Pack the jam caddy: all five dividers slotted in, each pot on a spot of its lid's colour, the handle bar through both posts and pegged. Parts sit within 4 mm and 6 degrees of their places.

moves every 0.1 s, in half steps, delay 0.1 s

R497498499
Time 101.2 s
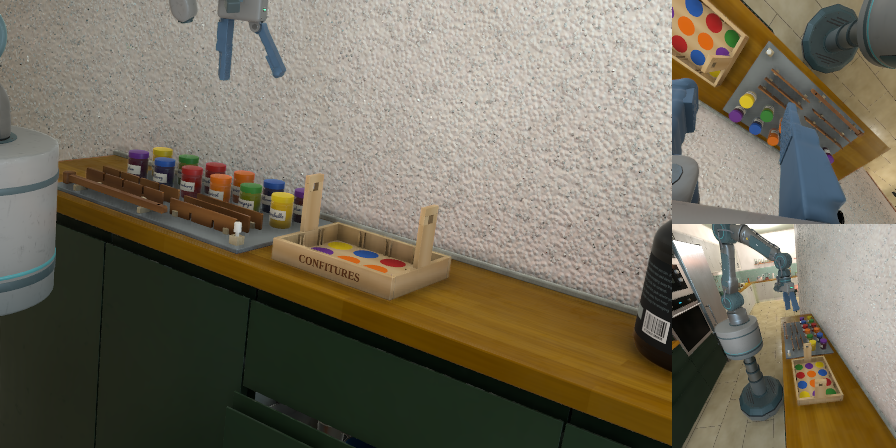C515 R455552682499600500402499522090e380440645

B498496500
B494486500
B487473500
R503498492 B481460501
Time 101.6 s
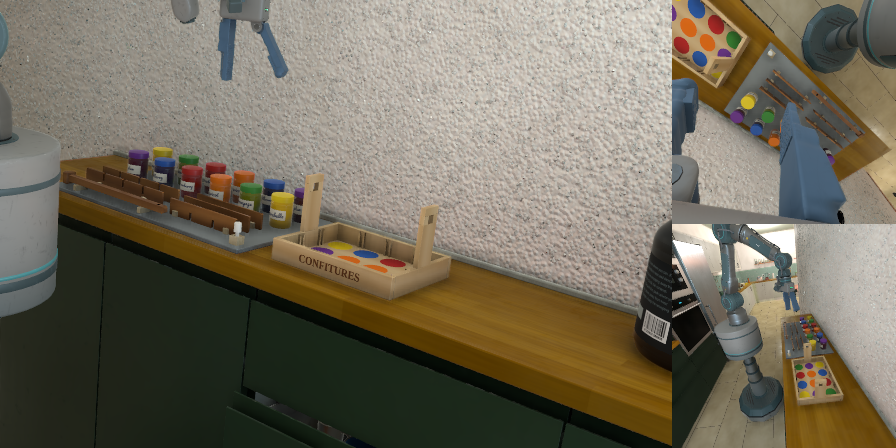C515 R457552680500600499402500522090e382440644

B476450501
B474444501
B473443500
B475445500
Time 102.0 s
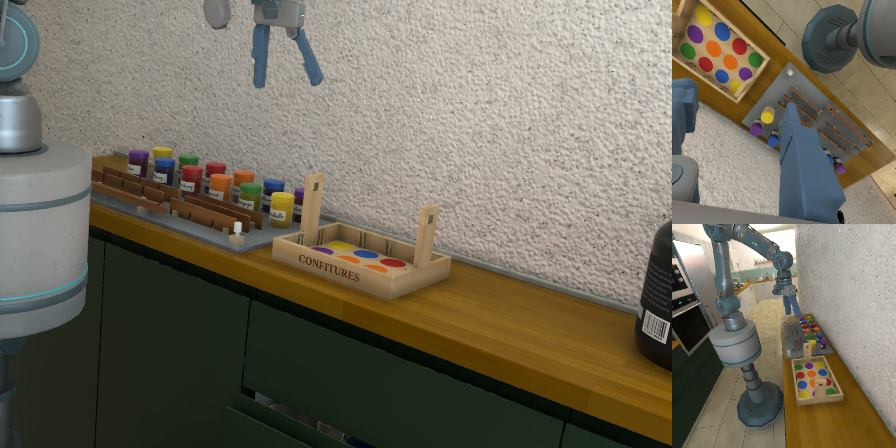C515 R476552665499600500402499522090e398440631

B478452500
B482462500
B488475500
B494488500
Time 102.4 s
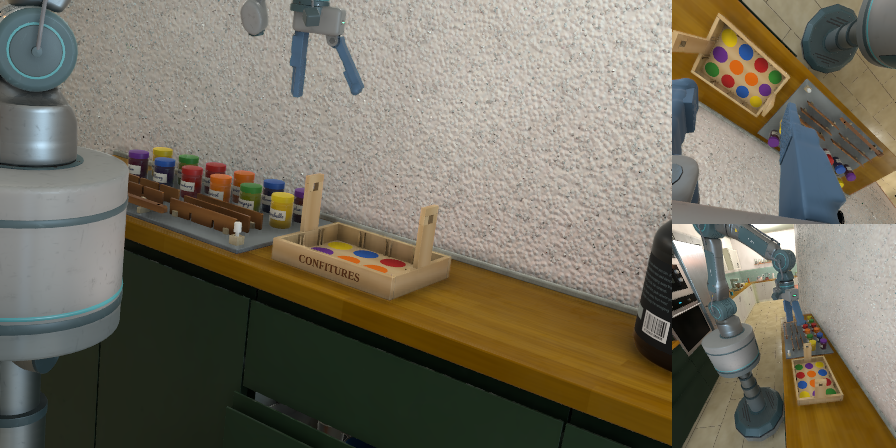C515 R492552653499600500402499522090e416440618

hold
hold
hold
hold
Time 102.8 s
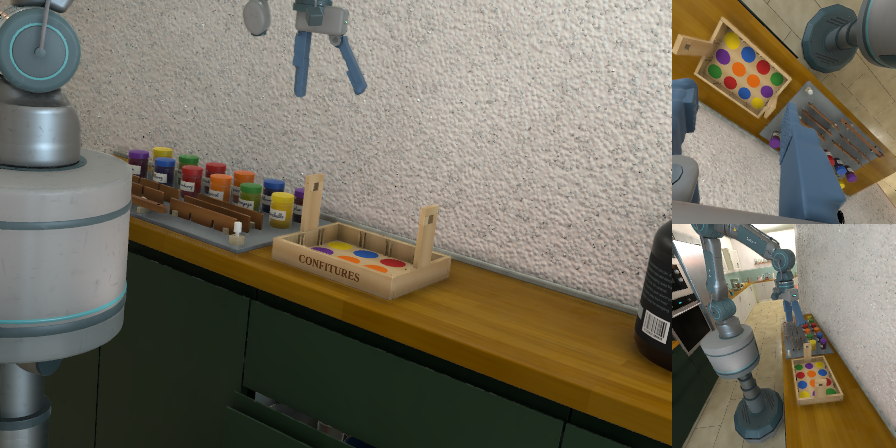C515 R492552653499600500402500522090e418440616

hold
hold
hold
R497498499
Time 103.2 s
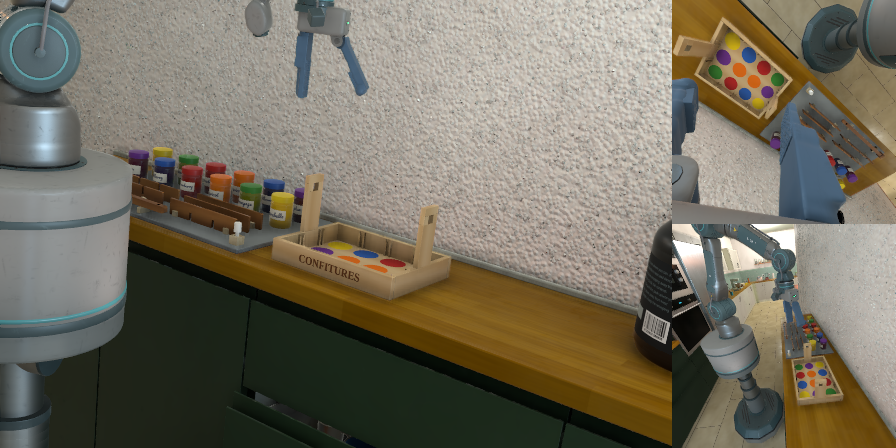C515 R493552652499600500402499522090e418440616

R497506499e503510501
R497520497e503524501
R497538497e503538501
R497550497e505546502
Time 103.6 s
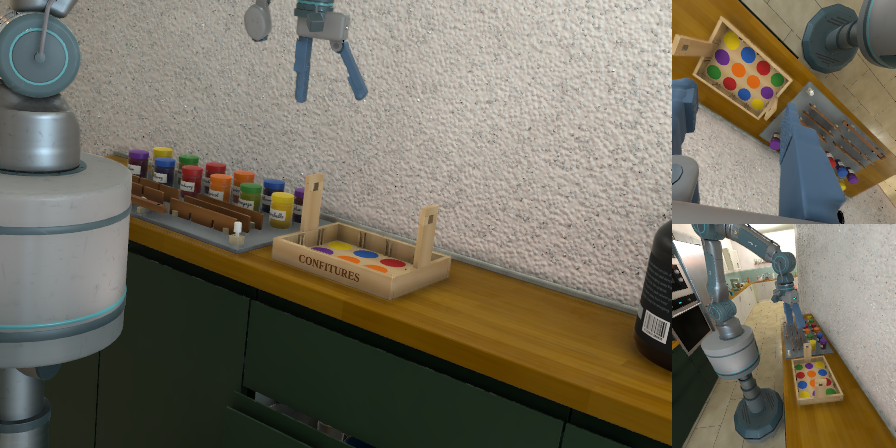C515 R493555652499600500402499522090e418442616

R497552499e506548504
R497546499e503546503
R497542499e503544501
R497538497e500544500
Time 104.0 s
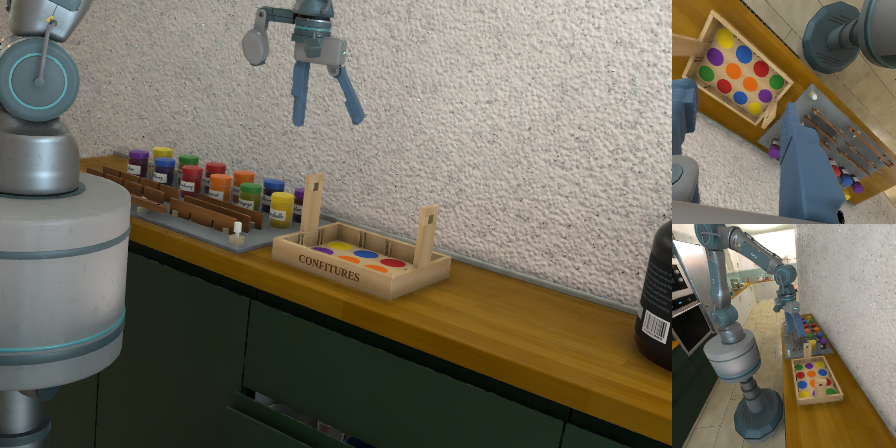C515 R493567652499600500402499522090e419454616

R497540499e503546501
R499540498e503546501
R499538498e500544500
R497526497e497540497
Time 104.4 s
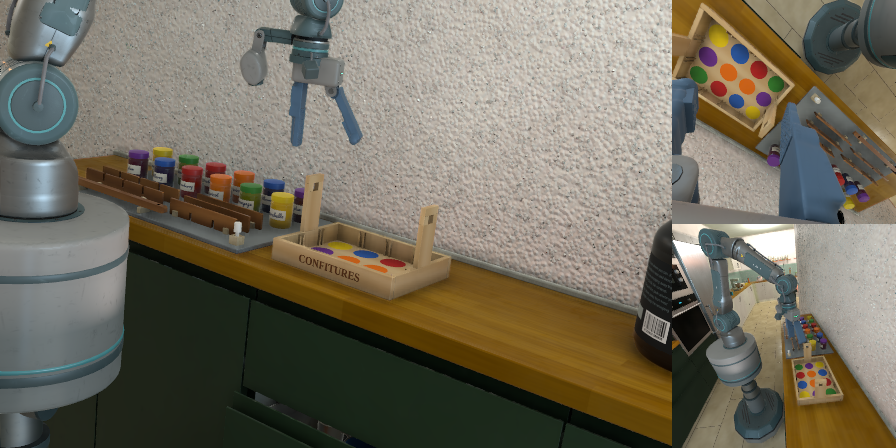C515 R493575652499600500402499522090e419460616

hold
R497498499
hold
hold
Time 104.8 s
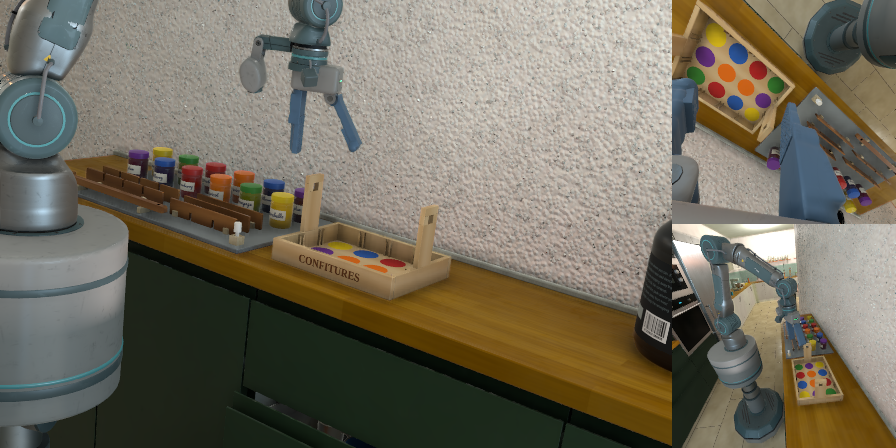C515 R493577652499600500402499522090e418465616

hold
R477504512500496500460
R456512530500490500460
R434520549500480500460
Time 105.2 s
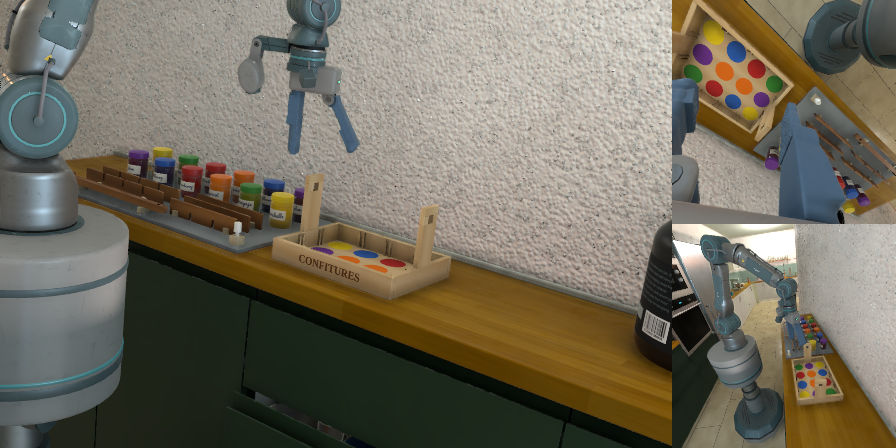C515 R491578654499600500402499520084e418465616

R423526558502472499460
R415530564502468499463
R411532566500468500500
R412532567501468502500
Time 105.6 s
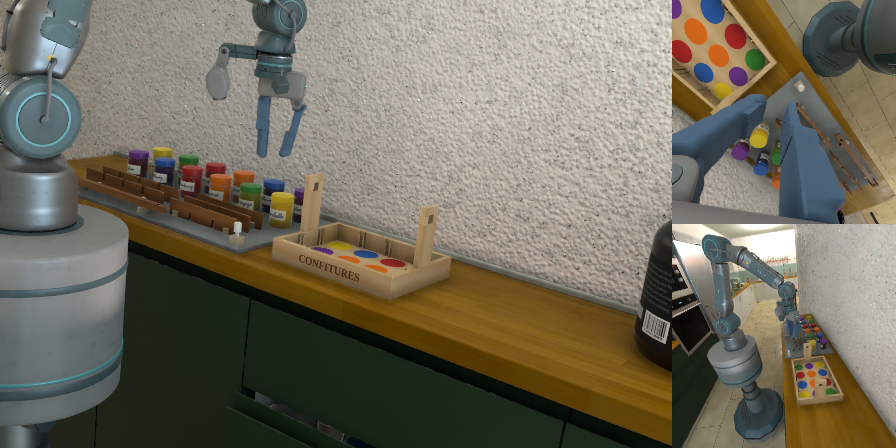C515 R473584668500600499400500499012e412464620

R412532567503468501500
R412530567503468501500
R412530567503468501500
R412530567501468502500
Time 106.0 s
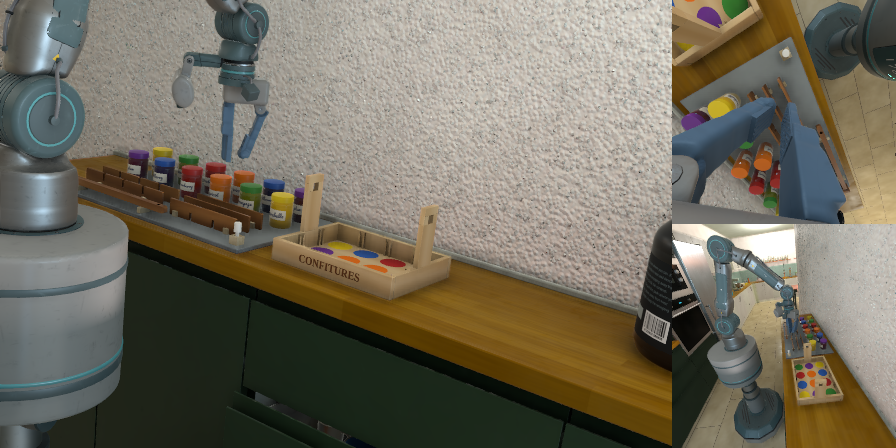C515 R458590680500600499402500479012e410465624

R412532567501468502500
R410530568503468501500
R410532568503468501500
R412530567503468501500
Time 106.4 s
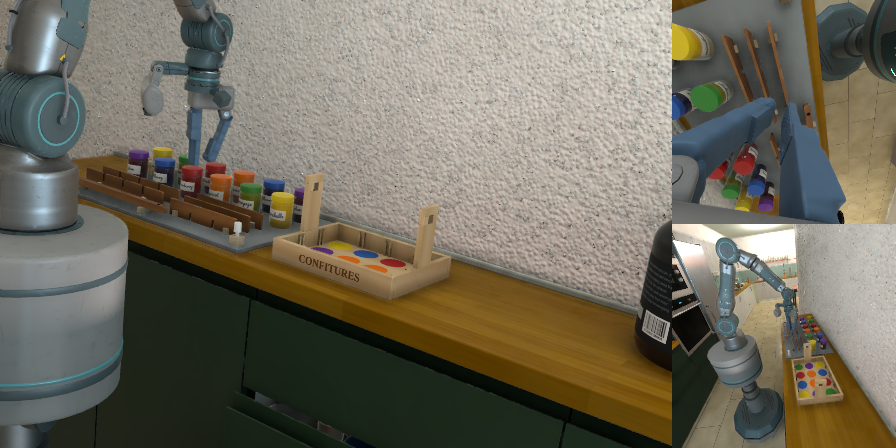C515 R438598695500600499411500455012e406467634

R412532569501466502500
R412530569501466502500
R412532569501468502500
R412530569503468501500
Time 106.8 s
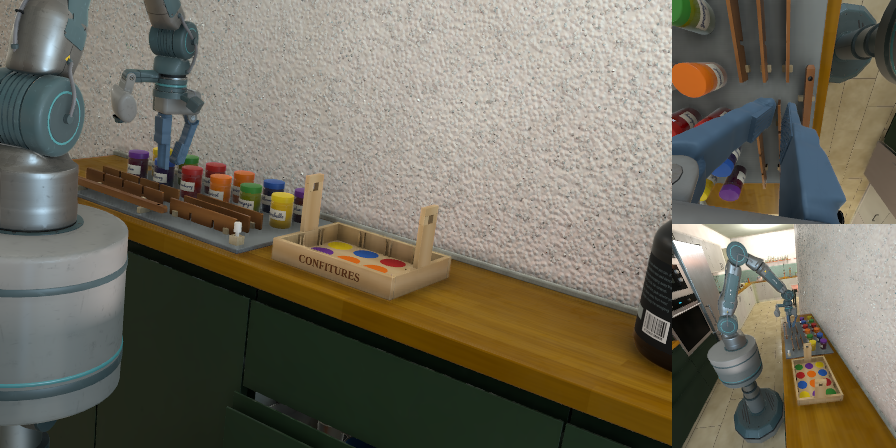C515 R420605709500600499423500436012e402471646

R414532567503468501500
R417530565503470501500
R426528559501474502500
R445520544501482502500
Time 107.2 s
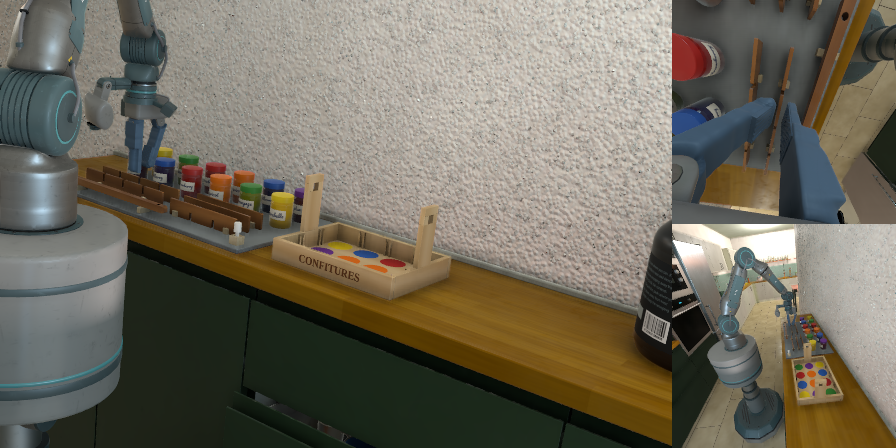C515 R406610721501600499436500423012e397475654

R464514527
R483506512503498501500
hold
hold
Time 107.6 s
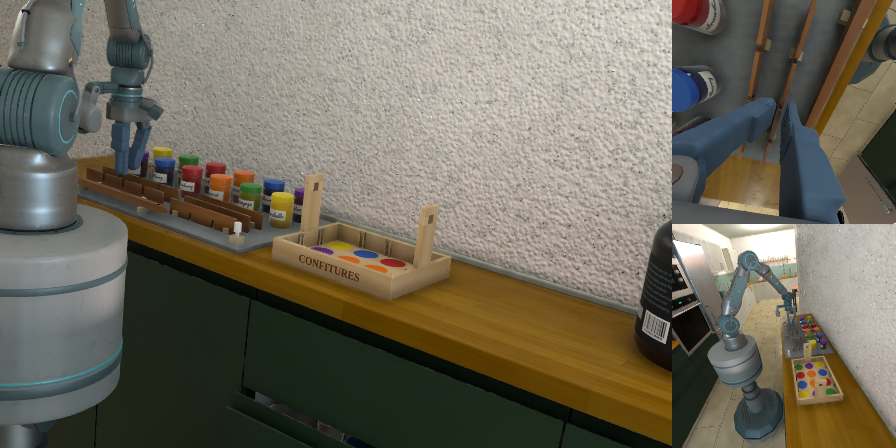C515 R399613726500600500441500419012e394479660

hold
hold
hold
R501496497
hold
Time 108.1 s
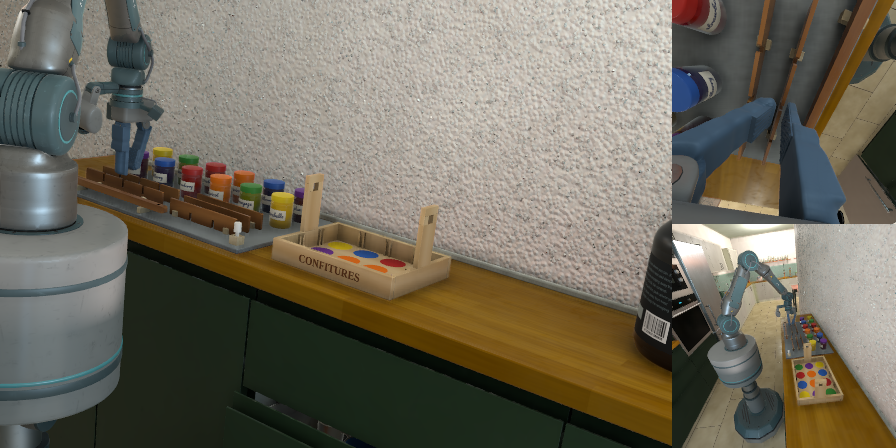C515 R399613726500600500441500419012e394479660

hold
R501496497
hold
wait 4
R499514498
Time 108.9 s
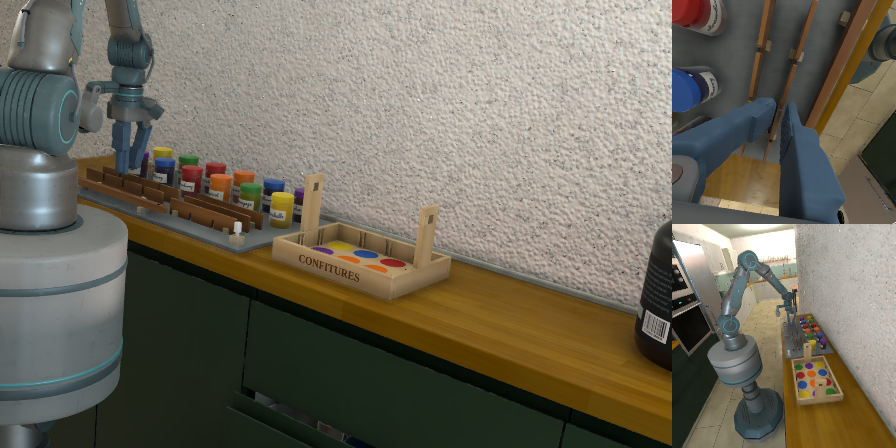C515 R399613726500600500441500419012e394479660

R498530496
R499540498
R500536500501500502500
R500530500
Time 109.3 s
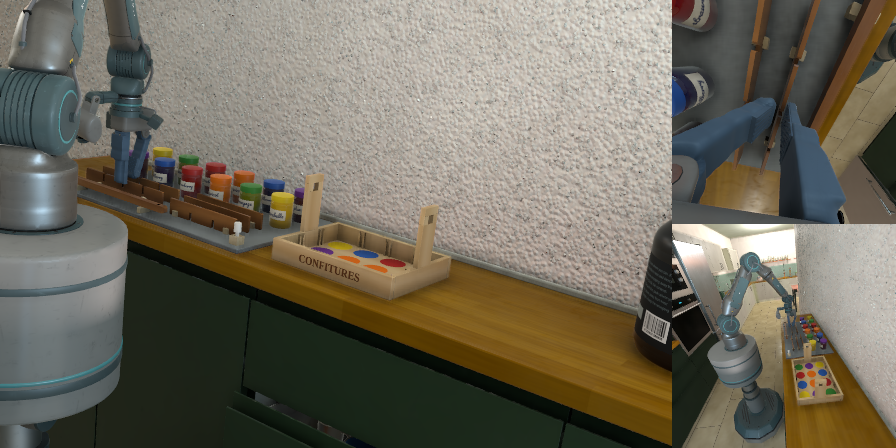C515 R399619726500600500441500419012e394481663

R502520499
R501510497
hold
hold
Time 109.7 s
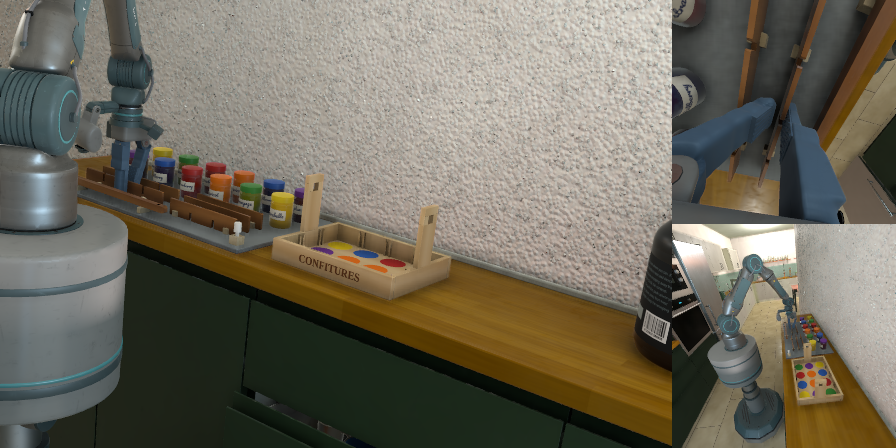C515 R399623726499600500441499419012e395484666

R499496498500500500487
hold
hold
R501498497
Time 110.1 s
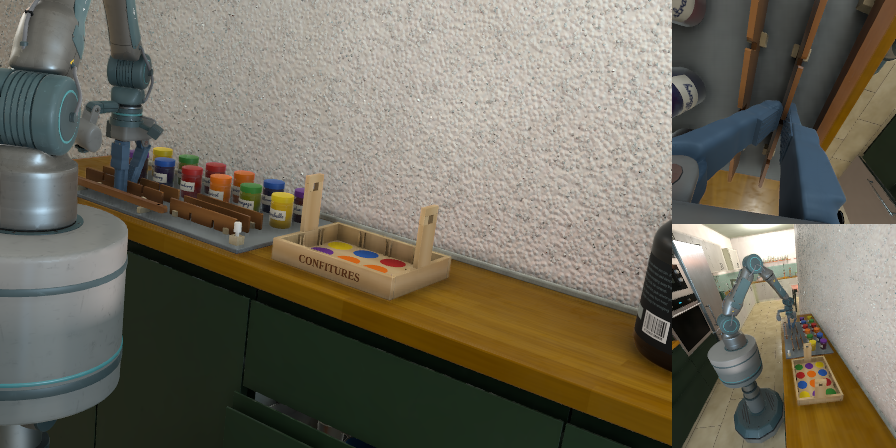C515 R399623726499600500441499419004e395484666

hold
hold
R499474498
R503450497
R520434491
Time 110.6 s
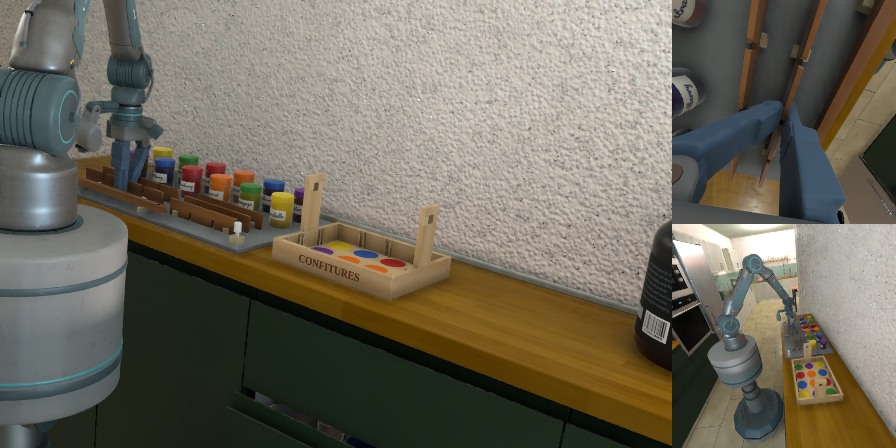C515 R399620726499600500441499419004e395481664

R544434485
R572440479
R593450474
R605462471
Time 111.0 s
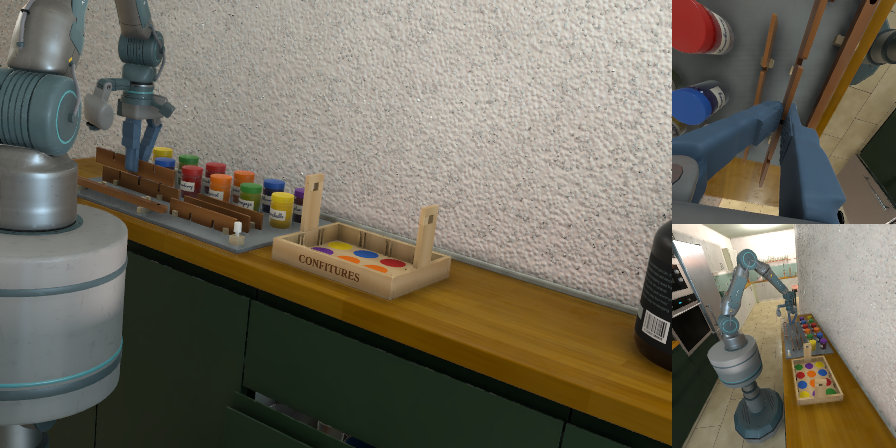C515 R407609724499600500441499419004e398477657

R609468469
R610476467
R611480464
R610486462
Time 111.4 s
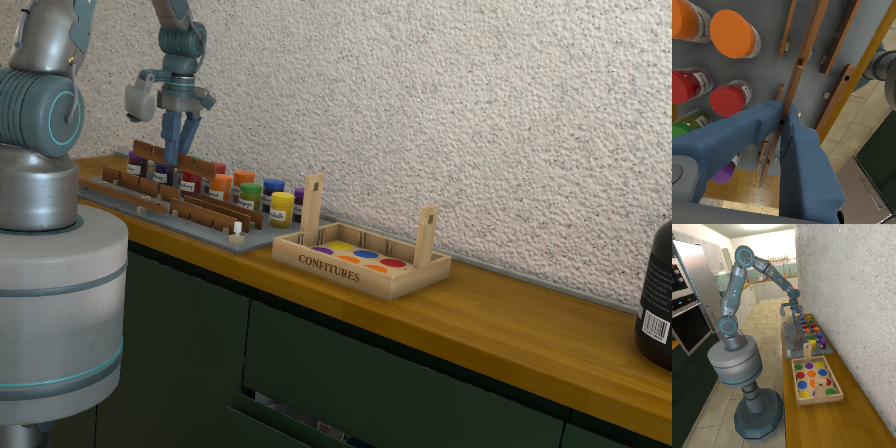C515 R431603718498600500441499419004e409474650

R610488462
R609492460497500499500
R609494459
R605496456
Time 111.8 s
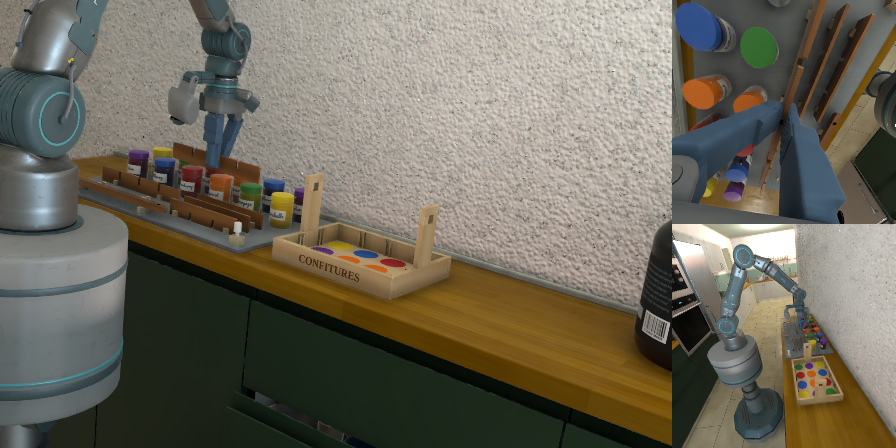C515 R451601711498600500441499419004e416475647

R604496454
R603496452
R605496450
R603496446
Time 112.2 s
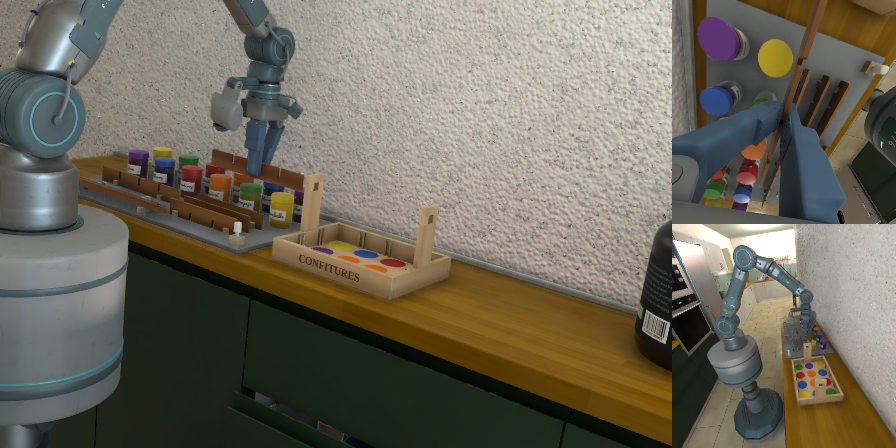C515 R473600702498600499441498419004e426477644

R599496443
R598496439
R595498438
R594500435
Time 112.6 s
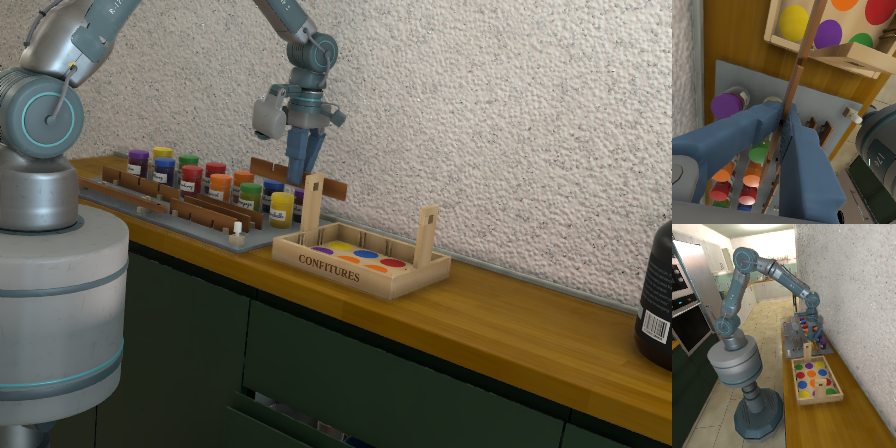C515 R494600691498600499441498419004e436480641

R593504433
R589508428497500499500
R585512425
R579520421
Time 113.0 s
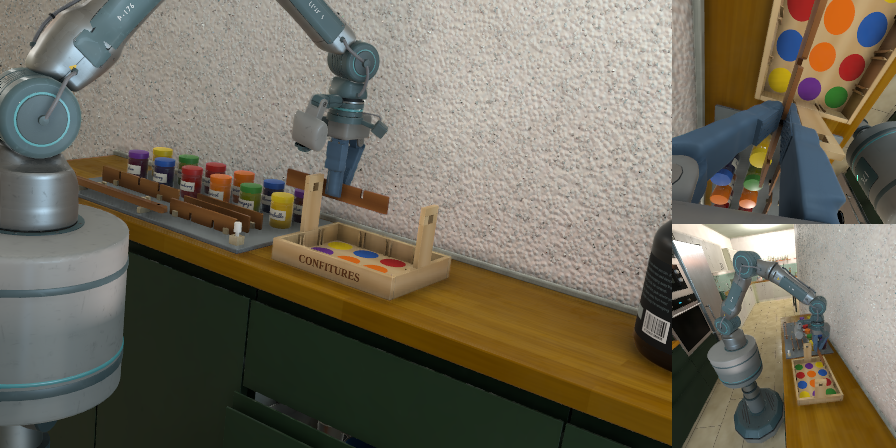C515 R513601678497600499441498419004e446485636

R570530421
R552538429
R535540445
R518536466
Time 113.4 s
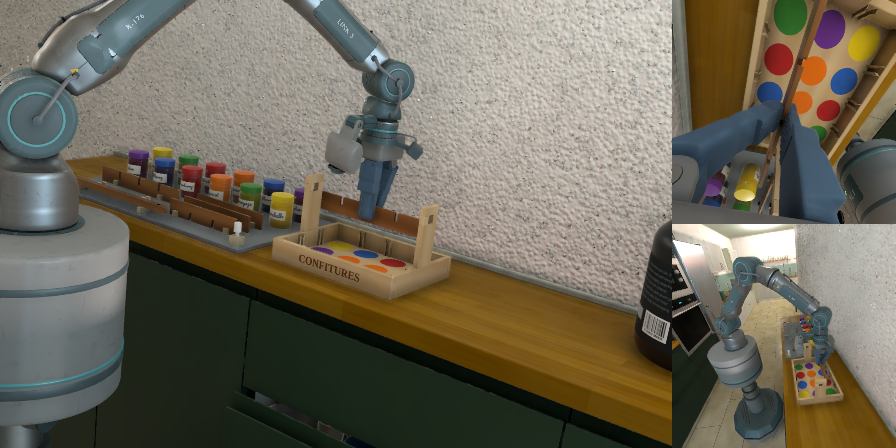C515 R528608663497600499441497419004e456491631

R508528483
R501514493499500498500
hold
hold
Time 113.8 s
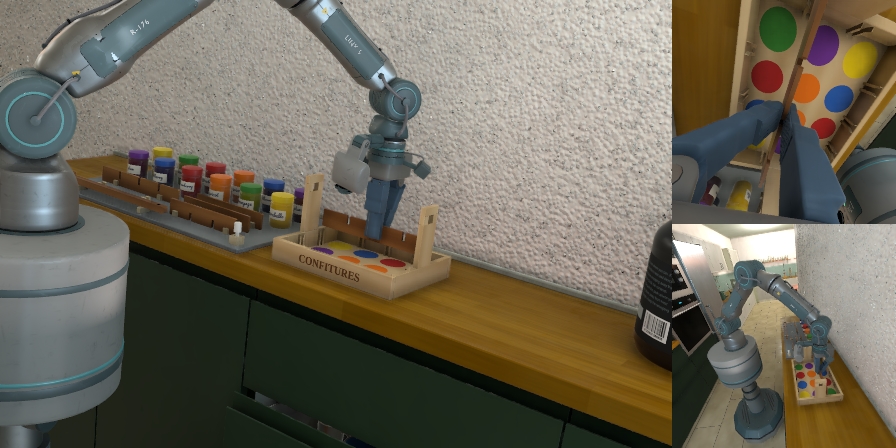C515 R531614658498600498441497419004e460494630

hold
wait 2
R496496500
R493496499
hold
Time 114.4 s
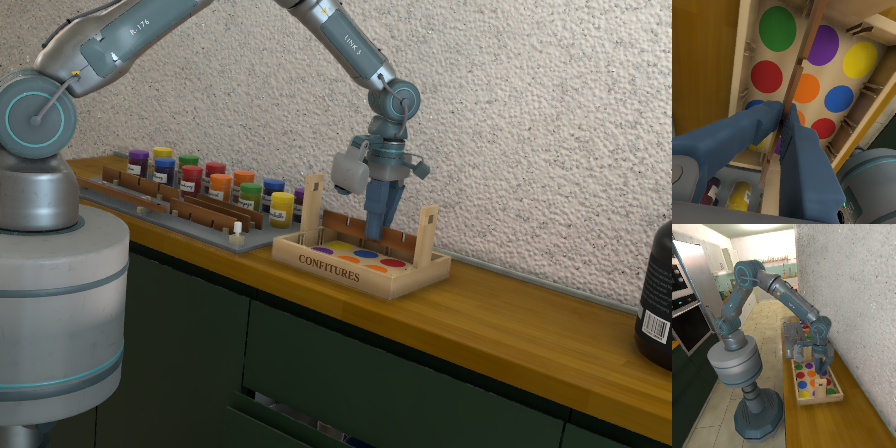C515 R531614658498600498441497419004e459493630

hold
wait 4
R498498501
R497502503
R498506505
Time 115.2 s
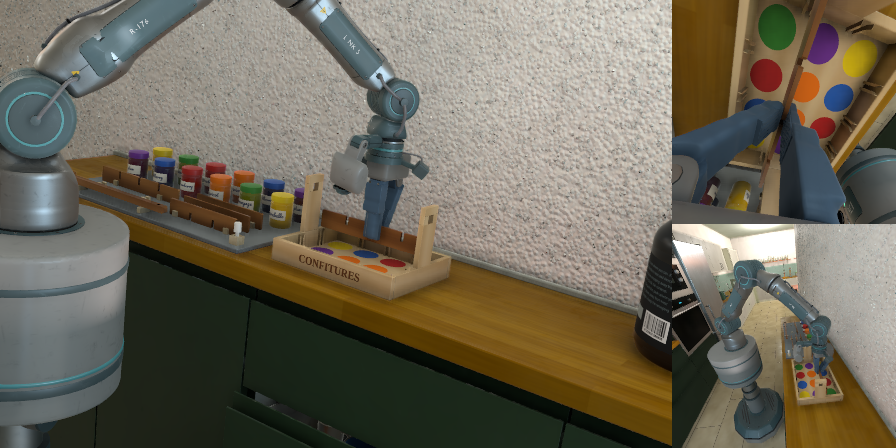C515 R530614658498600498441497419004e459493630

R499508503
R497508499502500499500
R497508497
R497506497
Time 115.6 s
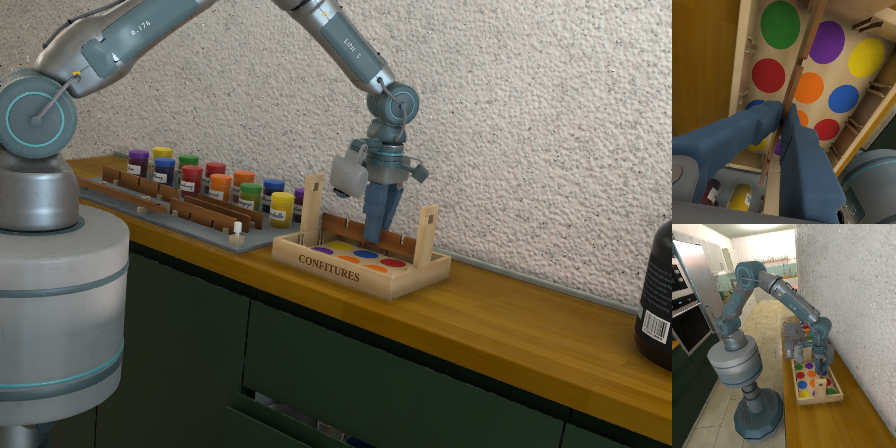C515 R530616659498600499441498419004e460494630

R499506498
R497508499
R497508499
R497508499
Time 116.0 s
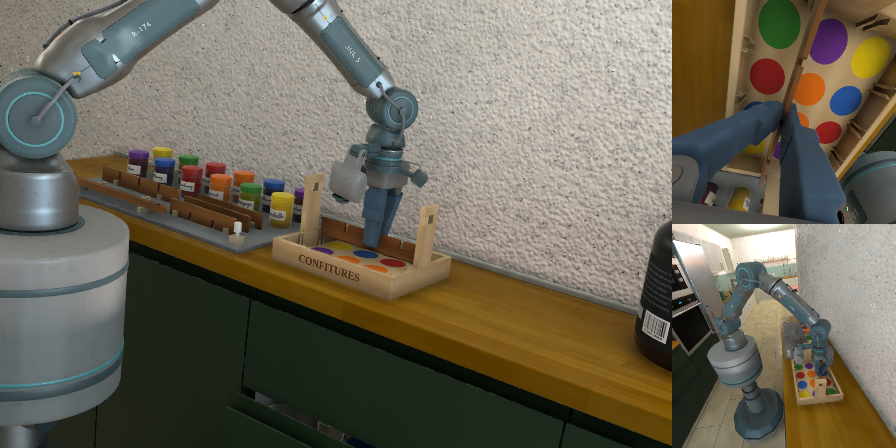C515 R530618659498600499441498419004e461495630

R499508498
R499510498
R497510499
R497508499
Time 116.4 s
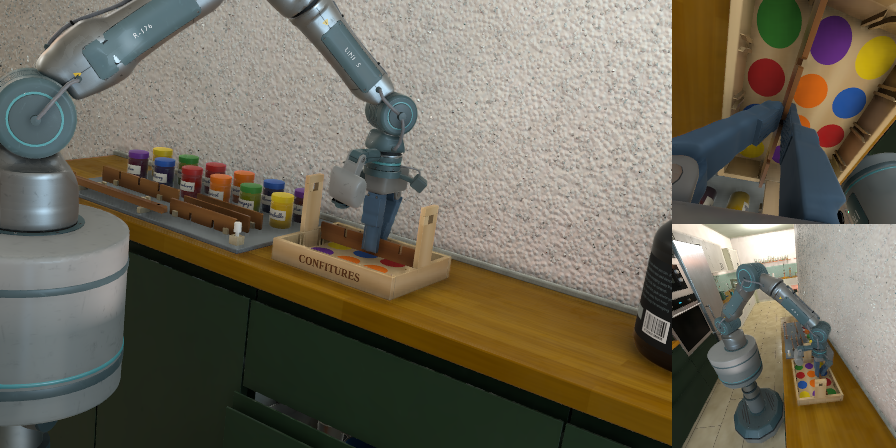C515 R530621659498600499441498419004e462496631

R497506499
R497508499
R497508499
R497506499
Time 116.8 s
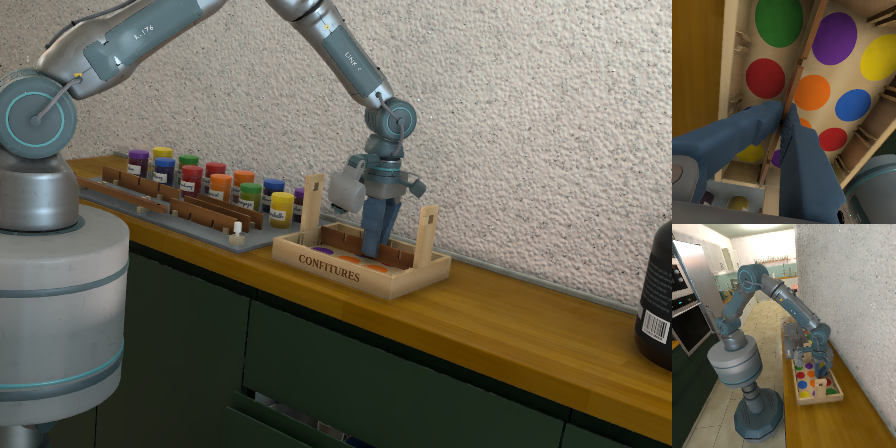C515 R530623659498600499441498419004e463498631

hold
hold
R497498499500500500510
R497498499500500500507
hold
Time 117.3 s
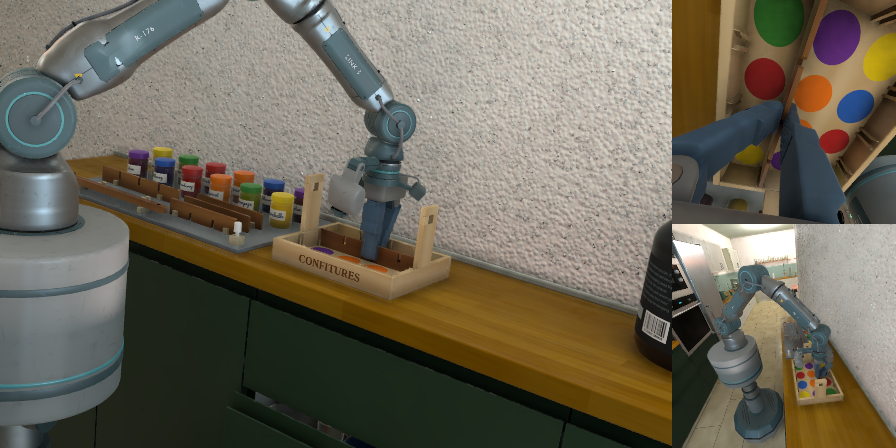C515 R530624659498600499441498419004e463498631

hold
R499492498
R497466497
R495438498
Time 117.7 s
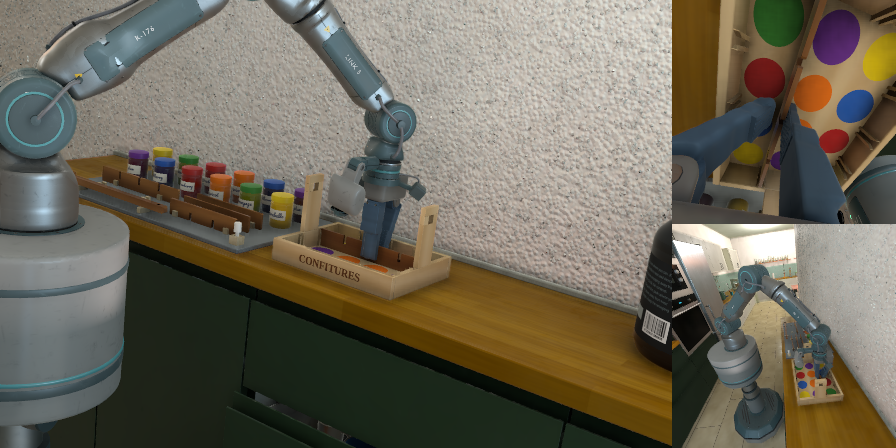C515 R530623659498600499441498419013e463498631

R488428507
R482436523
R466444546
R446446565
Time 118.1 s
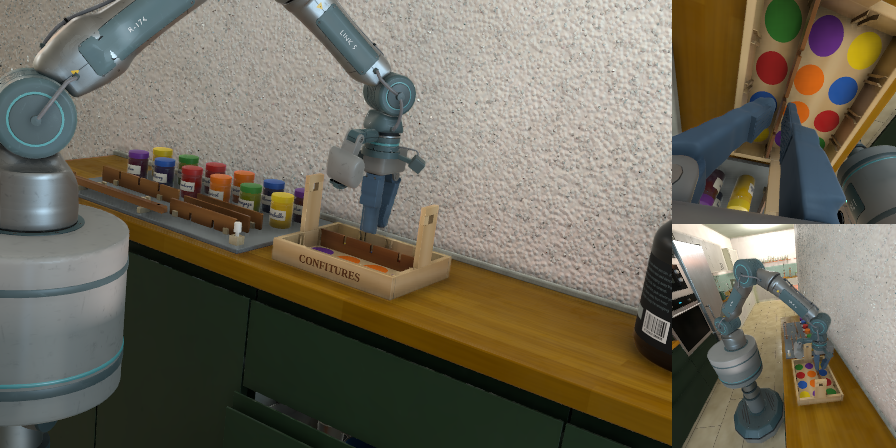C515 R527609664498600499441498419013e456491631

R428454574
R419462575
R416472572
R413478571
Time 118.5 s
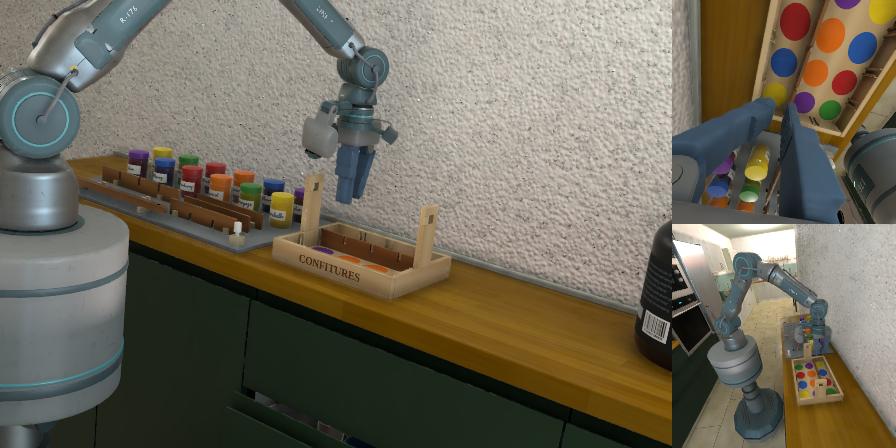C515 R514602677499600499441498419013e448486635

R411482570502500499500
R409482571
R406486570
R408488569
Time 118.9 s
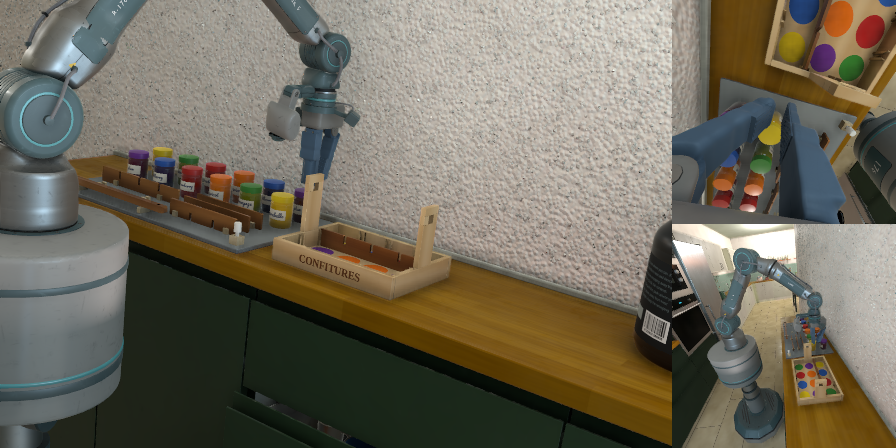C515 R494599693500600499441499419013e435480641

R407492567
R404492564
R402494561
R401496559
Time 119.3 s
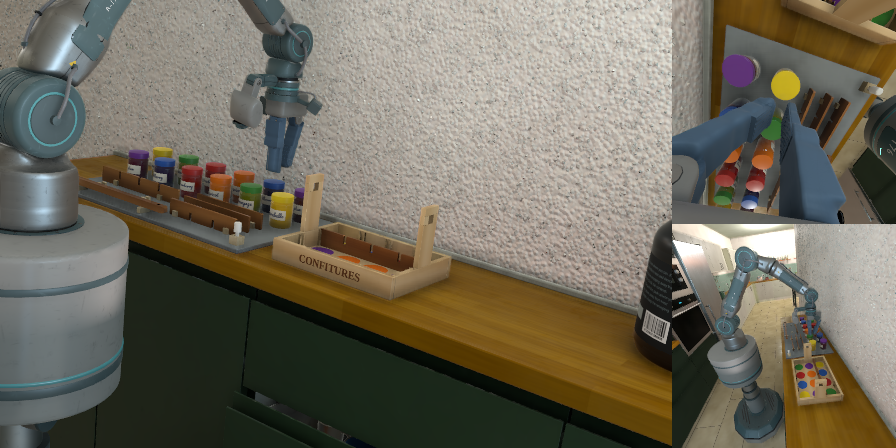C515 R478598705500600499441499419013e428478645

R401498557
R397498554
R395500550
R394502547
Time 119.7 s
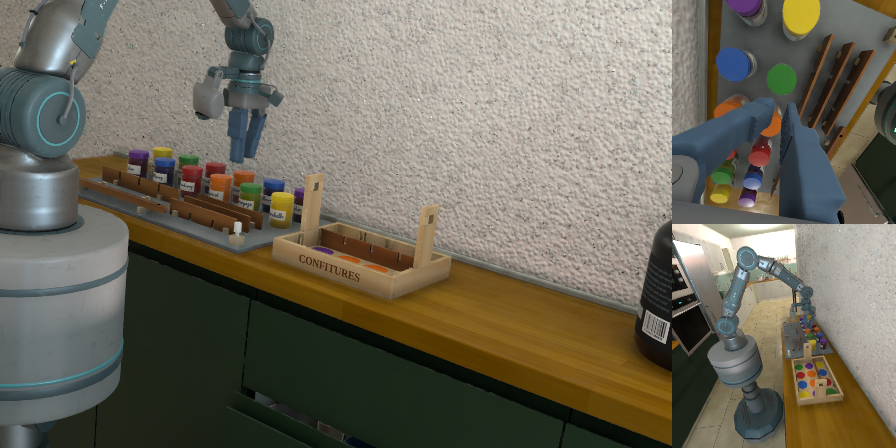C515 R455598718500600499441499419013e417477651

R391506541
R392508537503498501500
R391512535
R392516532
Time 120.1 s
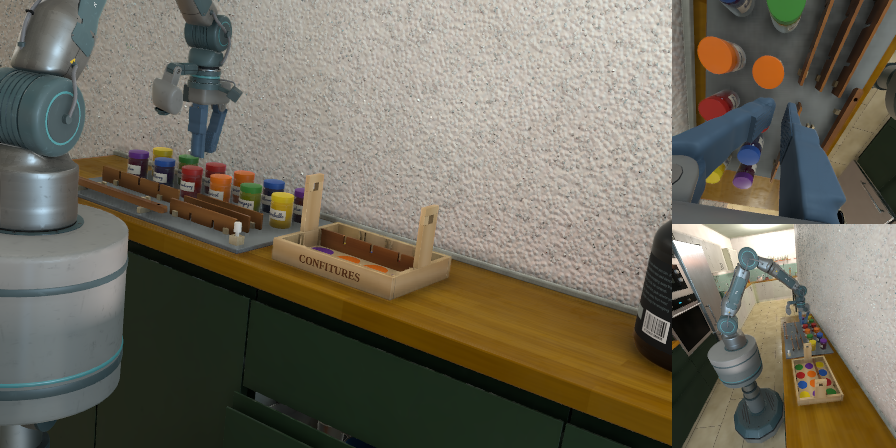C515 R436599725500600499441500419013e410477654

R390526529
R396532526
R407542526
R422550526
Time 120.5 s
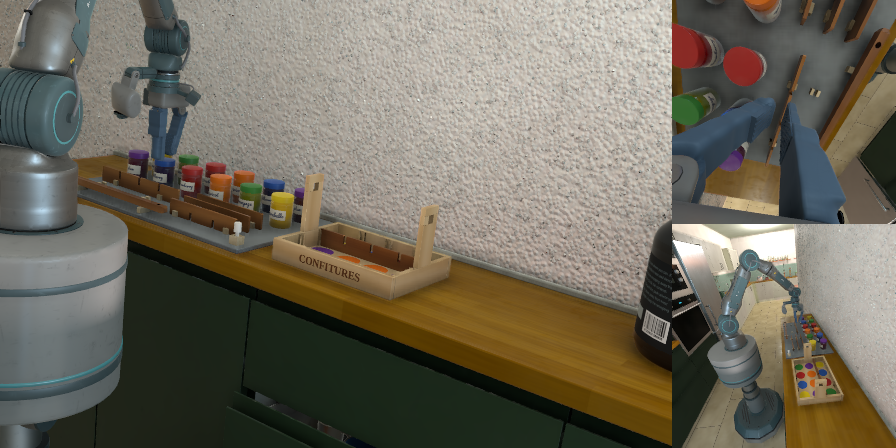C515 R414605732500600499441500419013e402479659

R449548518
R475534509
R494516501
hold
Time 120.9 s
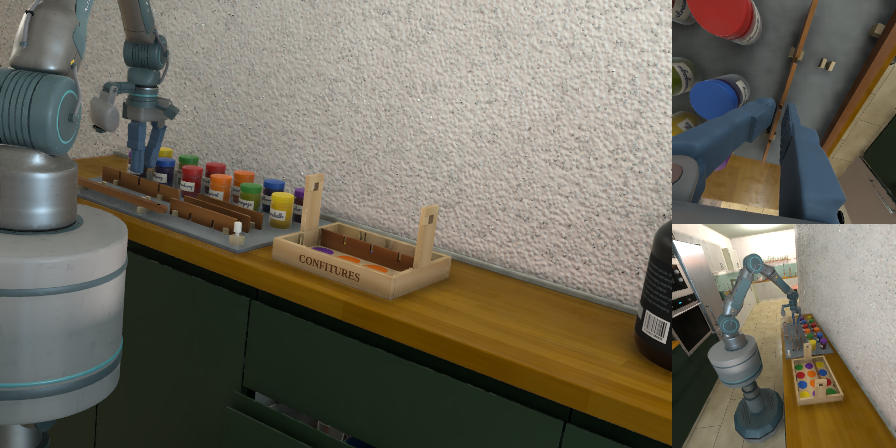C515 R405615735500600499441499419013e397484666

hold
hold
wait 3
R501498497
R503498497
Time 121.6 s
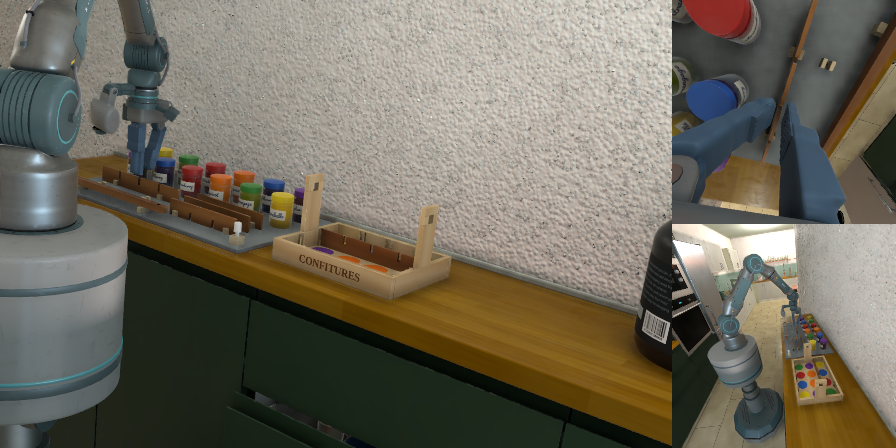C515 R405615735500600500441499419013e397484666

hold
hold
hold
R500510500500502500500
R498524501
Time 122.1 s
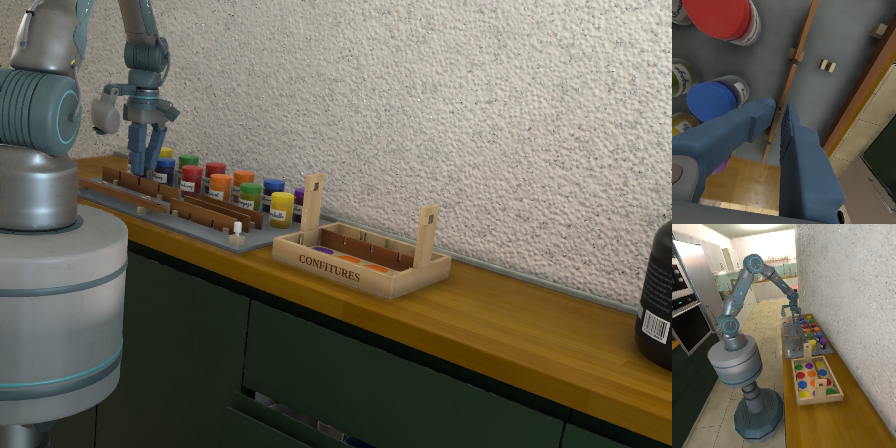C515 R406615735500600500441499419013e398484666

R500532500
R499530498
R501522497
R499516498502500499500
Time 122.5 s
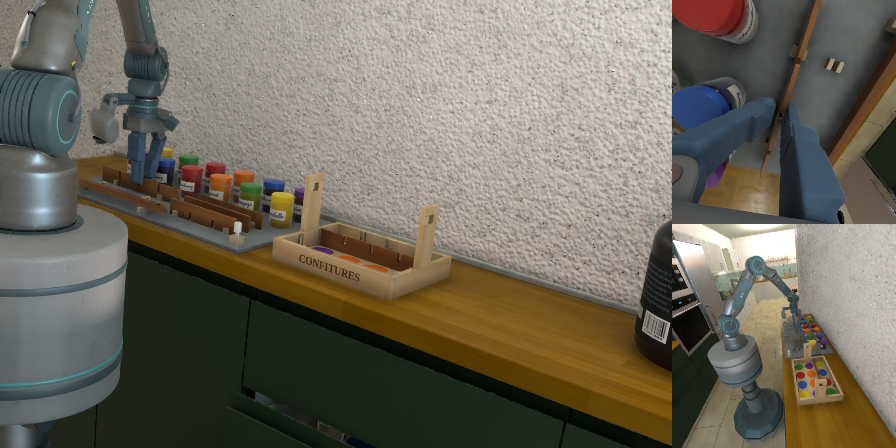C515 R406620735500600499441499420013e398486669

R502508499
hold
hold
R499496498500500500487
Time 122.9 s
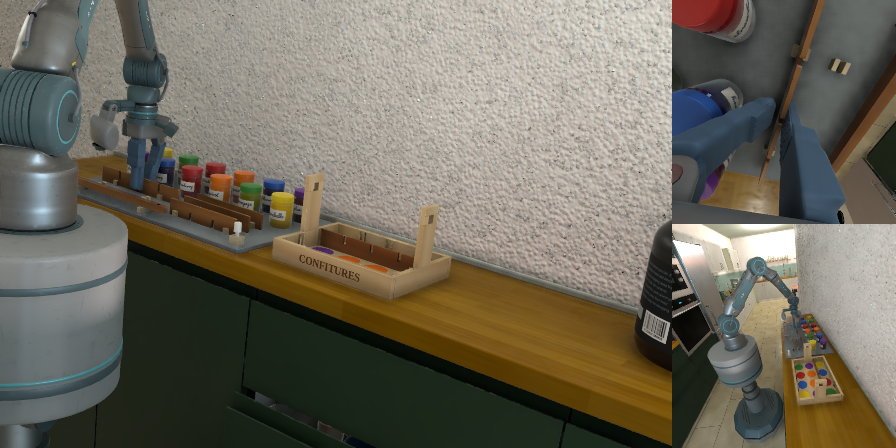C515 R406623735500600500441500420013e398488671

hold
hold
hold
hold
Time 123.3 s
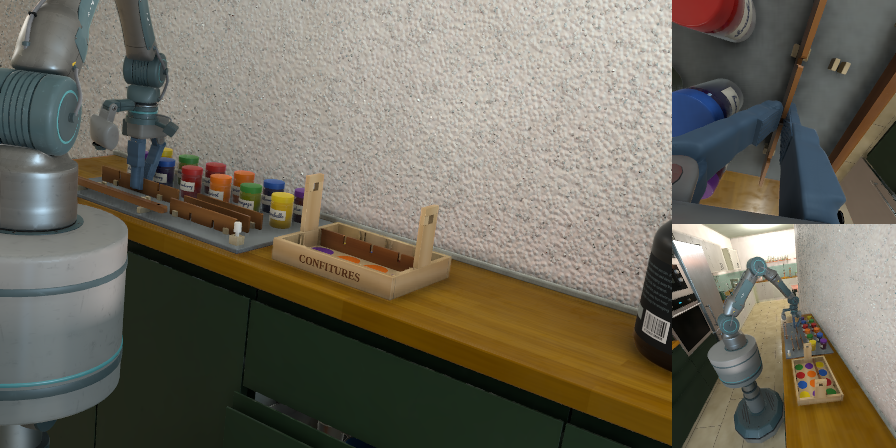C515 R406623735500600500441500420004e398488671

hold
R501474497
R502450495
R512434482
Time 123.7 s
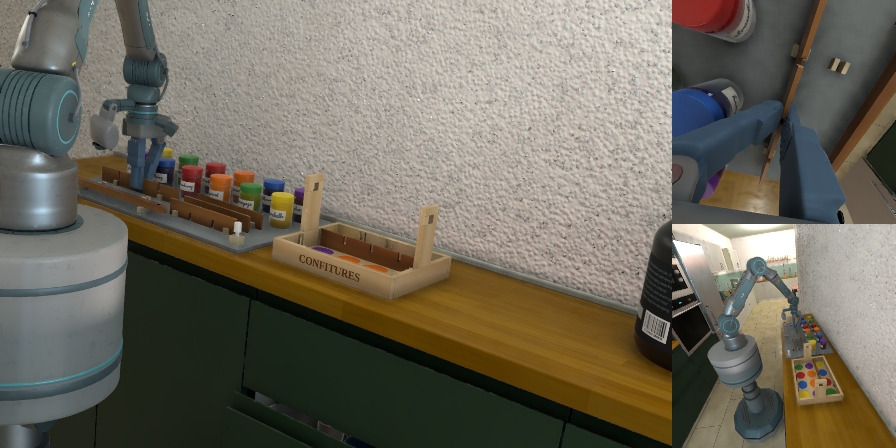C515 R406620736500600500441500420004e398485668

R526434465
R545440443
R559448426
R569460413
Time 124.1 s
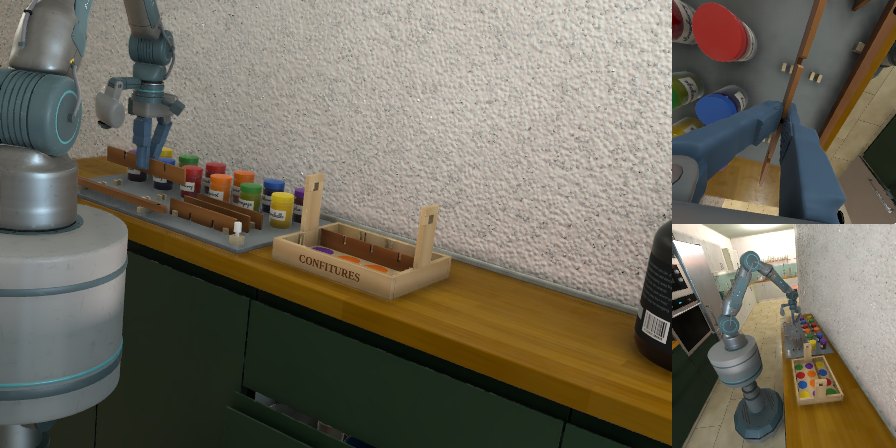C515 R410609729500600500441500419004e399479660

R572470411
R574478410
R575482412497500499500
R578486413
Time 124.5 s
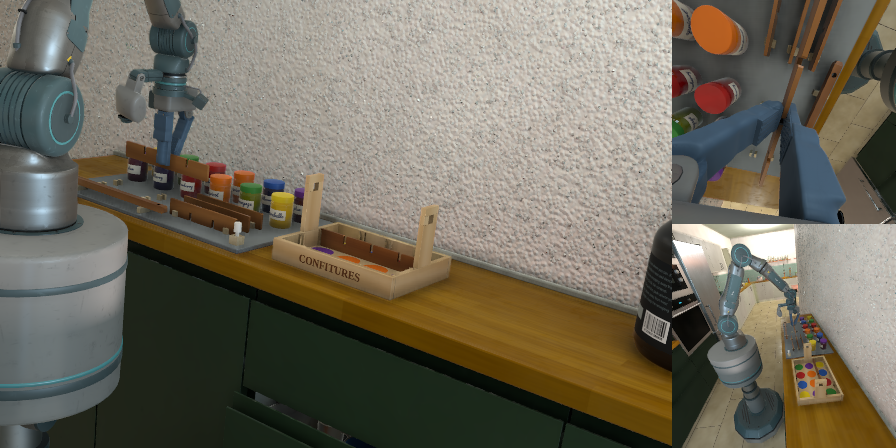C515 R427602710499600501441500419004e405470643

R578490413
R580492414497500499500
R580494414
R582496418
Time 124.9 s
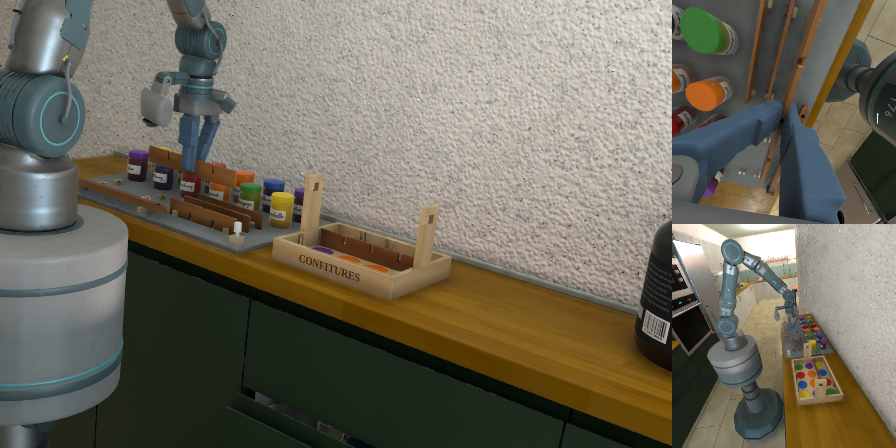C515 R440600695499600500441499419004e408468636

R584496419
R587496420
R588496422497500499500
R590498426
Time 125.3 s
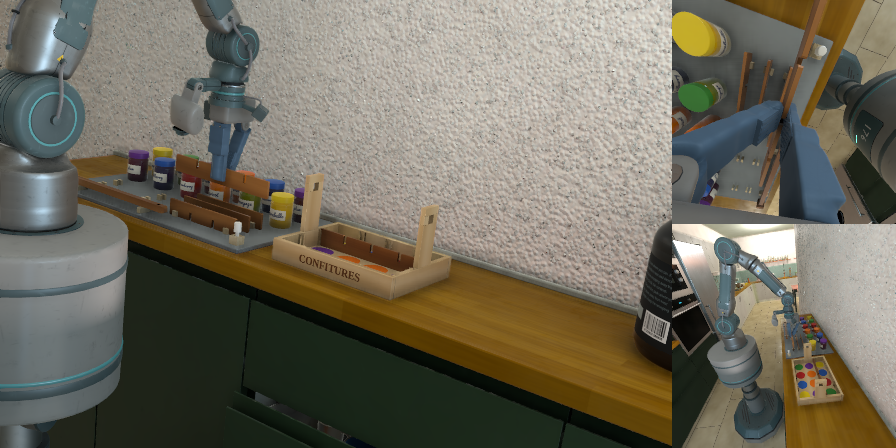C515 R457600679498600500441499419004e414467629

R591498429
R595498432
R597498433
R599502437
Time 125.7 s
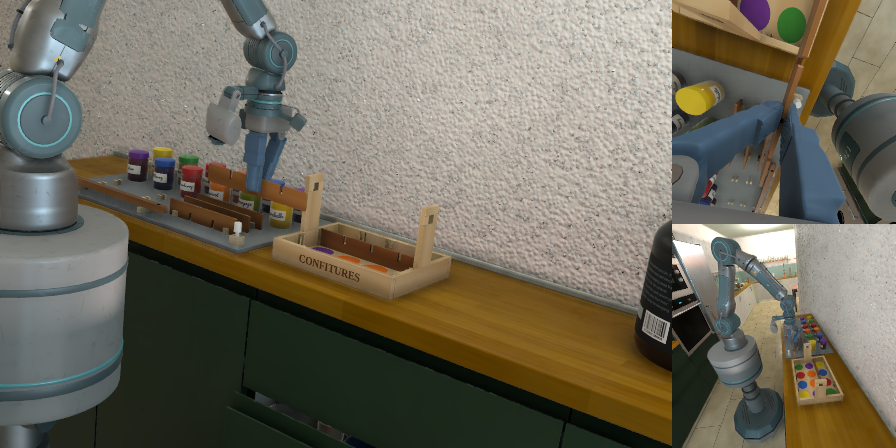C515 R476600665498600500441499419004e422468625

R600504440
R601508447497500499500
R603514450
R604524458
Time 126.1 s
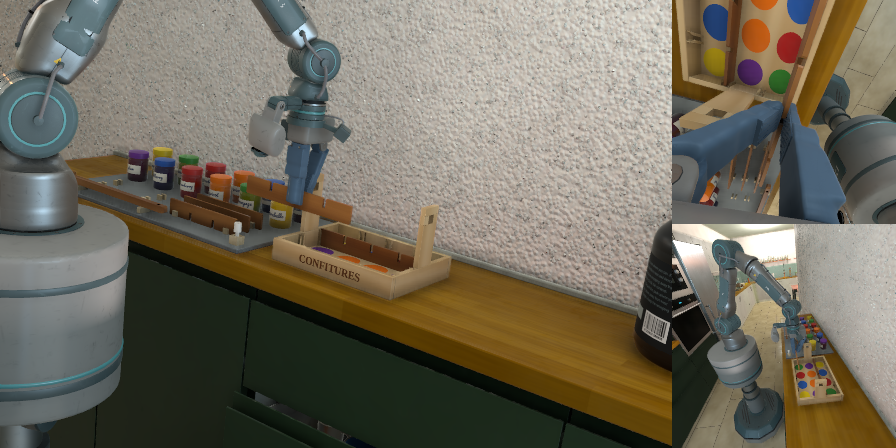C515 R496601653498600499441498419004e433472622

R601532466
R587540479
R567542488
R540538496
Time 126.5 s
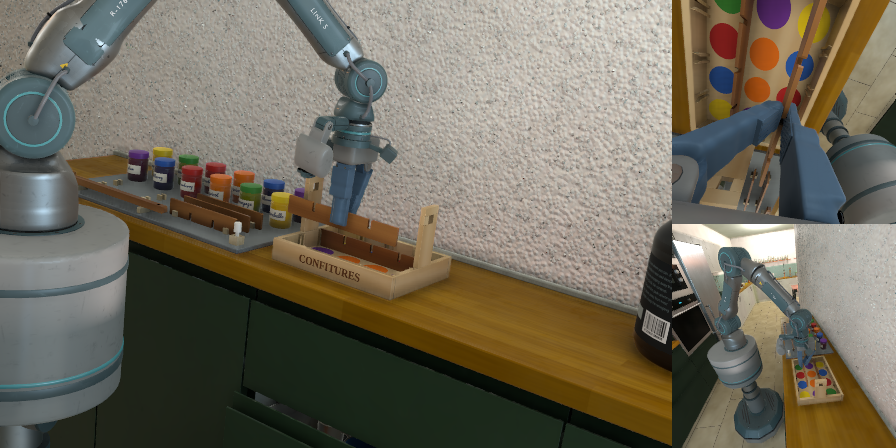C515 R516607647497600499441497419004e448481622

R517530499
R504516500
hold
hold
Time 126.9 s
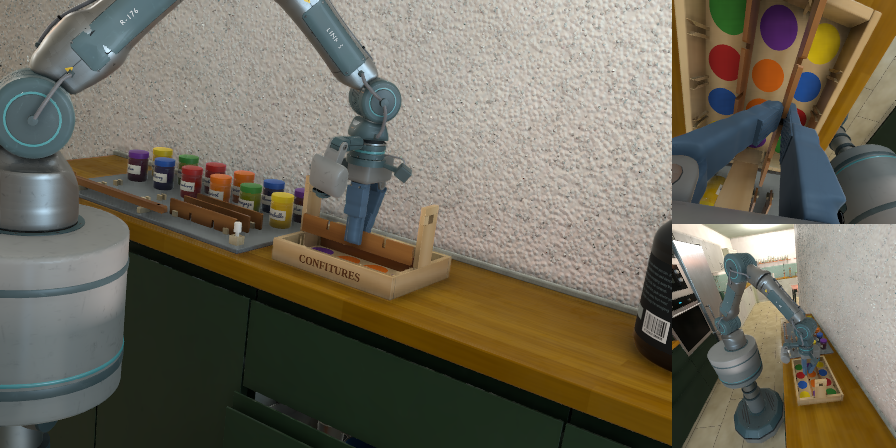C515 R522614646498600499441498419004e454486623

hold
hold
hold
R495498498
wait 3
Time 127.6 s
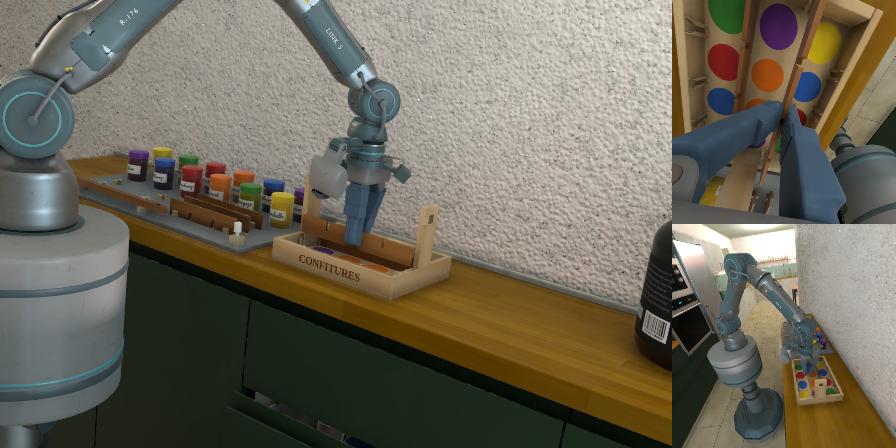C515 R521614646498600499441498419004e454486623

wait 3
R497498499
R496500502
R496502502498500501500
R496504500
R497508499
R497510499
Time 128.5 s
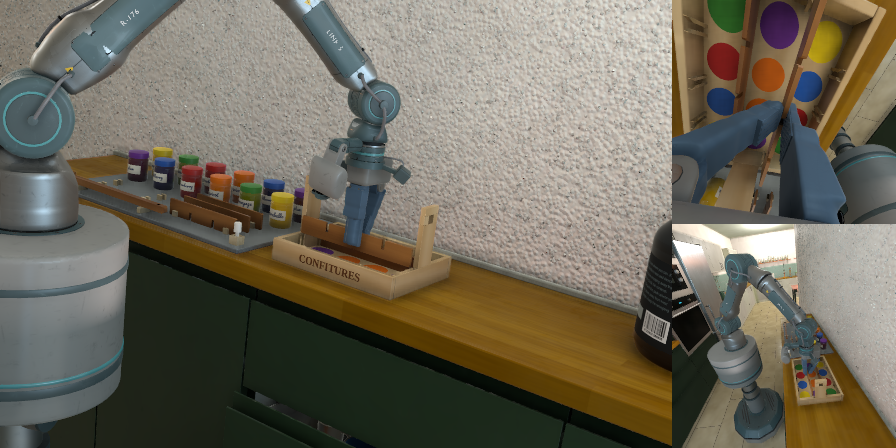C515 R521615647498600498441497420004e454487624

R497508499
R497506499
R497508499
R499508498
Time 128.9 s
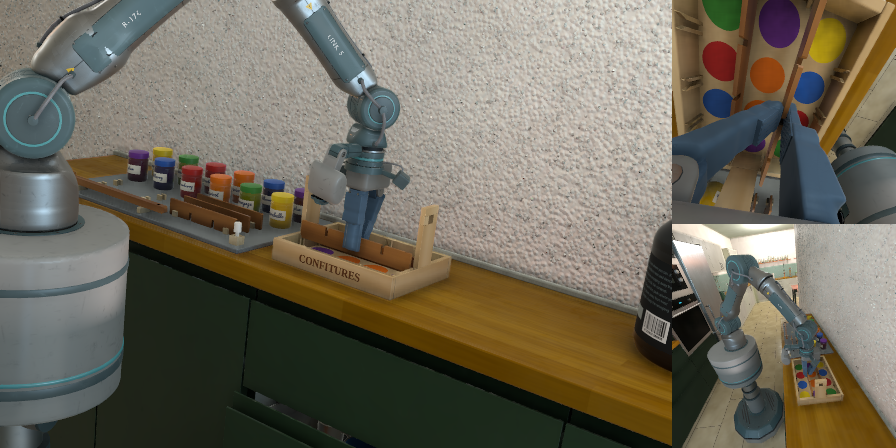C515 R521617647498600498441497419004e456488624

R499508498
R499508498
R497508499
R497508499
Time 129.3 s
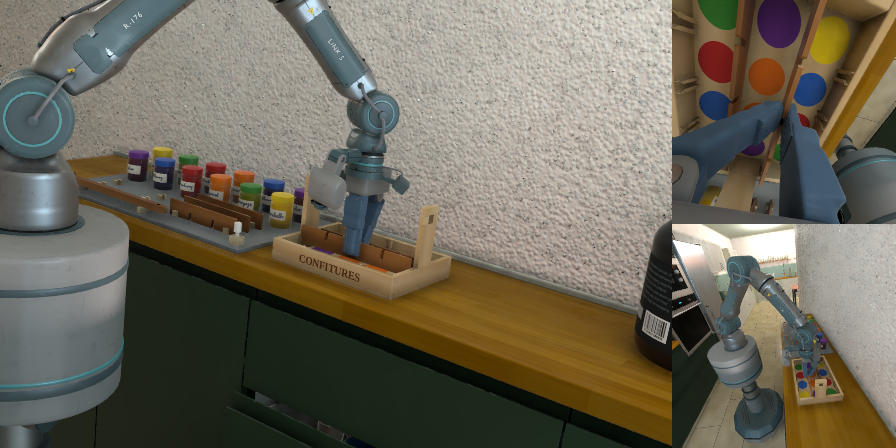C515 R521619647498600498441497419004e457489625

R497508499
R497508499
R497508499
R497508499
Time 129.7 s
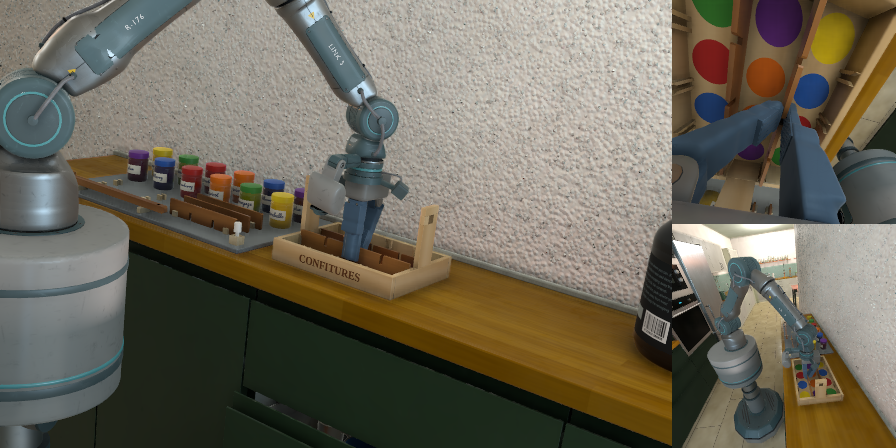C515 R521622647498600498441497419004e458490625

R497506499
hold
hold
R497498499500500500510
R497498499500500500507
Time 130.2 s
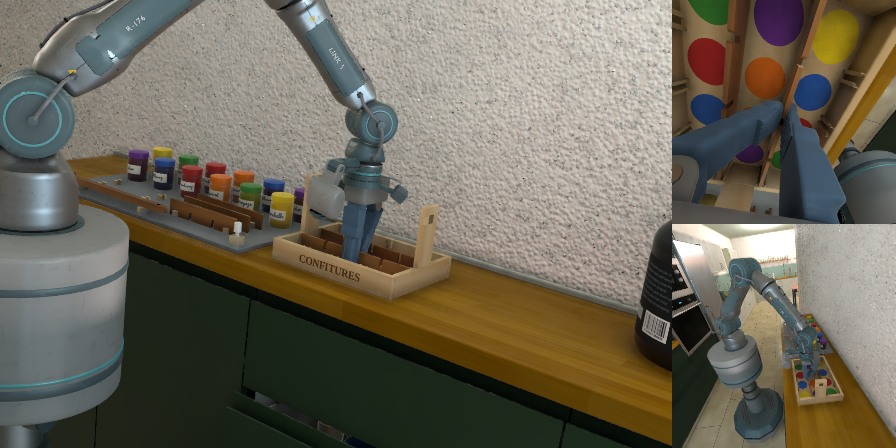C515 R521623647498600498441497419004e458491626

hold
hold
R499492498
R497466497
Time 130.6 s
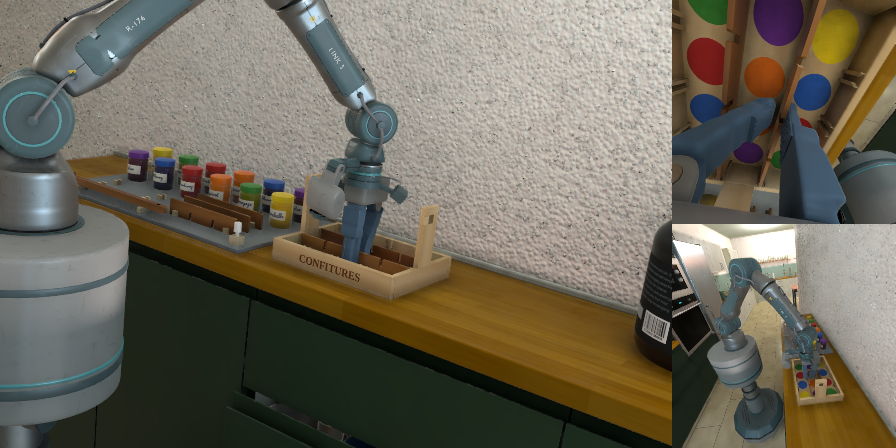C515 R521623647498600498441497419013e458491626

R494440496
R481432502502510499500
R471444508503522501500
R462462517502536505500
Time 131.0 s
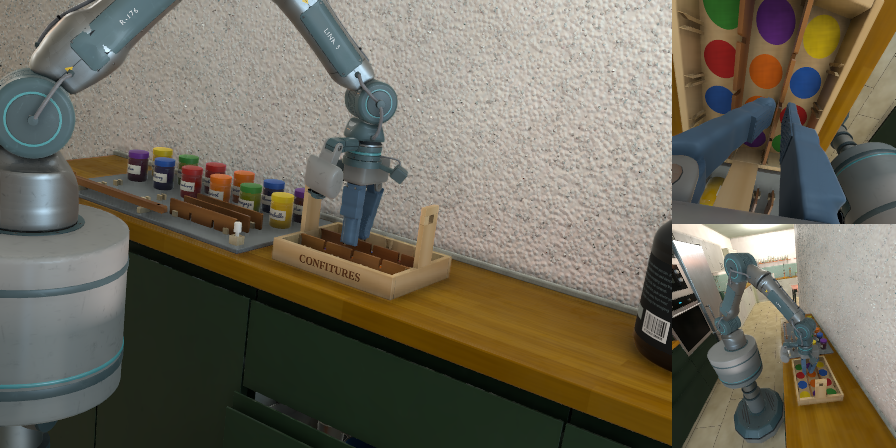C515 R519613647498600498437497422013e454486624

R456474519503546507500
R454482520503552507500
R453484518503554507500
R454486520501554508500
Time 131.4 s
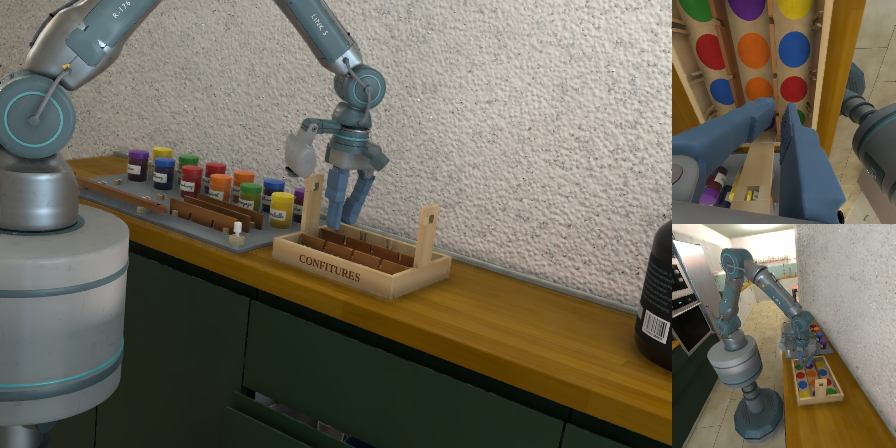C515 R510608652493600502413495450013e447481624

R454490520501552508500
R454492520501552508500
R453492518500552511500
R453494518500552511500
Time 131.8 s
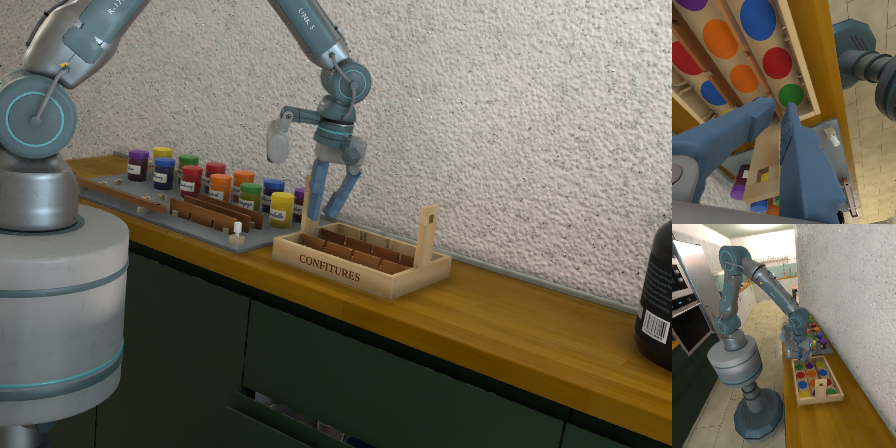C515 R501607656489599505402490486013e443478624

R454496520500552511500
R455498522499552512500
R453500523497552512500
R455504522497552512500
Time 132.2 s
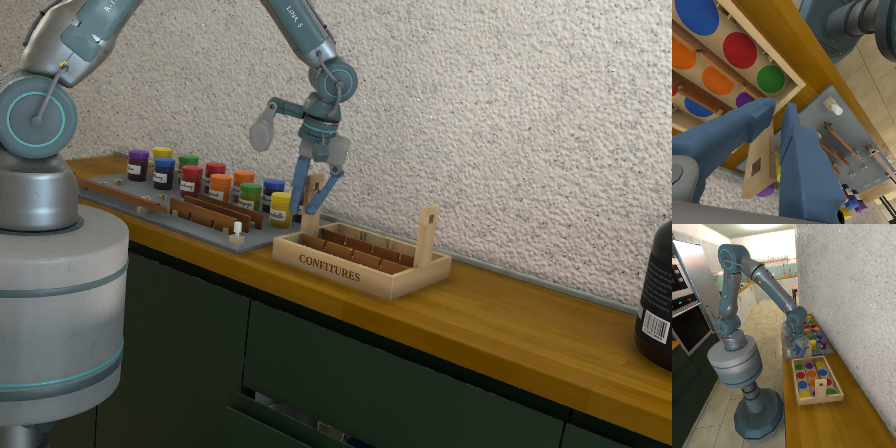C515 R493607660484598508403483518013e440477625

R455504522497552512500
R455504522497552512500
R456504524497552512500
R456504524495550513500
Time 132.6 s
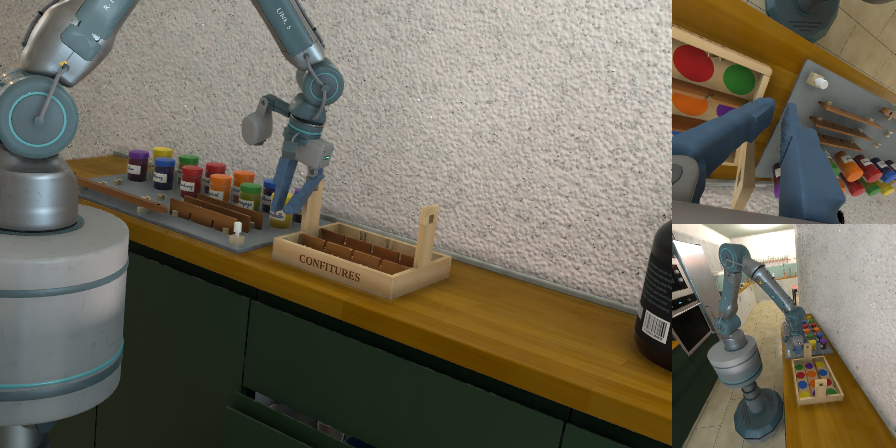C515 R484608665480597512418477552013e438476626

R456504524495550513500
R456504524495550513500
R457502526494550516500
R457502526494550516500
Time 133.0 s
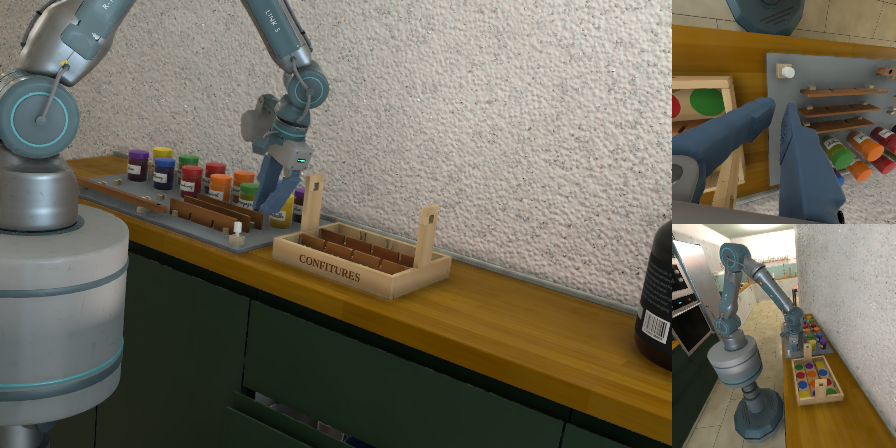C515 R475609671475596516448473581013e436476628

R457502526492550517500
R457502526492550517500
R457502526492550517500
R459502525490550517500
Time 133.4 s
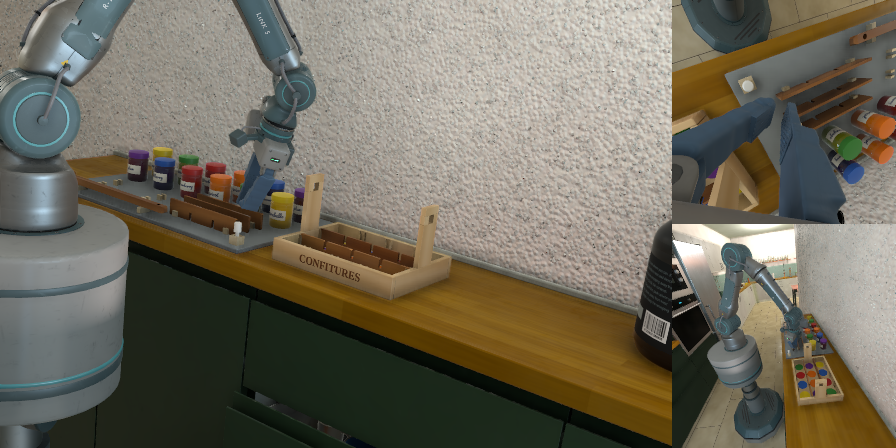C515 R468610675471594519478474594013e435475630

R457500526490550517500
R457502526490548517500
R457502526488548518500
R457502526488548518500
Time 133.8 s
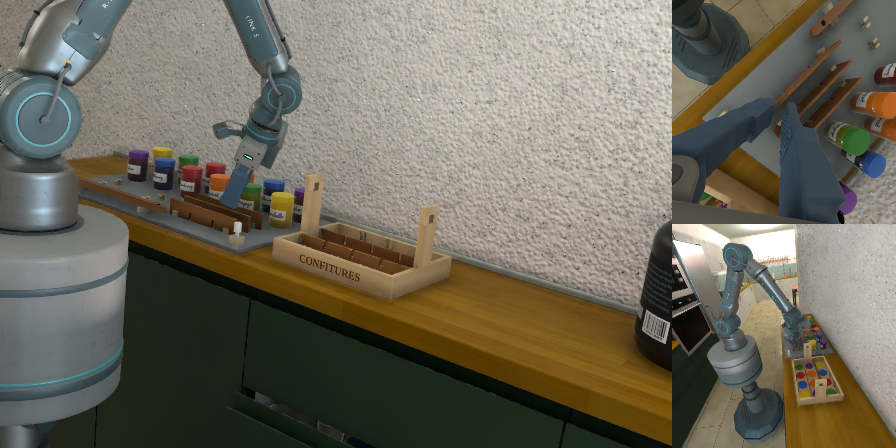C515 R459611681467592522515481597013e433475632

R457502526489548520500
R456502524489548520500
R459504525487544519500
R464504522490532513500
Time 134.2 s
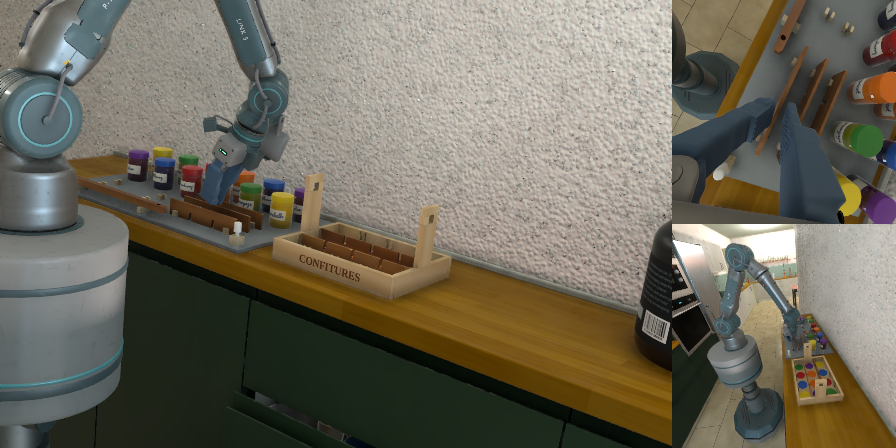C515 R451612686463589526549494587013e432476635

R471504517495518509500
R482500508500508504500
hold
hold
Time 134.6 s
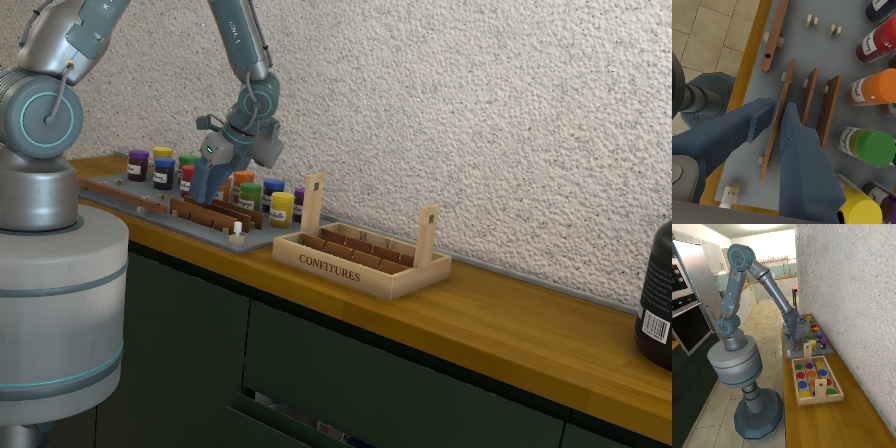C515 R446613689462588527559501581013e431476637

hold
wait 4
R497512497
R497526497499500498500
R497536497
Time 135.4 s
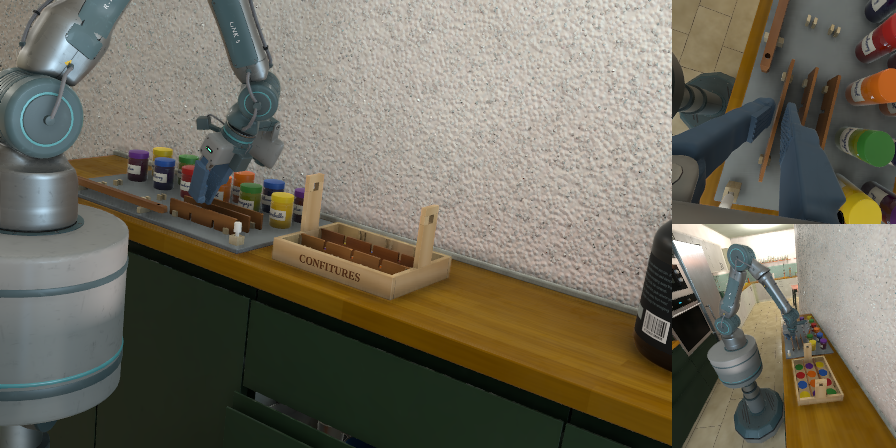C515 R446614689462588528559500581013e432476637

R497532499
R497526497
R497518497
R497508497
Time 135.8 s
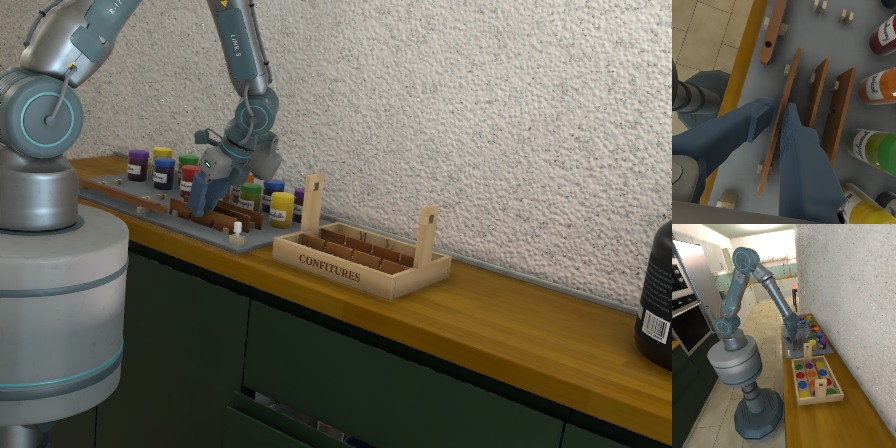C515 R446621689462588527559501581013e436480641

R497500497500500500500
R497498497
R497498499500500500487
hold
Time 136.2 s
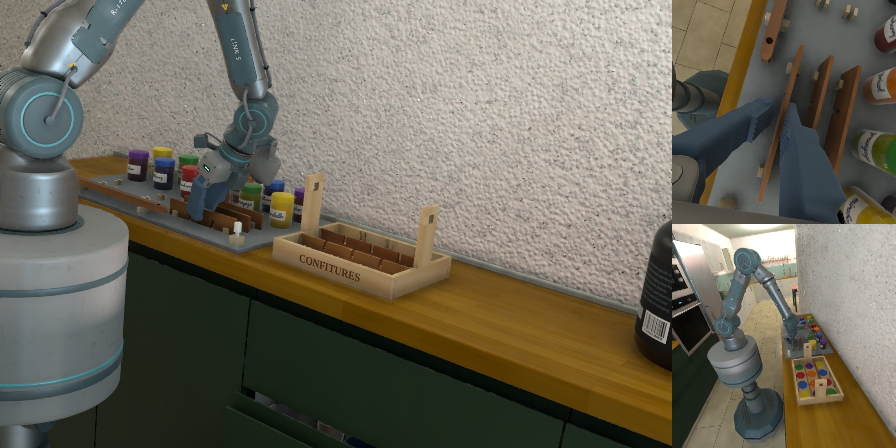C515 R446622689462588527559501581013e436481641

hold
hold
hold
hold
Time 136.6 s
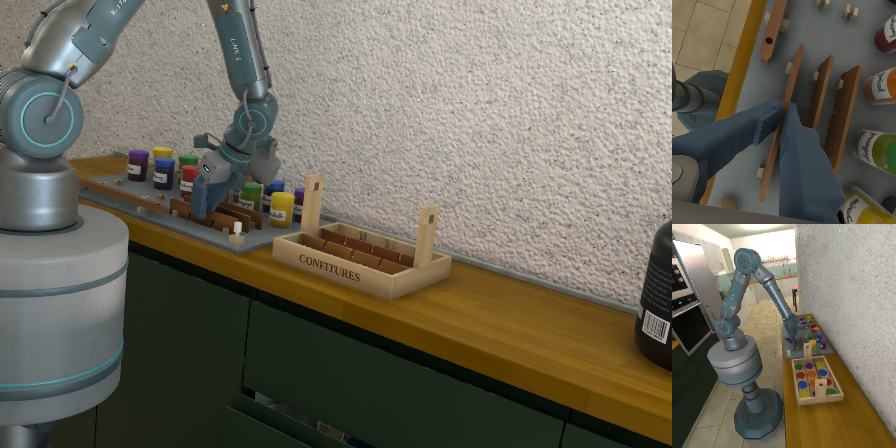C515 R446622689462588527559501581003e436481641

R497474499
R500452496500502500500
R516442478497508497500
R533450457494516496500
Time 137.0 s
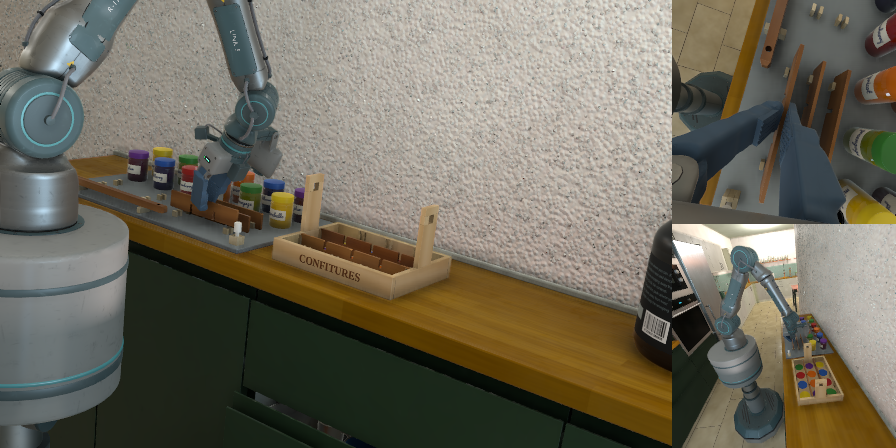C515 R446616689462589527560501580003e434478639

R550454441492528497500
R559458435491534495500
R562464433490538493500
R562470433490538493500
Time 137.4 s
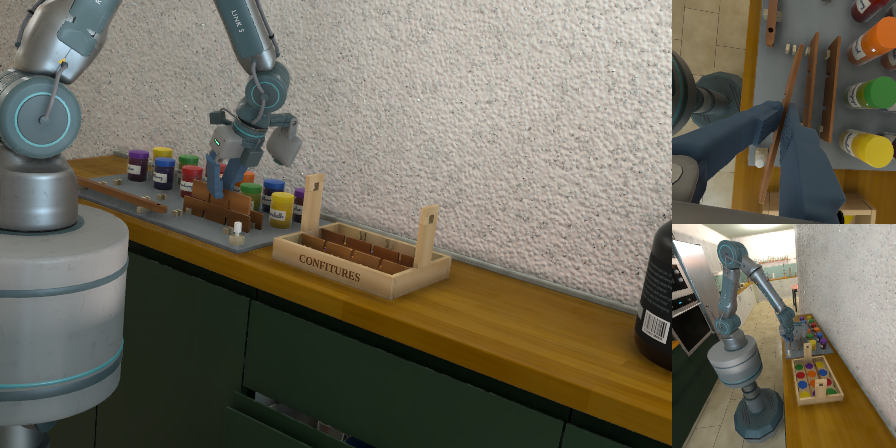C515 R457608677471591530575503567003e429472628

R563478435490538493500
R565484434491538495500
R565490434493540494500
R568496435495540493500
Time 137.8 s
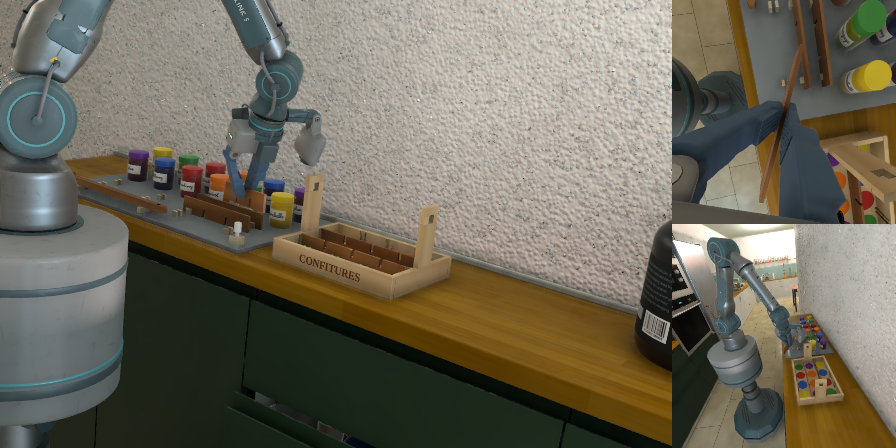C515 R470604664482593531590503544003e427469620

R568500437497540493500
R569502439498540495500
R572502440498540496500
R573502444500538496500
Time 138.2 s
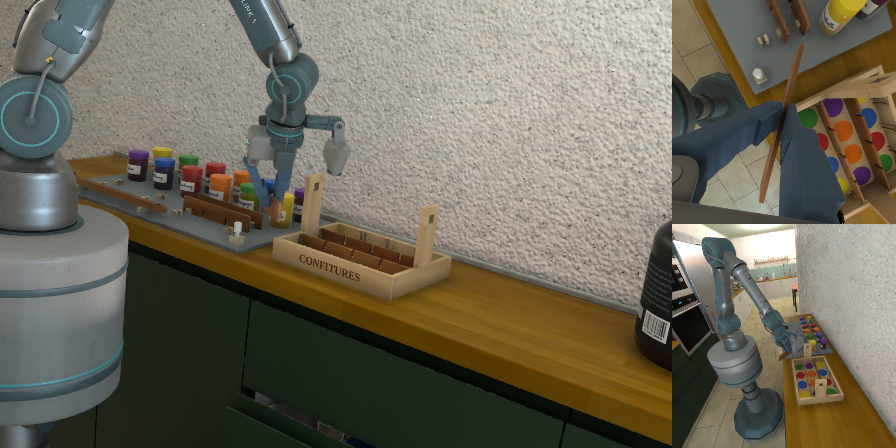C515 R485604652494594533599500517003e429469614

R579502452502538495500
R581500460502540495500
R586498477504540494500
R589498494504540494500
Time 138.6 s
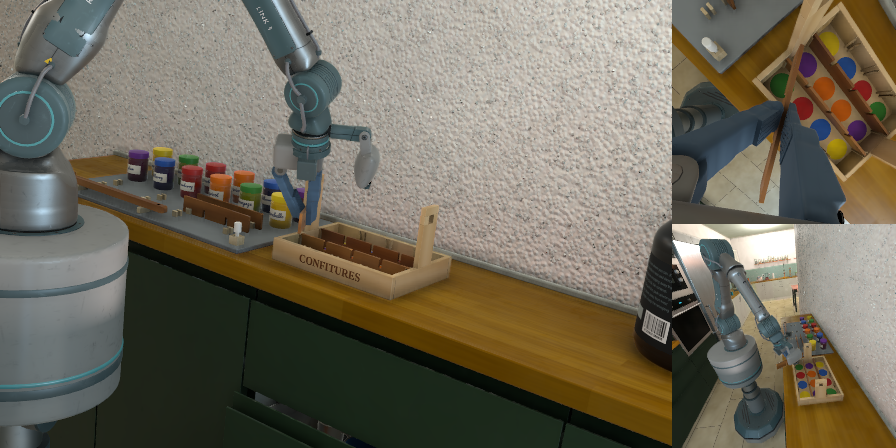C515 R501605643505594534599498489003e435471610

R589504504507538495500
R590510511509538496500
R590516511509538496500
R589520509511538495500
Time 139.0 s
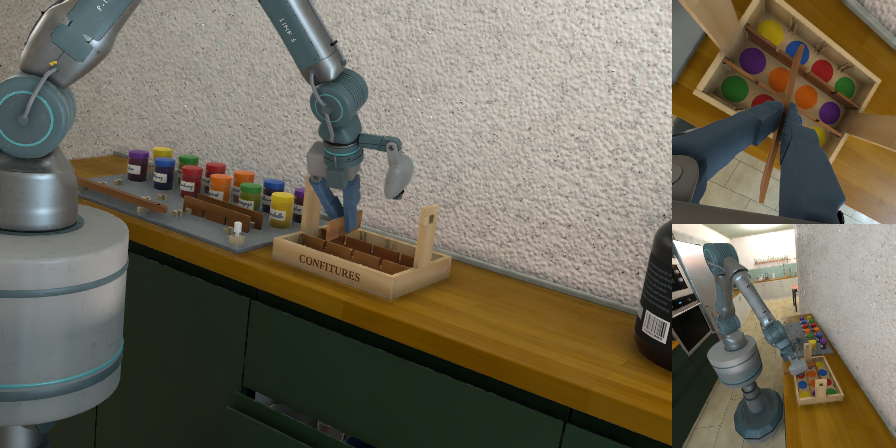C515 R520607644517592535593497463003e443476610

R586522508511536495500
R579522505511532495500
R559516505507520497500
R537510504503510497500
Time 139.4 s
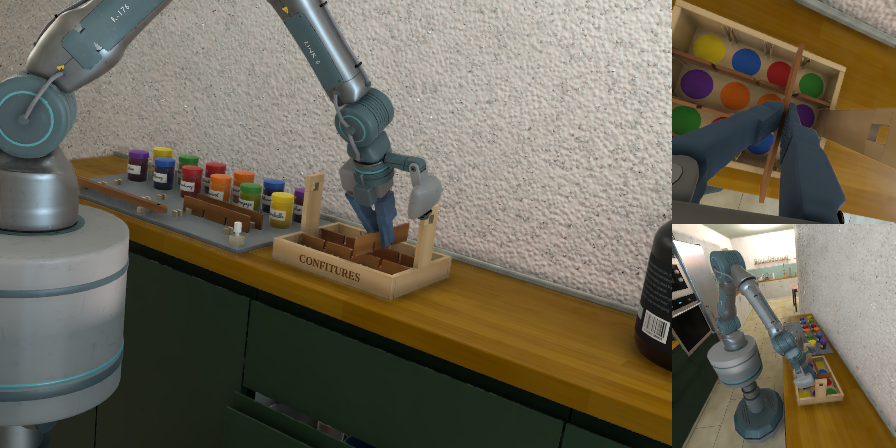C515 R537612645527589536581499442003e453483611

R516504502
hold
hold
hold
hold
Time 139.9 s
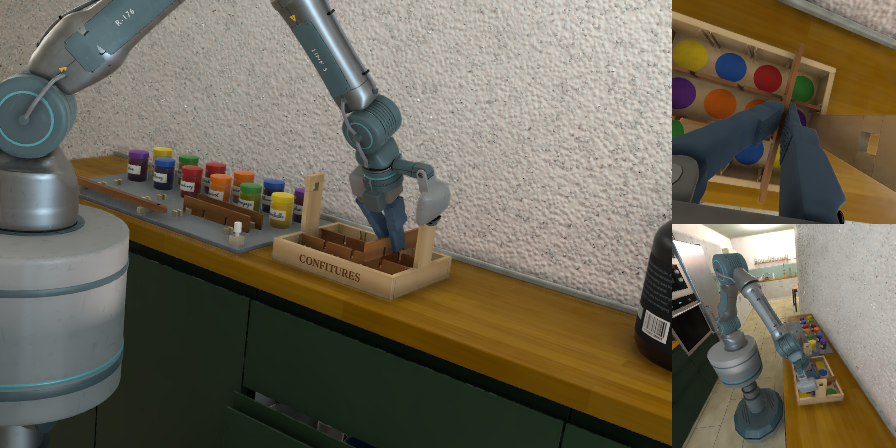C515 R541613646529589536580498440003e457486612

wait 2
R497498499
R497500499502498499500
R497504499
R497508497
R497510497
R497510499
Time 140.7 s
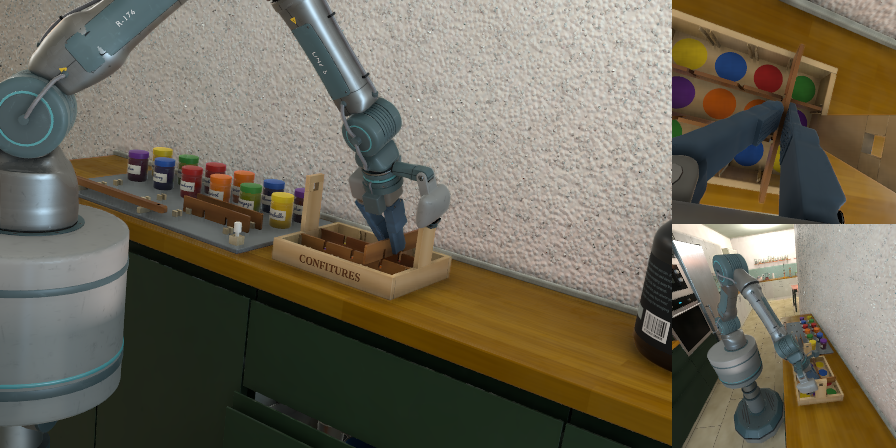C515 R541615646529588537581498441003e458487612

R497508499
R497508499
R497510499
R497510499
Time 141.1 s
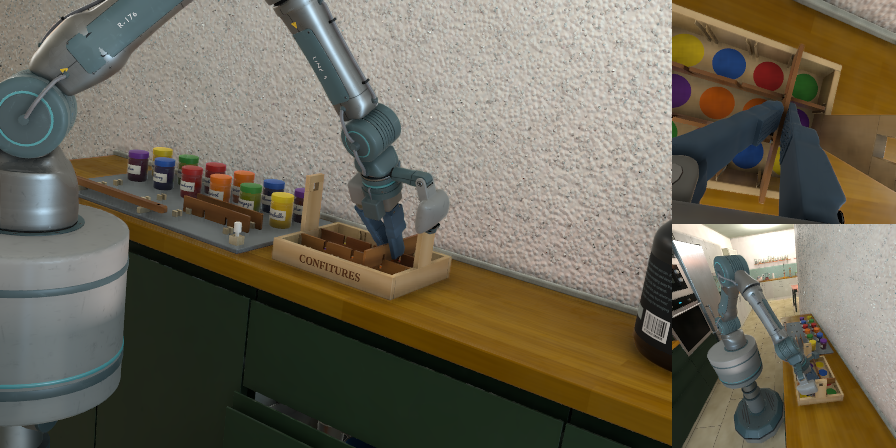C515 R541617646529588537581498441003e459488612

R497510499
R497510499
R497510499
R497510499
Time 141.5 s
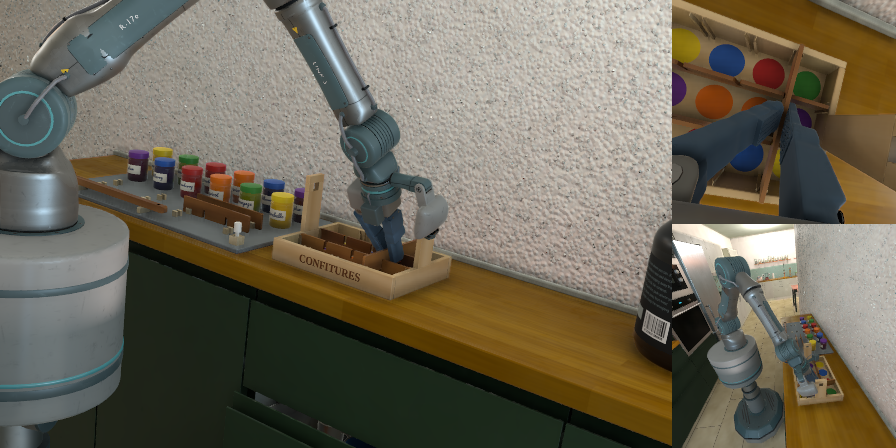C515 R540619646529588537581498441003e460489612

R497510497
R497510499
R497510499
R497510499
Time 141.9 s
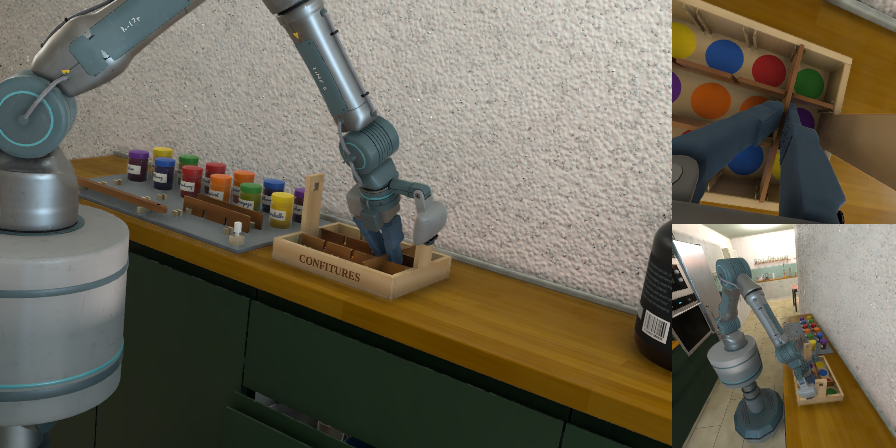C515 R540622646529588537581498441003e461491612

R497506499
hold
R497502499502500499500
hold
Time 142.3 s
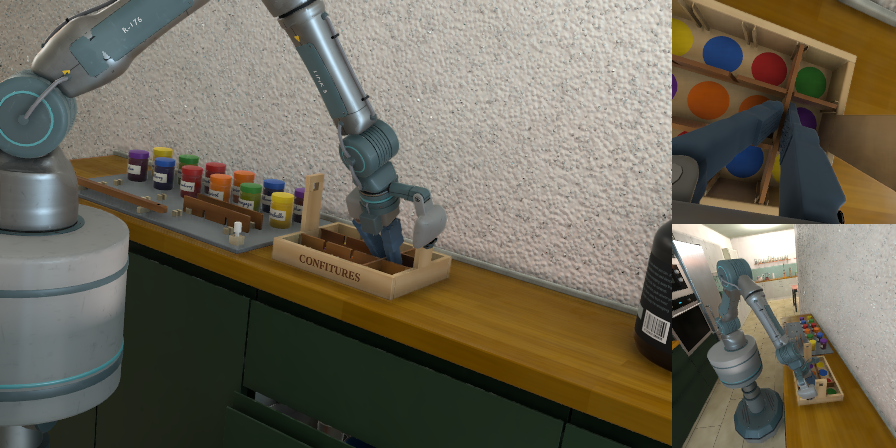C515 R540623646529589536580498441003e462491612

hold
R497498499500500500500
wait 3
R497498499500500500510
R497498499500500500507
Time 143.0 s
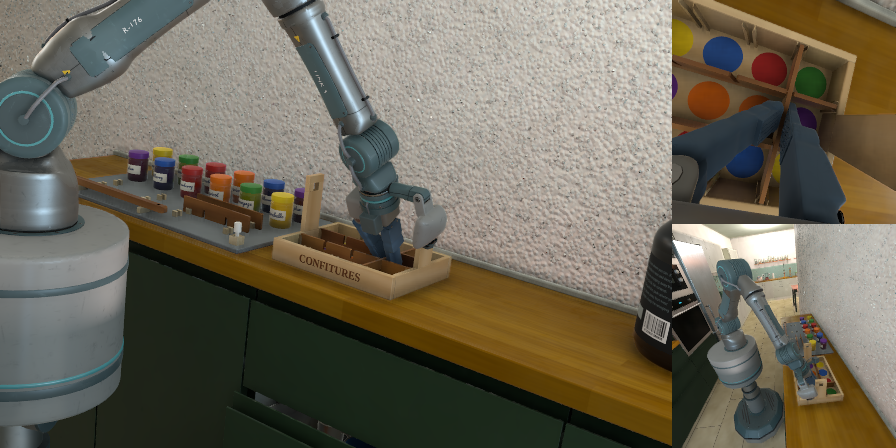C515 R540623646529588537580499441003e462491612

hold
hold
R497494499
R499474498502500499500
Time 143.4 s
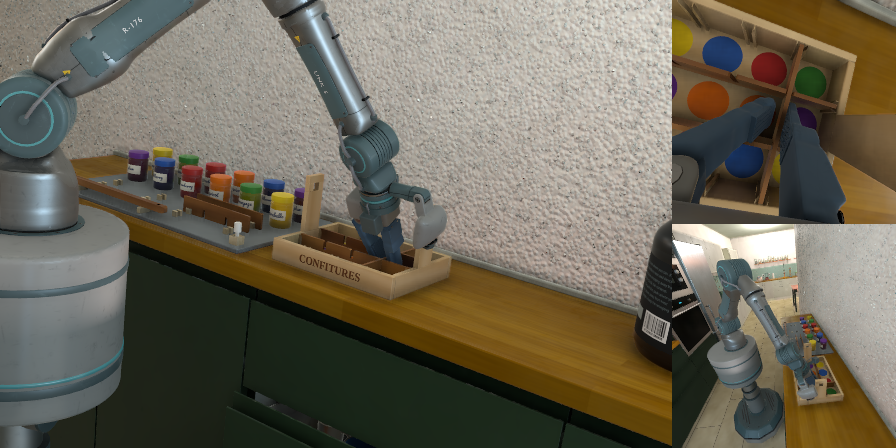C515 R540623646529589537580499441013e462491612

R498446496
R492434497500500500500
R483438501497498499500
R458448510489488494500
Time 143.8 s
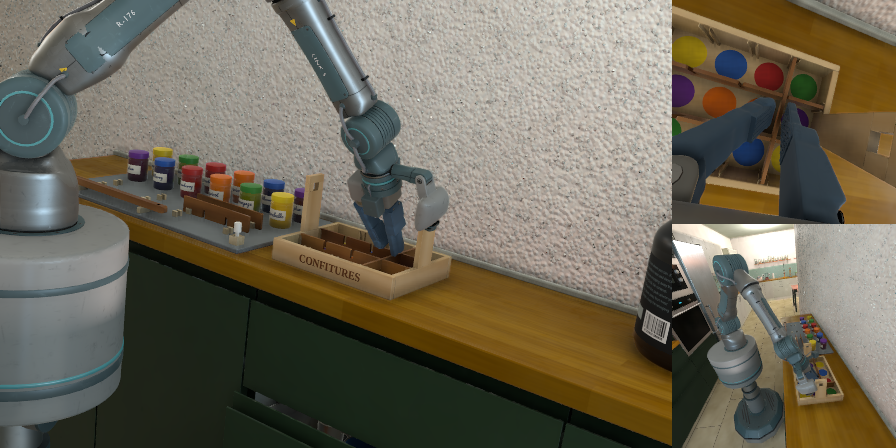C515 R539612646529588537581498441013e456485612

R432450519480476489500
R410454524471466484500
R405464527467462484500
R403476528466462487500
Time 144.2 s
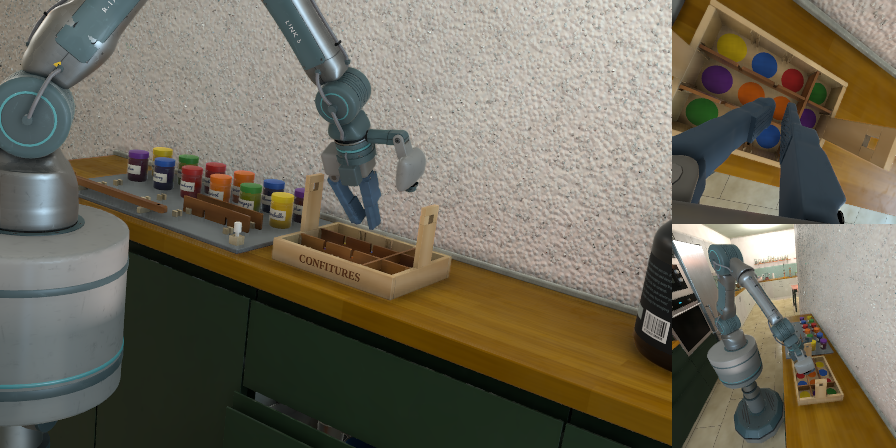C515 R526604649531591529589483457013e445477614

R405484529467462489500
R406488530466460491500
R405490533466460491500
R406494535464460492500
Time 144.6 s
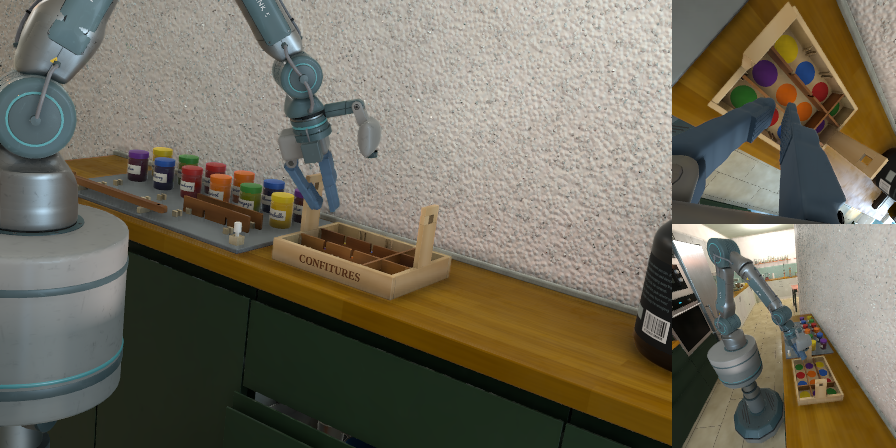C515 R507601656532593515594469489013e430470619

R407496537464460494500
R410496540465460496500
R412496543466462497500
R414496549464462498500
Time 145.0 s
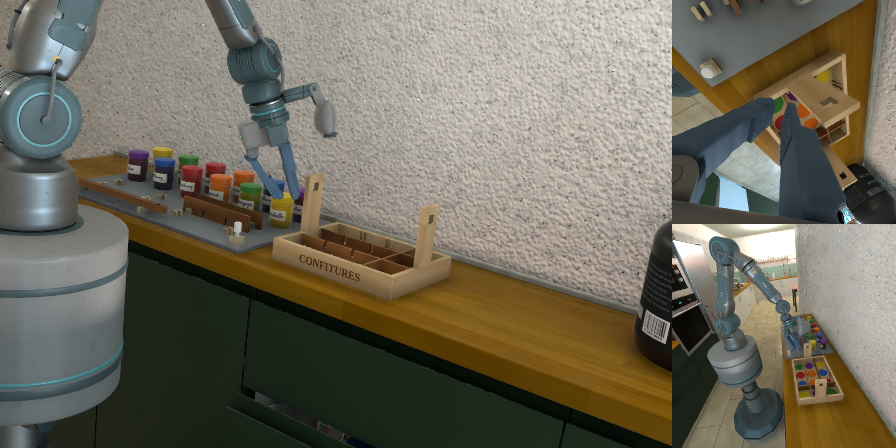C515 R487600665535594500590467527013e417467625

R416500552465460500500
R418504556464460503500
R421506559465462505500
R426512565465462505500
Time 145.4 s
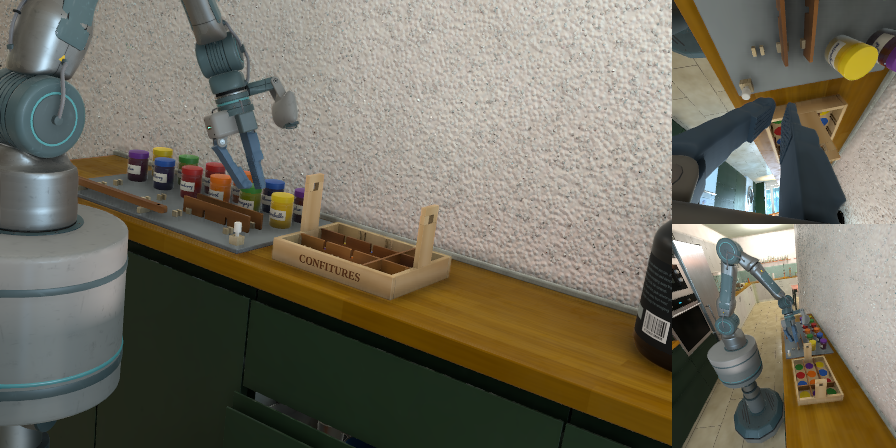C515 R472601675536592487580476555013e413468632

R430520568464462507500
R438534569466466508500
R448544565473470508500
R464546547483480505500
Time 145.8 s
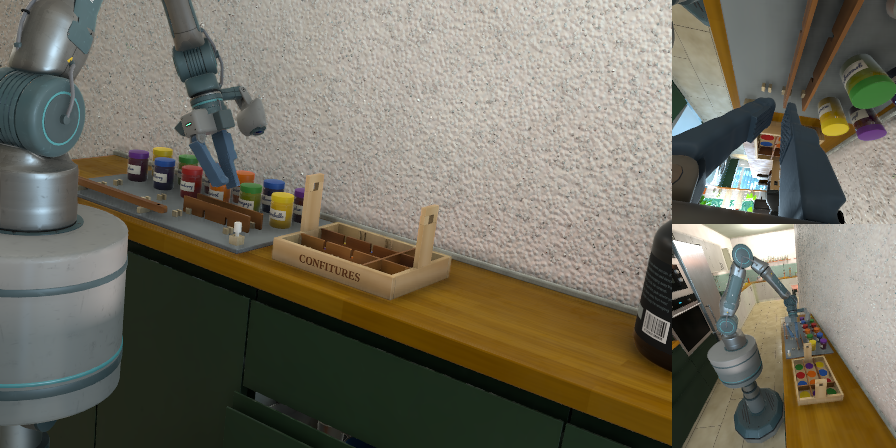C515 R459606689538589474564495577013e411473647

R478536525
R492522508
hold
hold
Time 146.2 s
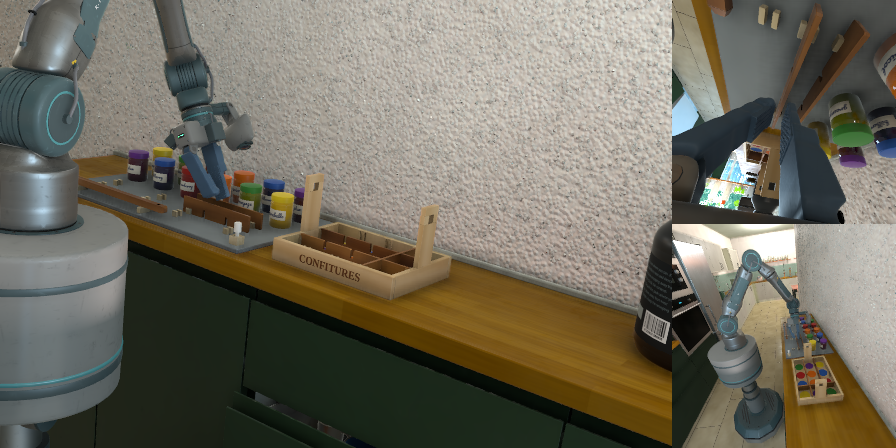C515 R455613694538588472559501581013e410480658

hold
hold
R499512498
R499526498
R497534499
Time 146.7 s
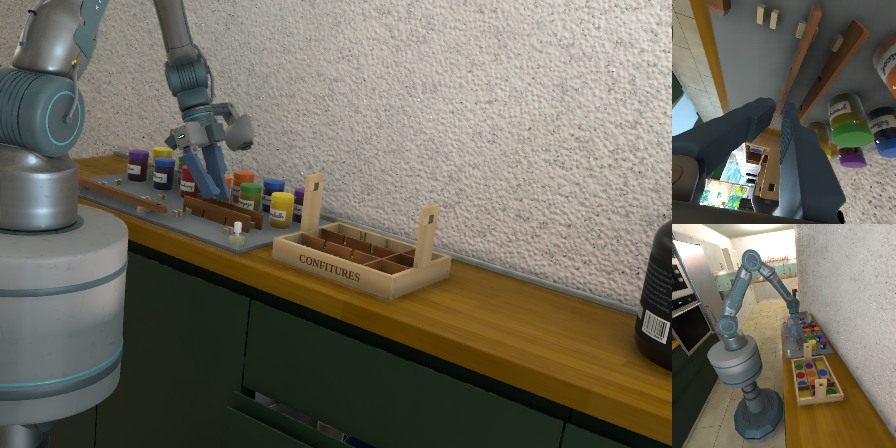C515 R455614694538588472559500581013e411480658

R497532499
R497524497
R498518495501500502500
R498508496
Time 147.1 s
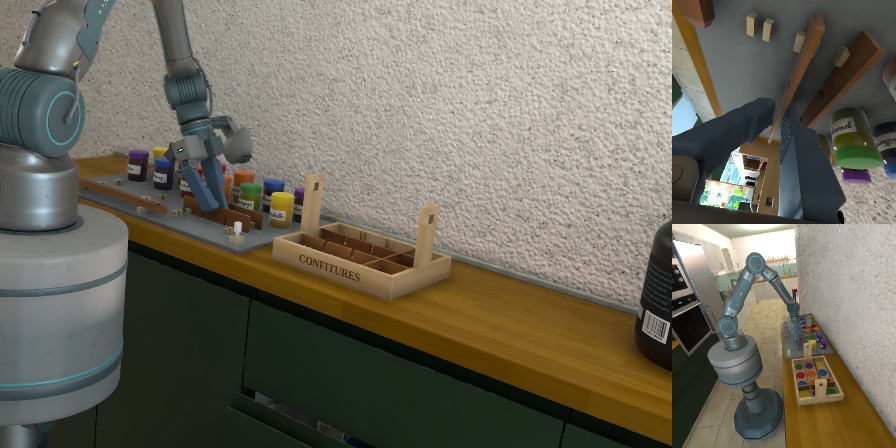C515 R455621694538588472559500581013e412484663

hold
hold
R497498499500500500487
hold
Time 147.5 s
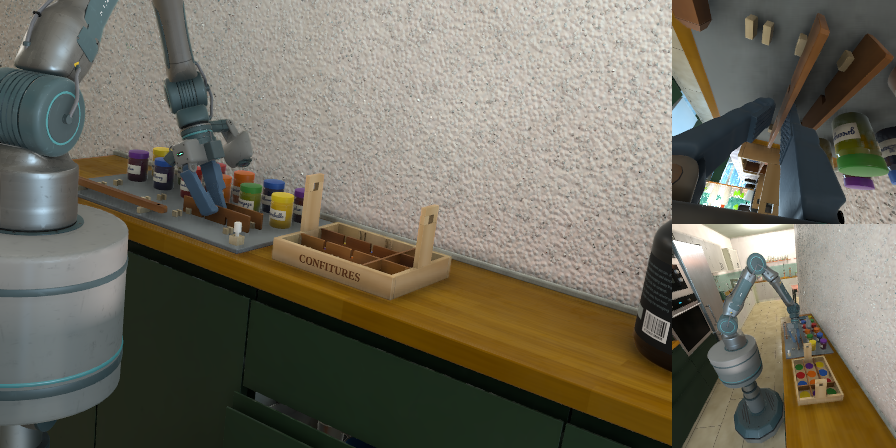C515 R455622694537589472559501581011e413484663

hold
hold
hold
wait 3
R499474498
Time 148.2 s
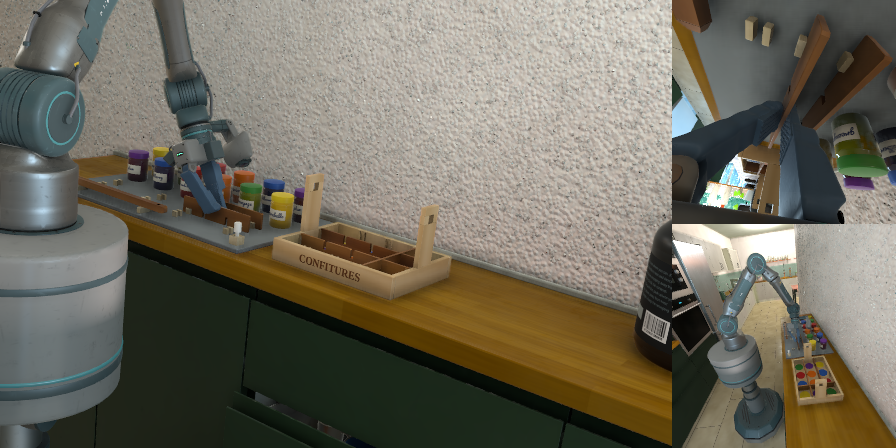C515 R455622694537589472559501581003e413484663

R501448497
R506424493500504500500
R514416487503508501500
R531412480506518504500
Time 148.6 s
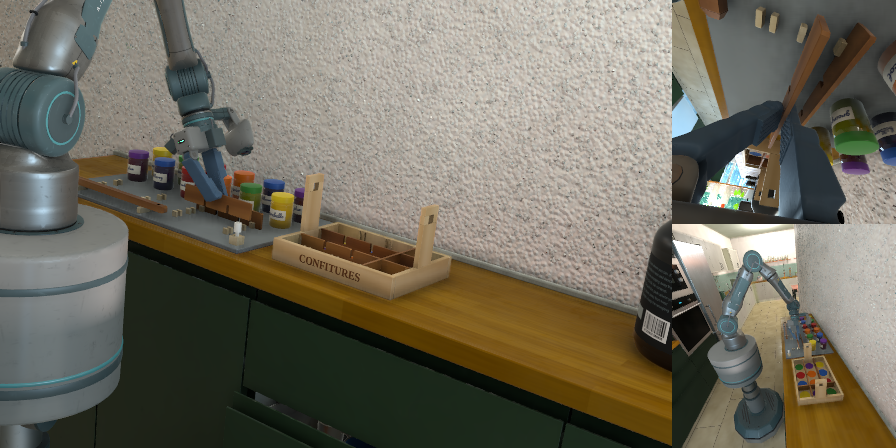C515 R456612693536589472560501580003e411478655

R544412470506528504500
R554424463506536504500
R557436462508538503500
R559448461508538503500
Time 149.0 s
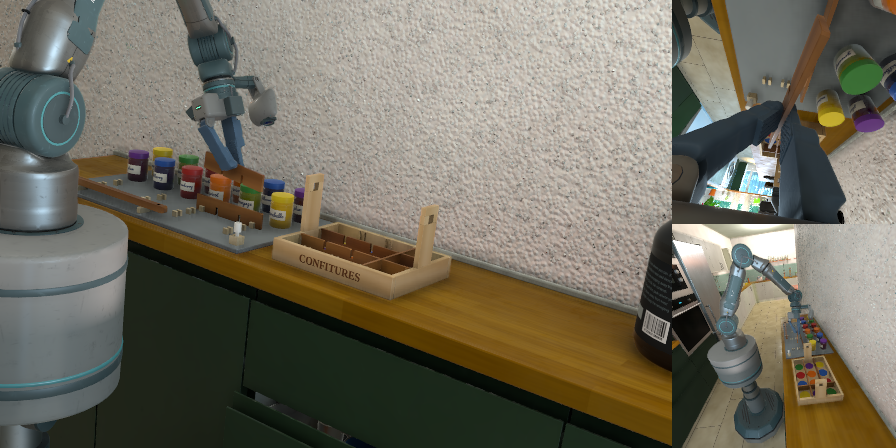C515 R465596688528591470575499566003e414472643

R557456460506538504500
R557464460503538503500
R557470462503540501500
R557476462503540501500
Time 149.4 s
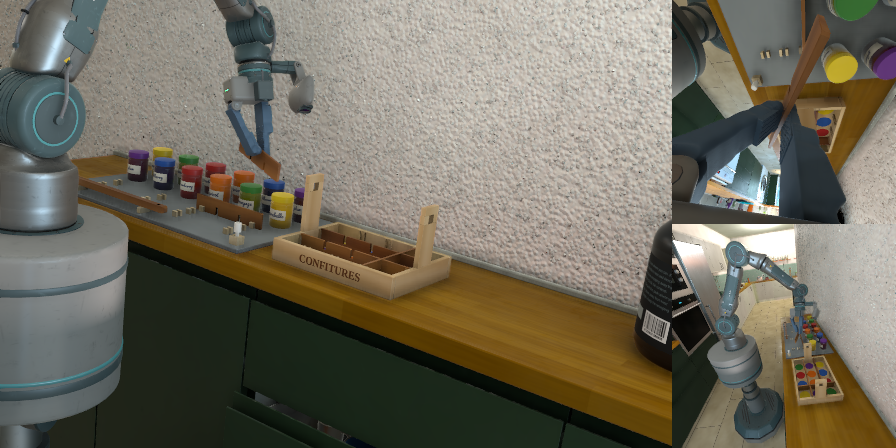C515 R476588681518593469588499547003e418472639

R557482462501538502500
R557488460499538503500
R556490462499540503500
R556494462498540501500
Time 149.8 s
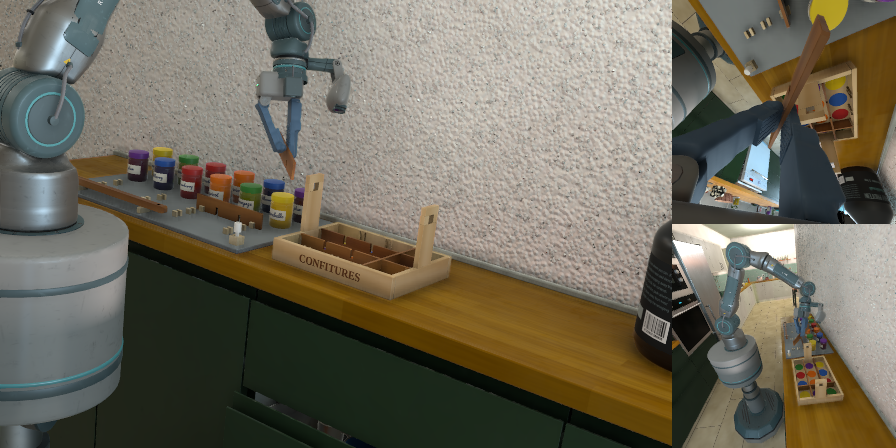C515 R488585674507594466598500520003e426474638

R557496462498538501500
R557502460496538500500
R557506460494538501500
R556512462494538501500
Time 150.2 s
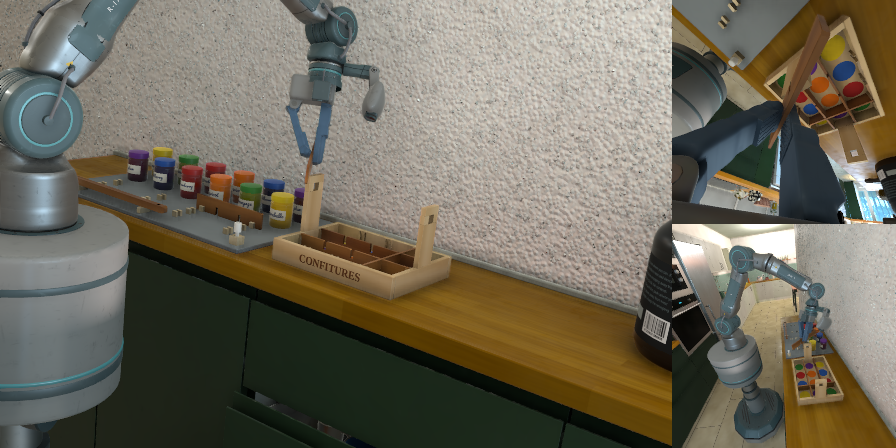C515 R500584666495593464600502492003e436479637

R556516462494538501500
R556526462491538500500
R556536462489538500500
R556554464489536500500
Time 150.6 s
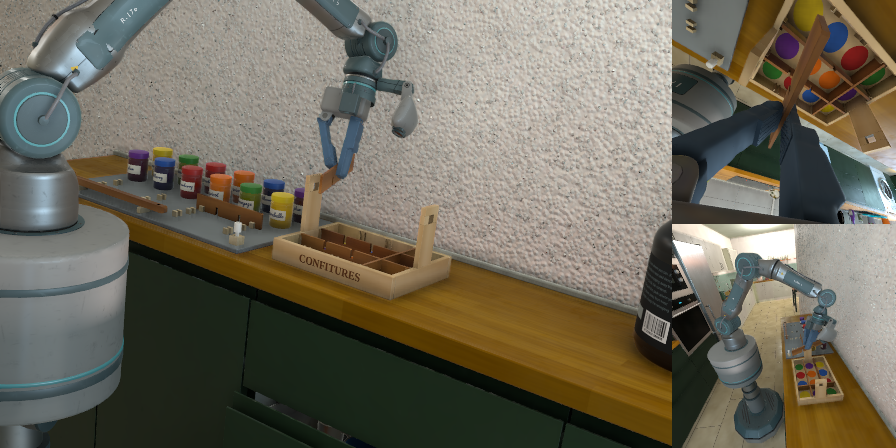C515 R512588659485591463594502465003e449487638

R553568466489534500500
R543582472491524500500
R531586480495514498500
R515570489499506498500
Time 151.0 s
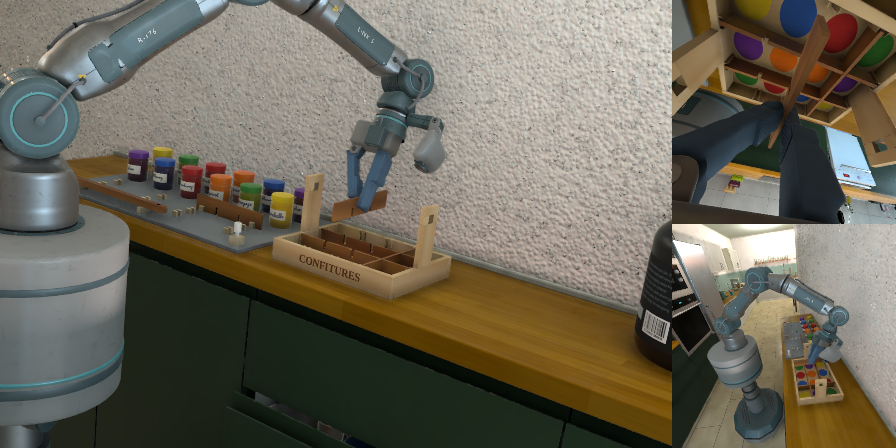C515 R523602652474588461583499444003e463502639

R504544494
R499518498
hold
R497498499
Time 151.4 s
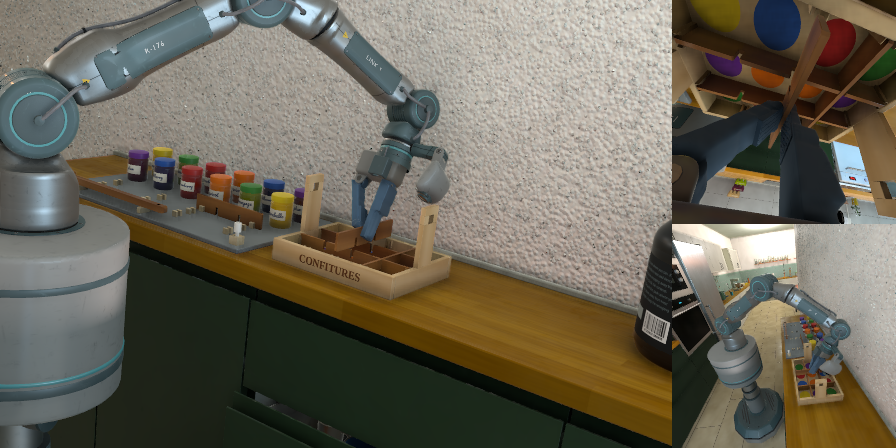C515 R526613651474588461581499442003e467509640

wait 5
R497498499
R497502499499502498500
R497504499
R497506499
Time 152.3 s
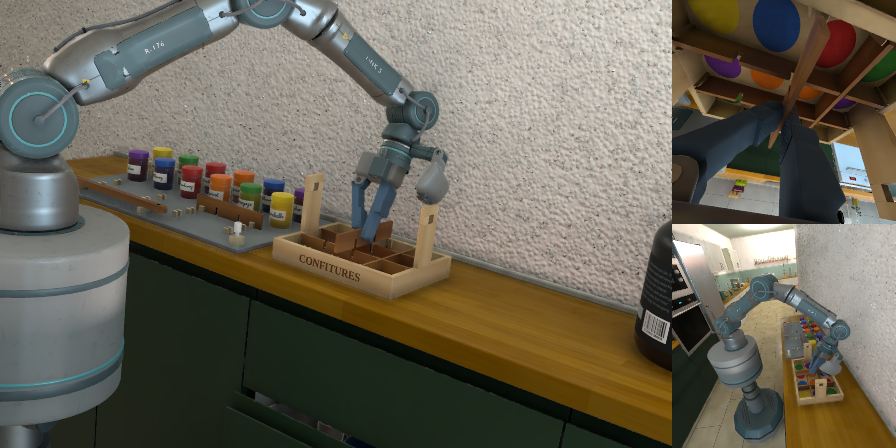C515 R526614651474588461581498442003e468509640

R497508499
R497510499
R497510497
R497508497
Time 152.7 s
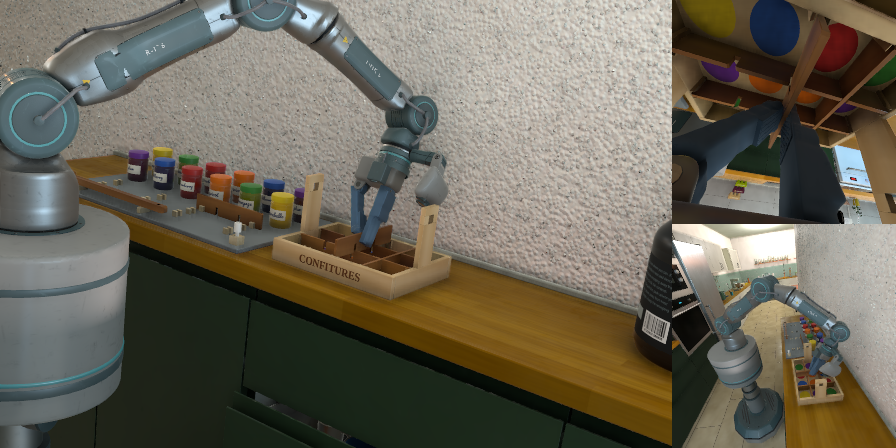C515 R526616651474588461581498442003e468510640

R497508497
R497510499
R497510499
R497510499
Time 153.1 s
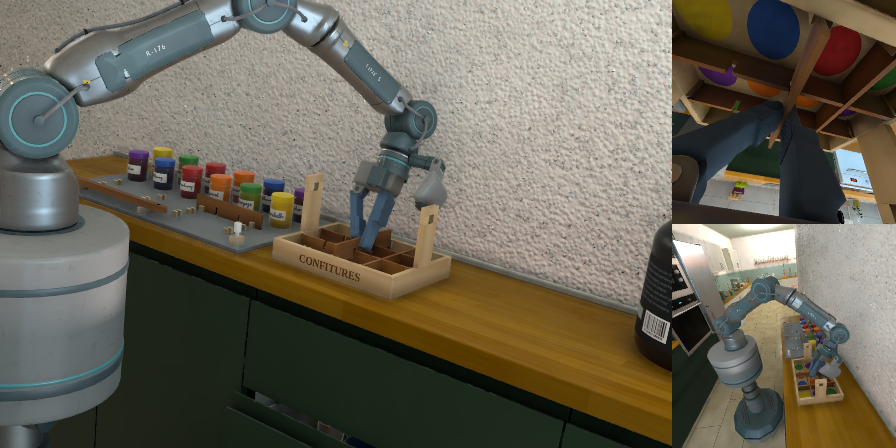C515 R525618651474588461581498441003e469511640

R497510499
R497512497
R497510497
R498510496
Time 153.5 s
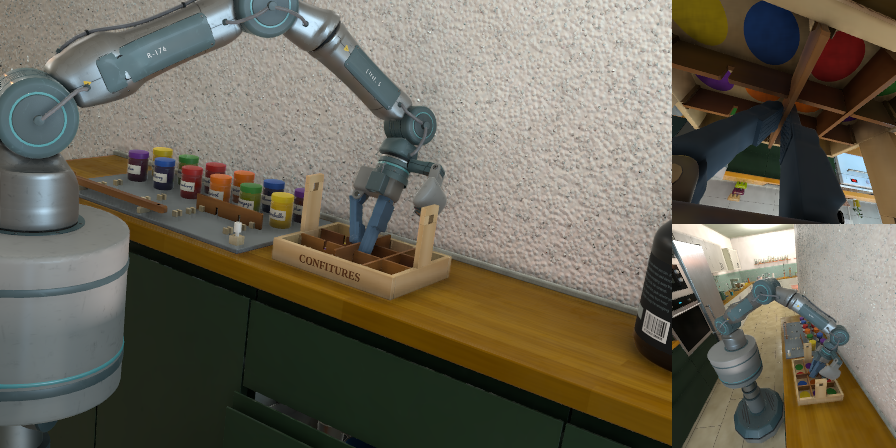C515 R525621651474588461581498441003e469512641

R499510498
R497510499
R497506499
R497502499
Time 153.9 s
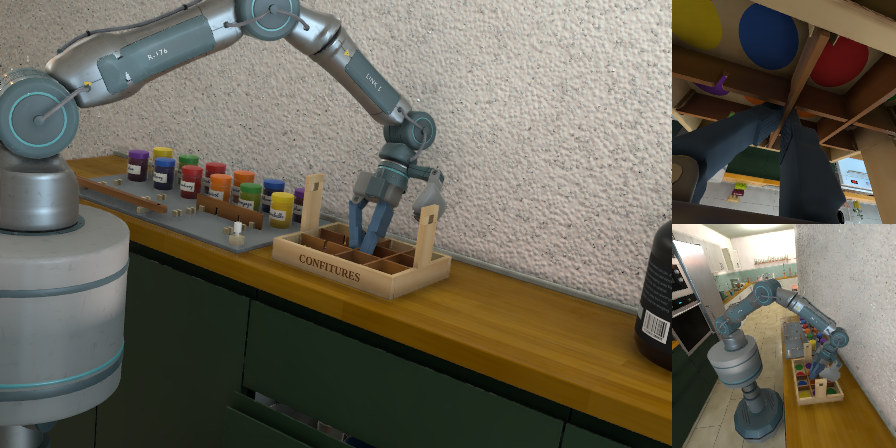C515 R525623651474588461581498441003e470514641

hold
hold
R497498499
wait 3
R497498499500500500510
R497498499500500500507
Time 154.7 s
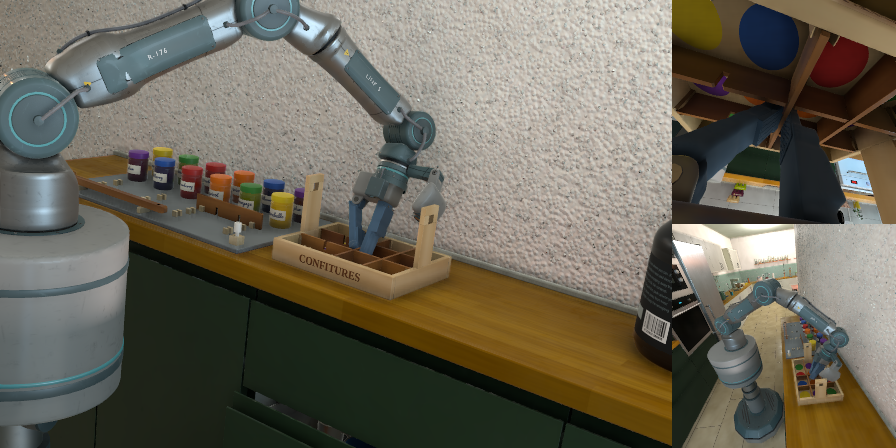C515 R525623651474588461581498441003e470514641

hold
hold
R497486497
R498458496
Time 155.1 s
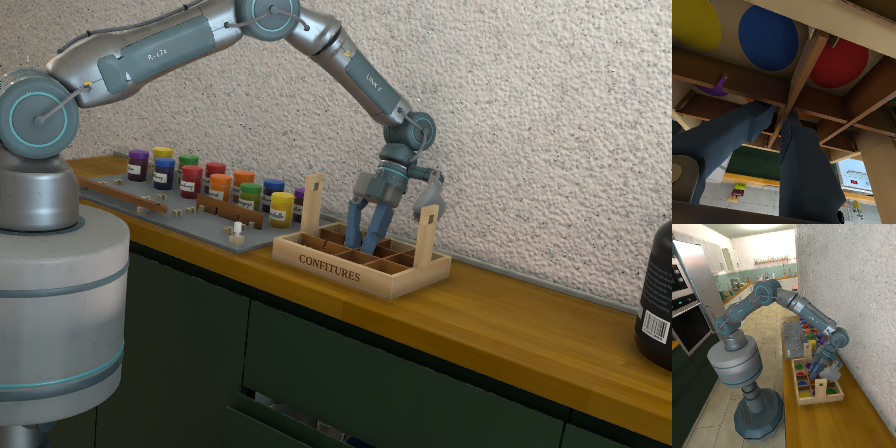C515 R526623651474588461581498441013e470514641

R494434496
R479428496502494499500
R459436496507486501500
R439440501510474502500
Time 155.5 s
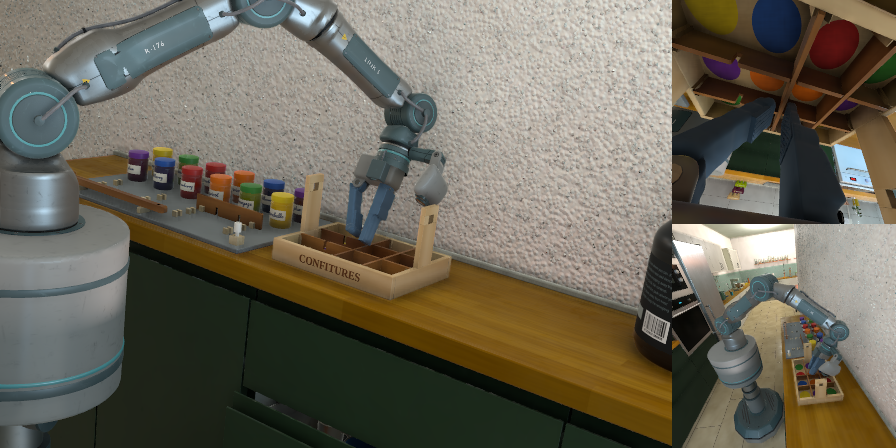C515 R523612651475589461583498444013e464503639

R427448504512466503500
R421458509514462502500
R423468510515462504500
R423476514514462502500
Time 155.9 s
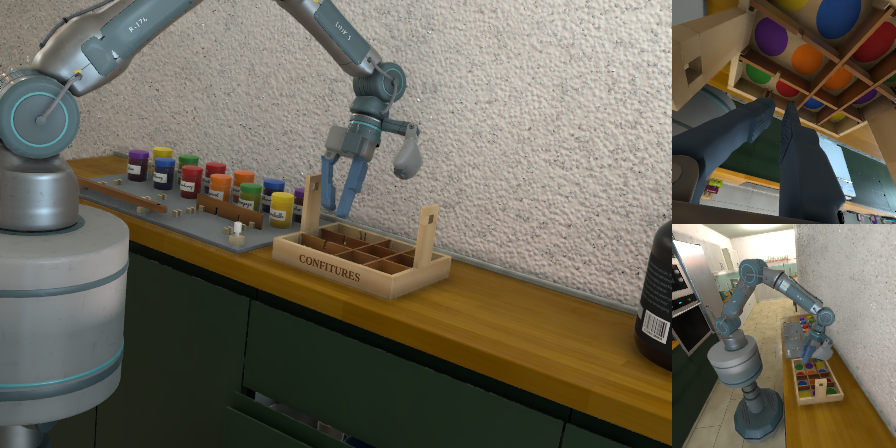C515 R509602652483592464594504465013e449487636

R426482520512464503500
R426488526512462501500
R430492529512462501500
R432496534510462502500
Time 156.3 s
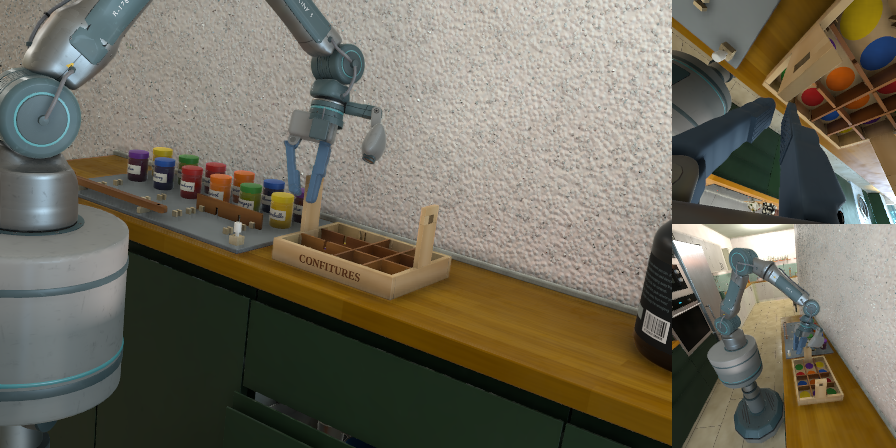C515 R496599656489594468599507488013e440480635

R435496540510462502500
R437498545509460500500
R439498551509460500500
R444500555508460499500
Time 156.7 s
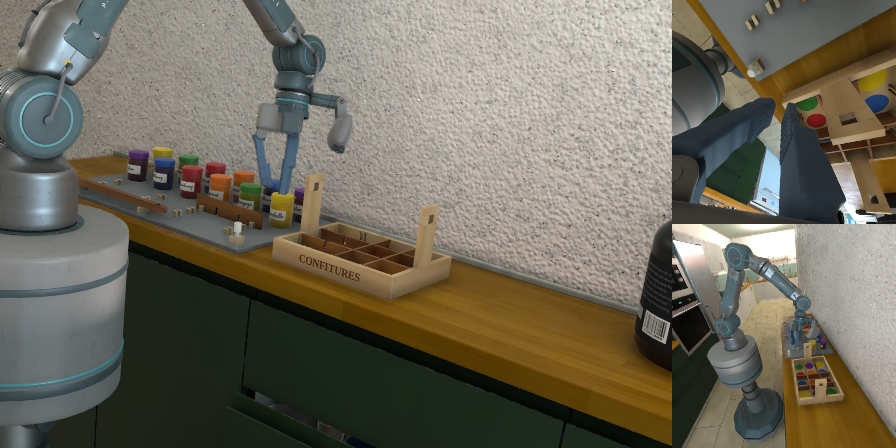C515 R483599664497596473598507516013e429474635

R450502559506462499500
R452504560505462498500
R456506563505460498500
R459510566505460498500
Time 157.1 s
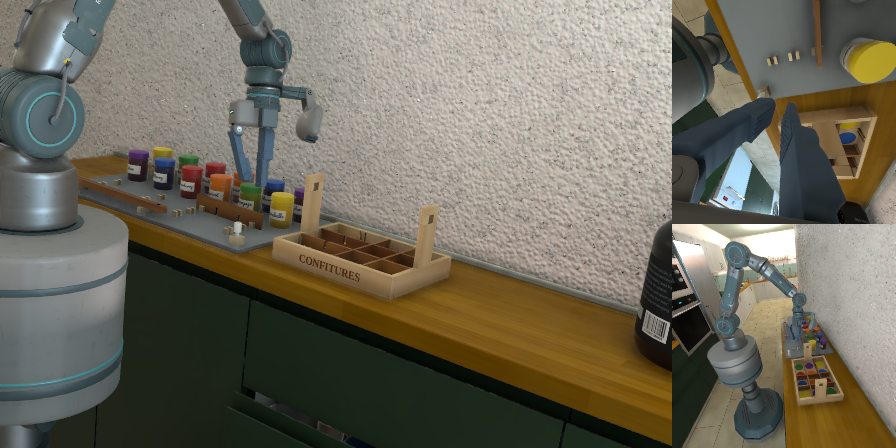C515 R473600676506597477590505543013e422473638

R462514567504460498500
R465520570503460497500
R467528569503462497500
R469538568500464496500
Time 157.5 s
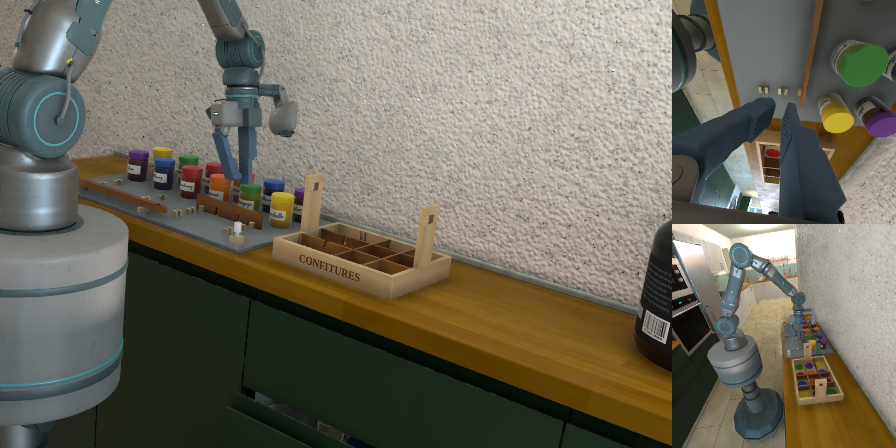C515 R465603690514597482574502567013e418474644

R476544559500470496500
R482542539
R490530517
R497512503503500501500
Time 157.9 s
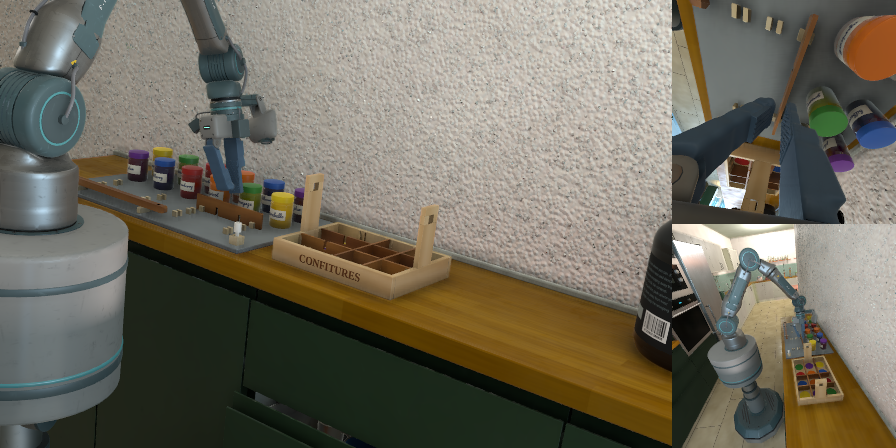C515 R461612702520597484559501581013e417479654

hold
hold
hold
R498512501
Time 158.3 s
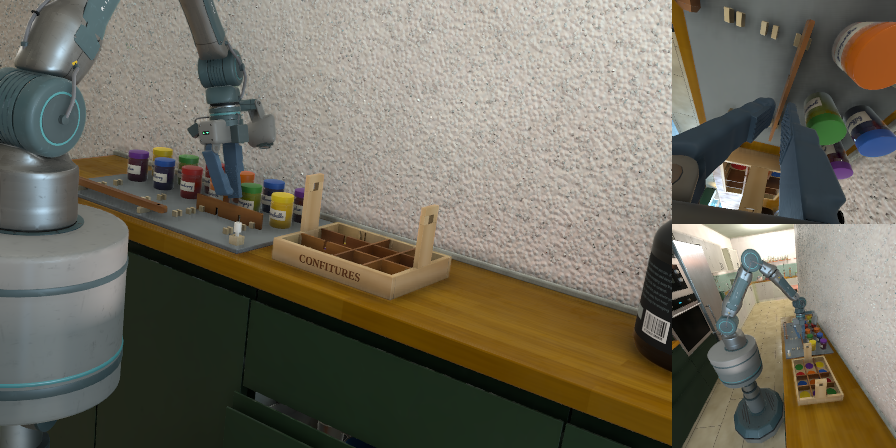C515 R460614702519597485559501581013e418480655

R498526501
R497534499
R498530496
R498524496
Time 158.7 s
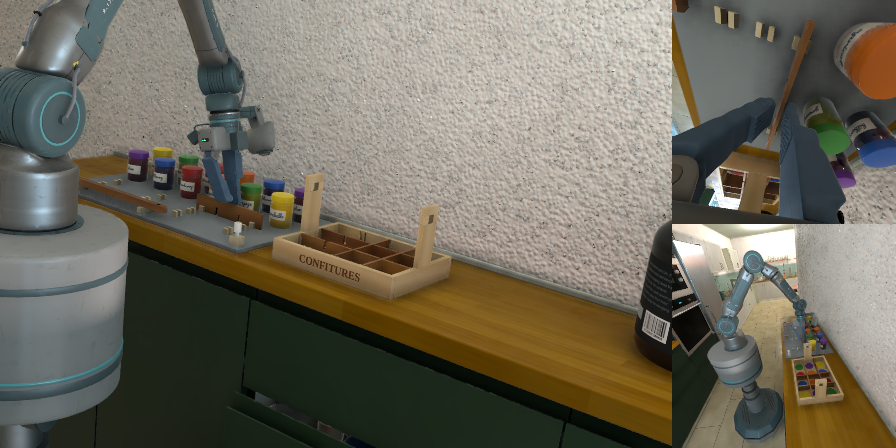C515 R460619703519597485559501581013e420483658

R497516497
R497508497
hold
hold
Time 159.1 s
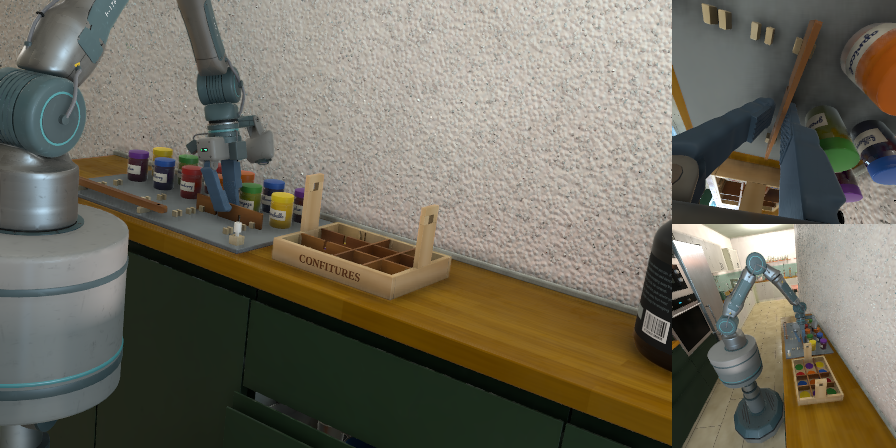C515 R460623702519597485559501581013e420484660

R499496498500500500487
hold
hold
R497498499
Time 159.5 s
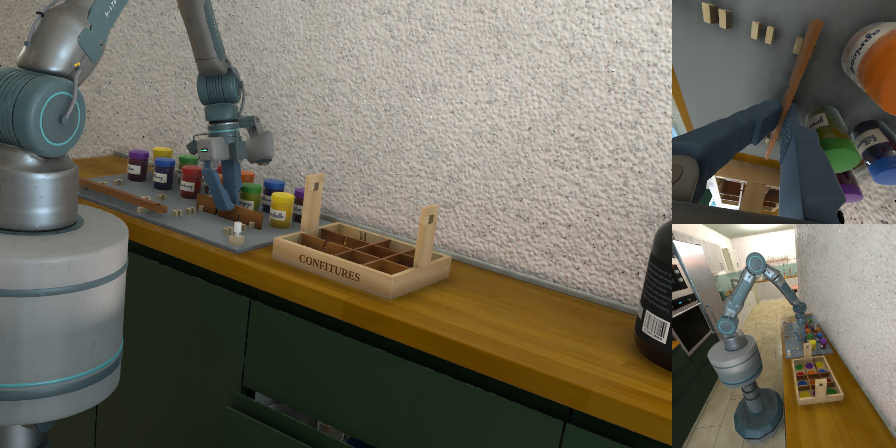C515 R460622702519597485559501581004e420484659

hold
hold
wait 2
R497474499
R498452496
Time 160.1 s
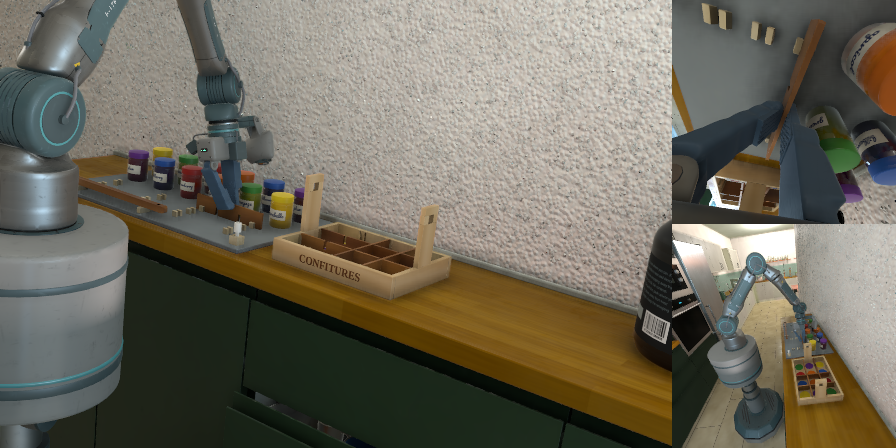C515 R460622702519597485559501581003e420484660

R505438481501492502500
R509442461502484504500
R514450443502474504500
R517460435500466504500
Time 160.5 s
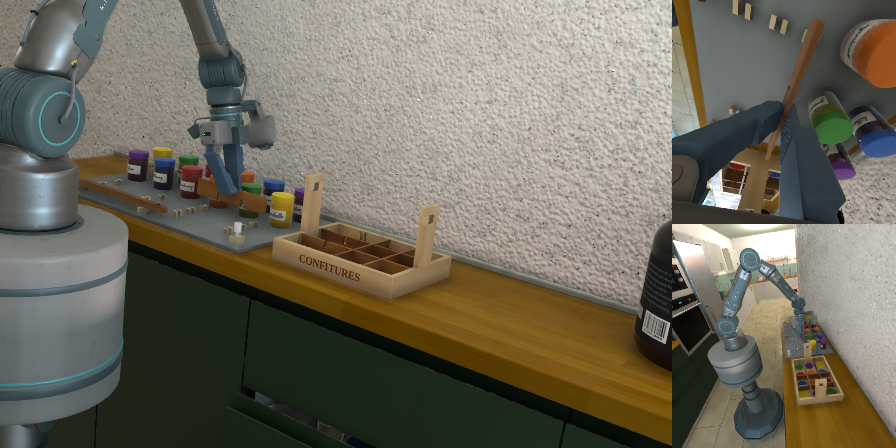C515 R461613699519597487555501584003e418478652

R519470430500462504500
R519476430501460506500
R517480429502460504500
R517484429502460504500
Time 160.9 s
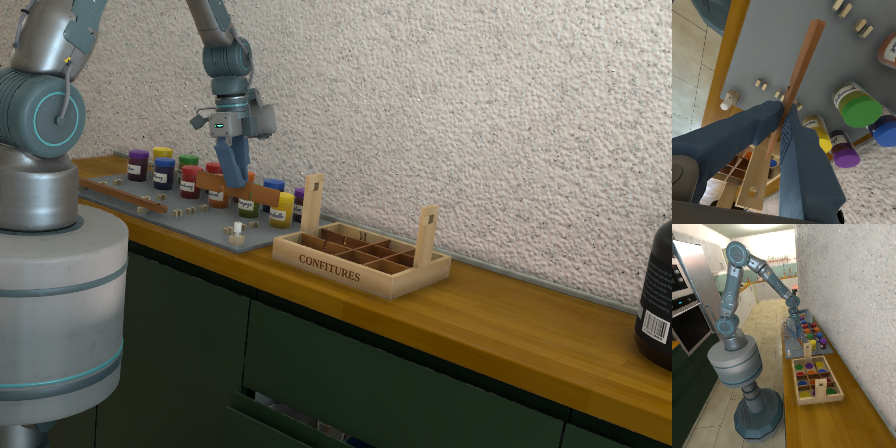C515 R466606684517598494528501596003e416470636

R517490429501462502500
R519492430501462502500
R522496431501460502500
R527496433501460502500
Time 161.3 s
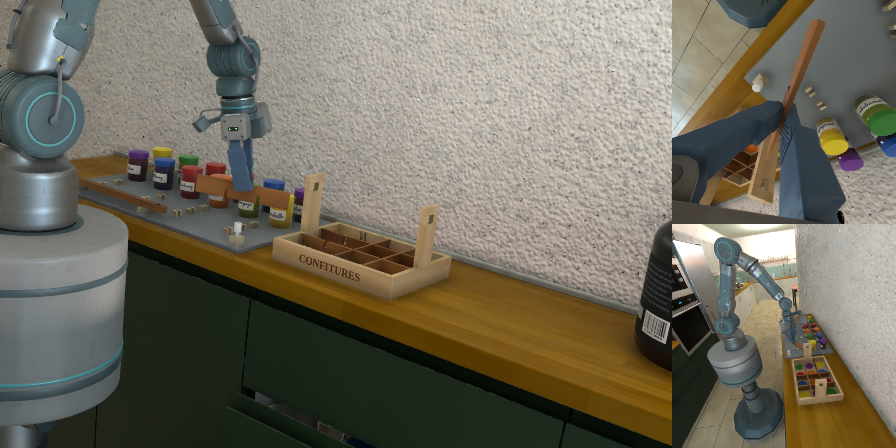C515 R469604672516599499504500600003e416467628

R536496438500460500500
R546494445502460499500
R557492460501460497500
R564490472501460497500
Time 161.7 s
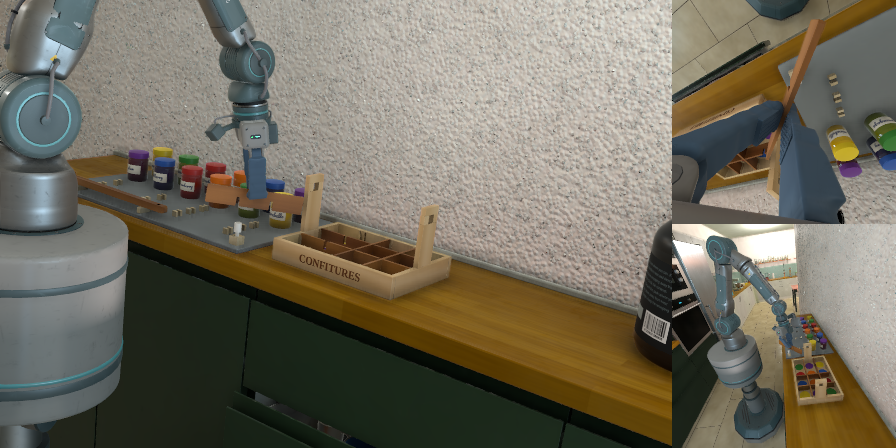C515 R477604659515599506476498597003e417466621

R569492487501460497500
R569494498503460497500
R570500506502460495500
R569504513504460494500
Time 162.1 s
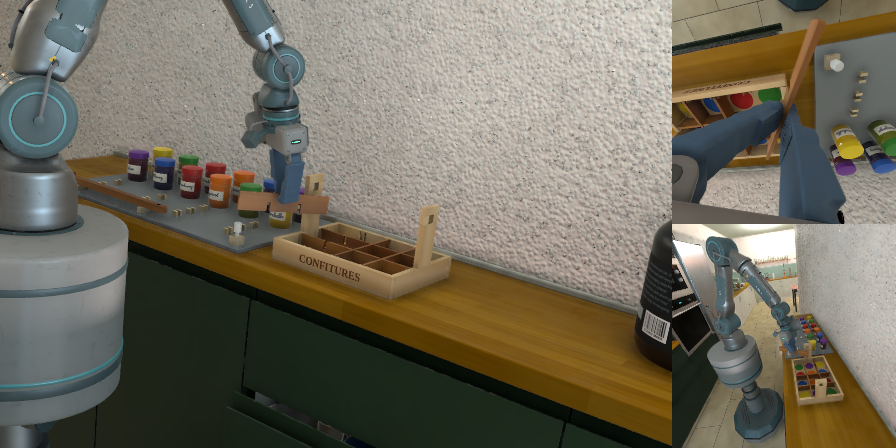C515 R493603657513598512448497585003e427469620

R567512518504460494500
R567518523504460494500
R562528523504464494500
R554534524504470494500
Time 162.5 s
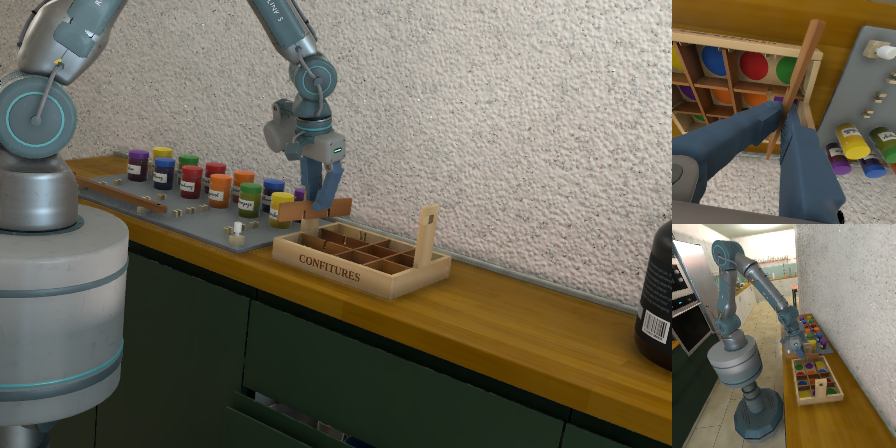C515 R507606661512598518426497567003e439476623

R536534517503482497500
R519526509
R505512502
hold
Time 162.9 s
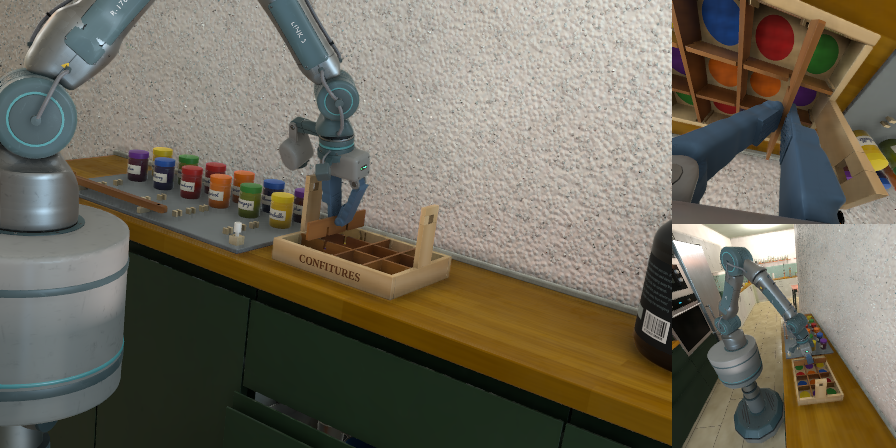C515 R514613664511597521419497558003e445480625

hold
hold
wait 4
R497500499
R497502497
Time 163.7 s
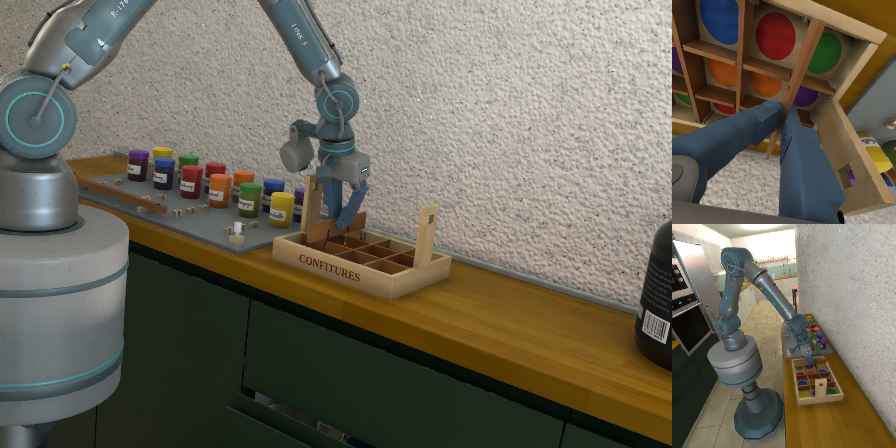C515 R514613664512597521419497559003e446480625

R497506497502500499500
R498506496
R497508499
R497508499
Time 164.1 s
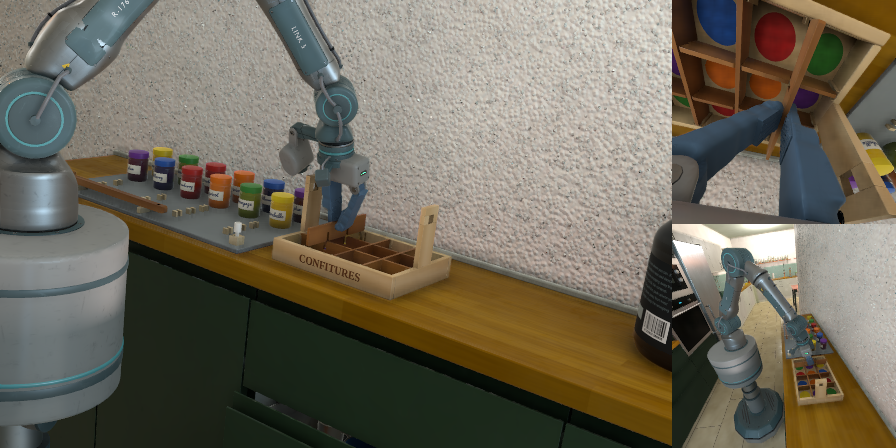C515 R514615664512597521419497559003e447481625

R497510499
R497510497
R497510499
R497510499
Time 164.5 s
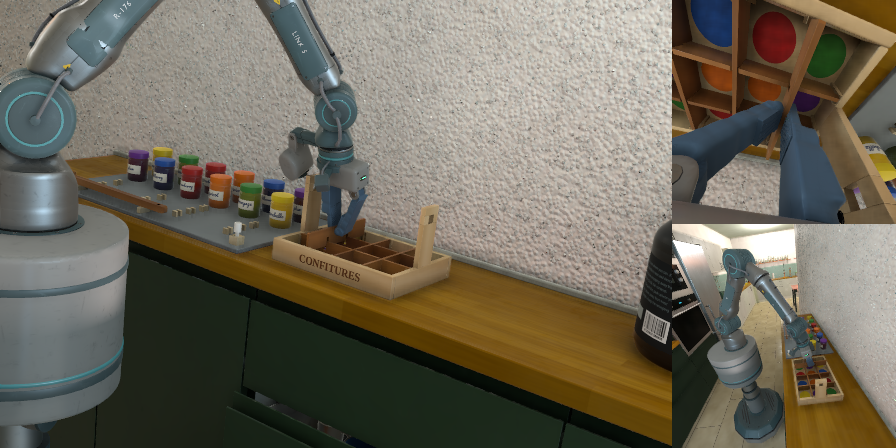C515 R514617664512597521419497559003e448482626

R497510499
R497510499
R497510499
R497510497
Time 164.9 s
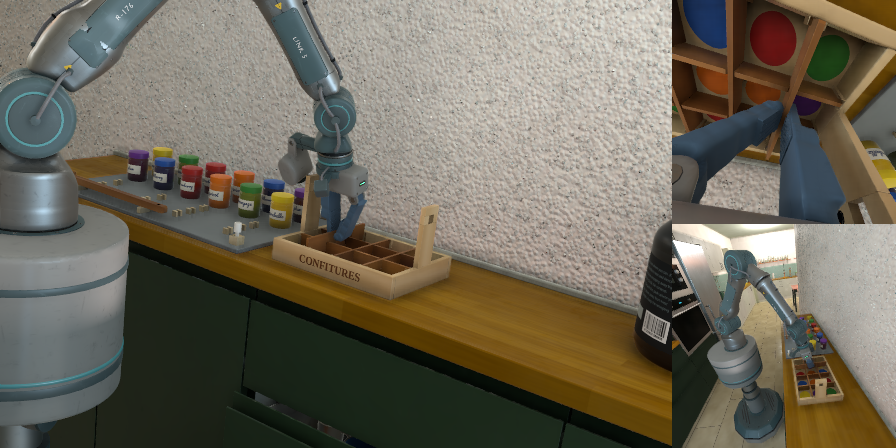C515 R514619664512597521419497559003e449483626

R499508498
R499508498
R497510499
R497510499
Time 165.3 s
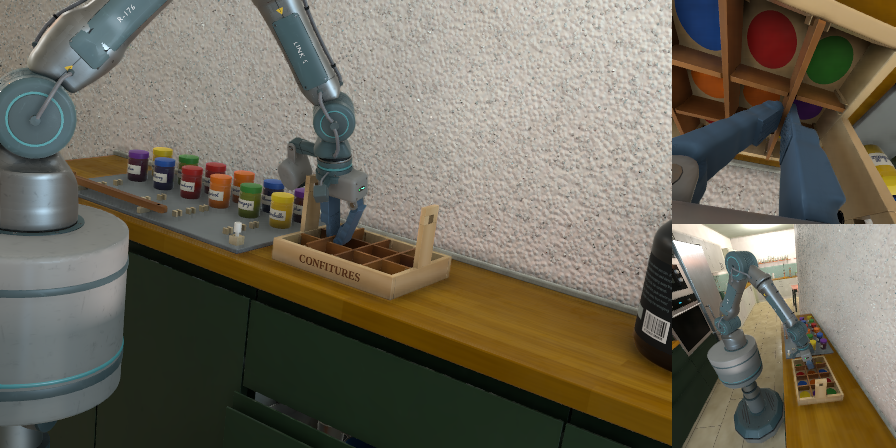C515 R514622664512597521419497559003e451484627

R497508499
hold
hold
R497498499500500500500
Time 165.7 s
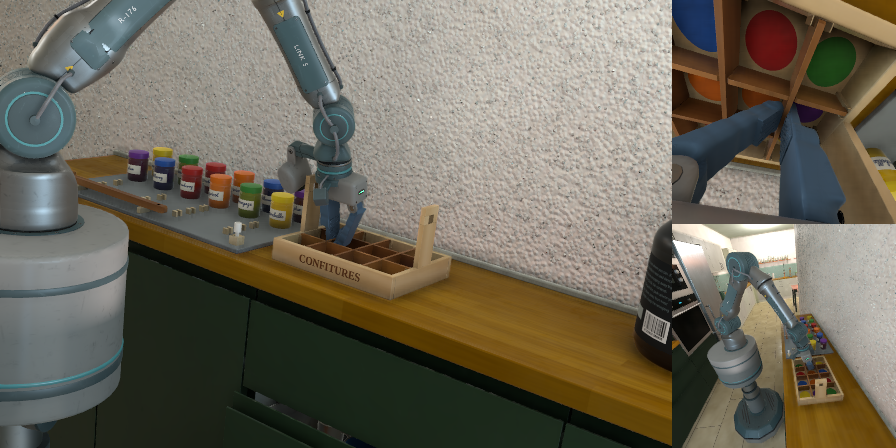C515 R514623664512597521419497559003e451485627

hold
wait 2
R497498499500500500510
R497498499500500500507
hold
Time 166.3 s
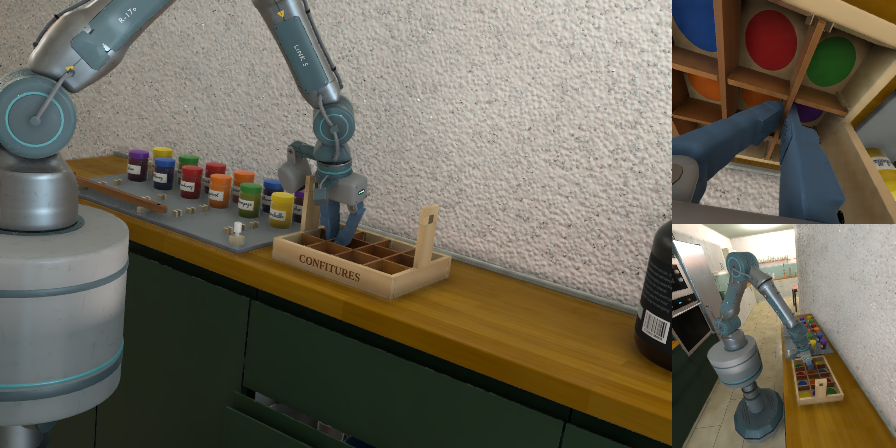C515 R514623664512597521419497559003e451485627

hold
R497486499
R497460499
R495434502
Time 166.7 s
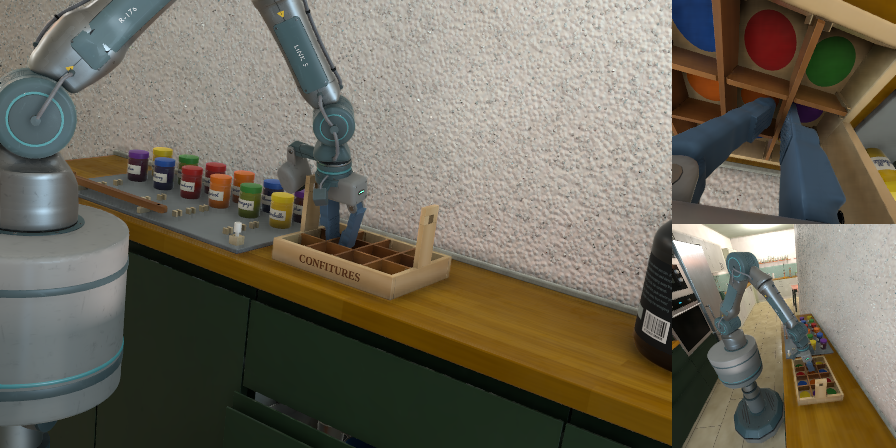C515 R514623664512597521419497559013e451485627

R496424511499496498500
R499424527495488498540
R499424548491478500540
R495424563488470499540
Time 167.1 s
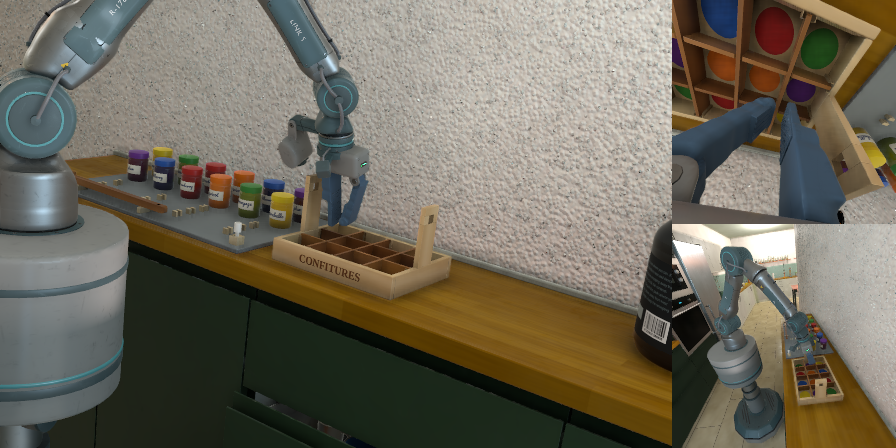C515 R514609666512597520417498556013e444479625

R487436569488464499529
R478452569488462499500
R466472567489464500500
R459488566489464500500
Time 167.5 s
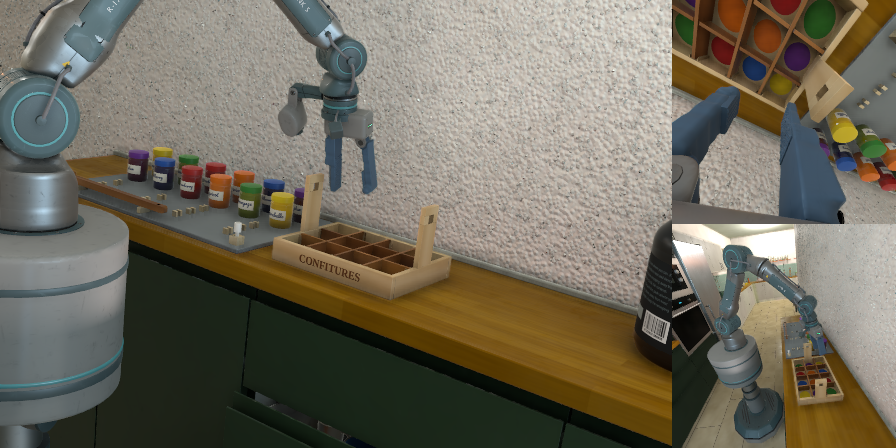C515 R512597680509599514406503535053e439478631

R453498562489464500500
R452504560490462502500
R450508559490462502500
R452508560492464501500
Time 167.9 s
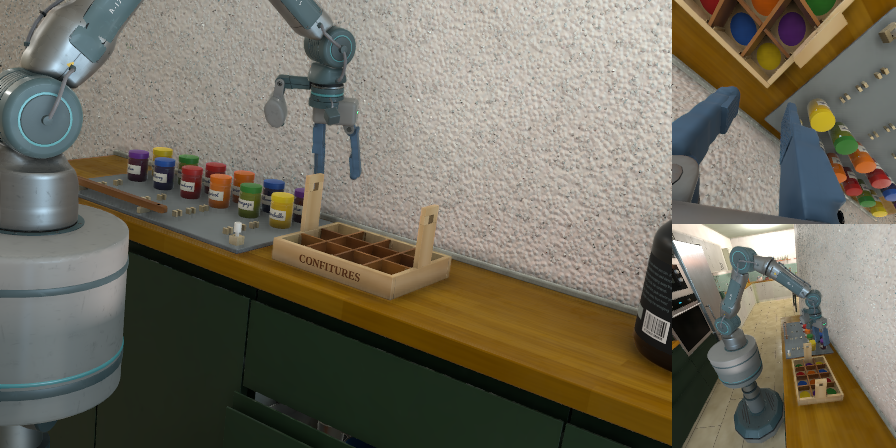C515 R503596693505600508401504510053e437479638

R454508564493464503500
R458514562491464504500
R463530560491466504500
R470540550495472502500
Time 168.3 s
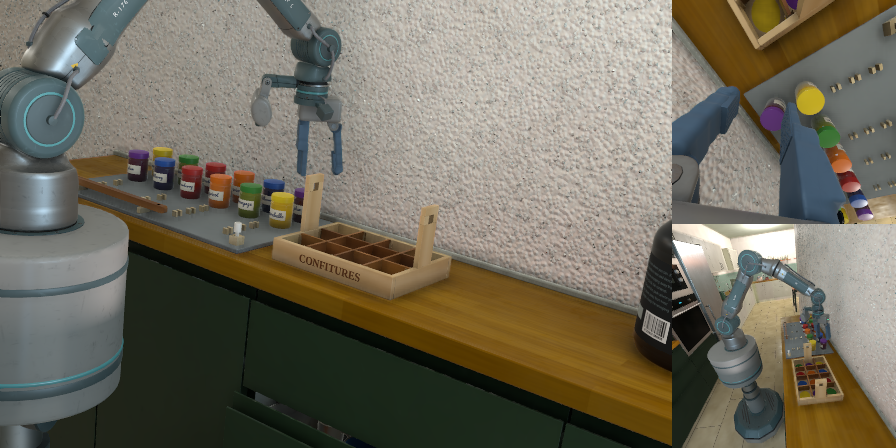C515 R494599708501600501402502480053e436485650

R480538533499484503500
R487524515
R495510502
R497502499500500500500
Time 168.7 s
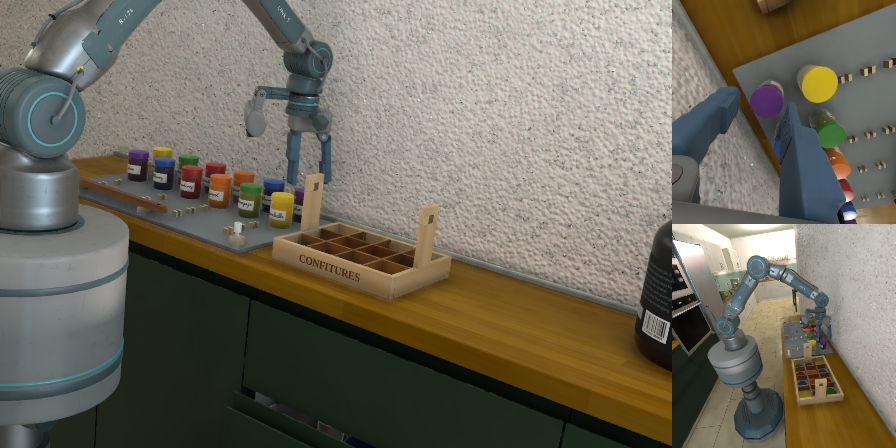C515 R490606714500600500405500470053e437489654

R497498499
hold
hold
hold
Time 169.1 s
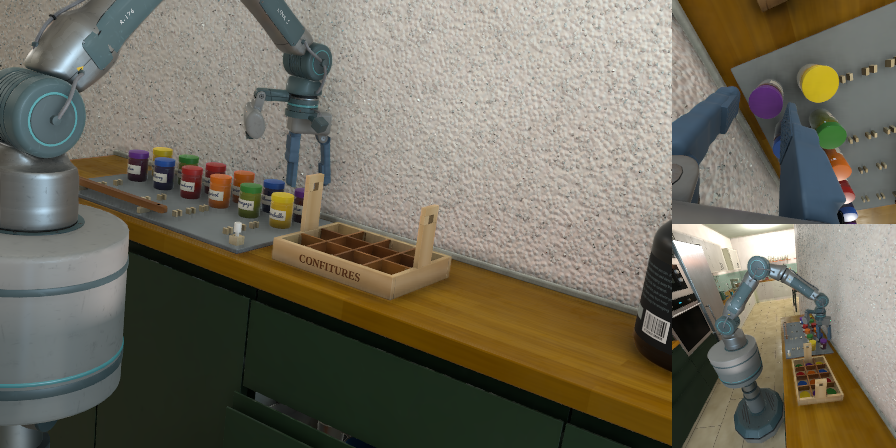C515 R490607714500600500405499470053e437489654

R499512498
R499526498500502500500
R499532498
R499526498
R499520498502500499500
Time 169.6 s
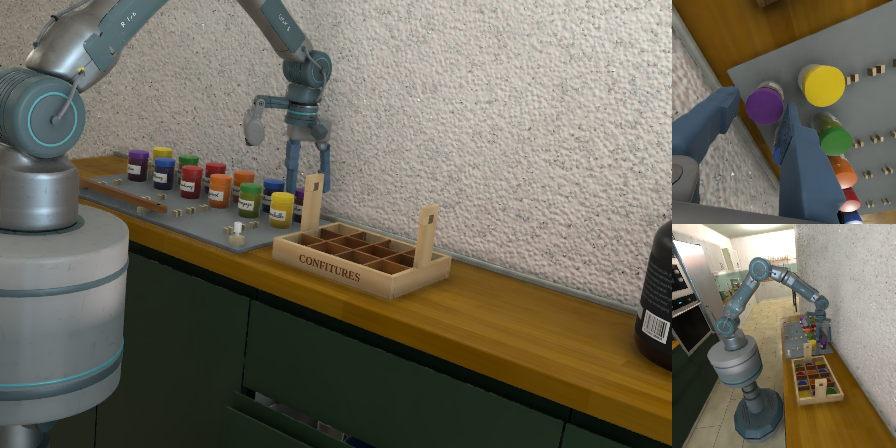C515 R490611714499600499404499471053e438491656

R499514498
R499506498
hold
hold
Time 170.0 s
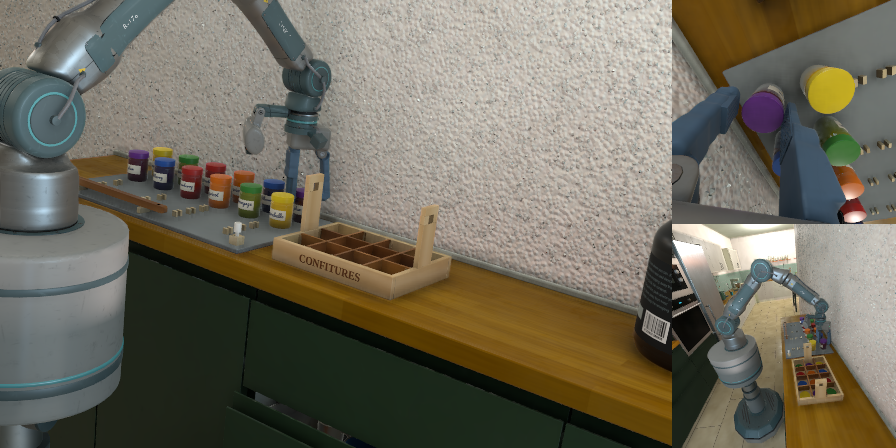C515 R491615714500600500404500471053e439492657

R499496498500500500481
hold
hold
hold
hold
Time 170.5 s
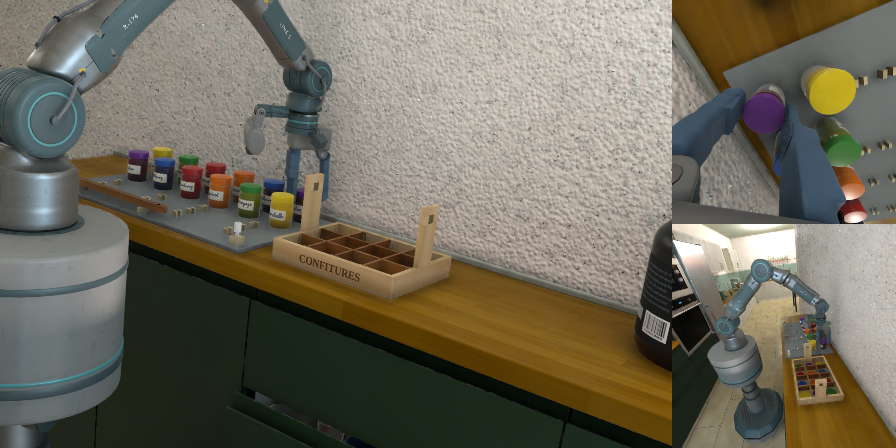C515 R491615714499600500404499471045e440493657

hold
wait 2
R497492499
R498486496
R508478488500498500500
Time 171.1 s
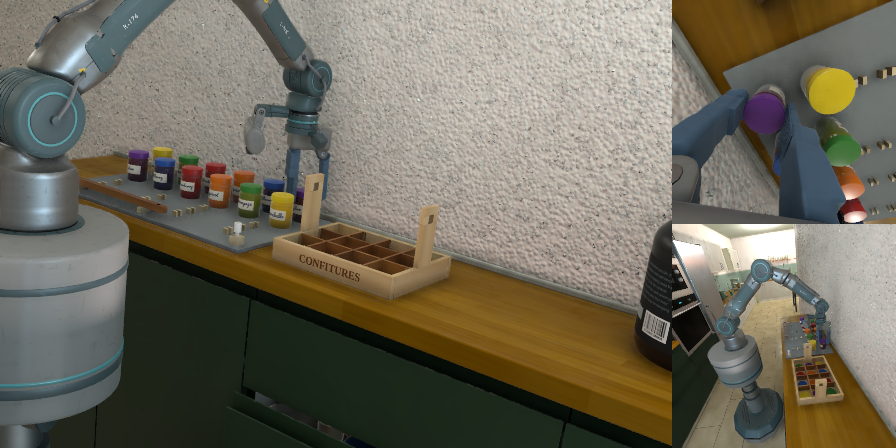C515 R491614714499600500404499471044e440493657

R521474473500496500500
R541466454500490500500
R555462436500484500500
R562460422500480500500
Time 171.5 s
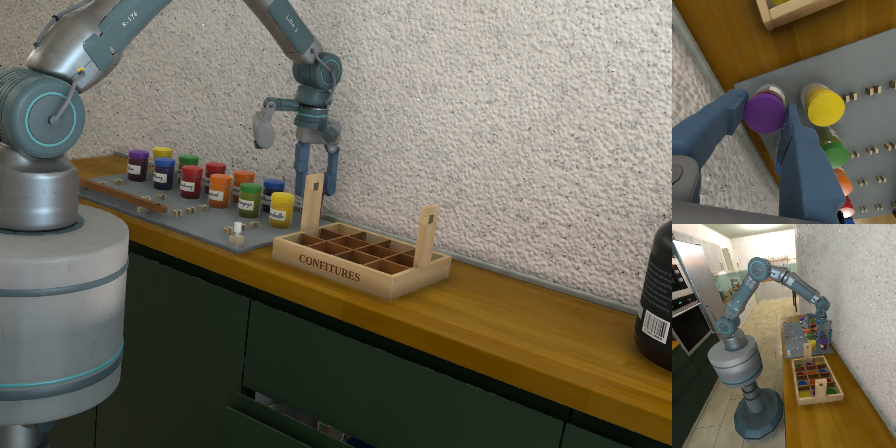C515 R499608706499600500406499465044e442490651

R563464415499478498500
R559470411499478498500
R555476408499478498500
R551482403499478498500
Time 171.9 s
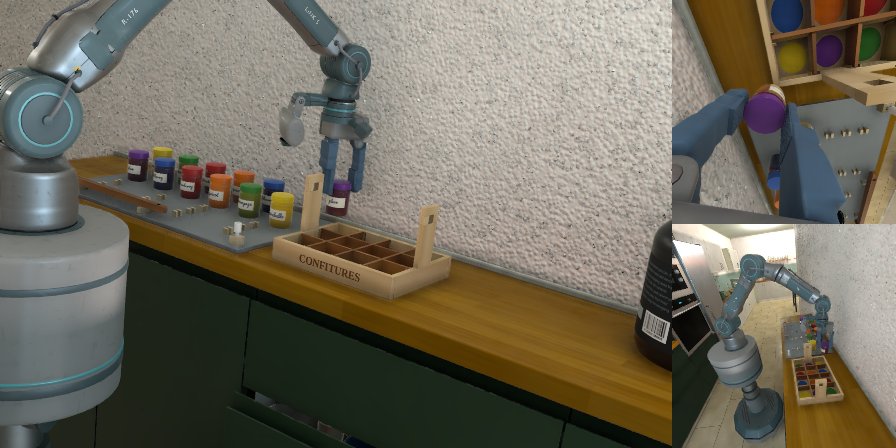C515 R510603691499600500412499452044e445487644

R548488400499476498500
R548486400499476498500
R550484401499478498500
R553486402497478499500
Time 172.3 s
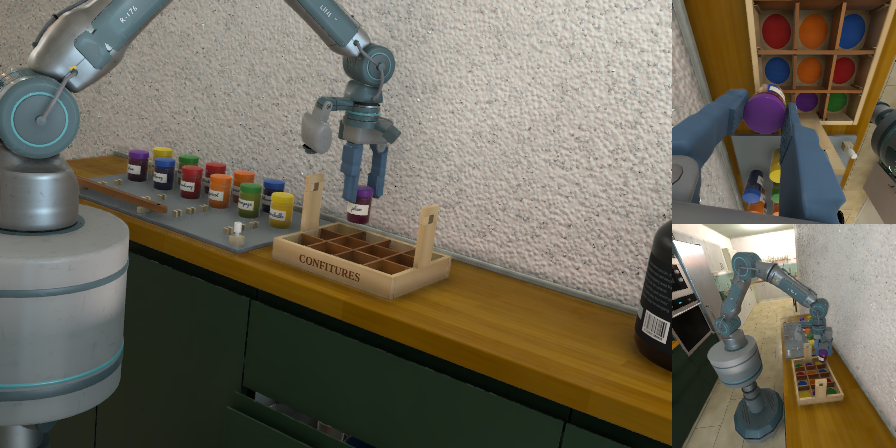C515 R520601671499600501421500438044e448485634

R554492404497478499500
R554500404499478498500
R551506403499478498500
R549510408499478498500
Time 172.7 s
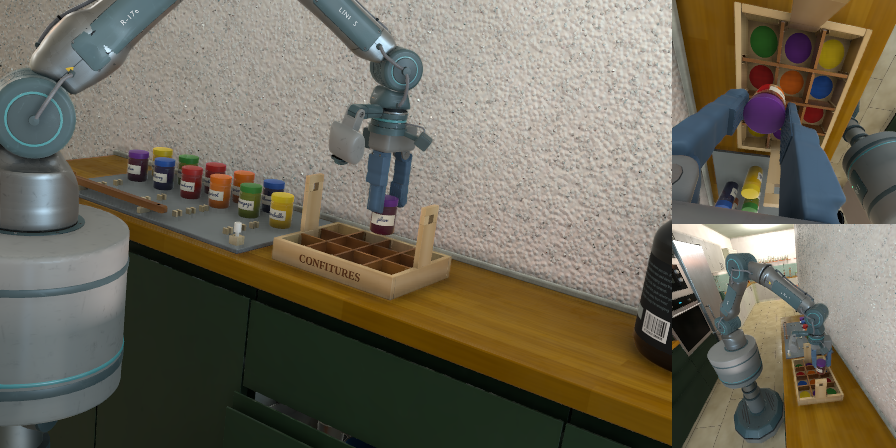C515 R532600652499600500432500427044e453486625

R542514418499480498500
R530512439499488498500
R517508460
R507502482
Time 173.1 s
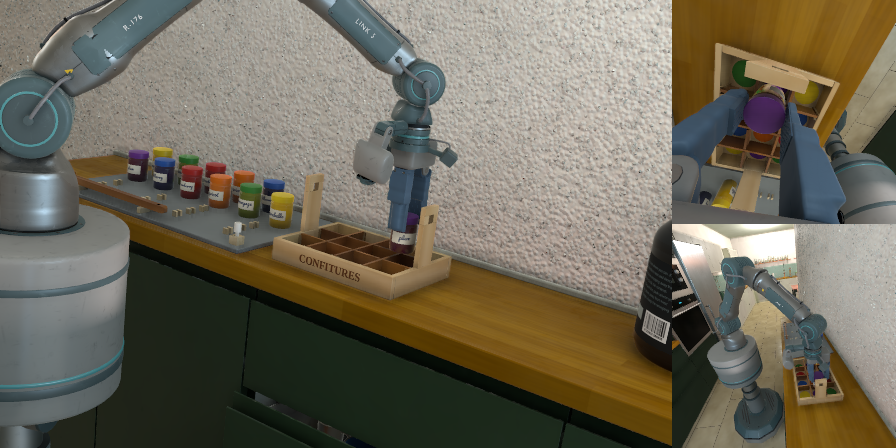C515 R540604637500600500441500419044e459490618

R502498495500500500500
R497496499
hold
hold
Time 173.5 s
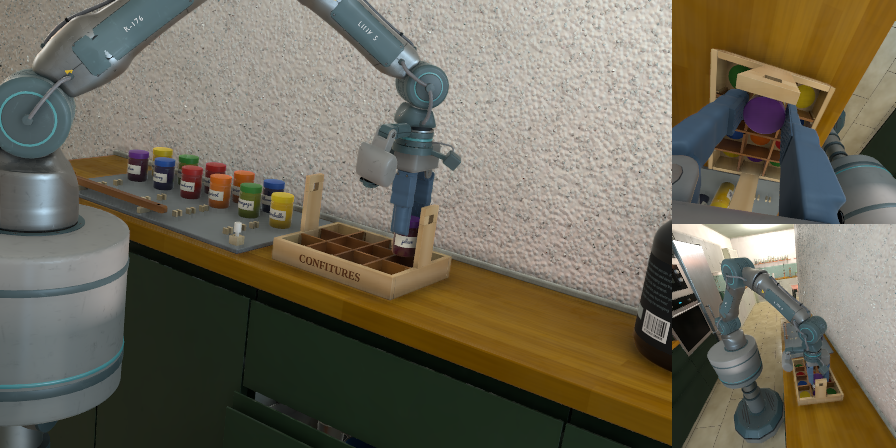C515 R541604636499600500441500419044e460490617

hold
R503512497
R507528495
R505538496500498500500
R501536497
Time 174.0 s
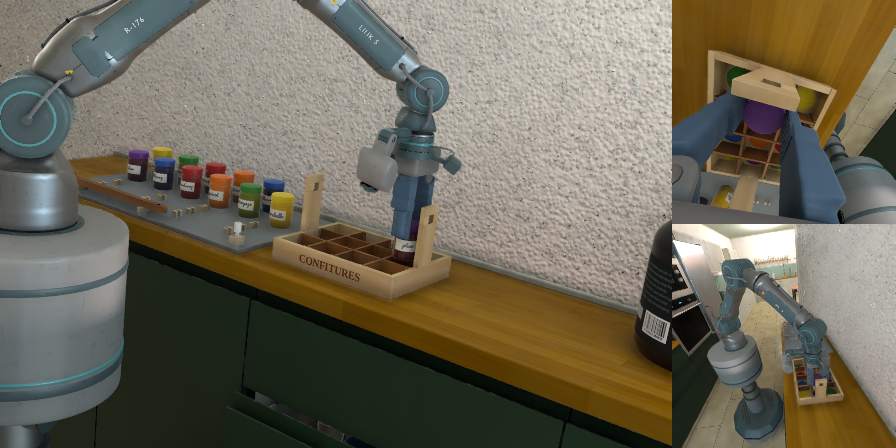C515 R542607635499600500441500419044e462492617

R497530499
R496524500
R497514499
R497510499500500500510
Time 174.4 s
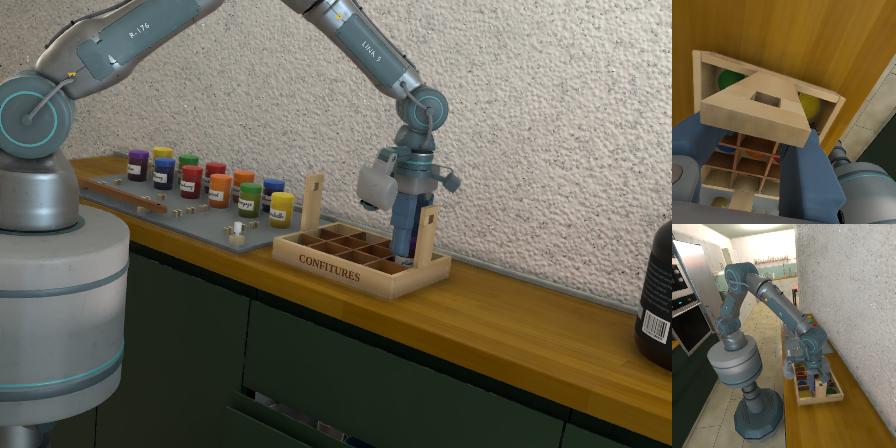C515 R542615635499600500442500419044e465496618

R497504497500500500507
hold
hold
hold
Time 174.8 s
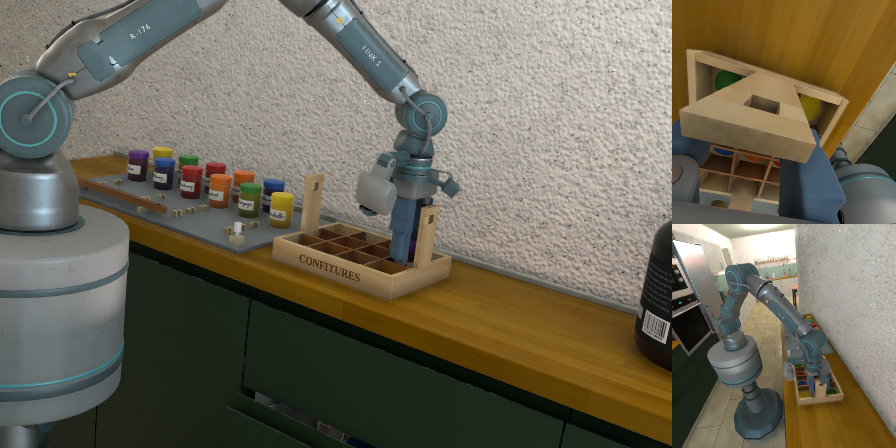C515 R542616635499600500442499419051e465496618

hold
R497466497
R493436499
R485422511502502499500
R470432526500506500503
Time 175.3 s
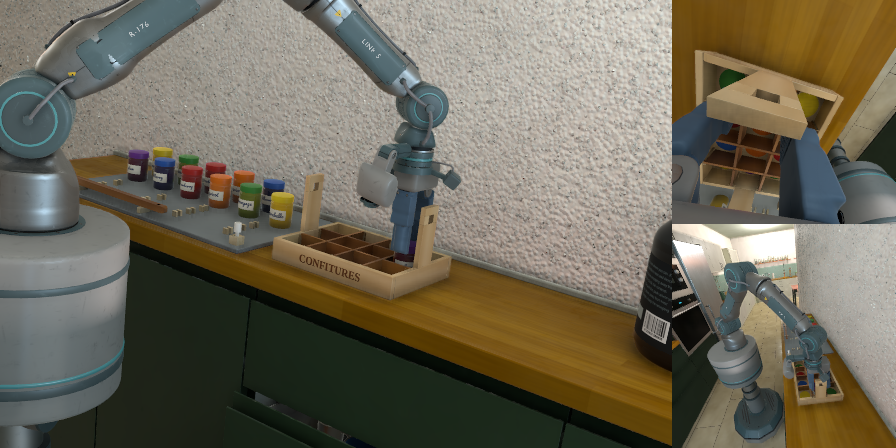C515 R541608635500600500442500419051e461491618

R446438541500512500500
R423442549500518500500
R408448549500522500500
R401458548501524502500
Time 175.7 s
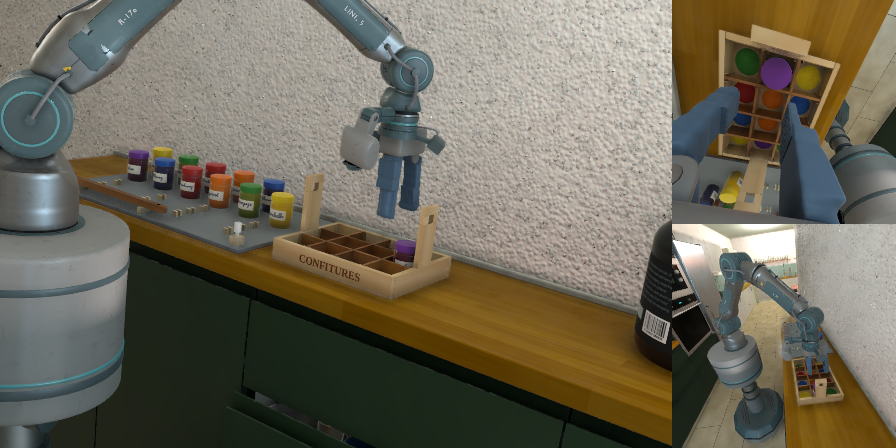C515 R532597643500600500436500424054e452484620

R399468549501524502500
R398474552501526502500
R399480553501526502500
R398484556501526502500
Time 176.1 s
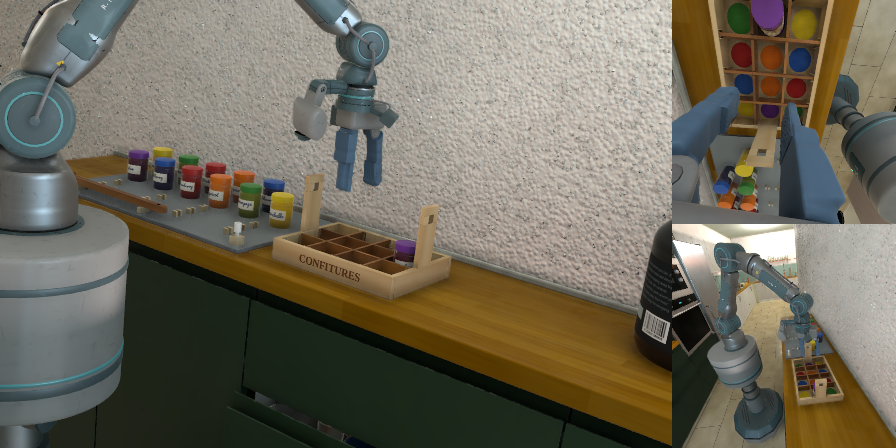C515 R513591653500600500423500436054e438474622

R402488561501524502500
R405490566501524502500
R410494573501526502500
R415500579501526502500
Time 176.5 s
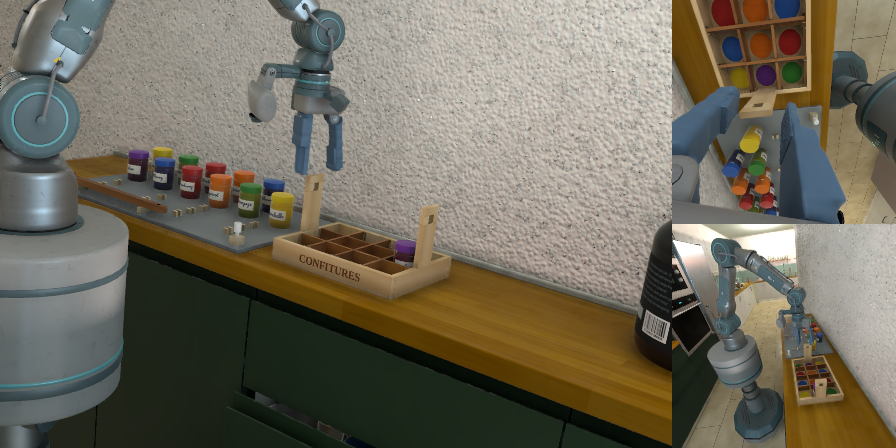C515 R493588665500600500413500450054e426469624

R425506588501524502500
R434510593501524502500
R442516598503526501500
R448524600503526501500
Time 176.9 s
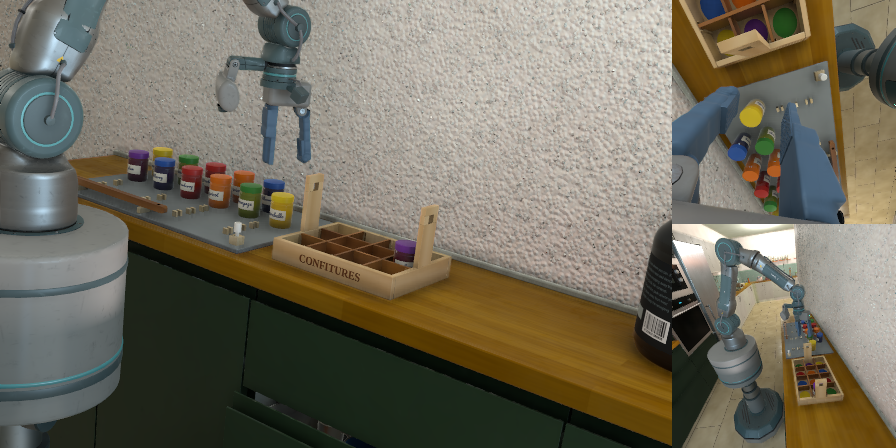C515 R478589683500600499406500467054e420469630

R453532602503524501500
R456538598502522499500
R457548587502520499500
R459556571503516501500
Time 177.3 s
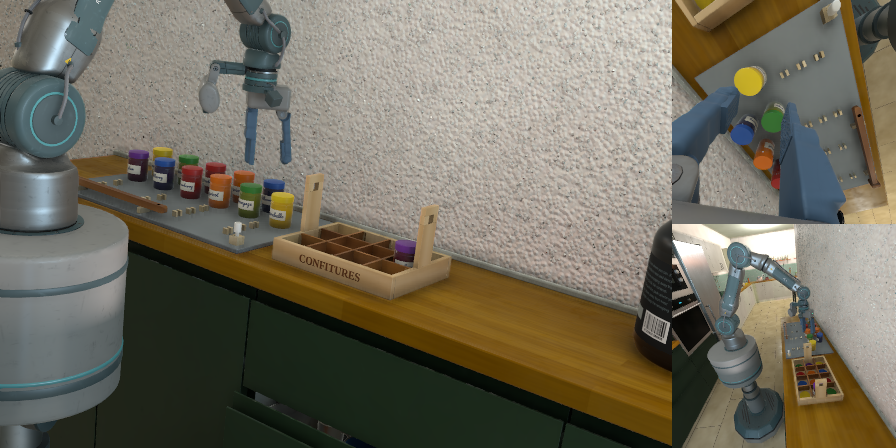C515 R468595703500600499401500484054e421474642

R469550544
R483536521
R493518505
hold
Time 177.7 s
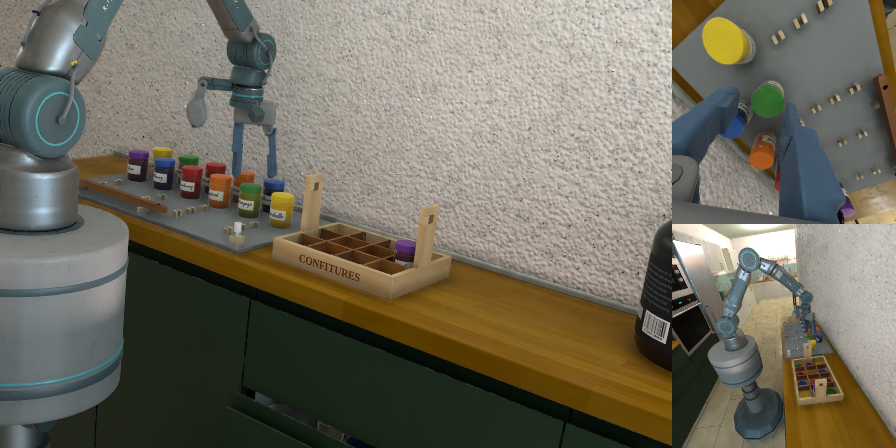C515 R462605713500600499400500491054e422479651

hold
hold
R497512499
R498526501
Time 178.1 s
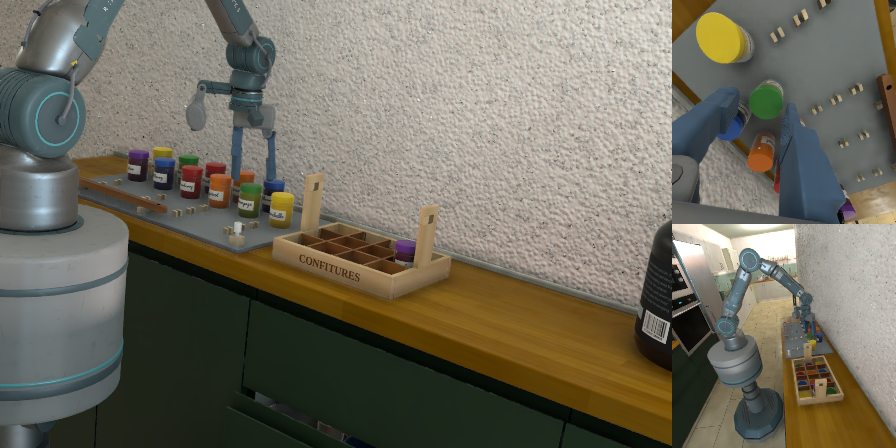C515 R462607713500600500400500491054e422480652

R497532499
R499528498
R499520498
R501514497
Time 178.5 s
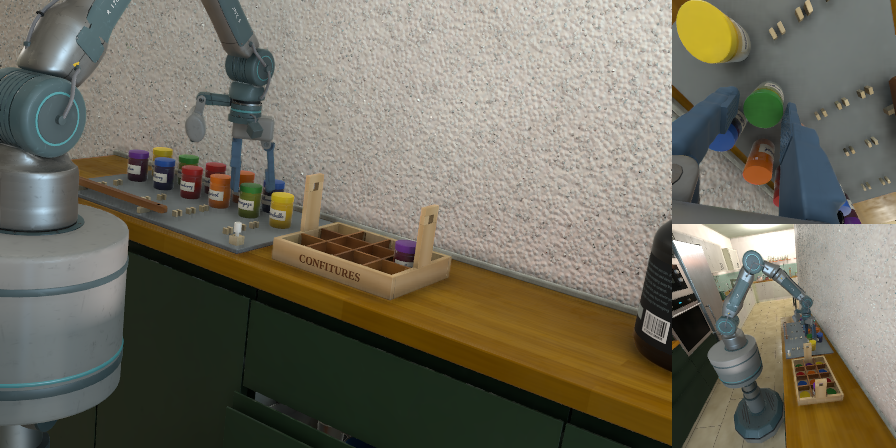C515 R462613713500600500400500491054e424482654

R500506500
R499502498
hold
R497496497500500500481
R497496499
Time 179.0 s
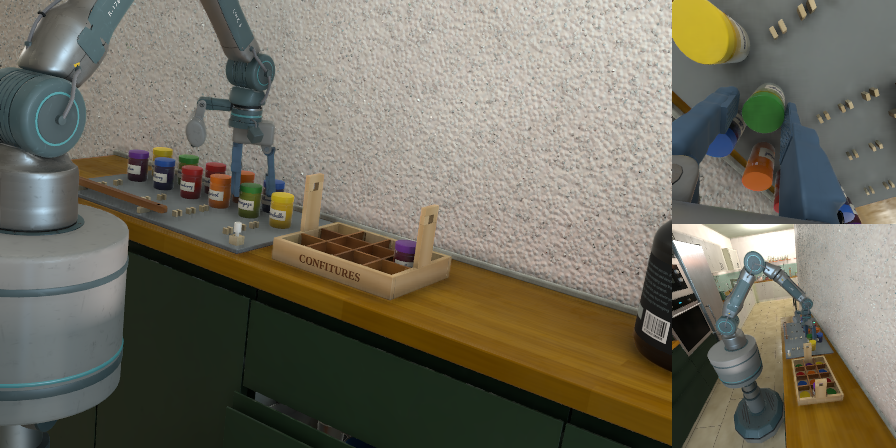C515 R462615713500600500400500491054e425483655

hold
hold
hold
hold
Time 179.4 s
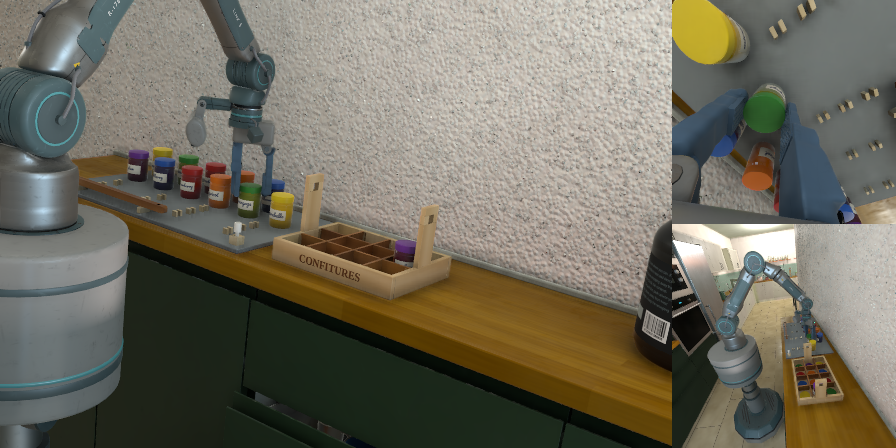C515 R462615713499600500400499491044e425483655

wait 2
R497492499
R499484498
R499468498
R504452494
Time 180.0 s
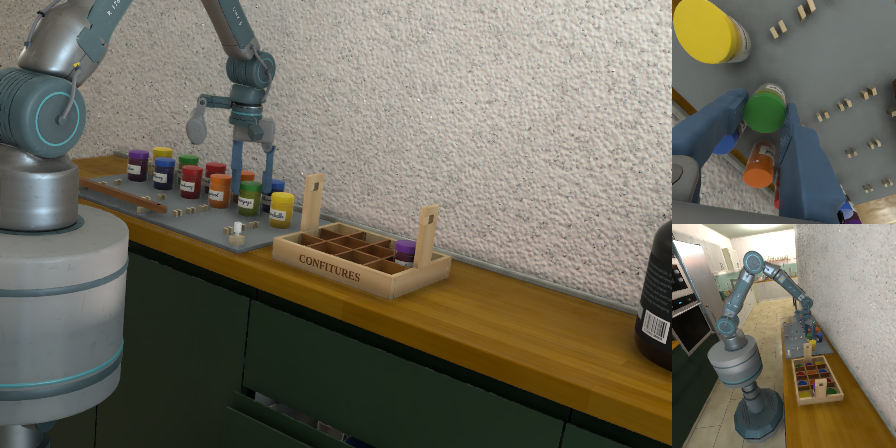C515 R462612713499600500400499491044e424482654

R518428486
R535414476
R556416462
R572432451
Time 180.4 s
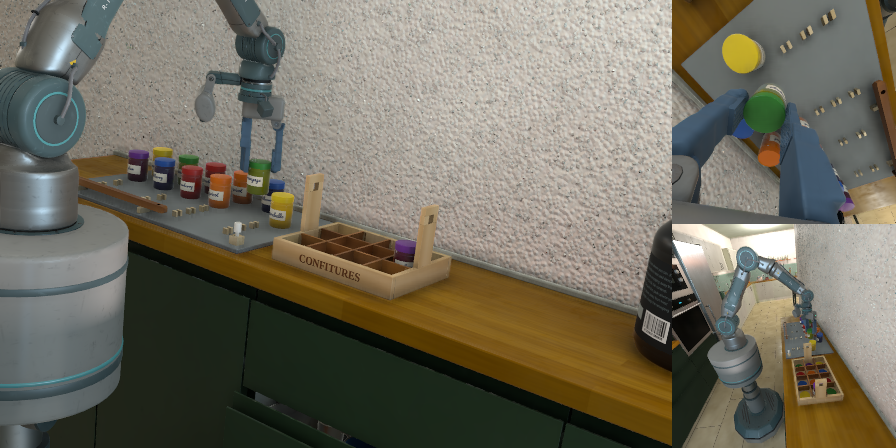C515 R467599710499600500400499490044e423478648

R584450443
R589464439499502498500
R592476435
R591482434
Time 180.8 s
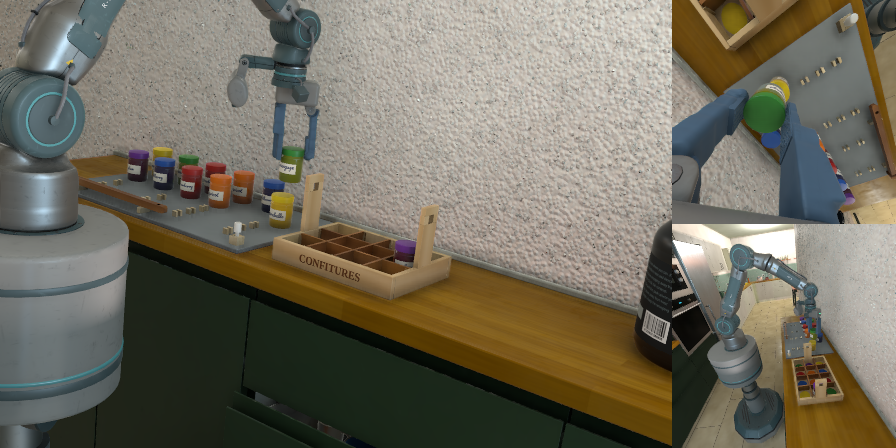C515 R485590699499600501400499491044e427476641

R593488433
R593492433
R592496431
R590496432499502498500
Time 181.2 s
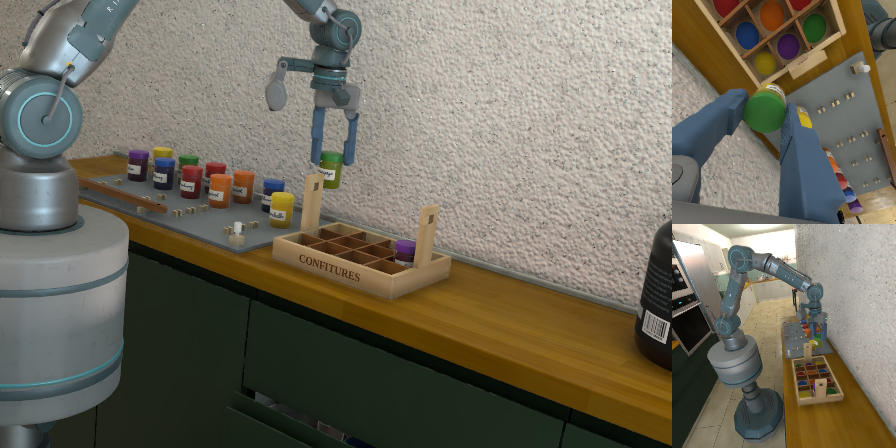C515 R504588686499600501400499491044e435478636

R589496430
R589498430
R589502428
R587504429
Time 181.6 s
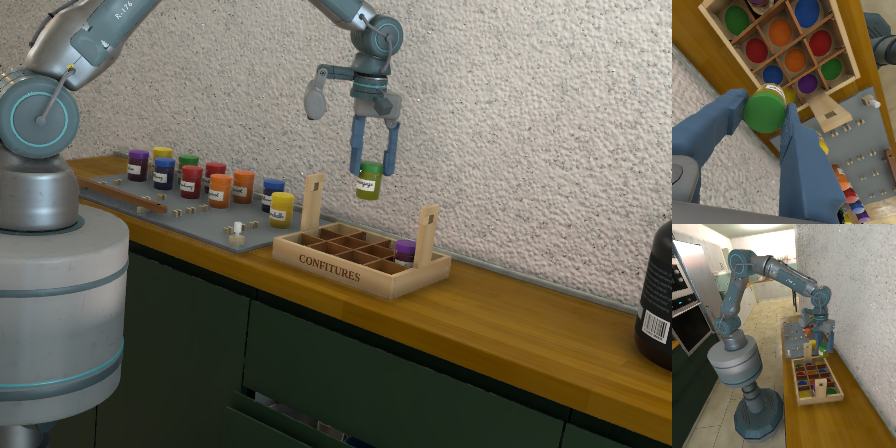C515 R523588672499600501400499492044e445482632

R587510429499502498500
R585518430
R577534436
R562546447
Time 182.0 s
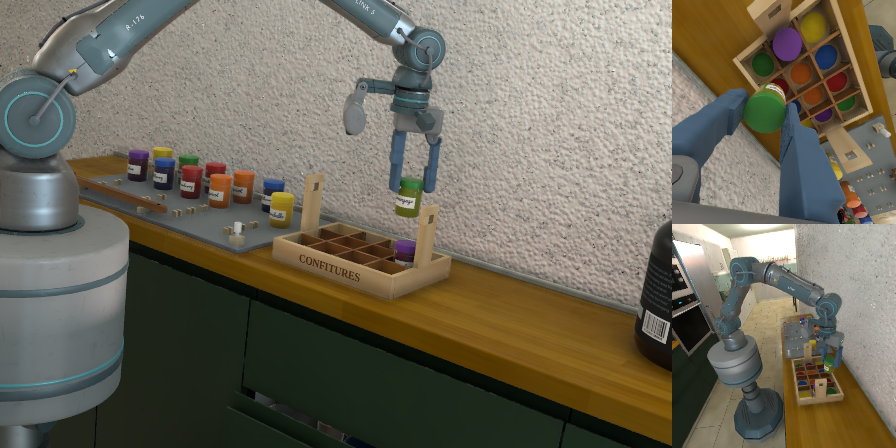C515 R541592658499600500400499493044e457490627

R537546466
R515534485
R500516496
R497504499499500498500
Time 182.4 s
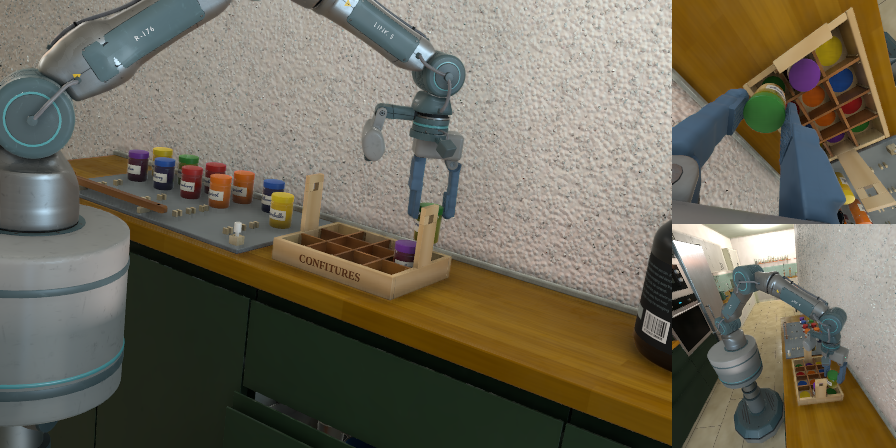C515 R549601652499600500400499493044e465498625

hold
hold
R497514499
R497534499
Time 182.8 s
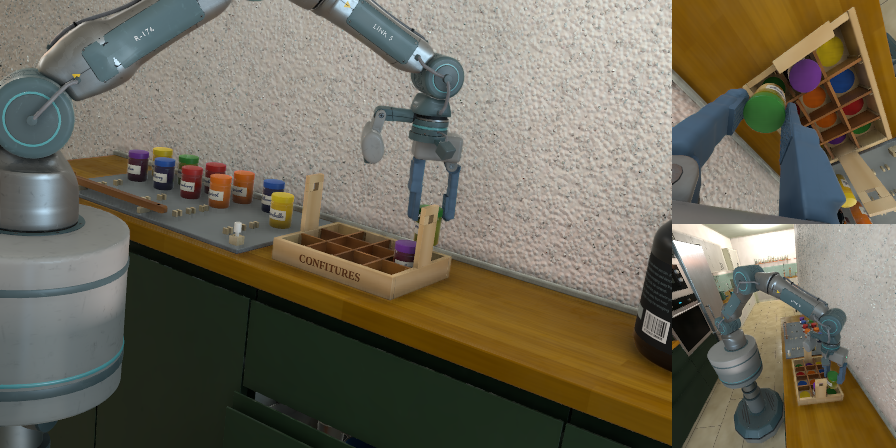C515 R549601652500600500400500493044e465498625

R497548499
R497546499
R497538497
R497532497
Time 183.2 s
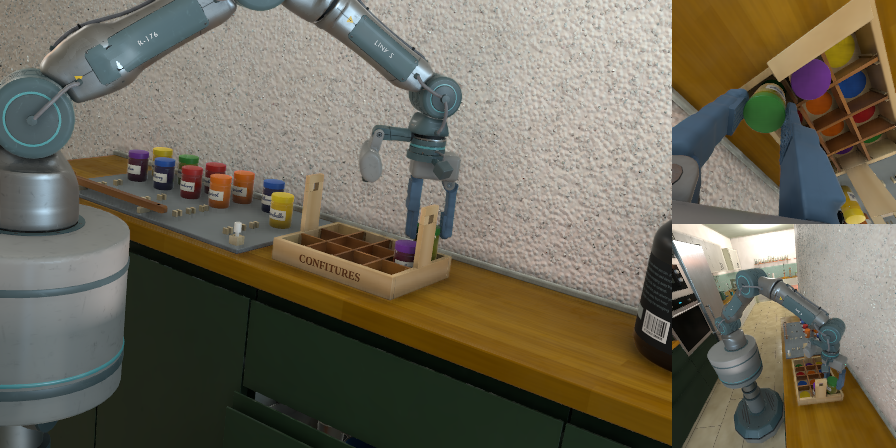C515 R549612652499600500400499493044e468502626

R497520499
R497512499500500500510
R497504499500500500507
hold
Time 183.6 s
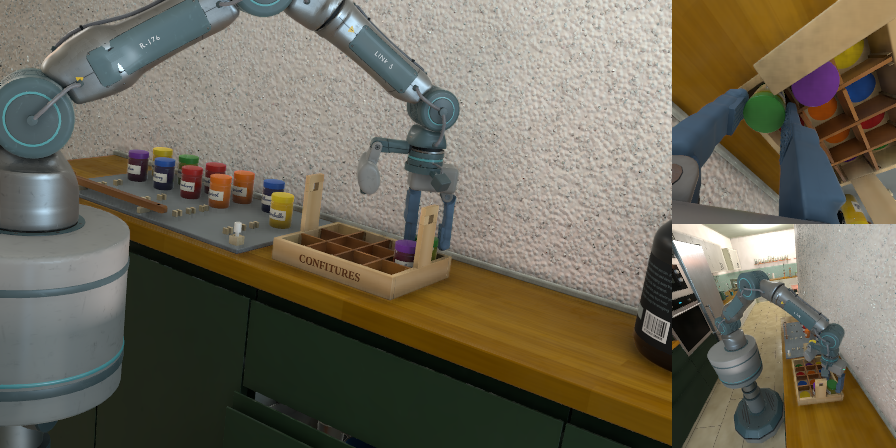C515 R549615652499600500400499493050e469503626

hold
hold
hold
R495466498
R491436500
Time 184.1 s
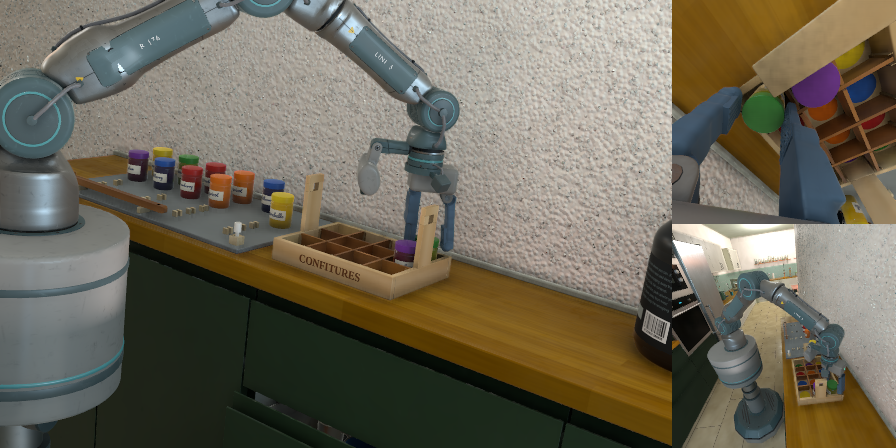C515 R548614652499600500400499493051e469503626

R479420512499502498503
R464432527500504500500
R442444547500508500500
R423454558500510500500
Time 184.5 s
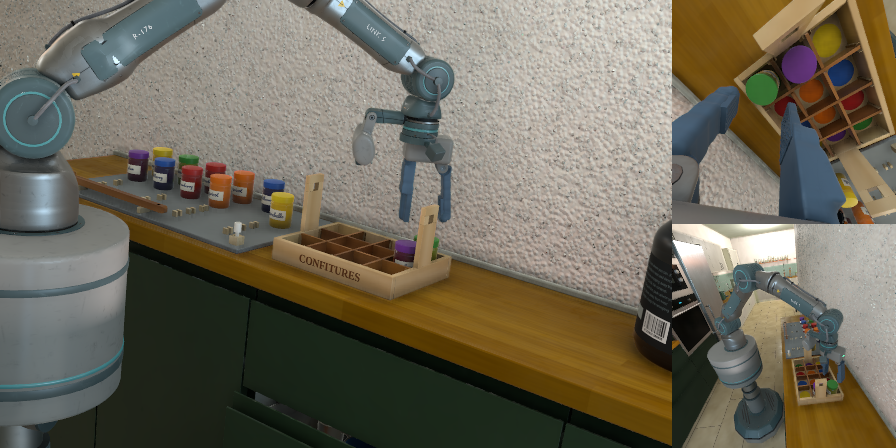C515 R544602656500600500400500495054e463496627

R409464566500512500500
R408476569501512502500
R408488569501512502500
R406496570501512502500
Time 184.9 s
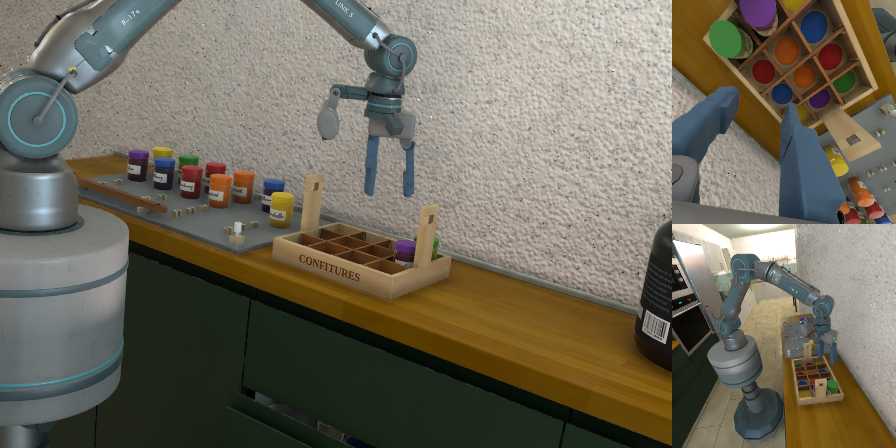C515 R527596669500600499400500503054e452487631

R404498569500512500500
R404498569501512502500
R403498567503512501500
R402500565503512501500
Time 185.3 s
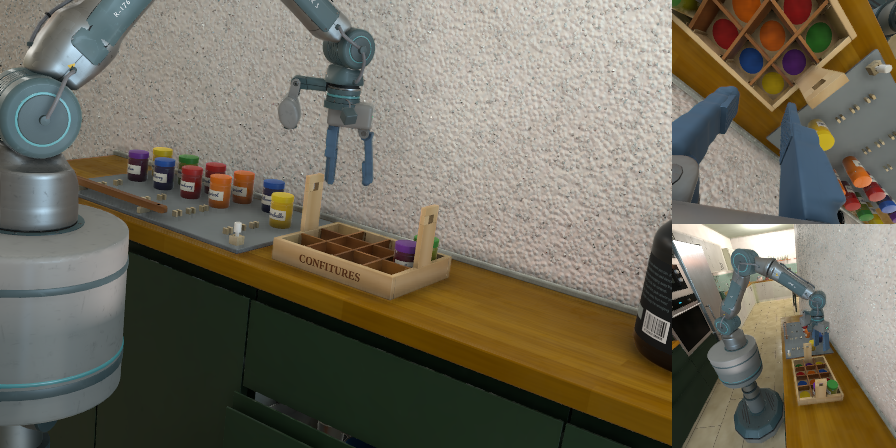C515 R508596684500600499401500512054e441482636

R402504565500512500500
R406512564501512502500
R413530556501510502500
R424544547503508501500
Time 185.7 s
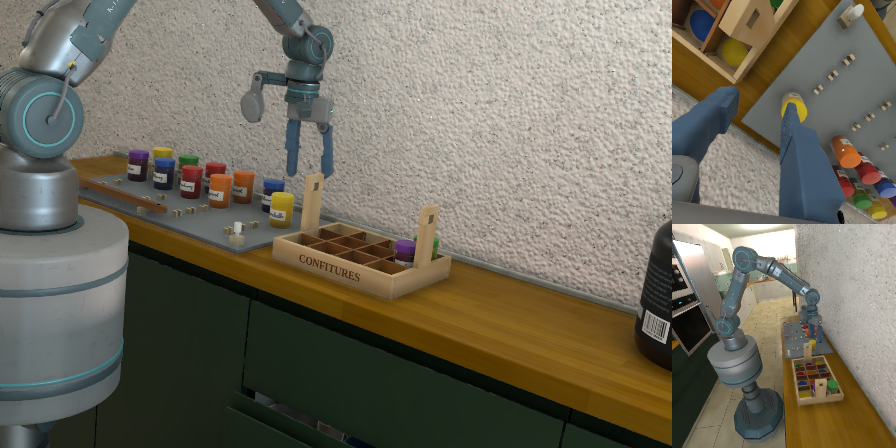C515 R486599698500600499402500521054e431479643

R448544530
R472534515501502502500
R488516503
hold
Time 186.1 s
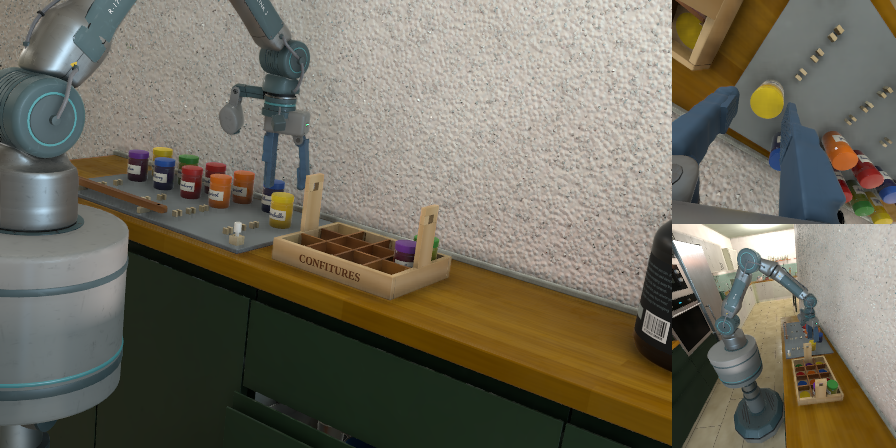C515 R479606702500600499403500524054e430480647

R497498499502500499500
hold
hold
hold
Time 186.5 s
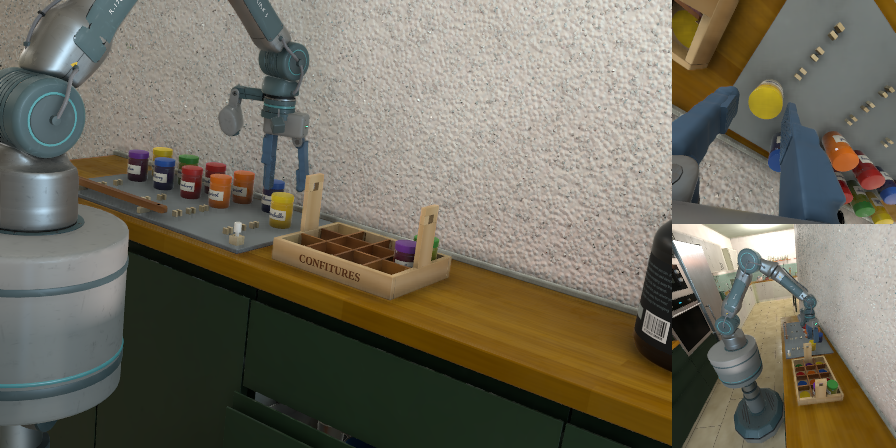C515 R479607703500600500403500524054e430481647

R499510498
R499524498
R499532498
R499526498
R498520496
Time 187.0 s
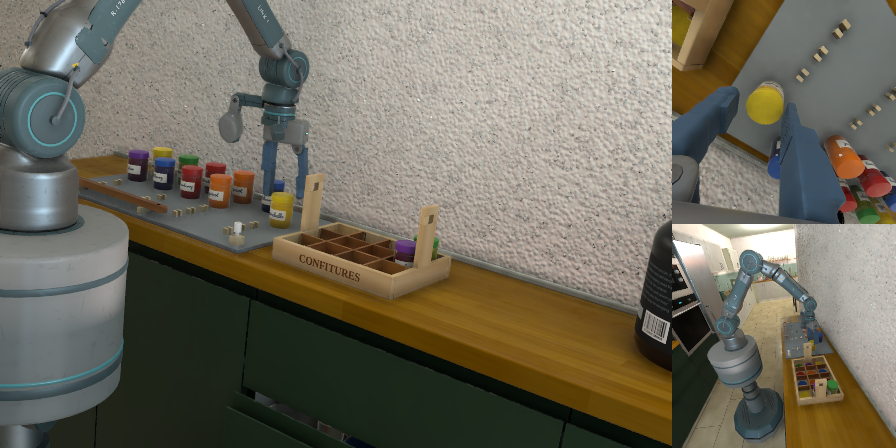C515 R480611703500600500403500524054e432482649

R501514497
hold
hold
hold
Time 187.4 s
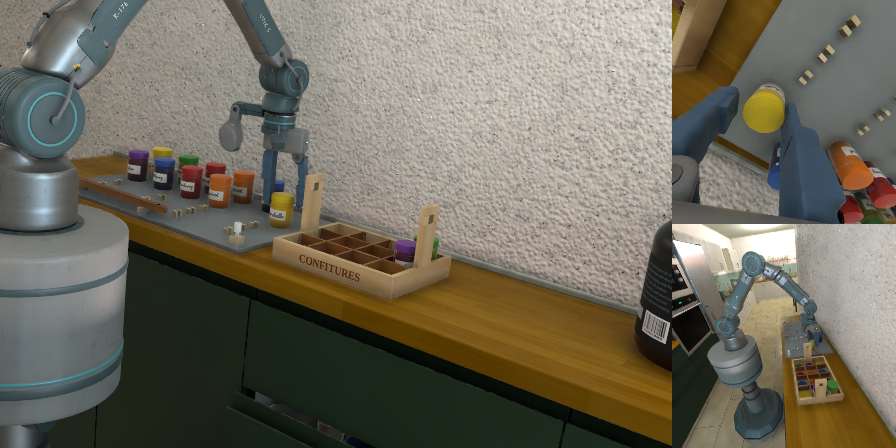C515 R480615702500600500403500524054e433484650

R497498497500500500481
hold
R497498499
hold
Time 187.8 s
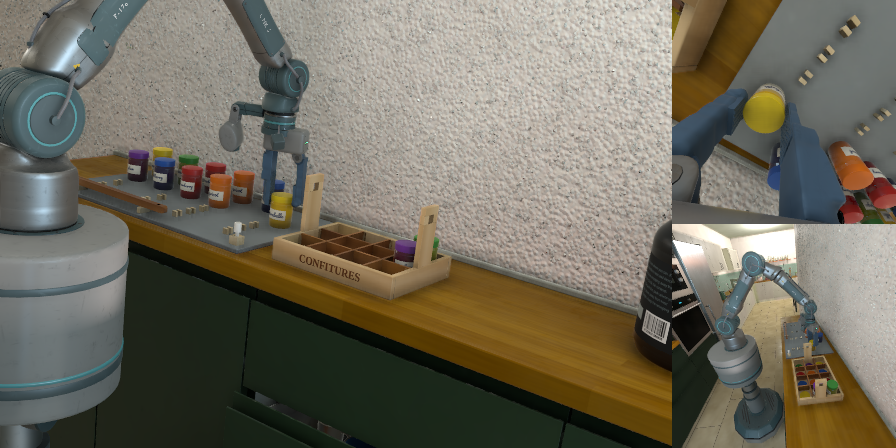C515 R480615702500600500403500524045e433484650

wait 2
R497492499
R497484497
R497470488
R497458477
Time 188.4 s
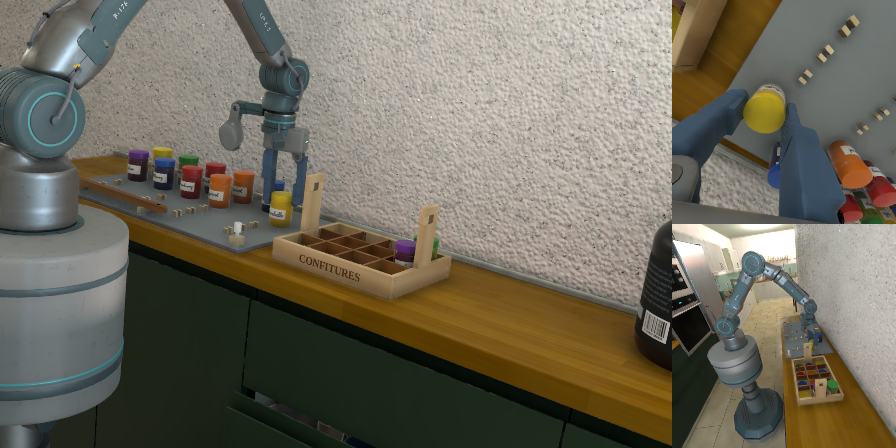C515 R480614702499600500403500524044e433484650

R492440458500502500500
R490426437500504500500
R489420422500506500500
R494424413498506501500
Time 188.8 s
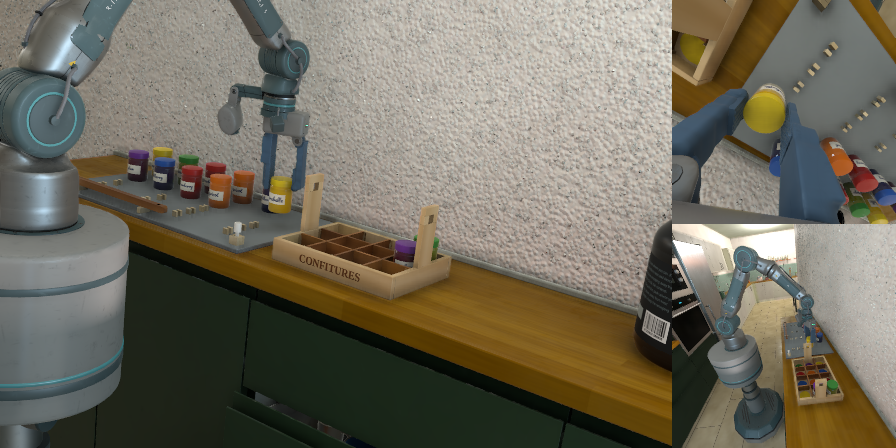C515 R479603695500600500403499525044e428477641

R503436407498506501500
R514448402498506501500
R529464398497508499500
R543480398497508499500
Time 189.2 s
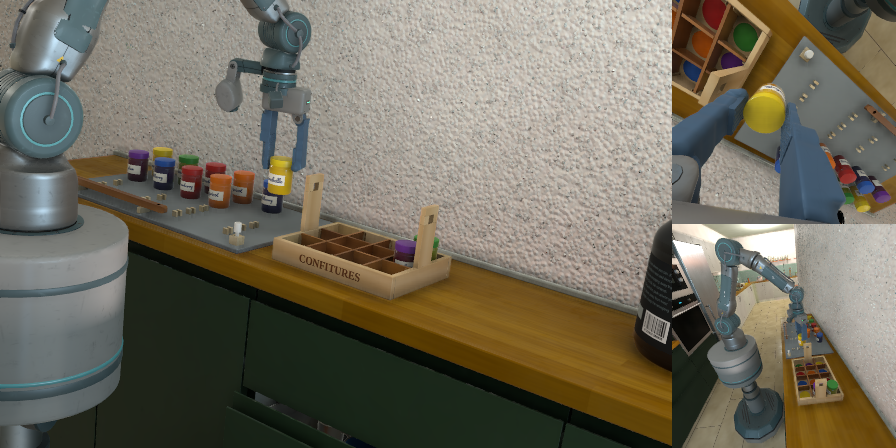C515 R480590677499600501404499529044e421468627

R559494406497508499500
R574502415497506499500
R587506429497506499500
R596508440499508498500
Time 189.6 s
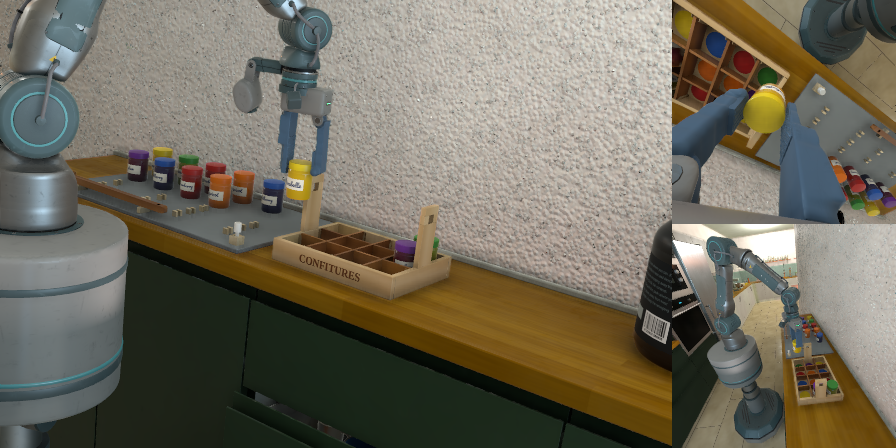C515 R491588658499600500406499534044e423468620

R598512446499508498500
R598518444499508498500
R593526439499506498500
R587532435499508498500
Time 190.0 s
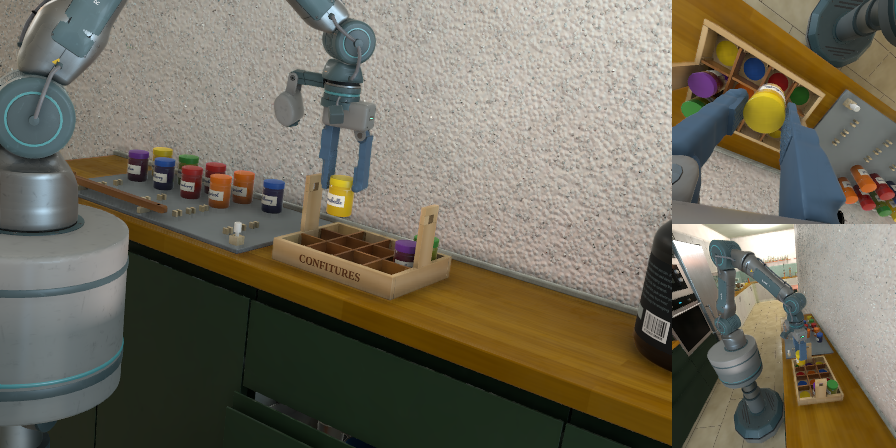C515 R511591647499600500408499539044e436473619

R576534434
R566534436498506496500
R548528450
R529518467499502498500
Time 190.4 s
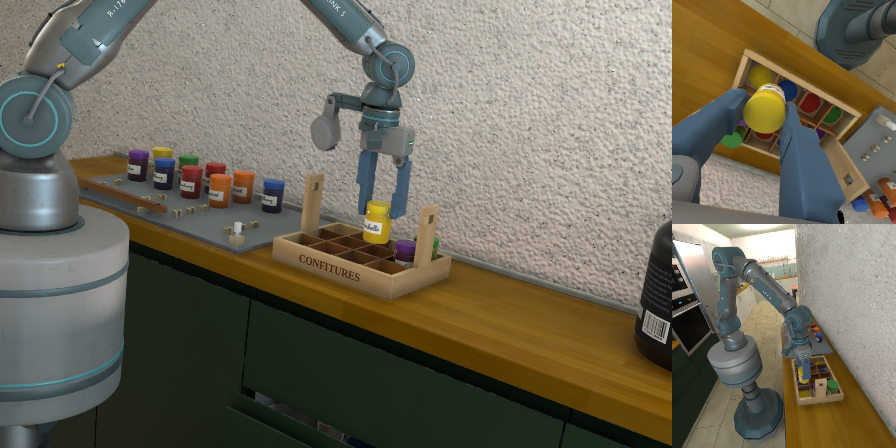C515 R527598634499600500410499543044e449481615

R513508485
hold
hold
hold
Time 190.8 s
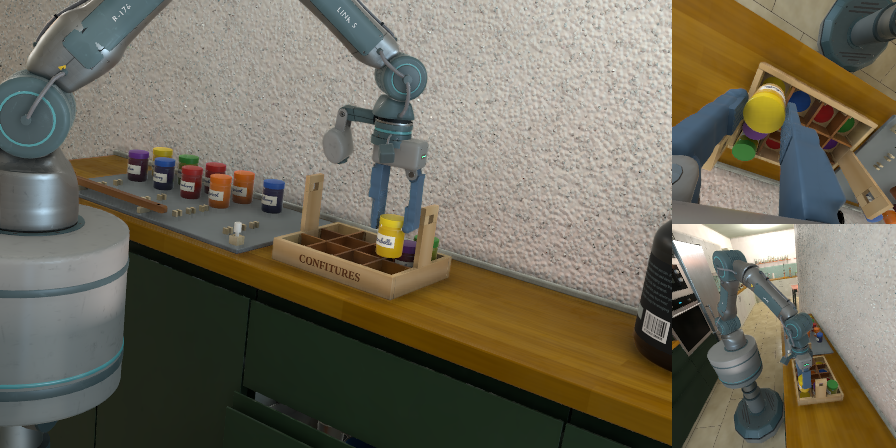C515 R531601630499600500410499544044e453483614

R497514497
R497534497
R497548497
R497546499
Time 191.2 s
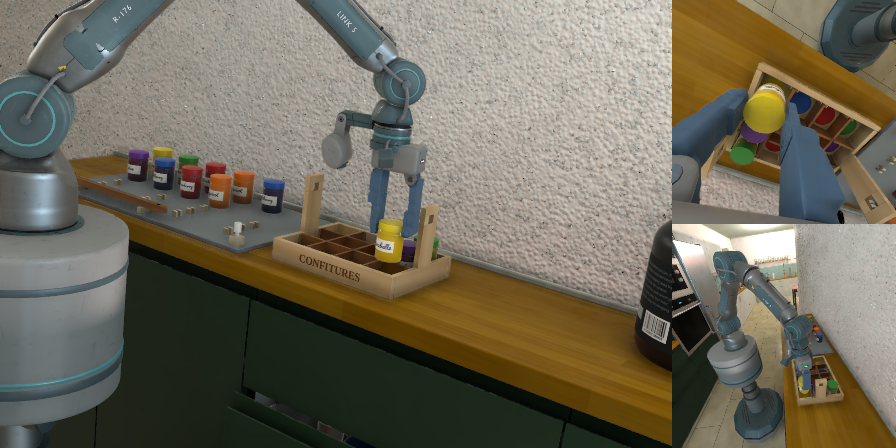C515 R531604630499600500410500544044e454484614

R496540500
R497530499
R497520497
R499512498501502497510
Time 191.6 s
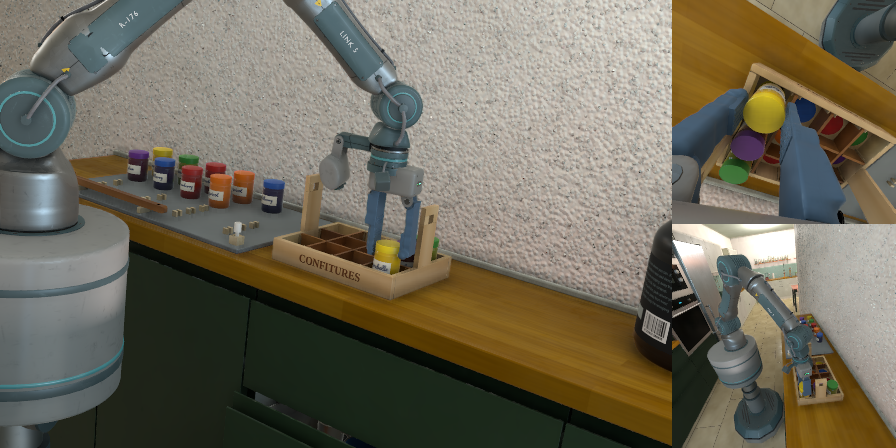C515 R531613630499600500410499544044e458488615

R497504499500502500507
R497500499500500500500
hold
hold
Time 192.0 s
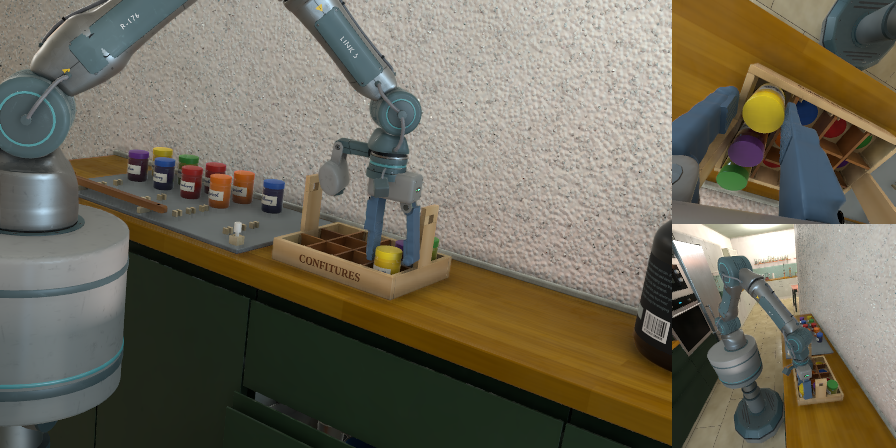C515 R531615630500600500410500544054e459489615

hold
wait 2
R496466500
R492436501
R481418511500498500500
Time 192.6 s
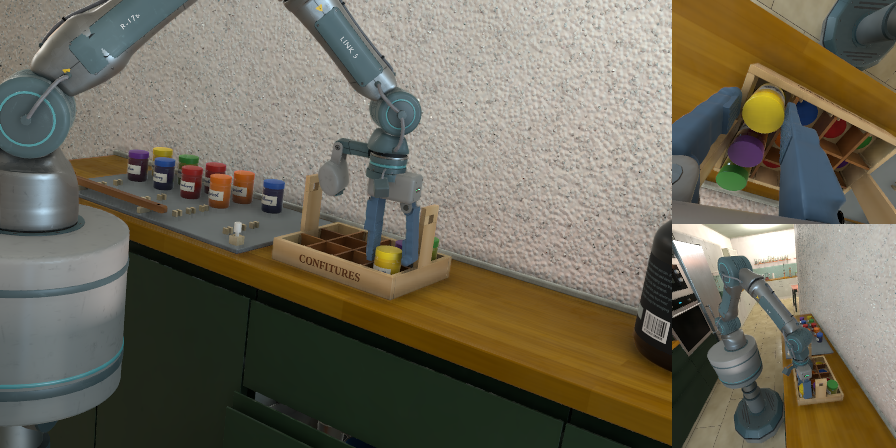C515 R531612630500600500410500544051e456486615

R469424524500494500503
R457430547500488500500
R446436565500480500500
R444446581500476500500
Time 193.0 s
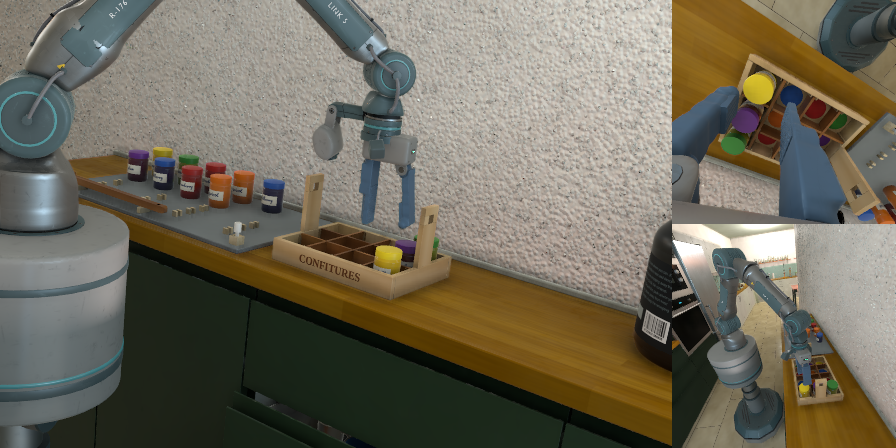C515 R526599635500600500408500540054e448480616

R446456590500474500500
R448468595501474502500
R447476598501474502500
R447482598501474502500
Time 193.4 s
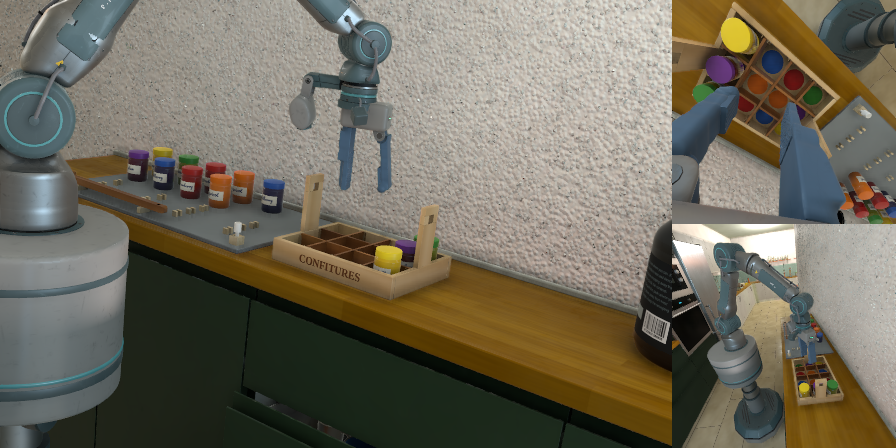C515 R515590653500600499403500524054e439475622

R442486598501474502500
R440492597503474501500
R437496595502474499500
R436500592502472499500
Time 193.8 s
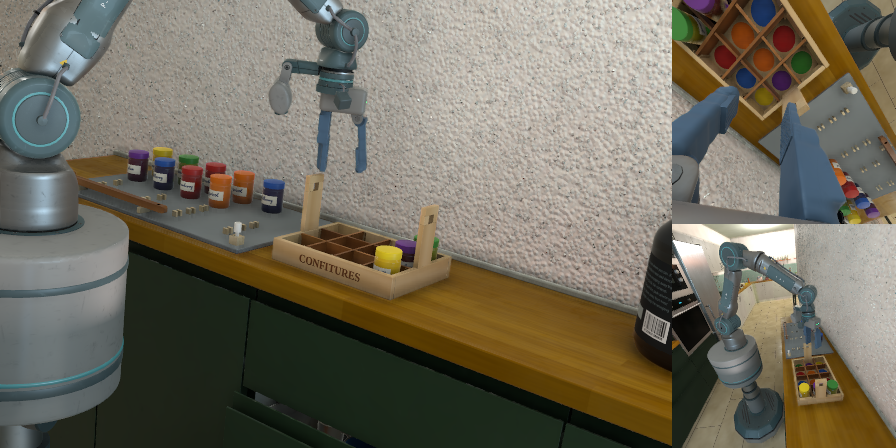C515 R502587675500600499400500503054e432474631

R433504591501472502500
R433508591501474502500
R433512591503474501500
R433516591502474499500
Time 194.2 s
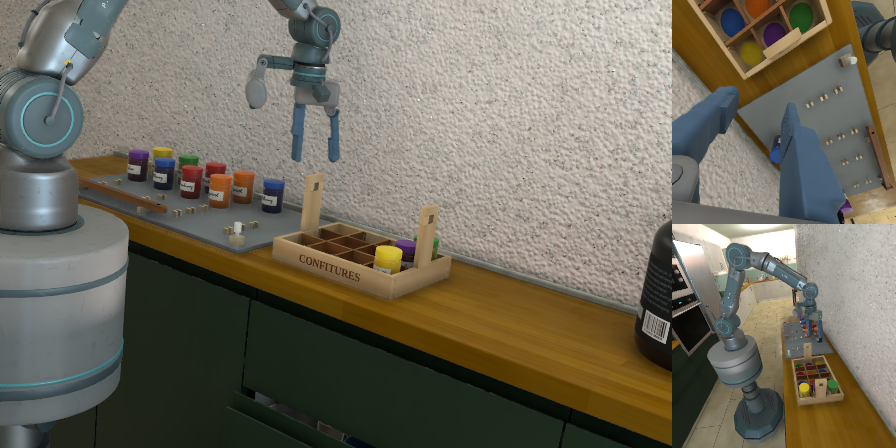C515 R489589694500600499401500484054e428476639

R435520590502474499500
R439528590501474502500
R447538589501476502500
R464550582501480502500
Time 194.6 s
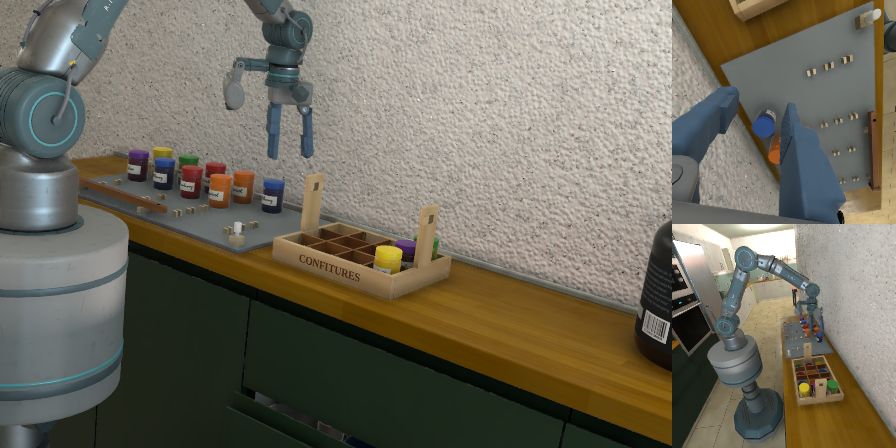C515 R477594713500600499406499466054e427481650

R477556571502484499500
R490550546
R497536523
R500516504
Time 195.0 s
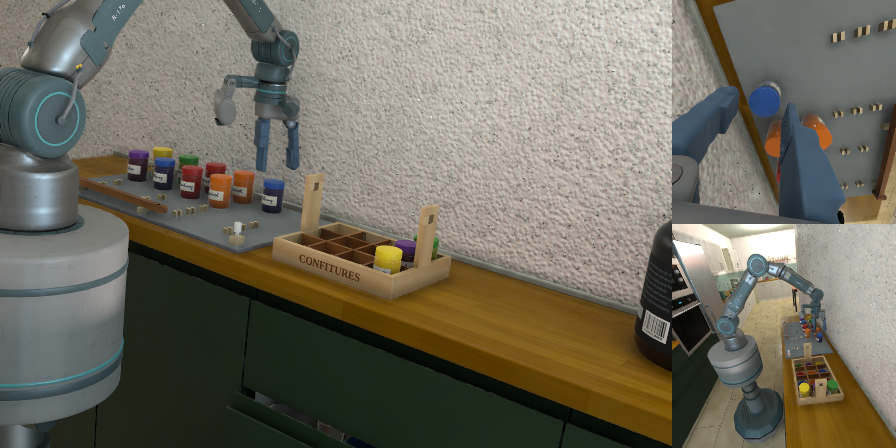C515 R473604725500600499409500457054e428487659

hold
hold
hold
hold
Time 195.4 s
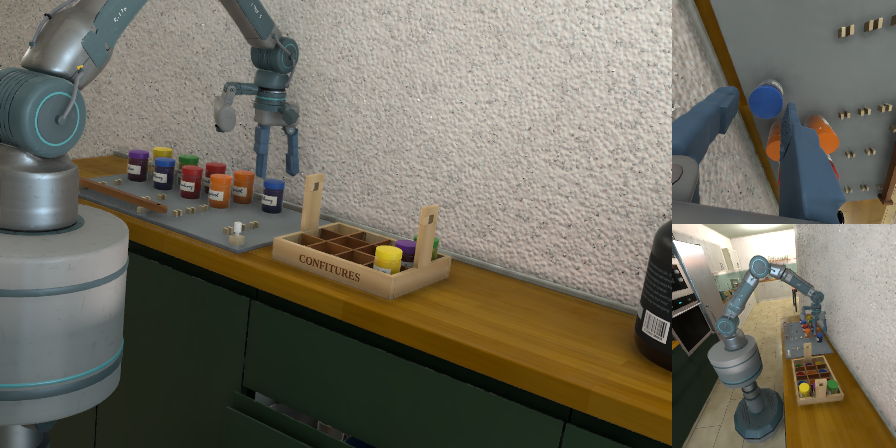C515 R473607726500600499409500458054e429488660

R499512498501500502500
R499526498
R499534498
R497530499
R497522499
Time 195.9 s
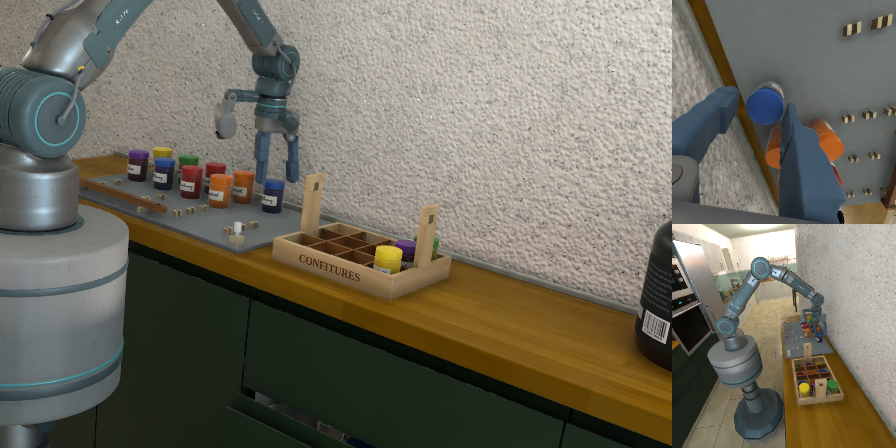C515 R474611726499600500409499458054e430490661

R499514498
R500506500
hold
hold
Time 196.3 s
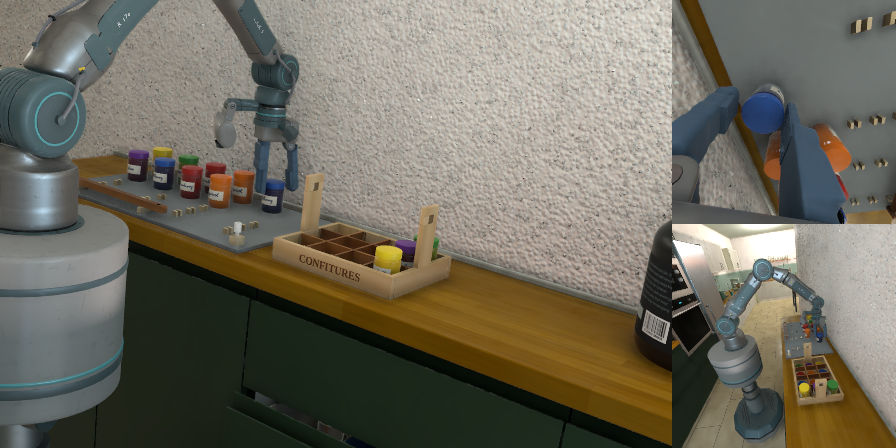C515 R474615726499600500409499458054e431492663

R497496499502500499480
hold
R498496496500500500500
hold
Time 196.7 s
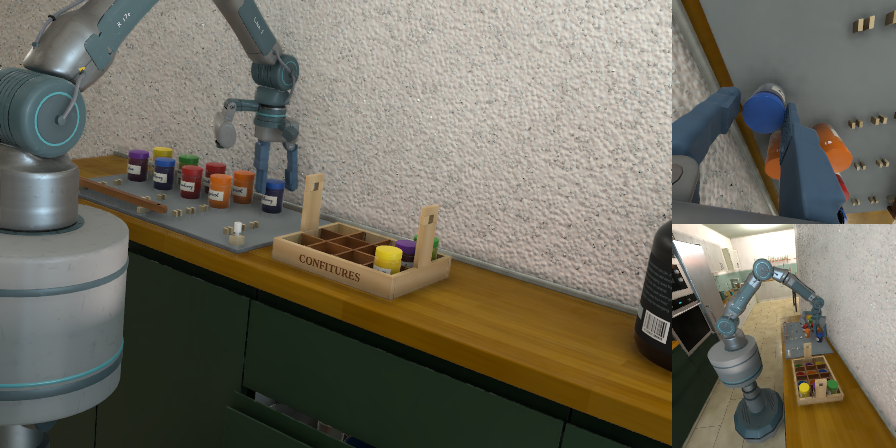C515 R474615726499600500409500458046e431492663

hold
R497498499
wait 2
R497492499
R499484498
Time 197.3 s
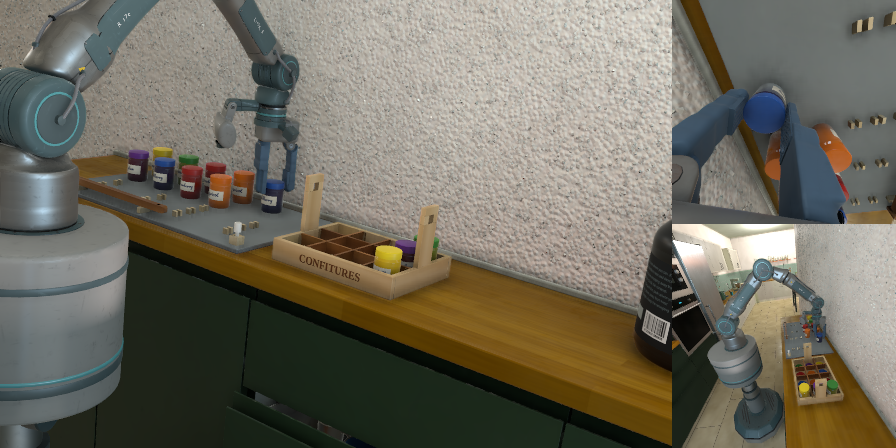C515 R474615726499600500409499458044e431492663

R502468495
R507456486
R524442465501496502500
R544436446500490500500
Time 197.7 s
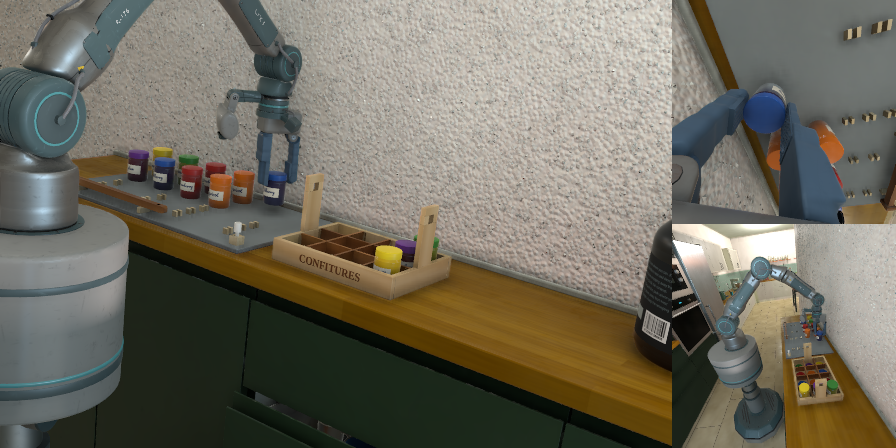C515 R475609725499600500409499457044e431490660

R560440428500488500500
R564448422499486498500
R567456418499486498500
R566460416499486498500
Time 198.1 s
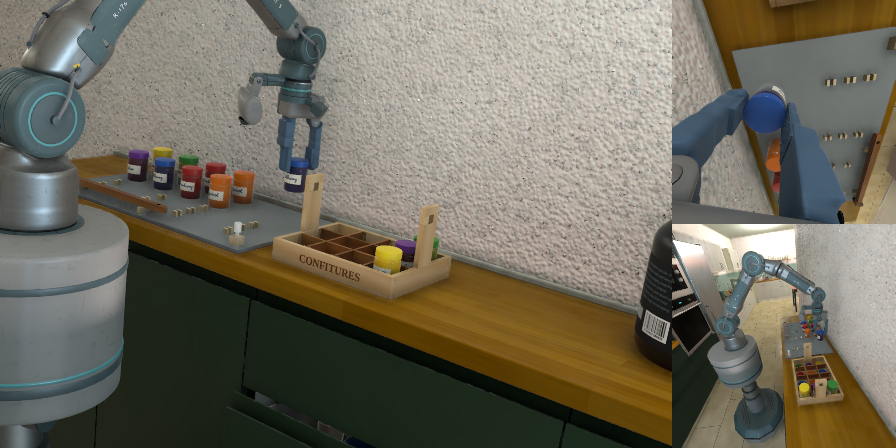C515 R487598711499600501414499449044e433484650

R564464413499486498500
R561466410499484498500
R557470407497484499500
R553474402497484499500
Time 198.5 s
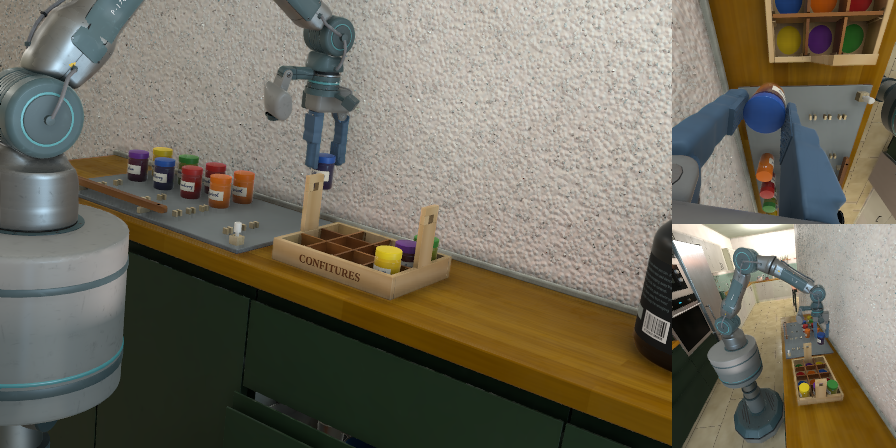C515 R501591693499600501420500440044e436480641

R550480399499484498500
R545484395499484498500
R540488393499486498500
R538492393499486498500
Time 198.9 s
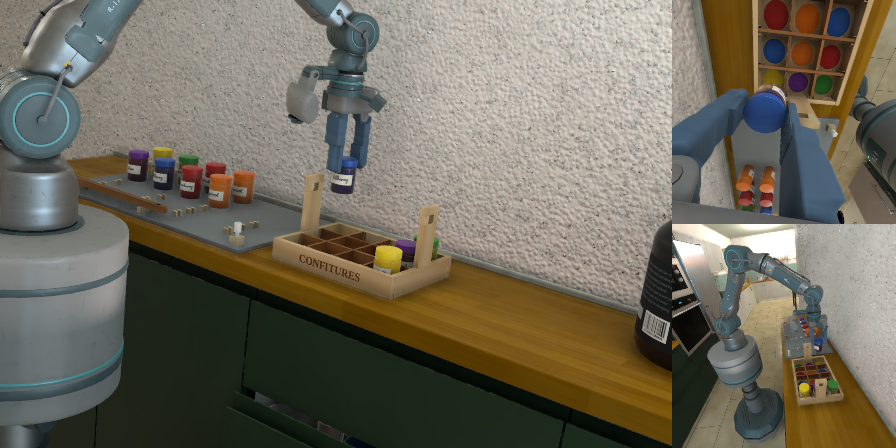C515 R511588673499600501427500432044e439478631

R533498391497484499500
R528504389497484499500
R523510389497484499500
R518520392499486498500
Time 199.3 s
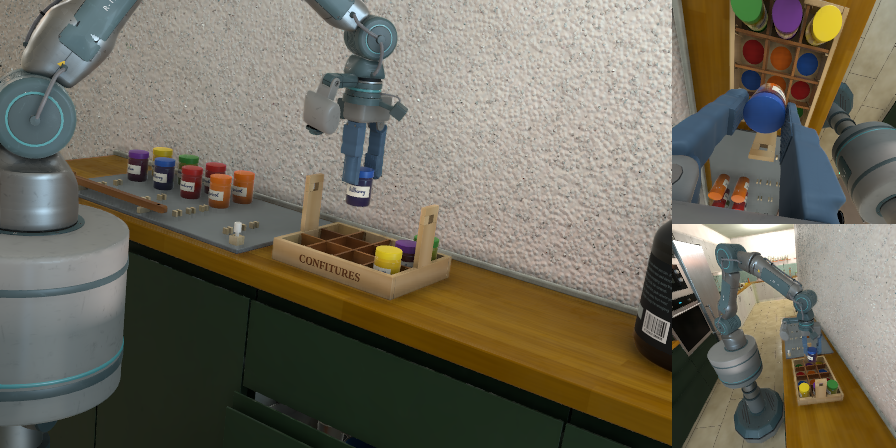C515 R518588651499600500435500424044e441476622

R511538406499488498500
R501550423500492500500
R497548453
R495536478
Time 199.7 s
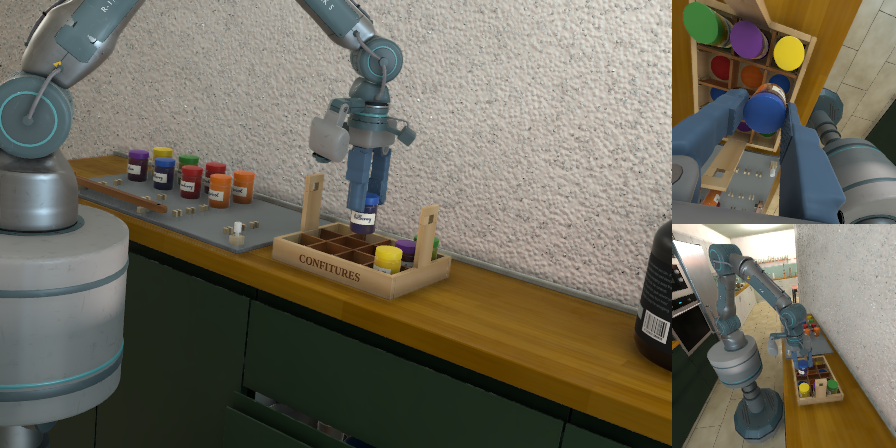C515 R520597633499600501441500419044e444477615

R497518493
R497504497
R497498499499500498500
hold
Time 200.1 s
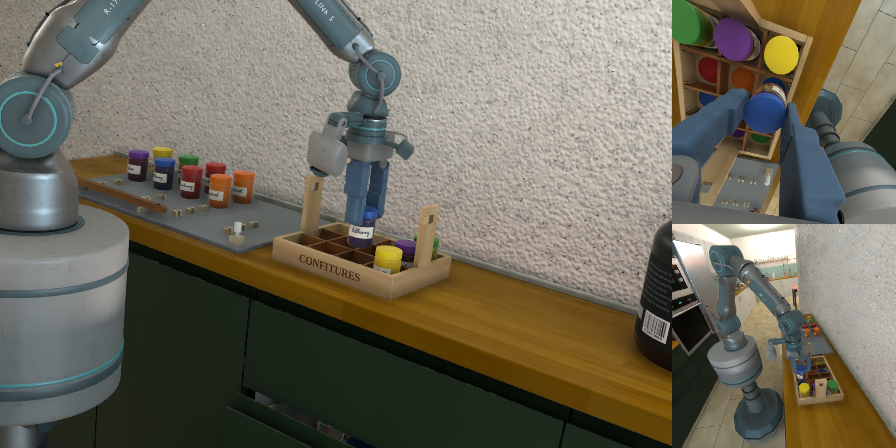C515 R520601632500600500441500419044e446478614

hold
R497514499
R497534499
R496548500
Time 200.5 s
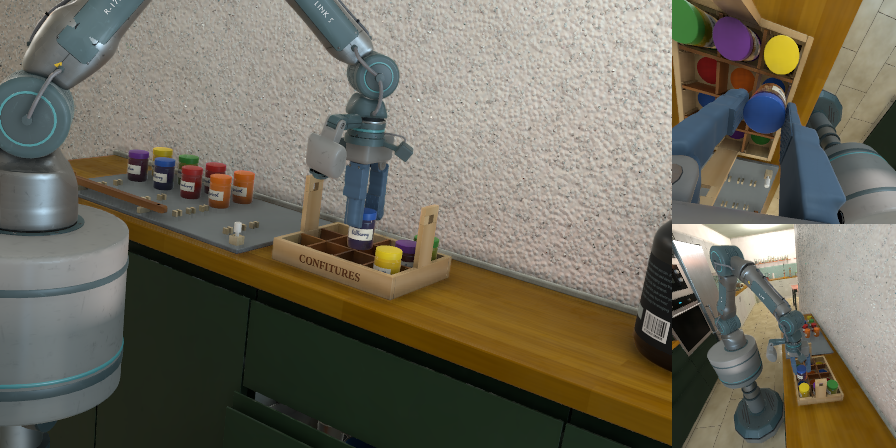C515 R520603632500600500441500419044e446478615

R497546499
R497540499
R497532497
R497520499
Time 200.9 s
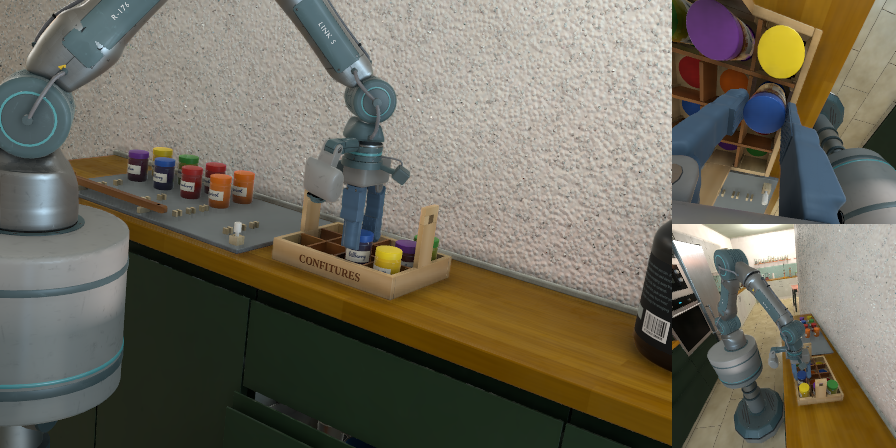C515 R520613632500600500441500419044e451482616

R497512497500498500510
R497504499500498500507
hold
hold
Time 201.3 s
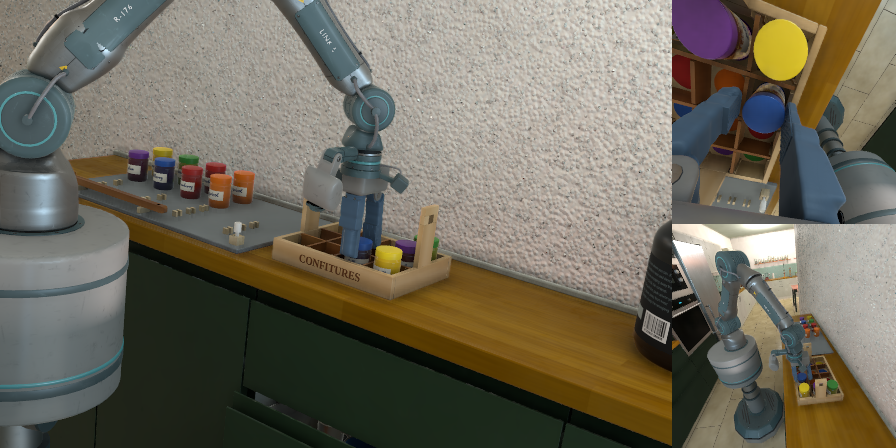C515 R520615632499600500442499419054e453484616

hold
hold
R497466497
R495436498500500500503
R486420513500502500500
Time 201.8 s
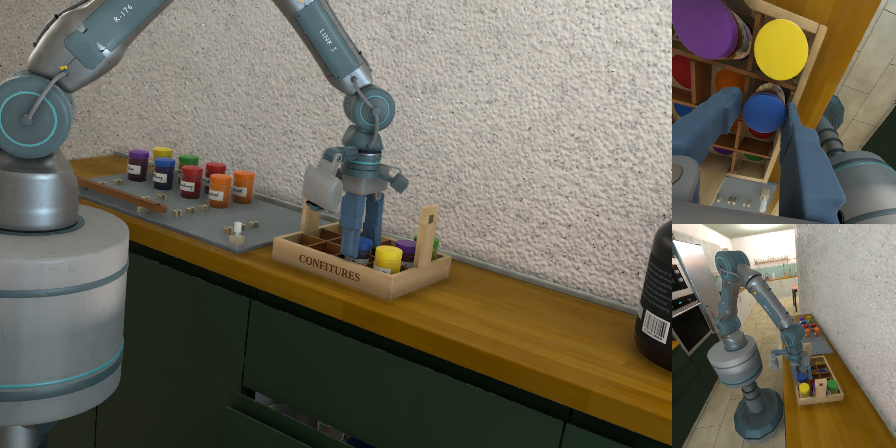C515 R520614632499600500442499419051e452483616

R474428535
R462436563500506500500
R452444580500508500500
R445450588500510500500
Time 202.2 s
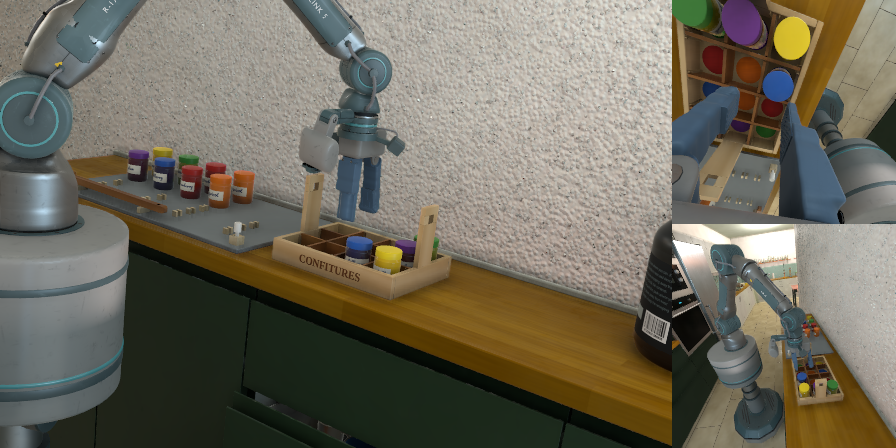C515 R515598641500600499439499421054e440475619

R444454590500512500500
R442460591503512501500
R440464592503512501500
R438468593503512501500
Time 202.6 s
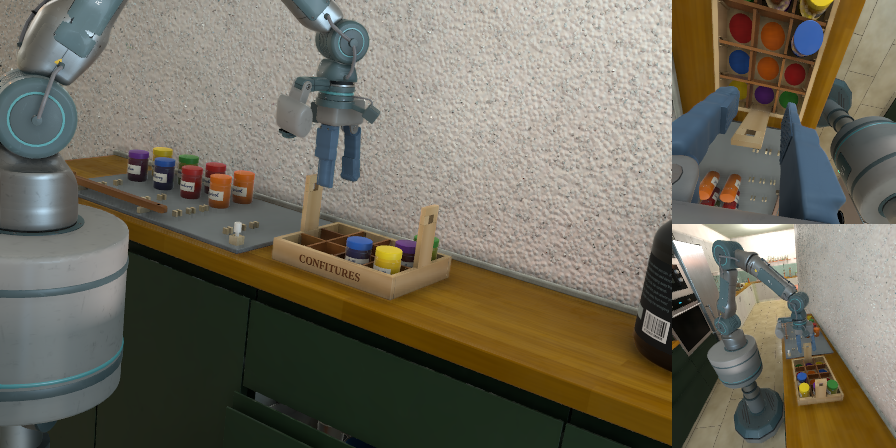C515 R505590657500600499434499425054e433472623

R439470595501512502500
R439476595501512502500
R440480597503512501500
R438486597503514501500
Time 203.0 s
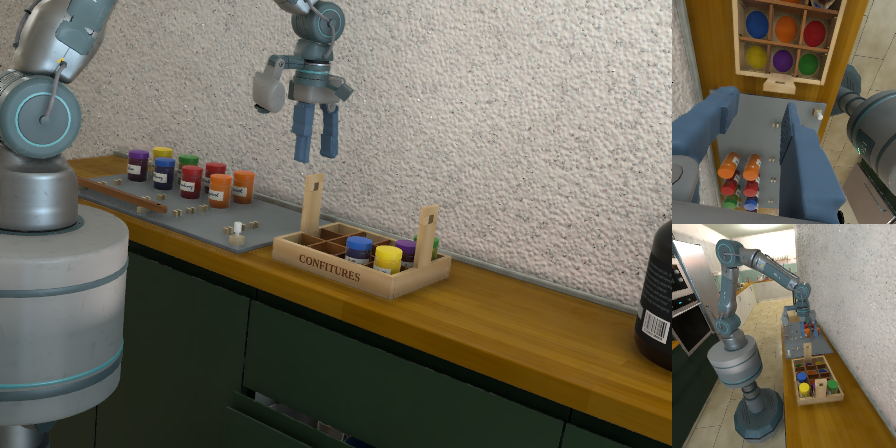C515 R493585676500600499428499431054e426471628

R438492597502514499500
R438500597500512500500
R440508597501512502500
R442516596503512501500
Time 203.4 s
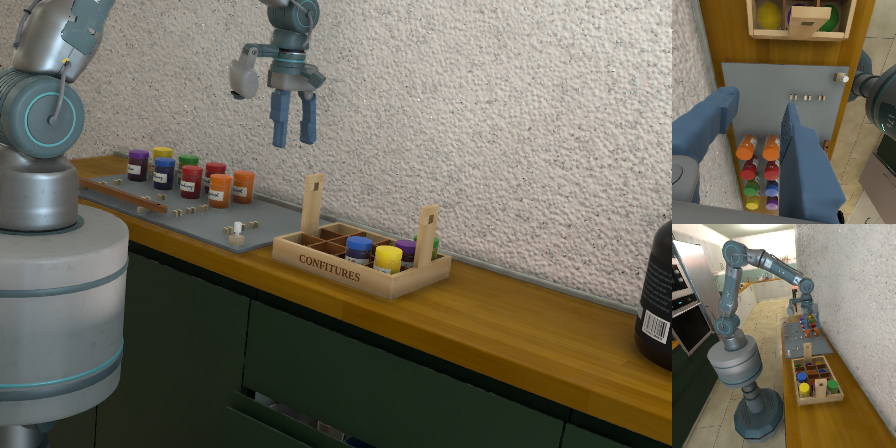C515 R479583699500600498421499439054e422473639

R442522596503512501500
R441528594503510501500
R443534593503510501500
R446542590502512499500
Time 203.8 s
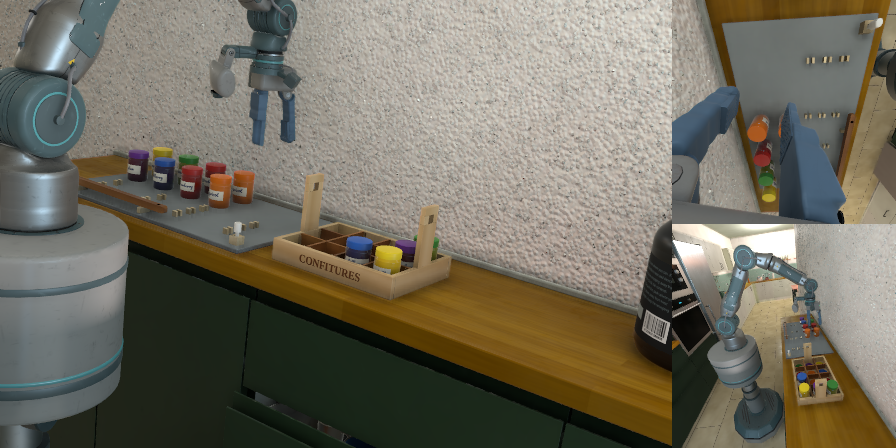C515 R468589718500600499416499446054e421479651

R447548587502512499500
R451556578503510501500
R459560566503506501500
R474552540
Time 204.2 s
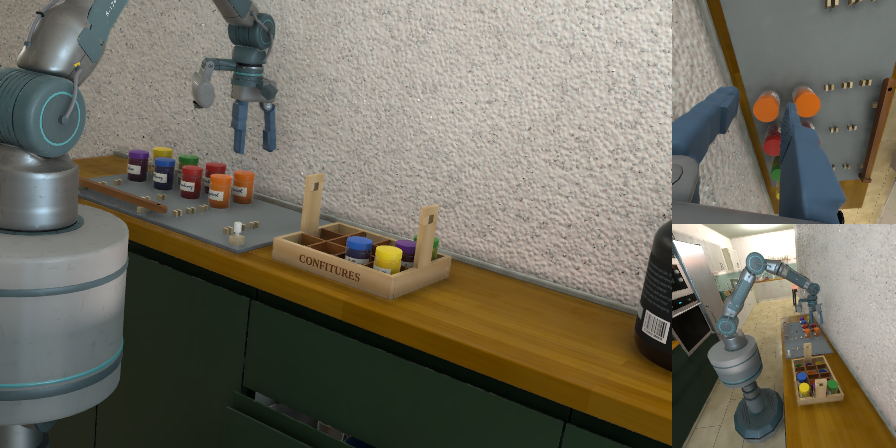C515 R459598734500600499412499452054e420485661

R487538519
R495518502
R497504499
hold
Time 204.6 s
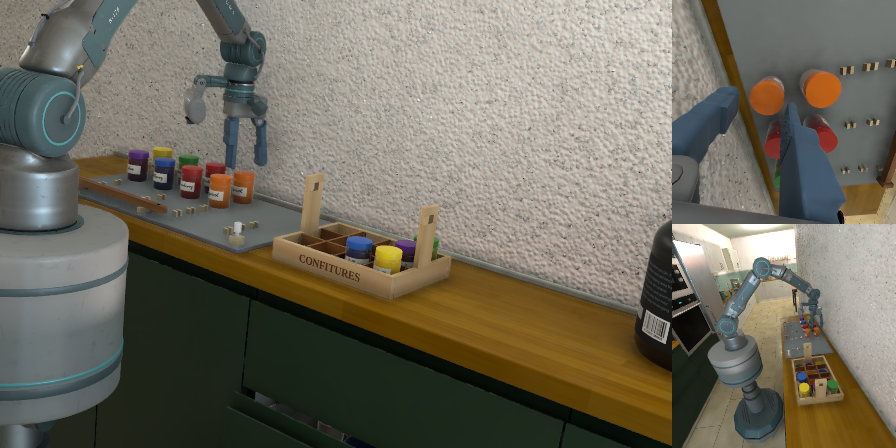C515 R455607740500600499412500453054e421490667

hold
hold
R499512498500502500500
R499526498
R499534498
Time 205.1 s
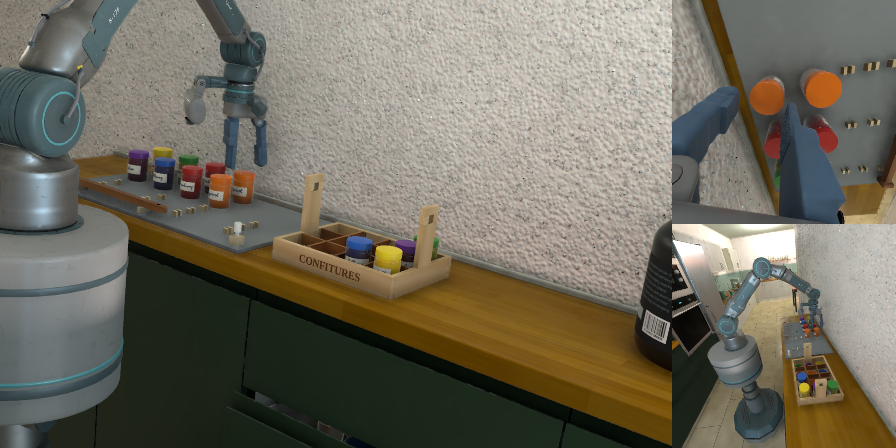C515 R455607740500600500412500453054e421490667

R499528498
R501522497
R502514499
R500506500
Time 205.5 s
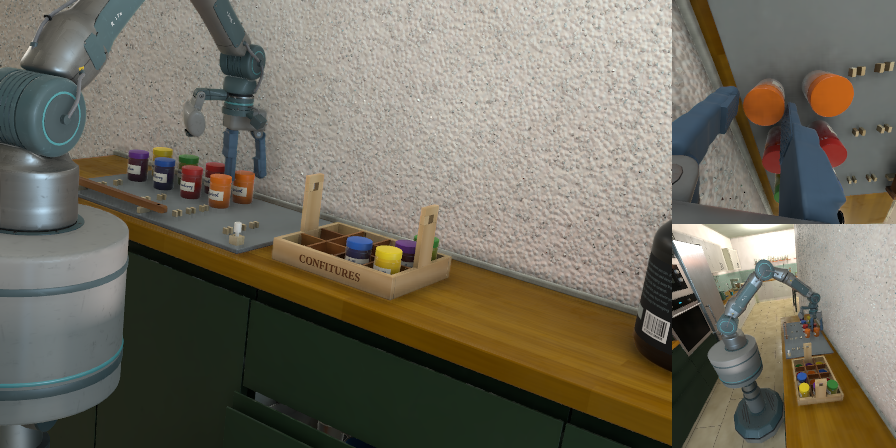C515 R456614740500600499411499454054e422493669

hold
hold
R499498498500500500481
R499498498
hold
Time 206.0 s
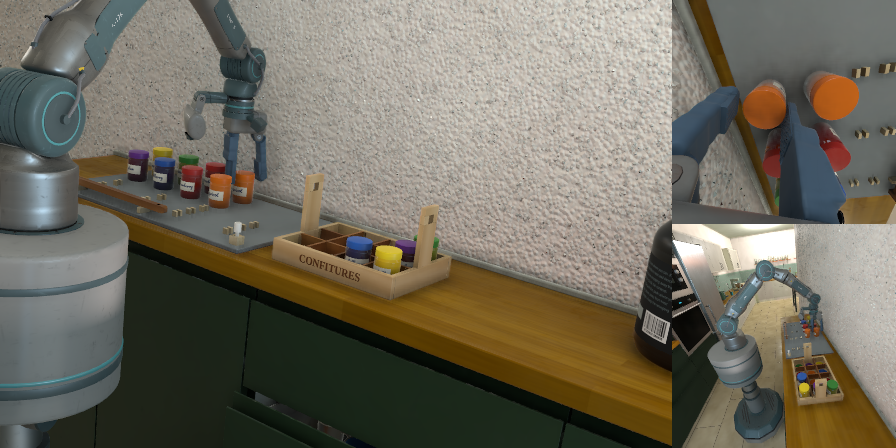C515 R456615740500600500411500454054e422494670

hold
hold
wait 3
R497492499
R498484496
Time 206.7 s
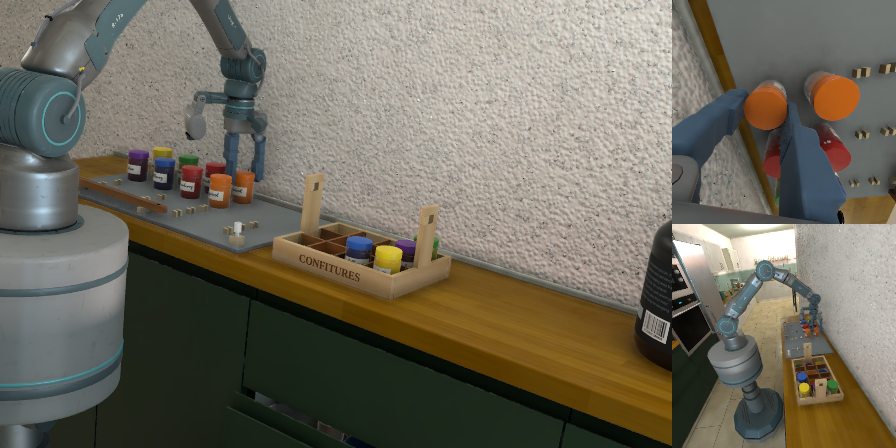C515 R456615740500600499411499454044e423494670

R505468491
R513458479500502500500
R533450457500504500500
R552450434500506500500
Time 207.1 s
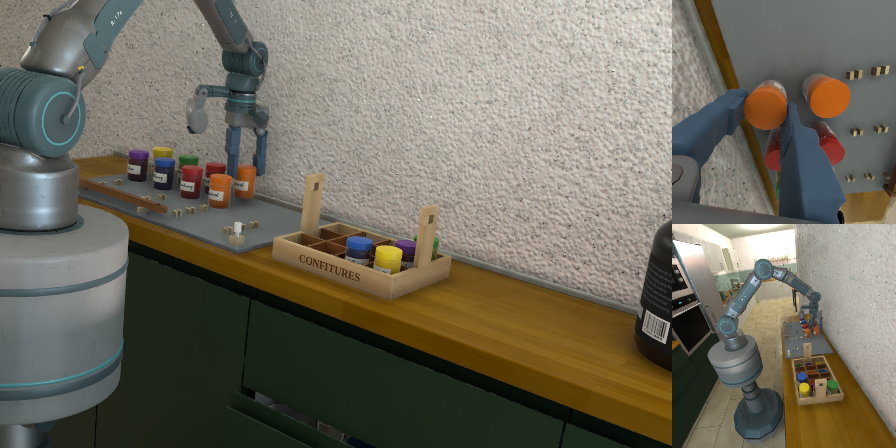C515 R457610738500600500411499454044e422491667

R565452419500506500500
R569458415500506500500
R571462414499506498500
R571462414497506499500
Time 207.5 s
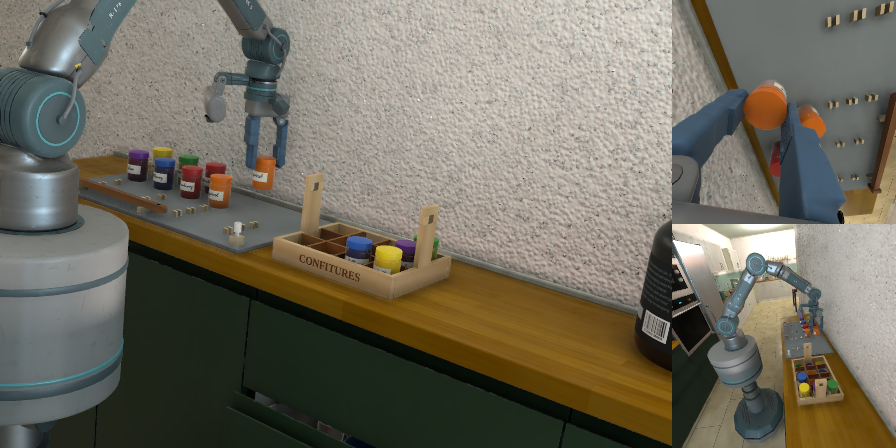C515 R469601724499600500409499458044e426484656

R571460414497506499500
R572460416499508498500
R573464413499508498500
R572466411499506498500
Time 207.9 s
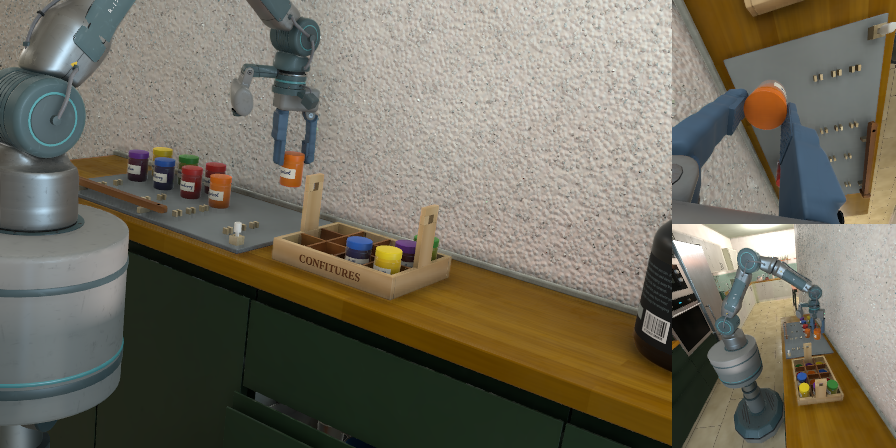C515 R485594707499600500408499462044e430480646

R572470411499506498500
R570474410499508498500
R566482407497508499500
R565490406497506499500
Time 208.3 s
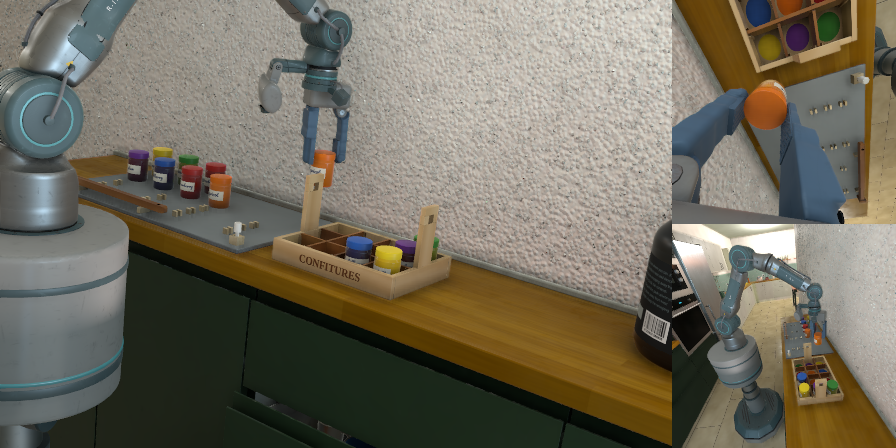C515 R500589689499600500406499467044e434477637

R565498404499506498500
R564504402499508498500
R561514401499508498500
R558524404499508498500
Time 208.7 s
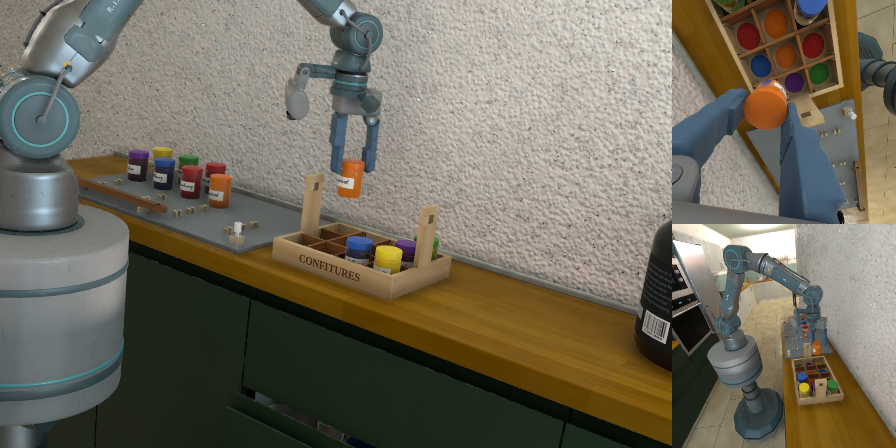C515 R515589667499600500404499472044e442478627

R553538411499506498500
R543546424499504498500
R528544450499502498500
R513534475
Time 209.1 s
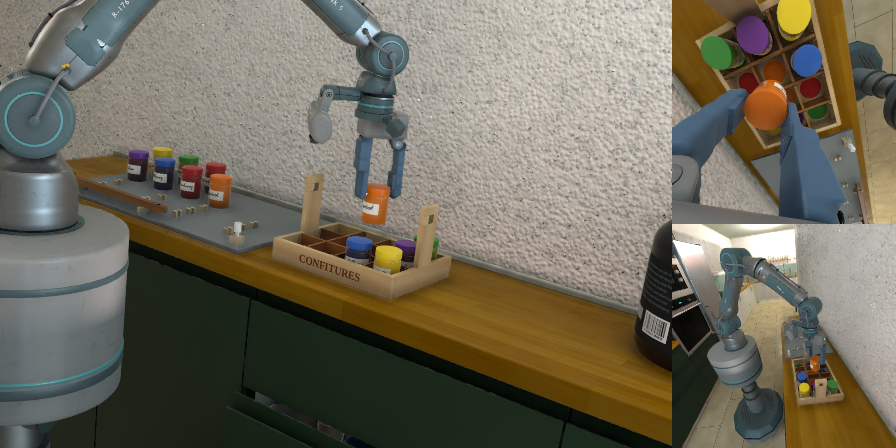C515 R525596652499600500403499475044e448481623

R503518492
hold
hold
hold
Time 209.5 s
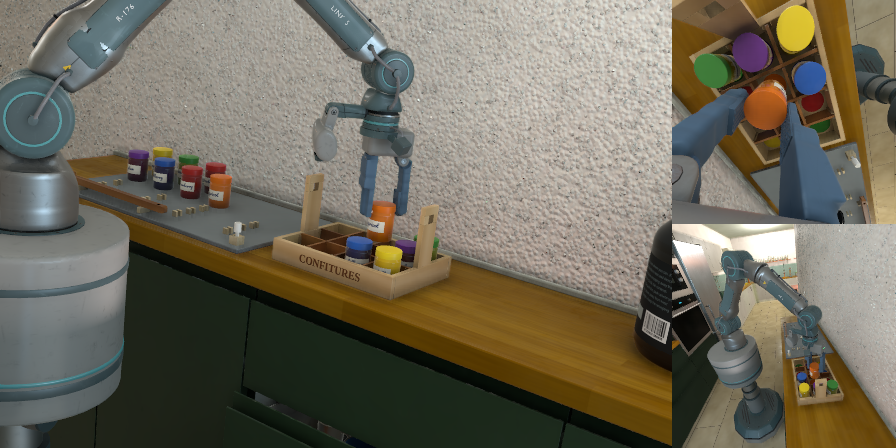C515 R527601649500600500403500476044e451484623

hold
R497514497
R497534497500502500500
R497548497
R497548499
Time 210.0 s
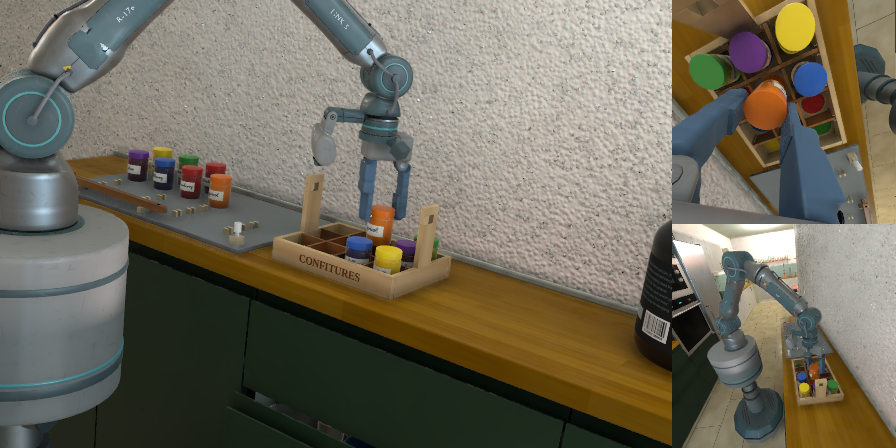C515 R527604649500600500403500476044e452485623

R497540499
R495532498
R497520497
R497512499500500500510
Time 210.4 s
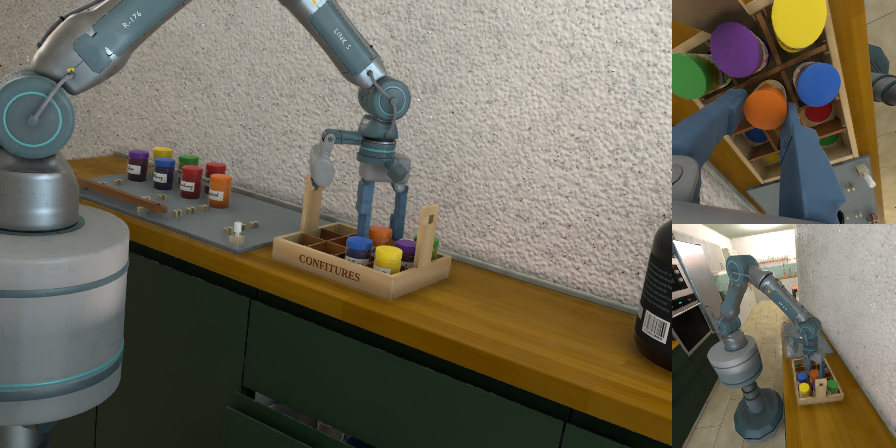C515 R527613649500600500403499476044e456488624

R497504499500500500507
R497500499
hold
hold
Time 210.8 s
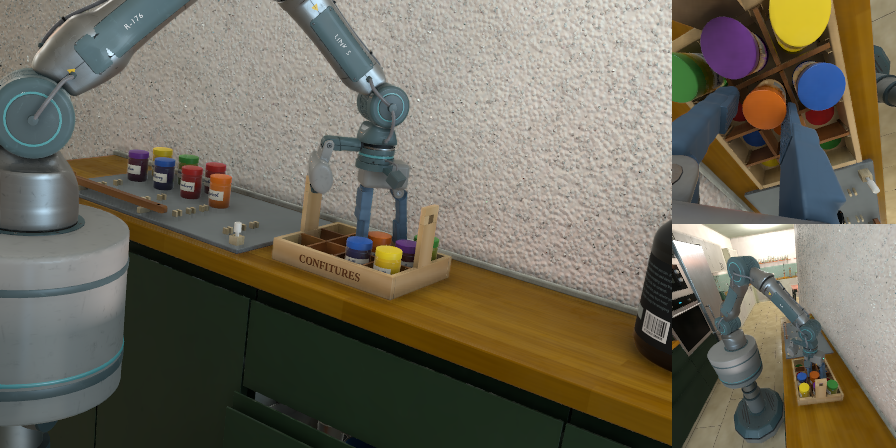C515 R526616649500600500403499476051e457489625

hold
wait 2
R495466498
R494436501500500500503
R494424520
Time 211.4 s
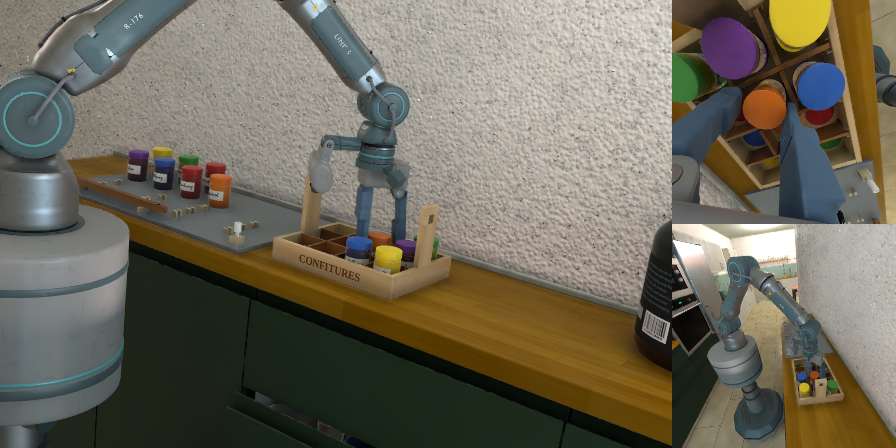C515 R526614649499600500403499476051e456489624

R493436543
R486446572
R476450589
R457456596
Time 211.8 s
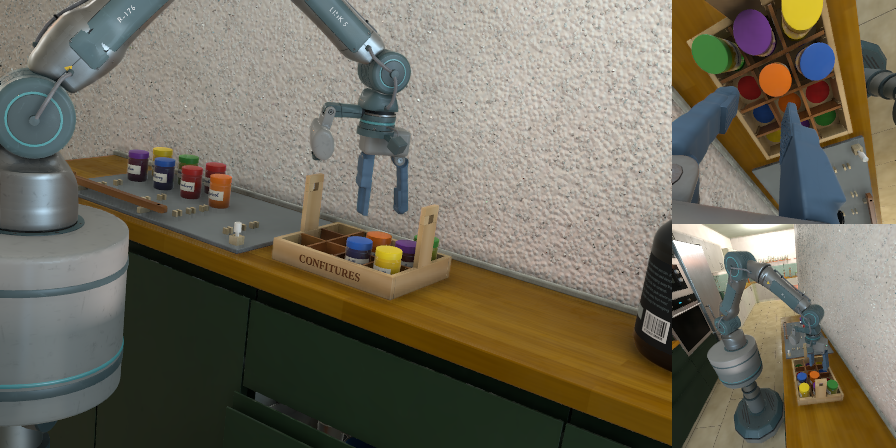C515 R525601657500600499403499476054e451484626

R445462592
R431468585
R422474580
R416478577503498501500
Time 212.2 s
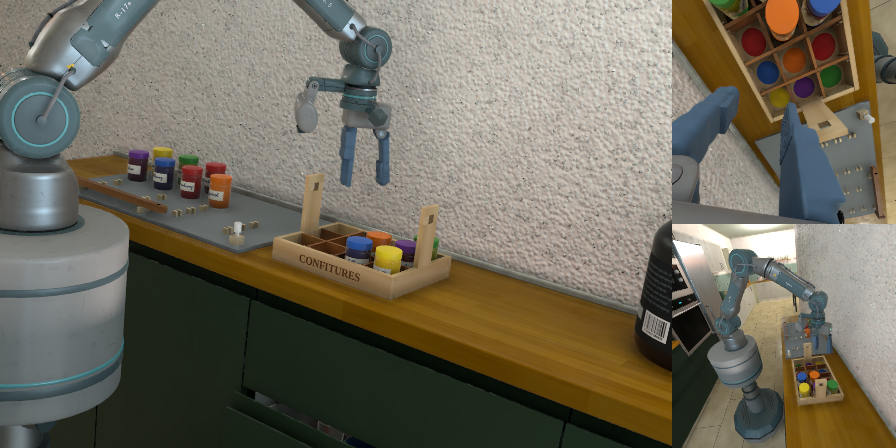C515 R515593676500600499403500477054e443482633

R412482574
R411486570
R409488571500498500500
R409490571
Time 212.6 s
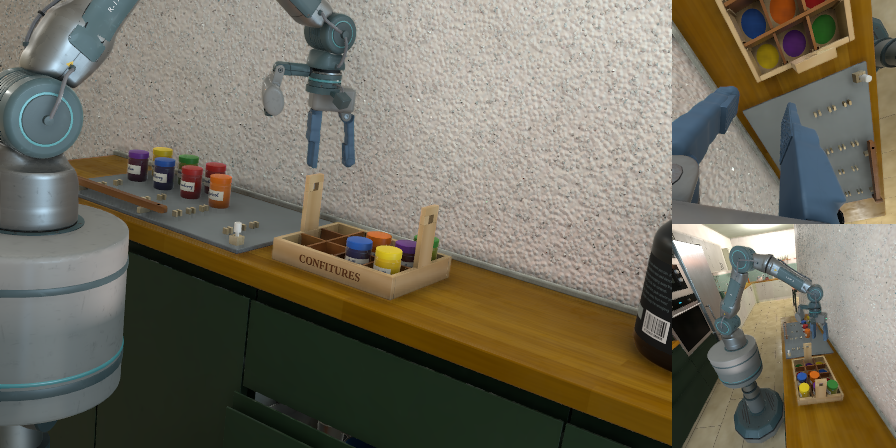C515 R498590691500600500403500476054e434478638

R407492572
R408496569
R409498571
R412500574
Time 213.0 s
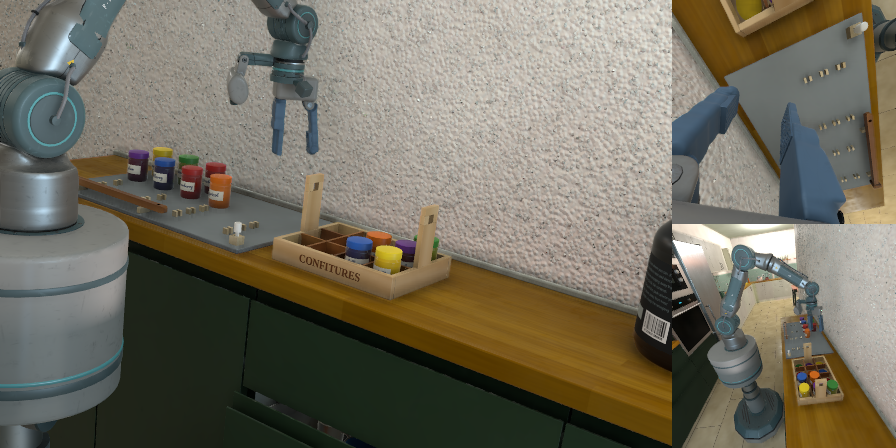C515 R480589706500600499403500475054e425476643

R414502577503498501500
R420506581
R423510584
R427514587
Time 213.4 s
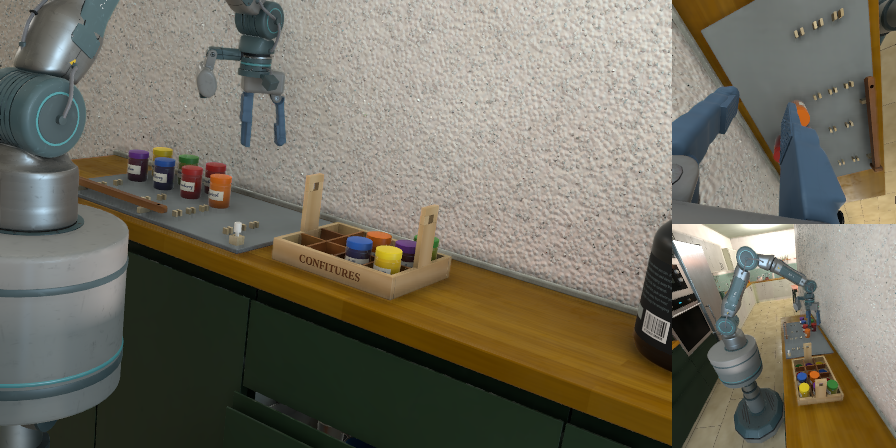C515 R463590722500600499403500474054e419478651

R430518588
R431524587
R435534586
R442544576
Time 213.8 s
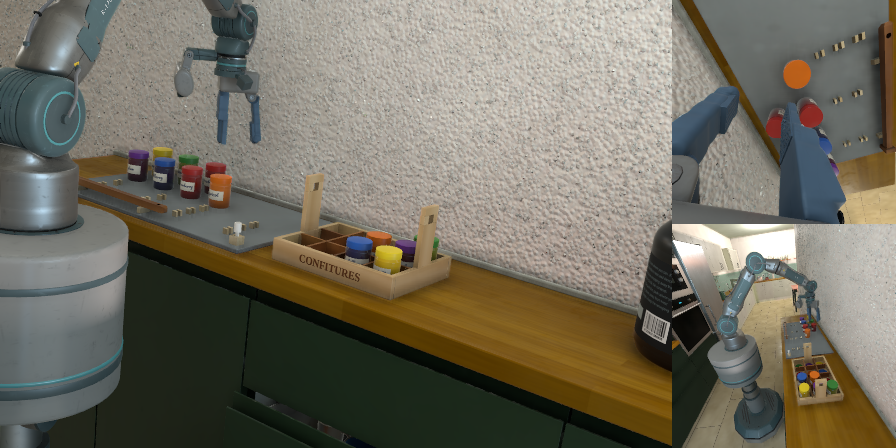C515 R447595742500600499403500474054e414487665

R449552564501498502500
R465548540
R482536519
R493516503
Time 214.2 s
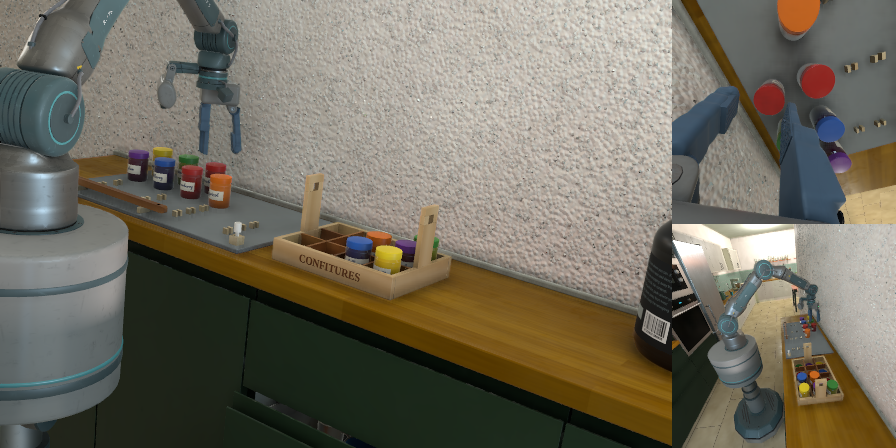C515 R438604753500600498404499473054e413494673

hold
R499498498502500499500
R501498497
hold
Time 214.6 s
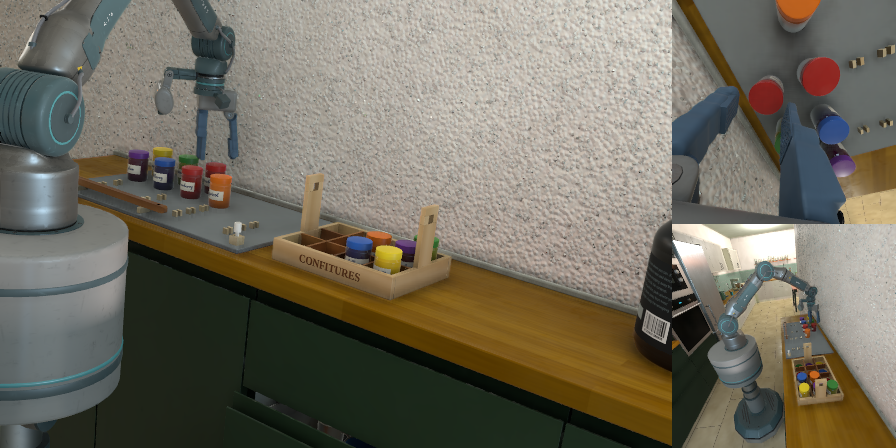C515 R438607754500600499404500473054e413494674

hold
R499496498
hold
R499496498
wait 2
R501512497
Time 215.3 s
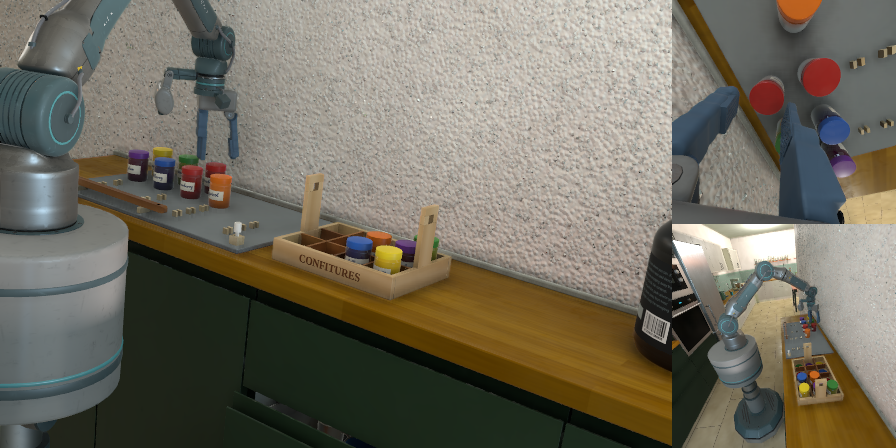C515 R438607754500600500404500473054e413494674

R501526497
R501532497
R499528498
R501522497
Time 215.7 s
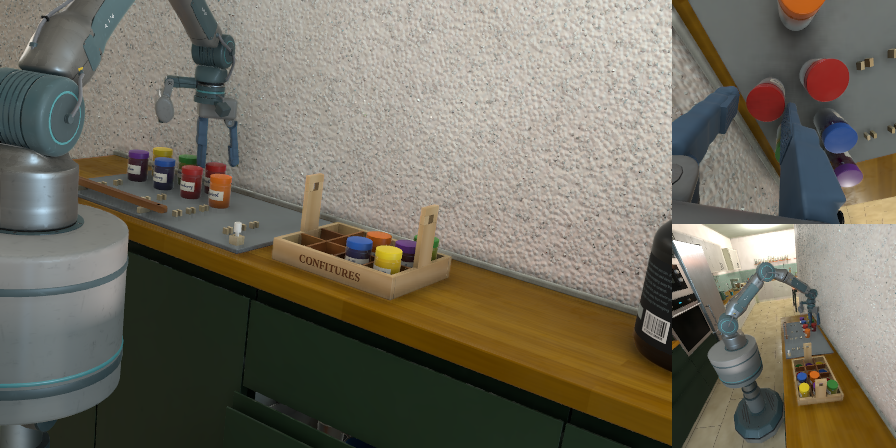C515 R438612754500600499404500473054e413496676

R501516497
hold
hold
hold
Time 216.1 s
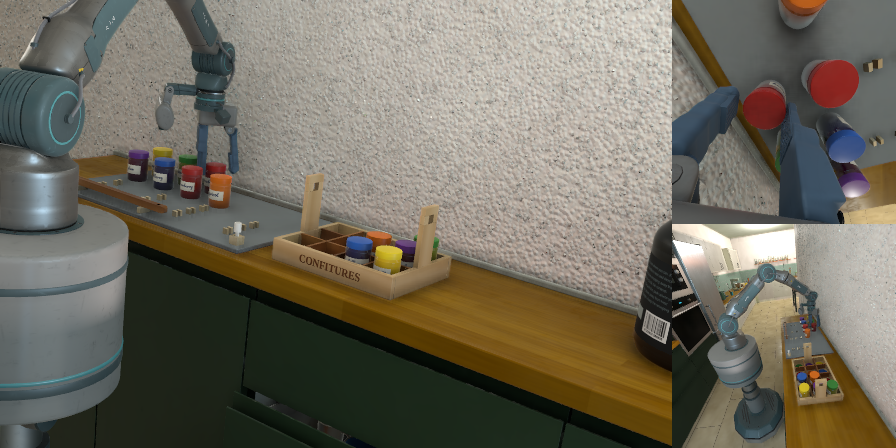C515 R438615754500600500404500473054e414498677

R499498498500500500480
hold
hold
hold
hold
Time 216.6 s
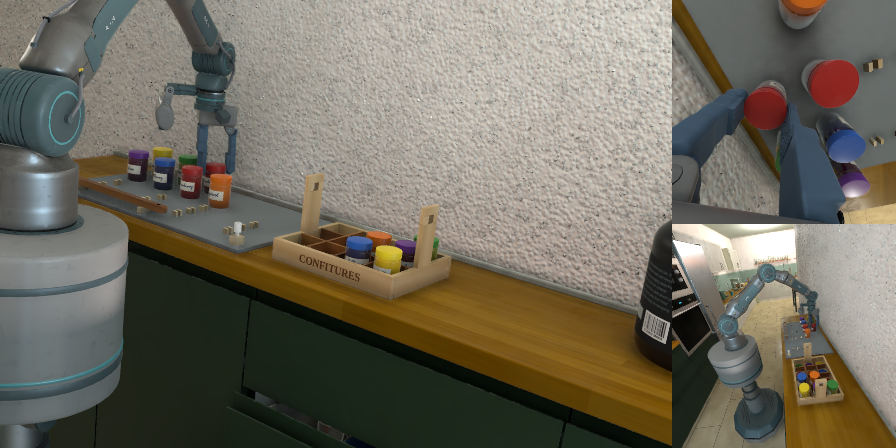C515 R439615754500600499404500473044e414498677

hold
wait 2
R499490498
R500486496
R513482485
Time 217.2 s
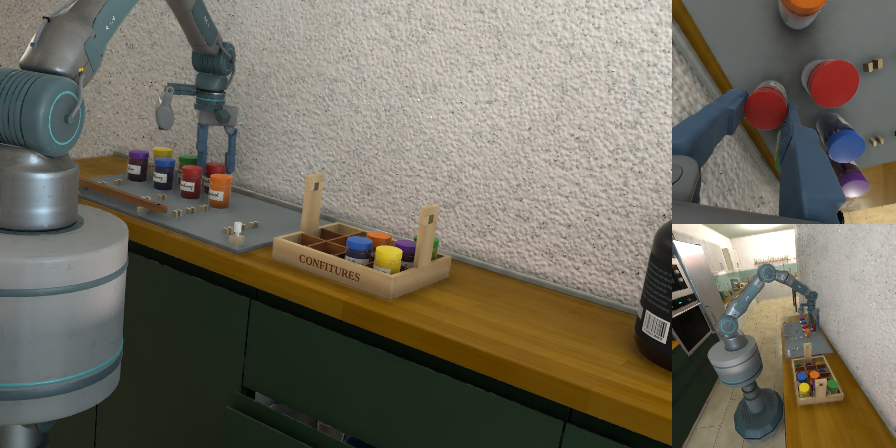C515 R439615754500600499404500473044e414498677

R529482472
R553478452
R572476435
R581474425500502500500
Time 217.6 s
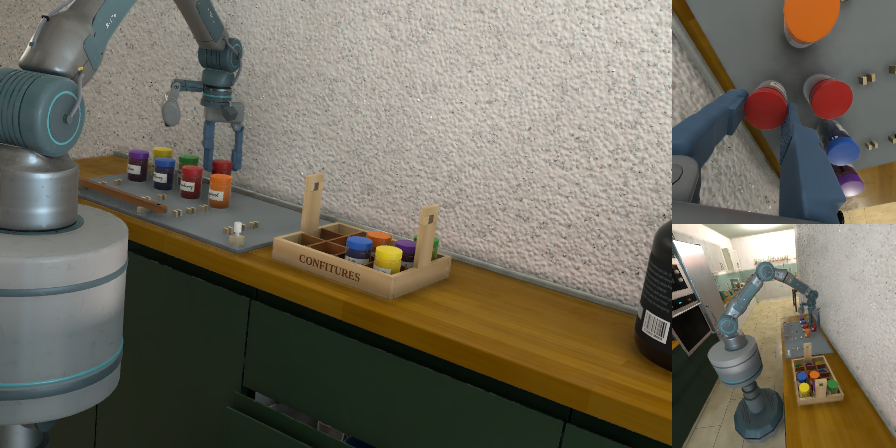C515 R444612749500600500404500473044e416494673

R584476423
R584476423
R583478422
R581480421
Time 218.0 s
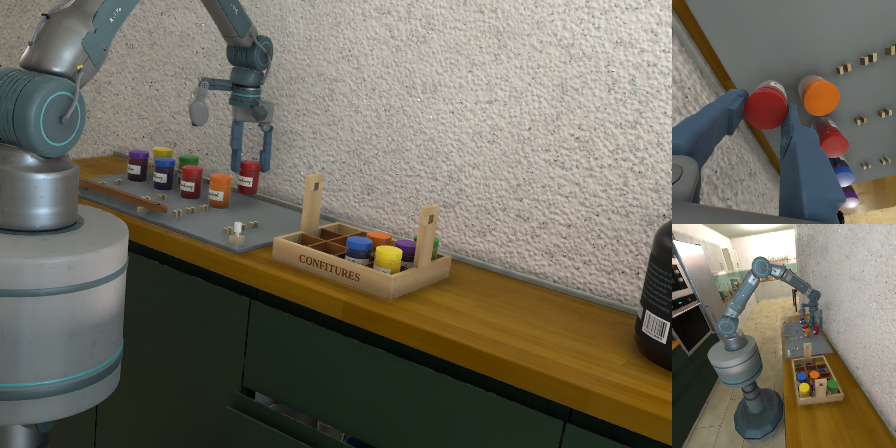C515 R461607734499600500403499474044e424489664

R581482421
R580484419
R579484417
R579484417499502498500
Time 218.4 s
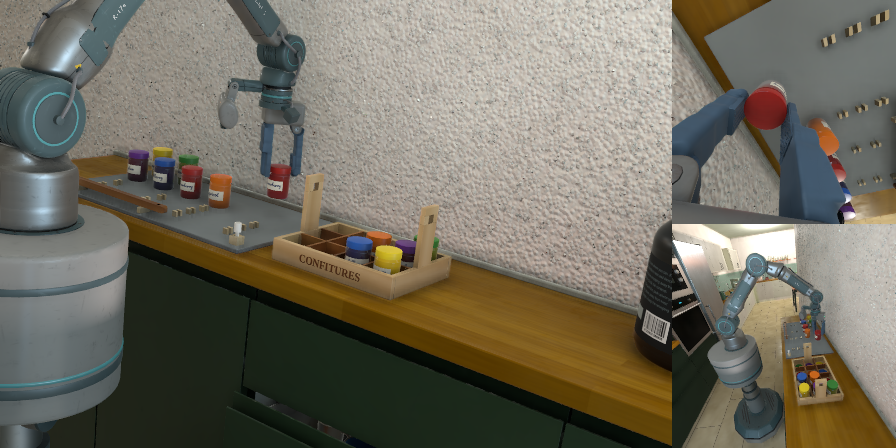C515 R480604716499600500403499474044e432485652

R577484418
R577484418
R577482418
R580482419
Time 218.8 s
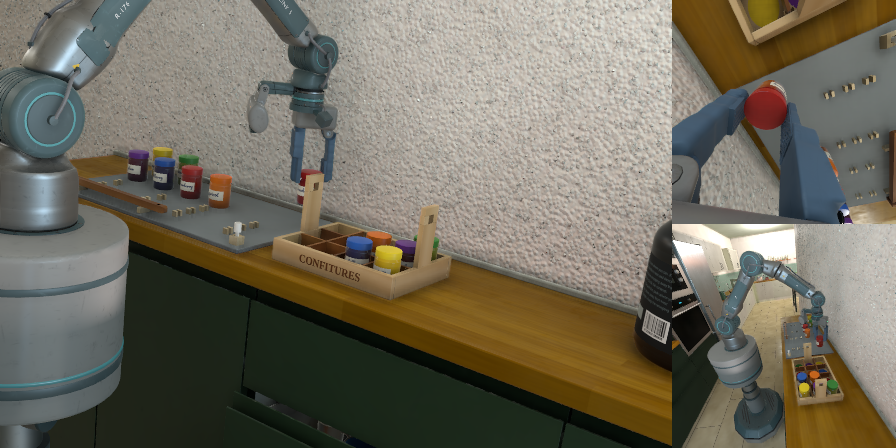C515 R497601699499600500403499475044e439484644

R580482419
R580486419
R580490419499502498500
R579496417
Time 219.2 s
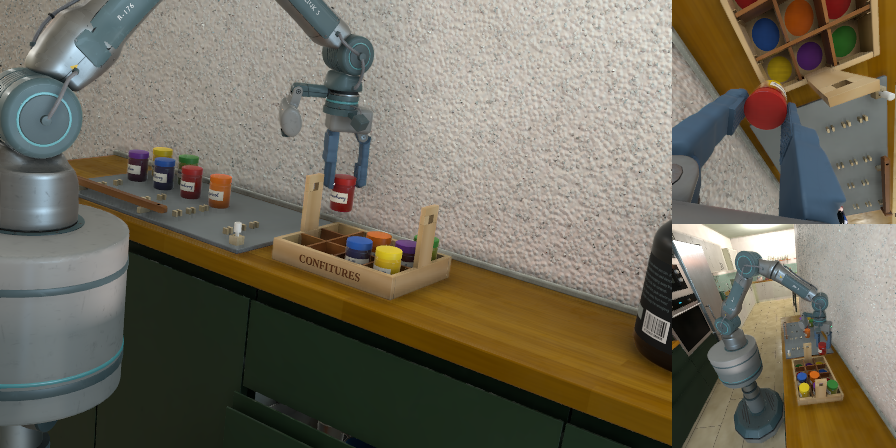C515 R514598683499600500403499475044e446485637

R577500418
R575504423
R570506430
R551506447
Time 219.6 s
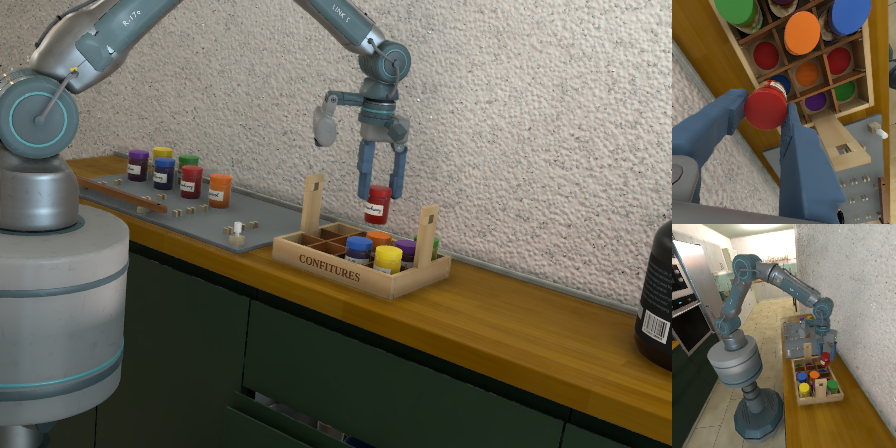C515 R528599669499600500403499476044e453488632

R532504464
R512500484
hold
hold
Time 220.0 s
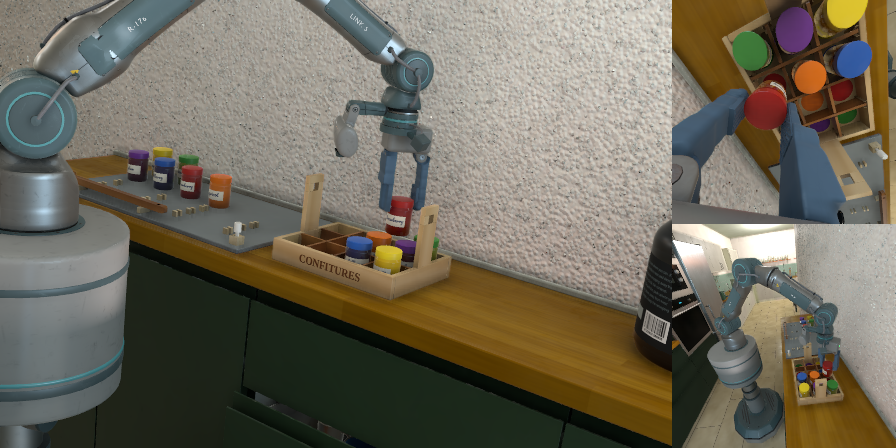C515 R536601661499600500403499476044e458491629

hold
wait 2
R495496498
hold
hold
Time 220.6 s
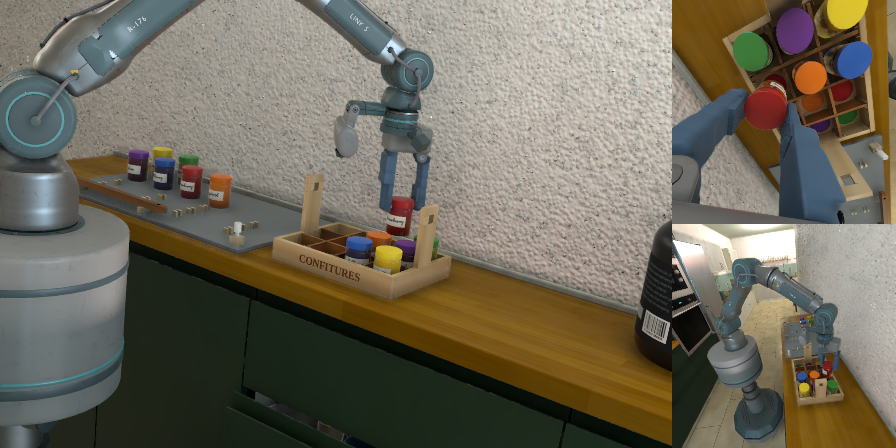C515 R536601661500600500403500476044e457491629

R497498499
hold
hold
R497514499
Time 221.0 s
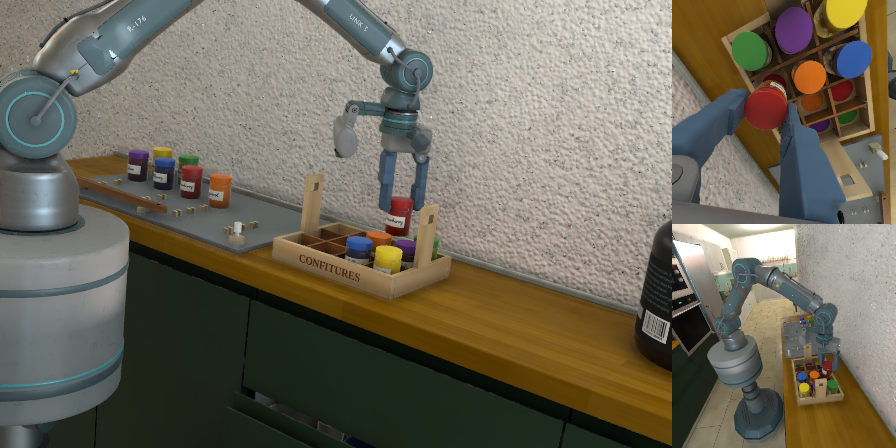C515 R536601661500600500403500476044e457491629

R497534497500502500500
R497548497
R498546496
R497540499
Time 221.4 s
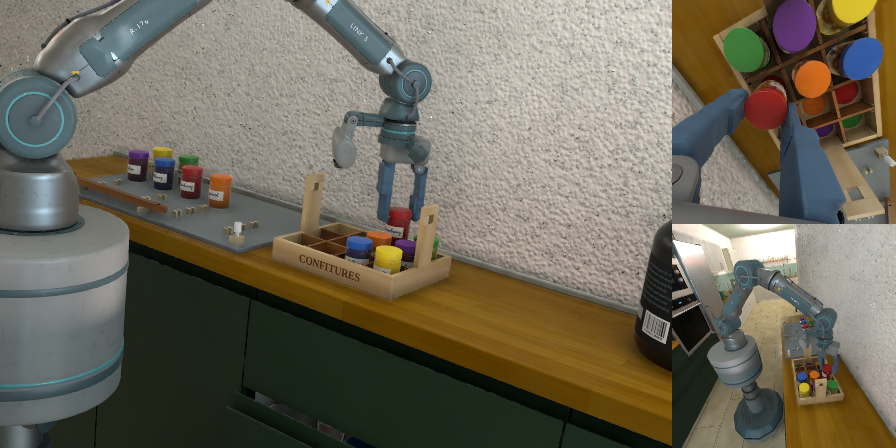C515 R536607661499600500403499476044e459494630

R497532499
R497520499
R497514497500500500510
R499504498500500500507
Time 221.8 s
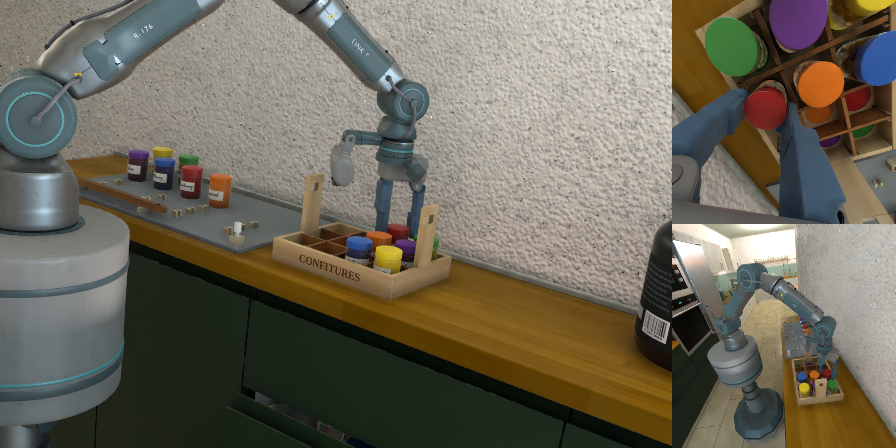C515 R536615661499600500403499476044e462497631

hold
hold
hold
hold
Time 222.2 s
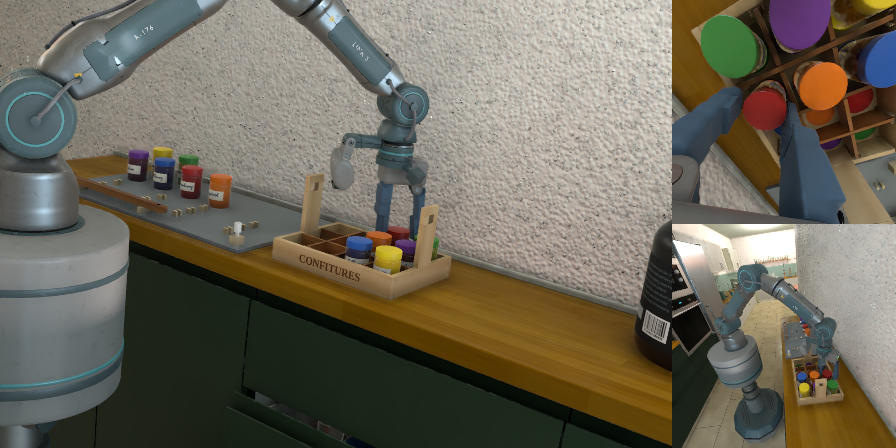C515 R536616661499600500403499476051e462497631

R495466498
R489436500500500500503
R475420513
R459430531
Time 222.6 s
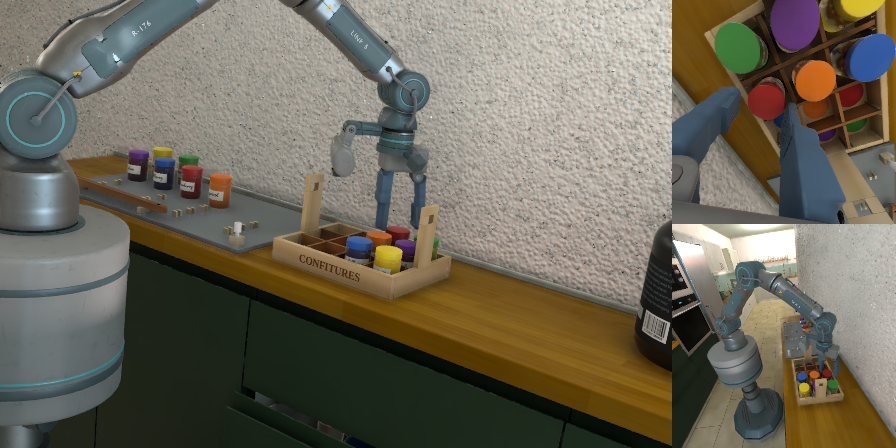C515 R535608662499600500403499476054e460494630

R438440552500502500500
R419450564
R408460569500502500500
R404468569
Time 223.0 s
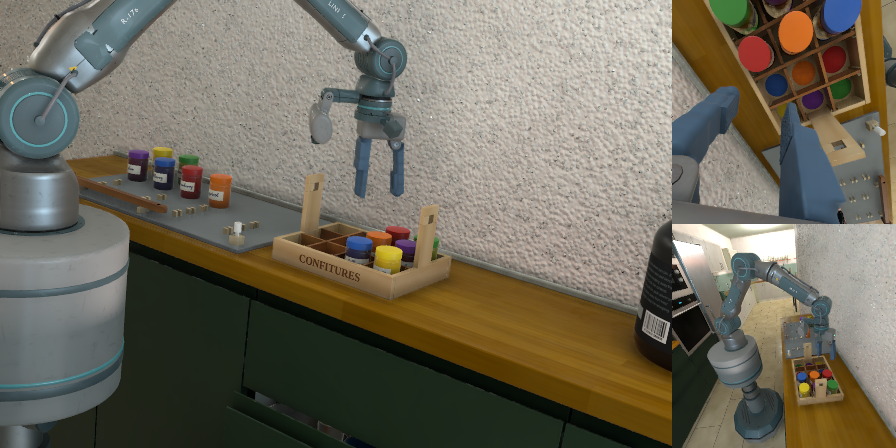C515 R522597673500600500403500477054e450486632

R402476570501502502500
R402480570501502502500
R402484570501504502500
R400486570
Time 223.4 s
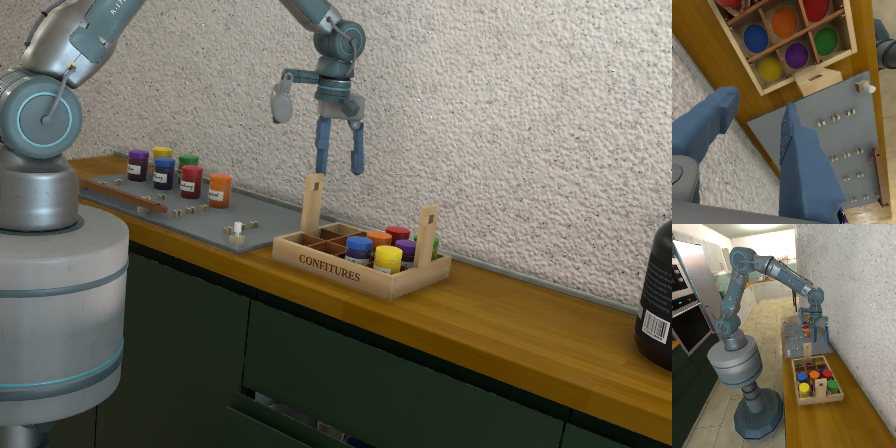C515 R503592687500600499402500479054e438480637

R397490569
R399492569501502502500
R399496569
R399496569
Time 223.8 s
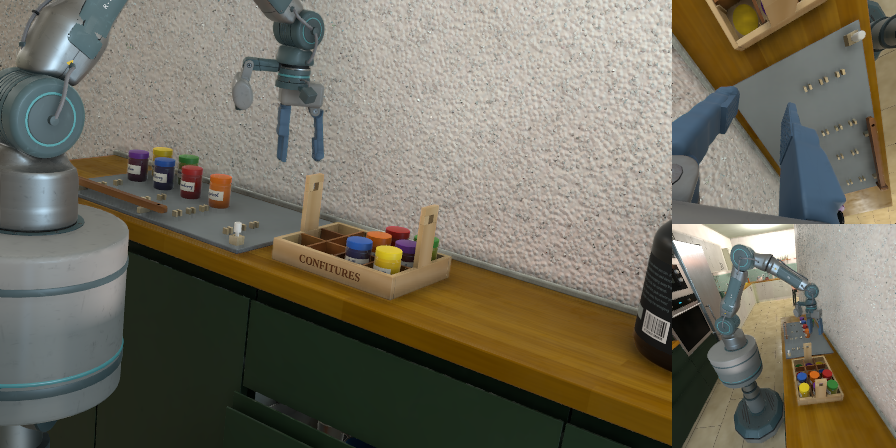C515 R483591701500600499402500481054e428476641

R399496569502502499500
R399496569
R398500567501502502500
R398500567501502502500
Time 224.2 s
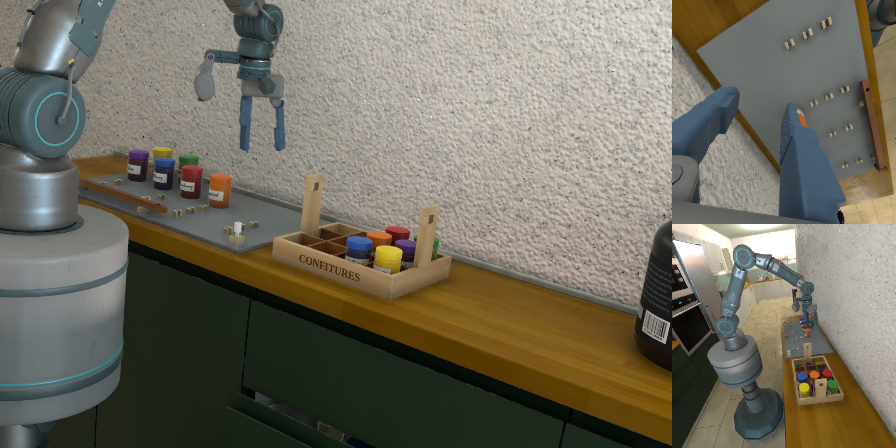C515 R462591715501600499402500482054e419475646

R398500567
R396500568503502501500
R396502568
R398502567501504502500
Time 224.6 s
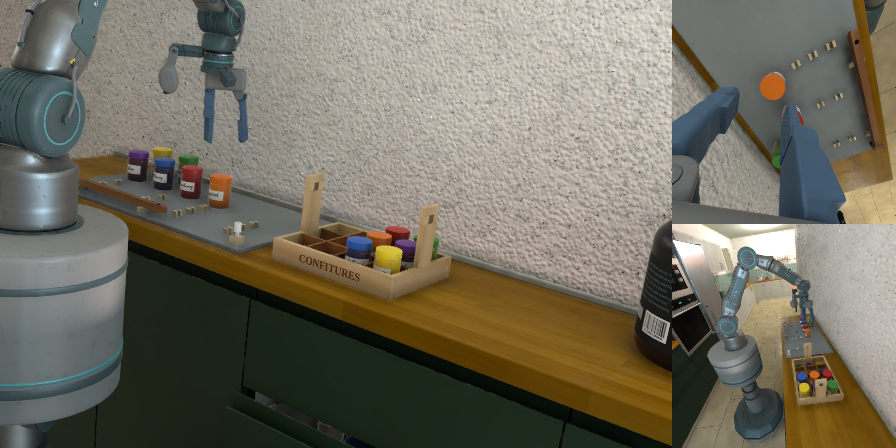C515 R442591729500600499401500484054e412477653

R398504567
R400506566
R400510566503502501500
R400510566
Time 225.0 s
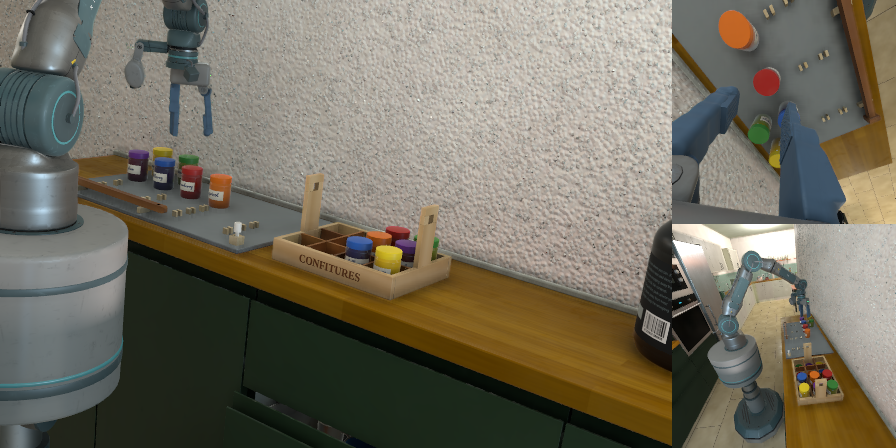C515 R419593745500600499401500486054e402482663

R400516566501502502500
R404524564501502502500
R412538558
R423548549
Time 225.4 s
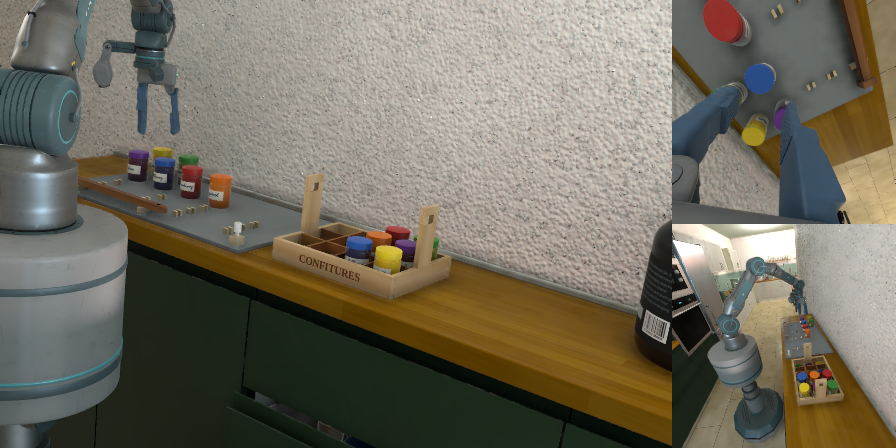C515 R402597757500600499401500487054e396487671

R448546532
R474538516
R495518502
R502504499
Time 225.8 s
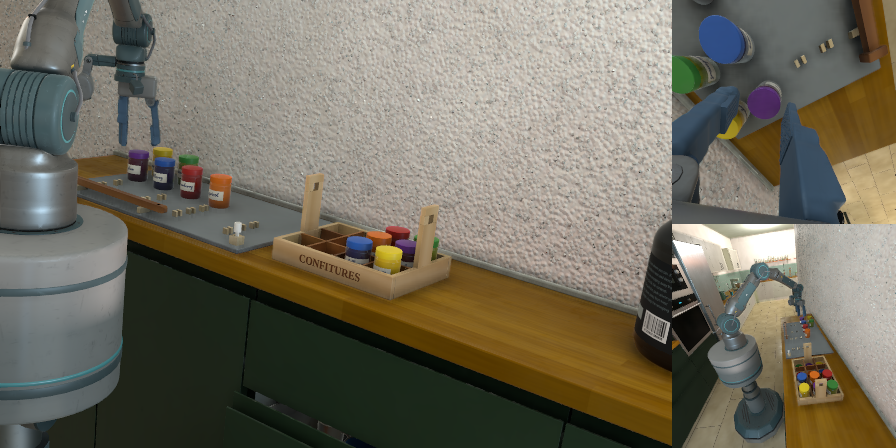C515 R392606763500600499401500487054e391495679

hold
hold
R501498497500502500500
hold
hold
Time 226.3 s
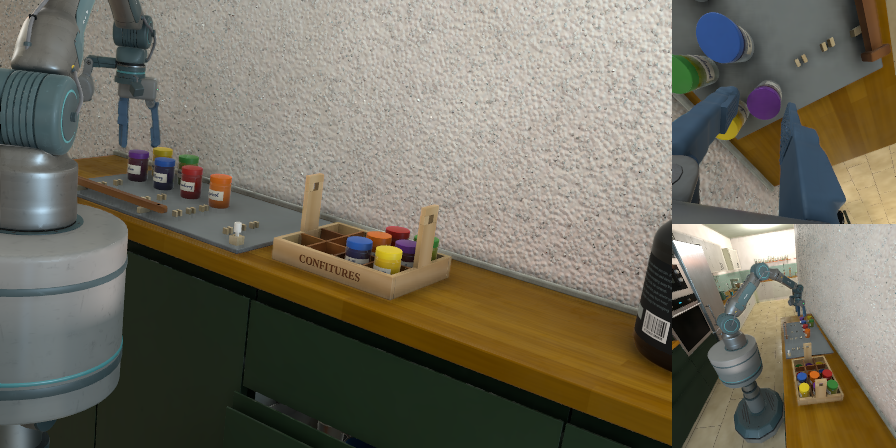C515 R392607763500600500401500488054e391496679

hold
hold
R503498497
R505498496
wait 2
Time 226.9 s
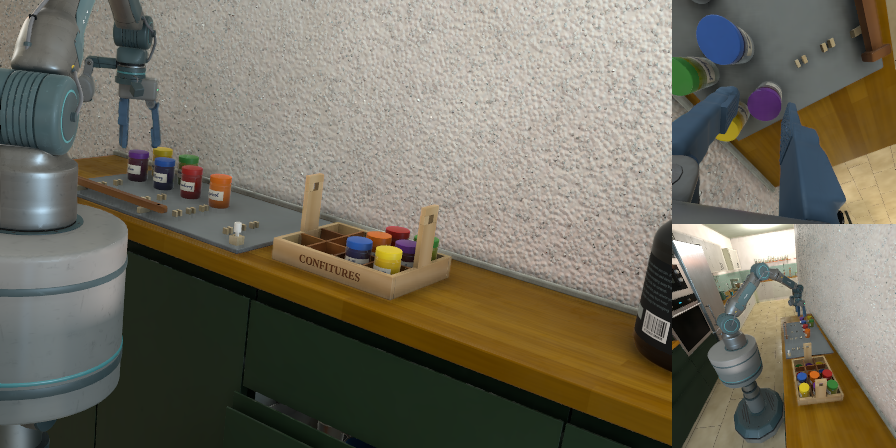C515 R393607763500600499401500488054e391496679

hold
R502510499
R502524499
R503532497500498500500
R503528497
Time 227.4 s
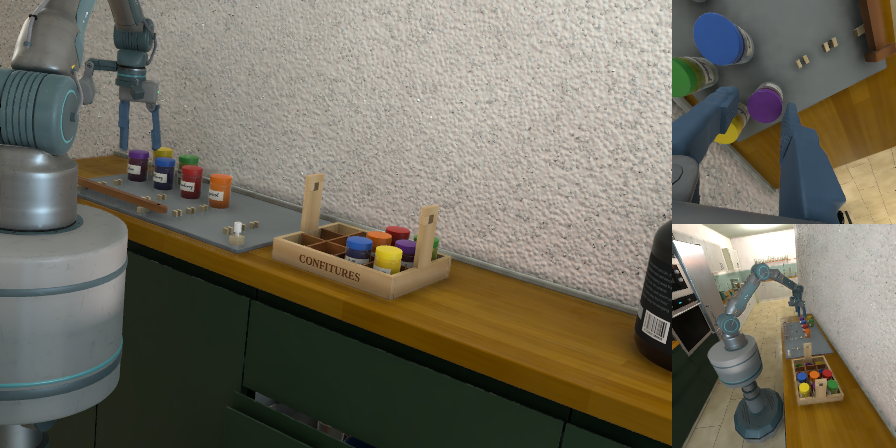C515 R393609763500600499401500488054e391497680

R504520498
R504514498
hold
R501502497
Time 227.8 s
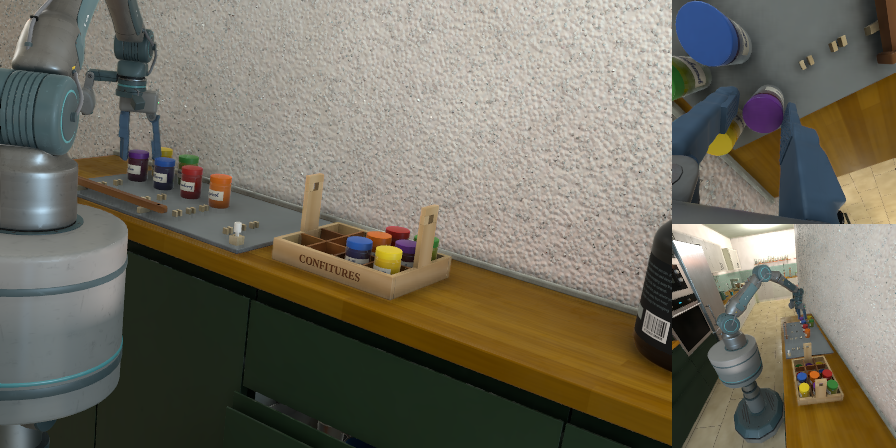C515 R393615763500600499401500487054e392499682

hold
R501498497500500500481
hold
hold
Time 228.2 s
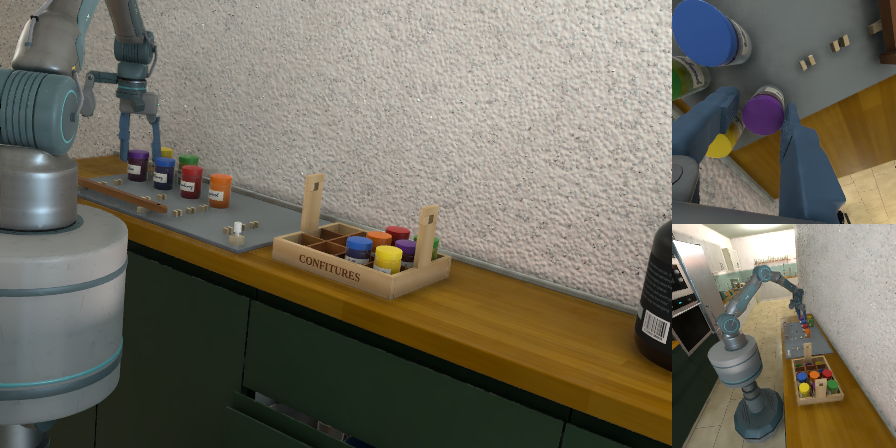C515 R393615763500600499401500487054e392499682

hold
hold
hold
hold
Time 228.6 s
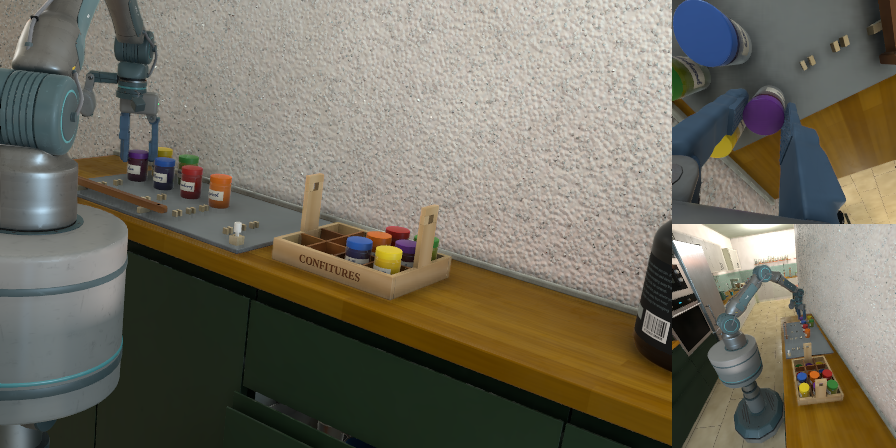C515 R393615763500600499401500487044e392499682

hold
R501492497
R501482497
R503466497
R508448494
R525426491500498500500
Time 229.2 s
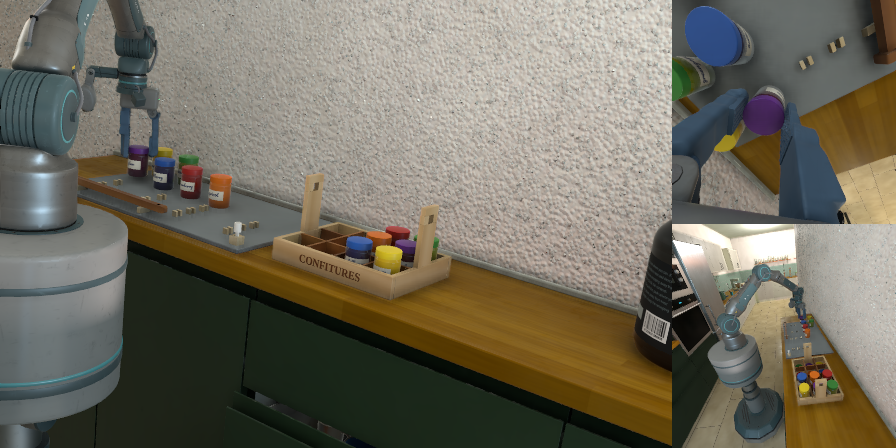C515 R394611763500600499401500487044e392498681

R546412484500494500500
R573420472500490500500
R593440463500486500500
R605462456500484500500
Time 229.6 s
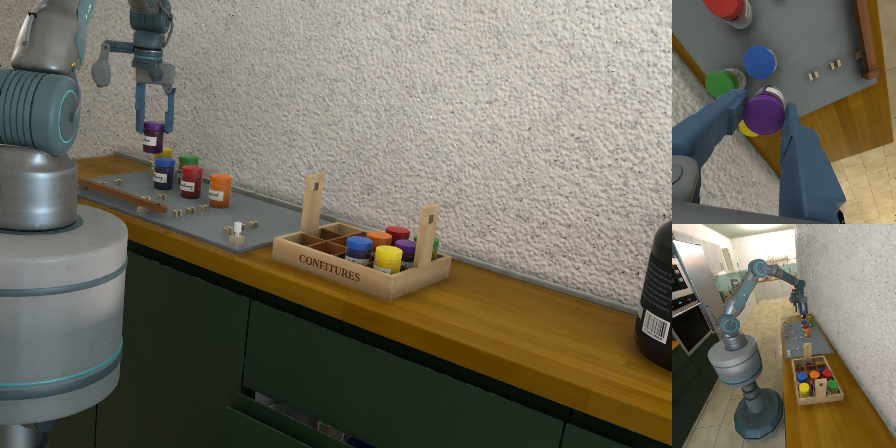C515 R407594758500600500402500481044e398489672

R608476452497484499500
R608484448499484498500
R607488446499484498500
R608490443499484498500
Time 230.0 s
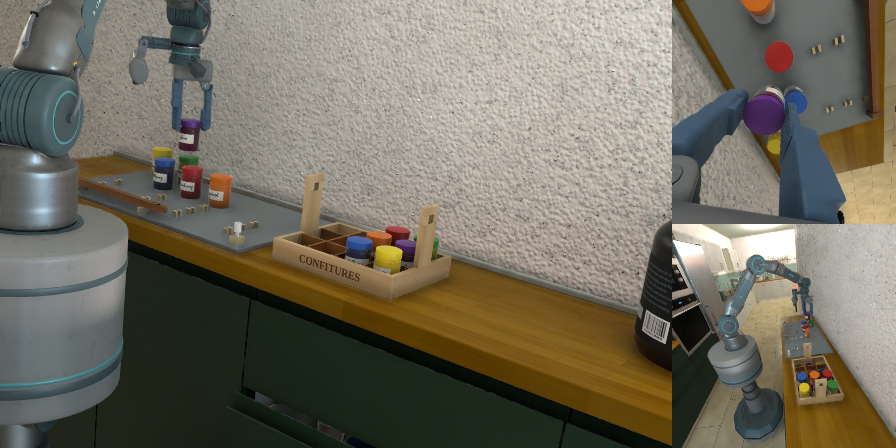C515 R429591749499600500405499469044e407484665

R606492442499484498500
R605494441499484498500
R602494440499482498500
R601496436499482498500
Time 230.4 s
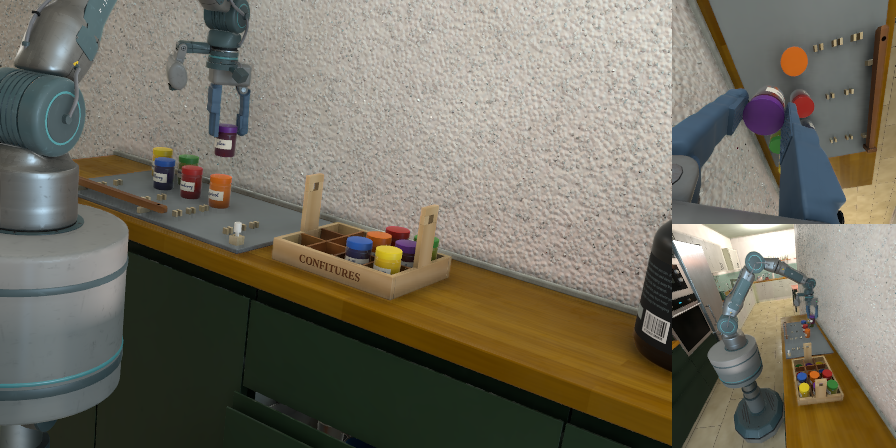C515 R448590739499600500408499460044e413482661

R601496436499484498500
R599496432499484498500
R596498431499484498500
R594498430499484498500
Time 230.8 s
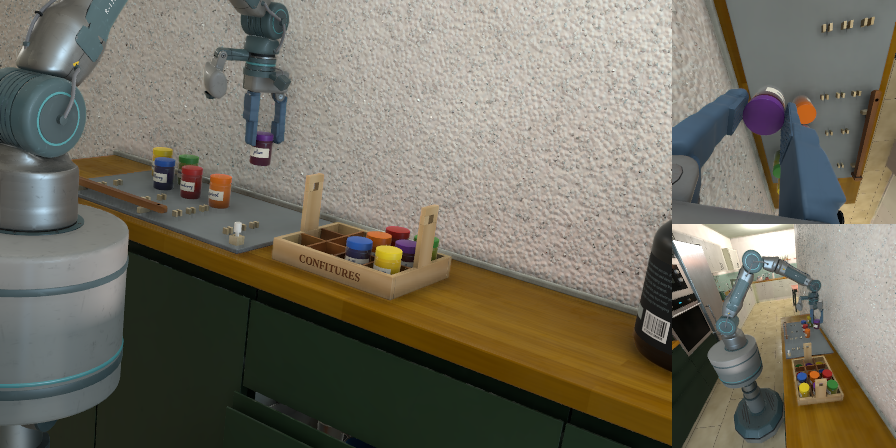C515 R468590726499600500414499449044e422481655

R593498428499484498500
R591498425499482498500
R590498421500482500500
R586498418500484500500
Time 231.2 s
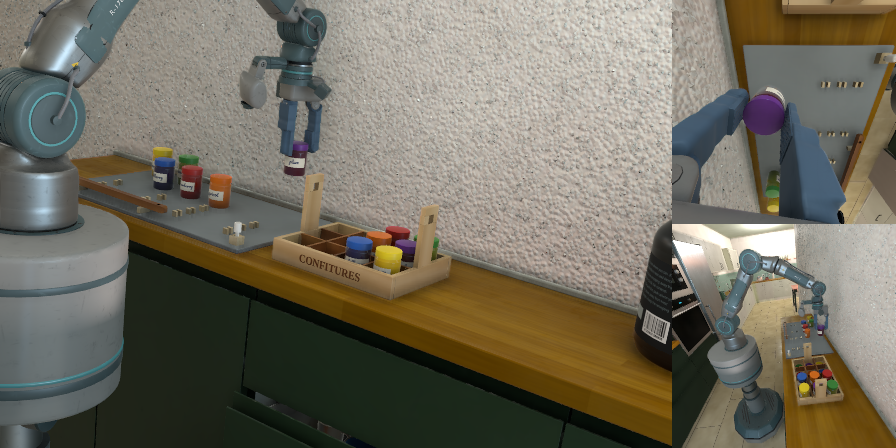C515 R488590711499600500421499439044e430481649

R582500414499484498500
R576500410499484498500
R570502406499484498500
R559504400499484498500
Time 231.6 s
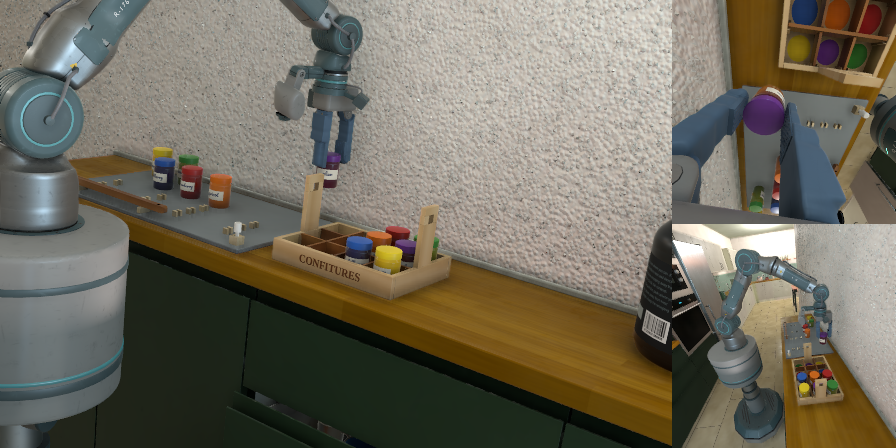C515 R507591691499600500430499429044e440482640

R544510396499482498500
R516514392499484498500
R491522395499486498500
R470532413499488498500
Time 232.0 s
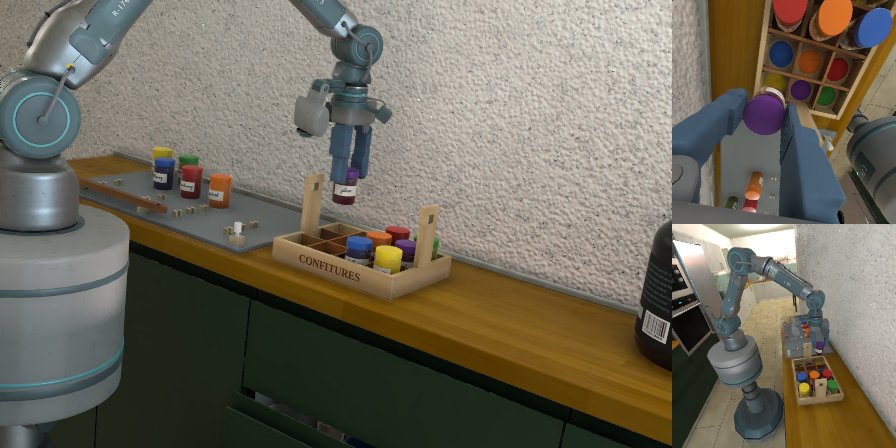C515 R512594673499600500437500422044e442480633

R465538437
R471538465498496501500
R483532481
R490520493
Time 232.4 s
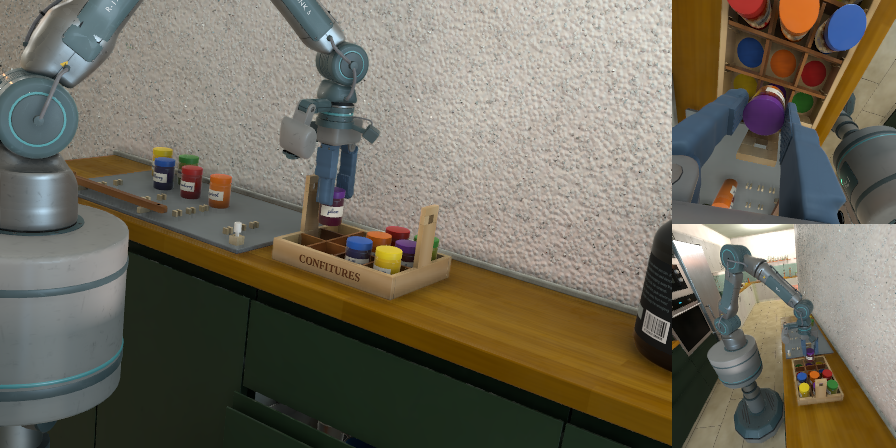C515 R507602662499600500441500419044e440477627

hold
hold
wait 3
R496496500
hold
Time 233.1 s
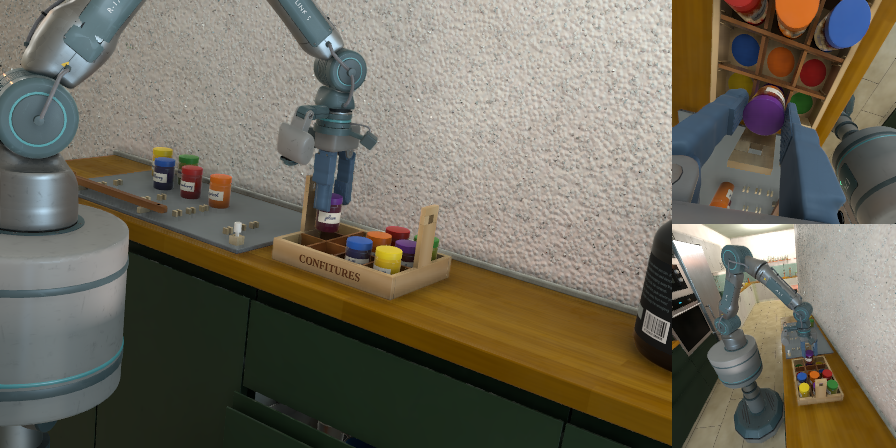C515 R506604661499600500441499419044e441478628

hold
hold
R491512500
R488526503
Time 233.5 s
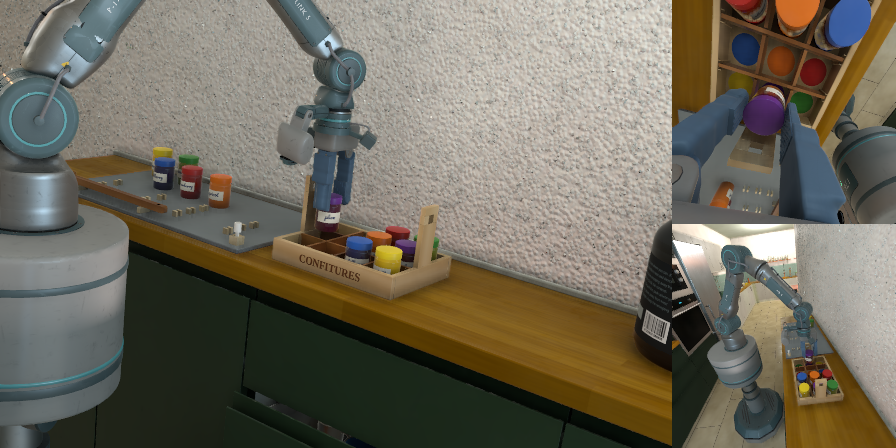C515 R506604661499600500441499419044e441478628

R488538503499502498500
R494536501
R497532497502500499500
R498524496
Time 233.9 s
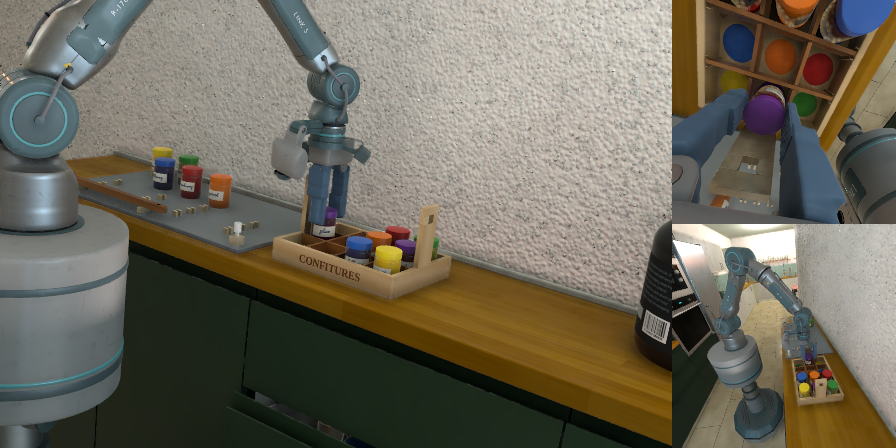C515 R504612662500600500441500419044e444481630

R499516498
R497510499500500500510
R497502499500500500507
hold
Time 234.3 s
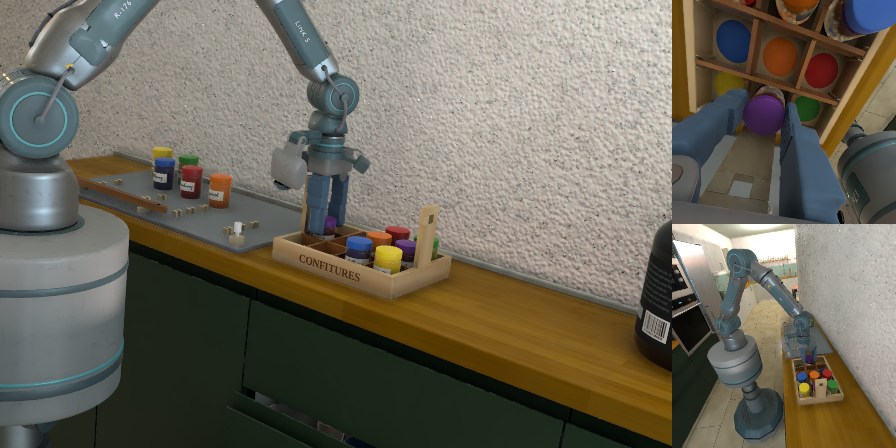C515 R504615662499600500441500419055e445482631

R497498499
hold
hold
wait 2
R497466497
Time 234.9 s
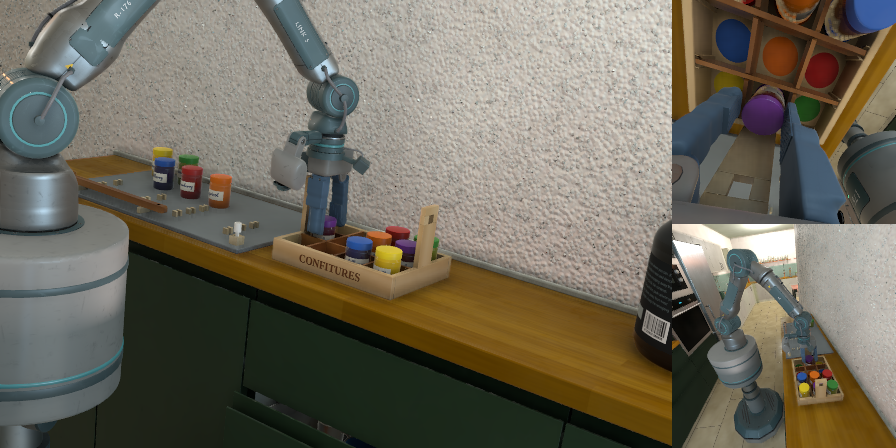C515 R504615662499600500441500419051e445482631

R496432495
R495404498
R496396502
R497396512500502500500
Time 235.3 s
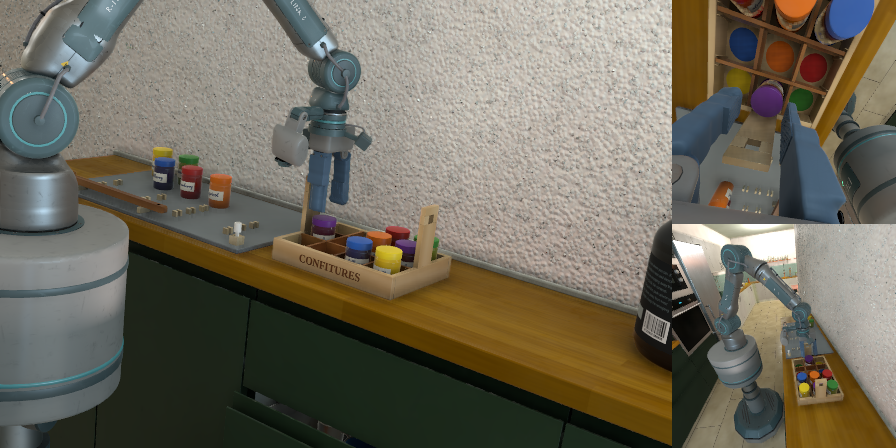C515 R504602662500600500441500419051e440477628

R496404526500504500503
R482426549500508500500
R469450573500512500500
R448478591500514500500
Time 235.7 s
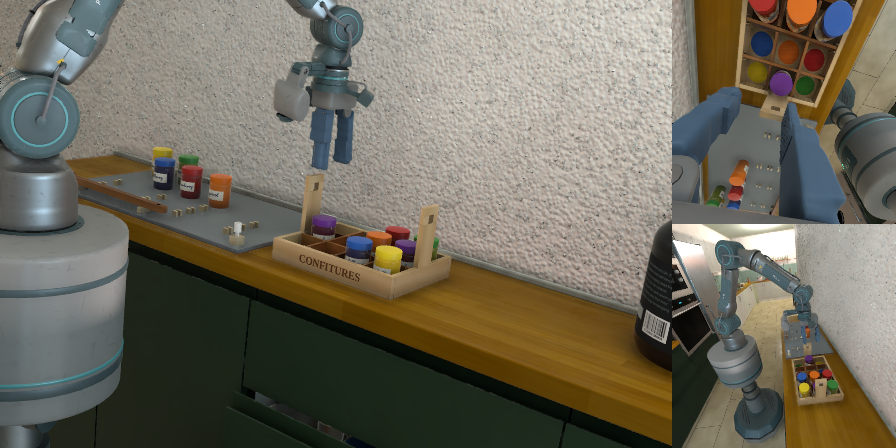C515 R502585669500600500438500422054e432472626

R435496594501516502500
R427508591501516502500
R424514590501516502500
R421518589502516499500
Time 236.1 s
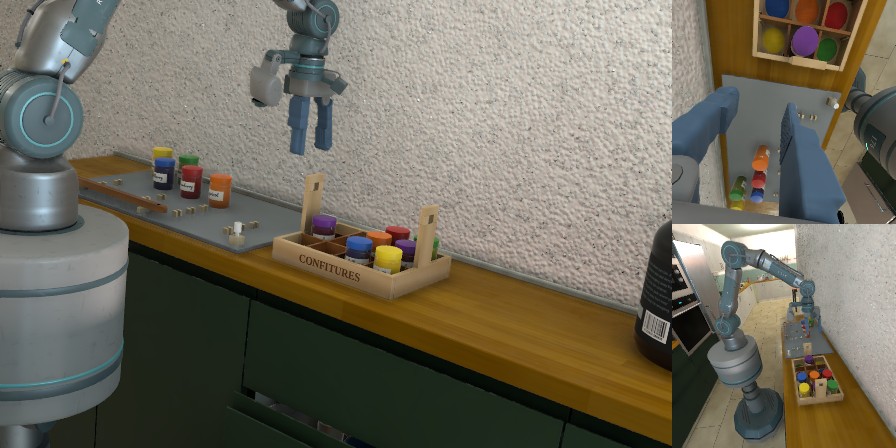C515 R490584688500600499429500429054e427473633

R421518588502516499500
R420518586503516501500
R422520585501516502500
R422522585501516502500
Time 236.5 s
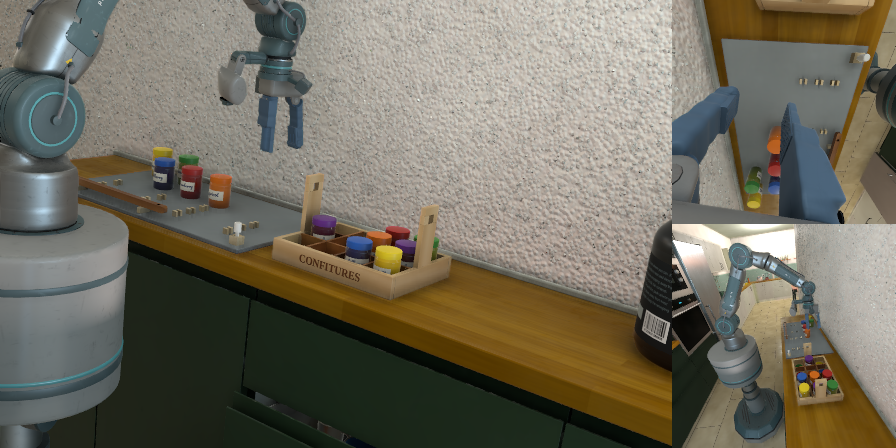C515 R472589708500600499421500439054e422475644

R420522586503516501500
R420520586503516501500
R419520584503516501500
R420520586503516501500
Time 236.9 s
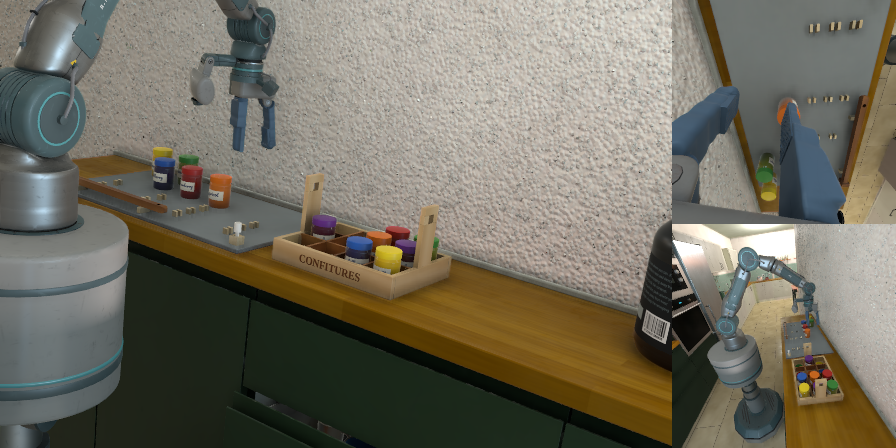C515 R458593724500600499415500447054e419478651

R420522586502516499500
R420522586500516500500
R421524583501516502500
R421524583503516501500
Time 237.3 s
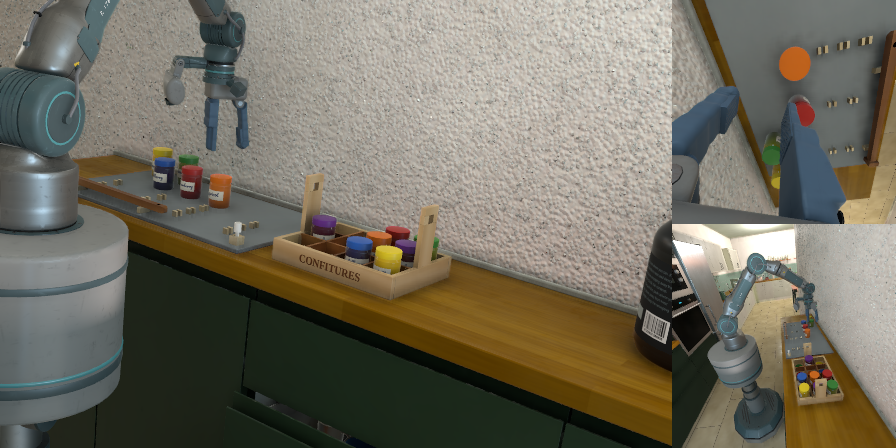C515 R442598741500600499409500457054e414484663

R423524582503514501500
R424524580503514501500
R432524574503514501500
R448518556
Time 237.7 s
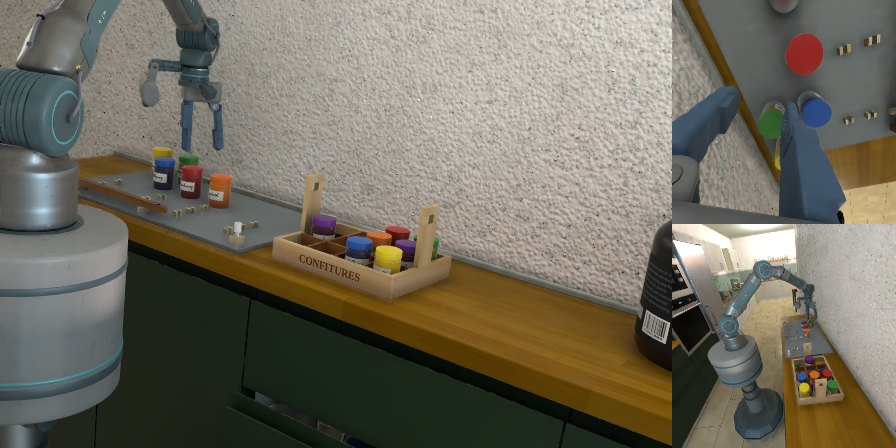C515 R427604758500600499405500467054e408493674

R467512534
R484504514
hold
R499496498500500500500
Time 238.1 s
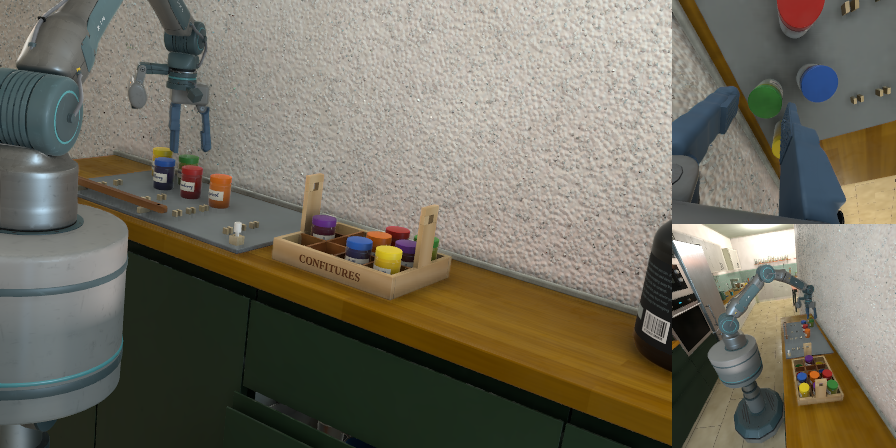C515 R421607765500600500405500470054e405499680

hold
hold
R501498497
hold
hold
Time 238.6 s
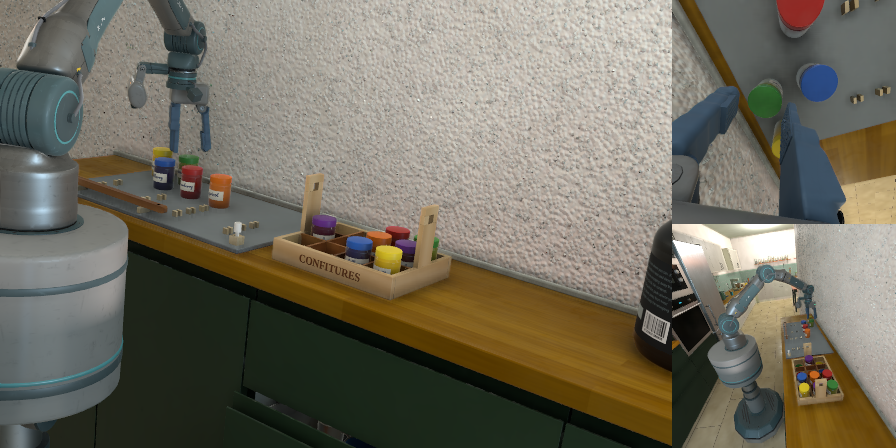C515 R421607765500600499405500470054e405499680

R503498497
hold
hold
hold
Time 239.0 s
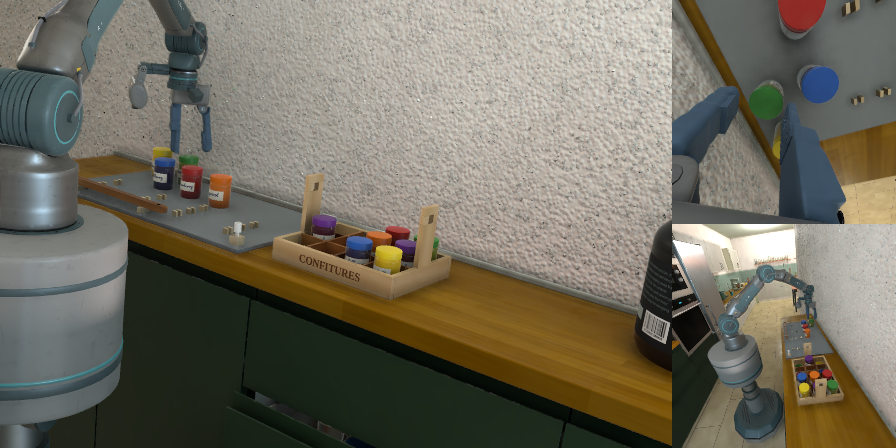C515 R421607765500600499405500470054e405499680

R499512498
R499524498501502502500
R499532498
R501528497
R501522497
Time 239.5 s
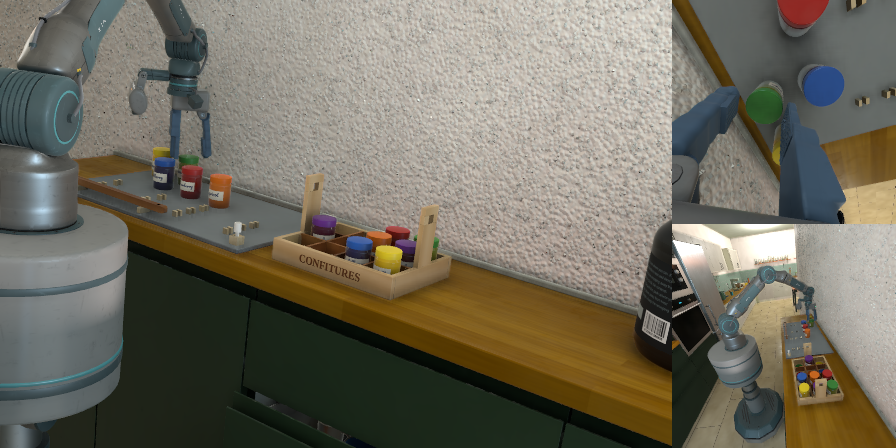C515 R421612765499600500404499471054e405502682

R504514498
hold
R501500497
hold
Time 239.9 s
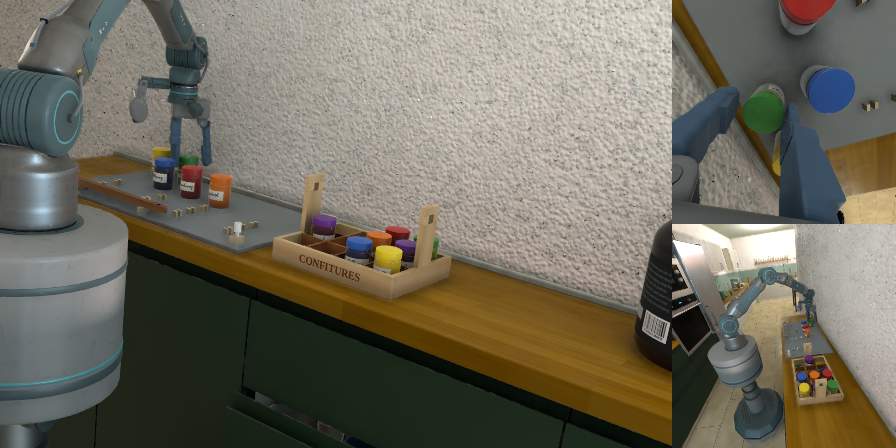C515 R422615765499600500404499471054e406503683

R499498498502500499481
hold
hold
hold
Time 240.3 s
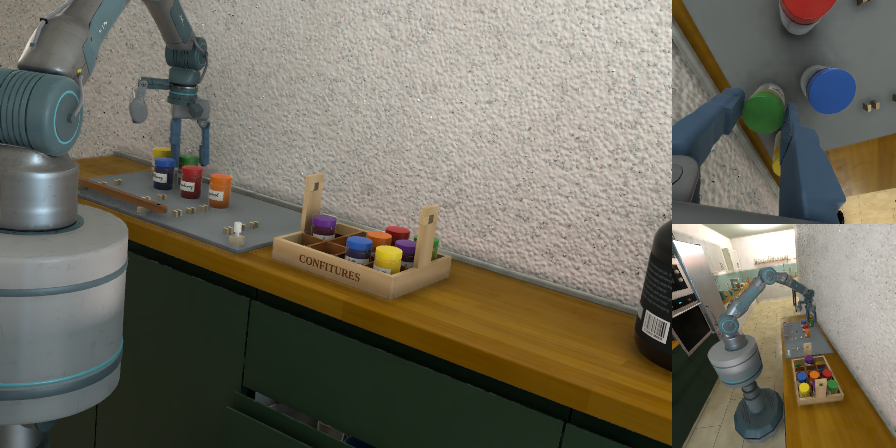C515 R422615765500600500404500471044e406502683

hold
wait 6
R497496499
hold
hold
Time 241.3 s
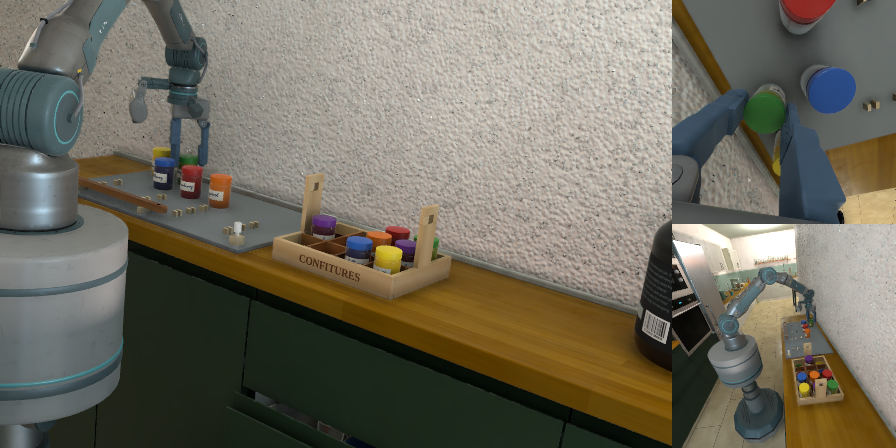C515 R421615765500600500404500471044e406502683

hold
R501492497
R500484496
R502466495
R504452489
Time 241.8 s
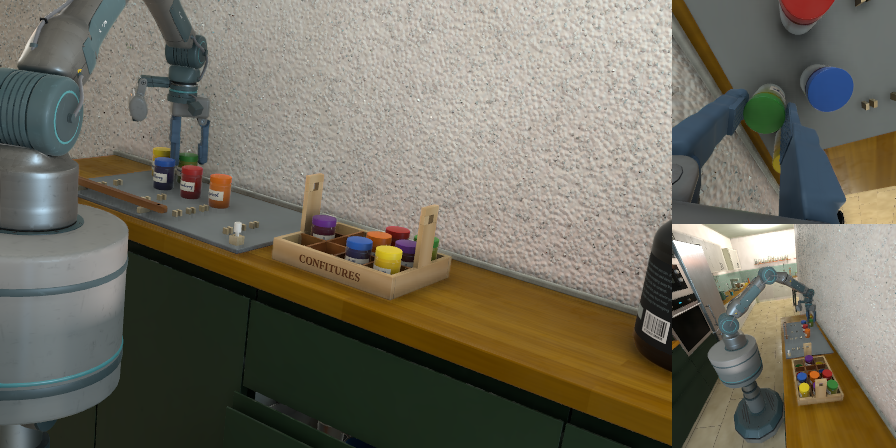C515 R421613765500600500404500471044e406502682

R518434470500502500500
R531424447500506500500
R547428423500508500500
R552444409498508501500
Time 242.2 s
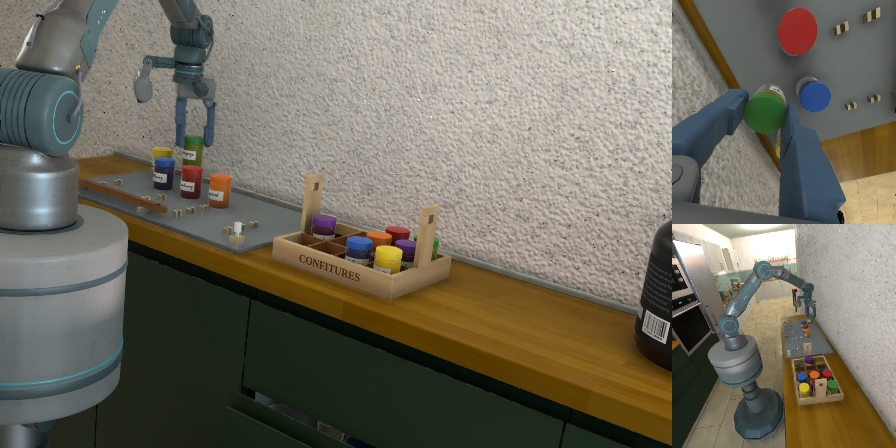C515 R426600758500600501404500473044e406494675

R558462402498506501500
R558472402497506499500
R558480398497508499500
R557484396499508498500
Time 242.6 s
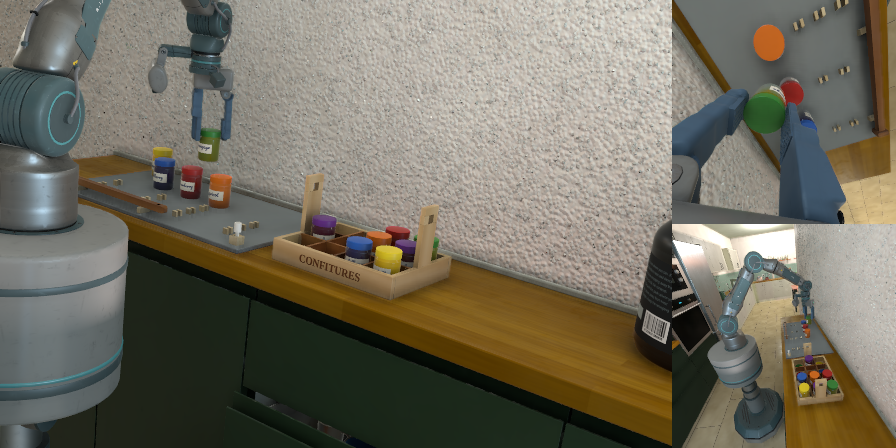C515 R437593739499600501403499478044e410482661

R557488396499508498500
R557488396497508499500
R557490396497508499500
R558490398497508499500
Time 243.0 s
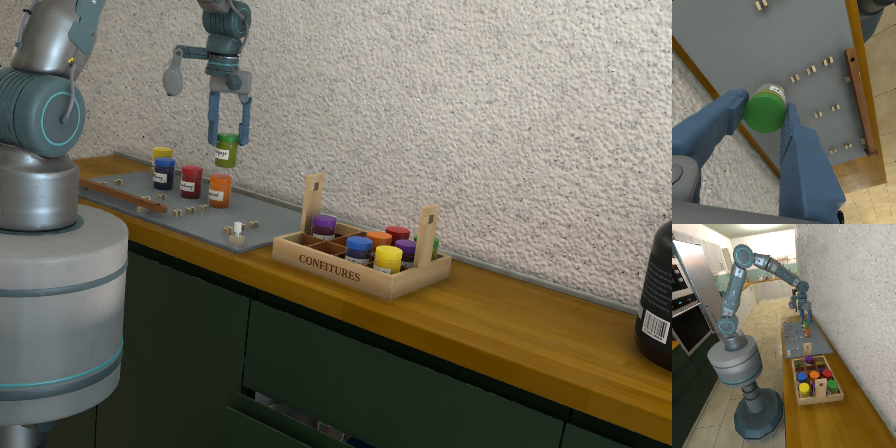C515 R451591716499600501401499484044e413473645

R557490396499508498500
R558488398499508498500
R560488397499508498500
R560486399497508499500
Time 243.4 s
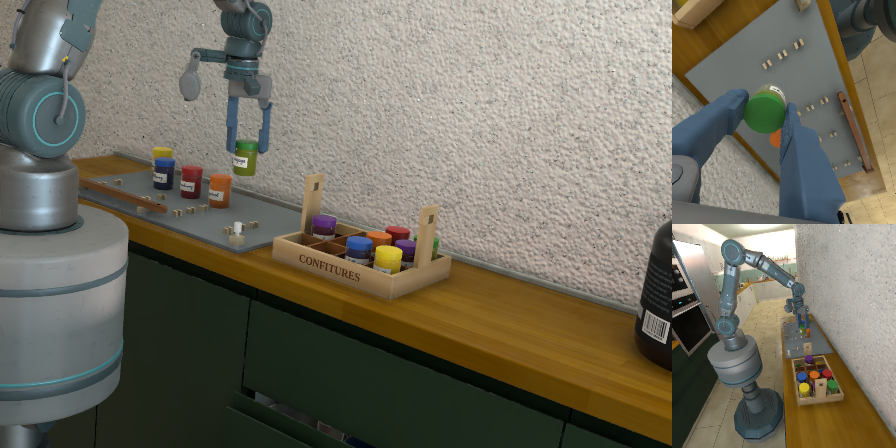C515 R463589695500600501401500490044e415468633

R560486399497508499500
R561488401497510499500
R563490400497510499500
R566494401497508499500
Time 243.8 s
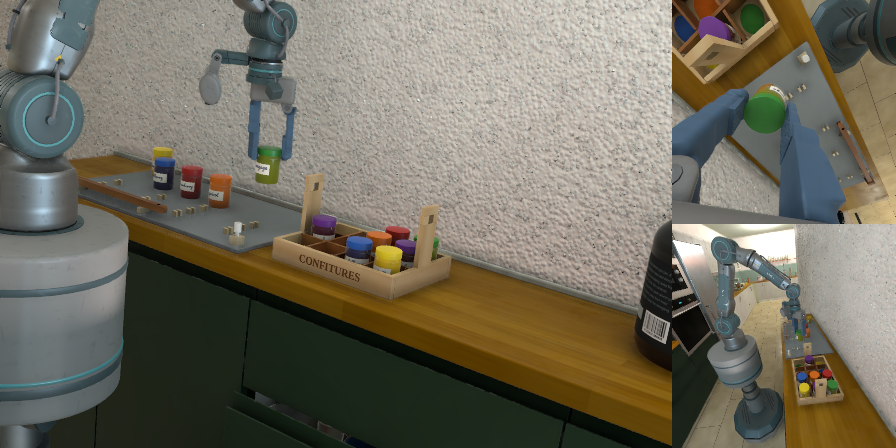C515 R475587675499600500400499496044e417467624

R567504405499508498500
R567516414499508498500
R559540430
R551558451497502499500
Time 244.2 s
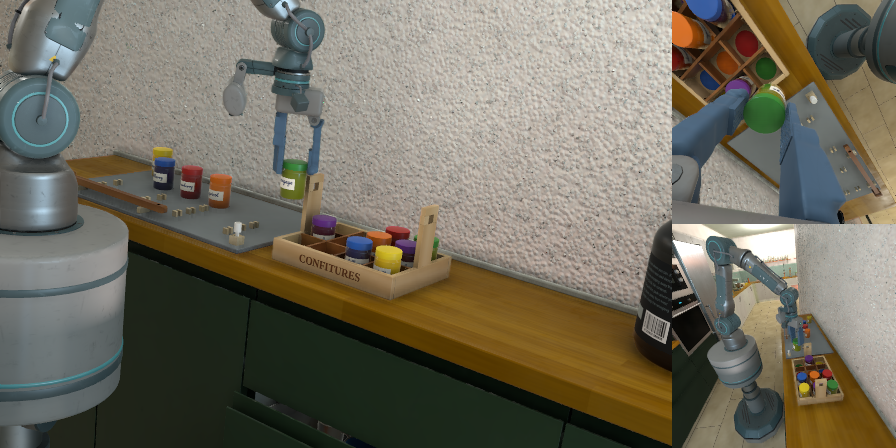C515 R487589659499600501400499501044e421467621

R530558474
R513542490499502498500
R499520498
hold
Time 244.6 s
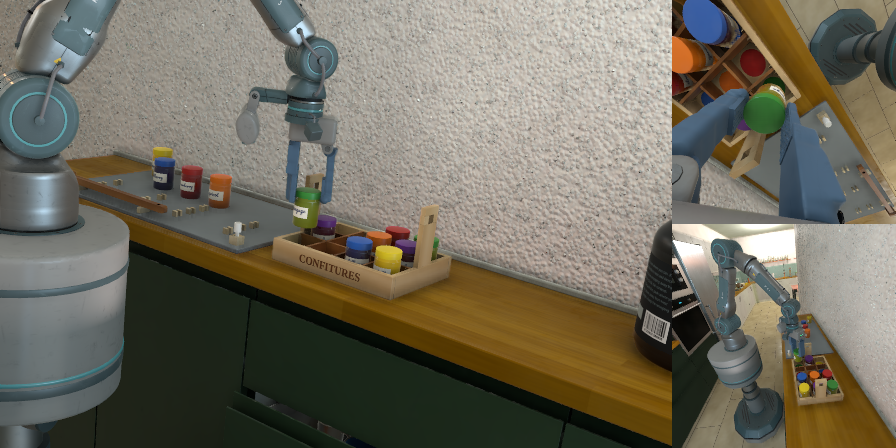C515 R493601654499600500400499502044e430471622

hold
hold
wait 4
R497516499
R496536500
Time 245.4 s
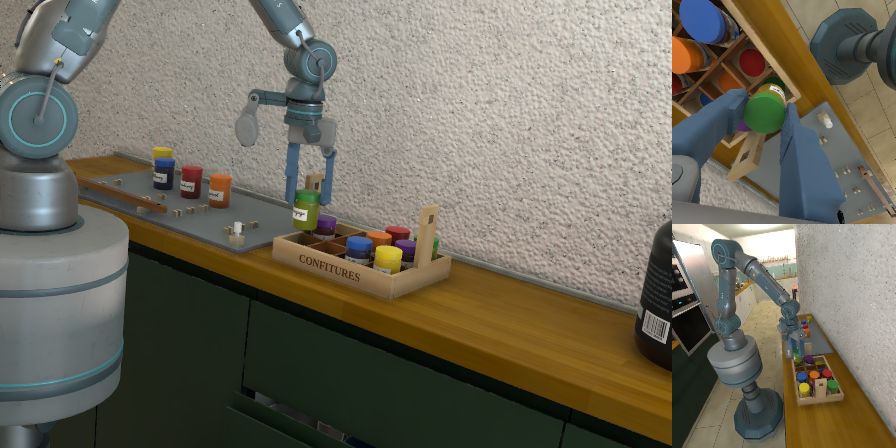C515 R493601655499600500400499502044e430471622

R495548498
R497546499
R497538499
R497532499
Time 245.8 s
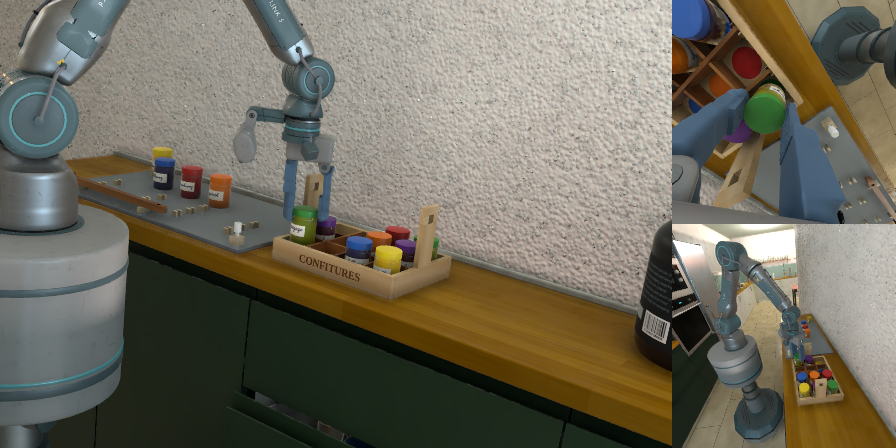C515 R493609655499600500400499502044e435474625

R497520497
R497514497499498498510
R499504498499498498507
R497500499500500500500
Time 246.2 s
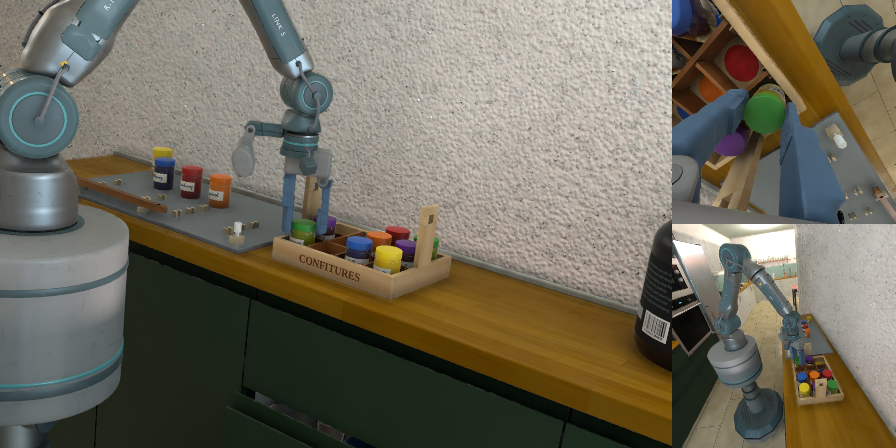C515 R492615654500600500400500502044e438476627

hold
hold
hold
hold
hold
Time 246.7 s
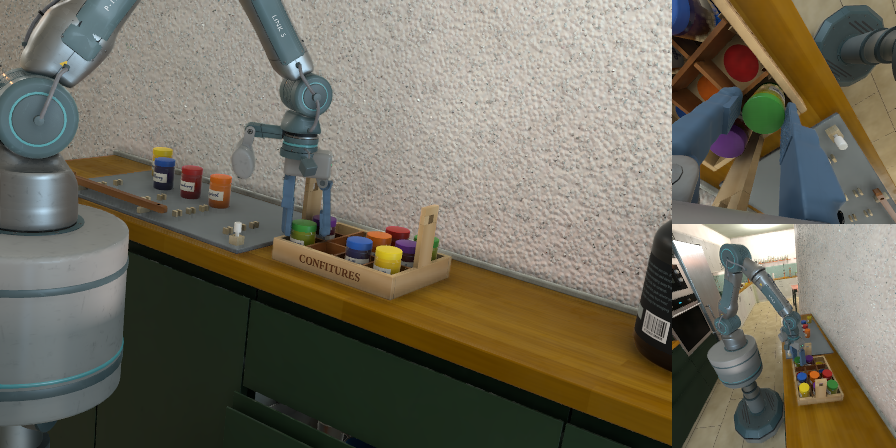C515 R492615655499600500400500502051e439477627

R495466498
R489438500
R466438506502496499500
R439464516500490500500
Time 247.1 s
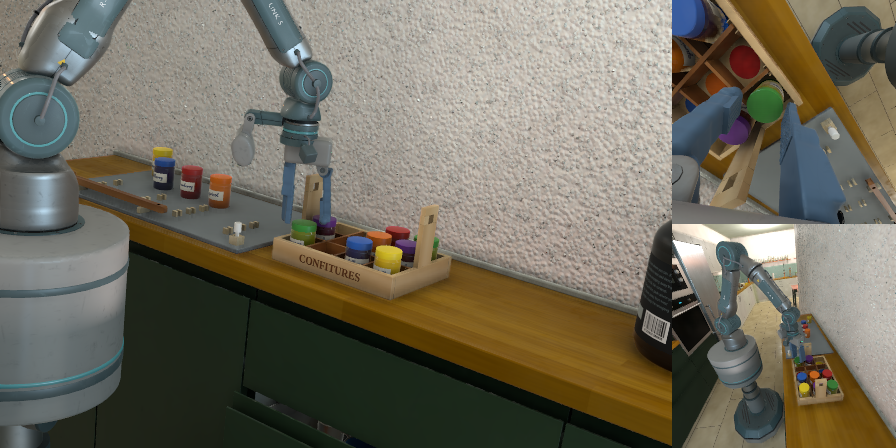C515 R491608655500600500400500501051e435474625

R415478531500484500500
R402480545500480500503
R403484562500478500500
R414490577500478500500
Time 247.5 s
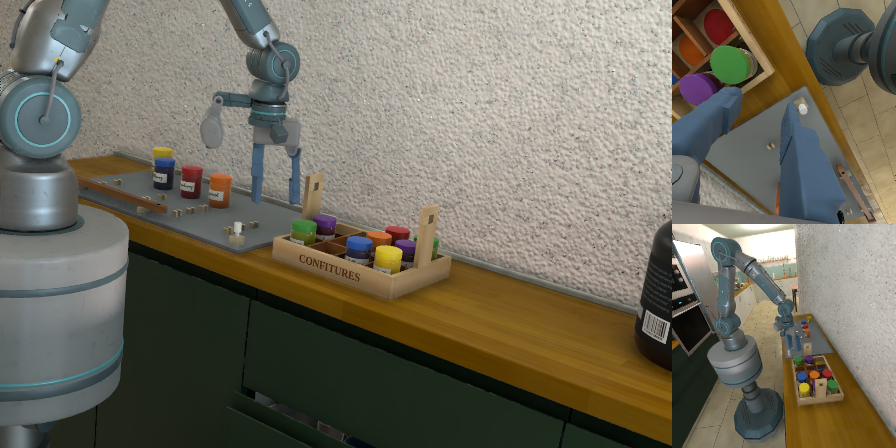C515 R474603662500600500401500490051e423469624

R427496593501478502500
R438500602501478502500
R444504606501476502500
R447504607501476502500
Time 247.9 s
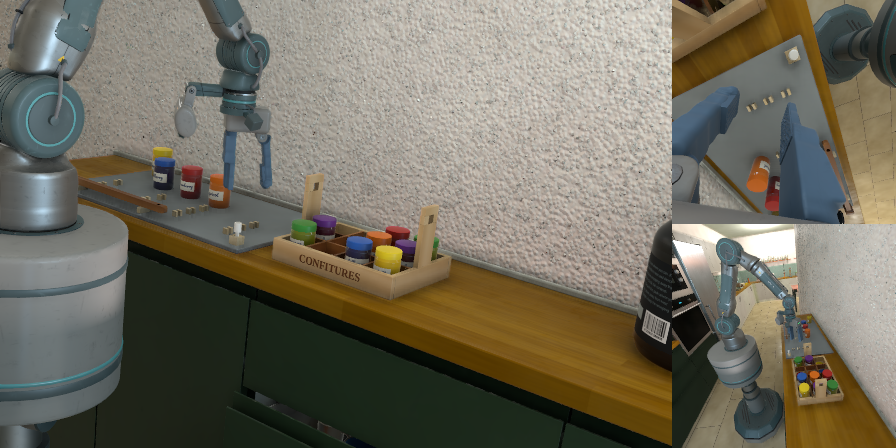C515 R459603684501600499404500473054e416469634

R441502605501478502500
R436500603503478501500
R433502600503478501500
R433502602503478501500
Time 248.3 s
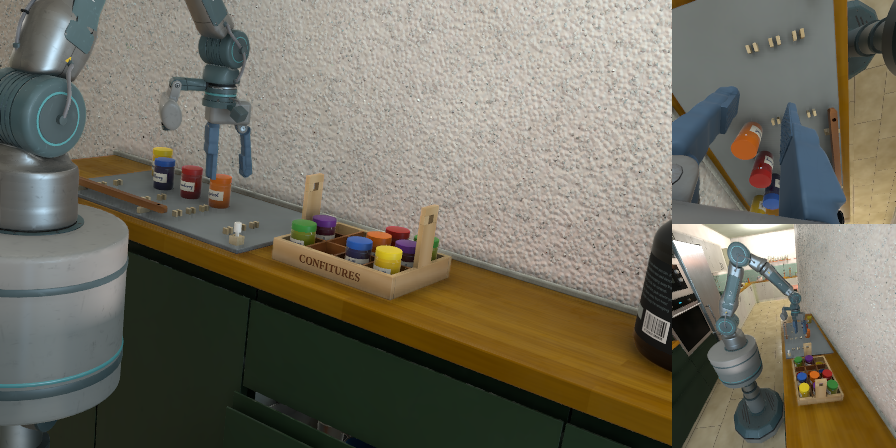C515 R449604702500600499408500460054e414472642

R436504603503478501500
R438504602503476501500
R441506598503478501500
R446506590501480502500
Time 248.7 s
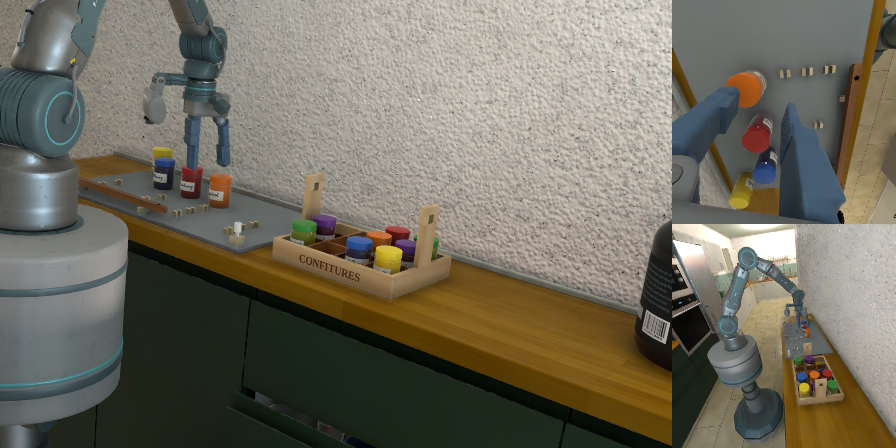C515 R435605725500600499417500444054e409478656

R458504569501488502500
R473502543503494501500
R487500519
hold
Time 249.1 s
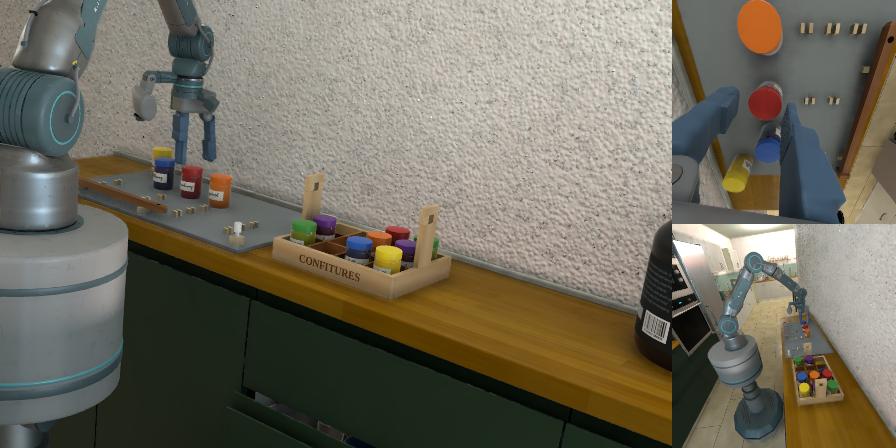C515 R428606735500600499420500439054e408482662

hold
R501498497500500500500
hold
R499498498
hold
R499500498
R499512498
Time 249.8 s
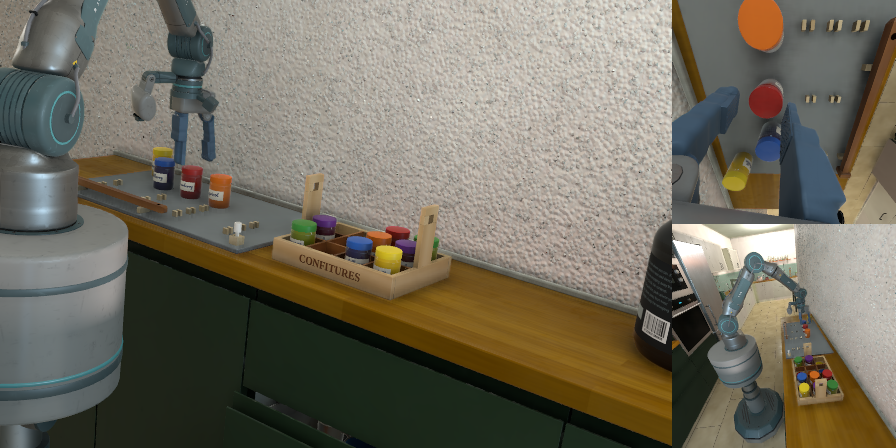C515 R428606735500600500420500439054e407482663

R501526497
R501532497
R502530499
R500522500
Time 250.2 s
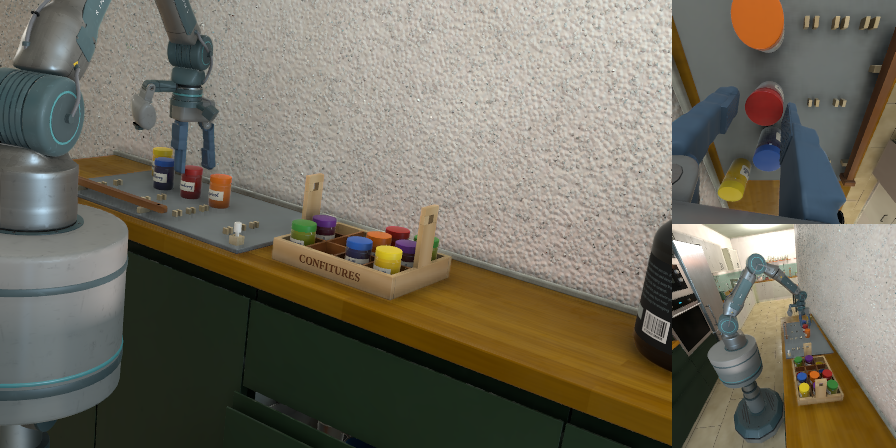C515 R429612735500600499420500439054e408484665

R502516499
hold
hold
hold
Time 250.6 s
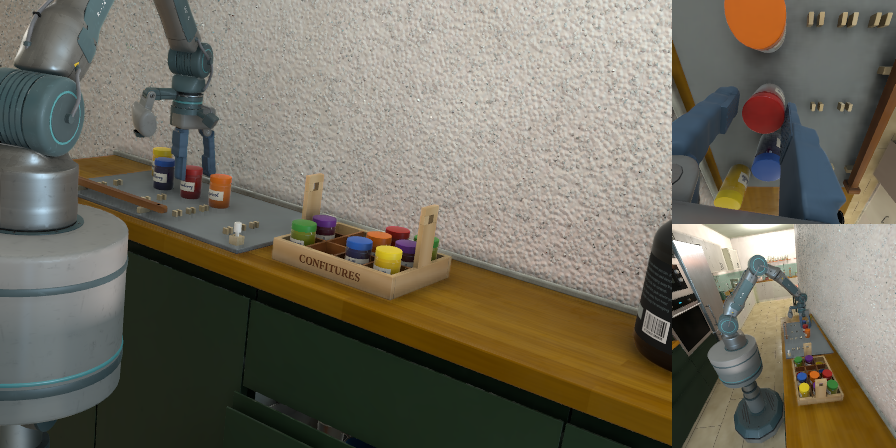C515 R429615735500600500420500439054e409486667

R499498498500500500481
hold
hold
hold
hold
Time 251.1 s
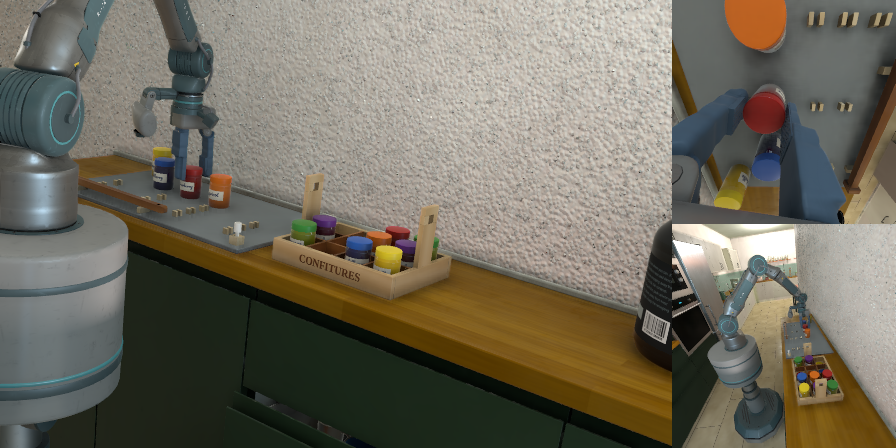C515 R429615735500600500421500439044e409486667

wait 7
R498492496
R500484496
R501466493
R503450488
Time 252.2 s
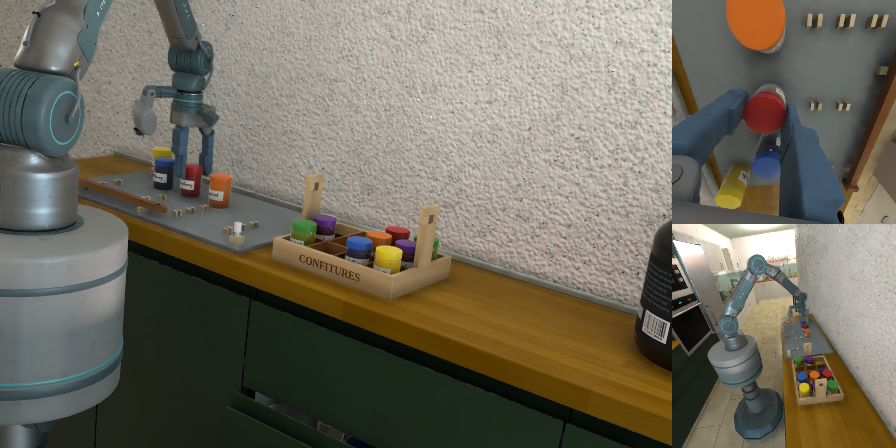C515 R429613735500600499421500439044e409486666

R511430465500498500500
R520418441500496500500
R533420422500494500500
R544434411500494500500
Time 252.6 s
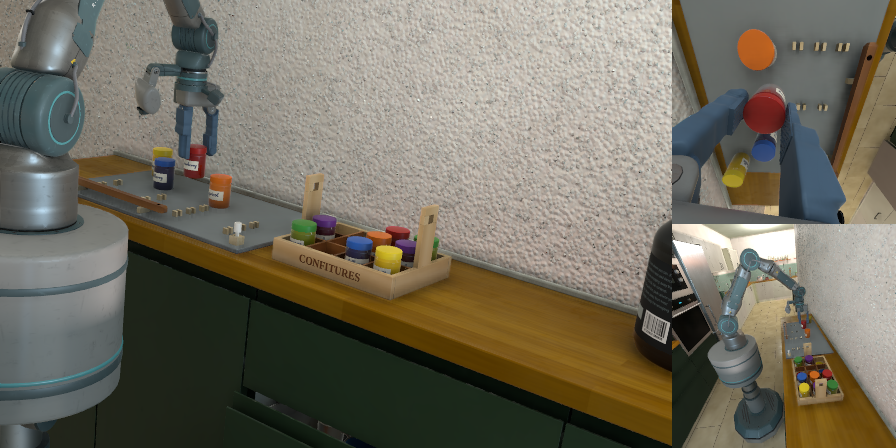C515 R432599727500600500422500438044e408478656

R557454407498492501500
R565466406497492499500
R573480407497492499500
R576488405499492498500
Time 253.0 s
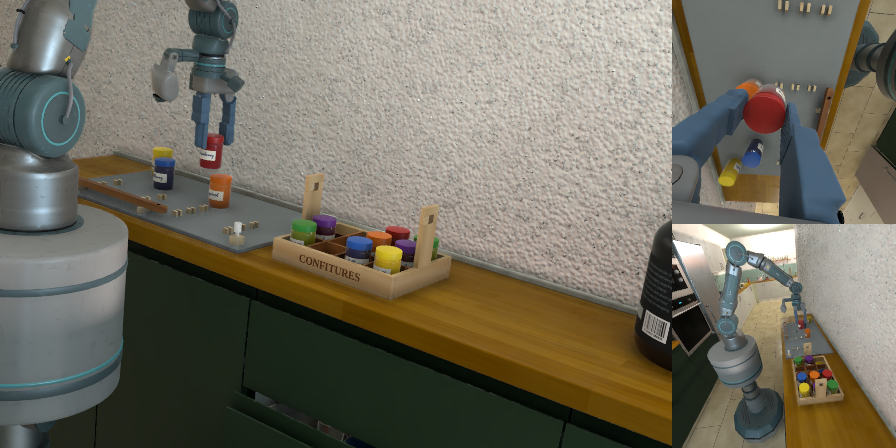C515 R446590707499600500426499433044e409469638

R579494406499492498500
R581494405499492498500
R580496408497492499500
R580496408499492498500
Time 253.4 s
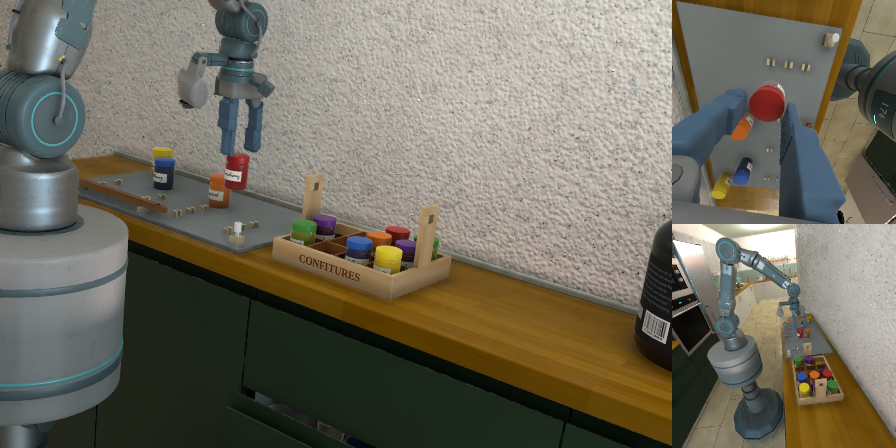C515 R462589688499600501430500429044e413467629

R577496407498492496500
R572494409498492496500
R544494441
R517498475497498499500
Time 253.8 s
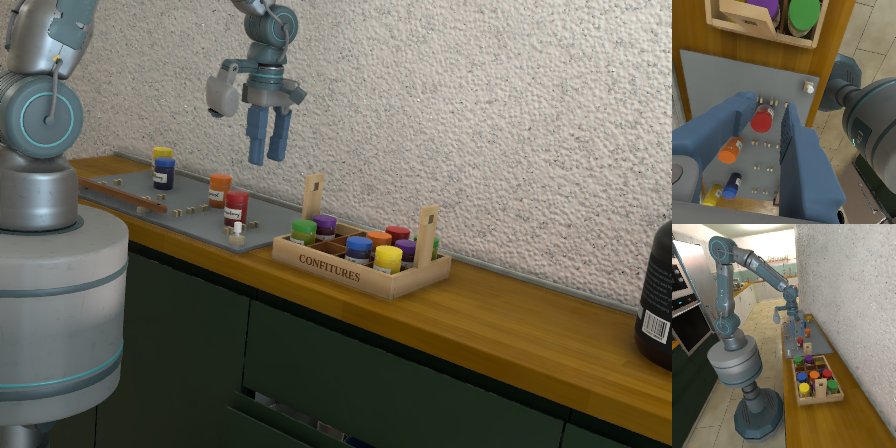C515 R475589673499600501433500426035e416466624

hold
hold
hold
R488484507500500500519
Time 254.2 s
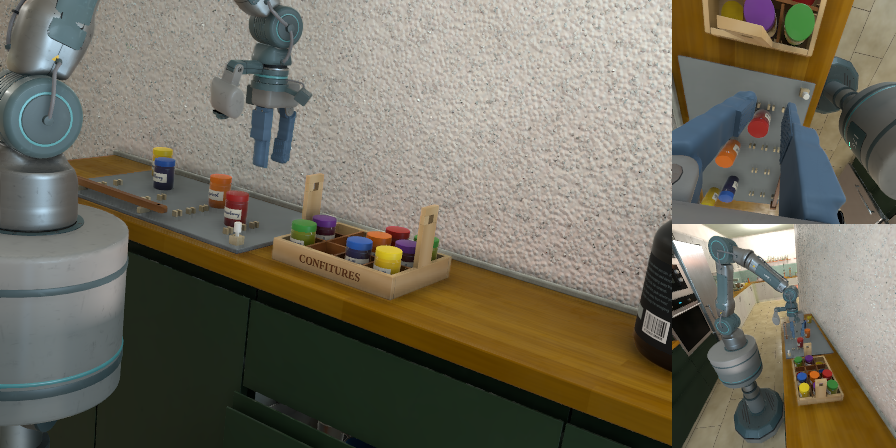C515 R476589672500600500433499426035e417466624

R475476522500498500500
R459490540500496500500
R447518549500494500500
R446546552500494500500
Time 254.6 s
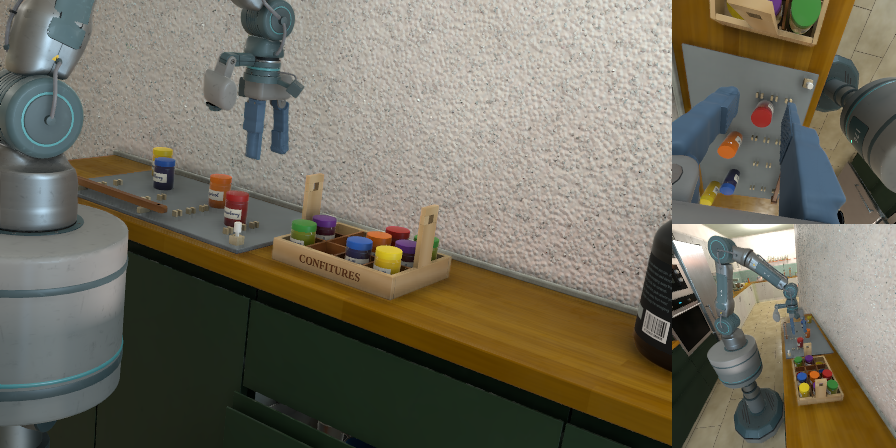C515 R470587677500600500435499424054e414466624

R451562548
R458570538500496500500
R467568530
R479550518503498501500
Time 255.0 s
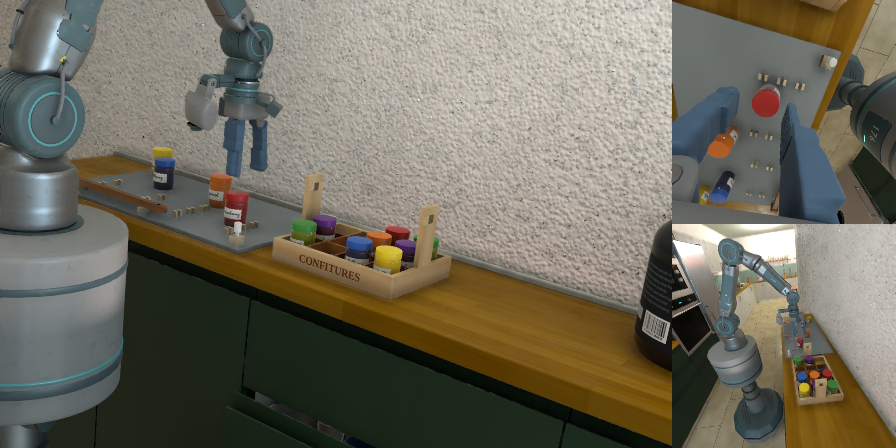C515 R460602687500600498437499422054e417470635

R490532507
R495514498
hold
hold
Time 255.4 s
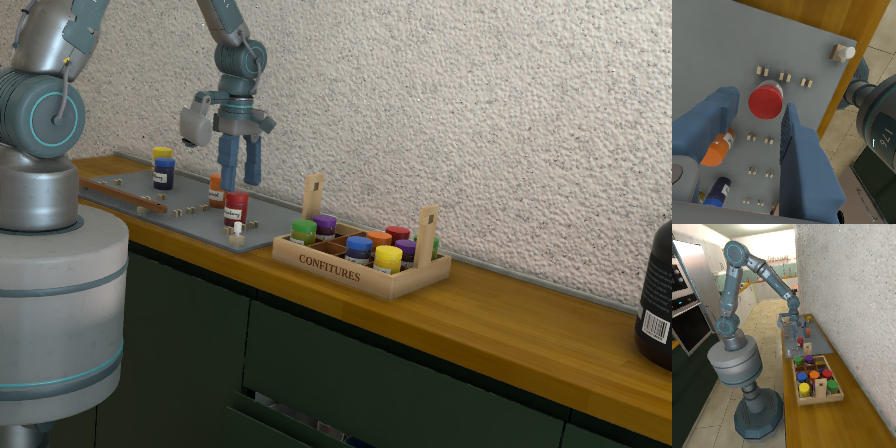C515 R459606688499600500437499422054e419471638

hold
hold
hold
R498496501
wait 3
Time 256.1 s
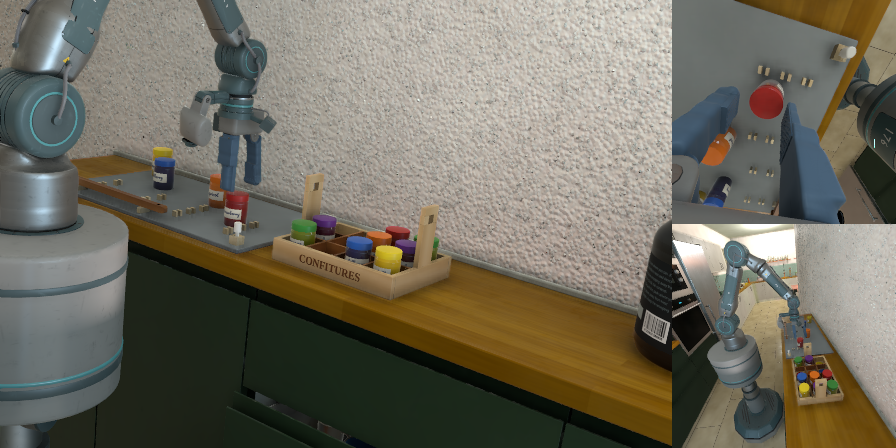C515 R459606689499600500437499422054e419471638

R495512498
R495526498
R497534499
R500530500
R500522500
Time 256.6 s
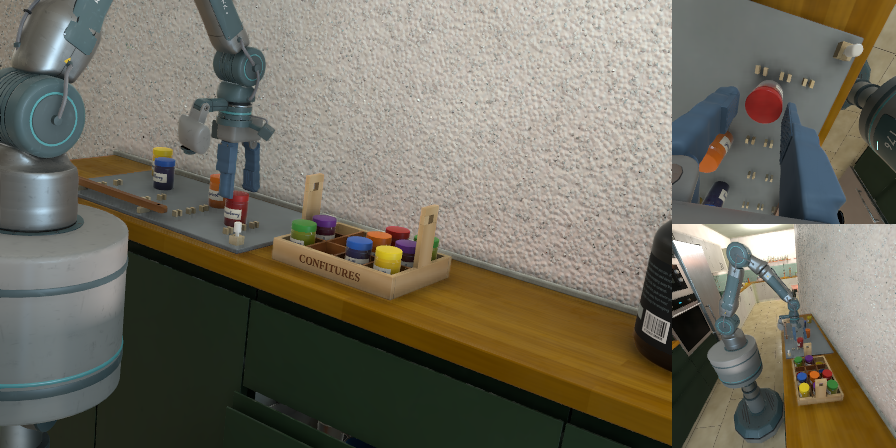C515 R459612689499600500437499422054e421474641

R500514500
R498506501
hold
hold
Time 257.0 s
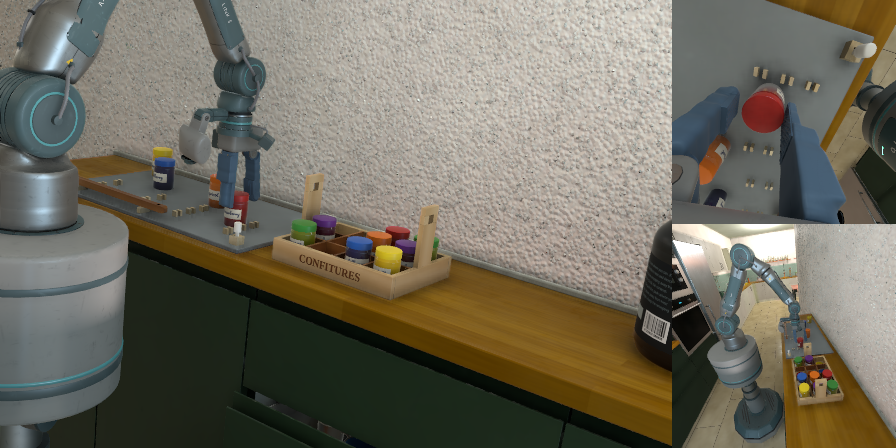C515 R459615689499600500437499422054e423475643

R499496498499500498481
hold
hold
R497498499
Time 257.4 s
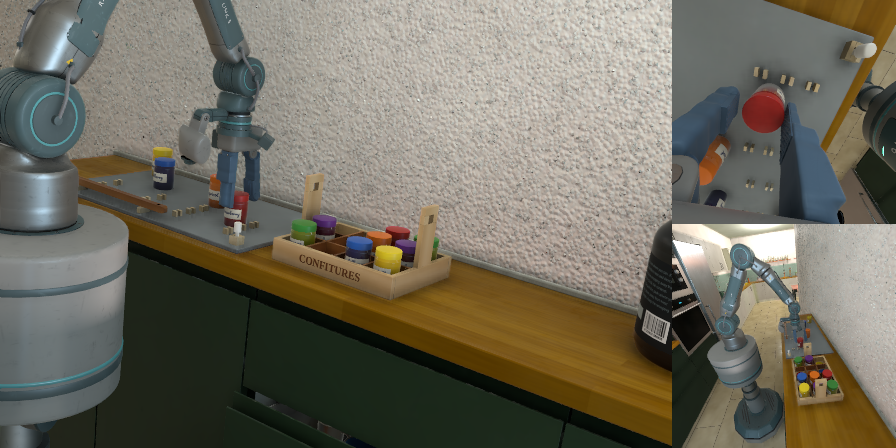C515 R459615689500600499437499422054e422475643

hold
hold
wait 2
R497492499
R497484497
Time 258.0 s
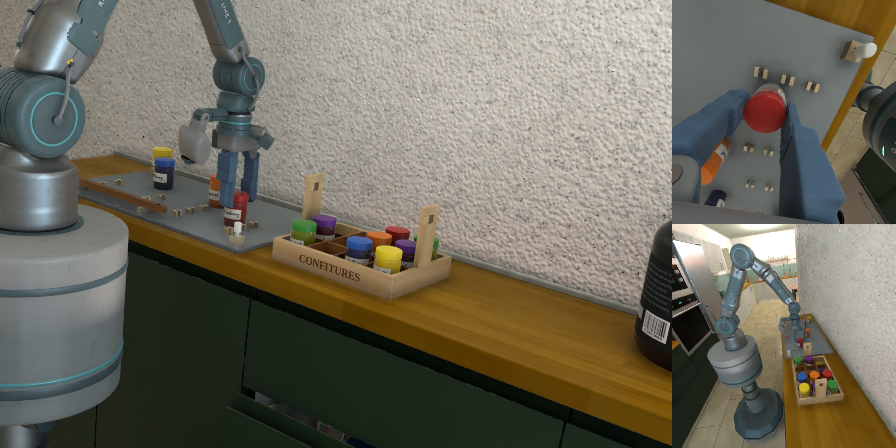C515 R459615689500600499437499422044e422475643

R500470496
R507456490
R523438477
R537426460500498500500
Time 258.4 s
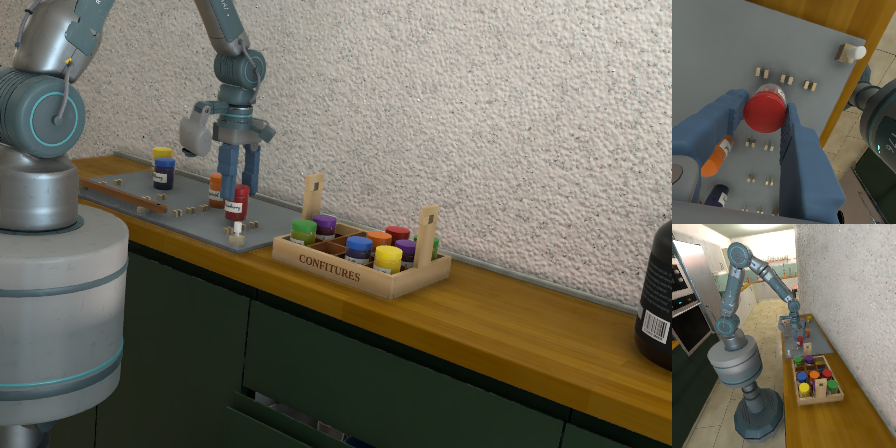C515 R460610688500600499437499422044e420473640

R548426441
R554434430
R558444424499498498500
R561452421
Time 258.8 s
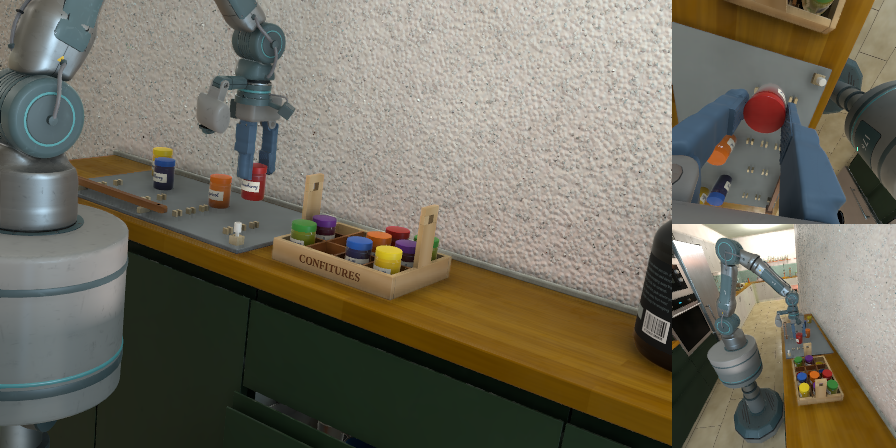C515 R469596678499600500438500421044e418468628

R565462419
R567472418497498499500
R571484418
R576496420499498498500
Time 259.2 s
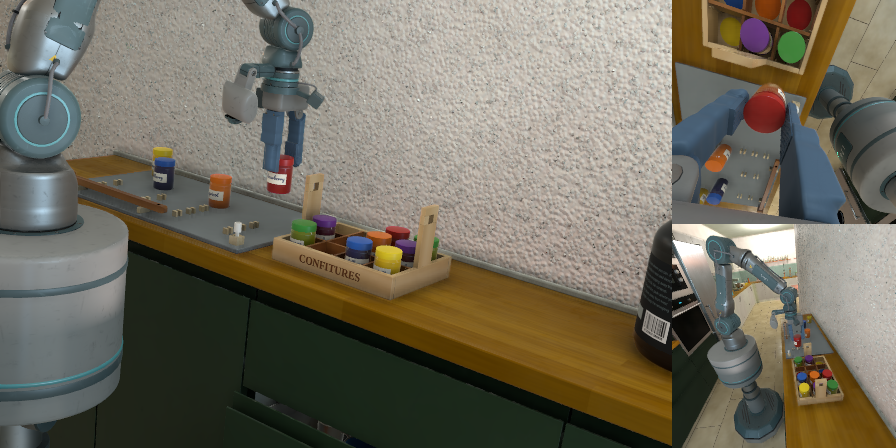C515 R485588660500600500440500420044e420466619

R577512422500498500500
R577526427
R570542441499498498500
R559552454
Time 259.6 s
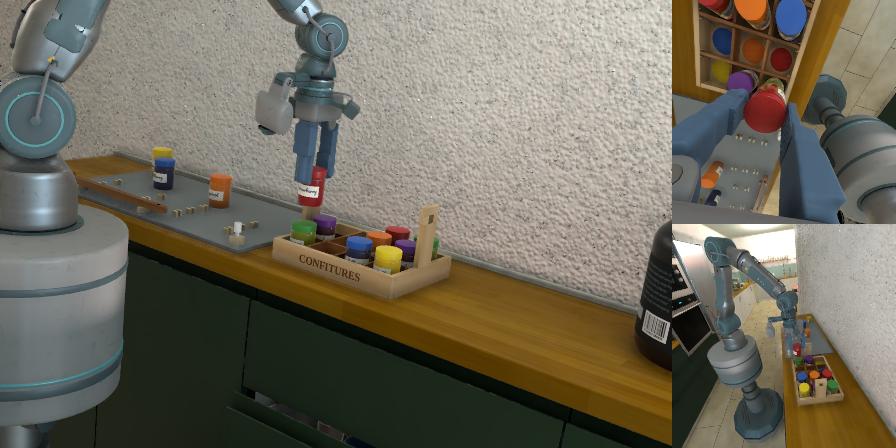C515 R499590647499600501440500420044e428469617

R536548473
R517536488
R504518498
hold
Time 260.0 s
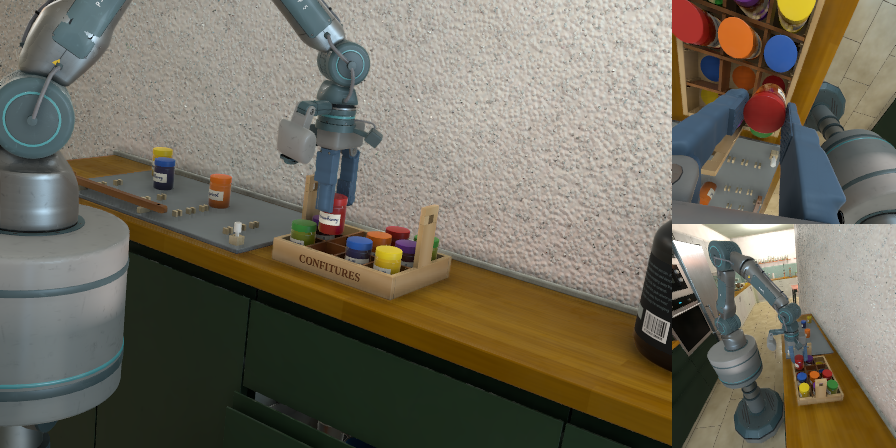C515 R507600641500600500441500419044e437474617

R499498498
hold
hold
R497516499500498500500
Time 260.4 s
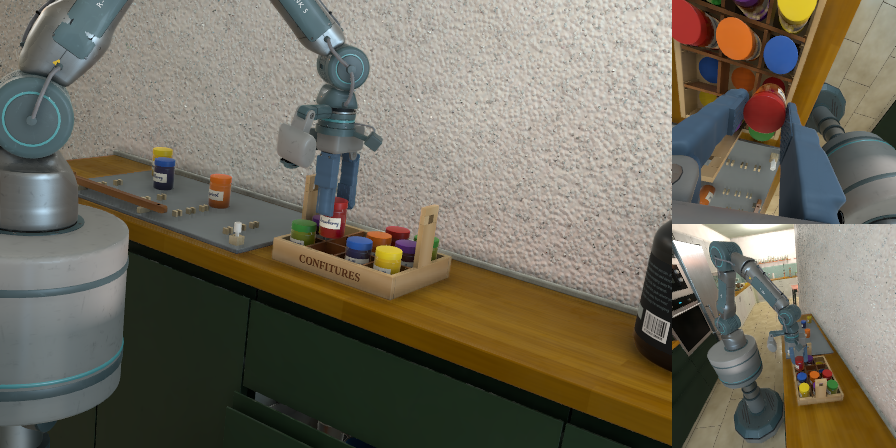C515 R508601641500600500441500419044e438474618

R497536499
R497550499
R497548499
R495540498
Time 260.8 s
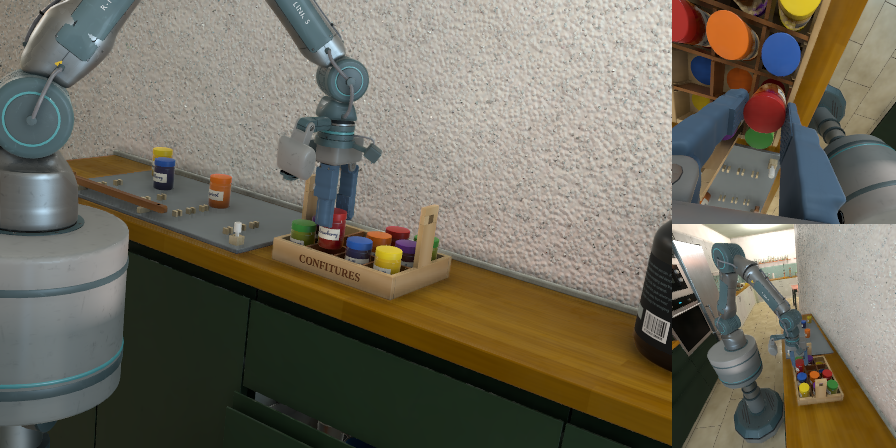C515 R508608641499600500442500419044e443477619

R495532498
R497520499
R497514499500500500510
R499504498500500500507
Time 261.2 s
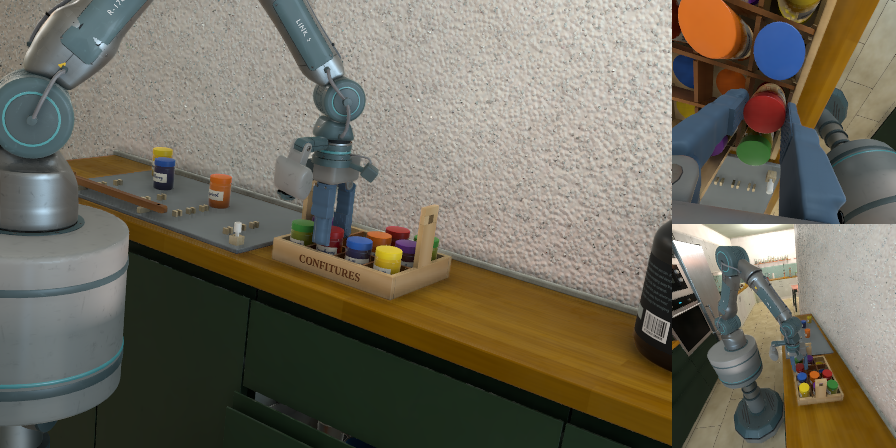C515 R507615641500600500442500419044e446479620

hold
hold
hold
R497498499
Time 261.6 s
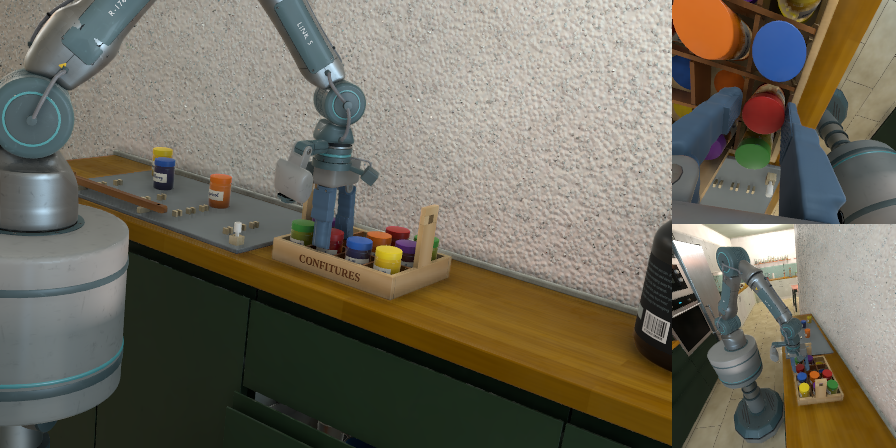C515 R507615641500600500442500419051e447480620

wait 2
R497466497
R489436496500500500503
R464426503500498500500
R436440513500494500500
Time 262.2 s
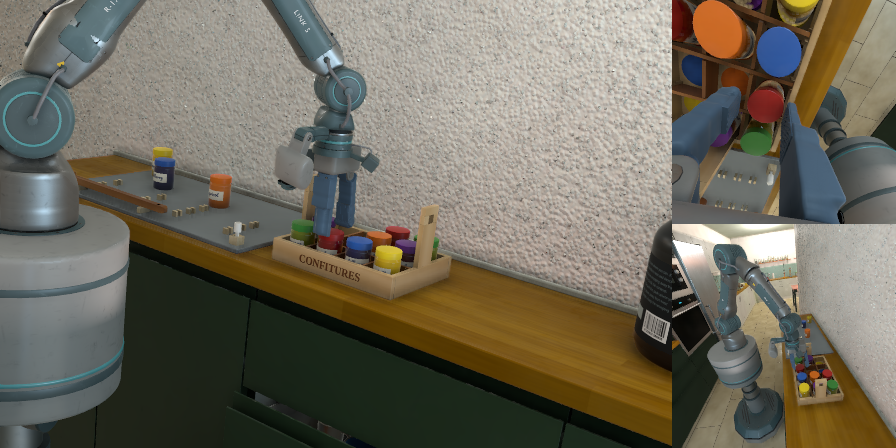C515 R505606641500600500442500419054e440475618

R414448529500490500500
R404450540500488500500
R404460555501488502500
R408474569501490502500
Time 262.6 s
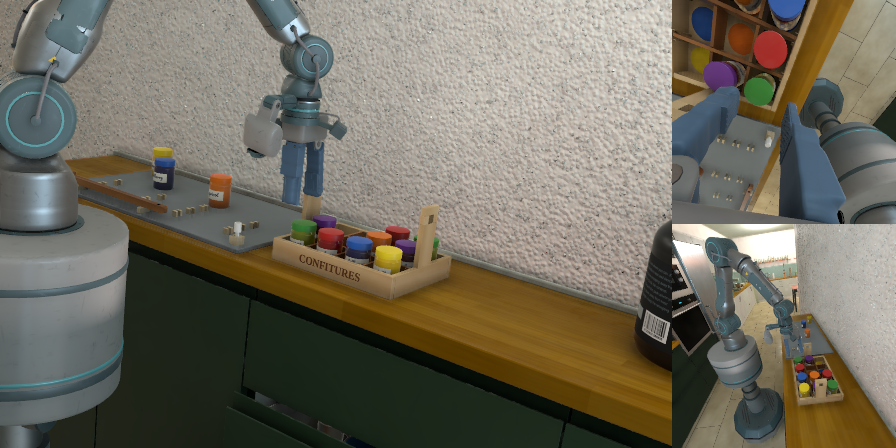C515 R487597649500600500448500414054e423467618

R418488582499490503500
R425496592501488502500
R435500601501488502500
R442500606503488501500
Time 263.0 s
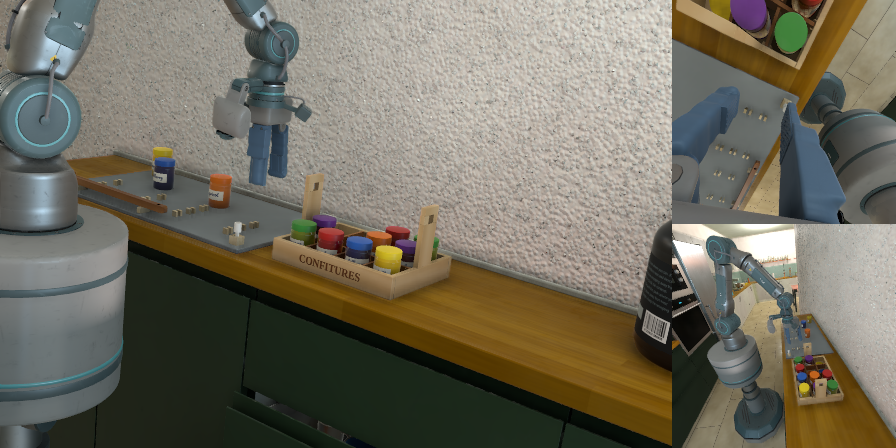C515 R474595664500600499454499411054e418466621

R449498608503488501500
R452498609503488501500
R453500611501488502500
R455504612501488502500
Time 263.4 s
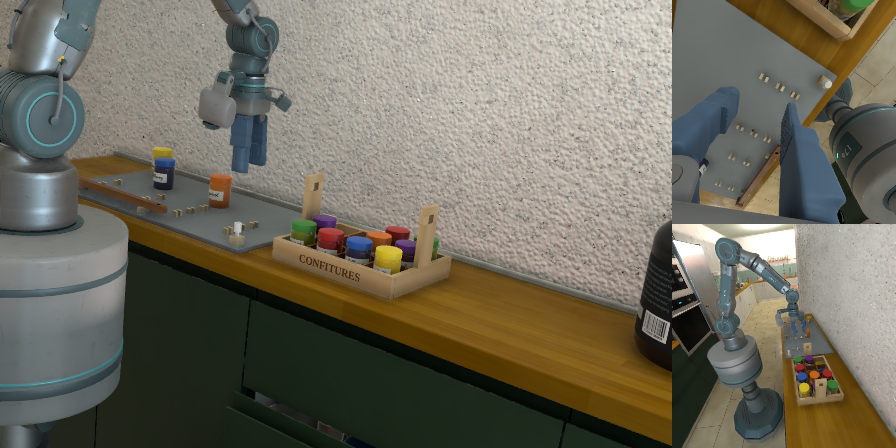C515 R464595686500600499462499408054e416468630

R457512611503488501500
R458522608503488501500
R459536601503488501500
R463544589502490499500
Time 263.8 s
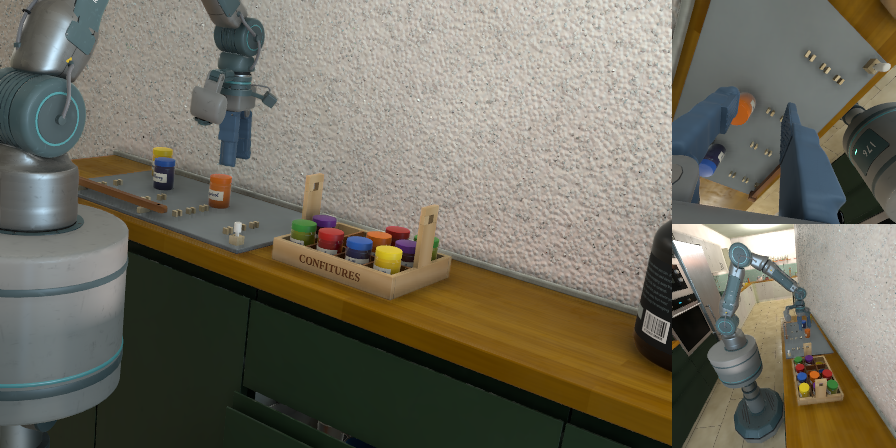C515 R455599708500600499469499405054e416473643

R471542563
R480530539
R491514515
R497504503
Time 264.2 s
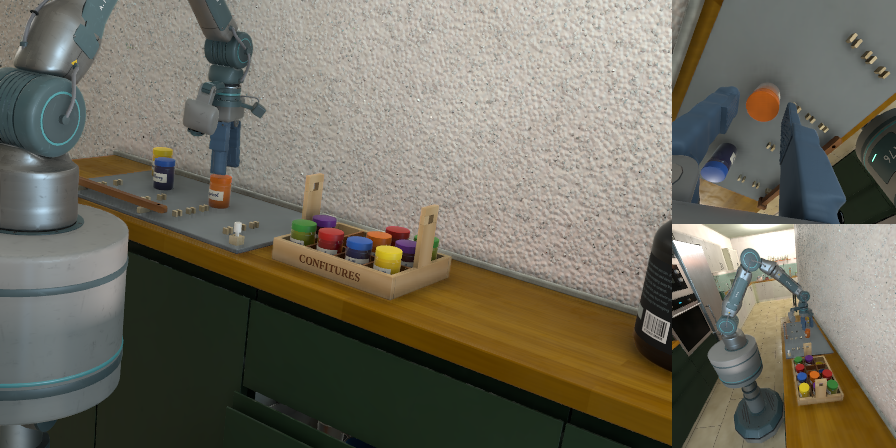C515 R450607719500600499472499404054e417480655

hold
hold
hold
R498502501501500502500
R501508502
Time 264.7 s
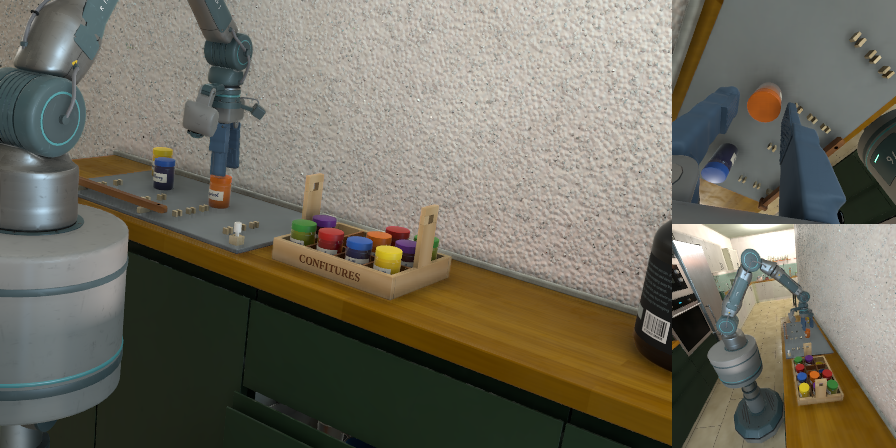C515 R450607720500600499473500404054e417480655

R501516502
R500520500
R497524499
R497524499
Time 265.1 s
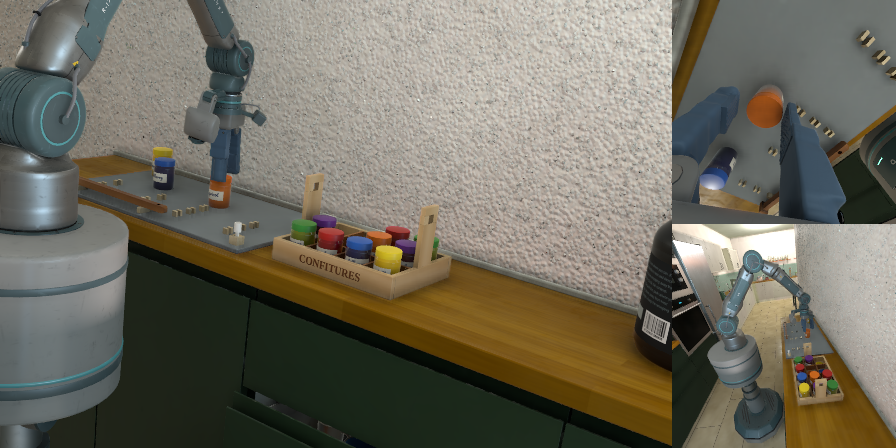C515 R451611720499600500473499404054e418481657

R498520501
R500514500
hold
hold
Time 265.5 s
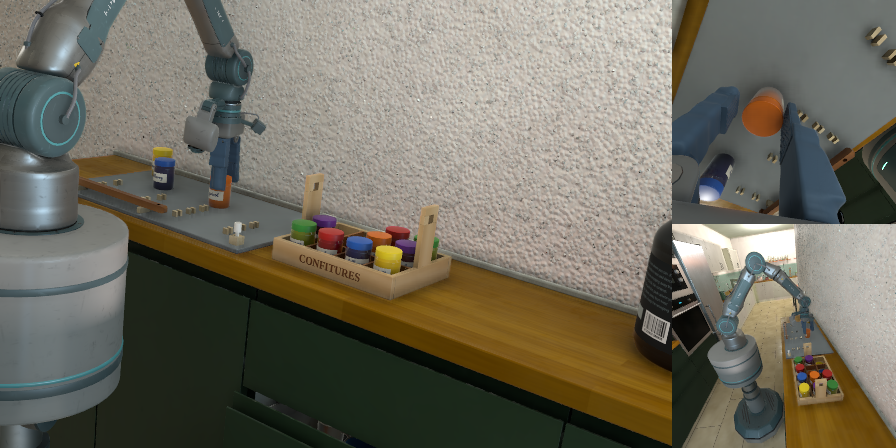C515 R451615720499600500473499404054e419483659

hold
R497498499500500500481
hold
hold
hold
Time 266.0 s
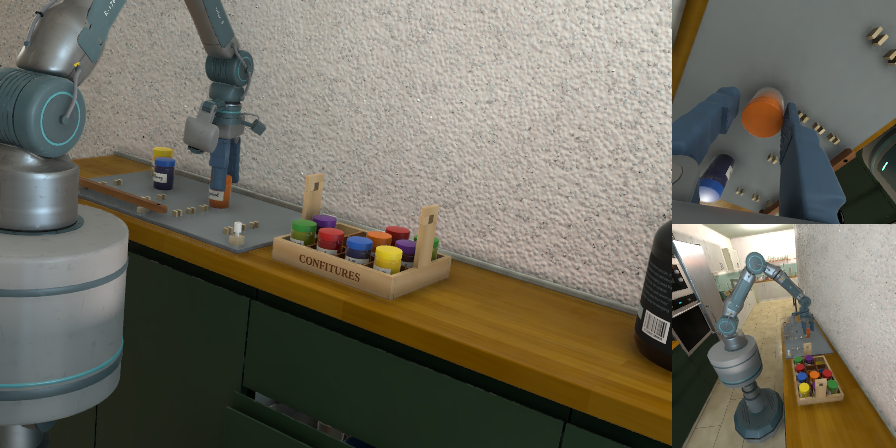C515 R451615720499600499473499404047e420484659

hold
hold
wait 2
R499490498
R499482498
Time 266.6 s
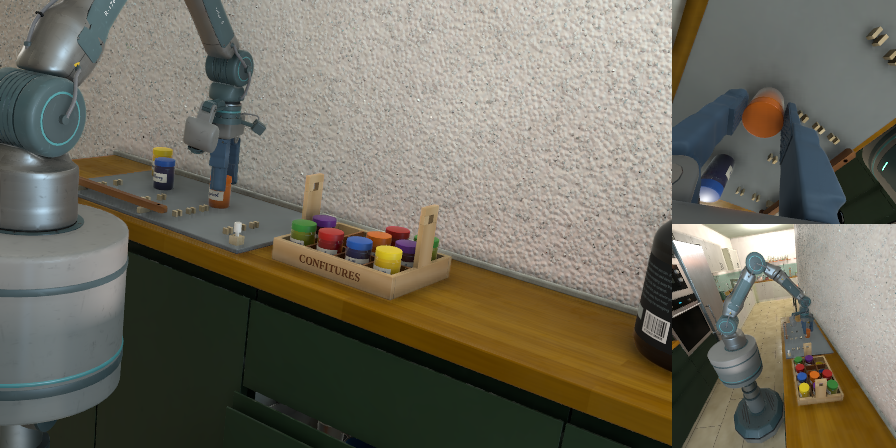C515 R451615720499600499473499404044e420484659

R503466497
R509454491
R532436477501498502500
R555426461501496502500
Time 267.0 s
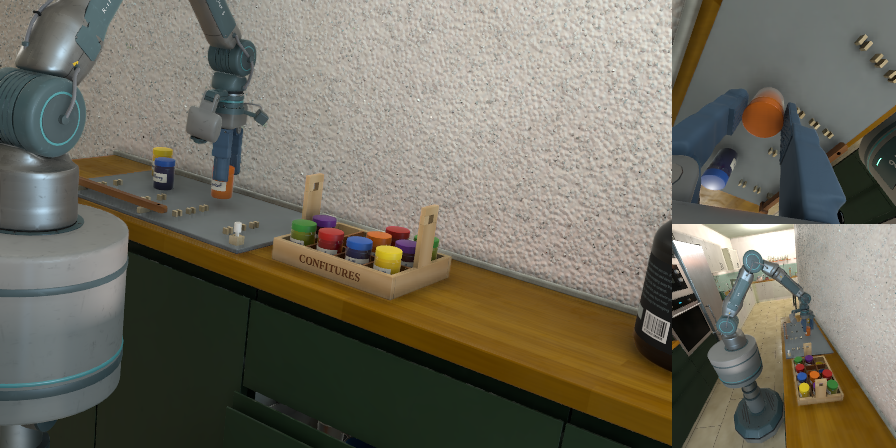C515 R452608720499600500473499404044e419481656

R576428449500496500500
R587440444499496498500
R593454444499494498500
R595462438499494498500
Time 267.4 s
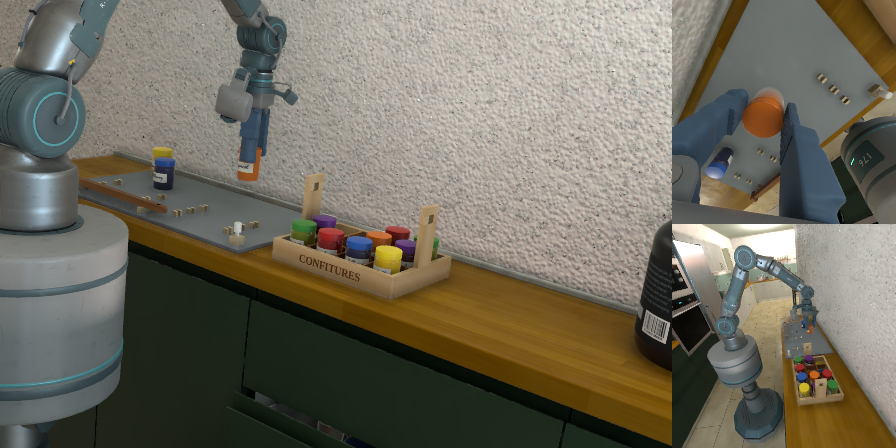C515 R471594709498600500477500403044e423476645

R596468436499494498500
R593472433499494498500
R592478431499494498500
R590482427499494498500
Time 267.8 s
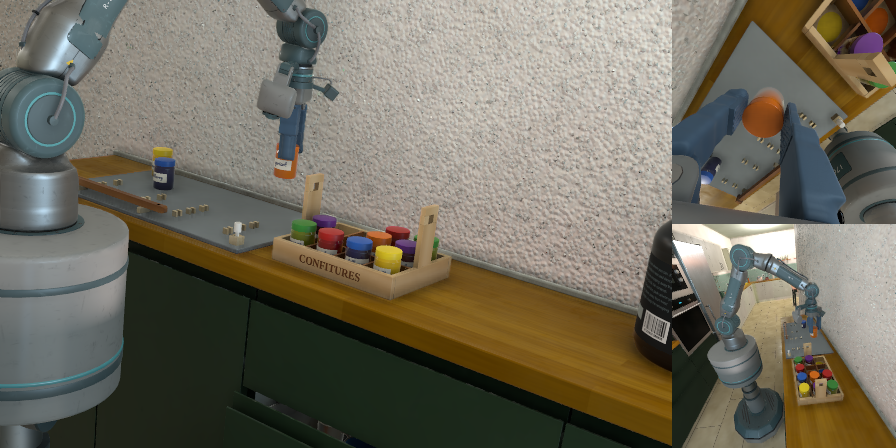C515 R490589695498600500481500402044e430476639

R591488423499494498500
R586492418499494498500
R580498414499496498500
R574502410499496498500
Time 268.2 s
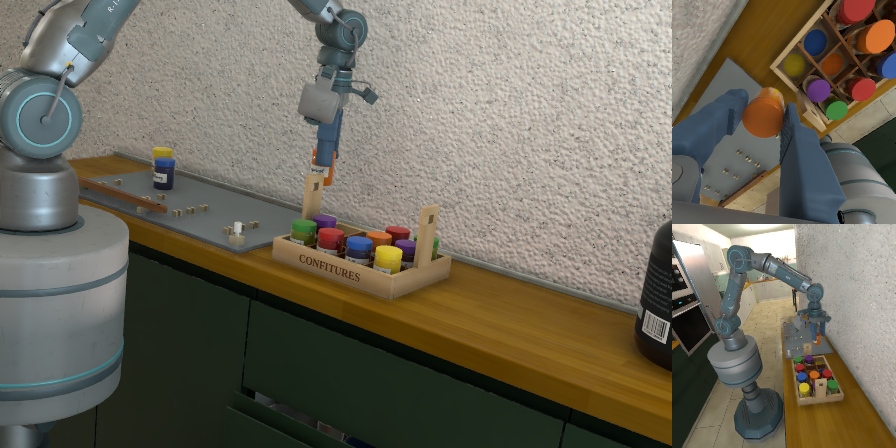C515 R509588680498600500485500401044e438478633

R565512406499494498500
R555522401499494498500
R537538405499496498500
R519548413499496498500
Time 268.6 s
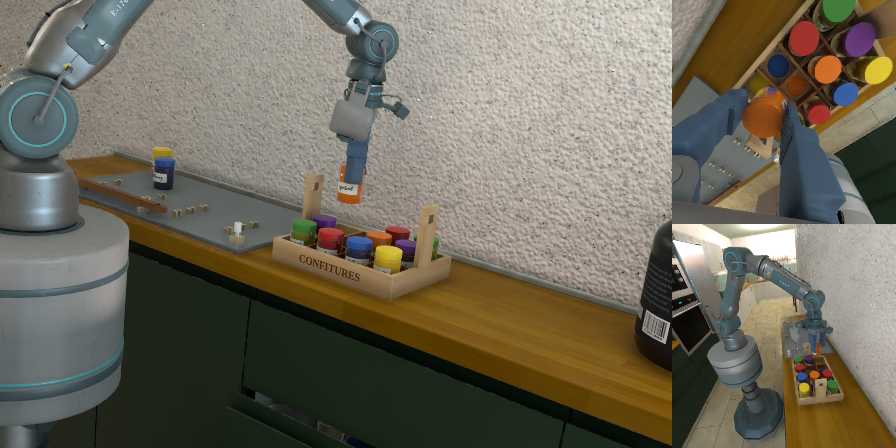C515 R520592663499600500488500401044e444480628

R504548439
R497536469
R496518491499500498500
R497504497
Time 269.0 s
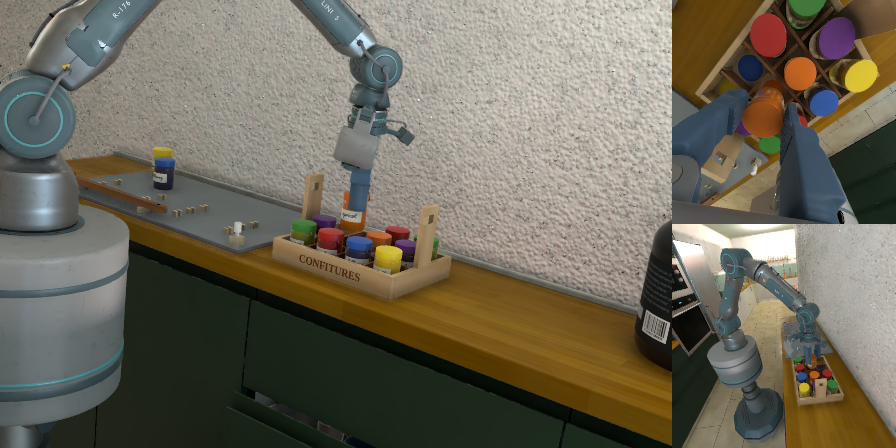C515 R521601652499600500490500401044e448481624

hold
hold
hold
R497516499
R495534498
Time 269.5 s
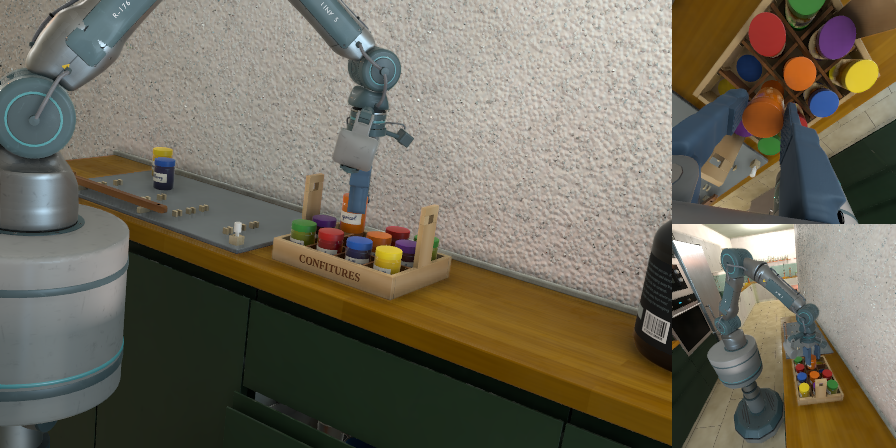C515 R521601652500600500490500401044e448482624

R495548498
R497546499
R497540499
R497530499
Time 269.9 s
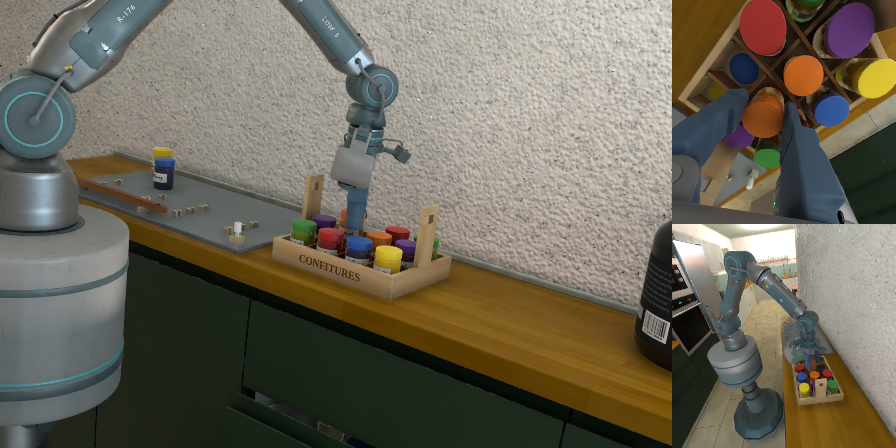C515 R521611652499600500490500401044e452486626

R497520497
R497512499502500499510
R497504499502500499507
hold
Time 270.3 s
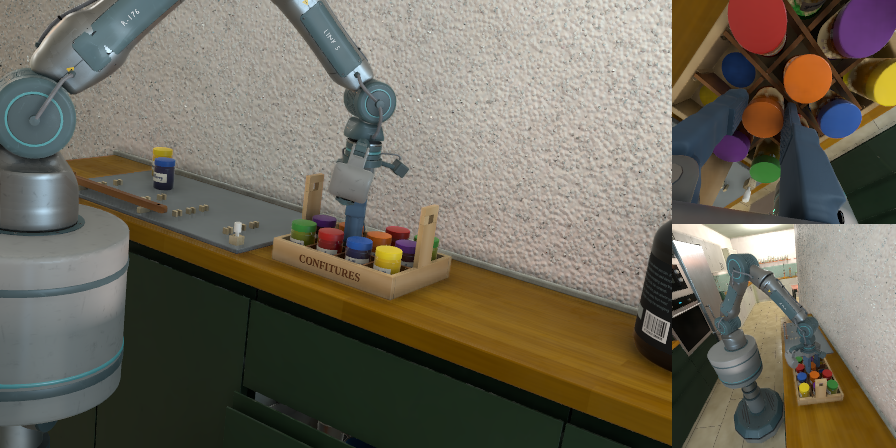C515 R521615652500600500490500401044e454487626

hold
hold
hold
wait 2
R497468497
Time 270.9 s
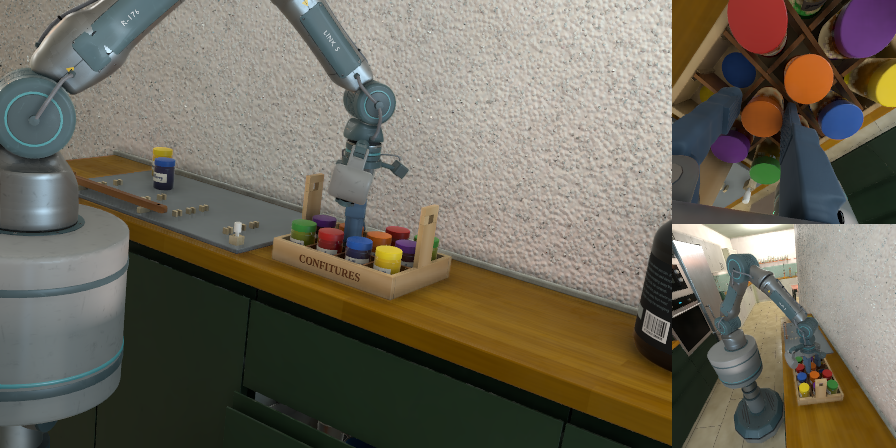C515 R521615652500600500490500401051e454487626

R495436498
R488414512
R474416531500500500503
R457420552500498500500
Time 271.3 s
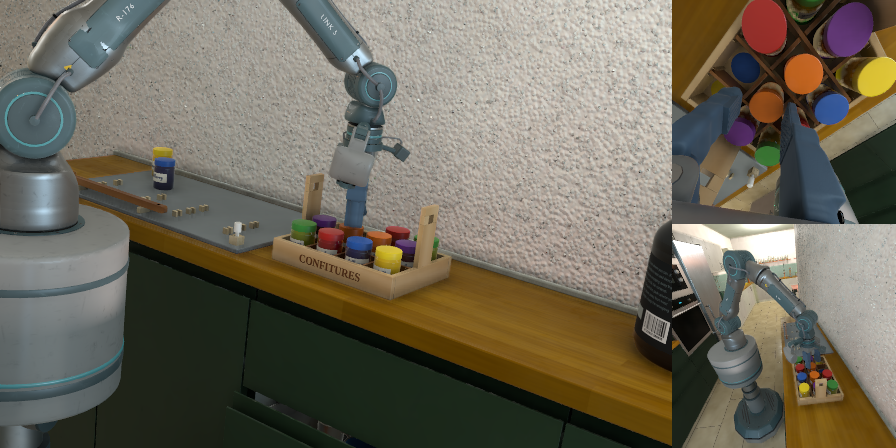C515 R520605653500600501490501401051e449482625

R439426560500496500500
R423436563501496502500
R413448560501496502500
R405462562501494502500
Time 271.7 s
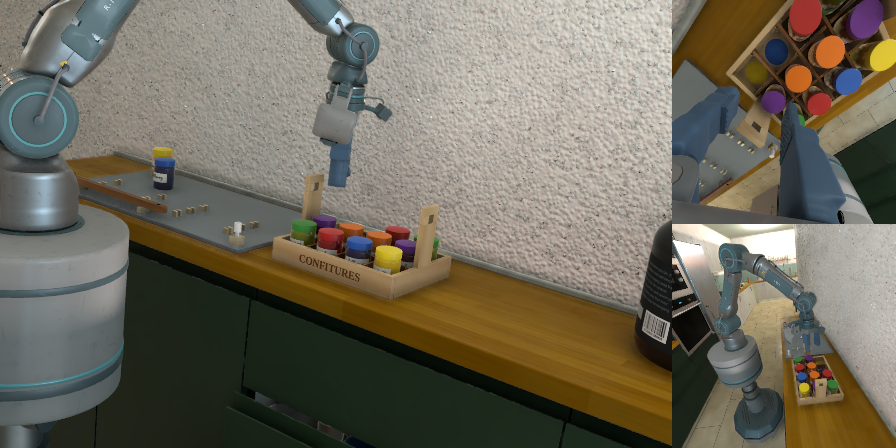C515 R509591664500600500491500400054e437475626

R400470561500494500500
R398478560500496500500
R397484559501496502500
R397490559501494502500
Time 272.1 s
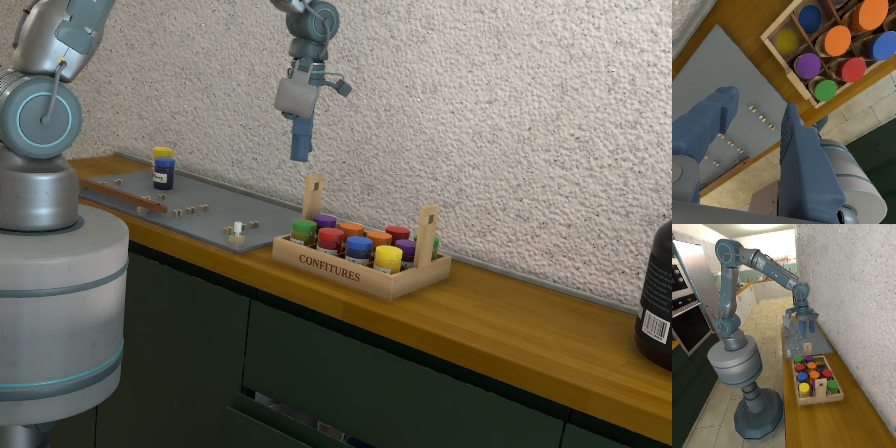C515 R490585677501600500495500400054e424470628

R397492559501494502500
R396494561501494502500
R396498561501496502500
R399502564501496502500
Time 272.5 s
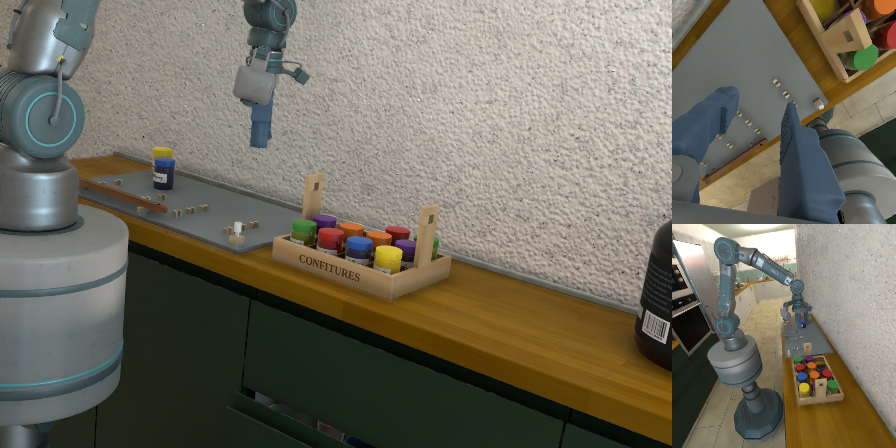C515 R469583689501600500499500400054e415467629

R401504568501496502500
R405508572501494502500
R407510576501494502500
R414516582501494502500
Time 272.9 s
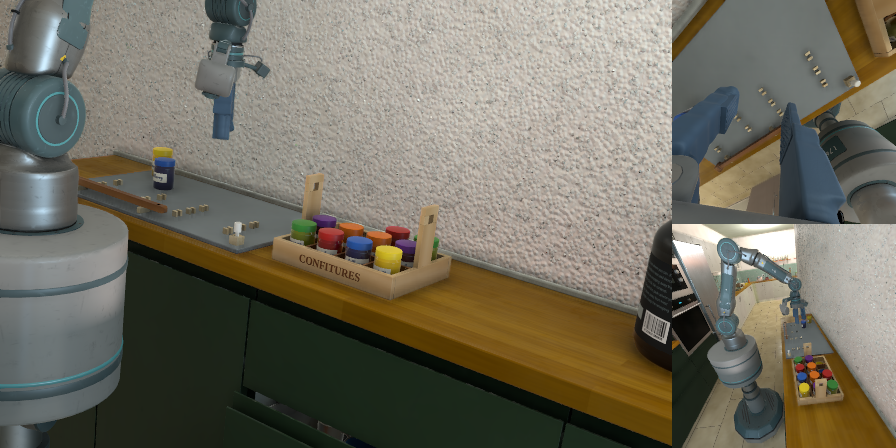C515 R447584705501600499502499400054e408468636

R420520586
R430528590503496501500
R436536594503494501500
R443546595
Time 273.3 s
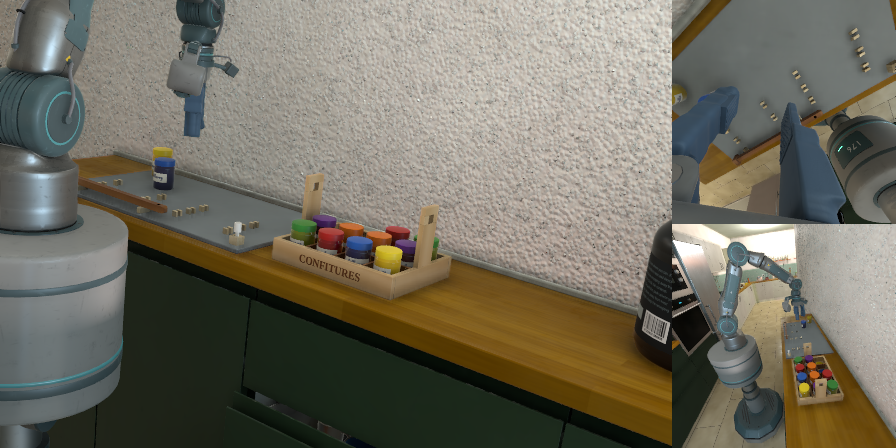C515 R434588720501600499505499400054e406471645

R446554591501496502500
R449560582503496501500
R452560569503496501500
R462548547
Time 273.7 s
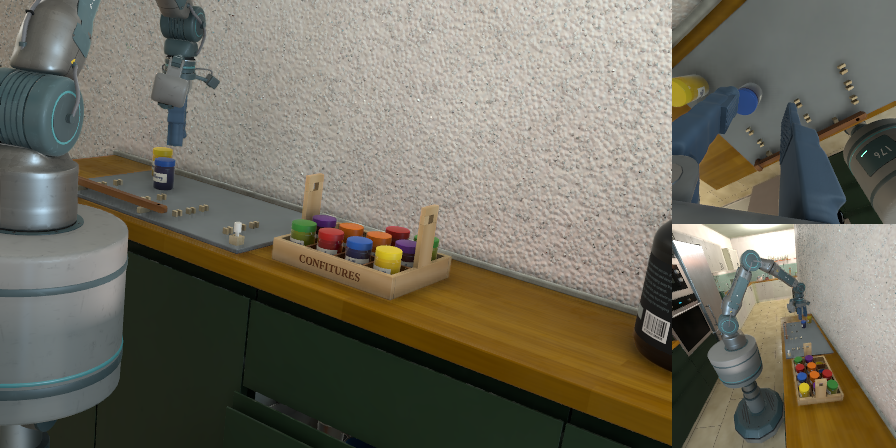C515 R422599738500600499508499400054e404480661

R475534528
R490516511
hold
R500498500
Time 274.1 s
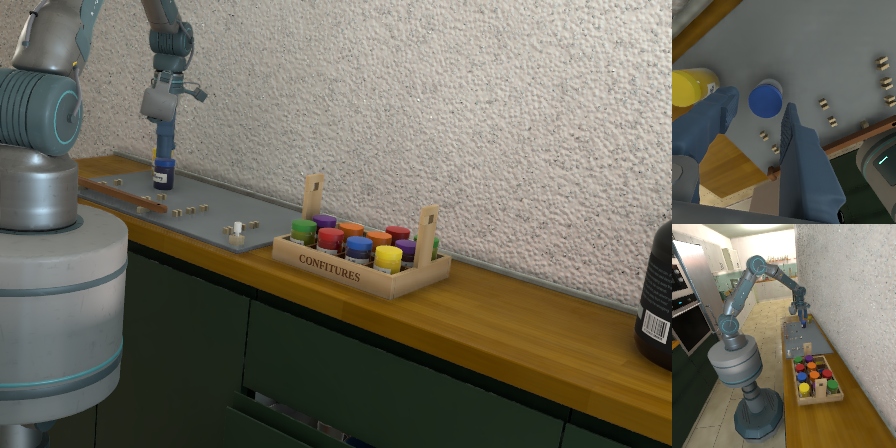C515 R416607745500600499509499400054e402486668

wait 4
R501498497
hold
hold
hold
R500512496
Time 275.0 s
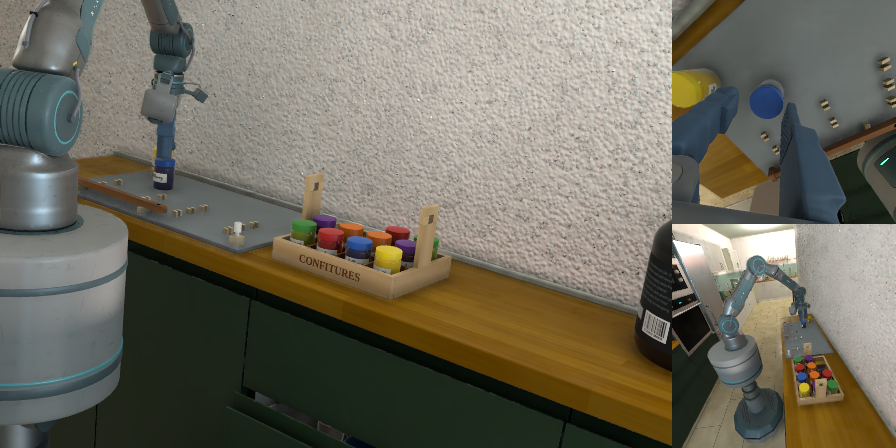C515 R417607745500600500509500400054e402486669

R500526496
R501534497
R500528500
R500520500
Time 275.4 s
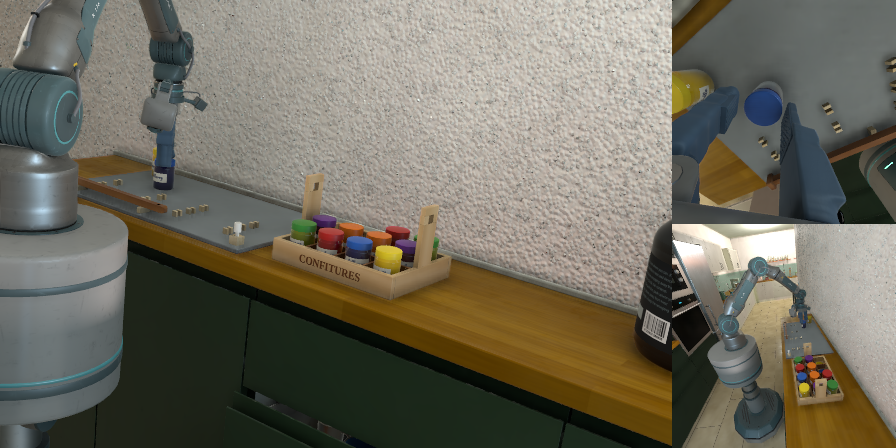C515 R417612745500600500509500400054e403488670

R500514500
hold
hold
hold
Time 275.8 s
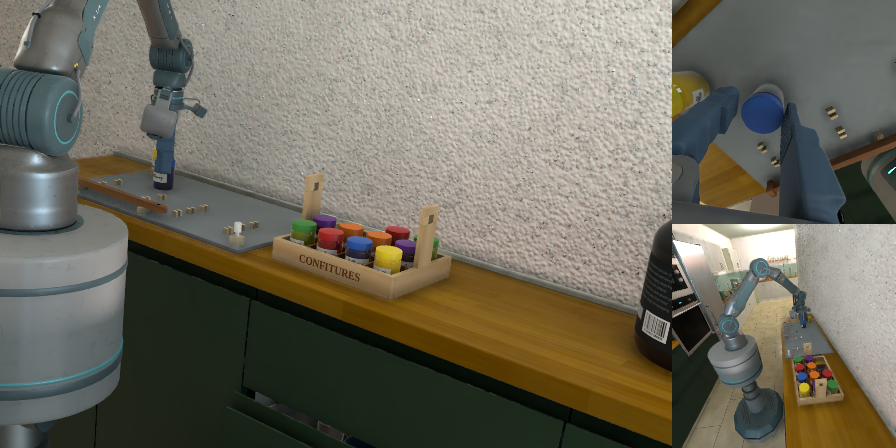C515 R417615746500600500509500400054e403490672

R499498498500500500480
hold
hold
R499496498
hold
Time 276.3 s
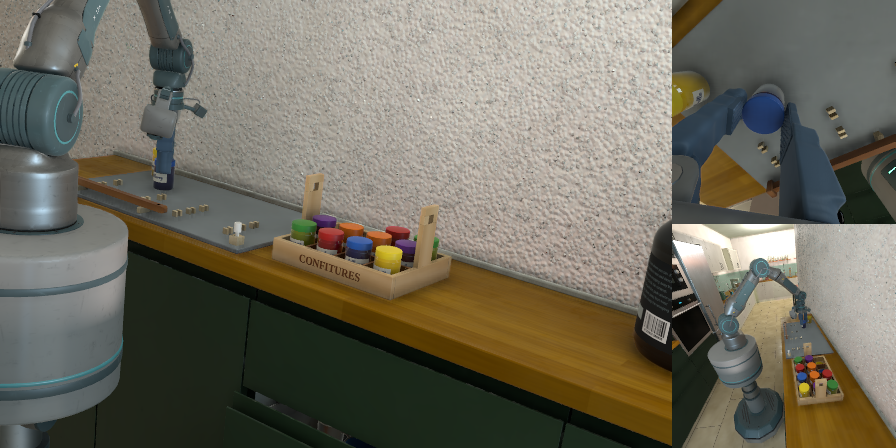C515 R417615746500600499509499400045e403490672

hold
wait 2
R499492498
R503486497
R516480486
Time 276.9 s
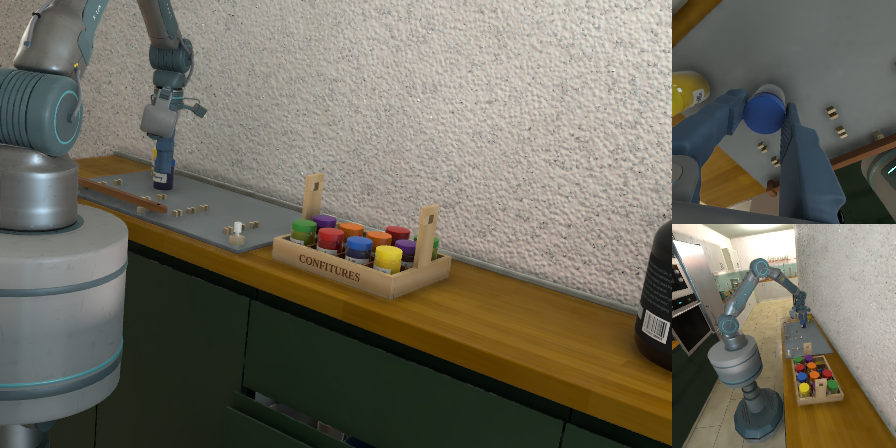C515 R417615746500600499509499400044e403490672

R534478472
R560470454
R581464440500498500500
R593462433
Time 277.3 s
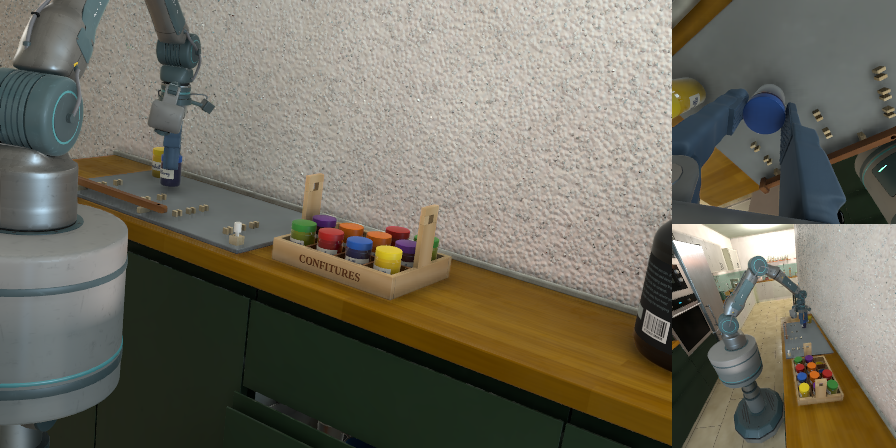C515 R423611741500600500509500400044e406486668

R595466432
R597468433
R596472431497498499500
R598476430
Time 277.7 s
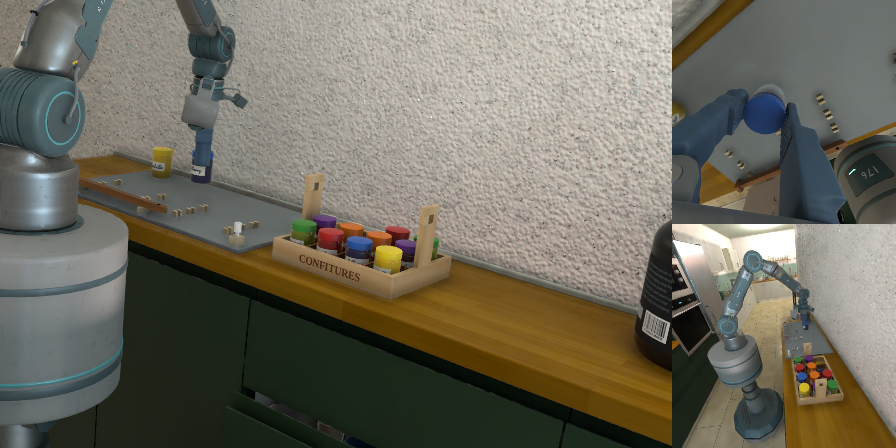C515 R442604728499600500510500401044e413480658

R598480430499498498500
R599484432
R597486433499498498500
R597486433499498498500
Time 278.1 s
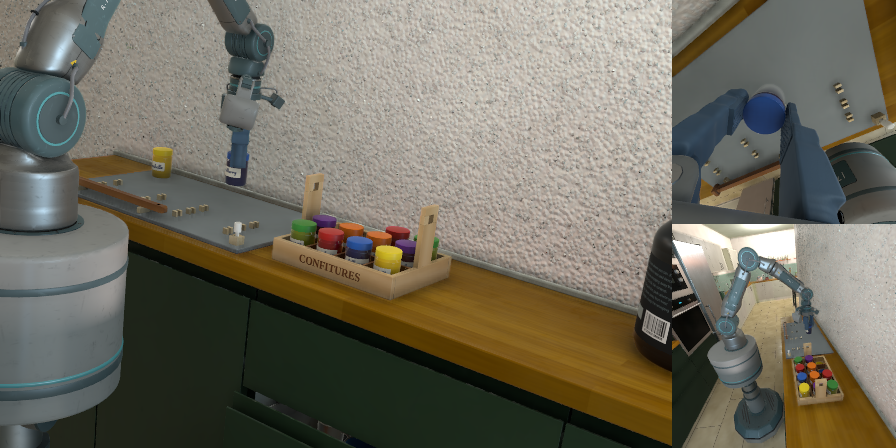C515 R463600714499600500511500401044e421478650

R598486430499498498500
R598484430
R596482431499498498500
R595482432
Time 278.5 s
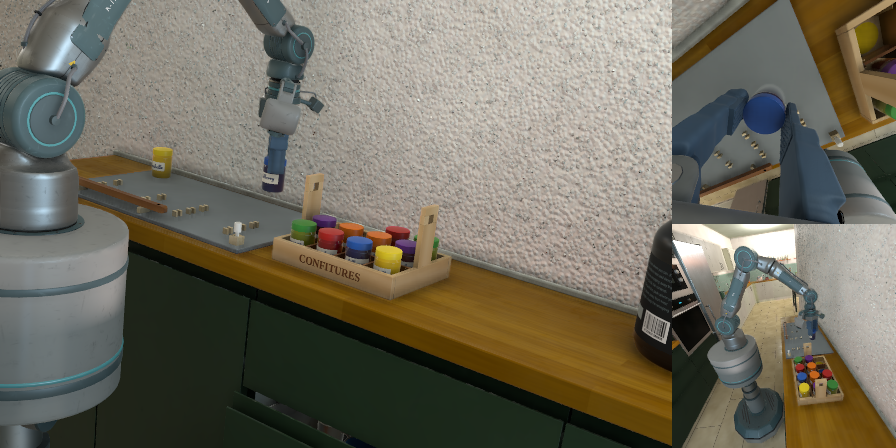C515 R483598701499600500513500401044e430478644

R594482430499498498500
R595484428
R595488428
R592498427499498498500
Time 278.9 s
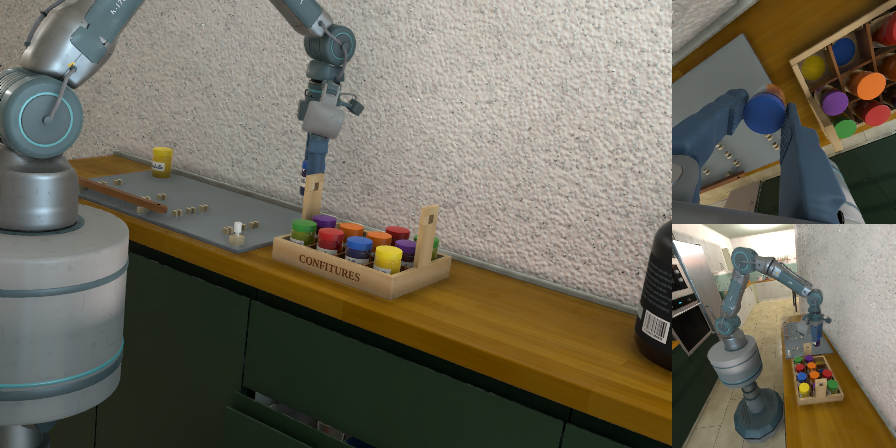C515 R505595685499600500514500401044e440481636

R590508426
R586518427501498497500
R577524431
R555522447
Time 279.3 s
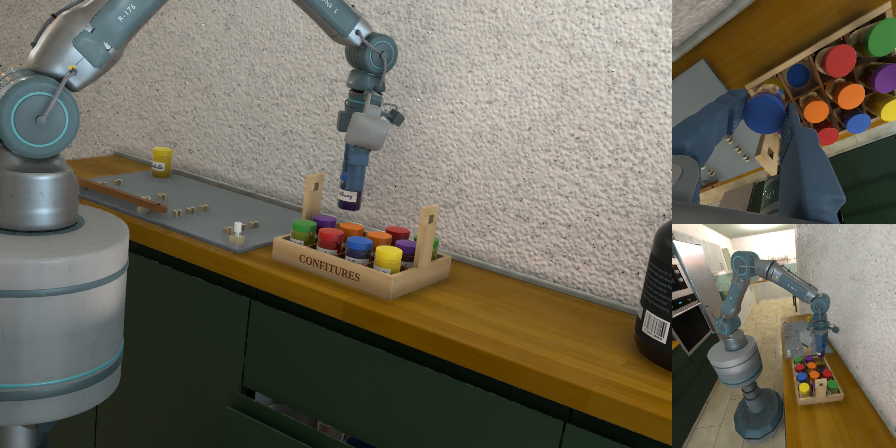C515 R524598671499600500515500401044e451487632

R534516468
R513506485
hold
hold
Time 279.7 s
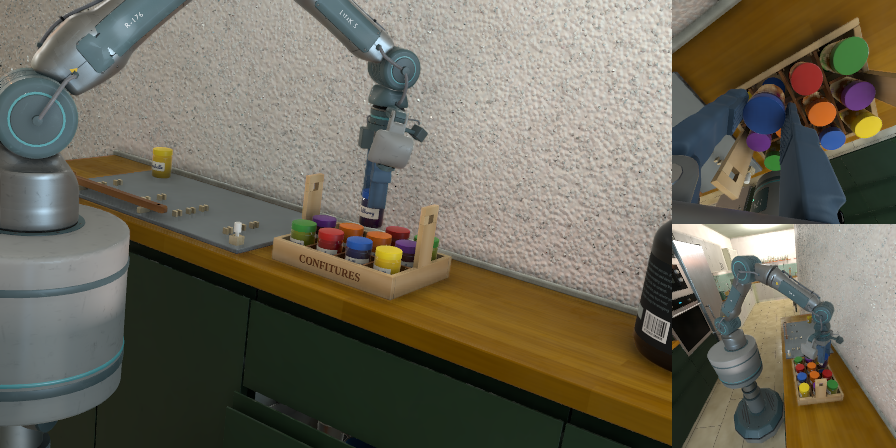C515 R530601665500600500515500401044e454489630

hold
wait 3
R496496500
R494496501
hold
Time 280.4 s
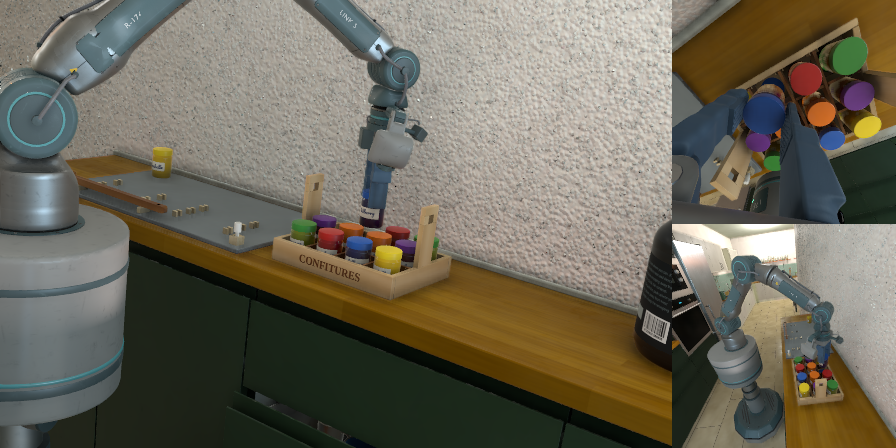C515 R530601665500600500515500401044e454489630

hold
hold
R498516496
R498536496
R497548497
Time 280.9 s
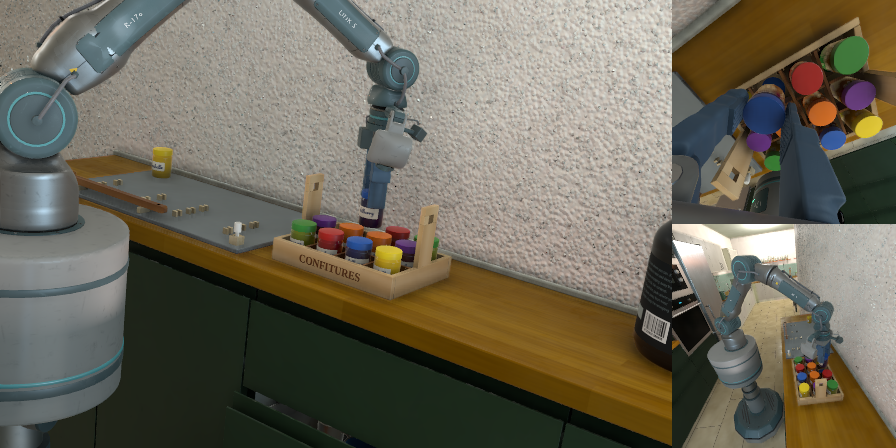C515 R530602665500600500515500401044e454489631

R497546499
R497540499500498500500
R497532499
R497520499500500500500
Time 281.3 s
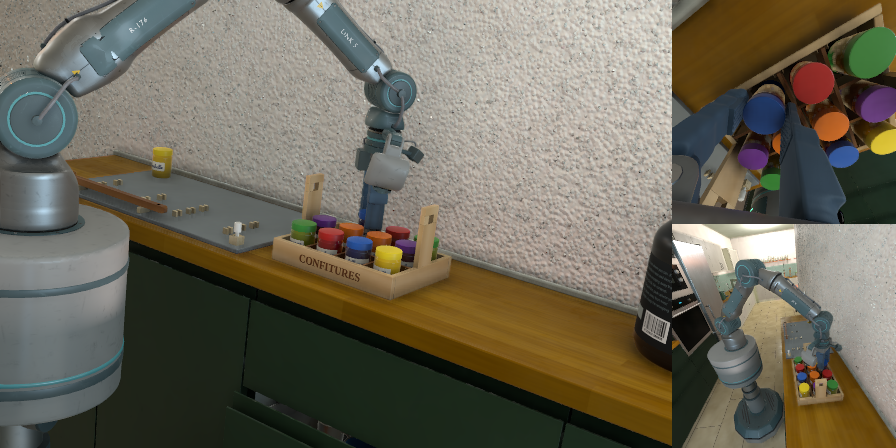C515 R530612665500600500516500401044e458493632

R497512499500500500510
R497504499500500500507
hold
hold
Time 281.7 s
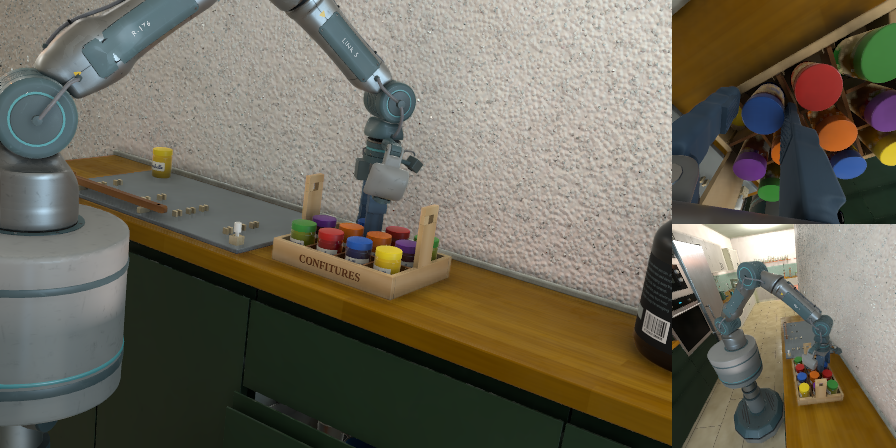C515 R530616665499600500516500401054e459495633

hold
hold
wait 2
R498466496
R495438498
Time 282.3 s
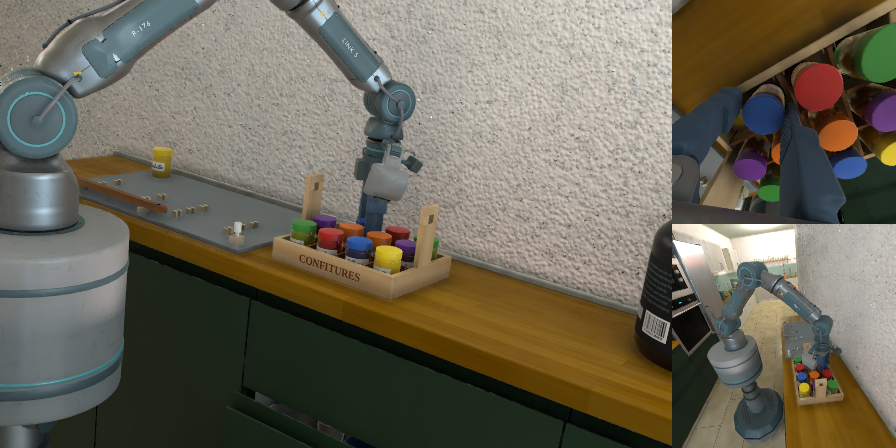C515 R530616665499600500516500401051e459495633

R471436519
R444460547500500500503
R426474570
R420474577499502503500
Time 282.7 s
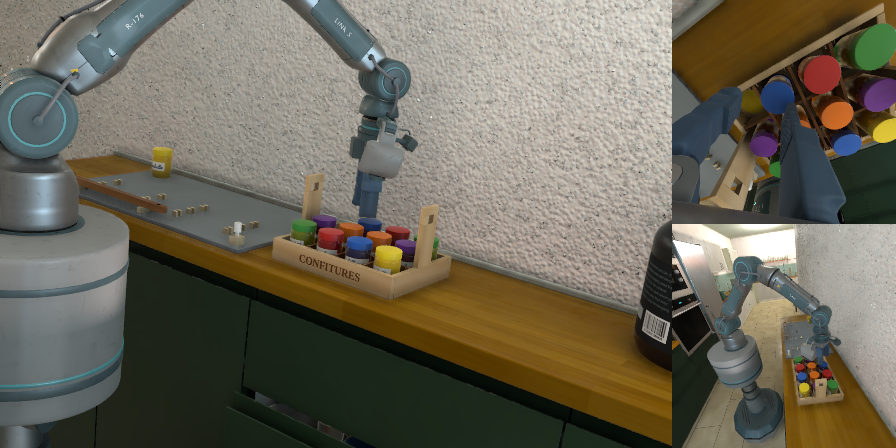C515 R525606669500600500516500401054e453489633

R416474577
R415476575500502500500
R413480576502502499500
R413484576
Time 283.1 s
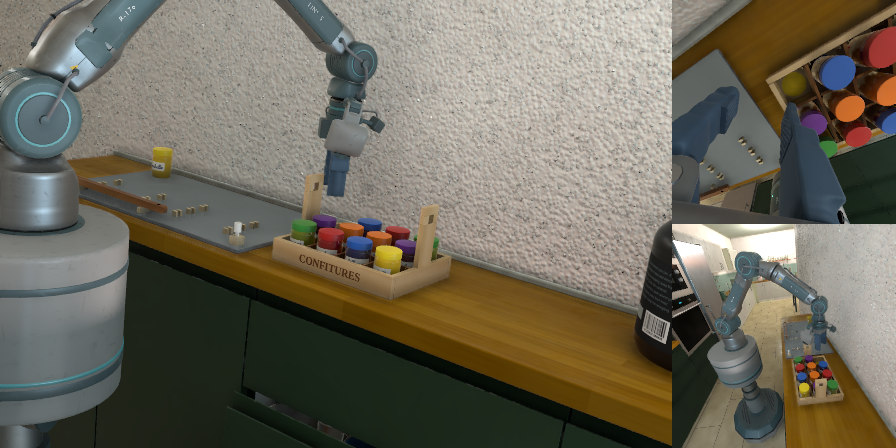C515 R507601687500600499515499401054e441483640

R413486576501502502500
R413490576501502502500
R413492576
R413494576502502499500
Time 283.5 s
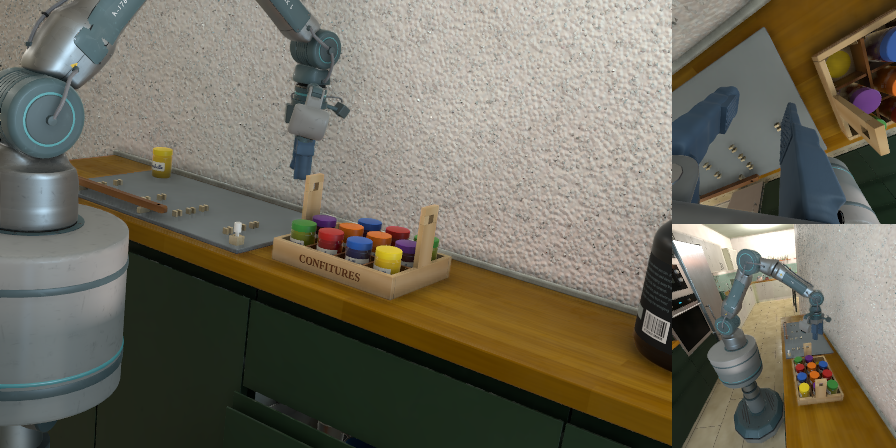C515 R490599702499600499513499401054e432481646

R412496574
R410498574501502502500
R412500574501502502500
R413500576
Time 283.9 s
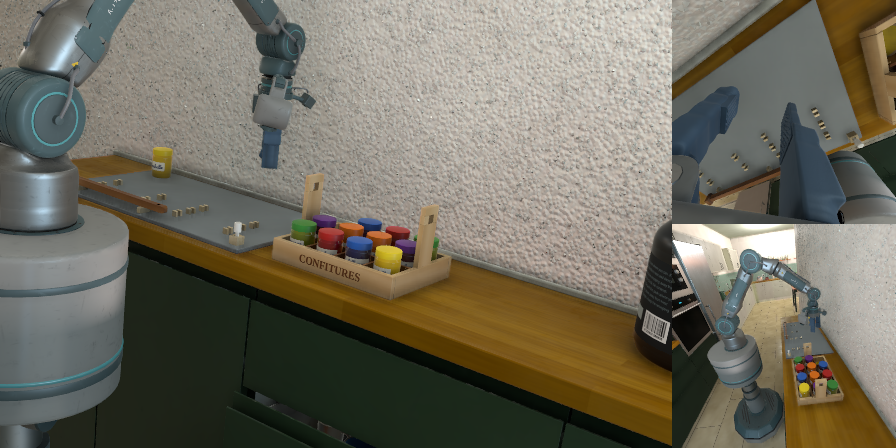C515 R472599718500600499512499401054e425482654

R412496574503502501500
R410494574
R410496574502502499500
R411498576500502500500
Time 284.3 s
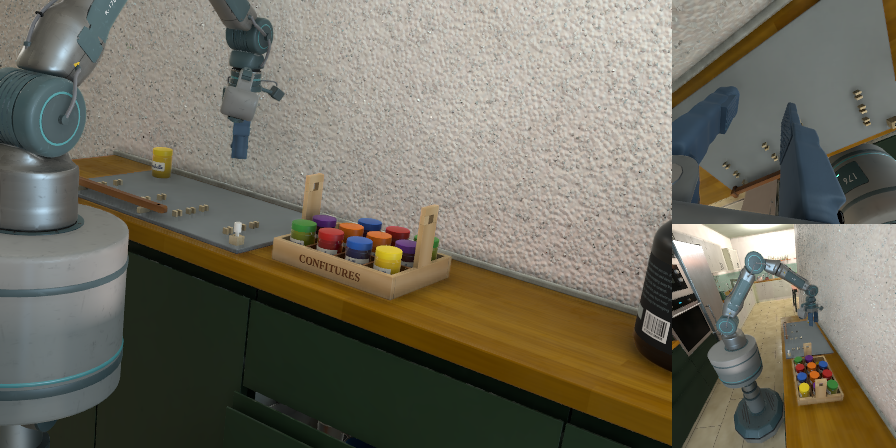C515 R457598731500600499510499401054e419483659

R413498576
R415500575501502502500
R414504573
R412508574503502501500
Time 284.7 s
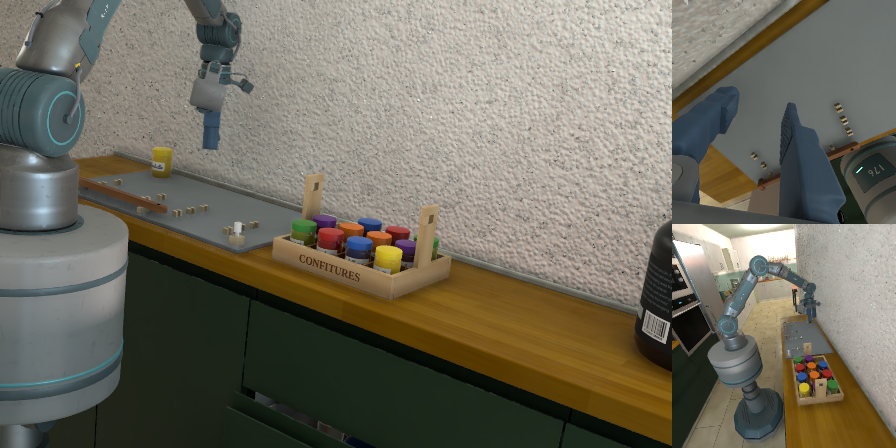C515 R439599747500600499509499400054e412488668

R412514574
R416518572503502501500
R421522570
R429524562501502502500
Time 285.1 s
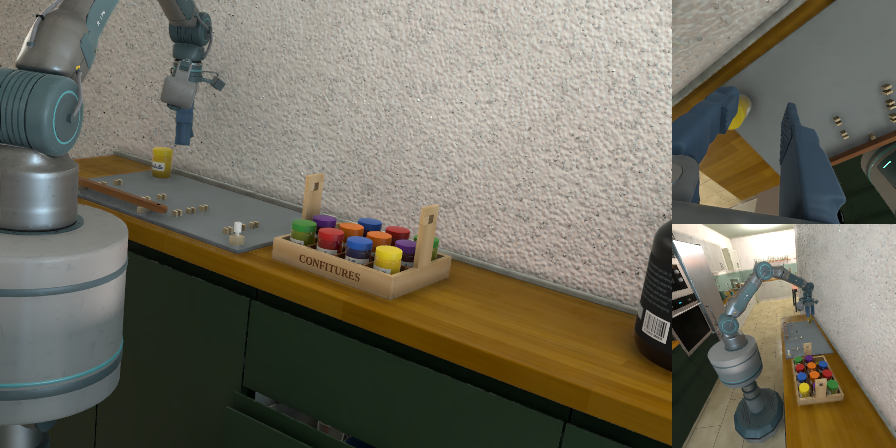C515 R422602762500600499508499400054e405496677

R446520546
R465514529
R485504511
R496500502502500499500
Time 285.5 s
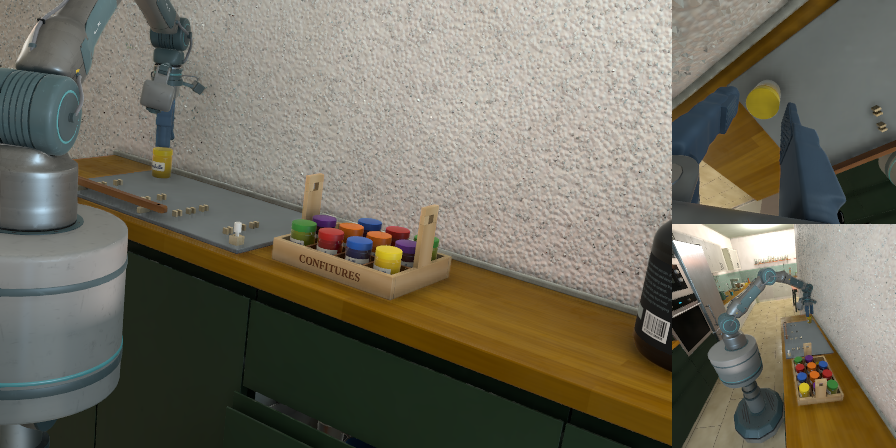C515 R410606773500600499507499400054e400504685

hold
hold
hold
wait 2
R503498497
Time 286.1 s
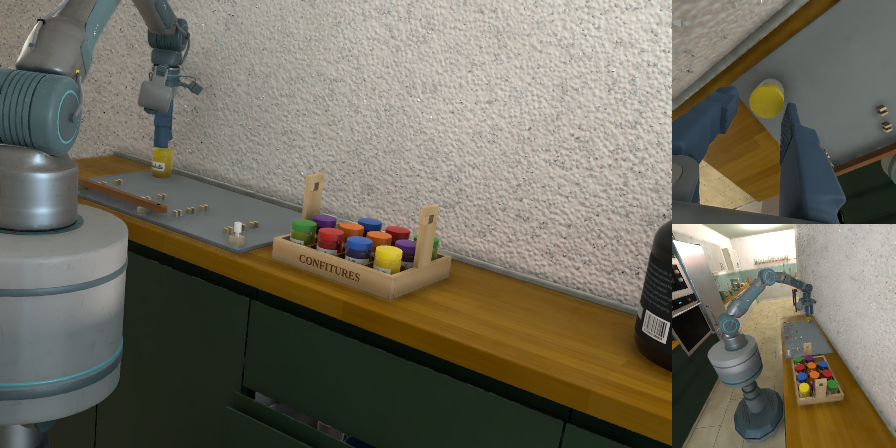C515 R410607773500600499507499400054e400505685

hold
R502496495
R500496496
hold
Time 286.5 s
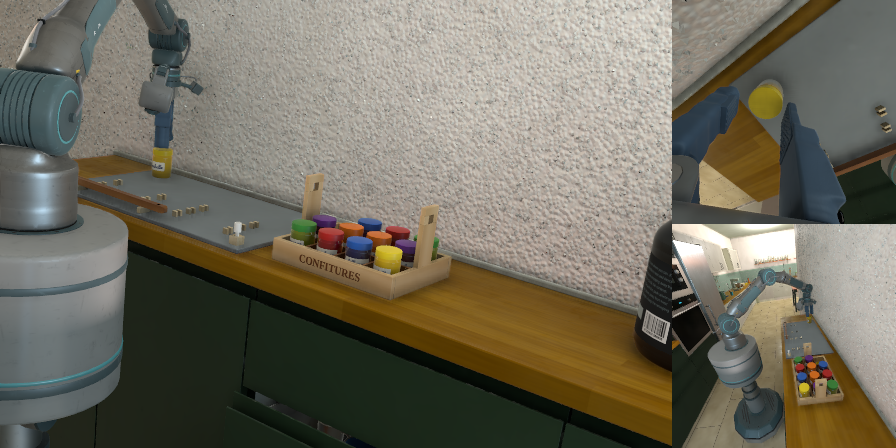C515 R410607773500600500507500400054e400504685

hold
R500512500
R500526500501500502500
R500534500
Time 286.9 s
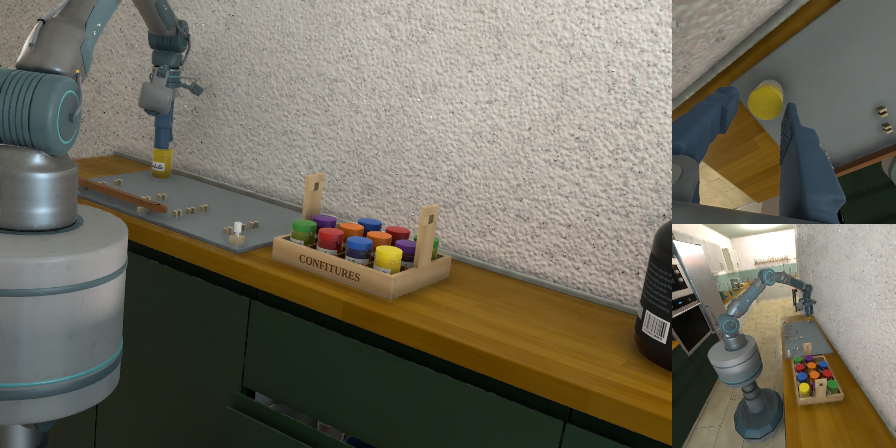C515 R410608773500600499507499400054e400505685

R501528497
R499522498
R500514500
R500506500
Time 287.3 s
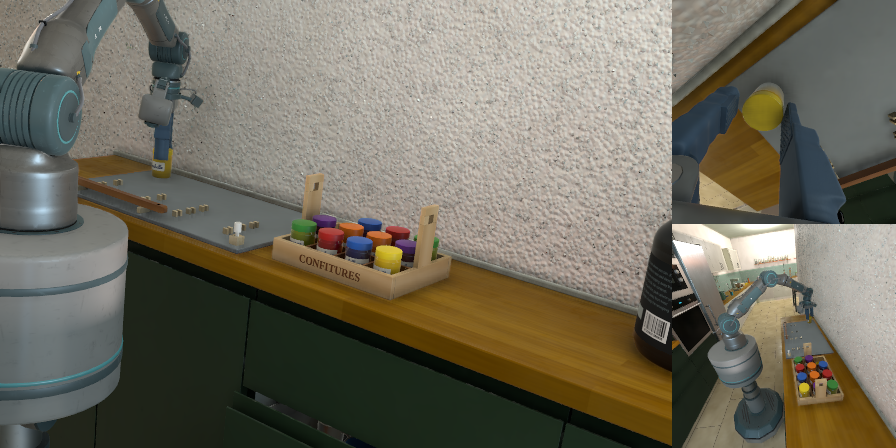C515 R410615773499600500507500400054e400508687

hold
hold
R499498498500500500481
R499498498
hold
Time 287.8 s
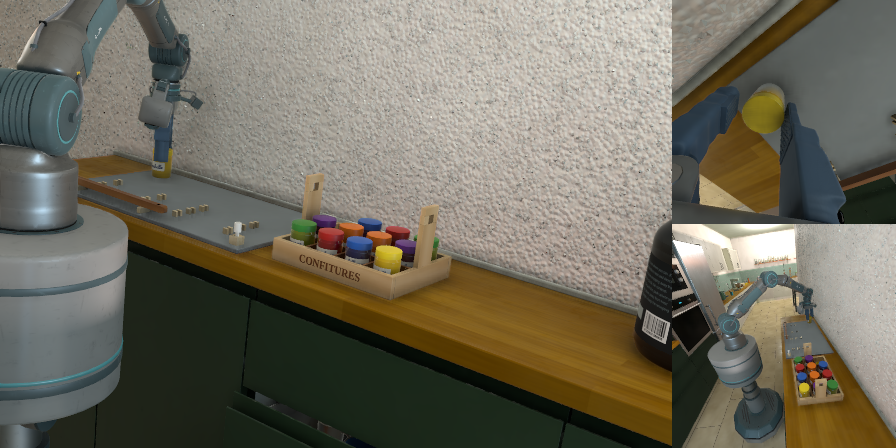C515 R410615774499600500507500400046e400509688

hold
hold
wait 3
R501492497
R504486494
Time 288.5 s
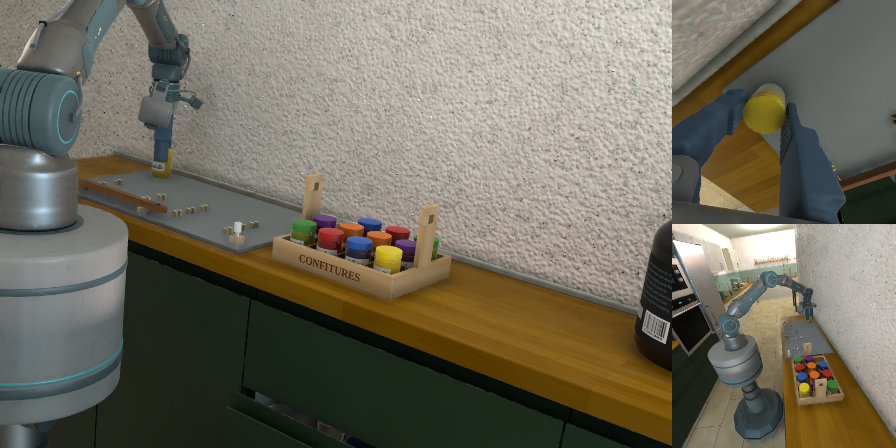C515 R410615774499600500507500400044e400509688

R515482485
R530482469
R553480451
R571480434500498500500
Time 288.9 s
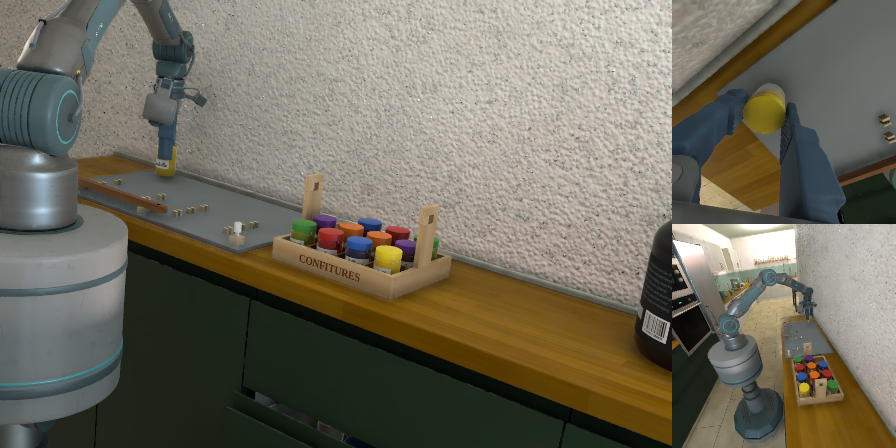C515 R414613770499600500507500400044e401505686

R582478424
R585480421500498500500
R585480421
R585482421499498498500
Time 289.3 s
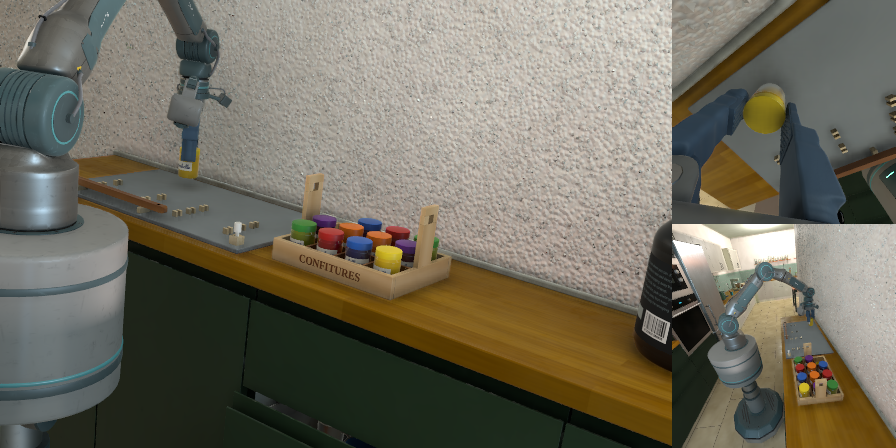C515 R433609753499600500508500400044e411493674

R585482421499498498500
R583482420
R583484420497498499500
R583484420497496499500
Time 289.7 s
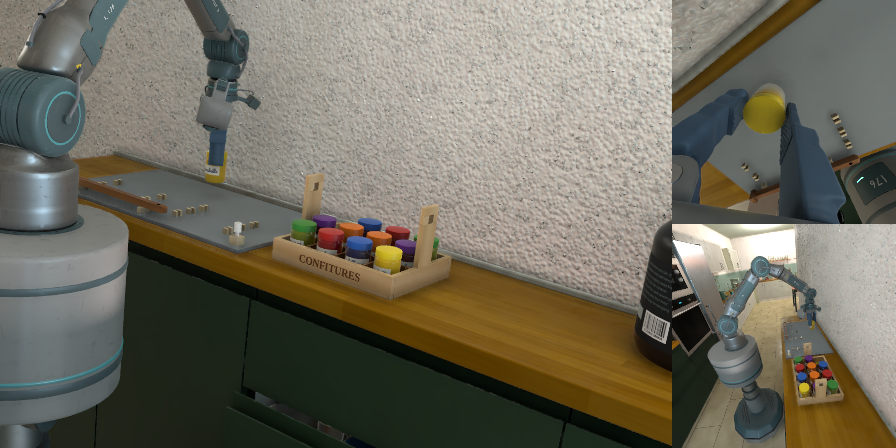C515 R448606739499600500509500400044e416488667

R583486422
R583486422
R583486422499498498500
R583484422
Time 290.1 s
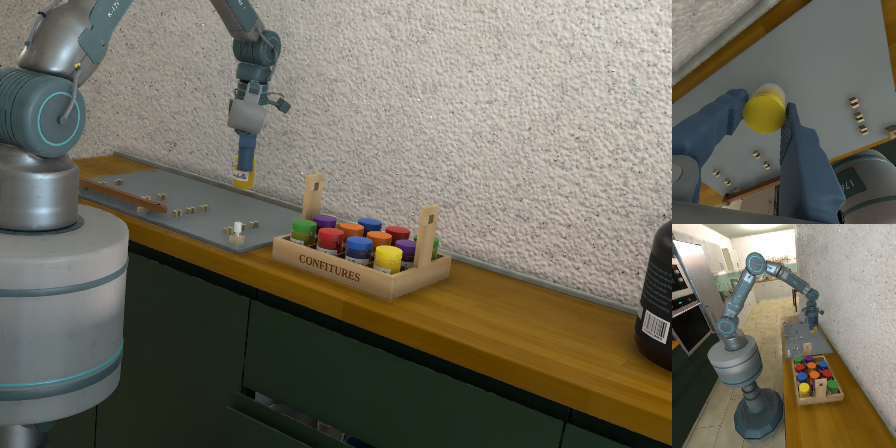C515 R465604724499600500511500401044e423484658

R583484422499498498500
R583484422
R583486420499498498500
R581488421
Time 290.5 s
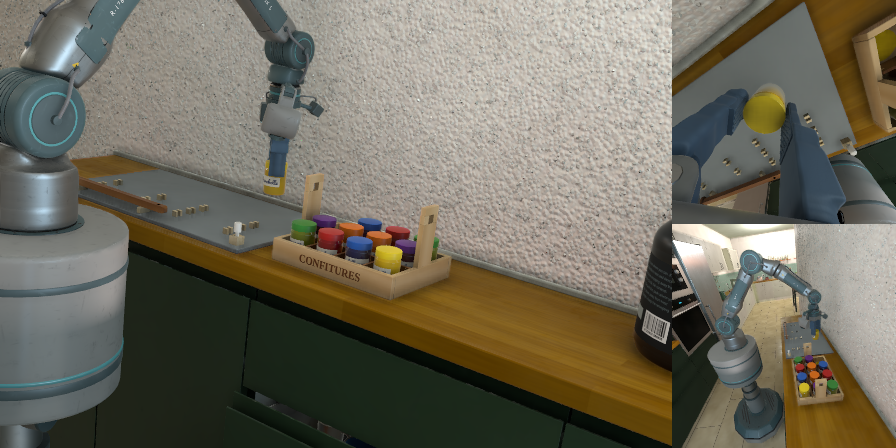C515 R483601708499600500513500401044e430482650

R580490419499498498500
R580492419499498498500
R580494419
R580496419500498500500
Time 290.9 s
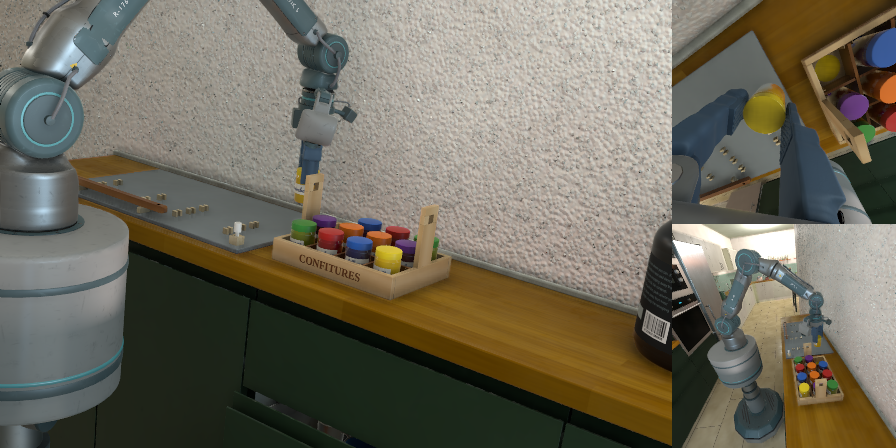C515 R502600690499600500514500401044e439482640

R576498420
R568500426499498498500
R550500445
R530500465
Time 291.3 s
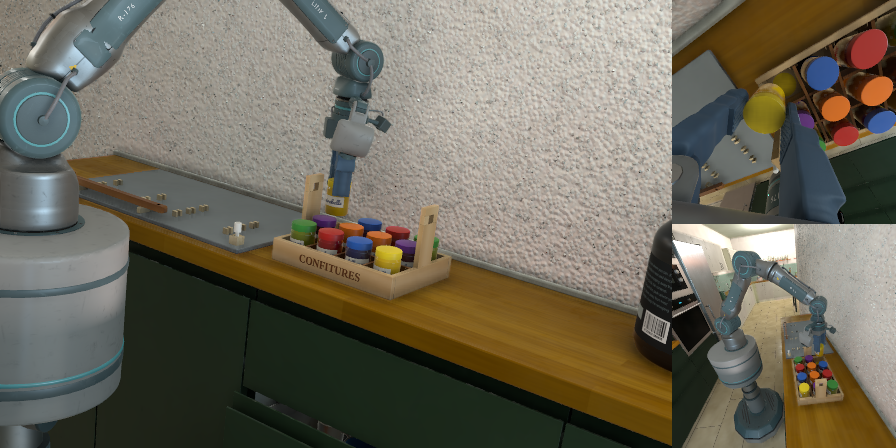C515 R516601676499600500516500401044e446484635

R512498484
hold
hold
hold
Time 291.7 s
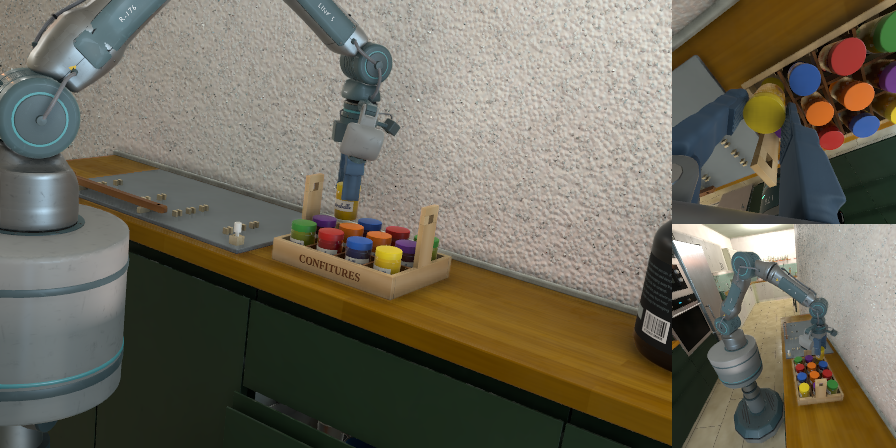C515 R518601674500600499516499401044e447485634

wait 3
R496496500
hold
R496496500
hold
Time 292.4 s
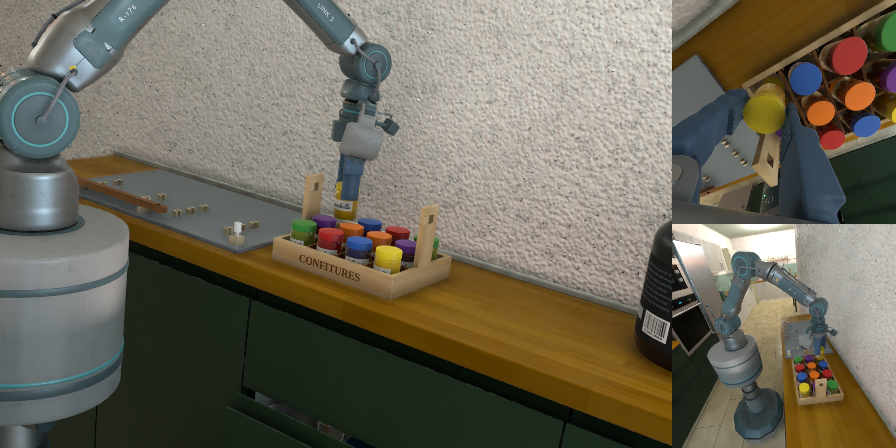C515 R518601674500600499516499401044e447485634

hold
R495516498
R495536498503500501500
R495548498
R499546498
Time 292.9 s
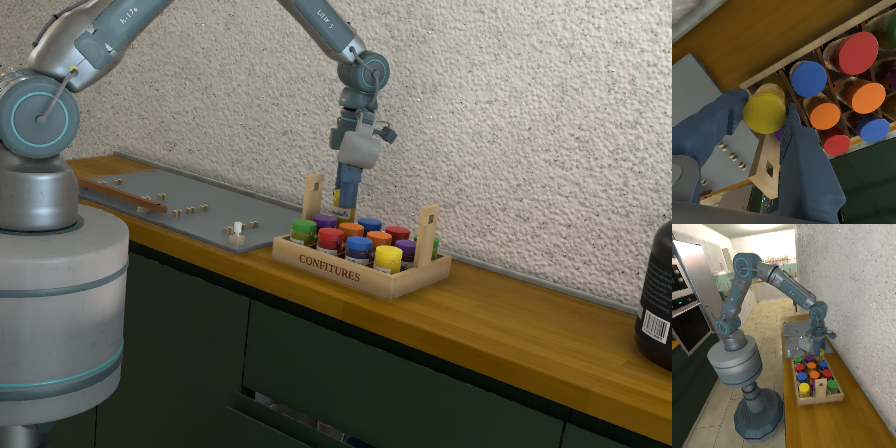C515 R517606674499600500516500401044e449486635

R497540499
R497532499
R497520499
R497512497500500500510
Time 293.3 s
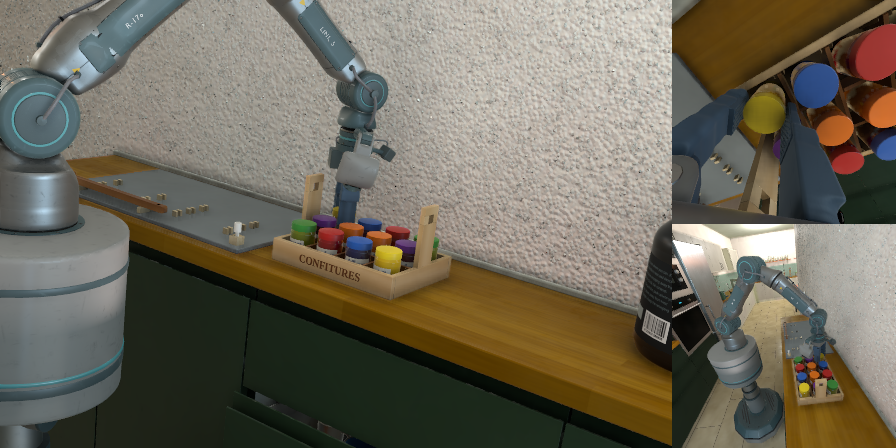C515 R517615674499600500515500401044e452490637

R497504499499500498507
hold
hold
hold
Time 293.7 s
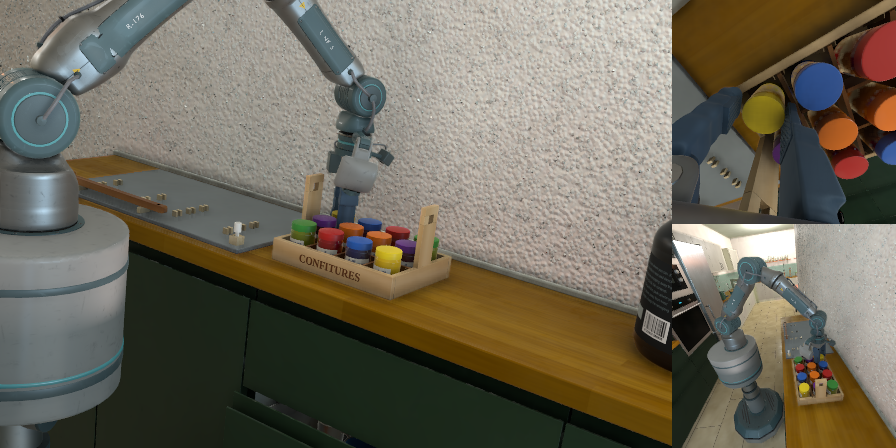C515 R517616674500600500516500401051e453490637

hold
R498466496
R497436497
R487426510502506499500
R471442528500516500500
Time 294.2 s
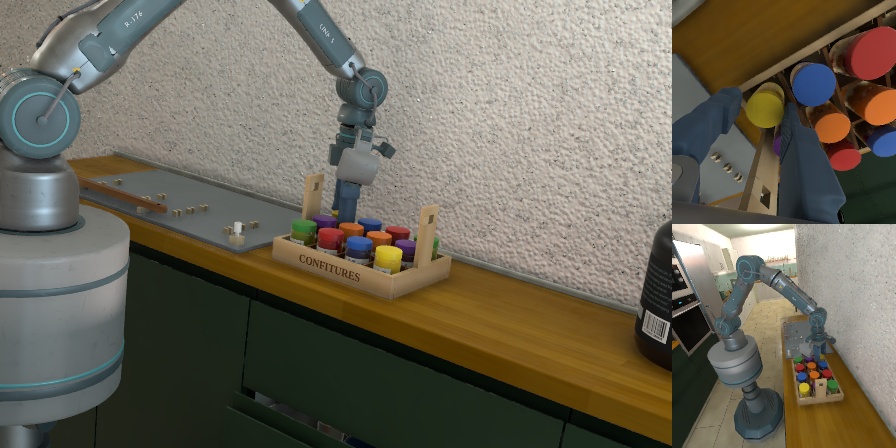C515 R517610674500600500515500401051e450488636

R458456543498530501500
R447460548499544498500
R438468543499552498500
R433474536499552498483
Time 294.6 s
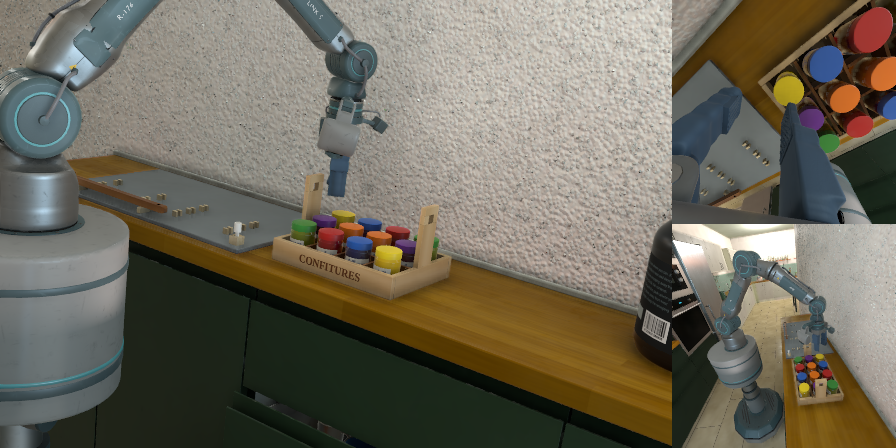C515 R510600681500600499496499400051e443483637

R431484528499552498500
R430490524501552497500
R426494522501554497500
R425498518499554498500
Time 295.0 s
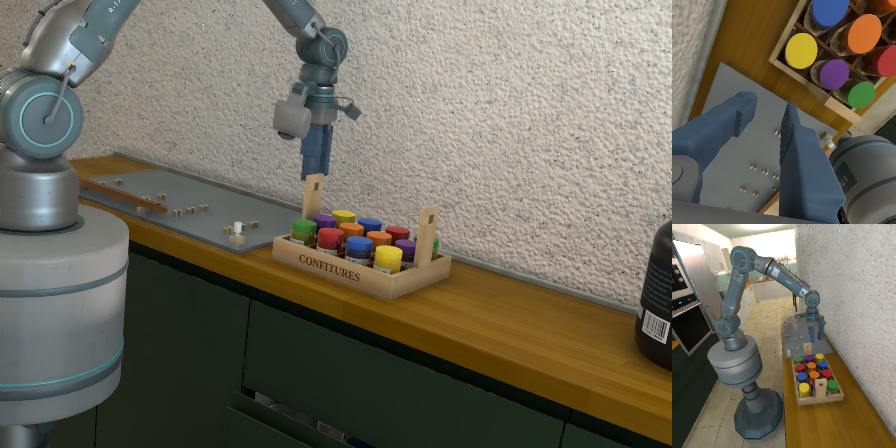C515 R497597688502600498460499408034e434478638

R426500515499552498500
R426502515501552497500
R426502515501554497500
R425504513501554497500
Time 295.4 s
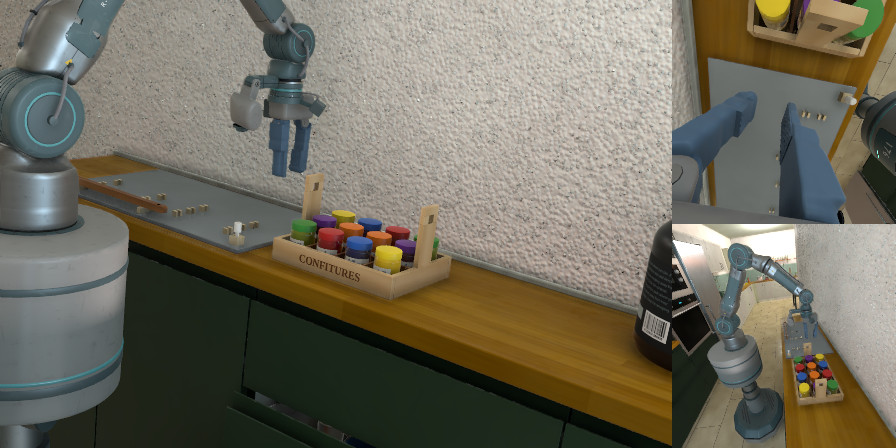C515 R482597692504600497429501429034e426475639

R425504513500552496500
R425506513502552495500
R425504513503552497500
R425506513503552497500
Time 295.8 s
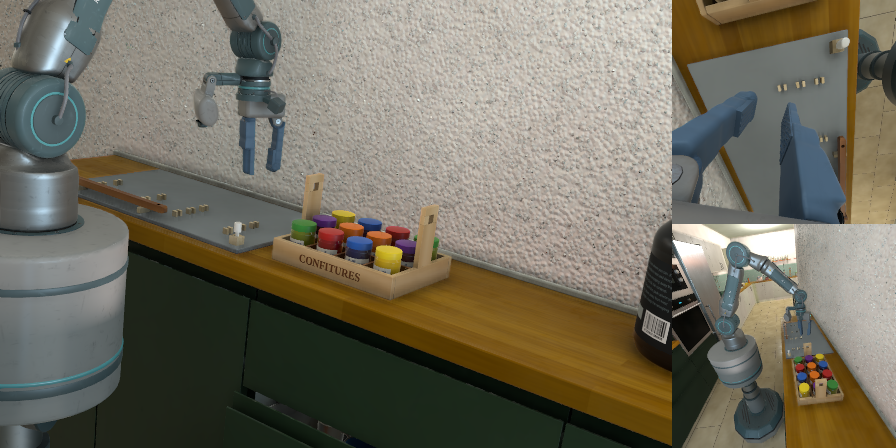C515 R465599695507600495407504464034e417472640

R426506515503554497500
R424506516503554497500
R427504517503552497500
R427504517503552497500
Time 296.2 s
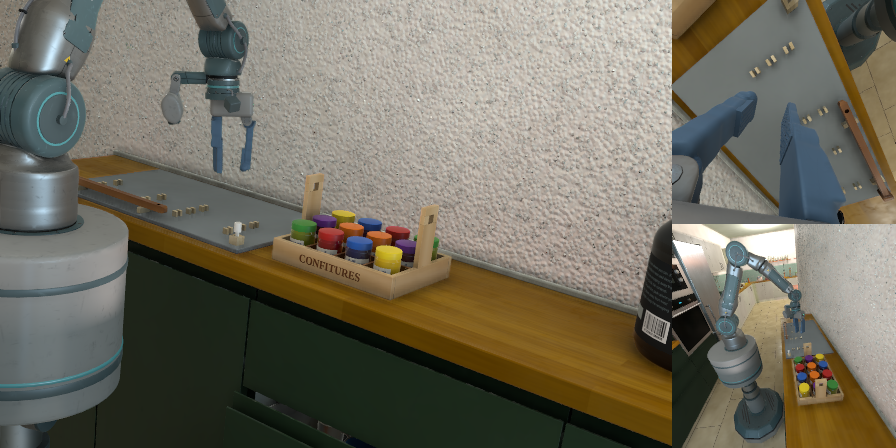C515 R453600698508600494400508497034e412471641

R426504522505552496500
R426504522505554496500
R427502523505554496500
R430500524505552496500
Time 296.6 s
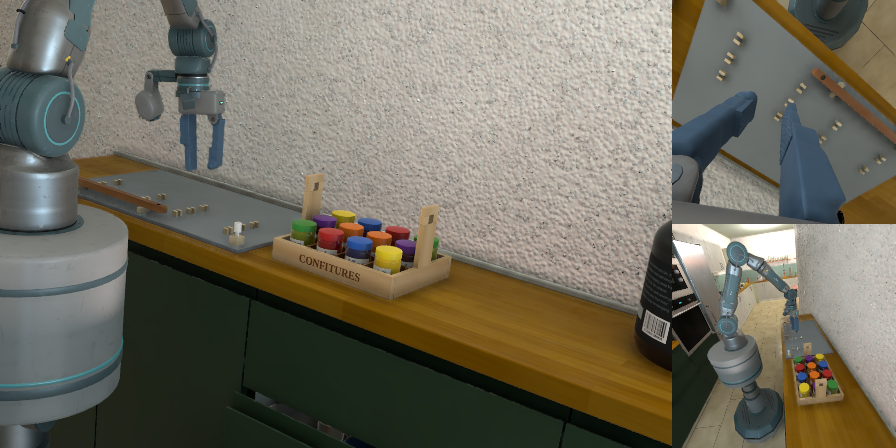C515 R438601702509599493406511533034e406470643

R431500526504552494500
R431500526504552494500
R431500528505552496500
R432498530507552495500
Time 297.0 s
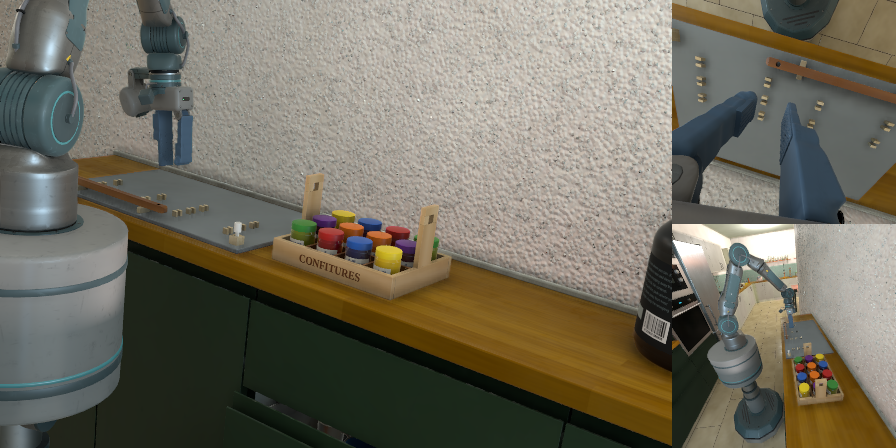C515 R424602708511599492425514565034e400471646

R433496532507554495500
R433496532505554496500
R435498535505552496500
R437500535506552493500
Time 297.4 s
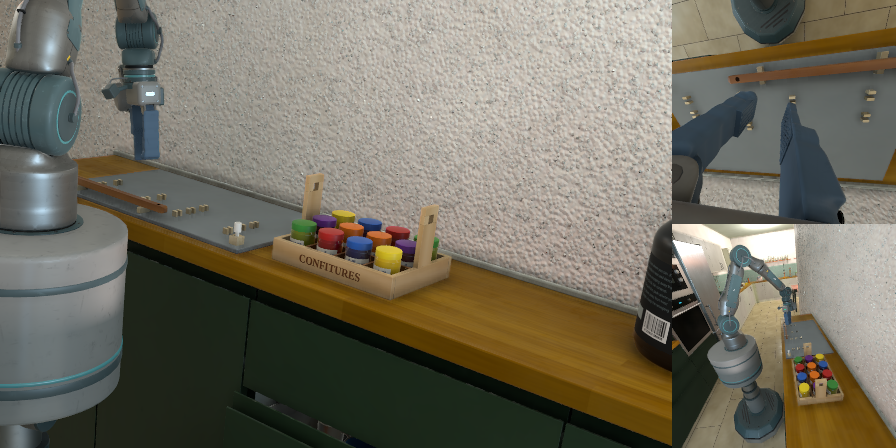C515 R410602714512599491455514588034e395473650

R437500535508552492500
R437498535506552493500
R436500537507552495500
R436504537506552493500
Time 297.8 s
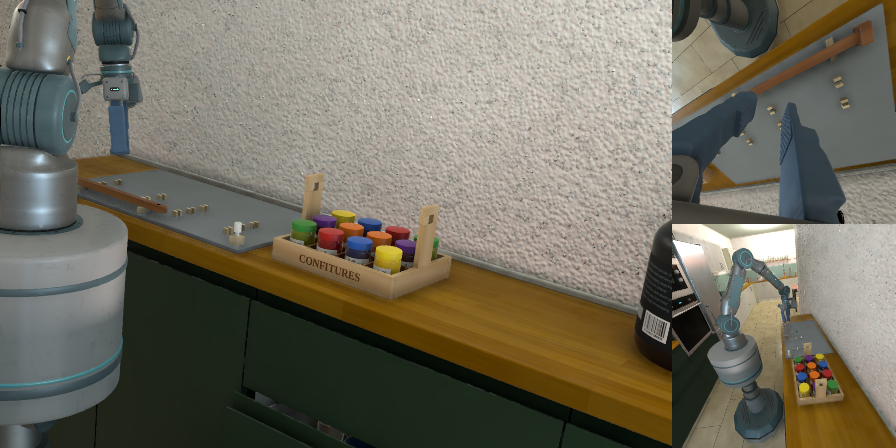C515 R397602722514598489490512599034e389476656

R437506536508552492500
R439508536508552492500
R438514534508552492500
R436522533508550492500
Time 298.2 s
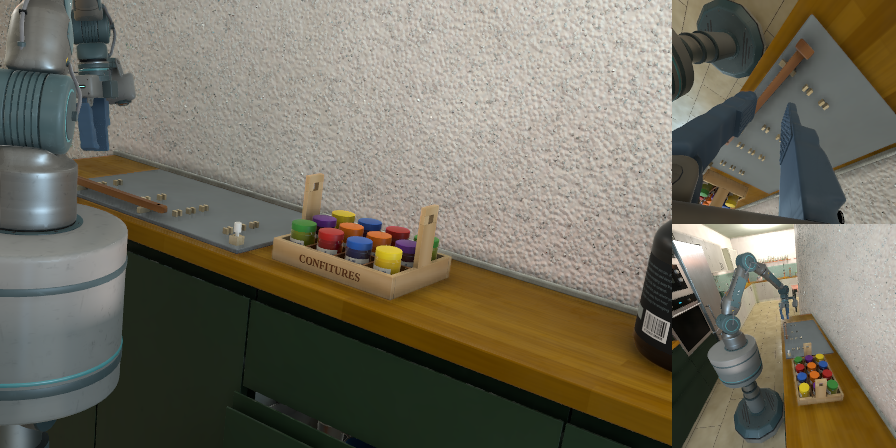C515 R384604730516598488527507596034e383481663

R435534531508544494500
R440542527507536495500
R458540519504522498500
R475532509
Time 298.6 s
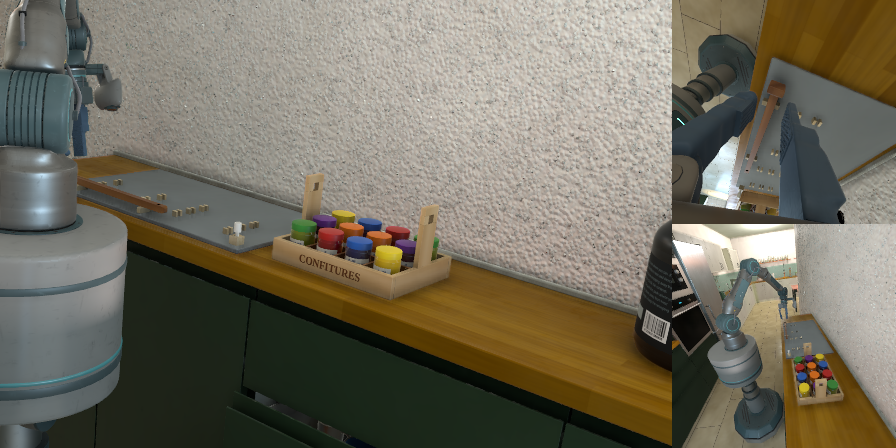C515 R371610737517598487556501583034e375488670

R492516501
hold
hold
hold
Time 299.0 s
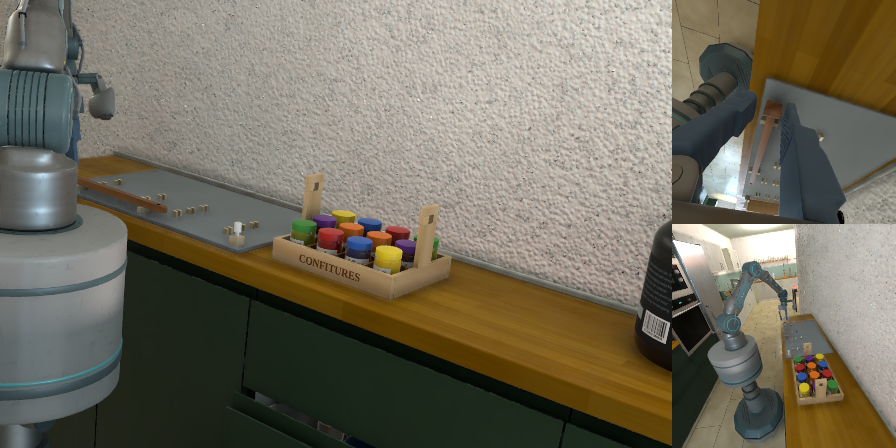C515 R368615738517598487559501581034e373491673

hold
R504498498
R505498498
hold
hold
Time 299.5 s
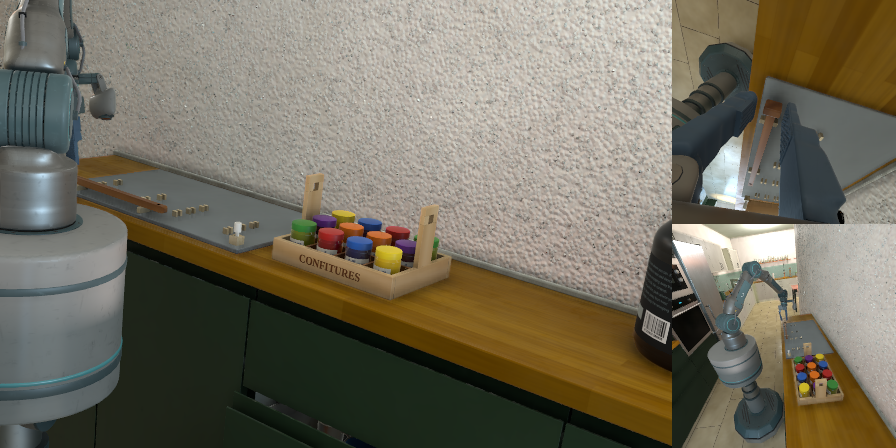C515 R368615738517598487559501581034e374491673

hold
R501512497
R503526497
R503536497
R501532497502500499500
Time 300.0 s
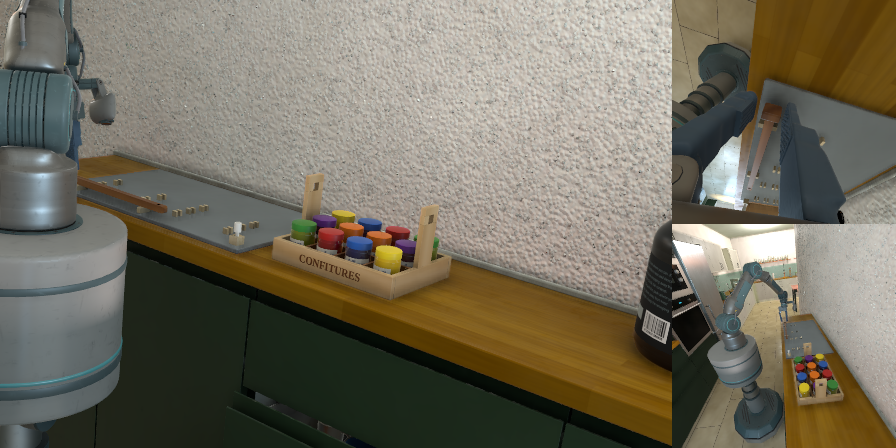C515 R368619738517598487559501581034e374493675

R500526496
R499516494
R500506496
hold
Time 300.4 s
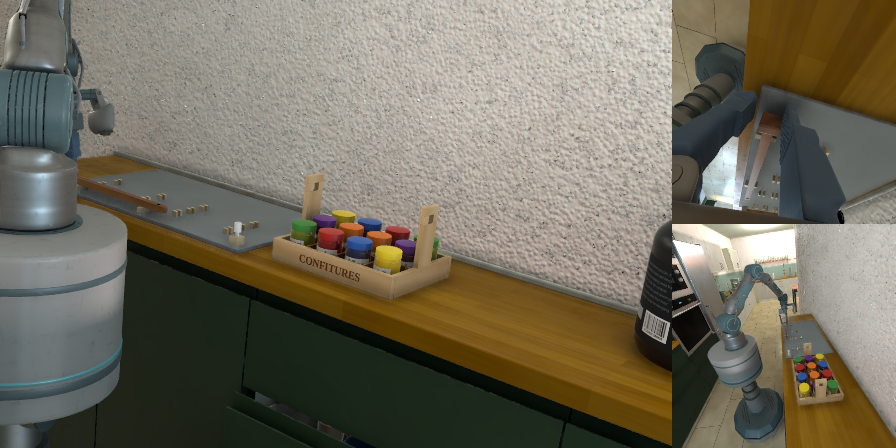C515 R368624737517598488559500581034e373495677

hold
R501498497500500500481
hold
hold
hold
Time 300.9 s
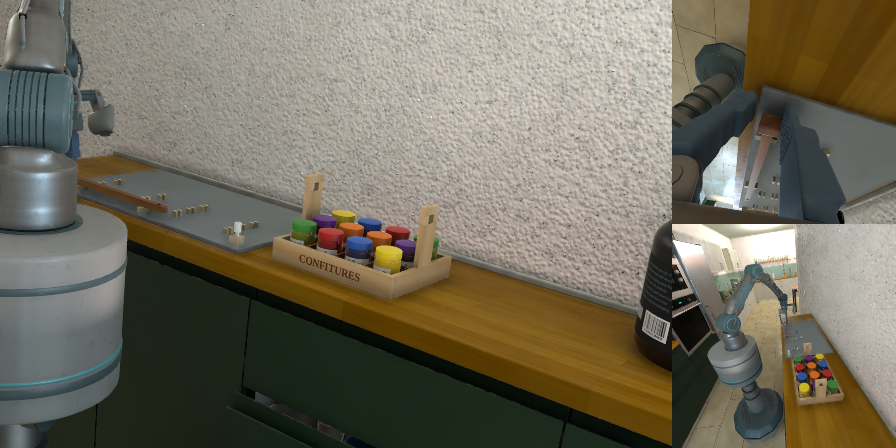C515 R368624737517598488559500581028e373495677

hold
hold
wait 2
R501490497
R504484498
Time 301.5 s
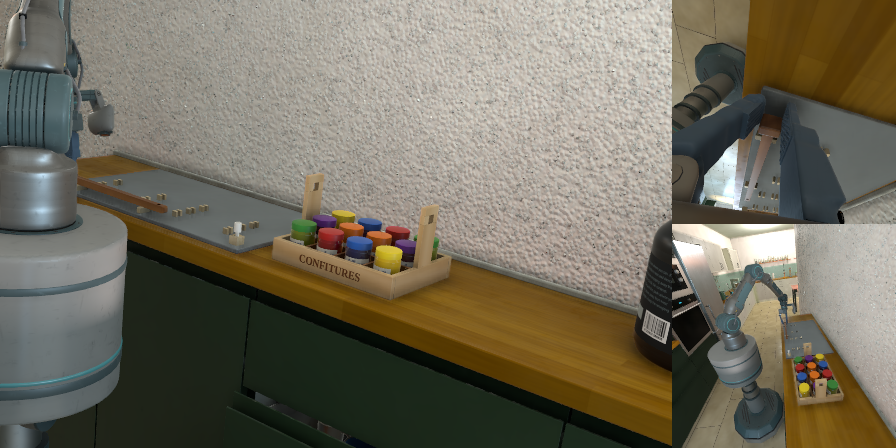C515 R368624737517598488559500581024e373495677

R519480494
R538480488
R564472483
R586464477
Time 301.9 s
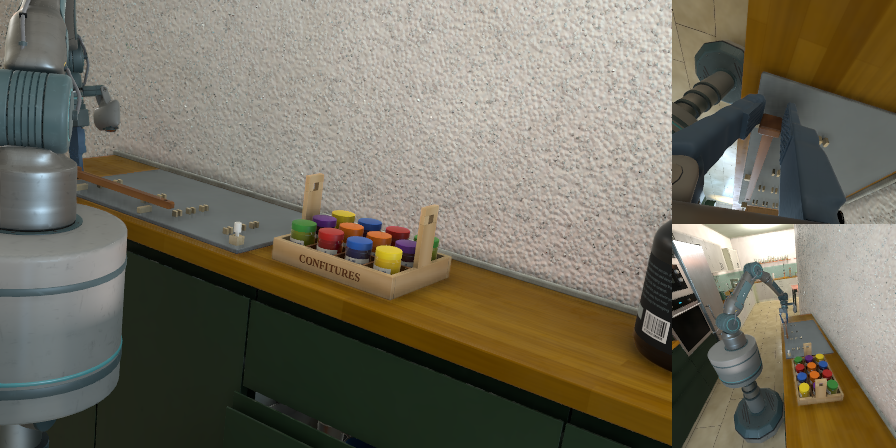C515 R373621736517598488559500581024e375493675

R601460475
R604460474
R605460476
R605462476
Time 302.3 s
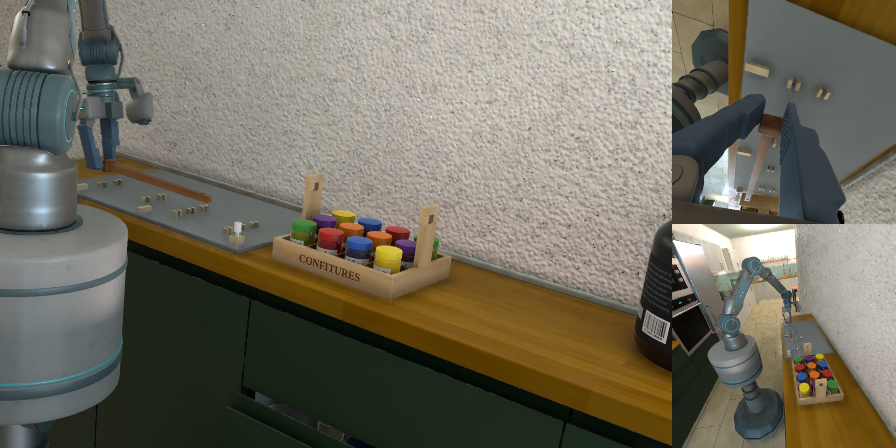C515 R393613732516598488559500581024e385486669

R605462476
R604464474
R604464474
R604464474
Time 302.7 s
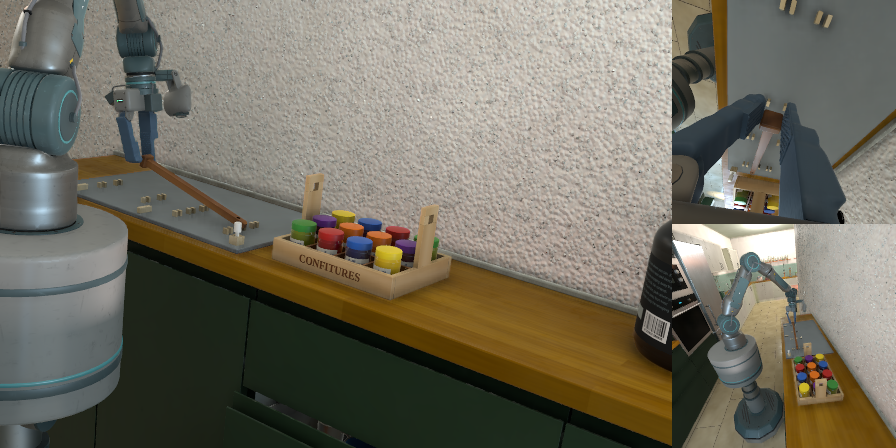C515 R414606727516598488559500581024e395481663

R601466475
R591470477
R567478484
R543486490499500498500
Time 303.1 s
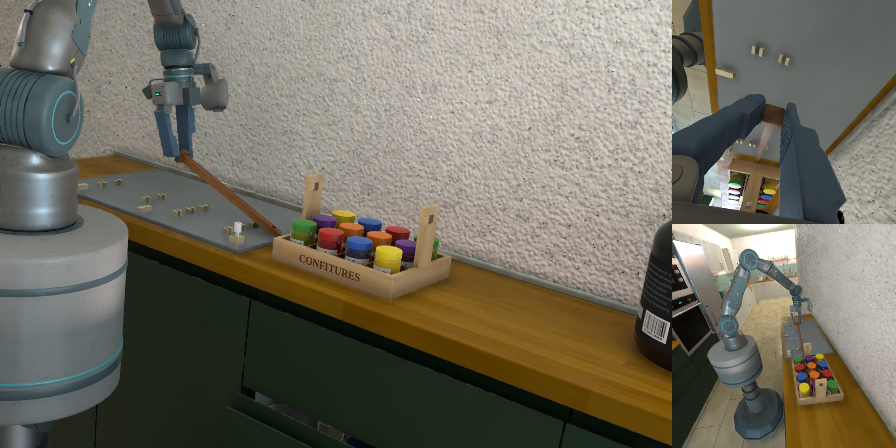C515 R433600723516598488559500581024e403478658

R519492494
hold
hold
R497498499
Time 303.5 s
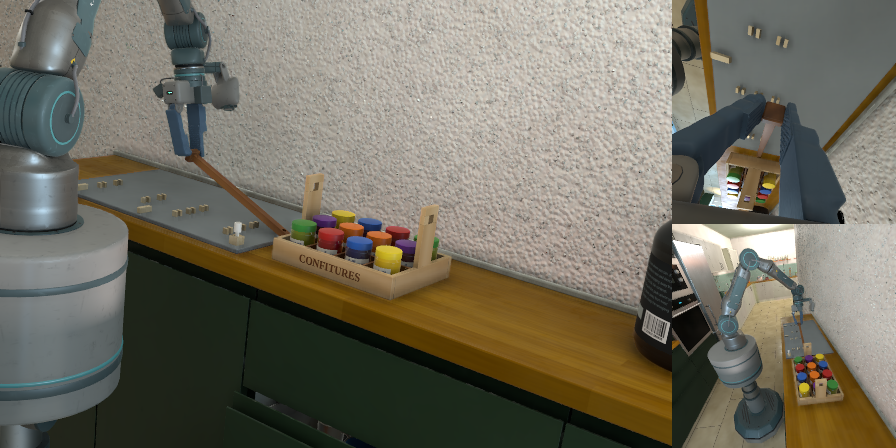C515 R437599722517598487559500581024e405478657

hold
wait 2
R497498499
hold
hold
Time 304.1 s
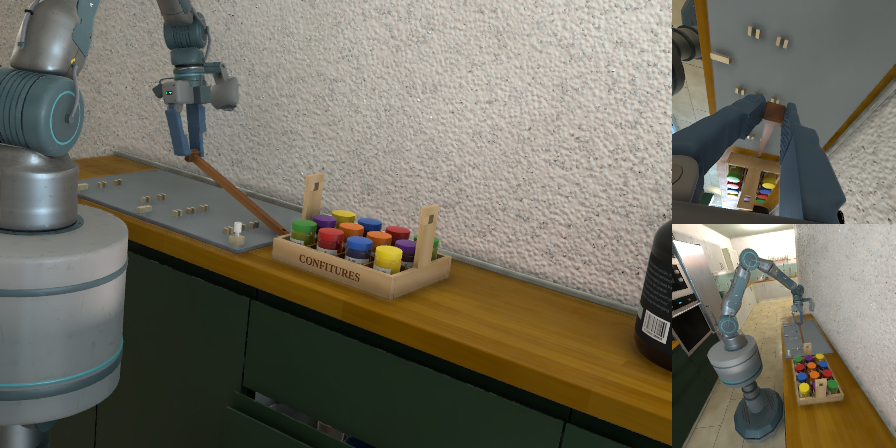C515 R437599722517598487559500581024e405478657

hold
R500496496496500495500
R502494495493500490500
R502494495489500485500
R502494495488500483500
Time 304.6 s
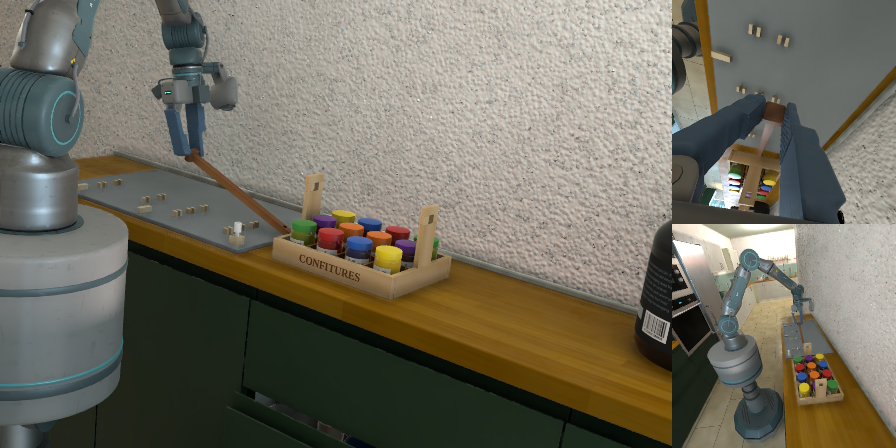C515 R437599722520597485559500581024e405478658

R503494497488500483500
R505494496488500483500
R506492493486498482500
R505492491485498480500
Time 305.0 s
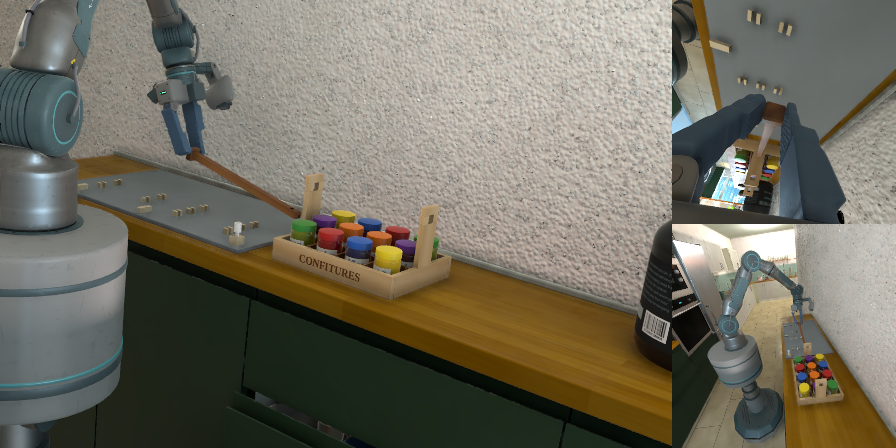C515 R438598722531592477559500581024e402480661

R504494494487500480500
R502494495487500481500
R502496495
hold
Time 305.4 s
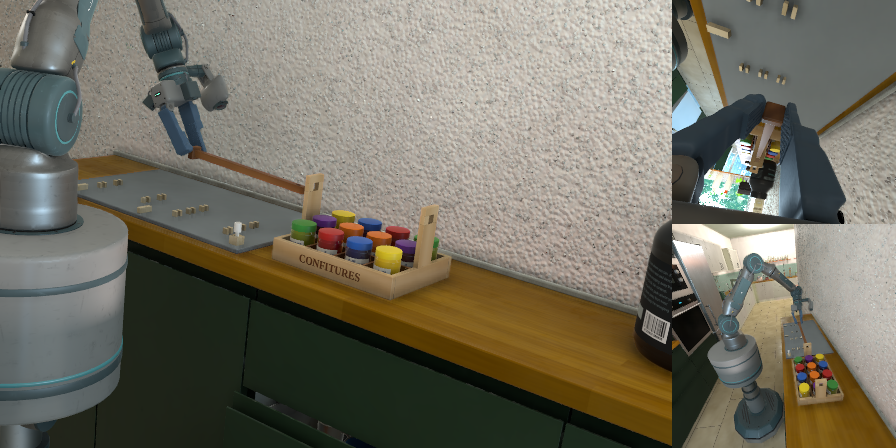C515 R439597721542585469558501581024e400483666

hold
R501496497
hold
hold
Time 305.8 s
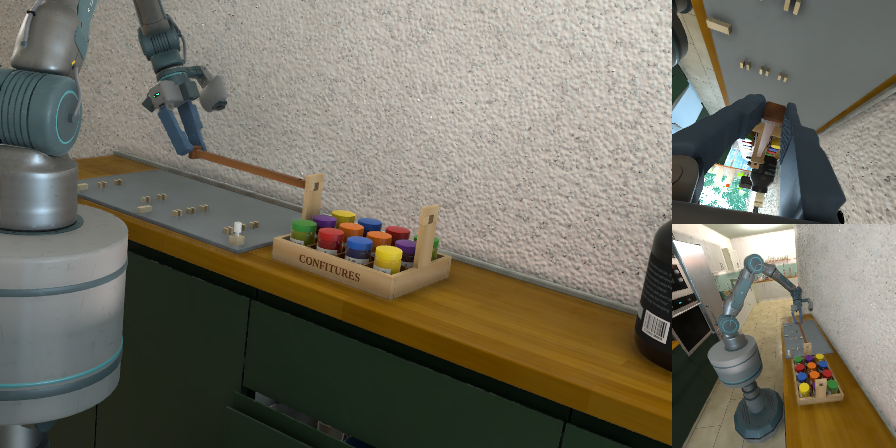C515 R439597720544584468558501581024e399484666

R505498496499500498500
R508500492
R510500489
R512498488
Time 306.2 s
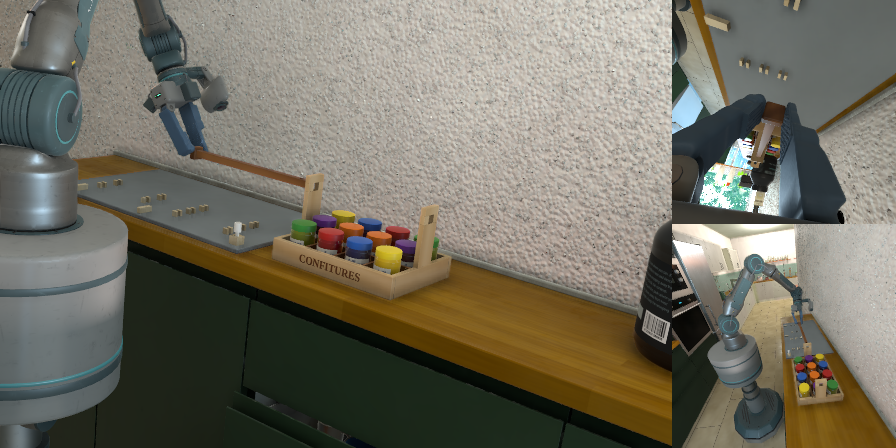C515 R440598720544584468558501581024e400484666

R516496486
R521498484
R534498474
R549498463
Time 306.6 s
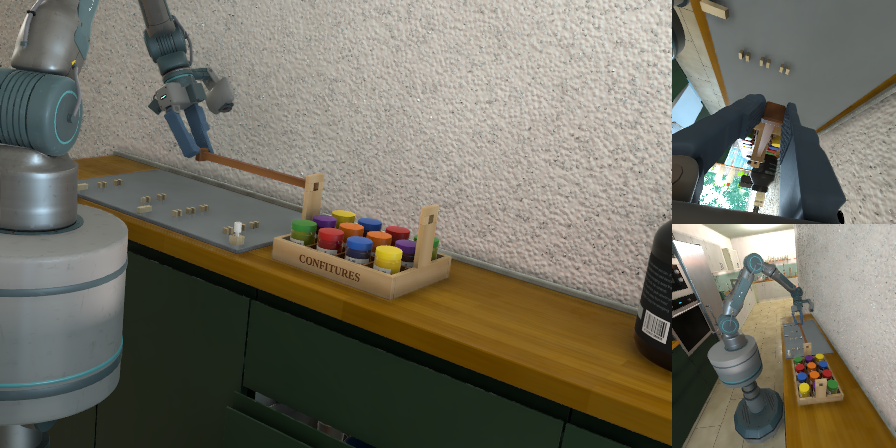C515 R445598716544584468558501581024e402483664

R563498450
R570498445
R575498443
R575498443
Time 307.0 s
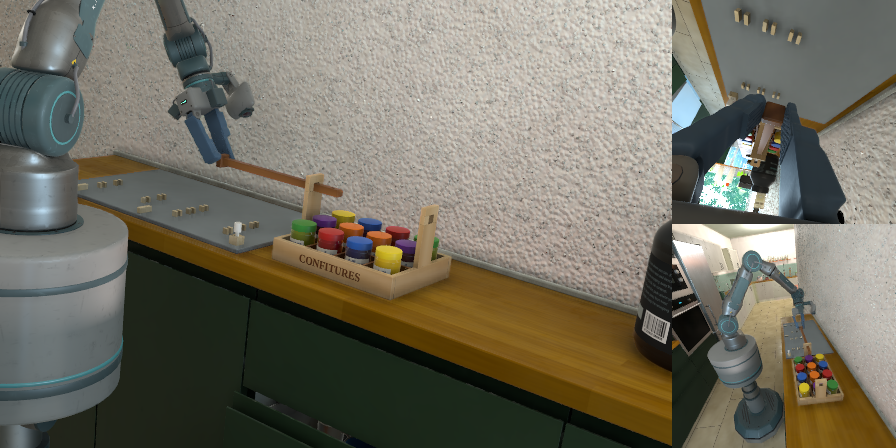C515 R457598708544584468558501581024e406480660

R575496443
R573496444
R573498444
R573498444
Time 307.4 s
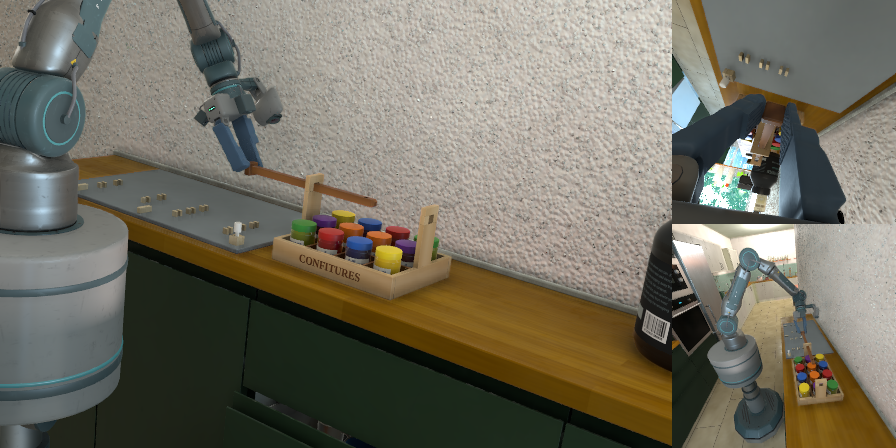C515 R472597696544584468558501581024e413478654

R573498444
R570498445
R555498456
R536498469
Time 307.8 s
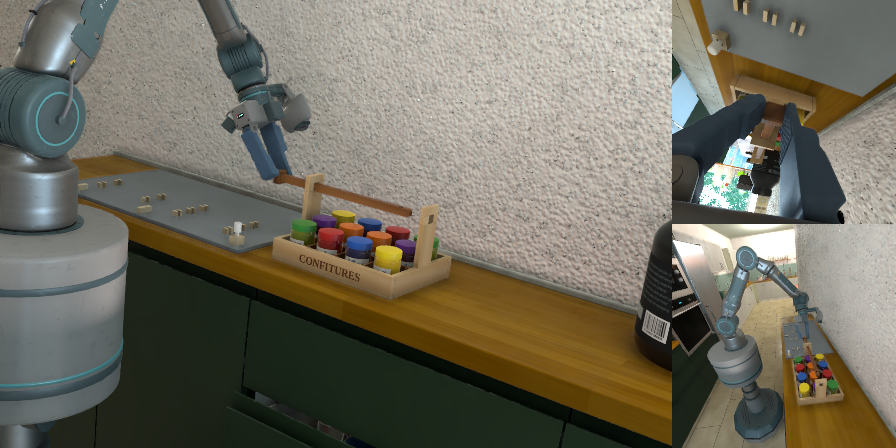C515 R487598686544584468558501581024e420477649

R517498484
hold
R499498498
hold
hold
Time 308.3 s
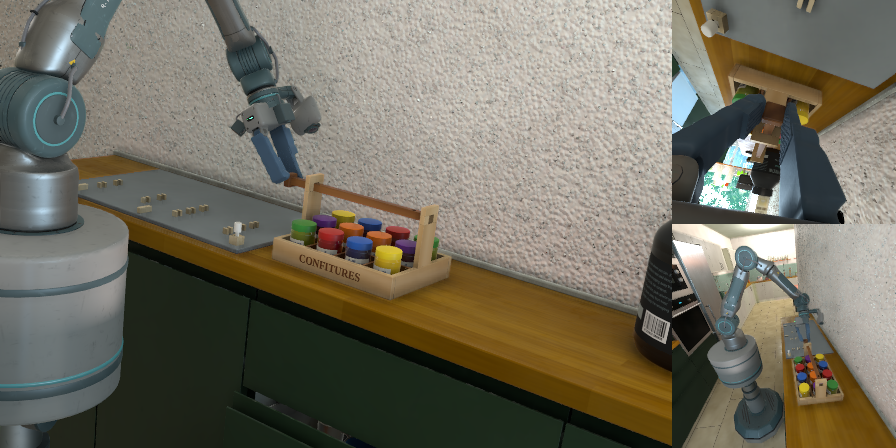C515 R491598683544584468558501581024e422477647

R499498498
R502496495
R505496491
R507496490
R507498490
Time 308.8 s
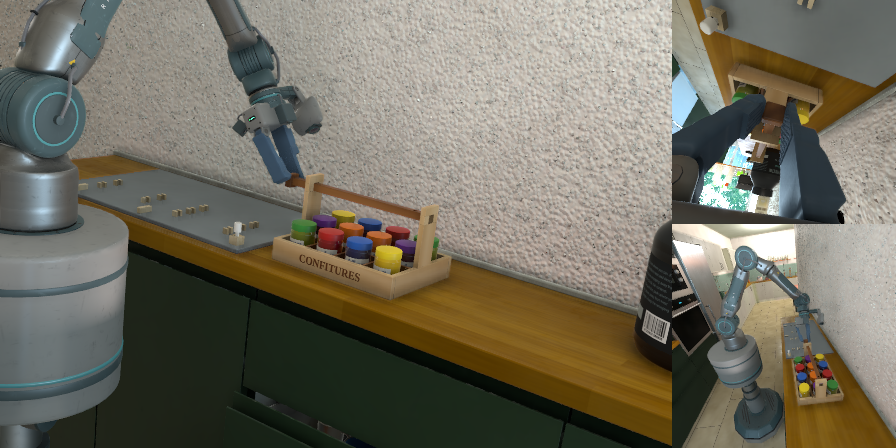C515 R492598682544584468558501581024e423477647

R508498492
R508498492
R507496490
R507496490
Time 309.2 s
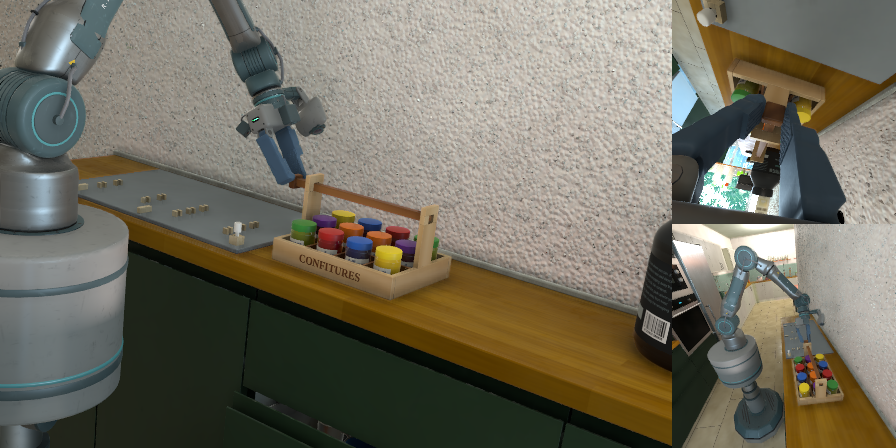C515 R494598681544584468558501581024e424477646

R507496490
R508498492
R508498492
R508498492
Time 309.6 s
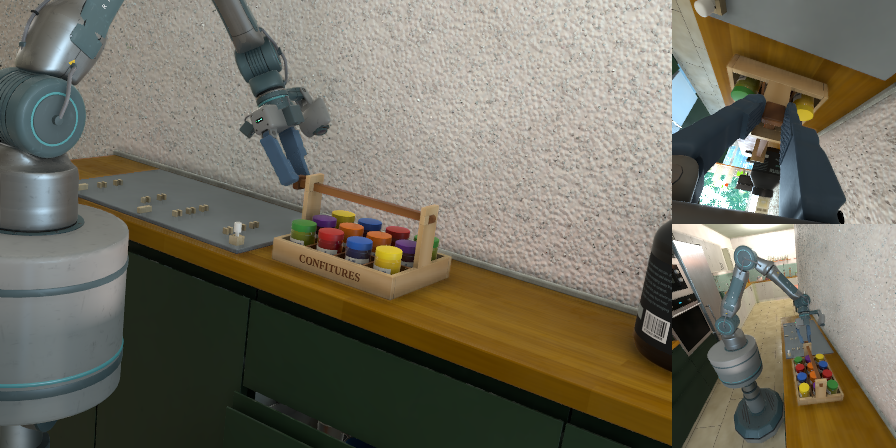C515 R496598679544584468558501581024e424477646

R507498490
R506498493
R502498495
hold
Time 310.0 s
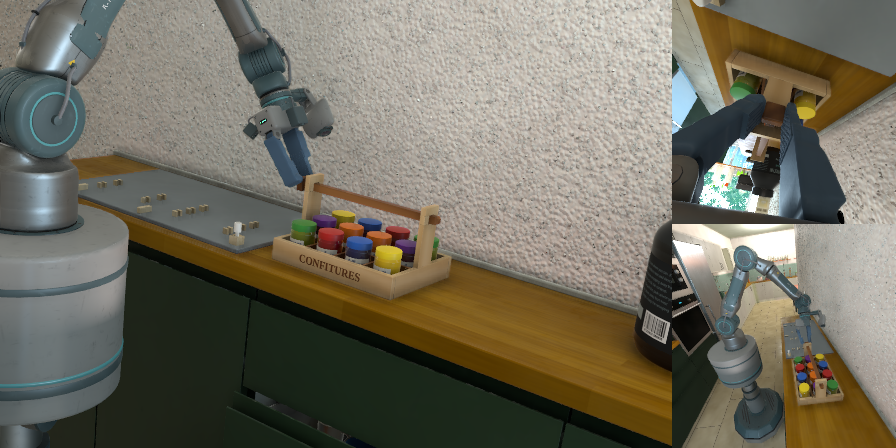C515 R498598678544584468558501581024e425477645

hold
R497498499502500499510
hold
hold
hold
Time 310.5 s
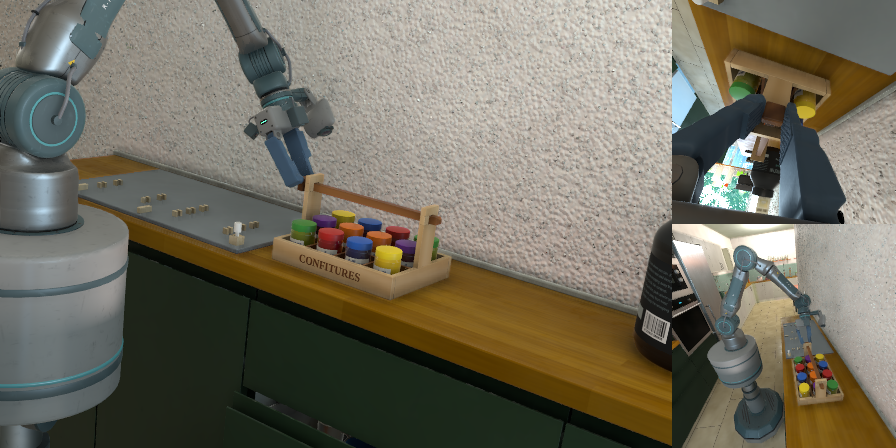C515 R498598678544584468558500581024e425477645

hold
hold
hold
hold
hold
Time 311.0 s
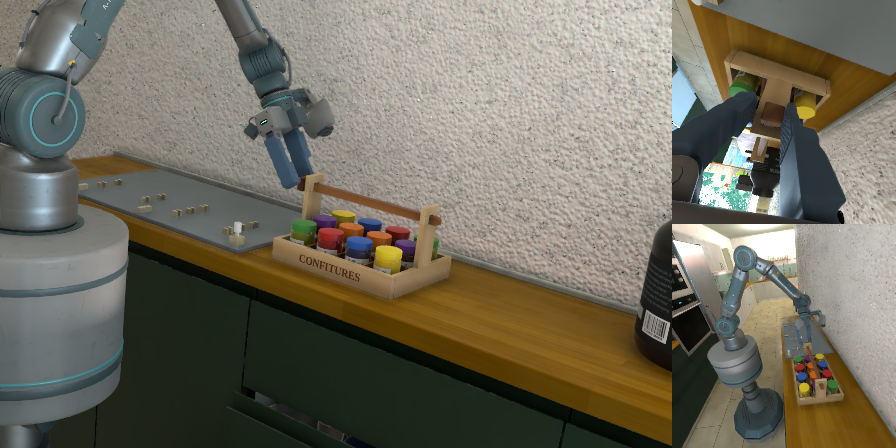C515 R498598678544584468558500581034e425477645

R496496500501500502500
R495498504504500505500
R495500504509500511500
R495500504512500517500
R493500503515500520500
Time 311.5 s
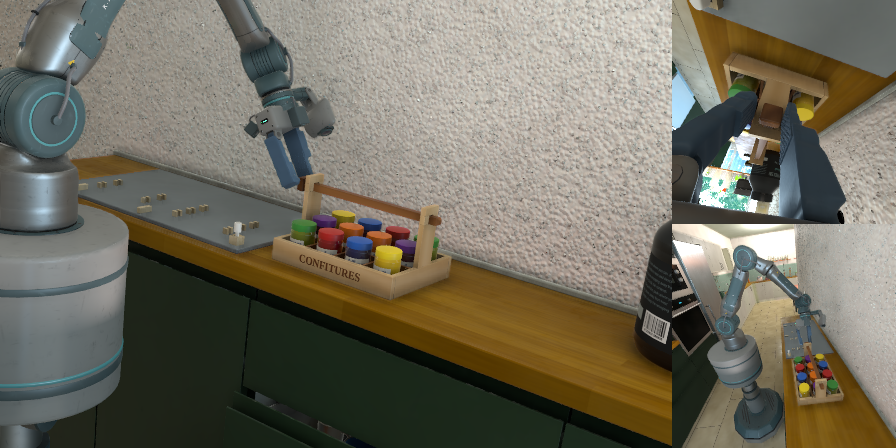C515 R497598679541586471558500581034e426477644

R493502503515500520500
R490504502517502523500
R490504502518502527500
R492500501517500523500
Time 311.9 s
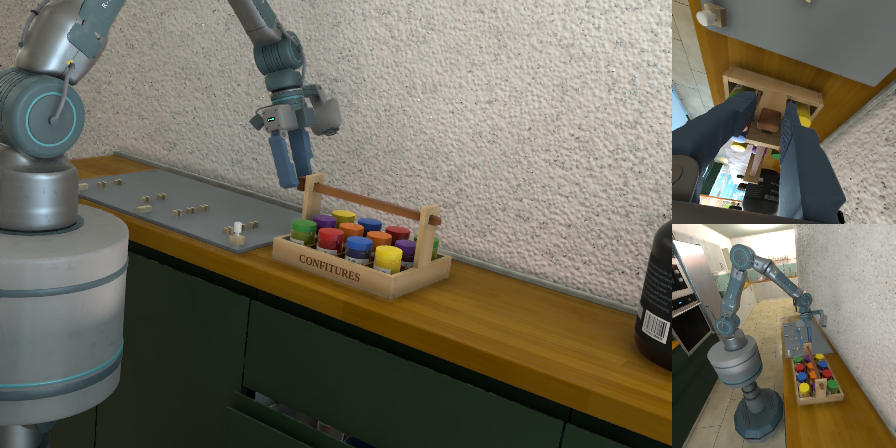C515 R496599680528594480559500581034e427476641

R494498501513500514500
hold
hold
hold
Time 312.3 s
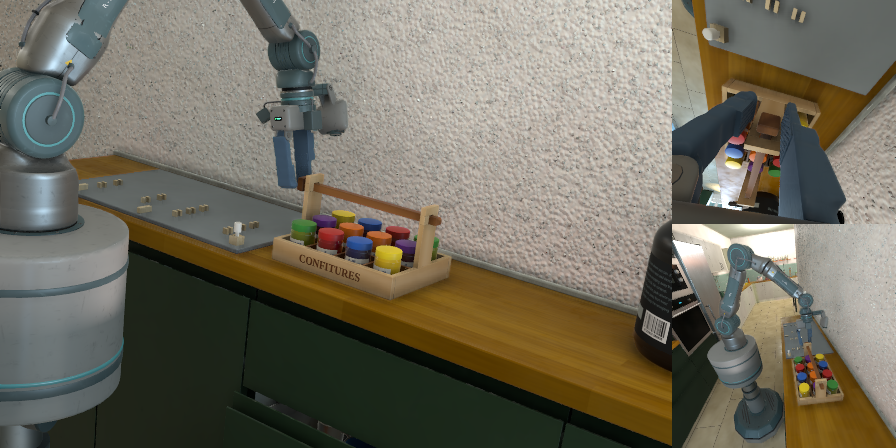C515 R495599680517598488559500581034e429476638

R497498497500500500481
hold
hold
hold
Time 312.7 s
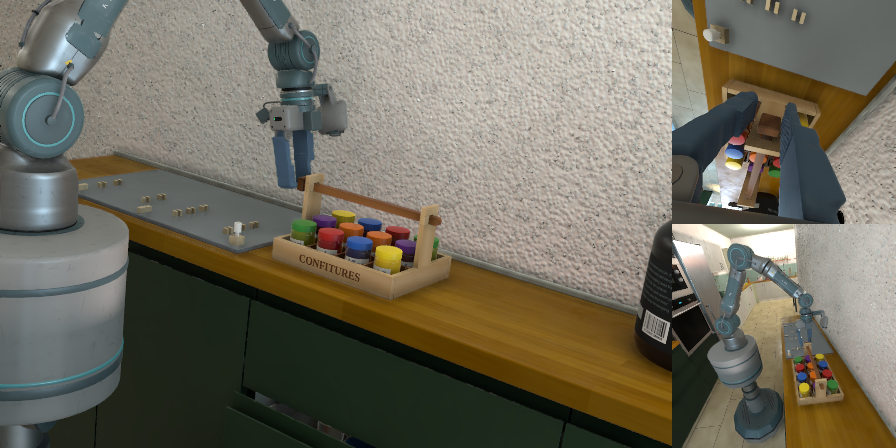C515 R495599680517598488559500581027e429476638

hold
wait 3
R499498498
R502498495
R506498493
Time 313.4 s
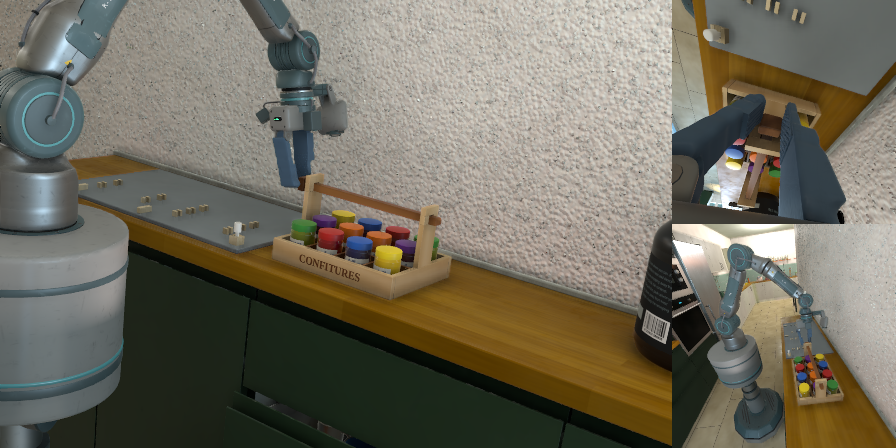C515 R495599680517598488559500581024e429476638

R505498491
R505498491500498500500
R503498492
R506498493
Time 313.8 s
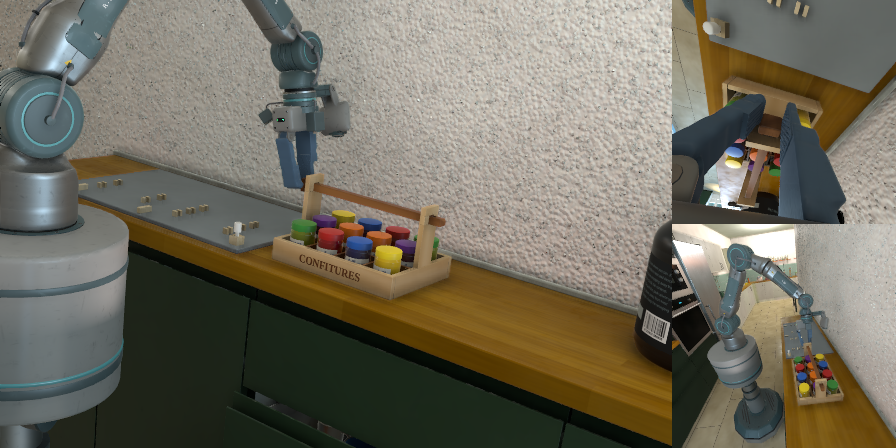C515 R497599679517598488558500581024e430476637

R506498493
R504496494
R497498499
hold
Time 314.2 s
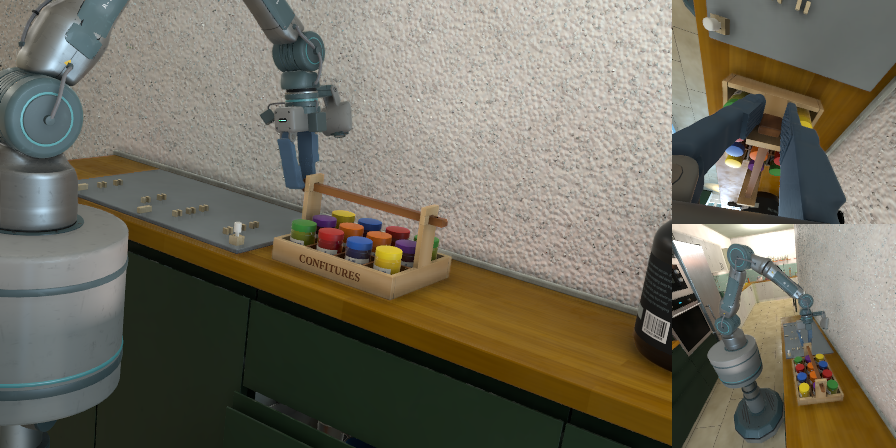C515 R497599678517598488559500581024e431476637

hold
hold
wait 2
R497498499500500500511
hold
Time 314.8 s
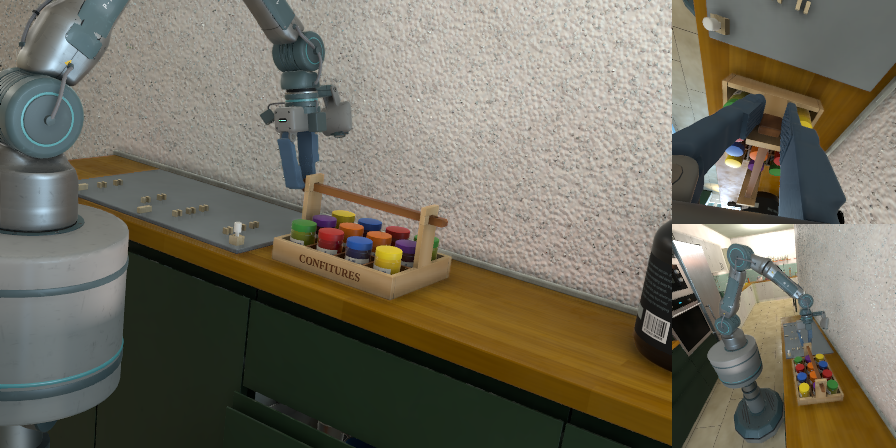C515 R498599678517598488558500581024e431476637

hold
R497496497
R494492501
R482476514
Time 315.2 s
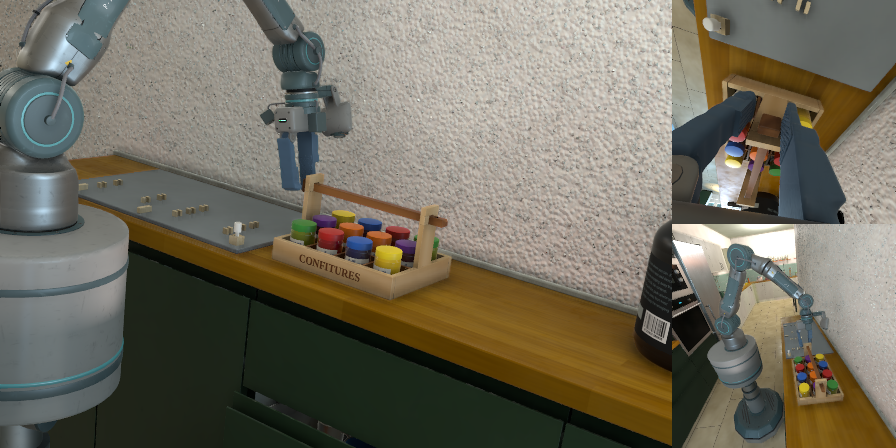C515 R497600678516598488558500581035e431476637

R469462524
R463454510502500504500
R459460481503498507500
R448484451507496512500
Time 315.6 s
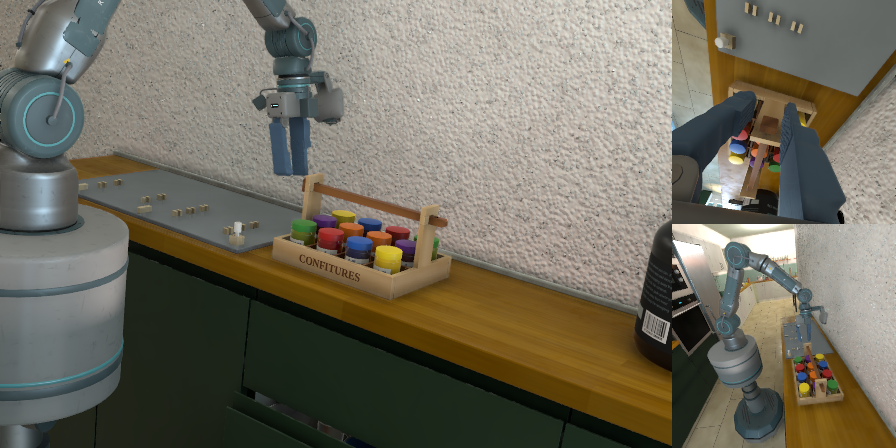C515 R492593681515598489558500581035e426473636

R433514438511496515485
R427542434510496517500
R432562440509496516500
R442574449508496514500
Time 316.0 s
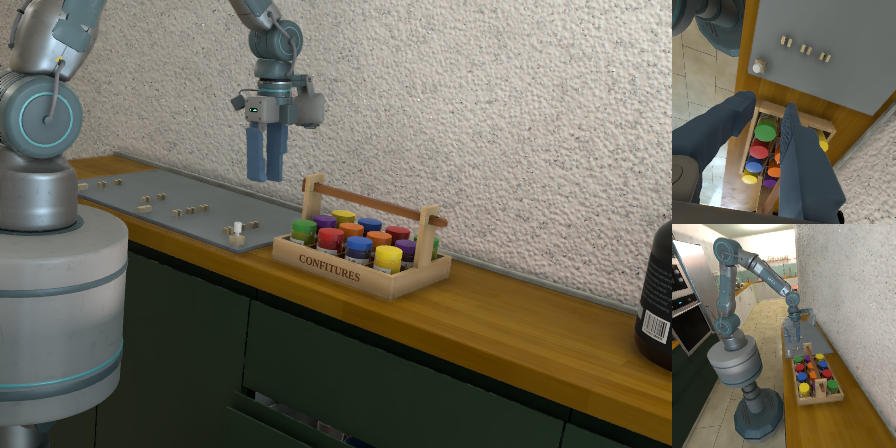C515 R479597669506600495556501583031e421469627

R454574459507496510500
R471558474
R485538487
R493516494
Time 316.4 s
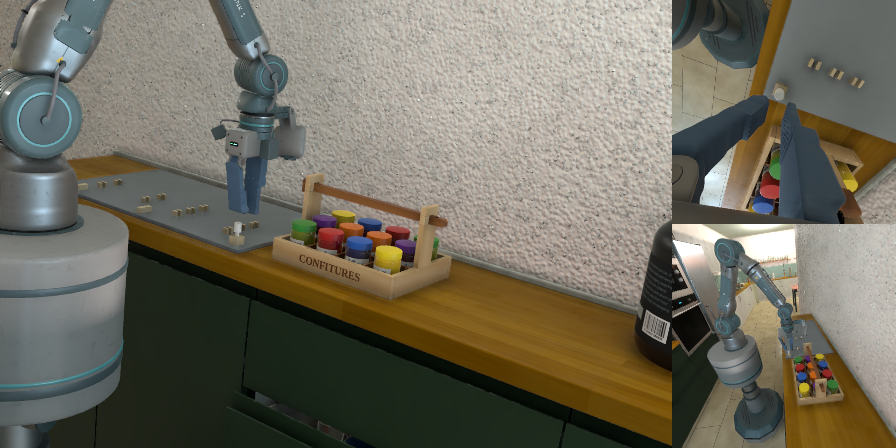C515 R472611662500600499554501584020e424470627

hold
hold
hold
R500500500501500502500
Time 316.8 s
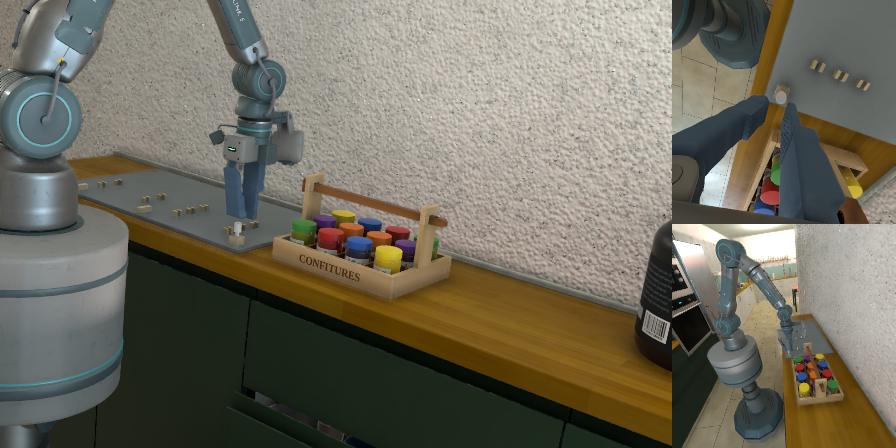C515 R471612662500600499554501584020e425470628

R500510500
R500520500
R497526499
R497524497
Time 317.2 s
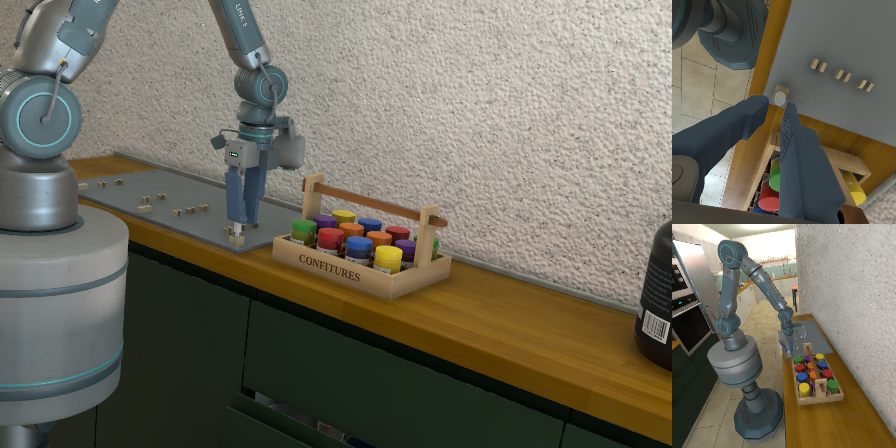C515 R472615662499600499554501584020e428472629

R497518497
R497512497
hold
hold
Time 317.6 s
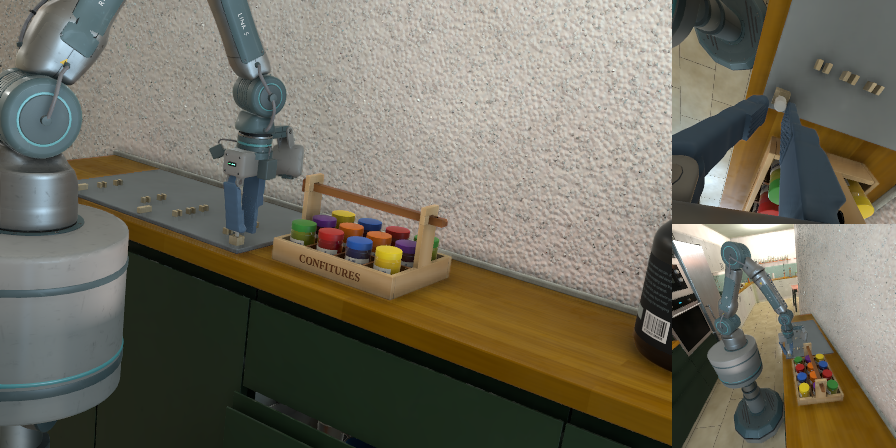C515 R471619662499600499554501584020e430474631

hold
R497498499502500499486
hold
hold
hold
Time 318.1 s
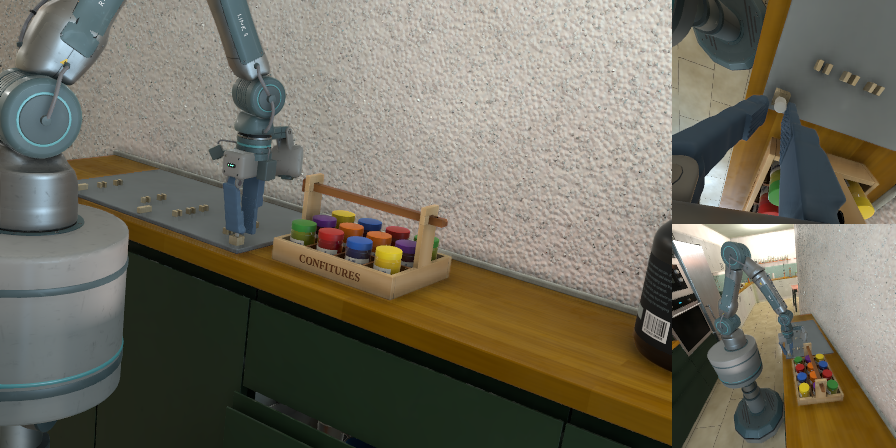C515 R471619662499600500554500584016e430474631

hold
hold
hold
hold
R497478497
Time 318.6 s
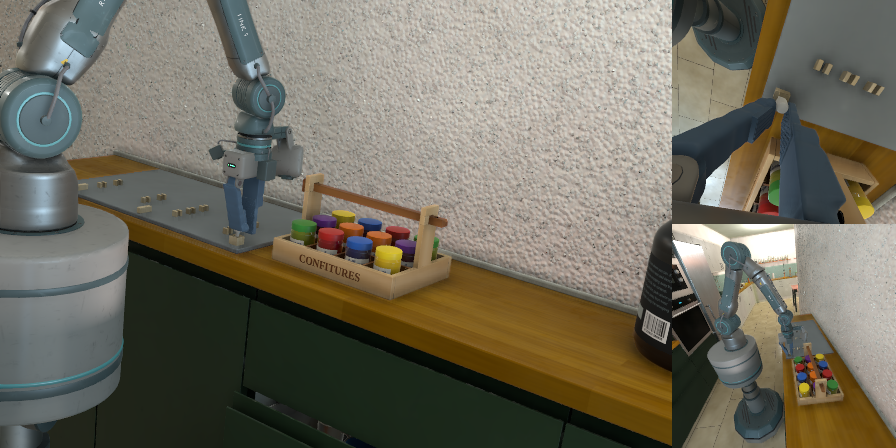C515 R471619662499600500554500584011e430474631

R500462496
R518454492500502500500
R541460484501502502500
R566456477503502501500
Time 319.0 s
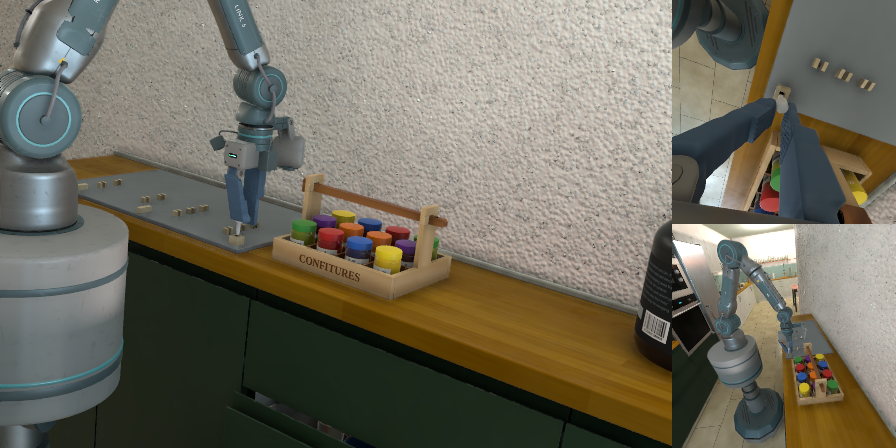C515 R472614661499600500554500584011e427471628

R582448468
R589442463501502497500
R590444462
R591446464500502496500
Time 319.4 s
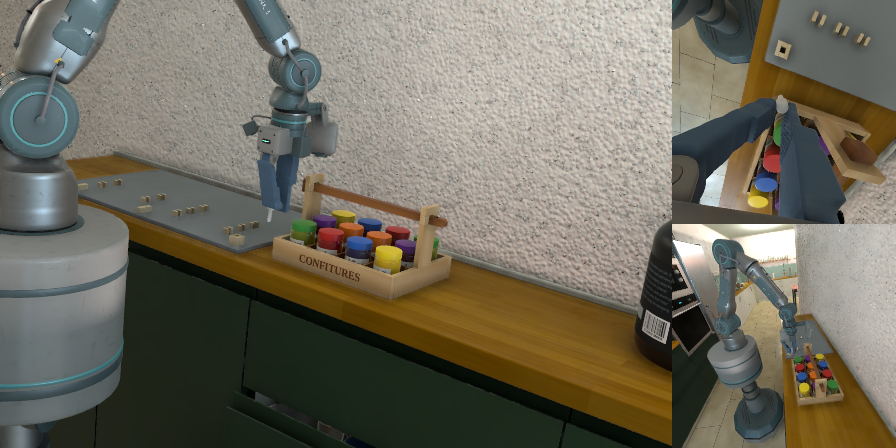C515 R488604656499600502555499583011e430471623

R592448466
R591450464
R593454463501502497500
R596456464503502497500
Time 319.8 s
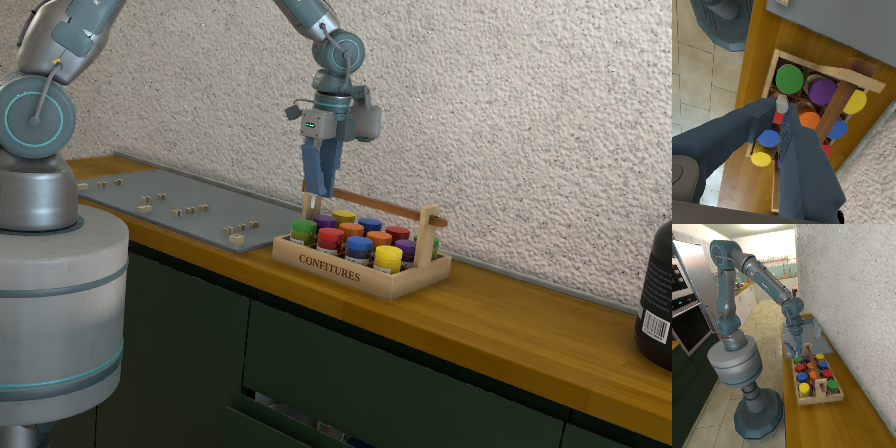C515 R507594649500600502556498583011e435473619

R598456465
R598458465500502496500
R598460464500502496500
R598464464501502497500
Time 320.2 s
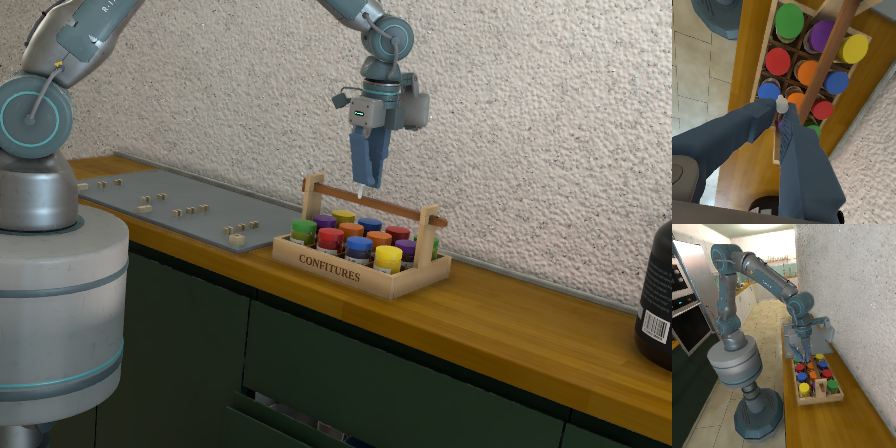C515 R528586642501600504557496582011e445478617

R598470464503502497500
R595486467
R584500472501502497500
R564516481
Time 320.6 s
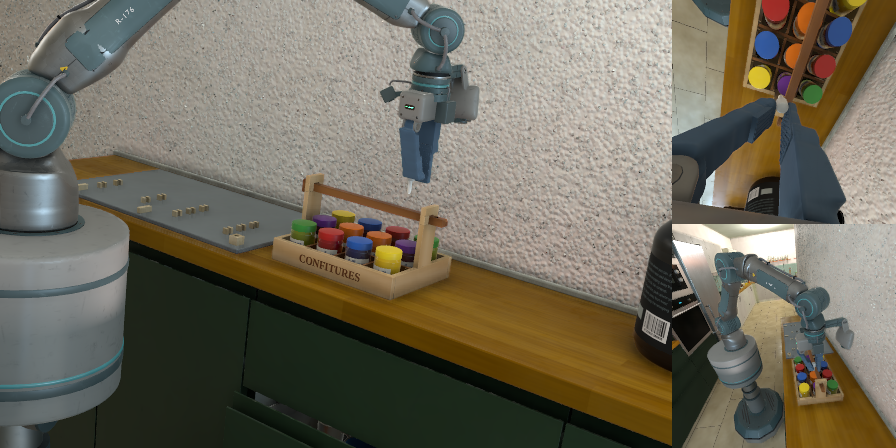C515 R548580635502600505558494581011e457487614

R541526489
R519528494
R507524497
R501514497
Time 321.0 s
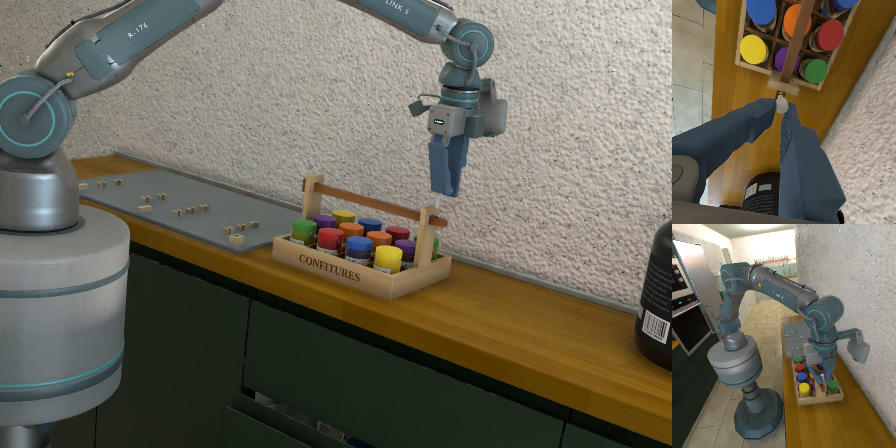C515 R559586632503600505558494581011e466495614

hold
hold
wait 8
R496498500502500499500
R494500501504500498500
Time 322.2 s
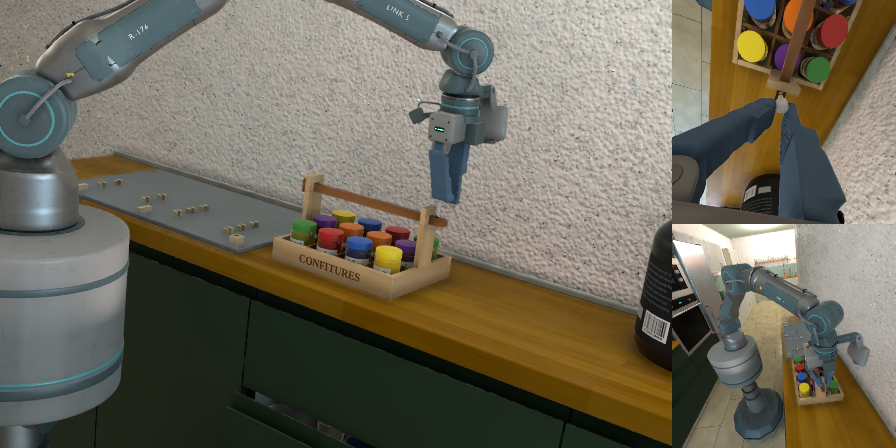C515 R559588632503600505558494581011e466496614

R493502499504500500500
R495504498
R497508499502500499500
R499510498
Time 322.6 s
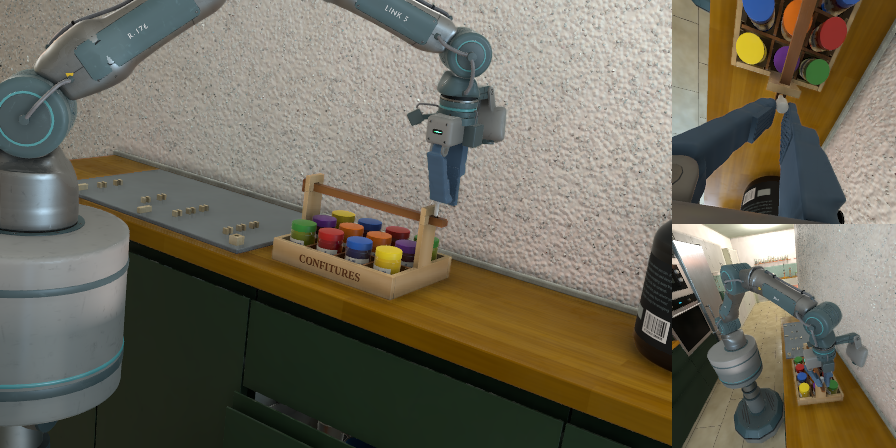C515 R558589633503600507558492581011e466496613

R497510499
R497510497
R497512499
R497514499
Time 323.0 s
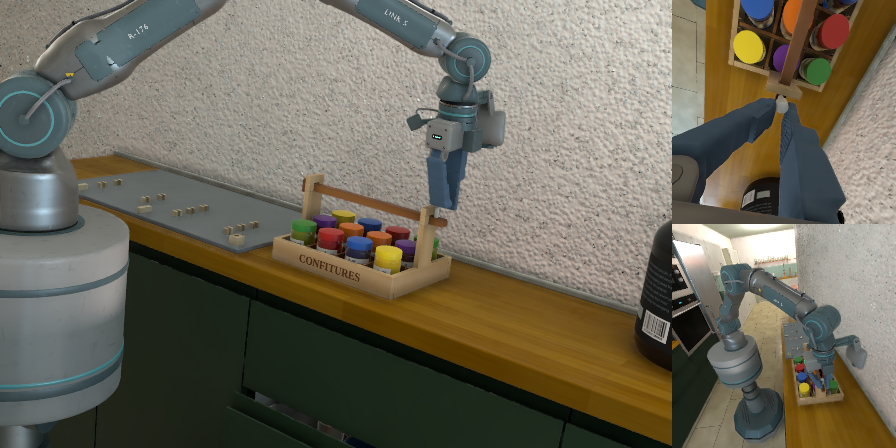C515 R558591633504600508558492581011e466496613

R497516499
R495516498
R495514498
R497514497
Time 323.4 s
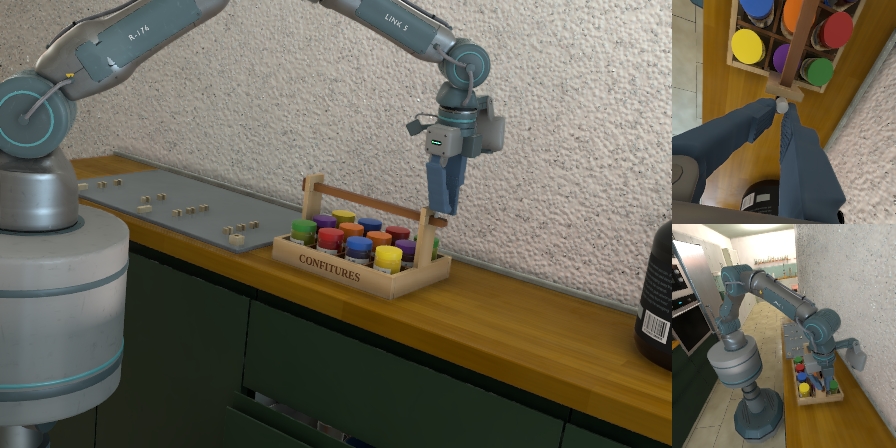C515 R558593633504600508558492581011e467497613

R497514499
R497516499
R497514499
R495518498
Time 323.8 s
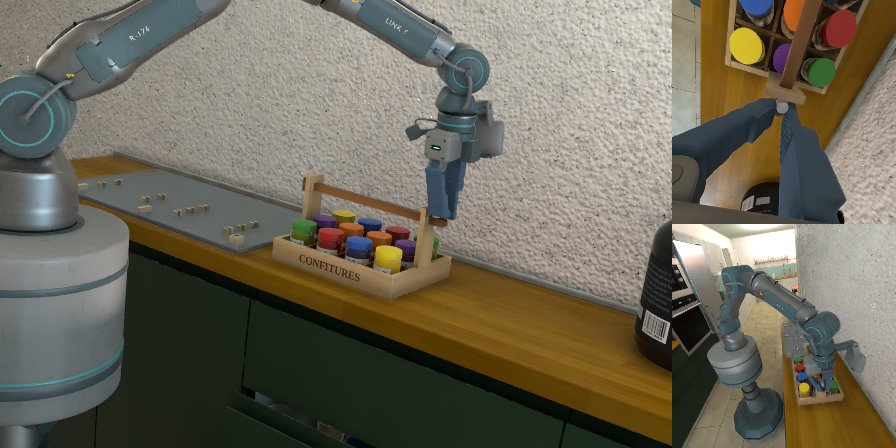C515 R558595633504600508558492581011e467497613

R495520498
hold
hold
R496510500
R496500500500500500500
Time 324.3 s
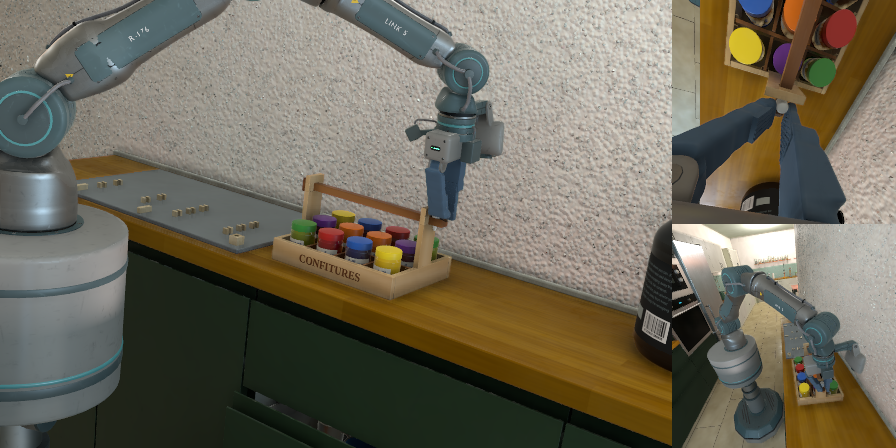C515 R558595633504600508558491581011e467498613

R496494500
R497490499
hold
R497492497
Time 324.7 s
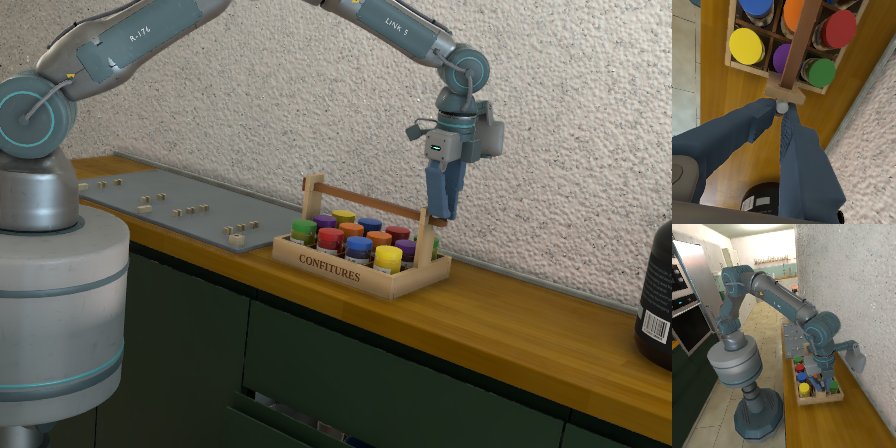C515 R558594633504600508558492581011e467497613

R497494497502500499500
hold
hold
R497496497
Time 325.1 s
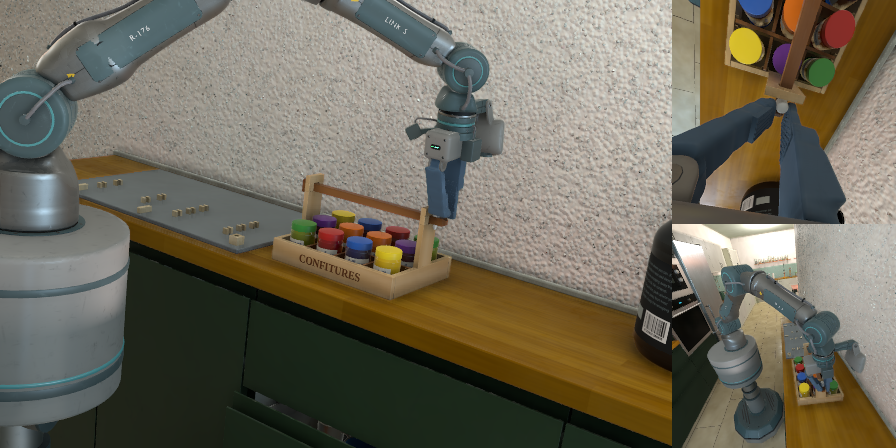C515 R558594633504600508558491581011e467497613

R497498499500500500510
hold
hold
hold
R497496497
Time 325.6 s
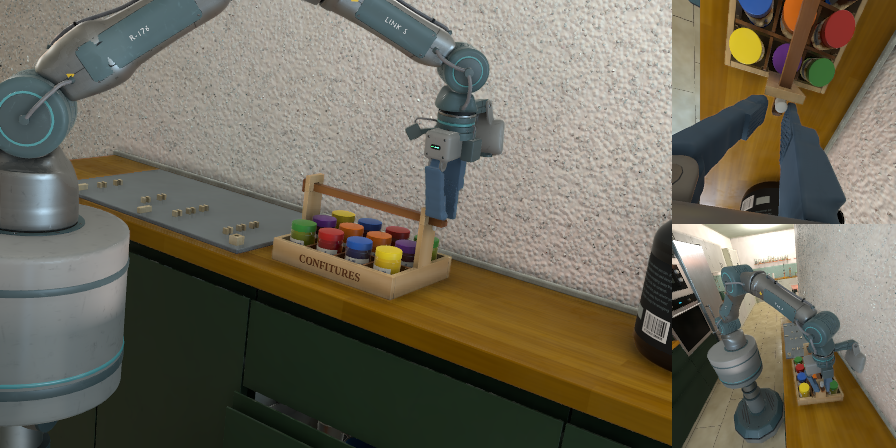C515 R558594633504600508558491581021e467497613

R502478495
R506454493500500500529
R505424487
R500408480
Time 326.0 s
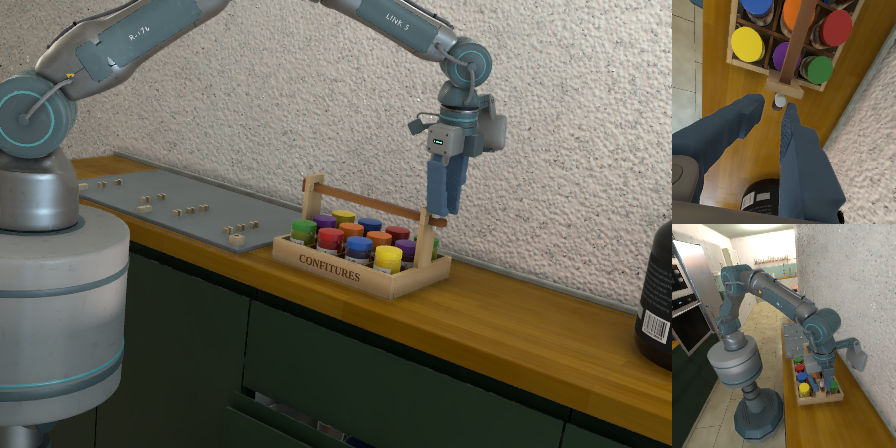C515 R560589632504600508558491581047e466496613

R492402473
R488410473
R488434479
R492456486
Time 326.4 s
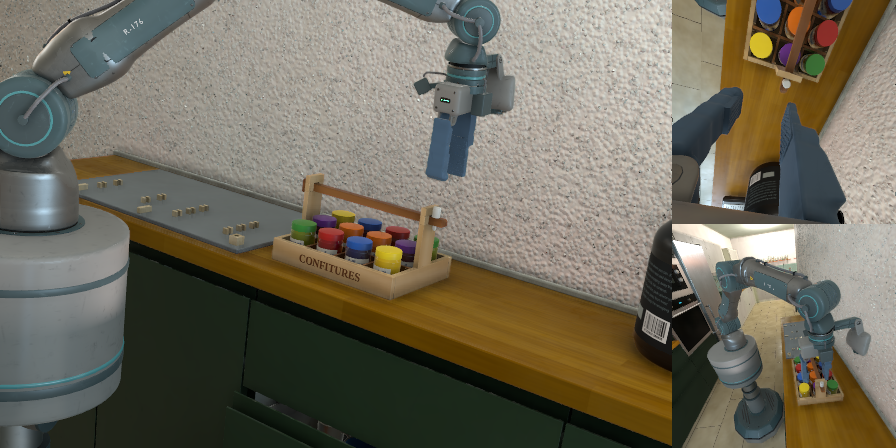C515 R559572628504600508558491581050e463492610

R494480492500500500500
hold
hold
hold
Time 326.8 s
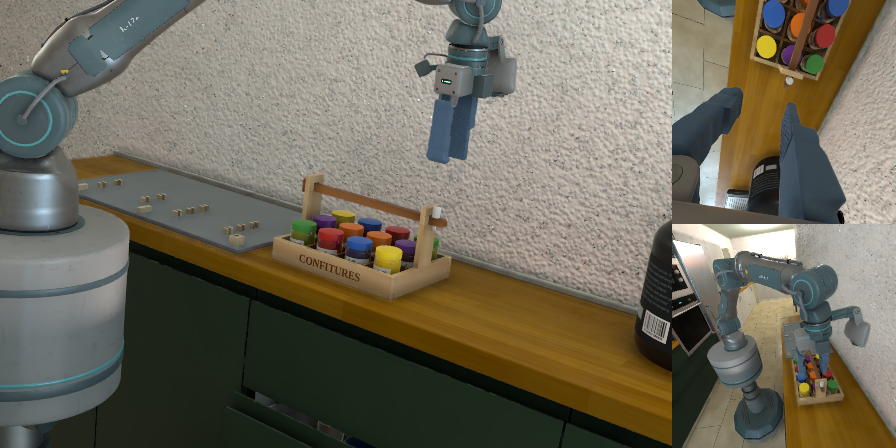C515 R558567626504600508558491581050e461490610

hold
hold
hold
hold
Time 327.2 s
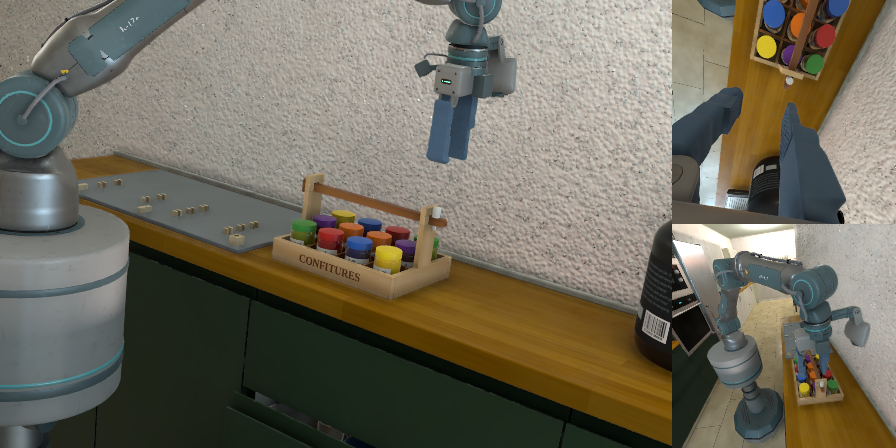C515 R558567626504600508558491581050e461490610

hold
hold
hold
hold
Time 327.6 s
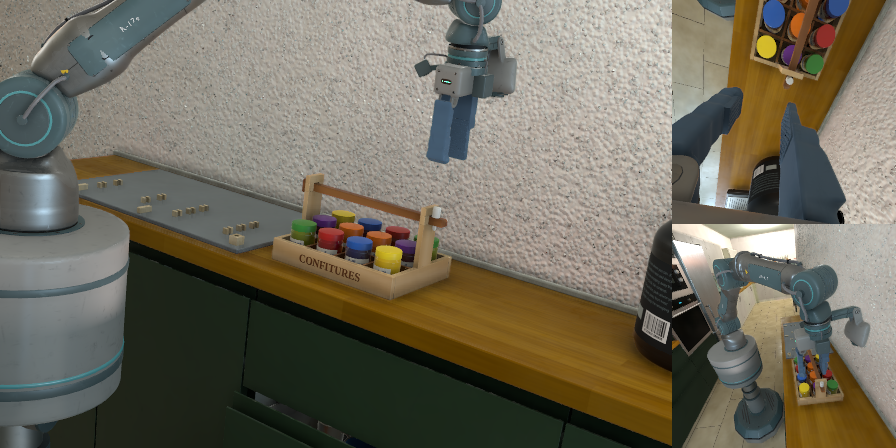C515 R558567626504600508558491581050e461490610

done
